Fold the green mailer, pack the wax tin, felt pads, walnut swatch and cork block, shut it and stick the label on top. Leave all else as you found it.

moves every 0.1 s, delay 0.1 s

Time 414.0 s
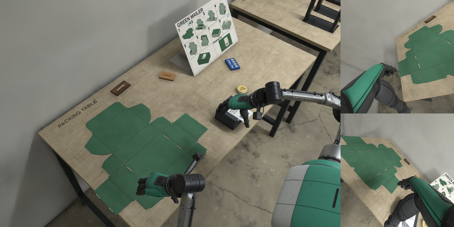C551 R564737437499600500411499546096t515488623i521606624m504606625r487607622l472604602e668713430 L493735358500600500589500454096t515512623i521394624m504394625r487393622l472396602e510742282

hold
R501496499 L501496500
R502488499e500496503 L502487499e505492502
R502478499501500501500e500487503 L502477499501500501500e510484503
R502471499e502474500 L502470499e512479503
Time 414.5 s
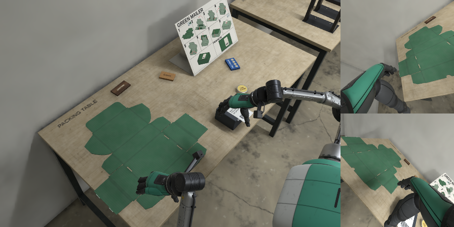C551 R564733437499600500411499546096t515488623i521606624m504606625r487607622l472604602e668713430 L493731358500600500589500454096t515512623i521394624m504394625r487393622l472396602e511741283

R502472498e502467497 L502472498e512480506
R500476499e503466496 L500477499e511481505
R498479501e503467495 L499481501e511482503
R498482501e502469496 L498483501e511484503
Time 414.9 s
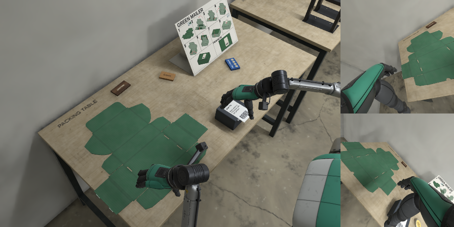C551 R565721436499600501411498546096t515488623i521606624m504606625r487607622l472604602e669699429 L493720358499600501589501454096t515512623i521394624m504394625r487393622l472396602e516731285

R499484500e502470497 L499485501e511486503
R499490500499500500500e501476498 L499492501499500499500e511491503
R499498501e499489500 L499499500e507499504
R499502501e499500501 Le503504503
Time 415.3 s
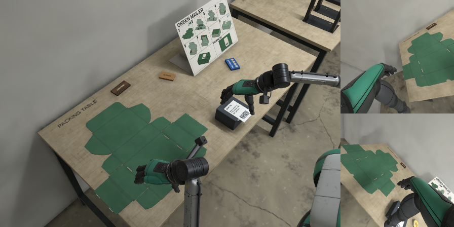C551 R565716437499600500411499546096t515488623i521606624m504606625r487607622l472604602e670687427 L493714358500600500589500454096t515512623i521394624m504394625r487393622l472396602e520725286

R498502501500500500500e499503501
R499498500
hold
L501498499
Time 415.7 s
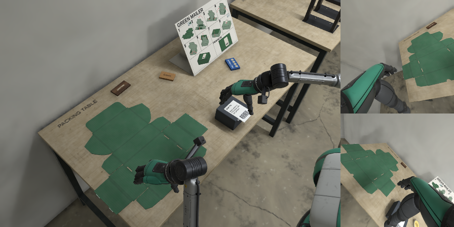C551 R564717437499600500411499546096t515488623i521606624m504606625r487607622l472604602e669687428 L492715359500600500589500454096t515512623i521394624m504394625r487393622l472396602e521726287

B504501497
B510503493
B516505490
B521506487
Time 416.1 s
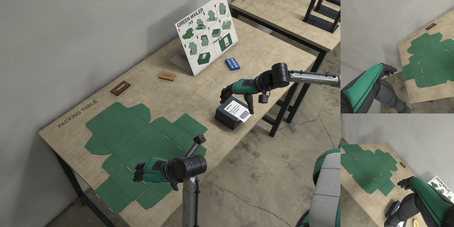C551 R564716438499600500412499548096t515488623i521606624m504606625r487607622l472604602e669687428 L491715361500600500588500453096t515512623i521394624m504394625r487393622l472396602e519726289

B526507483
B530508480
B534509478
B537509477
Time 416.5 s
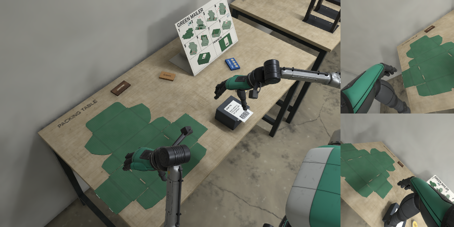C551 R558716444499600500415499552096t515488623i521606624m504606625r487607622l472604602e664687428 L482715370500600500586500449096t515512623i521394624m504394625r487393622l472396602e507726296

B538510476
B539511475
B540511474
B539510475
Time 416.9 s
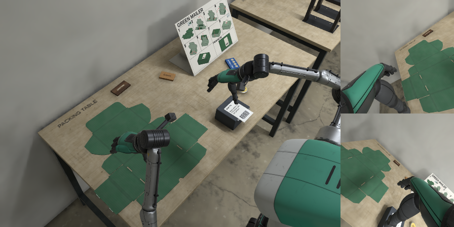C551 R552717453499600500419499558096t515488623i521606624m504606625r487607622l472604602e656687429 L470715385500600500582500443096t515512623i521394624m504394625r487393622l472396602e491726309

B537509476
B534509478
B531508480
B526507483
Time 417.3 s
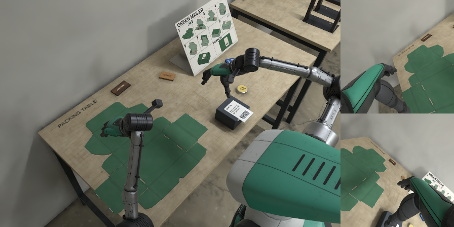C551 R546717462499600500423499564096t515488623i521606624m504606625r487607622l472604602e648687431 L460715400500600500578500437096t515512623i521394624m504394625r487393622l472396602e475726322

B522506486
B516505489
B511503493
hold
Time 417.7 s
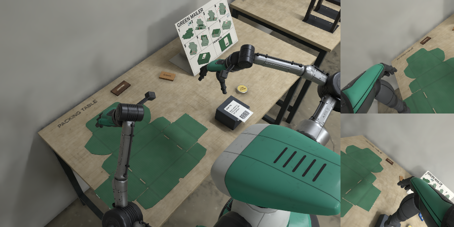C551 R544717467499600500425499566096t515488623i521606624m504606625r487607622l472604602e644687432 L455715408500600500575500434096t515512623i521394624m504394625r487393622l472396602e466726331

hold
hold
hold
hold
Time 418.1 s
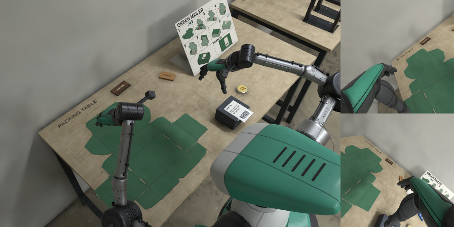C551 R544716467499600500425499567096t515488623i521606624m504606625r487607622l472604602e644687432 L455715408500600500575500434096t515512623i521394624m504394625r487393622l472396602e465726332

hold
hold
hold
hold
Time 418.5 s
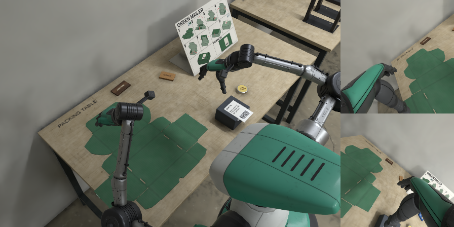C551 R544717467499600500425499567096t515488623i521606624m504606625r487607622l472604602e644687432 L455715408500600500575500434096t515512623i521394624m504394625r487393622l472396602e465726332

Li499500500m500505500r500501500
Li497500500m500529496r500518501l500505503
Li496500500m501554477r501549490l503533506
Li495500500m502554460r502563461l507560489
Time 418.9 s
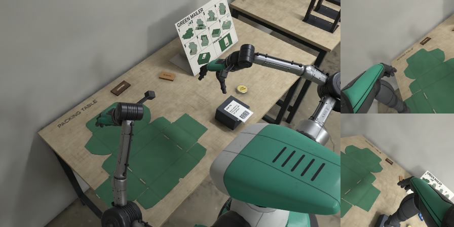C551 R544716467499600500425499567096t515488623i521606624m504606625r487607622l472604602e644687432 L455715408500600500575500434094t515512623i519394624m504411624r488403623l472398604e465726332

Lm502533455r502546449l507559461
Lm501512470r501519460l502532454
Lm500501488r501503479l501507468
Lm500501496l501499491
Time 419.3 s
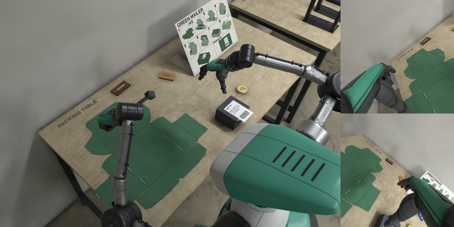C551 R544716467499600500425499567096t515488623i521606624m504606625r487607622l472604602e644687432 L455715408500600500575500434072t515512623i515395624m506456577r489460573l478462567e465726332

Lr501500498l501500498
R500500500 Lr500500498l501500498
R502501502
R504503506499500501500
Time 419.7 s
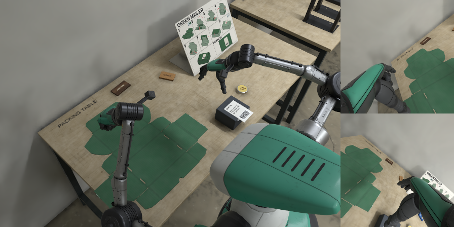C551 R544717467499600500425499567096t515488623i521606624m504606625r487607622l472604602e644687432 L455715408500600500575500434071t515512623i515395624m506457575r490460568l479461562e465726332

R505505510498500503500 Ll500500499
R506509512497500503500
R505513513497499503500
R502517514496498504500
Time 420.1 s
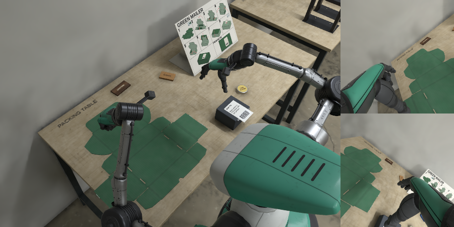C551 R546720471495600497425499567096t515488623i521606624m504606625r487607622l472604602e645694434 L455715408500600500575500434071t515512623i515395624m506457575r490460567l479461560e465726332

R498521512496496504500
R492525509495494503500e488544511
R484529505495492503500e481542511
R475530500496490503500e475544511
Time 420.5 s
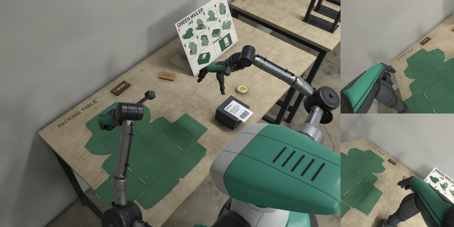C551 R543729476491599489421499561096t515488623i521606624m504606625r487607622l472604602e642712438 L455715408500600500575500434071t515512623i515395624m506457575r490460567l479461560e465726332

R466530493496488503500e467544511
R457528485497485502500e459541511
R450523478499482501500e452535509
R445518471501481501500e447530507
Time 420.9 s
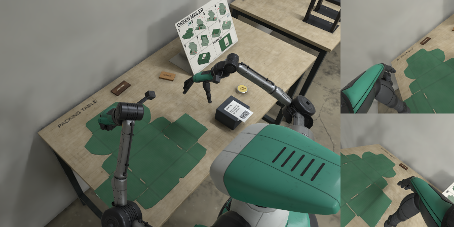C551 R528742471491598482410500544096t515488623i521606624m504606625r487607622l472604602e628730443 L455715408500600500575500434071t515512623i515395624m506457575r490460567l479461560e465726332

R442512465503480501500e445523504
R443508460504479500500e444516502
R446502457506479500500e446509499
R450498456507481500500e449505497
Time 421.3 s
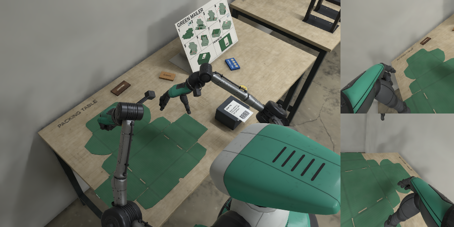C551 R504747456496599484401499514096t515488623i521606624m504606625r487607622l472604602e604740444 L455715408500600500575500434071t515512623i515395624m506457575r490460567l479461560e465726332

R456495457507482500500e454501495
R463494460507484500500e460498494
R471493465507486500500e467496494
R478494472506489501500e474496494
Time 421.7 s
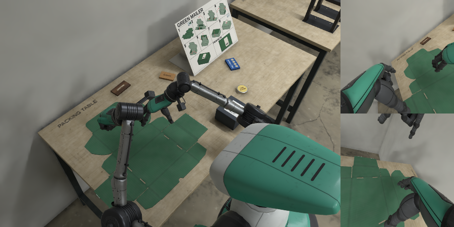C551 R486745438500600494401499489096t515488623i521606624m504606625r487607622l472604602e584740442 L455715408500600500575500434071t515512623i515395624m506457575r490460567l479461560e465726332

R484495479505492501500e482497495
R491497487503496500500e489498497
R497499495501498500500
hold
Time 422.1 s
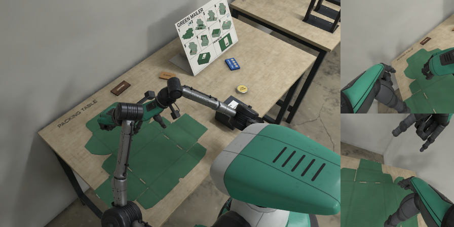C551 R480744430501600500402501479096t515488623i521606624m504606625r487607622l472604602e575739440 L455715408500600500575500434071t515512623i515395624m506457575r490460567l479461560e465726332

hold
hold
hold
R500519499t500501501i500499501m500498500r500498500l500499501 L513518494501503501500t500498501i500506502e494509485
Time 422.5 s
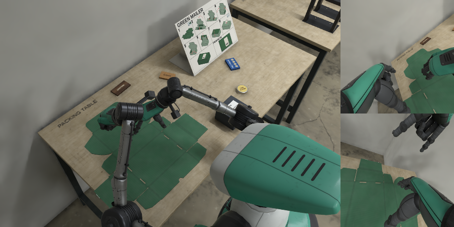C551 R480743430500600500402500478096t515488623i521606624m504606625r487607622l472604602e575739440 L455715408500600500575500434071t515512623i515395624m506457575r490460567l479461560e465726332

R500538499t500507501i500493501m500493500r500493500l500495503 L527536489501506501500t500493502i500513502e488516469
R501548499t500511501i500488501m500488500r500488500l500492504 L533545486501508501500t500488501i500517498e486515463
R501546499t500515501i500486501m500488500r500488500l500492504 L534545486501508501500t500487501i500512496e488511463
R500547499t500512500i500489500m500488500r500488500l501492504 L534546486501508500500t500490500i500509489e494516469
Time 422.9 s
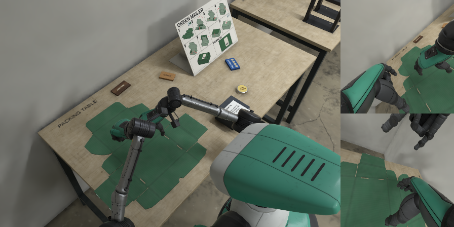C551 R480759430500600500402500478085t515496624i521596625m504597625r488598622l472598605e579745439 L466730404498600502569503428056t515505624i515411624m506457575r490460567l479461560e461731322

R500543500t500505500i500498500m500499500r500494500 L534545486501508500500i501510484e501522474
R501528500t500515500i500492500m500495500r500496500l501495502 L533545486501508500500i501511487e504525477
R501509500t500501500i500499500l500499500 L533544487502508500500t500500497i500503492
Rt500509500i500496500m500496500l500499500 L533545487501508501500t500496493i500503498
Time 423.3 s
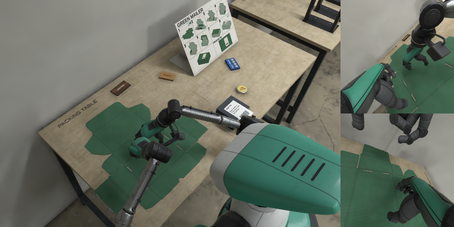C551 R480773430500600500402500478064t515510625i521587626m504590625r488589622l473590609e583751436 L480749399497600504560505420041t515496625i516423608m506457575r490460567l479461560e461739310

Rt500495500i500502500r500499500 L533544487501508501500t500490486i500502500
Rt500496500 L533544487501508501500t501489483
Rl499503499 L533545486501508500500t501490487
L533545486501508501500t500500502i501503499m500500499r500499499l500500499
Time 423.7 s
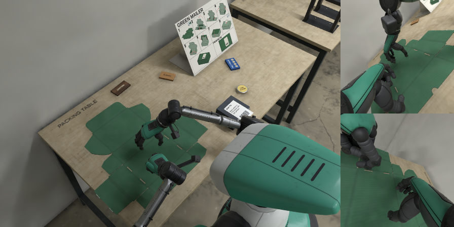C551 R480773430500600500402500478065t515508625i521587626m504588625r488588622l474586610e583751436 L494768393496600506550507414029t516485610i516425608m506457575r490460567l479461560e465749301

L530542488502507501500t499496503i501508498m500500497r500500498l500500498
L519526492t500498498i500501499m500499500r500499500l500500499
L507509497t500492493i500503499m500500499r500500499l500500499
Lt501490493i501505498m500500497r500500497l501500497
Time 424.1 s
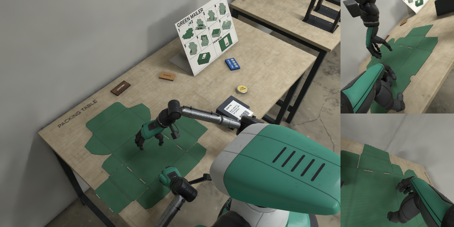C551 R480773430500600500402500478066t515507625i521587626m504588625r488588622l473587610e583751436 L505782389496600508543509410022t516481609i517430606m506456573r490460565l478461559e469755294

Lt500501499i499497501m500500501r500500501l500500501
hold
Li499493502r500500502l500500502
hold
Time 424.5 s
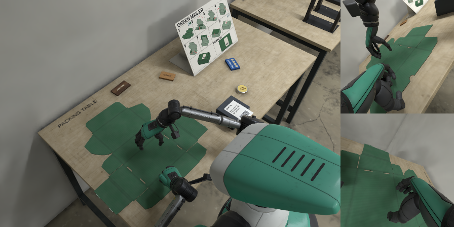C551 R480773430500600500402500478066t515507625i521587626m504588625r488588622l473587610e583751436 L505782389496600508543509410022t516479606i517427607m506456574r490460566l478461559e469756294

L499499500
hold
hold
hold
R501517503 L503514504500501500500
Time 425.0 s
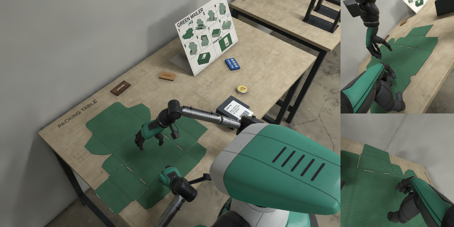C551 R480773430500600500402500478066t515507625i521587626m504588625r488588622l473587610e583751436 L504782389496600508543509410024t516481606i516426607m506456574r490460566l478461559e469755294

R501533505500501500500 L505527508
R501532504 L504526506
R500519502 L501515502
R500512500 L500510500
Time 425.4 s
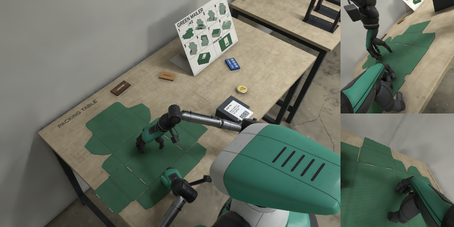C551 R480783432500600500402500479066t515507625i521587626m504588625r488588622l473587610e585754434 L506790391496600508542509410024t516481606i516426607m506456574r490460566l478461559e471758294

R501515500 L499512500t501500501
R501516501 L499512501t502501501
R501516501 L498512501
Lt503503502
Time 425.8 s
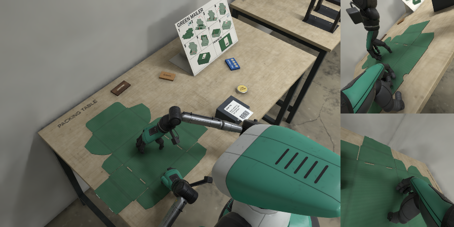C551 R480784432499600500402499479066t514506624i521587626m504587625r488588622l473587610e585754434 L506790391496600508542509410023t514479605i516425607m506456574r490460566l478461559e472758294

Lt504503502i500501501
L497511501
R501518501i501502500m500502501 L493508503t504504503
R501519501 L489505504501500501500
Rt502501501 L486505507t504503503
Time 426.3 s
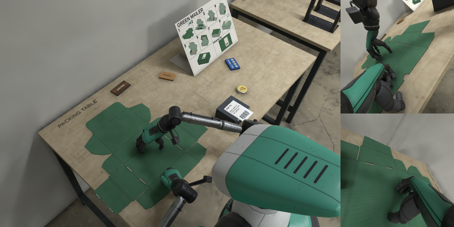C551 R480784432499600500402499479066t514506624i521586625m504586625r488588622l473587610e585754434 L505790392496600508542509410024t517481606i516426608m506456574r490460566l478461559e471758294

Rm500503501 L486506509502499501500t501501502
L489505508506499503500
L492504505511500505500t499500501
Ri500503499 L493503504515500507500t498498501
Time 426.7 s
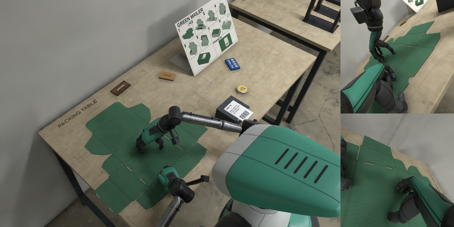C551 R480784432499600501402499479066t515506625i521587625m504587625r488588622l473587610e585754434 L502789394494599514542515410028t521484607i516426608m506456574r490460566l478461559e471757293

Rt502501500m500503501 L493503503517499508500t497497500
L493502503519499509500t496496500
Ri500499500m500504501 L494501503519499509500t495494500
Ri500498501 L494501503518499509500t494493499
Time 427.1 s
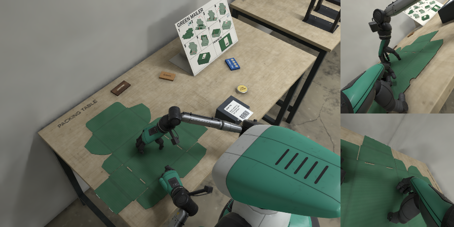C551 R480784432499600501402499479067t514506624i521589625m504587625r488588622l473587610e585754434 L502786394484592536539540417029t521486608i516426608m506456574r490460566l478461559e473759285

L493501504517500509500t494492497e506501483
L492500504517500509500t494490497
Rm501504501 L491499505517499509500t494490496
L495497504514500506500t497494497
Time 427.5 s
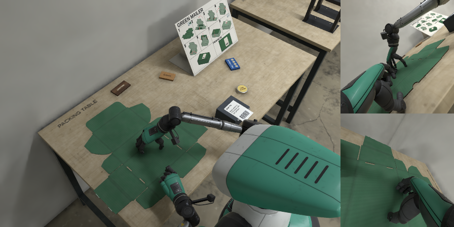C551 R480784432499600501402499479067t515506624i521588625m504587625r488588622l473587610e585754434 L501783394474579555534561428022t516479606i516426608m506456574r490460566l478461559e475759278

Rt503502501 L496494502510500504500
Rt502502501m500505502 L495491504504500502500t500501500
L493489506498500499500t502504502
Rt502502501 L490488507492501496500t502505502
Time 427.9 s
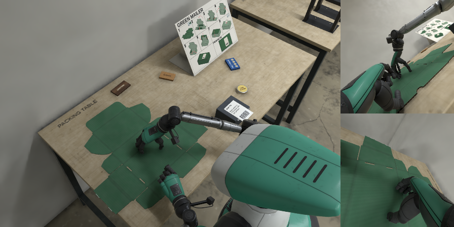C551 R480784432499600501402499479067t515505624i522587625m504587625r488588622l473587610e585754434 L500780395470572563531569435019t514476604i516426608m506456574r490460566l478461559e477760276

Rt502503500i499500500m500506501 L487489507487502494500
L485490508484503493500
L483491508483503493500e479480518
L482492509482503493500
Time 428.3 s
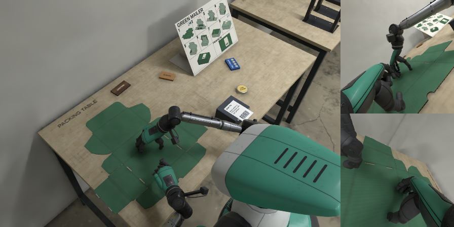C551 R480784432499600501402499479067t515505624i521588625m504587625r488588622l473587610e585754434 L495776397479585549534553422024t516480606i516426608m506456574r490460566l478461559e471756280

Ri499499500 L480494510482503493500
Rt502503501 L479496512482503492500
Rm499506502 L478499512482503492500
L479501511484503494500
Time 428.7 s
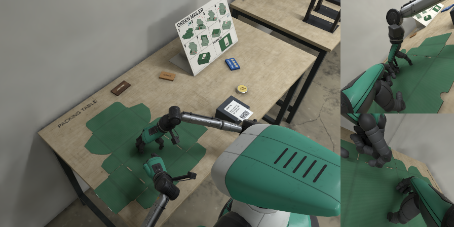C551 R480784432499600501402499479067t515506624i521588625m504587625r488588622l473587610e585754434 L487774400490596526535528411024t516480606i516426608m506456574r490460566l478461559e464747288

L479503511488503495500
Rt502504501m499507502 L479506511493503497500
L478508510497503499500
L480510509499502499500
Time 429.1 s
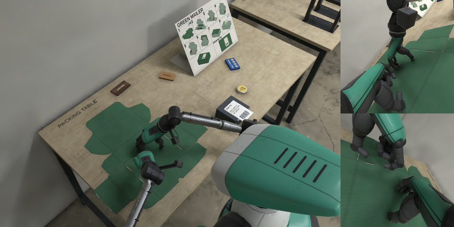C551 R480784432499600501402499479066t515506625i520587625m504587625r488588622l473587610e585754434 L479775403496599511532512406024t516480606i516426608m506456574r490460566l478461559e461743295

L481512508498502499500
Rt502504500i501500500 L485514508497502499500
Rm500508501 L488514508
L492512507498500499500
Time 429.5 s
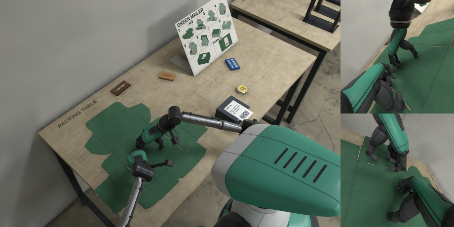C551 R480784432499600501402499479066t515506625i521587625m504587625r488588622l473587610e585754434 L472780406497600509529509405024t516480606i516426608m506456574r490460566l478461559e461743296

L494510505e500498504
L496506503499500500500
Rt501504500
hold
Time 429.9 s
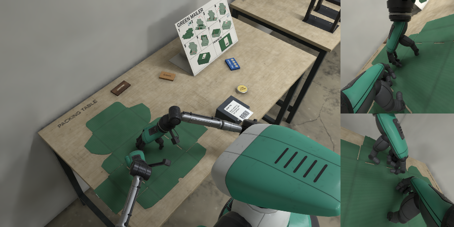C551 R480784432499600501402499479066t515506624i521588625m504588625r488588622l473588610e585754434 L470782407497600507529507405024t516480606i516426608m506456574r490460566l478461559e461742298

Rm499507501 L498502502
Rm499507502 L499500502
L503491499
Rt501504501 L510483495500499499500
L525490488500497500500
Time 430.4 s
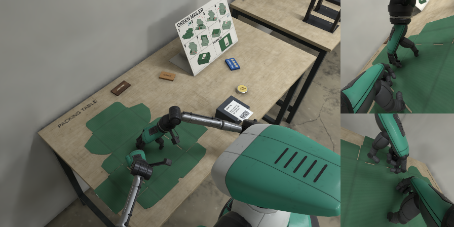C551 R480784432499600501402499479066t515506624i521587625m504587625r488588622l473588610e585754434 L472780407497600507530508405024t516480606i516426608m506456574r490460566l478461559e461742297

Rm498508502 L538504482500495500500
L545511478500495500500
L546512478500495500500
L546512478500495500500e509515501
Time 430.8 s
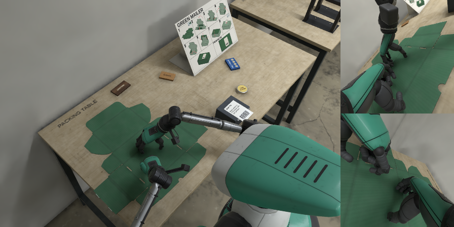C551 R480784432499600501402499479066t515506624i521587625m504587625r488588622l473588610e585754434 L489780398497600508536509407024t516480606i516426608m506456574r490460566l478461559e462745295

L544513479500495500500e509516504
L531519486500496499500e510515502
Rm499508502 L517524493499498499500
L505521498
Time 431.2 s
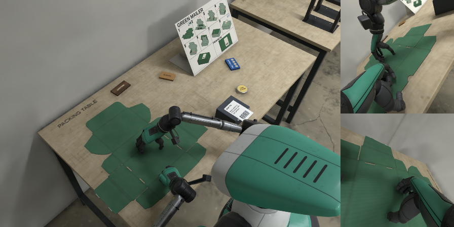C551 R480784432499600501402499479066t515506624i521587625m504587625r488588622l473588610e585754434 L505786390496600509542510410024t516480606i516426608m506456574r490460566l478461559e466752295

L501515500
L499508502
Rm500509501
Lt501501501
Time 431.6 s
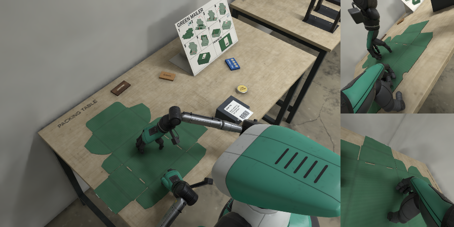C551 R480784432499600501402499479066t515506624i521587625m504588625r488588622l473588610e585754434 L506790390496600508542509410023t516480606i516426608m506456574r490460566l478461559e468754294

hold
Rt502504500 L497506502
L493505505501500500500
L488504508i500499500
Rt502504501 L486503510501500501500t501501502
L487503509501500501500
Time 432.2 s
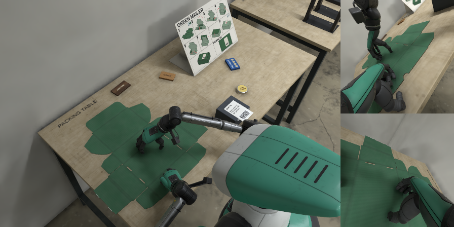C551 R480784432499600501402499479066t515507624i521588625m504588625r488588622l473588610e585754434 L505790391496600509542510410024t517480606i516426608m506456574r490460566l478461559e468754294

Ri499500500m500507502 L490503507506500502500
Rt502503501 L492502505511500505500t499501501i500501500
L494501504515500507500
L494501504517500508500t498498500
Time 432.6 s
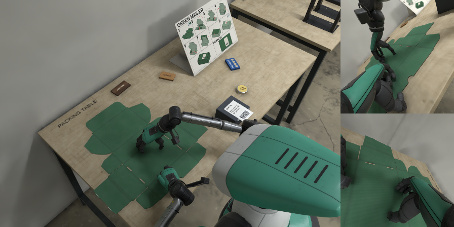C551 R480784432499600501402499479066t515507625i521588625m504588625r488588622l473588609e585754434 L502789393492598517541518411027t519483607i516425608m506456574r490460566l478461559e468753292

L494500503518500508500
L494499502518500508500t498496499e505503480
Rt503502500 L495499502517500508500t496495498e505503483
L494499503517499508500t496494498e507504484
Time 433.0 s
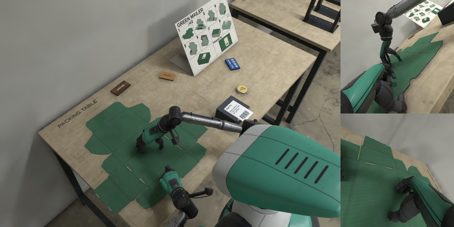C551 R480784432499600501402499479066t515507625i520588625m504588626r488588622l473588609e585754434 L502786393482590539538543418028t519485608i516426608m506456574r490460566l478461559e470755284

L493498504517499508500t496493497
Ri501500500 L493497504516500508500t497493497
Rt502501500m500505501 L493496504513500507500t497493497
L492494506510500505500t498494498
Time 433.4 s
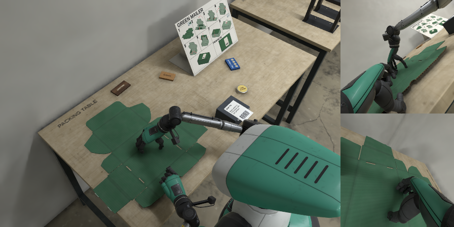C551 R480784432499600501402499480066t515507624i521588625m504589626r488588622l473588609e585754434 L502783393474578558533563430026t517482606i516426608m506456574r490460566l478461559e473756278

Rt502500500m501504501 L493492508504500502500t499498500
L492490507498500499500t501502502
L490489507492501496500t501503502
L487489506487502494500t501503501
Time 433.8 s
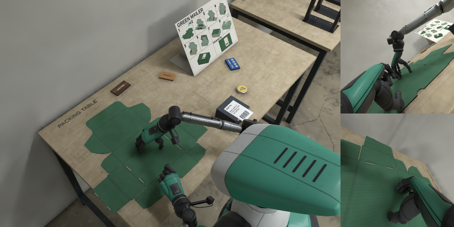C551 R480784432499600501402499479067t516506624i521588625m504589625r488588622l473588609e585754434 L499779395471573562530569434021t515478605i516426608m506456574r490460566l478461559e472756278

Ri499500500m501504501 L485490507484503493500
Rt501501501 L484491508482503493500e481478516
Rm501503501 L482492510482503493500e481477519
Ri500499500 L480494510482503493500
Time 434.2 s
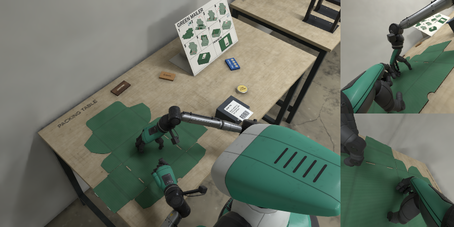C551 R480784432499600501402499480067t515506624i521588625m504589625r488588622l473588609e585754434 L494775397480587546534550420024t516480606i516426608m506456574r490460566l478461559e466749283

Rt501500501 L479496511482503493500
L479498512482503493500
Rm501503502 L479502512484503493500
L479504511488503495500
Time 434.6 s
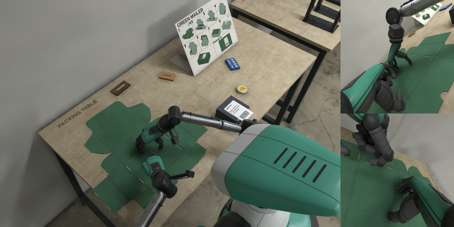C551 R480784432499600501402499480066t515506625i521587625m504588625r488588622l473588609e585754434 L486773400491597523534525409024t516480606i516426608m506456574r490460566l478461559e460741291

Rm501502502 L479506510493503497500
L479507510497503499500
L480510509499502499500
Rt500501500 L482512508498502499500
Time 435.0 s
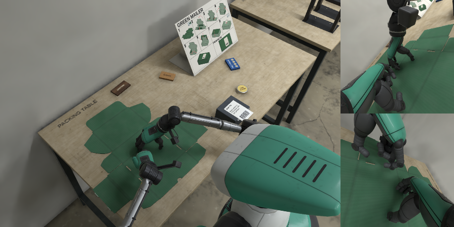C551 R480784432499600501402499480066t515506625i521587625m504588625r488588622l473588609e585754434 L477775404496599511531512406024t516480606i516426608m506456574r490460566l478461559e459738295

L486514507497502499500
L489513508e500498505
L492512507498500499500
L494509505
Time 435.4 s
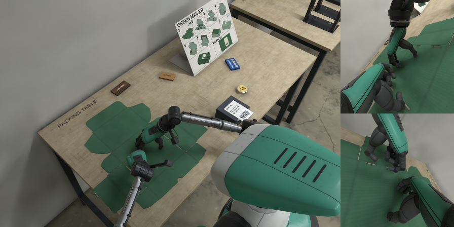C551 R480784432499600501402499480066t515506624i521587625m504588625r488588622l473588609e585754434 L472780406497600508528509405024t516480606i516426608m506456574r490460566l478461559e459738296

L497507503499500500500
hold
hold
hold
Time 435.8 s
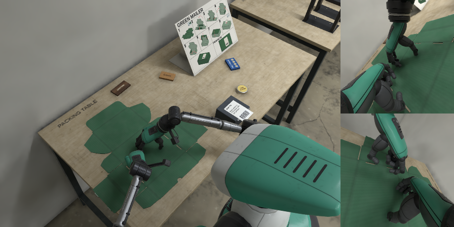C551 R480784432499600501402499480066t515506624i521587625m504588625r488588622l473588609e585754434 L470782407498600507529507404024t516480606i516426608m506456574r490460566l478461559e459738297

hold
Rm501502501
L498502502
L497503503
Rt499501501
hold
Rm501501501
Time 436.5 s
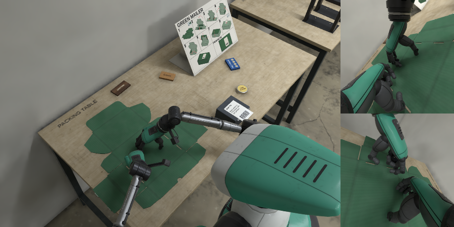C551 R480784432499600501402499480066t515506625i521587625m504588625r488588622l473588609e585754434 L470783407498600507529508404024t516480606i516426608m506456574r490460566l478461559e459738298

L500500501
Rt500499500 L503492499
Rt500503500i500498500m500499500 L508483497500499500500
Rt500507500i500496500m500498500 L521488490500497500500
L536501482500496500500
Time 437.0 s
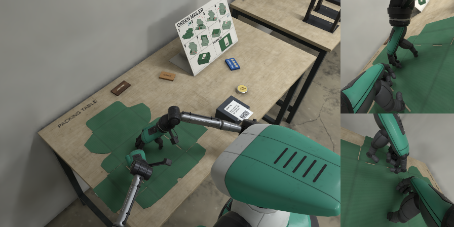C551 R480784432499600501402500480066t515506625i521587625m504588625r488588622l473588609e585754434 L472779406497600507529508405024t516480606i516426608m506456574r490460566l478461559e458737297

Rt500506500i500497500 L544510478500495500500
Rt500505500i500498500 L545512478500495500500e505513498
Rt500503500 L546512478500495500500e506514502
Ri501499500m501499500 L545513478499495500500e509517505
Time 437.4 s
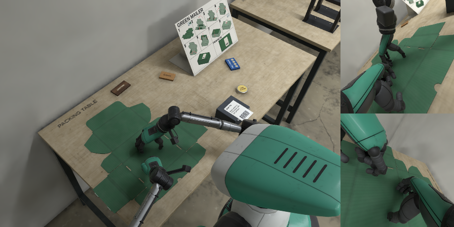C551 R480784432499600501402499480066t515506624i520587625m503588625r488588622l473588609e585754434 L489781398497600508535509407024t516480606i516426608m506456574r490460566l478461559e460741295

Rt500502500 L533517485499496500500
L519523492
Ri500499501 L508523497
L502516500500500499500
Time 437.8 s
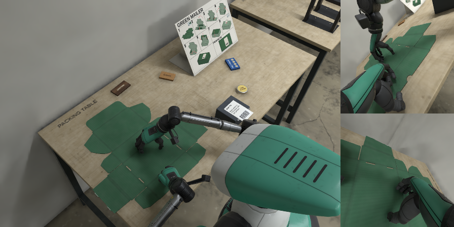C551 R480784432499600501402499480067t515506624i521587625m504588624r488588622l473588609e585754434 L504787391496600508540509409024t516480606i516426608m506456574r490460566l478461559e464748296

Ri500500501 L499508502
Rt501501501i501500500m500500501
Lt502501501
hold
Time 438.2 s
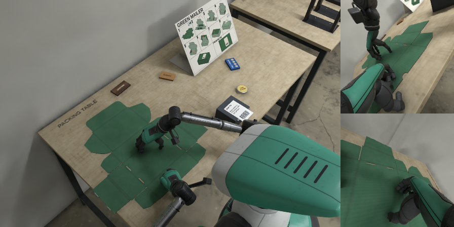C551 R480784432499600500402499480066t514506624i520587625m504587625r488588622l473588609e585754434 L505790390496600508540509409023t515480606i516426608m506456574r490460566l478461559e465749295

Li500499500
L493506504
L488505507501500501500t503501501
L485505510
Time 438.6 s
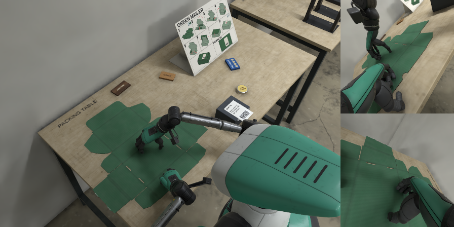C551 R480784432499600501402499480066t514506624i520587625m504587625r488588622l473588609e585754434 L505790390497600508540509409024t516480606i516426607m506456574r490460566l478461559e465749295

L487506511502500501500t501501501
L490505509505500502500
L492504506510500504500t499501501
L492503505514500506500t498499501e502503483
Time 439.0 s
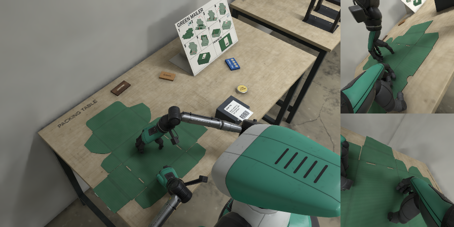C551 R480784432499600501402499480066t514506624i520587625m504587625r488588622l473588609e585754434 L501790393495599512540513409026t519482606i516425607m506456574r490460566l478461559e464749295

L493503504517499508500e504504481
L493502503518499508500t497497500i500501500e506507480
L494501503518499508500t496495500e507508479
L493501503518500508500t496494499
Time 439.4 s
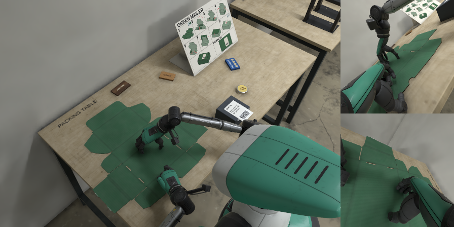C551 R480784432499600501402499480066t514507624i521588625m504587625r488588622l473588609e585754434 L501787394486594533538535414029t520485608i516425607m506456574r490460566l478461559e466750288

L494501504518500509500t495493498
L492500504518499509500t496492497
L492500504517499508500t495491497
L491498506515500507500t496490496
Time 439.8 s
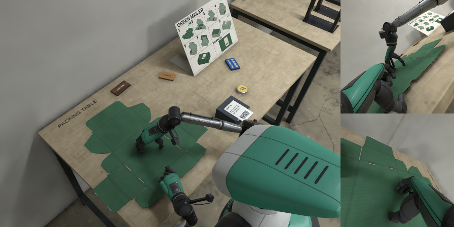C551 R480784432499600501402499480065t513507624i521588625m503587625r488588622l473588609e585754434 L501784393477582553534557425029t519485608i516426607m506456574r490460566l478461559e469753281

L491496507511500506500t496491497
L492494508t498496499
L494490506500500500500t501503501
L491488507493501497500t501505502
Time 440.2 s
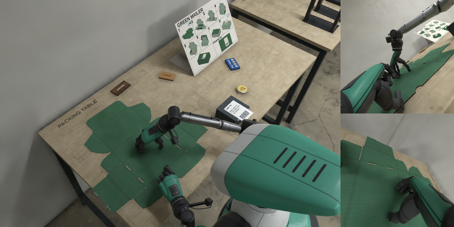C551 R480784432499600501402499479065t514506624i521587625m504586625r488588622l473588609e585754434 L499781395472572563529569434019t515476604i516426607m506456574r490460566l478461559e470754279

L488489507488502495500e485482509
L485490508484502494500
L484491508482502493500
L483491509482503493500
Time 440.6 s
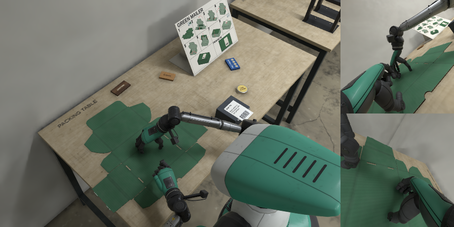C551 R480784432499600501402499479065t514506624i521587625m504586625r488588622l473588609e585754434 L495777397478582552532557424024t516480606i516426607m506456574r490460566l478461559e465748282

L481493510482503493500
L480496512482503493500
L480499512482503493500
L479501512484503494500
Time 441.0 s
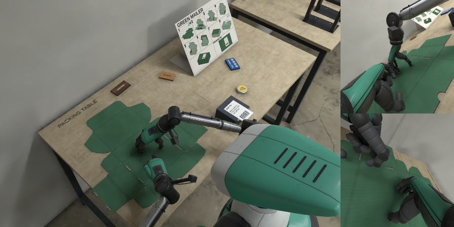C551 R480784432499600501402499479065t514506624i521587625m504586625r488588622l473588609e585754434 L487774400488595530533532411024t516480606i516426607m506456574r490460566l478461559e459739289

L479503511486503495500e494484516
L479505511492503497500
L479507511497503498500
L480510509498503499500
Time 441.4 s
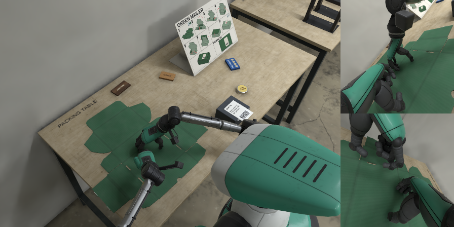C551 R480784432499600501402499479065t514506624i521587625m504586625r488588622l473588609e585754434 L479775403495599512531513406024t516480606i516426607m506456574r490460566l478461559e457733295

L482512508498502499500
L485513508498502499500
L488514508498501499500
L491513507498500499500
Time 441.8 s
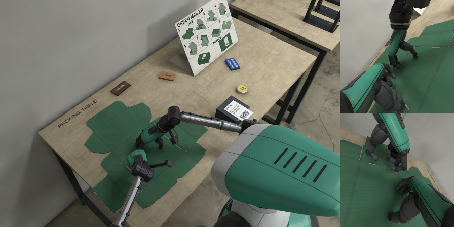C551 R480784432499600501402499479065t514506624i521587625m504586625r488588622l473588609e585754434 L472779406497600510528510404024t516480606i516426607m506456574r490460566l478461559e457733296

L494511506498500500500
L497507504
L498503502499500500500
hold
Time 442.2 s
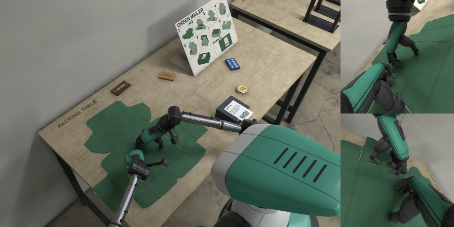C551 R480784432499600501402499479065t514506624i521587625m504586625r488588622l473588609e585754434 L469783408498600507527508404024t516480606i516426607m506456574r490460566l478461559e457734298

hold
L504490499
L511482495500499500500
L525489488500497500500e498497495
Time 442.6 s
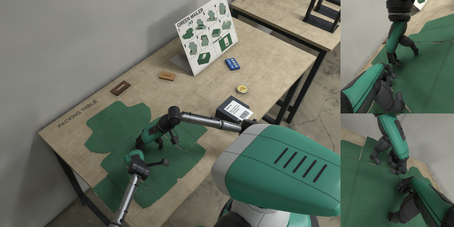C551 R480784432499600501402499479065t514506624i521587625m504586625r488588622l473588609e585754434 L470781407498600507527507404024t516480606i516426607m506456574r490460566l478461559e457733298

L538504481500495500500e501505494
L544511478500495500500e504511495
L545511477501495500500e506514498
L546512477500495500500e506516502
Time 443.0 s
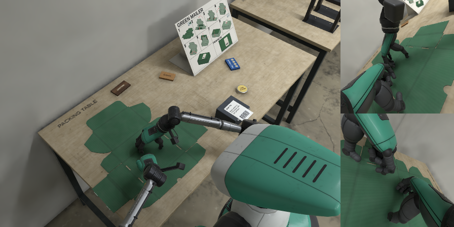C551 R480784432499600501402499479065t514506624i521587625m504586625r488588622l473588609e585754434 L485780400497600508533508406024t516480606i516426607m506456574r490460566l478461559e457735296

L543513479500495500500
L530518486500496500500
L516524492
L507521498
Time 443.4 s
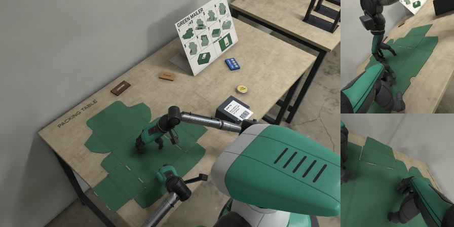C551 R480784432499600501402499479065t514506624i521587625m504587625r488588622l473588609e585754434 L502785391496600509539510409024t516480606i516426607m506456574r490460566l478461559e461742297

L501515501
hold
L498507501t502500501
Lt502501501
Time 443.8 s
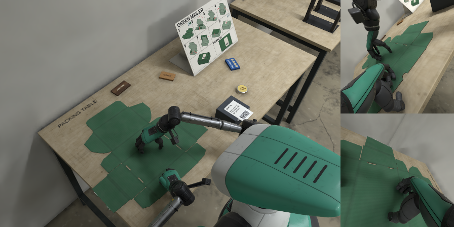C551 R480784432499600501402499479065t514506624i521587625m504587625r488588622l473588609e585754434 L504790390496600509539510409023t515480606i516426607m506456574r490460566l478461559e462745296

hold
L497507502
R503520500 L493506505i500499500
L488505508501500500500t503502502
L486505511
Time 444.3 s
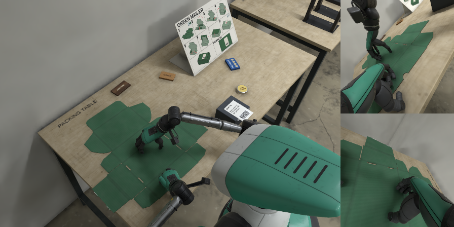C551 R480784432499600501402499480065t514506624i521587625m503587625r488588622l473588609e585754434 L504790391496600508539509408024t517480606i516426607m506456574r490460566l478461559e462745297

L487505510
L491506507
L494506504501500501500
Lt498500501
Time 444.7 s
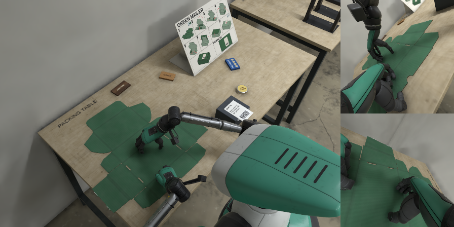C551 R480784432499600501402499480065t514507624i521587625m503587625r488588622l473588609e585754434 L501790393497600509539510409026t519482606i516425607m506456574r490460566l478461559e462744297

Lt498499501
L495506504501499501500t497499501e499499499
L494505504506499503500
L493504504511500505500t497498501
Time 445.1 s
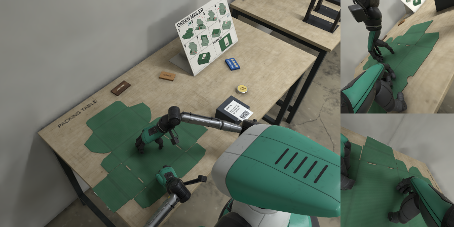C551 R480784432499600501402499480065t514507624i521587625m503587625r488588622l473588609e585754434 L501790394495599511539512409027t519483607i516425607m506456574r490460566l478461559e461744297

L493503504515500506500t497497500
L493503504516500507500t496496500
L493504504511499505500t496495500
Lt495494499
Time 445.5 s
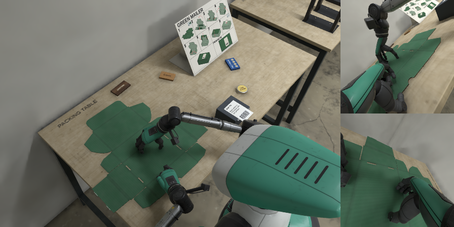C551 R480784432499600501402499480065t513507624i521588625m503587625r488588622l473588609e585754434 L501788394488595530537532413028t518484607i516425607m506456574r490460566l478461559e463746291

Lt496493499
Lt496492498
L491507505502500502500
L491504504508500505500t497491498
L492502503515499507500
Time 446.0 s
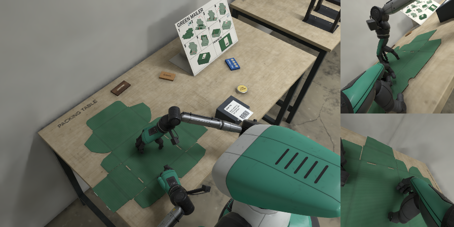C551 R480784432499600501402499480065t513507624i521588625m503587625r488588622l473588609e585754434 L501787394487594531537534414028t518484607i516425607m506456574r490460566l478461559e463746290

L492500503518499508500t497490497
L492501504517500508500e505505486
L492503506511500506500t498489496e502503492
L491505507
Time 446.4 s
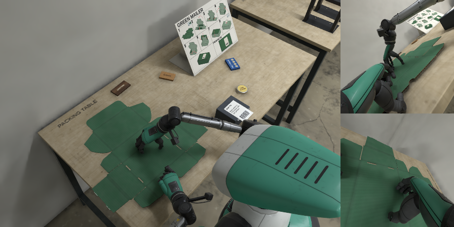C551 R480784432499600501402499480065t513507624i521588625m503587625r488588622l473588609e585754434 L501785393479585549534553422026t518482607i516425607m506456574r490460566l478461559e465749284

hold
Lt499493498
L490506508503500502500
L490503508508500504500t500494499
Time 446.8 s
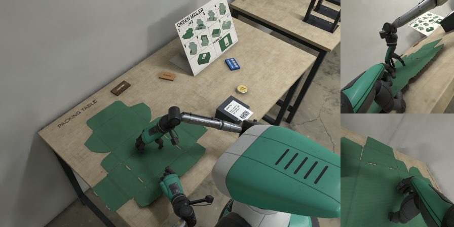C551 R480784432499600501402499480065t513507624i521588625m503587625r488588622l473588609e585754434 L501784393478583551533556424023t518479605i516425607m506456574r490460566l478461559e466749283

L491499507513499506500
L495496505513500506500t500499500
L496493503509500504500t500502501
L496491504503500501500t499505502
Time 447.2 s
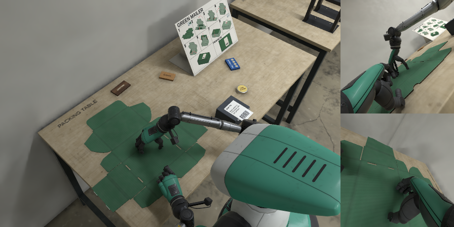C551 R480784432499600501402499479065t513506624i521587625m504586625r488588622l473588609e585754434 L499783395473574562529567432018t518474604i516425607m506456574r490460566l478461559e467751281

L494489506498500499500t499506502
L490489508492501497500
L488491507488502495500
L492494505491502496500
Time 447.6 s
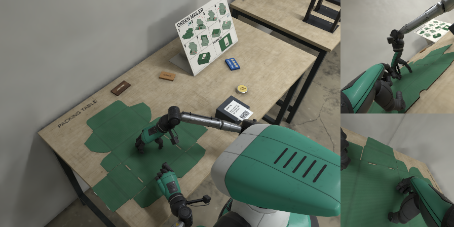C551 R480784432499600501402499479065t513506624i521587625m504586625r488588622l473588609e585754434 L497778396474575560530566431024t517480606i516425607m506456574r490460566l478461559e466748282

L496498502
hold
hold
L503505500492499497500e496496509
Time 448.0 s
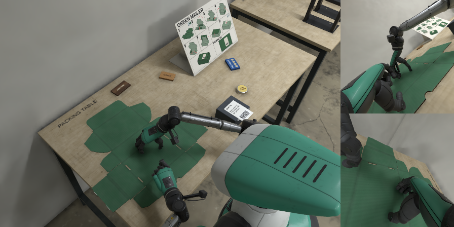C551 R480784432499600501402499479065t513506624i521587625m504587625r488588622l473588609e585754434 L495777396478581555531559425024t517480606i516425607m506456574r490460566l478461559e464745282

L507509498485499494500
L509511497482500493500
L508511496481500492500
L507511496481500492500
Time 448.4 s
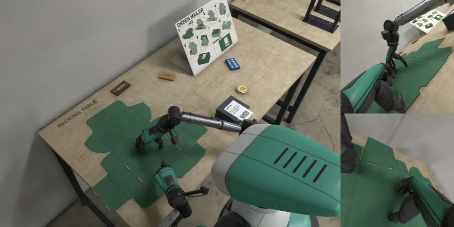C551 R480784432499600501402499479065t513506624i521587625m504587625r488588622l473588609e585754434 L498780395483590541535544417024t517480606i516425607m506456574r490460566l478461559e462744287

L507511497482500493500
L507515498483500493500e498497519
L506519498485500494500
L503518499491500496500
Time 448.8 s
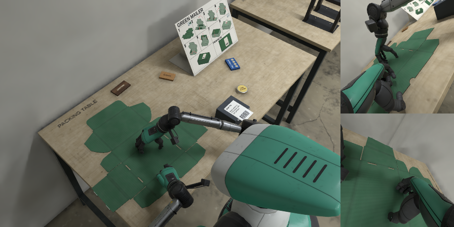C551 R480784432499600501402499479065t513506624i521587625m504587625r488588622l473588609e585754434 L502785392493598516539517409024t517480606i516425607m506456574r490460566l478461559e461743294

L500515501
L499509501
hold
L498505502
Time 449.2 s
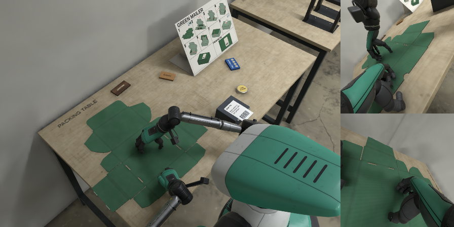C551 R480784432499600501402499479065t513506624i521587625m504587625r488588622l473588609e585754434 L503790391497600508539509408024t516480606i516425607m506456574r490460566l478461559e462744296

L498505502t500501501
hold
R503521501 L494503504
L491502507i500501500
L488502510t500501501
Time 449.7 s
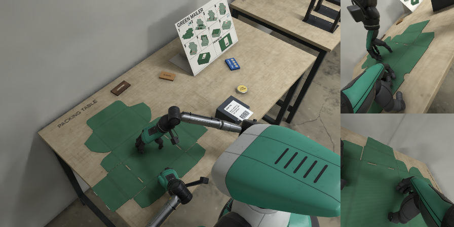C551 R480784432499600501402499479065t513506624i521587625m504587625r488588622l473588609e585754434 L502790391497600508539508408024t517480606i516425607m506456574r490460566l478461559e461744296

L489502510501500501500
L490501509506500503500t500501501
L491500508513500505500
L491499507517499507500
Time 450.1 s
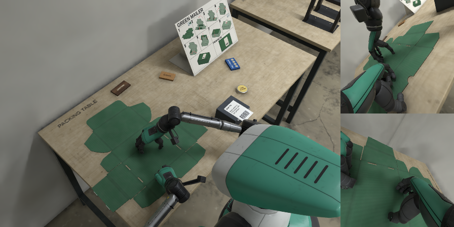C551 R480784432499600501402499479065t513507624i521587625m504587625r488588622l473588609e585754434 L500789394495599513538514409028t518484607i516426607m506456574r490460566l478461559e461743296

L492499506518499508500t498495499e504506482
L492498506519499508500e504506482
L492497506519499508500t497492498
L493495506519500508500t496491497
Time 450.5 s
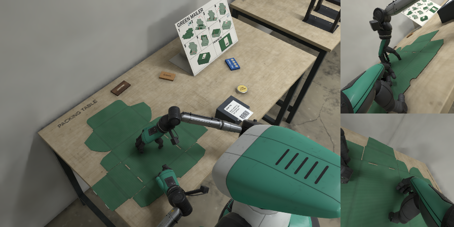C551 R480784432499600501402499480065t512507624i521588625m503587625r488588622l473588609e585754434 L499786394485592537536539416030t519486608i516426607m506456574r490460566l478461559e463745289

L493495506519500508500t496489496
L494498506513500506500t496489496
L497501504t498495498
R504521499 Lt502501500
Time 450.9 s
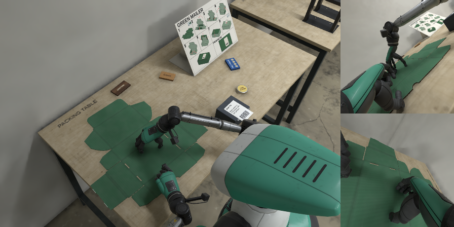C551 R479784432499600501402499479065t511507624i521587625m504587625r488588622l473588609e585754434 L497784396477581554532558425020t515476605i516426607m506456574r490460566l478461559e465749283

Lt501504501
hold
Lt500504501
L501498501496500498500t500504501
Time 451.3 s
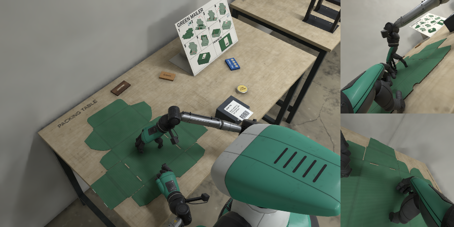C551 R479784432499600501402499479065t511507624i521587625m504587625r488588622l473588609e585754434 L497784396477581554531559426022t516478605i516426607m506456574r490460566l478461559e466749283

L504493501489500495500t501504501
L507492502484500494500t500502501
L508497502482500493500t500499500e493492524
L508503503482500492500e494493525
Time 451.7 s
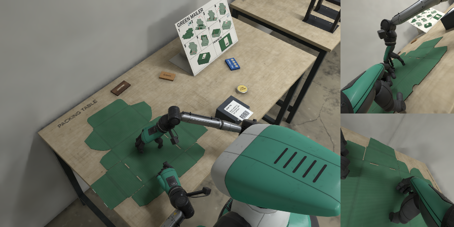C551 R479784432499600501402499479065t510507624i521587625m503587625r488588622l473588609e585754434 L500782395483590540535544417025t517482607i516426607m506456574r490460566l478461559e464747287

L507507504482500492500
L506513503483500493500
L506518503484499493500
L504519503487499495500
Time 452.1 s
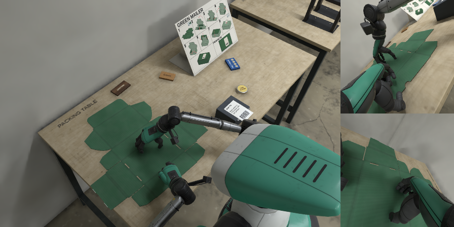C551 R479784432499600501402499479065t510507624i521587625m503587625r488588622l473588609e585754434 L504786395493598517539518410024t517480606i516426607m506456574r490460566l478461559e462746297

L501517502
L499512501498500499500
L498508501
hold
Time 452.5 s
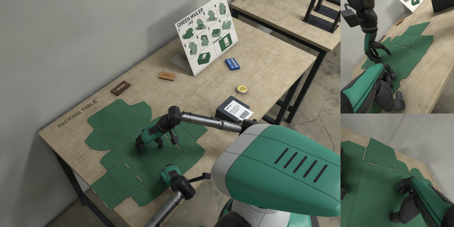C551 R480784432499600501402499480065t510508624i521588625m503587625r488588622l473588609e585754434 L505790395496600508540509409023t516479605i516426607m506456574r490460566l478461559e464747301

Lt501502501i500499500
Lt501502502i500499501
L496507503
R503522499 L492507505
L490506508
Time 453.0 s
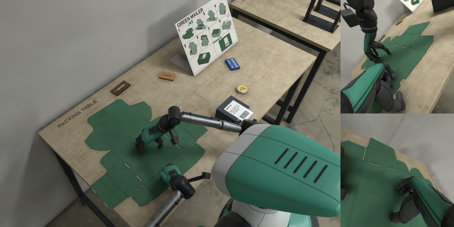C551 R480784432499600501402499480065t510508624i521588625m503587625r488588622l473588609e585754434 L505790396497600508540508409024t517480606i517426607m506456574r490460566l478461559e464747301

L489507509
L490507508t499501501
L492507506502500501500
L492506506504500502500t498500501
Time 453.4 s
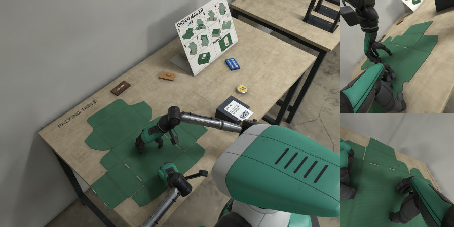C551 R480784432499600501402499480065t510508624i521588625m503587625r488588622l473588609e585754434 L502790398497600508540508409026t518482607i517425608m506456574r490460566l478461559e463746302

L493506505506500503500e499500494
L493506505508499503500t497497501
L492506505509499504500
L492506505509499504500t497495500
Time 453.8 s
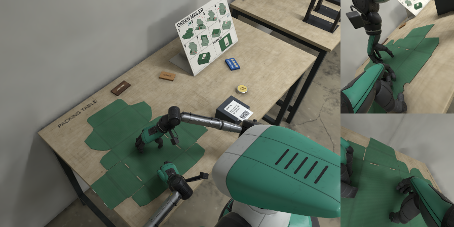C551 R480784432499600502402499480065t510508624i520588625m503587625r488588622l473588609e585754434 L502789398494599516540517410028t519484607i516425608m506456574r490460566l478461559e463746300

L492506505510500505500t496494499
L492506505510500505500t496493499
L492506505510499505500t495492499
L492505505511499505500t495491498
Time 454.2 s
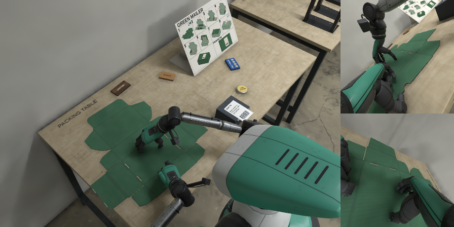C551 R480784432499600502402499480064t509508624i520588625m503587625r488588622l473588609e585754434 L502788398489596527538529412029t519485607i516425608m506456574r490460566l478461559e464748296

L491504506511499505500t495490498
L491504506510500505500
L491504506511500505500t496489497
L491504506512499505500t496488496
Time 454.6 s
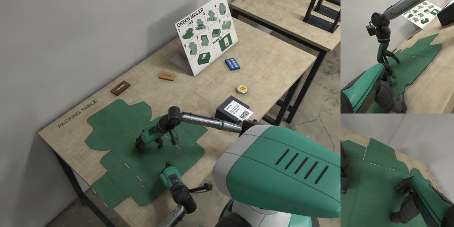C551 R480784432499600502402499480064t509508624i520588625m503587625r488588622l473588609e585754434 L502786398484591538536541417029t518485608i516425608m506456574r490460566l478461559e465750293

L490504506512499506500t497487495
L490504507509500505500i500501499
R503522500 L490505508506500504500t498489496
hold
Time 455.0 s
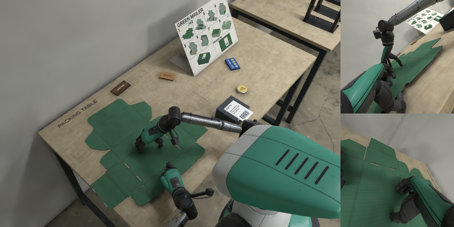C551 R480784432499600502402499480064t508509624i520588625m503587625r488588622l473588609e585754434 L502785398480586547534551421024t518481606i516426608m506456574r490460566l478461559e466751289

Lt499492498
Lt499493498
L491506509505499503500
L492504508509499504500t499494499e502503496
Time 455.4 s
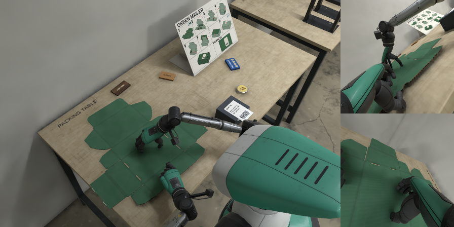C551 R480784432499600502402499480064t508509624i520588625m503588625r488588622l473588609e585754434 L502785398479585548534553422023t518479605i516426607m506456574r490460566l478461559e467751288

L492503508513500506500e503504494
L492502508514500506500
L491502507513499506500
L491502507513499506500t499495500
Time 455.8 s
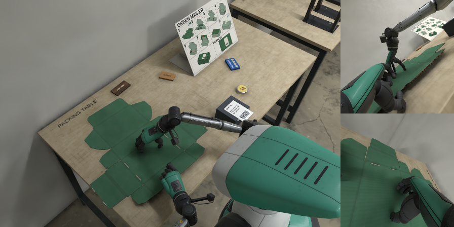C551 R480784432499600502402499480064t508509624i520588625m503588625r488588622l473588609e585754434 L502783397475576560531565430023t518479605i516426607m506456574r490460566l478461559e467752286

L492502507514499507500t500495500
L492501507514500507500t499496500
L492502508511500505500
Lt498496501
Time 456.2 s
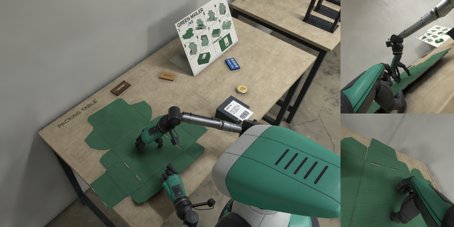C551 R480784432499600502402499479064t508509624i520588625m503588625r488588622l473588609e585754434 L502781397470564571525577442022t519479605i516426607m506456574r490460566l478461559e470755283

Lt498497501
hold
L492504509t497498502
L492503509504499503500t497499502
L492501508509499504500
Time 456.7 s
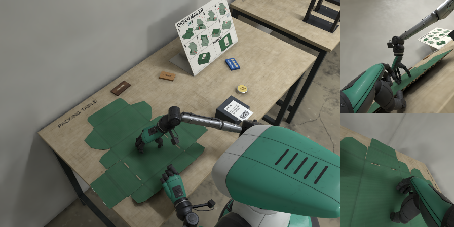C551 R480784432499600502402499479064t508509624i520588625m503588625r488588622l473588609e585754434 L502781397469561573525579444022t519479605i516426607m506456574r490460566l478461559e470755283

L492500507512500505500t497499502
L492499507512500506500t496499503
L492498507511499506500
L492497508510499505500t496500503e500501507
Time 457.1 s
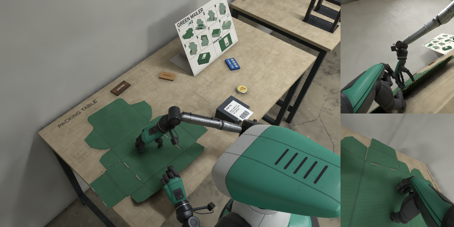C551 R480784432499600502402499480064t508509624i520588625m503588625r488588622l473588609e585754434 L502779397465549580520587455023t518479605i516426607m506456574r490460566l478461559e472757282

L491496508508500504500t496500503
L491494509505500503500
L490494510
L489494511501500501500
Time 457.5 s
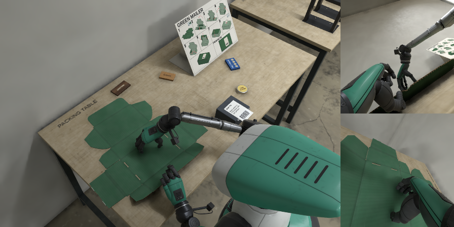C551 R480784432499600502402499480064t508509624i520588625m503588625r488588622l473588609e585754434 L501776398463541584517591463023t517479606i516426607m506456574r490460566l478461559e472757284

L488495512498500500500t497501503
L488496512496500499500t497502504
L489498511496500499500t497504504
Lt497506504
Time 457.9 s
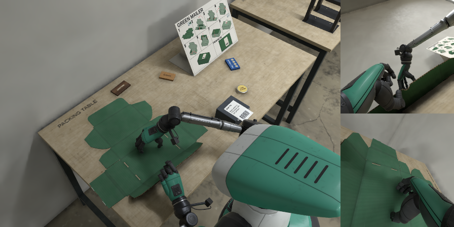C551 R480784432499600502402499479064t508509624i521588625m503588625r488588622l473588609e585754434 L499772400464544582518590460020t517476605i516426607m506456574r490460566l478461559e470755284

L493503506t498507504
L494504506500500500500t498509504
Lt498509504
L494505505t498510504
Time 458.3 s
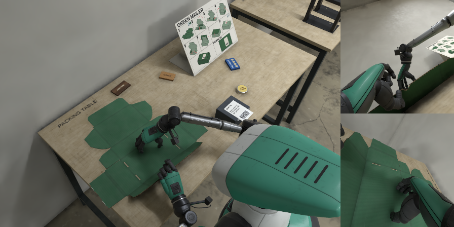C551 R480784432499600502402499479064t508509624i521588625m503588625r488588622l473588609e585754434 L499771401464546582519589458020t516477606i516426607m506456574r490460566l478461559e470755284

L491504507498500500500t498510504
L487502511494500498500t498510504
L482501514489500496500
L478501515486501495500t497510503
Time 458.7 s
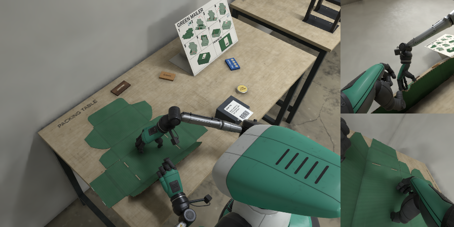C551 R480784432499600502402499479063t507510624i521588625m503588625r488588622l473588609e585754434 L498770401466551579521586453022t518479607i516426607m506456574r490460566l478461559e469754284

L475503515484502495500
L473505514483502494500t495512503e484477504
L470508512482503494500e484474504
L474500510483505494500t497502500e484471503
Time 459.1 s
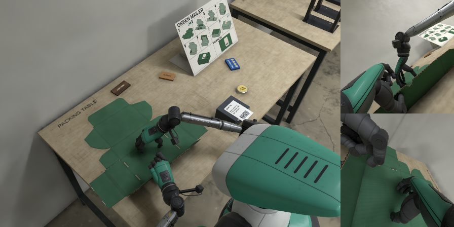C551 R479784432499600502402499479063t508509624i521587625m503587625r488588622l473588609e585754434 L490771405474572565527570434033t517490610i516426607m506456574r490460566l478461559e464747285

L475500508483505495500t497499499e486470503
L475501508482505495500t497496498
L475504508482505494500t497494497
L475507507481505494500t498492497
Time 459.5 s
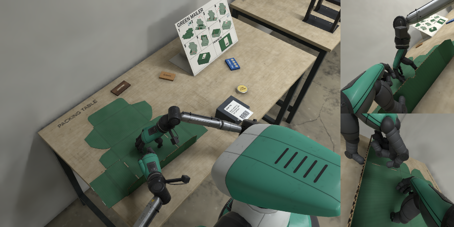C551 R479784432499600502402499479063t508509624i521587625m504587625r488588622l473588609e585754434 L481772407485588546527548417034t518491609i516426607m506456574r490460566l478461559e458735288

L476509507482505495500t498492496
L477510507483504496500
L480512506484503496500t499496498
L483513506486503497500
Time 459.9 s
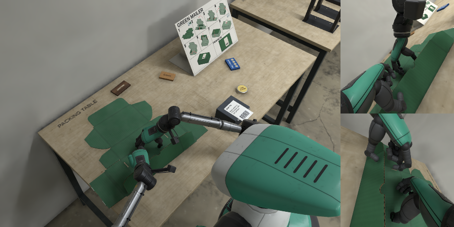C551 R479784432499600502402499479063t508509624i521587625m504587625r488588622l473588609e585754434 L473776408494597523525524406025t518482606i516426607m506456574r490460566l478461559e455725293

L486513507489502498500t500500499
L489513507491501498500
L493511506494501498500e500495512
hold
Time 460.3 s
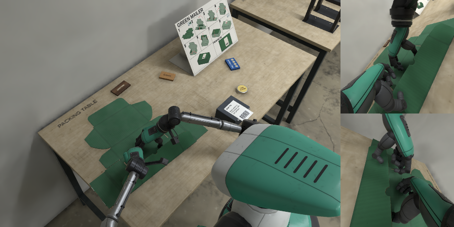C551 R479784432499600502402499479063t508509624i521587625m503587625r488588622l473588609e585754434 L469780410498600508524509403024t520481606i516426607m506456574r490460566l478461559e454722300

L496507503499500500500
hold
Lt499500500
R504520497 L497506500500499501500
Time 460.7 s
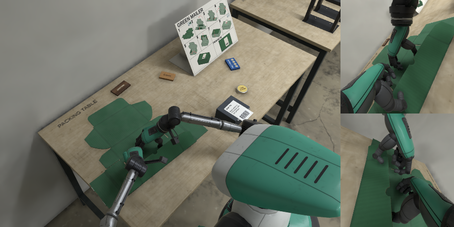C551 R480784432499600502402499479063t508509624i521588625m503587625r488588622l473588609e585754434 L468780410499600507524507403025t520481606i516426607m506456574r490460566l478461559e454720301

R505515494498498498500 L499506497500498501500
R506512489498496498500 L501507491500496500500
R506512484498494499500 L504506486500495500500
R506512483498494499500 L506504484500495500500
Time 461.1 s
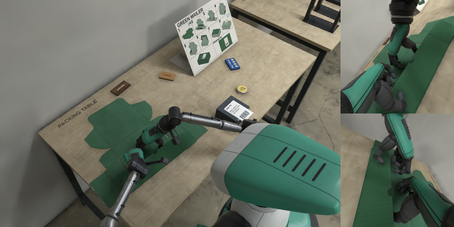C551 R480784430499600501403499476064t508508624i521588625m503588625r488588622l473588609e585754434 L469781407498600507528507404024t520481606i516426607m506456574r490460566l478461559e454721300

R505512485498495498500 L505503486500496500500
R504512490 L507501488
Rt506502500 L509492490501503500500t499500500
Ri500499500 L511483490502504501500t498499500m500501500
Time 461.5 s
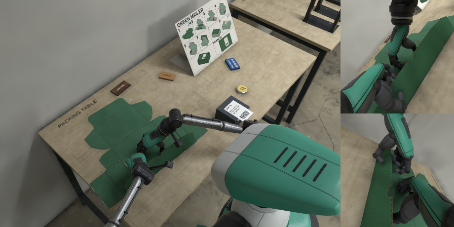C551 R482784426499600501404499471066t509506624i520587625m503587625r488588622l473588609e586755434 L472780402498600506531507405025t520481606i516426607m506456574r490460566l478461559e454721296

L514481487502503501500
Rt506503501 L514482486t498499500
L512480488t498499500
Rt506502501 L508479484500503500500
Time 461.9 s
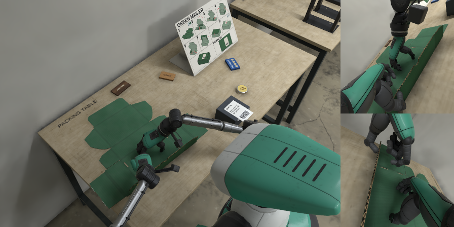C551 R482784426499600501404499471066t509506623i520587625m503587625r488588622l473588609e586755434 L478771397497600509528510404024t518481606i516426607m506457574r490460566l478461559e454719291

L502484473500507500500t499500500e502487468
R502508496 L496490461501512500500e508488450
R502502496 L492496453502515500500e516492438
R501495497 L492499461502513500500e517494448
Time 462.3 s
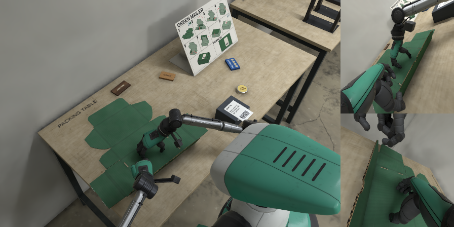C551 R482784426499600500404499471066t512506624i520587625m503587625r488588622l473588609e586755434 L479765384498599511516511402024t516480606i516426607m506457574r490460566l478461559e455714278

R501488498 L496500480
R505489497500500500500t500499500i501501500 L499500496
R514499493t500499500
R516509491
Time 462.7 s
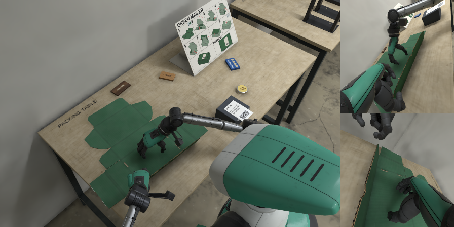C551 R483780424500600500404500471065t515507624i521587625m504587626r488588622l473588609e586754434 L477765377499599513507513401024t516480606i516426607m506457574r490460566l478461559e460713264

R509514495
R502516498
R500515500
R501516500
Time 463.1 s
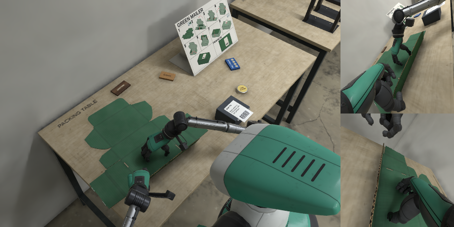C551 R486784422499600500404499471066t515505624i521587625m504586625r488588622l473588609e591756434 L478765376499599513507513401024t516480606i516426607m506457574r490460566l478461559e460713264

hold
Rm500503501
hold
Rt501502501m500504501
R502509501i499500501 L496501505500502499500
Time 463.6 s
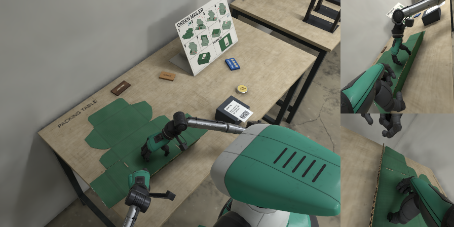C551 R486784422499600501404499471066t514505624i521587625m504586625r488588622l473588609e590756434 L478765376499599512507513401024t516480606i516426607m506457574r490460566l478461559e460713264

R502498501t501503501 L489502512500504499500
R498493506499503500500m500504501 L485502517500506500500
R492494516500509500500t501500500i500499500 L484501517500506500500
R492501517500510500500t500499500m500499500 L488506513500505500500
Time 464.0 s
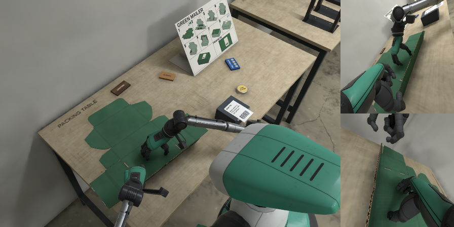C551 R486782424500600500403500474066t515508625i520587626m504590626r488588622l473588609e590756434 L473766381500599512501512401024t516480606i516426607m506457574r490460566l478461559e458713267

R496510509m500498500 L493517508500503500500
R499515502 L497525503
R501515500t500499499m500499500 L499528501
R502517500 L497527502500503500500
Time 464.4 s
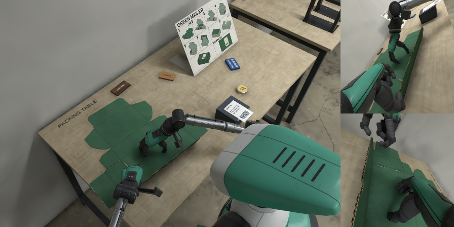C551 R484784428499600500402499481066t515506625i521587626m504588625r488588622l473588609e589756434 L470773384500599512497512401024t516480606i516426607m506457574r490460566l478461559e457715272

L493524505500508500500
Rt500501500 L488516510500512500500e497501513
Ri501501500 L485505516500515500500e495498519
Rt500502501 L486496522500515500500
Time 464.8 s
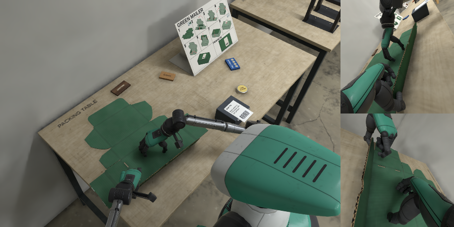C551 R484784428499600500402499481067t515505624i521587625m504587625r488588622l473588609e589756434 L467781386502599512484512402024t516480606i516426607m506457574r490460566l478461559e456718275

L491492526500514500500
Rm500500501 L497492529500513500500
Rt499502501 L504493530500512500500
L510495528500512500500
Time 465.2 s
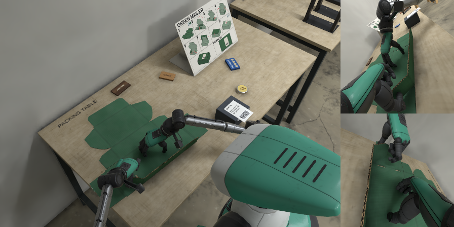C551 R484784428499600500402499481067t515505624i521587625m504587625r488588622l473588609e589756434 L465778397504599511465512407024t517481606i516426607m506457574r490460566l478461559e454718286

Rt499503501 L515497525500512500500t500499500
L519501521500512499500e501503527
L522506517498511497500
R502517501t499503500 L523510513496511496500
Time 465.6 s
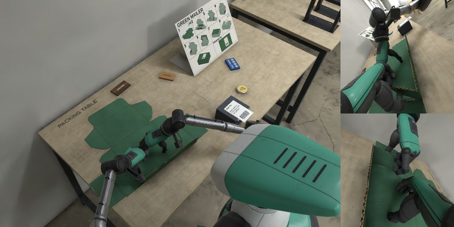C551 R484784428499600500402500481067t515506625i521587625m504587625r488588622l473588609e589756434 L472777406507599510449512415025t516481607i516426607m506456575r490460566l478461559e454720299

L524514508495511495500
L524514503496510495500
Ri501502500 L523513498496509495500
L511500499
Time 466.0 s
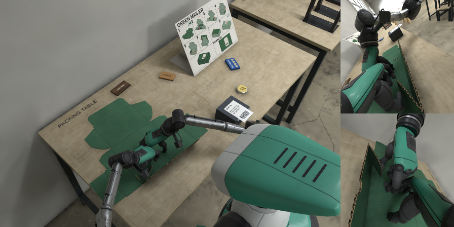C551 R484784428499600500402499481067t515505624i521587625m504587625r488588622l473588609e589756434 L483782408515599502437511423024t516480606i516426607m506457574r490460566l478461559e456724308

Rm500500502 L490478507500499501500
Rt498504500 L474461509502494506500e495476495
L469457502502492510500e493469489
L464469501502492509500e495477489
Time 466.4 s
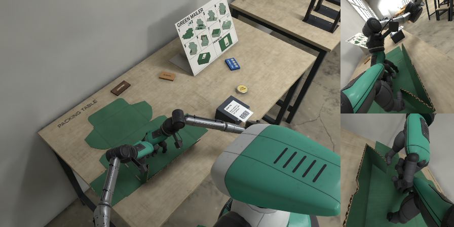C551 R483784428499600500402499481068t515505624i522589625m504587625r488588622l473588609e589756434 L478772410510599503439509421024t516480606i516426607m506457574r490460566l478461559e455721309

Rt498505500i499499500 L456491507501491505500e499492497
L450510512500490501500
L449521513500489500500
Rm500501501 L450526512501489500500
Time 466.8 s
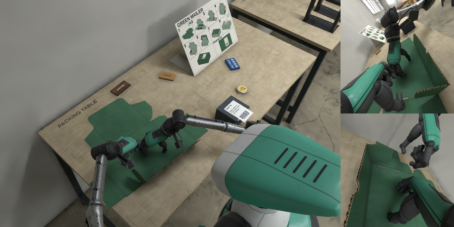C551 R484784428498600500402499481068t515505624i521588625m504587625r488588622l473588609e589756434 L459769412503600505450506414023t517480606i516426607m506457574r490460566l478461559e454716308

Rt498506501 L450526511502489500500
L450526511502490499500
L450527511501489500500e508512523
L458529510501491500500e510510524
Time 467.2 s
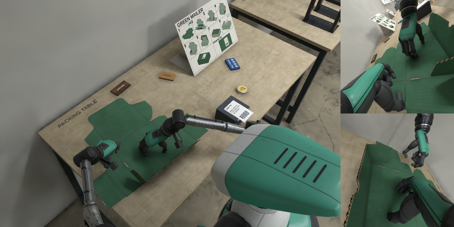C551 R484784428499600500402499481067t515505625i521588625m504587625r488588622l473588609e589756434 L438779415503600508464508407023t517480606i516426607m506457574r490460566l478461559e456722313

Rt498506500 L471532507501494500500
L485529505
L494521503500498501500
Rt498507500 L498512502
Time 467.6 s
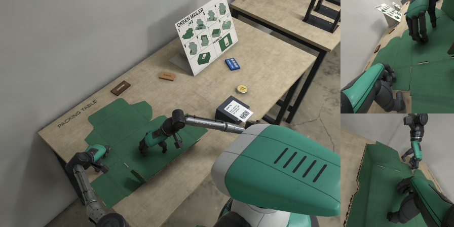C551 R484784428499600500402499481067t515505624i521588625m504587625r488588622l473588609e589756434 L428790417503600509471509405023t517480606i516426607m506457574r490460566l478461559e461727323

L499509501t500501501
hold
hold
R501520501 L501507501
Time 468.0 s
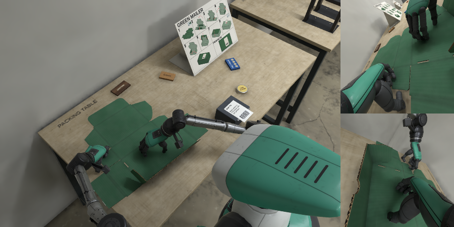C551 R484784428499600500402499481067t515506624i521588625m504588625r488588622l473588609e589756434 L428790417502600509472509404023t517480606i516426607m506457574r490460566l478461559e461728323

R501523501 L504506501
R501524501 L506506503500500499500t500502502
R502524501 L506506506
Rm500501502 L506506507501500499500t502502502
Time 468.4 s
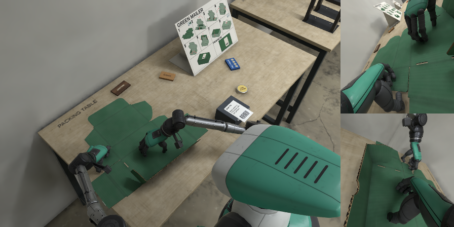C551 R484784428499600501402499481067t515505624i521587625m504587625r488588622l473588609e589756434 L430790417502600508472509404024t515480606i516426607m506457574r490460566l478461559e460728322

L505506507502500498500
Rt498508501 L504506506506500497500
L504505505510501496500t504499500
Rt499509501 L504504504512501495500t505498500
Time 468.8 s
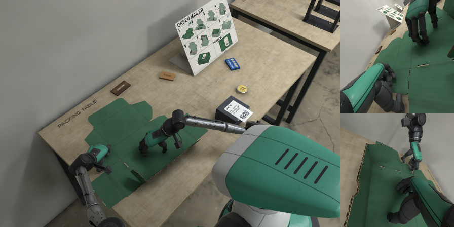C551 R483784428499600501402499481067t515505624i521587625m504587625r488588622l473588609e589756433 L430789418503599514473515405026t514483607i516426607m506457574r490460566l478461559e460728320

Rm501502502 L504503505513500495500
Rt499510500 L504503505514500494500t506497500
L504502505515500494500t506496499
Rm501503502 L504501504515500494500t507495499
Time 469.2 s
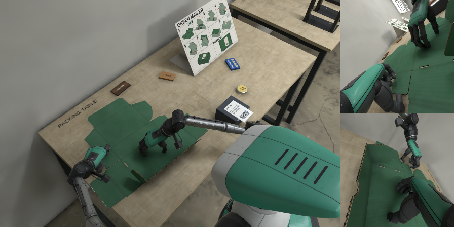C551 R483784428499600501402499481067t515505624i521587625m504587625r488588622l473588609e589756434 L431788418509594532474534410027t514484608i516426607m506457574r490460566l478461559e460734314

Rt499511500i501502500 L504501504515500494500t507494498
L504501505515501494500t507494498
Rm501503502 L504501505516501494500t508493497e508517495
Ri500501500 L505500505517500493500
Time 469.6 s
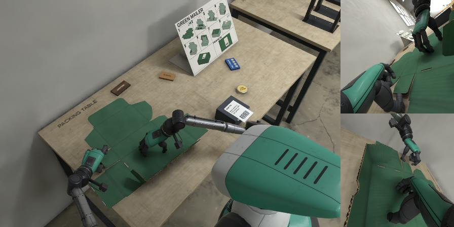C551 R484784428499600501402499481067t515505624i521588625m504587625r488588622l473588609e589756434 L430785418514585551476552418026t515483607i516426607m506457574r490460566l478461559e461740310

Rt499511500 L505499505518500493500t508494498
Rt499512500 L506499505519501493500t507495499e516525504
L506499505518500494500t506497499e517524508
Rm501504502 L506501506512500495500t505498500e512516507
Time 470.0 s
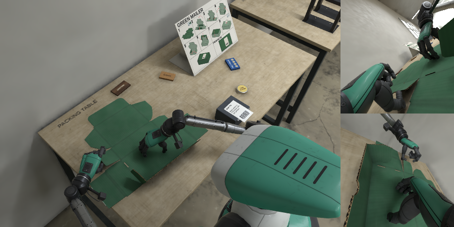C551 R484784428499600501402499481068t515505624i522588625m504587625r488588622l473588609e589756434 L430782417520569570480573434022t517478605i516426607m506457574r490460566l478461559e465747309

Rt499513501
Ri499500500 Lt505500501
Lt504501502
L505505507501500499500t504502503
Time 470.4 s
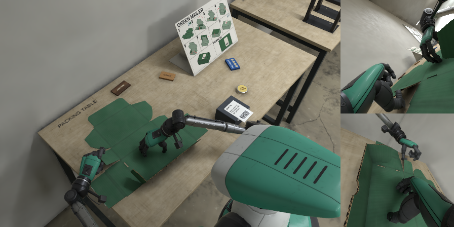C551 R484784428499600501402499481067t515505625i521588625m504587625r488588622l473588609e589756434 L430781417521563575482578440020t517476604i516426607m506457574r490460566l478461559e467750310

Rt499513500i500499500 L506503506507500498500t504503503
L507500505512500496500t504504503e513514509
L507498506513500495500t504504504e515515510
L507497507511499496500t504504504e513513508
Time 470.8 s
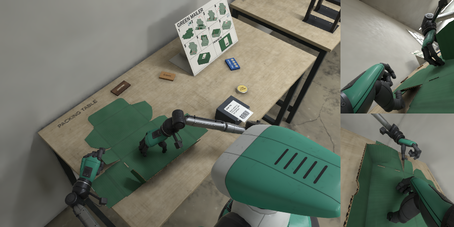C551 R484784428499600501402499482067t515505625i521588625m504587625r488588622l473588609e589756434 L431779417523554581485584449021t516478605i516426607m506457574r490460566l478461559e469753311

L507497508t505504504e510512502
Rt499513499i500499500 L508497510501498499500t505505504e509511496
Rm500504502 L509497512497497499500e507511491
L510497514494496500500e504508488
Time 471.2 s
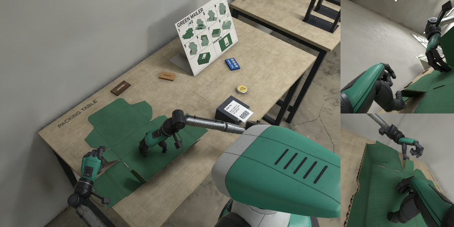C551 R484784428499600501402499481067t515506624i521588625m504588625r488588622l473588609e589756434 L433774418521548585487588454022t516479606i516426607m506457574r490460566l478461559e473757312

L511498516490496502500t505505503e500504486
Rt499514500 L512499517486496502500t504507503
L514501519483495502500t504508504
L514502519483495503500t502507503
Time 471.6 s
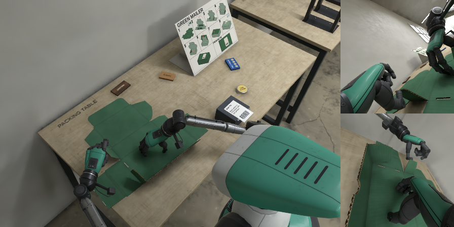C551 R484784428499600501402499481067t515506624i521588625m504588625r488588622l473588609e589756434 L437772423515562577488578439025t519481608i516426607m506457574r490460566l478461559e471757306

Ri500499500 L509498515486495503500
Rm500502502 L506500511488496502500t499499499
L505502510489497501500t499498499
L505502510489497501500t499497498
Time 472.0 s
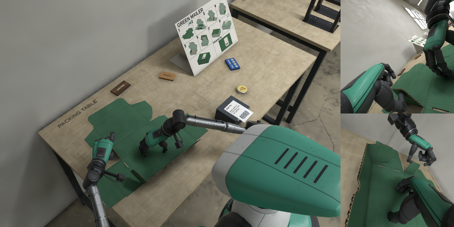C551 R484784428499600501402499481067t515506624i521587625m504589625r488588622l473588609e589756434 L441772428508577564490564424028t519485609i516426607m506457574r490460566l478461559e466750304

L505503511489497501500t500497498
Rm500502502 L504504510489497501500t501497498
Ri501499500 L504505510489497500500e491478509
Rm500501502 L504505510489497500500t501498499
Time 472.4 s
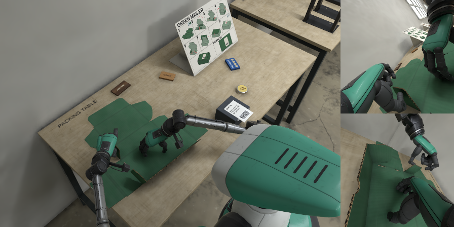C551 R484784428499600501402499481066t515506624i521587625m504588625r488588622l473588609e589756434 L443772430504586551492551415025t518482607i516426607m506457574r490460566l478461559e461742306

Rt498513500 L504506510489497501500t501498499
Rt498513501 L505507510489497501500
L504508510489497500500
Ri499500500 L505509510488497500500
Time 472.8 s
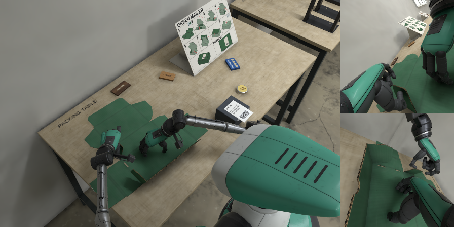C551 R484784428499600501402499481066t515506624i522586625m504588625r488588622l473588609e589756434 L446774433501593538496538407023t519480606i516426607m506457574r490460566l478461559e459734311

Ri499501500 L507512512485495500500
Rt498514500 L509516515483494500500
L508520515485493500500
L507521513488493500500
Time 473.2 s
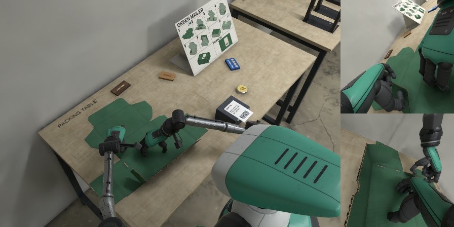C551 R484784428499600501402499481066t515506625i521587625m504588625r488588622l473588609e589756434 L449779437500598517502517402023t519480606i516426607m506457574r490460566l478461559e460729321

L505522510491493500500t500500501
L502518507494495500500t500501501
Rm500501502 L497504502496504500500
L493490498498512500500t499501500
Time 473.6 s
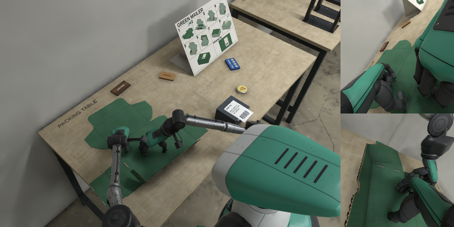C551 R484784428499600501402499481066t515506625i521587625m504588625r488588622l473588609e589756434 L452786439499600506510506401023t519480606i516426607m506457574r490460566l478461559e464729330

Rt498514499 L490486496500514499500
L489490495500512499500
L489493495500511500500
L489494495500511500500t499500500
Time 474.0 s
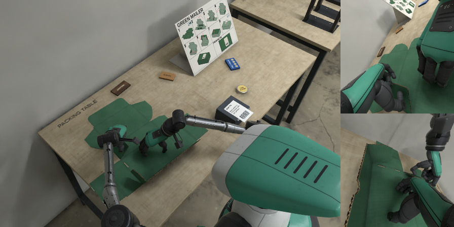C551 R484784428499600501402499481067t515506624i521587625m504588625r488588622l473588609e589756434 L449780436500600505491505401024t518481606i516426607m506457574r490460566l478461559e464728330

L488497494500511499500
L487499493500511499500t499500500
L487500493500512499500t499500500
Rt499514500 L487501494500512500500
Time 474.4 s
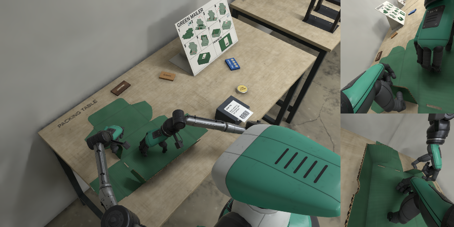C551 R484784428499600501402499481067t515506624i521587625m504588625r488588622l473588609e589756434 L444777433501600506475506403024t517481606i516426607m506457574r490460566l478461559e464727330

L489503496501511503500
Rm501500502 L490504497502511506500
L491505497503511508500e497498496
L490505497503511508500m500499502
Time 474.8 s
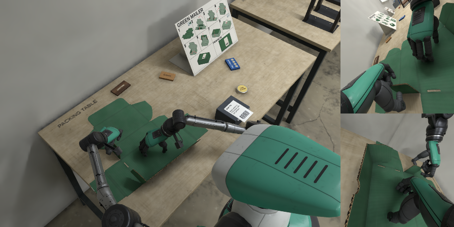C551 R484784428499600501402499481066t515506624i521587625m504588625r488588622l473588609e589756434 L441777430496600509459506409024t517481606i516426607m506457573r490460566l478461559e465727331

L489505496504512509500
L490506496505513509500
L493506498503508506500
Rm500500502
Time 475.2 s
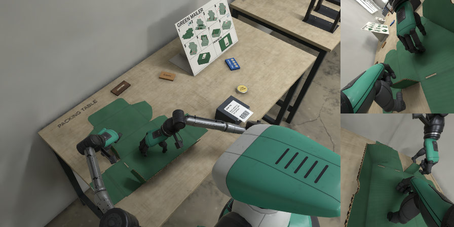C551 R484784428499600501402499481067t515506624i521587625m504588625r488588622l473588609e589756434 L437777428485597517443505418024t517481606i516426607m506456574r490460566l478461559e463727328

hold
L498505502499500499500
hold
hold
Lt500498500i500502500m500500501
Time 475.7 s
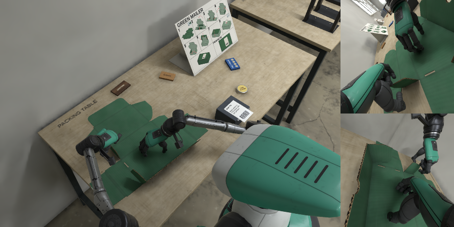C551 R484784428499600501402499481067t515506624i521587625m504588625r488588622l473588609e589756434 L437777428484597517442505419024t517481606i516426607m506456574r490460566l478461559e463727328

Lt500496500i500504500
Rm500499502 Li500504500
Li500504500
Lt501497500i501504500
Li501504500
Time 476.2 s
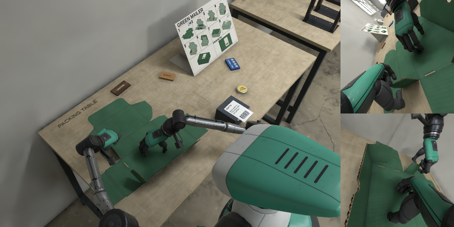C551 R484784428499600501402499481067t515506624i521587625m504588625r488588622l473588609e589756434 L437777428484597517442505419018t517477606i517431607m506456574r490460566l478461559e463727328

Rt499515500 Lt500497500i500504500m500500501
Lt500497500i500504500
Lt500497500i500504500
Rt500515500 Lt500497500i500504500
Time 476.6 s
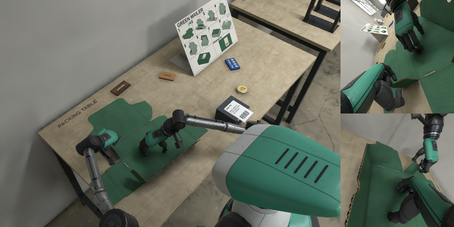C551 R484784428499600501402499481067t515506624i521587625m504588625r488588622l473588609e589756434 L437777428484597517442505419012t517473606i518435607m506456573r490460566l478461559e463727328

Lt500497500i500504500m500500501
Lt500497500i500504500
Rm500499501 Lt500497500i500505500
Lt500497500i500505500
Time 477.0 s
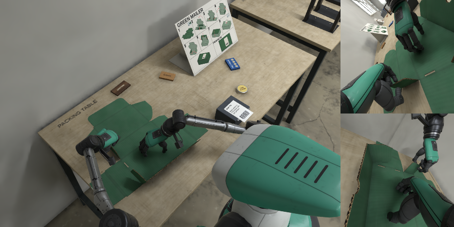C551 R484784428499600501402499481067t515506624i521587625m504588625r488588622l473588609e589756434 L437777428484597517442505419006t517469606i518440608m506457573r490460566l478461559e463727328

Lt500497500i500505500
Lt501497500i501505500
Lt501497500i501505500
Lt500497500
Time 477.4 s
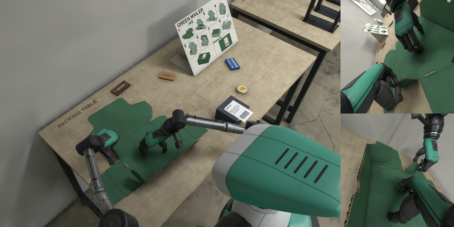C551 R484784428499600501402499481067t515506624i521587625m504588625r488588622l473588609e589756434 L437777428484597517442505419000t517466606i519445608m506457573r490460566l478461559e463727328

Lt500497500i500499500
Lt500498498i500503498
Lt501492495i501509494m500500498r500499498l500499498
Lt502486492i503514491m500500497r500500497l501500497
L498504503t502485491i502515490m500500497l501499497
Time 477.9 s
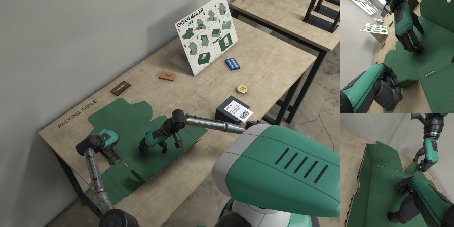C551 R484784428499600501402499481067t515506624i521587625m504588625r488588622l473588609e589756434 L437777428484597517442505419000t517464606i520448607m506456574r490460565l478461559e463727328

Rm500498502 L497504504t502484491m500500497r500500497l501499498
L496503506t503484491i502515490m500500497r500500497l501499498
Rt501514500 L497501504500501501500m500500497l500500498
Rm501498502 L498498500501501502500m500500497r500500497l500500498
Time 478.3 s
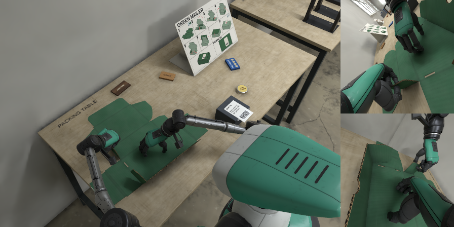C551 R484784428499600501402499481066t515506624i521588625m504588625r488588622l473588609e589756434 L438777428485597517442505419000t516463605i520449607m506456570r490460562l479460556e464727329

L501495495501501502500
Rm500498502 L506492490502502503500m500500497r500499497l500499498
Rm500498502 L510492487502503503500
L512494484502503503500i503516488m500500497r500499498l500499498
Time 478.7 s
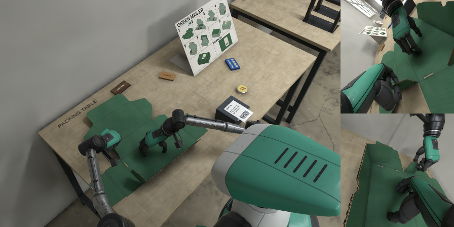C551 R484784428499600501402499481067t516506624i521588625m505588625r488588622l473588609e589756434 L440775426482596520439505421000t517463606i519448608m506456566r490460559l479460553e461728323

L515497482502503504500e490499469
Rm499498502 L516501480502503504500e491499468
Rt499514501 L516505480502503504500m500499499r499499499
L516509481502503503500
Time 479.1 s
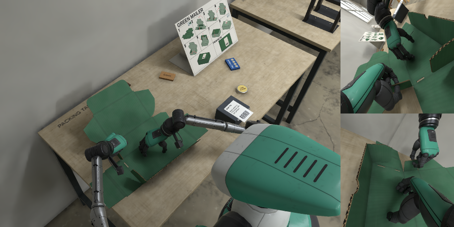C551 R484784428499600501402499481067t516506624i521588625m505588625r488588622l473588609e589756434 L446773419477594525435504424000t517463606i519448608m506456564r490459557l478459552e457728310

L514513483502503503500
Rt500514500 L512515485501503503500
L510517488501503503500
L507516491501503503500
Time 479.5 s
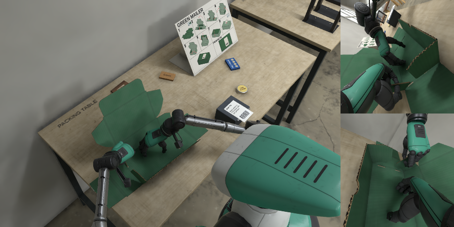C551 R484784428499600501402499481067t515506625i521588625m504587626r488588622l473588609e589756434 L453776412473592530432504427000t517462606i519448608m506455563r490458556l478459551e456730300

L503512495
hold
Rm500499501
Rt500513500
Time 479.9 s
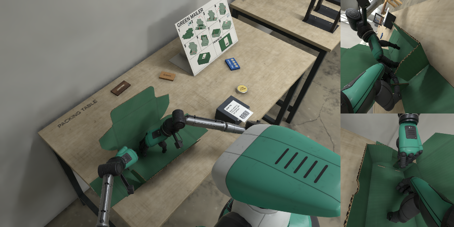C551 R484784428499600501402499481067t515506625i521588625m504587626r488588622l473588609e589756434 L455779410471590532430503429000t516463606i519449608m506455562r490458556l478459551e456732297

R501524500 L498505500
R497522498 L493506497
R492521495499499499500 L489506494499499499500
R488520492 L485506492499498499500
R486520491499498499500t501516500m500503502 L485506492
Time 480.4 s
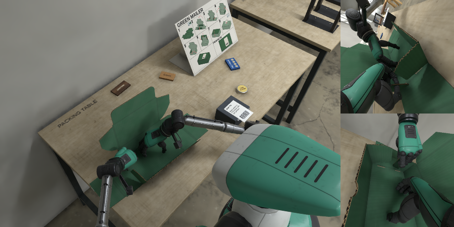C551 R483784427499600501402499481066t515503625i520584625m504584625r488588622l473588609e587756433 L454780409471590532430503429000t516463606i519449608m506455562r490458556l478459551e456732296

R490520493i501505501m500506502 L488505494t505484490r500499499
Ri501507501m500508502 L493505498499499500500
Rt502517499m501510501
Ri501509500m501511501
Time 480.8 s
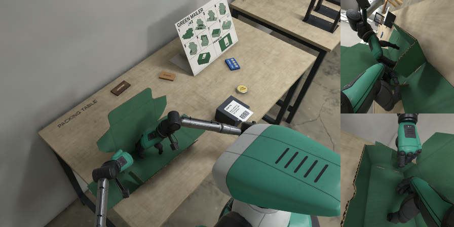C551 R479784425499600501402499480063t514504625i520582625m503581625r488588622l473588609e584756432 L451780406471590532430503428000t516463607i520449608m506455562r490458556l478459551e456732294

Ri502510500m501511501
R496520496m500508501 L493505498
R490520492i502511499m500507501 L489505495499498499500
R483520489500498498500t503514500i501509499 L483506491
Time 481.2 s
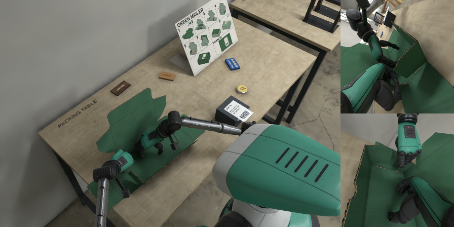C551 R479784425498600500402499479065t514507624i521586626m504588625r488588622l473588609e584756432 L451780406471590532431503428000t516463607i520449608m506455562r490457556l478459551e456732293

R475520485499497498500i500504499 L476506487499497500500e499495489
R471520482499497499500i500499500 L472506484499497500500
R474520483499497499500t505517500i500497500m500509502 L475505486499497500500
R481519487i499495500 L481506490
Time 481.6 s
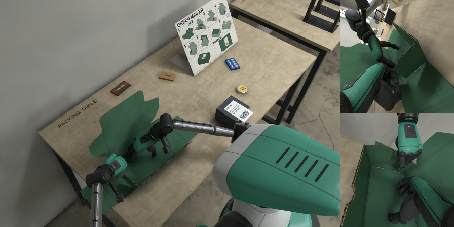C551 R471784420499600501403500477070t513504624i522594625m504585624r488588622l473588609e575755429 L444780401470590531433503426000t516463607i520449608m506455562r490457556l478459551e456730289

Rt505518500i499494500m501512502 L488506496
R496520496i499494501 L493505499499499499500
Rt505518500m501513502 L495505500t506483489i503515488
Ri500495501m501513502
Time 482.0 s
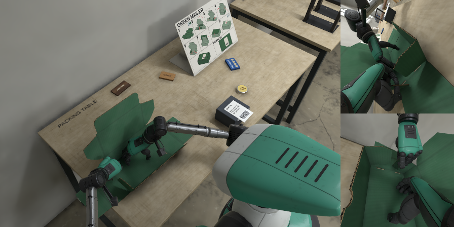C551 R466784418499600501403500476068t514504624i521590625m504585624r488588622l473588609e571754428 L440780398469590530434503425000t516463607i520449608m506455561r490457556l478459551e456730287

R497520497499499499500t505519500m500512502 L494506499
R492520495t505518500 L490505498
R485520492 L484505495499498500500
R475520488499498499500t505517500i501499500 L476505491
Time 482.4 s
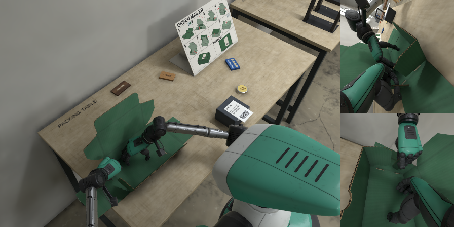C551 R465784417499600501403499475066t515505624i520585626m505588625r488588622l473588609e570754427 L439780398469590530434503425000t516463607i520449608m506455561r490457556l478459551e456730287

R469520487i501500500 L470506488499498499500
R466520486500498499500 L467506488499497499500
R468520487500498499500t504517500i501501500m499510501 L469506489
R475520490i501502500 L476506491500498500500
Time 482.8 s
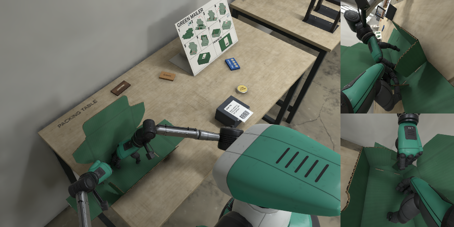C551 R454784412499600500404499473066t516506624i521585625m505588625r488588622l473588609e559751422 L430780393469590529436503423000t516463607i520449608m506455561r490457556l478459551e456730286

R482520493t502516500i501503500m498509501 L483506494
R490520496
Ri501504500
L495506501499499499500
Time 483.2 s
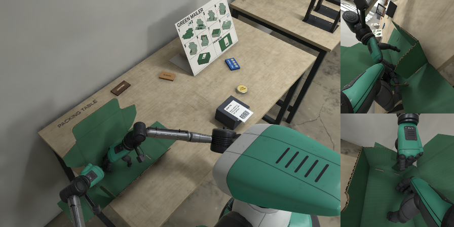C551 R447784409499600500404499471066t516506625i521585625m504588625r488588622l473588609e552748418 L424780390468590529437503423000t516463606i520449608m506455561r490457556l478459551e457730285

Rt502516500i500504500m499508502
hold
Rt501510500i499496500m500500501r500496500l500499500 L496507500499501500500
Rt500511500i499489500m500492500r500491500l500493500 L499509500497504500500
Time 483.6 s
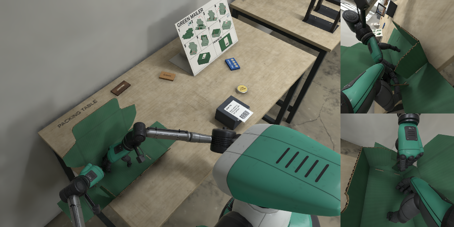C551 R447784409499600501404499471068t516506625i522589625m504588625r488588622l473588609e552748418 L424780390468590529437503422000t516463606i520449608m506455561r490457556l478459551e457730285

R501515503t499512500i500488500m500488500r500488500l499491500 L501511501496505499500
R510497510t500512500i500488500m500488500r500488500 L501512503498501497500
R520481518500501500500i500488500m500488500r500488500l499493499 L500512503499496496500
R523470523500506505500t500509500i500488500m500488500r500495500l500491499e529503524 L500512503499494497500t503484490i503514490
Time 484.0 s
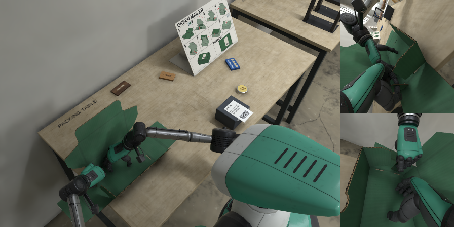C551 R448783410500600500404500471052t515512625i521579626m504579625r488576622l472579610e554748420 L425781391470591529434502425000t517463606i520449607m507454560r490457556l478459551e456730287

R525472525500511508500t500510500i500495500m500495500r500495500l500496500 L501510503500494497500
R523482525501514510500t500510500i500495500m500495500l500495500 L503510504501491496500e501500497
R519490523501514511500t500507498i500494499m500497499 L504510506502487495500e501499496
R517494522501514511500t499500500i500499500m500499500l500499500 L504510508503485494500e501501496
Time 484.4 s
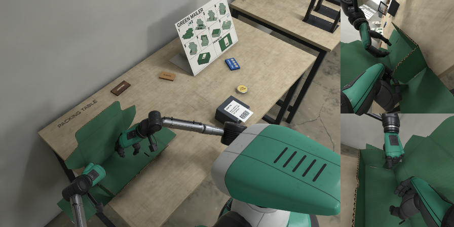C551 R458772420489599502402489485031t515523625i521569626m504570625r488569622l472572609e567751429 L426781392470591528441505419000t516465606i520451607m507454560r490457556l478459551e457730286

R517495522501515510500t500503499i500498499m500499499l500499500 L504510509504485494500
R517496522501515510500t501512498i500495499m500498500 L504510509504486494500
R517495522501515511500t500502500i500501500m500499500 L503510507503489495500
R517496522501515511500t499498501m500500501
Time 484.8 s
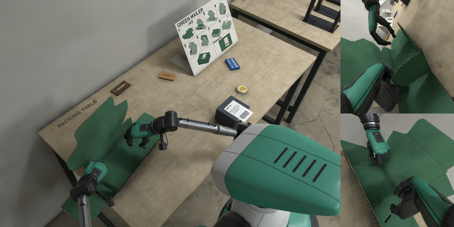C551 R465769430474596508404473507023t516528624i521565625m504567625r488568622l472570609e581757431 L428781396470591527459513410000t515465607i520452607m506454561r490457556l478459551e457730284

R516495522502515510500
R516495522502515510500
R515495522501515511500t500499500
R514497524501515511500
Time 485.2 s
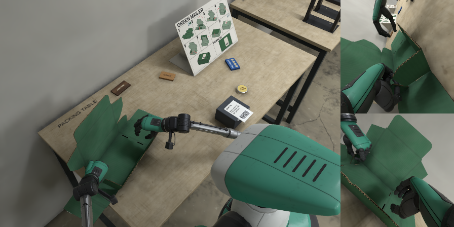C551 R472766440461591517413458527025t515527625i521567625m504567626r488568622l472570609e592762429 L428781396469591527464515408000t515465607i520452607m506454561r490457556l478459551e457730284

R507500528502514510500 Lt505481488i503511491
R491509534501509506500
R479514534501505503500
R484510521
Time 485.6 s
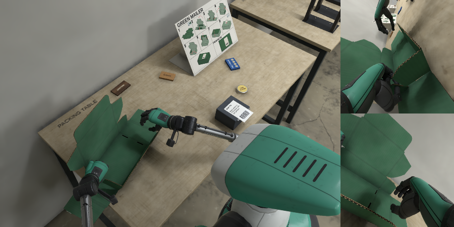C551 R475766452453584526426446541026t515526624i521567625m504567626r488568622l472570609e596766424 L428781396469591527464515408000t515465607i520452607m506454561r490457556l478459551e457730284

R494504507
Lt504482489i503512490
hold
hold
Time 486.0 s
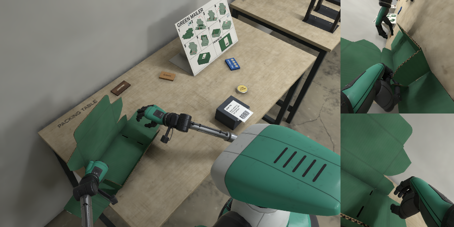C551 R471768457453584528428445542026t515526624i521567625m504567626r488568622l472570609e593766424 L428781396469591527464515408000t515465607i520452607m506454561r490457556l478459551e457730284

hold
R497503501
hold
hold
hold
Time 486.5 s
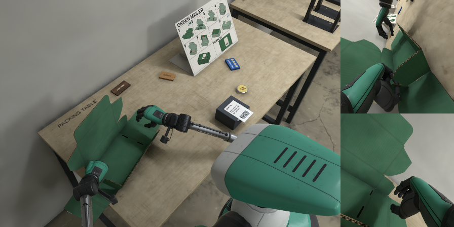C551 R471768458453584528428445542026t515526624i521567625m504567626r488568622l472570609e592766424 L428781396469591527464515408000t515465607i520452607m506454561r490457556l478459551e457730284

R493502495499494496500t500494500i500506500m500506500r500506500l500506500
R488502489499487492500t500489500i500511500m500511500r500511500l501511500
R487501488500484491500t500484500i500516500m500514500r500515500l500516500
R488501488500484491500t500485500i500515500m500515500r500515500l500515499
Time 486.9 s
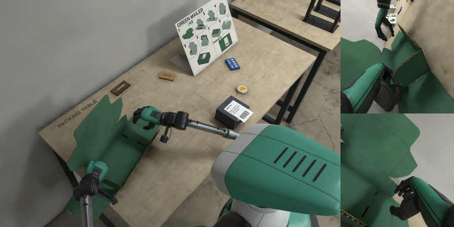C551 R468768454456587522420451533040t515519624i521575625m504575626r488575622l472577610e591763427 L428781396469591527464515408000t515465607i520452607m506454561r490457556l478459551e457730284

R487502487500485490500t500489500
R487502487500485490500 L500511501
R486501487499484491500
R486501488499484491500
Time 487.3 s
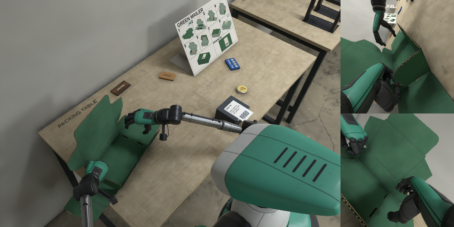C551 R463769447464592514408462513065t515506625i521587625m504587626r488588622l472590609e585755433 L428781396469591527464515408000t515465607i520452607m506454561r490457556l478459551e457730284

R486501488499485491500
R486501487500485491500
R486502487500484491500
R486501487500484491500
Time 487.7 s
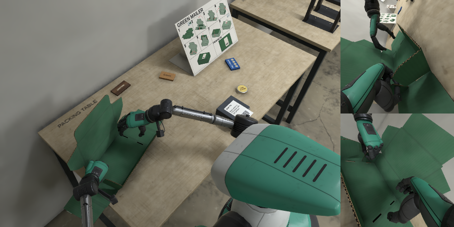C551 R458769441474596506404475491066t515506625i521587625m504587626r488588622l472590609e576748435 L428781397469591527464515408000t515465607i520452607m506454561r490457556l478459551e457730284

R486501487499485491500
R485501487500485491500
R485502487500485491500
R486501487500485491500
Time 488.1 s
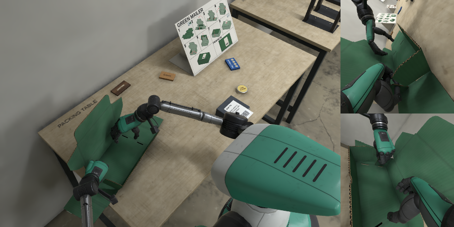C551 R453769434486599502406488468066t515506625i521587625m504587626r488588622l472590609e564742433 L428781397469591527464515408000t515465607i520452607m506454561r490457556l478459551e457730284

R486502488500485491500
R487505489500486492500
R491516493500490494500
R496527497
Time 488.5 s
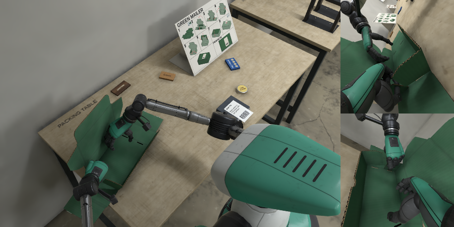C551 R448770428498600500414499449066t515506625i521587625m504587626r488588622l472590609e550733426 L428781397469591527464515408000t515465607i520452607m506454561r490457556l478459551e457730284

R498531500500499499500
R499527502
R499522501
R499518501
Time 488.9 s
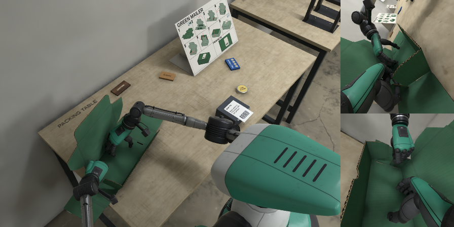C551 R448782428500600500415500447066t515506625i521587625m504587626r488588622l472590609e547734422 L428781397469591527464515408000t515465607i520452607m506454561r490457556l478459551e457730284

R498517501
R500519502
R500520502m500503500
Rt500502500
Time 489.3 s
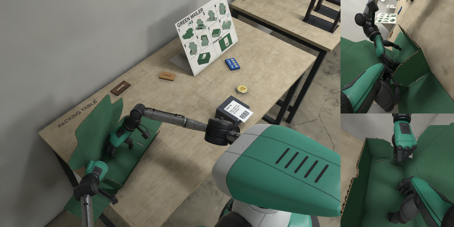C551 R448784428499600500415499447066t515504624i521586625m504585625r488588622l472590609e546735421 L428781397469591527464515408000t515465607i520452607m506454561r490457556l478459551e457730284

R501520503i500502501m500504501
Rt500504500m500504501
L500511500
R503522500500502498500t500505501i499503500m500504501 L500509499500501498500
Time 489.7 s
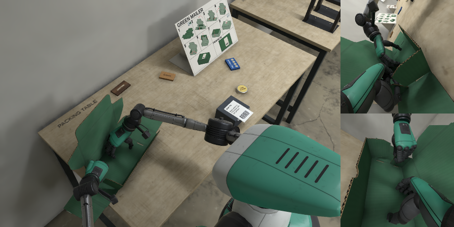C551 R448784428498600500415498447067t515504624i521586626m504587625r488588622l472590609e546735421 L428781397469591527464515408000t515465607i520452607m506454561r490457556l478459551e457730284

R505523497500504498500 L500508497500503498500
R509524492500506498500t501505501e520520510 L500507495499506498500
R513524487500508498500t504505501i500504500 L501507493499508498500
R517524482499510498500t508504501i501503500 L502507491500510498500
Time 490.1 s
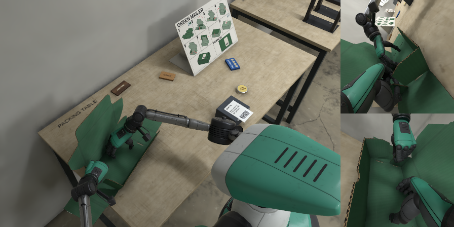C551 R449784426498600501412499453067t507506624i519587625m503590625r488588622l472590609e550738423 L428781396472592528458515410000t515465607i520452607m506454561r490457556l478459551e457730284

R519524479498510497500t512503501 L502507490500511499500
R518524478498510497500t515502502m502498501 L501507492500511499500
R517524480497509497500t517501502i503499500 L501507493500510498500
R514524483497507497500t519500502m503495501 L501507495500508498500
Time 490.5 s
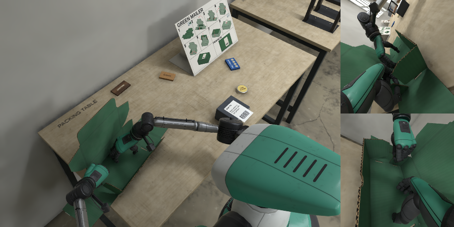C551 R454784420497600503406498466067t502509623i520590625m503592625r488588622l472590609e560745428 L430781392476592532446515417000t515465607i520452607m506454561r490457556l478459551e457731283

R494502505500498500500t521499502i502498500 L497502503500497500500
Rt524499502i501498501m503495501
Rt520499501m501496501
Rt505499500i499499500m499500499
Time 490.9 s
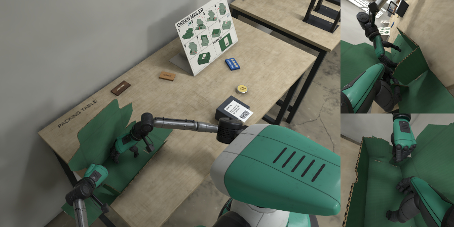C551 R453783421497600503406499466066t519507625i522589625m506587626r488588622l472590609e560745428 L430781392475592532446515417000t515465607i520452607m506454561r490457556l478459551e457732282

Rt502499500m498501499
R501506500t500499500
R501512500t498499500
R502516500500501500500t497499500 L499503501500501499500
R505517497500503500500t496499500 L500503500500503499500
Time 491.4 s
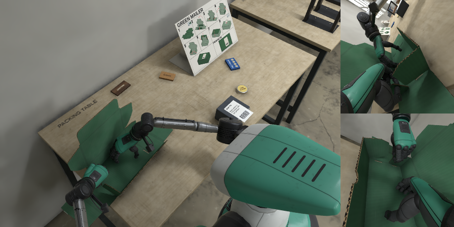C551 R453783420497600503406498466067t522506625i521588625m504588625r488588622l472590609e560745428 L429781392475591532446515417000t515465607i520452607m506454561r490457556l478459551e457731282

R508516495499506500500t495500500 L501503500500506499500
R512516492499508501500t497500500 L502503499500508499500
R514516490499509501500 L502502498500509500500
R513516490499508501500t505496501 L503502498500508500500
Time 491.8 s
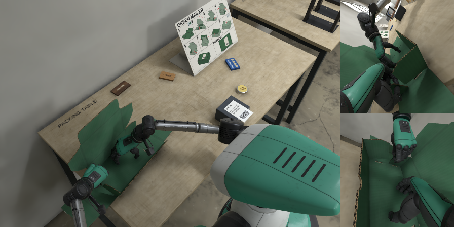C551 R455784418498600504404499473064t510509624i521589625m504588625r488588622l472590609e562746429 L430781392478592534440515421000t515465607i520452608m506454562r490457556l478459551e457732283

R510515492499506500500t510494501 L501502499499505500500
R507515495498503500500t513492502 L497500500497499502500
Rt515491502i501498501 L494498501495495504500
Rt517490502 L493497500495493505500
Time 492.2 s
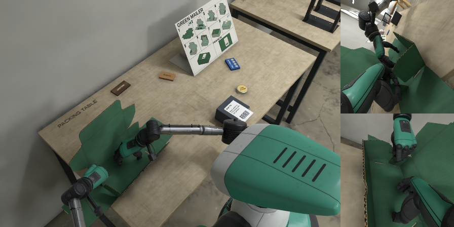C551 R458784416497600504402498480063t504511623i521589625m504588625r488588622l472590609e566749430 L430781391478592533436512425000t515465607i520452607m506454562r490457556l478459551e457732284

Rt519489501 L492496501495494504500
Rt522488501i500498500 L491493505496497501500
Rt524488500 L489490508496499498500
Rt524489500 L488490510497499496500
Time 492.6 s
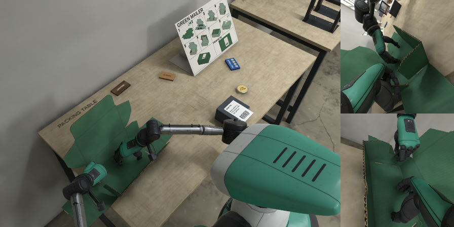C551 R458783416497600504402498480064t507509624i521588626m504588625r488588622l472590609e566749430 L427778391472593525441504419000t515465607i520451607m506455563r490457556l478459551e456729286

Rt525489500 L488491511497500497500
Rt523492499 L488493510498500498500
Rt516495500i501500500 L491495508498500499500
Rt502505500i500498500m500499500 L495498505
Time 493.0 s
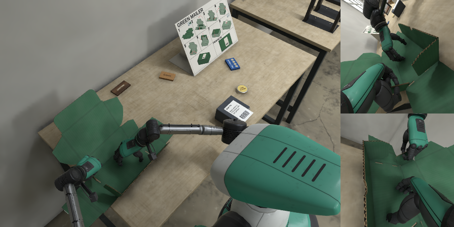C551 R458783416498600504402499480071t517502624i521588626m504588625r488588622l472590609e565748430 L423774395477595521441504419000t514465607i520451607m506455563r490457556l478459551e455728294

Rt494515500i500495500m500497500
Rt494522500i500492500m500496500
Rt495523500i501491500m500496500
Rt497521500
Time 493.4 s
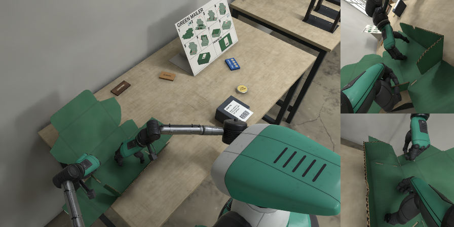C551 R459784415498600503402499481071t519500624i520588625m504586625r488588622l472590609e566749430 L422774396477595520441503419000t514465607i520451607m506455563r490457556l478459551e455728296

Rt497519500i501494500m500499500 Lt504487493i502509493
Rt497515500i500496500m500501500 Lt501496498i500503498
Rt497513500i500498500m500502500 Lt500501500i500499500
Rt497511500i500499500 Lt500502500
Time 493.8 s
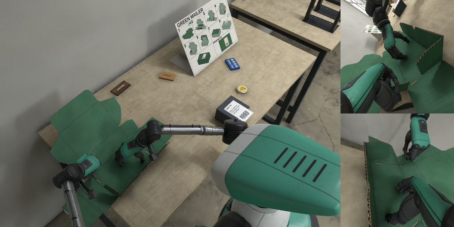C551 R459784415498600503402499481069t519501624i520586625m504584625r488588622l472590609e566749430 L422774396477595520441503419000t514465607i519450607m506455563r490457556l478459551e455728296

Rt497509500m500502500 L498501501t500502499i500498500
Ri501500500m500502500 Lt500503499i500498500
Rt497507500 Lt501506501i499492501m500500502r500501502l500500502
Lt502506501i499488500m500501506r500501504
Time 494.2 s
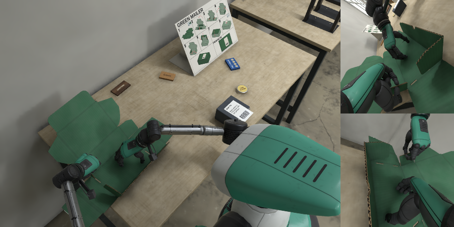C551 R459784415498600503402499481070t518501624i520586625m504586625r488588622l472590609e566749430 L422773396476595520441503419001t514468606i519448607m506455563r490457556l478459551e455728296

Ri501501501 Lt502502500i498490500m500502507l501502505
Rt497506501 Lt502498499m500501507r500501506l500501503
Rm500501501 L498502502m500500506l501503504
L495503504499500499500t501498500m500499503r500500503
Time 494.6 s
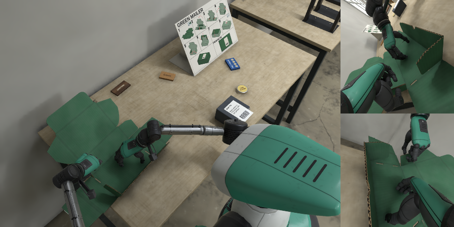C551 R459784415498600503402498481071t519500624i521586626m504587625r488588622l472590609e566749430 L422773396476595520441503419009t516471606i518437607m506457571r490459562l478460556e455728296

Rt497508500i500501500 L492503506497500499500m500500502r500500502l501501503
Rt497511501i501500500m500499500 L491502507497501499500m500500501r500500502
Rt497513501i500499500 L492502506497501499500
Rt497512501 L494502504l500499501
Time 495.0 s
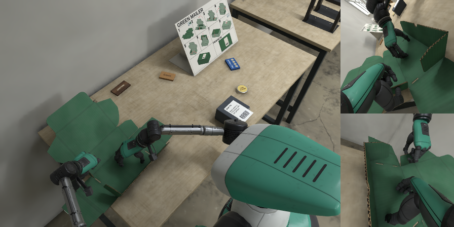C551 R459784415498600503402498481071t519500624i521585626m504587625r488588622l472590609e566749430 L419774398478596518441501419008t517470606i518437607m506457573r490459565l479461559e455727301

Ri501500500 L497502502r500501501
hold
hold
L496502504
L493502506
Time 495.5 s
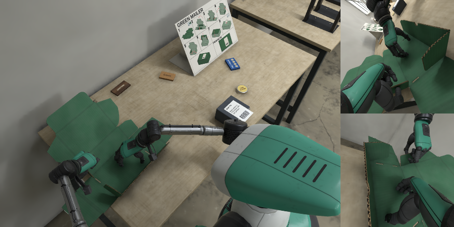C551 R459784415498600503402498481071t519500624i521585625m504587625r488588622l472590609e566749430 L419774398478596517441500419007t517469606i518437607m506457574r490460566l479461560e455727303

L492501507
L492501506
hold
hold
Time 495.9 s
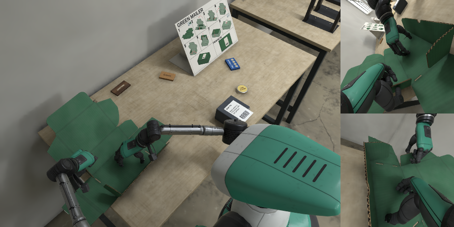C551 R459784415498600503402498481071t519500624i521585625m504587625r488588622l472590609e566749430 L416774400478596517441500419007t517469606i518437607m506457574r490460566l479461560e456727307

hold
L498502501
Lt500497500i500502500
R501517502 Lt500495500i500505500
R501519502 L499502501
L502502499500500501500i500505500e498497492
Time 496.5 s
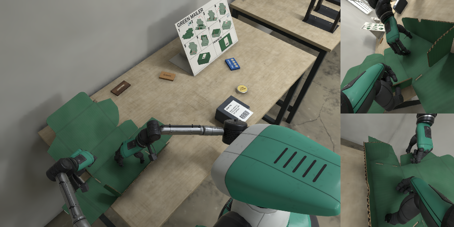C551 R459784415498600503402498481071t519500624i521585625m504587625r488588622l472590609e566749430 L416774400478596517441500419005t517467607i518438608m506457574r490460566l479461560e456726307

L506502497501500502500t500503500i500505500
L509504493502499502500i501505500
L511506491503498502500i501505500
Rt497511500 L512508490503498503500t501500500i500503500
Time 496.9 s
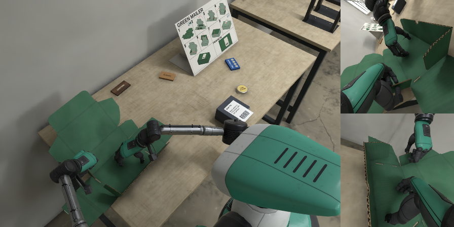C551 R459784415498600503402498481071t519500624i521585625m504587625r488588622l472590609e566749429 L419774398475595518441500419002t517468607i519444608m506457574r490460566l479461560e455726301

L513509490503498503500t501495498i501503498r500500499l500500499
L512511491503498503500t500499500i500502500r500499500l501500500
L509511493504498502500t501495498i501505498r500500499l500500499
Rt497510501 L506511496503497501500t501490495i502510495m500500497r500500498l500500498
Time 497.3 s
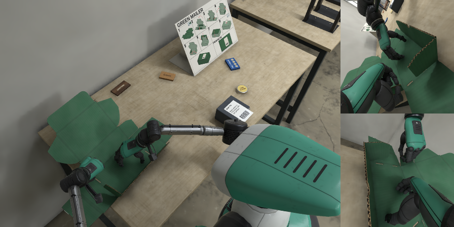C551 R459784415498600503402498481071t518500624i521585625m504587625r488588622l472590609e566749429 L425777394470593522444501417000t518466606i520448607m506457574r490460566l479461559e455728290

Rt497509501i500501500m500499500 L504509500502496499500t500496500i500500501m500500501r500500501l500500501
Rm501500500 L503506505502491497500t499497502i499498502r500500501
L503504508504486496500t499497502
Rm500501500 L503503510505484496500t500496500i500499500
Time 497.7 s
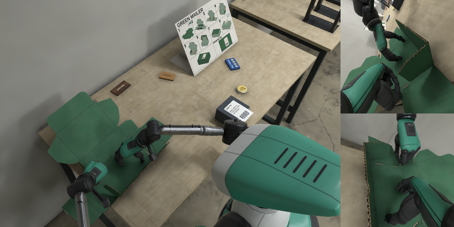C551 R459784415498600503402498481071t518499624i520585625m504587625r488588622l472590609e566749429 L428780393468592523451505413000t518463606i519450608m507457574r490460566l479461559e456729285

L502503510505484496500t500498499i500501499
L500504509505487496500t501497498i501503498m500500497r500500497l500500497
L500504507504490497500t501498498e500499499
L499505505m500500497r500500497
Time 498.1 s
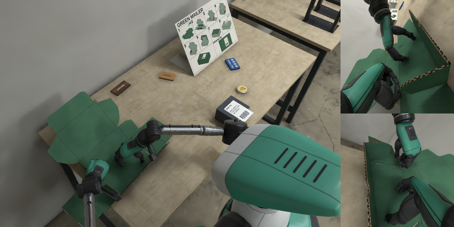C551 R459784415498600503402498481071t518500624i520585625m504587625r488588622l472590609e566749429 L429780397468592523471514405000t517461607i519449608m507457574r490460566l479461560e457730284

L498504503m500500497r500499498l501500498
Lm500500497r500499498l501499498
L498503501r500499498
Li500502499m500500498
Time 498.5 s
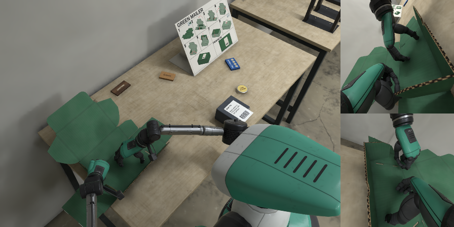C551 R459784415498600503402498481071t518500624i520585625m504587625r488588622l472590609e566749429 L429781398468592523475516404000t518461606i520449608m507457569r490459562l479460556e457730284

Ll500500499
hold
Lt500498499
Li500501499
L498503502
Lt500499499
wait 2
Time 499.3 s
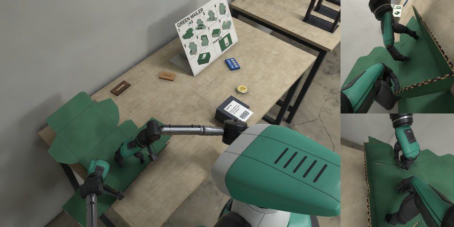C551 R459784415498600503402498481071t518500624i520585625m504587625r488588622l472590609e566749429 L429782398468592523475516404000t517461606i519449607m507457568r490459561l479460555e457730284

L499497496497506500500t500499499i500500499m500500501
L499492492493512500500t500503500i499494500m500500502r500500502l500500502
L497488491492515500500t500508501i498488501m500499504r500499503
L496487493492516499500t500509502i498487501r500499504
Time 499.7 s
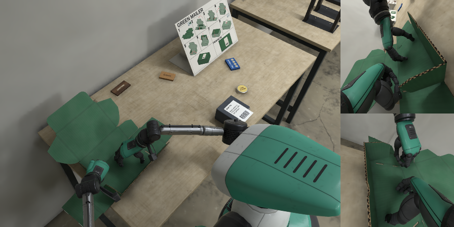C551 R459784415498600503402498481071t518500624i520585625m504587625r488588622l472590609e566749429 L429779395470593521465510407000t517462606i519446607m507457569r490459562l479460556e456729284

L491487496492516499500t500507502m500500502r500500502l500500502
L485487500493515499500t500503500m500500502r500500502
L481492506495511498500i500499500r500501501
L479498512496507498500i500501500m500500502l500500501
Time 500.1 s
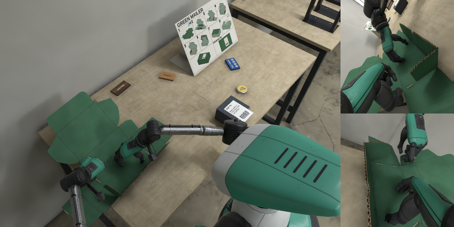C551 R459784415498600503402498481071t518500624i520585625m504587625r488588622l472590609e566749429 L426773393475595518445502416009t517470607i517435608m507456573r490459565l478460558e455726289

L480502514498504499500r500501501
L483504514499502500500l500501501
L485505512
L488506510l501501501
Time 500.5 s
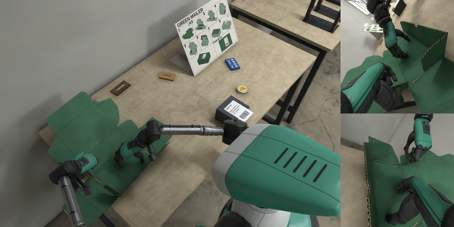C551 R459784415498600503402498481071t518500624i520585625m504587625r488588622l472590609e566749429 L419773398478596517441500420009t517470607i518436608m507456574r490460566l478460559e455726301

L492505506
hold
hold
L498502502
hold
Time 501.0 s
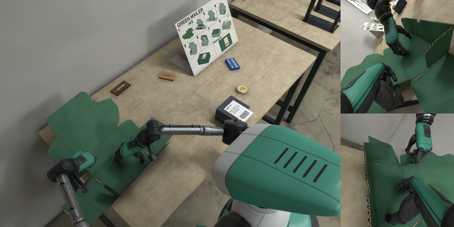C551 R459784415498600503402498481071t518500624i520585625m504587625r488588622l472590609e566749429 L416774399477596517441500419009t517470607i518436608m507456574r490460566l479461560e456726305

Lt500497500i500503500
L497502502t501495500i501505500
L496502503i501505500
L496502503t500497500i501506500
Li501505500
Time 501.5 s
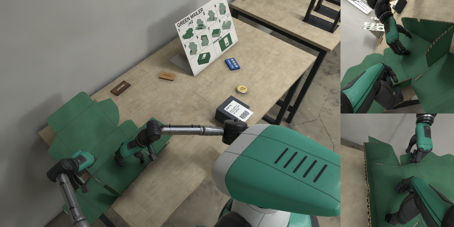C551 R459784415498600503402498481071t518500624i520585625m504587625r488588622l472590609e566749429 L416774400477596517441500419003t518466607i518441608m507456574r490460566l479461560e456726306

Lt500503500i501505500
Li500505500
Lt500499499i500502499
Lt501491496i501506495m500500498r500500498l500500498
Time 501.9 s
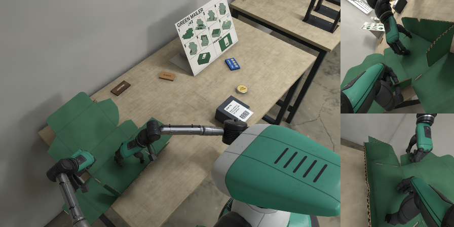C551 R459784415498600503402498481071t518500624i520585625m504587625r488588622l472590609e566749429 L416774400477596517441500419001t518468607i519447608m507456574r490460566l479461560e456726306

Lt500498500i500502500m499500500r499500500l500499500
Li500500501l500500501
Lt501494497i501505498m500501499r500500499l500500499
Lt501487493i502511492m500500497r500500497l500500497
Lt502484491i503514490l501500497
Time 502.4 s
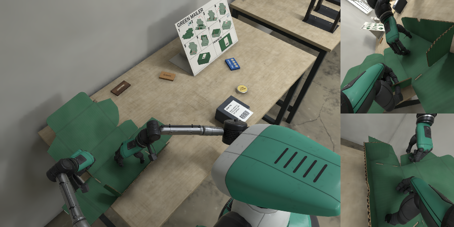C551 R459784415498600503402498481071t518500624i520585625m504587625r488588622l472590609e566749429 L416774400477596517441500419000t518465606i519449608m506456574r490460566l479461560e456726306

Lm500500497r500500497l501499497
Lt502483491i503515490m500500497r500500497
Lm500500497l500500498
Lm500500497r500500497l500500498
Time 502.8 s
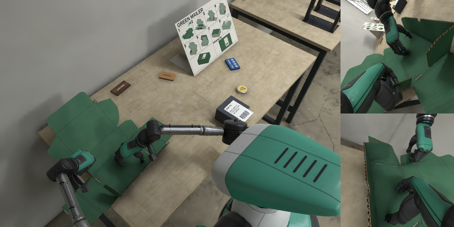C551 R459784415498600503402498481071t518500624i520585625m504587625r488588622l472590609e566749429 L416774400477596517441500420000t518464606i519449607m506455571r490460562l479460555e456726307

Lm500500497l500500498
hold
Lm500500497r500499498l500499498
L499503500
L500503499i503515488m500500497r500499498
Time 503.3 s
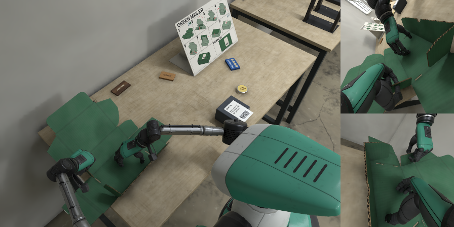C551 R459784415498600503402499481071t518500624i520585625m504587625r488588622l472590609e566749429 L416774400477596517441500420000t517463606i519449608m506455567r490460559l479460553e456726307

L502503496
L505504495500500501500e498499485
L508506493502499502500m500500498r500499499l500499499e497500478
L510507491502498503500
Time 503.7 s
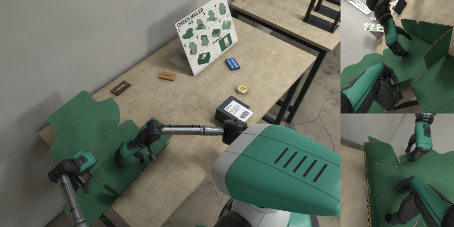C551 R459784415498600503402498481071t518500624i520585625m504587625r488588622l472590609e566749429 L418774399477596518441500420000t518463606i520449608m506455564r490459557l478459552e455726303

L512510490502497503500
L512512491503497503500r499498499
L511514491503498503500
L509514492502498502500
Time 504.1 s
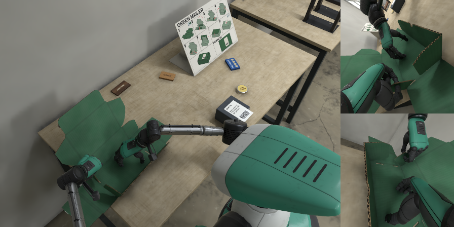C551 R459784415498600503402498481071t518500624i520585625m504587625r488588622l472590609e565749429 L423775395471593522443501418000t518463606i520449607m506455563r490458556l478458551e455727292

L507514494501497500500
Rt497510500i501500500 L505512497501496499500
L504510502502491497500
L503508507504485495500
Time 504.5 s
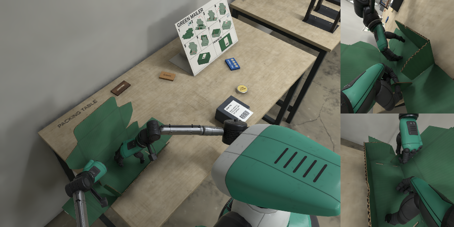C551 R459784415498600503402499481071t518500624i520585625m504587625r488588622l472590609e565749429 L427778393468592524446503416000t518463606i520449607m506454562r490457556l478458551e456728286

Rm500499500 L503508509505483495500
Rt497508501i501500501 L502509509504484495500
L500509508504487495500
Rm500499500 L499510507503490496500
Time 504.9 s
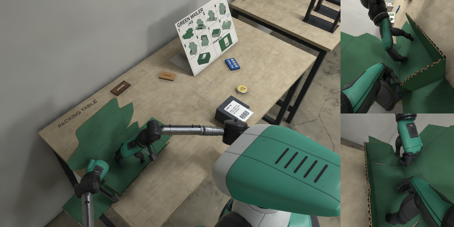C551 R459784415498600503402499481071t518501624i520586625m504588625r488588622l472590609e565749429 L429779396467592523466512407000t517463606i520450607m506453562r490457556l478458551e456729284

L498512504502494497500
Rt497509500 L497514502
Rt497510500i501499500
R500519502t497511500m500499500
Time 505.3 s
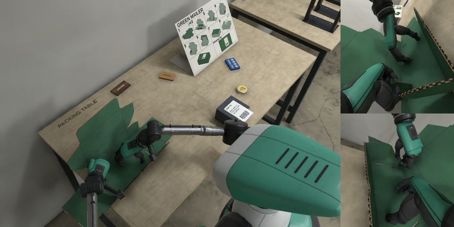C551 R459784415498600503402498481070t518501624i520586626m504587625r488588622l472590609e566749429 L430779398467591524475516404000t517464606i520451607m506453562r490457556l478458551e457729283

Rt497510501
Rt497508501i501499500
R499518502t497507500m500501500
R499513502t498506500i501500500
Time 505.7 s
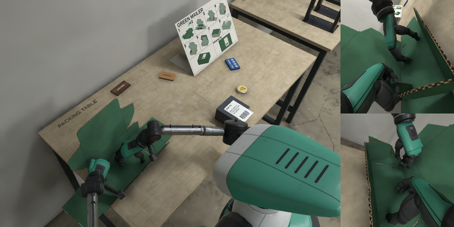C551 R459784415498600503402499481070t517501624i520587625m504586625r488588622l472590609e566749429 L430779398467591524475516404000t517464606i520451607m506453562r490457556l478458551e457729283

R500508502
R502504500
R505501497
R508501494
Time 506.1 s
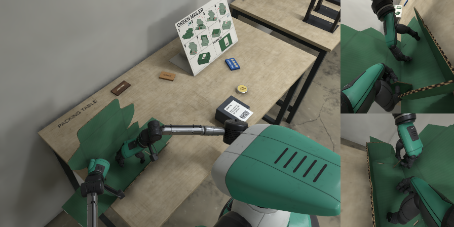C551 R460783414498600503402499481066t516506624i521587625m504587625r488588622l472590609e566749430 L429779398467591524475516404000t517464606i520451607m506453562r490457556l478458551e457729283

R510501492t499498500i500501500l501498501
R510501492500500500500t500497501 L498511500
R508501493l501499500
R507502495l500502500
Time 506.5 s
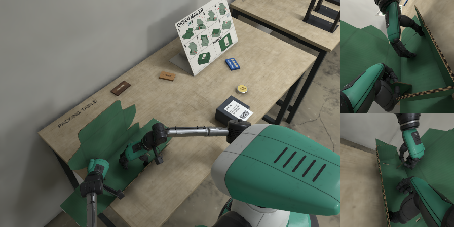C551 R465783411497600503402498481066t514507624i521588625m504587625r488588622l473588609e570751431 L429780398467591524475516404000t516464606i520451607m506453561r490457556l478458551e457730283

R506503496
R504503497
Rt503495499
Rt504494499
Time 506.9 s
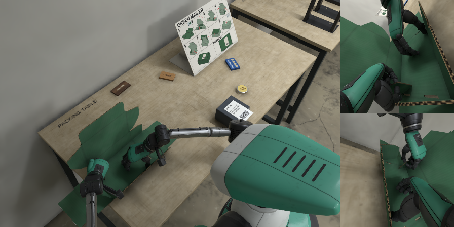C551 R467783410497600503402498481064t513509625i521588625m504587625r488588622l472591609e573752431 L429780398467591524475516404000t516464606i520451607m506453561r490457556l478458551e457730284

R499502500t504493499
R498498502t502500500i500497500m500497500r500498500l500496501
R495482509t501507500i500491500m500492500r500492500l500490501 L499513500
R493464519t500512500i500488500m500488500r500488500l500487500 L499515500
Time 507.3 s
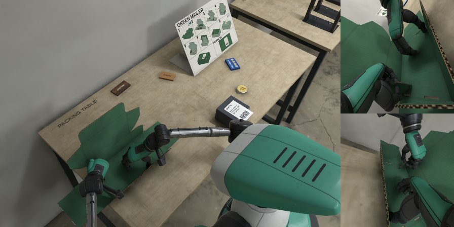C551 R467782410498600503402498481064t515507624i521586625m504586625r488587622l472588609e573752431 L429780398467591524475516404000t516464606i520451607m506453561r490457556l478458551e457730284

R498457527t500512500i500488500m500488500r500488500l500489500e496478513
R505462532500502501500t500510500i500488500m500488500r500488500l500490499e506481515
R510473533500507505500t500509500i500495500m500495500r500495500l500495500
R512485530501511509500t500504500i500495500m500495500r500494500l500495500
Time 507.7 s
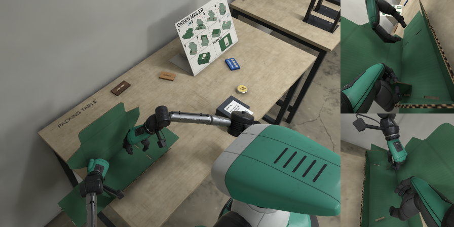C551 R468765421495600503402496483036t515521624i521571625m504571625r488572622l473573609e572744436 L429780398467591524475516405000t516464606i520451607m506453561r490457556l478458551e457730284

R511496526501513511500t500502500i500497500m500497500
R508501522501514511500t500499500i500499500m500500501
R507503520501514511500t500506499i500497499m500499500l500499500
R506503519502514512500t500501500i500499500m500499500
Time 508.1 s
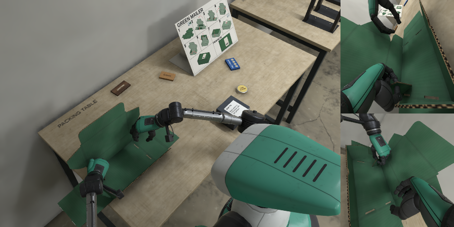C551 R472762432480598507402480503030t515524624i521568625m504569626r488568622l472570609e583746439 L429780398467591524475516404000t516464606i520451607m506453561r490457556l478458551e457730284

R506503519502514512500t500503499i500498499
R507504519501514511500t501508498i500495499m500496499
R507504519501514511500t500501500i500500501m500499500
R506504519501514512500t500504500i500499500m500499500
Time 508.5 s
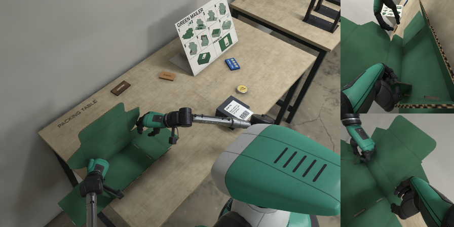C551 R475763441466593515410463522020t516530623i521565624m504566625r488568622l472570609e594751438 L429780398467591524475516405000t516464606i520451607m506453561r490457556l478458551e457730284

R504504520502514512500t499495502i500503501m500502501
R501506523502514511500m500501500
R490511529501511508500
R480516532501507505500
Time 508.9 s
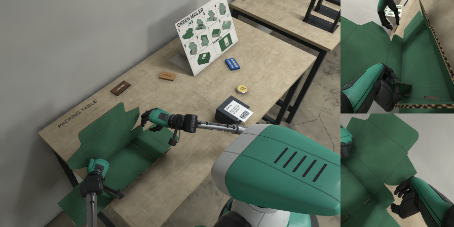C551 R476764450454585525424448538025t515527624i521567625m504567625r488568622l472570609e600758433 L429780398467591524475516404000t516464606i520451607m506453561r490457556l478458551e457730284

R477522522501503503500e484505494
R481525508
R491522494
R500516485
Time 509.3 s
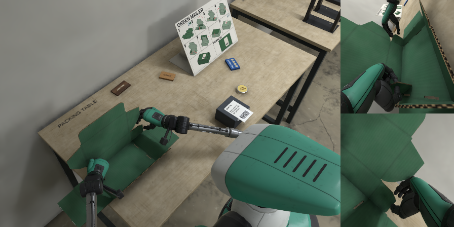C551 R469773457452584527427445541026t515526625i521567625m504567625r488568622l472570609e594760430 L429780398467591524475516404000t516464606i520451607m506453561r490457556l478458551e457730284

R507508480
R510504477
R508503474
R504502474
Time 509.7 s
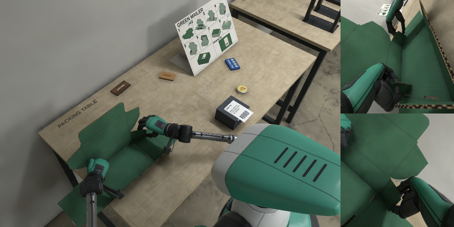C551 R473775448452583528428445541026t515526625i521568626m504567625r488568622l472570609e597765426 L429780398467591524475516404000t516464606i520451607m506453561r490457556l478458551e457730284

R501502483
Ri501496499
hold
R498501500i500496499
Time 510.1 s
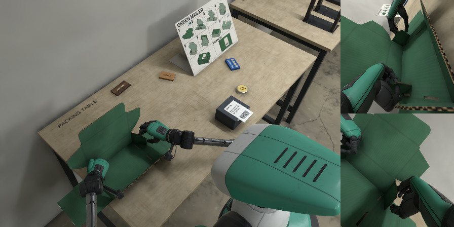C551 R474775442452583528428445542027t515526625i521569625m504567625r488568622l472570609e598767424 L429780398467591524475516405000t516465606i520451607m506453561r490457556l478458551e457730284

R497501498
R495502488500502500500
R491503478501505501500e489510486 L500515499
R485504476502508503500i501498500e481515477
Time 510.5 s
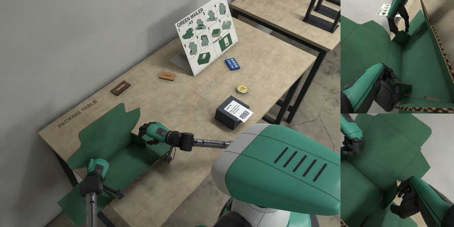C551 R473776440453583529429445543026t515526625i520566625m504567625r488568622l472570609e597768422 L429780398467591524475516404000t516465606i520451607m506453561r490457556l478458551e457730284

R478506476504510505500e474517469
R472507481505513505500i502501501e468514468
R468508483505512505500i502502501e463506475
R467508492505512504500i502502501e462498486
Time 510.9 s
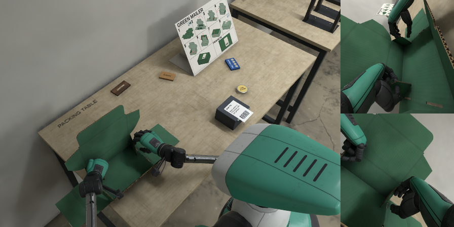C551 R465777432452578541442437551025t515526625i520564625m504567625r488568622l472570609e588774411 L428780398467591524476516404000t516465606i520451607m506454561r490457556l478458551e457730284

R472503500505510504500i501503501e467495490
R490490500503504502500e487497497
R509477497499497499500m500502501e507501501
R521468499497492496500i499501500e518501509
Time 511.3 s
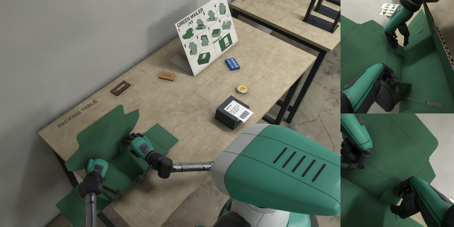C551 R458775430453573549450432554025t515526625i522566626m504566625r488568622l472570609e576773406 L428780398467591524476516404000t516465606i520451607m506454561r490457556l478458551e457730284

R524466502496490495500e519497518
R522473504496487493500
R519483505495485491500
R516492505496484489500
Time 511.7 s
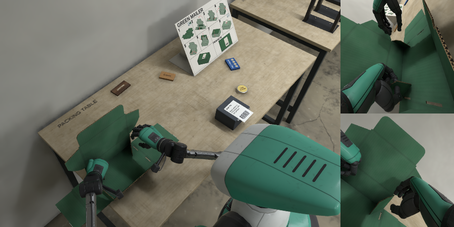C551 R468762430452580537436440548027t515526625i521567626m504567626r488568622l472570609e584772413 L428780398467591524476516404000t516465606i520451607m506454561r490457556l478458551e457730284

R514498505496484489500
R512501505496484489500
R511502505496484490500
R511503505496484490500
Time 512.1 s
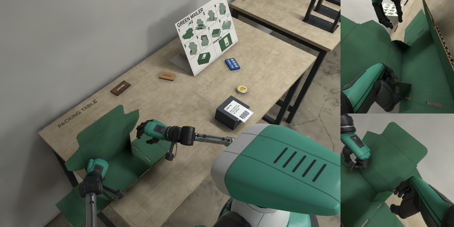C551 R475761431459588522418453533027t515526625i521568626m504567626r488568622l472570609e591766424 L428780398467591524476516404000t516465606i520451607m506454561r490457556l478458551e457730284

R512502506495484489500
R511502506495484489500
R511503506496484489500
R511503506496484490500
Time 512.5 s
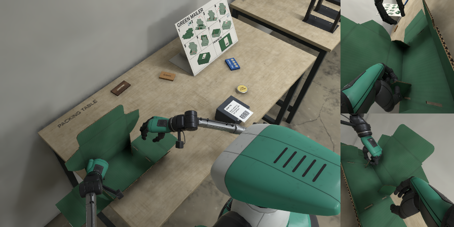C551 R480762432469595508406468514027t515526625i521568626m504567626r488568622l472570609e596758433 L428780398467591524476516404000t516465606i520451607m506454561r490457556l478458551e457730284

R510502505496486490500
R506501503497491494500 L502515500
R501501502
hold
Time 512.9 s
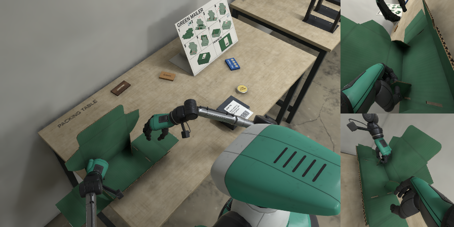C551 R485762433478598500402478498027t515526625i521568626m504567626r488568622l472570609e597752437 L428780398467591524476516404000t516465606i520451607m506454561r490457556l478458551e457730284

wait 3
R498502501500500499500t500499500i500502500m500499499
Rt500491502i499511502m500492494r500495497l500499500
Rt500478501i497524501m501481478r501481485l503486495
R499501501t500471500i495531499m502479463r502471463l506472480
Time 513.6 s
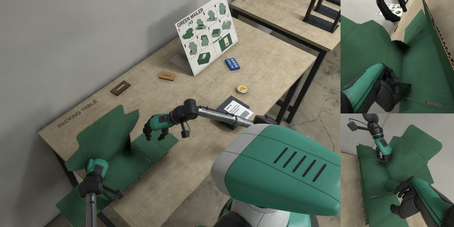C551 R484763433479598500402479498029t515524625i521570626m504565624r488567621l472570609e596752437 L428780398467591524476516404000t516465606i520451607m506454561r490457556l478458551e457730284

Rt500471497i495526497m502487460r502478454l507471462
Rt500480496i497516496m501494471r501491461l502483458
Rm500498488r500499482l501496472
Rm500499494r500502494l500501488
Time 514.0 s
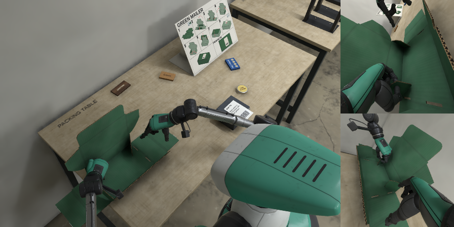C551 R485763433479598500402479498067t515492624i516602625m506545580r490539574l478537573e596752437 L428780398467591524476516404000t516465606i520451607m506454561r490457556l478458551e457730284

Rt500499500r500501497l501500498
Rl501500498
hold
hold
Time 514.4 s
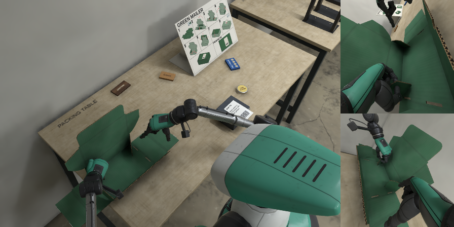C551 R485763433479598500402479498071t515487623i515603625m506544574r490540567l479538562e596752437 L428780398467591524476516404000t516465606i520451607m506454561r490457556l478458551e457730284

R503502491500500498500t500503501i499497501
R508503482500500497500t500508502i499491501
R510504478500500497500t500511501i500488500
R510504478499500496500t500511500i500490498
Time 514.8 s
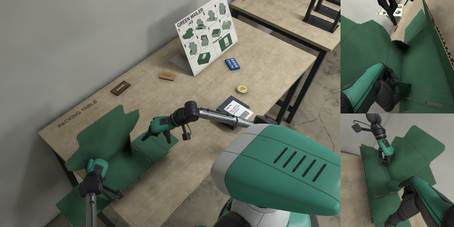C551 R487763429481598500402481498066t515490624i515599626m506544574r490540566l479538560e597753437 L428780398467591524476516404000t516465606i520451607m506454561r490457556l478458551e457730284

R509503478499500496500t500509498i500491491
R509504479500500496500t500509494i501489484
R507508484500500497500t500512487i501489485
R504511490500500498500t501512484i501491490
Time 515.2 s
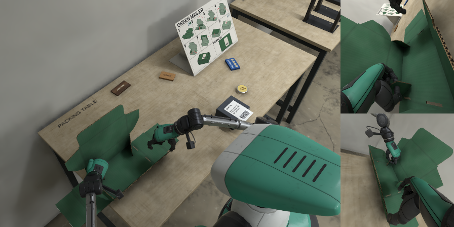C551 R492764419486599500401486499044t515504623i515583618m506544574r490540566l479538560e599754436 L428780398467591524476516404000t516465606i520451607m506454561r490457556l478458551e457730284

R501514495t501510487i500497496
R499516499t500504493i500498499
R499522501t500503498i500499500
R498526502i500499500l500501499
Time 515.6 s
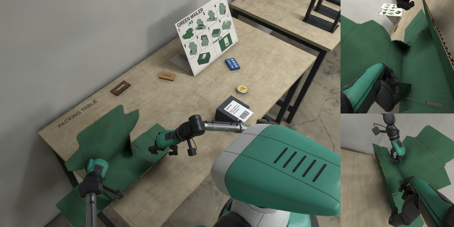C551 R493770416487599501401487499027t516517607i516575607m506544574r490540566l479538560e600756435 L428780398467591524476516404000t516465606i520451607m506454561r490457556l478458551e457730284

R495526506499495500500t500504499i500497499m500500498r500500498l500501498
R491521512499490500500t500501500i500499500m501500500r501500500l500500499
R486511516500487500500m500500501
R481501517500486500500i500501500m500500501r500500501
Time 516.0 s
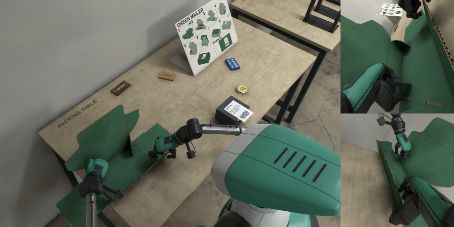C551 R492779418487599499401487492023t516520606i517573607m506544573r490540565l478539559e602757434 L428780398467591524476516404000t516465606i520451607m506454561r490457556l478458551e457730284

R476493514500486500500t501500500i500501500
R473490509500487500500
R472491502500487500500
R472492496500488500500
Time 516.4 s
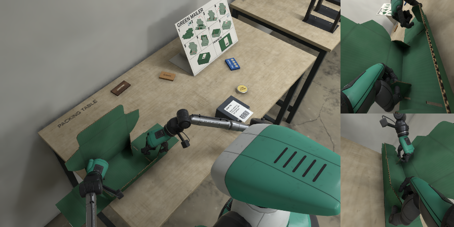C551 R483778423488599497405488471025t517519607i516574607m506544574r490540566l478539559e592754436 L428780398467591524476516404000t516465606i520451607m506454561r490457556l478458551e457730284

R473495489500488500500t499501499
R475498484500488500500
R479504480499489499500
R483508479497490497500
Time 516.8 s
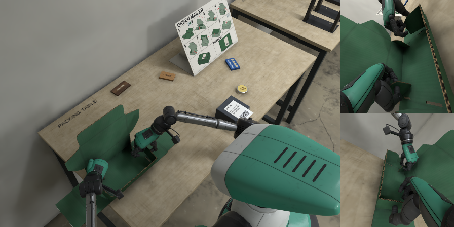C551 R472775419489599494412488454025t517519606i516574607m506544574r490540566l478539559e578752434 L428780398467591524476516404000t516465606i520451607m506454561r490457556l478458551e457730284

R488513477495490496500
R492517476494490495500t502503499
R497516477494490496500t502502500
R501511480495491496500t502501500
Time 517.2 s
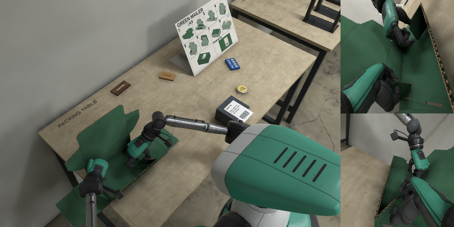C551 R467779408496599487420489442024t516520606i516574607m506544574r490540566l478539559e569752429 L428780398467591524476516404000t516465606i520451607m506454561r490457556l478458551e457730284

R498495496499497499500t502501500
R494476513502504501500
R497467524505506502500t501500500
R504468526507504501500
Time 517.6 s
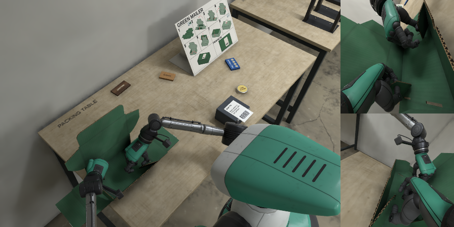C551 R467777406498599485422489438023t517521606i516574607m506544574r490540566l478539559e566750429 L428780398467591524476516404000t516465606i520451607m506454561r490457556l478458551e457730284

R512472528507501500500t499499500
R519476526505498497500
R525484523502494493500
R525490519499492491500
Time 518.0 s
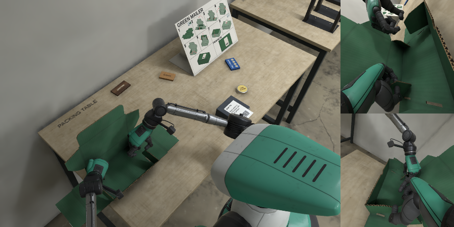C551 R472764417498600495421495439024t517520606i516574607m506544574r490540566l478539559e569744435 L428780398467591524476516404000t516465606i520451607m506454561r490457556l478458551e457730284

R516497512498494493500
R505500505498497497500
hold
hold
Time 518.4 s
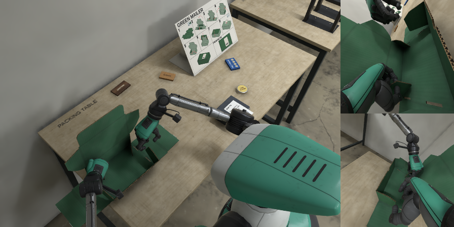C551 R480761422506600493426500432024t517520606i516574607m506544574r490540566l478539559e570742437 L428780398467591524476516404000t516465606i520451607m506454561r490457556l478458551e457730284

R501501504 L504515503
R503503508 L507515507
R503512509500500499500e506500503 L509515510
R501521507 L510515511e500502509
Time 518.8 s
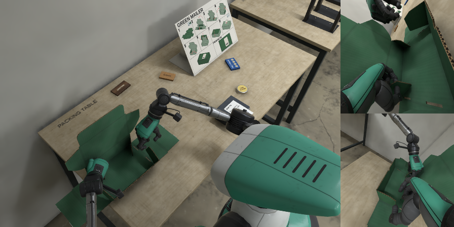C551 R481762423507600493427500432024t517520606i516574607m506544574r490540566l478539559e571742437 L429780399467591524476516404000t516465606i520451607m506454561r490457556l478458551e457730284

R500522505
R499520503499500500500 L505515504
R499519501 L504515502
R498517501
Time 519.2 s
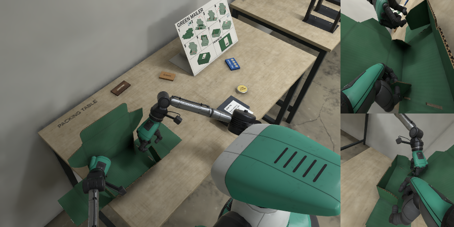C551 R481770425507599493426501432024t517520606i516574607m506544574r490540566l478539559e573743437 L430780401467591524476516404000t516465606i520451607m506454561r490457556l478458551e456729286

R498511502
hold
R499502501
hold
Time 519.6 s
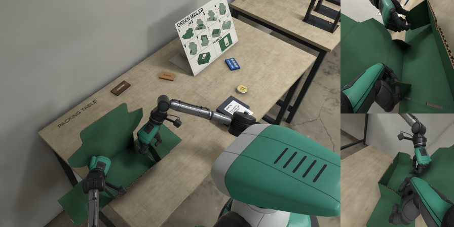C551 R481774425507599493426500432024t517520606i516574607m506544574r490540566l478539559e573745436 L430780401467591524476516404000t516465606i520451607m506454561r490457556l478458551e456729286

hold
hold
R499500503
R500500503
hold
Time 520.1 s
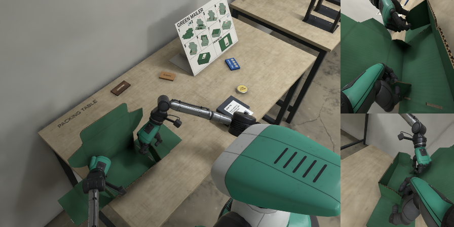C551 R481774425507599493426500432024t517520606i516574607m506544574r490540566l478539559e573745436 L430780401467591524476516404000t516465606i520451607m506454561r490457556l478458551e456729286

hold
hold
R499502497500502500500t500504500i500495500 L500512501501501496500
R500503494500503500500 L496509499504501494500
R500502495 L495507499503502495500
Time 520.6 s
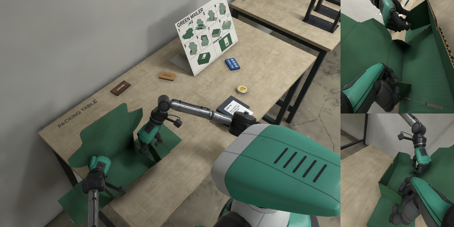C551 R481774424507599493426500433023t517520606i516573607m506544574r490540566l478539559e574745436 L430780401468592525476518405000t516465607i520451607m506454561r490457556l478458551e456729286

Rt500503500i500495500 L495505498500504498500
Ri500495500 L496505495497510501500
Ri501495500 L496505491496514503500
Rt501502500i501495500 L497505492496514503500
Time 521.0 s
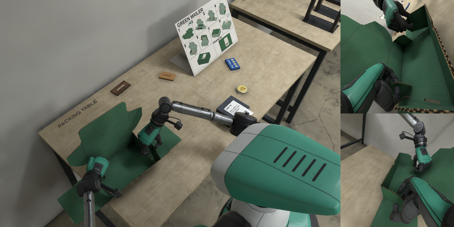C551 R482774423507599493425501434015t517525606i517567608m506544574r490540566l478539559e575746436 L429779400471592527470518406000t515465607i520451607m506453561r490457556l478458551e456730286

Rt501503500i501495500 L498504493497512502500
Rt501504500i501495500 L498504494497511502500
Rt500504500i500495500 L498504494497510502500
R500501500t500504500i500495500 L497504493496511503500
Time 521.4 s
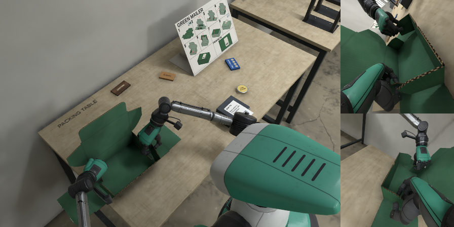C551 R481774423507599493425500434009t517528606i518561608m506544574r490540566l478539559e575746436 L428780397472592528452512413000t515464607i520451607m506454561r490457556l478458551e456730286

Rt500504500i500495500 L496504492496512503500
Rt500504500i501495500 L496503494497510503500
Rt500504500i501495500 L498503496498506502500
Rt500504500i500495500
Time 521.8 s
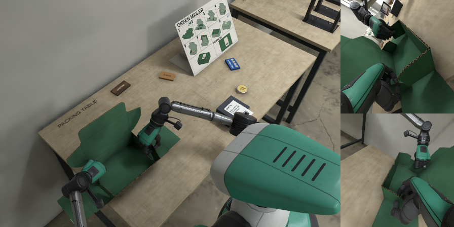C551 R481775423507599493425500434002t517533606i519556608m506544574r490540566l478539559e575746436 L426780394472592528439506421000t515464607i520451607m506454562r490457556l478458551e456730288

Rt500502500i500497500
Rt500502498i500497498r500500499
Rt501508495i502493494m500500497r500500497l501501498
Rt502514491i503488490 L500505499
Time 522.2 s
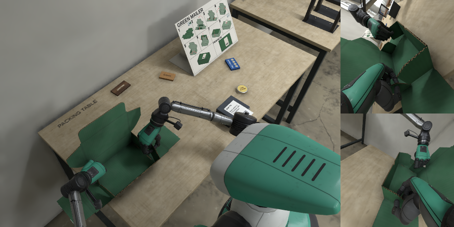C551 R481775423507599493425501434000t517535606i519551608m506544574r490540566l478539559e575746436 L426780394472592528438505422000t515464607i520451607m506454562r490457556l478458551e456730288

Rt502515492i503488491m500500497r500500497l501501497 L501507499t504483489i502513490
Rt501516492i502485490m500500497r500500497 L501508499
R499500501t502516492m500500497l500500498 L501509498
R497501503499500499500m500500497r500500497l500500498
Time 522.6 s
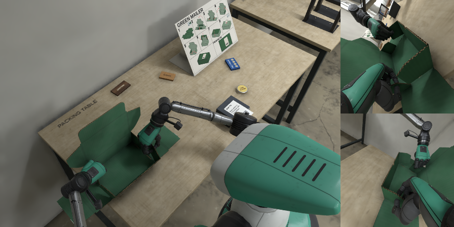C551 R482775423507599493425500434000t518536605i519551607m506544570r490540562l479540556e575746436 L426780394472592529438505422000t515464606i520451606m506454562r490457556l478458551e456730288

R495503505t502516491m500500497l500500498
R493504507499499498500
R491505509499498498500m500500497r500501497l500501498
R489507510499498498500 L500509499
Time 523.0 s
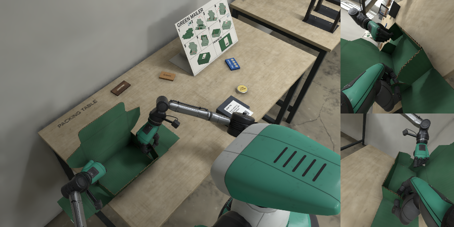C551 R479775425509599491425501434000t518536606i520550607m506545568r490540560l479540554e572745435 L426780394472592529438505422000t515464606i520451606m506454561r490457556l478458551e456730288

R489509509499498499500
R489509509499498499500t502517490i503487490m500500497r500501498l500501498
R490508508499498499500
R492508507
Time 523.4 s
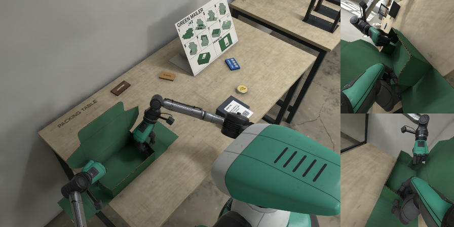C551 R476778428512599489428501431000t519535607i520549607m506547566r490541557l478541551e566743433 L426780394472592529438505422000t516464606i520450606m506454561r490457556l478458551e456730288

R493510506t501518489i503488491m500499498r499502500
hold
hold
hold
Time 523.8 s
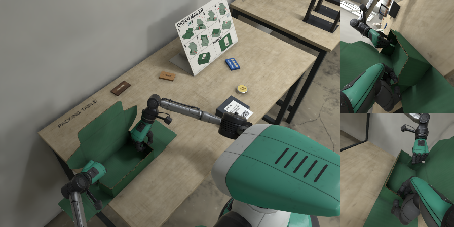C551 R474779429511599490429501430000t519535607i520548607m506547565r490543556l479542550e562741432 L426780394472592529438505422000t516464606i520450606m506454562r490457556l478458551e456730288

R499508504498501498500 L500509499502500504500
L500509499506500509500
L500508499508500511500e502501482
R499505501 L499508499508500511500e502501483
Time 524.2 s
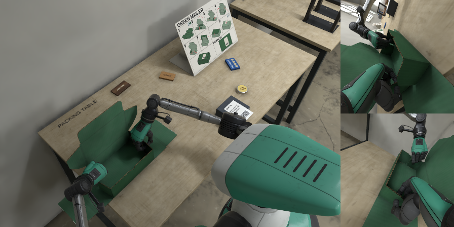C551 R474779430512599490429501430000t519535607i520549607m506547565r490543556l478542550e562741432 L426780394464587534438504422000t516464606i520450606m506454562r490457556l478458551e457731285

L499507500509500511500e503502484
L499507500509500511500i502513492
L499506500509500512500
L498506500508500512500
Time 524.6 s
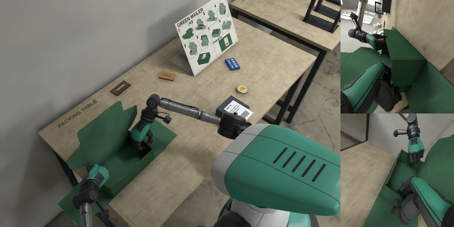C551 R474779430513599489428501430000t519535606i520549607m506547564r490543556l478542550e562741432 L425780394450574544437504422000t515464606i520450606m506455563r490457556l478458551e458731278

L498505500508500512500
L498505500509500511500
Ri502489492m500498499r500500499 L499506500509500510500
L499507500508500509500
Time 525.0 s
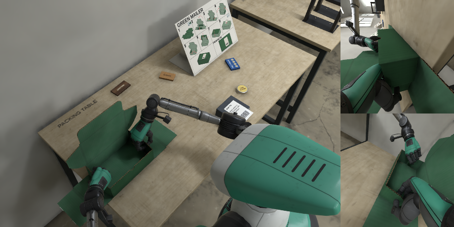C551 R473779430513599489428501430000t519535606i520549607m506547564r490543556l478542551e562741432 L425779394439559553436503423000t515464606i520450607m506455563r490457556l478458551e460732274

L499509500506500507500
L499510500503500505500
Rt500519488
L499512499501500502500i503514490
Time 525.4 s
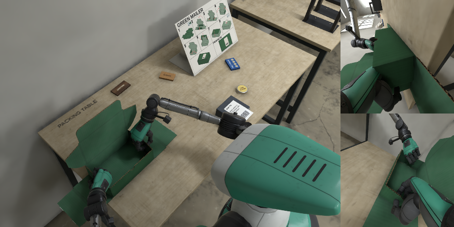C551 R473779430513599489428501430000t519535606i520549607m506547564r490543556l478542551e562741432 L425779395435550556436503423000t515464606i520450607m506455563r490457556l478458551e461733272

hold
hold
hold
Rt500510495i501494497m500499500 L500513500
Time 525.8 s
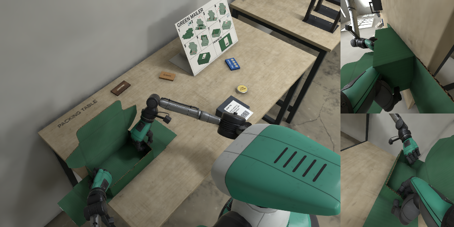C551 R474779430513599489428501430000t519535606i520549607m506547564r490543556l478542551e561741432 L425779395435551556437504423000t515464606i520450607m506455563r490457556l478458551e461733272

R499504500t500499500i500499500m500500501 L500514500
R499503500i500501500 L500515500
R499502500t500498500i500502501
Rt500498500i500503501
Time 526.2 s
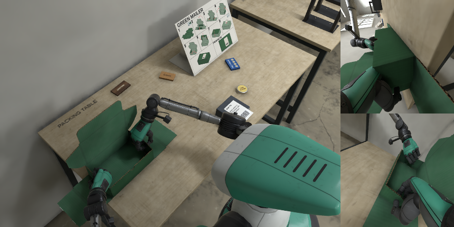C551 R474779430513599489428501430000t519534607i520549607m506547564r490543556l478542551e561741432 L425779395435552556437504423000t515464606i520450606m506455563r490457556l478458551e461733272

R499501500t500497500i500503500
R498500500t500492500i499512500m500500502r500499504l500499503
R498499500t498487500i498517500m500498505
R498497500t497486501i497520500m500496508r500498507l501498506
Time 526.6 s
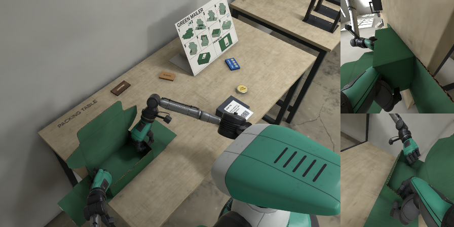C551 R474779430513599488428501430009t519528607i519557607m506547565r490542558l478541552e562741432 L425779395435552556437504423000t515464606i520450606m506455563r490457556l478458551e461733272

R498495501t497491501m500498507l501499503
R498493501t499497500m500499505r500500503
R498492501t500501499r500500502l500500502
Rt501503499r500500502
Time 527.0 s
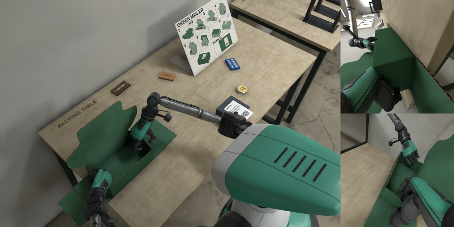C551 R474776430513599489428501430026t516517607i517573607m506544573r490541563l479540556e562740433 L425779395435552556437504423000t515464606i520450606m506455563r490457556l478458551e461733272

Rt500502499r500499503
Rl500500502
hold
hold
hold
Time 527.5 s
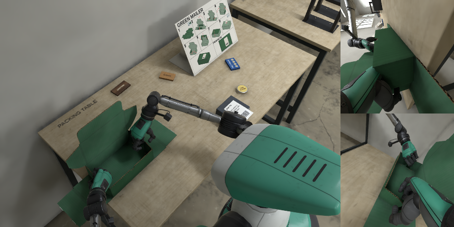C551 R474775430513599488428501430024t516519606i517574607m506544574r490540566l478540559e562740433 L425779395435552556437504423000t515464606i520450606m506455563r490457556l478458551e461733272

R497501500l501499501
hold
R497501500
hold
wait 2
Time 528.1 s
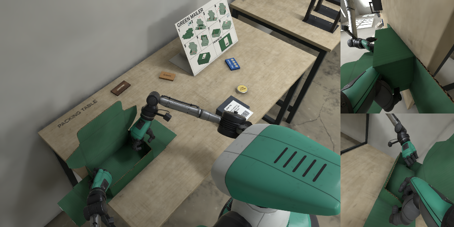C551 R474775429513599488428501430024t516519606i517574607m506544574r490540566l479539560e561740433 L425779395435552556437504423000t515464606i520450606m506455563r490457556l478458551e461733272

R498487501
R500475505500501501500
R507479520501505503500
R514493536502510504500
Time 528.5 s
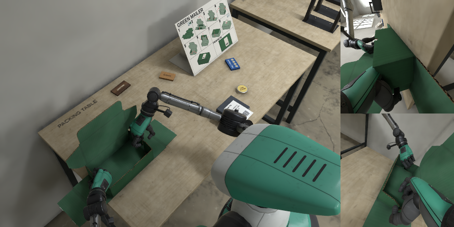C551 R474768431511599489427500431024t516519606i517574607m506544574r490540566l479539560e562738434 L425779395435552556437504423000t515464606i520450606m506455563r490457556l478458551e461733272

R518508544503512505500
R518518543503512506500e533508511
R517525540503512506500 L500514500
R517527540503512505500
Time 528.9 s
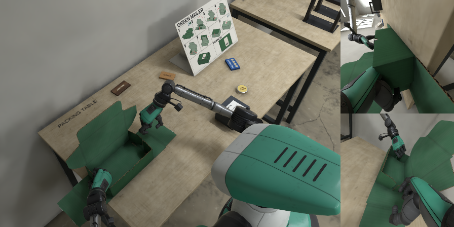C551 R481772449501600492417496445024t516519606i517574607m506544574r490540566l479539560e574741439 L424779395435552556437504423000t515464606i520450606m506455563r490457556l478458551e461733272

R517528540503512505500
R515527537503511505500
R510528525502507503500
R504528512501503501500
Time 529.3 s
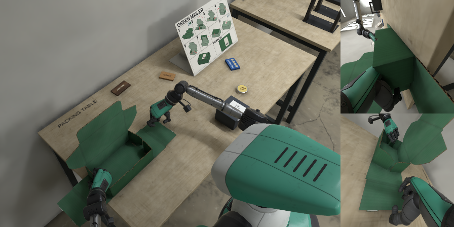C551 R488783465492600496409491459024t516519606i517574607m506544574r490540566l479539560e584745440 L424779395435552556437504423000t515464606i520450606m506455563r490457556l478458551e461733272

R499522504
R498514501
R499511500
hold
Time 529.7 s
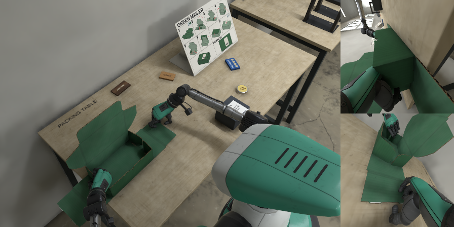C551 R489789466491600497408491461024t516520606i517574607m506544574r490540566l479539560e585747439 L424779395435552556437504423000t515464606i520450607m506455563r490457556l478458551e461733272

Rt500499501
hold
Ri499501501
R498510500t500499502e497509494
Rt500498502e493516489
R498509500e490518485
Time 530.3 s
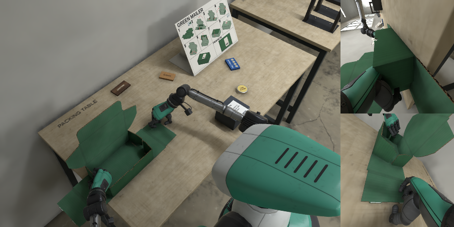C551 R489789466492600498408491461024t516520606i516574607m506544574r490540566l479539560e585748438 L424779395435552556437504423000t515464606i520450607m506455563r490457556l478458551e461733272

Re488517483
R498509501500500500500e486516482
Ri500501501e485515482
Re484513483
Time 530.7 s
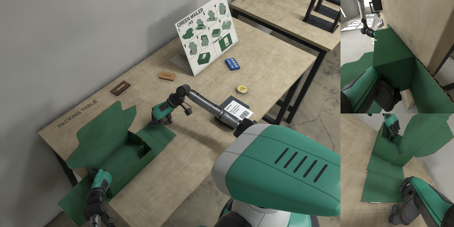C551 R489789466491600497408491461024t517520606i516574607m506544574r490540566l479539560e580754432 L424779394435552556437504423000t515464606i520450607m506455563r490457556l478458551e461733272

Re487509487
Rt499498502
R498509500
Ri499501501
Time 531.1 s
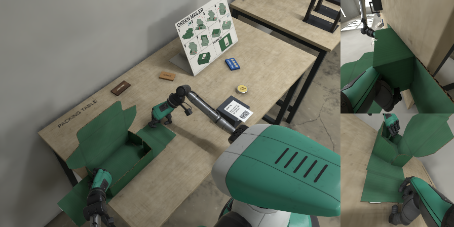C551 R489789466491600498408491461024t517520606i517574607m506544574r490540566l479539560e576758427 L424779395435552556437504423000t515464606i520450607m506455563r490457556l478458551e461733272

Rt498498502
hold
R496508499 L500515500
R493506496 L500516500
R491505494t498499502 L500517500
R491505493t499500502
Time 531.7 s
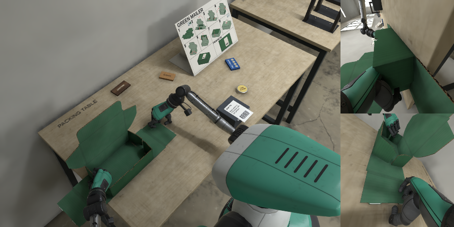C551 R488789466492600498408491461026t516518607i516574608m506544574r490540566l479539560e575758427 L424779395435552556437504423000t515464606i520450607m506455563r490457556l478458551e461733272

R492505494498499500500
R493506495498499501500t501501501
R493505495497500505500t502502500i500500499
R494504495496500508500t503503500i500499499
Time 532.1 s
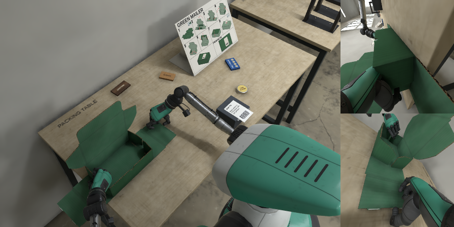C551 R487789464491600497409491461028t514516608i516575608m506544574r490540566l479539560e574758427 L424779395435552556437503423000t515464606i520450607m506455563r490457556l478458551e461733272

R494503495494499511500t504505499
R494502495493499513500t506505499
R494502496493500513500t507506498
R495501496493500513500t508507498
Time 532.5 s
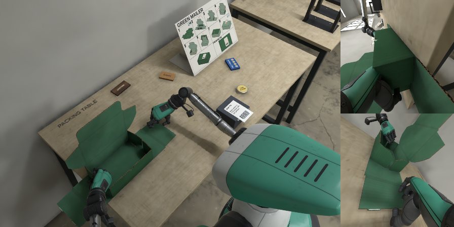C551 R486787464477597491411475461028t513516608i516574608m506544574r490540566l479539560e577761425 L424779394435552556437503423000t515464606i520450607m506455563r490457556l478458551e461733272

R495500495493500514500t508508498
R494499494493499514500t508508497
R494499494493499515500t508509497
R495499495492500515500t507509497
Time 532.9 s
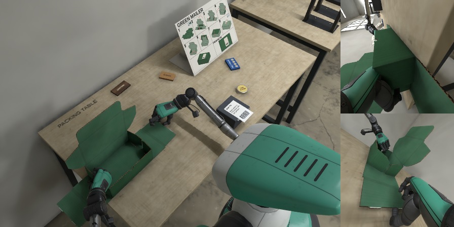C551 R486785464459590484418456464027t515517607i516574608m506544574r490540566l479539560e578763423 L424779394435551556436503423000t515464606i520450607m506454562r490457556l478458551e461733272

R495499495492500515500t506508497
R495499494492500515500t506507498
R494499494493500514500e502506494
R493498494494500512500e502504496
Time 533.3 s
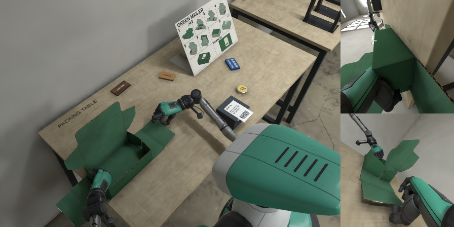C551 R487782464442577476429437469022t517522604i516574608m506544574r490540566l479539560e579765420 L424779394435551556437503423000t515465606i520451606m506454562r490457556l478458551e461733272

R493499494496500508500t505502500
R493502493t505501501
Rt504500502
Rt504499502
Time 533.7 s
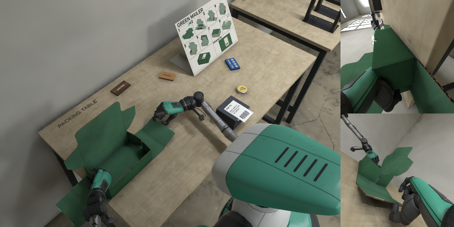C551 R487780464433569472437427472020t517524604i516574608m506544574r490540566l479539560e580766420 L424779394435551556437503423000t515465606i520451607m506454562r490457556l478458551e461733272

Rt504498503
R492502493498499501500t504498503
R491498493498499502500t504497503
R490496492499499501500t504497503
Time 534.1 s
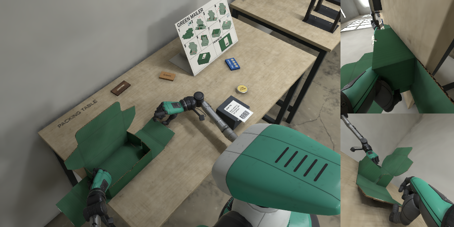C551 R487780464433568472438427473021t517522605i516574608m506544574r490540566l479539560e580766420 L424779394435551556437503423000t515465606i520451607m506454562r490457556l478458551e461733272

R489495491500500499500t504497503
R488495490501500496500t504498503
R486496488502500493500t504498503
R485497487503500491500t504498503
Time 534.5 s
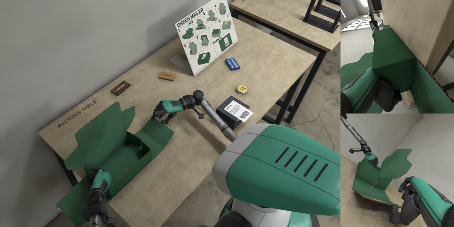C551 R486776463434569472436428472023t517520606i516574608m506544574r490540566l479539560e579766420 L424779394435551556437503423000t515465606i520451607m506454562r490457556l478458551e461733272

R484497486504500488500
R482498484504500486500t504498504
R481500484505500486500
R485504487503500490500t504497504
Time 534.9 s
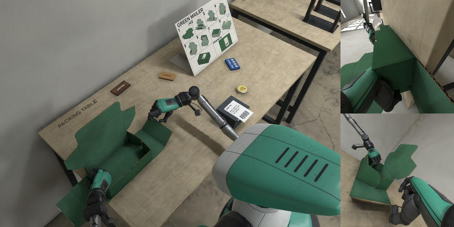C551 R483772460446581478426442467024t517520606i516574608m506544574r490540566l479539560e579764422 L424779394435551556437503423000t515465606i520451607m506454562r490457556l478458551e461733272

R490507492501500495500
R493510495
hold
hold
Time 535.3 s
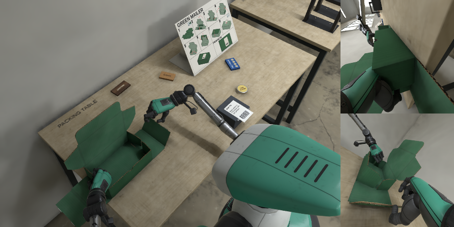C551 R481770458454587481420450465024t517520606i516574608m506544574r490540566l479539560e578763423 L424779394435551556437503423000t515465606i520451607m506454562r490457556l478458551e461733272

R489508491501500495500
R485507486503500489500
R482507483504500487500t504497504
R482508481504500487500
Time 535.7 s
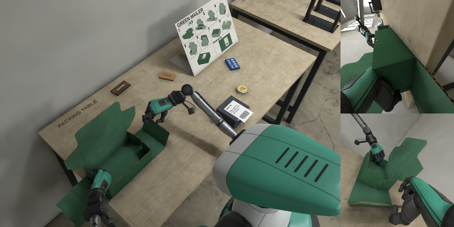C551 R479770456460590484417457464024t517520606i516574608m506544574r490540566l479539560e576761424 L424779394435551556437503423000t515465606i520451607m506454562r490457556l478458551e461733272

R482510481504500488500
R484511482503500490500t503494505
R486511484502500494500t503492505
R489509488501500497500t501492504
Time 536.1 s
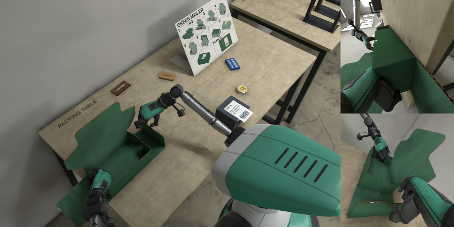C551 R474770449477597490411475461021t519522607i516574608m506544574r490540566l479539560e571758425 L424779394435551556437504423000t515465606i520450607m506454562r490457556l478458551e461733272

R498500497500498500500t500498500
R507498506499496501500t500500499
R515499514498494503500t499502498
R519500517498492504500
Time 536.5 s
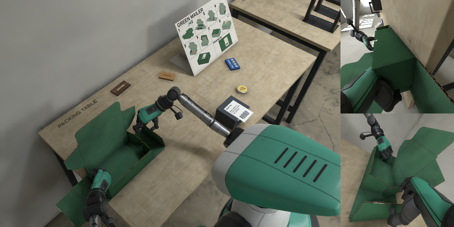C551 R474771447478597490412476459029t519514610i516574608m506544574r490540566l479539560e571758425 L424779394435551556437503423000t515465606i520450607m506454562r490457556l478458551e461733272

R521504517498491504500t500503497
R521506516498492503500t501503497
R519507514497494502500t500503497
R516506512498496501500t498502499
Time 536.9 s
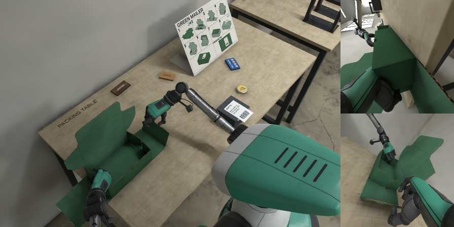C551 R483771453474595485419470449027t519517607i516574608m506544574r490540566l479539560e575757428 L424779394435551556437503423000t515465606i520450607m506454562r490457556l478458551e461733272

R508505507499497500500
R502503504
hold
hold
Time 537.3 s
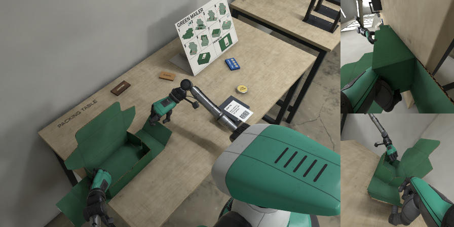C551 R488773456473595482422467446025t517519606i516574608m506544574r490540566l479539560e577757429 L424779394435551556437503423000t515465606i520450607m506454562r490457556l478458551e461733272

R497502501500500500500
Rt500499504i500503506m500500505r500500501
Rt502491513i500513515m499502521r500498511l501499504
Rt500481517i501525516m498523542r498512541l501501525
Rt497473513i503527510m498555545r497541554l497524546
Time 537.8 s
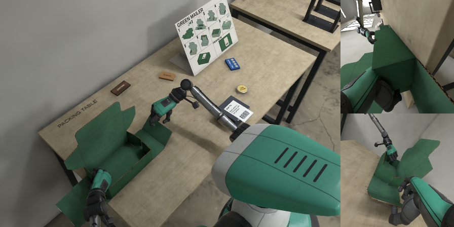C551 R488773456473595482422467446029t517517611i516579615m506543581r490539569l479538561e577757429 L424779394435551556437503423000t515465606i520450607m506454562r490457556l478458551e461733272

Rt498478505i505517502m499553530r497564542l491557540
R498501501t499487500i503504501m500537510r499556516l492563518
Rt500495499i502502500m500518500l496539500
Ri501501500m500510499r501512498l500516495
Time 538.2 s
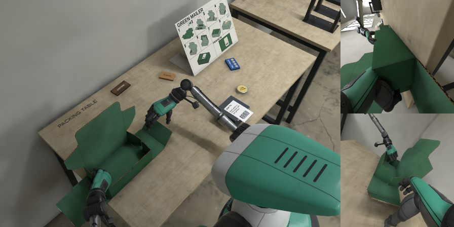C551 R488773456473595482422467446096t516490624i520605624m504597626r487595624l472586609e577757429 L424779394435551556437503423000t515465606i520450607m506454562r490457556l478458551e461733272

R498502500
R491505493498498502500l500505497 L502516501
R483508485495495506500 L502515501
R480509480494494507500 L502514501
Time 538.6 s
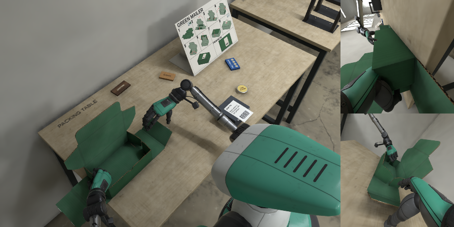C551 R487773455472594481423466446096t516488623i521606624m504606625r488607622l472602604e577757428 L424779394435551556437503423000t515465606i520451607m506454562r490457556l478458551e461733272

R481507479494495507500
R484505481493494508500
R488505484492492510500
R491504487491492510500t499500500
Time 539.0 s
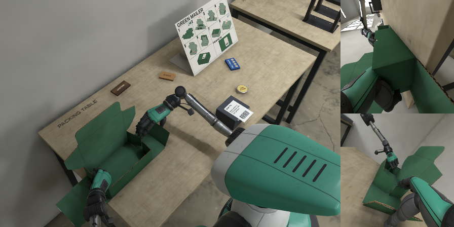C551 R479775446464588469433452443096t515488623i521606624m504607625r488607622l472601604e572759424 L424779394435551556437503423000t515465606i520451607m506454562r490457556l478458551e461733272

R493504490490494510500e496498500
R494502494490497510500e498499501
R495500496490499509500
R493498494493500506500
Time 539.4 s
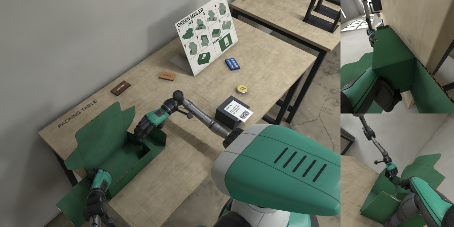C551 R477775441454576455446436446096t514484622i521606624m504607625r488607622l472601604e570758424 L424779394435551556437503423000t515465606i520451607m506454562r490457556l478458551e461733272

R491498492497500503500t501508503
R491495492t501512505
R492491494t502517506e500500500
R493487494t502521508e503498504
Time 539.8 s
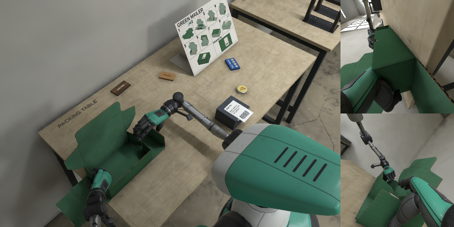C551 R475773439451572451450430449096t514475617i521606624m504607625r488607622l472601604e569759422 L424779394435551556436503423000t515465606i520451607m506454562r490457556l478458551e461733272

R493486494t502524509e502498503
R492485494497500502500t503526510e501498502 L501515500
R491486493495500504500t503528509e500499503
R490486493493499507500t503530509e498500500
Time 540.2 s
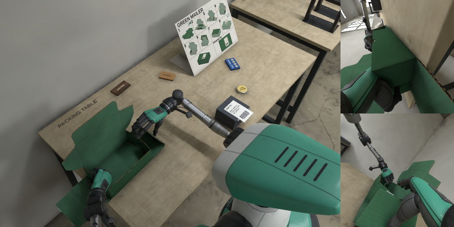C551 R474767438450571450450430449096t514476618i521606624m504607625r488607622l472601604e570758424 L424779395434550556437503423000t515465606i520451607m506454562r490457556l478458551e461733272

R491487495491500509500t501519504
R492489497489500510500t500509501
R492492497489500510500t500502500
R492494498490500510500t499491498
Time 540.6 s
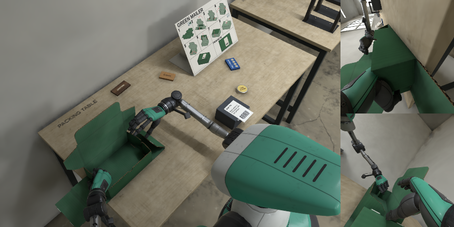C551 R471760435443559442459419458086t517505627i521606624m504607625r488607622l472601604e569758423 L424779394434550556437503423000t515465606i520451607m506454562r490457556l478458551e461733272

R493496499490500510500t499484497
R494498499490500509500t498484497
R495499499491500508500
R496500499495500505500
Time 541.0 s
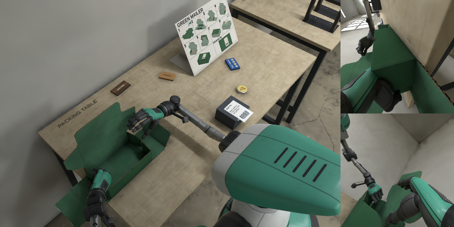C551 R469757434436540435472409471096t516492624i521606624m504607625r488607622l472601604e565759420 L424779394434551556437503423000t515465606i520451607m506454562r490457556l478458551e461733272

R497501501498500502500
hold
hold
R512496515504500496500 L502513501
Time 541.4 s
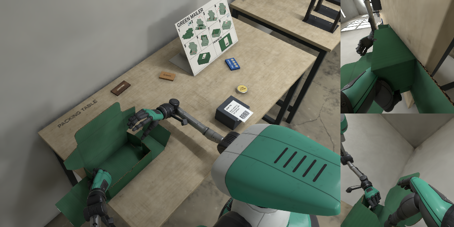C551 R468756433434534433476406476096t515488623i521606624m504607625r488607622l472601604e563758419 L424779394434551556437503423000t515465606i520451607m506454562r490457556l478458551e461733272

R527491529508501492500
R535491536510502489500
R534497534510502488500
R529506531510503488500
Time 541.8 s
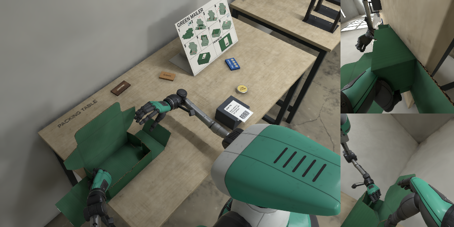C551 R478754443437546438467411467096t515488623i521606624m504607625r488607622l472601604e570758424 L424779394434551556437503423000t515465606i520451607m506454562r490457556l478458551e461733272

R522516525509504489500
R511526514506503493500
R501532503
R491531492499500501500
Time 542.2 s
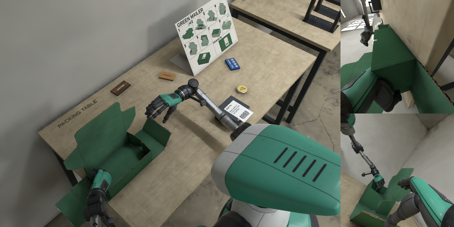C551 R488760454442562448454422458096t515488623i521606624m504607625r488607622l472601604e578757430 L424779394434551556437503423000t515465606i520451607m506454562r490457556l478458551e461733272

R486526486497499502500
R486521487497498502500
R488517490498498502500
R491512493
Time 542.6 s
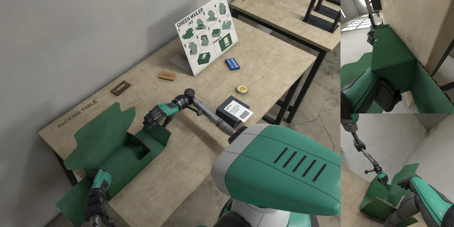C551 R484771449441559445456419460096t515488623i521606624m504607625r488607622l472601604e575759426 L424779394434551556437503423000t515465606i520451607m506454562r490457556l478458551e461733272

R494508495499500501500
R495506498
R496507498t500499500
hold
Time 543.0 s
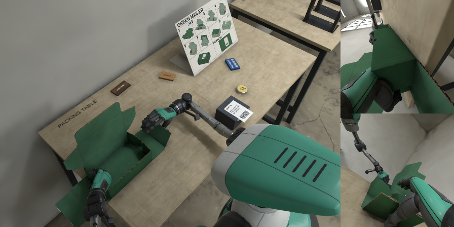C551 R482773446440557444458418461096t515489623i521606624m504607625r488607622l472601604e573759425 L424779394434551556437503423000t515465606i520451607m506454562r490457556l478458551e461733272

R497506499t500497499
Rt501495498
Rt501494498
R497505499t501493498
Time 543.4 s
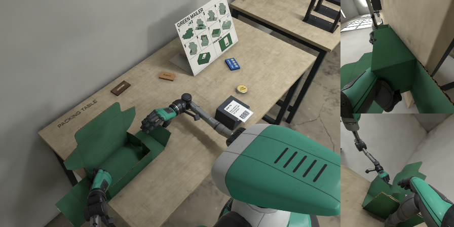C551 R482774446440558444458418460096t515492624i521606624m504607625r488607622l472601604e573759425 L424779394434551556437503423000t515465606i520451607m506454562r490457556l478458551e461733272

R495504496499499500500t501492498
R493503493
R492503493498499501500t501493497
R493504494497499502500t501495498
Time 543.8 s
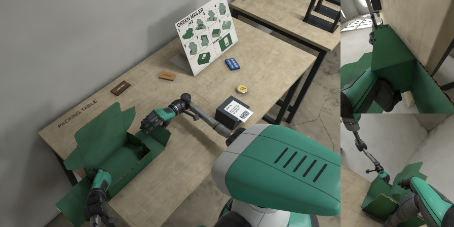C551 R481773445441558444458419460096t514487623i521606624m504607625r488607622l472601604e573759425 L424779394434551556437503423000t515465606i520451607m506454562r490457556l478458551e461733272

R494504495
R495504496497500502500t501498500
R495504497497500502500t502500500
R495504497497500502500
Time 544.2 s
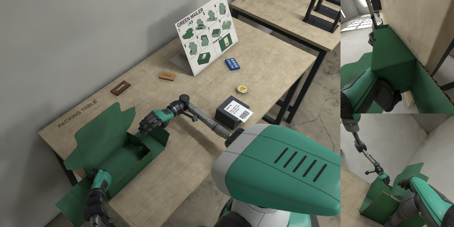C551 R480772443440556443460417461096t514484621i521606624m504607625r488607622l472602604e572760424 L424779394434551556437503423000t515465606i520451607m506454562r490457556l478458551e461733272

R496504497497500503500t502501501
R496504497496500503500t502502501
Rt502504502
hold
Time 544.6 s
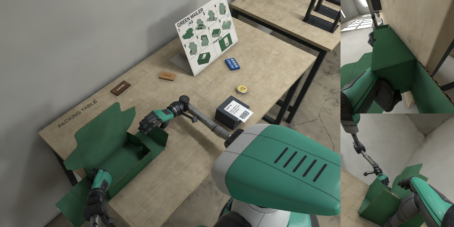C551 R479772443439553442462415463096t515483621i521606624m504607625r488607622l472602604e571760423 L424779394434550556437503423000t515465606i520451607m506454562r490457556l478458551e461733272

Rt502505502
Rt502506502
Rt502506502
Rt502507502
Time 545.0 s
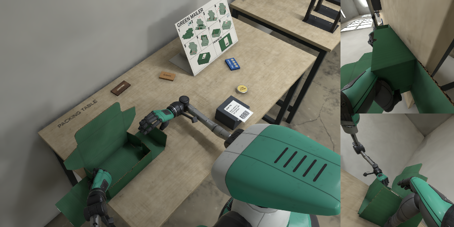C551 R479772443439553441462415463096t515484622i521606624m504607625r488607622l472602604e571760423 L424779394434550556437503423000t515465606i520451607m506454562r490457556l478458551e461733272

Rt502507502
hold
Rt502507502
hold
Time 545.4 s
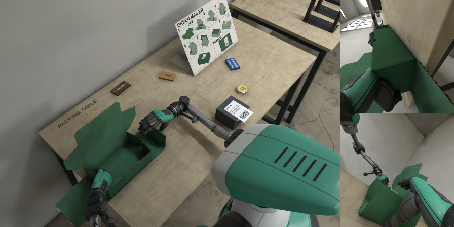C551 R479772443439553441462415463096t515486622i521606624m504607625r488607622l472602604e571760423 L424779394434550556437503423000t515465606i520451607m506454562r490457556l478458551e461733272

Rt502508502
hold
hold
Rt502508502
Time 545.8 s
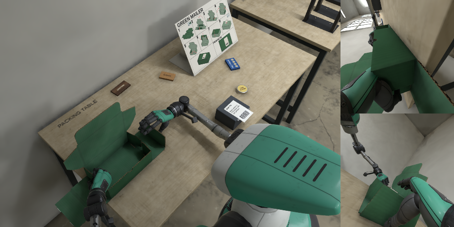C551 R479773443439553441462415463096t515487622i521606624m504607625r488607622l472602603e571760423 L424779394434550556437503423000t515465606i520451607m506454562r490457556l478458551e461733272

Rt503508502
Rt503509502
Rt503508502
Rt502506501l500502499
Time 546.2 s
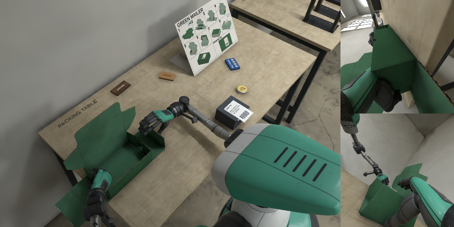C551 R479773443439553441462415463096t515488623i521606624m504607625r488607622l472603603e571760423 L424779394434550556437503423000t515465606i520451607m506454562r490457556l478458551e461733272

Rt502504501
Rt502503500
hold
hold
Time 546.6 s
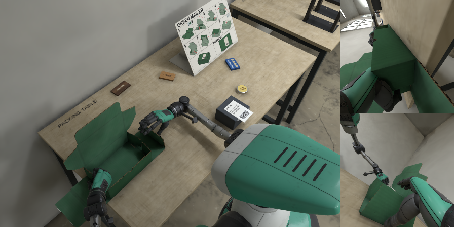C551 R479773443438552441462415463096t515488623i521606624m504607625r488607622l472604602e571760423 L424779394434550556437503423000t515465606i520451607m506454562r490457556l478458551e461733272

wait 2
R497499498498499501500
R498497499497499502500
R498496499497499503500
R497496499497500503500
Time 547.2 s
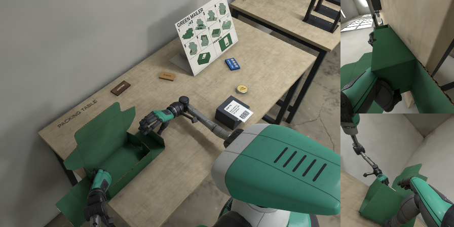C551 R480772443438551440463414464096t515488622i521606624m504607625r488607622l472604602e571759423 L424779394434550556437503423000t515465606i520451607m506454562r490457556l478458551e461733272

R497495499496500503500
R497494499496500503500
R497494498496500503500
R497494498496500503500
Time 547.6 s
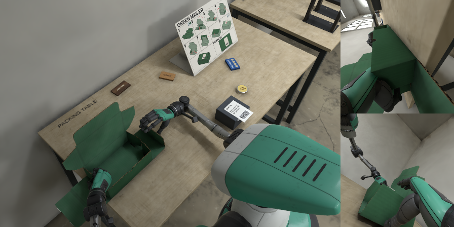C551 R480770443437547438467412467096t516488622i521606624m504607625r488607622l472604602e570759423 L424779394434550556437503423000t515465606i520451607m506454562r490457556l478458551e461733272

R497494498497500503500
R496494498497499503500
Rt501504501
R496499497498500502500
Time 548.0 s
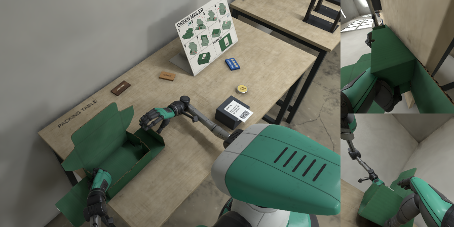C551 R480767443435543437469410470096t516487622i521606624m504607625r488607622l472604602e570759423 L424779394434550556437503423000t515465606i520451607m506454562r490457556l478458551e461733272

Rt500505501
hold
R496500498
hold
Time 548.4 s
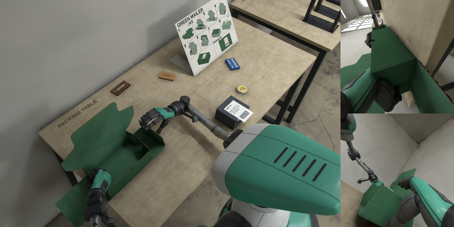C551 R480767443435542437470409470096t516487622i521606624m504607625r488607622l472604602e570760423 L424779394434550556437503423000t515465606i520451607m506454562r490457556l478458551e461733272

Rt500505501
hold
hold
hold
hold
Rt499505501
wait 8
Rt499505501
hold
hold
hold
R495497497498500502500e500499500
R495494496497500502500
R494493496497500503500
R493493495497500503500t499506501
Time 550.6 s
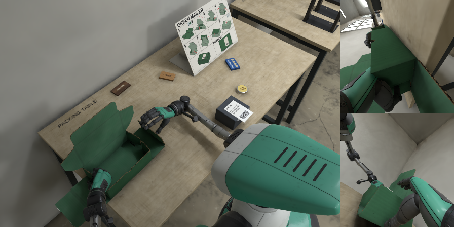C551 R480765443434541436471409472096t515487622i521606624m504607625r488607622l472604602e571759423 L424779395434549556437503423000t515465606i520451607m506454562r490457556l478458551e461733272

R493491494497499503500t499506501
R492491493497499503500
R491491492497500504500
R490492491496500504500
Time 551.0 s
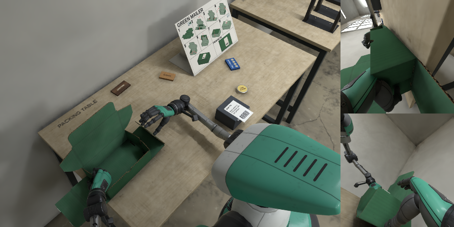C551 R480762442434539436472408473096t514485621i521606624m504607625r488607622l472604602e571760422 L424779395433549557437503423000t515465607i520451607m506454562r490457556l478458551e461733272

R489492490496499504500
R488492490496499504500
R489493491496500504500
R490495492496500504500t499508502
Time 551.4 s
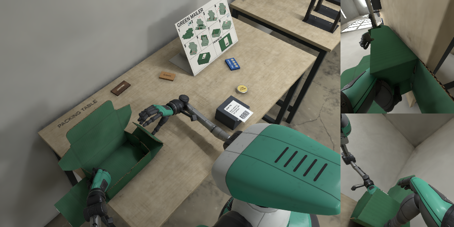C551 R478758440433536435474407475096t515485621i521606624m504607625r488607622l472604602e570760421 L423778395433548557437503422000t514465607i520451607m506454561r490457556l478458551e461733272

R494497496497500503500
hold
hold
hold
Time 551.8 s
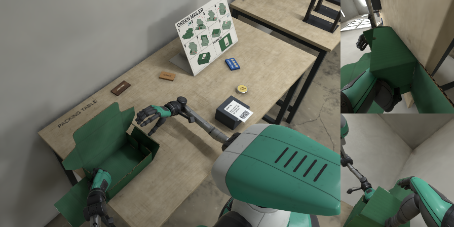C551 R476756438432532434477405478096t515491623i521606624m504607625r488607622l472604602e569761419 L424779394434551555437503422000t514465607i520451607m506454561r490457556l478458551e461733272

hold
Rt500501500
hold
hold
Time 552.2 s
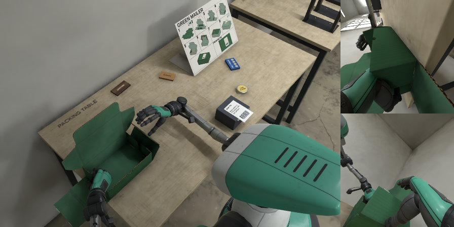C551 R476756438432531434478405478096t515492623i521606624m504607625r488607622l472604602e569761419 L424779394434551555437503422000t514465607i520451607m506454561r490457556l478458551e461733272

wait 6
Rt501500500
hold
hold
hold
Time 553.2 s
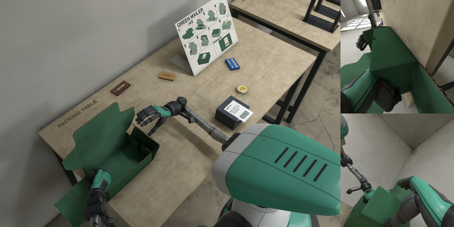C551 R476756438432531434478405478096t515491623i521606624m504607625r488607622l472604602e569761419 L424779394434551555437503422000t514465607i520451607m506454561r490457556l478458551e461733272

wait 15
Rt501501500
hold
hold
hold
hold
hold
hold
hold
hold
Rt502500500
hold
hold
Rt502500501
hold
R498502500
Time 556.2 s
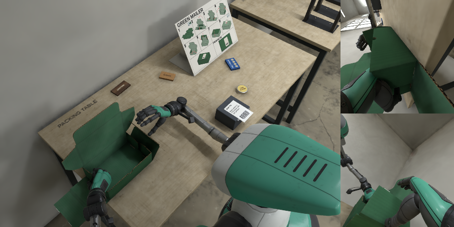C551 R476756438432531434478405478096t516492623i521606624m504607625r488607622l472604602e569761419 L424779394434551555437503422000t514465607i520451607m506454561r490457556l478458551e461733272

hold
hold
Rt501500500
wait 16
R496500498499500501500
R494498497498500501500 L503514501
R492497496497500502500
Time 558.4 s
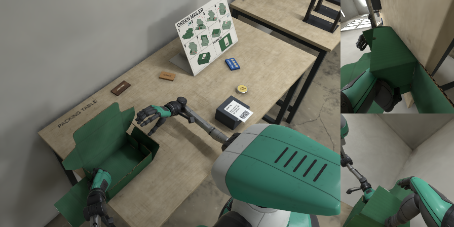C551 R476755438432531434478405478096t516492623i521606624m504607625r488607622l472604602e568761419 L424779394434551555437503422000t514465607i520451607m506454561r490457556l478458551e461733272

R491497495496500503500
R490497494496500504500
R490498494496500504500
R490499495496500503500t499499499
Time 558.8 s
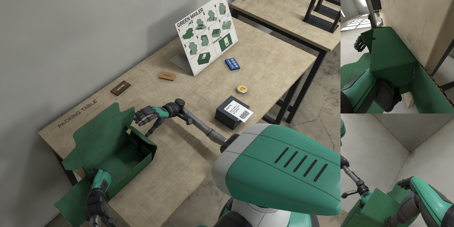C551 R474753436430525433482403482096t517493623i521606624m504607625r488607622l472604602e566761418 L424780394434551555437503422000t514465607i520451607m506454561r490457556l478458551e461733272

R490501496496500503500
R491503497497501504500
R493504498497501504500t497498499
R494506499498500502500
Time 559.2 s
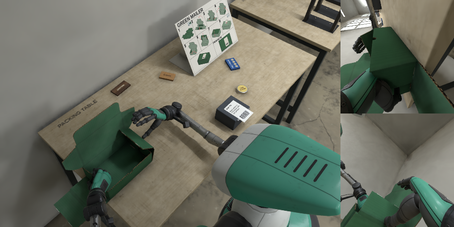C551 R471752434429518432487402487096t519494623i521606624m504607625r488607622l472604602e564761416 L424780394434551555437503422000t514465607i520451607m506454561r490457556l478458551e461733272

R495507500t495497499
R496507500501500498500
R496508500502500497500t494494499
R496507500502500498500t494493499
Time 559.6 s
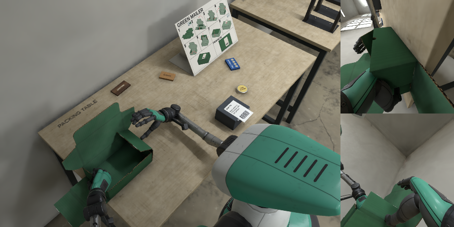C551 R470753433429516431488401489092t519499623i521606624m504607625r488607622l472604602e563760416 L424780394434551555437503422000t514465607i520451607m506454561r490457556l478458551e461733272

hold
Rt493490498
hold
Rt493490498
hold
hold
Rt493490498
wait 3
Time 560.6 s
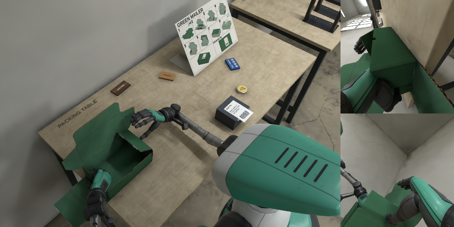C551 R470754433429519432486402487088t517503624i521606624m504607625r488607622l472604602e563760416 L424780394434551555437503422000t514465607i520451607m506454561r490457556l478458551e461733272

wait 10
Rt495490498
Rt495490499
hold
R497504501
R498500502502500498500
R501497503505500495500
R505498506507500493500t496491498
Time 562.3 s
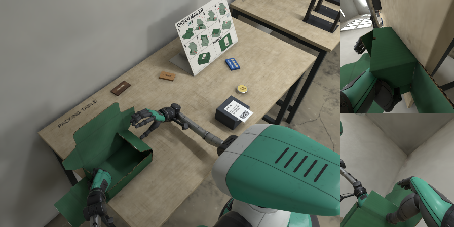C551 R470754433430520432485402486090t516501625i521606624m504607625r488607622l472604602e563760416 L424780394434551555437503422000t514465607i520451607m506454561r490457556l478458551e461733272

R507501509507500492500
R508506510508500491500t499496499
R508510510509500490500
R508515509510500490500t502500500
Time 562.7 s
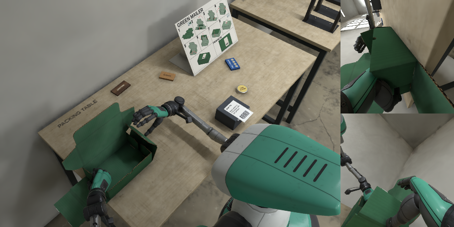C551 R473754436433535435475406475096t512492623i521606624m504607625r488607622l472604602e568761419 L424780394434551555437503422000t514465607i520451607m506454561r490457556l478458551e461733272

R507518507510500490500t502497500
R504521505509500490500t502496500
R501521503508500491500
R498518501506500492500
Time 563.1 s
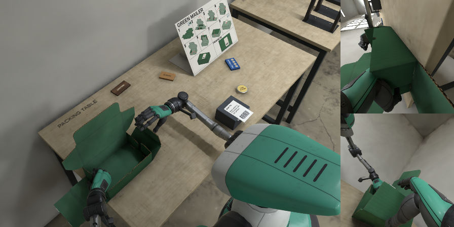C551 R477761439439554442462416462096t514490623i521606624m504607625r488607622l472604602e572761422 L424780394434551555437503422000t514465607i520451607m506454561r490457556l478458551e461733272

R495514498505500494500
R495509499
R497504500501500499500
hold
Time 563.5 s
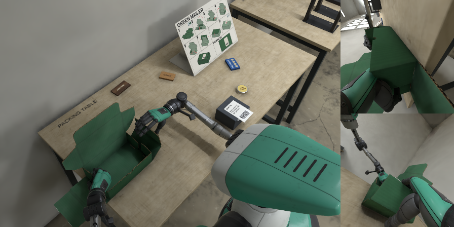C551 R477767439444563446455422456096t515488623i521606624m504607625r488607622l472604602e573760423 L424780394434551555437503422000t514465607i520451607m506454561r490457556l478458551e461733272

hold
hold
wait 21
R493500496501500499500e500499502
R488498491501499498500e497498501
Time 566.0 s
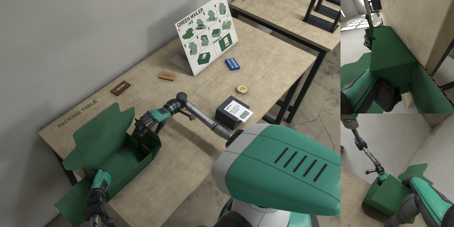C551 R477767439444563446455422456096t515488623i521606624m504607625r488607622l472604602e573760423 L424780394434551555437503422000t514465607i520451607m506454561r490457556l478458551e461733272

R487494491
R488491493
R490488494498500502500
R490487495496500505500e497499500
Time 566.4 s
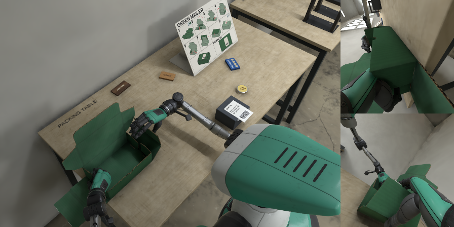C551 R472764435445564446454423455096t515488623i521606624m504607625r488607622l472604602e571760423 L424780394434551555437503422000t514465607i520451607m506454561r490457556l478458551e461733272

R491488497493500507500e498499500
R492490498491500509500e496500497 L503514502
R493493498490500510500t500501500
R493495498490500510500
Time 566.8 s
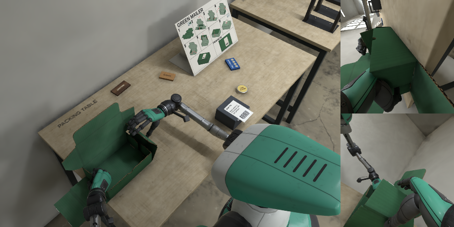C551 R469758433439551440464414464096t515487622i521606624m504607625r488607622l472604602e570759422 L424780394434551555437503422000t515465607i520451607m506454561r490457556l478458551e461733272

R493497498491500509500
R494499499492500508500
R496500500495500505500t499502500
R497501500t499503501
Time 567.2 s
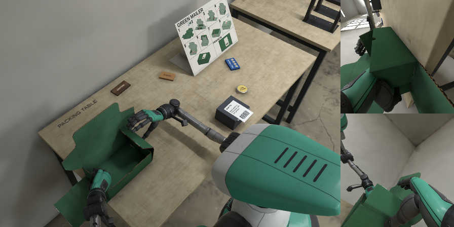C551 R468756432433535434475406475096t516487622i521606624m504607625r488607622l472604602e566760419 L424780394434551555437503422000t515465607i520451607m506454561r490457556l478458551e461733272

Rt499504501
Rt499506502
hold
Rt499504501
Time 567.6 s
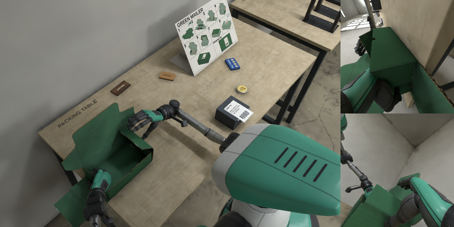C551 R468756432433534434476406476096t516489623i521606624m504607625r488607622l472604602e566760419 L424780394434551555437503422000t515465607i520451607m506454561r490457556l478458551e461733272

hold
Rt498502500
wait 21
Rt499502500
hold
hold
Rt499502500
Rt499502501
hold
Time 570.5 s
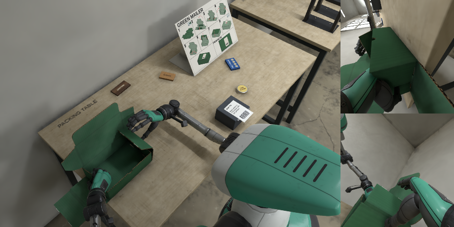C551 R468756432433534434476406476096t515491623i521606624m504607625r488607622l472604602e566760419 L424780394434551555437503422000t515465607i520451607m506454561r490457556l478458551e461733272

hold
hold
Rt499502500
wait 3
Rt500502500
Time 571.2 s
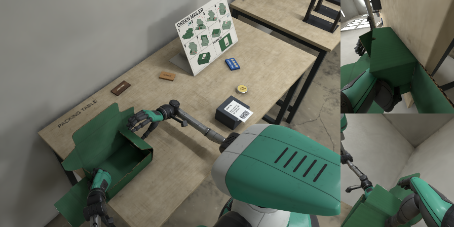C551 R468756432433534434476406476096t515491623i521606624m504607625r488607622l472604602e566760419 L424780394434551555437503422000t515465607i520451607m506454561r490457556l478458551e461733272

hold
Rt500502501
Rt500502501
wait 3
Rt500502500
hold
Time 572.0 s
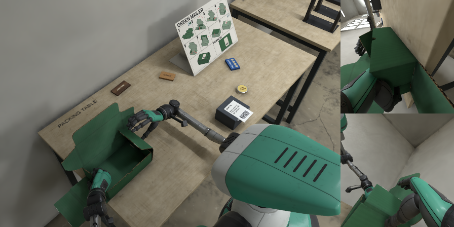C551 R468756432433534434476406476096t515490623i521606624m504607625r488607622l472604602e566760419 L424780394434551555437503422000t515465607i520451607m506454561r490457556l478458551e461733272

R497502500t500511502i500495501m500494500r500494500l500496502 L503515501
R497503500500500499500t500516502i500489501m500488500r500489500l500492504
R497504500501500498500t500517501i500488500m500487500r500488500l500492504 L503516501
R497504500502500498500t500514500i500488500m500487500r500488500
R497504500501500498500t500511500i500488500m500488500r500488500l501495503
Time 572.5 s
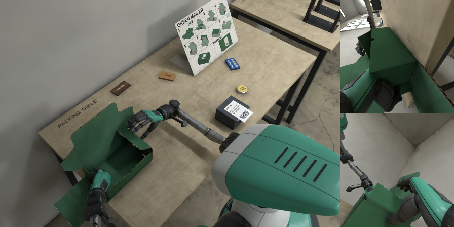C551 R468756432433536435475407475080t515500624i521595625m504596625r488597622l472598606e566760419 L424780394434551555437503422000t515465607i520451607m506454561r490457556l478458551e461733272

R498505500t500512500i500486500m500488500r500488500l501491503 L503516502
R498505501t500502500i500499500m500497500r500494500l500490502
R498505501t501510500i500497500m500499500r500495500l500490501
R498504501t502522498i500492500m500496500r500496500l499494499
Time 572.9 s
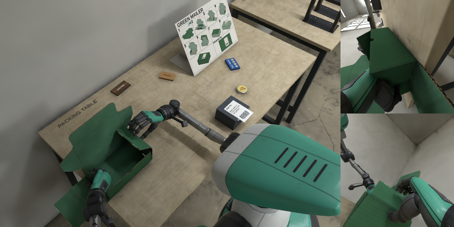C551 R468758432434538435473407474059t514509624i521581625m504583625r488583622l473587610e566760419 L424780394434551556437503422000t515465607i520451607m506454561r490457556l478458551e461733272

R498504501t502534494i500484498m500492499
R498505502t503533493i500484498m500491499r500497500l500498500
R498505501t500493501i500503500m500498500
R498505501t499479503m500501501
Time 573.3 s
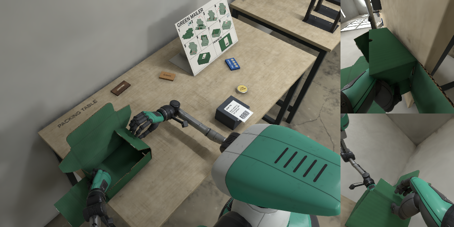C551 R468759432434538435473407474025t516533621i521570624m504577624r488580622l472581609e566760419 L424779394434551556437503422000t515465607i520451607m506454561r490457556l478458551e461733272

R498505501t499473504
R497505501501500499500t500483501
R497505501503500497500t500490500
R497505501504500496500t500495500
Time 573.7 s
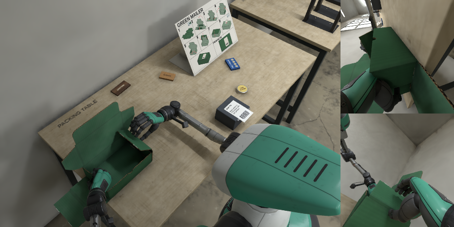C551 R469760432434538435473408473053t515510625i521578625m504578625r488579622l473580609e566760419 L424780394434551555437503422000t515465607i520451607m506454561r490457556l478458551e461733272

R497505501504500495500t500500499
R497505500504500495500t500503500
R496505500504500495500t500505500
R495505499505500494500t501508500i500496500m500498500r500496500l500496500
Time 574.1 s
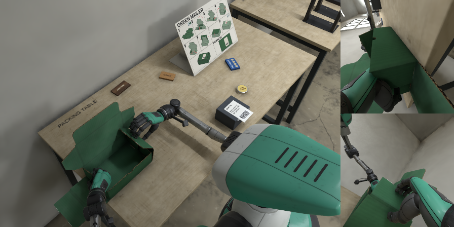C551 R469762432437546438467411467056t515507624i521578625m504578625r488579622l473580609e567760420 L424780394434551555437503422000t515465607i520451607m506454561r490457556l478458551e461733272

R493504497507500492500t501507500r500494500l500494500
R492503495510500489500t501507500i500495500m500496500r500493500l500493500
R491503494512500487500t500507500i500496500m500495500r499494500l500494500
R490504493512501487500i500496500r499495500l500495500
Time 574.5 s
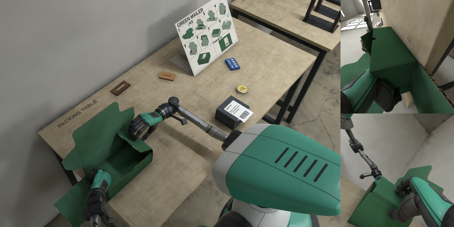C551 R467763431443560444458420458047t515513624i521574625m504577625r488573622l472575609e568759422 L424780394434551555437503422000t515465607i520451607m506454561r490457556l478458551e461733272

R489506493512501487500t501506500i500496500m500496500r500496500l500496500
R489507493513500486500t501507500m500497500r500497500
R489508493513499486500t501505500
R490510493512500486500t500503500i500501500e495488508
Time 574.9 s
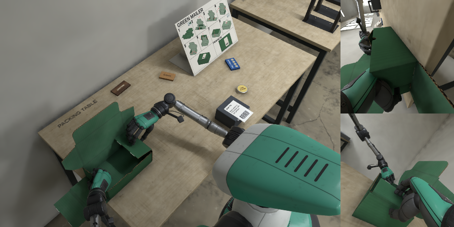C551 R465765429456579458443439445041t515515624i521569625m504572625r487568622l472570609e568756425 L424780394434551555437503422000t515465607i520451607m506454561r490457556l478458551e461733272

R490512493512500486500t500502500m500501500
R491512494511500488500i500502500
R493510496509500490500t501503500
R494508497507500492500i500501500m500501500
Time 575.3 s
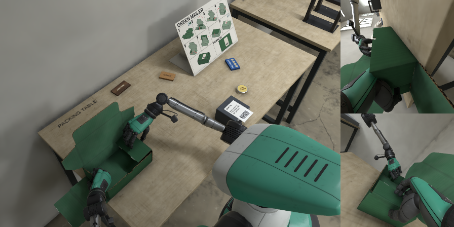C551 R464768428473593474434462435044t514512624i521570625m504571625r487567622l472569609e565750428 L424780394434551555437503422000t515465607i520451607m506454561r490457556l478458551e461733272

R494508497506500492500t501503500
R495508498507499492500
R495509498507499492500
R496509499507500492500
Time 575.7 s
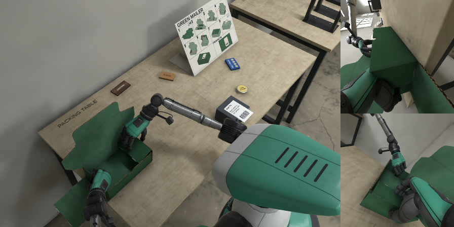C551 R463770427484598485431478432046t515511624i521571625m504572625r487567622l472569609e562747429 L424780394434551555437503422000t515465607i520451607m506454561r490457556l478458551e461733272

R496509499506500492500i500501500
R496507499505500493500
R497505500
hold
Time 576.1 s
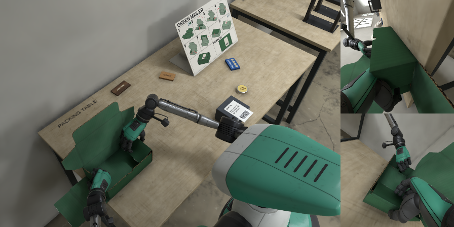C551 R463772427494600495429492430046t515511624i521572625m504572625r487567622l472569609e559744428 L424780394434551555437503422000t515465607i520451607m506454561r490457556l478458551e461733272

hold
R497503501
R498504501502500502500t501509500i500496500m500498500r500499500
R498505502506500506500
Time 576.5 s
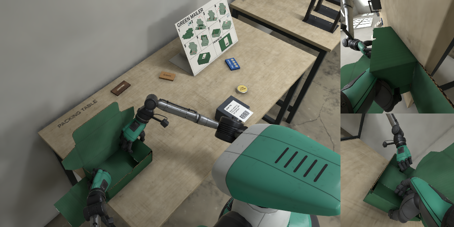C551 R463772427495600496429493430045t515512624i521572625m504572625r487568622l472569609e559743428 L424780394434551555437503422000t515465607i520451607m506454561r490457556l478458551e461733272

R499506503509500509500t501511499i500495500m500497500l500499500
R500507503510499510500t500512498i500495499m500495499r500498500l500498500
R499508503510499511500t499512498i500493498m500495499l500497500
R499508504510499511500t499511499i499491498m500495499l500497500
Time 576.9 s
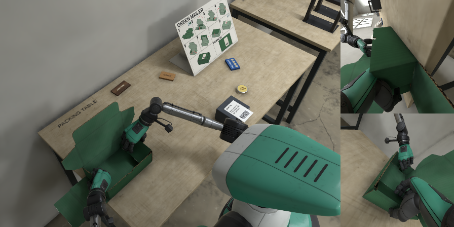C551 R464773428483598507430493429038t516517624i521570626m504570625r487567622l472569609e565748430 L424780394434551555437503422000t515465607i520451607m506454561r490457556l478458551e461733272

R499507504510499511500t499511499i499491499r500498499l500497500
R499507504511499511500t499510499i499491499m500497500
R499507504511499511500t499511498i500491498m500496500l500497500
R499508504510500511500t499512498i500491498m500496500l500497500
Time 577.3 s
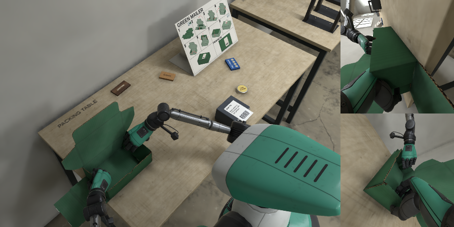C551 R464775429467592522432493427025t516524624i521564625m504565624r487564621l472565609e573753430 L424780394434551555437503422000t515465607i520451607m506454561r490457556l478458551e461733272

R499508505510500511500t500513497i500490497m500496499l500496500
R499509506511499510500t500513497i499489497m500496499
R498510506511499510500t500514496i499486496m500495498l500497500
R498511507511500510500t500514497m500495499r500499500
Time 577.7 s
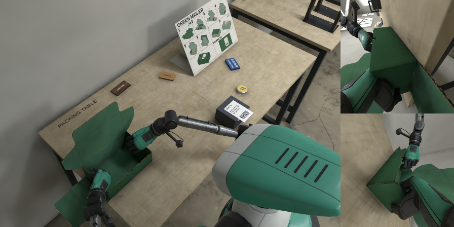C551 R464776430453581535433493426019t515528623i521563625m504561624r487564621l472561609e581758430 L424780394434551555438503422000t515465607i520451607m506454561r490457556l478458551e461733272

R498510507508500508500t501515497i499485496m500495499
R498509507505500504500t502515496
Rt503515496i499485495m500495498r501499500
Rt503516495i500485494m500494497
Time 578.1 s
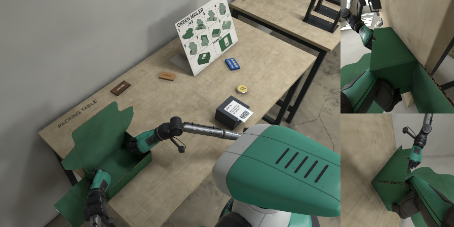C551 R464777431443570543435493425015t514531623i521562625m504560625r487563621l472559609e587761429 L423780394434551555438503422000t515465607i520451607m506454561r490457556l478458551e461733272

hold
Rt503518494i499484494m501494497r500498500
hold
Rt504519493i499484494
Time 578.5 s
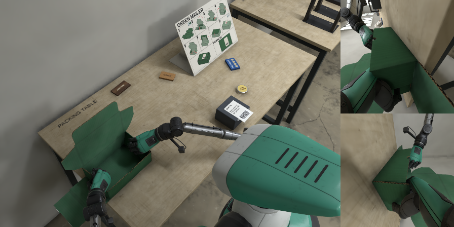C551 R464777431443570543434493425013t514532623i522561624m504559624r488562621l472559609e587761429 L423780394434551555438503422000t515465607i520451607m506454561r490457556l478458551e461733272

Rt504520493i499483494m500493497r500498500
R497506505501500498500
R497506503503500496500
R496506502505500495500t505519493i500482493r500498500
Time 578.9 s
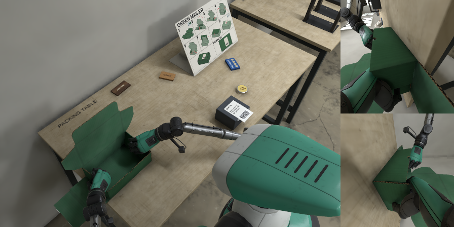C551 R464777431444570544435494425012t513533622i520561625m504559624r488560621l472559609e587761429 L423780394434551555438503422000t515465607i520451607m506454561r490457556l478458551e461733272

R496506502506500494500
R496506502507500493500
R497506502507501493500t504523492i499482493m501493497r500498499l500499500
R497506502507501493500t504524492i498481493m501493498l500496500
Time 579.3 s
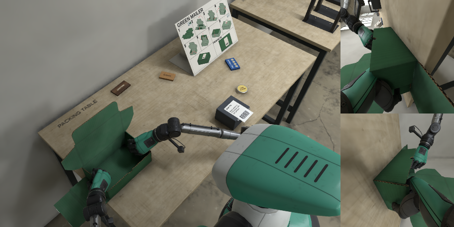C551 R464777431449570550435505425011t515532623i522559624m504557623r488558621l472559609e584759429 L423780394434551555438503422000t515465607i520451607m506454561r490457556l478458551e461733272

R497506503507500492500
R497506503506500493500
hold
hold
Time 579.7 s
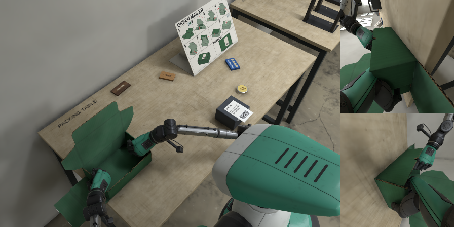C551 R464777431455569557435518426010t515532623i520558625m505555624r488556620l472556609e580757430 L423780394434551555438503422000t515465607i520451607m506454561r490457556l478458551e461733272

Rt503525490
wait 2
R497508503t503522492i501486495m500496498
R497511503t502520493i501487495r500501501
R497513503t502519494m500497499
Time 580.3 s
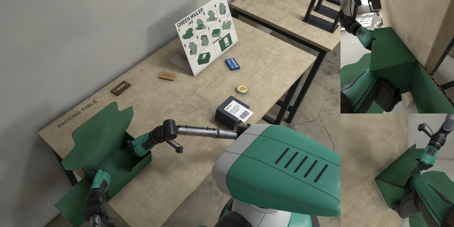C551 R464777431455569557435519426009t515531624i521557625m505554623r488556620l472555609e580757430 L423780394434551555438503422000t515465607i520451607m506454561r490457556l478458551e461733272

R497515503t502518494m500498499
R497517503t503517495r500499500
R497518503t503518494i499492498
R497519503m499500500
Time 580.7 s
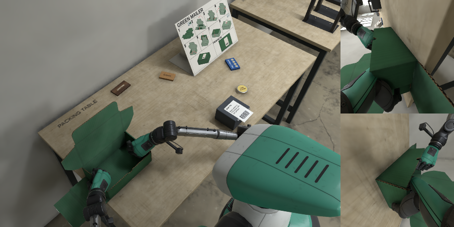C551 R464778431455568558435519427008t514530624i521554623m505553623r488557621l472555609e580758429 L423780394434551555438503422000t515465607i520451607m506454561r490457556l478458551e461733272

R498519503m500501500
R497519503t504518494
R497520503
hold
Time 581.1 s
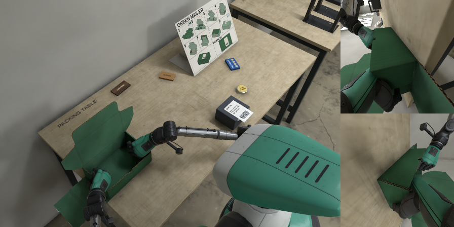C551 R464779431455569557435519426009t512531623i521555624m504554623r488556621l472555609e580758429 L423780394434551555438503422000t515465607i520451607m506454561r490457556l478458551e461733273

hold
hold
R497518503499501500500t505516495i500494497
R497518504497502502500t505515496i500494498m500500501
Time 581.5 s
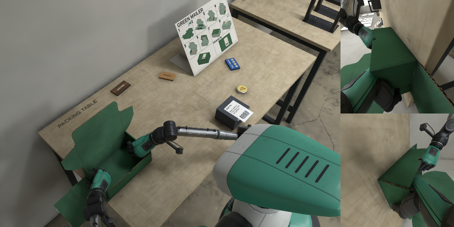C551 R464779431455569556435518426009t512531623i521555624m504554623r488556621l472555609e580758429 L424780394434551555438503422000t515465607i520451607m506454561r490457556l478458551e461733273

R497517504496503503500t505514497i500495498
R496515504496503503500t504513497m500500501
R496514504496503503500t504512497
R497514505496503503500t504512497
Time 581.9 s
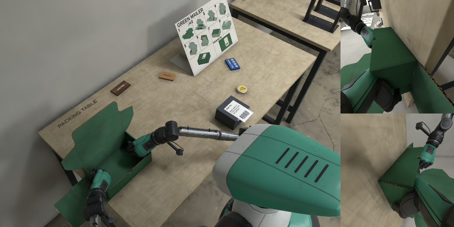C551 R464781431452570553433510427009t512531623i521555624m504555624r488556621l472555609e582759429 L423780394434551555438503422000t515465607i520451607m506454561r490457556l478458551e461733272

R497514505496502503500i500496499
R497514506496502504500t504511497
R497515506496500504500
R497517506497497503500
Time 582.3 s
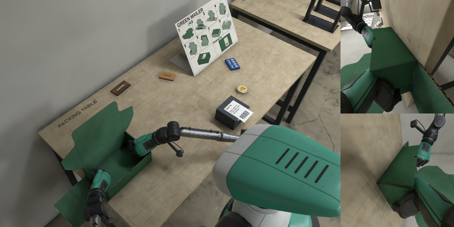C551 R464781431450571550430501429009t512530623i521555624m504555624r488556621l472555609e584761428 L423780394434551555438503422000t515465607i520451607m506454561r490457556l478458551e461733272

R498518507498496502500
R499519508498496502500
R498519507500497502500
R498520507501499500500
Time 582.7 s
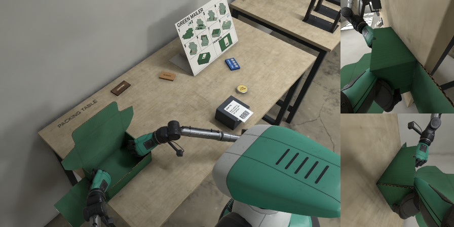C551 R463781431448571547431498428010t511529624i521554624m504555624r488556621l472555609e585761428 L423780394434551555438503422000t515465607i520451607m506454561r490457556l478458551e461733273

R498520506502500499500
R497519506503501499500
R497519505
hold
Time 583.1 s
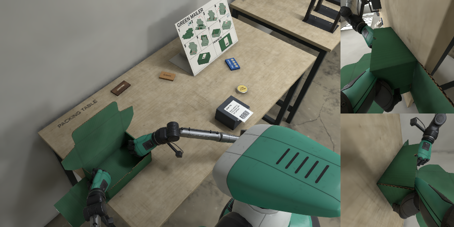C551 R464781432452571551428502430008t512531623i521554624m504555624r488556621l472555609e584761427 L423780394434551555438503422000t515465607i520451607m506454561r490457556l478458551e461733273

hold
L504515502t503490495i502507495m500500501
L504514502t500501500i500501500
L504512502i500499500
L504511502t500502500i500498501
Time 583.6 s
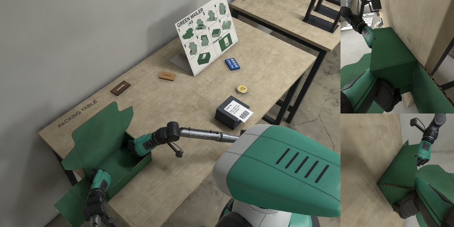C551 R464781431452572551429502430008t512531623i521554624m504555624r488556621l472555609e584761427 L424780394434551555438503422000t515465607i520451607m506454561r490457556l478458551e461733273

L503510502t500502500i500497501
L503508502t500503499i499497500
L503505501t501508499i498488500m500502505r500501502l500500502
L502501501t502513500i498484500m500502509r500502506l501502505
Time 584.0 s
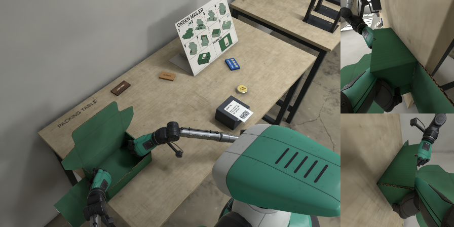C551 R464781431452572551429502430008t512531623i521554624m504555624r488556621l472555609e584761427 L424780394434551555437503422002t514468607i519448608m506454562r490457556l478458551e461733273

L501497501t500519500i498485500m500502509r500502504l501503505
L500491501t500516500i499487500m500500507r500502507l501502505
L499482500t499512498m500500504l500500503
L497475496t500502499i499495500r500501505l500500503
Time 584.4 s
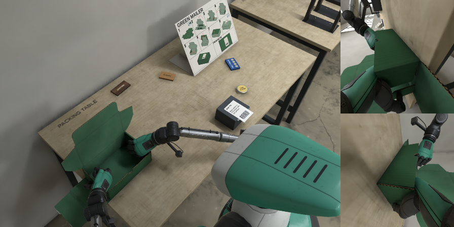C551 R463781431452572551429502430007t512531623i521553624m504555624r488556621l472555609e584761427 L425777394434549556436503423026t515485607i517431608m506457572r490459561l478461556e461733271

R498514504 L496475485t501496499
R498511503 L495478473t501493499m500500501
R498507502 L495484462499501497500t502494499l501500501
R499504501 L495490456498502493500
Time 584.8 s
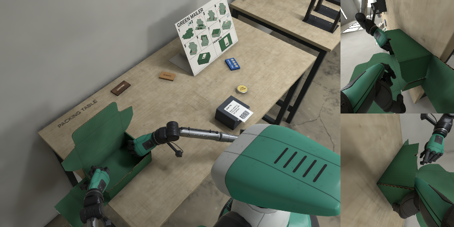C551 R463781432452572551429502430007t512532623i521553624m504555624r488556621l472555609e584761427 L424766387434549557436503423028t516485607i516426608m506456574r490460566l478461559e462726263

L496495461498504488500t500498500
R500504500 L498498471497505484500
R504504498t503509498 L499500479497505482500
R510504496m500499499 L499502482496505481500
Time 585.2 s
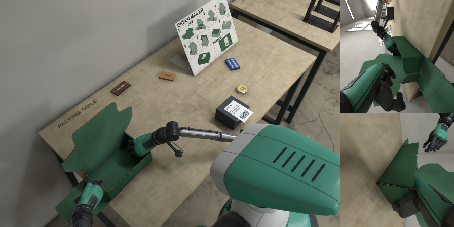C551 R463781432452571551429502430007t513533623i521554624m504555624r488556621l472555609e584761428 L423763371444560558434511425024t516481607i516426608m506456574r490460566l479461559e468719252

R519504493 L500502485496506481500
R527504490 L500503486496506481500
R532504487 L500503487496505482500
R534504486 L500504487496505482500
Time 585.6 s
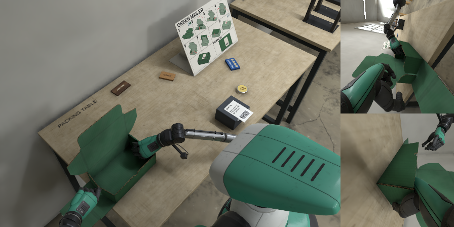C551 R470781429452571551429502430007t513533623i521554624m504556624r488556621l472555609e591762428 L424764364468575558434526430024t516481607i516426608m506456574r490460566l479461559e467720253

R532504487 L500504487496505482500
R529504488 L500504487496505482500
R523504491 L499504487496505482500e494506512
R516504494 L499504487496505482500
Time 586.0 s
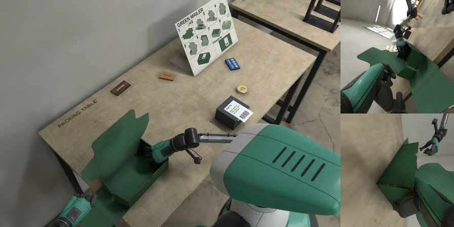C551 R483781423451571551429502430007t513533623i521554624m504556624r488556621l472555609e603763428 L425766358493583555437540433024t516481607i516426608m506456574r490460566l479461559e466723256

R509504497i500496498 L500504488496505482500
L500505488496505481500
Rt502508498 L500505488496505482500
R501504501 L500505489496505483500
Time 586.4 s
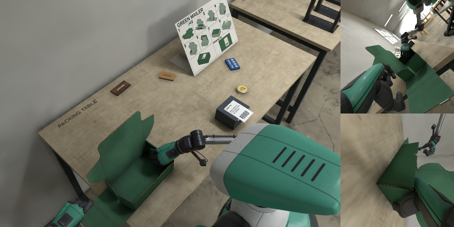C551 R487781422452571551429502430006t513533623i521554624m504556624r488556621l472555609e607763428 L426767352520584551445553435024t516481607i516426608m506456574r490460566l479461559e463726262

Ri499497499 L500503493497503489500
hold
hold
Ri500496499
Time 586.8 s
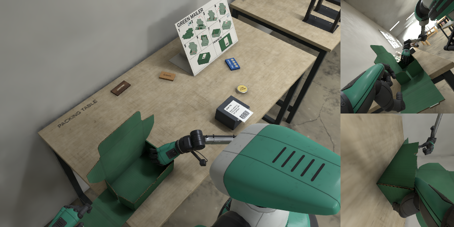C551 R487781422452571551429502430007t512533623i521554624m504556624r488556621l472555609e607763428 L427768349536581547452559435024t516481607i516426608m506456574r490460566l479461559e462729267

hold
hold
L501500499
L502499499
hold
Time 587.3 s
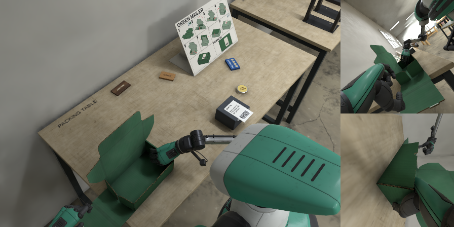C551 R487781422452571551429502430006t512533623i521554624m504556624r488556621l472555609e607763428 L427768349535581547452559435024t516481607i516426608m506456574r490460566l479461559e462729267

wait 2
Lt501501501i500498503m500500501
Lt502506510i500490512m499499515r500501506l500501502
Lt501517516i501478516m498481538r499497529l502504516
Lt498526514i502473512m498451547r497469552l498486541
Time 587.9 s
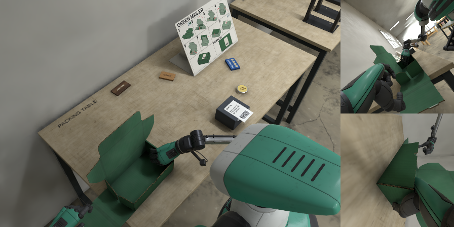C551 R487781422452571551429502430006t512533623i521554624m504556624r488556621l472555609e607763428 L428768349535581547452559435027t517482609i516423612m506457578r490461567l479461560e462729266

Rl501500500 Lt500525507i504483505m499441535r496442548l493453546
Lt499516501m500454514r499441527l491433526
Lt499507500i503497500m500481501r500459505l492448504
Lm500493499r501485498l500477494
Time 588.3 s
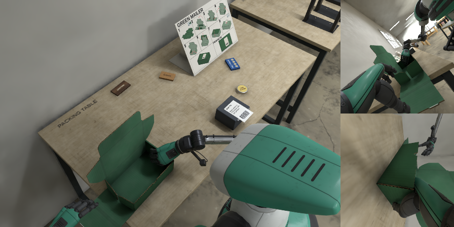C551 R487781422452571551429502430006t512533623i521554624m504556624r488556621l473556609e607763428 L428768349535581547451559435096t517510624i519398625m504401626r486412623l473422610e462729266

Lm500497500r500492499l501492496
Rt501504499i500498499m500499500 L501503499
Rt500501500i500499500m500499500 L503509498501499499500t500501500r500497500
Rt500499500i500501500m500501500r500501500l500501500 L504514497503498498500e505509496
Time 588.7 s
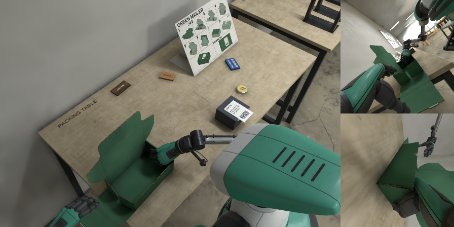C551 R487781422452571551429502430006t512533623i521554624m504556624r488556621l473556609e607763428 L428768349535581547451559435096t515511623i521394624m504394625r487394622l472397603e462729266

Rt500498500i500502500m500502500r500502500l500502500 L504516497503498498500e506513496
R501503501t500498500i500503500m500503500r500503500l500503500 L504516497503498498500e506512497
R501500502501500500500t501498500i500503500m500503500r500504500l500504500 L504515498502498498500e505510497
R501497502t502491500i500513500m500511500r500509500l500509500 L504512498503498498500e503509499
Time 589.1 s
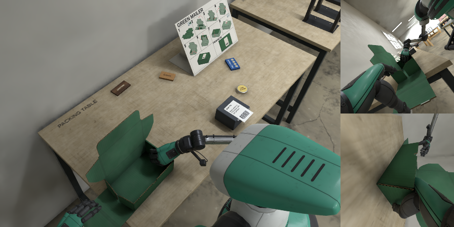C551 R487781421452571551429502430012t512530623i521557624m504558624r488558621l473557609e607763428 L430775347536578551455563436096t515512623i521394624m504394625r488393622l472396602e464733265

R500493501t503483500i500516500m500516500r500515501l500518500 L503511500503499498500e504511502
R499487502497499499500t503476500i499523500m500520501r500519501l499518501 L502508500503500498500
R498482502491499494500t503475499i499526498m500515501r500515501l500516500
R497479503487499490500t501487500i499522498m500511501r500512500l500510500 L500501500500500500500
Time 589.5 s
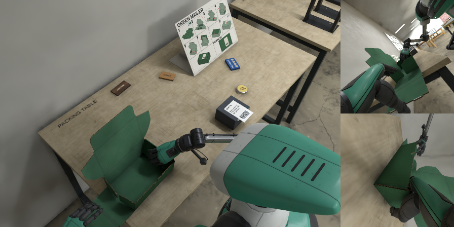C551 R487778422452572550430502429044t514515624i521575625m504573625r488573622l473574610e606762429 L431779347538574555458567439096t515512623i521394624m504394625r488393622l472396602e466737265

R497477502485501489500t500500501i499515498l500507499
R497477501484504490500t499507501i500500501l500506499
R498478500485507491500t499507500i501491502
R499479498485510492500t500504500i501489502l500502500
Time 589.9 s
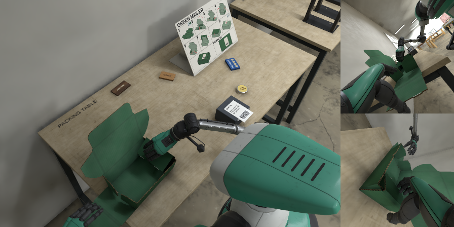C551 R487770422464587533428498430070t515505624i520596623m504584626r488584622l472585609e597757433 L431780347538574555458567439096t515512623i521394624m504394625r488393622l472396602e466737265

R499480497486511493500i501492501
R496483495487512493500
R493488491489513493500
R491493488490515494500
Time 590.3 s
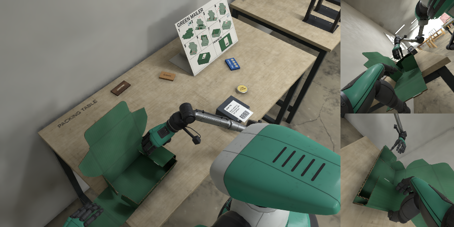C551 R486762420479596518418493443060t515509624i521585625m504584626r488585622l472587609e589755434 L431780347538574555458567439096t515512623i521394624m504394625r488393622l472396602e466737265

R489497484492516495500
R487499483493517495500
R487500482493517495500
R487504482493517495500
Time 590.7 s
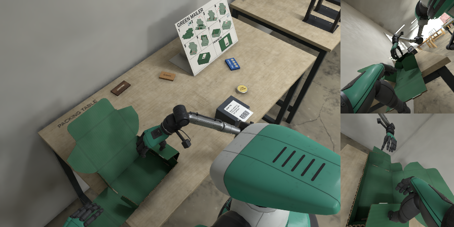C551 R482760413491599509407495464060t515509624i521584625m504584626r488585622l472587609e580756431 L431780347538575555458567439096t515512623i521394624m504394625r488393622l472396602e466737265

R487511483494516495500t501501500
R490521486495513496500
R495532493497507498500
R500541498
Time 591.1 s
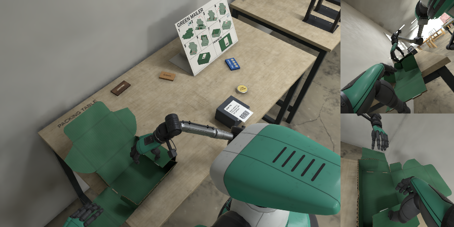C551 R477764406499600501401500487058t515511624i521584625m504584626r488585622l472587609e573757426 L431780347538574555458567439096t515512623i521394624m504394625r488393622l472396602e466737265

R500500501500500500500t499496501i500498500m500498500r500498500l500498500
hold
Rt498496501
hold
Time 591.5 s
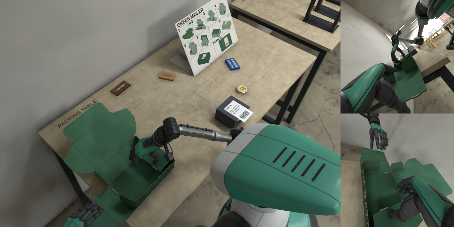C551 R476766405501600500401500489055t516513624i521583625m504583626r488583622l473585609e572758425 L431780347538574555458567439096t515512623i521394624m504394625r488393622l472396602e466737265

hold
Rt498497500
Rt498496500 Lm500502500
Li498500500m500519498r500511501l500502501
Li496500500m500548484r500543494l502522507
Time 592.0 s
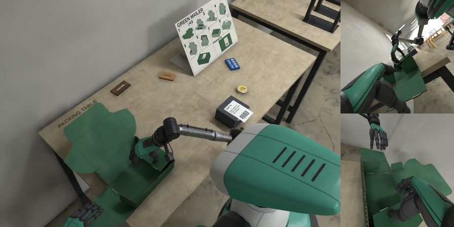C551 R476766405500600500401500489055t516512625i521582625m504582626r488583622l473585609e573758425 L431780347538574555458567439096t515512623i521394624m504394625r488393622l472396602e466737265

Li495500499m502558459r501560471l506554497
Lm502541453r502553447l507562469
Rt498496499 Lm502517466r501525455l504541453
Li499499500r501506475l502514463
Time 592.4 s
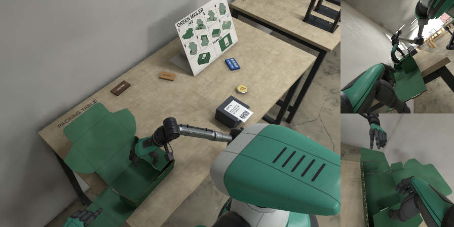C551 R476766405500600500401500489055t515512625i521582625m504582626r488583622l473585609e573758425 L431780347538574555458567439073t515512623i516395624m506454590r489454595l477448600e466737265

Rt498496499 Lm500501495l500501484
Rt498496500 Lr501500498l501500497
Lr500500498l501500498
L500499501t500497501i500503501r500500496l500499496
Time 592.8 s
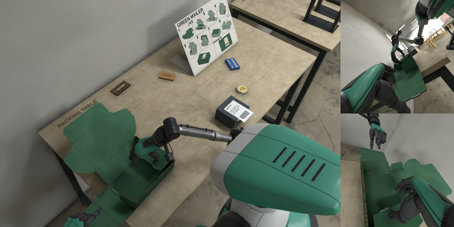C551 R476766405500600500401500489056t515511624i521582625m504582626r488583622l473585609e573758425 L431780347538574555458567439072t515512623i515394624m506457574r490460570l479462563e466737265

R501499502 L501496508498499503500t500492502i500508502l500499497
R501494502 L502493515495499506500t500489501i500511501e501499498
R501489502 L503491517494499507500t500488501i500512501
R501484500500500501500t501500500 L503491517494498507500t500490498i500512494
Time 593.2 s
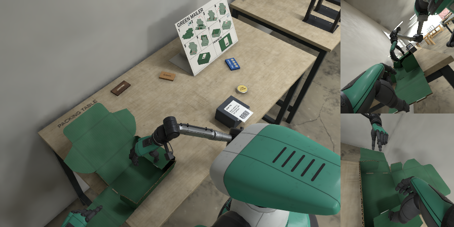C551 R477764405500600500401500489059t513508624i521582625m504582626r488583622l473585609e572757426 L431778351533579552455562435058t516503625i515404625m506457574r490460566l479461560e465737265

R503480497500503501500 L502490517495498507500t500491493i500512487
R506479493500507500500t502503500 L502490517495498507500t500489487i501512483
R510486488500512500500 L503491518495499507500t500489484i501510487
R514495484500516500500t501503500 L503491518494499508500t500490488i500504494
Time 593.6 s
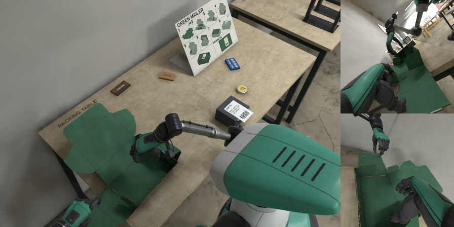C551 R478756403500600500400500496058t514509624i521582625m504582626r488583622l472585609e570756426 L432774358524586546451551429035t516489616i516421611m506457574r490460566l479461560e465735265

R515502482500518499500 L503492518494498508500t500495493i500504498
R515502482500518499500 L502491517495498507500t500497498i500502500
R515502482500518500500 L503491517495498507500t500499499i500501500
R515502482500518500500 L503491517495498507500t500496499i500503499m500500499r500500499l500500499
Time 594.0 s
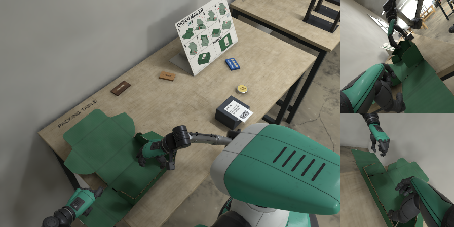C551 R485756396500600499403500523056t515511624i521582625m504582626r488583622l472585609e570758423 L432771366514591538448540425026t516482607i516425607m506457574r490460566l479461560e463733267

R515503482500518499500 L503491518494498507500t500499500i500501500m501500500r500499500l500500499
R514502483500517499500e492500495 L503492518494499507500t500497499i500503499m500500499r500500499
R509501490501511500500e495497500 L502492518495499507500t501501500i500499500m500500501r500500501l500500501
L502492518495498507500i500499500
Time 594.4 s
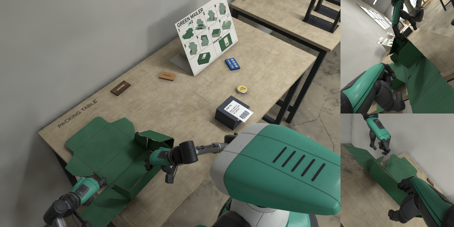C551 R491757389499600499412500547056t515511624i521583625m504582626r488583622l472585609e568760420 L433768373503595530446527421022t516479606i517427607m506457574r490460566l478461559e461732271

L503491518494498507500i500498501
L503491517494498508500
L503491517495499508500
L503492518495499507500
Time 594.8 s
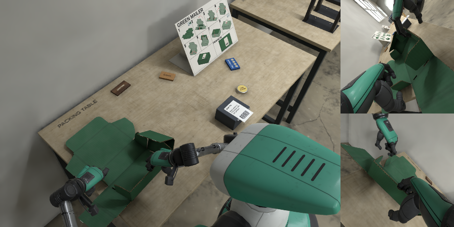C551 R491757389499600500412499548056t515511624i521583625m504582626r488583622l472585609e567760420 L433764380492597522446515417024t517481606i517426608m506457574r490460567l478461560e458730277

L503492518494498507500
L503492517495498507500
L502494510497499504500
hold
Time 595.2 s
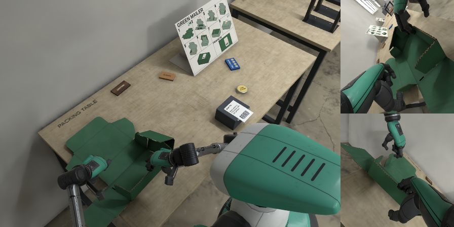C551 R491757389500600500412499548056t515511624i521583625m504582626r488583622l472585609e567760420 L434761388483597514446503416024t517481606i517426608m506457575r490460567l478461560e456728285

hold
hold
L500500500
R501499499
R502499499
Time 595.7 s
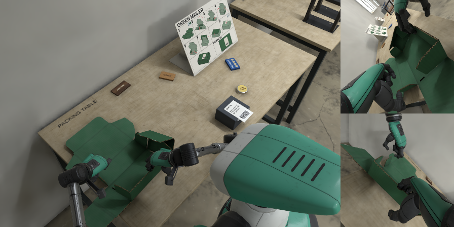C551 R491757389499600500412499548056t515511624i521583625m504582626r488583622l472585609e567760420 L434761388483598514447503415024t517481606i517426608m506457575r490460567l478461560e456728286

R502499499
hold
hold
hold
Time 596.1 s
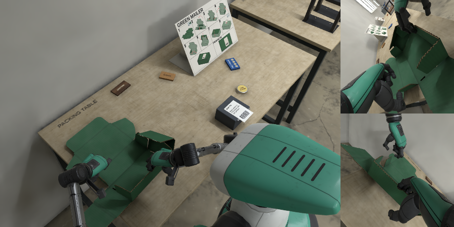C551 R492757388499600500412499548056t515511624i521583625m504582626r488583622l472585609e568760420 L434761388483598514447503415024t517481606i517426608m506457575r490460567l478461560e456728286

R499500501500501500500t500505500i500495500m500494499r500495500l500495500
R498499502500502500500
R498499503501502501500t500505500i500495500m500495500r500495500
R498499503501502501500t500504500i500495500m500495500r500495500l500496500
R497500503501502501500t500504500i500495500m500496500r500495500l500496500
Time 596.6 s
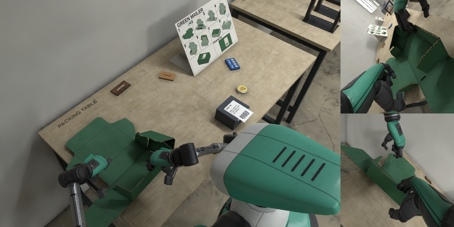C551 R491757389499600501413499549047t515516624i521578625m504577625r488578622l473580609e567760420 L434761388483598514447503415024t517481606i517426608m506457575r490460567l478461560e456728286

R497500502500502501500t500504500i500495500m500495500r500495500l500496500
R497500502500502501500t500504500i500495500m500495500r500495500l500496500
R498500503501502501500t500503500i500495500r500495500l500496500
R498499503501502501500t500504500i500496500m500495500r500495500l500495500
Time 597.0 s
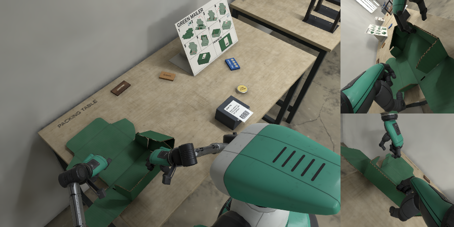C551 R490757390498600501415498552037t515520624i521573625m504572625r488572622l472575609e567759420 L434761388483598514447503415024t517481606i517426608m506457575r490460567l478461560e456728286

R497499503501502501500i500496500m500495500r500495500l500495500
R497499503501502501500t500504500i500496500m500495500r500495500l500495500
R497500503501502501500t500504500i500496500m500495500r500495500l500495500
R498500502500502501500t500504500i500495500m500495500r500495500l500495500
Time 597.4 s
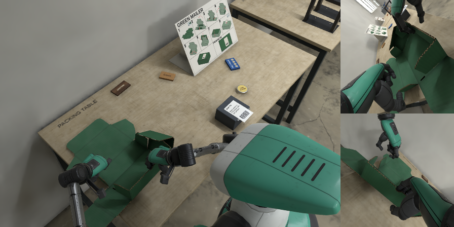C551 R488757392496600503416496555028t515524624i521567625m504566625r488566622l472570609e566759420 L434761388483598514447503415024t517481606i517426608m506457575r490460567l478461560e456728286

R498500502500502501500t500504500i500495500m500495500r500495500l500495500
R498500503501502501500t500504500i500495500m500495500r500495500l500495500e500496504
R497500503501502501500t500504500i500495500m500495500r500495500l500495500e500494507
Rt500504500i500495500m500495500r500495500l500495500
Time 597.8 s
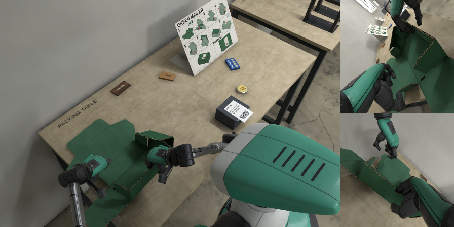C551 R487757393495600503418494557017t515528624i521562625m504560625r488560622l472563609e566758421 L434761388483598514447503415024t517481606i517426608m506457575r490460567l478461560e456728286

Rt500504500i500495500m500495500r500495500l500494500
Rt500504500i500495500m500495500r500495500l500494500
Rt500505500i500495500m500494500r500495500l500494500
Rt500505500i500495500
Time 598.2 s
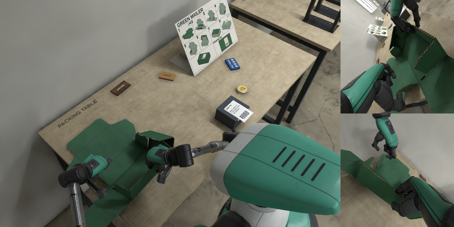C551 R487757393495600504419493558007t515533624i521556626m504555626r488554622l472557609e566757422 L434761388483598514447503415024t517481606i517426608m506457575r490460567l478461560e456728286

Rt500505500i500496500
R502503499e502499503
R503507498499500499500t501511496i499494497m500496497r500496500l500496500e503498504
R503512498498500497500t502522491i498488495m500493496e504501502
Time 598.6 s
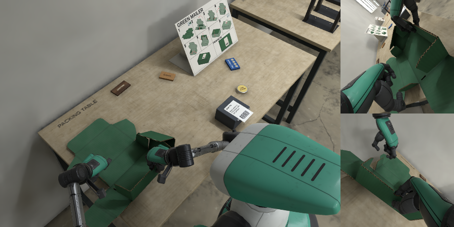C551 R487758393495600504419493558000t515536625i522552626m504551626r488551622l472553609e566757422 L434761388483598514447503415024t517481606i517426608m506457575r490460567l478461560e456728286

R503516498497500496500t503530485i498484492m500491495e505504499
R504519497496500495500r501495497
R503520497496500495500t503529486i499484492m501491495r501494497
R502520498496501495500
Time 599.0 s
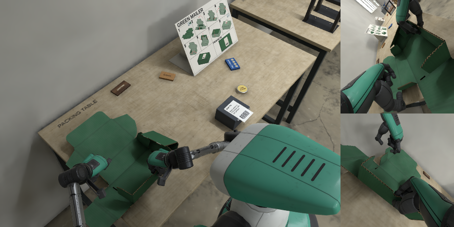C551 R488764392500600500418500558000t516538624i522551625m503550625r488549622l472549609e569759422 L434761388483598514447503415024t517481606i517426608m506457575r490460567l478461560e456728286

R501519499496501495500m502491496r500496498
R501517500496500495500
R500514500497500496500
R499510501498500497500
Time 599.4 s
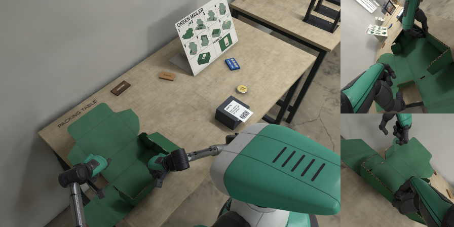C551 R489772391508600494419510558000t515538624i519551625m505549625r487547621l472549609e570761421 L434761388483598514447503415024t517481606i517426608m506457575r490460567l478461560e456728286

R499507501498500497500
hold
hold
R500502501 L501510507500502500500t500498500i500503500
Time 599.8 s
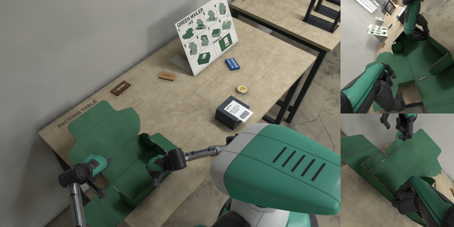C551 R489775391511599492419514557000t516538624i519550625m506549625r487547621l472549609e571762420 L434761388483597514447503415024t517481606i517426608m506457575r490460567l478461560e456728286

R499503501 L501519513500505500500t500496500i500505500e500504513
R499504501 L500522514500505500500
R500506501 L499519511i501505500r500500499
R500507501 L498518506500501500500i501505500
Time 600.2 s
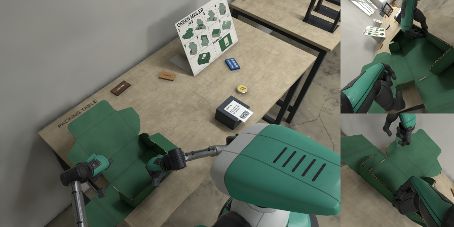C551 R489775392511599492419514557000t516538624i519550625m506549625r487547621l472549609e571762420 L434767392483598515442503418019t517478606i517430608m506457575r490460567l478461560e456730290

R500507501i500485494m499493497 L497516503t500497500i500505500
L498510502i500505500
Lt500496500i500505500
R500508500 Lt501496500i501505500
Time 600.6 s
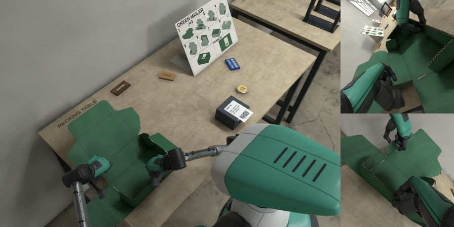C551 R488775392511599492419514557000t516537624i521550625m504548625r487546621l472549609e571762420 L433774393484598515442503419014t517475606i517435608m506457574r490460566l478461560e457732292

Lt501496500i501505500
Lt501496500i501505500
Ri499485493m501493496r501497499 Lt500497500i500505500
Lt500496500i500505500
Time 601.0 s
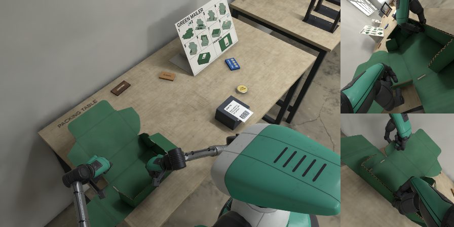C551 R488775392511599492419514557000t516537624i521550625m504548625r487546621l472549609e571762420 L433774393483597515442503419006t518470606i519441608m506457574r490460566l478461560e457732292

Lt500496500i501505500
Lt500496500i501505500
Lt500496500
Lt500500499i500501499
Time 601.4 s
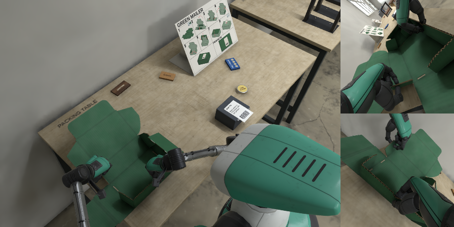C551 R488775392511599492419514557000t515537624i517549625m504548625r488546621l472549609e571762420 L433774393483597515442503419000t518466607i519447608m506457574r490460566l478461560e457732292

Lt501495497i501505496m500500498r500500498l501500498
Lt501489493i502511492m500500497r500500497
Lt502484491i503514490m500500497l501500497
Lm500500497r500500497l501500497
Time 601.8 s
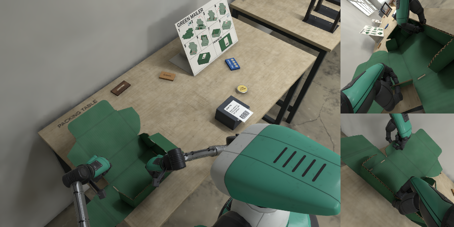C551 R488775392511599492419514557000t515537624i517549625m504548625r488546621l472549609e571762420 L433774393484597515442503419000t518464606i520448607m506456572r490460564l479461558e457732292

Ri502485492 L499500500t502484491i503515489m500500497r500500497
L501500499500500501500m500500497l501500498
L504500497501501502500m500500497r500500497l500500498
Ri498487494m501494497 L506501495502501503500m500500497l500500498
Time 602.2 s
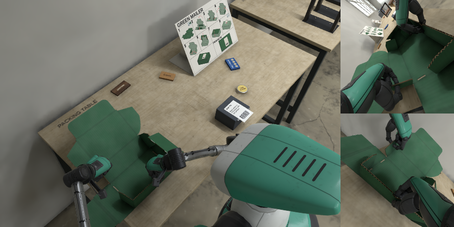C551 R488776392511599492419514557000t516537624i522549625m504548624r488546621l472549609e571762420 L434773393483597516441503419000t518463606i519448607m506456569r490460561l479461555e457732292

L508502493502501503500
L510504491502501504500m500500497r500499498l500499498
L512505491502501504500
L513507489502501503500m500500497r500499498l500499498
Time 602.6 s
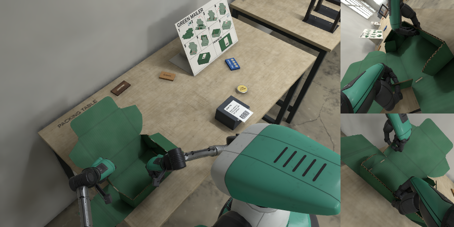C551 R489776392511599492419514557000t516537624i522550625m504548625r488546621l472549609e571762420 L438773391477595520439502420000t518463605i519448607m506456566r490460558l479460553e457733286

L513509488502501503500
L512512488503501504500
L512513489503501505500m500499499r499499499l500499499
L510514490503501505500
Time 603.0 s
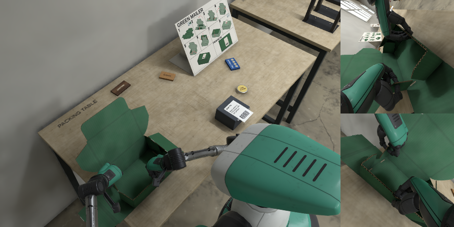C551 R489775392511599492419514557000t516537624i522550625m504548625r488546621l472549609e571762420 L444775387472593525438503422000t518463605i519448607m506456564r490459557l478460552e459733278

L507514492504500505500
L505514493505500505500i503515490r500498499
L504513494505500505500
L502510497503500503500
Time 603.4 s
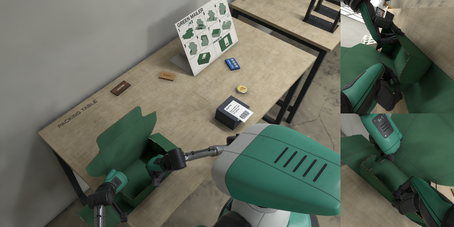C551 R489775392511599492419514557000t516537624i522550625m504548625r488546621l472549609e571762420 L447779384464588532437503422000t518463605i520449607m506455563r490458556l478459551e461732271

hold
hold
hold
R499507501 L498506499503500505500
R498507501 L499506499508500510500
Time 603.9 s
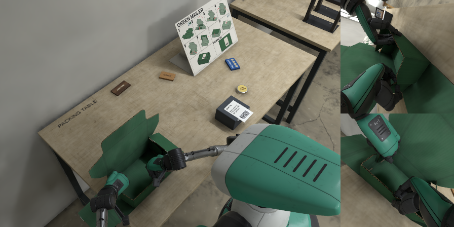C551 R489776392511599492419514557000t516537624i522550625m504548625r488546621l472549609e571762420 L448779384463586534437503423000t518463605i519449607m506455563r490457556l478459551e462732268

L499506499510500511500
R499507501 L499505500510500511500
L499505500510500512500
L499505500510500512500
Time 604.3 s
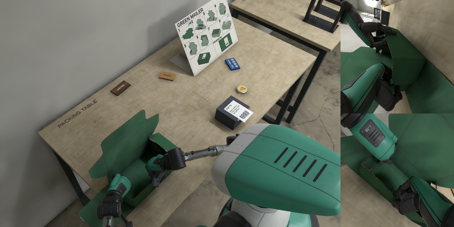C551 R488775392511599492419514557000t516537624i522550625m504548625r488546621l472549609e571762420 L447779384450574545436504423000t517463605i520449607m506455563r490457556l478459551e464731263

L499504500510500512500
L499504500510500512500
L499505500509500510500
L498506500507500508500
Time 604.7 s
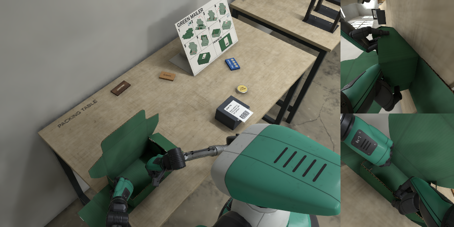C551 R488775392511599492419514557000t516537624i522550625m504548625r488546621l472549609e571762420 L447779384438557555435503424000t517463605i519449607m506455563r490457556l478459551e467733259

L498507500505500506500
Rr501496498 L498509500504500505500
L498510499
hold
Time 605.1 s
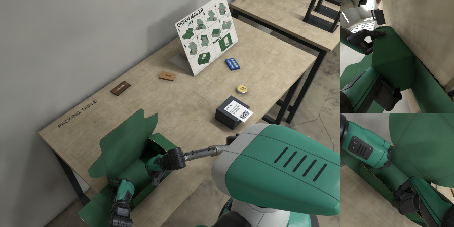C551 R488775392511599492419514557000t516537624i522550625m504548625r488546621l472549609e571762420 L447778384435547559434504425000t516463606i519449607m506455563r490457556l478459551e470736257

hold
hold
hold
R499506501t502525490i498489495m500495498r501497498 L498511500
R499505501t500510497i499496498m500498499r500499499 L498512500
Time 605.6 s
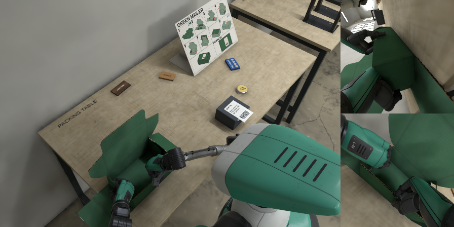C551 R488775392511599492419514557000t516537624i522550625m504548625r488546621l472549609e571762420 L447778384435549559434504425000t516463606i519449607m506455563r490457556l478459551e469735257

R500504501t500499500i500501500m500501500r500501500
R500503501t500499500i501501500r500501500l500502500 L498512501
R499502501t500498500i501502500m500502500r500502500l500503500
R499499500t500498500i500502500m500502500r500503500l500504500
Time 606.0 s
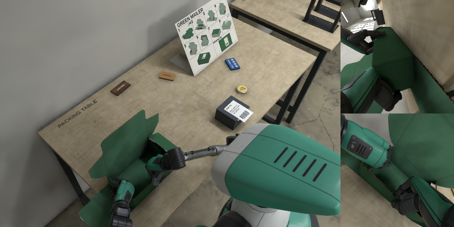C551 R488776392511599492419514557000t516535625i521551625m504549625r488547621l472549609e571762420 L447779384435549558434504425000t516463606i519449607m506455563r490457556l478459551e469735257

R499495500t500496499i500508500m500507500r500507500l500505500
R499491500t499491499i500513500m500514500r500517501l500514500
R499488500t499487500i500514500m500518501r500521501l499516500
R499485501t499483500i499517500m500519500r500523500l500520500
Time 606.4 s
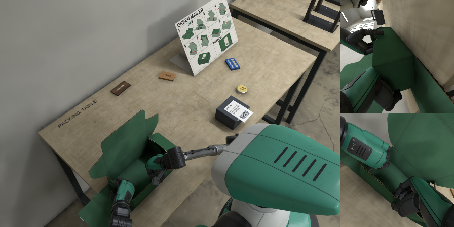C551 R488774392511599491419514557011t516531624i522558625m504556625r488554621l472556609e570761420 L448779384435549558434504425000t516463606i519449607m506455563r490457556l478459551e469735257

R499477503501498501500t500482500i499519500m500518500r500520500l500520500
R500471505501496502500t500482500i499520500m500518500r500514500l499521500 L497512501
R503474509501491504500t500482500i500519500m500517500r500518500l501516499
R506481514502486506500t500489500m500513500l502509498
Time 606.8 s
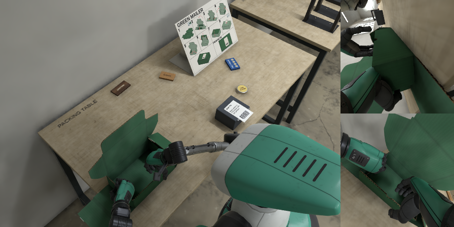C551 R489764393510599493417512555054t515511624i521581625m504579625r488580622l471582610e567758421 L448779384435549558434504425000t516463606i519449607m506455563r490457556l478459551e469735257

R508487516502484508500t500496500m500508500l501506498e526496520
R508490516502483508500e530497518
R507491517502483508500
R507491517502484508500
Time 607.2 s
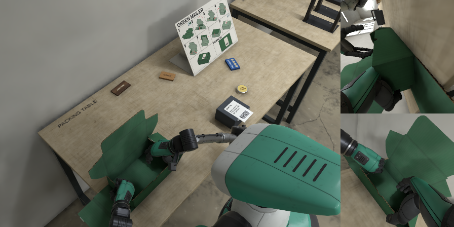C551 R492758399500600497407501536077t515501624i521593625m504592625r488593622l473592608e576757428 L448779384435549558434504425000t516463605i519449607m506455563r490457556l478459551e469735257

R507492517502484509500
R507493517502483509500
R507495518501483508500
R507496519500484508500
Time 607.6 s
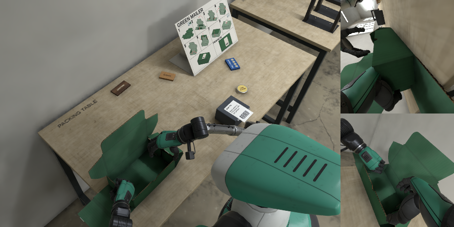C551 R495754407487599499401487511077t515501624i521593625m504593625r488593622l472594607e590756433 L448779384435549558434504425000t516463605i519449607m506455563r490457556l478459551e469735257

R506497520499484508500
R505498520499483508500
R505499521499483508500
R505501522499484507500
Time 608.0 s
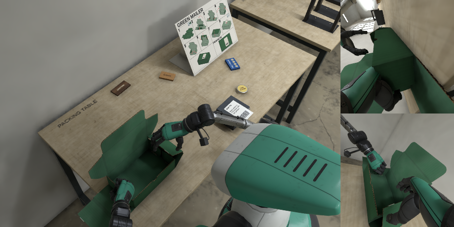C551 R498752414476597495404475487077t515501624i521593625m504593625r488593622l472594607e603754435 L448779384435549558434504425000t516463605i519449607m506455563r490457556l478459551e469735257

R504502522498484507500
R504503522497483507500
R504505522497483508500
R504508521496484508500
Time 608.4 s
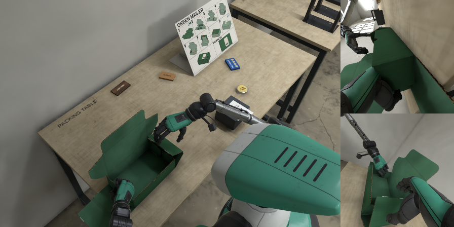C551 R500752423468593485413464465077t515501624i521593625m504593625r488593622l472594607e609754435 L448779384435549558434504425000t516463605i519449607m506455563r490457556l478459551e469735257

R504512520495485509500
R505516519494486510500
R506523515493488512500
R505528512492490512500
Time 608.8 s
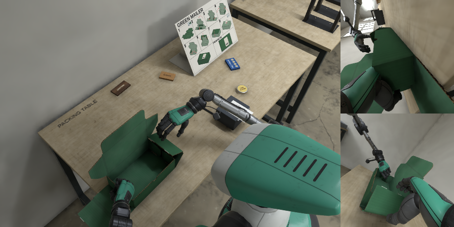C551 R502756431460587470429450450077t515501624i521593625m504593625r488593622l472594607e609757433 L448779384435549558434504425000t516463605i519449607m506455563r490457556l478459551e469735257

R501530506492492510500
R496527500493494508500
R496518498
hold
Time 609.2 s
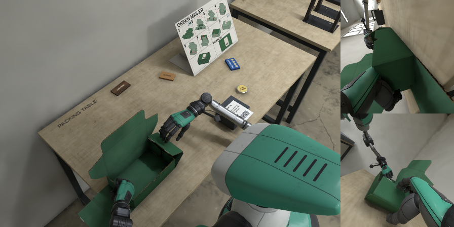C551 R503767433451575455445434449077t515501624i521593625m504593625r488593622l472594607e606763427 L448779384435549558434504425000t516463605i519449607m506455563r490457556l478459551e469735257

hold
hold
hold
R498501501
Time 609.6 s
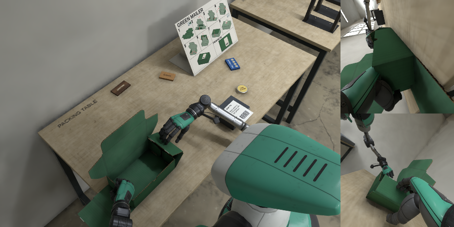C551 R503769433451574454446433449077t515501624i521593625m504593625r488593622l472594607e606764426 L448779384435549558434504425000t516463605i519449607m506455563r490457556l478459551e469735257

R497501502
hold
R497501501
hold
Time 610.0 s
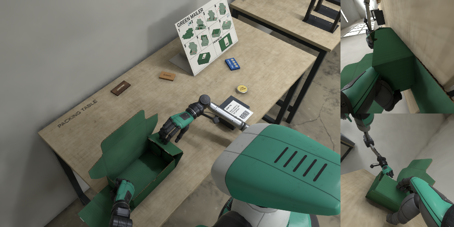C551 R502769433451574455446433449077t515501624i521593625m504593625r488593622l472594607e605764426 L448779384435549558434504425000t516463605i519449607m506455563r490457556l478459551e469735257

hold
R494500496496498504500t500503500i500496500m500498500r500498500l500498501 L497513501
R489500492493496507500t500509500i500491500m500492500r500492500l501493502
R487499491494497506500t500513500i500487500m500488500r500488500l501489502
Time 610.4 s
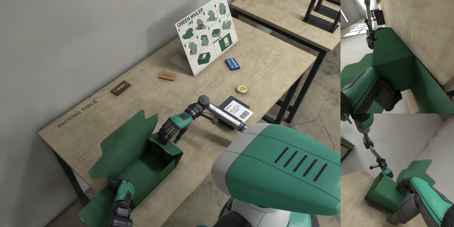C551 R501769432449571451450429451074t515502624i521591625m504592625r488592622l472593608e604765426 L448779384435549558434504425000t516463605i519449607m506455563r490457556l478459551e469735257

R487496491496499504500t500512500i500493500m500488500r500488500l500492501
R489494491497500502500t500504500i500495500m500495500r500495500l500496500
R490493492498500502500t500499500i500499500m500501500r500495500l500496500
R490493493t500504500i500496500m500500499r500496500l500495500
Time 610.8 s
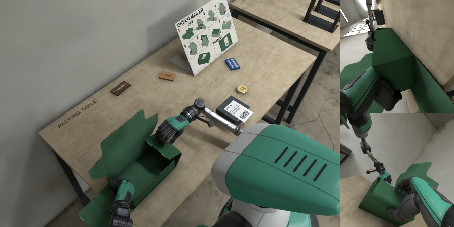C551 R497766428446565446454424454052t515513624i521581625m504580625r488581622l473584609e599767423 L448779384435549558434504425000t516463605i519449607m506455563r490457556l478459551e469735257

R489495493500501500500t501513499i500493500m500497500
R489497493502501498500t501522497i500489499m500494499
R489499493504500496500t500514498i500494499m500497500
R489502492507500493500t499494500i500504500m500500501r500502500l500502500
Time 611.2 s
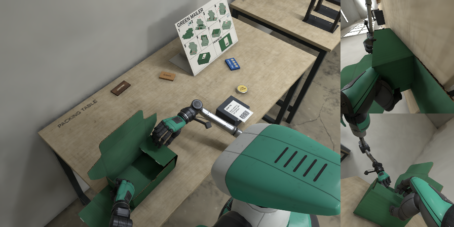C551 R493764424447566447453425453035t517524623i521572625m504577625r488577622l473579609e598767423 L448778384435549559434504425000t517463605i519449607m506455563r490457556l478459551e469735257

R489505491509500490500t498487502i500507501m500501501
R490506491511500488500t498486501
R491507492512500487500t498493501
R492507494513500487500
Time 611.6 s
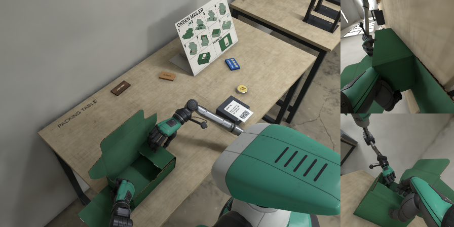C551 R490766421458580458443440443051t515512624i521578625m504578626r488579622l473581609e595764427 L448778384435549559434503425000t516463605i519449607m506455563r490457556l478459551e469735257

R493507495513500487500
R494507496513500487500t500502500
R495508497513500487500t501500500i500499500m500499500r500498500l500499500
R496508498512500487500t502507499i500496499m500497499r500494500l500493500
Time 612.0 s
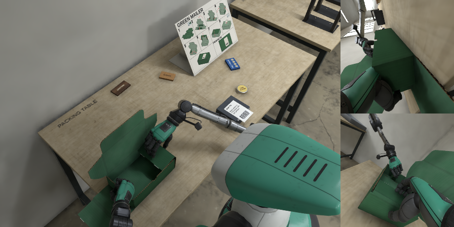C551 R488770419475594475434465434053t514509625i521578625m504578626r488579622l473581609e592758431 L448778384435549559434503425000t516463605i519449607m506455563r490457556l478459551e469735257

R496508498511500488500r500494500
R496507499511500489500t501508500i500496500m500497500r500494500l500494500
R497506499510500490500t501508500i500496500m500496500r500495500l500496500
R497505500506500494500t500508500i500496500m500496500
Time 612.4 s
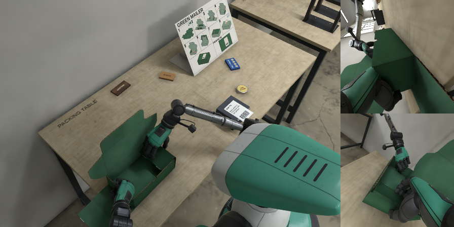C551 R488773419491599492430488430046t515513624i521574625m504575625r488572622l473574609e586754434 L448778384435549559434503425000t516463605i519449607m506455563r490457556l478459551e469735257

R498503500t500510499i500495500m500495500r500496500l500496500
Rt500507499r500496500
Rt500505499i500498500m500498500l500497500
Rt500503500i500501500
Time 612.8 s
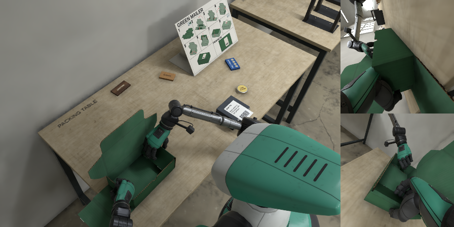C551 R488773419495600496430493429038t515516624i521569625m504571625r488568622l473570609e584752435 L448778384435548559434503425000t516463605i519449607m506455563r490457556l478459551e469735257

Rt501503500i500501500
Rt501502500
hold
hold
R499503501504500504500t501512498i500496499m500498499r500498499
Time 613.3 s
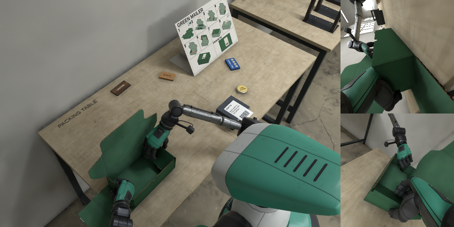C551 R488773419495600495430493429040t515515624i521570625m504570625r488567622l472568609e584752435 L448778384435548559434503425000t516463605i519449607m506455563r490457556l478459551e469735257

R499504502508500509500t502522496i500491498m500496499r500497499
R500505502511499512500t501522496m500496499
R500506502512499513500t501522496i499489498m500494499l500497500e523504501
R499506502512499513500t500520496i499490498m500494499r500498500l500496500
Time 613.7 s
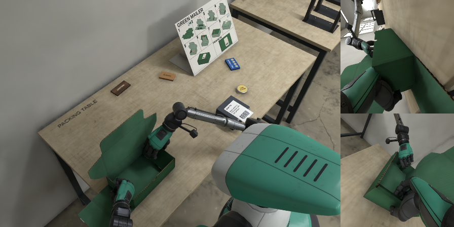C551 R488774421484599505431493428028t516523623i521565624m504567624r488565621l472568609e589754435 L448778384435548559434503425000t516463605i519449607m506455563r490457556l478459551e469735257

R498507501512499513500t501519495i499490497m500494499l500495500
R498507501512499513500t502519495i500490497m500494499r500498500l500495500
R499508501512499513500t502519494i500491497m500495499r500498500l500496500
R498508501512498513500t502519494i500492498m500495499l500496500
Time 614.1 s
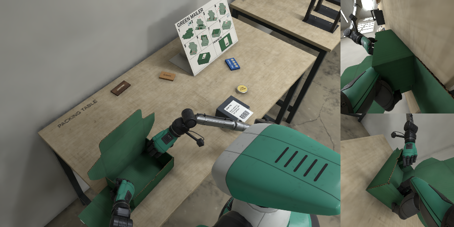C551 R488775423466591523432493427012t515532622i520557622m504560623r488563621l472563609e599755435 L448778384435548559435503424000t517463605i519449608m506455563r490457556l478459551e469735257

R498509502512498513500t502519493i500491497m500496499r500498500l500497500
R498510503512499513500t503520493i500489497m500495499r500498499l500497500
R498511503512499512500t503520493i500488496m501494499r500498499l500497500
R497510503508499508500t503520493i499488496m501493498r500498500l500497500
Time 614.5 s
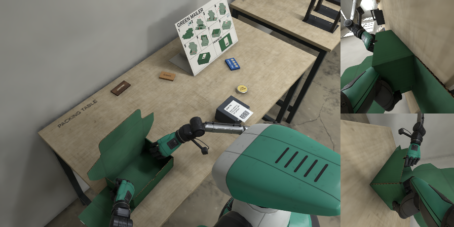C551 R488776424448577537435493424006t515535621i521555623m504557623r488560621l472559609e608757433 L448778384435548558435503424000t517463605i519449608m506455563r490457556l478459551e469735257

Rt503520493i499487495m501492497r500499500l500497500
R497508504501500500500l501497499
Rt504520493r500498500l502496499
R496508504
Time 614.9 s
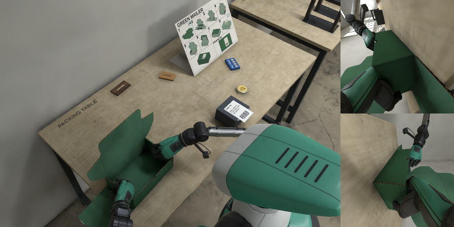C551 R488776424442570542436493423004t514536622i522554623m505555624r488559620l472557610e612758432 L448778384435548558435503424000t517463605i519449608m506455563r490457556l478459551e469735257

hold
hold
Rr500498500
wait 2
R496511505499498498500t504519493i498490496r500498499
R496515506499497497500t504516495i498492497
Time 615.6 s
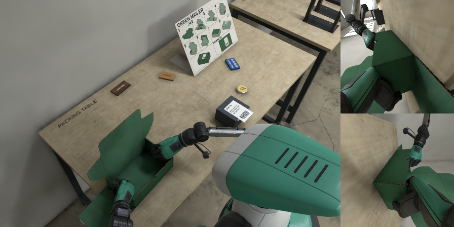C551 R488776424442570542437493423004t514536622i522553623m505555624r487557621l472556610e611758432 L448778384435548558435503424000t517463605i519449608m506455563r490457556l478459551e469735257

R496518506498498496500t503516495i499493498m500497499l500498499
R496520505498500495500t503514495i500494498m500498499r500499500
R496519505498501495500t504514496
R497518504498501495500t504513496l501499500
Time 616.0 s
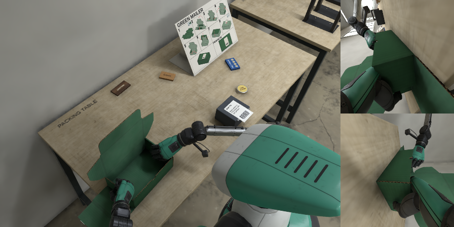C551 R488779424444573539438495421004t512535622i521554624m505555623r487556621l471556609e610757432 L448778384435548559435503424000t517463606i519449608m506455563r490457556l478459551e469735257

R497519503499502496500t504512496i500495498m500498500
R497520503500502496500
R497521503501502496500
R497521503502503497500
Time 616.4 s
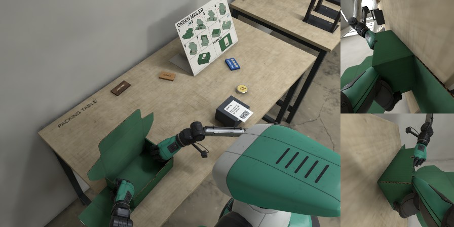C551 R488781424448575540436497423005t511535622i521554624m505555624r487556621l472556610e608758432 L448778384435548558435503424000t517463606i519449608m506455563r490457556l478459551e469735257

R498520504501501499500
R499520504499498500500t506512497
R499520504499497502500
R499520505499497502500
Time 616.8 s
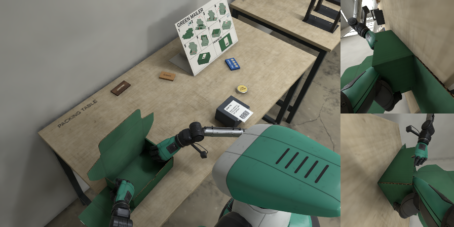C551 R487782424449576540436497423005t511534622i521553623m505555624r487556621l472555609e607758432 L447778384435548558435503424000t517463606i519449608m506455563r490457556l478459551e469735257

R499519505499497502500
Rt506513496
hold
R499519505
Rt506512497i500497499
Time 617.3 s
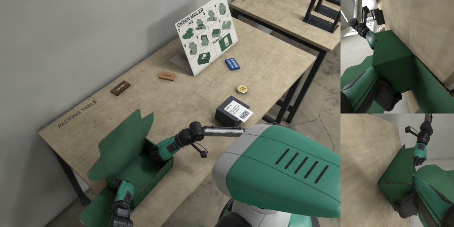C551 R487782424449577538436496423005t511533622i521553623m505554624r487555621l472555609e608758432 L447778383435548558435503424000t517463606i519449608m506455563r490457556l478459551e469736257

R499520504501496503500t506510498i500498500m499500500
R500520504500496504500t505509498i500499500
R500521504499495504500t505509498m500501500
Rt505509498
R500521504501497503500t505509498
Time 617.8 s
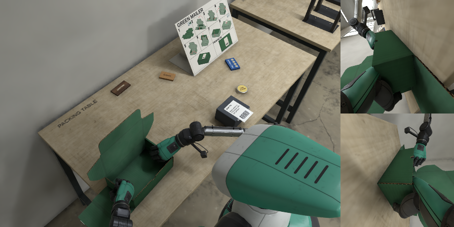C551 R487782424447576537437494423007t511532623i521553624m504554624r487555621l472555609e608757432 L447778383435548558435504424000t517463606i519449608m506455563r490457556l478459551e469735257

R500522504503498502500i499500500
R499521503504499501500t505508498
R499521502505500500500
R499521503503499502500t505509498i500497499m500498500l500499500
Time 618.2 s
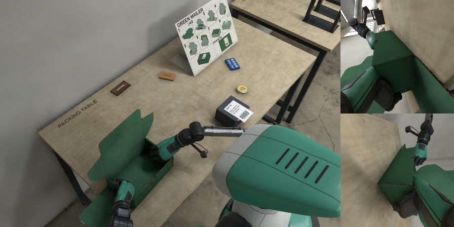C551 R487782424449577539436497423007t511533623i520554624m504555624r487555621l472555609e607758432 L448778384435548558435503424000t517463606i519449608m506455563r490457556l478459551e469736257

R499520503501497504500
R499520504500496505500
R500520505500496506500
R500520505r500501500l500499500
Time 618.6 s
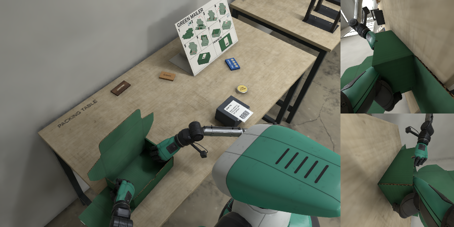C551 R487782424449577537437496423007t511531623i520553624m504554624r487555621l472554609e607758432 L448778384435548558435503424000t517463606i519449608m506455563r490457556l478459551e469736257

hold
Ri500498500
Rl501499500
Rt503508499i500499500
R500519502502497504500t501503500l500499500
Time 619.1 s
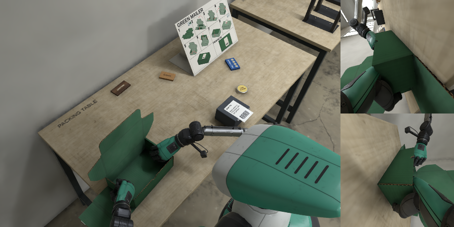C551 R487782424448577537437495423007t512531623i520552624m504554624r487556621l472554610e608757432 L448778383435548558435504424000t517463605i519449608m506455563r490457556l478459551e470736257

R500517501502498503500t500499500i500501499m500501500l500501500
R500514500i500502500m500502500r500502500l500502500
R499509501t501498499i500503500m500503500r500503500l500503500
R499505502t501498499i500503500m500503500r500503500l500503500
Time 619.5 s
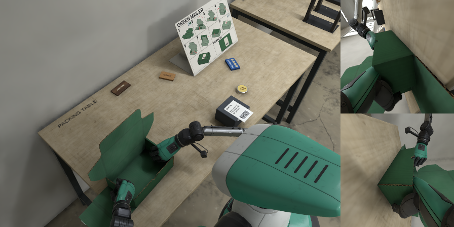C551 R488782423449578537437495423010t511529624i520553623m504554624r487557621l472554610e608757433 L448778384435548558435504424000t517463605i519449608m506455563r490457556l478459551e470736257

R499501502t501495500i500508501m500508501r500508500l500507500
R499497502t502492501i500513501m500513501r500510501l501510500
R499494502t502495501i500512501r500510501l500514500
R499492502t502499501i500509501
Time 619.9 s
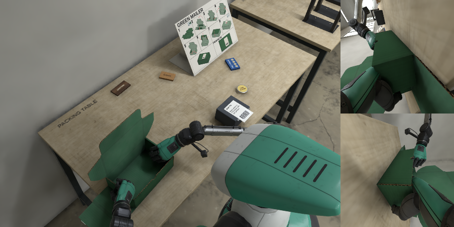C551 R488781423447577537438495422023t512524624i521562625m504562625r487564621l472561610e608757433 L448778384435548559435504424000t517463605i519449607m506455563r490457556l478459551e470736257

R498492501t502502500i501505500m500503500r500503500l500507499
R498496501
hold
Ri500499500
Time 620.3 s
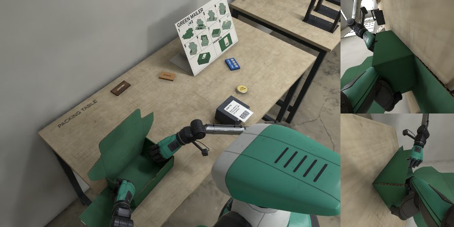C551 R488777423446575538438495421033t515523624i521573625m504570625r487570621l473572609e609756433 L448778384435548559435504424000t517463605i519449607m506455563r490457556l478459551e470736257

Ri500498500
Ri500497500
hold
Ri499497500
R499503502i499497500
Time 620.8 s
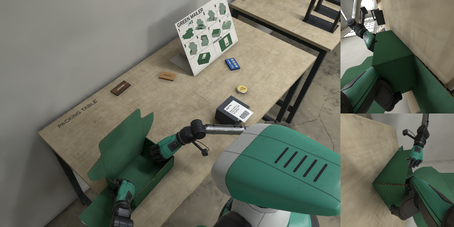C551 R488777423445575538438495421032t515524624i522572625m504570625r487571621l473573609e609756433 L448778384435548559435504424000t517463605i519449607m506455563r490457556l478459551e470736257

Ri499496500
hold
hold
hold
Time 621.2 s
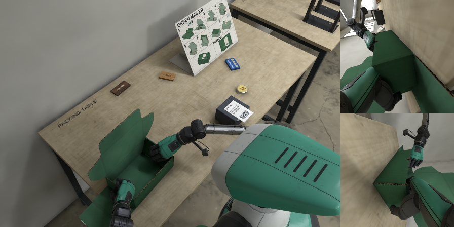C551 R488778424445575538438495421031t515524624i521570626m504570625r487571621l473573609e609756433 L448778384435548559435504424000t517463605i519449607m506455563r490457556l478459551e470736257

R496502503501500501500t500504500m500496500r500496500l500496500
R494502505502500503500r500495500l500495500 L496513501
R494502506502499504500t500504500m500496500l500495500
R494502505502499504500t500503500m500496500r500495500l500495500 L496512501
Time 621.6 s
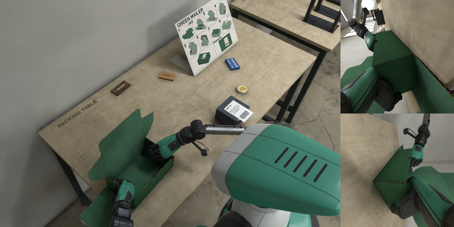C551 R486778425443572539439494421026t515527624i521570626m504567625r487567621l473569609e609756433 L448778384435548559435504424000t517463605i519449607m506455563r490457556l478459551e470736257

R496503504t500503500m500496500r500495500l500496500 L497512500
R497504502t500503500m500501500r500495500l500496500 L497511500
Rt500503500r500495500l500496500
R499503500t500503500r500495500l500496500
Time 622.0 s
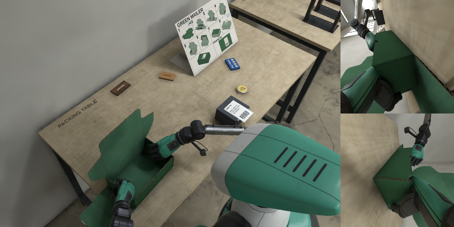C551 R485778426441570540439494421022t515530624i520569626m504565625r487561621l472564609e609757433 L448778384435548559435504424000t517463605i519449607m506455563r490457556l478459551e470736257

Rt501509497i500494498m500496499r500499500l500500501
Rt502520493i500488497m500493498l500501500
R499502501t504529488i500484495m500490497r501501500
Rt504526489r501499499
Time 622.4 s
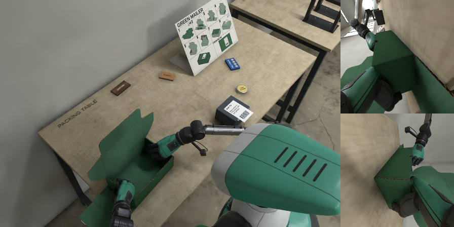C551 R486779426441570540439494421013t515534623i521562624m504562624r487560622l472563609e609757433 L448778384435548559435504424000t517463605i519449607m506455563r490457556l478459551e470736257

Rt504525489i500491497m500495499r501496499l500499500
Rt504524489m500496499l500498500
Rt504524489l500497500
Rt504525489m500496499
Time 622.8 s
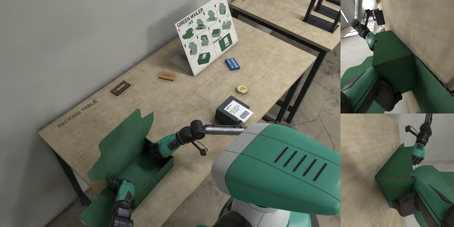C551 R486779427442571541438495421005t515537622i521557623m504558623r488558621l472561609e609757433 L448778384435548559435504424000t517463605i519449607m506455563r490457556l478459551e470736257

Rr500497499
hold
Rt503521491i500496499m500497499 Lt503487493i503513491
R498501498499498501500t503515494i500499500m500499499r500498499 Lt502490495i502511493
R499501499t502511497i500502501r500499499 L497511501502500502500t502492496i502508495
R500502499t502508498i500503501m500501500r500499500 Lt502494497i502507496
R499503499t502506498i500503501r500499500 L497511500502500502500t501495498i501506497
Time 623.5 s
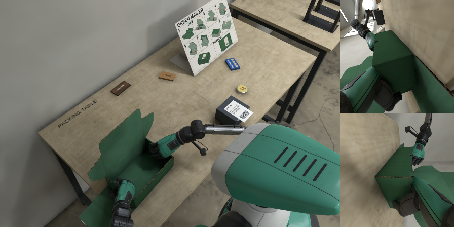C551 R486779427442571540439494421006t515537623i521558623m504558623r488558621l472560609e610756433 L448778384435549558435504424000t517463605i519449607m506455563r490457556l478459551e470736257

R499504499t502505498i500501500r500499500 Lt502496498i501505497
Rt501503499 Lt501497499
R499504499 Li500504498
Rt501503499i500501500 Lt501497499i500503498r500500501
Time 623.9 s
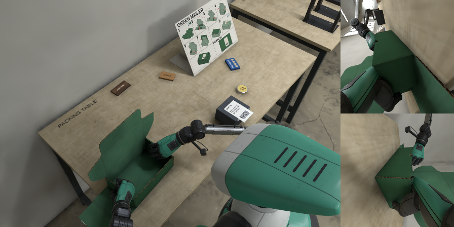C551 R486779427441571540439494421009t514536623i521560624m504559624r488559622l472560609e610756433 L448779384435549558435504424000t517464605i520449607m506455563r490457556l478459551e470735257

Lm500500501l500500501
Rt502503499 L497510501502500503500t501498500
Rt502503500 Lm500500502r500501501l501500501
Ri500500501 Li500503499r500501501
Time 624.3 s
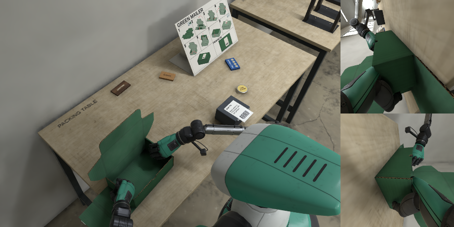C551 R486779426441571539439494421010t514535623i521561624m504559624r488559622l472560609e610756433 L448779384435549558435503424000t517464605i519449607m506455563r490457557l478459552e469735257

Ll501500501
Rt503510497i500497499m500498499 Lm500501502r500500501
Rt503516495i499494498m500497499r500498499
R499503501 Lm500500503l500501501
R499502500t503515495i500495499m500496499l500499500
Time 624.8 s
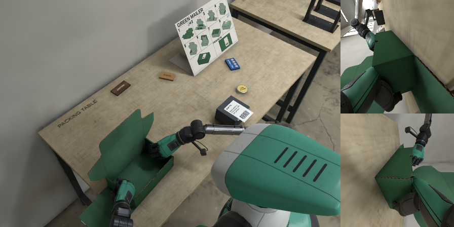C551 R486779427441571539439494421008t514536623i521559624m504559624r488559622l472560609e610756433 L448779384435549558435503424000t517464606i519449607m506456563r490458558l479459553e469735257

Rt503515495r500498499
R499503499m500496499l500498500
R499506500499498501500
R499509500499497502500
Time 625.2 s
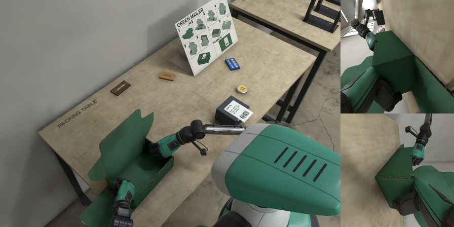C551 R486779427442571540439494421005t514537623i521557624m504557624r487558621l472559609e610756433 L448779384435549558435504424000t517464606i519449608m506456564r490458558l478460553e469735257

R499512500
R499516500
R500519500t503516494i499497499m501498500
R500522500
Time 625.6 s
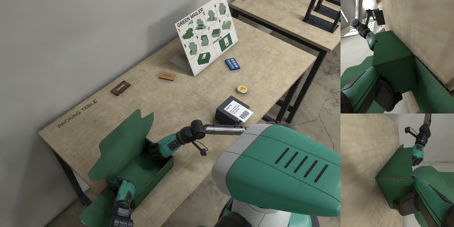C551 R486779427441571539440493421005t513536624i521556624m504557624r487558621l472558609e610756433 L448779384435549558435503424000t517464606i519449608m506455564r490458558l478460553e469735257

R499523500
R499524500501499500500i500497499m500498499
R498525500503500500500
R498525500505501499500
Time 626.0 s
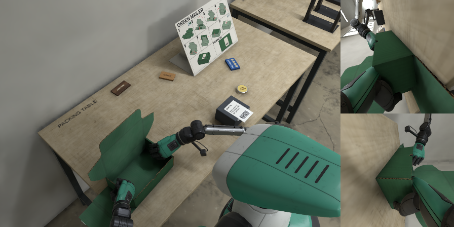C551 R486780426443572539438494422005t511537623i520556624m504557624r487558621l472558609e609757433 L448779384435549558435503424000t517464606i519449608m506455565r490458558l478460553e469735257

R497502502499500500500t506516495r500499500 L497502502500500500500
R497502502498499501500
Rt506515495 Lt501497499i501504498
hold
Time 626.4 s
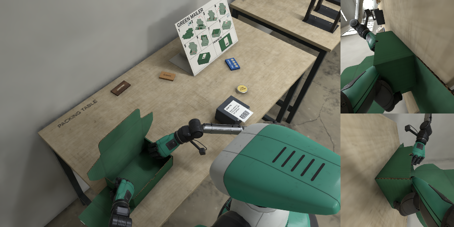C551 R485780427445574538438494422005t511537623i520557624m504557624r487558621l472559609e608757433 L448779384436551557435503424000t517464606i519449608m506455565r490458558l478460553e469734257

L500503500501500501500
Rt505514496 Lt501496499r500500501
R500505501501498502500t504512496i500497499m500498499 L500504500t501494497i501505496r499500500
R499507502502497503500t504511496i500498499 L499506500t501493497i501506496m500500499r500500499l500499499
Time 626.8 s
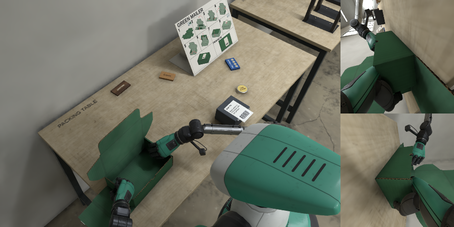C551 R485780427444573539438494422005t511537623i520557624m504558624r487559621l472559609e608757433 L448778384435550558435503424000t517464606i520450608m506455566r490458559l478460553e469735257

R499510503503498503500t504510496 L499508501m500500498r500499498l500499498
R500513503503499502500t503510497i500499500 L500509501t501493497m500500498r500499498
R500516502502500501500t504510498m500499500 L500510501m500500498r500499498
R500518502502500501500t504509498
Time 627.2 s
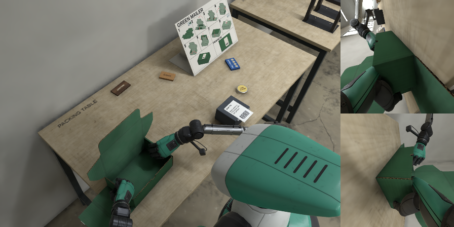C551 R485780427443572540438495421005t512537623i521557624m504558624r487558621l472559609e608757433 L448779384435550558435503424000t517464606i520450608m506455564r490457557l478459552e469735258

R499520502503501500500
R499521502504501500500
R499521501505502500500
R498522501505503499500i500499499
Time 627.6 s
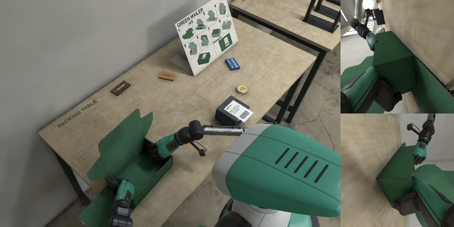C551 R485780427446573542437497423006t512537623i521557624m504558625r487558621l472559609e607757433 L448779384436550558435503424000t516464606i520450608m506455563r490457556l478459551e469735258

R498522501506503499500
R498521502506503500500
R498520502505502501500
R499519502505502501500
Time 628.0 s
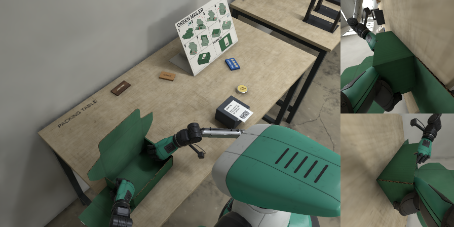C551 R485781427451573547433503426006t511536623i521557624m504558625r487558621l472558609e605759432 L448779384436550558435503424000t516464606i520450608m506455563r490457556l478459551e469735258

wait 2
R499518502
R499519502
R499520502
R499521502 Lt503492497
hold
R498502502500500500500 L498502502500500500500
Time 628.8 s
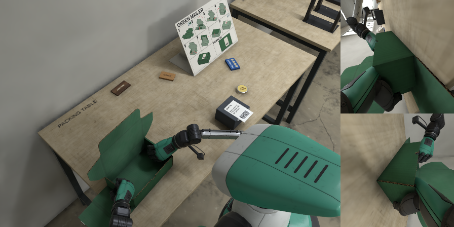C551 R485782427453573549432505427006t511536624i521557624m504558625r487558621l472558609e604760431 L448779384436550558435503424000t516464606i520450608m506455563r490457556l478459551e469735258

hold
hold
Rt503509497
hold
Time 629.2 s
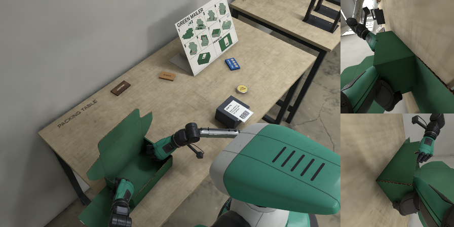C551 R485782427454575549431505427006t513537624i521557624m504558625r487558621l472558609e603759431 L447779384436551557435503424000t517464606i520450608m506455563r490457556l478459551e469735258

hold
Rt501505499r500499500 L500505500t502491495i500508495
Rt500501500i500499500m500499500r500499500 L500507500t503486492i502512492m500500501r500500501
R500502500t500499500i500501500m500501500r500501500l500501500 L500508500t503482489i502515488
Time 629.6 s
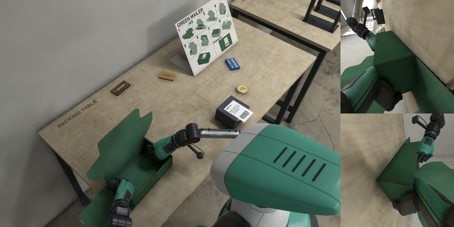C551 R485782427454574549431506427006t513536624i521558624m504558625r487558622l472558609e604759431 L447778384435550558435504424000t517464606i521450608m506455563r490457556l478459551e469735258

R500501500t500499500i500502500m500502500r500502500l500502500 L501510500i502516488r499500500
R500499500t500498500i500503500m500503500r500503500l500503500 Lt504482489m500500499r500500499
R499498501t500498500i500503500m500503500r500503500l500504500 L500509500
Rt500497500i500503500r500503500
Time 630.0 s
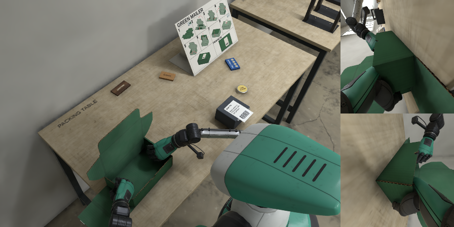C551 R485781427454574549432505427012t513534624i521560624m504561625r487560622l472560609e604759431 L447779384436551557435504424000t516464606i519450608m506455563r490457556l478459551e469735258

R499499501
hold
hold
Rt500501500i500499500
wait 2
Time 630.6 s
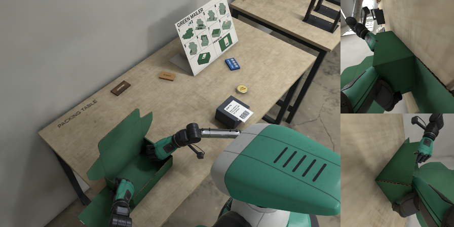C551 R485781427453573550432505427015t513532624i521563624m504563625r487563622l472562609e604759431 L447779384436551557435504424000t516464606i519450608m506455563r490457556l478459551e469735258

hold
R500500500
R501500500
hold
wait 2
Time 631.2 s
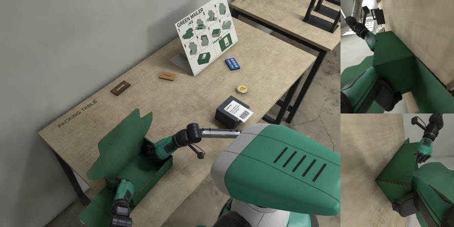C551 R485780427453573550432505427015t513532624i521563624m504563625r487563622l472562609e604759431 L447779384436551557435504424000t516464606i519450608m506455563r490457556l478459551e469735258

R500500500500498502500t501494500i500505500m500506499r500506500l500508500
R500499500500496504500t501491500i500511500m500510499r500509500l500510500
R501497501498495505500t502491500i500513501m500509500l500510500
R501496502497495504500i500511501m500504501
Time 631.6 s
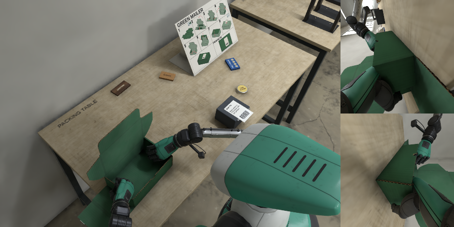C551 R485780427448571548434502425028t514526624i521570624m504569624r487569622l472570609e606759432 L447779384436551557435504424000t516464606i519450608m506455563r490457556l478459551e469735258

R500496502496495503500i500503501
R500497502496495503500i500498500
R499498502i500496500
hold
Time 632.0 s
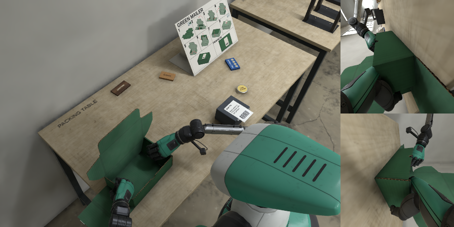C551 R486778427442571540440495420036t515523624i521576625m504572626r487572622l472574609e609757433 L447779384436551557435504424000t516464606i519450608m506455563r490457556l478459551e469735258

Ri500497500
Ri500497500
hold
hold
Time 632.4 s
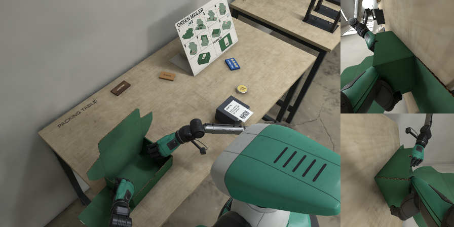C551 R485778427441571540440495420035t515523624i521574626m504572626r487572622l472574609e609756433 L447779384436551557435504424000t516464606i519450608m506455563r490457556l478459551e469735258

L500507500
hold
L500506500
hold
hold
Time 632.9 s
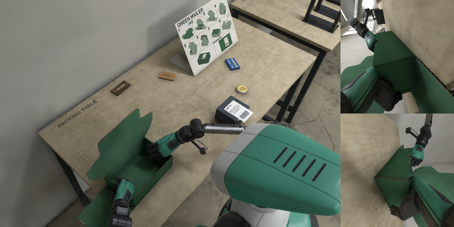C551 R485778427441571540440495420035t515523624i521574626m504572626r487572622l472574609e609756433 L447779384436551557435503424000t516464606i519450608m506455563r490457556l478459551e469735258

Ri500498499 L500505500
L500504500
L500502500
Ri500498500 L500501500
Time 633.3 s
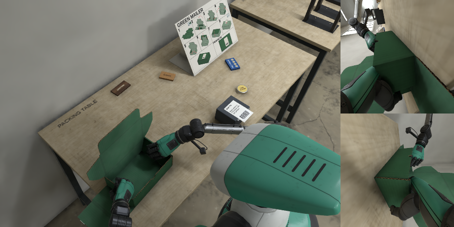C551 R485778427441571540440495420034t515523624i521573625m504572626r487572622l472574609e609756433 L447779384436551557435503424000t517464606i519450608m506455563r490457556l478459551e469735258

hold
hold
hold
R499498498t500494500i500505500m500505499r500505500l500506500 L500502500500500500500
R497495496i500506500 L500503500
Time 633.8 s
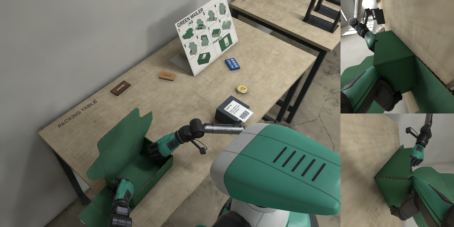C551 R485778427441571540440495420034t515523624i521573625m504572626r487572622l472574609e609756433 L447779384436551557435503424000t517464606i519450608m506455563r490457556l478459551e469735258

R495493495i500507500m500505500
R495494495499499501500 L500504500
R496494495i499503500 L500504500499501499500
R496494496
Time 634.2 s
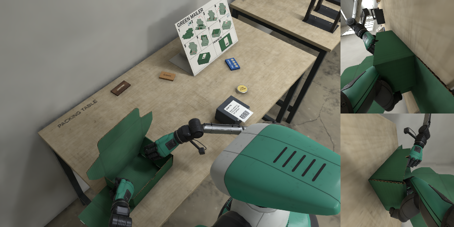C551 R484775425441570539440494420046t515517624i521580625m504577625r487577622l472579609e607757433 L447779384435551557435503424000t517464606i519450608m506455563r490457556l478459551e469735258

R497496498i499500500 L500504500
Ri501498500 L500504500500500500500
Rt500503500i501499500m500499500r500498500l500497500
Rt500507500i501497500m500498500r500497500l500496500
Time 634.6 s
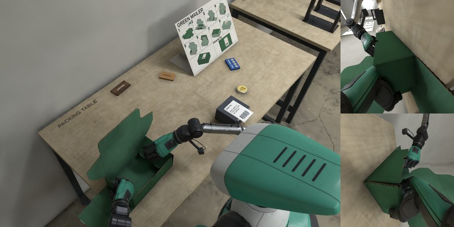C551 R483774424440570539441494420049t515515624i521581625m504577625r487577622l472579609e606757433 L447779384436552557435503424000t517464606i519450608m506455563r490457556l478459551e468734258

Rt500512499i500495500m500497500
Rt500513498i500494499m500497499
Rt500512498i500494499m500497499r500498500l500499500
Rm500497500r500497500l500497500 L500504500
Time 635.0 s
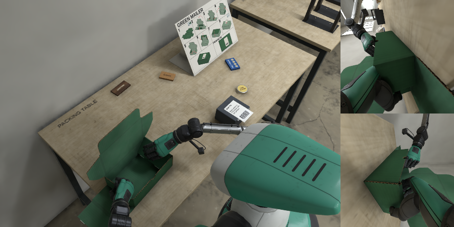C551 R483774424440570539441494420040t515521624i521577625m504574625r487574622l472576609e606757433 L447779384436552557435503424000t517464606i519450608m506455563r490457556l478459551e468734258

Rt500505499i500498500
Rt500503500i500500501m500500501
Rt500502500i500501501m500501500
Rt500501500
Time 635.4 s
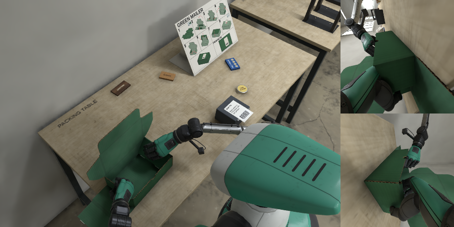C551 R483774424440570539441494420038t515521624i521575625m504572625r487571622l472573609e606757433 L447779384436552557435503424000t517464606i519450608m506455563r490457556l478459551e468734258

R498500498t500501500i500501500 L500503500
R498500498i500501500m500501500 L500501500
R498500498t499502500 L500500500
R498500497t499502500i500501500
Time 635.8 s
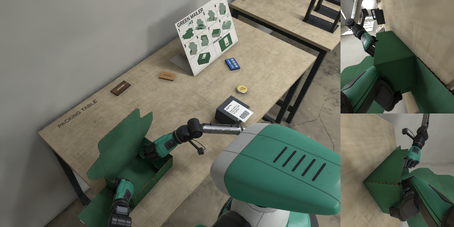C551 R482774424440570539441494420042t516518624i521577625m504573625r487571622l472573609e605757433 L447779384436552557435503424000t517464606i519450608m506455563r490457556l478459551e468734258

L501500500
hold
hold
R500498500
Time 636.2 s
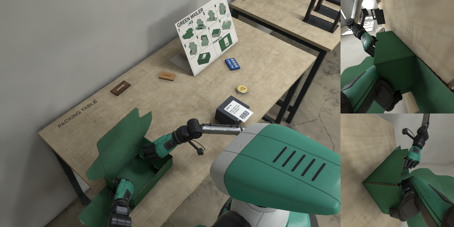C551 R482774423440570539441494420044t515516625i521577625m504573625r487571622l472573609e605757433 L447779384436552557435503424000t517464606i519450608m506455563r490457556l478459551e468734258

R501496501
R501495501
R501495502 L500501500
R501494502
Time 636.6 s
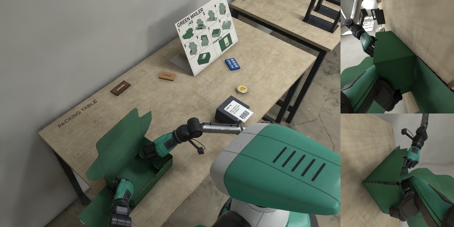C551 R482772423440570538441494420043t515517625i521578625m504573625r487571622l472573609e605757434 L447778384436552557435503424000t517464606i519450608m506455563r490457556l478459551e468734258

R501495502
R500497501 L500501500499500499500
R500498500
L500501501500500500500
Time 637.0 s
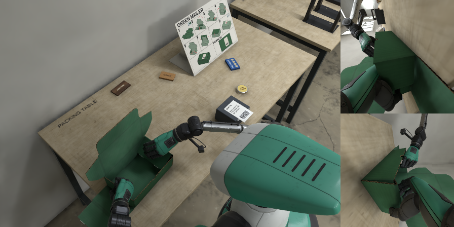C551 R483771424440570539441494420043t515518625i521578625m504573625r487571622l472573609e605756434 L447779384437553557435503424000t517464606i519450608m506455563r490457556l478459551e468734258

hold
R500500500
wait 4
R500499500
hold
hold
hold
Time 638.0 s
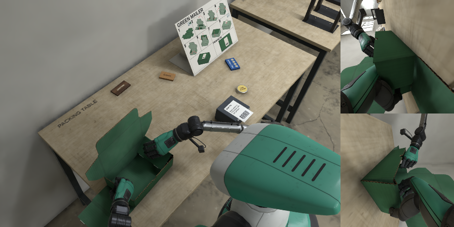C551 R483770424440570539441494420043t515518625i521578625m504573625r487571622l472573609e605756434 L447778384436552557435504424000t517464606i519450608m506455563r490457556l478459551e468734258

hold
L500501500501500501500
hold
L500501500501500502500
L500501500
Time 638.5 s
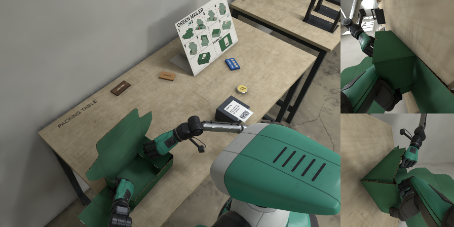C551 R483770424440570539441494420043t515518625i521578625m504573625r487571622l472573609e605756434 L447778384436551557435504424000t517464606i519450608m506455563r490457556l478459551e469735258

hold
hold
hold
L500502500501501502500
L500502500502500502500
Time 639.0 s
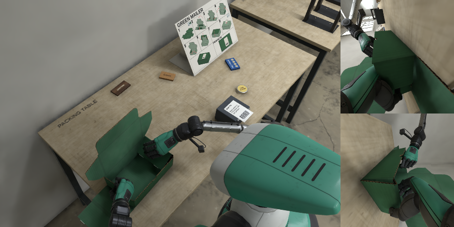C551 R483770424440570539441494420043t516518625i521578625m504573625r487571622l472573609e605756434 L447778384435551557435503424000t517464607i519450608m506455563r490457556l478459551e469735258

L500502499502500502500
hold
hold
R501503500t500504499i500499500
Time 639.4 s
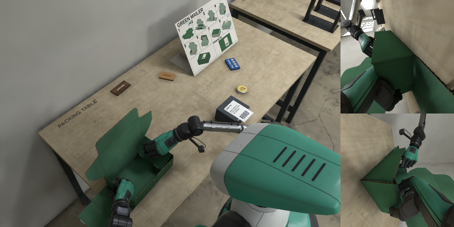C551 R483770424440570539441494420043t516518625i521578625m504573625r487571622l472573609e605756434 L447778384435549558435503424000t517464607i519450608m506455563r490457556l478459551e469735257

R502507501500501500500t500514497i500494499m500497499 L500503500
R502510501t501525494i500488498m500494498
R501510501t502531491i499484497m500492498 Lt505481488i504515489
R501510500t504526492
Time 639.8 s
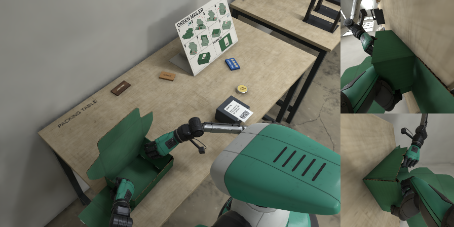C551 R484773425441570539440494420028t514527623i521571624m504569624r487571622l472573609e606756434 L448778385435550558435503424000t517464607i519450608m506455563r490457556l478459551e469735258

R500510500t506523492i499488497m500493499r500496500l500496500 L499504500
R500510500t507518494i500489497m500494499r500494500l500494500
R500511500t507517495m500494500r500494500
R500510499t507517495i500493499m500496500r500495500l501495500
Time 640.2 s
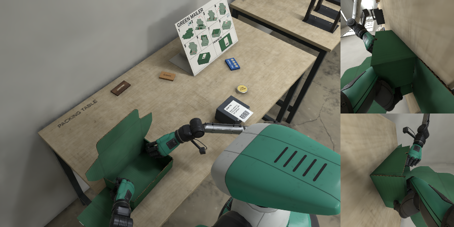C551 R485775426440570540440494421006t512539620i520559622m504561622r487567622l472569609e608756433 L448778384435549558435503424000t518464607i519450609m506455563r490457556l478459551e469736257

R500509499t507517494i500494499m500496500r500496500l500496500
R501509500t507518494i500493499m500495499r500496500l500496500
R500509501t508518493i500492497m500494498r500496500l500497500
R500509501i500490497m501492497l500497500
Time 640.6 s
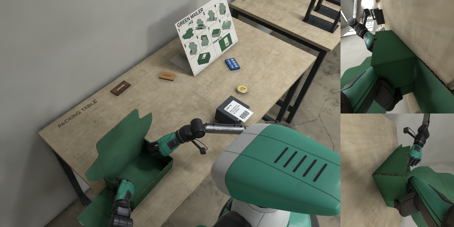C551 R485776427440569539440493420004t512541621i520560623m504560624r487562622l472564609e609756433 L448778384435549558435503424000t518464607i519450609m506455563r490457556l478459551e469736257

Rt509518493r501495498
Ri500489497m501491497r501495498l500498500
Rr501495498
Rt510518492r500496499
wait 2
R500512501t510514495i500493497m500492496
R500515500t510510497i500495498m500493497
R500518500t504510497i500497499m500497499
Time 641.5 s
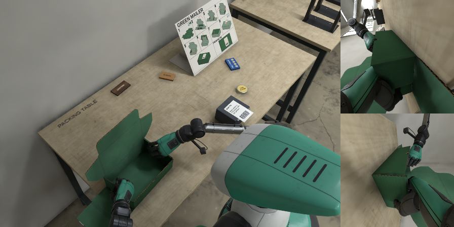C551 R485776426439569539440493420003t512541621i521559624m504559624r487560622l472561609e609756433 L448778384435549558435503424000t518464607i519450609m506455563r490457556l478459551e469736257

R500519501t502509497i500498500m500498500r501497499
R500516501t501509497i500499500m500499500r501498500
R500518501t503508498i500499500r501498499
R500519501500500498500t503507498
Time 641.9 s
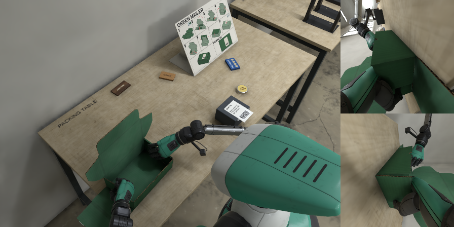C551 R485779426440570539440493420005t513539622i521559624m504559624r487560622l472561609e609757433 L448778384435549558435503424000t518464607i519450609m506455563r490457556l478459551e469735258

R500519501501501498500
R499519501503502498500t504507498i500500499r500499500
R499520501505504497500t504508498i500499500m500497500
R499520501506505497500
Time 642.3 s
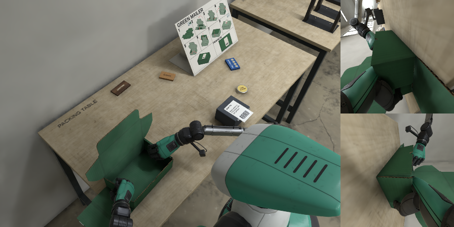C551 R485780426443572540438495422006t512538622i521559624m504559624r488560621l472561609e608757432 L448778384435549558435503424000t518464607i519450609m506455563r490457556l478459551e469735258

R498519501506505497500
R499518501506504498500i500498500r500498499
R499517502506503499500m500497499
R499516502505502500500t504509497
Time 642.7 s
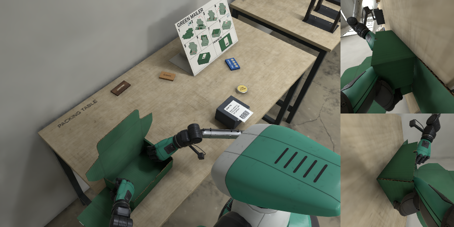C551 R485781426450573547433502426006t512538623i521559624m504559625r488559622l472560609e605760431 L448778384435549558435503424000t518464607i519450609m506455563r490457556l478459551e469735258

Lt503481488i504515488
Rr500499500
hold
Rt504512497i500497499m500496499
R500516502501498502500t505515495i500495498r500498499l500499500
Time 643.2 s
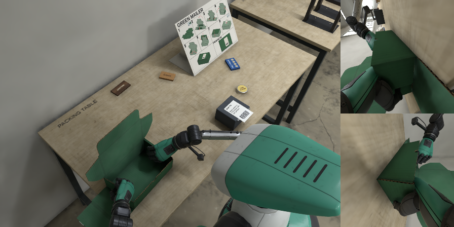C551 R485781426451572549432504427006t512538623i521558624m504559625r487559621l472560609e605760430 L448778384435549558435503424000t517464607i519450609m506455563r490457556l478459551e469735258

R501515502499496504500t505516494m500495498
R501515502498496504500t505517494i500495498
R501514503498495505500
R502513503498493506500l501499500
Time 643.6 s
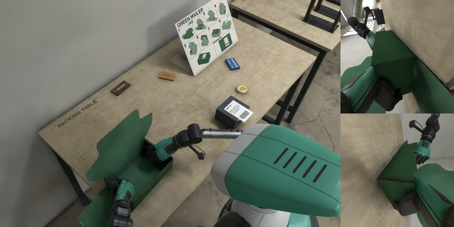C551 R485781425448573545434500425005t511536623i521556623m504557624r487558621l472560609e606759431 L448778384435549558435503424000t517464607i519450608m506455563r490457556l478459551e469735257

R502513504498493506500
R502513504498492506500m501497499
R502513505498492507500
hold
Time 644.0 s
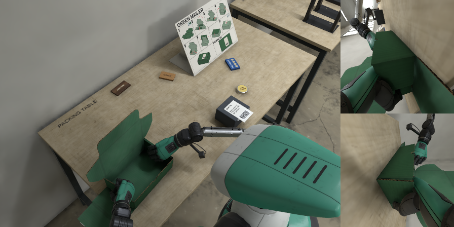C551 R485781425444573541437495422005t512535624i521555623m504556624r487558620l473559609e608758432 L448778383435549558435504424000t518464606i519450608m506455563r490457556l478459551e469736257

hold
R501515503
R501516503501495503500
hold
hold
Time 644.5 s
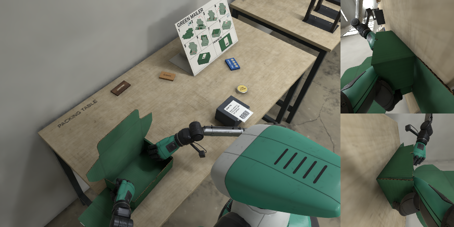C551 R485781425444573539438494422005t513536624i521555623m504556624r487558621l473559609e608757433 L448778384435549558435504424000t518464606i519450608m506455563r490457556l478459551e469736257

R501515502501496504500t503514495i499498499m500498499
R501515501502497503500t501505499i500499500m500499500
Rt500499500i500501500m500501500r500501500l500501500
R500514501t500499500m500501500r500502500l500502500
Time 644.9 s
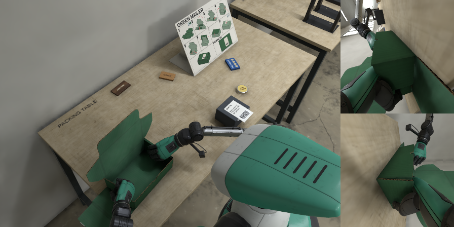C551 R485781425444573540437495423006t512535624i521556623m504557625r487558621l473559609e608758432 L448778384435549558435504424000t518464606i519450608m506455563r490457556l478459551e469736257

R500511502t501499500i500502500m500502500r500503500l500503500
R501507502t501499500i500503500m500503500r500503500l500503500
R501502503t501495500i500507501m500508500r500506500l500507500
R500498503t503488500i500514502m500513501r500510501l500510500
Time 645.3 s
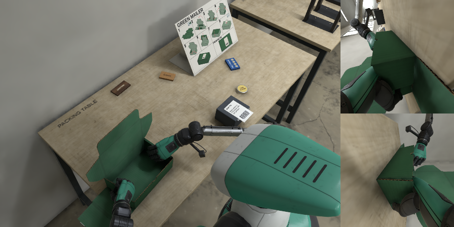C551 R485781425444573539438494421011t512532624i521557623m504558625r487560621l473561609e608757433 L448778384435549558435504424000t518464606i519450608m506455563r490457556l478459551e469736257

R500494502t503488500i500513502r500511501l500510500
R499491501t502493500i500508501m500507500l500508500
R499493500m500503500
Ri500501500
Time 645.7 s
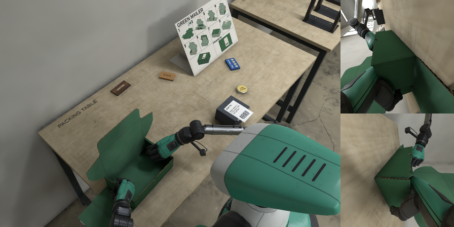C551 R485778425441571539440494421035t515521624i521571625m504571625r487572621l473572609e609756433 L448778384435549558435503424000t518464606i519450608m506455563r490457556l478459551e469736257

hold
hold
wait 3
R499502501
hold
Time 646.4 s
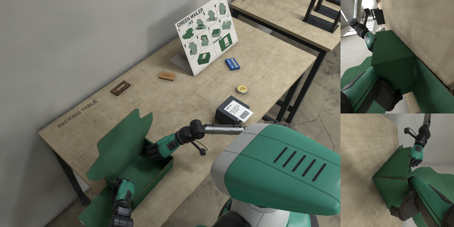C551 R485777425441570539440494420036t515521624i521572625m504572625r487573621l473574609e609756433 L448778384435549558435503424000t518464606i519450608m506455563r490457556l478459551e469736257

hold
hold
R500492500496503493500t500495500i500506500m500506500r500506500l500506500 Lt501490495i502509494
R499484499493505487500t500489500i500512500m500512500r500512500l500510500 L497503501t501500500i500501500
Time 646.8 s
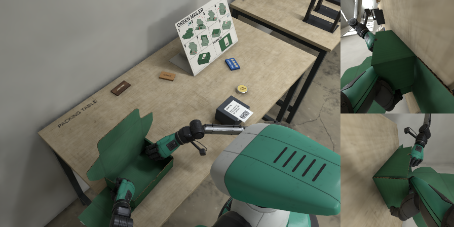C551 R485778426442571539440494421036t515521624i521572625m504572625r487573621l473575609e609756433 L448778384435549558435503424000t518464606i519450608m506455563r490457556l478459551e469736257

R498480498491507485500t500489500 Lt500501500i500499500
R498481498489508485500 L497502500t500502500i500498501
R498480498487509488500l500504500 L498501500t500502500i500497501
R498479497487510490500 L498500500t500503500i499497500
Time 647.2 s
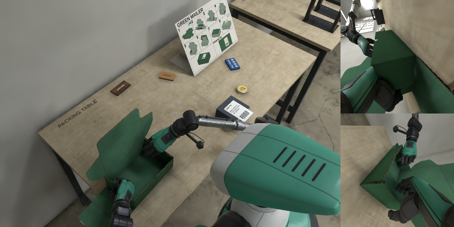C551 R485770424462587532431497428058t515510624i521584625m504584625r487584621l473584609e599754436 L448778384435549558435503424000t518465606i519448609m506455562r490457556l478459551e469736257

R498480497486511491500 L499497500t500509500i499488499m500501505r500502503l500501501
R498481496486511492500 L499493500t499514500i498484499m500502508r500503504l501502505
R496485493488512493500 L499491500t498521500i498481499m500501508r500501505l500501504
R493490490489514493500 L499489499t498511501m500500506r500501503l501501503
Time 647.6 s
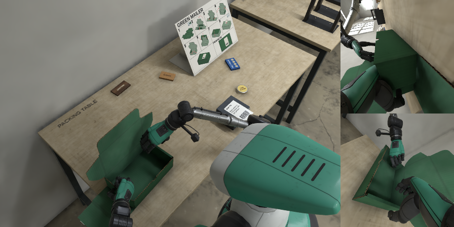C551 R485762422478596518420493441059t515509624i521584625m504584625r487584621l473587609e590751437 L447777384435548558435503424015t517476606i518435608m506457568r490459559l478460554e469735257

R489495486491516494500 L500482498t499504500m500500504r500500502l500500502
R488498483492517494500 L499475495t500497499m500500503r500500502
R487499482493517495500 L495472488t501496499r500500502l500500502
R488500483494516495500 L491473482r500500502
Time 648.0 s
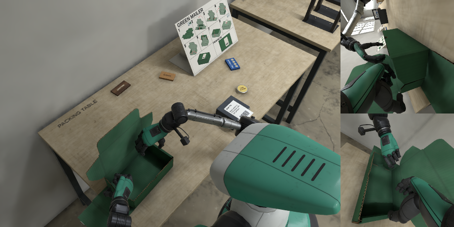C551 R481760416491599509407495463059t515509624i521584625m504584625r487584621l473587609e582751435 L447768383435548558435503424026t516483607i517426608m506457574r490459562l478460557e468730255

R491503486495513496500 L489482480t500498500r500500502l501500502
R493505490496509498500 L488492482500501499500r500500502
R495507493497507498500 L489497483499501498500r500500502
R495507494498506498500 L488496484l500500501
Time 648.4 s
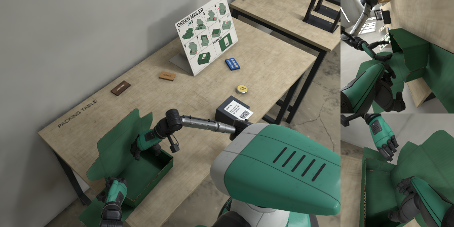C551 R478762410497600503402498480059t515509624i521584625m504584625r487584621l473587609e576752432 L442762375435549559435504425024t516480606i517426608m506457574r490459565l479461559e470718249

R495507493498506498500 L488497483499501498500
R497511495 L490498485499501496500
R499515497499502500500 L492499487499502493500
R500518500 L493499488499502492500
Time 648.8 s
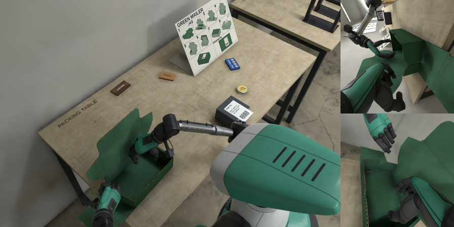C551 R476766407500600500401500486059t515509624i521584625m504584625r487584621l473587609e574754430 L437761368438552558434505425024t516480606i517426608m506457574r490459566l479461559e472712246

R500519500 L493498489499502491500
R500523500500500500500 L492499488498503489500
R501532499 L492501487498504485500
R501532499 L492502487497504482500
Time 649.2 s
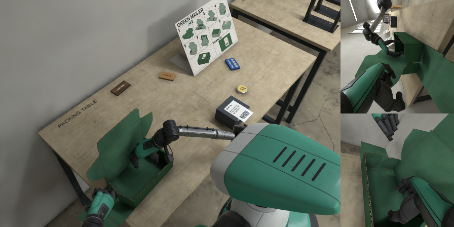C551 R476775407500600500401500487059t515509624i521584625m504584625r487584621l473587609e577757429 L435761362449562559433514427024t516480606i517426608m506457574r490459566l479461559e474709244

R500524500 L493503489497504481500
R500516500 L493503490496504481500
R501513500 L493504490496504482500
R501511500 L494504490496504482500
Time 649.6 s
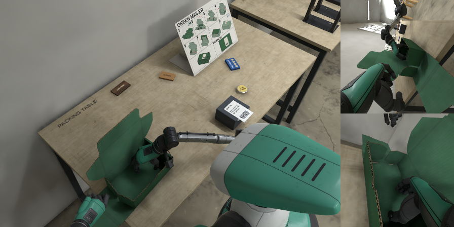C551 R476784407499600500401499487059t515509624i521584625m504583625r487584621l473587609e580760427 L433763358471576558435529430024t516480606i517426608m506457574r490459566l479461559e472711246

L493505491496504481500
L492505492496504481500
Rm500502501 L492506492496504481500
Rt501501501 L492506491496504481500
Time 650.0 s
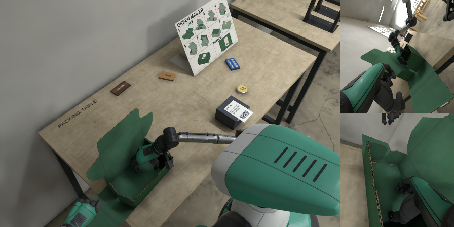C551 R476784407499600500401499487060t515509624i521583625m504583625r487584621l473587609e579760427 L431765353497583556441543432024t516480606i517426608m506457574r490459566l479461559e469717250

Ri500501501 L492506491496504481500
Rt501502501 L492506491496504482500
L493506492496505482500
Ri500502500m500503501 L494505494497504485500
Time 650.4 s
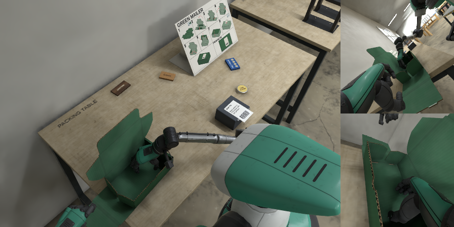C551 R476784407499600500401499487059t515509625i521583626m504583625r487584621l473587609e579760427 L429767349523583551450555433024t516480606i517426608m506457574r490459566l479461559e465724257

hold
hold
R502512500m499503501
hold
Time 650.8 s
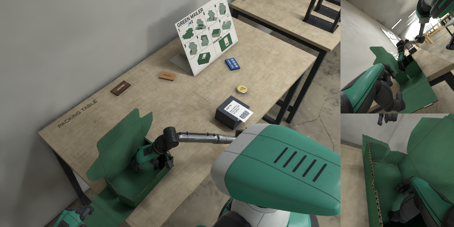C551 R476784407499600500401499487060t515509625i521584626m504584625r487584621l473587609e579760427 L429768347533581549454559433024t516480606i517426608m506457574r490459566l479461559e463727262

Rt502502500
hold
R501512501m500503501 L498501501
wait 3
Rm500504500 Lt500501501i500499502m500500501
Rt503502500 Lt501505508i499493510m499499512r499500503l500501501
Ri500500499 Lt503515516i501481517m498489532r499499525l502503513
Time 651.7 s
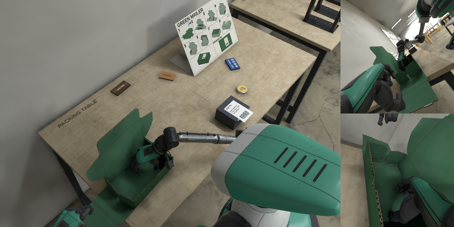C551 R476784407499600500401499487060t515509624i521585626m504584625r487584621l473587609e579760427 L429768347533581549454559433025t516481607i516425609m506457575r490459566l479461559e463727262

Rm500503501 Lt498525516i503475514m498461547r497474551l499491538
Rm500502501 Lt498526509i504480507m498441539r495442552l494460547
Lt499517502i504491501m499447520r498440531l491434529
Ri500500501 Lt500507499i503495499m500475503r500456506
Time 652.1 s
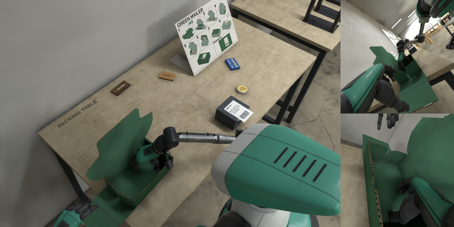C551 R476784407499600500401499487061t515509624i521585625m504585625r487584621l473587609e579760427 L429768347533581549454559433087t515507624i519398625m504413626r486424622l476442605e463727262

Rt502503501 Lt500503499m500490499r502482498l498472495
Rm500501501 Lr501492499l501492497
R501513500 L499506502501500499500i500499500l501497498
R501515500i500499500 L500515503502500498500l500497498
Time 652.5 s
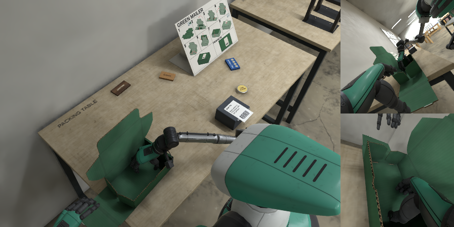C551 R476784407499600500401499487061t515509624i521585626m504585625r487584621l473587609e579760427 L429768347533581549454559433096t516512623i521395624m504395625r488394622l472398604e463727262

Rm499501501 L502522504503500497500
L502522504504500497500e504518506
Rt503504501 L502519505504499497500e504519506
L503514505503499497500e504516505
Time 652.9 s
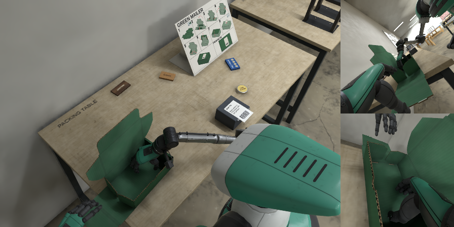C551 R476784407499600500401499487061t515508624i521584625m504585625r487584621l473587609e579760427 L430776349536577553457564437096t516512623i521394624m504394625r488393622l472399604e464732265

L503509506503500498500
L503504506
Rt501503500i500498500m500499500 L502501506
R502516501t501507500i500496500m500498500 L501500505e502505500
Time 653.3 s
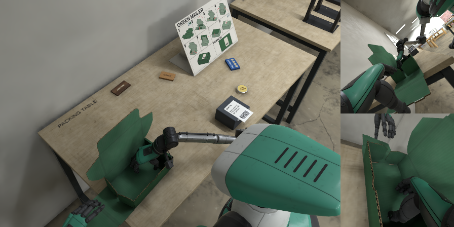C551 R476784407500600500401500487060t515509625i521584625m504585625r487584621l473587609e579760426 L432779351537574556458567439096t516512623i521394624m504394625r488393622l472399604e465737266

Rt501509500i500495500m500497500 L501500504e503506500
Rt501509500 L501499503e502504499
Rt501508500i500496500 L501497503e501502499
Rt501507500i500497500m500498500 L501497503e501503499
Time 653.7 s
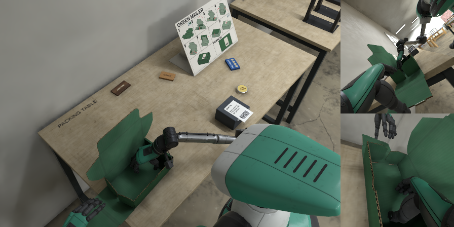C551 R475784407499600500401499487060t514508625i521583625m504584625r487584621l473587609e579760426 L433778352537574556458567439096t515514622i521394624m504394625r488393622l472399604e466739266

Rt501506500m500499500 L500495503499500500500t500497501e501502499
Ri500498500 L500496503t500496502e501501499
Rt501505500 L500497503499500501500t500495502e501500499
Rt501504500i500499500 Lt500494502e501501499
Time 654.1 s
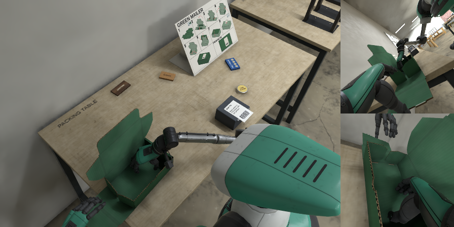C551 R475784407499600500401499487060t514508624i521583625m504584625r487584621l473587609e579760426 L433776352537575555458566438096t515516622i521394624m504394625r488393622l472399604e466739266

Rt501503500 Lt500493502
L500501502t500493502
L500500502500500499500t500493502
Rt501503500i500500501m500500501 Lt500492502l500497498
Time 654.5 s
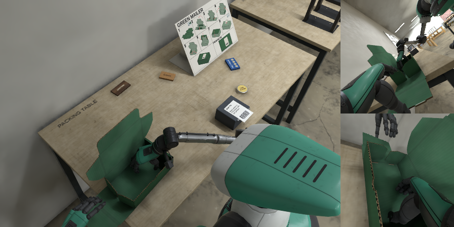C551 R475784407499600500401499487061t514508624i521583625m504584625r487584621l473587609e579760426 L433776352536576555457565437096t515515622i521394624m504394625r488393622l472399604e467739265

hold
Rt501502500 L500500503
Ri500501500 L500497503t501492503
Rt501502501 L500494503t501491503
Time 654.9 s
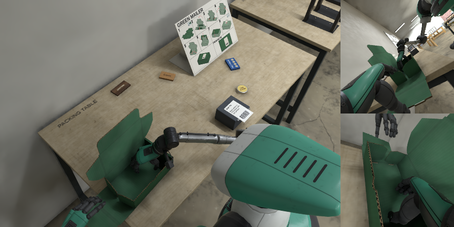C551 R475784407498600500401498487061t514508624i521583626m504584625r487584621l473587609e580760426 L433775352536576555458565437096t514514622i521394624m504394625r488393622l473399604e467739265

L501492504499500500500
L503490506498500501500t501490502
L504489508497500502500
L506488510496500502500
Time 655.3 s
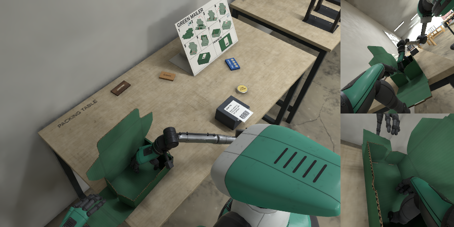C551 R475784407499600500401499487060t514508624i521583626m504583625r487584621l473587609e579760426 L434771353535578553457563436096t515513623i521394624m504394625r488393622l473399604e466737264

L508488512495500503500t501493502
L509488514494500504500t501497501
L510488516494500504500t501499500
L512489519493500505500
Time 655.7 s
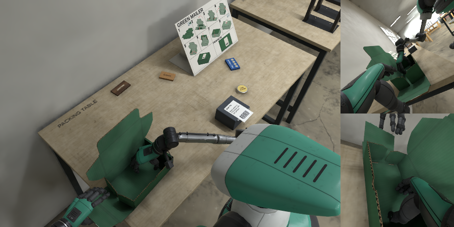C551 R475784407499600500401499487060t514508624i521583626m504584625r487584621l473587609e579760426 L437766358530583546453555431096t515510623i521394624m504394625r488393622l473399604e466734263

L514492521493500505500
L515495522493500505500
L516499523492500505500
L516502523492500505500e494497510
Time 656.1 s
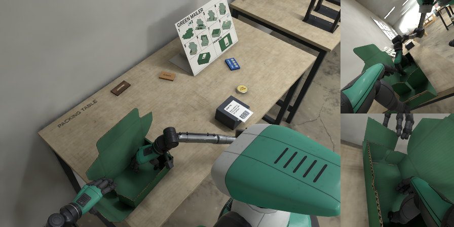C551 R475784407499600500401499487060t514508624i521583626m504584625r487584621l473587609e579760426 L443763365524590536449543425096t516509623i521394624m504394625r488393622l473399604e464732264

L515504522493500505500
L513506520493500505500
L511508517494500504500t499499500
L507507512496500503500
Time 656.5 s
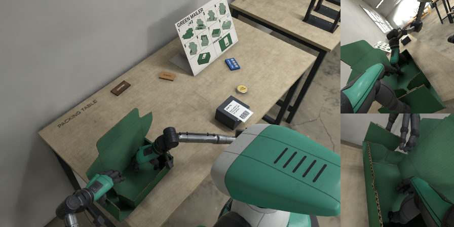C551 R475784407499600500401499487060t514508624i521583626m504584625r487584621l473587609e579760427 L449765373517595525446530421096t516509623i521394624m504394625r488393622l473399604e461732269

hold
Lt499498501
hold
hold
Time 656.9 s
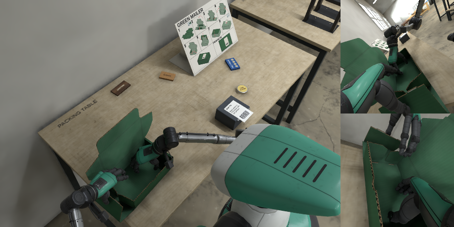C551 R475784407499600500401499487060t514508624i521583626m504584625r487584621l473587609e579760427 L450766375515596523446527421096t516511623i521394624m504394625r488393622l473398604e461732272

L499501502t499497500
hold
hold
Lt499496501
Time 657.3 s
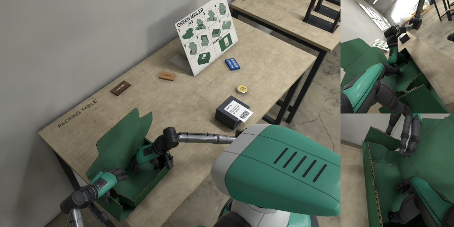C551 R475784407499600500401499487060t514508624i521583626m504584625r487584621l473587609e579760427 L450766375515596523446528421096t516510623i521394624m504394625r488393622l473398604e461732272

hold
hold
hold
hold
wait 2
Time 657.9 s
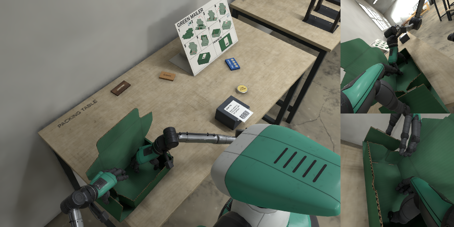C551 R475784407499600500401499487060t514508624i521583626m504584625r487584621l473587609e579760427 L450766375515596523446528421096t516510623i521394624m504394625r488393622l473398604e461732272

hold
hold
Lt498498500
hold
hold
Lt498497501
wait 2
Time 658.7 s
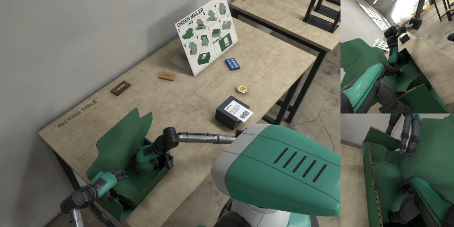C551 R475784407499600500401499487060t514508624i521583626m504584625r487584621l473587609e579760427 L450766375515596523446528421096t515510623i521394624m504394625r488393622l473398603e461732272

hold
Lt499497500
Lt499498500
hold
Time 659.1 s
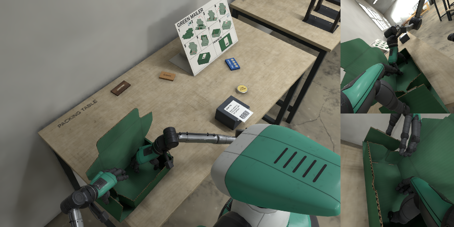C551 R475784407499600500401499487060t514508624i521583626m504584625r487584621l473587609e579760427 L450766375515596523446528421096t515510623i521394624m504394625r488393622l473397603e461732271

hold
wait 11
Lt500498501
hold
hold
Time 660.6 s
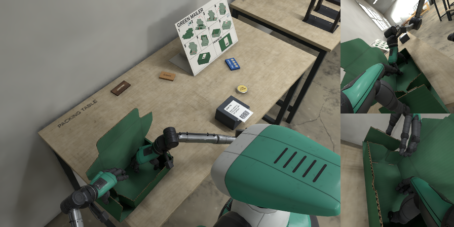C551 R475784407499600500401499487060t514508624i521583626m504584625r487584621l473587609e579760427 L450766375515596523446528421096t515511623i521394624m504394625r488393622l472397603e461733272

Lt500497501
Lt500497500
hold
hold
hold
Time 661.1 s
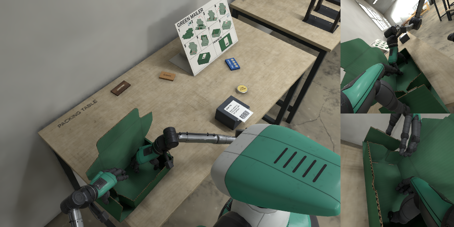C551 R475784407499600500401499487060t514508624i521583626m504584625r487584621l473587609e579760427 L450766375515596523446528421096t515510623i521394624m504394625r488393622l472397603e461733272

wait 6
Lt499498501
hold
hold
hold
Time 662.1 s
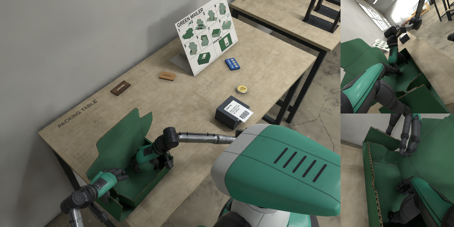C551 R475784407499600500401499487060t514508624i521583626m504584625r487584621l473587609e579760427 L450766375515596523446528421096t515511623i521394624m504394625r488393622l472397603e461733272

hold
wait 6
Lt500497500
hold
hold
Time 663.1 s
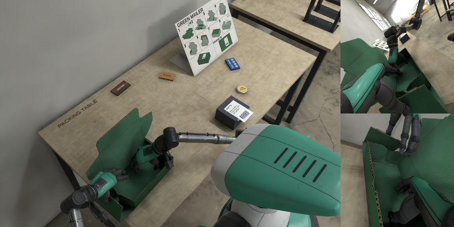C551 R475784407499600500401499487060t514508624i521583626m504584625r487584621l473587609e579760427 L450766375515596523446528421096t515510623i521394624m504394625r488393622l472397603e461732272

Lt500498501
Lt500498501
hold
hold
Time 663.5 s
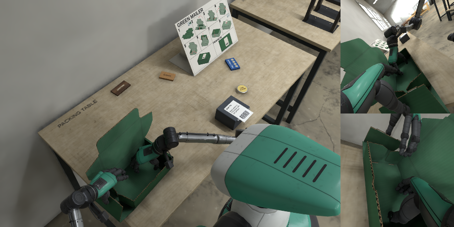C551 R475784407499600500401499487060t514508624i521583626m504584625r487584621l473587609e579760427 L450766375515596523446528421096t515510623i521394624m504394625r488393622l472397603e461733272

hold
hold
Lt500498500
hold
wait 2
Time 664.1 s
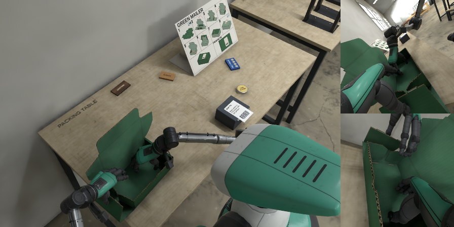C551 R475784407499600500401499487060t514508624i521583626m504584625r487584621l473587609e579760427 L450766375515596523446528421096t516510623i521394624m504394625r488393622l472397603e461733272

hold
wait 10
Lt499498501
hold
hold
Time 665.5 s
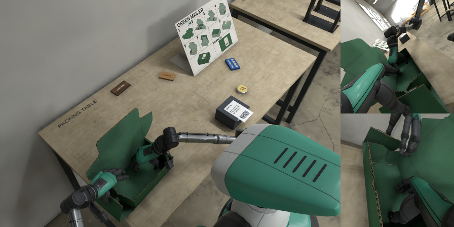C551 R475784407499600500401499487060t514508624i521583626m504584625r487584621l473587609e579760427 L450766375515596523446528421096t515510623i521394624m504394625r488393622l472397603e461733272

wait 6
Lt500498500
hold
hold
Lt500497501
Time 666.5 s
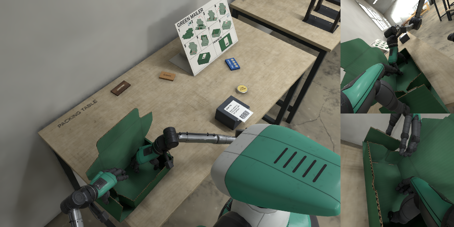C551 R475784407499600500401499487060t514508624i521583626m504584625r487584621l473587609e579760427 L450766375515596523446528421096t515510623i521394624m504394625r488393622l472397603e461732272

hold
hold
hold
Lt500498500
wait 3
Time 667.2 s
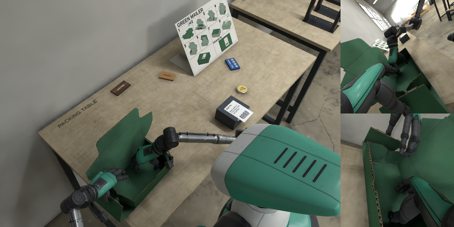C551 R475784407499600500401499487060t514508624i521583626m504584625r487584621l473587609e579760427 L450766375515596523446528421096t515510623i521394624m504394625r488393622l472397603e461733272

hold
hold
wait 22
R502516501 L492501491506500495500
R502517501 L485501480512500490500
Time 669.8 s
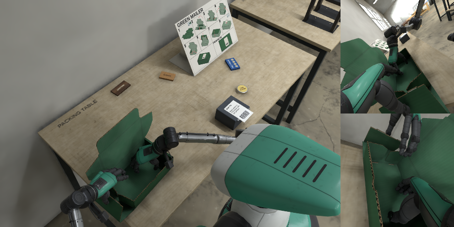C551 R475784407499600500401499487060t514508624i521583626m504584625r487584621l473587609e579760427 L450766375516596524446529421096t515510623i521394624m504394625r488393622l472397603e461733272

L479504474515499489500
L478508474516499489500
L478514476516500489500
L481518479515501489500t501500501
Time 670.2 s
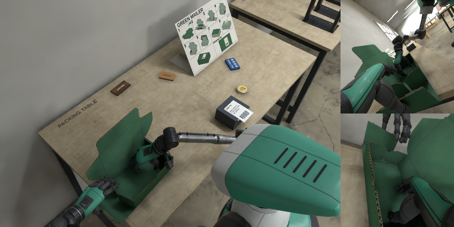C551 R475784407499600500401499487060t514508624i521583626m504584625r487584621l473587609e579760427 L443767364529584545453554430096t515509623i521394624m504394625r488393622l472397603e465734264

L486522486515500489500t500503500
L492524493514500490500t500503500e509527512
L500523502512500491500t500503500e511531517
L506519509511500492500e512530518
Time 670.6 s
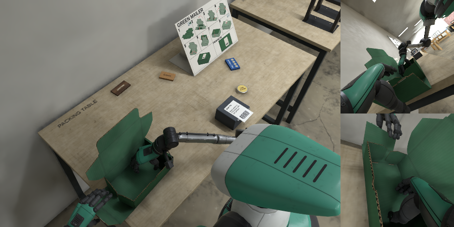C551 R475784407499600500401499487060t514508624i521583625m504583625r487584621l473587609e579760427 L439775359540568562462574444096t515511623i521394624m504394625r488393622l472397603e468743266

L510512515508501494500e511525515
L512505517505501496500e509519511
L509496513e508513505
L505490507e507507500
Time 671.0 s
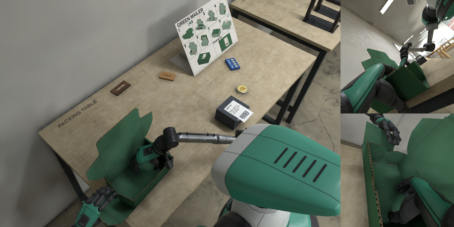C551 R475784407499600500401499487060t514508624i521583625m504583625r487584621l473587609e579760427 L444778365546557568468582453096t515512623i521394624m504394625r488393622l472397603e473754272

L503488504499500500500e504501496
L503486504498500501500e500497495
L503486506497500502500
L503485507496500502500t501497501
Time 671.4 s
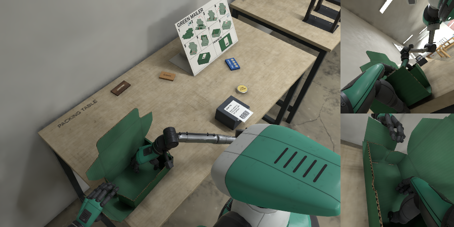C551 R475784407499600500401499487060t514508624i521583625m504583625r487584621l473587609e579760426 L446772367545559567467581451096t514514622i521394624m504394625r488393622l472397603e474755271

L504485508497500502500
L504486508498500501500
L502491506t501494502
hold
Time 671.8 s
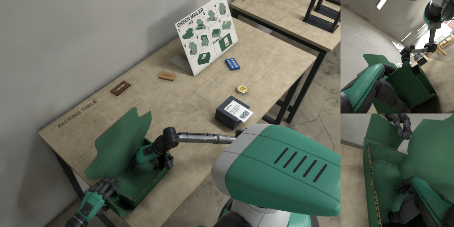C551 R475784407499600500401499487060t514508624i521583625m504583625r487584621l473587609e579760426 L448766370543563565465578448096t515515622i521394624m504394625r488393622l472397603e473753270

Lt500494502
hold
Lt500492502l500501501
L500497503501500499500t500495502i500506501m500506500r500506500l500505503
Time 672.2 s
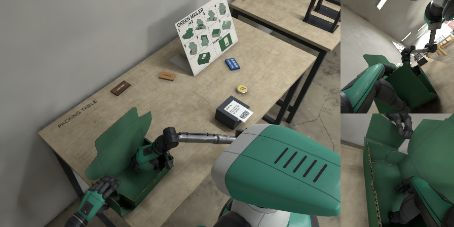C551 R475784407499600500401499487060t514508624i521583625m504583625r487584621l473587609e579760426 L448766370543563565465578448096t515512623i521394624m504394625r488393622l472397603e473753270

L501492507505500497500t500496501i500511501m500511500r500511500l500509505
L501490509508500494500t500498501i500512501m500512500r500511500
L500492508509500493500i500512500m500512500r500511500l500509504e508515512
L500494507509500493500t498499501i500511500m500512500r500511500l500511502e510516513
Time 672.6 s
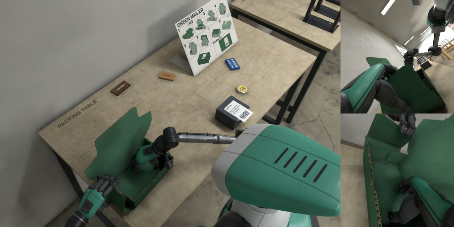C551 R475784407499600500401499487060t514508624i521583625m504583625r487584621l473587609e579760426 L449762372547555570469584455090t517511623i521406626m504405625r488404622l473407608e474754272

L501497507509500493500i500511500m500512500r500511500l500511501e510517514
L501499507509500494500t498496501i500505500m500507500r500507500l500503500e510516515
L501502508507500495500t499487503i500499500m500498500r500501500e510514515
L500505507505500496500t499485504i500498500
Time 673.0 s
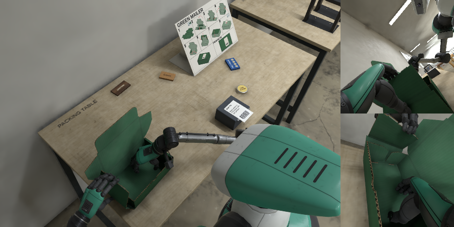C551 R475784407499600500401499487060t514508624i521583625m504583625r487584621l473587609e579760427 L449759374551541576477591466082t517514623i521417626m504417626r488413622l473416609e478761277

L499507506t498485504i499500500
L499508504t497487503i500504500m500502500r500502500
L499509503t496488502i500507500r500503500
L499509504499500500500t496487502i500508500m500504499
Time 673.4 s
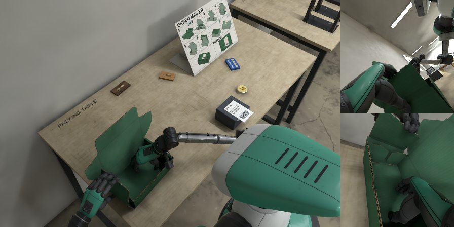C551 R475784407499600500401499487060t514508624i521583625m504584625r487584621l473587609e579760426 L450760375552537577478593470081t518507625i521411625m504411626r488407621l472414609e479763280

L499510504498500500500
L499510505497500501500t496486502i499510500m500505499
L500511505497500501500
L500511506496500502500t496484502i499512500r500506501
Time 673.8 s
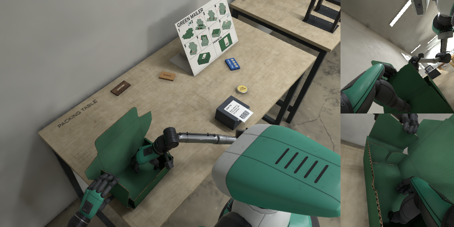C551 R476784407499600500401499487060t514508624i521583625m503584625r487584621l473587609e579760426 L449761374551541576476591467080t517506625i521411625m504411625r488405621l472414609e479763279

L500512506495500502500
L501512507494499503500t499479503r500504501
L501512508493499503500t499478503r500503500
L503512510492500504500t499477502
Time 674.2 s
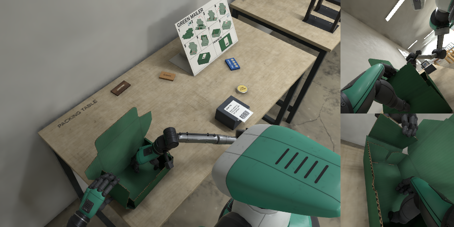C551 R476784407499600500401499487060t514508624i520583625m503584625r487584621l473587609e579760426 L449762374547550573471587459079t517505625i521411625m504411625r488405621l472414609e477761277

L504511512490500505500t499476502i500513500m500506500
L506511513488500507500t499476502i500514500m500505500
L506512514487500507500
L506513515487500508500t499474502i499516500r500505501
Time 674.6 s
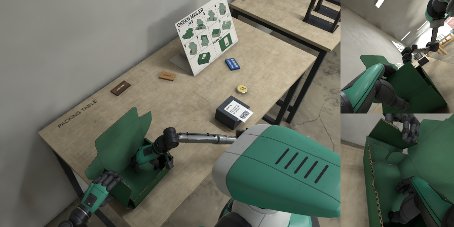C551 R476784407499600500401499487060t514508624i520583625m503584625r487584621l473587609e579760426 L451763376541566563462575446076t517503625i522410625m504413625r488404621l473413609e475757275

L507514515486500508500t499473501m500506499
L506514514485500508500t500471501i499516500
L505514513485500508500t501469501e489487503
L503515511485499508500t502467501i499516499
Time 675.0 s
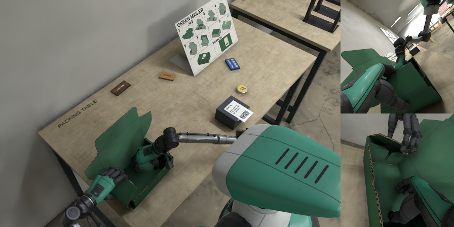C551 R476784407499600501401499487060t514508624i520584625m503584625r487584621l473587609e579760426 L453766379530584546452555431075t515504625i522412625m504414625r488405622l474414609e470752275

L502516510485499508500
L502515510485500509500
L501515509484499509500
L500516509484499509500t504469501l497501500
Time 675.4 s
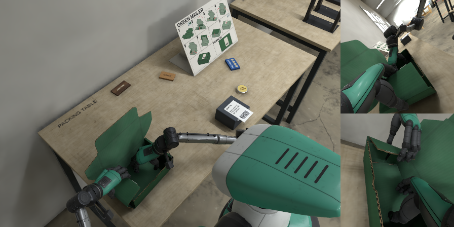C551 R476784407499600500401499487060t514508624i520584626m503584625r487584621l473587609e579760426 L454769380515595526446530422073t515502625i522412625m504414625r489405622l474413609e465746277

L500517508484499509500
L498515506487499506500
Ri501499500 L497512504
Rt501502500 Lt505471501i498517500m499506500l497502501
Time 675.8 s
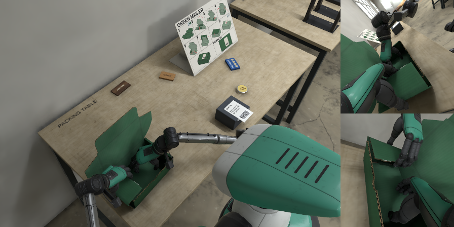C551 R476784407499600500401499487060t514509624i520584626m503584625r487584621l473587609e579760426 L454772381502600507443507418072t515501625i522412625m505414625r489405622l474413608e462743283

L496510503
Lt505472501i498516499r499504500
Rt501501500 L496509502t502487501i499508500m500502499r499502500l498501500
L495507501t499500500i500500499m500500499r500499500l500499500
L495504501499498497500t500501500i500499500m500499500l500498500
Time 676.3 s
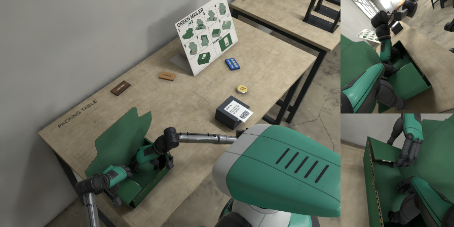C551 R476784407499600500401499487061t514508624i521584625m503584625r487584621l473587609e579760426 L454772381502600507443507418072t515501625i522412625m504415626r488405621l474413609e462742283

L495500501501498496500t500502500i500499500m500498500r500498500l500498500
R502517501 L495498500503499495500t500502500i500499500m500498500r500498500l499497500
Rt501502501 L495497499506499494500t500502500i500498500m500497500r500497500l499498500
Ri500501500 L496496499507499494500t499506499i499489500m500487500r500493500l498491497
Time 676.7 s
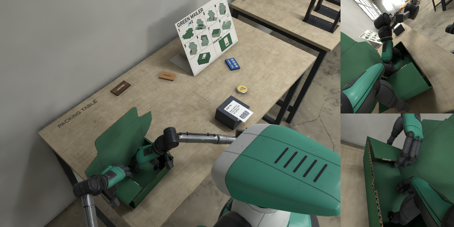C551 R475784407498600500401498487061t514508623i521583625m504584625r487584621l473587609e579760426 L454771381506599510444511418079t516505625i523409625m505411625r489402621l475411608e462743282

L496497499508499493500t500507498i498487500m499485500r499495500l498490496
L496497499509500493500i499492500m499490499r499498500l498489495
L496496499511500492500t500503499i499499500r499501500l498491495
L497496499511500492500i500502501m500501500l499496498
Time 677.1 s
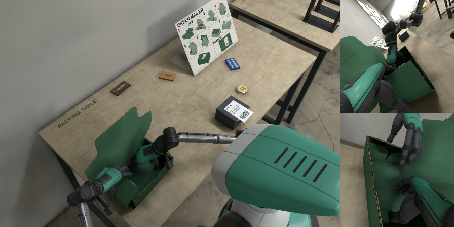C551 R475784407499600500401499487061t514508624i521583625m504584625r487584621l473587609e579760426 L453769380514596523446527420096t515512623i521396625m504398625r488397622l473400605e464745279

L498496500511500491500l499499500
L499495500512500491500
L499494500513501491500i500501500l500502501
L498494500513501491500t500498501e507509497
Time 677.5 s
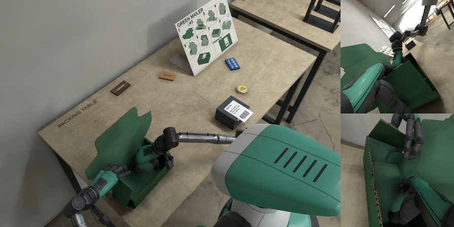C551 R475784407499600500401499487061t514508624i521583625m504584625r487584621l473587609e579760426 L453766380526588539451547427096t515514622i521398625m504398625r488398622l472398604e467748276

L497494499513500490500t501497501
L496495498513500490500
L496495497515500489500t501496501
L495496496515500489500
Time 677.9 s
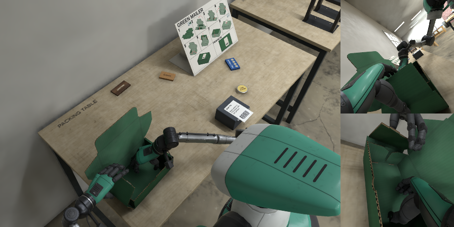C551 R475784407499600500401499487061t514508624i521583625m504583625r487584621l473587609e579760426 L453762380537575556458567438096t515514622i521399625m504399625r488398622l472399604e471753275

L495498495515500489500t500495502
L495499495515500489500t502496502
L495500495514500490500t501495502
L496500497510501493500
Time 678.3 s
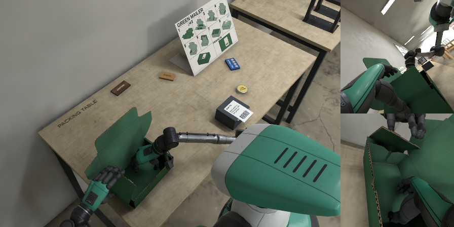C551 R475784407499600500401499487061t514508624i521583625m504583625r487584621l473587609e579760426 L452760378547553571470585456096t515513623i521399625m504399625r488398622l472399604e476760277

Lt500496501
hold
L499501502
Lt500494502i500501500l500497499
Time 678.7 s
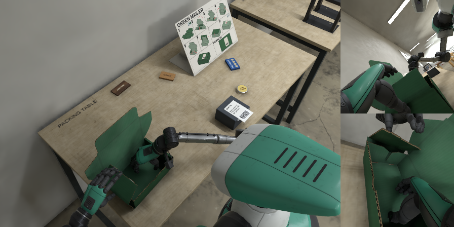C551 R475784407499600500401499487061t514508624i521583625m504583625r487584621l473587609e579760426 L451759377550544575475590464096t516512623i521399625m504399625r488398622l472399604e478762279

L499502502500500499500t499495501i500507500m500506500r500506500l500501501
L501503503501500498500t499496501i500512500m500512500r500512500l500506503
L501504504502500498500i500512500m500512500r500512500l500510505
L501505504i500511500m500512500r500512500l500509504
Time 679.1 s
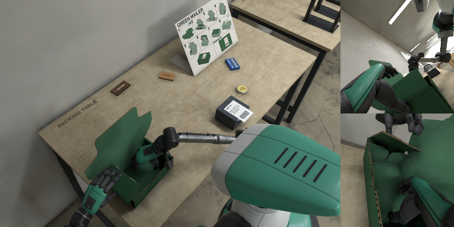C551 R475784407499600500401499487061t514508624i521583625m504583625r487584621l473587609e579760426 L451759377551542575476591465087t515509624i521408626m504407625r488406622l472402606e479763279

L500505503501500499500i500512500m500512500r500512500l500509503
L499506502t500495501i500501500m500499500r500505500l500507501e500500499
L499505502t501490502i500499500m500497500e499499499
L499505502499500500500t501489502i500500499m500499500r500499500l500502500
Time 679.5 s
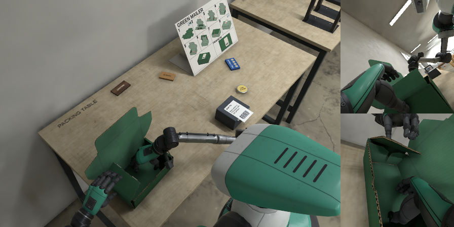C551 R475784407499600500401499487061t514508624i521583625m504584625r487584621l473587609e579760426 L452761377551541576477591466075t514506624i521417626m504415625r488417622l473413609e479763280

L499505502498500501500t501490501i500503500r500503500l500504500
L499504502496500502500t500491500i500504500
L499503502496500503500t500492500
L499503502496500503500t501491500i500503500m500502500r500502500l500502500
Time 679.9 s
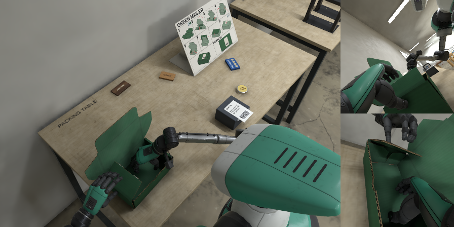C551 R475784407499600500401499487061t514508624i521583625m504583625r487584621l473587609e579760426 L452763378550545574475589463065t515497625i521419625m504416625r488419622l473417609e479763279

L499504502496500502500t500496500m500503500r500503500l500503500
L499504502496500502500t500496500i500502500r500504500l500503500
L500504502496500503500t500496500i500503500m500503500r500504500l500504500
L500504502495500504500m500503500r500503500
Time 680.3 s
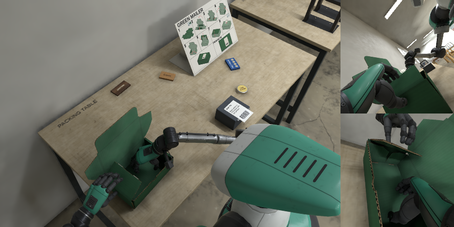C551 R475784407499600500401499487061t514508624i521583625m504583625r487584621l473587609e579760426 L452764378548551571471586458058t515493625i521422625m504419625r488422622l473420609e478761278

L500504503493500505500t501496500i500503500m500503500r500503500l500503500
L500504504490500506500t501496499i500503499m500504499r500503500l500503500
L501504505488500507500t501496499i500504499m500504499r500504500l500504500
L502504506487499509500t501495499i500505499m500505499r500505500l500505500
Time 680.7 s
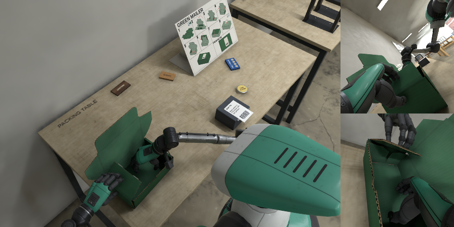C551 R475784407499600500401499487061t514508624i521583625m504583625r487584621l473587609e579760426 L452766378543563564464578448049t515488625i521425625m504423625r488426622l473424609e475759276

L503503507486500510500t500495500i500505500m500505500r500505500l500505500
L502504506485500510500t500495500i500505500m500504500r500505500l500505500
L502505506485500510500t501495500i500505500m500504500r500504500l500504500e487483499
L502507506484500510500m500504500r500504500l500504500
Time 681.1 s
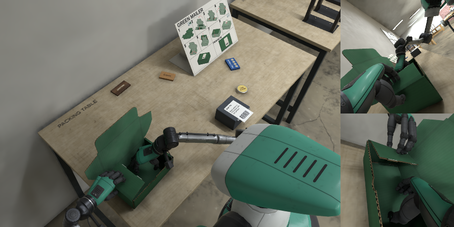C551 R475784407499600500401499487061t514508624i521583625m504584625r487584621l473587609e579760426 L453768380533581549455559433040t515484624i521429625m504428625r488432622l473430609e471753275

L502508506484499511500t500499500i500504500r500504500l500504500
L502508506485499511500m500503500
L502508506485500511500t500501500r500502500
L501509505484500510500
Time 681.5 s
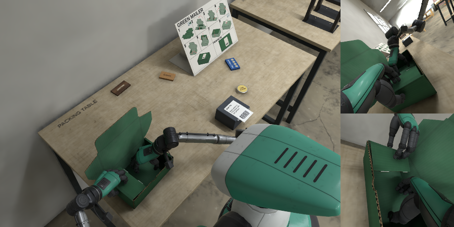C551 R475784407499600500401499487061t514508624i521583625m504584625r487584621l473587609e579760426 L454771381519594529447535422034t515482624i521434625m504432625r488436622l473434609e466747276

L501510505485500510500t500501500i500499500
L500510504486500510500i500490501m500490501r500491500l499490501
L499508503489500507500t500499500i500495501m500496501l499492501
Lt501500500i500491500m500491500r500487500l500486500
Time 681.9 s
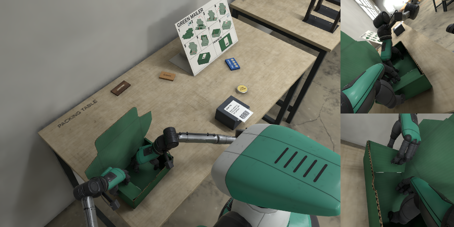C551 R476784407499600500401499487061t514508624i521583625m504584625r487584621l473587609e579760426 L454774381505600509444510418040t515483624i521429625m504428625r488432622l472430610e463743282

Lt500501500i500495500m500496500r500491500l500492499
Li500494500m500495500
Li500496500m500497500r500498500
Li500498500l500499500
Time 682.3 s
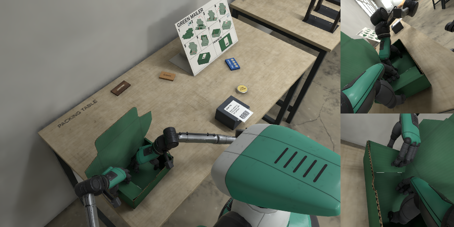C551 R475784407499600500401499487061t514508624i521583625m504584625r487584621l473587609e579760426 L454774381504600506444507417047t515484624i521422626m504421625r488421622l472420609e462743283

Li500500499
Li500501500
L499502501501500502500t500495500i500504500m500499500r500504500l500505500
L498504500505500508500i500505500r500505500
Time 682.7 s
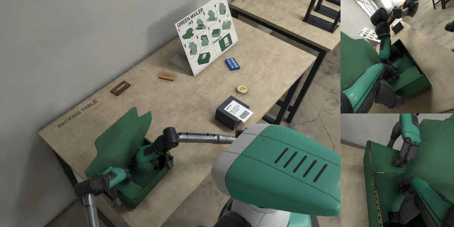C551 R475784407499600500401499487061t514508624i521583625m504584625r487584621l473587609e579760426 L454774381503600507444507417049t515484624i521421625m504420625r488421622l472419609e462743283

L497506498509500512500i500499500r500505500l500505500
L496506497510500514500i500502500m500501500r500502500l500501500
L496506498510500514500t500495499i499504500m500502500
L496507498510500514500t500495499m500503500
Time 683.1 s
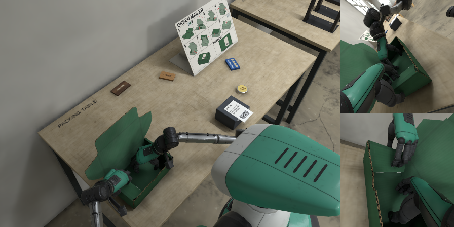C551 R476784407499600500401499487061t514508624i521583625m504584625r487584621l473587609e579760426 L453776381486597519442508419044t515480624i522421625m504419625r488426622l472424609e464743276

L496508498510500514500t500495499i499506499r500501500l500501500e506493476
L495507498510501515500t500497500i500506500m500502500r500502500l500502500
L495507498511501515500t500497500m500502500
L495507498511500515500i500506500m500502500r500502500l500502500
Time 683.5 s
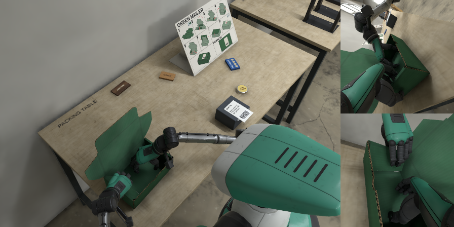C551 R476784407499600500401499487061t514508624i521583625m504584625r487584621l473587609e579760426 L452777380467588533440507420036t515474623i521424625m504422625r488427622l473425609e467740266

L495508498510500514500t500497500i500506499m500503500r500502500l500502500
L495508499510500514500t500497500i500506499m500503500r500503500l500503500
L495506499509500512500t500496499i500506499m500503500
L496504500505500507500t500495499i499507500m500503500r500502500l500503500
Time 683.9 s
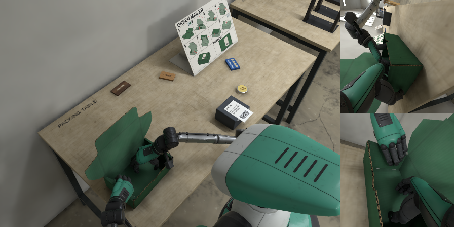C551 R476784407499600500401499487061t514508624i521583625m504584625r487584621l473587609e579760426 L450779379450574546438507421029t515471623i521427625m504426625r488430622l473428609e470738258

Lt501494498i499507499m500503499r500502500
Lt501494499i499508499l500502500
Lt501494499i500509499m500503500r500502500l500502500
Lt500494499i500509498
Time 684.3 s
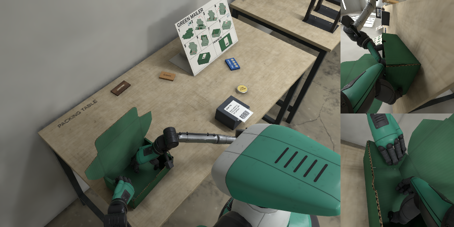C551 R476784407499600500401499487061t514508624i521584625m504584625r487584621l473587609e579760426 L450779379447570548438507422021t516466622i521429625m504429624r488432622l473430609e471738257

Lt500493498i500510498m500503500r500502500l500502500
Lt500491497i500512497m500503499r500502500l500502500
Lt501490497m500503499r500502500l500502500
Lt501489496i499513497m500503499
Lt501488496i499514497
L497502500500500499500t501487496i499515497m500503500r500501500l500501500
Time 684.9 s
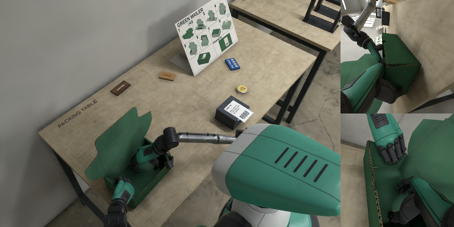C551 R476784407499600500401499487061t514508624i521584625m504584625r487584621l473587609e579760426 L450779379447570548438507422018t516464622i521430625m504432624r488435622l473433609e471738257

L498501501502500498500t501486495m500504499
R502518501 L498501501504500496500t502484494i499516496m500504499r500502500l500501500
L498500501506500494500t502482493i499516496m500505499l500502500
L498499501507500494500t502483494m500504499r500504499
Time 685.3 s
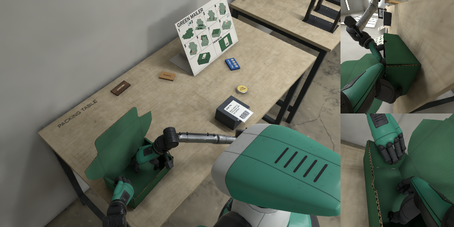C551 R475784407499600500401499487061t514508624i521583625m504584625r487584621l473587609e579760426 L450779379449570550438511422017t516464622i521431626m504433624r488435622l473434609e471737256

L498498501508500494500t503480492i500516495m500505498r500505498
L498498501508500494500t503478491i500516495m500505498
L498498501508500494500t503476490i499517495m500506498l500501500
L498498501507500495500t503475489
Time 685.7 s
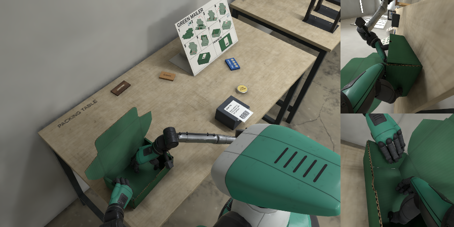C551 R475784407499600500401499487061t514508624i521583625m504583625r487584621l473587609e579760426 L450779379455568558440524424016t515465623i522433625m504433624r487435622l473436609e472736254

L498498501504500497500t504474489l500502500e502502499
hold
hold
L498499502
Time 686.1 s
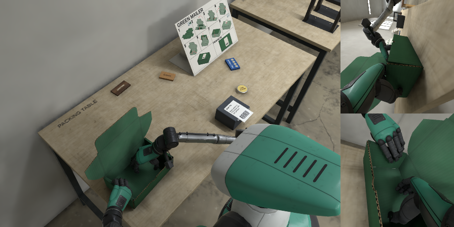C551 R475784407499600500401499487061t514508624i521583625m504583625r487584621l473587609e579760426 L450779379458567562440531426015t515465623i521435626m504434625r487434622l472436610e473736253

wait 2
Lt502484494i500509497m500503499r500504499
L499499503t500497499i500502500m500501500r500501500l500501500
L500499504t500501500i500499500m500499500r500499500l500499500
L501500505500499500500t500501500i499498500m500498500r500498500l500498500
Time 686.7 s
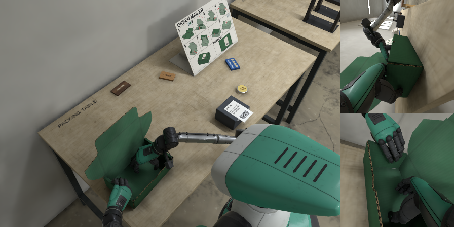C551 R475784407499600500401499487061t514508624i521583625m504583625r487584621l473587609e579760426 L450778379458566562440531426017t516467623i521434626m504434625r487434622l473436610e473736253

L502501505495499503500t499500500i500497500m500497500r500497500l500496500
L502502504490498506500t499499499i500498500m500497500r500497500l500496500
L502502504487497508500t499507499i500495499m500493500r500493500l500490500
L502502503487496508500t498509499i500495499
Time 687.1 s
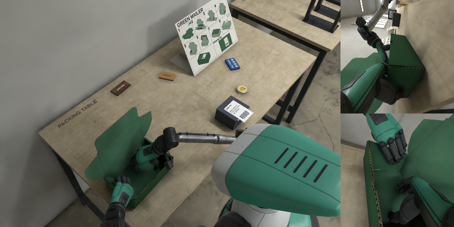C551 R475784407499600500401499487061t514508624i521583625m504583625r487584621l473587609e579760426 L451778380453569555440521423026t516471624i521429626m504430625r487431622l473432610e470734255

L502501503488496509500t498510500i500495499m500497500r500496499
L501501502488496509500t499505501
L499501502t500501501
L498502502497499501500i500501500
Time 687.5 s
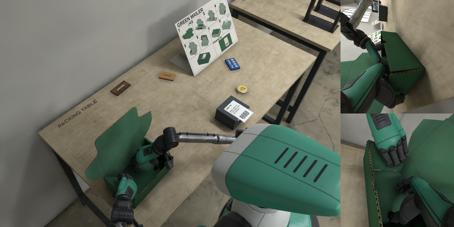C551 R475784407499600500401499487061t514508624i521583625m504584625r487584621l473587609e579760426 L452778381441570540443500418041t514481624i521423625m504426625r487426621l473424610e469738259

L498502501499500500500i500502500
Li500503500
Lt500498500i500499500m500501500r500502500l500501500
L498502500t500495500m500504500r500505500l500503500
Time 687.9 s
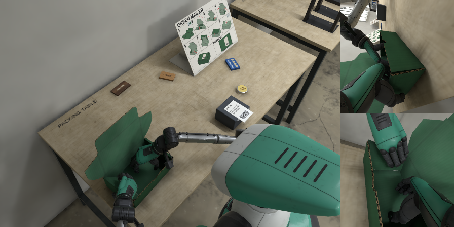C551 R475784407499600500401499487061t514508624i521583625m504584625r487584621l473587609e579760426 L452778381441570540443499418040t515480624i521424625m504426625r487426621l473424610e469739260

L497503499
L496503499t500495500m500504500r500504500l500504500
L496502499t500496500m500499500r500504500l500504500
L496501499t500496500r500504500l500504500
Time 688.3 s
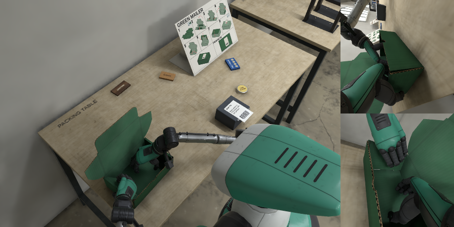C551 R475784407499600500401499487061t514508624i521583625m504584625r487584621l473587609e579760426 L451778380441571540443499418034t515475624i521422625m504429625r487431621l473428610e469738259

L497500499t500496500r500504500l500505500
L497499499t500496500i500500501r500504500l500505500
L496499499t500496500m500501500r500505500l500505500
L496499499501501499500t500496500m500501500r501500500l500506500
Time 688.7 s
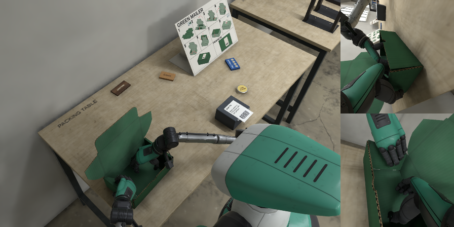C551 R475784407499600500401499487061t514508624i521583625m504584625r487584621l473587609e579760426 L451778379441571540443499418031t515470624i521420626m504427625r487435622l473434610e469737258

L496499499501502499500t500497500i500501500m500501500l500506500
L497499500502502499500t500496500r500500499l500506500
L497499500502502498500t500496500m500501500l500506500
L498499500502502498500l500506500
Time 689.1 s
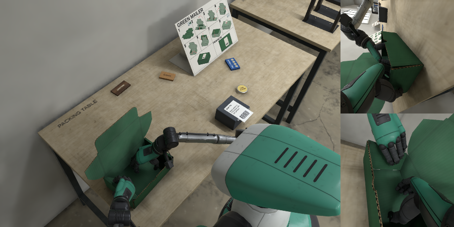C551 R475784407499600500401499487061t514508624i521583625m504584625r487584621l473587609e579760426 L450777379443570543441502419027t515466624i521420626m504426626r488434622l473441610e469735257

L498500500502503498500t500496500l500506500
L498500501t500496500
L498500501501502499500t500492497i500506499m500504499r500495500l499485500
Lt502481492i500512498m500507498l500480499
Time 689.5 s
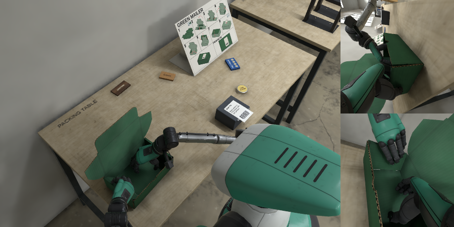C551 R475784407499600500401499487061t514508624i521583625m504584625r487584621l473587609e579760426 L450776378446570546439505421025t516463625i521420626m504426626r487434621l473447610e469733256

L499501501501501499500t503471486i500518497m500510497
Lr501500500
Lt503474488m500508498r501504499l500501500
Li499512498m500509498l500502500
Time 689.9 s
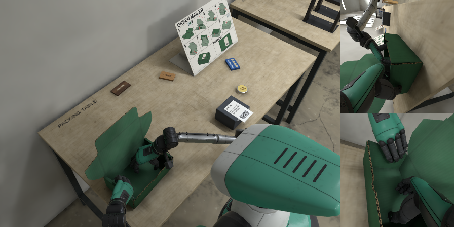C551 R475784407499600500401499487061t514507624i521583625m504583625r487584621l473587609e579760426 L450777378447570548438506422014t516458623i521427625m504430625r488430621l473427609e469732256

hold
L501500503t502480491i499510498m501507498
Lt501492497i500503499m500502499
L502500504t500500499i501499500m500499500r500499500l500499500
L503500505t500501500i501498500m500498500r500497500l500498500
L503501505499500499500t500500499i500497500m500497500r500496500l500497500
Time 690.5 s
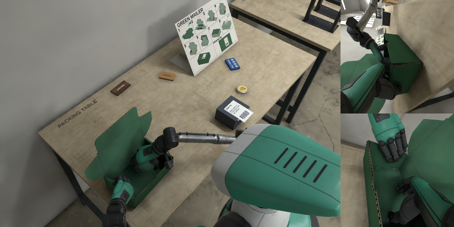C551 R475784407499600500401499487061t514507624i521583625m504583625r487584621l473587609e579760426 L450776378447570548438506422016t516460624i521427625m504430625r488433621l473429609e469732256

L502502504495500495500t500499499i500497500m500497500r500496500l500496500
L501504504491499490500t500499499i500497500m500496500r500496500l500496500
L502505504488499488500i500497500m500499500r500499500l500498500
L502506503487499487500t502496498m500501500r500501500l500501500
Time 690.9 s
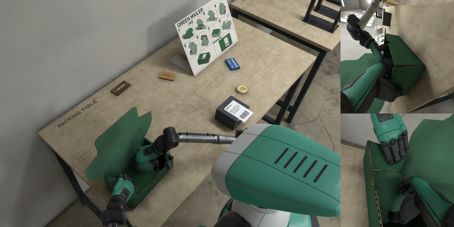C551 R475784407499600500401499487061t514508624i521583625m504583625r487584621l473587609e579760426 L451777379452576543439505421026t514466624i521422625m504427625r488428621l473425609e468734259

L502506503487499487500m500503500r500503500l500503500
L502507503487499486500t503493498m500504500
L503509502488500487500t504492498i500502500
L503511502489500488500t504491498i500503500
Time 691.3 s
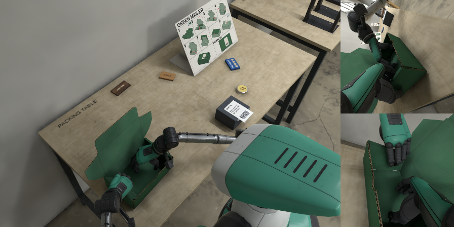C551 R475784407499600500401499487061t514508624i521583625m504583625r487584621l473587609e579760426 L452779379466590528441502419029t513468624i521421625m504427625r488430621l473427609e465738266

L503512502490500489500t505490498i500504500m500503500
L503512502492500490500t505489497i500505500m500502499
L502509502495500493500t506488497i500505500m500502499
L502506502497500496500t506487497i500505500
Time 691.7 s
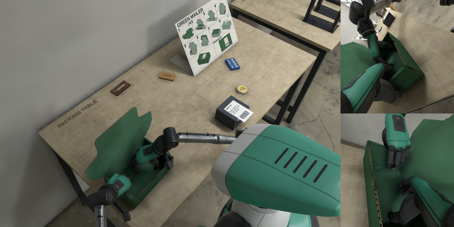C551 R475784407499600500401499487061t514507624i521583625m504583625r487584621l473587609e579760426 L453782378480597515441501419026t514468624i521425625m503429625r488430621l473427609e464740273

Lt506486497i500504500
Lt506485496i500504500m501502500
Lt504492498i500502500m501501500r500499501l499502500
L502504502t503485495i500508499m501503500r500500501l499504500
L501501502t504475490i500514496m500506498r500502500
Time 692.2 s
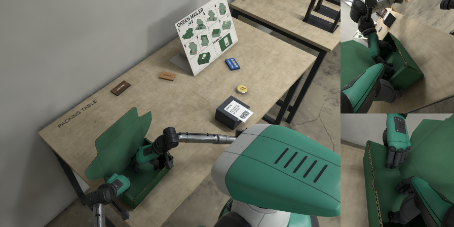C551 R475784407499600500401499487061t514507624i521583625m504583625r487584621l473587609e579760426 L453782378483598514441501419025t514468624i521428626m504429625r488430621l473428609e464741274

L500500501500501499500t505470487i500516496m500508498r500504499
L500499500501501498500t505470487m500508497
L500498501502501498500m500507498l500501500
L500498501502500498500t505472488i499514496
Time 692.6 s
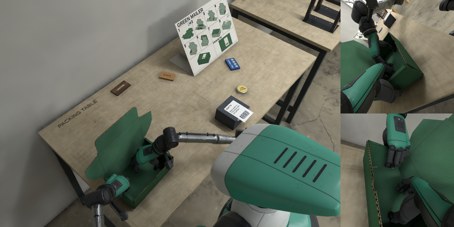C551 R475784407499600500401499487061t514507624i521583625m504583625r487584621l473587609e579760426 L453782378484598514441502419019t514465623i521431625m504431624r488432621l472431609e464740274

L500497501502500498500r500503500
L500496501502501498500
L500496501502501498500i499513496m501507498l500502500
L500496501502501498500r500504499
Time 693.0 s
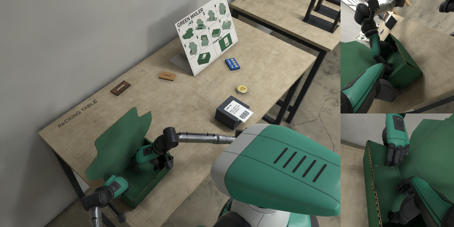C551 R475784407499600500401499487061t514507624i521583625m504583625r487584621l473587609e579760426 L452782377486598517440505420014t514462623i521433625m504433624r488433621l472432609e464740272

L500496501502501499500t504475489i500513496
L501495501502500499500m500506498r500504499l500501500
L501495501502500499500m500506498l500501500
Lt504476489m500506498l500502500
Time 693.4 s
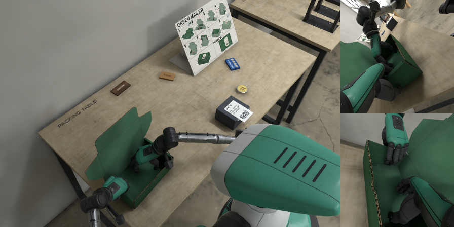C551 R475784407499600500401499487061t514507624i521582625m504583625r487584621l473587609e579760426 L452782377488597519440508420008t515460623i521436624m504435624r488435621l472434609e464740271

R503518501 Lt503477489i499511497r500503499
Lm500505499r500503499
Lt503477489l500501500
Lm500504499l500502500
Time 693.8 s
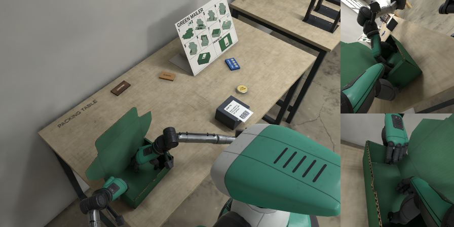C551 R475784407499600500401499487061t514506624i521582625m504582625r487584621l473587609e579760426 L452782376488597519440508420004t515458622i521439624m504438623r488437620l472435609e465740271

Lt503476489r500502500
Li500509497m500505499
Lm500505498r500503500
L501497504499500501500t503475488i499510497
L501499504496499502500m500505498r500504499l501502500
L501500504494498504500
L501502504494498505500
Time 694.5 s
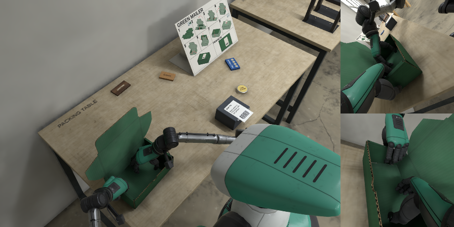C551 R475784407499600500401499487061t514507624i521582625m504583625r487584621l473587609e579760426 L452782376486598517440505420004t515458623i521440624m504439624r488438621l472437609e464740272

L500504504494498505500
L500505503494498504500
L500505503494498503500r501503499l500501500e496497507
L500506503495498503500
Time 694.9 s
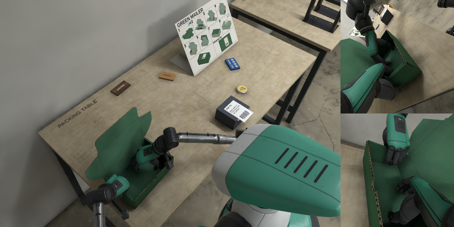C551 R476784407499600500401499487061t514507624i521583625m504583625r487584621l473587609e579760426 L452782377479597508442494419004t515458623i520440624m504439624r487439621l473438609e463740274

L499506503t503474488
hold
hold
L499504502500500499500t501485494i500505498m500502499r500501500
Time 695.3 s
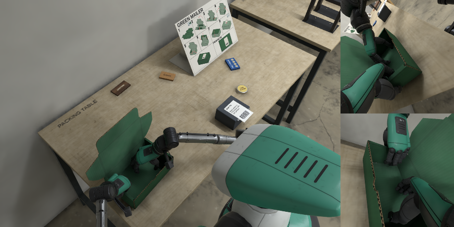C551 R476784407499600500401499487061t514507624i521583625m504583625r487584621l473587609e579760426 L452782377476597504444490418004t514459623i520440624m504439623r488439620l473439609e462739276

L499502502502501497500t500499499i500501500m500501500r500501500
L499501502503501496500t500501500i500499500m500499500r500499500l500499500
L498500502503501497500t500501500i500498500m500498500r500498500l500498500
L498500502503501497500t500501499i500497500m500497500r500497500l500497500
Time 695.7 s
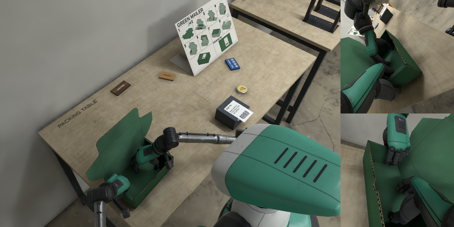C551 R475784407499600500401499487061t514507624i521583625m504583625r487584621l473587609e579760426 L452782377480598508442495419008t514462624i520439624m504439624r488438621l473438609e462739275

L499500502503501497500t500501499i500497500m500497500r500496500l500496500
L499500501503500498500t500512500i500491501m500491501r500491500l500491500
L499500501502500498500t500519500i500488501m500488501r500489501l500490500
L499499501m500491501r500492501l500491500
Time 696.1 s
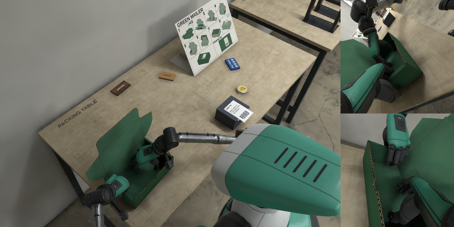C551 R476784407499600500401499487061t514507624i521583625m504583625r487584621l473587609e579760426 L452781377483598513442500419020t514468624i520433625m504432624r488432621l473432609e463739273

L499499502t501508501i501496501m500497501r500497501
L499497502
L499497501
L498498501t500499500i500501500
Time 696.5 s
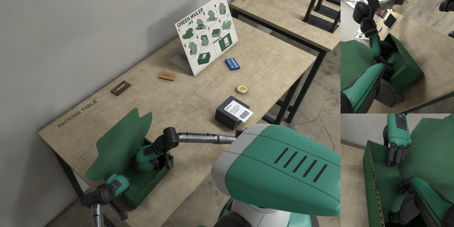C551 R476784407499600500401499487061t514507624i521583625m504583625r487584621l473587609e579760426 L452780377483598513441501419039t515480625i521426626m504426625r488426622l473425609e463739273

hold
hold
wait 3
L499488501t500505500i500495500m500495500r499495500l500494500
L499475501t500511500i500489500m500489500r499489500l500490500
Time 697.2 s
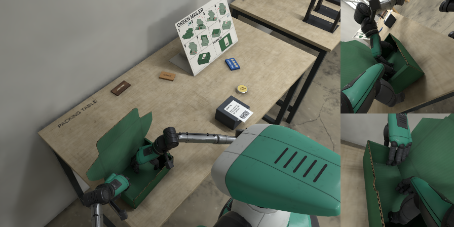C551 R476784407499600500401499487061t514507624i521583625m504583625r487584621l473587609e579760426 L452780377483598513441501419037t515479624i521427626m504427625r488426622l473425609e463739273

L499466501l500492500
L499463499500500499500l500496500
L497456497501498494500l500497500
L494451495502495488500
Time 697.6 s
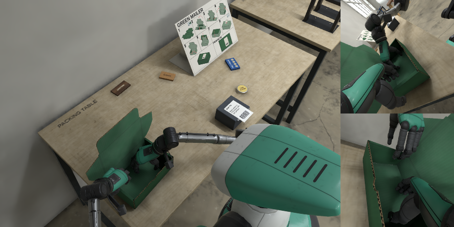C551 R475784407499600500401499487061t514507624i521583625m504583625r487584621l473587609e579760426 L453766377484598513441501419058t515489625i521416626m504416625r487416622l473416609e461735273

L488449494503492481500
L484451495504489476500
L480457498504488474500e497493503
L477464500503488474500
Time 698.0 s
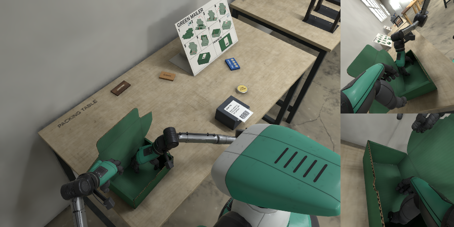C551 R476784407499600500401499487061t514507624i521583625m504583625r487584621l473587609e579760426 L450744374506598518454519413059t515490624i521416626m504416625r487416622l473413609e460731274

L474472502503488474500
L473481503502488473500
L471491505501488473500
L469499506500488474500
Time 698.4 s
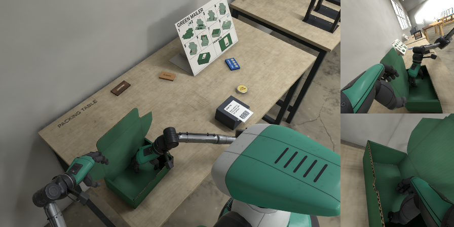C551 R476784407499600500401499487061t514507624i521583625m504583625r487584621l473587609e579760426 L441731374539588527481537409059t515490624i521416626m504416625r487416622l473413609e458730277

L469507507500489474500
L469513508500489473500
L470519509499488473500
L472523510498488474500
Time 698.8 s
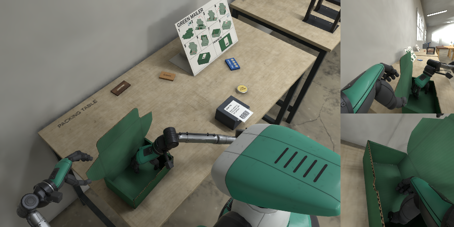C551 R476784407499600500401499487061t514507624i521583625m504583625r487584621l473587609e579760426 L430731377564567537512539409059t515490624i521416626m504416625r487416622l473413609e458733284

L474526511499488474500
L477527512499488474500
L480528512499488474500
L483528513499488474500
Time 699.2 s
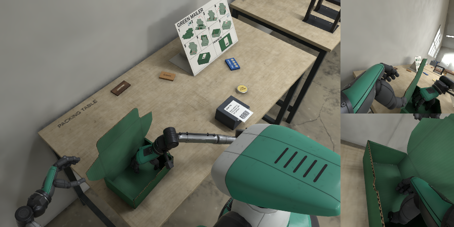C551 R475784407499600500401499487061t514507624i521583625m504583625r487584621l473587609e579760426 L420740381578539549541528413059t515490624i521416626m504416625r487416622l473413609e459738290

L488527515500488474500
L493526516500488475500e509516499
L502520512499491480500e509516489
L509513506499494487500e509515483
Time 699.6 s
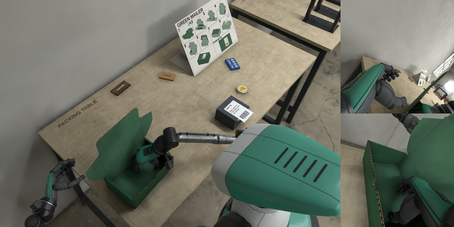C551 R475784407499600500401499487061t514507624i521583625m504583625r487584621l473587609e579760426 L415750387577509563562508422059t515490624i521416626m504416625r487415622l473413609e462745293

L508507503500496494500e507510486
hold
hold
hold
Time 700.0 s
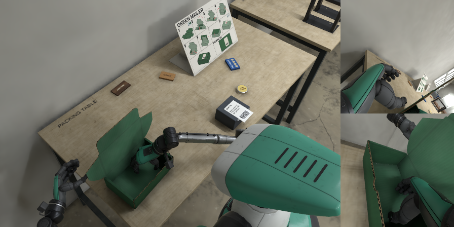C551 R475784407499600500401499487061t514507624i521583625m504583625r487584621l473587609e579760426 L418752388574500568568501426059t515490624i521416626m504416625r487415622l473413609e465749288

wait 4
L498502502
hold
hold
hold
R502516501 L507502499500499499500
R502514501 L516502498500498499500
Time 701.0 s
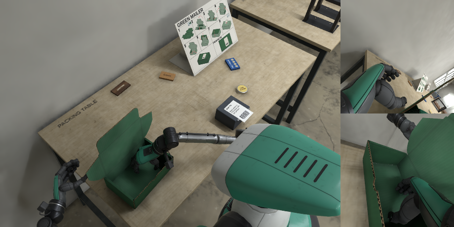C551 R475784407499600500401499487061t514507624i521583625m504583625r487584621l473587609e579760426 L418752388574500568568501426059t515490624i521416626m504416625r487415622l473413609e465749288

L517501496
R502513501 L514501494499499500500
L514501494499499500500e510508483
L516501496500498500500t500501500
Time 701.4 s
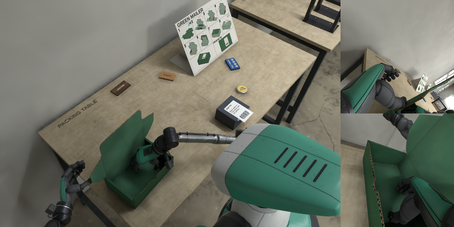C551 R476784407499600500401499487061t514507624i521583625m504583625r487584621l473587609e579760426 L424753386572500569569500428059t515490625i521416626m504416625r487415622l473413609e468751280

L519501499500497500500
L521501501500496500500
L522501505500494499500t500505500
L523501510500494499500t500506500
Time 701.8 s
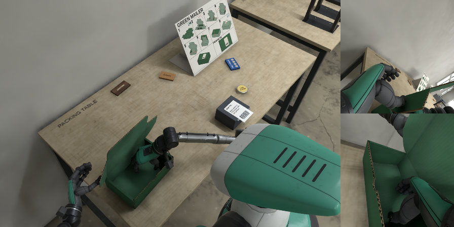C551 R475784407499600500401499487061t514507624i521583625m504583625r487584621l473587609e579760427 L432753385569501572572500431055t515486624i521416626m504416625r487415622l473413609e473754272

L522501515500494500500t501507500
L520500519500495500500t501508500
L515501523
L510501526
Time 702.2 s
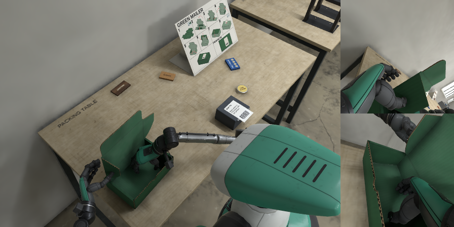C551 R476784407499600500401499487061t514507624i521583625m504583625r487584621l473587609e579760426 L440752390563500578578500437061t515492624i521416626m504416625r487415622l473413609e476756268

L504502527
L500502527500499500500t500499500
L494501525t500497500e493500521
L489501522t500496500e492498521
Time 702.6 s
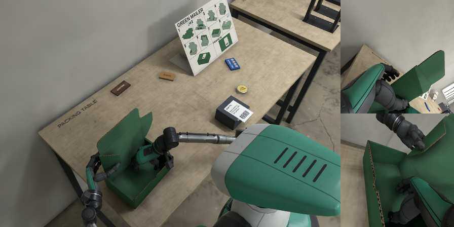C551 R476784407499600500401499487061t514507624i521583625m504583625r487584621l473587609e579760426 L443753401562500578578501438065t515496624i521416626m504416625r487415622l473413609e474757276

L486502517t500495500
L488502513
L489501510t500495501
L490501508t500494501
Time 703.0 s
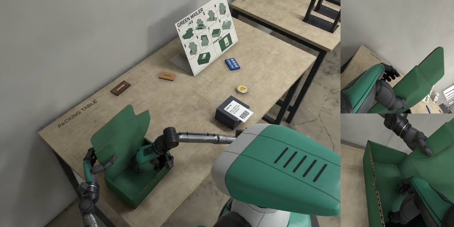C551 R476784407499600500401499487061t514507624i521583625m504583625r487584621l473587609e579760426 L438753408562500578578501438063t515494624i521416626m504416625r487415622l473413609e472757284

Lt500493501
L497502503t500492500
Lt500491500
hold
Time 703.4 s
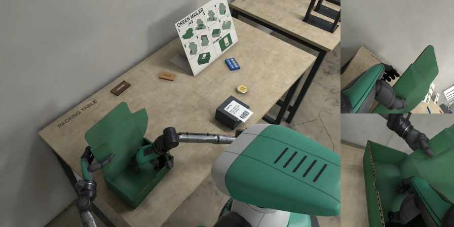C551 R476784407499600500401499487061t514507624i521583625m504583625r487584621l473587609e579760426 L436753409562500578578501438063t515494625i521416626m504416625r487415622l473413609e471757287

Lt500491500
hold
L500501496t500498500i500504500m500505500r501505500l500504500
R502512501 L505501482t501500500
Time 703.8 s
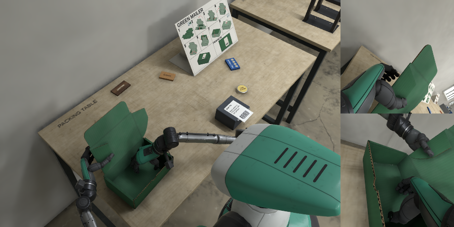C551 R476784407499600500401499487061t514508624i521583625m504583625r487584621l473587609e579760426 L436753409562500578578501438062t515493625i521416626m504416625r487415622l473413609e471757287

R502510501 L506501468500499500500t500501500i500505500m500505500r500505500l500504500
R502509501 L501501460t500499500i500501500m500501500r500504500l500505500
R501507501 L495500457t500489499i500504499m500501499r500504500
R501505501 L488500455t500488499e507491468
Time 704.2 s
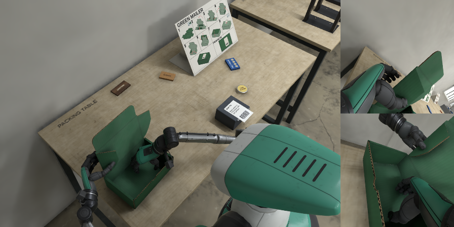C551 R476784407499600500401499487061t514508624i521584625m504584625r487584621l473587609e579760427 L438753398561500579579501439058t515494625i521420626m504421625r487421622l473418609e474757275

R501502501 L492501457498503504500t500488499i500505499m500503499r500500499l499500500e505487469
R501496501 L512501465493507513500t500491499i500506500m500505500r500499500l500499500
R502484500i500499500 L531502472489511520500t500501501i500499501m500499501
R504466497i499500500 L537501473488512524500m500499501
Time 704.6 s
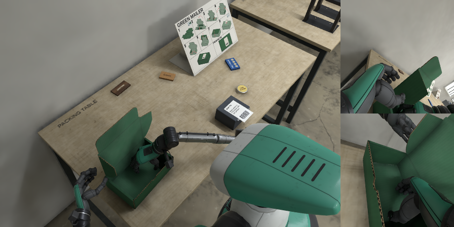C551 R476783407500600500401500487060t515509624i521584625m504584626r487584621l473587609e579760427 L437753381564509577577504436040t515480624i521426625m504423624r488423621l472421609e476751261

R507453495i499500500m500501500 L537502473488512524500
R508448494i500501500 L537503477488513524500e497456474
R509452501498503500500 L538503485487514524500e493453482
R512463518493509502500 L538503495487514524500
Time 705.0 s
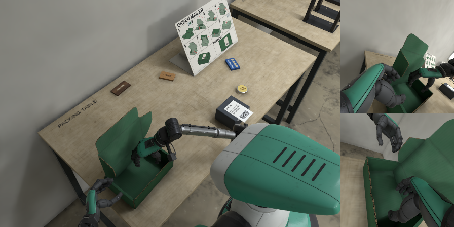C551 R478765406499600500401499487059t515509624i520584625m504584626r487584621l473587609e576755430 L453755370566544561562515423045t515483625i521423626m504422625r488422622l473420609e477735248

R518477532488515504500 L537503504487513523500
R524489534486520507500 L533503512487512523500e489499512
R527496531486523509500 L528502518487511524500
R527499528487524509500 L520502524488510524500
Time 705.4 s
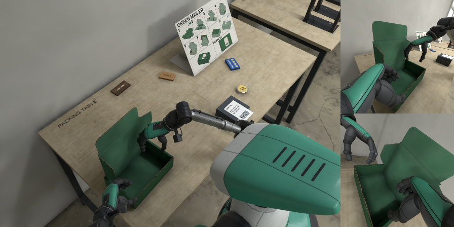C551 R485754416492599486401493508060t515509624i521584625m504585626r487584621l473587609e584755433 L467758370555575537540516410045t515483625i521423626m504422625r488422622l473420609e472724248

R526500529486524509500 L511502528488509525500
R522500535484524509500 L502502530488508526500
R517500544482521508500 L494502531488507526500
R508501555480516508500 L486504530488507525500
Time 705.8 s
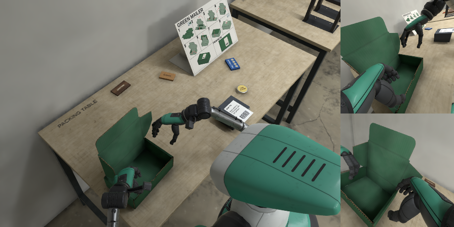C551 R495753429470591472412485545060t515509624i521584625m504585626r487584621l473587609e602761430 L472760380528595515522509403045t515483625i521423626m504422625r488422622l473420609e465738267

R498501562477511508500 L483511526491506521500
R487501564476505508500 L488524516495503513500
R479501560476500509500 L495535508
R473501549475496511500 L498539503
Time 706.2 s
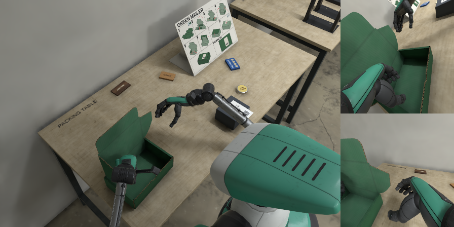C551 R494753453455574450422495562060t515509624i521584625m504585626r487584621l473587609e602761429 L466765390501600500513500401045t515483625i521423626m504422625r488422622l473420609e461742285

R470501533475494513500 L499537502
R469501513477494515500 L499530502
R469502497477495517500 L499522501
R470502485477496518500 L500515500
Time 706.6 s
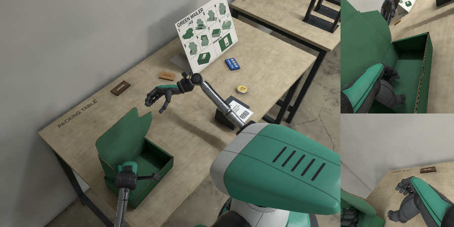C551 R482752466450541424417502556060t515510624i521584625m504585626r487584621l473587609e583756431 L465781392500600500513500401045t515483625i521423626m504422625r488422622l473420609e464746284

R475501480479497516500 L500512499
R483501480484498511500 L500511499
R491501485489498506500 L501510499
Lt499500500
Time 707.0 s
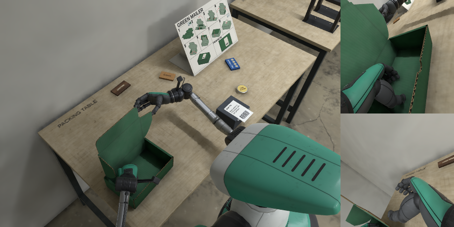C551 R472751458450505414414500551060t515509624i521584625m504585626r487584621l473587609e572758425 L465785392500600501513501401046t516484625i521423626m504422625r488422622l473420609e465748284

R498501499
L500510499
R499501500500500500500 L500510499
R500500497 L500511499
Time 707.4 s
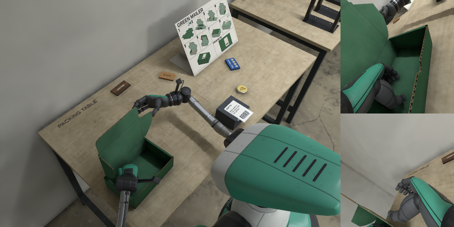C551 R471751456450500413413500550060t515509624i521584625m504585626r487584621l473587609e571759423 L465785392500600500513500401046t515484624i521423625m504422625r488422622l473420609e465748284

R500500490 L500512499t500499500
R501500486500499500500 L500513499i500499500
R505501486
R507500487 Lt500498500
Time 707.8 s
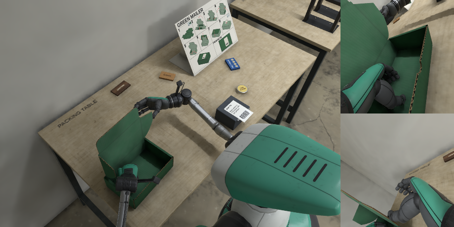C551 R472751453451500413413500549060t515510624i521584625m504585626r487584621l473587609e573762421 L465785392500600501513501401046t515485624i521424625m504422625r488422622l473420609e465748284

R508500487500501500500e516513492
R507500484500502500500t500499500 L500513498t500497500i501498500
R505500481500503500500 Lt500497501
R501500478500504500500t500497500 Lt500496501i501497500
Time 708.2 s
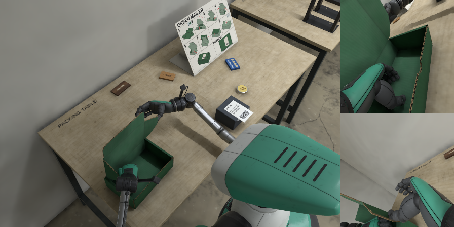C551 R476751447449500414414500551058t515511624i521584625m504585626r487584621l473587609e579767417 L465785392500600501513501401047t515485624i521424625m504423625r488422622l473420609e465748284

R498500476499506500500e518514485
R494500475499506501500t499494500e519511488 Lm500501500
R490500475500505501500
R484500477500504500500t500494500 Lt501496500
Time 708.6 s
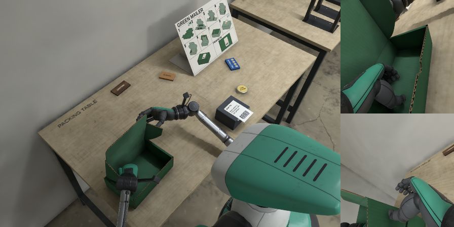C551 R476751439443500418418500557057t515512624i521584625m504585626r487584621l473587609e587773412 L465785392500600500513500401047t515485625i522422625m504423625r488422622l473420609e465748284

R479501480t501494500e498501497 Li499499500
R476502485e495497504 Lt501495500
R474502491t501499500e490495506 Li499500501
R474502496t500501500e487493508 Li500501501
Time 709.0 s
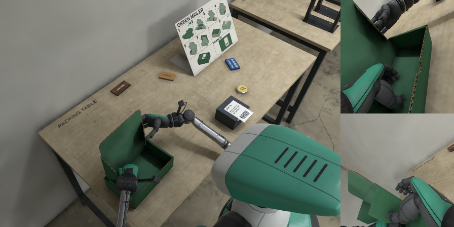C551 R469751430440500420420500560064t515505624i521584625m504585626r487584621l473587609e586773410 L465785392500600500513500401047t514484624i521421625m504423625r488422622l473420609e465748284

R474502503t500503500e485490510 Li500501501
R477502508t500504500e484490509
R481502510t500505500e486491508 Lt502495500i500501500m500499500
R486502510e491492508
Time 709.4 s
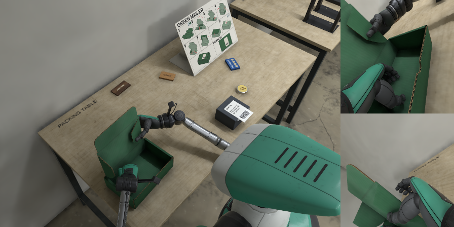C551 R459751430440500420420500560064t515505624i521584625m504585626r487584621l473587609e579770414 L465785392500600501513501401046t514484624i521422626m504423625r488422622l473420609e465748284

R488502509t500505500e494492508
R491502508t499506500e495494506 Li500502500
Re498497503
Rt499508501
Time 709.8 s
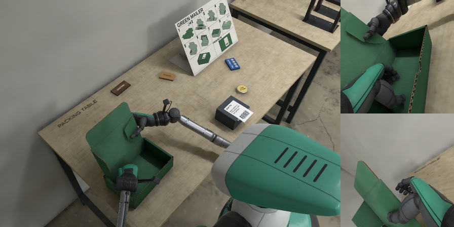C551 R455751433440500420420500560064t515506624i521584625m504585626r487584621l473587609e576766417 L465785392500600500513501401047t515484624i521421626m504423625r488422622l473420609e465748284

R498501502500501500500 Li500503500
Rt499509501 Lt502495500
Rt499509500
R501501500t499503500i500505500m500505500r500506500l500504499
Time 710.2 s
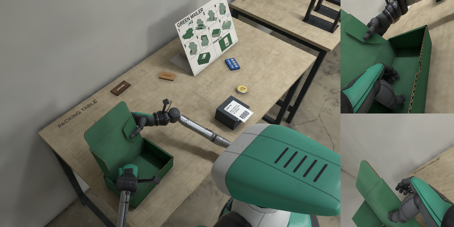C551 R454751433440500420420500560063t515507625i521584625m504585626r487584621l473587609e576766417 L465785392500600500513501401047t515484624i521422626m504422625r488422622l473420609e465748284

R514501496t499496500i500511500m500511499r500511500l500508497 L500512499i500504499
R529500495t500493500r500511500l500508497 L500510499
R538500503t500492500m500507500l499506498 L500509499
R541499514t500494500 L500507499t502495500i500502500
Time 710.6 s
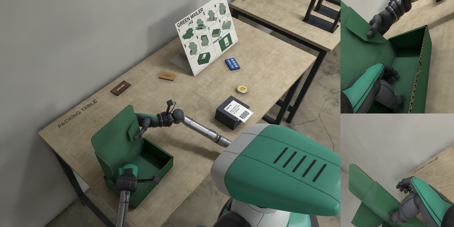C551 R460751432439500421421500561075t515504625i521594626m504593625r487594622l473594607e583769417 L465785392500600500513500401045t515484624i521424625m504422625r488422622l473420609e465748284

R542498525501499498500t500496500 L500505499i500499500
R542495531505499496500t500498500 L500502499i500498500m500501500
R541487534513498491500t501500500 L500496500
R540480535520498486500 L502486499
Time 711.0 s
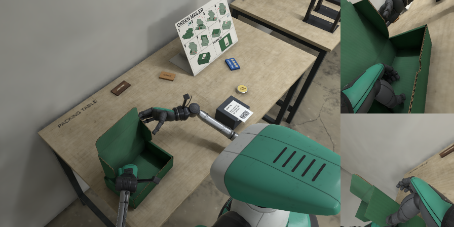C551 R478750441439504421421500561083t515497625i521595625m504596626r487596622l472597606e596769420 L465785391500600500513500401044t516482624i521424625m504422625r488422622l473420609e465748284

R541477535524498483500 L504469497t500501500
R542481534524498483500 L506455494t499504500
R545492535520498486500 L508449493t498504500
R549505535516498489500 L507447493500501500500
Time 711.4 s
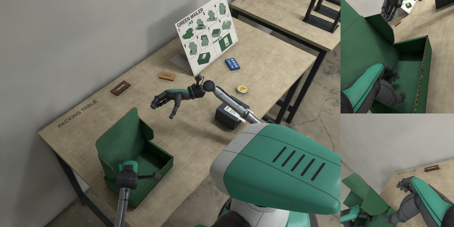C551 R495743456446542427419499559083t515498625i521595625m504596626r487596622l472597606e608755434 L466773390500600501513501401042t517480624i521423625m504423625r488422622l473420609e463745284

R550512534513499490500e530480506 L502445490499502500500e489478505
R550511534513499490500 L498442487499503500500t500501500
R550511533513498491500 L493440483500505500500
R550511533513498491500 L491445483500506500500
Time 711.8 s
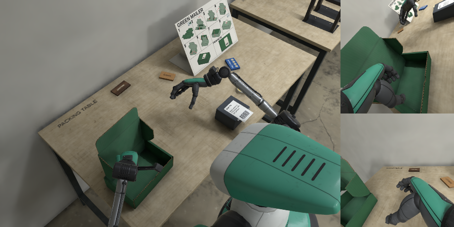C551 R516747472455564438418498558083t515498625i521595625m504596626r487596622l472597606e620746438 L467750387499600500511500401045t515483624i521423625m504423625r488422622l473420609e459736286

R549511533513499490500 L493466489
R549512533513499490500
R550512533513499490500
R550511534514499490500
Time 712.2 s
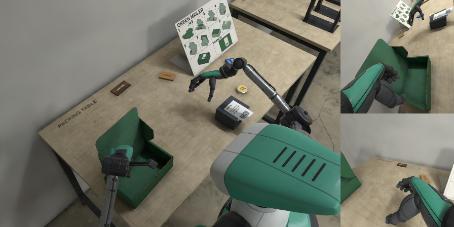C551 R538753487465580451417498556083t515498625i521595625m504596626r487596622l472597606e629740438 L465735382499600501506501400045t515483624i521423625m504423625r488422622l473420609e457731286

R550511533514499490500
R550512533513498490500
R549512532513499490500
R549513532514499490500
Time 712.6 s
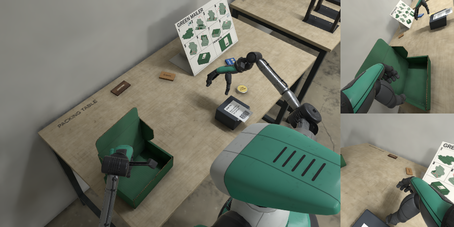C551 R560758502478592468416498554083t515498625i521595625m504596626r487596622l472597606e635734437 L465735382499600501506501400045t515483624i521423625m504423625r488422622l473420609e457731286

R549514532514499490500
R549514532514499490500e508490498
R549515531514499490500
R545514528513499490500
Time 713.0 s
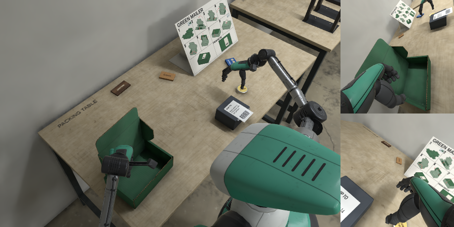C551 R581765517491599487415499553083t515498625i521595625m504596626r487596622l472597606e638731436 L465735382499600500506501400045t515483624i521423625m504423625r488422622l473420609e457731286

R527509517508500494500
R509503506
hold
hold
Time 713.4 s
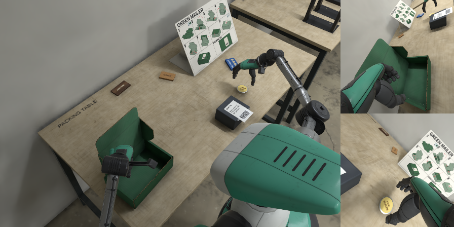C551 R594769525500600499415500552083t515498625i521595625m504596626r487596622l472597606e640729436 L465735382499600500506500400045t515483624i521423625m504423625r488422622l473420609e457731286

hold
hold
R500499500 L501499499
R500498499 L502498498
hold
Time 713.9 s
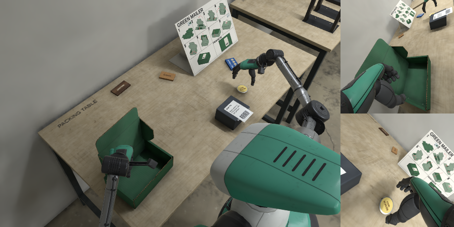C551 R594769525500600499415500553083t515498625i521595625m504596626r487596622l472597606e640729436 L465735382499600500506500400045t515483624i521423625m504423625r488422622l473420609e457731286

hold
hold
R501518499 L495485483500494500500
R501534499 L490470466501487500500
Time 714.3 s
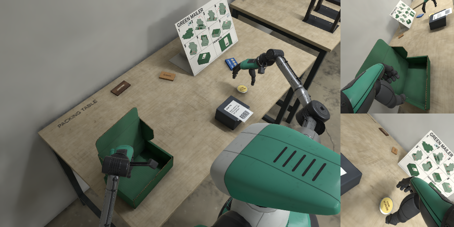C551 R594768525500600499415500553083t515498625i521595625m504596626r487596622l472597606e640729436 L465735381499600500506501400045t515483624i521423625m504423625r488422622l473420609e457730286

R502534498 L487465457502484500500
R501525499 L486468455501484500500
R500520499 L485469454501484500500
R500517500 L485470454501483500500
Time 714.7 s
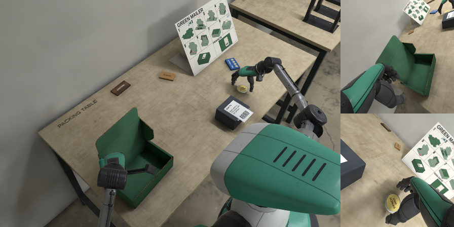C551 R594781524500600499415500553083t515498625i521595625m504596626r487596622l472597606e639735435 L460722365499600503526503403045t515483624i521423625m504423625r488422622l473420609e458723273

R500510500 L485470454501483500500
L486471454501484500500
L487474456501485501500
R501502500500500499500 L490476460501485501500e542454449
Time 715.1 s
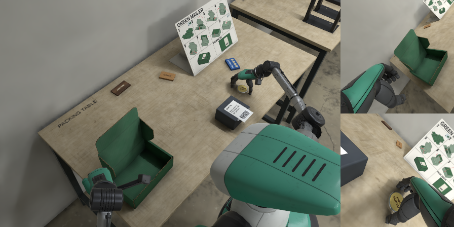C551 R594785524499600500415500553082t515498625i521595625m504596625r487596622l472597606e638737434 L454709346498600505549505413045t515483624i521423625m504423625r488422622l473420609e465713255

L494482471501489501500e539461461
L498491486e521483482
R500502500 L499498498500499500500e504497497
Rm500499500
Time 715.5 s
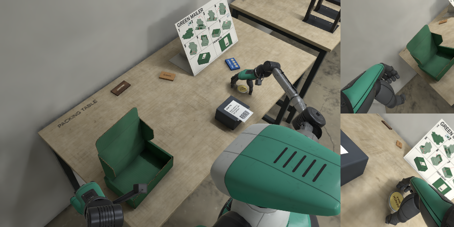C551 R594785524499600500415499553083t515498625i521595625m504597625r487596622l472597606e638737434 L452701333495600506561508421045t515483624i521423625m504423625r488422622l473420609e479700240

Rm500499500
Rt500499500i500499500m500499500r500499500
Rt500503499i500495500m500495500r500495500l501496502
hold
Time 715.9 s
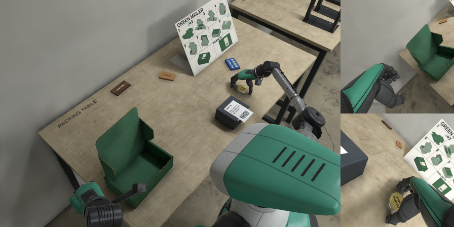C551 R594785525500600500415500553083t515498625i521595625m504596625r487596622l472597606e638737434 L451702334496600506562507421045t515483624i521423625m504423625r488422622l473420609e479700240

Ri500495500r500495500
Rt500505500i500495500m500494501r500495500l500497501
Rt500507500i500495500r500495500l500493501
Ri500495500m500495500r500495500l500492501
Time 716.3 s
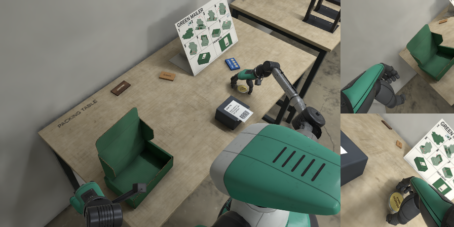C551 R594785525500600500415499553075t515501624i521590625m504593625r487590622l473592608e638737434 L451702334496600506562507421045t515483624i521423625m504423625r488422622l473420609e479700240

Rt500506500i500495500m500495500r500495500l500493501
Rt500506500i500495500m500495500r500495500l500494500
Ri500495500m500495500r500495500l500495500
Rt500505500i500495500m500495500r500495500l500496500
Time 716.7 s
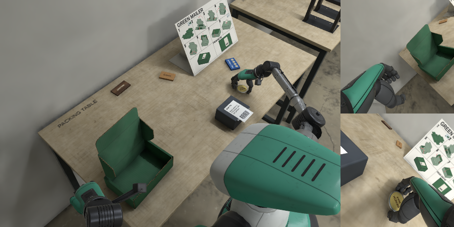C551 R594785525499600500415499553062t515509624i521585625m504589625r487584622l473583609e638737434 L451702334495600506561507421045t515483624i521423625m504423625r488422622l473420609e479700240

Rt500505500i500495500m500495500r500495500l500495500
Ri500495500m500495500r500495500l500495500
Rt500504500i500495500m500495500r500495500
Rt500499500i500499500m500495500r500495500l500495500
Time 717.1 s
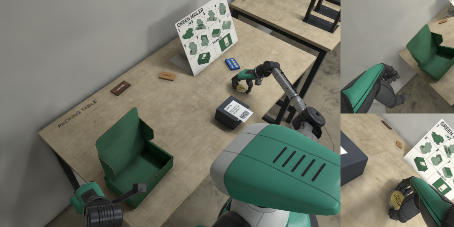C551 R594785525499600500415500553054t515514624i521582625m504583625r487578622l473577609e638737434 L451702334495600506561507421045t515483624i521423625m504423625r488422622l473420609e479700240

Rt500506500i500497500m500499500r500501500l500504500
Rt500515499i500493500m500498500
Rt501523496i500489499m500497499
Rt501522496i500488499m500495499
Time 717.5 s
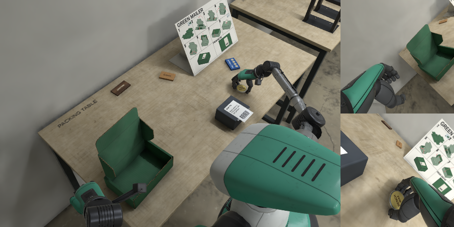C551 R594785524500600500415500553053t515514624i521582625m504582625r487576622l473577609e638737434 L451702334495600506561507421045t515483624i521423625m504423625r488422622l473420609e479700240

R500497500t501521496i500486499m500492499r500499500l500499500
R500489500i499486498m500490499r500498500
R499480500
R498475498i499486498l500499500
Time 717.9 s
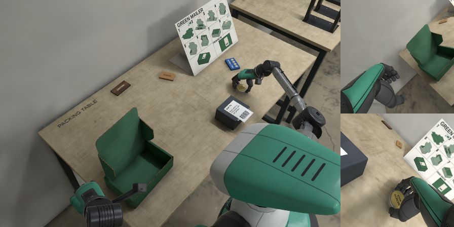C551 R594784525500600500415500553050t515517624i521581626m504583625r487576622l473578609e638736434 L451702334495600506561507421045t515483624i521423625m504423625r488422622l473420609e479700240

R485473493
R466472486e505490501
R453472481e502490502
R448473478e498491505
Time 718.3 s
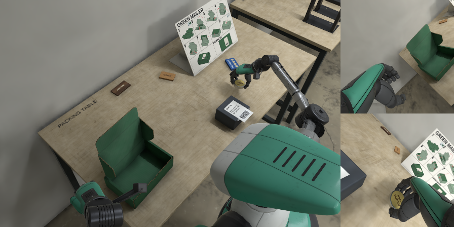C551 R587773522500600500415500553050t515516624i521581625m503582625r487576622l473578609e640732435 L451702334495600506561507421045t515483624i521423625m504423625r488422622l473420609e479700240

R447476474e497492505
R449480470500499501500
R451483465
R453488460499499501500
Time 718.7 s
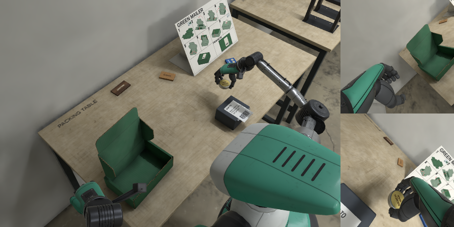C551 R565762511501600500415501552050t515516624i521581625m503582625r487576622l473578609e639729437 L451702334495600506561507421045t515483624i521423625m504423625r488422622l473420609e479700240

R456492455
R458494453499499501500
R461496451500498501500
R462497450
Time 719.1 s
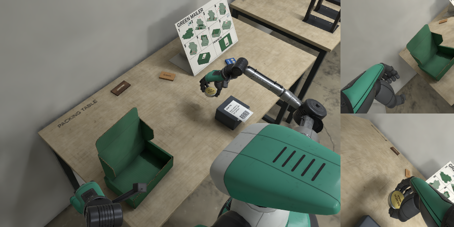C551 R546758492501600500414501552050t515516624i521581625m503582625r487576622l473578609e637730438 L451702334495600506561507421045t515483624i521423625m504423625r488422622l473420609e479700240

R464497448499498500500
R465497447
R468498445
R470499444500499501500
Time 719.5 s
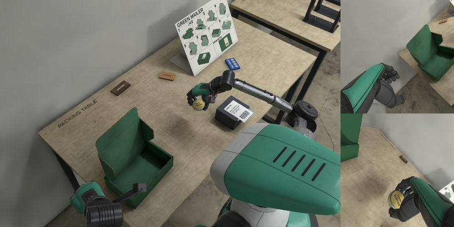C551 R531757470500600500413501549050t515516624i521581625m503582625r487576622l473578609e630735439 L451702334495600506561507421045t515483624i521423625m504423625r488422622l473420609e479700240

R473500443500498501500
R475500442
R475500442499498500500
R475500442
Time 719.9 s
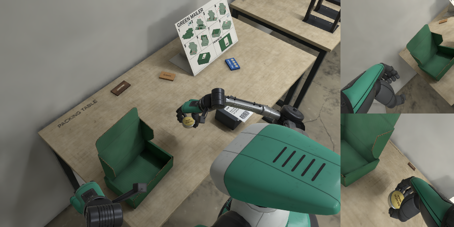C551 R519757446500600500412500548050t515516624i521581625m503582625r487576622l473578609e619743440 L451702334495600506561507421045t515483624i521423625m504423625r488422622l473420609e479700240

R474500443
R471500445500499500500
R467501447
R464501450500499500500
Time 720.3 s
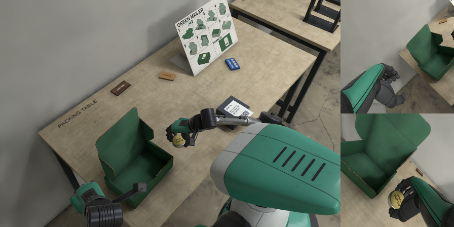C551 R508757421500600500412500547050t515516624i521581625m503582625r487576622l473578609e599750439 L451702334495600506562507421045t515483624i521423625m504423625r488422622l473420609e479700240

R461501454e444503485
R458502458e447498483
R455502465
R452503472
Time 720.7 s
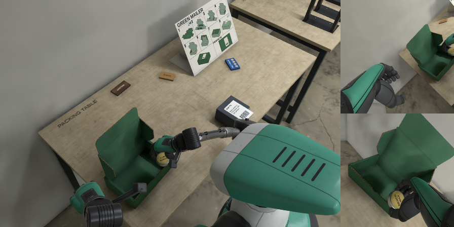C551 R492758401500600500411500546050t515516624i521581625m503582625r487576622l473578609e575752432 L451702334495600506561507421045t515483624i521423625m504423625r488422622l473420609e479700240

R451506479e461486485
R452509485e467475494
R462517491e479480498
R476528497t500522495m501492498e493497496
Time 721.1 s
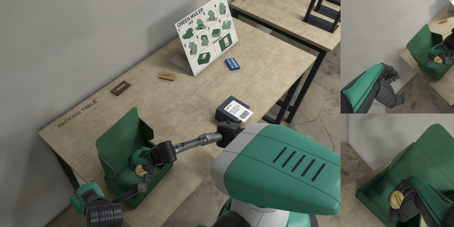C551 R471760390501600500411501546050t515516624i521581625m503582625r487576622l473577609e557746425 L451702334495600506562507421045t515483624i521423625m504423625r488422622l473420609e479700240

R486537500e503510495
R491540501e506513495
R495536501r500498500
R498527501
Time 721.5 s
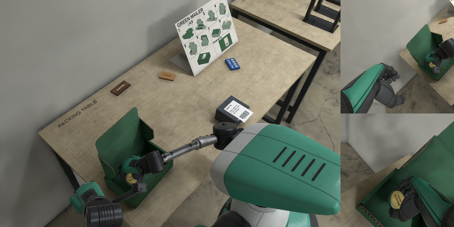C551 R463774389501600500411501546050t515516624i521581625m504582625r487576622l473577609e556747423 L451702334495600506561507421045t515483624i521423625m504423625r488422622l473420609e479700240

R499519501
R500516501
R501511500
hold
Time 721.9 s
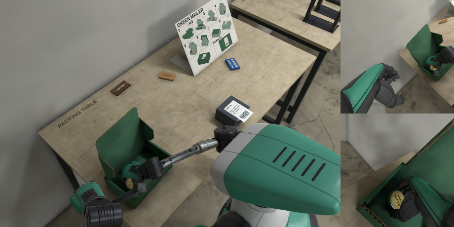C551 R462783389500600500411500546050t515516624i521580625m504582625r487575622l473577609e558750421 L451702334495600506561507421045t515483624i521423625m504423625r488422622l473420609e479700240

hold
Rt501521496i499488499m501492499
Rt501510499i500494500m500496500r500499500
R501503500t501500500i500501500m500501500r500501500
Rt500499500l500501500
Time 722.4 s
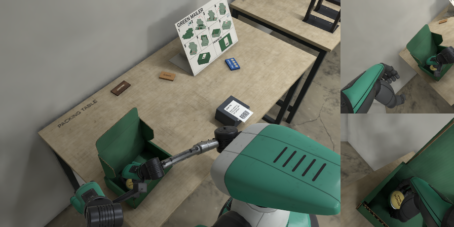C551 R462783389499600500411500546051t515516624i521581625m504583625r487575622l473577609e558750421 L451702334495600506561507421045t515483624i521423625m504423625r488422622l473420609e479700240

R500502501t500499500i500502500m500502500r500502500l500502500
R500501501t500498500i500502500m500503500r500503500l500503500
R500500501t500497500i500504500m500504500r500504500l500504500
R501494501t500488500i500511500m500510500r500513500l500512499
R501486501t500485500i500514500m500514500r500514500l500512499
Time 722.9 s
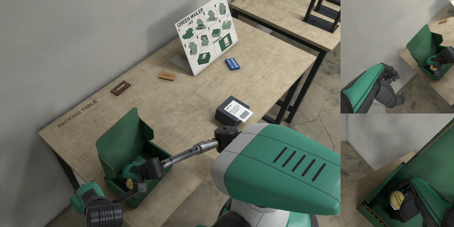C551 R462783389500600500411500546056t515513624i521583625m504585625r487578622l473580609e558750421 L451702334495600506561507421045t515483624i521423625m504423625r488422622l473420609e479700240

R502475501t500490500i500508500m500508500
R505466501t500497500i500501500m500501500l500503499
R508459502i500497500m500495500l500501500e496485508
R512457504e497483510
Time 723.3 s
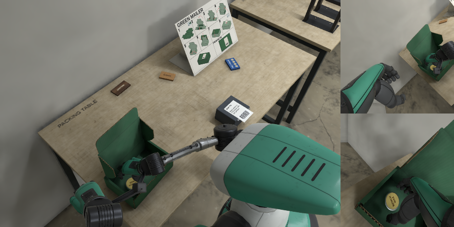C551 R463774389500600500411500546079t515501624i521594625m504596625r487592622l473592608e557748423 L451702334496600506561507421045t515483624i521423625m504423625r488422622l473420609e479700240

R523459508
R536464514500501499500
R546470520500501498500l500501500
R551475524499501497500
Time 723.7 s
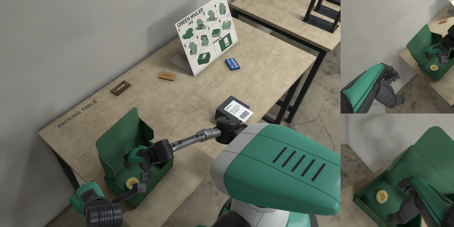C551 R473757393500600500411500547075t515502624i521592625m504592625r487592622l473593608e559743429 L451702334496600506561507421045t515483624i521423625m504423625r488422622l473420609e479699240

R552477528499501497500e538492526
R551478532499501497500e545475533
R547478537498501497500e550469532
R544477541498501497500e551477523
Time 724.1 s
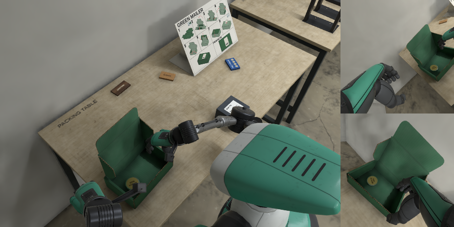C551 R494747405502600499412502548075t515502624i521592625m504592625r487592622l473593608e575738440 L451702334496600506561507421045t515483624i521423625m504423625r488422622l473420609e479699240

R541477544498501498500e550485514
R539478546499501498500e551487509
R538480547499501499500
R538480547500501500500
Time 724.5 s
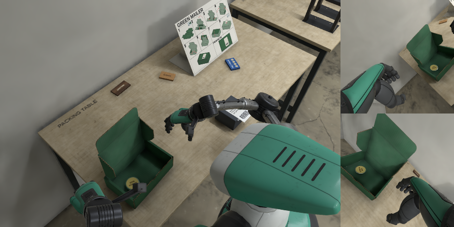C551 R512737423504600497413505549075t515502624i521592625m504592625r487592622l473592608e597730448 L451702334496600506561507421045t515483624i521423625m504423625r488422622l473420609e479700240

R541482546501501501500
R542483543502501502500
R540485536502502503500
R538488530502502503500
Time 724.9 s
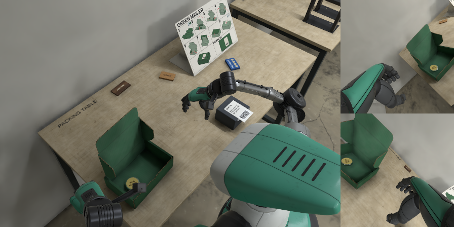C551 R529729443502600498413503550075t515502624i521592625m504592625r487592622l473592608e622723446 L451702334496600506561507421045t515483624i521423625m504423625r488422622l473420609e479699240

R536490525502501503500
R533491521502501503500e556434458
R531490519503501503500e541446457
R531491520502502504500e531464459
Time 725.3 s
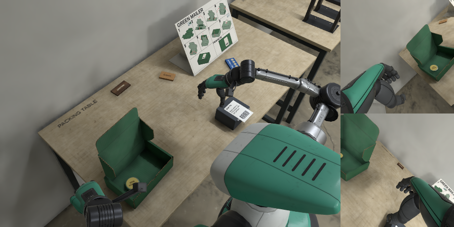C551 R543725454498600501414498551075t515502624i521592625m504592625r487592622l473592608e647701434 L451702334496600506561507421045t515483624i521423625m504423625r488422622l473420609e479699240

R522495515501502503500e519479472
R510498507
hold
hold
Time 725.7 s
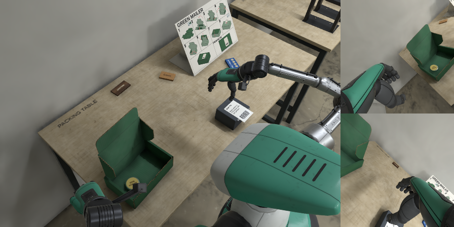C551 R552722460494600503415493552075t515502624i521592625m504592625r487592622l473592608e656691422 L451702334495600506562507421045t515483624i521423625m504423625r488422622l473420609e479699240

hold
B501498499
B503492497
B507484494
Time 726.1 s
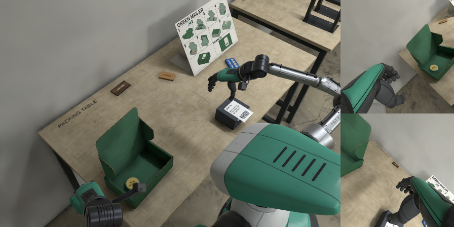C551 R552722460494600503415493553075t515502624i521592625m504592625r487592622l473592608e656691422 L451702334496600506561507421045t515483624i521423625m504423625r488422622l473420609e479699240

B510476491
B513468488
B516461486
R501500502500500500500 B518455484
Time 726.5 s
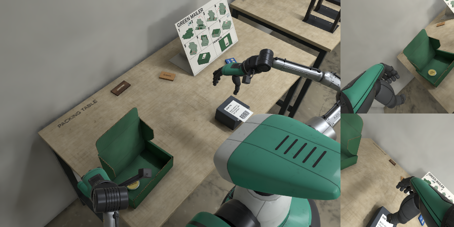C551 R559722470494600504417493555075t515502624i521592625m504592625r487592622l473592608e662691430 L455702347496600506559507420045t515483624i521423625m504423625r488422622l473420609e481699252

B520450482
R501500501 B522445480
B524441478
B525437476
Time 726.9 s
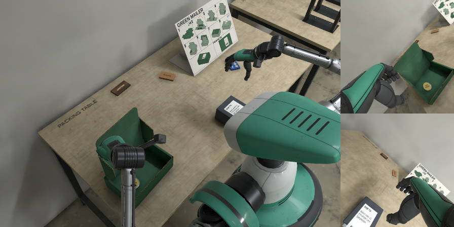C551 R574722492494600504420493559075t515502624i521592625m504592625r487592622l473592608e675692446 L464702374496600506555507417045t515483624i521423625m504423625r488422622l473420609e485699279

B526434475
B526433475
B527433476
B527433476
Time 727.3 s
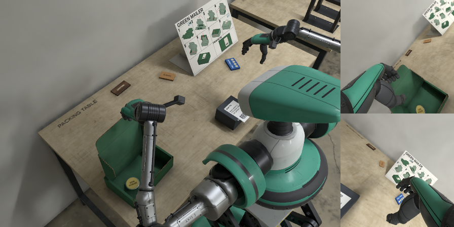C551 R597723520495600504424493565075t515502624i521592625m504592625r487592622l473592608e694691466 L478702410496600506549507413045t515483624i521423625m504423625r488422622l473420609e492699313

B526434476
B525437476
B524440478
B522444480
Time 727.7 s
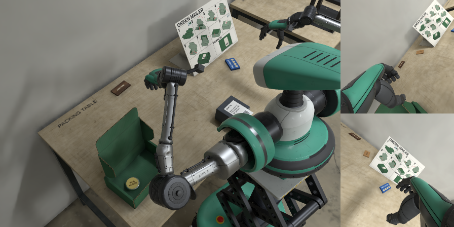C551 R622723546495600504429493570075t515502624i521592625m504592625r487592622l473592608e714691486 L495702445497600506543507410045t515483624i521423625m504423625r488422622l473420609e502699347

B520450481
B518456483
B516462486
B513468489
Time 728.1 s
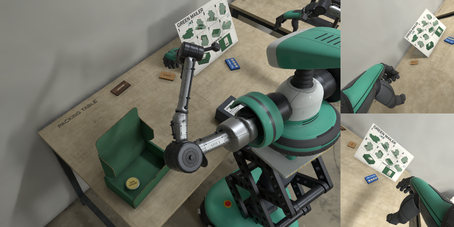C551 R642723565495600505433493574075t515502624i521592625m504592625r487592622l473592608e731691499 L511702471497600506537507408045t515483624i521423625m504423625r488422622l473420609e511699373

B510476491
B507484494
B503492497
hold
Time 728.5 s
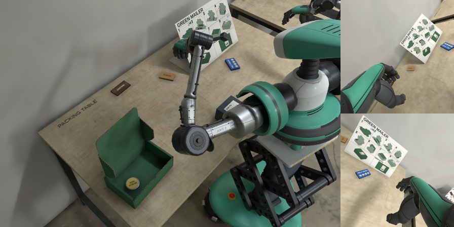C551 R653723574495600505435493576075t515502624i521592625m504592625r487592622l473592608e740691506 L519702484497600506535507407045t515483624i521423625m504423625r488422622l473420609e517699386

hold
hold
hold
L502501503t500501500i500499500m500499500r500499500l500499500
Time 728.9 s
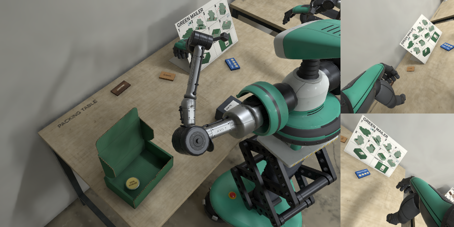C551 R653722574495600505435493576075t515502624i521592625m504592625r487592622l473592608e741691506 L519702484497600507535507407045t515483624i521423625m504423625r488422622l473420609e517699386

L507506512499500500500t500506500i500493500m500494500r500494500l500494500
L512512521498500499500t500512500i500488500m500488500r500488500l500489499e471539556
L514516528498501498500t500516500i500484500m500484500r500484500l500487498e478536557
L519518534498501499500t500518500i500484501m500482500r500484499l500487496
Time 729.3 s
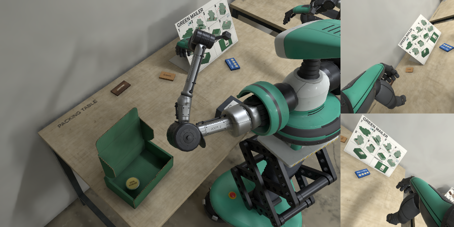C551 R653722574495600505435493576075t515502624i521592625m504592625r487592622l473592608e741691506 L522704489498600506535506406056t515488624i521417625m504418625r488417622l473414609e511708398

L527523540498501499500t500518498i500486500m500482500r500485500l499487494
L532527544498501499500t500513498i500491500m500487500r500491500
L533529545i500494499r500494500l499494497
L533531544499501500500i500496499r500495500
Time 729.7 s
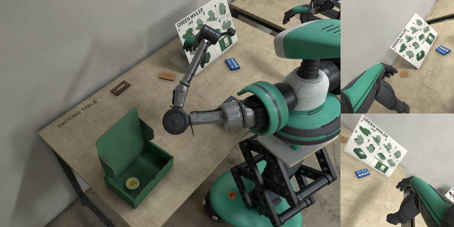C551 R653722574495600505435493576075t515502624i521592625m504592625r487592622l473592608e741691506 L532714505500600502533502406096t515509623i521398625m504396625r488398622l472400605e506718422

L533532543t500501500
L534532542500500499500l500498499
L534532541500500499500
L535532541
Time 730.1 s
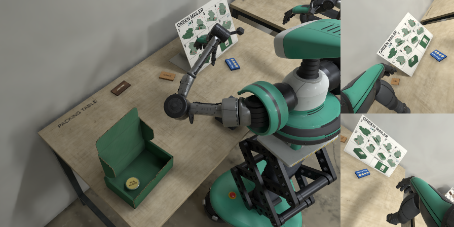C551 R653723574495600505435493576075t515502624i521592625m504592625r487592622l473592608e741691506 L546727524501600500532500405096t515513623i521395624m504394625r487393622l472396603e510724443

L535533541
L535533541501501500500
L534533540
L534533541e525509531
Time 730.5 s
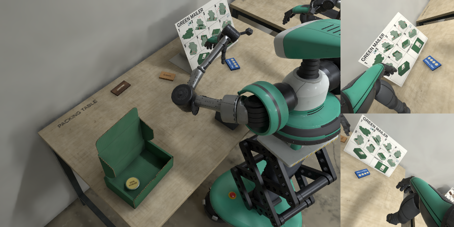C551 R653723574495600505435493576075t515502624i521592625m504592625r487592622l473592608e741691506 L561741541500600500532499405096t515512623i521395624m504394625r487393622l472395602e518730460

L534534541e527507530
L534533541
L534533541
L534533541500501499500
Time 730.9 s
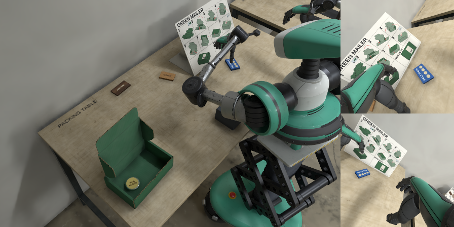C551 R653722574495600505435493576075t515502624i521592625m504592625r487592622l473592608e741691506 L575755559500600500531500405096t515512623i521395624m504394625r487393622l472395602e530733473

L534534541
L527527532
L513513516
L501503504
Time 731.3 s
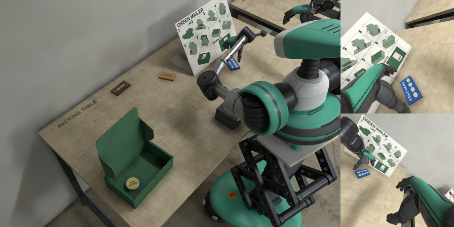C551 R653723574495600505435493576075t515502624i521592625m504592625r487592622l473592608e741691506 L589768575500600499530499405096t515512623i521395624m504394625r487393622l472395602e546736484

hold
hold
L499500500500500500500
L500502500
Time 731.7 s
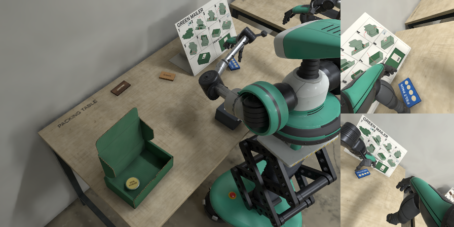C551 R653722574495600505435493576075t515502624i521592625m504592625r487592622l473592608e741691506 L589769576500600500530500405096t515512623i521395624m504394625r487393622l472395602e547736485

L499512498
L499523496
L498527496e497509494
L499524498
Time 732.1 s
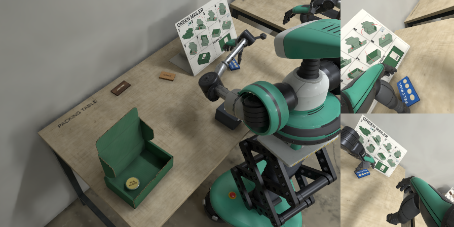C551 R653723574495600505435493576075t515502624i521592625m504592625r487592622l473592608e741691506 L589774575500600499530499405096t515512623i521395624m504394625r487393622l472395602e546738483

L499519499
L500516499
L500514499
L500513500
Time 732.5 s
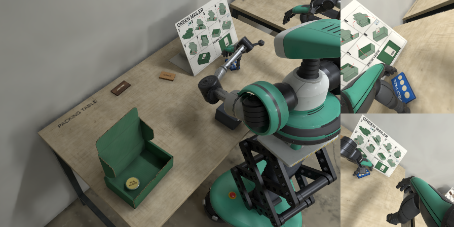C551 R653723574495600505435493576075t515502624i521592625m504592625r487592622l473592608e741691506 L589783575500600499530499405096t515512623i521395624m504394625r487393622l472395602e546741482

L500508500
hold
hold
hold
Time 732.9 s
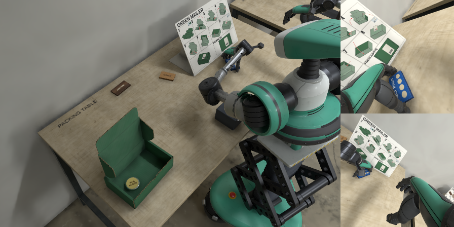C551 R653722574495600505435493576075t515502624i521592625m504592625r487592622l473592608e741691506 L589786575500600500530500405096t515512623i521395624m504393625r487393622l472395602e547743481

Lm501500501
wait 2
Lt500492501i500503501m501504500r500504500l500502501
Lt500490502i500505501m500505500r500505500l500503502
Lt500491501i500505501
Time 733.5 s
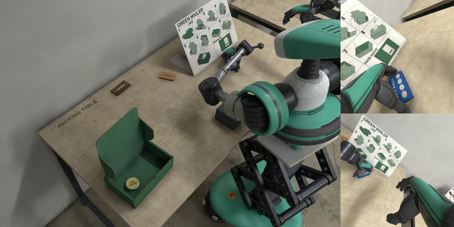C551 R653722574495600505435493576075t515502624i521592625m504592625r487592622l473592608e741691506 L589786575500600501530501405096t515509624i521396625m504394625r488395622l472397603e546743481

Lt500493501i500503500m500506501r500504500
Lt500495500m500507501r500504500l500503502
Lt500500501i500494498r500504500l500504502
Lt500501500r500504500
Lm500506500r500504500
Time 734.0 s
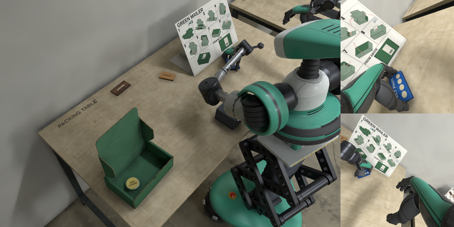C551 R653722574495600505435493576075t515502624i521592625m504592625r487592622l473592608e741691506 L589786575500600501530501405089t515504625i521401626m504397625r488402622l472401605e546743481

Lt500501500r500504500l500502501
Lm500507501r500504500
Lm500507501r500504500
Lt500501500m500507501r500504500l501503501
Lr500499500l501503501
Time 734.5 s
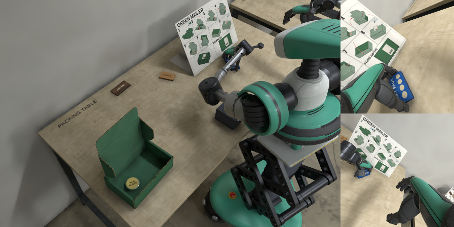C551 R653722574495600505435493576075t515502624i521592625m504592625r487592622l473592608e741691506 L589786575500600501530501405090t515505625i521400626m504399625r488407622l472404606e547743481

Lm500507501
Ll500504502
Ll500509502
Ll500509502
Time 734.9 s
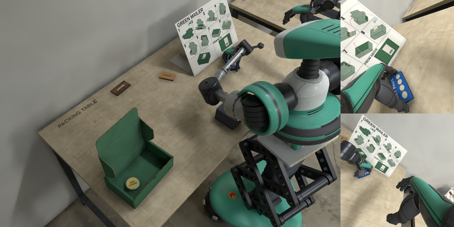C551 R653722574495600505435493576075t515502624i521592625m504592625r487592622l473592608e741691506 L589786575500600501530501405090t515506625i521400626m504402625r488406622l473408608e547743481

hold
Ll500504500
Ll500503500
Lt500494501i500499500m500503501l499487497
Lt500486502i500504501m500505501r500501500
Lt501477502i500508502m500507501r500502500
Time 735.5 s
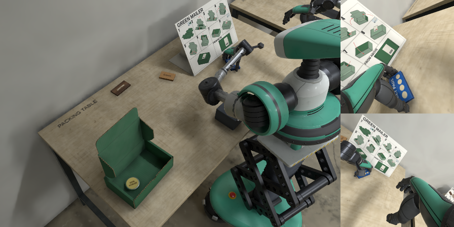C551 R653722574495600505435493576075t515502624i521592625m504592625r487592622l473592608e741691506 L589786575500600501530501405089t515505625i521400626m504402625r488406622l473416609e546743481

Lt501479502i500508502
L499502499t501481501i500508502m500508500l501500500
L499494500r500504500
L499486500t500483500i500509502
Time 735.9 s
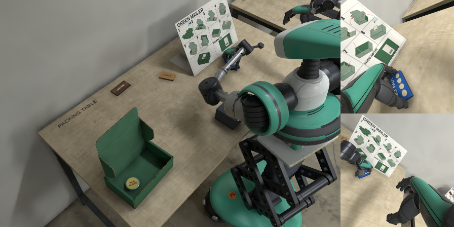C551 R653722574495600505435493576075t515502624i521592625m504592625r487592622l473592608e741691506 L589786575500600500530500405081t515498626i521401626m504403625r487404622l472404606e546742481

L499477499r500505500
L496475494
L483475481500499500500e477493489
L469477467500498500500t499482501i500507501m501505500r501502501e464496477
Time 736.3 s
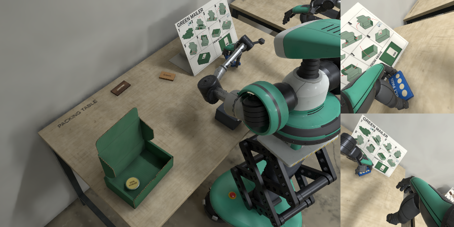C551 R653723574495600505435493576075t515502624i521592625m504592625r487592622l473592608e741691506 L588778574500600500530500405080t516499626i521402627m503405625r487406621l473404607e545740482

L460480458500498500500e458499468
L458482454499498500500e459499462
L458482453498498500500e462497459
L459480454498498499500e465493457
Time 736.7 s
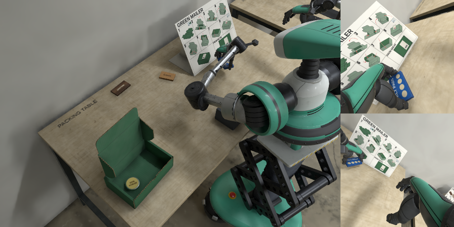C551 R653723574495600505435493576075t515502624i521592625m504592625r487592622l473592608e741692506 L573769558500600501533500406081t515500625i521403627m504405625r488406622l473404607e529739469

L459479455497498497500e469490457
L458476457495498496500e472487456
L456475458495498496500e476484456
L456474459495498495500e479482454
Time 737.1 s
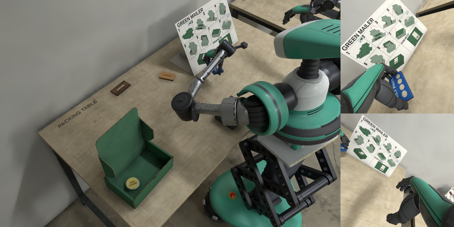C551 R653723574495600505435493576075t515502624i521592625m504592625r487592622l473592608e741691506 L556760539504600497536496407081t514500625i521403627m504406625r488406622l473404607e515735450

L457475458495498495500t501480501i499505501m500503500r500502500e483481452
L457475458495498496500e487478450
L458475456495498496500
L460475455496498496500
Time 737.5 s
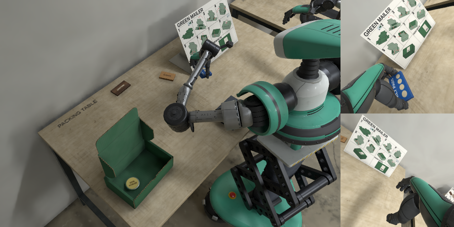C551 R653722574495600505435493576075t515502624i521592625m504592625r487592622l473592608e741692506 L539750521510599492538488408080t515500625i521403627m504405625r488406622l473404607e508727429

L462476453497497497500
L464477451497497497500
L467477448498497498500
L470477447499497499500
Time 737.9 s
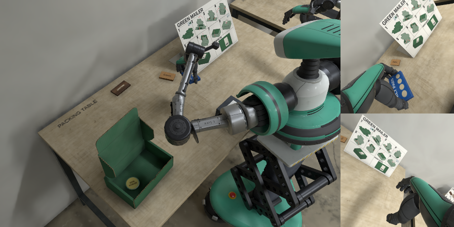C551 R653723574495600505435493576075t515502624i521592625m504592625r487592622l473592608e741691506 L523740500516598488541483411080t515500626i521403627m504405625r488405622l473404607e509715405

L472477446499497499500e536451439
L474478445500496500500e543461446
L475480444501496500500t502481501m500504500r500503500
L476481443501496501500
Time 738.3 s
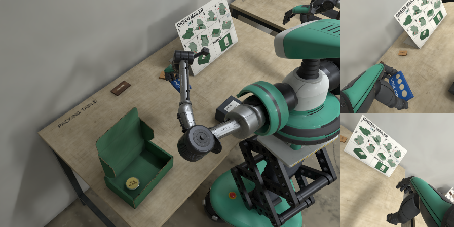C551 R653723574495600505435493576075t515502624i521592625m504592625r487592622l473592608e741691506 L511730477517598489546482413080t515500626i521403627m504405625r488405622l473404607e523695379

L476482442501496501500
L477484442502495502500
L477486442502495502500
L477489441502495503500
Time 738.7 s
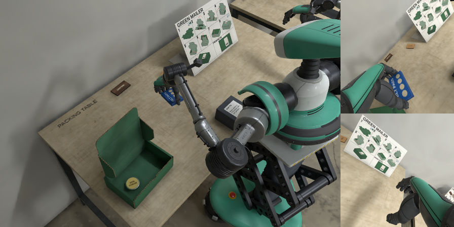C551 R653723574495600505435493576075t515502624i521592625m504592625r487592622l473592608e741691506 L501723453516599493552486416080t516500626i521403627m504405625r487406622l473404607e544690363

L475492441502495504500e529518484
L474497441502495504500e519530487
L473506443502495504500e512535491
L472515447502494504500t499481501i500506501r500503500e513528493
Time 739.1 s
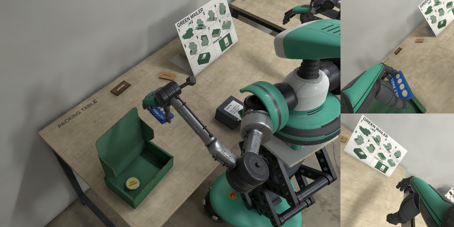C551 R653723574495600505435493576075t515502624i521592625m504592625r487592622l473592608e741692506 L491719428511599499558493419080t516500626i521403627m504405625r487406622l473404607e557698355

L472529455501494505500
L475541465500495505500
L481553478499496504500
L487560490499497503500
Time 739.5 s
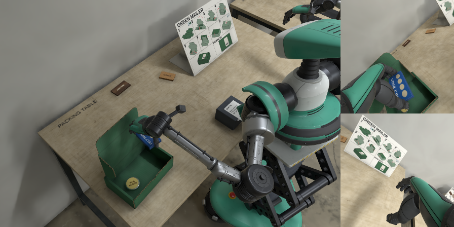C551 R653722574495600505435493576075t515502624i521592625m504592625r487592622l473592608e741691506 L480731408504600502565499424081t515500626i521403627m504405625r487406622l473404607e563708353

L493563500498498503500
L498557506498499503500
L500534506e504501499
hold
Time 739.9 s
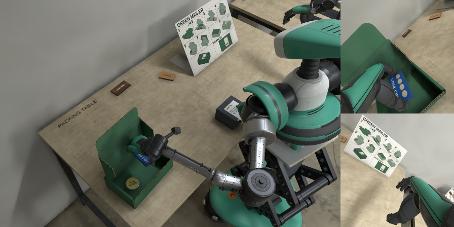C551 R653722574495600505435493576075t515502624i521592625m504592625r487592622l473592608e741691506 L476757406501600500567500426081t515500626i521403627m504405625r487406622l473404607e567713352

hold
hold
L500500500
hold
L499508500
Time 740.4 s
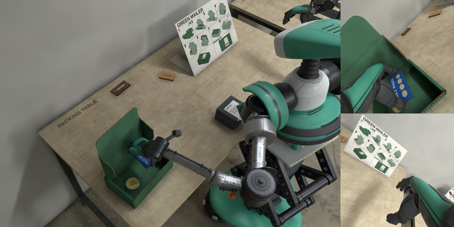C551 R653723574495600505435493576075t515502624i521592625m504592625r487592622l473592608e741691506 L477760406500600500567500426081t515500626i521403627m504405625r487406622l473404607e567713352

L498521501
L498530501500499500500
L498532501
L499531501
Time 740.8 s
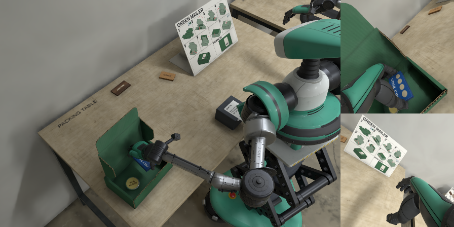C551 R653723574495600505435493576075t515502624i521592625m504592625r487592622l473592608e741691506 L476767407500600500568500427081t515500626i521403627m504405625r487406622l473404607e566714353

L500530501
L500526500e496500501
L500520500e494494501
L500515500e494494501
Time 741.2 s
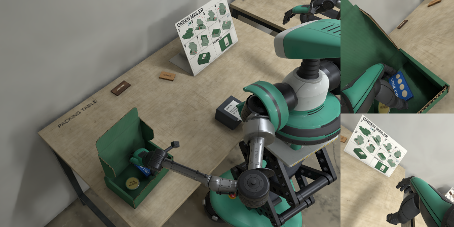C551 R653723574495600505435493576075t515502624i521592625m504592625r487592622l473592608e741691506 L476780407500600500568500427081t515500626i521403627m504405625r487406622l473404607e565716353

L500512500e497495500
L501508500e496496501
L501504500
hold
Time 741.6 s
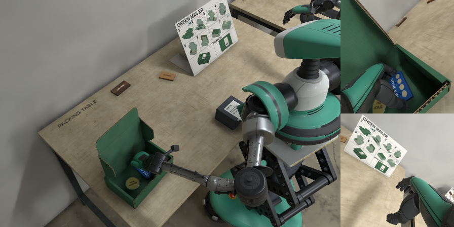C551 R653722574495600505435493576075t515502624i521592625m504592625r487592622l473592608e741691506 L476785407500600500568500427081t515500626i521403627m504405625r487406622l473404607e563713353

hold
L500501500t500486501i500504501m500503500r501502500
Lt500496500i500501500m500501500r500501500
L500500500t500501500i500499500m500499500r500499500
L501499500t500501500i500498499m500498500r500498500l500499499
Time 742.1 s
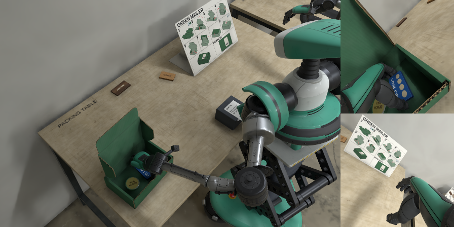C551 R653723574495600505435493576075t515502624i521592625m504592625r487592622l473592608e741692506 L476785407500600500568500427082t515501625i520403627m503405625r487406622l473404607e563713353

Lt500501500m500497500r500497500l500498499
L500497500
L500491500
L500484500t500499501i500497499
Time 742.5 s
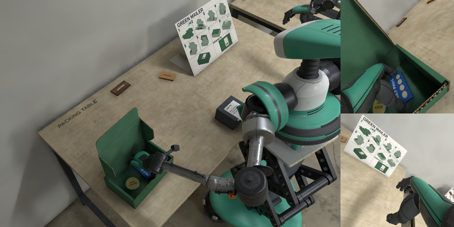C551 R653722574495600505435493576075t515502624i521592625m504592625r487592622l473592608e741692506 L476784407500600500568500427086t515504625i520403627m503402625r487403622l473404607e563713353

L500475500
L501467500i500496499
L502458499t500497501i500495499
L503451498
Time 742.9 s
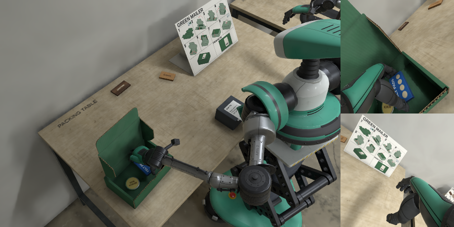C551 R653722574495600505435493576075t515502624i521592625m504592625r487592622l473592608e741692506 L476772407500600500568500427087t515504625i520402627m503402625r487403622l473404606e565710353

L504445497t500501500i500497499m500497500r500497500l499496498e507492499
L505442497t500504499i501498499m500495500r500494500l499495497e505501499
L505439500t500505499
L505437503t500504499i501500500e495495501
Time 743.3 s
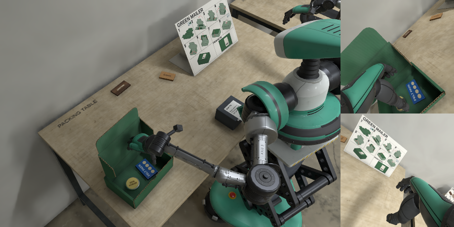C551 R653722574495600505435493576075t515502624i521592625m504592625r487592622l473592608e741691506 L478749406500600500568500427091t515505625i521398625m503399625r487399622l473402606e568707352

L506438508t500503499e485505503
L510442515m501500500e476519505
L521458528l499496498e479517505
L531475541500499500500i500499500e488507503
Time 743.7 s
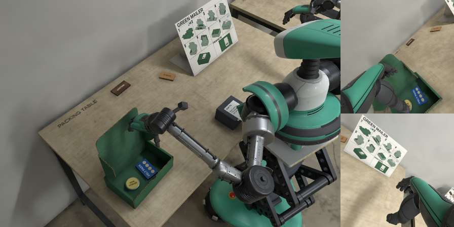C551 R653723574495600505435493576075t515502624i521592625m504592625r487592622l473592608e741692506 L481723411499600500568501427095t515508624i521398625m504397625r487397622l473402606e563709353

L537488549e493497502
L537496552500498499500e490492503
L530502555500498499500e482487506
L518506559500498499500e468484512
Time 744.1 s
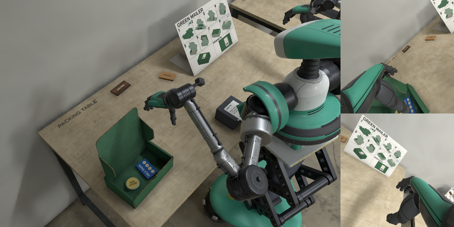C551 R653722574495600505435493576075t515502624i521592625m504592625r487592622l473592608e741691506 L496719432500600500570500428096t515509624i521397625m504397625r487397622l472400604e559709354

L501510560501498500500e458480520
L486513559501498500500e452480527
L476515558501498500500e448486535
L472515557501497500500e448496541
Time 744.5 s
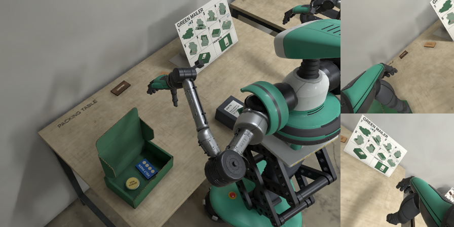C551 R653722574495600505435493576075t515502624i521592625m504592625r487592622l473592608e741691506 L495723457500600499572499430096t515509624i521397625m504397625r487397622l472400604e542701362

L470516555501497500500e451506546
L468517554501497501500
L466518553501497501500
L465520551
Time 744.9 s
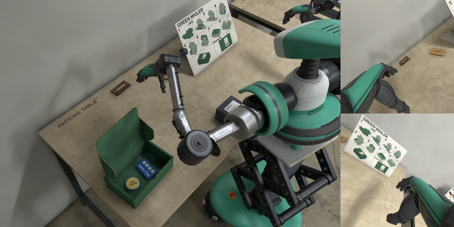C551 R653722574495600505435493576075t515502624i521592625m504592625r487592622l473592608e741691506 L482731480501600499575499433096t515509624i521397625m504397625r487397622l472400604e520702381

L463522549501498501500
L461524546501497501500
L459525543500497501500
L457527541
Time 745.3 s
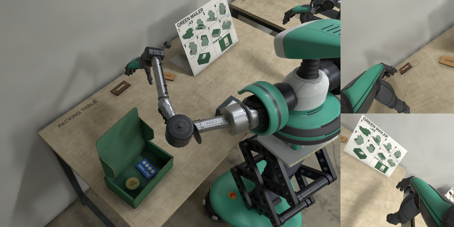C551 R653723574495600505435493576075t515502624i521592625m504592625r487592622l473592608e741691506 L466740501502600500577499436096t515509624i521397625m504397625r487397622l472400604e509711403

L456528540500498502500e495513550
L456529539
L458526537501498502500
L461526534501498501500
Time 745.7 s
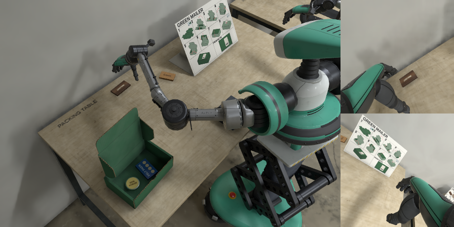C551 R653722574495600505435493576075t515502624i521592625m504592625r487592622l473592608e741691506 L448752518502600499578498438096t515509624i521397625m504397625r487397622l472400604e506717426

L472518523
L487507509
hold
hold
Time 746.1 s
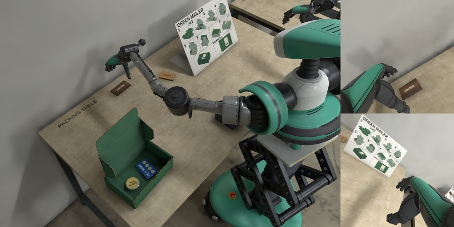C551 R653723574495600505435493576075t515502624i521592625m504592625r487592622l473592608e741692506 L439758526501600500579499439096t515509624i521397625m504397625r487397622l472400604e509718444

hold
hold
L499500500
L498500499
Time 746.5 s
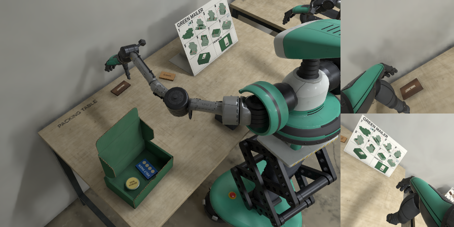C551 R653723574495600505435493576075t515502624i521592625m504592625r487592622l473592608e741692506 L439758526500600500579500439096t515509624i521397625m504397625r487397622l472400604e508718443

hold
hold
hold
L498515502t500495500i500502500m500504500r500504500l500504502
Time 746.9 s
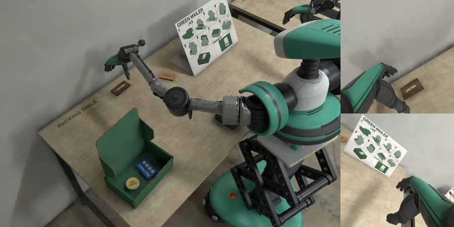C551 R653722574495600505435493576075t515502624i521592625m504592625r487592622l473592608e741692506 L439758525500600500579500439096t515509624i521397625m504397625r487397622l472400604e509718443

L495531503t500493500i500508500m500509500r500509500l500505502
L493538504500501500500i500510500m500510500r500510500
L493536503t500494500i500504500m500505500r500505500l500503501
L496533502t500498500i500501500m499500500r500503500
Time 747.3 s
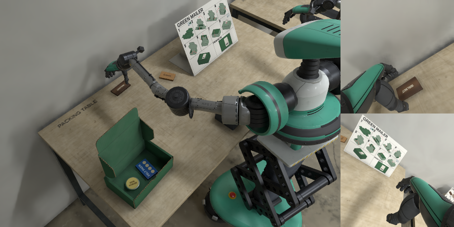C551 R653723574495600505435493576075t515502624i521592625m504592625r487592622l473592608e741692506 L436771527501600500579499438080t515502624i521406626m504406625r487406622l473407608e510722447

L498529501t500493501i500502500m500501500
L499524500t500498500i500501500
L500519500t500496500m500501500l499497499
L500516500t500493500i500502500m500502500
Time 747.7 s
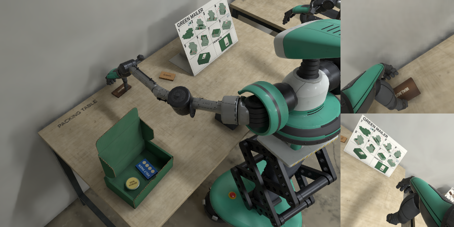C551 R653723574495600505435493576075t515502624i521592625m504592625r487592622l473592608e741692506 L435782527500600500579500438074t515497625i521407626m504407625r487408622l473410609e512726451

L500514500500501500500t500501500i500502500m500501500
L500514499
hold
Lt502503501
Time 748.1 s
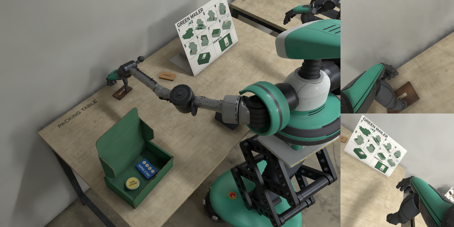C551 R654723574495600505435493576075t515502624i521592625m504592625r487592622l473592608e741691506 L436783527501600500578499437072t513496624i521409626m504408625r487408622l473408608e514726454

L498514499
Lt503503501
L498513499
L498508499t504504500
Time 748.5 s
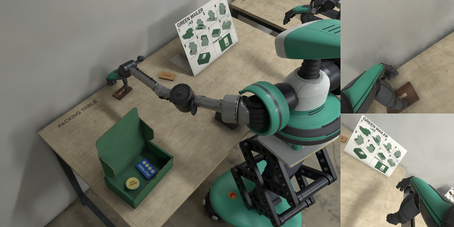C551 R654723574495600505435493576075t515502624i521592625m504592625r487592622l473592608e741691506 L436783527502600499578498437072t513496625i521409626m504408625r487408622l473408608e514726454

L498501499t504505500
L498495499t504506499
L499488498501499502500
L503487491501498502500t499500499e490497475
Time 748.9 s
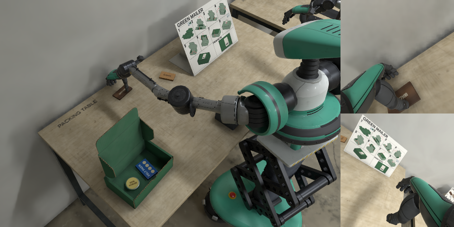C551 R653723574495600505435493576075t515502624i521592625m504592625r487592622l473592608e741692506 L435782527501600499578499438077t517500625i521409626m504408625r487408622l473408608e513726452

L506492485501497501500t498498500
L507501483500496500500t498497500
L506506486
L503510492
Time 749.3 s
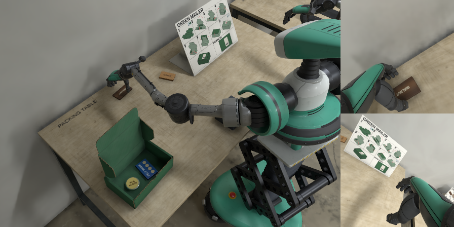C551 R653722574495600505435493576075t515502624i521592625m504592625r487592622l473592608e741691506 L438780521500600500581500441075t515499624i521409626m504408625r487408622l473408608e509726441

L501511497500499499500
L500512500
L500512500
hold
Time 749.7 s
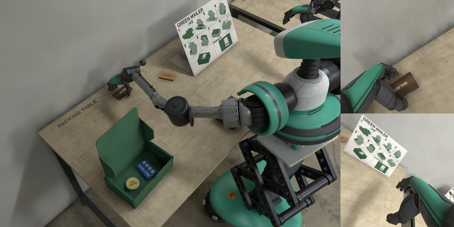C551 R653722574495600505435493576075t515502624i521592625m504592625r487592622l473592608e741691506 L438785520500600500581499442074t515498624i521409626m504408625r487408622l473408608e509728439

L501504499
hold
hold
Lt500496500i500502500m500503500r500503500l500503501
Lt500494500i500504500m500505500r500505500l500505501
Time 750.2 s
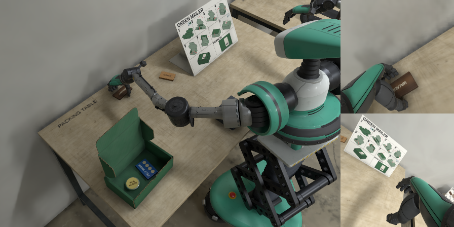C551 R653722574495600505435493576075t515502624i521592625m504592625r487592622l473592608e741691506 L438786520500600500581501442074t515498624i521409626m504408625r487408622l473408608e510728439

Li500504500r500505500l500505501
Lt500494500i500504500m500505501r500505500l500502500
Lt500494500i500505500m500505501r500505500l499499499
Li500505500m500505500r500505500
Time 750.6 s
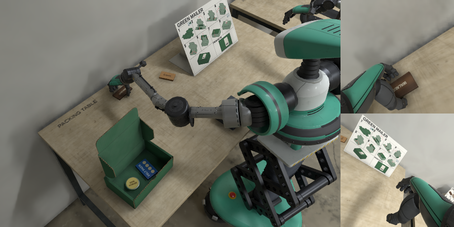C551 R653723574495600505435493576075t515502624i521592625m504592625r487592622l473592608e741691506 L438786520500600500581501442067t515493624i521411625m504411625r487413622l474417611e510728439

Lt500495500i500505500m500505500r500505500l499497498
Lt500495500i500505500r500505500l499497498
Lm500505500r500505500l499493498
Lt500496500i500505500m500505500r500505500l499492498
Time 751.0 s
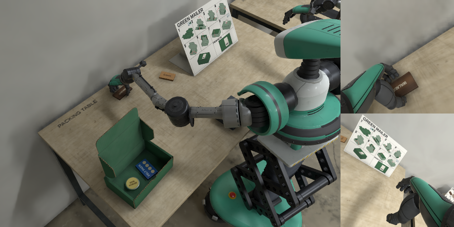C551 R653723574495600505435493576075t515502624i521592625m504592625r487592622l473592608e741691506 L438786520500600500581500442058t515488624i521416625m504415625r487419622l474417611e510728439

Lt500496500i500505500r500505500
Lt500496500m500505500r500505500
Lt499500500i500505500m500504500r500501500
Li500505500m500505500r500499500
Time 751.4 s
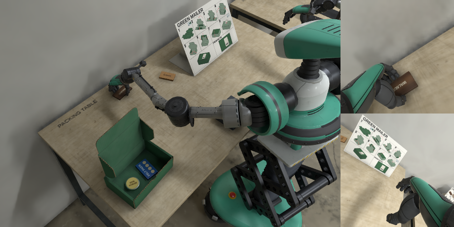C551 R653722574495600505435493576075t515502624i521592625m504592625r487592622l473592608e741691506 L438786520500600500581500442052t515486624i521418625m504420625r487424622l473410609e510728439

Lm500504500
Li500505500m500504500
Lm500499500
Li500505500
hold
Li500500499
Lt501491500i500504500m500502500r500501500
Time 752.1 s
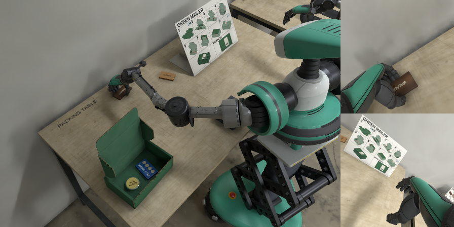C551 R653722574495600505435493576075t515502624i521592625m504592625r487592622l473592608e741691506 L438786520500600501582501442051t515487624i521420626m504422625r487423622l472410609e510728439

Lt501483498i500508499m500505499r500502499
Lt502477496i500511499m500507499r500503499l500501500
L500503500t501480496r500504499e502506501
Lt501479496i499512499m500509499e504511502
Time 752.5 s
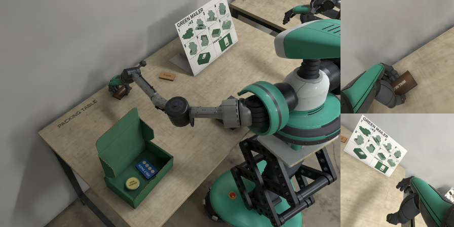C551 R653722574495600505435493576075t515502624i521592625m504592625r487592622l473592608e741691506 L438786520500600500581500442045t516482624i521422625m504423625r487424621l473410609e510728439

Lt500480496l500502501e505513503
Le506513504
L500504499e506514505
Li500511498l500499500e507514505
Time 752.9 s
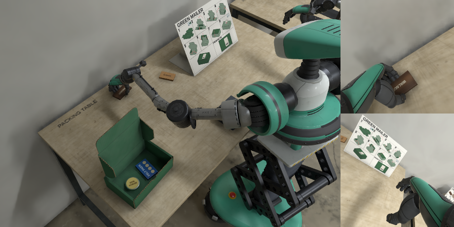C551 R653722574495600505435493576075t515502624i521592625m504592625r487592622l473592608e741692506 L438785520500600500581500442044t516483624i521423626m504424625r487425621l472412610e511733440

Le508514507
Le508513507
L499503499e509511508
L500498498e505508506
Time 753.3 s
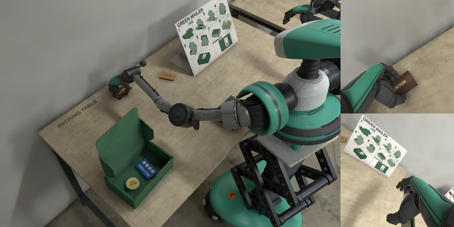C551 R653723574495600505435493576075t515502624i521592625m504592625r487592622l473592608e741692506 L438785520500600501581500442044t516483624i521423625m504424625r487425621l472412610e514738442

L500490498t499479495
L500480498
L501473497
L509470484500502500500
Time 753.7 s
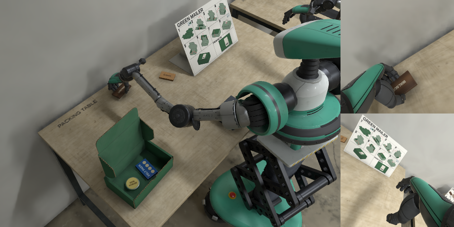C551 R653722574495600505435493576075t515502624i521592625m504592625r487592622l473592608e741692506 L438780520500600500581500442044t515483624i521423625m504424626r487425621l472412610e515740443

L519468468499503500500
L526469456499504499500
L529472452500505498500
L530473450500506498500
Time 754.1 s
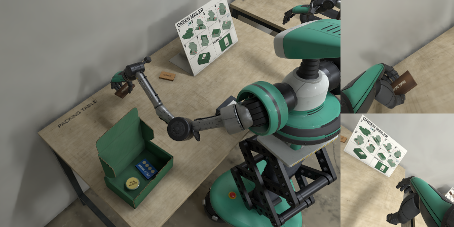C551 R653722574495600505435493576075t515502624i521592625m504592625r487592622l473592608e741692506 L447767506500600499579500438044t515483624i521423625m504423626r487425621l472412610e513740427

L531473451499506497500
L532473454498505497500
L531473458498505498500
L531472459498505499500
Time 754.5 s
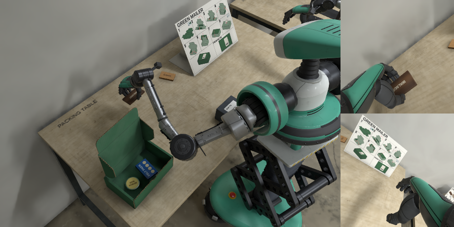C551 R653722574495600505435493576075t515502624i521592625m504592625r487592622l473592608e741692506 L460756487502600499574498433044t515483624i521423625m504423626r487425621l472412610e514734401

L531470456498505499500
L530468454498504499500e517518484
L529467454497504499500t500479496m501509497r501502500e514513488
L529467454497504499500e512511491
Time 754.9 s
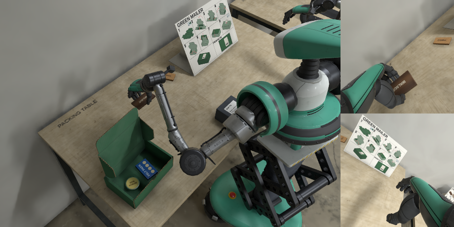C551 R653723574495600505435493576075t515502624i521592625m504592625r487592622l473592608e741692506 L473743469501600497569497428044t515483624i521423625m504423626r487425621l472412610e522740391

L528468453497504500500e511503486
L526471451497504500500e513494477
L524472449497504500500e515490472
L522475446498503500500e519491471
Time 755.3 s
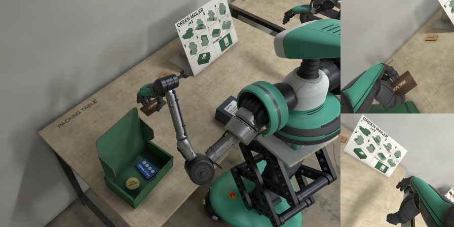C551 R653722574495600505435493576075t515502624i521592625m504592625r487592622l473592608e741691506 L485730449500600495565496424044t515483624i521423625m504424625r488425621l473412610e527742384

L519481443499502500500e525494470
L513491441500501500500e535497467
L506503440501501499500e544498466
L498517443503500499500e552498468
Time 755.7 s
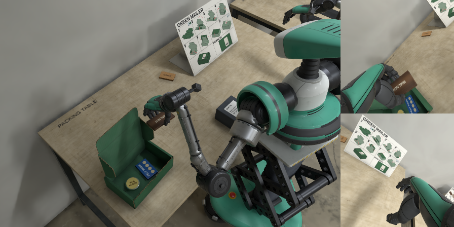C551 R653723574495600505435493576075t515502624i521592625m504592625r487592622l473592608e741692506 L492724425498600495563497423044t515483624i521423625m504424625r488425621l473412610e539740372

L489530449504498499500e550504477
L483541459503497498500e537512491
L478549471503497498500e525517501
L474553485502497499500e517516504
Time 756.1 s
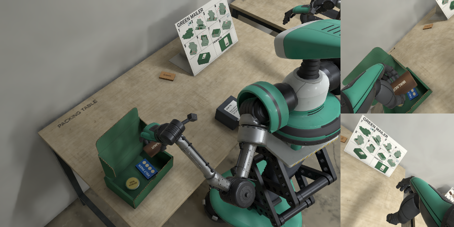C551 R653722574495600505435493576075t515502624i521592625m504592625r487592622l473592608e741692506 L487738405501600500565499424044t515483624i521423625m504424625r488425621l473412610e558743363

L473555497500497501500
L477552505
L486546509499499501500
L493542509499499501500
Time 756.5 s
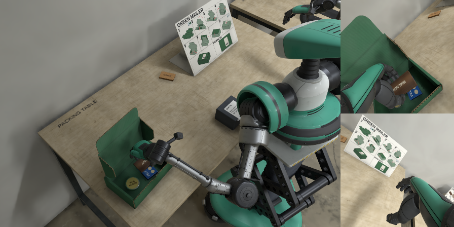C551 R653723574495600505435493576075t515502624i521592625m504592625r487592622l473592608e741691506 L477761404501600501567500426044t515483624i521423625m504424625r488425621l473412610e563749365

L497540508
L498534506
L499526504
L500519502t501479496m500509497r499501500
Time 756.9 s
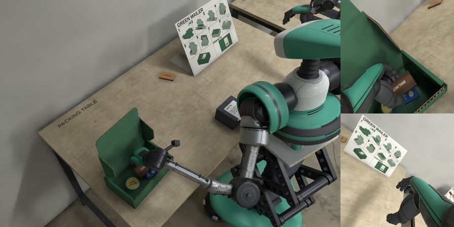C551 R653722574495600505435493576075t515502624i521592625m504592625r487592622l473592608e741691506 L476777407501600500568500426044t515483624i521423625m504424625r488425621l473412610e567753368

L500514500
L500510500
hold
hold
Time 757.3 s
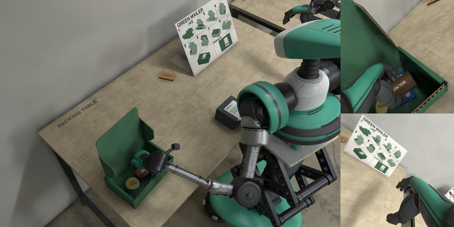C551 R653722574495600505435493576075t515502624i521592625m504592625r487592622l473592608e741691506 L476781407500600500568500426044t515484624i521424625m504424625r487425621l472412610e568755369

hold
L500503500t501483497i500507499m500506498
L500502500t500494500i500502500m500502500r500501500
L500501500t500501500i500499500m500499500r500499500
Lt500501500i500499500m500499500r500498500
L500500500t500502500i500498500m500498500r500497500l500498499
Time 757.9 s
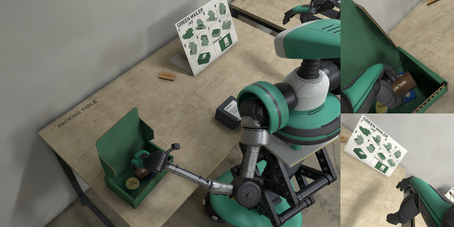C551 R653723574495600505435493576075t515502624i521592625m504592625r487592622l473592608e741691506 L476781407500600500568500426047t515485624i521423625m504423625r487424621l472412610e568755369

L500498500t500502500i500497500m500497500r500497500l500497499
L500493500t500505500i500494500m500494500r500493500l500493498
L500486500t500510500i500489500m500489500r500488500l499488495
L501475498t500511500i500489500m500488500r500487500
L502466496i500492500l500493497
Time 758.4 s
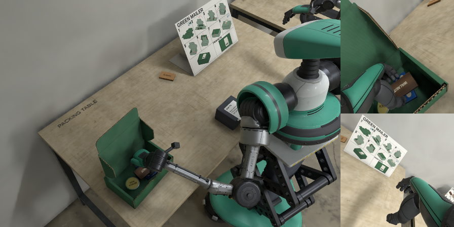C551 R653722574495600505435493576075t515502624i521592625m504592625r487592622l473592608e741691506 L476779407500600500568500426059t515490624i521416625m504417625r487417621l473407608e568755368

L502458494
L503452494500501500500t500501500l500499499
L505446496501502501500l500501501e484483493
L507442499502504502500l500502501
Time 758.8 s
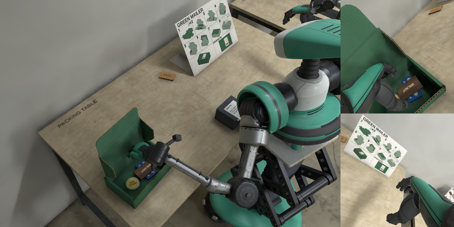C551 R653722574495600505435493576075t515502624i521592625m504592625r487592622l473592608e741691506 L477761405500600500567500426075t515498624i521409625m504408625r487408621l472401605e563750366

L511441505502506502500l500504502
L514442513502508502500
L517447524501510502500l500504502
L520454534501511501500l500502501
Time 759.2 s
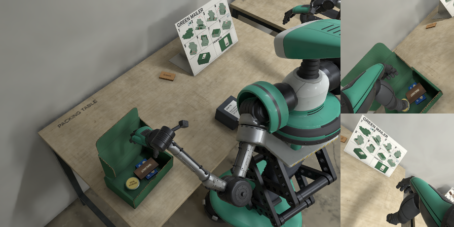C551 R653722574495600505435493576075t515502624i521592625m504592625r487592622l473592608e741691506 L481737407496600503561505421075t515498624i521409625m504408625r487408621l472405607e555743364

L521465544500512501500
L521475551500513501500e475483506
L520487556500513500500e478483506
L518498559499512500500
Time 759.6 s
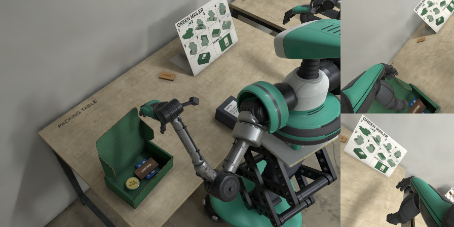C551 R653723574495600505435493576075t515502624i521592625m504592625r487592622l473592608e741692506 L489721425494600504546506412075t515498624i521409625m504408625r487408621l472407608e544737367

L514507560499512500500
L511513561500512499500
L507519560500511499500
L504523559500510499500
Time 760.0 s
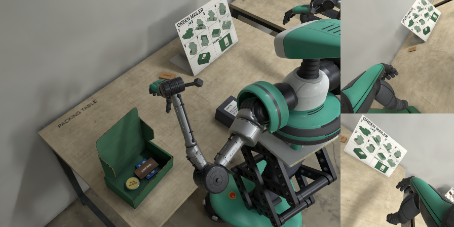C551 R653723574495600505435493576075t515502624i521592625m504592625r487592622l473592608e741691506 L496722450496600503530504405075t515498624i521409625m504408625r487408621l472407608e534730371

L502526557500510499500e478476515
L500528556500510499500
L499530556500510500500
L498530556500509500500
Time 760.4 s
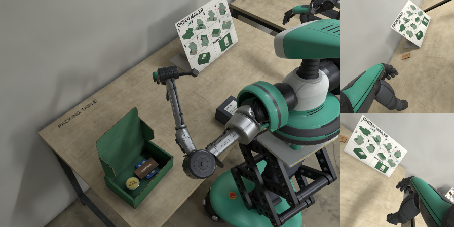C551 R653723574495600505435493576075t515502624i521592625m504592625r487592622l473592608e741692506 L497733475498600501515501401075t515498624i521409625m504408625r487408621l472407608e523720378

L497531556500509500500
L498530557501509500500
L498529557501509500500
L499528557501509499500
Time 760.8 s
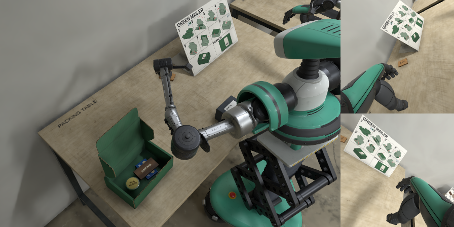C551 R653722574495600505435493576075t515502624i521592625m504592625r487592622l473592608e741692506 L496746499499600500501500400075t515498624i521409625m504408625r487408621l472407608e513708393

L500527557501509500500e489472557
L501527557501509500500e494473562
L502525557501508500500e500478567
L502527557501508501500e506488568
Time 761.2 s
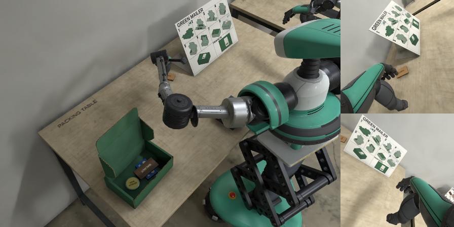C551 R653722574495600505435493576075t515502624i521592625m504592625r487592622l473592608e741691506 L497757523501600499487499401075t515498624i521409625m504408625r487408621l472407608e507696418

L500526558501509501500e510503568
L499525554501508501500
L500516534502505500500
L499506512
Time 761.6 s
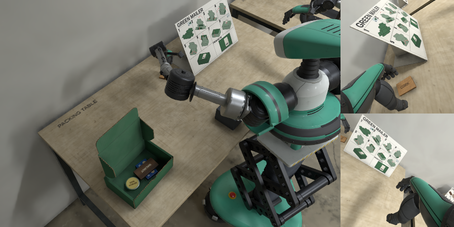C551 R653723574495600505435493576075t515502624i521592625m504592625r487592622l473592608e741691506 L497768547501600498475498403075t515498624i521409625m504408625r487408621l472407608e510697447

L497499500
hold
hold
hold
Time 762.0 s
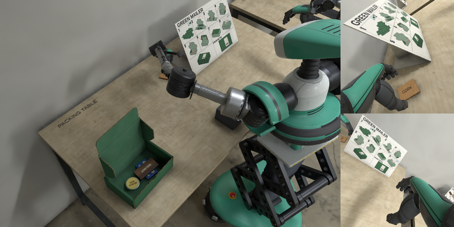C551 R653722574495600505435493576075t515502624i521592625m504592625r487592622l473592608e741691506 L497769549500600500473500404075t515498624i521409625m504408625r487408621l472407608e511699450

L500500501
hold
hold
L500500500
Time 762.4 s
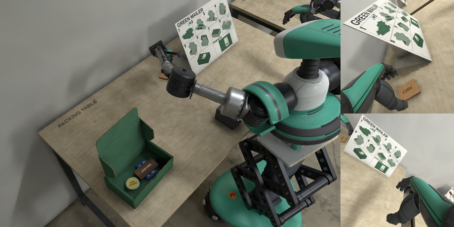C551 R653723574495600505435493576075t515502624i521592625m504592625r487592622l473592608e741691506 L497770550500600500473500404075t515498624i521409625m504408625r487408621l472407608e511699450

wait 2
L500513499500501500500e501503503
L500526498e502505508
L499530499500501500500e505501511
L499524500e505500512
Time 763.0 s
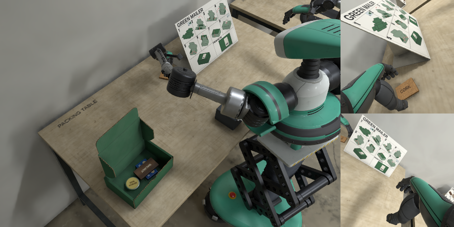C551 R653722574495600505435493576075t515502624i521592625m504592625r487592622l473592608e741691506 L497775549500600500472500404075t515498624i521409625m504408625r487408621l472407608e511700452

L500518500e504500509
L500514499e504499508
L500512499e504499508
L500511500e504500507
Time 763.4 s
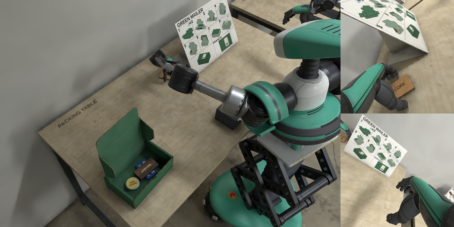C551 R653723574495600505435493576075t515502624i521592625m504592625r487592622l473592608e741692506 L497784549500600500472500404075t515498624i521409625m504408625r487408621l472407608e513700456

L501508500
hold
hold
Lm500499501
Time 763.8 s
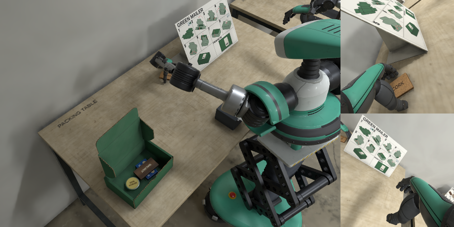C551 R653723574495600505435493576075t515502624i521592625m504592625r487592622l473592608e741691506 L497786549500600500472500404075t515499624i521409625m504409625r487408621l472407608e514699458

Lt500497500i500503500m500503501r500503500l500502501
Lt500495500i500506500m500505501r500506500l500504501
Ll500504501
Lt500494500i500506500m500505500r500506500l500505501
Lt500494500i500505500m500505500r500505500l500506500
Li500505500r500505500l500506500
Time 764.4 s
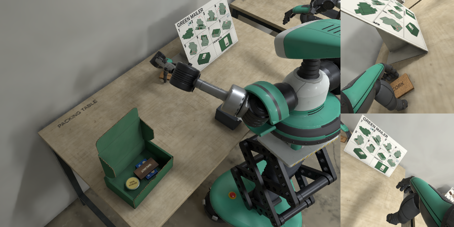C551 R653723574495600505435493576075t515502624i521592625m504592625r487592622l473592608e741691506 L497786550500600501472501404069t515497624i521415625m504411625r487414621l472411609e514699458

Lt500494500i500505500m500505500r500505500l500504500
Lt500494500i500505500r500505500l500505500
Lt500493500i500505500m500505500r500505500l500505500
Li500505500m500505500r500505500l500505500
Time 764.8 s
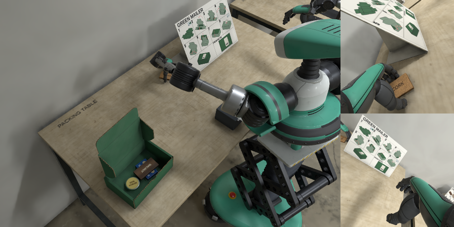C551 R653722574495600505435493576075t515502624i521592625m504592625r487592622l473592608e741691506 L497786550500600500472500404062t514494624i521419625m504415625r487420621l472418609e514699458

Lt501493500i500505500m500505500r500505500l500505500
Li500505500m500505500r500505500l500505500
Lt501494500i500505500m500505500r500505500l500505500
Lt500494500i500505500m500505500r500505500l500505500
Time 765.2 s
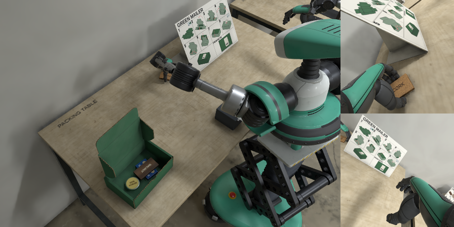C551 R653722574495600505435493576075t515502624i521592625m504592625r487592622l473592608e741691506 L497786550500600500472500404054t515490624i521422625m504421625r487426621l472425609e514699458

Lt500494500i500505500m500504500r500505500l500505500
Lt500499500i500505500m500504500r501499500l500505500
Li500505500m500504500l500505500
Li500506499m500504500l500505500
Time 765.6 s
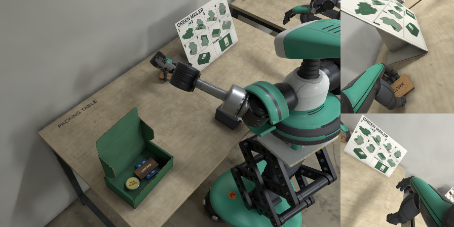C551 R653722574495600505435493576075t515502624i521592625m504592625r487592622l473592608e741691506 L497786550500600500472500404049t515489624i521423626m504426625r487429622l472431609e514699458

Lm500499500l500505500
Li500506500m500499500l500505500
Lt500494500i500501500m500501500l500494500
Lt501485499i500505499m500505499r500501500
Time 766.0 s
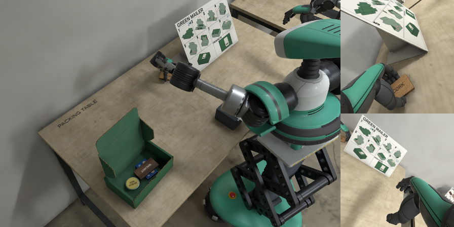C551 R653722574495600505435493576075t515502624i521592625m504592625r487592622l473592608e741691506 L497786550500600500472500404047t515489624i521426625m504427625r488427622l472437609e514699458

Lt502477497i500509498m500506499r500502500
Lt502475497i500511498m500506499r500503499
L500504499t502475496i500512498m500507498l500501500
L500496499m500508498
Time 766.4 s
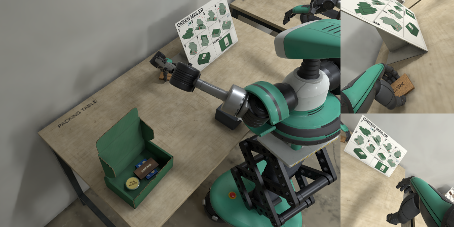C551 R653722574495600505435493576075t515502624i521592625m504592625r487592622l473592608e741691506 L497786549500600500472500404045t515487624i521426625m504427625r488428621l472430609e514699458

L500488499i499513498r500502500e497496494
L499478499e496493490
L500473494500499500500e495489486
L499468478500495500500e490481466
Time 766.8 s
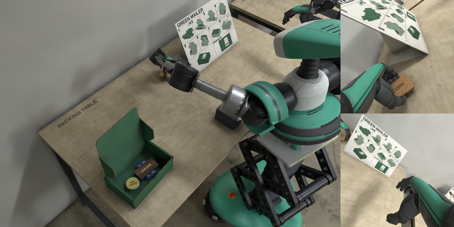C551 R653723574495600505435493576075t515502624i521592625m504592625r487592622l473592608e741692506 L497780549500600500472500404044t515487624i521426626m503428625r488428622l472431609e513698456

Re500499499 L498464461500490500500e488474448
L498464450500487500500e493468441
L499464447499486500500e501466440
L499465446499485500500t500476496i500513497m501508498r500503499
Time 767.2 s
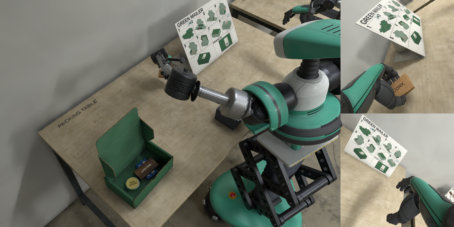C551 R653722574495600505435493576075t515502624i521592625m504592625r487592622l473592608e741691506 L496765532500600501487501401044t516487624i520426626m503428625r488428622l472431609e510687437

L499467447499486500500
L499469449499487500500
L499472451498488499500
L500473452498488499500e522486453
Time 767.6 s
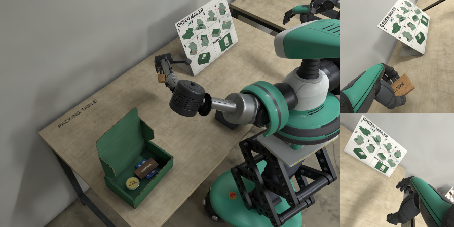C551 R653723574495600505435493576075t515502624i521592625m504592625r487592622l473592608e741691506 L496751511499600502507502400044t515487624i521427625m504428625r488429621l472431609e514677411

L500473450498488500500e530480456
L500472446498488500500e537478456
L501473442498488500500e543481455
L501474440498488500500e548485456
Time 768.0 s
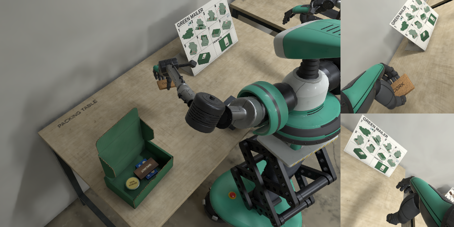C551 R653722574495600505435493576075t515502624i521592625m504592625r487592622l473592608e741691506 L497740489500600501524501403044t515487624i521427625m504428625r488429621l472431609e526671391

L501475438498489499500e548498455
L501475438498489499500e545517452
L501475438499489500500e541532453
L500477438499489500500e537541458
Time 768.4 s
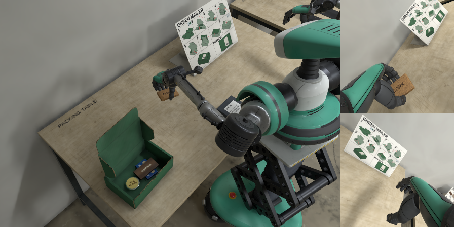C551 R653723574495600505435493576075t515502624i521592625m504592625r487592622l473592608e741691506 L498729464500600501540501408044t515487624i521427625m504428625r488429621l472431609e546670371

L497479437498489499500e532546466
L492483436498489499500e525549474
L484489437499489499500e517551482
L477496438499489499500e507550489
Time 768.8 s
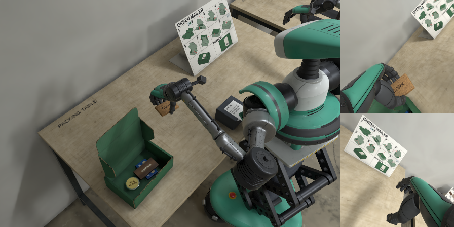C551 R653722574495600505435493576075t515502624i521592625m504592625r487592622l473592608e741691506 L497721438499600501554501416044t515487624i521427625m504428625r488429621l472431609e561690356

L472502439498490499500e498549495
L470508443498491500500e493547500
L471521450499493500500t499476496r500502500e499534501
L475535460499494499500e509520499
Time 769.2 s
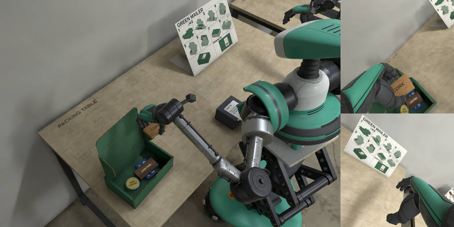C551 R653722574495600505435493576075t515502624i521592625m504592625r487592622l473592608e741691506 L485723414499600501565501424044t515487624i521427625m504428625r488429621l472431609e562711353

L481547474e513513498
L487555487e511514499
L491556495e509514500
L493554500e508512500
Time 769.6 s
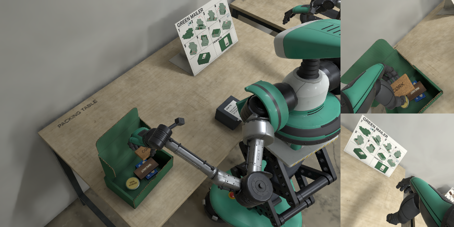C551 R653722574495600505435493576075t515502624i521592625m504592625r487592622l473592608e741691506 L478744405501600500567500426044t514487624i521427625m504428625r488428622l472431609e565719353

L495552504e505500499
L497549506e504487497
L499546505
L499540504
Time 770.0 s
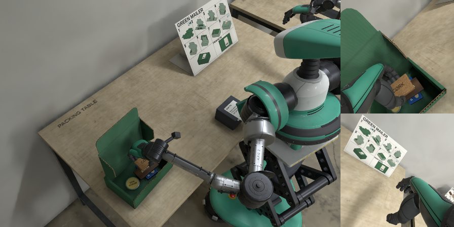C551 R653722574495600505435493576075t515502624i521592625m504592625r487592622l473592608e741691506 L476765406501600499567499426044t514487624i521427625m504428625r488428622l472431609e567719353

L499530503
L500522501t502476496e498496500
L500516500e499492499
L500512499e499493499
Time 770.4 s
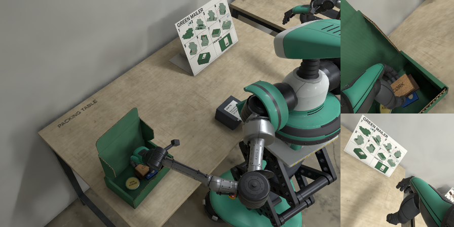C551 R653723574495600505435493576075t515502624i521592625m504592625r487592622l473592608e741691506 L476778407501600499568499426044t514487624i521427625m504428625r488428622l472431609e566719353

L500506500
hold
hold
hold
Lt501485498i500507499m500504499r500502500e499497500
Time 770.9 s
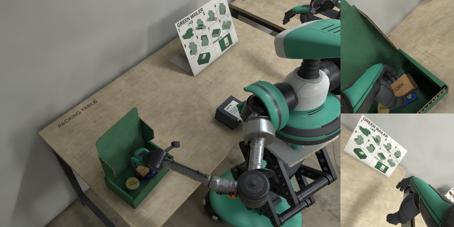C551 R653723574495600505435493576075t515502624i521592625m504592625r487592622l473592608e741691506 L476779408500600500568500426044t514487624i521427625m504428625r488428622l472431609e565717353

L500501499t500497500i500501500m500501500r500501500e500493499
L500500500t500501500i500499500m500499500r500499500l500499500e499491499
L500500500t500501500i500499500m500498500r500498500l500498500e500491499
L500499500t500501500i500498500m500498500r500497500l500497500e498493500
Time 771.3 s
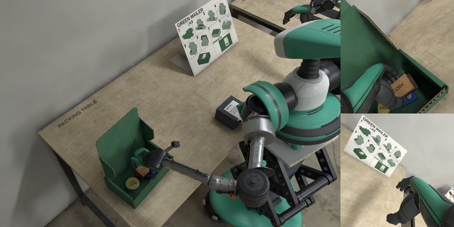C551 R653722574495600505435493576075t515502624i521592625m504592625r487592622l473592608e741691506 L476779408500600499568500426048t514489624i521426625m504427625r488428622l472431609e565715353

L500497500t500502500i500497500m500497500r500497500l500496500
L500493500t500506500i500491500m500491500r500490500l500490500
L501488499t500509500i500487500m500486500r500487500l500481499
L501478498t501505500r500487500
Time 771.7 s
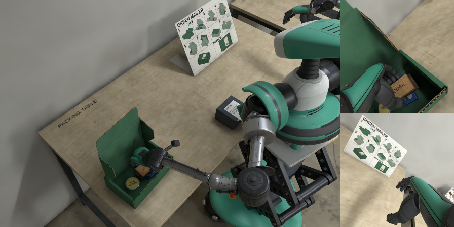C551 R653722574495600505435493576075t515502624i521592625m504592625r487592622l473592608e741691506 L476777407500600499568499426057t514493624i521420626m504420626r487421622l472423609e564713353

L501468496t501501500
L502459495
L503456494e509497498
L503466496e504531501
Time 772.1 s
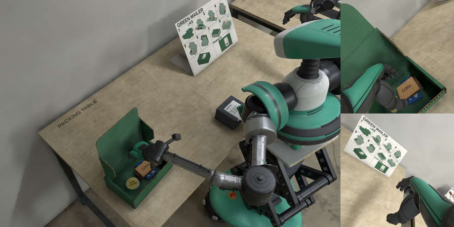C551 R653723574495600505435493576075t515502624i521592625m504592625r487592622l473592608e741691506 L477763406500600499568499426069t515496624i521411625m504411625r487411622l472410608e567709352

L502479498e497555506
L500486498e495538506
L500487499e496513503
L502486500500500500500e497506502
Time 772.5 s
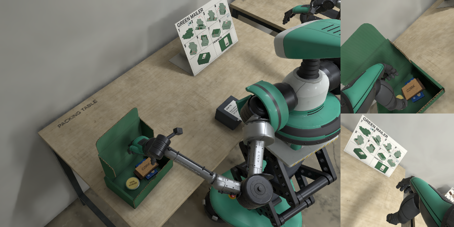C551 R653722574495600505435493576075t515502624i521592625m504592625r487592622l473592608e741691506 L477753405500600500568500426069t515495624i521411625m504411625r487411622l472410608e567723354

L502486501e498504501
L502486500e496499501
L501486500e497498500
L502483500
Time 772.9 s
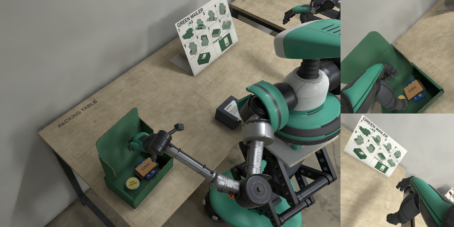C551 R653723574495600505435493576075t515502624i521592625m504592625r487592622l473592608e741691506 L478747405500600500568500426069t515495624i521411625m504411625r487411622l472410608e566725354

L504465501
L508449504
L514446514500502500500
L520452525500504500500e483488503
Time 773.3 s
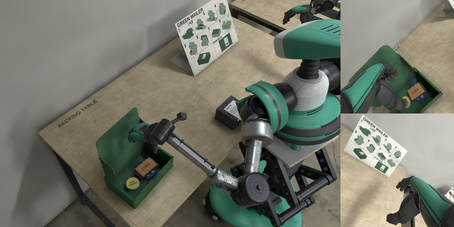C551 R653722574495600505435493576075t515502624i521592625m504592625r487592622l473592608e741691506 L481731406500600500568500426069t515495624i521411625m504411625r487411622l472410608e563721354

L526465537500506499500e481491505
L530475545500508499500
L531481549500508500500
L530483550500508500500
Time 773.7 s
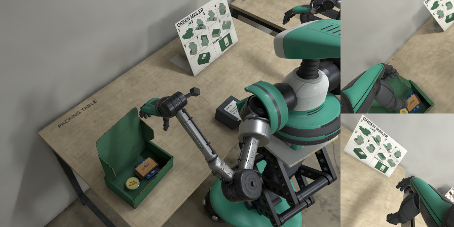C551 R653723574495600505435493576075t515502624i521592625m504592625r487592622l473592608e741691506 L492717423500600500560500420069t515495624i521411625m504411625r487411622l472410608e556716355

L528484552501508500500
L525485553502508500500
L522486555502508500500
L520486556502508500500
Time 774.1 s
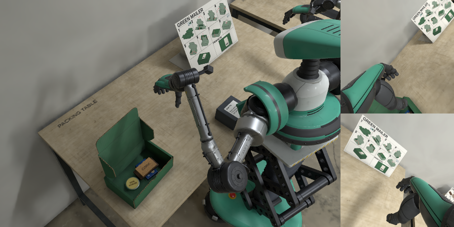C551 R653722574495600505435493576075t515502624i521592625m504592625r487592622l473592608e741691506 L503710445499600501551501414069t515495624i521411625m504411625r487411622l472410608e545711360

L519487557503508501500
L518487557504508501500
L517487556503508501500
L516488551503507501500
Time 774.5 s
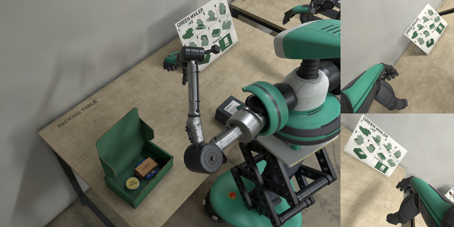C551 R653722574495600505435493576075t515502624i521592625m504592625r487592622l473592608e741691506 L510704470498600504540505408069t515495624i521411625m504411625r487411622l472410608e527705373

L510493531
L503497510501502500500
L500499499
hold
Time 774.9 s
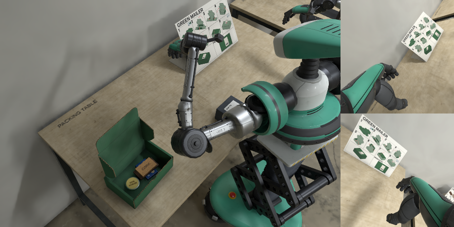C551 R653723574495600505435493576075t515502624i521592625m504592625r487592622l473592608e740691506 L514702481498600506535506406069t515495624i521411625m504411625r487411622l472410608e516704387

hold
hold
B500501500
B498504501
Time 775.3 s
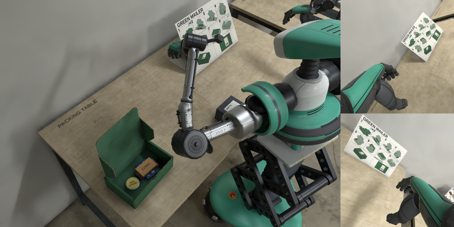C551 R653723574495600505435493576075t515502624i521592625m504592625r487592622l473592608e741691506 L514702481498600506535506406069t515495624i521411625m504411625r487411622l472410608e517704386

B496508503
B493512505
B491516506
B489520507
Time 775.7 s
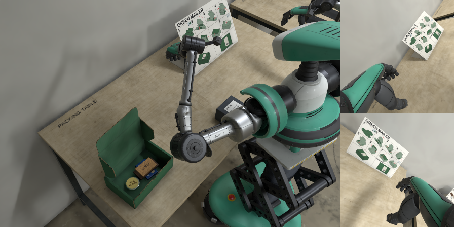C551 R650723571495600505434493575075t515502624i521592625m504592625r487592622l473592608e738691504 L511702476498600506536506407069t515495624i521411625m504411625r487411622l472410608e515704382

B487523509
B485527511
B483530512
B482533512
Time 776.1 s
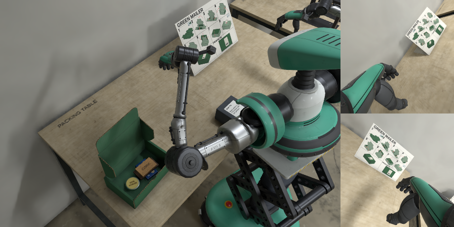C551 R640723561495600505432493573075t515502624i521592625m504592625r487592622l473592608e731691497 L504702462497600506538506408069t515495624i521411625m504411625r487411622l472410608e511704370

B480536513
B479539515
B477541516
B476543516
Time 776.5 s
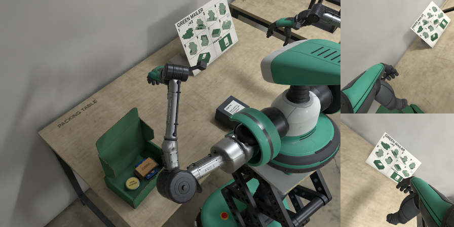C551 R626723545495600505429493570075t515502624i521592625m504592625r487592622l473592608e720691486 L494702441497600506542506409069t515495624i521411625m504411625r487411622l472410608e505704350

B475545517
B474547518
B473547518
B473548518
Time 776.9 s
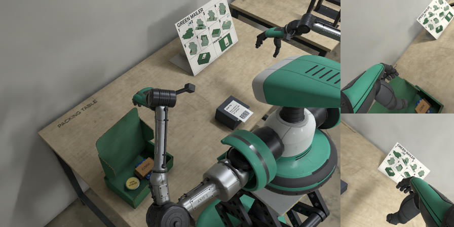C551 R609723525495600504426493567075t515502624i521592625m504592625r487592622l473592608e707691471 L483702415497600506547506412069t515495624i521411625m504411625r487411622l472410608e499704325

L501499500 B473548518
B473548518
B473548518
B474548518
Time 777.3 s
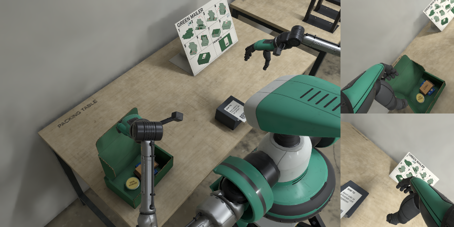C551 R593723503495600504422493562075t515502624i521592625m504592625r487592622l473592608e693691455 L473702386497600506551506414069t515495624i521411625m504411625r487411622l472410608e494704297

B474546518
B475545517
B476543516
B477541516
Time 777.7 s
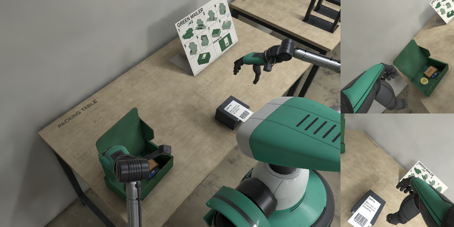C551 R579722482494600504419493558075t515502624i521592625m504592625r487592622l473592608e681691438 L465702358496600506556507417069t515495624i521411625m504411625r487411622l472410608e491704270

B478539515
B480537514
B482534513
B483531512
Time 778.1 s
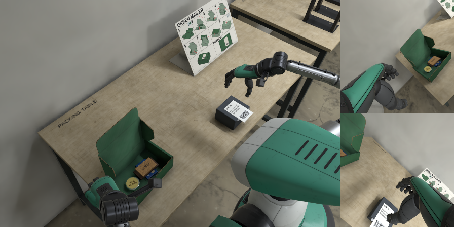C551 R568722463494600504417493555075t515502624i521592625m504592625r487592622l473592608e672691424 L460702335496600505559507420069t515495624i521411625m504411625r487411622l472410608e489704247

B485527510
B487523509
B489520508
B491517506
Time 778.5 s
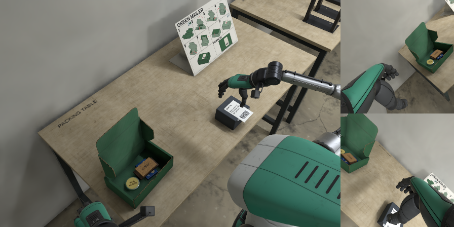C551 R561722450494600504415493552075t515502624i521592625m504592625r487592622l473592608e665691413 L456702319496600505562507421069t515495624i521411625m504411625r487411622l472410608e488704231

B493513504
B495508503
B498504502
hold
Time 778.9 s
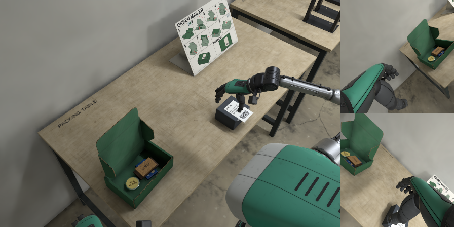C551 R558722444494600504414493551075t515502624i521592625m504592625r487592622l473592608e663691408 L455702311496600505562507422069t515495624i521411625m504411625r487411622l472410608e488704223

hold
hold
hold
hold
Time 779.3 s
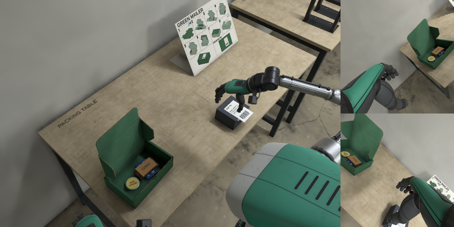C551 R558723445494600503414493551075t515502624i521592625m504592625r487592622l473592608e662691408 L455702312496600505563506422069t515495624i521411625m504411625r487411622l472410608e488704223

hold
hold
Le505495498
hold
Le506493496
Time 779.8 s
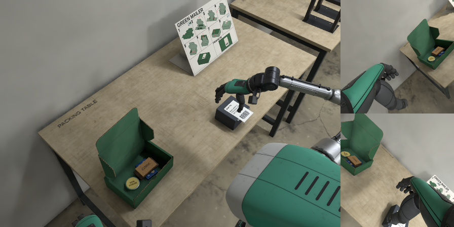C551 R558723445494600503414493551075t515502624i521592625m504592625r487592622l473592608e662691408 L455702312496600505563507422069t515495624i521411625m504411625r487411622l472410608e488703223

Le508490495
Le509488495
Le511487494
R489498498501500502500t500505500i500495500m500495500r501495500l500495501 L498506506502503500500t500494500i500505500m500505500r500504500l501508501
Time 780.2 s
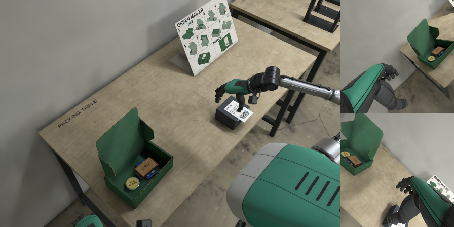C551 R558722445494600503414493551075t515502624i521592625m504592625r487592622l473592608e662691408 L455702312496600505563506422069t515495624i521411625m504411625r487411622l472410608e491699221

R464493493504500505500 L495517518507510499500t500488500i500510500m500511500r500510500
R447490490506500507500t500505500i500495500m500495500l500495501 L493526525511515499500t500495500i500502500m500501500r500506500l500504501
R448491491505501509500t500505500i500496500m500496500r500496500l499500499e447566549 L493527525511515499500t500486499i500506500m500503499r500506500l500503500
R454491491505501509500t500506500i500496500m500498500l499502499e446556535 L495525523511513499500t500499500i500503500m500503500l500504500
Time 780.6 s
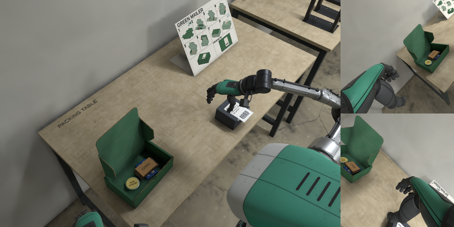C551 R545720442488599508415486551066t515506624i521587625m504587625r488588622l474584610e653702420 L454708318498599514553513416053t515487624i521418626m504419626r487418622l473417609e495697219

R452491487507501509500t500502500i500498500m500498500l499505498e443541526 L498527524512513500500t500497500m500505500r500504500l500504500
R446490482508501511500t500506500i500496500m500498500l499504498 L499532526513515501500i500503500m500505500
R442492478509501513500t500499500i499500500m500499500 L501537529514516502500t500490499i500505500m500501500
R440493476511502514500i500501500 L502539530516516502500t501481497i500510499m500503499
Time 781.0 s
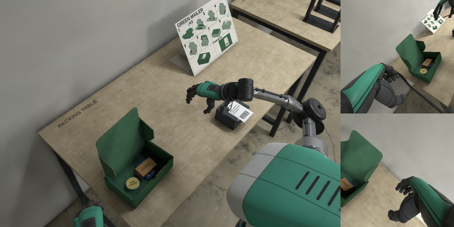C551 R524716437474595516419470551059t515510624i521584625m504585625r488585622l474584611e628722432 L452720329502596529534527410047t515484624i521421626m504421625r488422622l472420609e494699219

R441495474512502516500i500502500 L504540530516516502500t500502500i500501500m500501500
R443495472512502517500 L506541530516515502500t500508501i500497500
R445496470512502517500e449516493 L508541530516515503500
R445497469513502517500e450514489 L507540530516515503500
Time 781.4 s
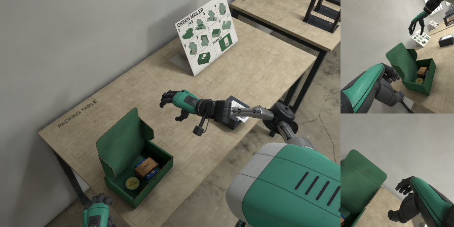C551 R498713427455584531431445547059t515510624i521584625m504584625r488585622l474584611e603731433 L454737343508587549512547413039t515478624i521425625m504423625r488422622l472420609e487705223

R455499475511502515500e460512488 L505532525513512503500
R470500484507501510500e475508490 L503521516509508502500e488518514
R483501490505501506500 L503513509506505501500e494517509
R487500492504500505500 L503511508505504501500e496519507
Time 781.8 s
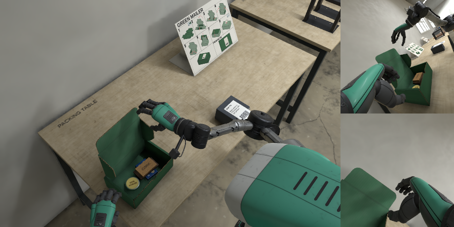C551 R479711417441568544445427540060t515510624i521584625m504584625r488585622l474584611e586735428 L456750353515578561496562422045t515483625i521423625m504423625r488422622l472420609e480713231

R486500492503500505500 L502511508505504501500e496519508
R485500492503501505500 L501511508504504501500e497519508
R485499492504501505500 L501511508504504501500
R487500493503500504500 L502514509505505501500
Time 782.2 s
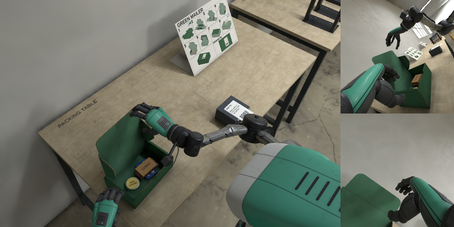C551 R473711413437561548451421537060t515510624i521584625m504584625r488585622l474584611e581737425 L457754357517574565490567427045t515483625i521423625m504423625r488422622l472420609e478721234

R492500495 L504524518509509502500e499545523
R497500499501500501500 L504531523512511502500e503560533
L502523516508507501500e504542524
hold
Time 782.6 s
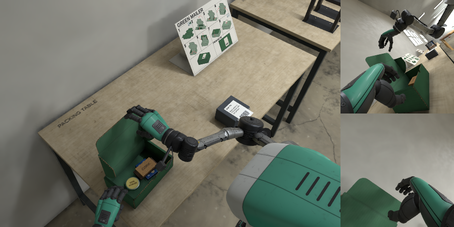C551 R469710411435557550454418534060t515510624i521584625m504584625r488585622l474584611e578738423 L458764364524566571480575437045t515483625i521423625m504423625r488422622l472420609e478738243

L501499500
L501498499500500500500
hold
hold
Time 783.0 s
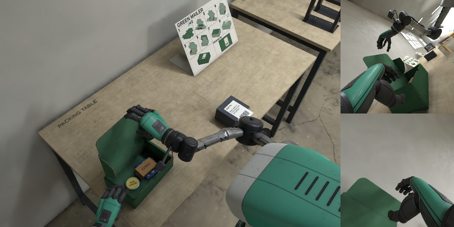C551 R469710411435557550454418534060t515510624i521584625m504584625r488585622l474584611e578738424 L459765366525564572479577440045t515483625i521423625m504423625r488422622l472420609e478742246

R500500500
hold
L501499499
hold
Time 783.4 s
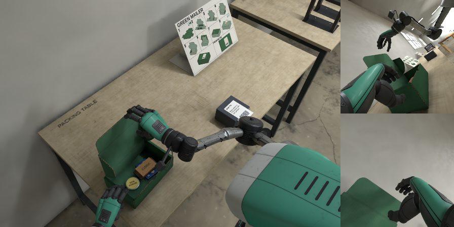C551 R469711412435557550454418534060t515510624i521584625m504584625r488585622l474584611e578738424 L459766366526564572479577439045t515483625i521423625m504423625r488422622l472420609e478742246

L501499500
hold
hold
L500501499
R501499501 L501506498
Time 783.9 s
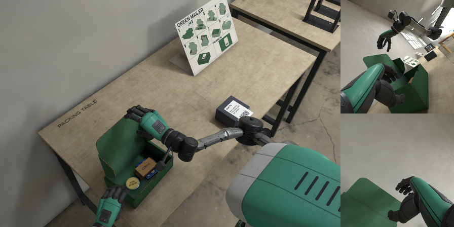C551 R469710411435557550454418534060t515510624i521584625m504584625r488585622l474584611e578738424 L459765366525564572479577439045t515483625i521423625m504423625r488422622l472420609e478741245

R501499502 L502511498e506511501
R502499502 L501514499e508514502
R499500503 L501513499e507513503
R488502511 L500511500e505510503
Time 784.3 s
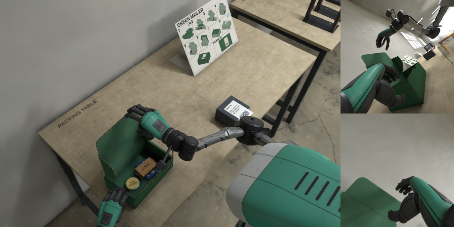C551 R469710412435557550454418534060t515510624i521584625m504584625r488585622l474584611e578738424 L459770365525564572479577440045t515483625i521423625m504423625r488422622l472420609e480745246

R476506519 L500510500e504509503
R472510522 L499508500e504508503
R476513519 L500508500e505508502
R485520512501500502500 L500509500i500502500e505508503
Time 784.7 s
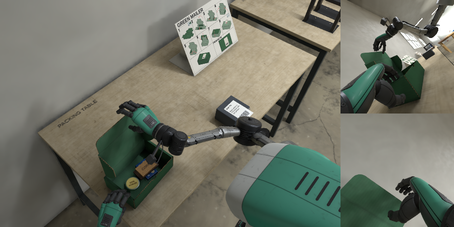C551 R460713419435557550454418534060t515510624i521584625m504584625r488585622l474584611e576737423 L459773365526564573479577440048t515483625i521420626m504420625r488422622l472420609e482749247

R493527506502500504500 L500510501i500504500m500504500e504507503
R499525502506500508500 Le502504502
R502519499510500513500 L501508501i500507500m500508500
R504514497511500515500 Li500508500
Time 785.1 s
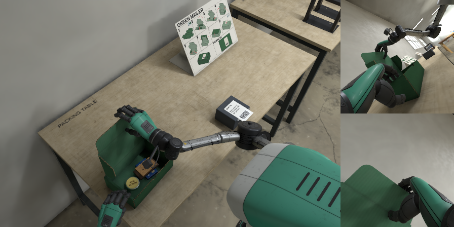C551 R458721422430548554462412529060t515510624i521584625m504584625r488585622l474586610e577742421 L459774365526563574479578441051t515483625i521418626m504417626r488422622l472420609e484751248

R503513497511499514500l498500499e509515495 Li500510499m500510499
R503513497510499514500l499494501e507511496 Li500511499m501511499
R503513497509500513500l498496500 L500508502i500511499m501512499
R503512497505500508500l499493500 Li500511499m501513498
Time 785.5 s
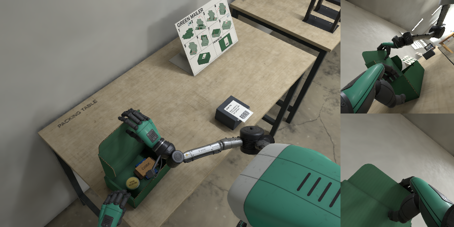C551 R460723420423522559481403513059t515510624i521585625m504584625r488585622l473591608e581748420 L459774365525563574479578441050t515484625i521419626m504418626r488422622l472420609e484752248

R503512497l498495499 Li500512499
R506512496498500500500i500498500l498494500 Lm501514498
R508513495497500499500i500496500l497497499 Li500513498m500514497
R509515494496500498500i500494501l497496500 Lm500514497
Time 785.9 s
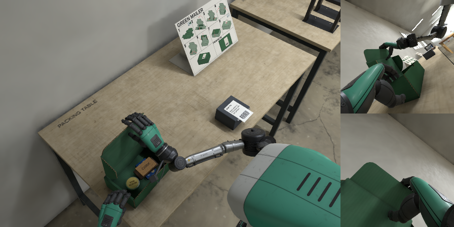C551 R463724417422518560485402510062t515510624i521589625m504584625r488585622l472591607e584750419 L459774365525562574479578441048t515484625i521420626m504419626r488422622l472420609e484752248

R509517494496501497500i500492501l498494501 Li499513498m500515497
R509520495496501496500i500490501l498493502 Lm501515497
R508522495496500496500i500488501l498492503
R509519494495500495500l498493503 Li500513498m501515497
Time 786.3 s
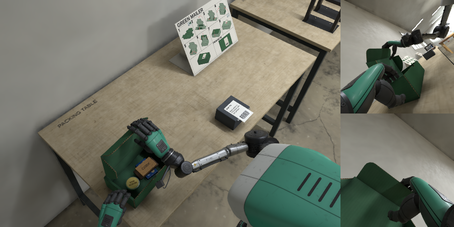C551 R468730413423524559481403514061t515509624i521586625m504584625r488585622l472589607e587752418 L460773365526562574479578441047t515484625i521422625m504420626r488422622l472420609e484752248

R511514493495500495500i500493500l499494502e508502501 Lm501516497
R509516494495500494500l499495502
R505520497495501494500 Lm501516496
R501523500494501493500l499496501
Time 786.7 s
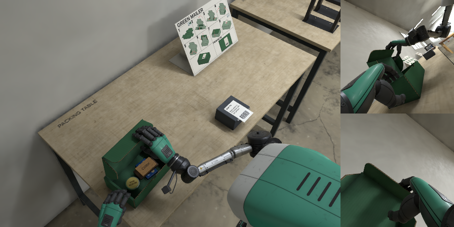C551 R473735410424532557474405519061t515509624i521585626m504585625r488585622l470583609e591754419 L459773365525562574479578441047t515484625i521422625m504421626r488422622l472420609e484752248

R497523503494500493500l502502500 Lm501516496
R494522505495500493500i499493500l503504500
R492520507495501494500m500497501 Li499513499m500517496
R493515506m500495501l501503500
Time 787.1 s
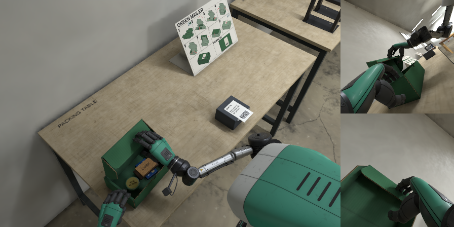C551 R473744410428542555467409525061t515509624i521584626m504587625r488585622l472585610e592756418 L459773365525562574479578441046t515484625i521423625m504421625r488422622l472420609e484752248

R496507503498500497500
R498503501499500498500m500496500 Li500512498
Ri500498499m500496499
R499499501499500498500i500500499
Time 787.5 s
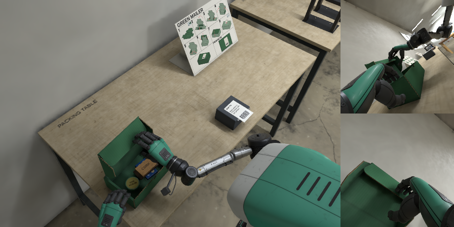C551 R472746411429544554465410527058t515509624i521580626m504585626r488585622l472587610e592756417 L460773365526562574479578442045t515484625i521423626m504422625r488422622l472420609e484752248

R504483496494501492500i500501500e495490507
R507464493490501487500i500502500e488483510 Li500511498e502503500
R501451496490500486500i500504501e478478509 Lm501516496
R492446502491500487500m500501500e469474507
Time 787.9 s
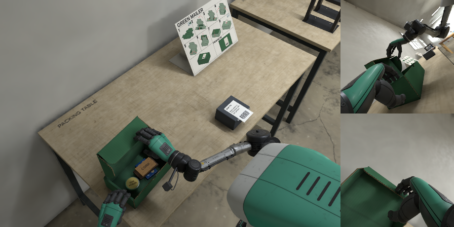C551 R474736409435558550454418535057t515509624i521581625m504582625r488585622l472587610e589753419 L459773365526562574479578442045t515484625i521424625m504423625r488422622l472420609e484752248

R485444509491500486500i500503500m500502500e461467505
R481449512489500484500e458463501 Li499510498
R480465512486500482500e460464495
R480483511484501480500m500501500e464468491 Li499509499
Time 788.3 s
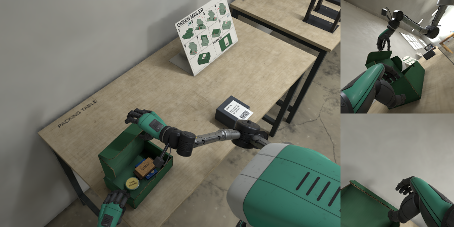C551 R469715412450577539438436546059t515509624i521584625m504583625r488585622l472587610e574739421 L459773365526562574479578442045t515483625i521424625m504423625r488422622l472420609e484753248

R478498513483501479500e467471488
R475506515482501479500e470466488
R473509517482501479500e473461487 Li500509499
R475511517484501480500e473462483 Li500508499
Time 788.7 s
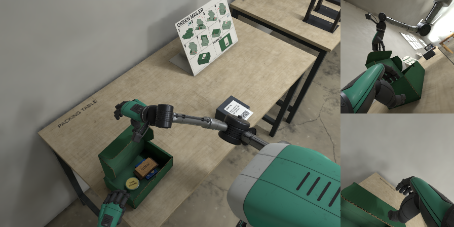C551 R461715415478596517423473558060t515509624i521584625m504584625r488585622l472587610e560725416 L459773365525562574479578442045t515483625i521424625m504423625r488422622l472420609e484752248

R484517510488501484500
R497521500491501489500 Lm500515497
R516522487e510513508
R531523476499500499500e525518523
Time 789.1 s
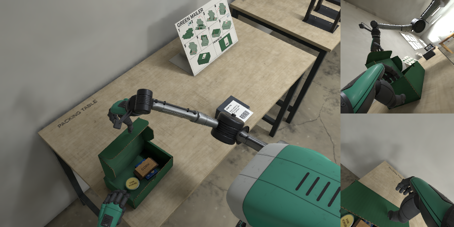C551 R458722416500600500420500561060t515509624i521584625m504584625r488585622l472587610e551715410 L459773365526562574479578442045t515483625i521424625m504423625r488422622l472420609e484753248

R534527475e529518524 Li499507499
R528532479e524520516
R521534483499500499500e519522509
R516534486e515522506 Li500507499
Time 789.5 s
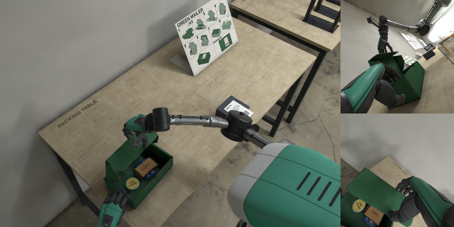C551 R471732406499600501420498561060t515510624i521585625m504584625r488585622l472587610e561723418 L459773365525562574478578442045t515483625i521424625m504423625r488422622l472420609e484752248

R509523492
Li500507499
Ri501498500
R498503501t501502500 Li500506499
R499505500r500498500l500499500 L500510500m500515497
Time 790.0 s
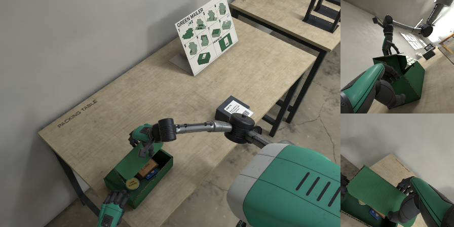C551 R475739403499600501420499561062t515508624i521585625m504585625r488585622l472587610e566729420 L459773365525562574478578442045t515483625i521424625m504423625r488422622l472420609e484753248

R502516495502499502500t501507500i500497500m500498500r500495500l500495500 L500508500
R505526490504499505500t500509500i499496500 L500506500e502502500
R505526491505500507500r500499500 L499502500e503502500
R504520495506500507500t500506500r500499500l500498499 L498497498i500505500e501500499
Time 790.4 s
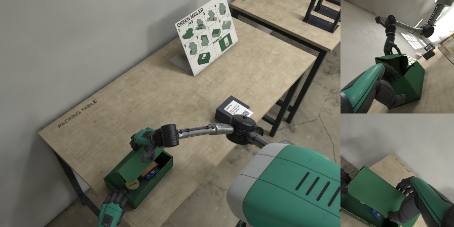C551 R476744402495600504420494560060t515509624i521584625m504584625r488581622l473582610e568733421 L460773365526563574479578441044t515483625i521424625m504424625r488422622l472420609e484753248

R502517497506500507500t501503500i500498500 L494492493i500503500m501512496
R502518497505500507500t501501500i500499500 L490488488i500499501m501508497
R504518496507500509500 L486483482i500495501m500495501e501494492
R507518495509500511500t502501500 L484483477i500495500m500488503e503496491
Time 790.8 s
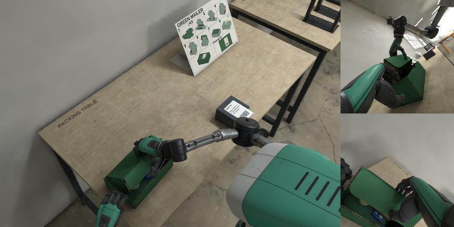C551 R477751400484598512422480559058t514510624i520583625m504584625r488581622l473580609e574738422 L457769362525564573479577440036t515483625i521428625m504436622r488422622l472420609e484752246

R507517494508499512500t502501500i500500501m500501500 L485485473m500488503e506498489
R506516495506499509500 L488488472e507497487
R502511498500500499500 L494493481i500499500e504497491
R498508501493501490500 L498498493e501498497
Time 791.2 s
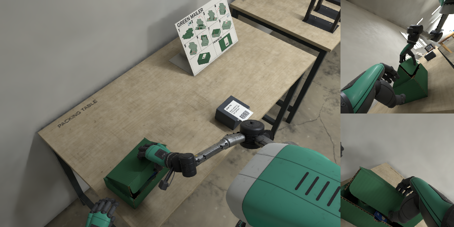C551 R480757399469592523426462555060t514509624i520584626m504584625r488581622l473580609e581743423 L451763351525564573479577440044t515483625i521424625m504424625r488422622l472420609e487750242

R496507503489501486500t501503500m500499500
R497508503488500484500t500505500
R498508503488500484500t500507500i501499500r500499500
R499507502488501485500i501498499
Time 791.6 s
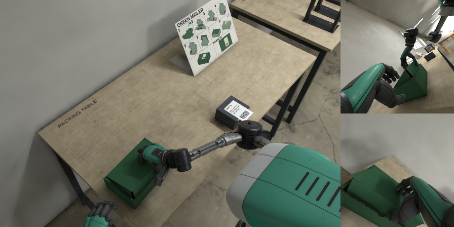C551 R480760398486598511421482559062t515507624i520583626m504585625r488581622l473580609e577742421 L451762349526564573479577440045t515483625i521423625m504423625r488422622l472420609e487750241

R504507498488501485500m500498500
R509508494489500486500i500497500
R512507491493500491500r500504500l500504501
R514506489497500495500t500496500i500502501m500500501r500505500e503501501
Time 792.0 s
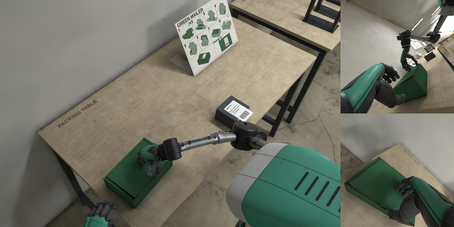C551 R482762397507600495420509560055t515513624i521582625m504584625r488580622l473580609e573741419 L451762349526564572479577440045t515483625i521423625m504423625r488422622l472420609e487750241

R512506491i500502500
R507507495499500499500i500502500l500503500
R503510497 L500500500
R502511499
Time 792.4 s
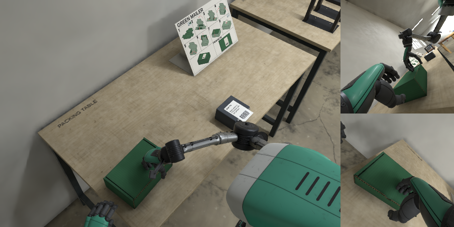C551 R487763393510599492421512560061t515510624i521588625m504585626r488585622l473585610e574741420 L451762349526564573479577440045t515483625i521423625m504423625r488422622l472420609e487750241

R501513499i500496500m500499500
R501514499i500495500
Ri500495501
Ri500494501m501500500
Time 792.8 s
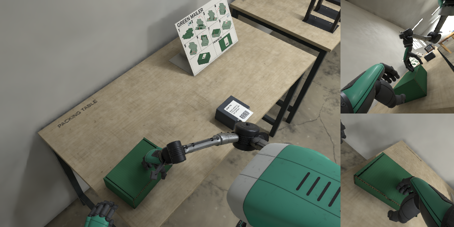C551 R487764393508599493421510560061t515509624i521587625m503584625r488585622l473587610e575742420 L451762349526564573479577440045t515483625i521423625m504423625r488422622l472420609e487750241

R502513499
Ri501493501
hold
Ri501492501
L498501501
Ri501492501
Ri501491501 L498501501
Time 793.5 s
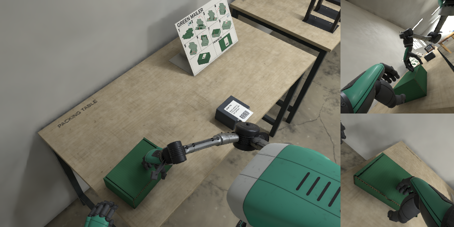C551 R487764393507600493421509560061t515509624i521587625m504584625r488585622l473587610e575742420 L451762349526564573479577440045t515483625i521423625m504423625r488422622l472420609e487750241

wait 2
Ri501490500
Re499510494
Re498516489
R502511497498499495500t500503500i500493500m500498500r500497500l500498500e497517487
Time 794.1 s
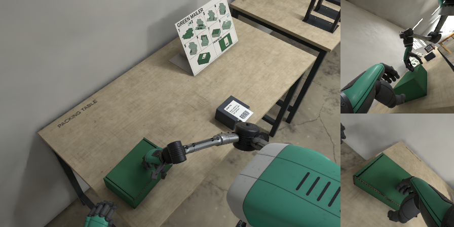C551 R486764393507600493421509560060t515509624i521586625m504584625r488585622l473587610e575743419 L451762349526564573479577440045t515483625i521423625m504423625r488422622l472420609e487750241

R502499497t500509500i500491500m500492500r500492500l500493500e494507491
R503485499t500512500i500487500m500488500r500488500l500489500
R505473507500499499500t500511500i500488500m500488500r500488500l500490499
R511470517501499504500t500502500i500499500m499500500r500495500
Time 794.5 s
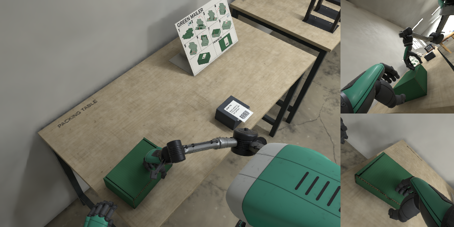C551 R487762393510599492421513560046t515516624i521577625m504577625r488578622l473580610e573746416 L450763349526564572479577440045t515483625i521423625m504423625r488422622l472420609e487750241

R522483534502498509500t500511498i500494499m500498500r500496500l500495500
R531499548504497512500t499502500i500496500m500497500 L501500501
R535508554505497514500t500503500m500495500
R535511553505497516500t500504500i500498500m500499500e582508508
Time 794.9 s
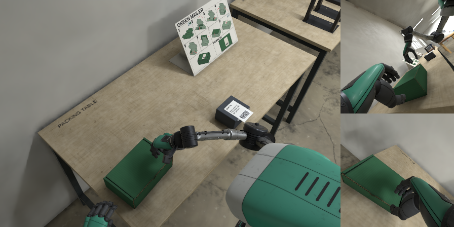C551 R495754406498600496418501558030t515526624i521570625m504572625r488570622l473572609e587745423 L450762349526564573479577440045t515483625i521423625m504423625r488422622l472420609e487750241

R537514551506497516500t501516496i500492498m500497499
R540516547507497516500t500499500i500501500m500500501
R540515540507498516500i500502501
R540514533507499515500
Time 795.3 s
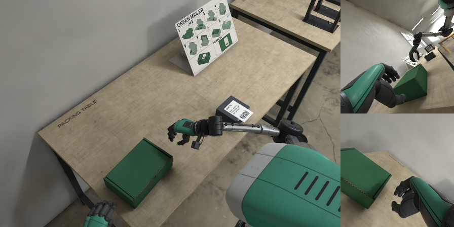C551 R510760429475597504419477553017t516534622i521565624m504568625r488570622l473572609e623745425 L450762350526564573479577440045t515483625i521423625m504423625r488422622l472420609e487750241

R534511525506499512500
R524507513504498508500
R516505507502499505500m500500499
R512504504502500504500e513472498
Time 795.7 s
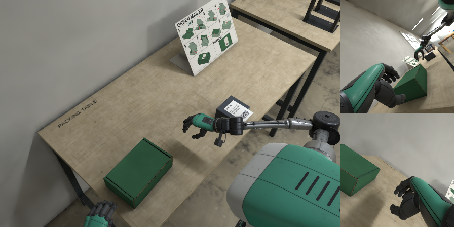C551 R523764441458590512424458549030t515525624i521569626m504570626r488570622l473572609e647726422 L451762350526564573479577440045t515483625i521423625m504423625r488422622l472420609e487750241

R510503500501499504500e511492493
R512503501501499504500e516515484
R515504505502500504500
R515504507503500504500
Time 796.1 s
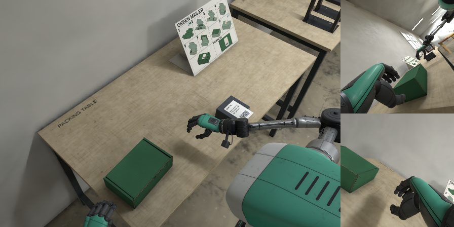C551 R528765442452587513426452547030t515524624i521569626m504570625r488570622l473572609e653723418 L450762350526564573479577440045t515483625i521423625m504423625r488422622l472420609e487750241

R514502506503500504500e514521478
R525503505504501508500e522530460
R544503504507501513500e533528437
R560502504510503515500
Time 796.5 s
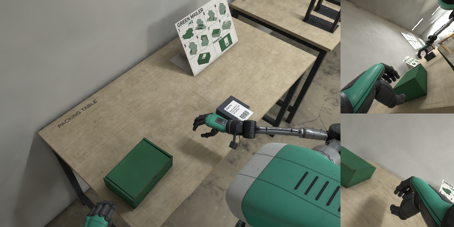C551 R535766445446582518430444545030t515524624i521569626m504570625r488570622l473572609e661733407 L450763350526564572479577440045t515483625i521423625m504423625r488422622l472420609e487750241

R566499500511504514500
R565498497511505513500
R563496497511506513500
R563497501511508512500e504499438
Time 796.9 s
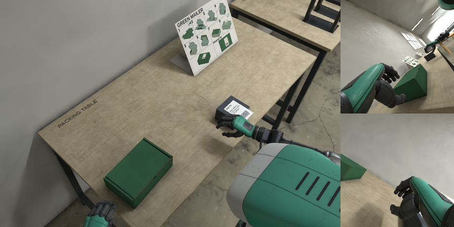C551 R562766446432566533445425538030t515524624i521569626m504570625r488570622l473572609e675735375 L451762350526564573479577440045t515483625i521423625m504423625r488422622l472420609e487750241

R562498507510510510500e497504448
R559502516510511509500
R554507527510512507500
R539509527507510505500
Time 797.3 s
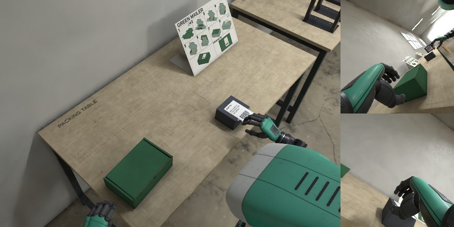C551 R589764450430549552462413531030t515524624i521569626m504570625r488570622l473571609e675736353 L451762349526564573479577440045t515483625i521423625m504423625r488422622l472420609e487750241

R518505515503505503500
hold
hold
hold
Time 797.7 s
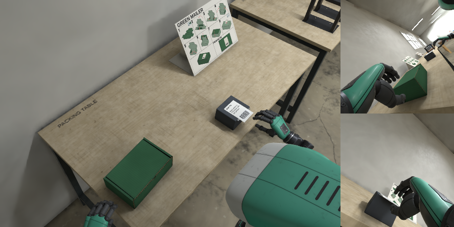C551 R599766457433542561469409528030t515524624i521569626m504570625r488570622l473571609e672741352 L451762350526564572479577440045t515483625i521423625m504423625r488422622l472420609e487750241

hold
R493504508
R486508515
R484507517
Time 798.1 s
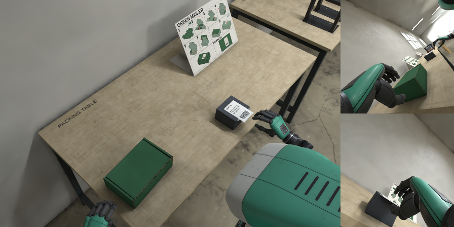C551 R598767458433542561469409528030t515524624i521569626m504570625r488570622l473571609e672742353 L451762350526564572479577440045t515483625i521423625m504423625r488422622l472420609e487750241

R487505514
R489503511
R490500509
R491500508
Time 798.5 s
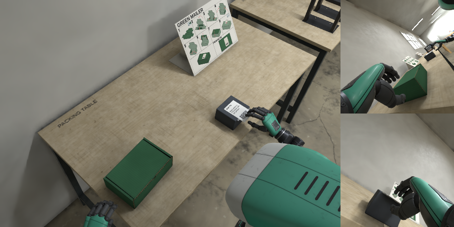C551 R592769464433542561469409528030t515524624i521569626m504570625r488570622l473571609e670747360 L450762350526564572479577440045t515483625i521423625m504423625r488422622l472420609e487750241

R492500507
R495500505
hold
hold
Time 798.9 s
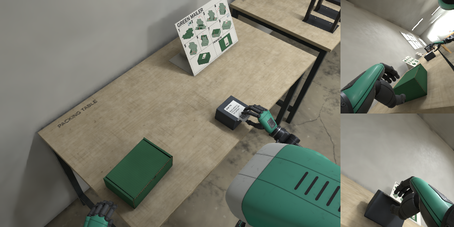C551 R589769467433542561469409528030t515524624i521569626m504570625r488570622l473571609e668750363 L450762350526564572479577440045t515483625i521423625m504423625r488422622l472420609e487750241

hold
Rt500504500i500494499m500496500r500495500l500495500 Lt500494500i500505500m500505500r500505500l500504500
Ll500509500
Rt500504500i500494500m500496500r500494500 Lm500505500r500506500l500504500
Rt500504500i500496500m500496500r500494500l500495500 Lt500495500i500505500m500505500r500506500l500504500
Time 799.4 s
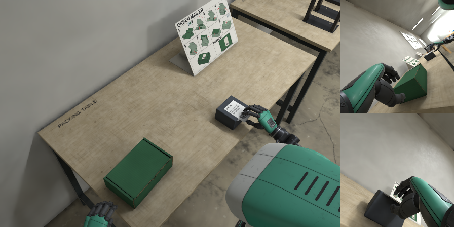C551 R589769467433542561469409528024t515527624i521565625m504567625r488566622l473568610e668750363 L450762350526564572479577440038t515480625i521427625m504427625r488426622l472424610e487750241

Ri500496500m500496500r500494500l500494500 Lt500497499i500501500m500501500l500503500
Rt500503500i500495500m500496500r500494500 Lt500489497i500505499m500503499l500503500
Rt500503500i500496500m500495500r500494500l500494500 Lt500499500i500501500m500501500
Rt500504500i500496500m500496500r500494500l500494500 Lt500493498i500504499m500503499
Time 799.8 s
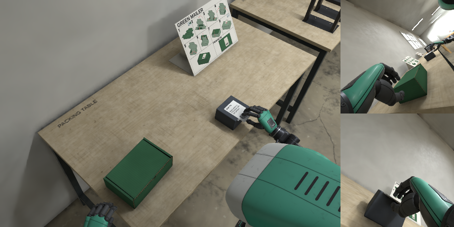C551 R589769467433542561469409528016t515531624i521560625m504562625r488559622l473562610e668750363 L450762350526564572479577440029t515474624i521430625m504430625r488431622l472429610e487750241

Rt500504500i500495500m500495500r500494500l500494500 Lt500504501i500500501m500501500
Rt500504500i500495500m500495500r500495500l500494500 Lt500498500i500501500
Rt500504500i500495500m500495500 Lt500505502i500499501
Rt500504500i500495500m500495500r500499499 Lt500503501
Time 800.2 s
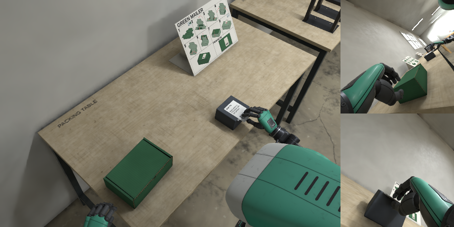C551 R589769467433542561469409528006t515535624i521555626m504557625r488553622l473555610e668750363 L450762350526564572479577440024t515472623i521432625m504432625r488432622l472429610e487750241

Rt500504500i500499500m500495500
Rt500505500i500500499m500499500
Rt501510496i499492496m500498498r500499499l500496500
Rt502522490i499487494m500495496r500498499
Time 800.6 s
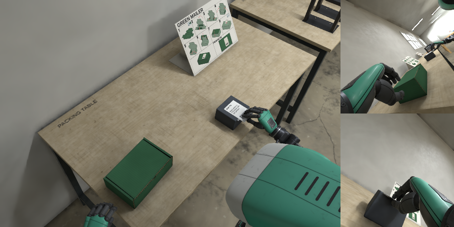C551 R589769467433542561469409528000t515537625i521552626m504553626r487552621l473553610e669750363 L451762350526564572479577440028t515475624i521432626m504432625r488432622l472429610e487750241

R500501501500500499500t504529485i498482491m501491495r501497499
hold
R500502500t503527487
Ri497482491r500497499
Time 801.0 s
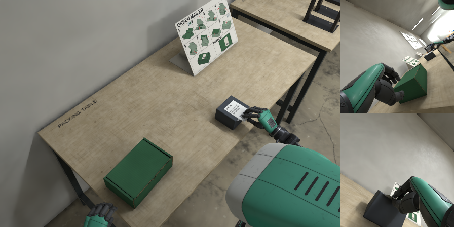C551 R589769467433542561469409528000t516541623i523552626m505552624r488551621l473549610e669749363 L450762350526564572479577440028t515475624i521432626m504432625r488432622l472429610e487750241

Rt503525488e497504497
Re491512492
Re486518489
Re484520488
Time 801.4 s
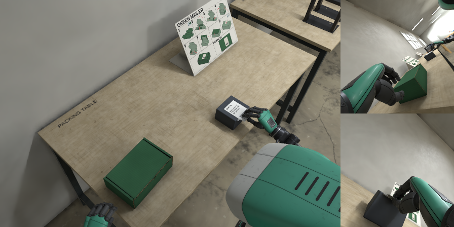C551 R589769467433542561469409528000t515541623i520552626m505552625r487551621l473549610e667752362 L450762350526564572479577440028t515475624i521432626m504432625r488432622l472429610e487750241

Rr501496498e482520489
Re481519490
R500501501e480519491
Re478519491
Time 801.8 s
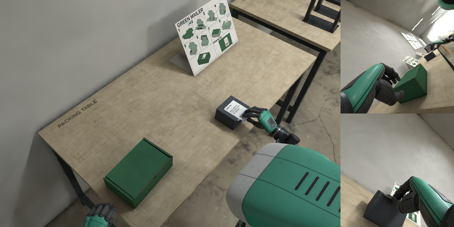C551 R589769467433542561469409528000t515541623i520552626m505552625r488551621l473549610e660760357 L450762350526564572479577440028t515475624i521432626m504432625r488432622l472429610e487750241

Re476519492
Re474519492
R500501501e472519494
R501496500e483511496
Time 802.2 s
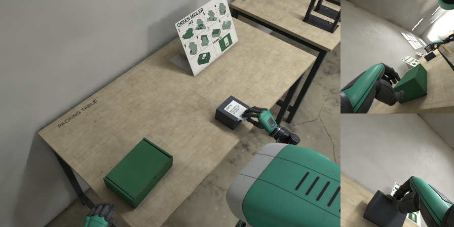C551 R589769467433542561469409528000t515541623i520552626m505552624r488551621l473549610e650768353 L450762349526564572479577440028t515475624i521432626m504432625r488432622l472429610e487750241

R502490498e498501497
R504482497500500500500m500494497l500499499e508494498
R504474496e511492499
R503464496503500503500
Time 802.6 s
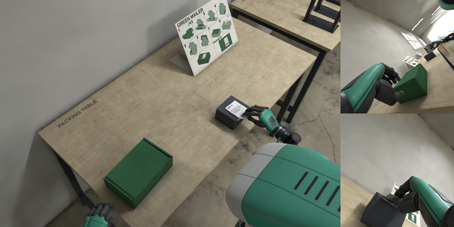C551 R589765467433542561469409528000t515542623i520552626m505551624r488549620l473549609e647770352 L450762350526564572479577440028t515475624i521432626m504432625r488432622l472429610e487750241

R500458496506500506500t504523489i499481491m500494497r499500500
R483464492506499507500
R463475487504499505500
R448487484502499503500t503520491i497484493r501500500
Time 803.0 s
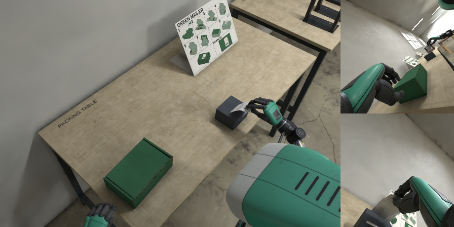C551 R588749464430534563475406522000t516543623i522551626m505552625r488548620l473548609e648769352 L451762350526564572479577440028t515475624i521432626m504432625r488432622l472429610e487750241

R442495483t504514494i497488495m500495498r501500501
R440498483501499500500m500494497
R440499482500498500500t504516492m500493496
R441500480500498500500t507519491i497486493m500492496r500499499
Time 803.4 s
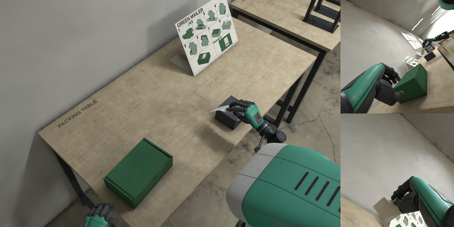C551 R564746458429531563477405520000t513544622i522549625m505552625r488549621l473548609e645772353 L450762350526564572479577440028t515475624i521432626m504432625r488432622l472429610e487750241

R441501478t508520490i498485492r500498499
R442501475500498500500t509521490i498484492m500491495
R444501472r500499500
R447503469
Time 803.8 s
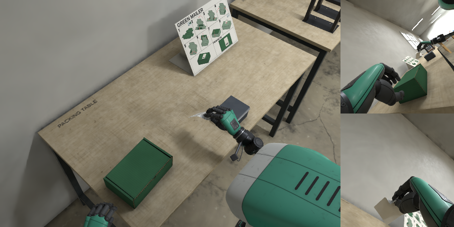C551 R538745448427531561477405520000t512544622i520549625m504552625r488548620l473548609e640775361 L450762350526564572479577440028t515475624i521432626m504432625r488432622l472429610e487750241

R448503465500499499500e476510507 L500499502498500501500
R449503462500498499500e476508506 L500493517489501504500
R451504461500498500500e478506512 L500487534479501508500
R452505461500498500500t511521490r500498499e478505516 L499483544474501511500
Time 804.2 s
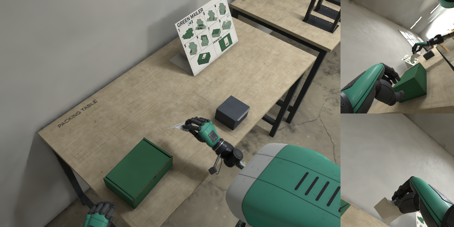C551 R516746433426531560476405519000t512545622i521548625m503552624r488548620l473548609e629779363 L450762352525569568477572435028t515475624i521432626m504432625r488432622l472429610e484748243

R452505461e475505520 L498483545473501511500
R452504460500498500500e470504521 L498482545473501511500
R452504460500498500500e466503523 L498483546472500512500
R453505460e462499528 L498483547472500512500
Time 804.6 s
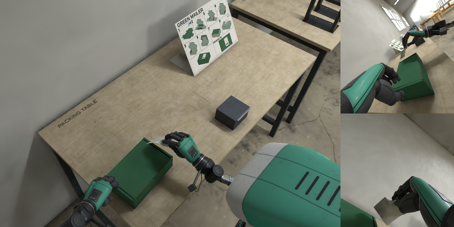C551 R495748416425530559476405519000t512545622i521548625m503552624r488547620l473548609e618781370 L449756370515592535466538414028t515475624i521432626m504432625r488432622l472429610e470737261

R455505463500498499500e460496530 L499484545474501512500
R471503476e473495520 L501489529483501508500
R489501490t512521490e490498508 L501495511493500504500
Rt512519491i498485493m502492496
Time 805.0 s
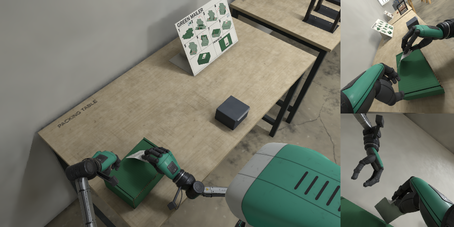C551 R477750402424531558475405518000t513545622i521548625m503552624r488547620l473548609e603780380 L448751385501600501462501407028t515475624i521432626m504432625r488432622l472429610e464726289

Rt512513495i498489495m501493497r500499500
hold
Ri499488495
R501500502t513515494 L501500501
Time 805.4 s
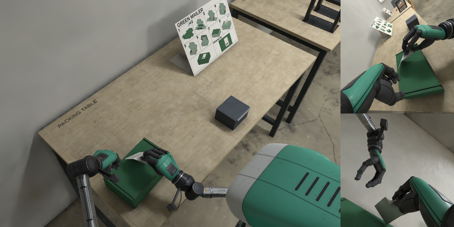C551 R477749401424531557475405518000t512544622i520549625m503551625r488546620l473548609e602780381 L448751385500600500463500407028t515475624i521432626m504432625r488432622l472429610e464726290

R501500502 L502499501
hold
hold
R500500500
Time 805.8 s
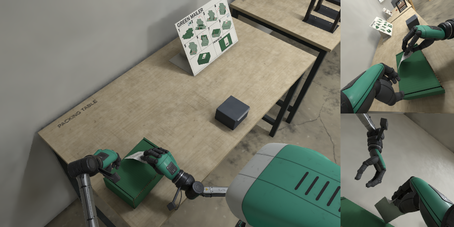C551 R477749402424531557475405518000t514544623i522549625m503551625r488546620l473548609e603780381 L448750386500600500463500407028t515475624i521432626m504432625r488432622l472429610e464726290

hold
R499498500502500499500
R497495501506500497500
R495496502509500496500i497487494
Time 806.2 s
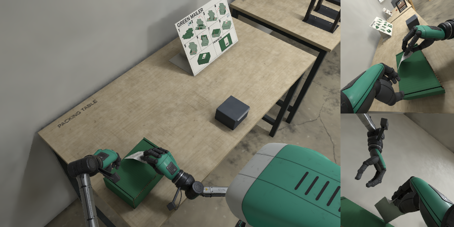C551 R477749402424531557475405517000t514544623i522549625m503551625r488546620l473548609e603780381 L448750386500600500462500407028t515475624i521432626m504432625r488432622l472429610e464726290

R494500503509500495500
R496505503506500495500
R499509501502500495500i501488495
R502511498498501496500
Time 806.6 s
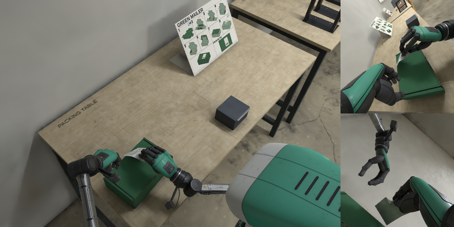C551 R475749403426529561468405506000t511543623i518549625m503551625r488546620l473548609e601779384 L448751386500600500462500407028t515475624i521432626m504432625r488432622l472429610e464726290

R504512496496501495500
R505513496495501494500i498487495
R505512496492502493500
R505511496490503491500e500501494
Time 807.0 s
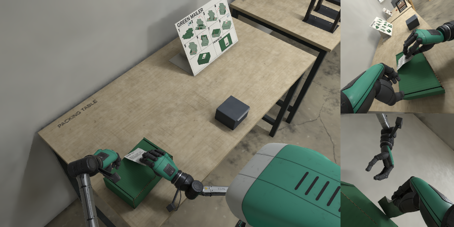C551 R476755402429537560461409511000t515544623i523549625m503550625r488546620l473548609e603780381 L448750386500600500462500407028t515475624i521432626m504432625r488432622l472429610e464726290

R505509497490502490500e498499504
R504508498492501492500t511518492i495486493m501493496e497498509
Re498499505 L500500500
R500501499499500498500
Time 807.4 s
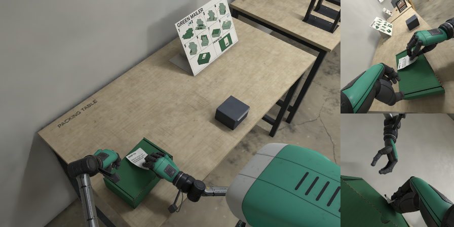C551 R478760400437554556450417524000t515543623i524547625m503550624r488546620l473548609e602780382 L448751386500600500462500407028t515475624i521432626m504432625r488432622l472429610e464726290

hold
hold
R501495501504496505500
R501491502508491509500
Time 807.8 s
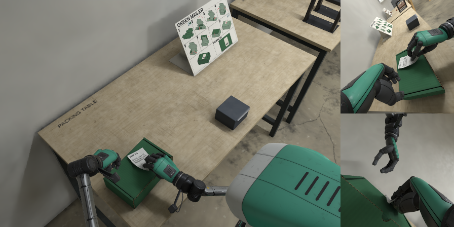C551 R478760400438555555449418525000t515544623i523548625m503550624r488546620l473548609e602780382 L448750386500600500462500407028t515475624i521432626m504432625r488432622l472429610e464726290

R502492502508487509500t511519491i496484492m502492496
R503495501506485506500t512521491i495483492
R503499500504486502500t512524489i496481491m501491496r500499500
R503501500502489499500t513521491i497483492
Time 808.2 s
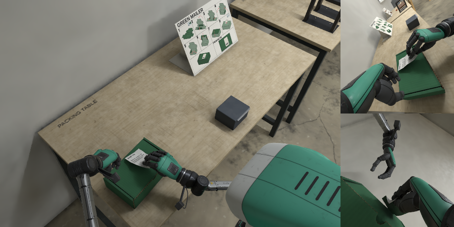C551 R479757400423542549456411508000t514544623i522549625m505550624r488546620l473548609e609778389 L448750386500600500462500407028t515475624i521432626m504432625r488432622l472429610e464726290

R503504499499495495500t511517493i497485493m500493496
R503506498496500491500
R502506497495501491500i497485493m502494497
R502506498495501492500t512519491i496484492m502493496
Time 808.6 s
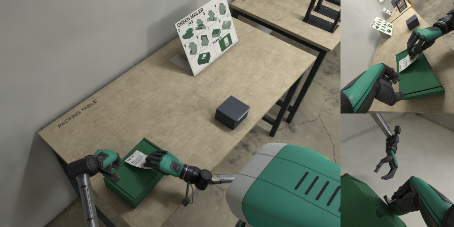C551 R480758400422547541450414505000t514543623i523548625m503549625r488545620l473548609e612775396 L448751386500600500462500407028t515475624i521432626m504432625r488432622l472429610e464726290

R502504499497501495500m501493496
Rt512517492i498485493
Ri497485493
hold
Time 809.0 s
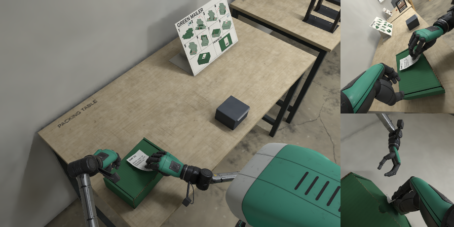C551 R480760399427555540444418509000t514543623i522549625m504549625r488545620l473548609e611774398 L448750386500600500462500407028t515475624i521432626m504432625r488432622l472429610e464726290

hold
hold
R500499499
hold
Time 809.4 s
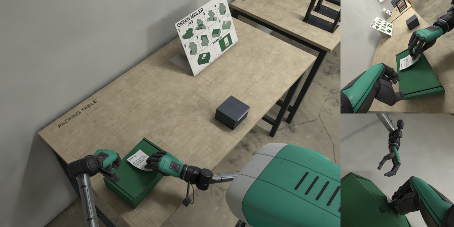C551 R480760399427555540444418509000t514543623i522549625m503549624r488545620l473548609e611774398 L448750386500600500462500407028t515475624i521432626m504432625r488432622l472429610e464726290

R500499499
hold
hold
R500498500502497502500 L513502517
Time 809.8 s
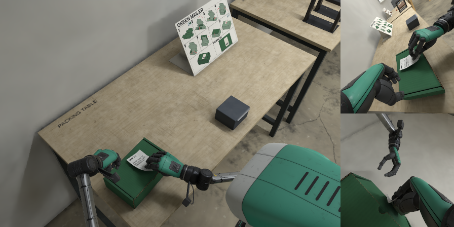C551 R480760399427555540444418509000t514543623i522549625m503549624r488545620l473548609e611774398 L448750386500600500462500407028t515475624i521432626m504432625r488432622l472429610e464726290

R499497501503494504500e506495508 L527504534
R500499503502494502500 L534504542
R500501503500496499500 L532505541
R500502501499498497500 L528511534
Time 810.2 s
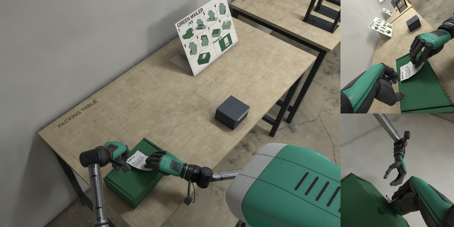C551 R480759399423551537446416503000t514543623i522549625m503549624r488545620l473548609e612772401 L457752397500600500462500407028t515475624i521432626m504432625r488432622l472429610e466726299

R500501499499500497500 L522516526
R500500499499500498500 L514522516
R500500499 L508525507
L503522502
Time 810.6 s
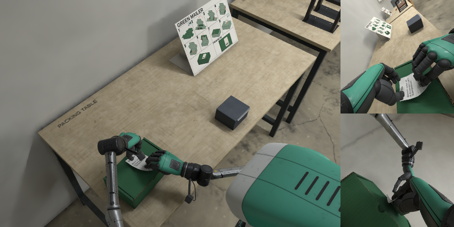C551 R480760399424555535443418504000t514543623i522549625m503549624r488545620l473548609e612770403 L466758409500600500462500407028t515475624i521432626m504432625r488432622l472429610e470728308

L500516500
L500512500
L500509500
Rt512520491i497483492
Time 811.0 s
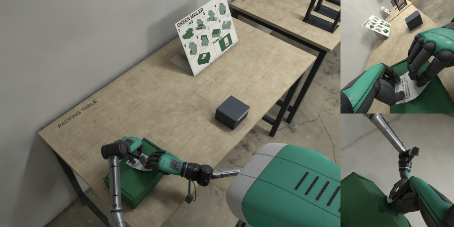C551 R480760399424555535443418503000t514543623i522549625m503550625r488545620l473548609e612770403 L467765410500600500462500407028t516475624i521432626m504432625r488432622l472429610e471732308

Rt513523489i497481491m502491495r500499500 Lt499499500
Rt513526487i497480490m502490494 Lt498499500
Rr501498499
Rt511520491i498485493m500491495
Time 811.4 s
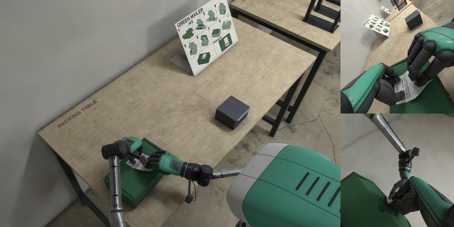C551 R480760399424555535442418503000t514543623i521548625m505550625r488545620l473548609e612770403 L467766410500600500462500407028t516475624i521432626m504432625r488432622l472429610e471732308

Rt504507497i499495498m498497498r500500499 Lt497499500
Rt500499500i500501500m499500500r499501500
Ri500501501m499501500r499502500l500502500
Rt501498500i500502501m500501500r500502500l500503500
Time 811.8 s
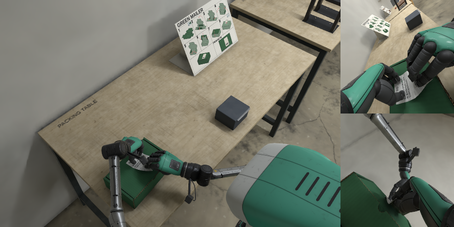C551 R480760399424555535442418503000t513543623i521549625m505552625r488546620l473548609e612770403 L467766410500600500463500407028t516475624i521432626m504432625r488432622l472429610e471732308

Rt501498500i500502500m500502499r500503500l500504500 Lt496499500
Rt501494500i500503499m500506500r500508501l499506500 L499507500
Rt502485501i500515500m500511500r499516502l499512501
Rt502482501i500519499m499511501r500513501l499514501 Lt496499500
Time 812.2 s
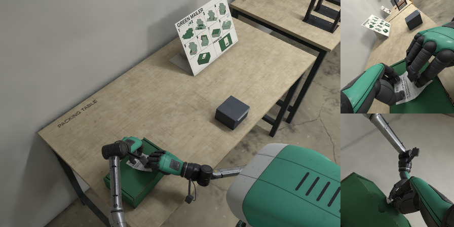C551 R480760399424555535443418503000t513540623i521551625m505554625r487549620l473552609e612770403 L467766410500600500463500407028t516475624i521432626m504432625r488432622l472429610e471732308

Rt502480501i500514500l500511500
Rt502481501i500504500r501505500l501507500
Rt501497501i500498501r500504500 L499506499
Rt500506500l500502500
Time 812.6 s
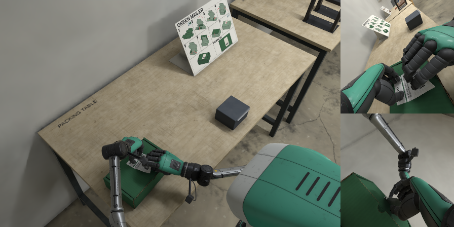C551 R480760399424555535443418503030t515521624i521568625m504565626r487563621l472566609e612770403 L467766410500600500463500407027t514474624i521433625m504432625r488432622l472429610e471732308

R504501499499500500500t499509501
R510501497498500500500t499506500
R518501495497500501500 Lt499500500i501499500
R525501492496500501500
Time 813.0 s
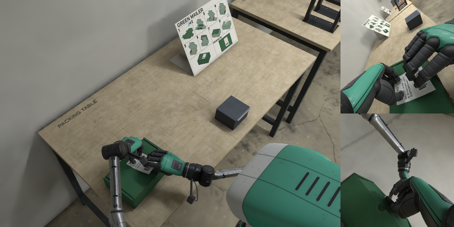C551 R482760398424555534443418505023t515527625i521566626m504565626r487566621l472568609e614770403 L467766410500600500462500407027t514474624i521432625m504432625r488432622l472429610e471732308

R530500490495500501500 Li501498500
R533497489495500501500
R535493489495500502500e535491495 Lt499501501i500499500
R534490489496500502500e533488497 Lm499499501
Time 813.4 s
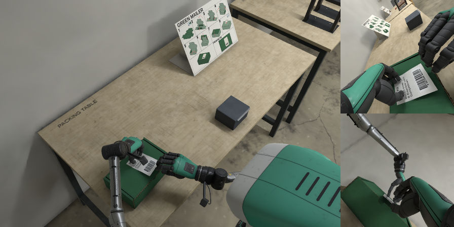C551 R495760394423556530444418510022t515528624i521565626m504565626r487566621l472568609e627769400 L467766410500600500463500407027t514474624i522432625m504432625r488432622l472429610e471732308

R521492493 Lt500501501i499499500
R507497498 Li499500500
hold
Lt501502500i500501500
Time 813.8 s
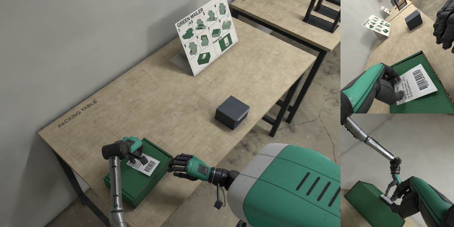C551 R504757391422555528446417513022t515528624i521565626m504565626r487566621l472568609e636766399 L467766410500600500462500407027t514474625i521431625m504432625r488432622l472429610e471732308

hold
Lm500499500
R499501501
Lt501502500m501499500
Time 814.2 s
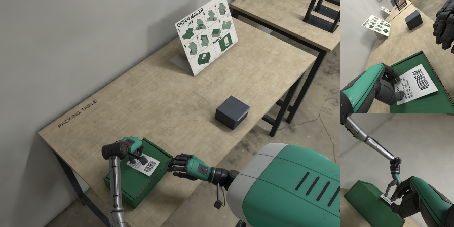C551 R504757391422555529446417513022t515528624i521565626m504565626r487566621l472568609e636766399 L467766410500600500462500407027t514474624i521432625m504432625r488432622l472429610e471732308

R499501501
hold
hold
L499505499499502500500
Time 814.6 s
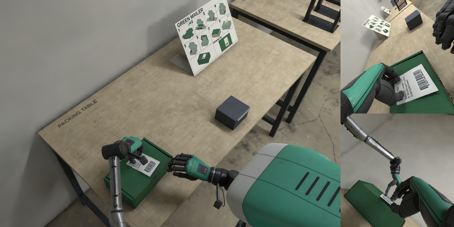C551 R504757391422555529446417513022t515528624i521565626m504565626r487566621l472568609e636766399 L467766410500600501462500407027t515475624i521432625m504432625r488432622l472429610e471732308

L499504499499504500500
L499504499500506500500t501502501
L499504499500507500500m499499501
L499505499500506500500
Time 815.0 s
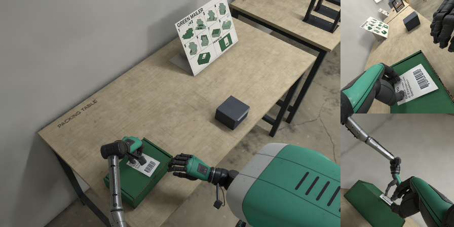C551 R504757392422555529446417513022t515528624i521565626m504565626r487566621l472568609e636766399 L467766410500600501458500409027t516474624i521432625m505432625r488432622l472429610e471732309

L499506499t499503501m499499501
L499506499499502500500
L499505499t498503501
L499500499499500499500
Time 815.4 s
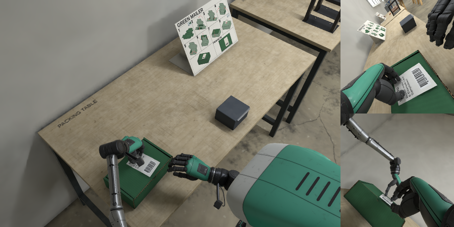C551 R504757391422555529446417512022t515528624i521565626m504565626r487566621l472568609e636766399 L467766410499600500453500412027t517474624i521432625m504432625r488432622l472429610e472731310

L500493498500498499500t497504500
L510488492500493500500m501498501
L522487484500489500500t500499499m501500499
L529495478500492500500e491506471
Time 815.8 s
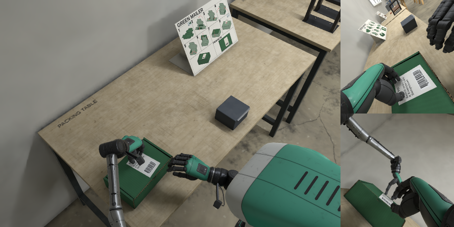C551 R504758392422555528446417513022t515528624i521565626m504565626r487566621l472568609e636766399 L468763409500600500457500410031t514477625i521432625m504431626r488432622l472429610e471731308

L529502477m500501499e493506474
L520508485t500499500
L510512492t500499500
L504512498
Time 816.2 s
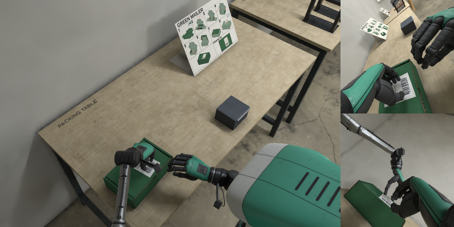C551 R504757391422555528446417512022t515528624i521565626m504565626r487566621l472568609e636766399 L479763400500600500463500407029t515475624i521432625m504431625r488432622l472429610e468734298

L501510499
L500506500
hold
hold
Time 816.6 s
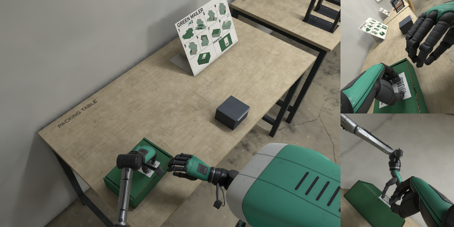C551 R504757392422555529446417512022t515528624i521565626m504565626r487566621l472568609e636766399 L480766400500600500463500407028t515475624i521432625m504432625r488432622l472429610e468736297

L500504500
L500497500m500500501
L499489500
L496479503
L494476504
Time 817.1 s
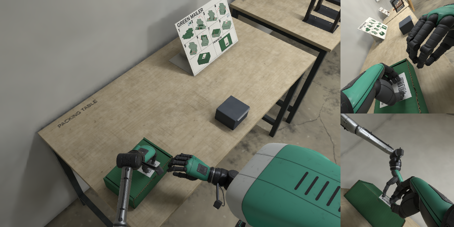C551 R504758392422555528446417513022t515528624i521565626m504565626r487566621l472568609e636766399 L480765400500600500463500407028t515475624i521432625m504431626r488432622l472429610e468735297

L496484503
hold
hold
hold
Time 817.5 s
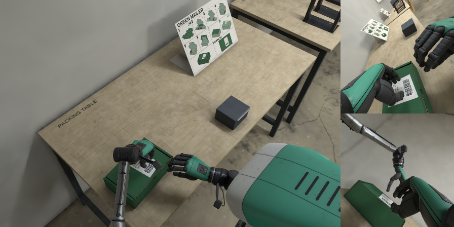C551 R504757392422555528446417513022t515528624i521565626m504565626r487566621l472568609e636766399 L479758401500600500463500407028t515475624i521432625m504432626r488432622l472429610e468732299

hold
hold
L499499499
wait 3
L508509497502507499500t500504500i500496500m500496499r500496500l500496500
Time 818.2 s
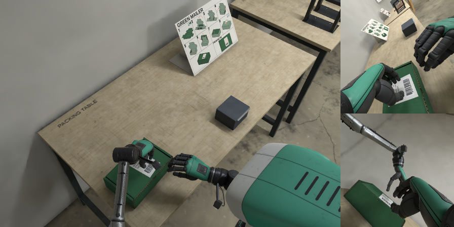C551 R504757392422555528446417513022t515528624i521565626m504565626r487566621l472568609e636766399 L478758401500600500463500407028t515475624i521432625m504432626r488432622l472429610e468732299

L514518495504512498500
L511519495503509498500
L505514498502504499500m500499500
L502511499
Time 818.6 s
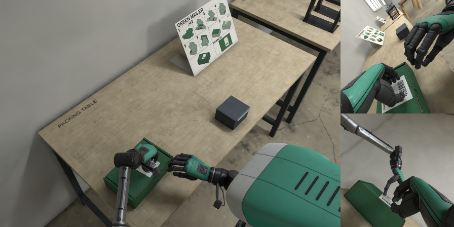C551 R504758392422555528446417513022t515528624i521565626m504565626r487566621l472568609e636766399 L482764399502600503453504412035t515478624i521428625m504428625r488428622l472425610e469736297

L501510500500500500500
L500506500
L500504500
L500499500
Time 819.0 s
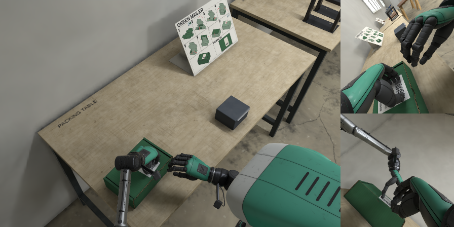C551 R504757391422555529446417512022t515528624i521565626m504565626r487566621l472568609e636766399 L483766399502600504452505413035t514478624i521428625m504428625r488428622l472425610e469737296

L497492502500501500500
L484489510500506500500t501501501
L473492517500510500500t501500500
L478501515500508500500
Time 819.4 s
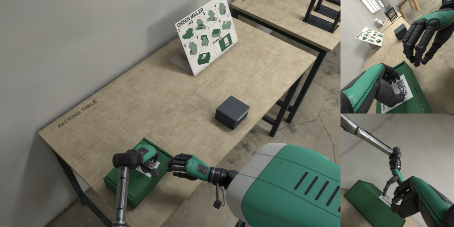C551 R504757392422555529446417513022t515528624i521565626m504565626r487566621l472568609e636766399 L480764401502600503449504414036t515479624i521428625m504428625r488428622l472425610e469736299

L490508507
L497511501
L499509499
L500507499
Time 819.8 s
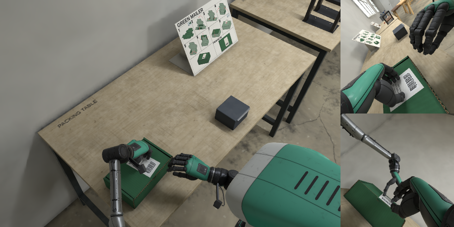C551 R504758392422555528446417513022t515528624i521565626m504565626r487566621l472568609e636766399 L474766405502600503443504418035t515479624i521428625m504428625r488428622l472425610e471735305

L500505500
L499500501t500501501
L496494502500501499500
L483491510501505499500
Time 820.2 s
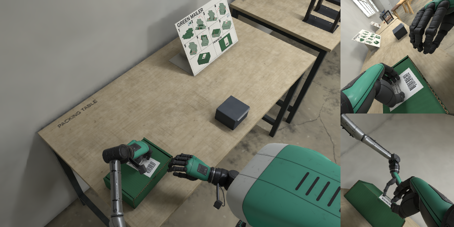C551 R504758392422555528446417513022t515528624i521565626m504565626r487566621l472568609e636766399 L474766405502600503443503418035t515478624i521428625m504428625r488428622l472425610e471734305

L472492518501510500500
L478500515500508500500
L491508507
L497511501
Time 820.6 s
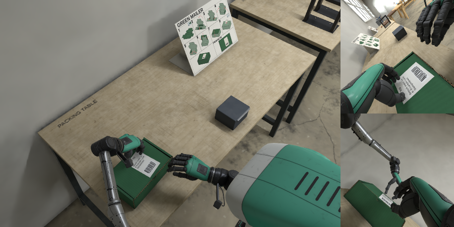C551 R504757392422555529446417513022t515528624i521565626m504565626r487566621l472568609e636766399 L465764410503600503435504424036t515479625i521428625m504428625r488428622l472425610e474729316

L499509499
L499509499
L499508500500500500500
L499502501
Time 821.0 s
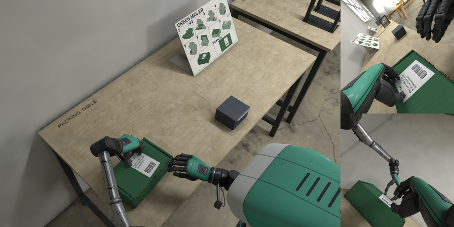C551 R504757391422555529446417512022t515528624i521565626m504565626r487566621l472568609e636766399 L464765410503600503435504424035t515478624i521428625m504428625r488428622l472425610e475729316

L499494500t500501500e497495498
L499483500500496499500
L500476499501493500500
L502482499501494500500
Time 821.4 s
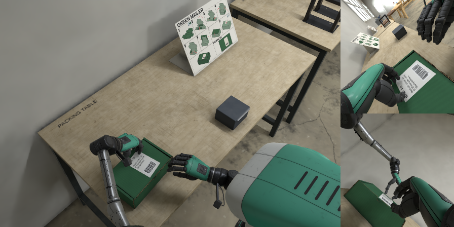C551 R504758392422555528446417513022t515528624i521565626m504565626r487566621l472568609e636766399 L464763411503600503436504423036t515479624i521428625m504428625r488428622l472425610e474727316

L501493499
hold
hold
hold
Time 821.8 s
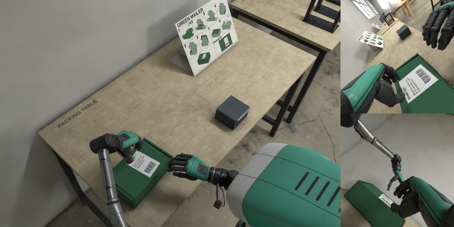C551 R504757392422555528446417513022t515528624i521565626m504565626r487566621l472568609e636766399 L464758410503600504440505420036t515479624i521428625m504428625r488428622l472425610e472726314

R507494509501507502500t500498500i500502500m500503500r500502500l500502500 L497485487500496500500t500503500i500497500m500497500r500496500l500497500
R513489519503514504500t500492500i500508500m500508500r500508500l500508500 L493472473500492500500t500508500i500491500m500491500r500491500l500492500
R516487522505516506500t500487500i500513500m500513500r500513500l500513500 L489471462502491499500t500514500i500486500m500486500r500488500l500486500
R516487523505517506500t500483500i500517500m500517500r500515500l500515500e506505483 L488478459502491498500t500517500i500483500m500483500r500483500l501487499
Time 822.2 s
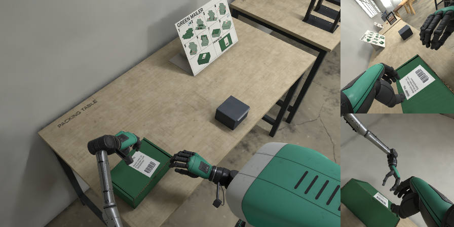C551 R507755396423553537449415516027t515526624i521568626m504568626r487568621l472570609e638767396 L463752405502600504445505417041t515481624i521425625m504425625r487424622l472422610e469726308

R516487524505517506500t500482500i500518500m500518500r500517500l501514500e503506486 L487484457502490498500t500518500i500482500m500482500r500483500l501487497
R515487525504517506500t500481500i500518500m500517500r500516500l500514498e500506486 L486488457502490499500t500516500i500485500m500482500r500484499l500487494e490501451
R515488525504517506500t501484500i500518499m500518499r500519500l500513496e498507487 L486490456502491498500t500515498i500486498m500485500r500487499l500489495
R515487524505517506500t500482498i500513499m500518499r500516500l499514494 L486488455502491498500i500491499
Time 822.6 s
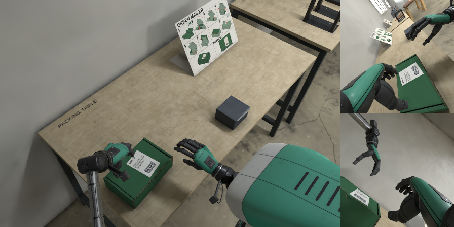C551 R514750407430543557462410521069t515505625i521589626m504589626r487588622l473590609e640769390 L458745387503600508458509410084t515503625i521403626m504403625r487404622l473406607e464728288

R515488524505517505500t500488498 L486490455502491498500r500494500l499494497
R514488523504516505500i500505499r500507500l499507496 L486491458502492499500r500496500l499496498
R509492515503511503500i500504499 L491494474501495499500t500501500
L497498491
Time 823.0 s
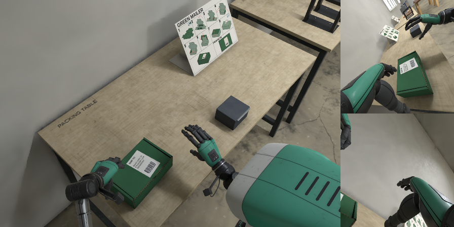C551 R521744418443534575474406523096t515488623i521603625m504606625r487605622l472602604e638772385 L452740369503599513470513406096t515512623i521394624m504394625r487394621l472397603e465727268

hold
Rl500503498
hold
hold
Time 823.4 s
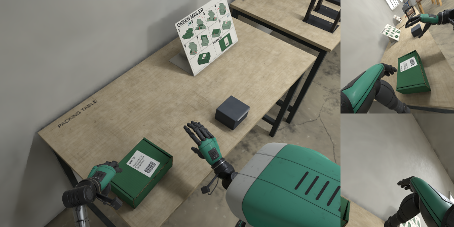C551 R522743419446532578476406523096t515488623i522606624m504607625r487607622l472601604e637773385 L452740367504599513471514405096t515512623i521394624m504394625r487393621l472396602e465727265

R501499499
R501499499
R500499499
hold
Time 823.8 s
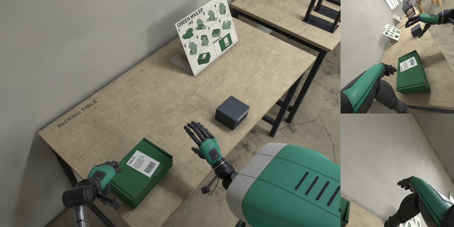C551 R522743419446532578476406523096t515488623i522606624m504607625r487607622l473601604e637773384 L451740367504599513471514405096t515512623i521394624m504394625r487393621l472396602e465727265

hold
hold
hold
hold
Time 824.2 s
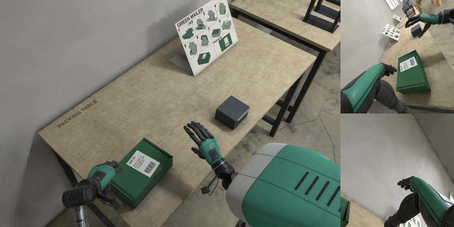C551 R522743419446532578476406523096t515488623i522606624m504607625r487607622l473601604e637773384 L451740367504599513471514405096t515512623i521394624m504394625r487393621l472396602e465727265

hold
hold
hold
hold
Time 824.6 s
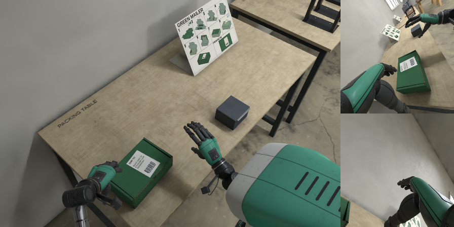C551 R522743419446532578476406523096t515488623i522606624m504607625r487607622l473601604e637773384 L451740367504599513471514405096t515512623i521394624m504394625r487393621l472396602e465727265

done
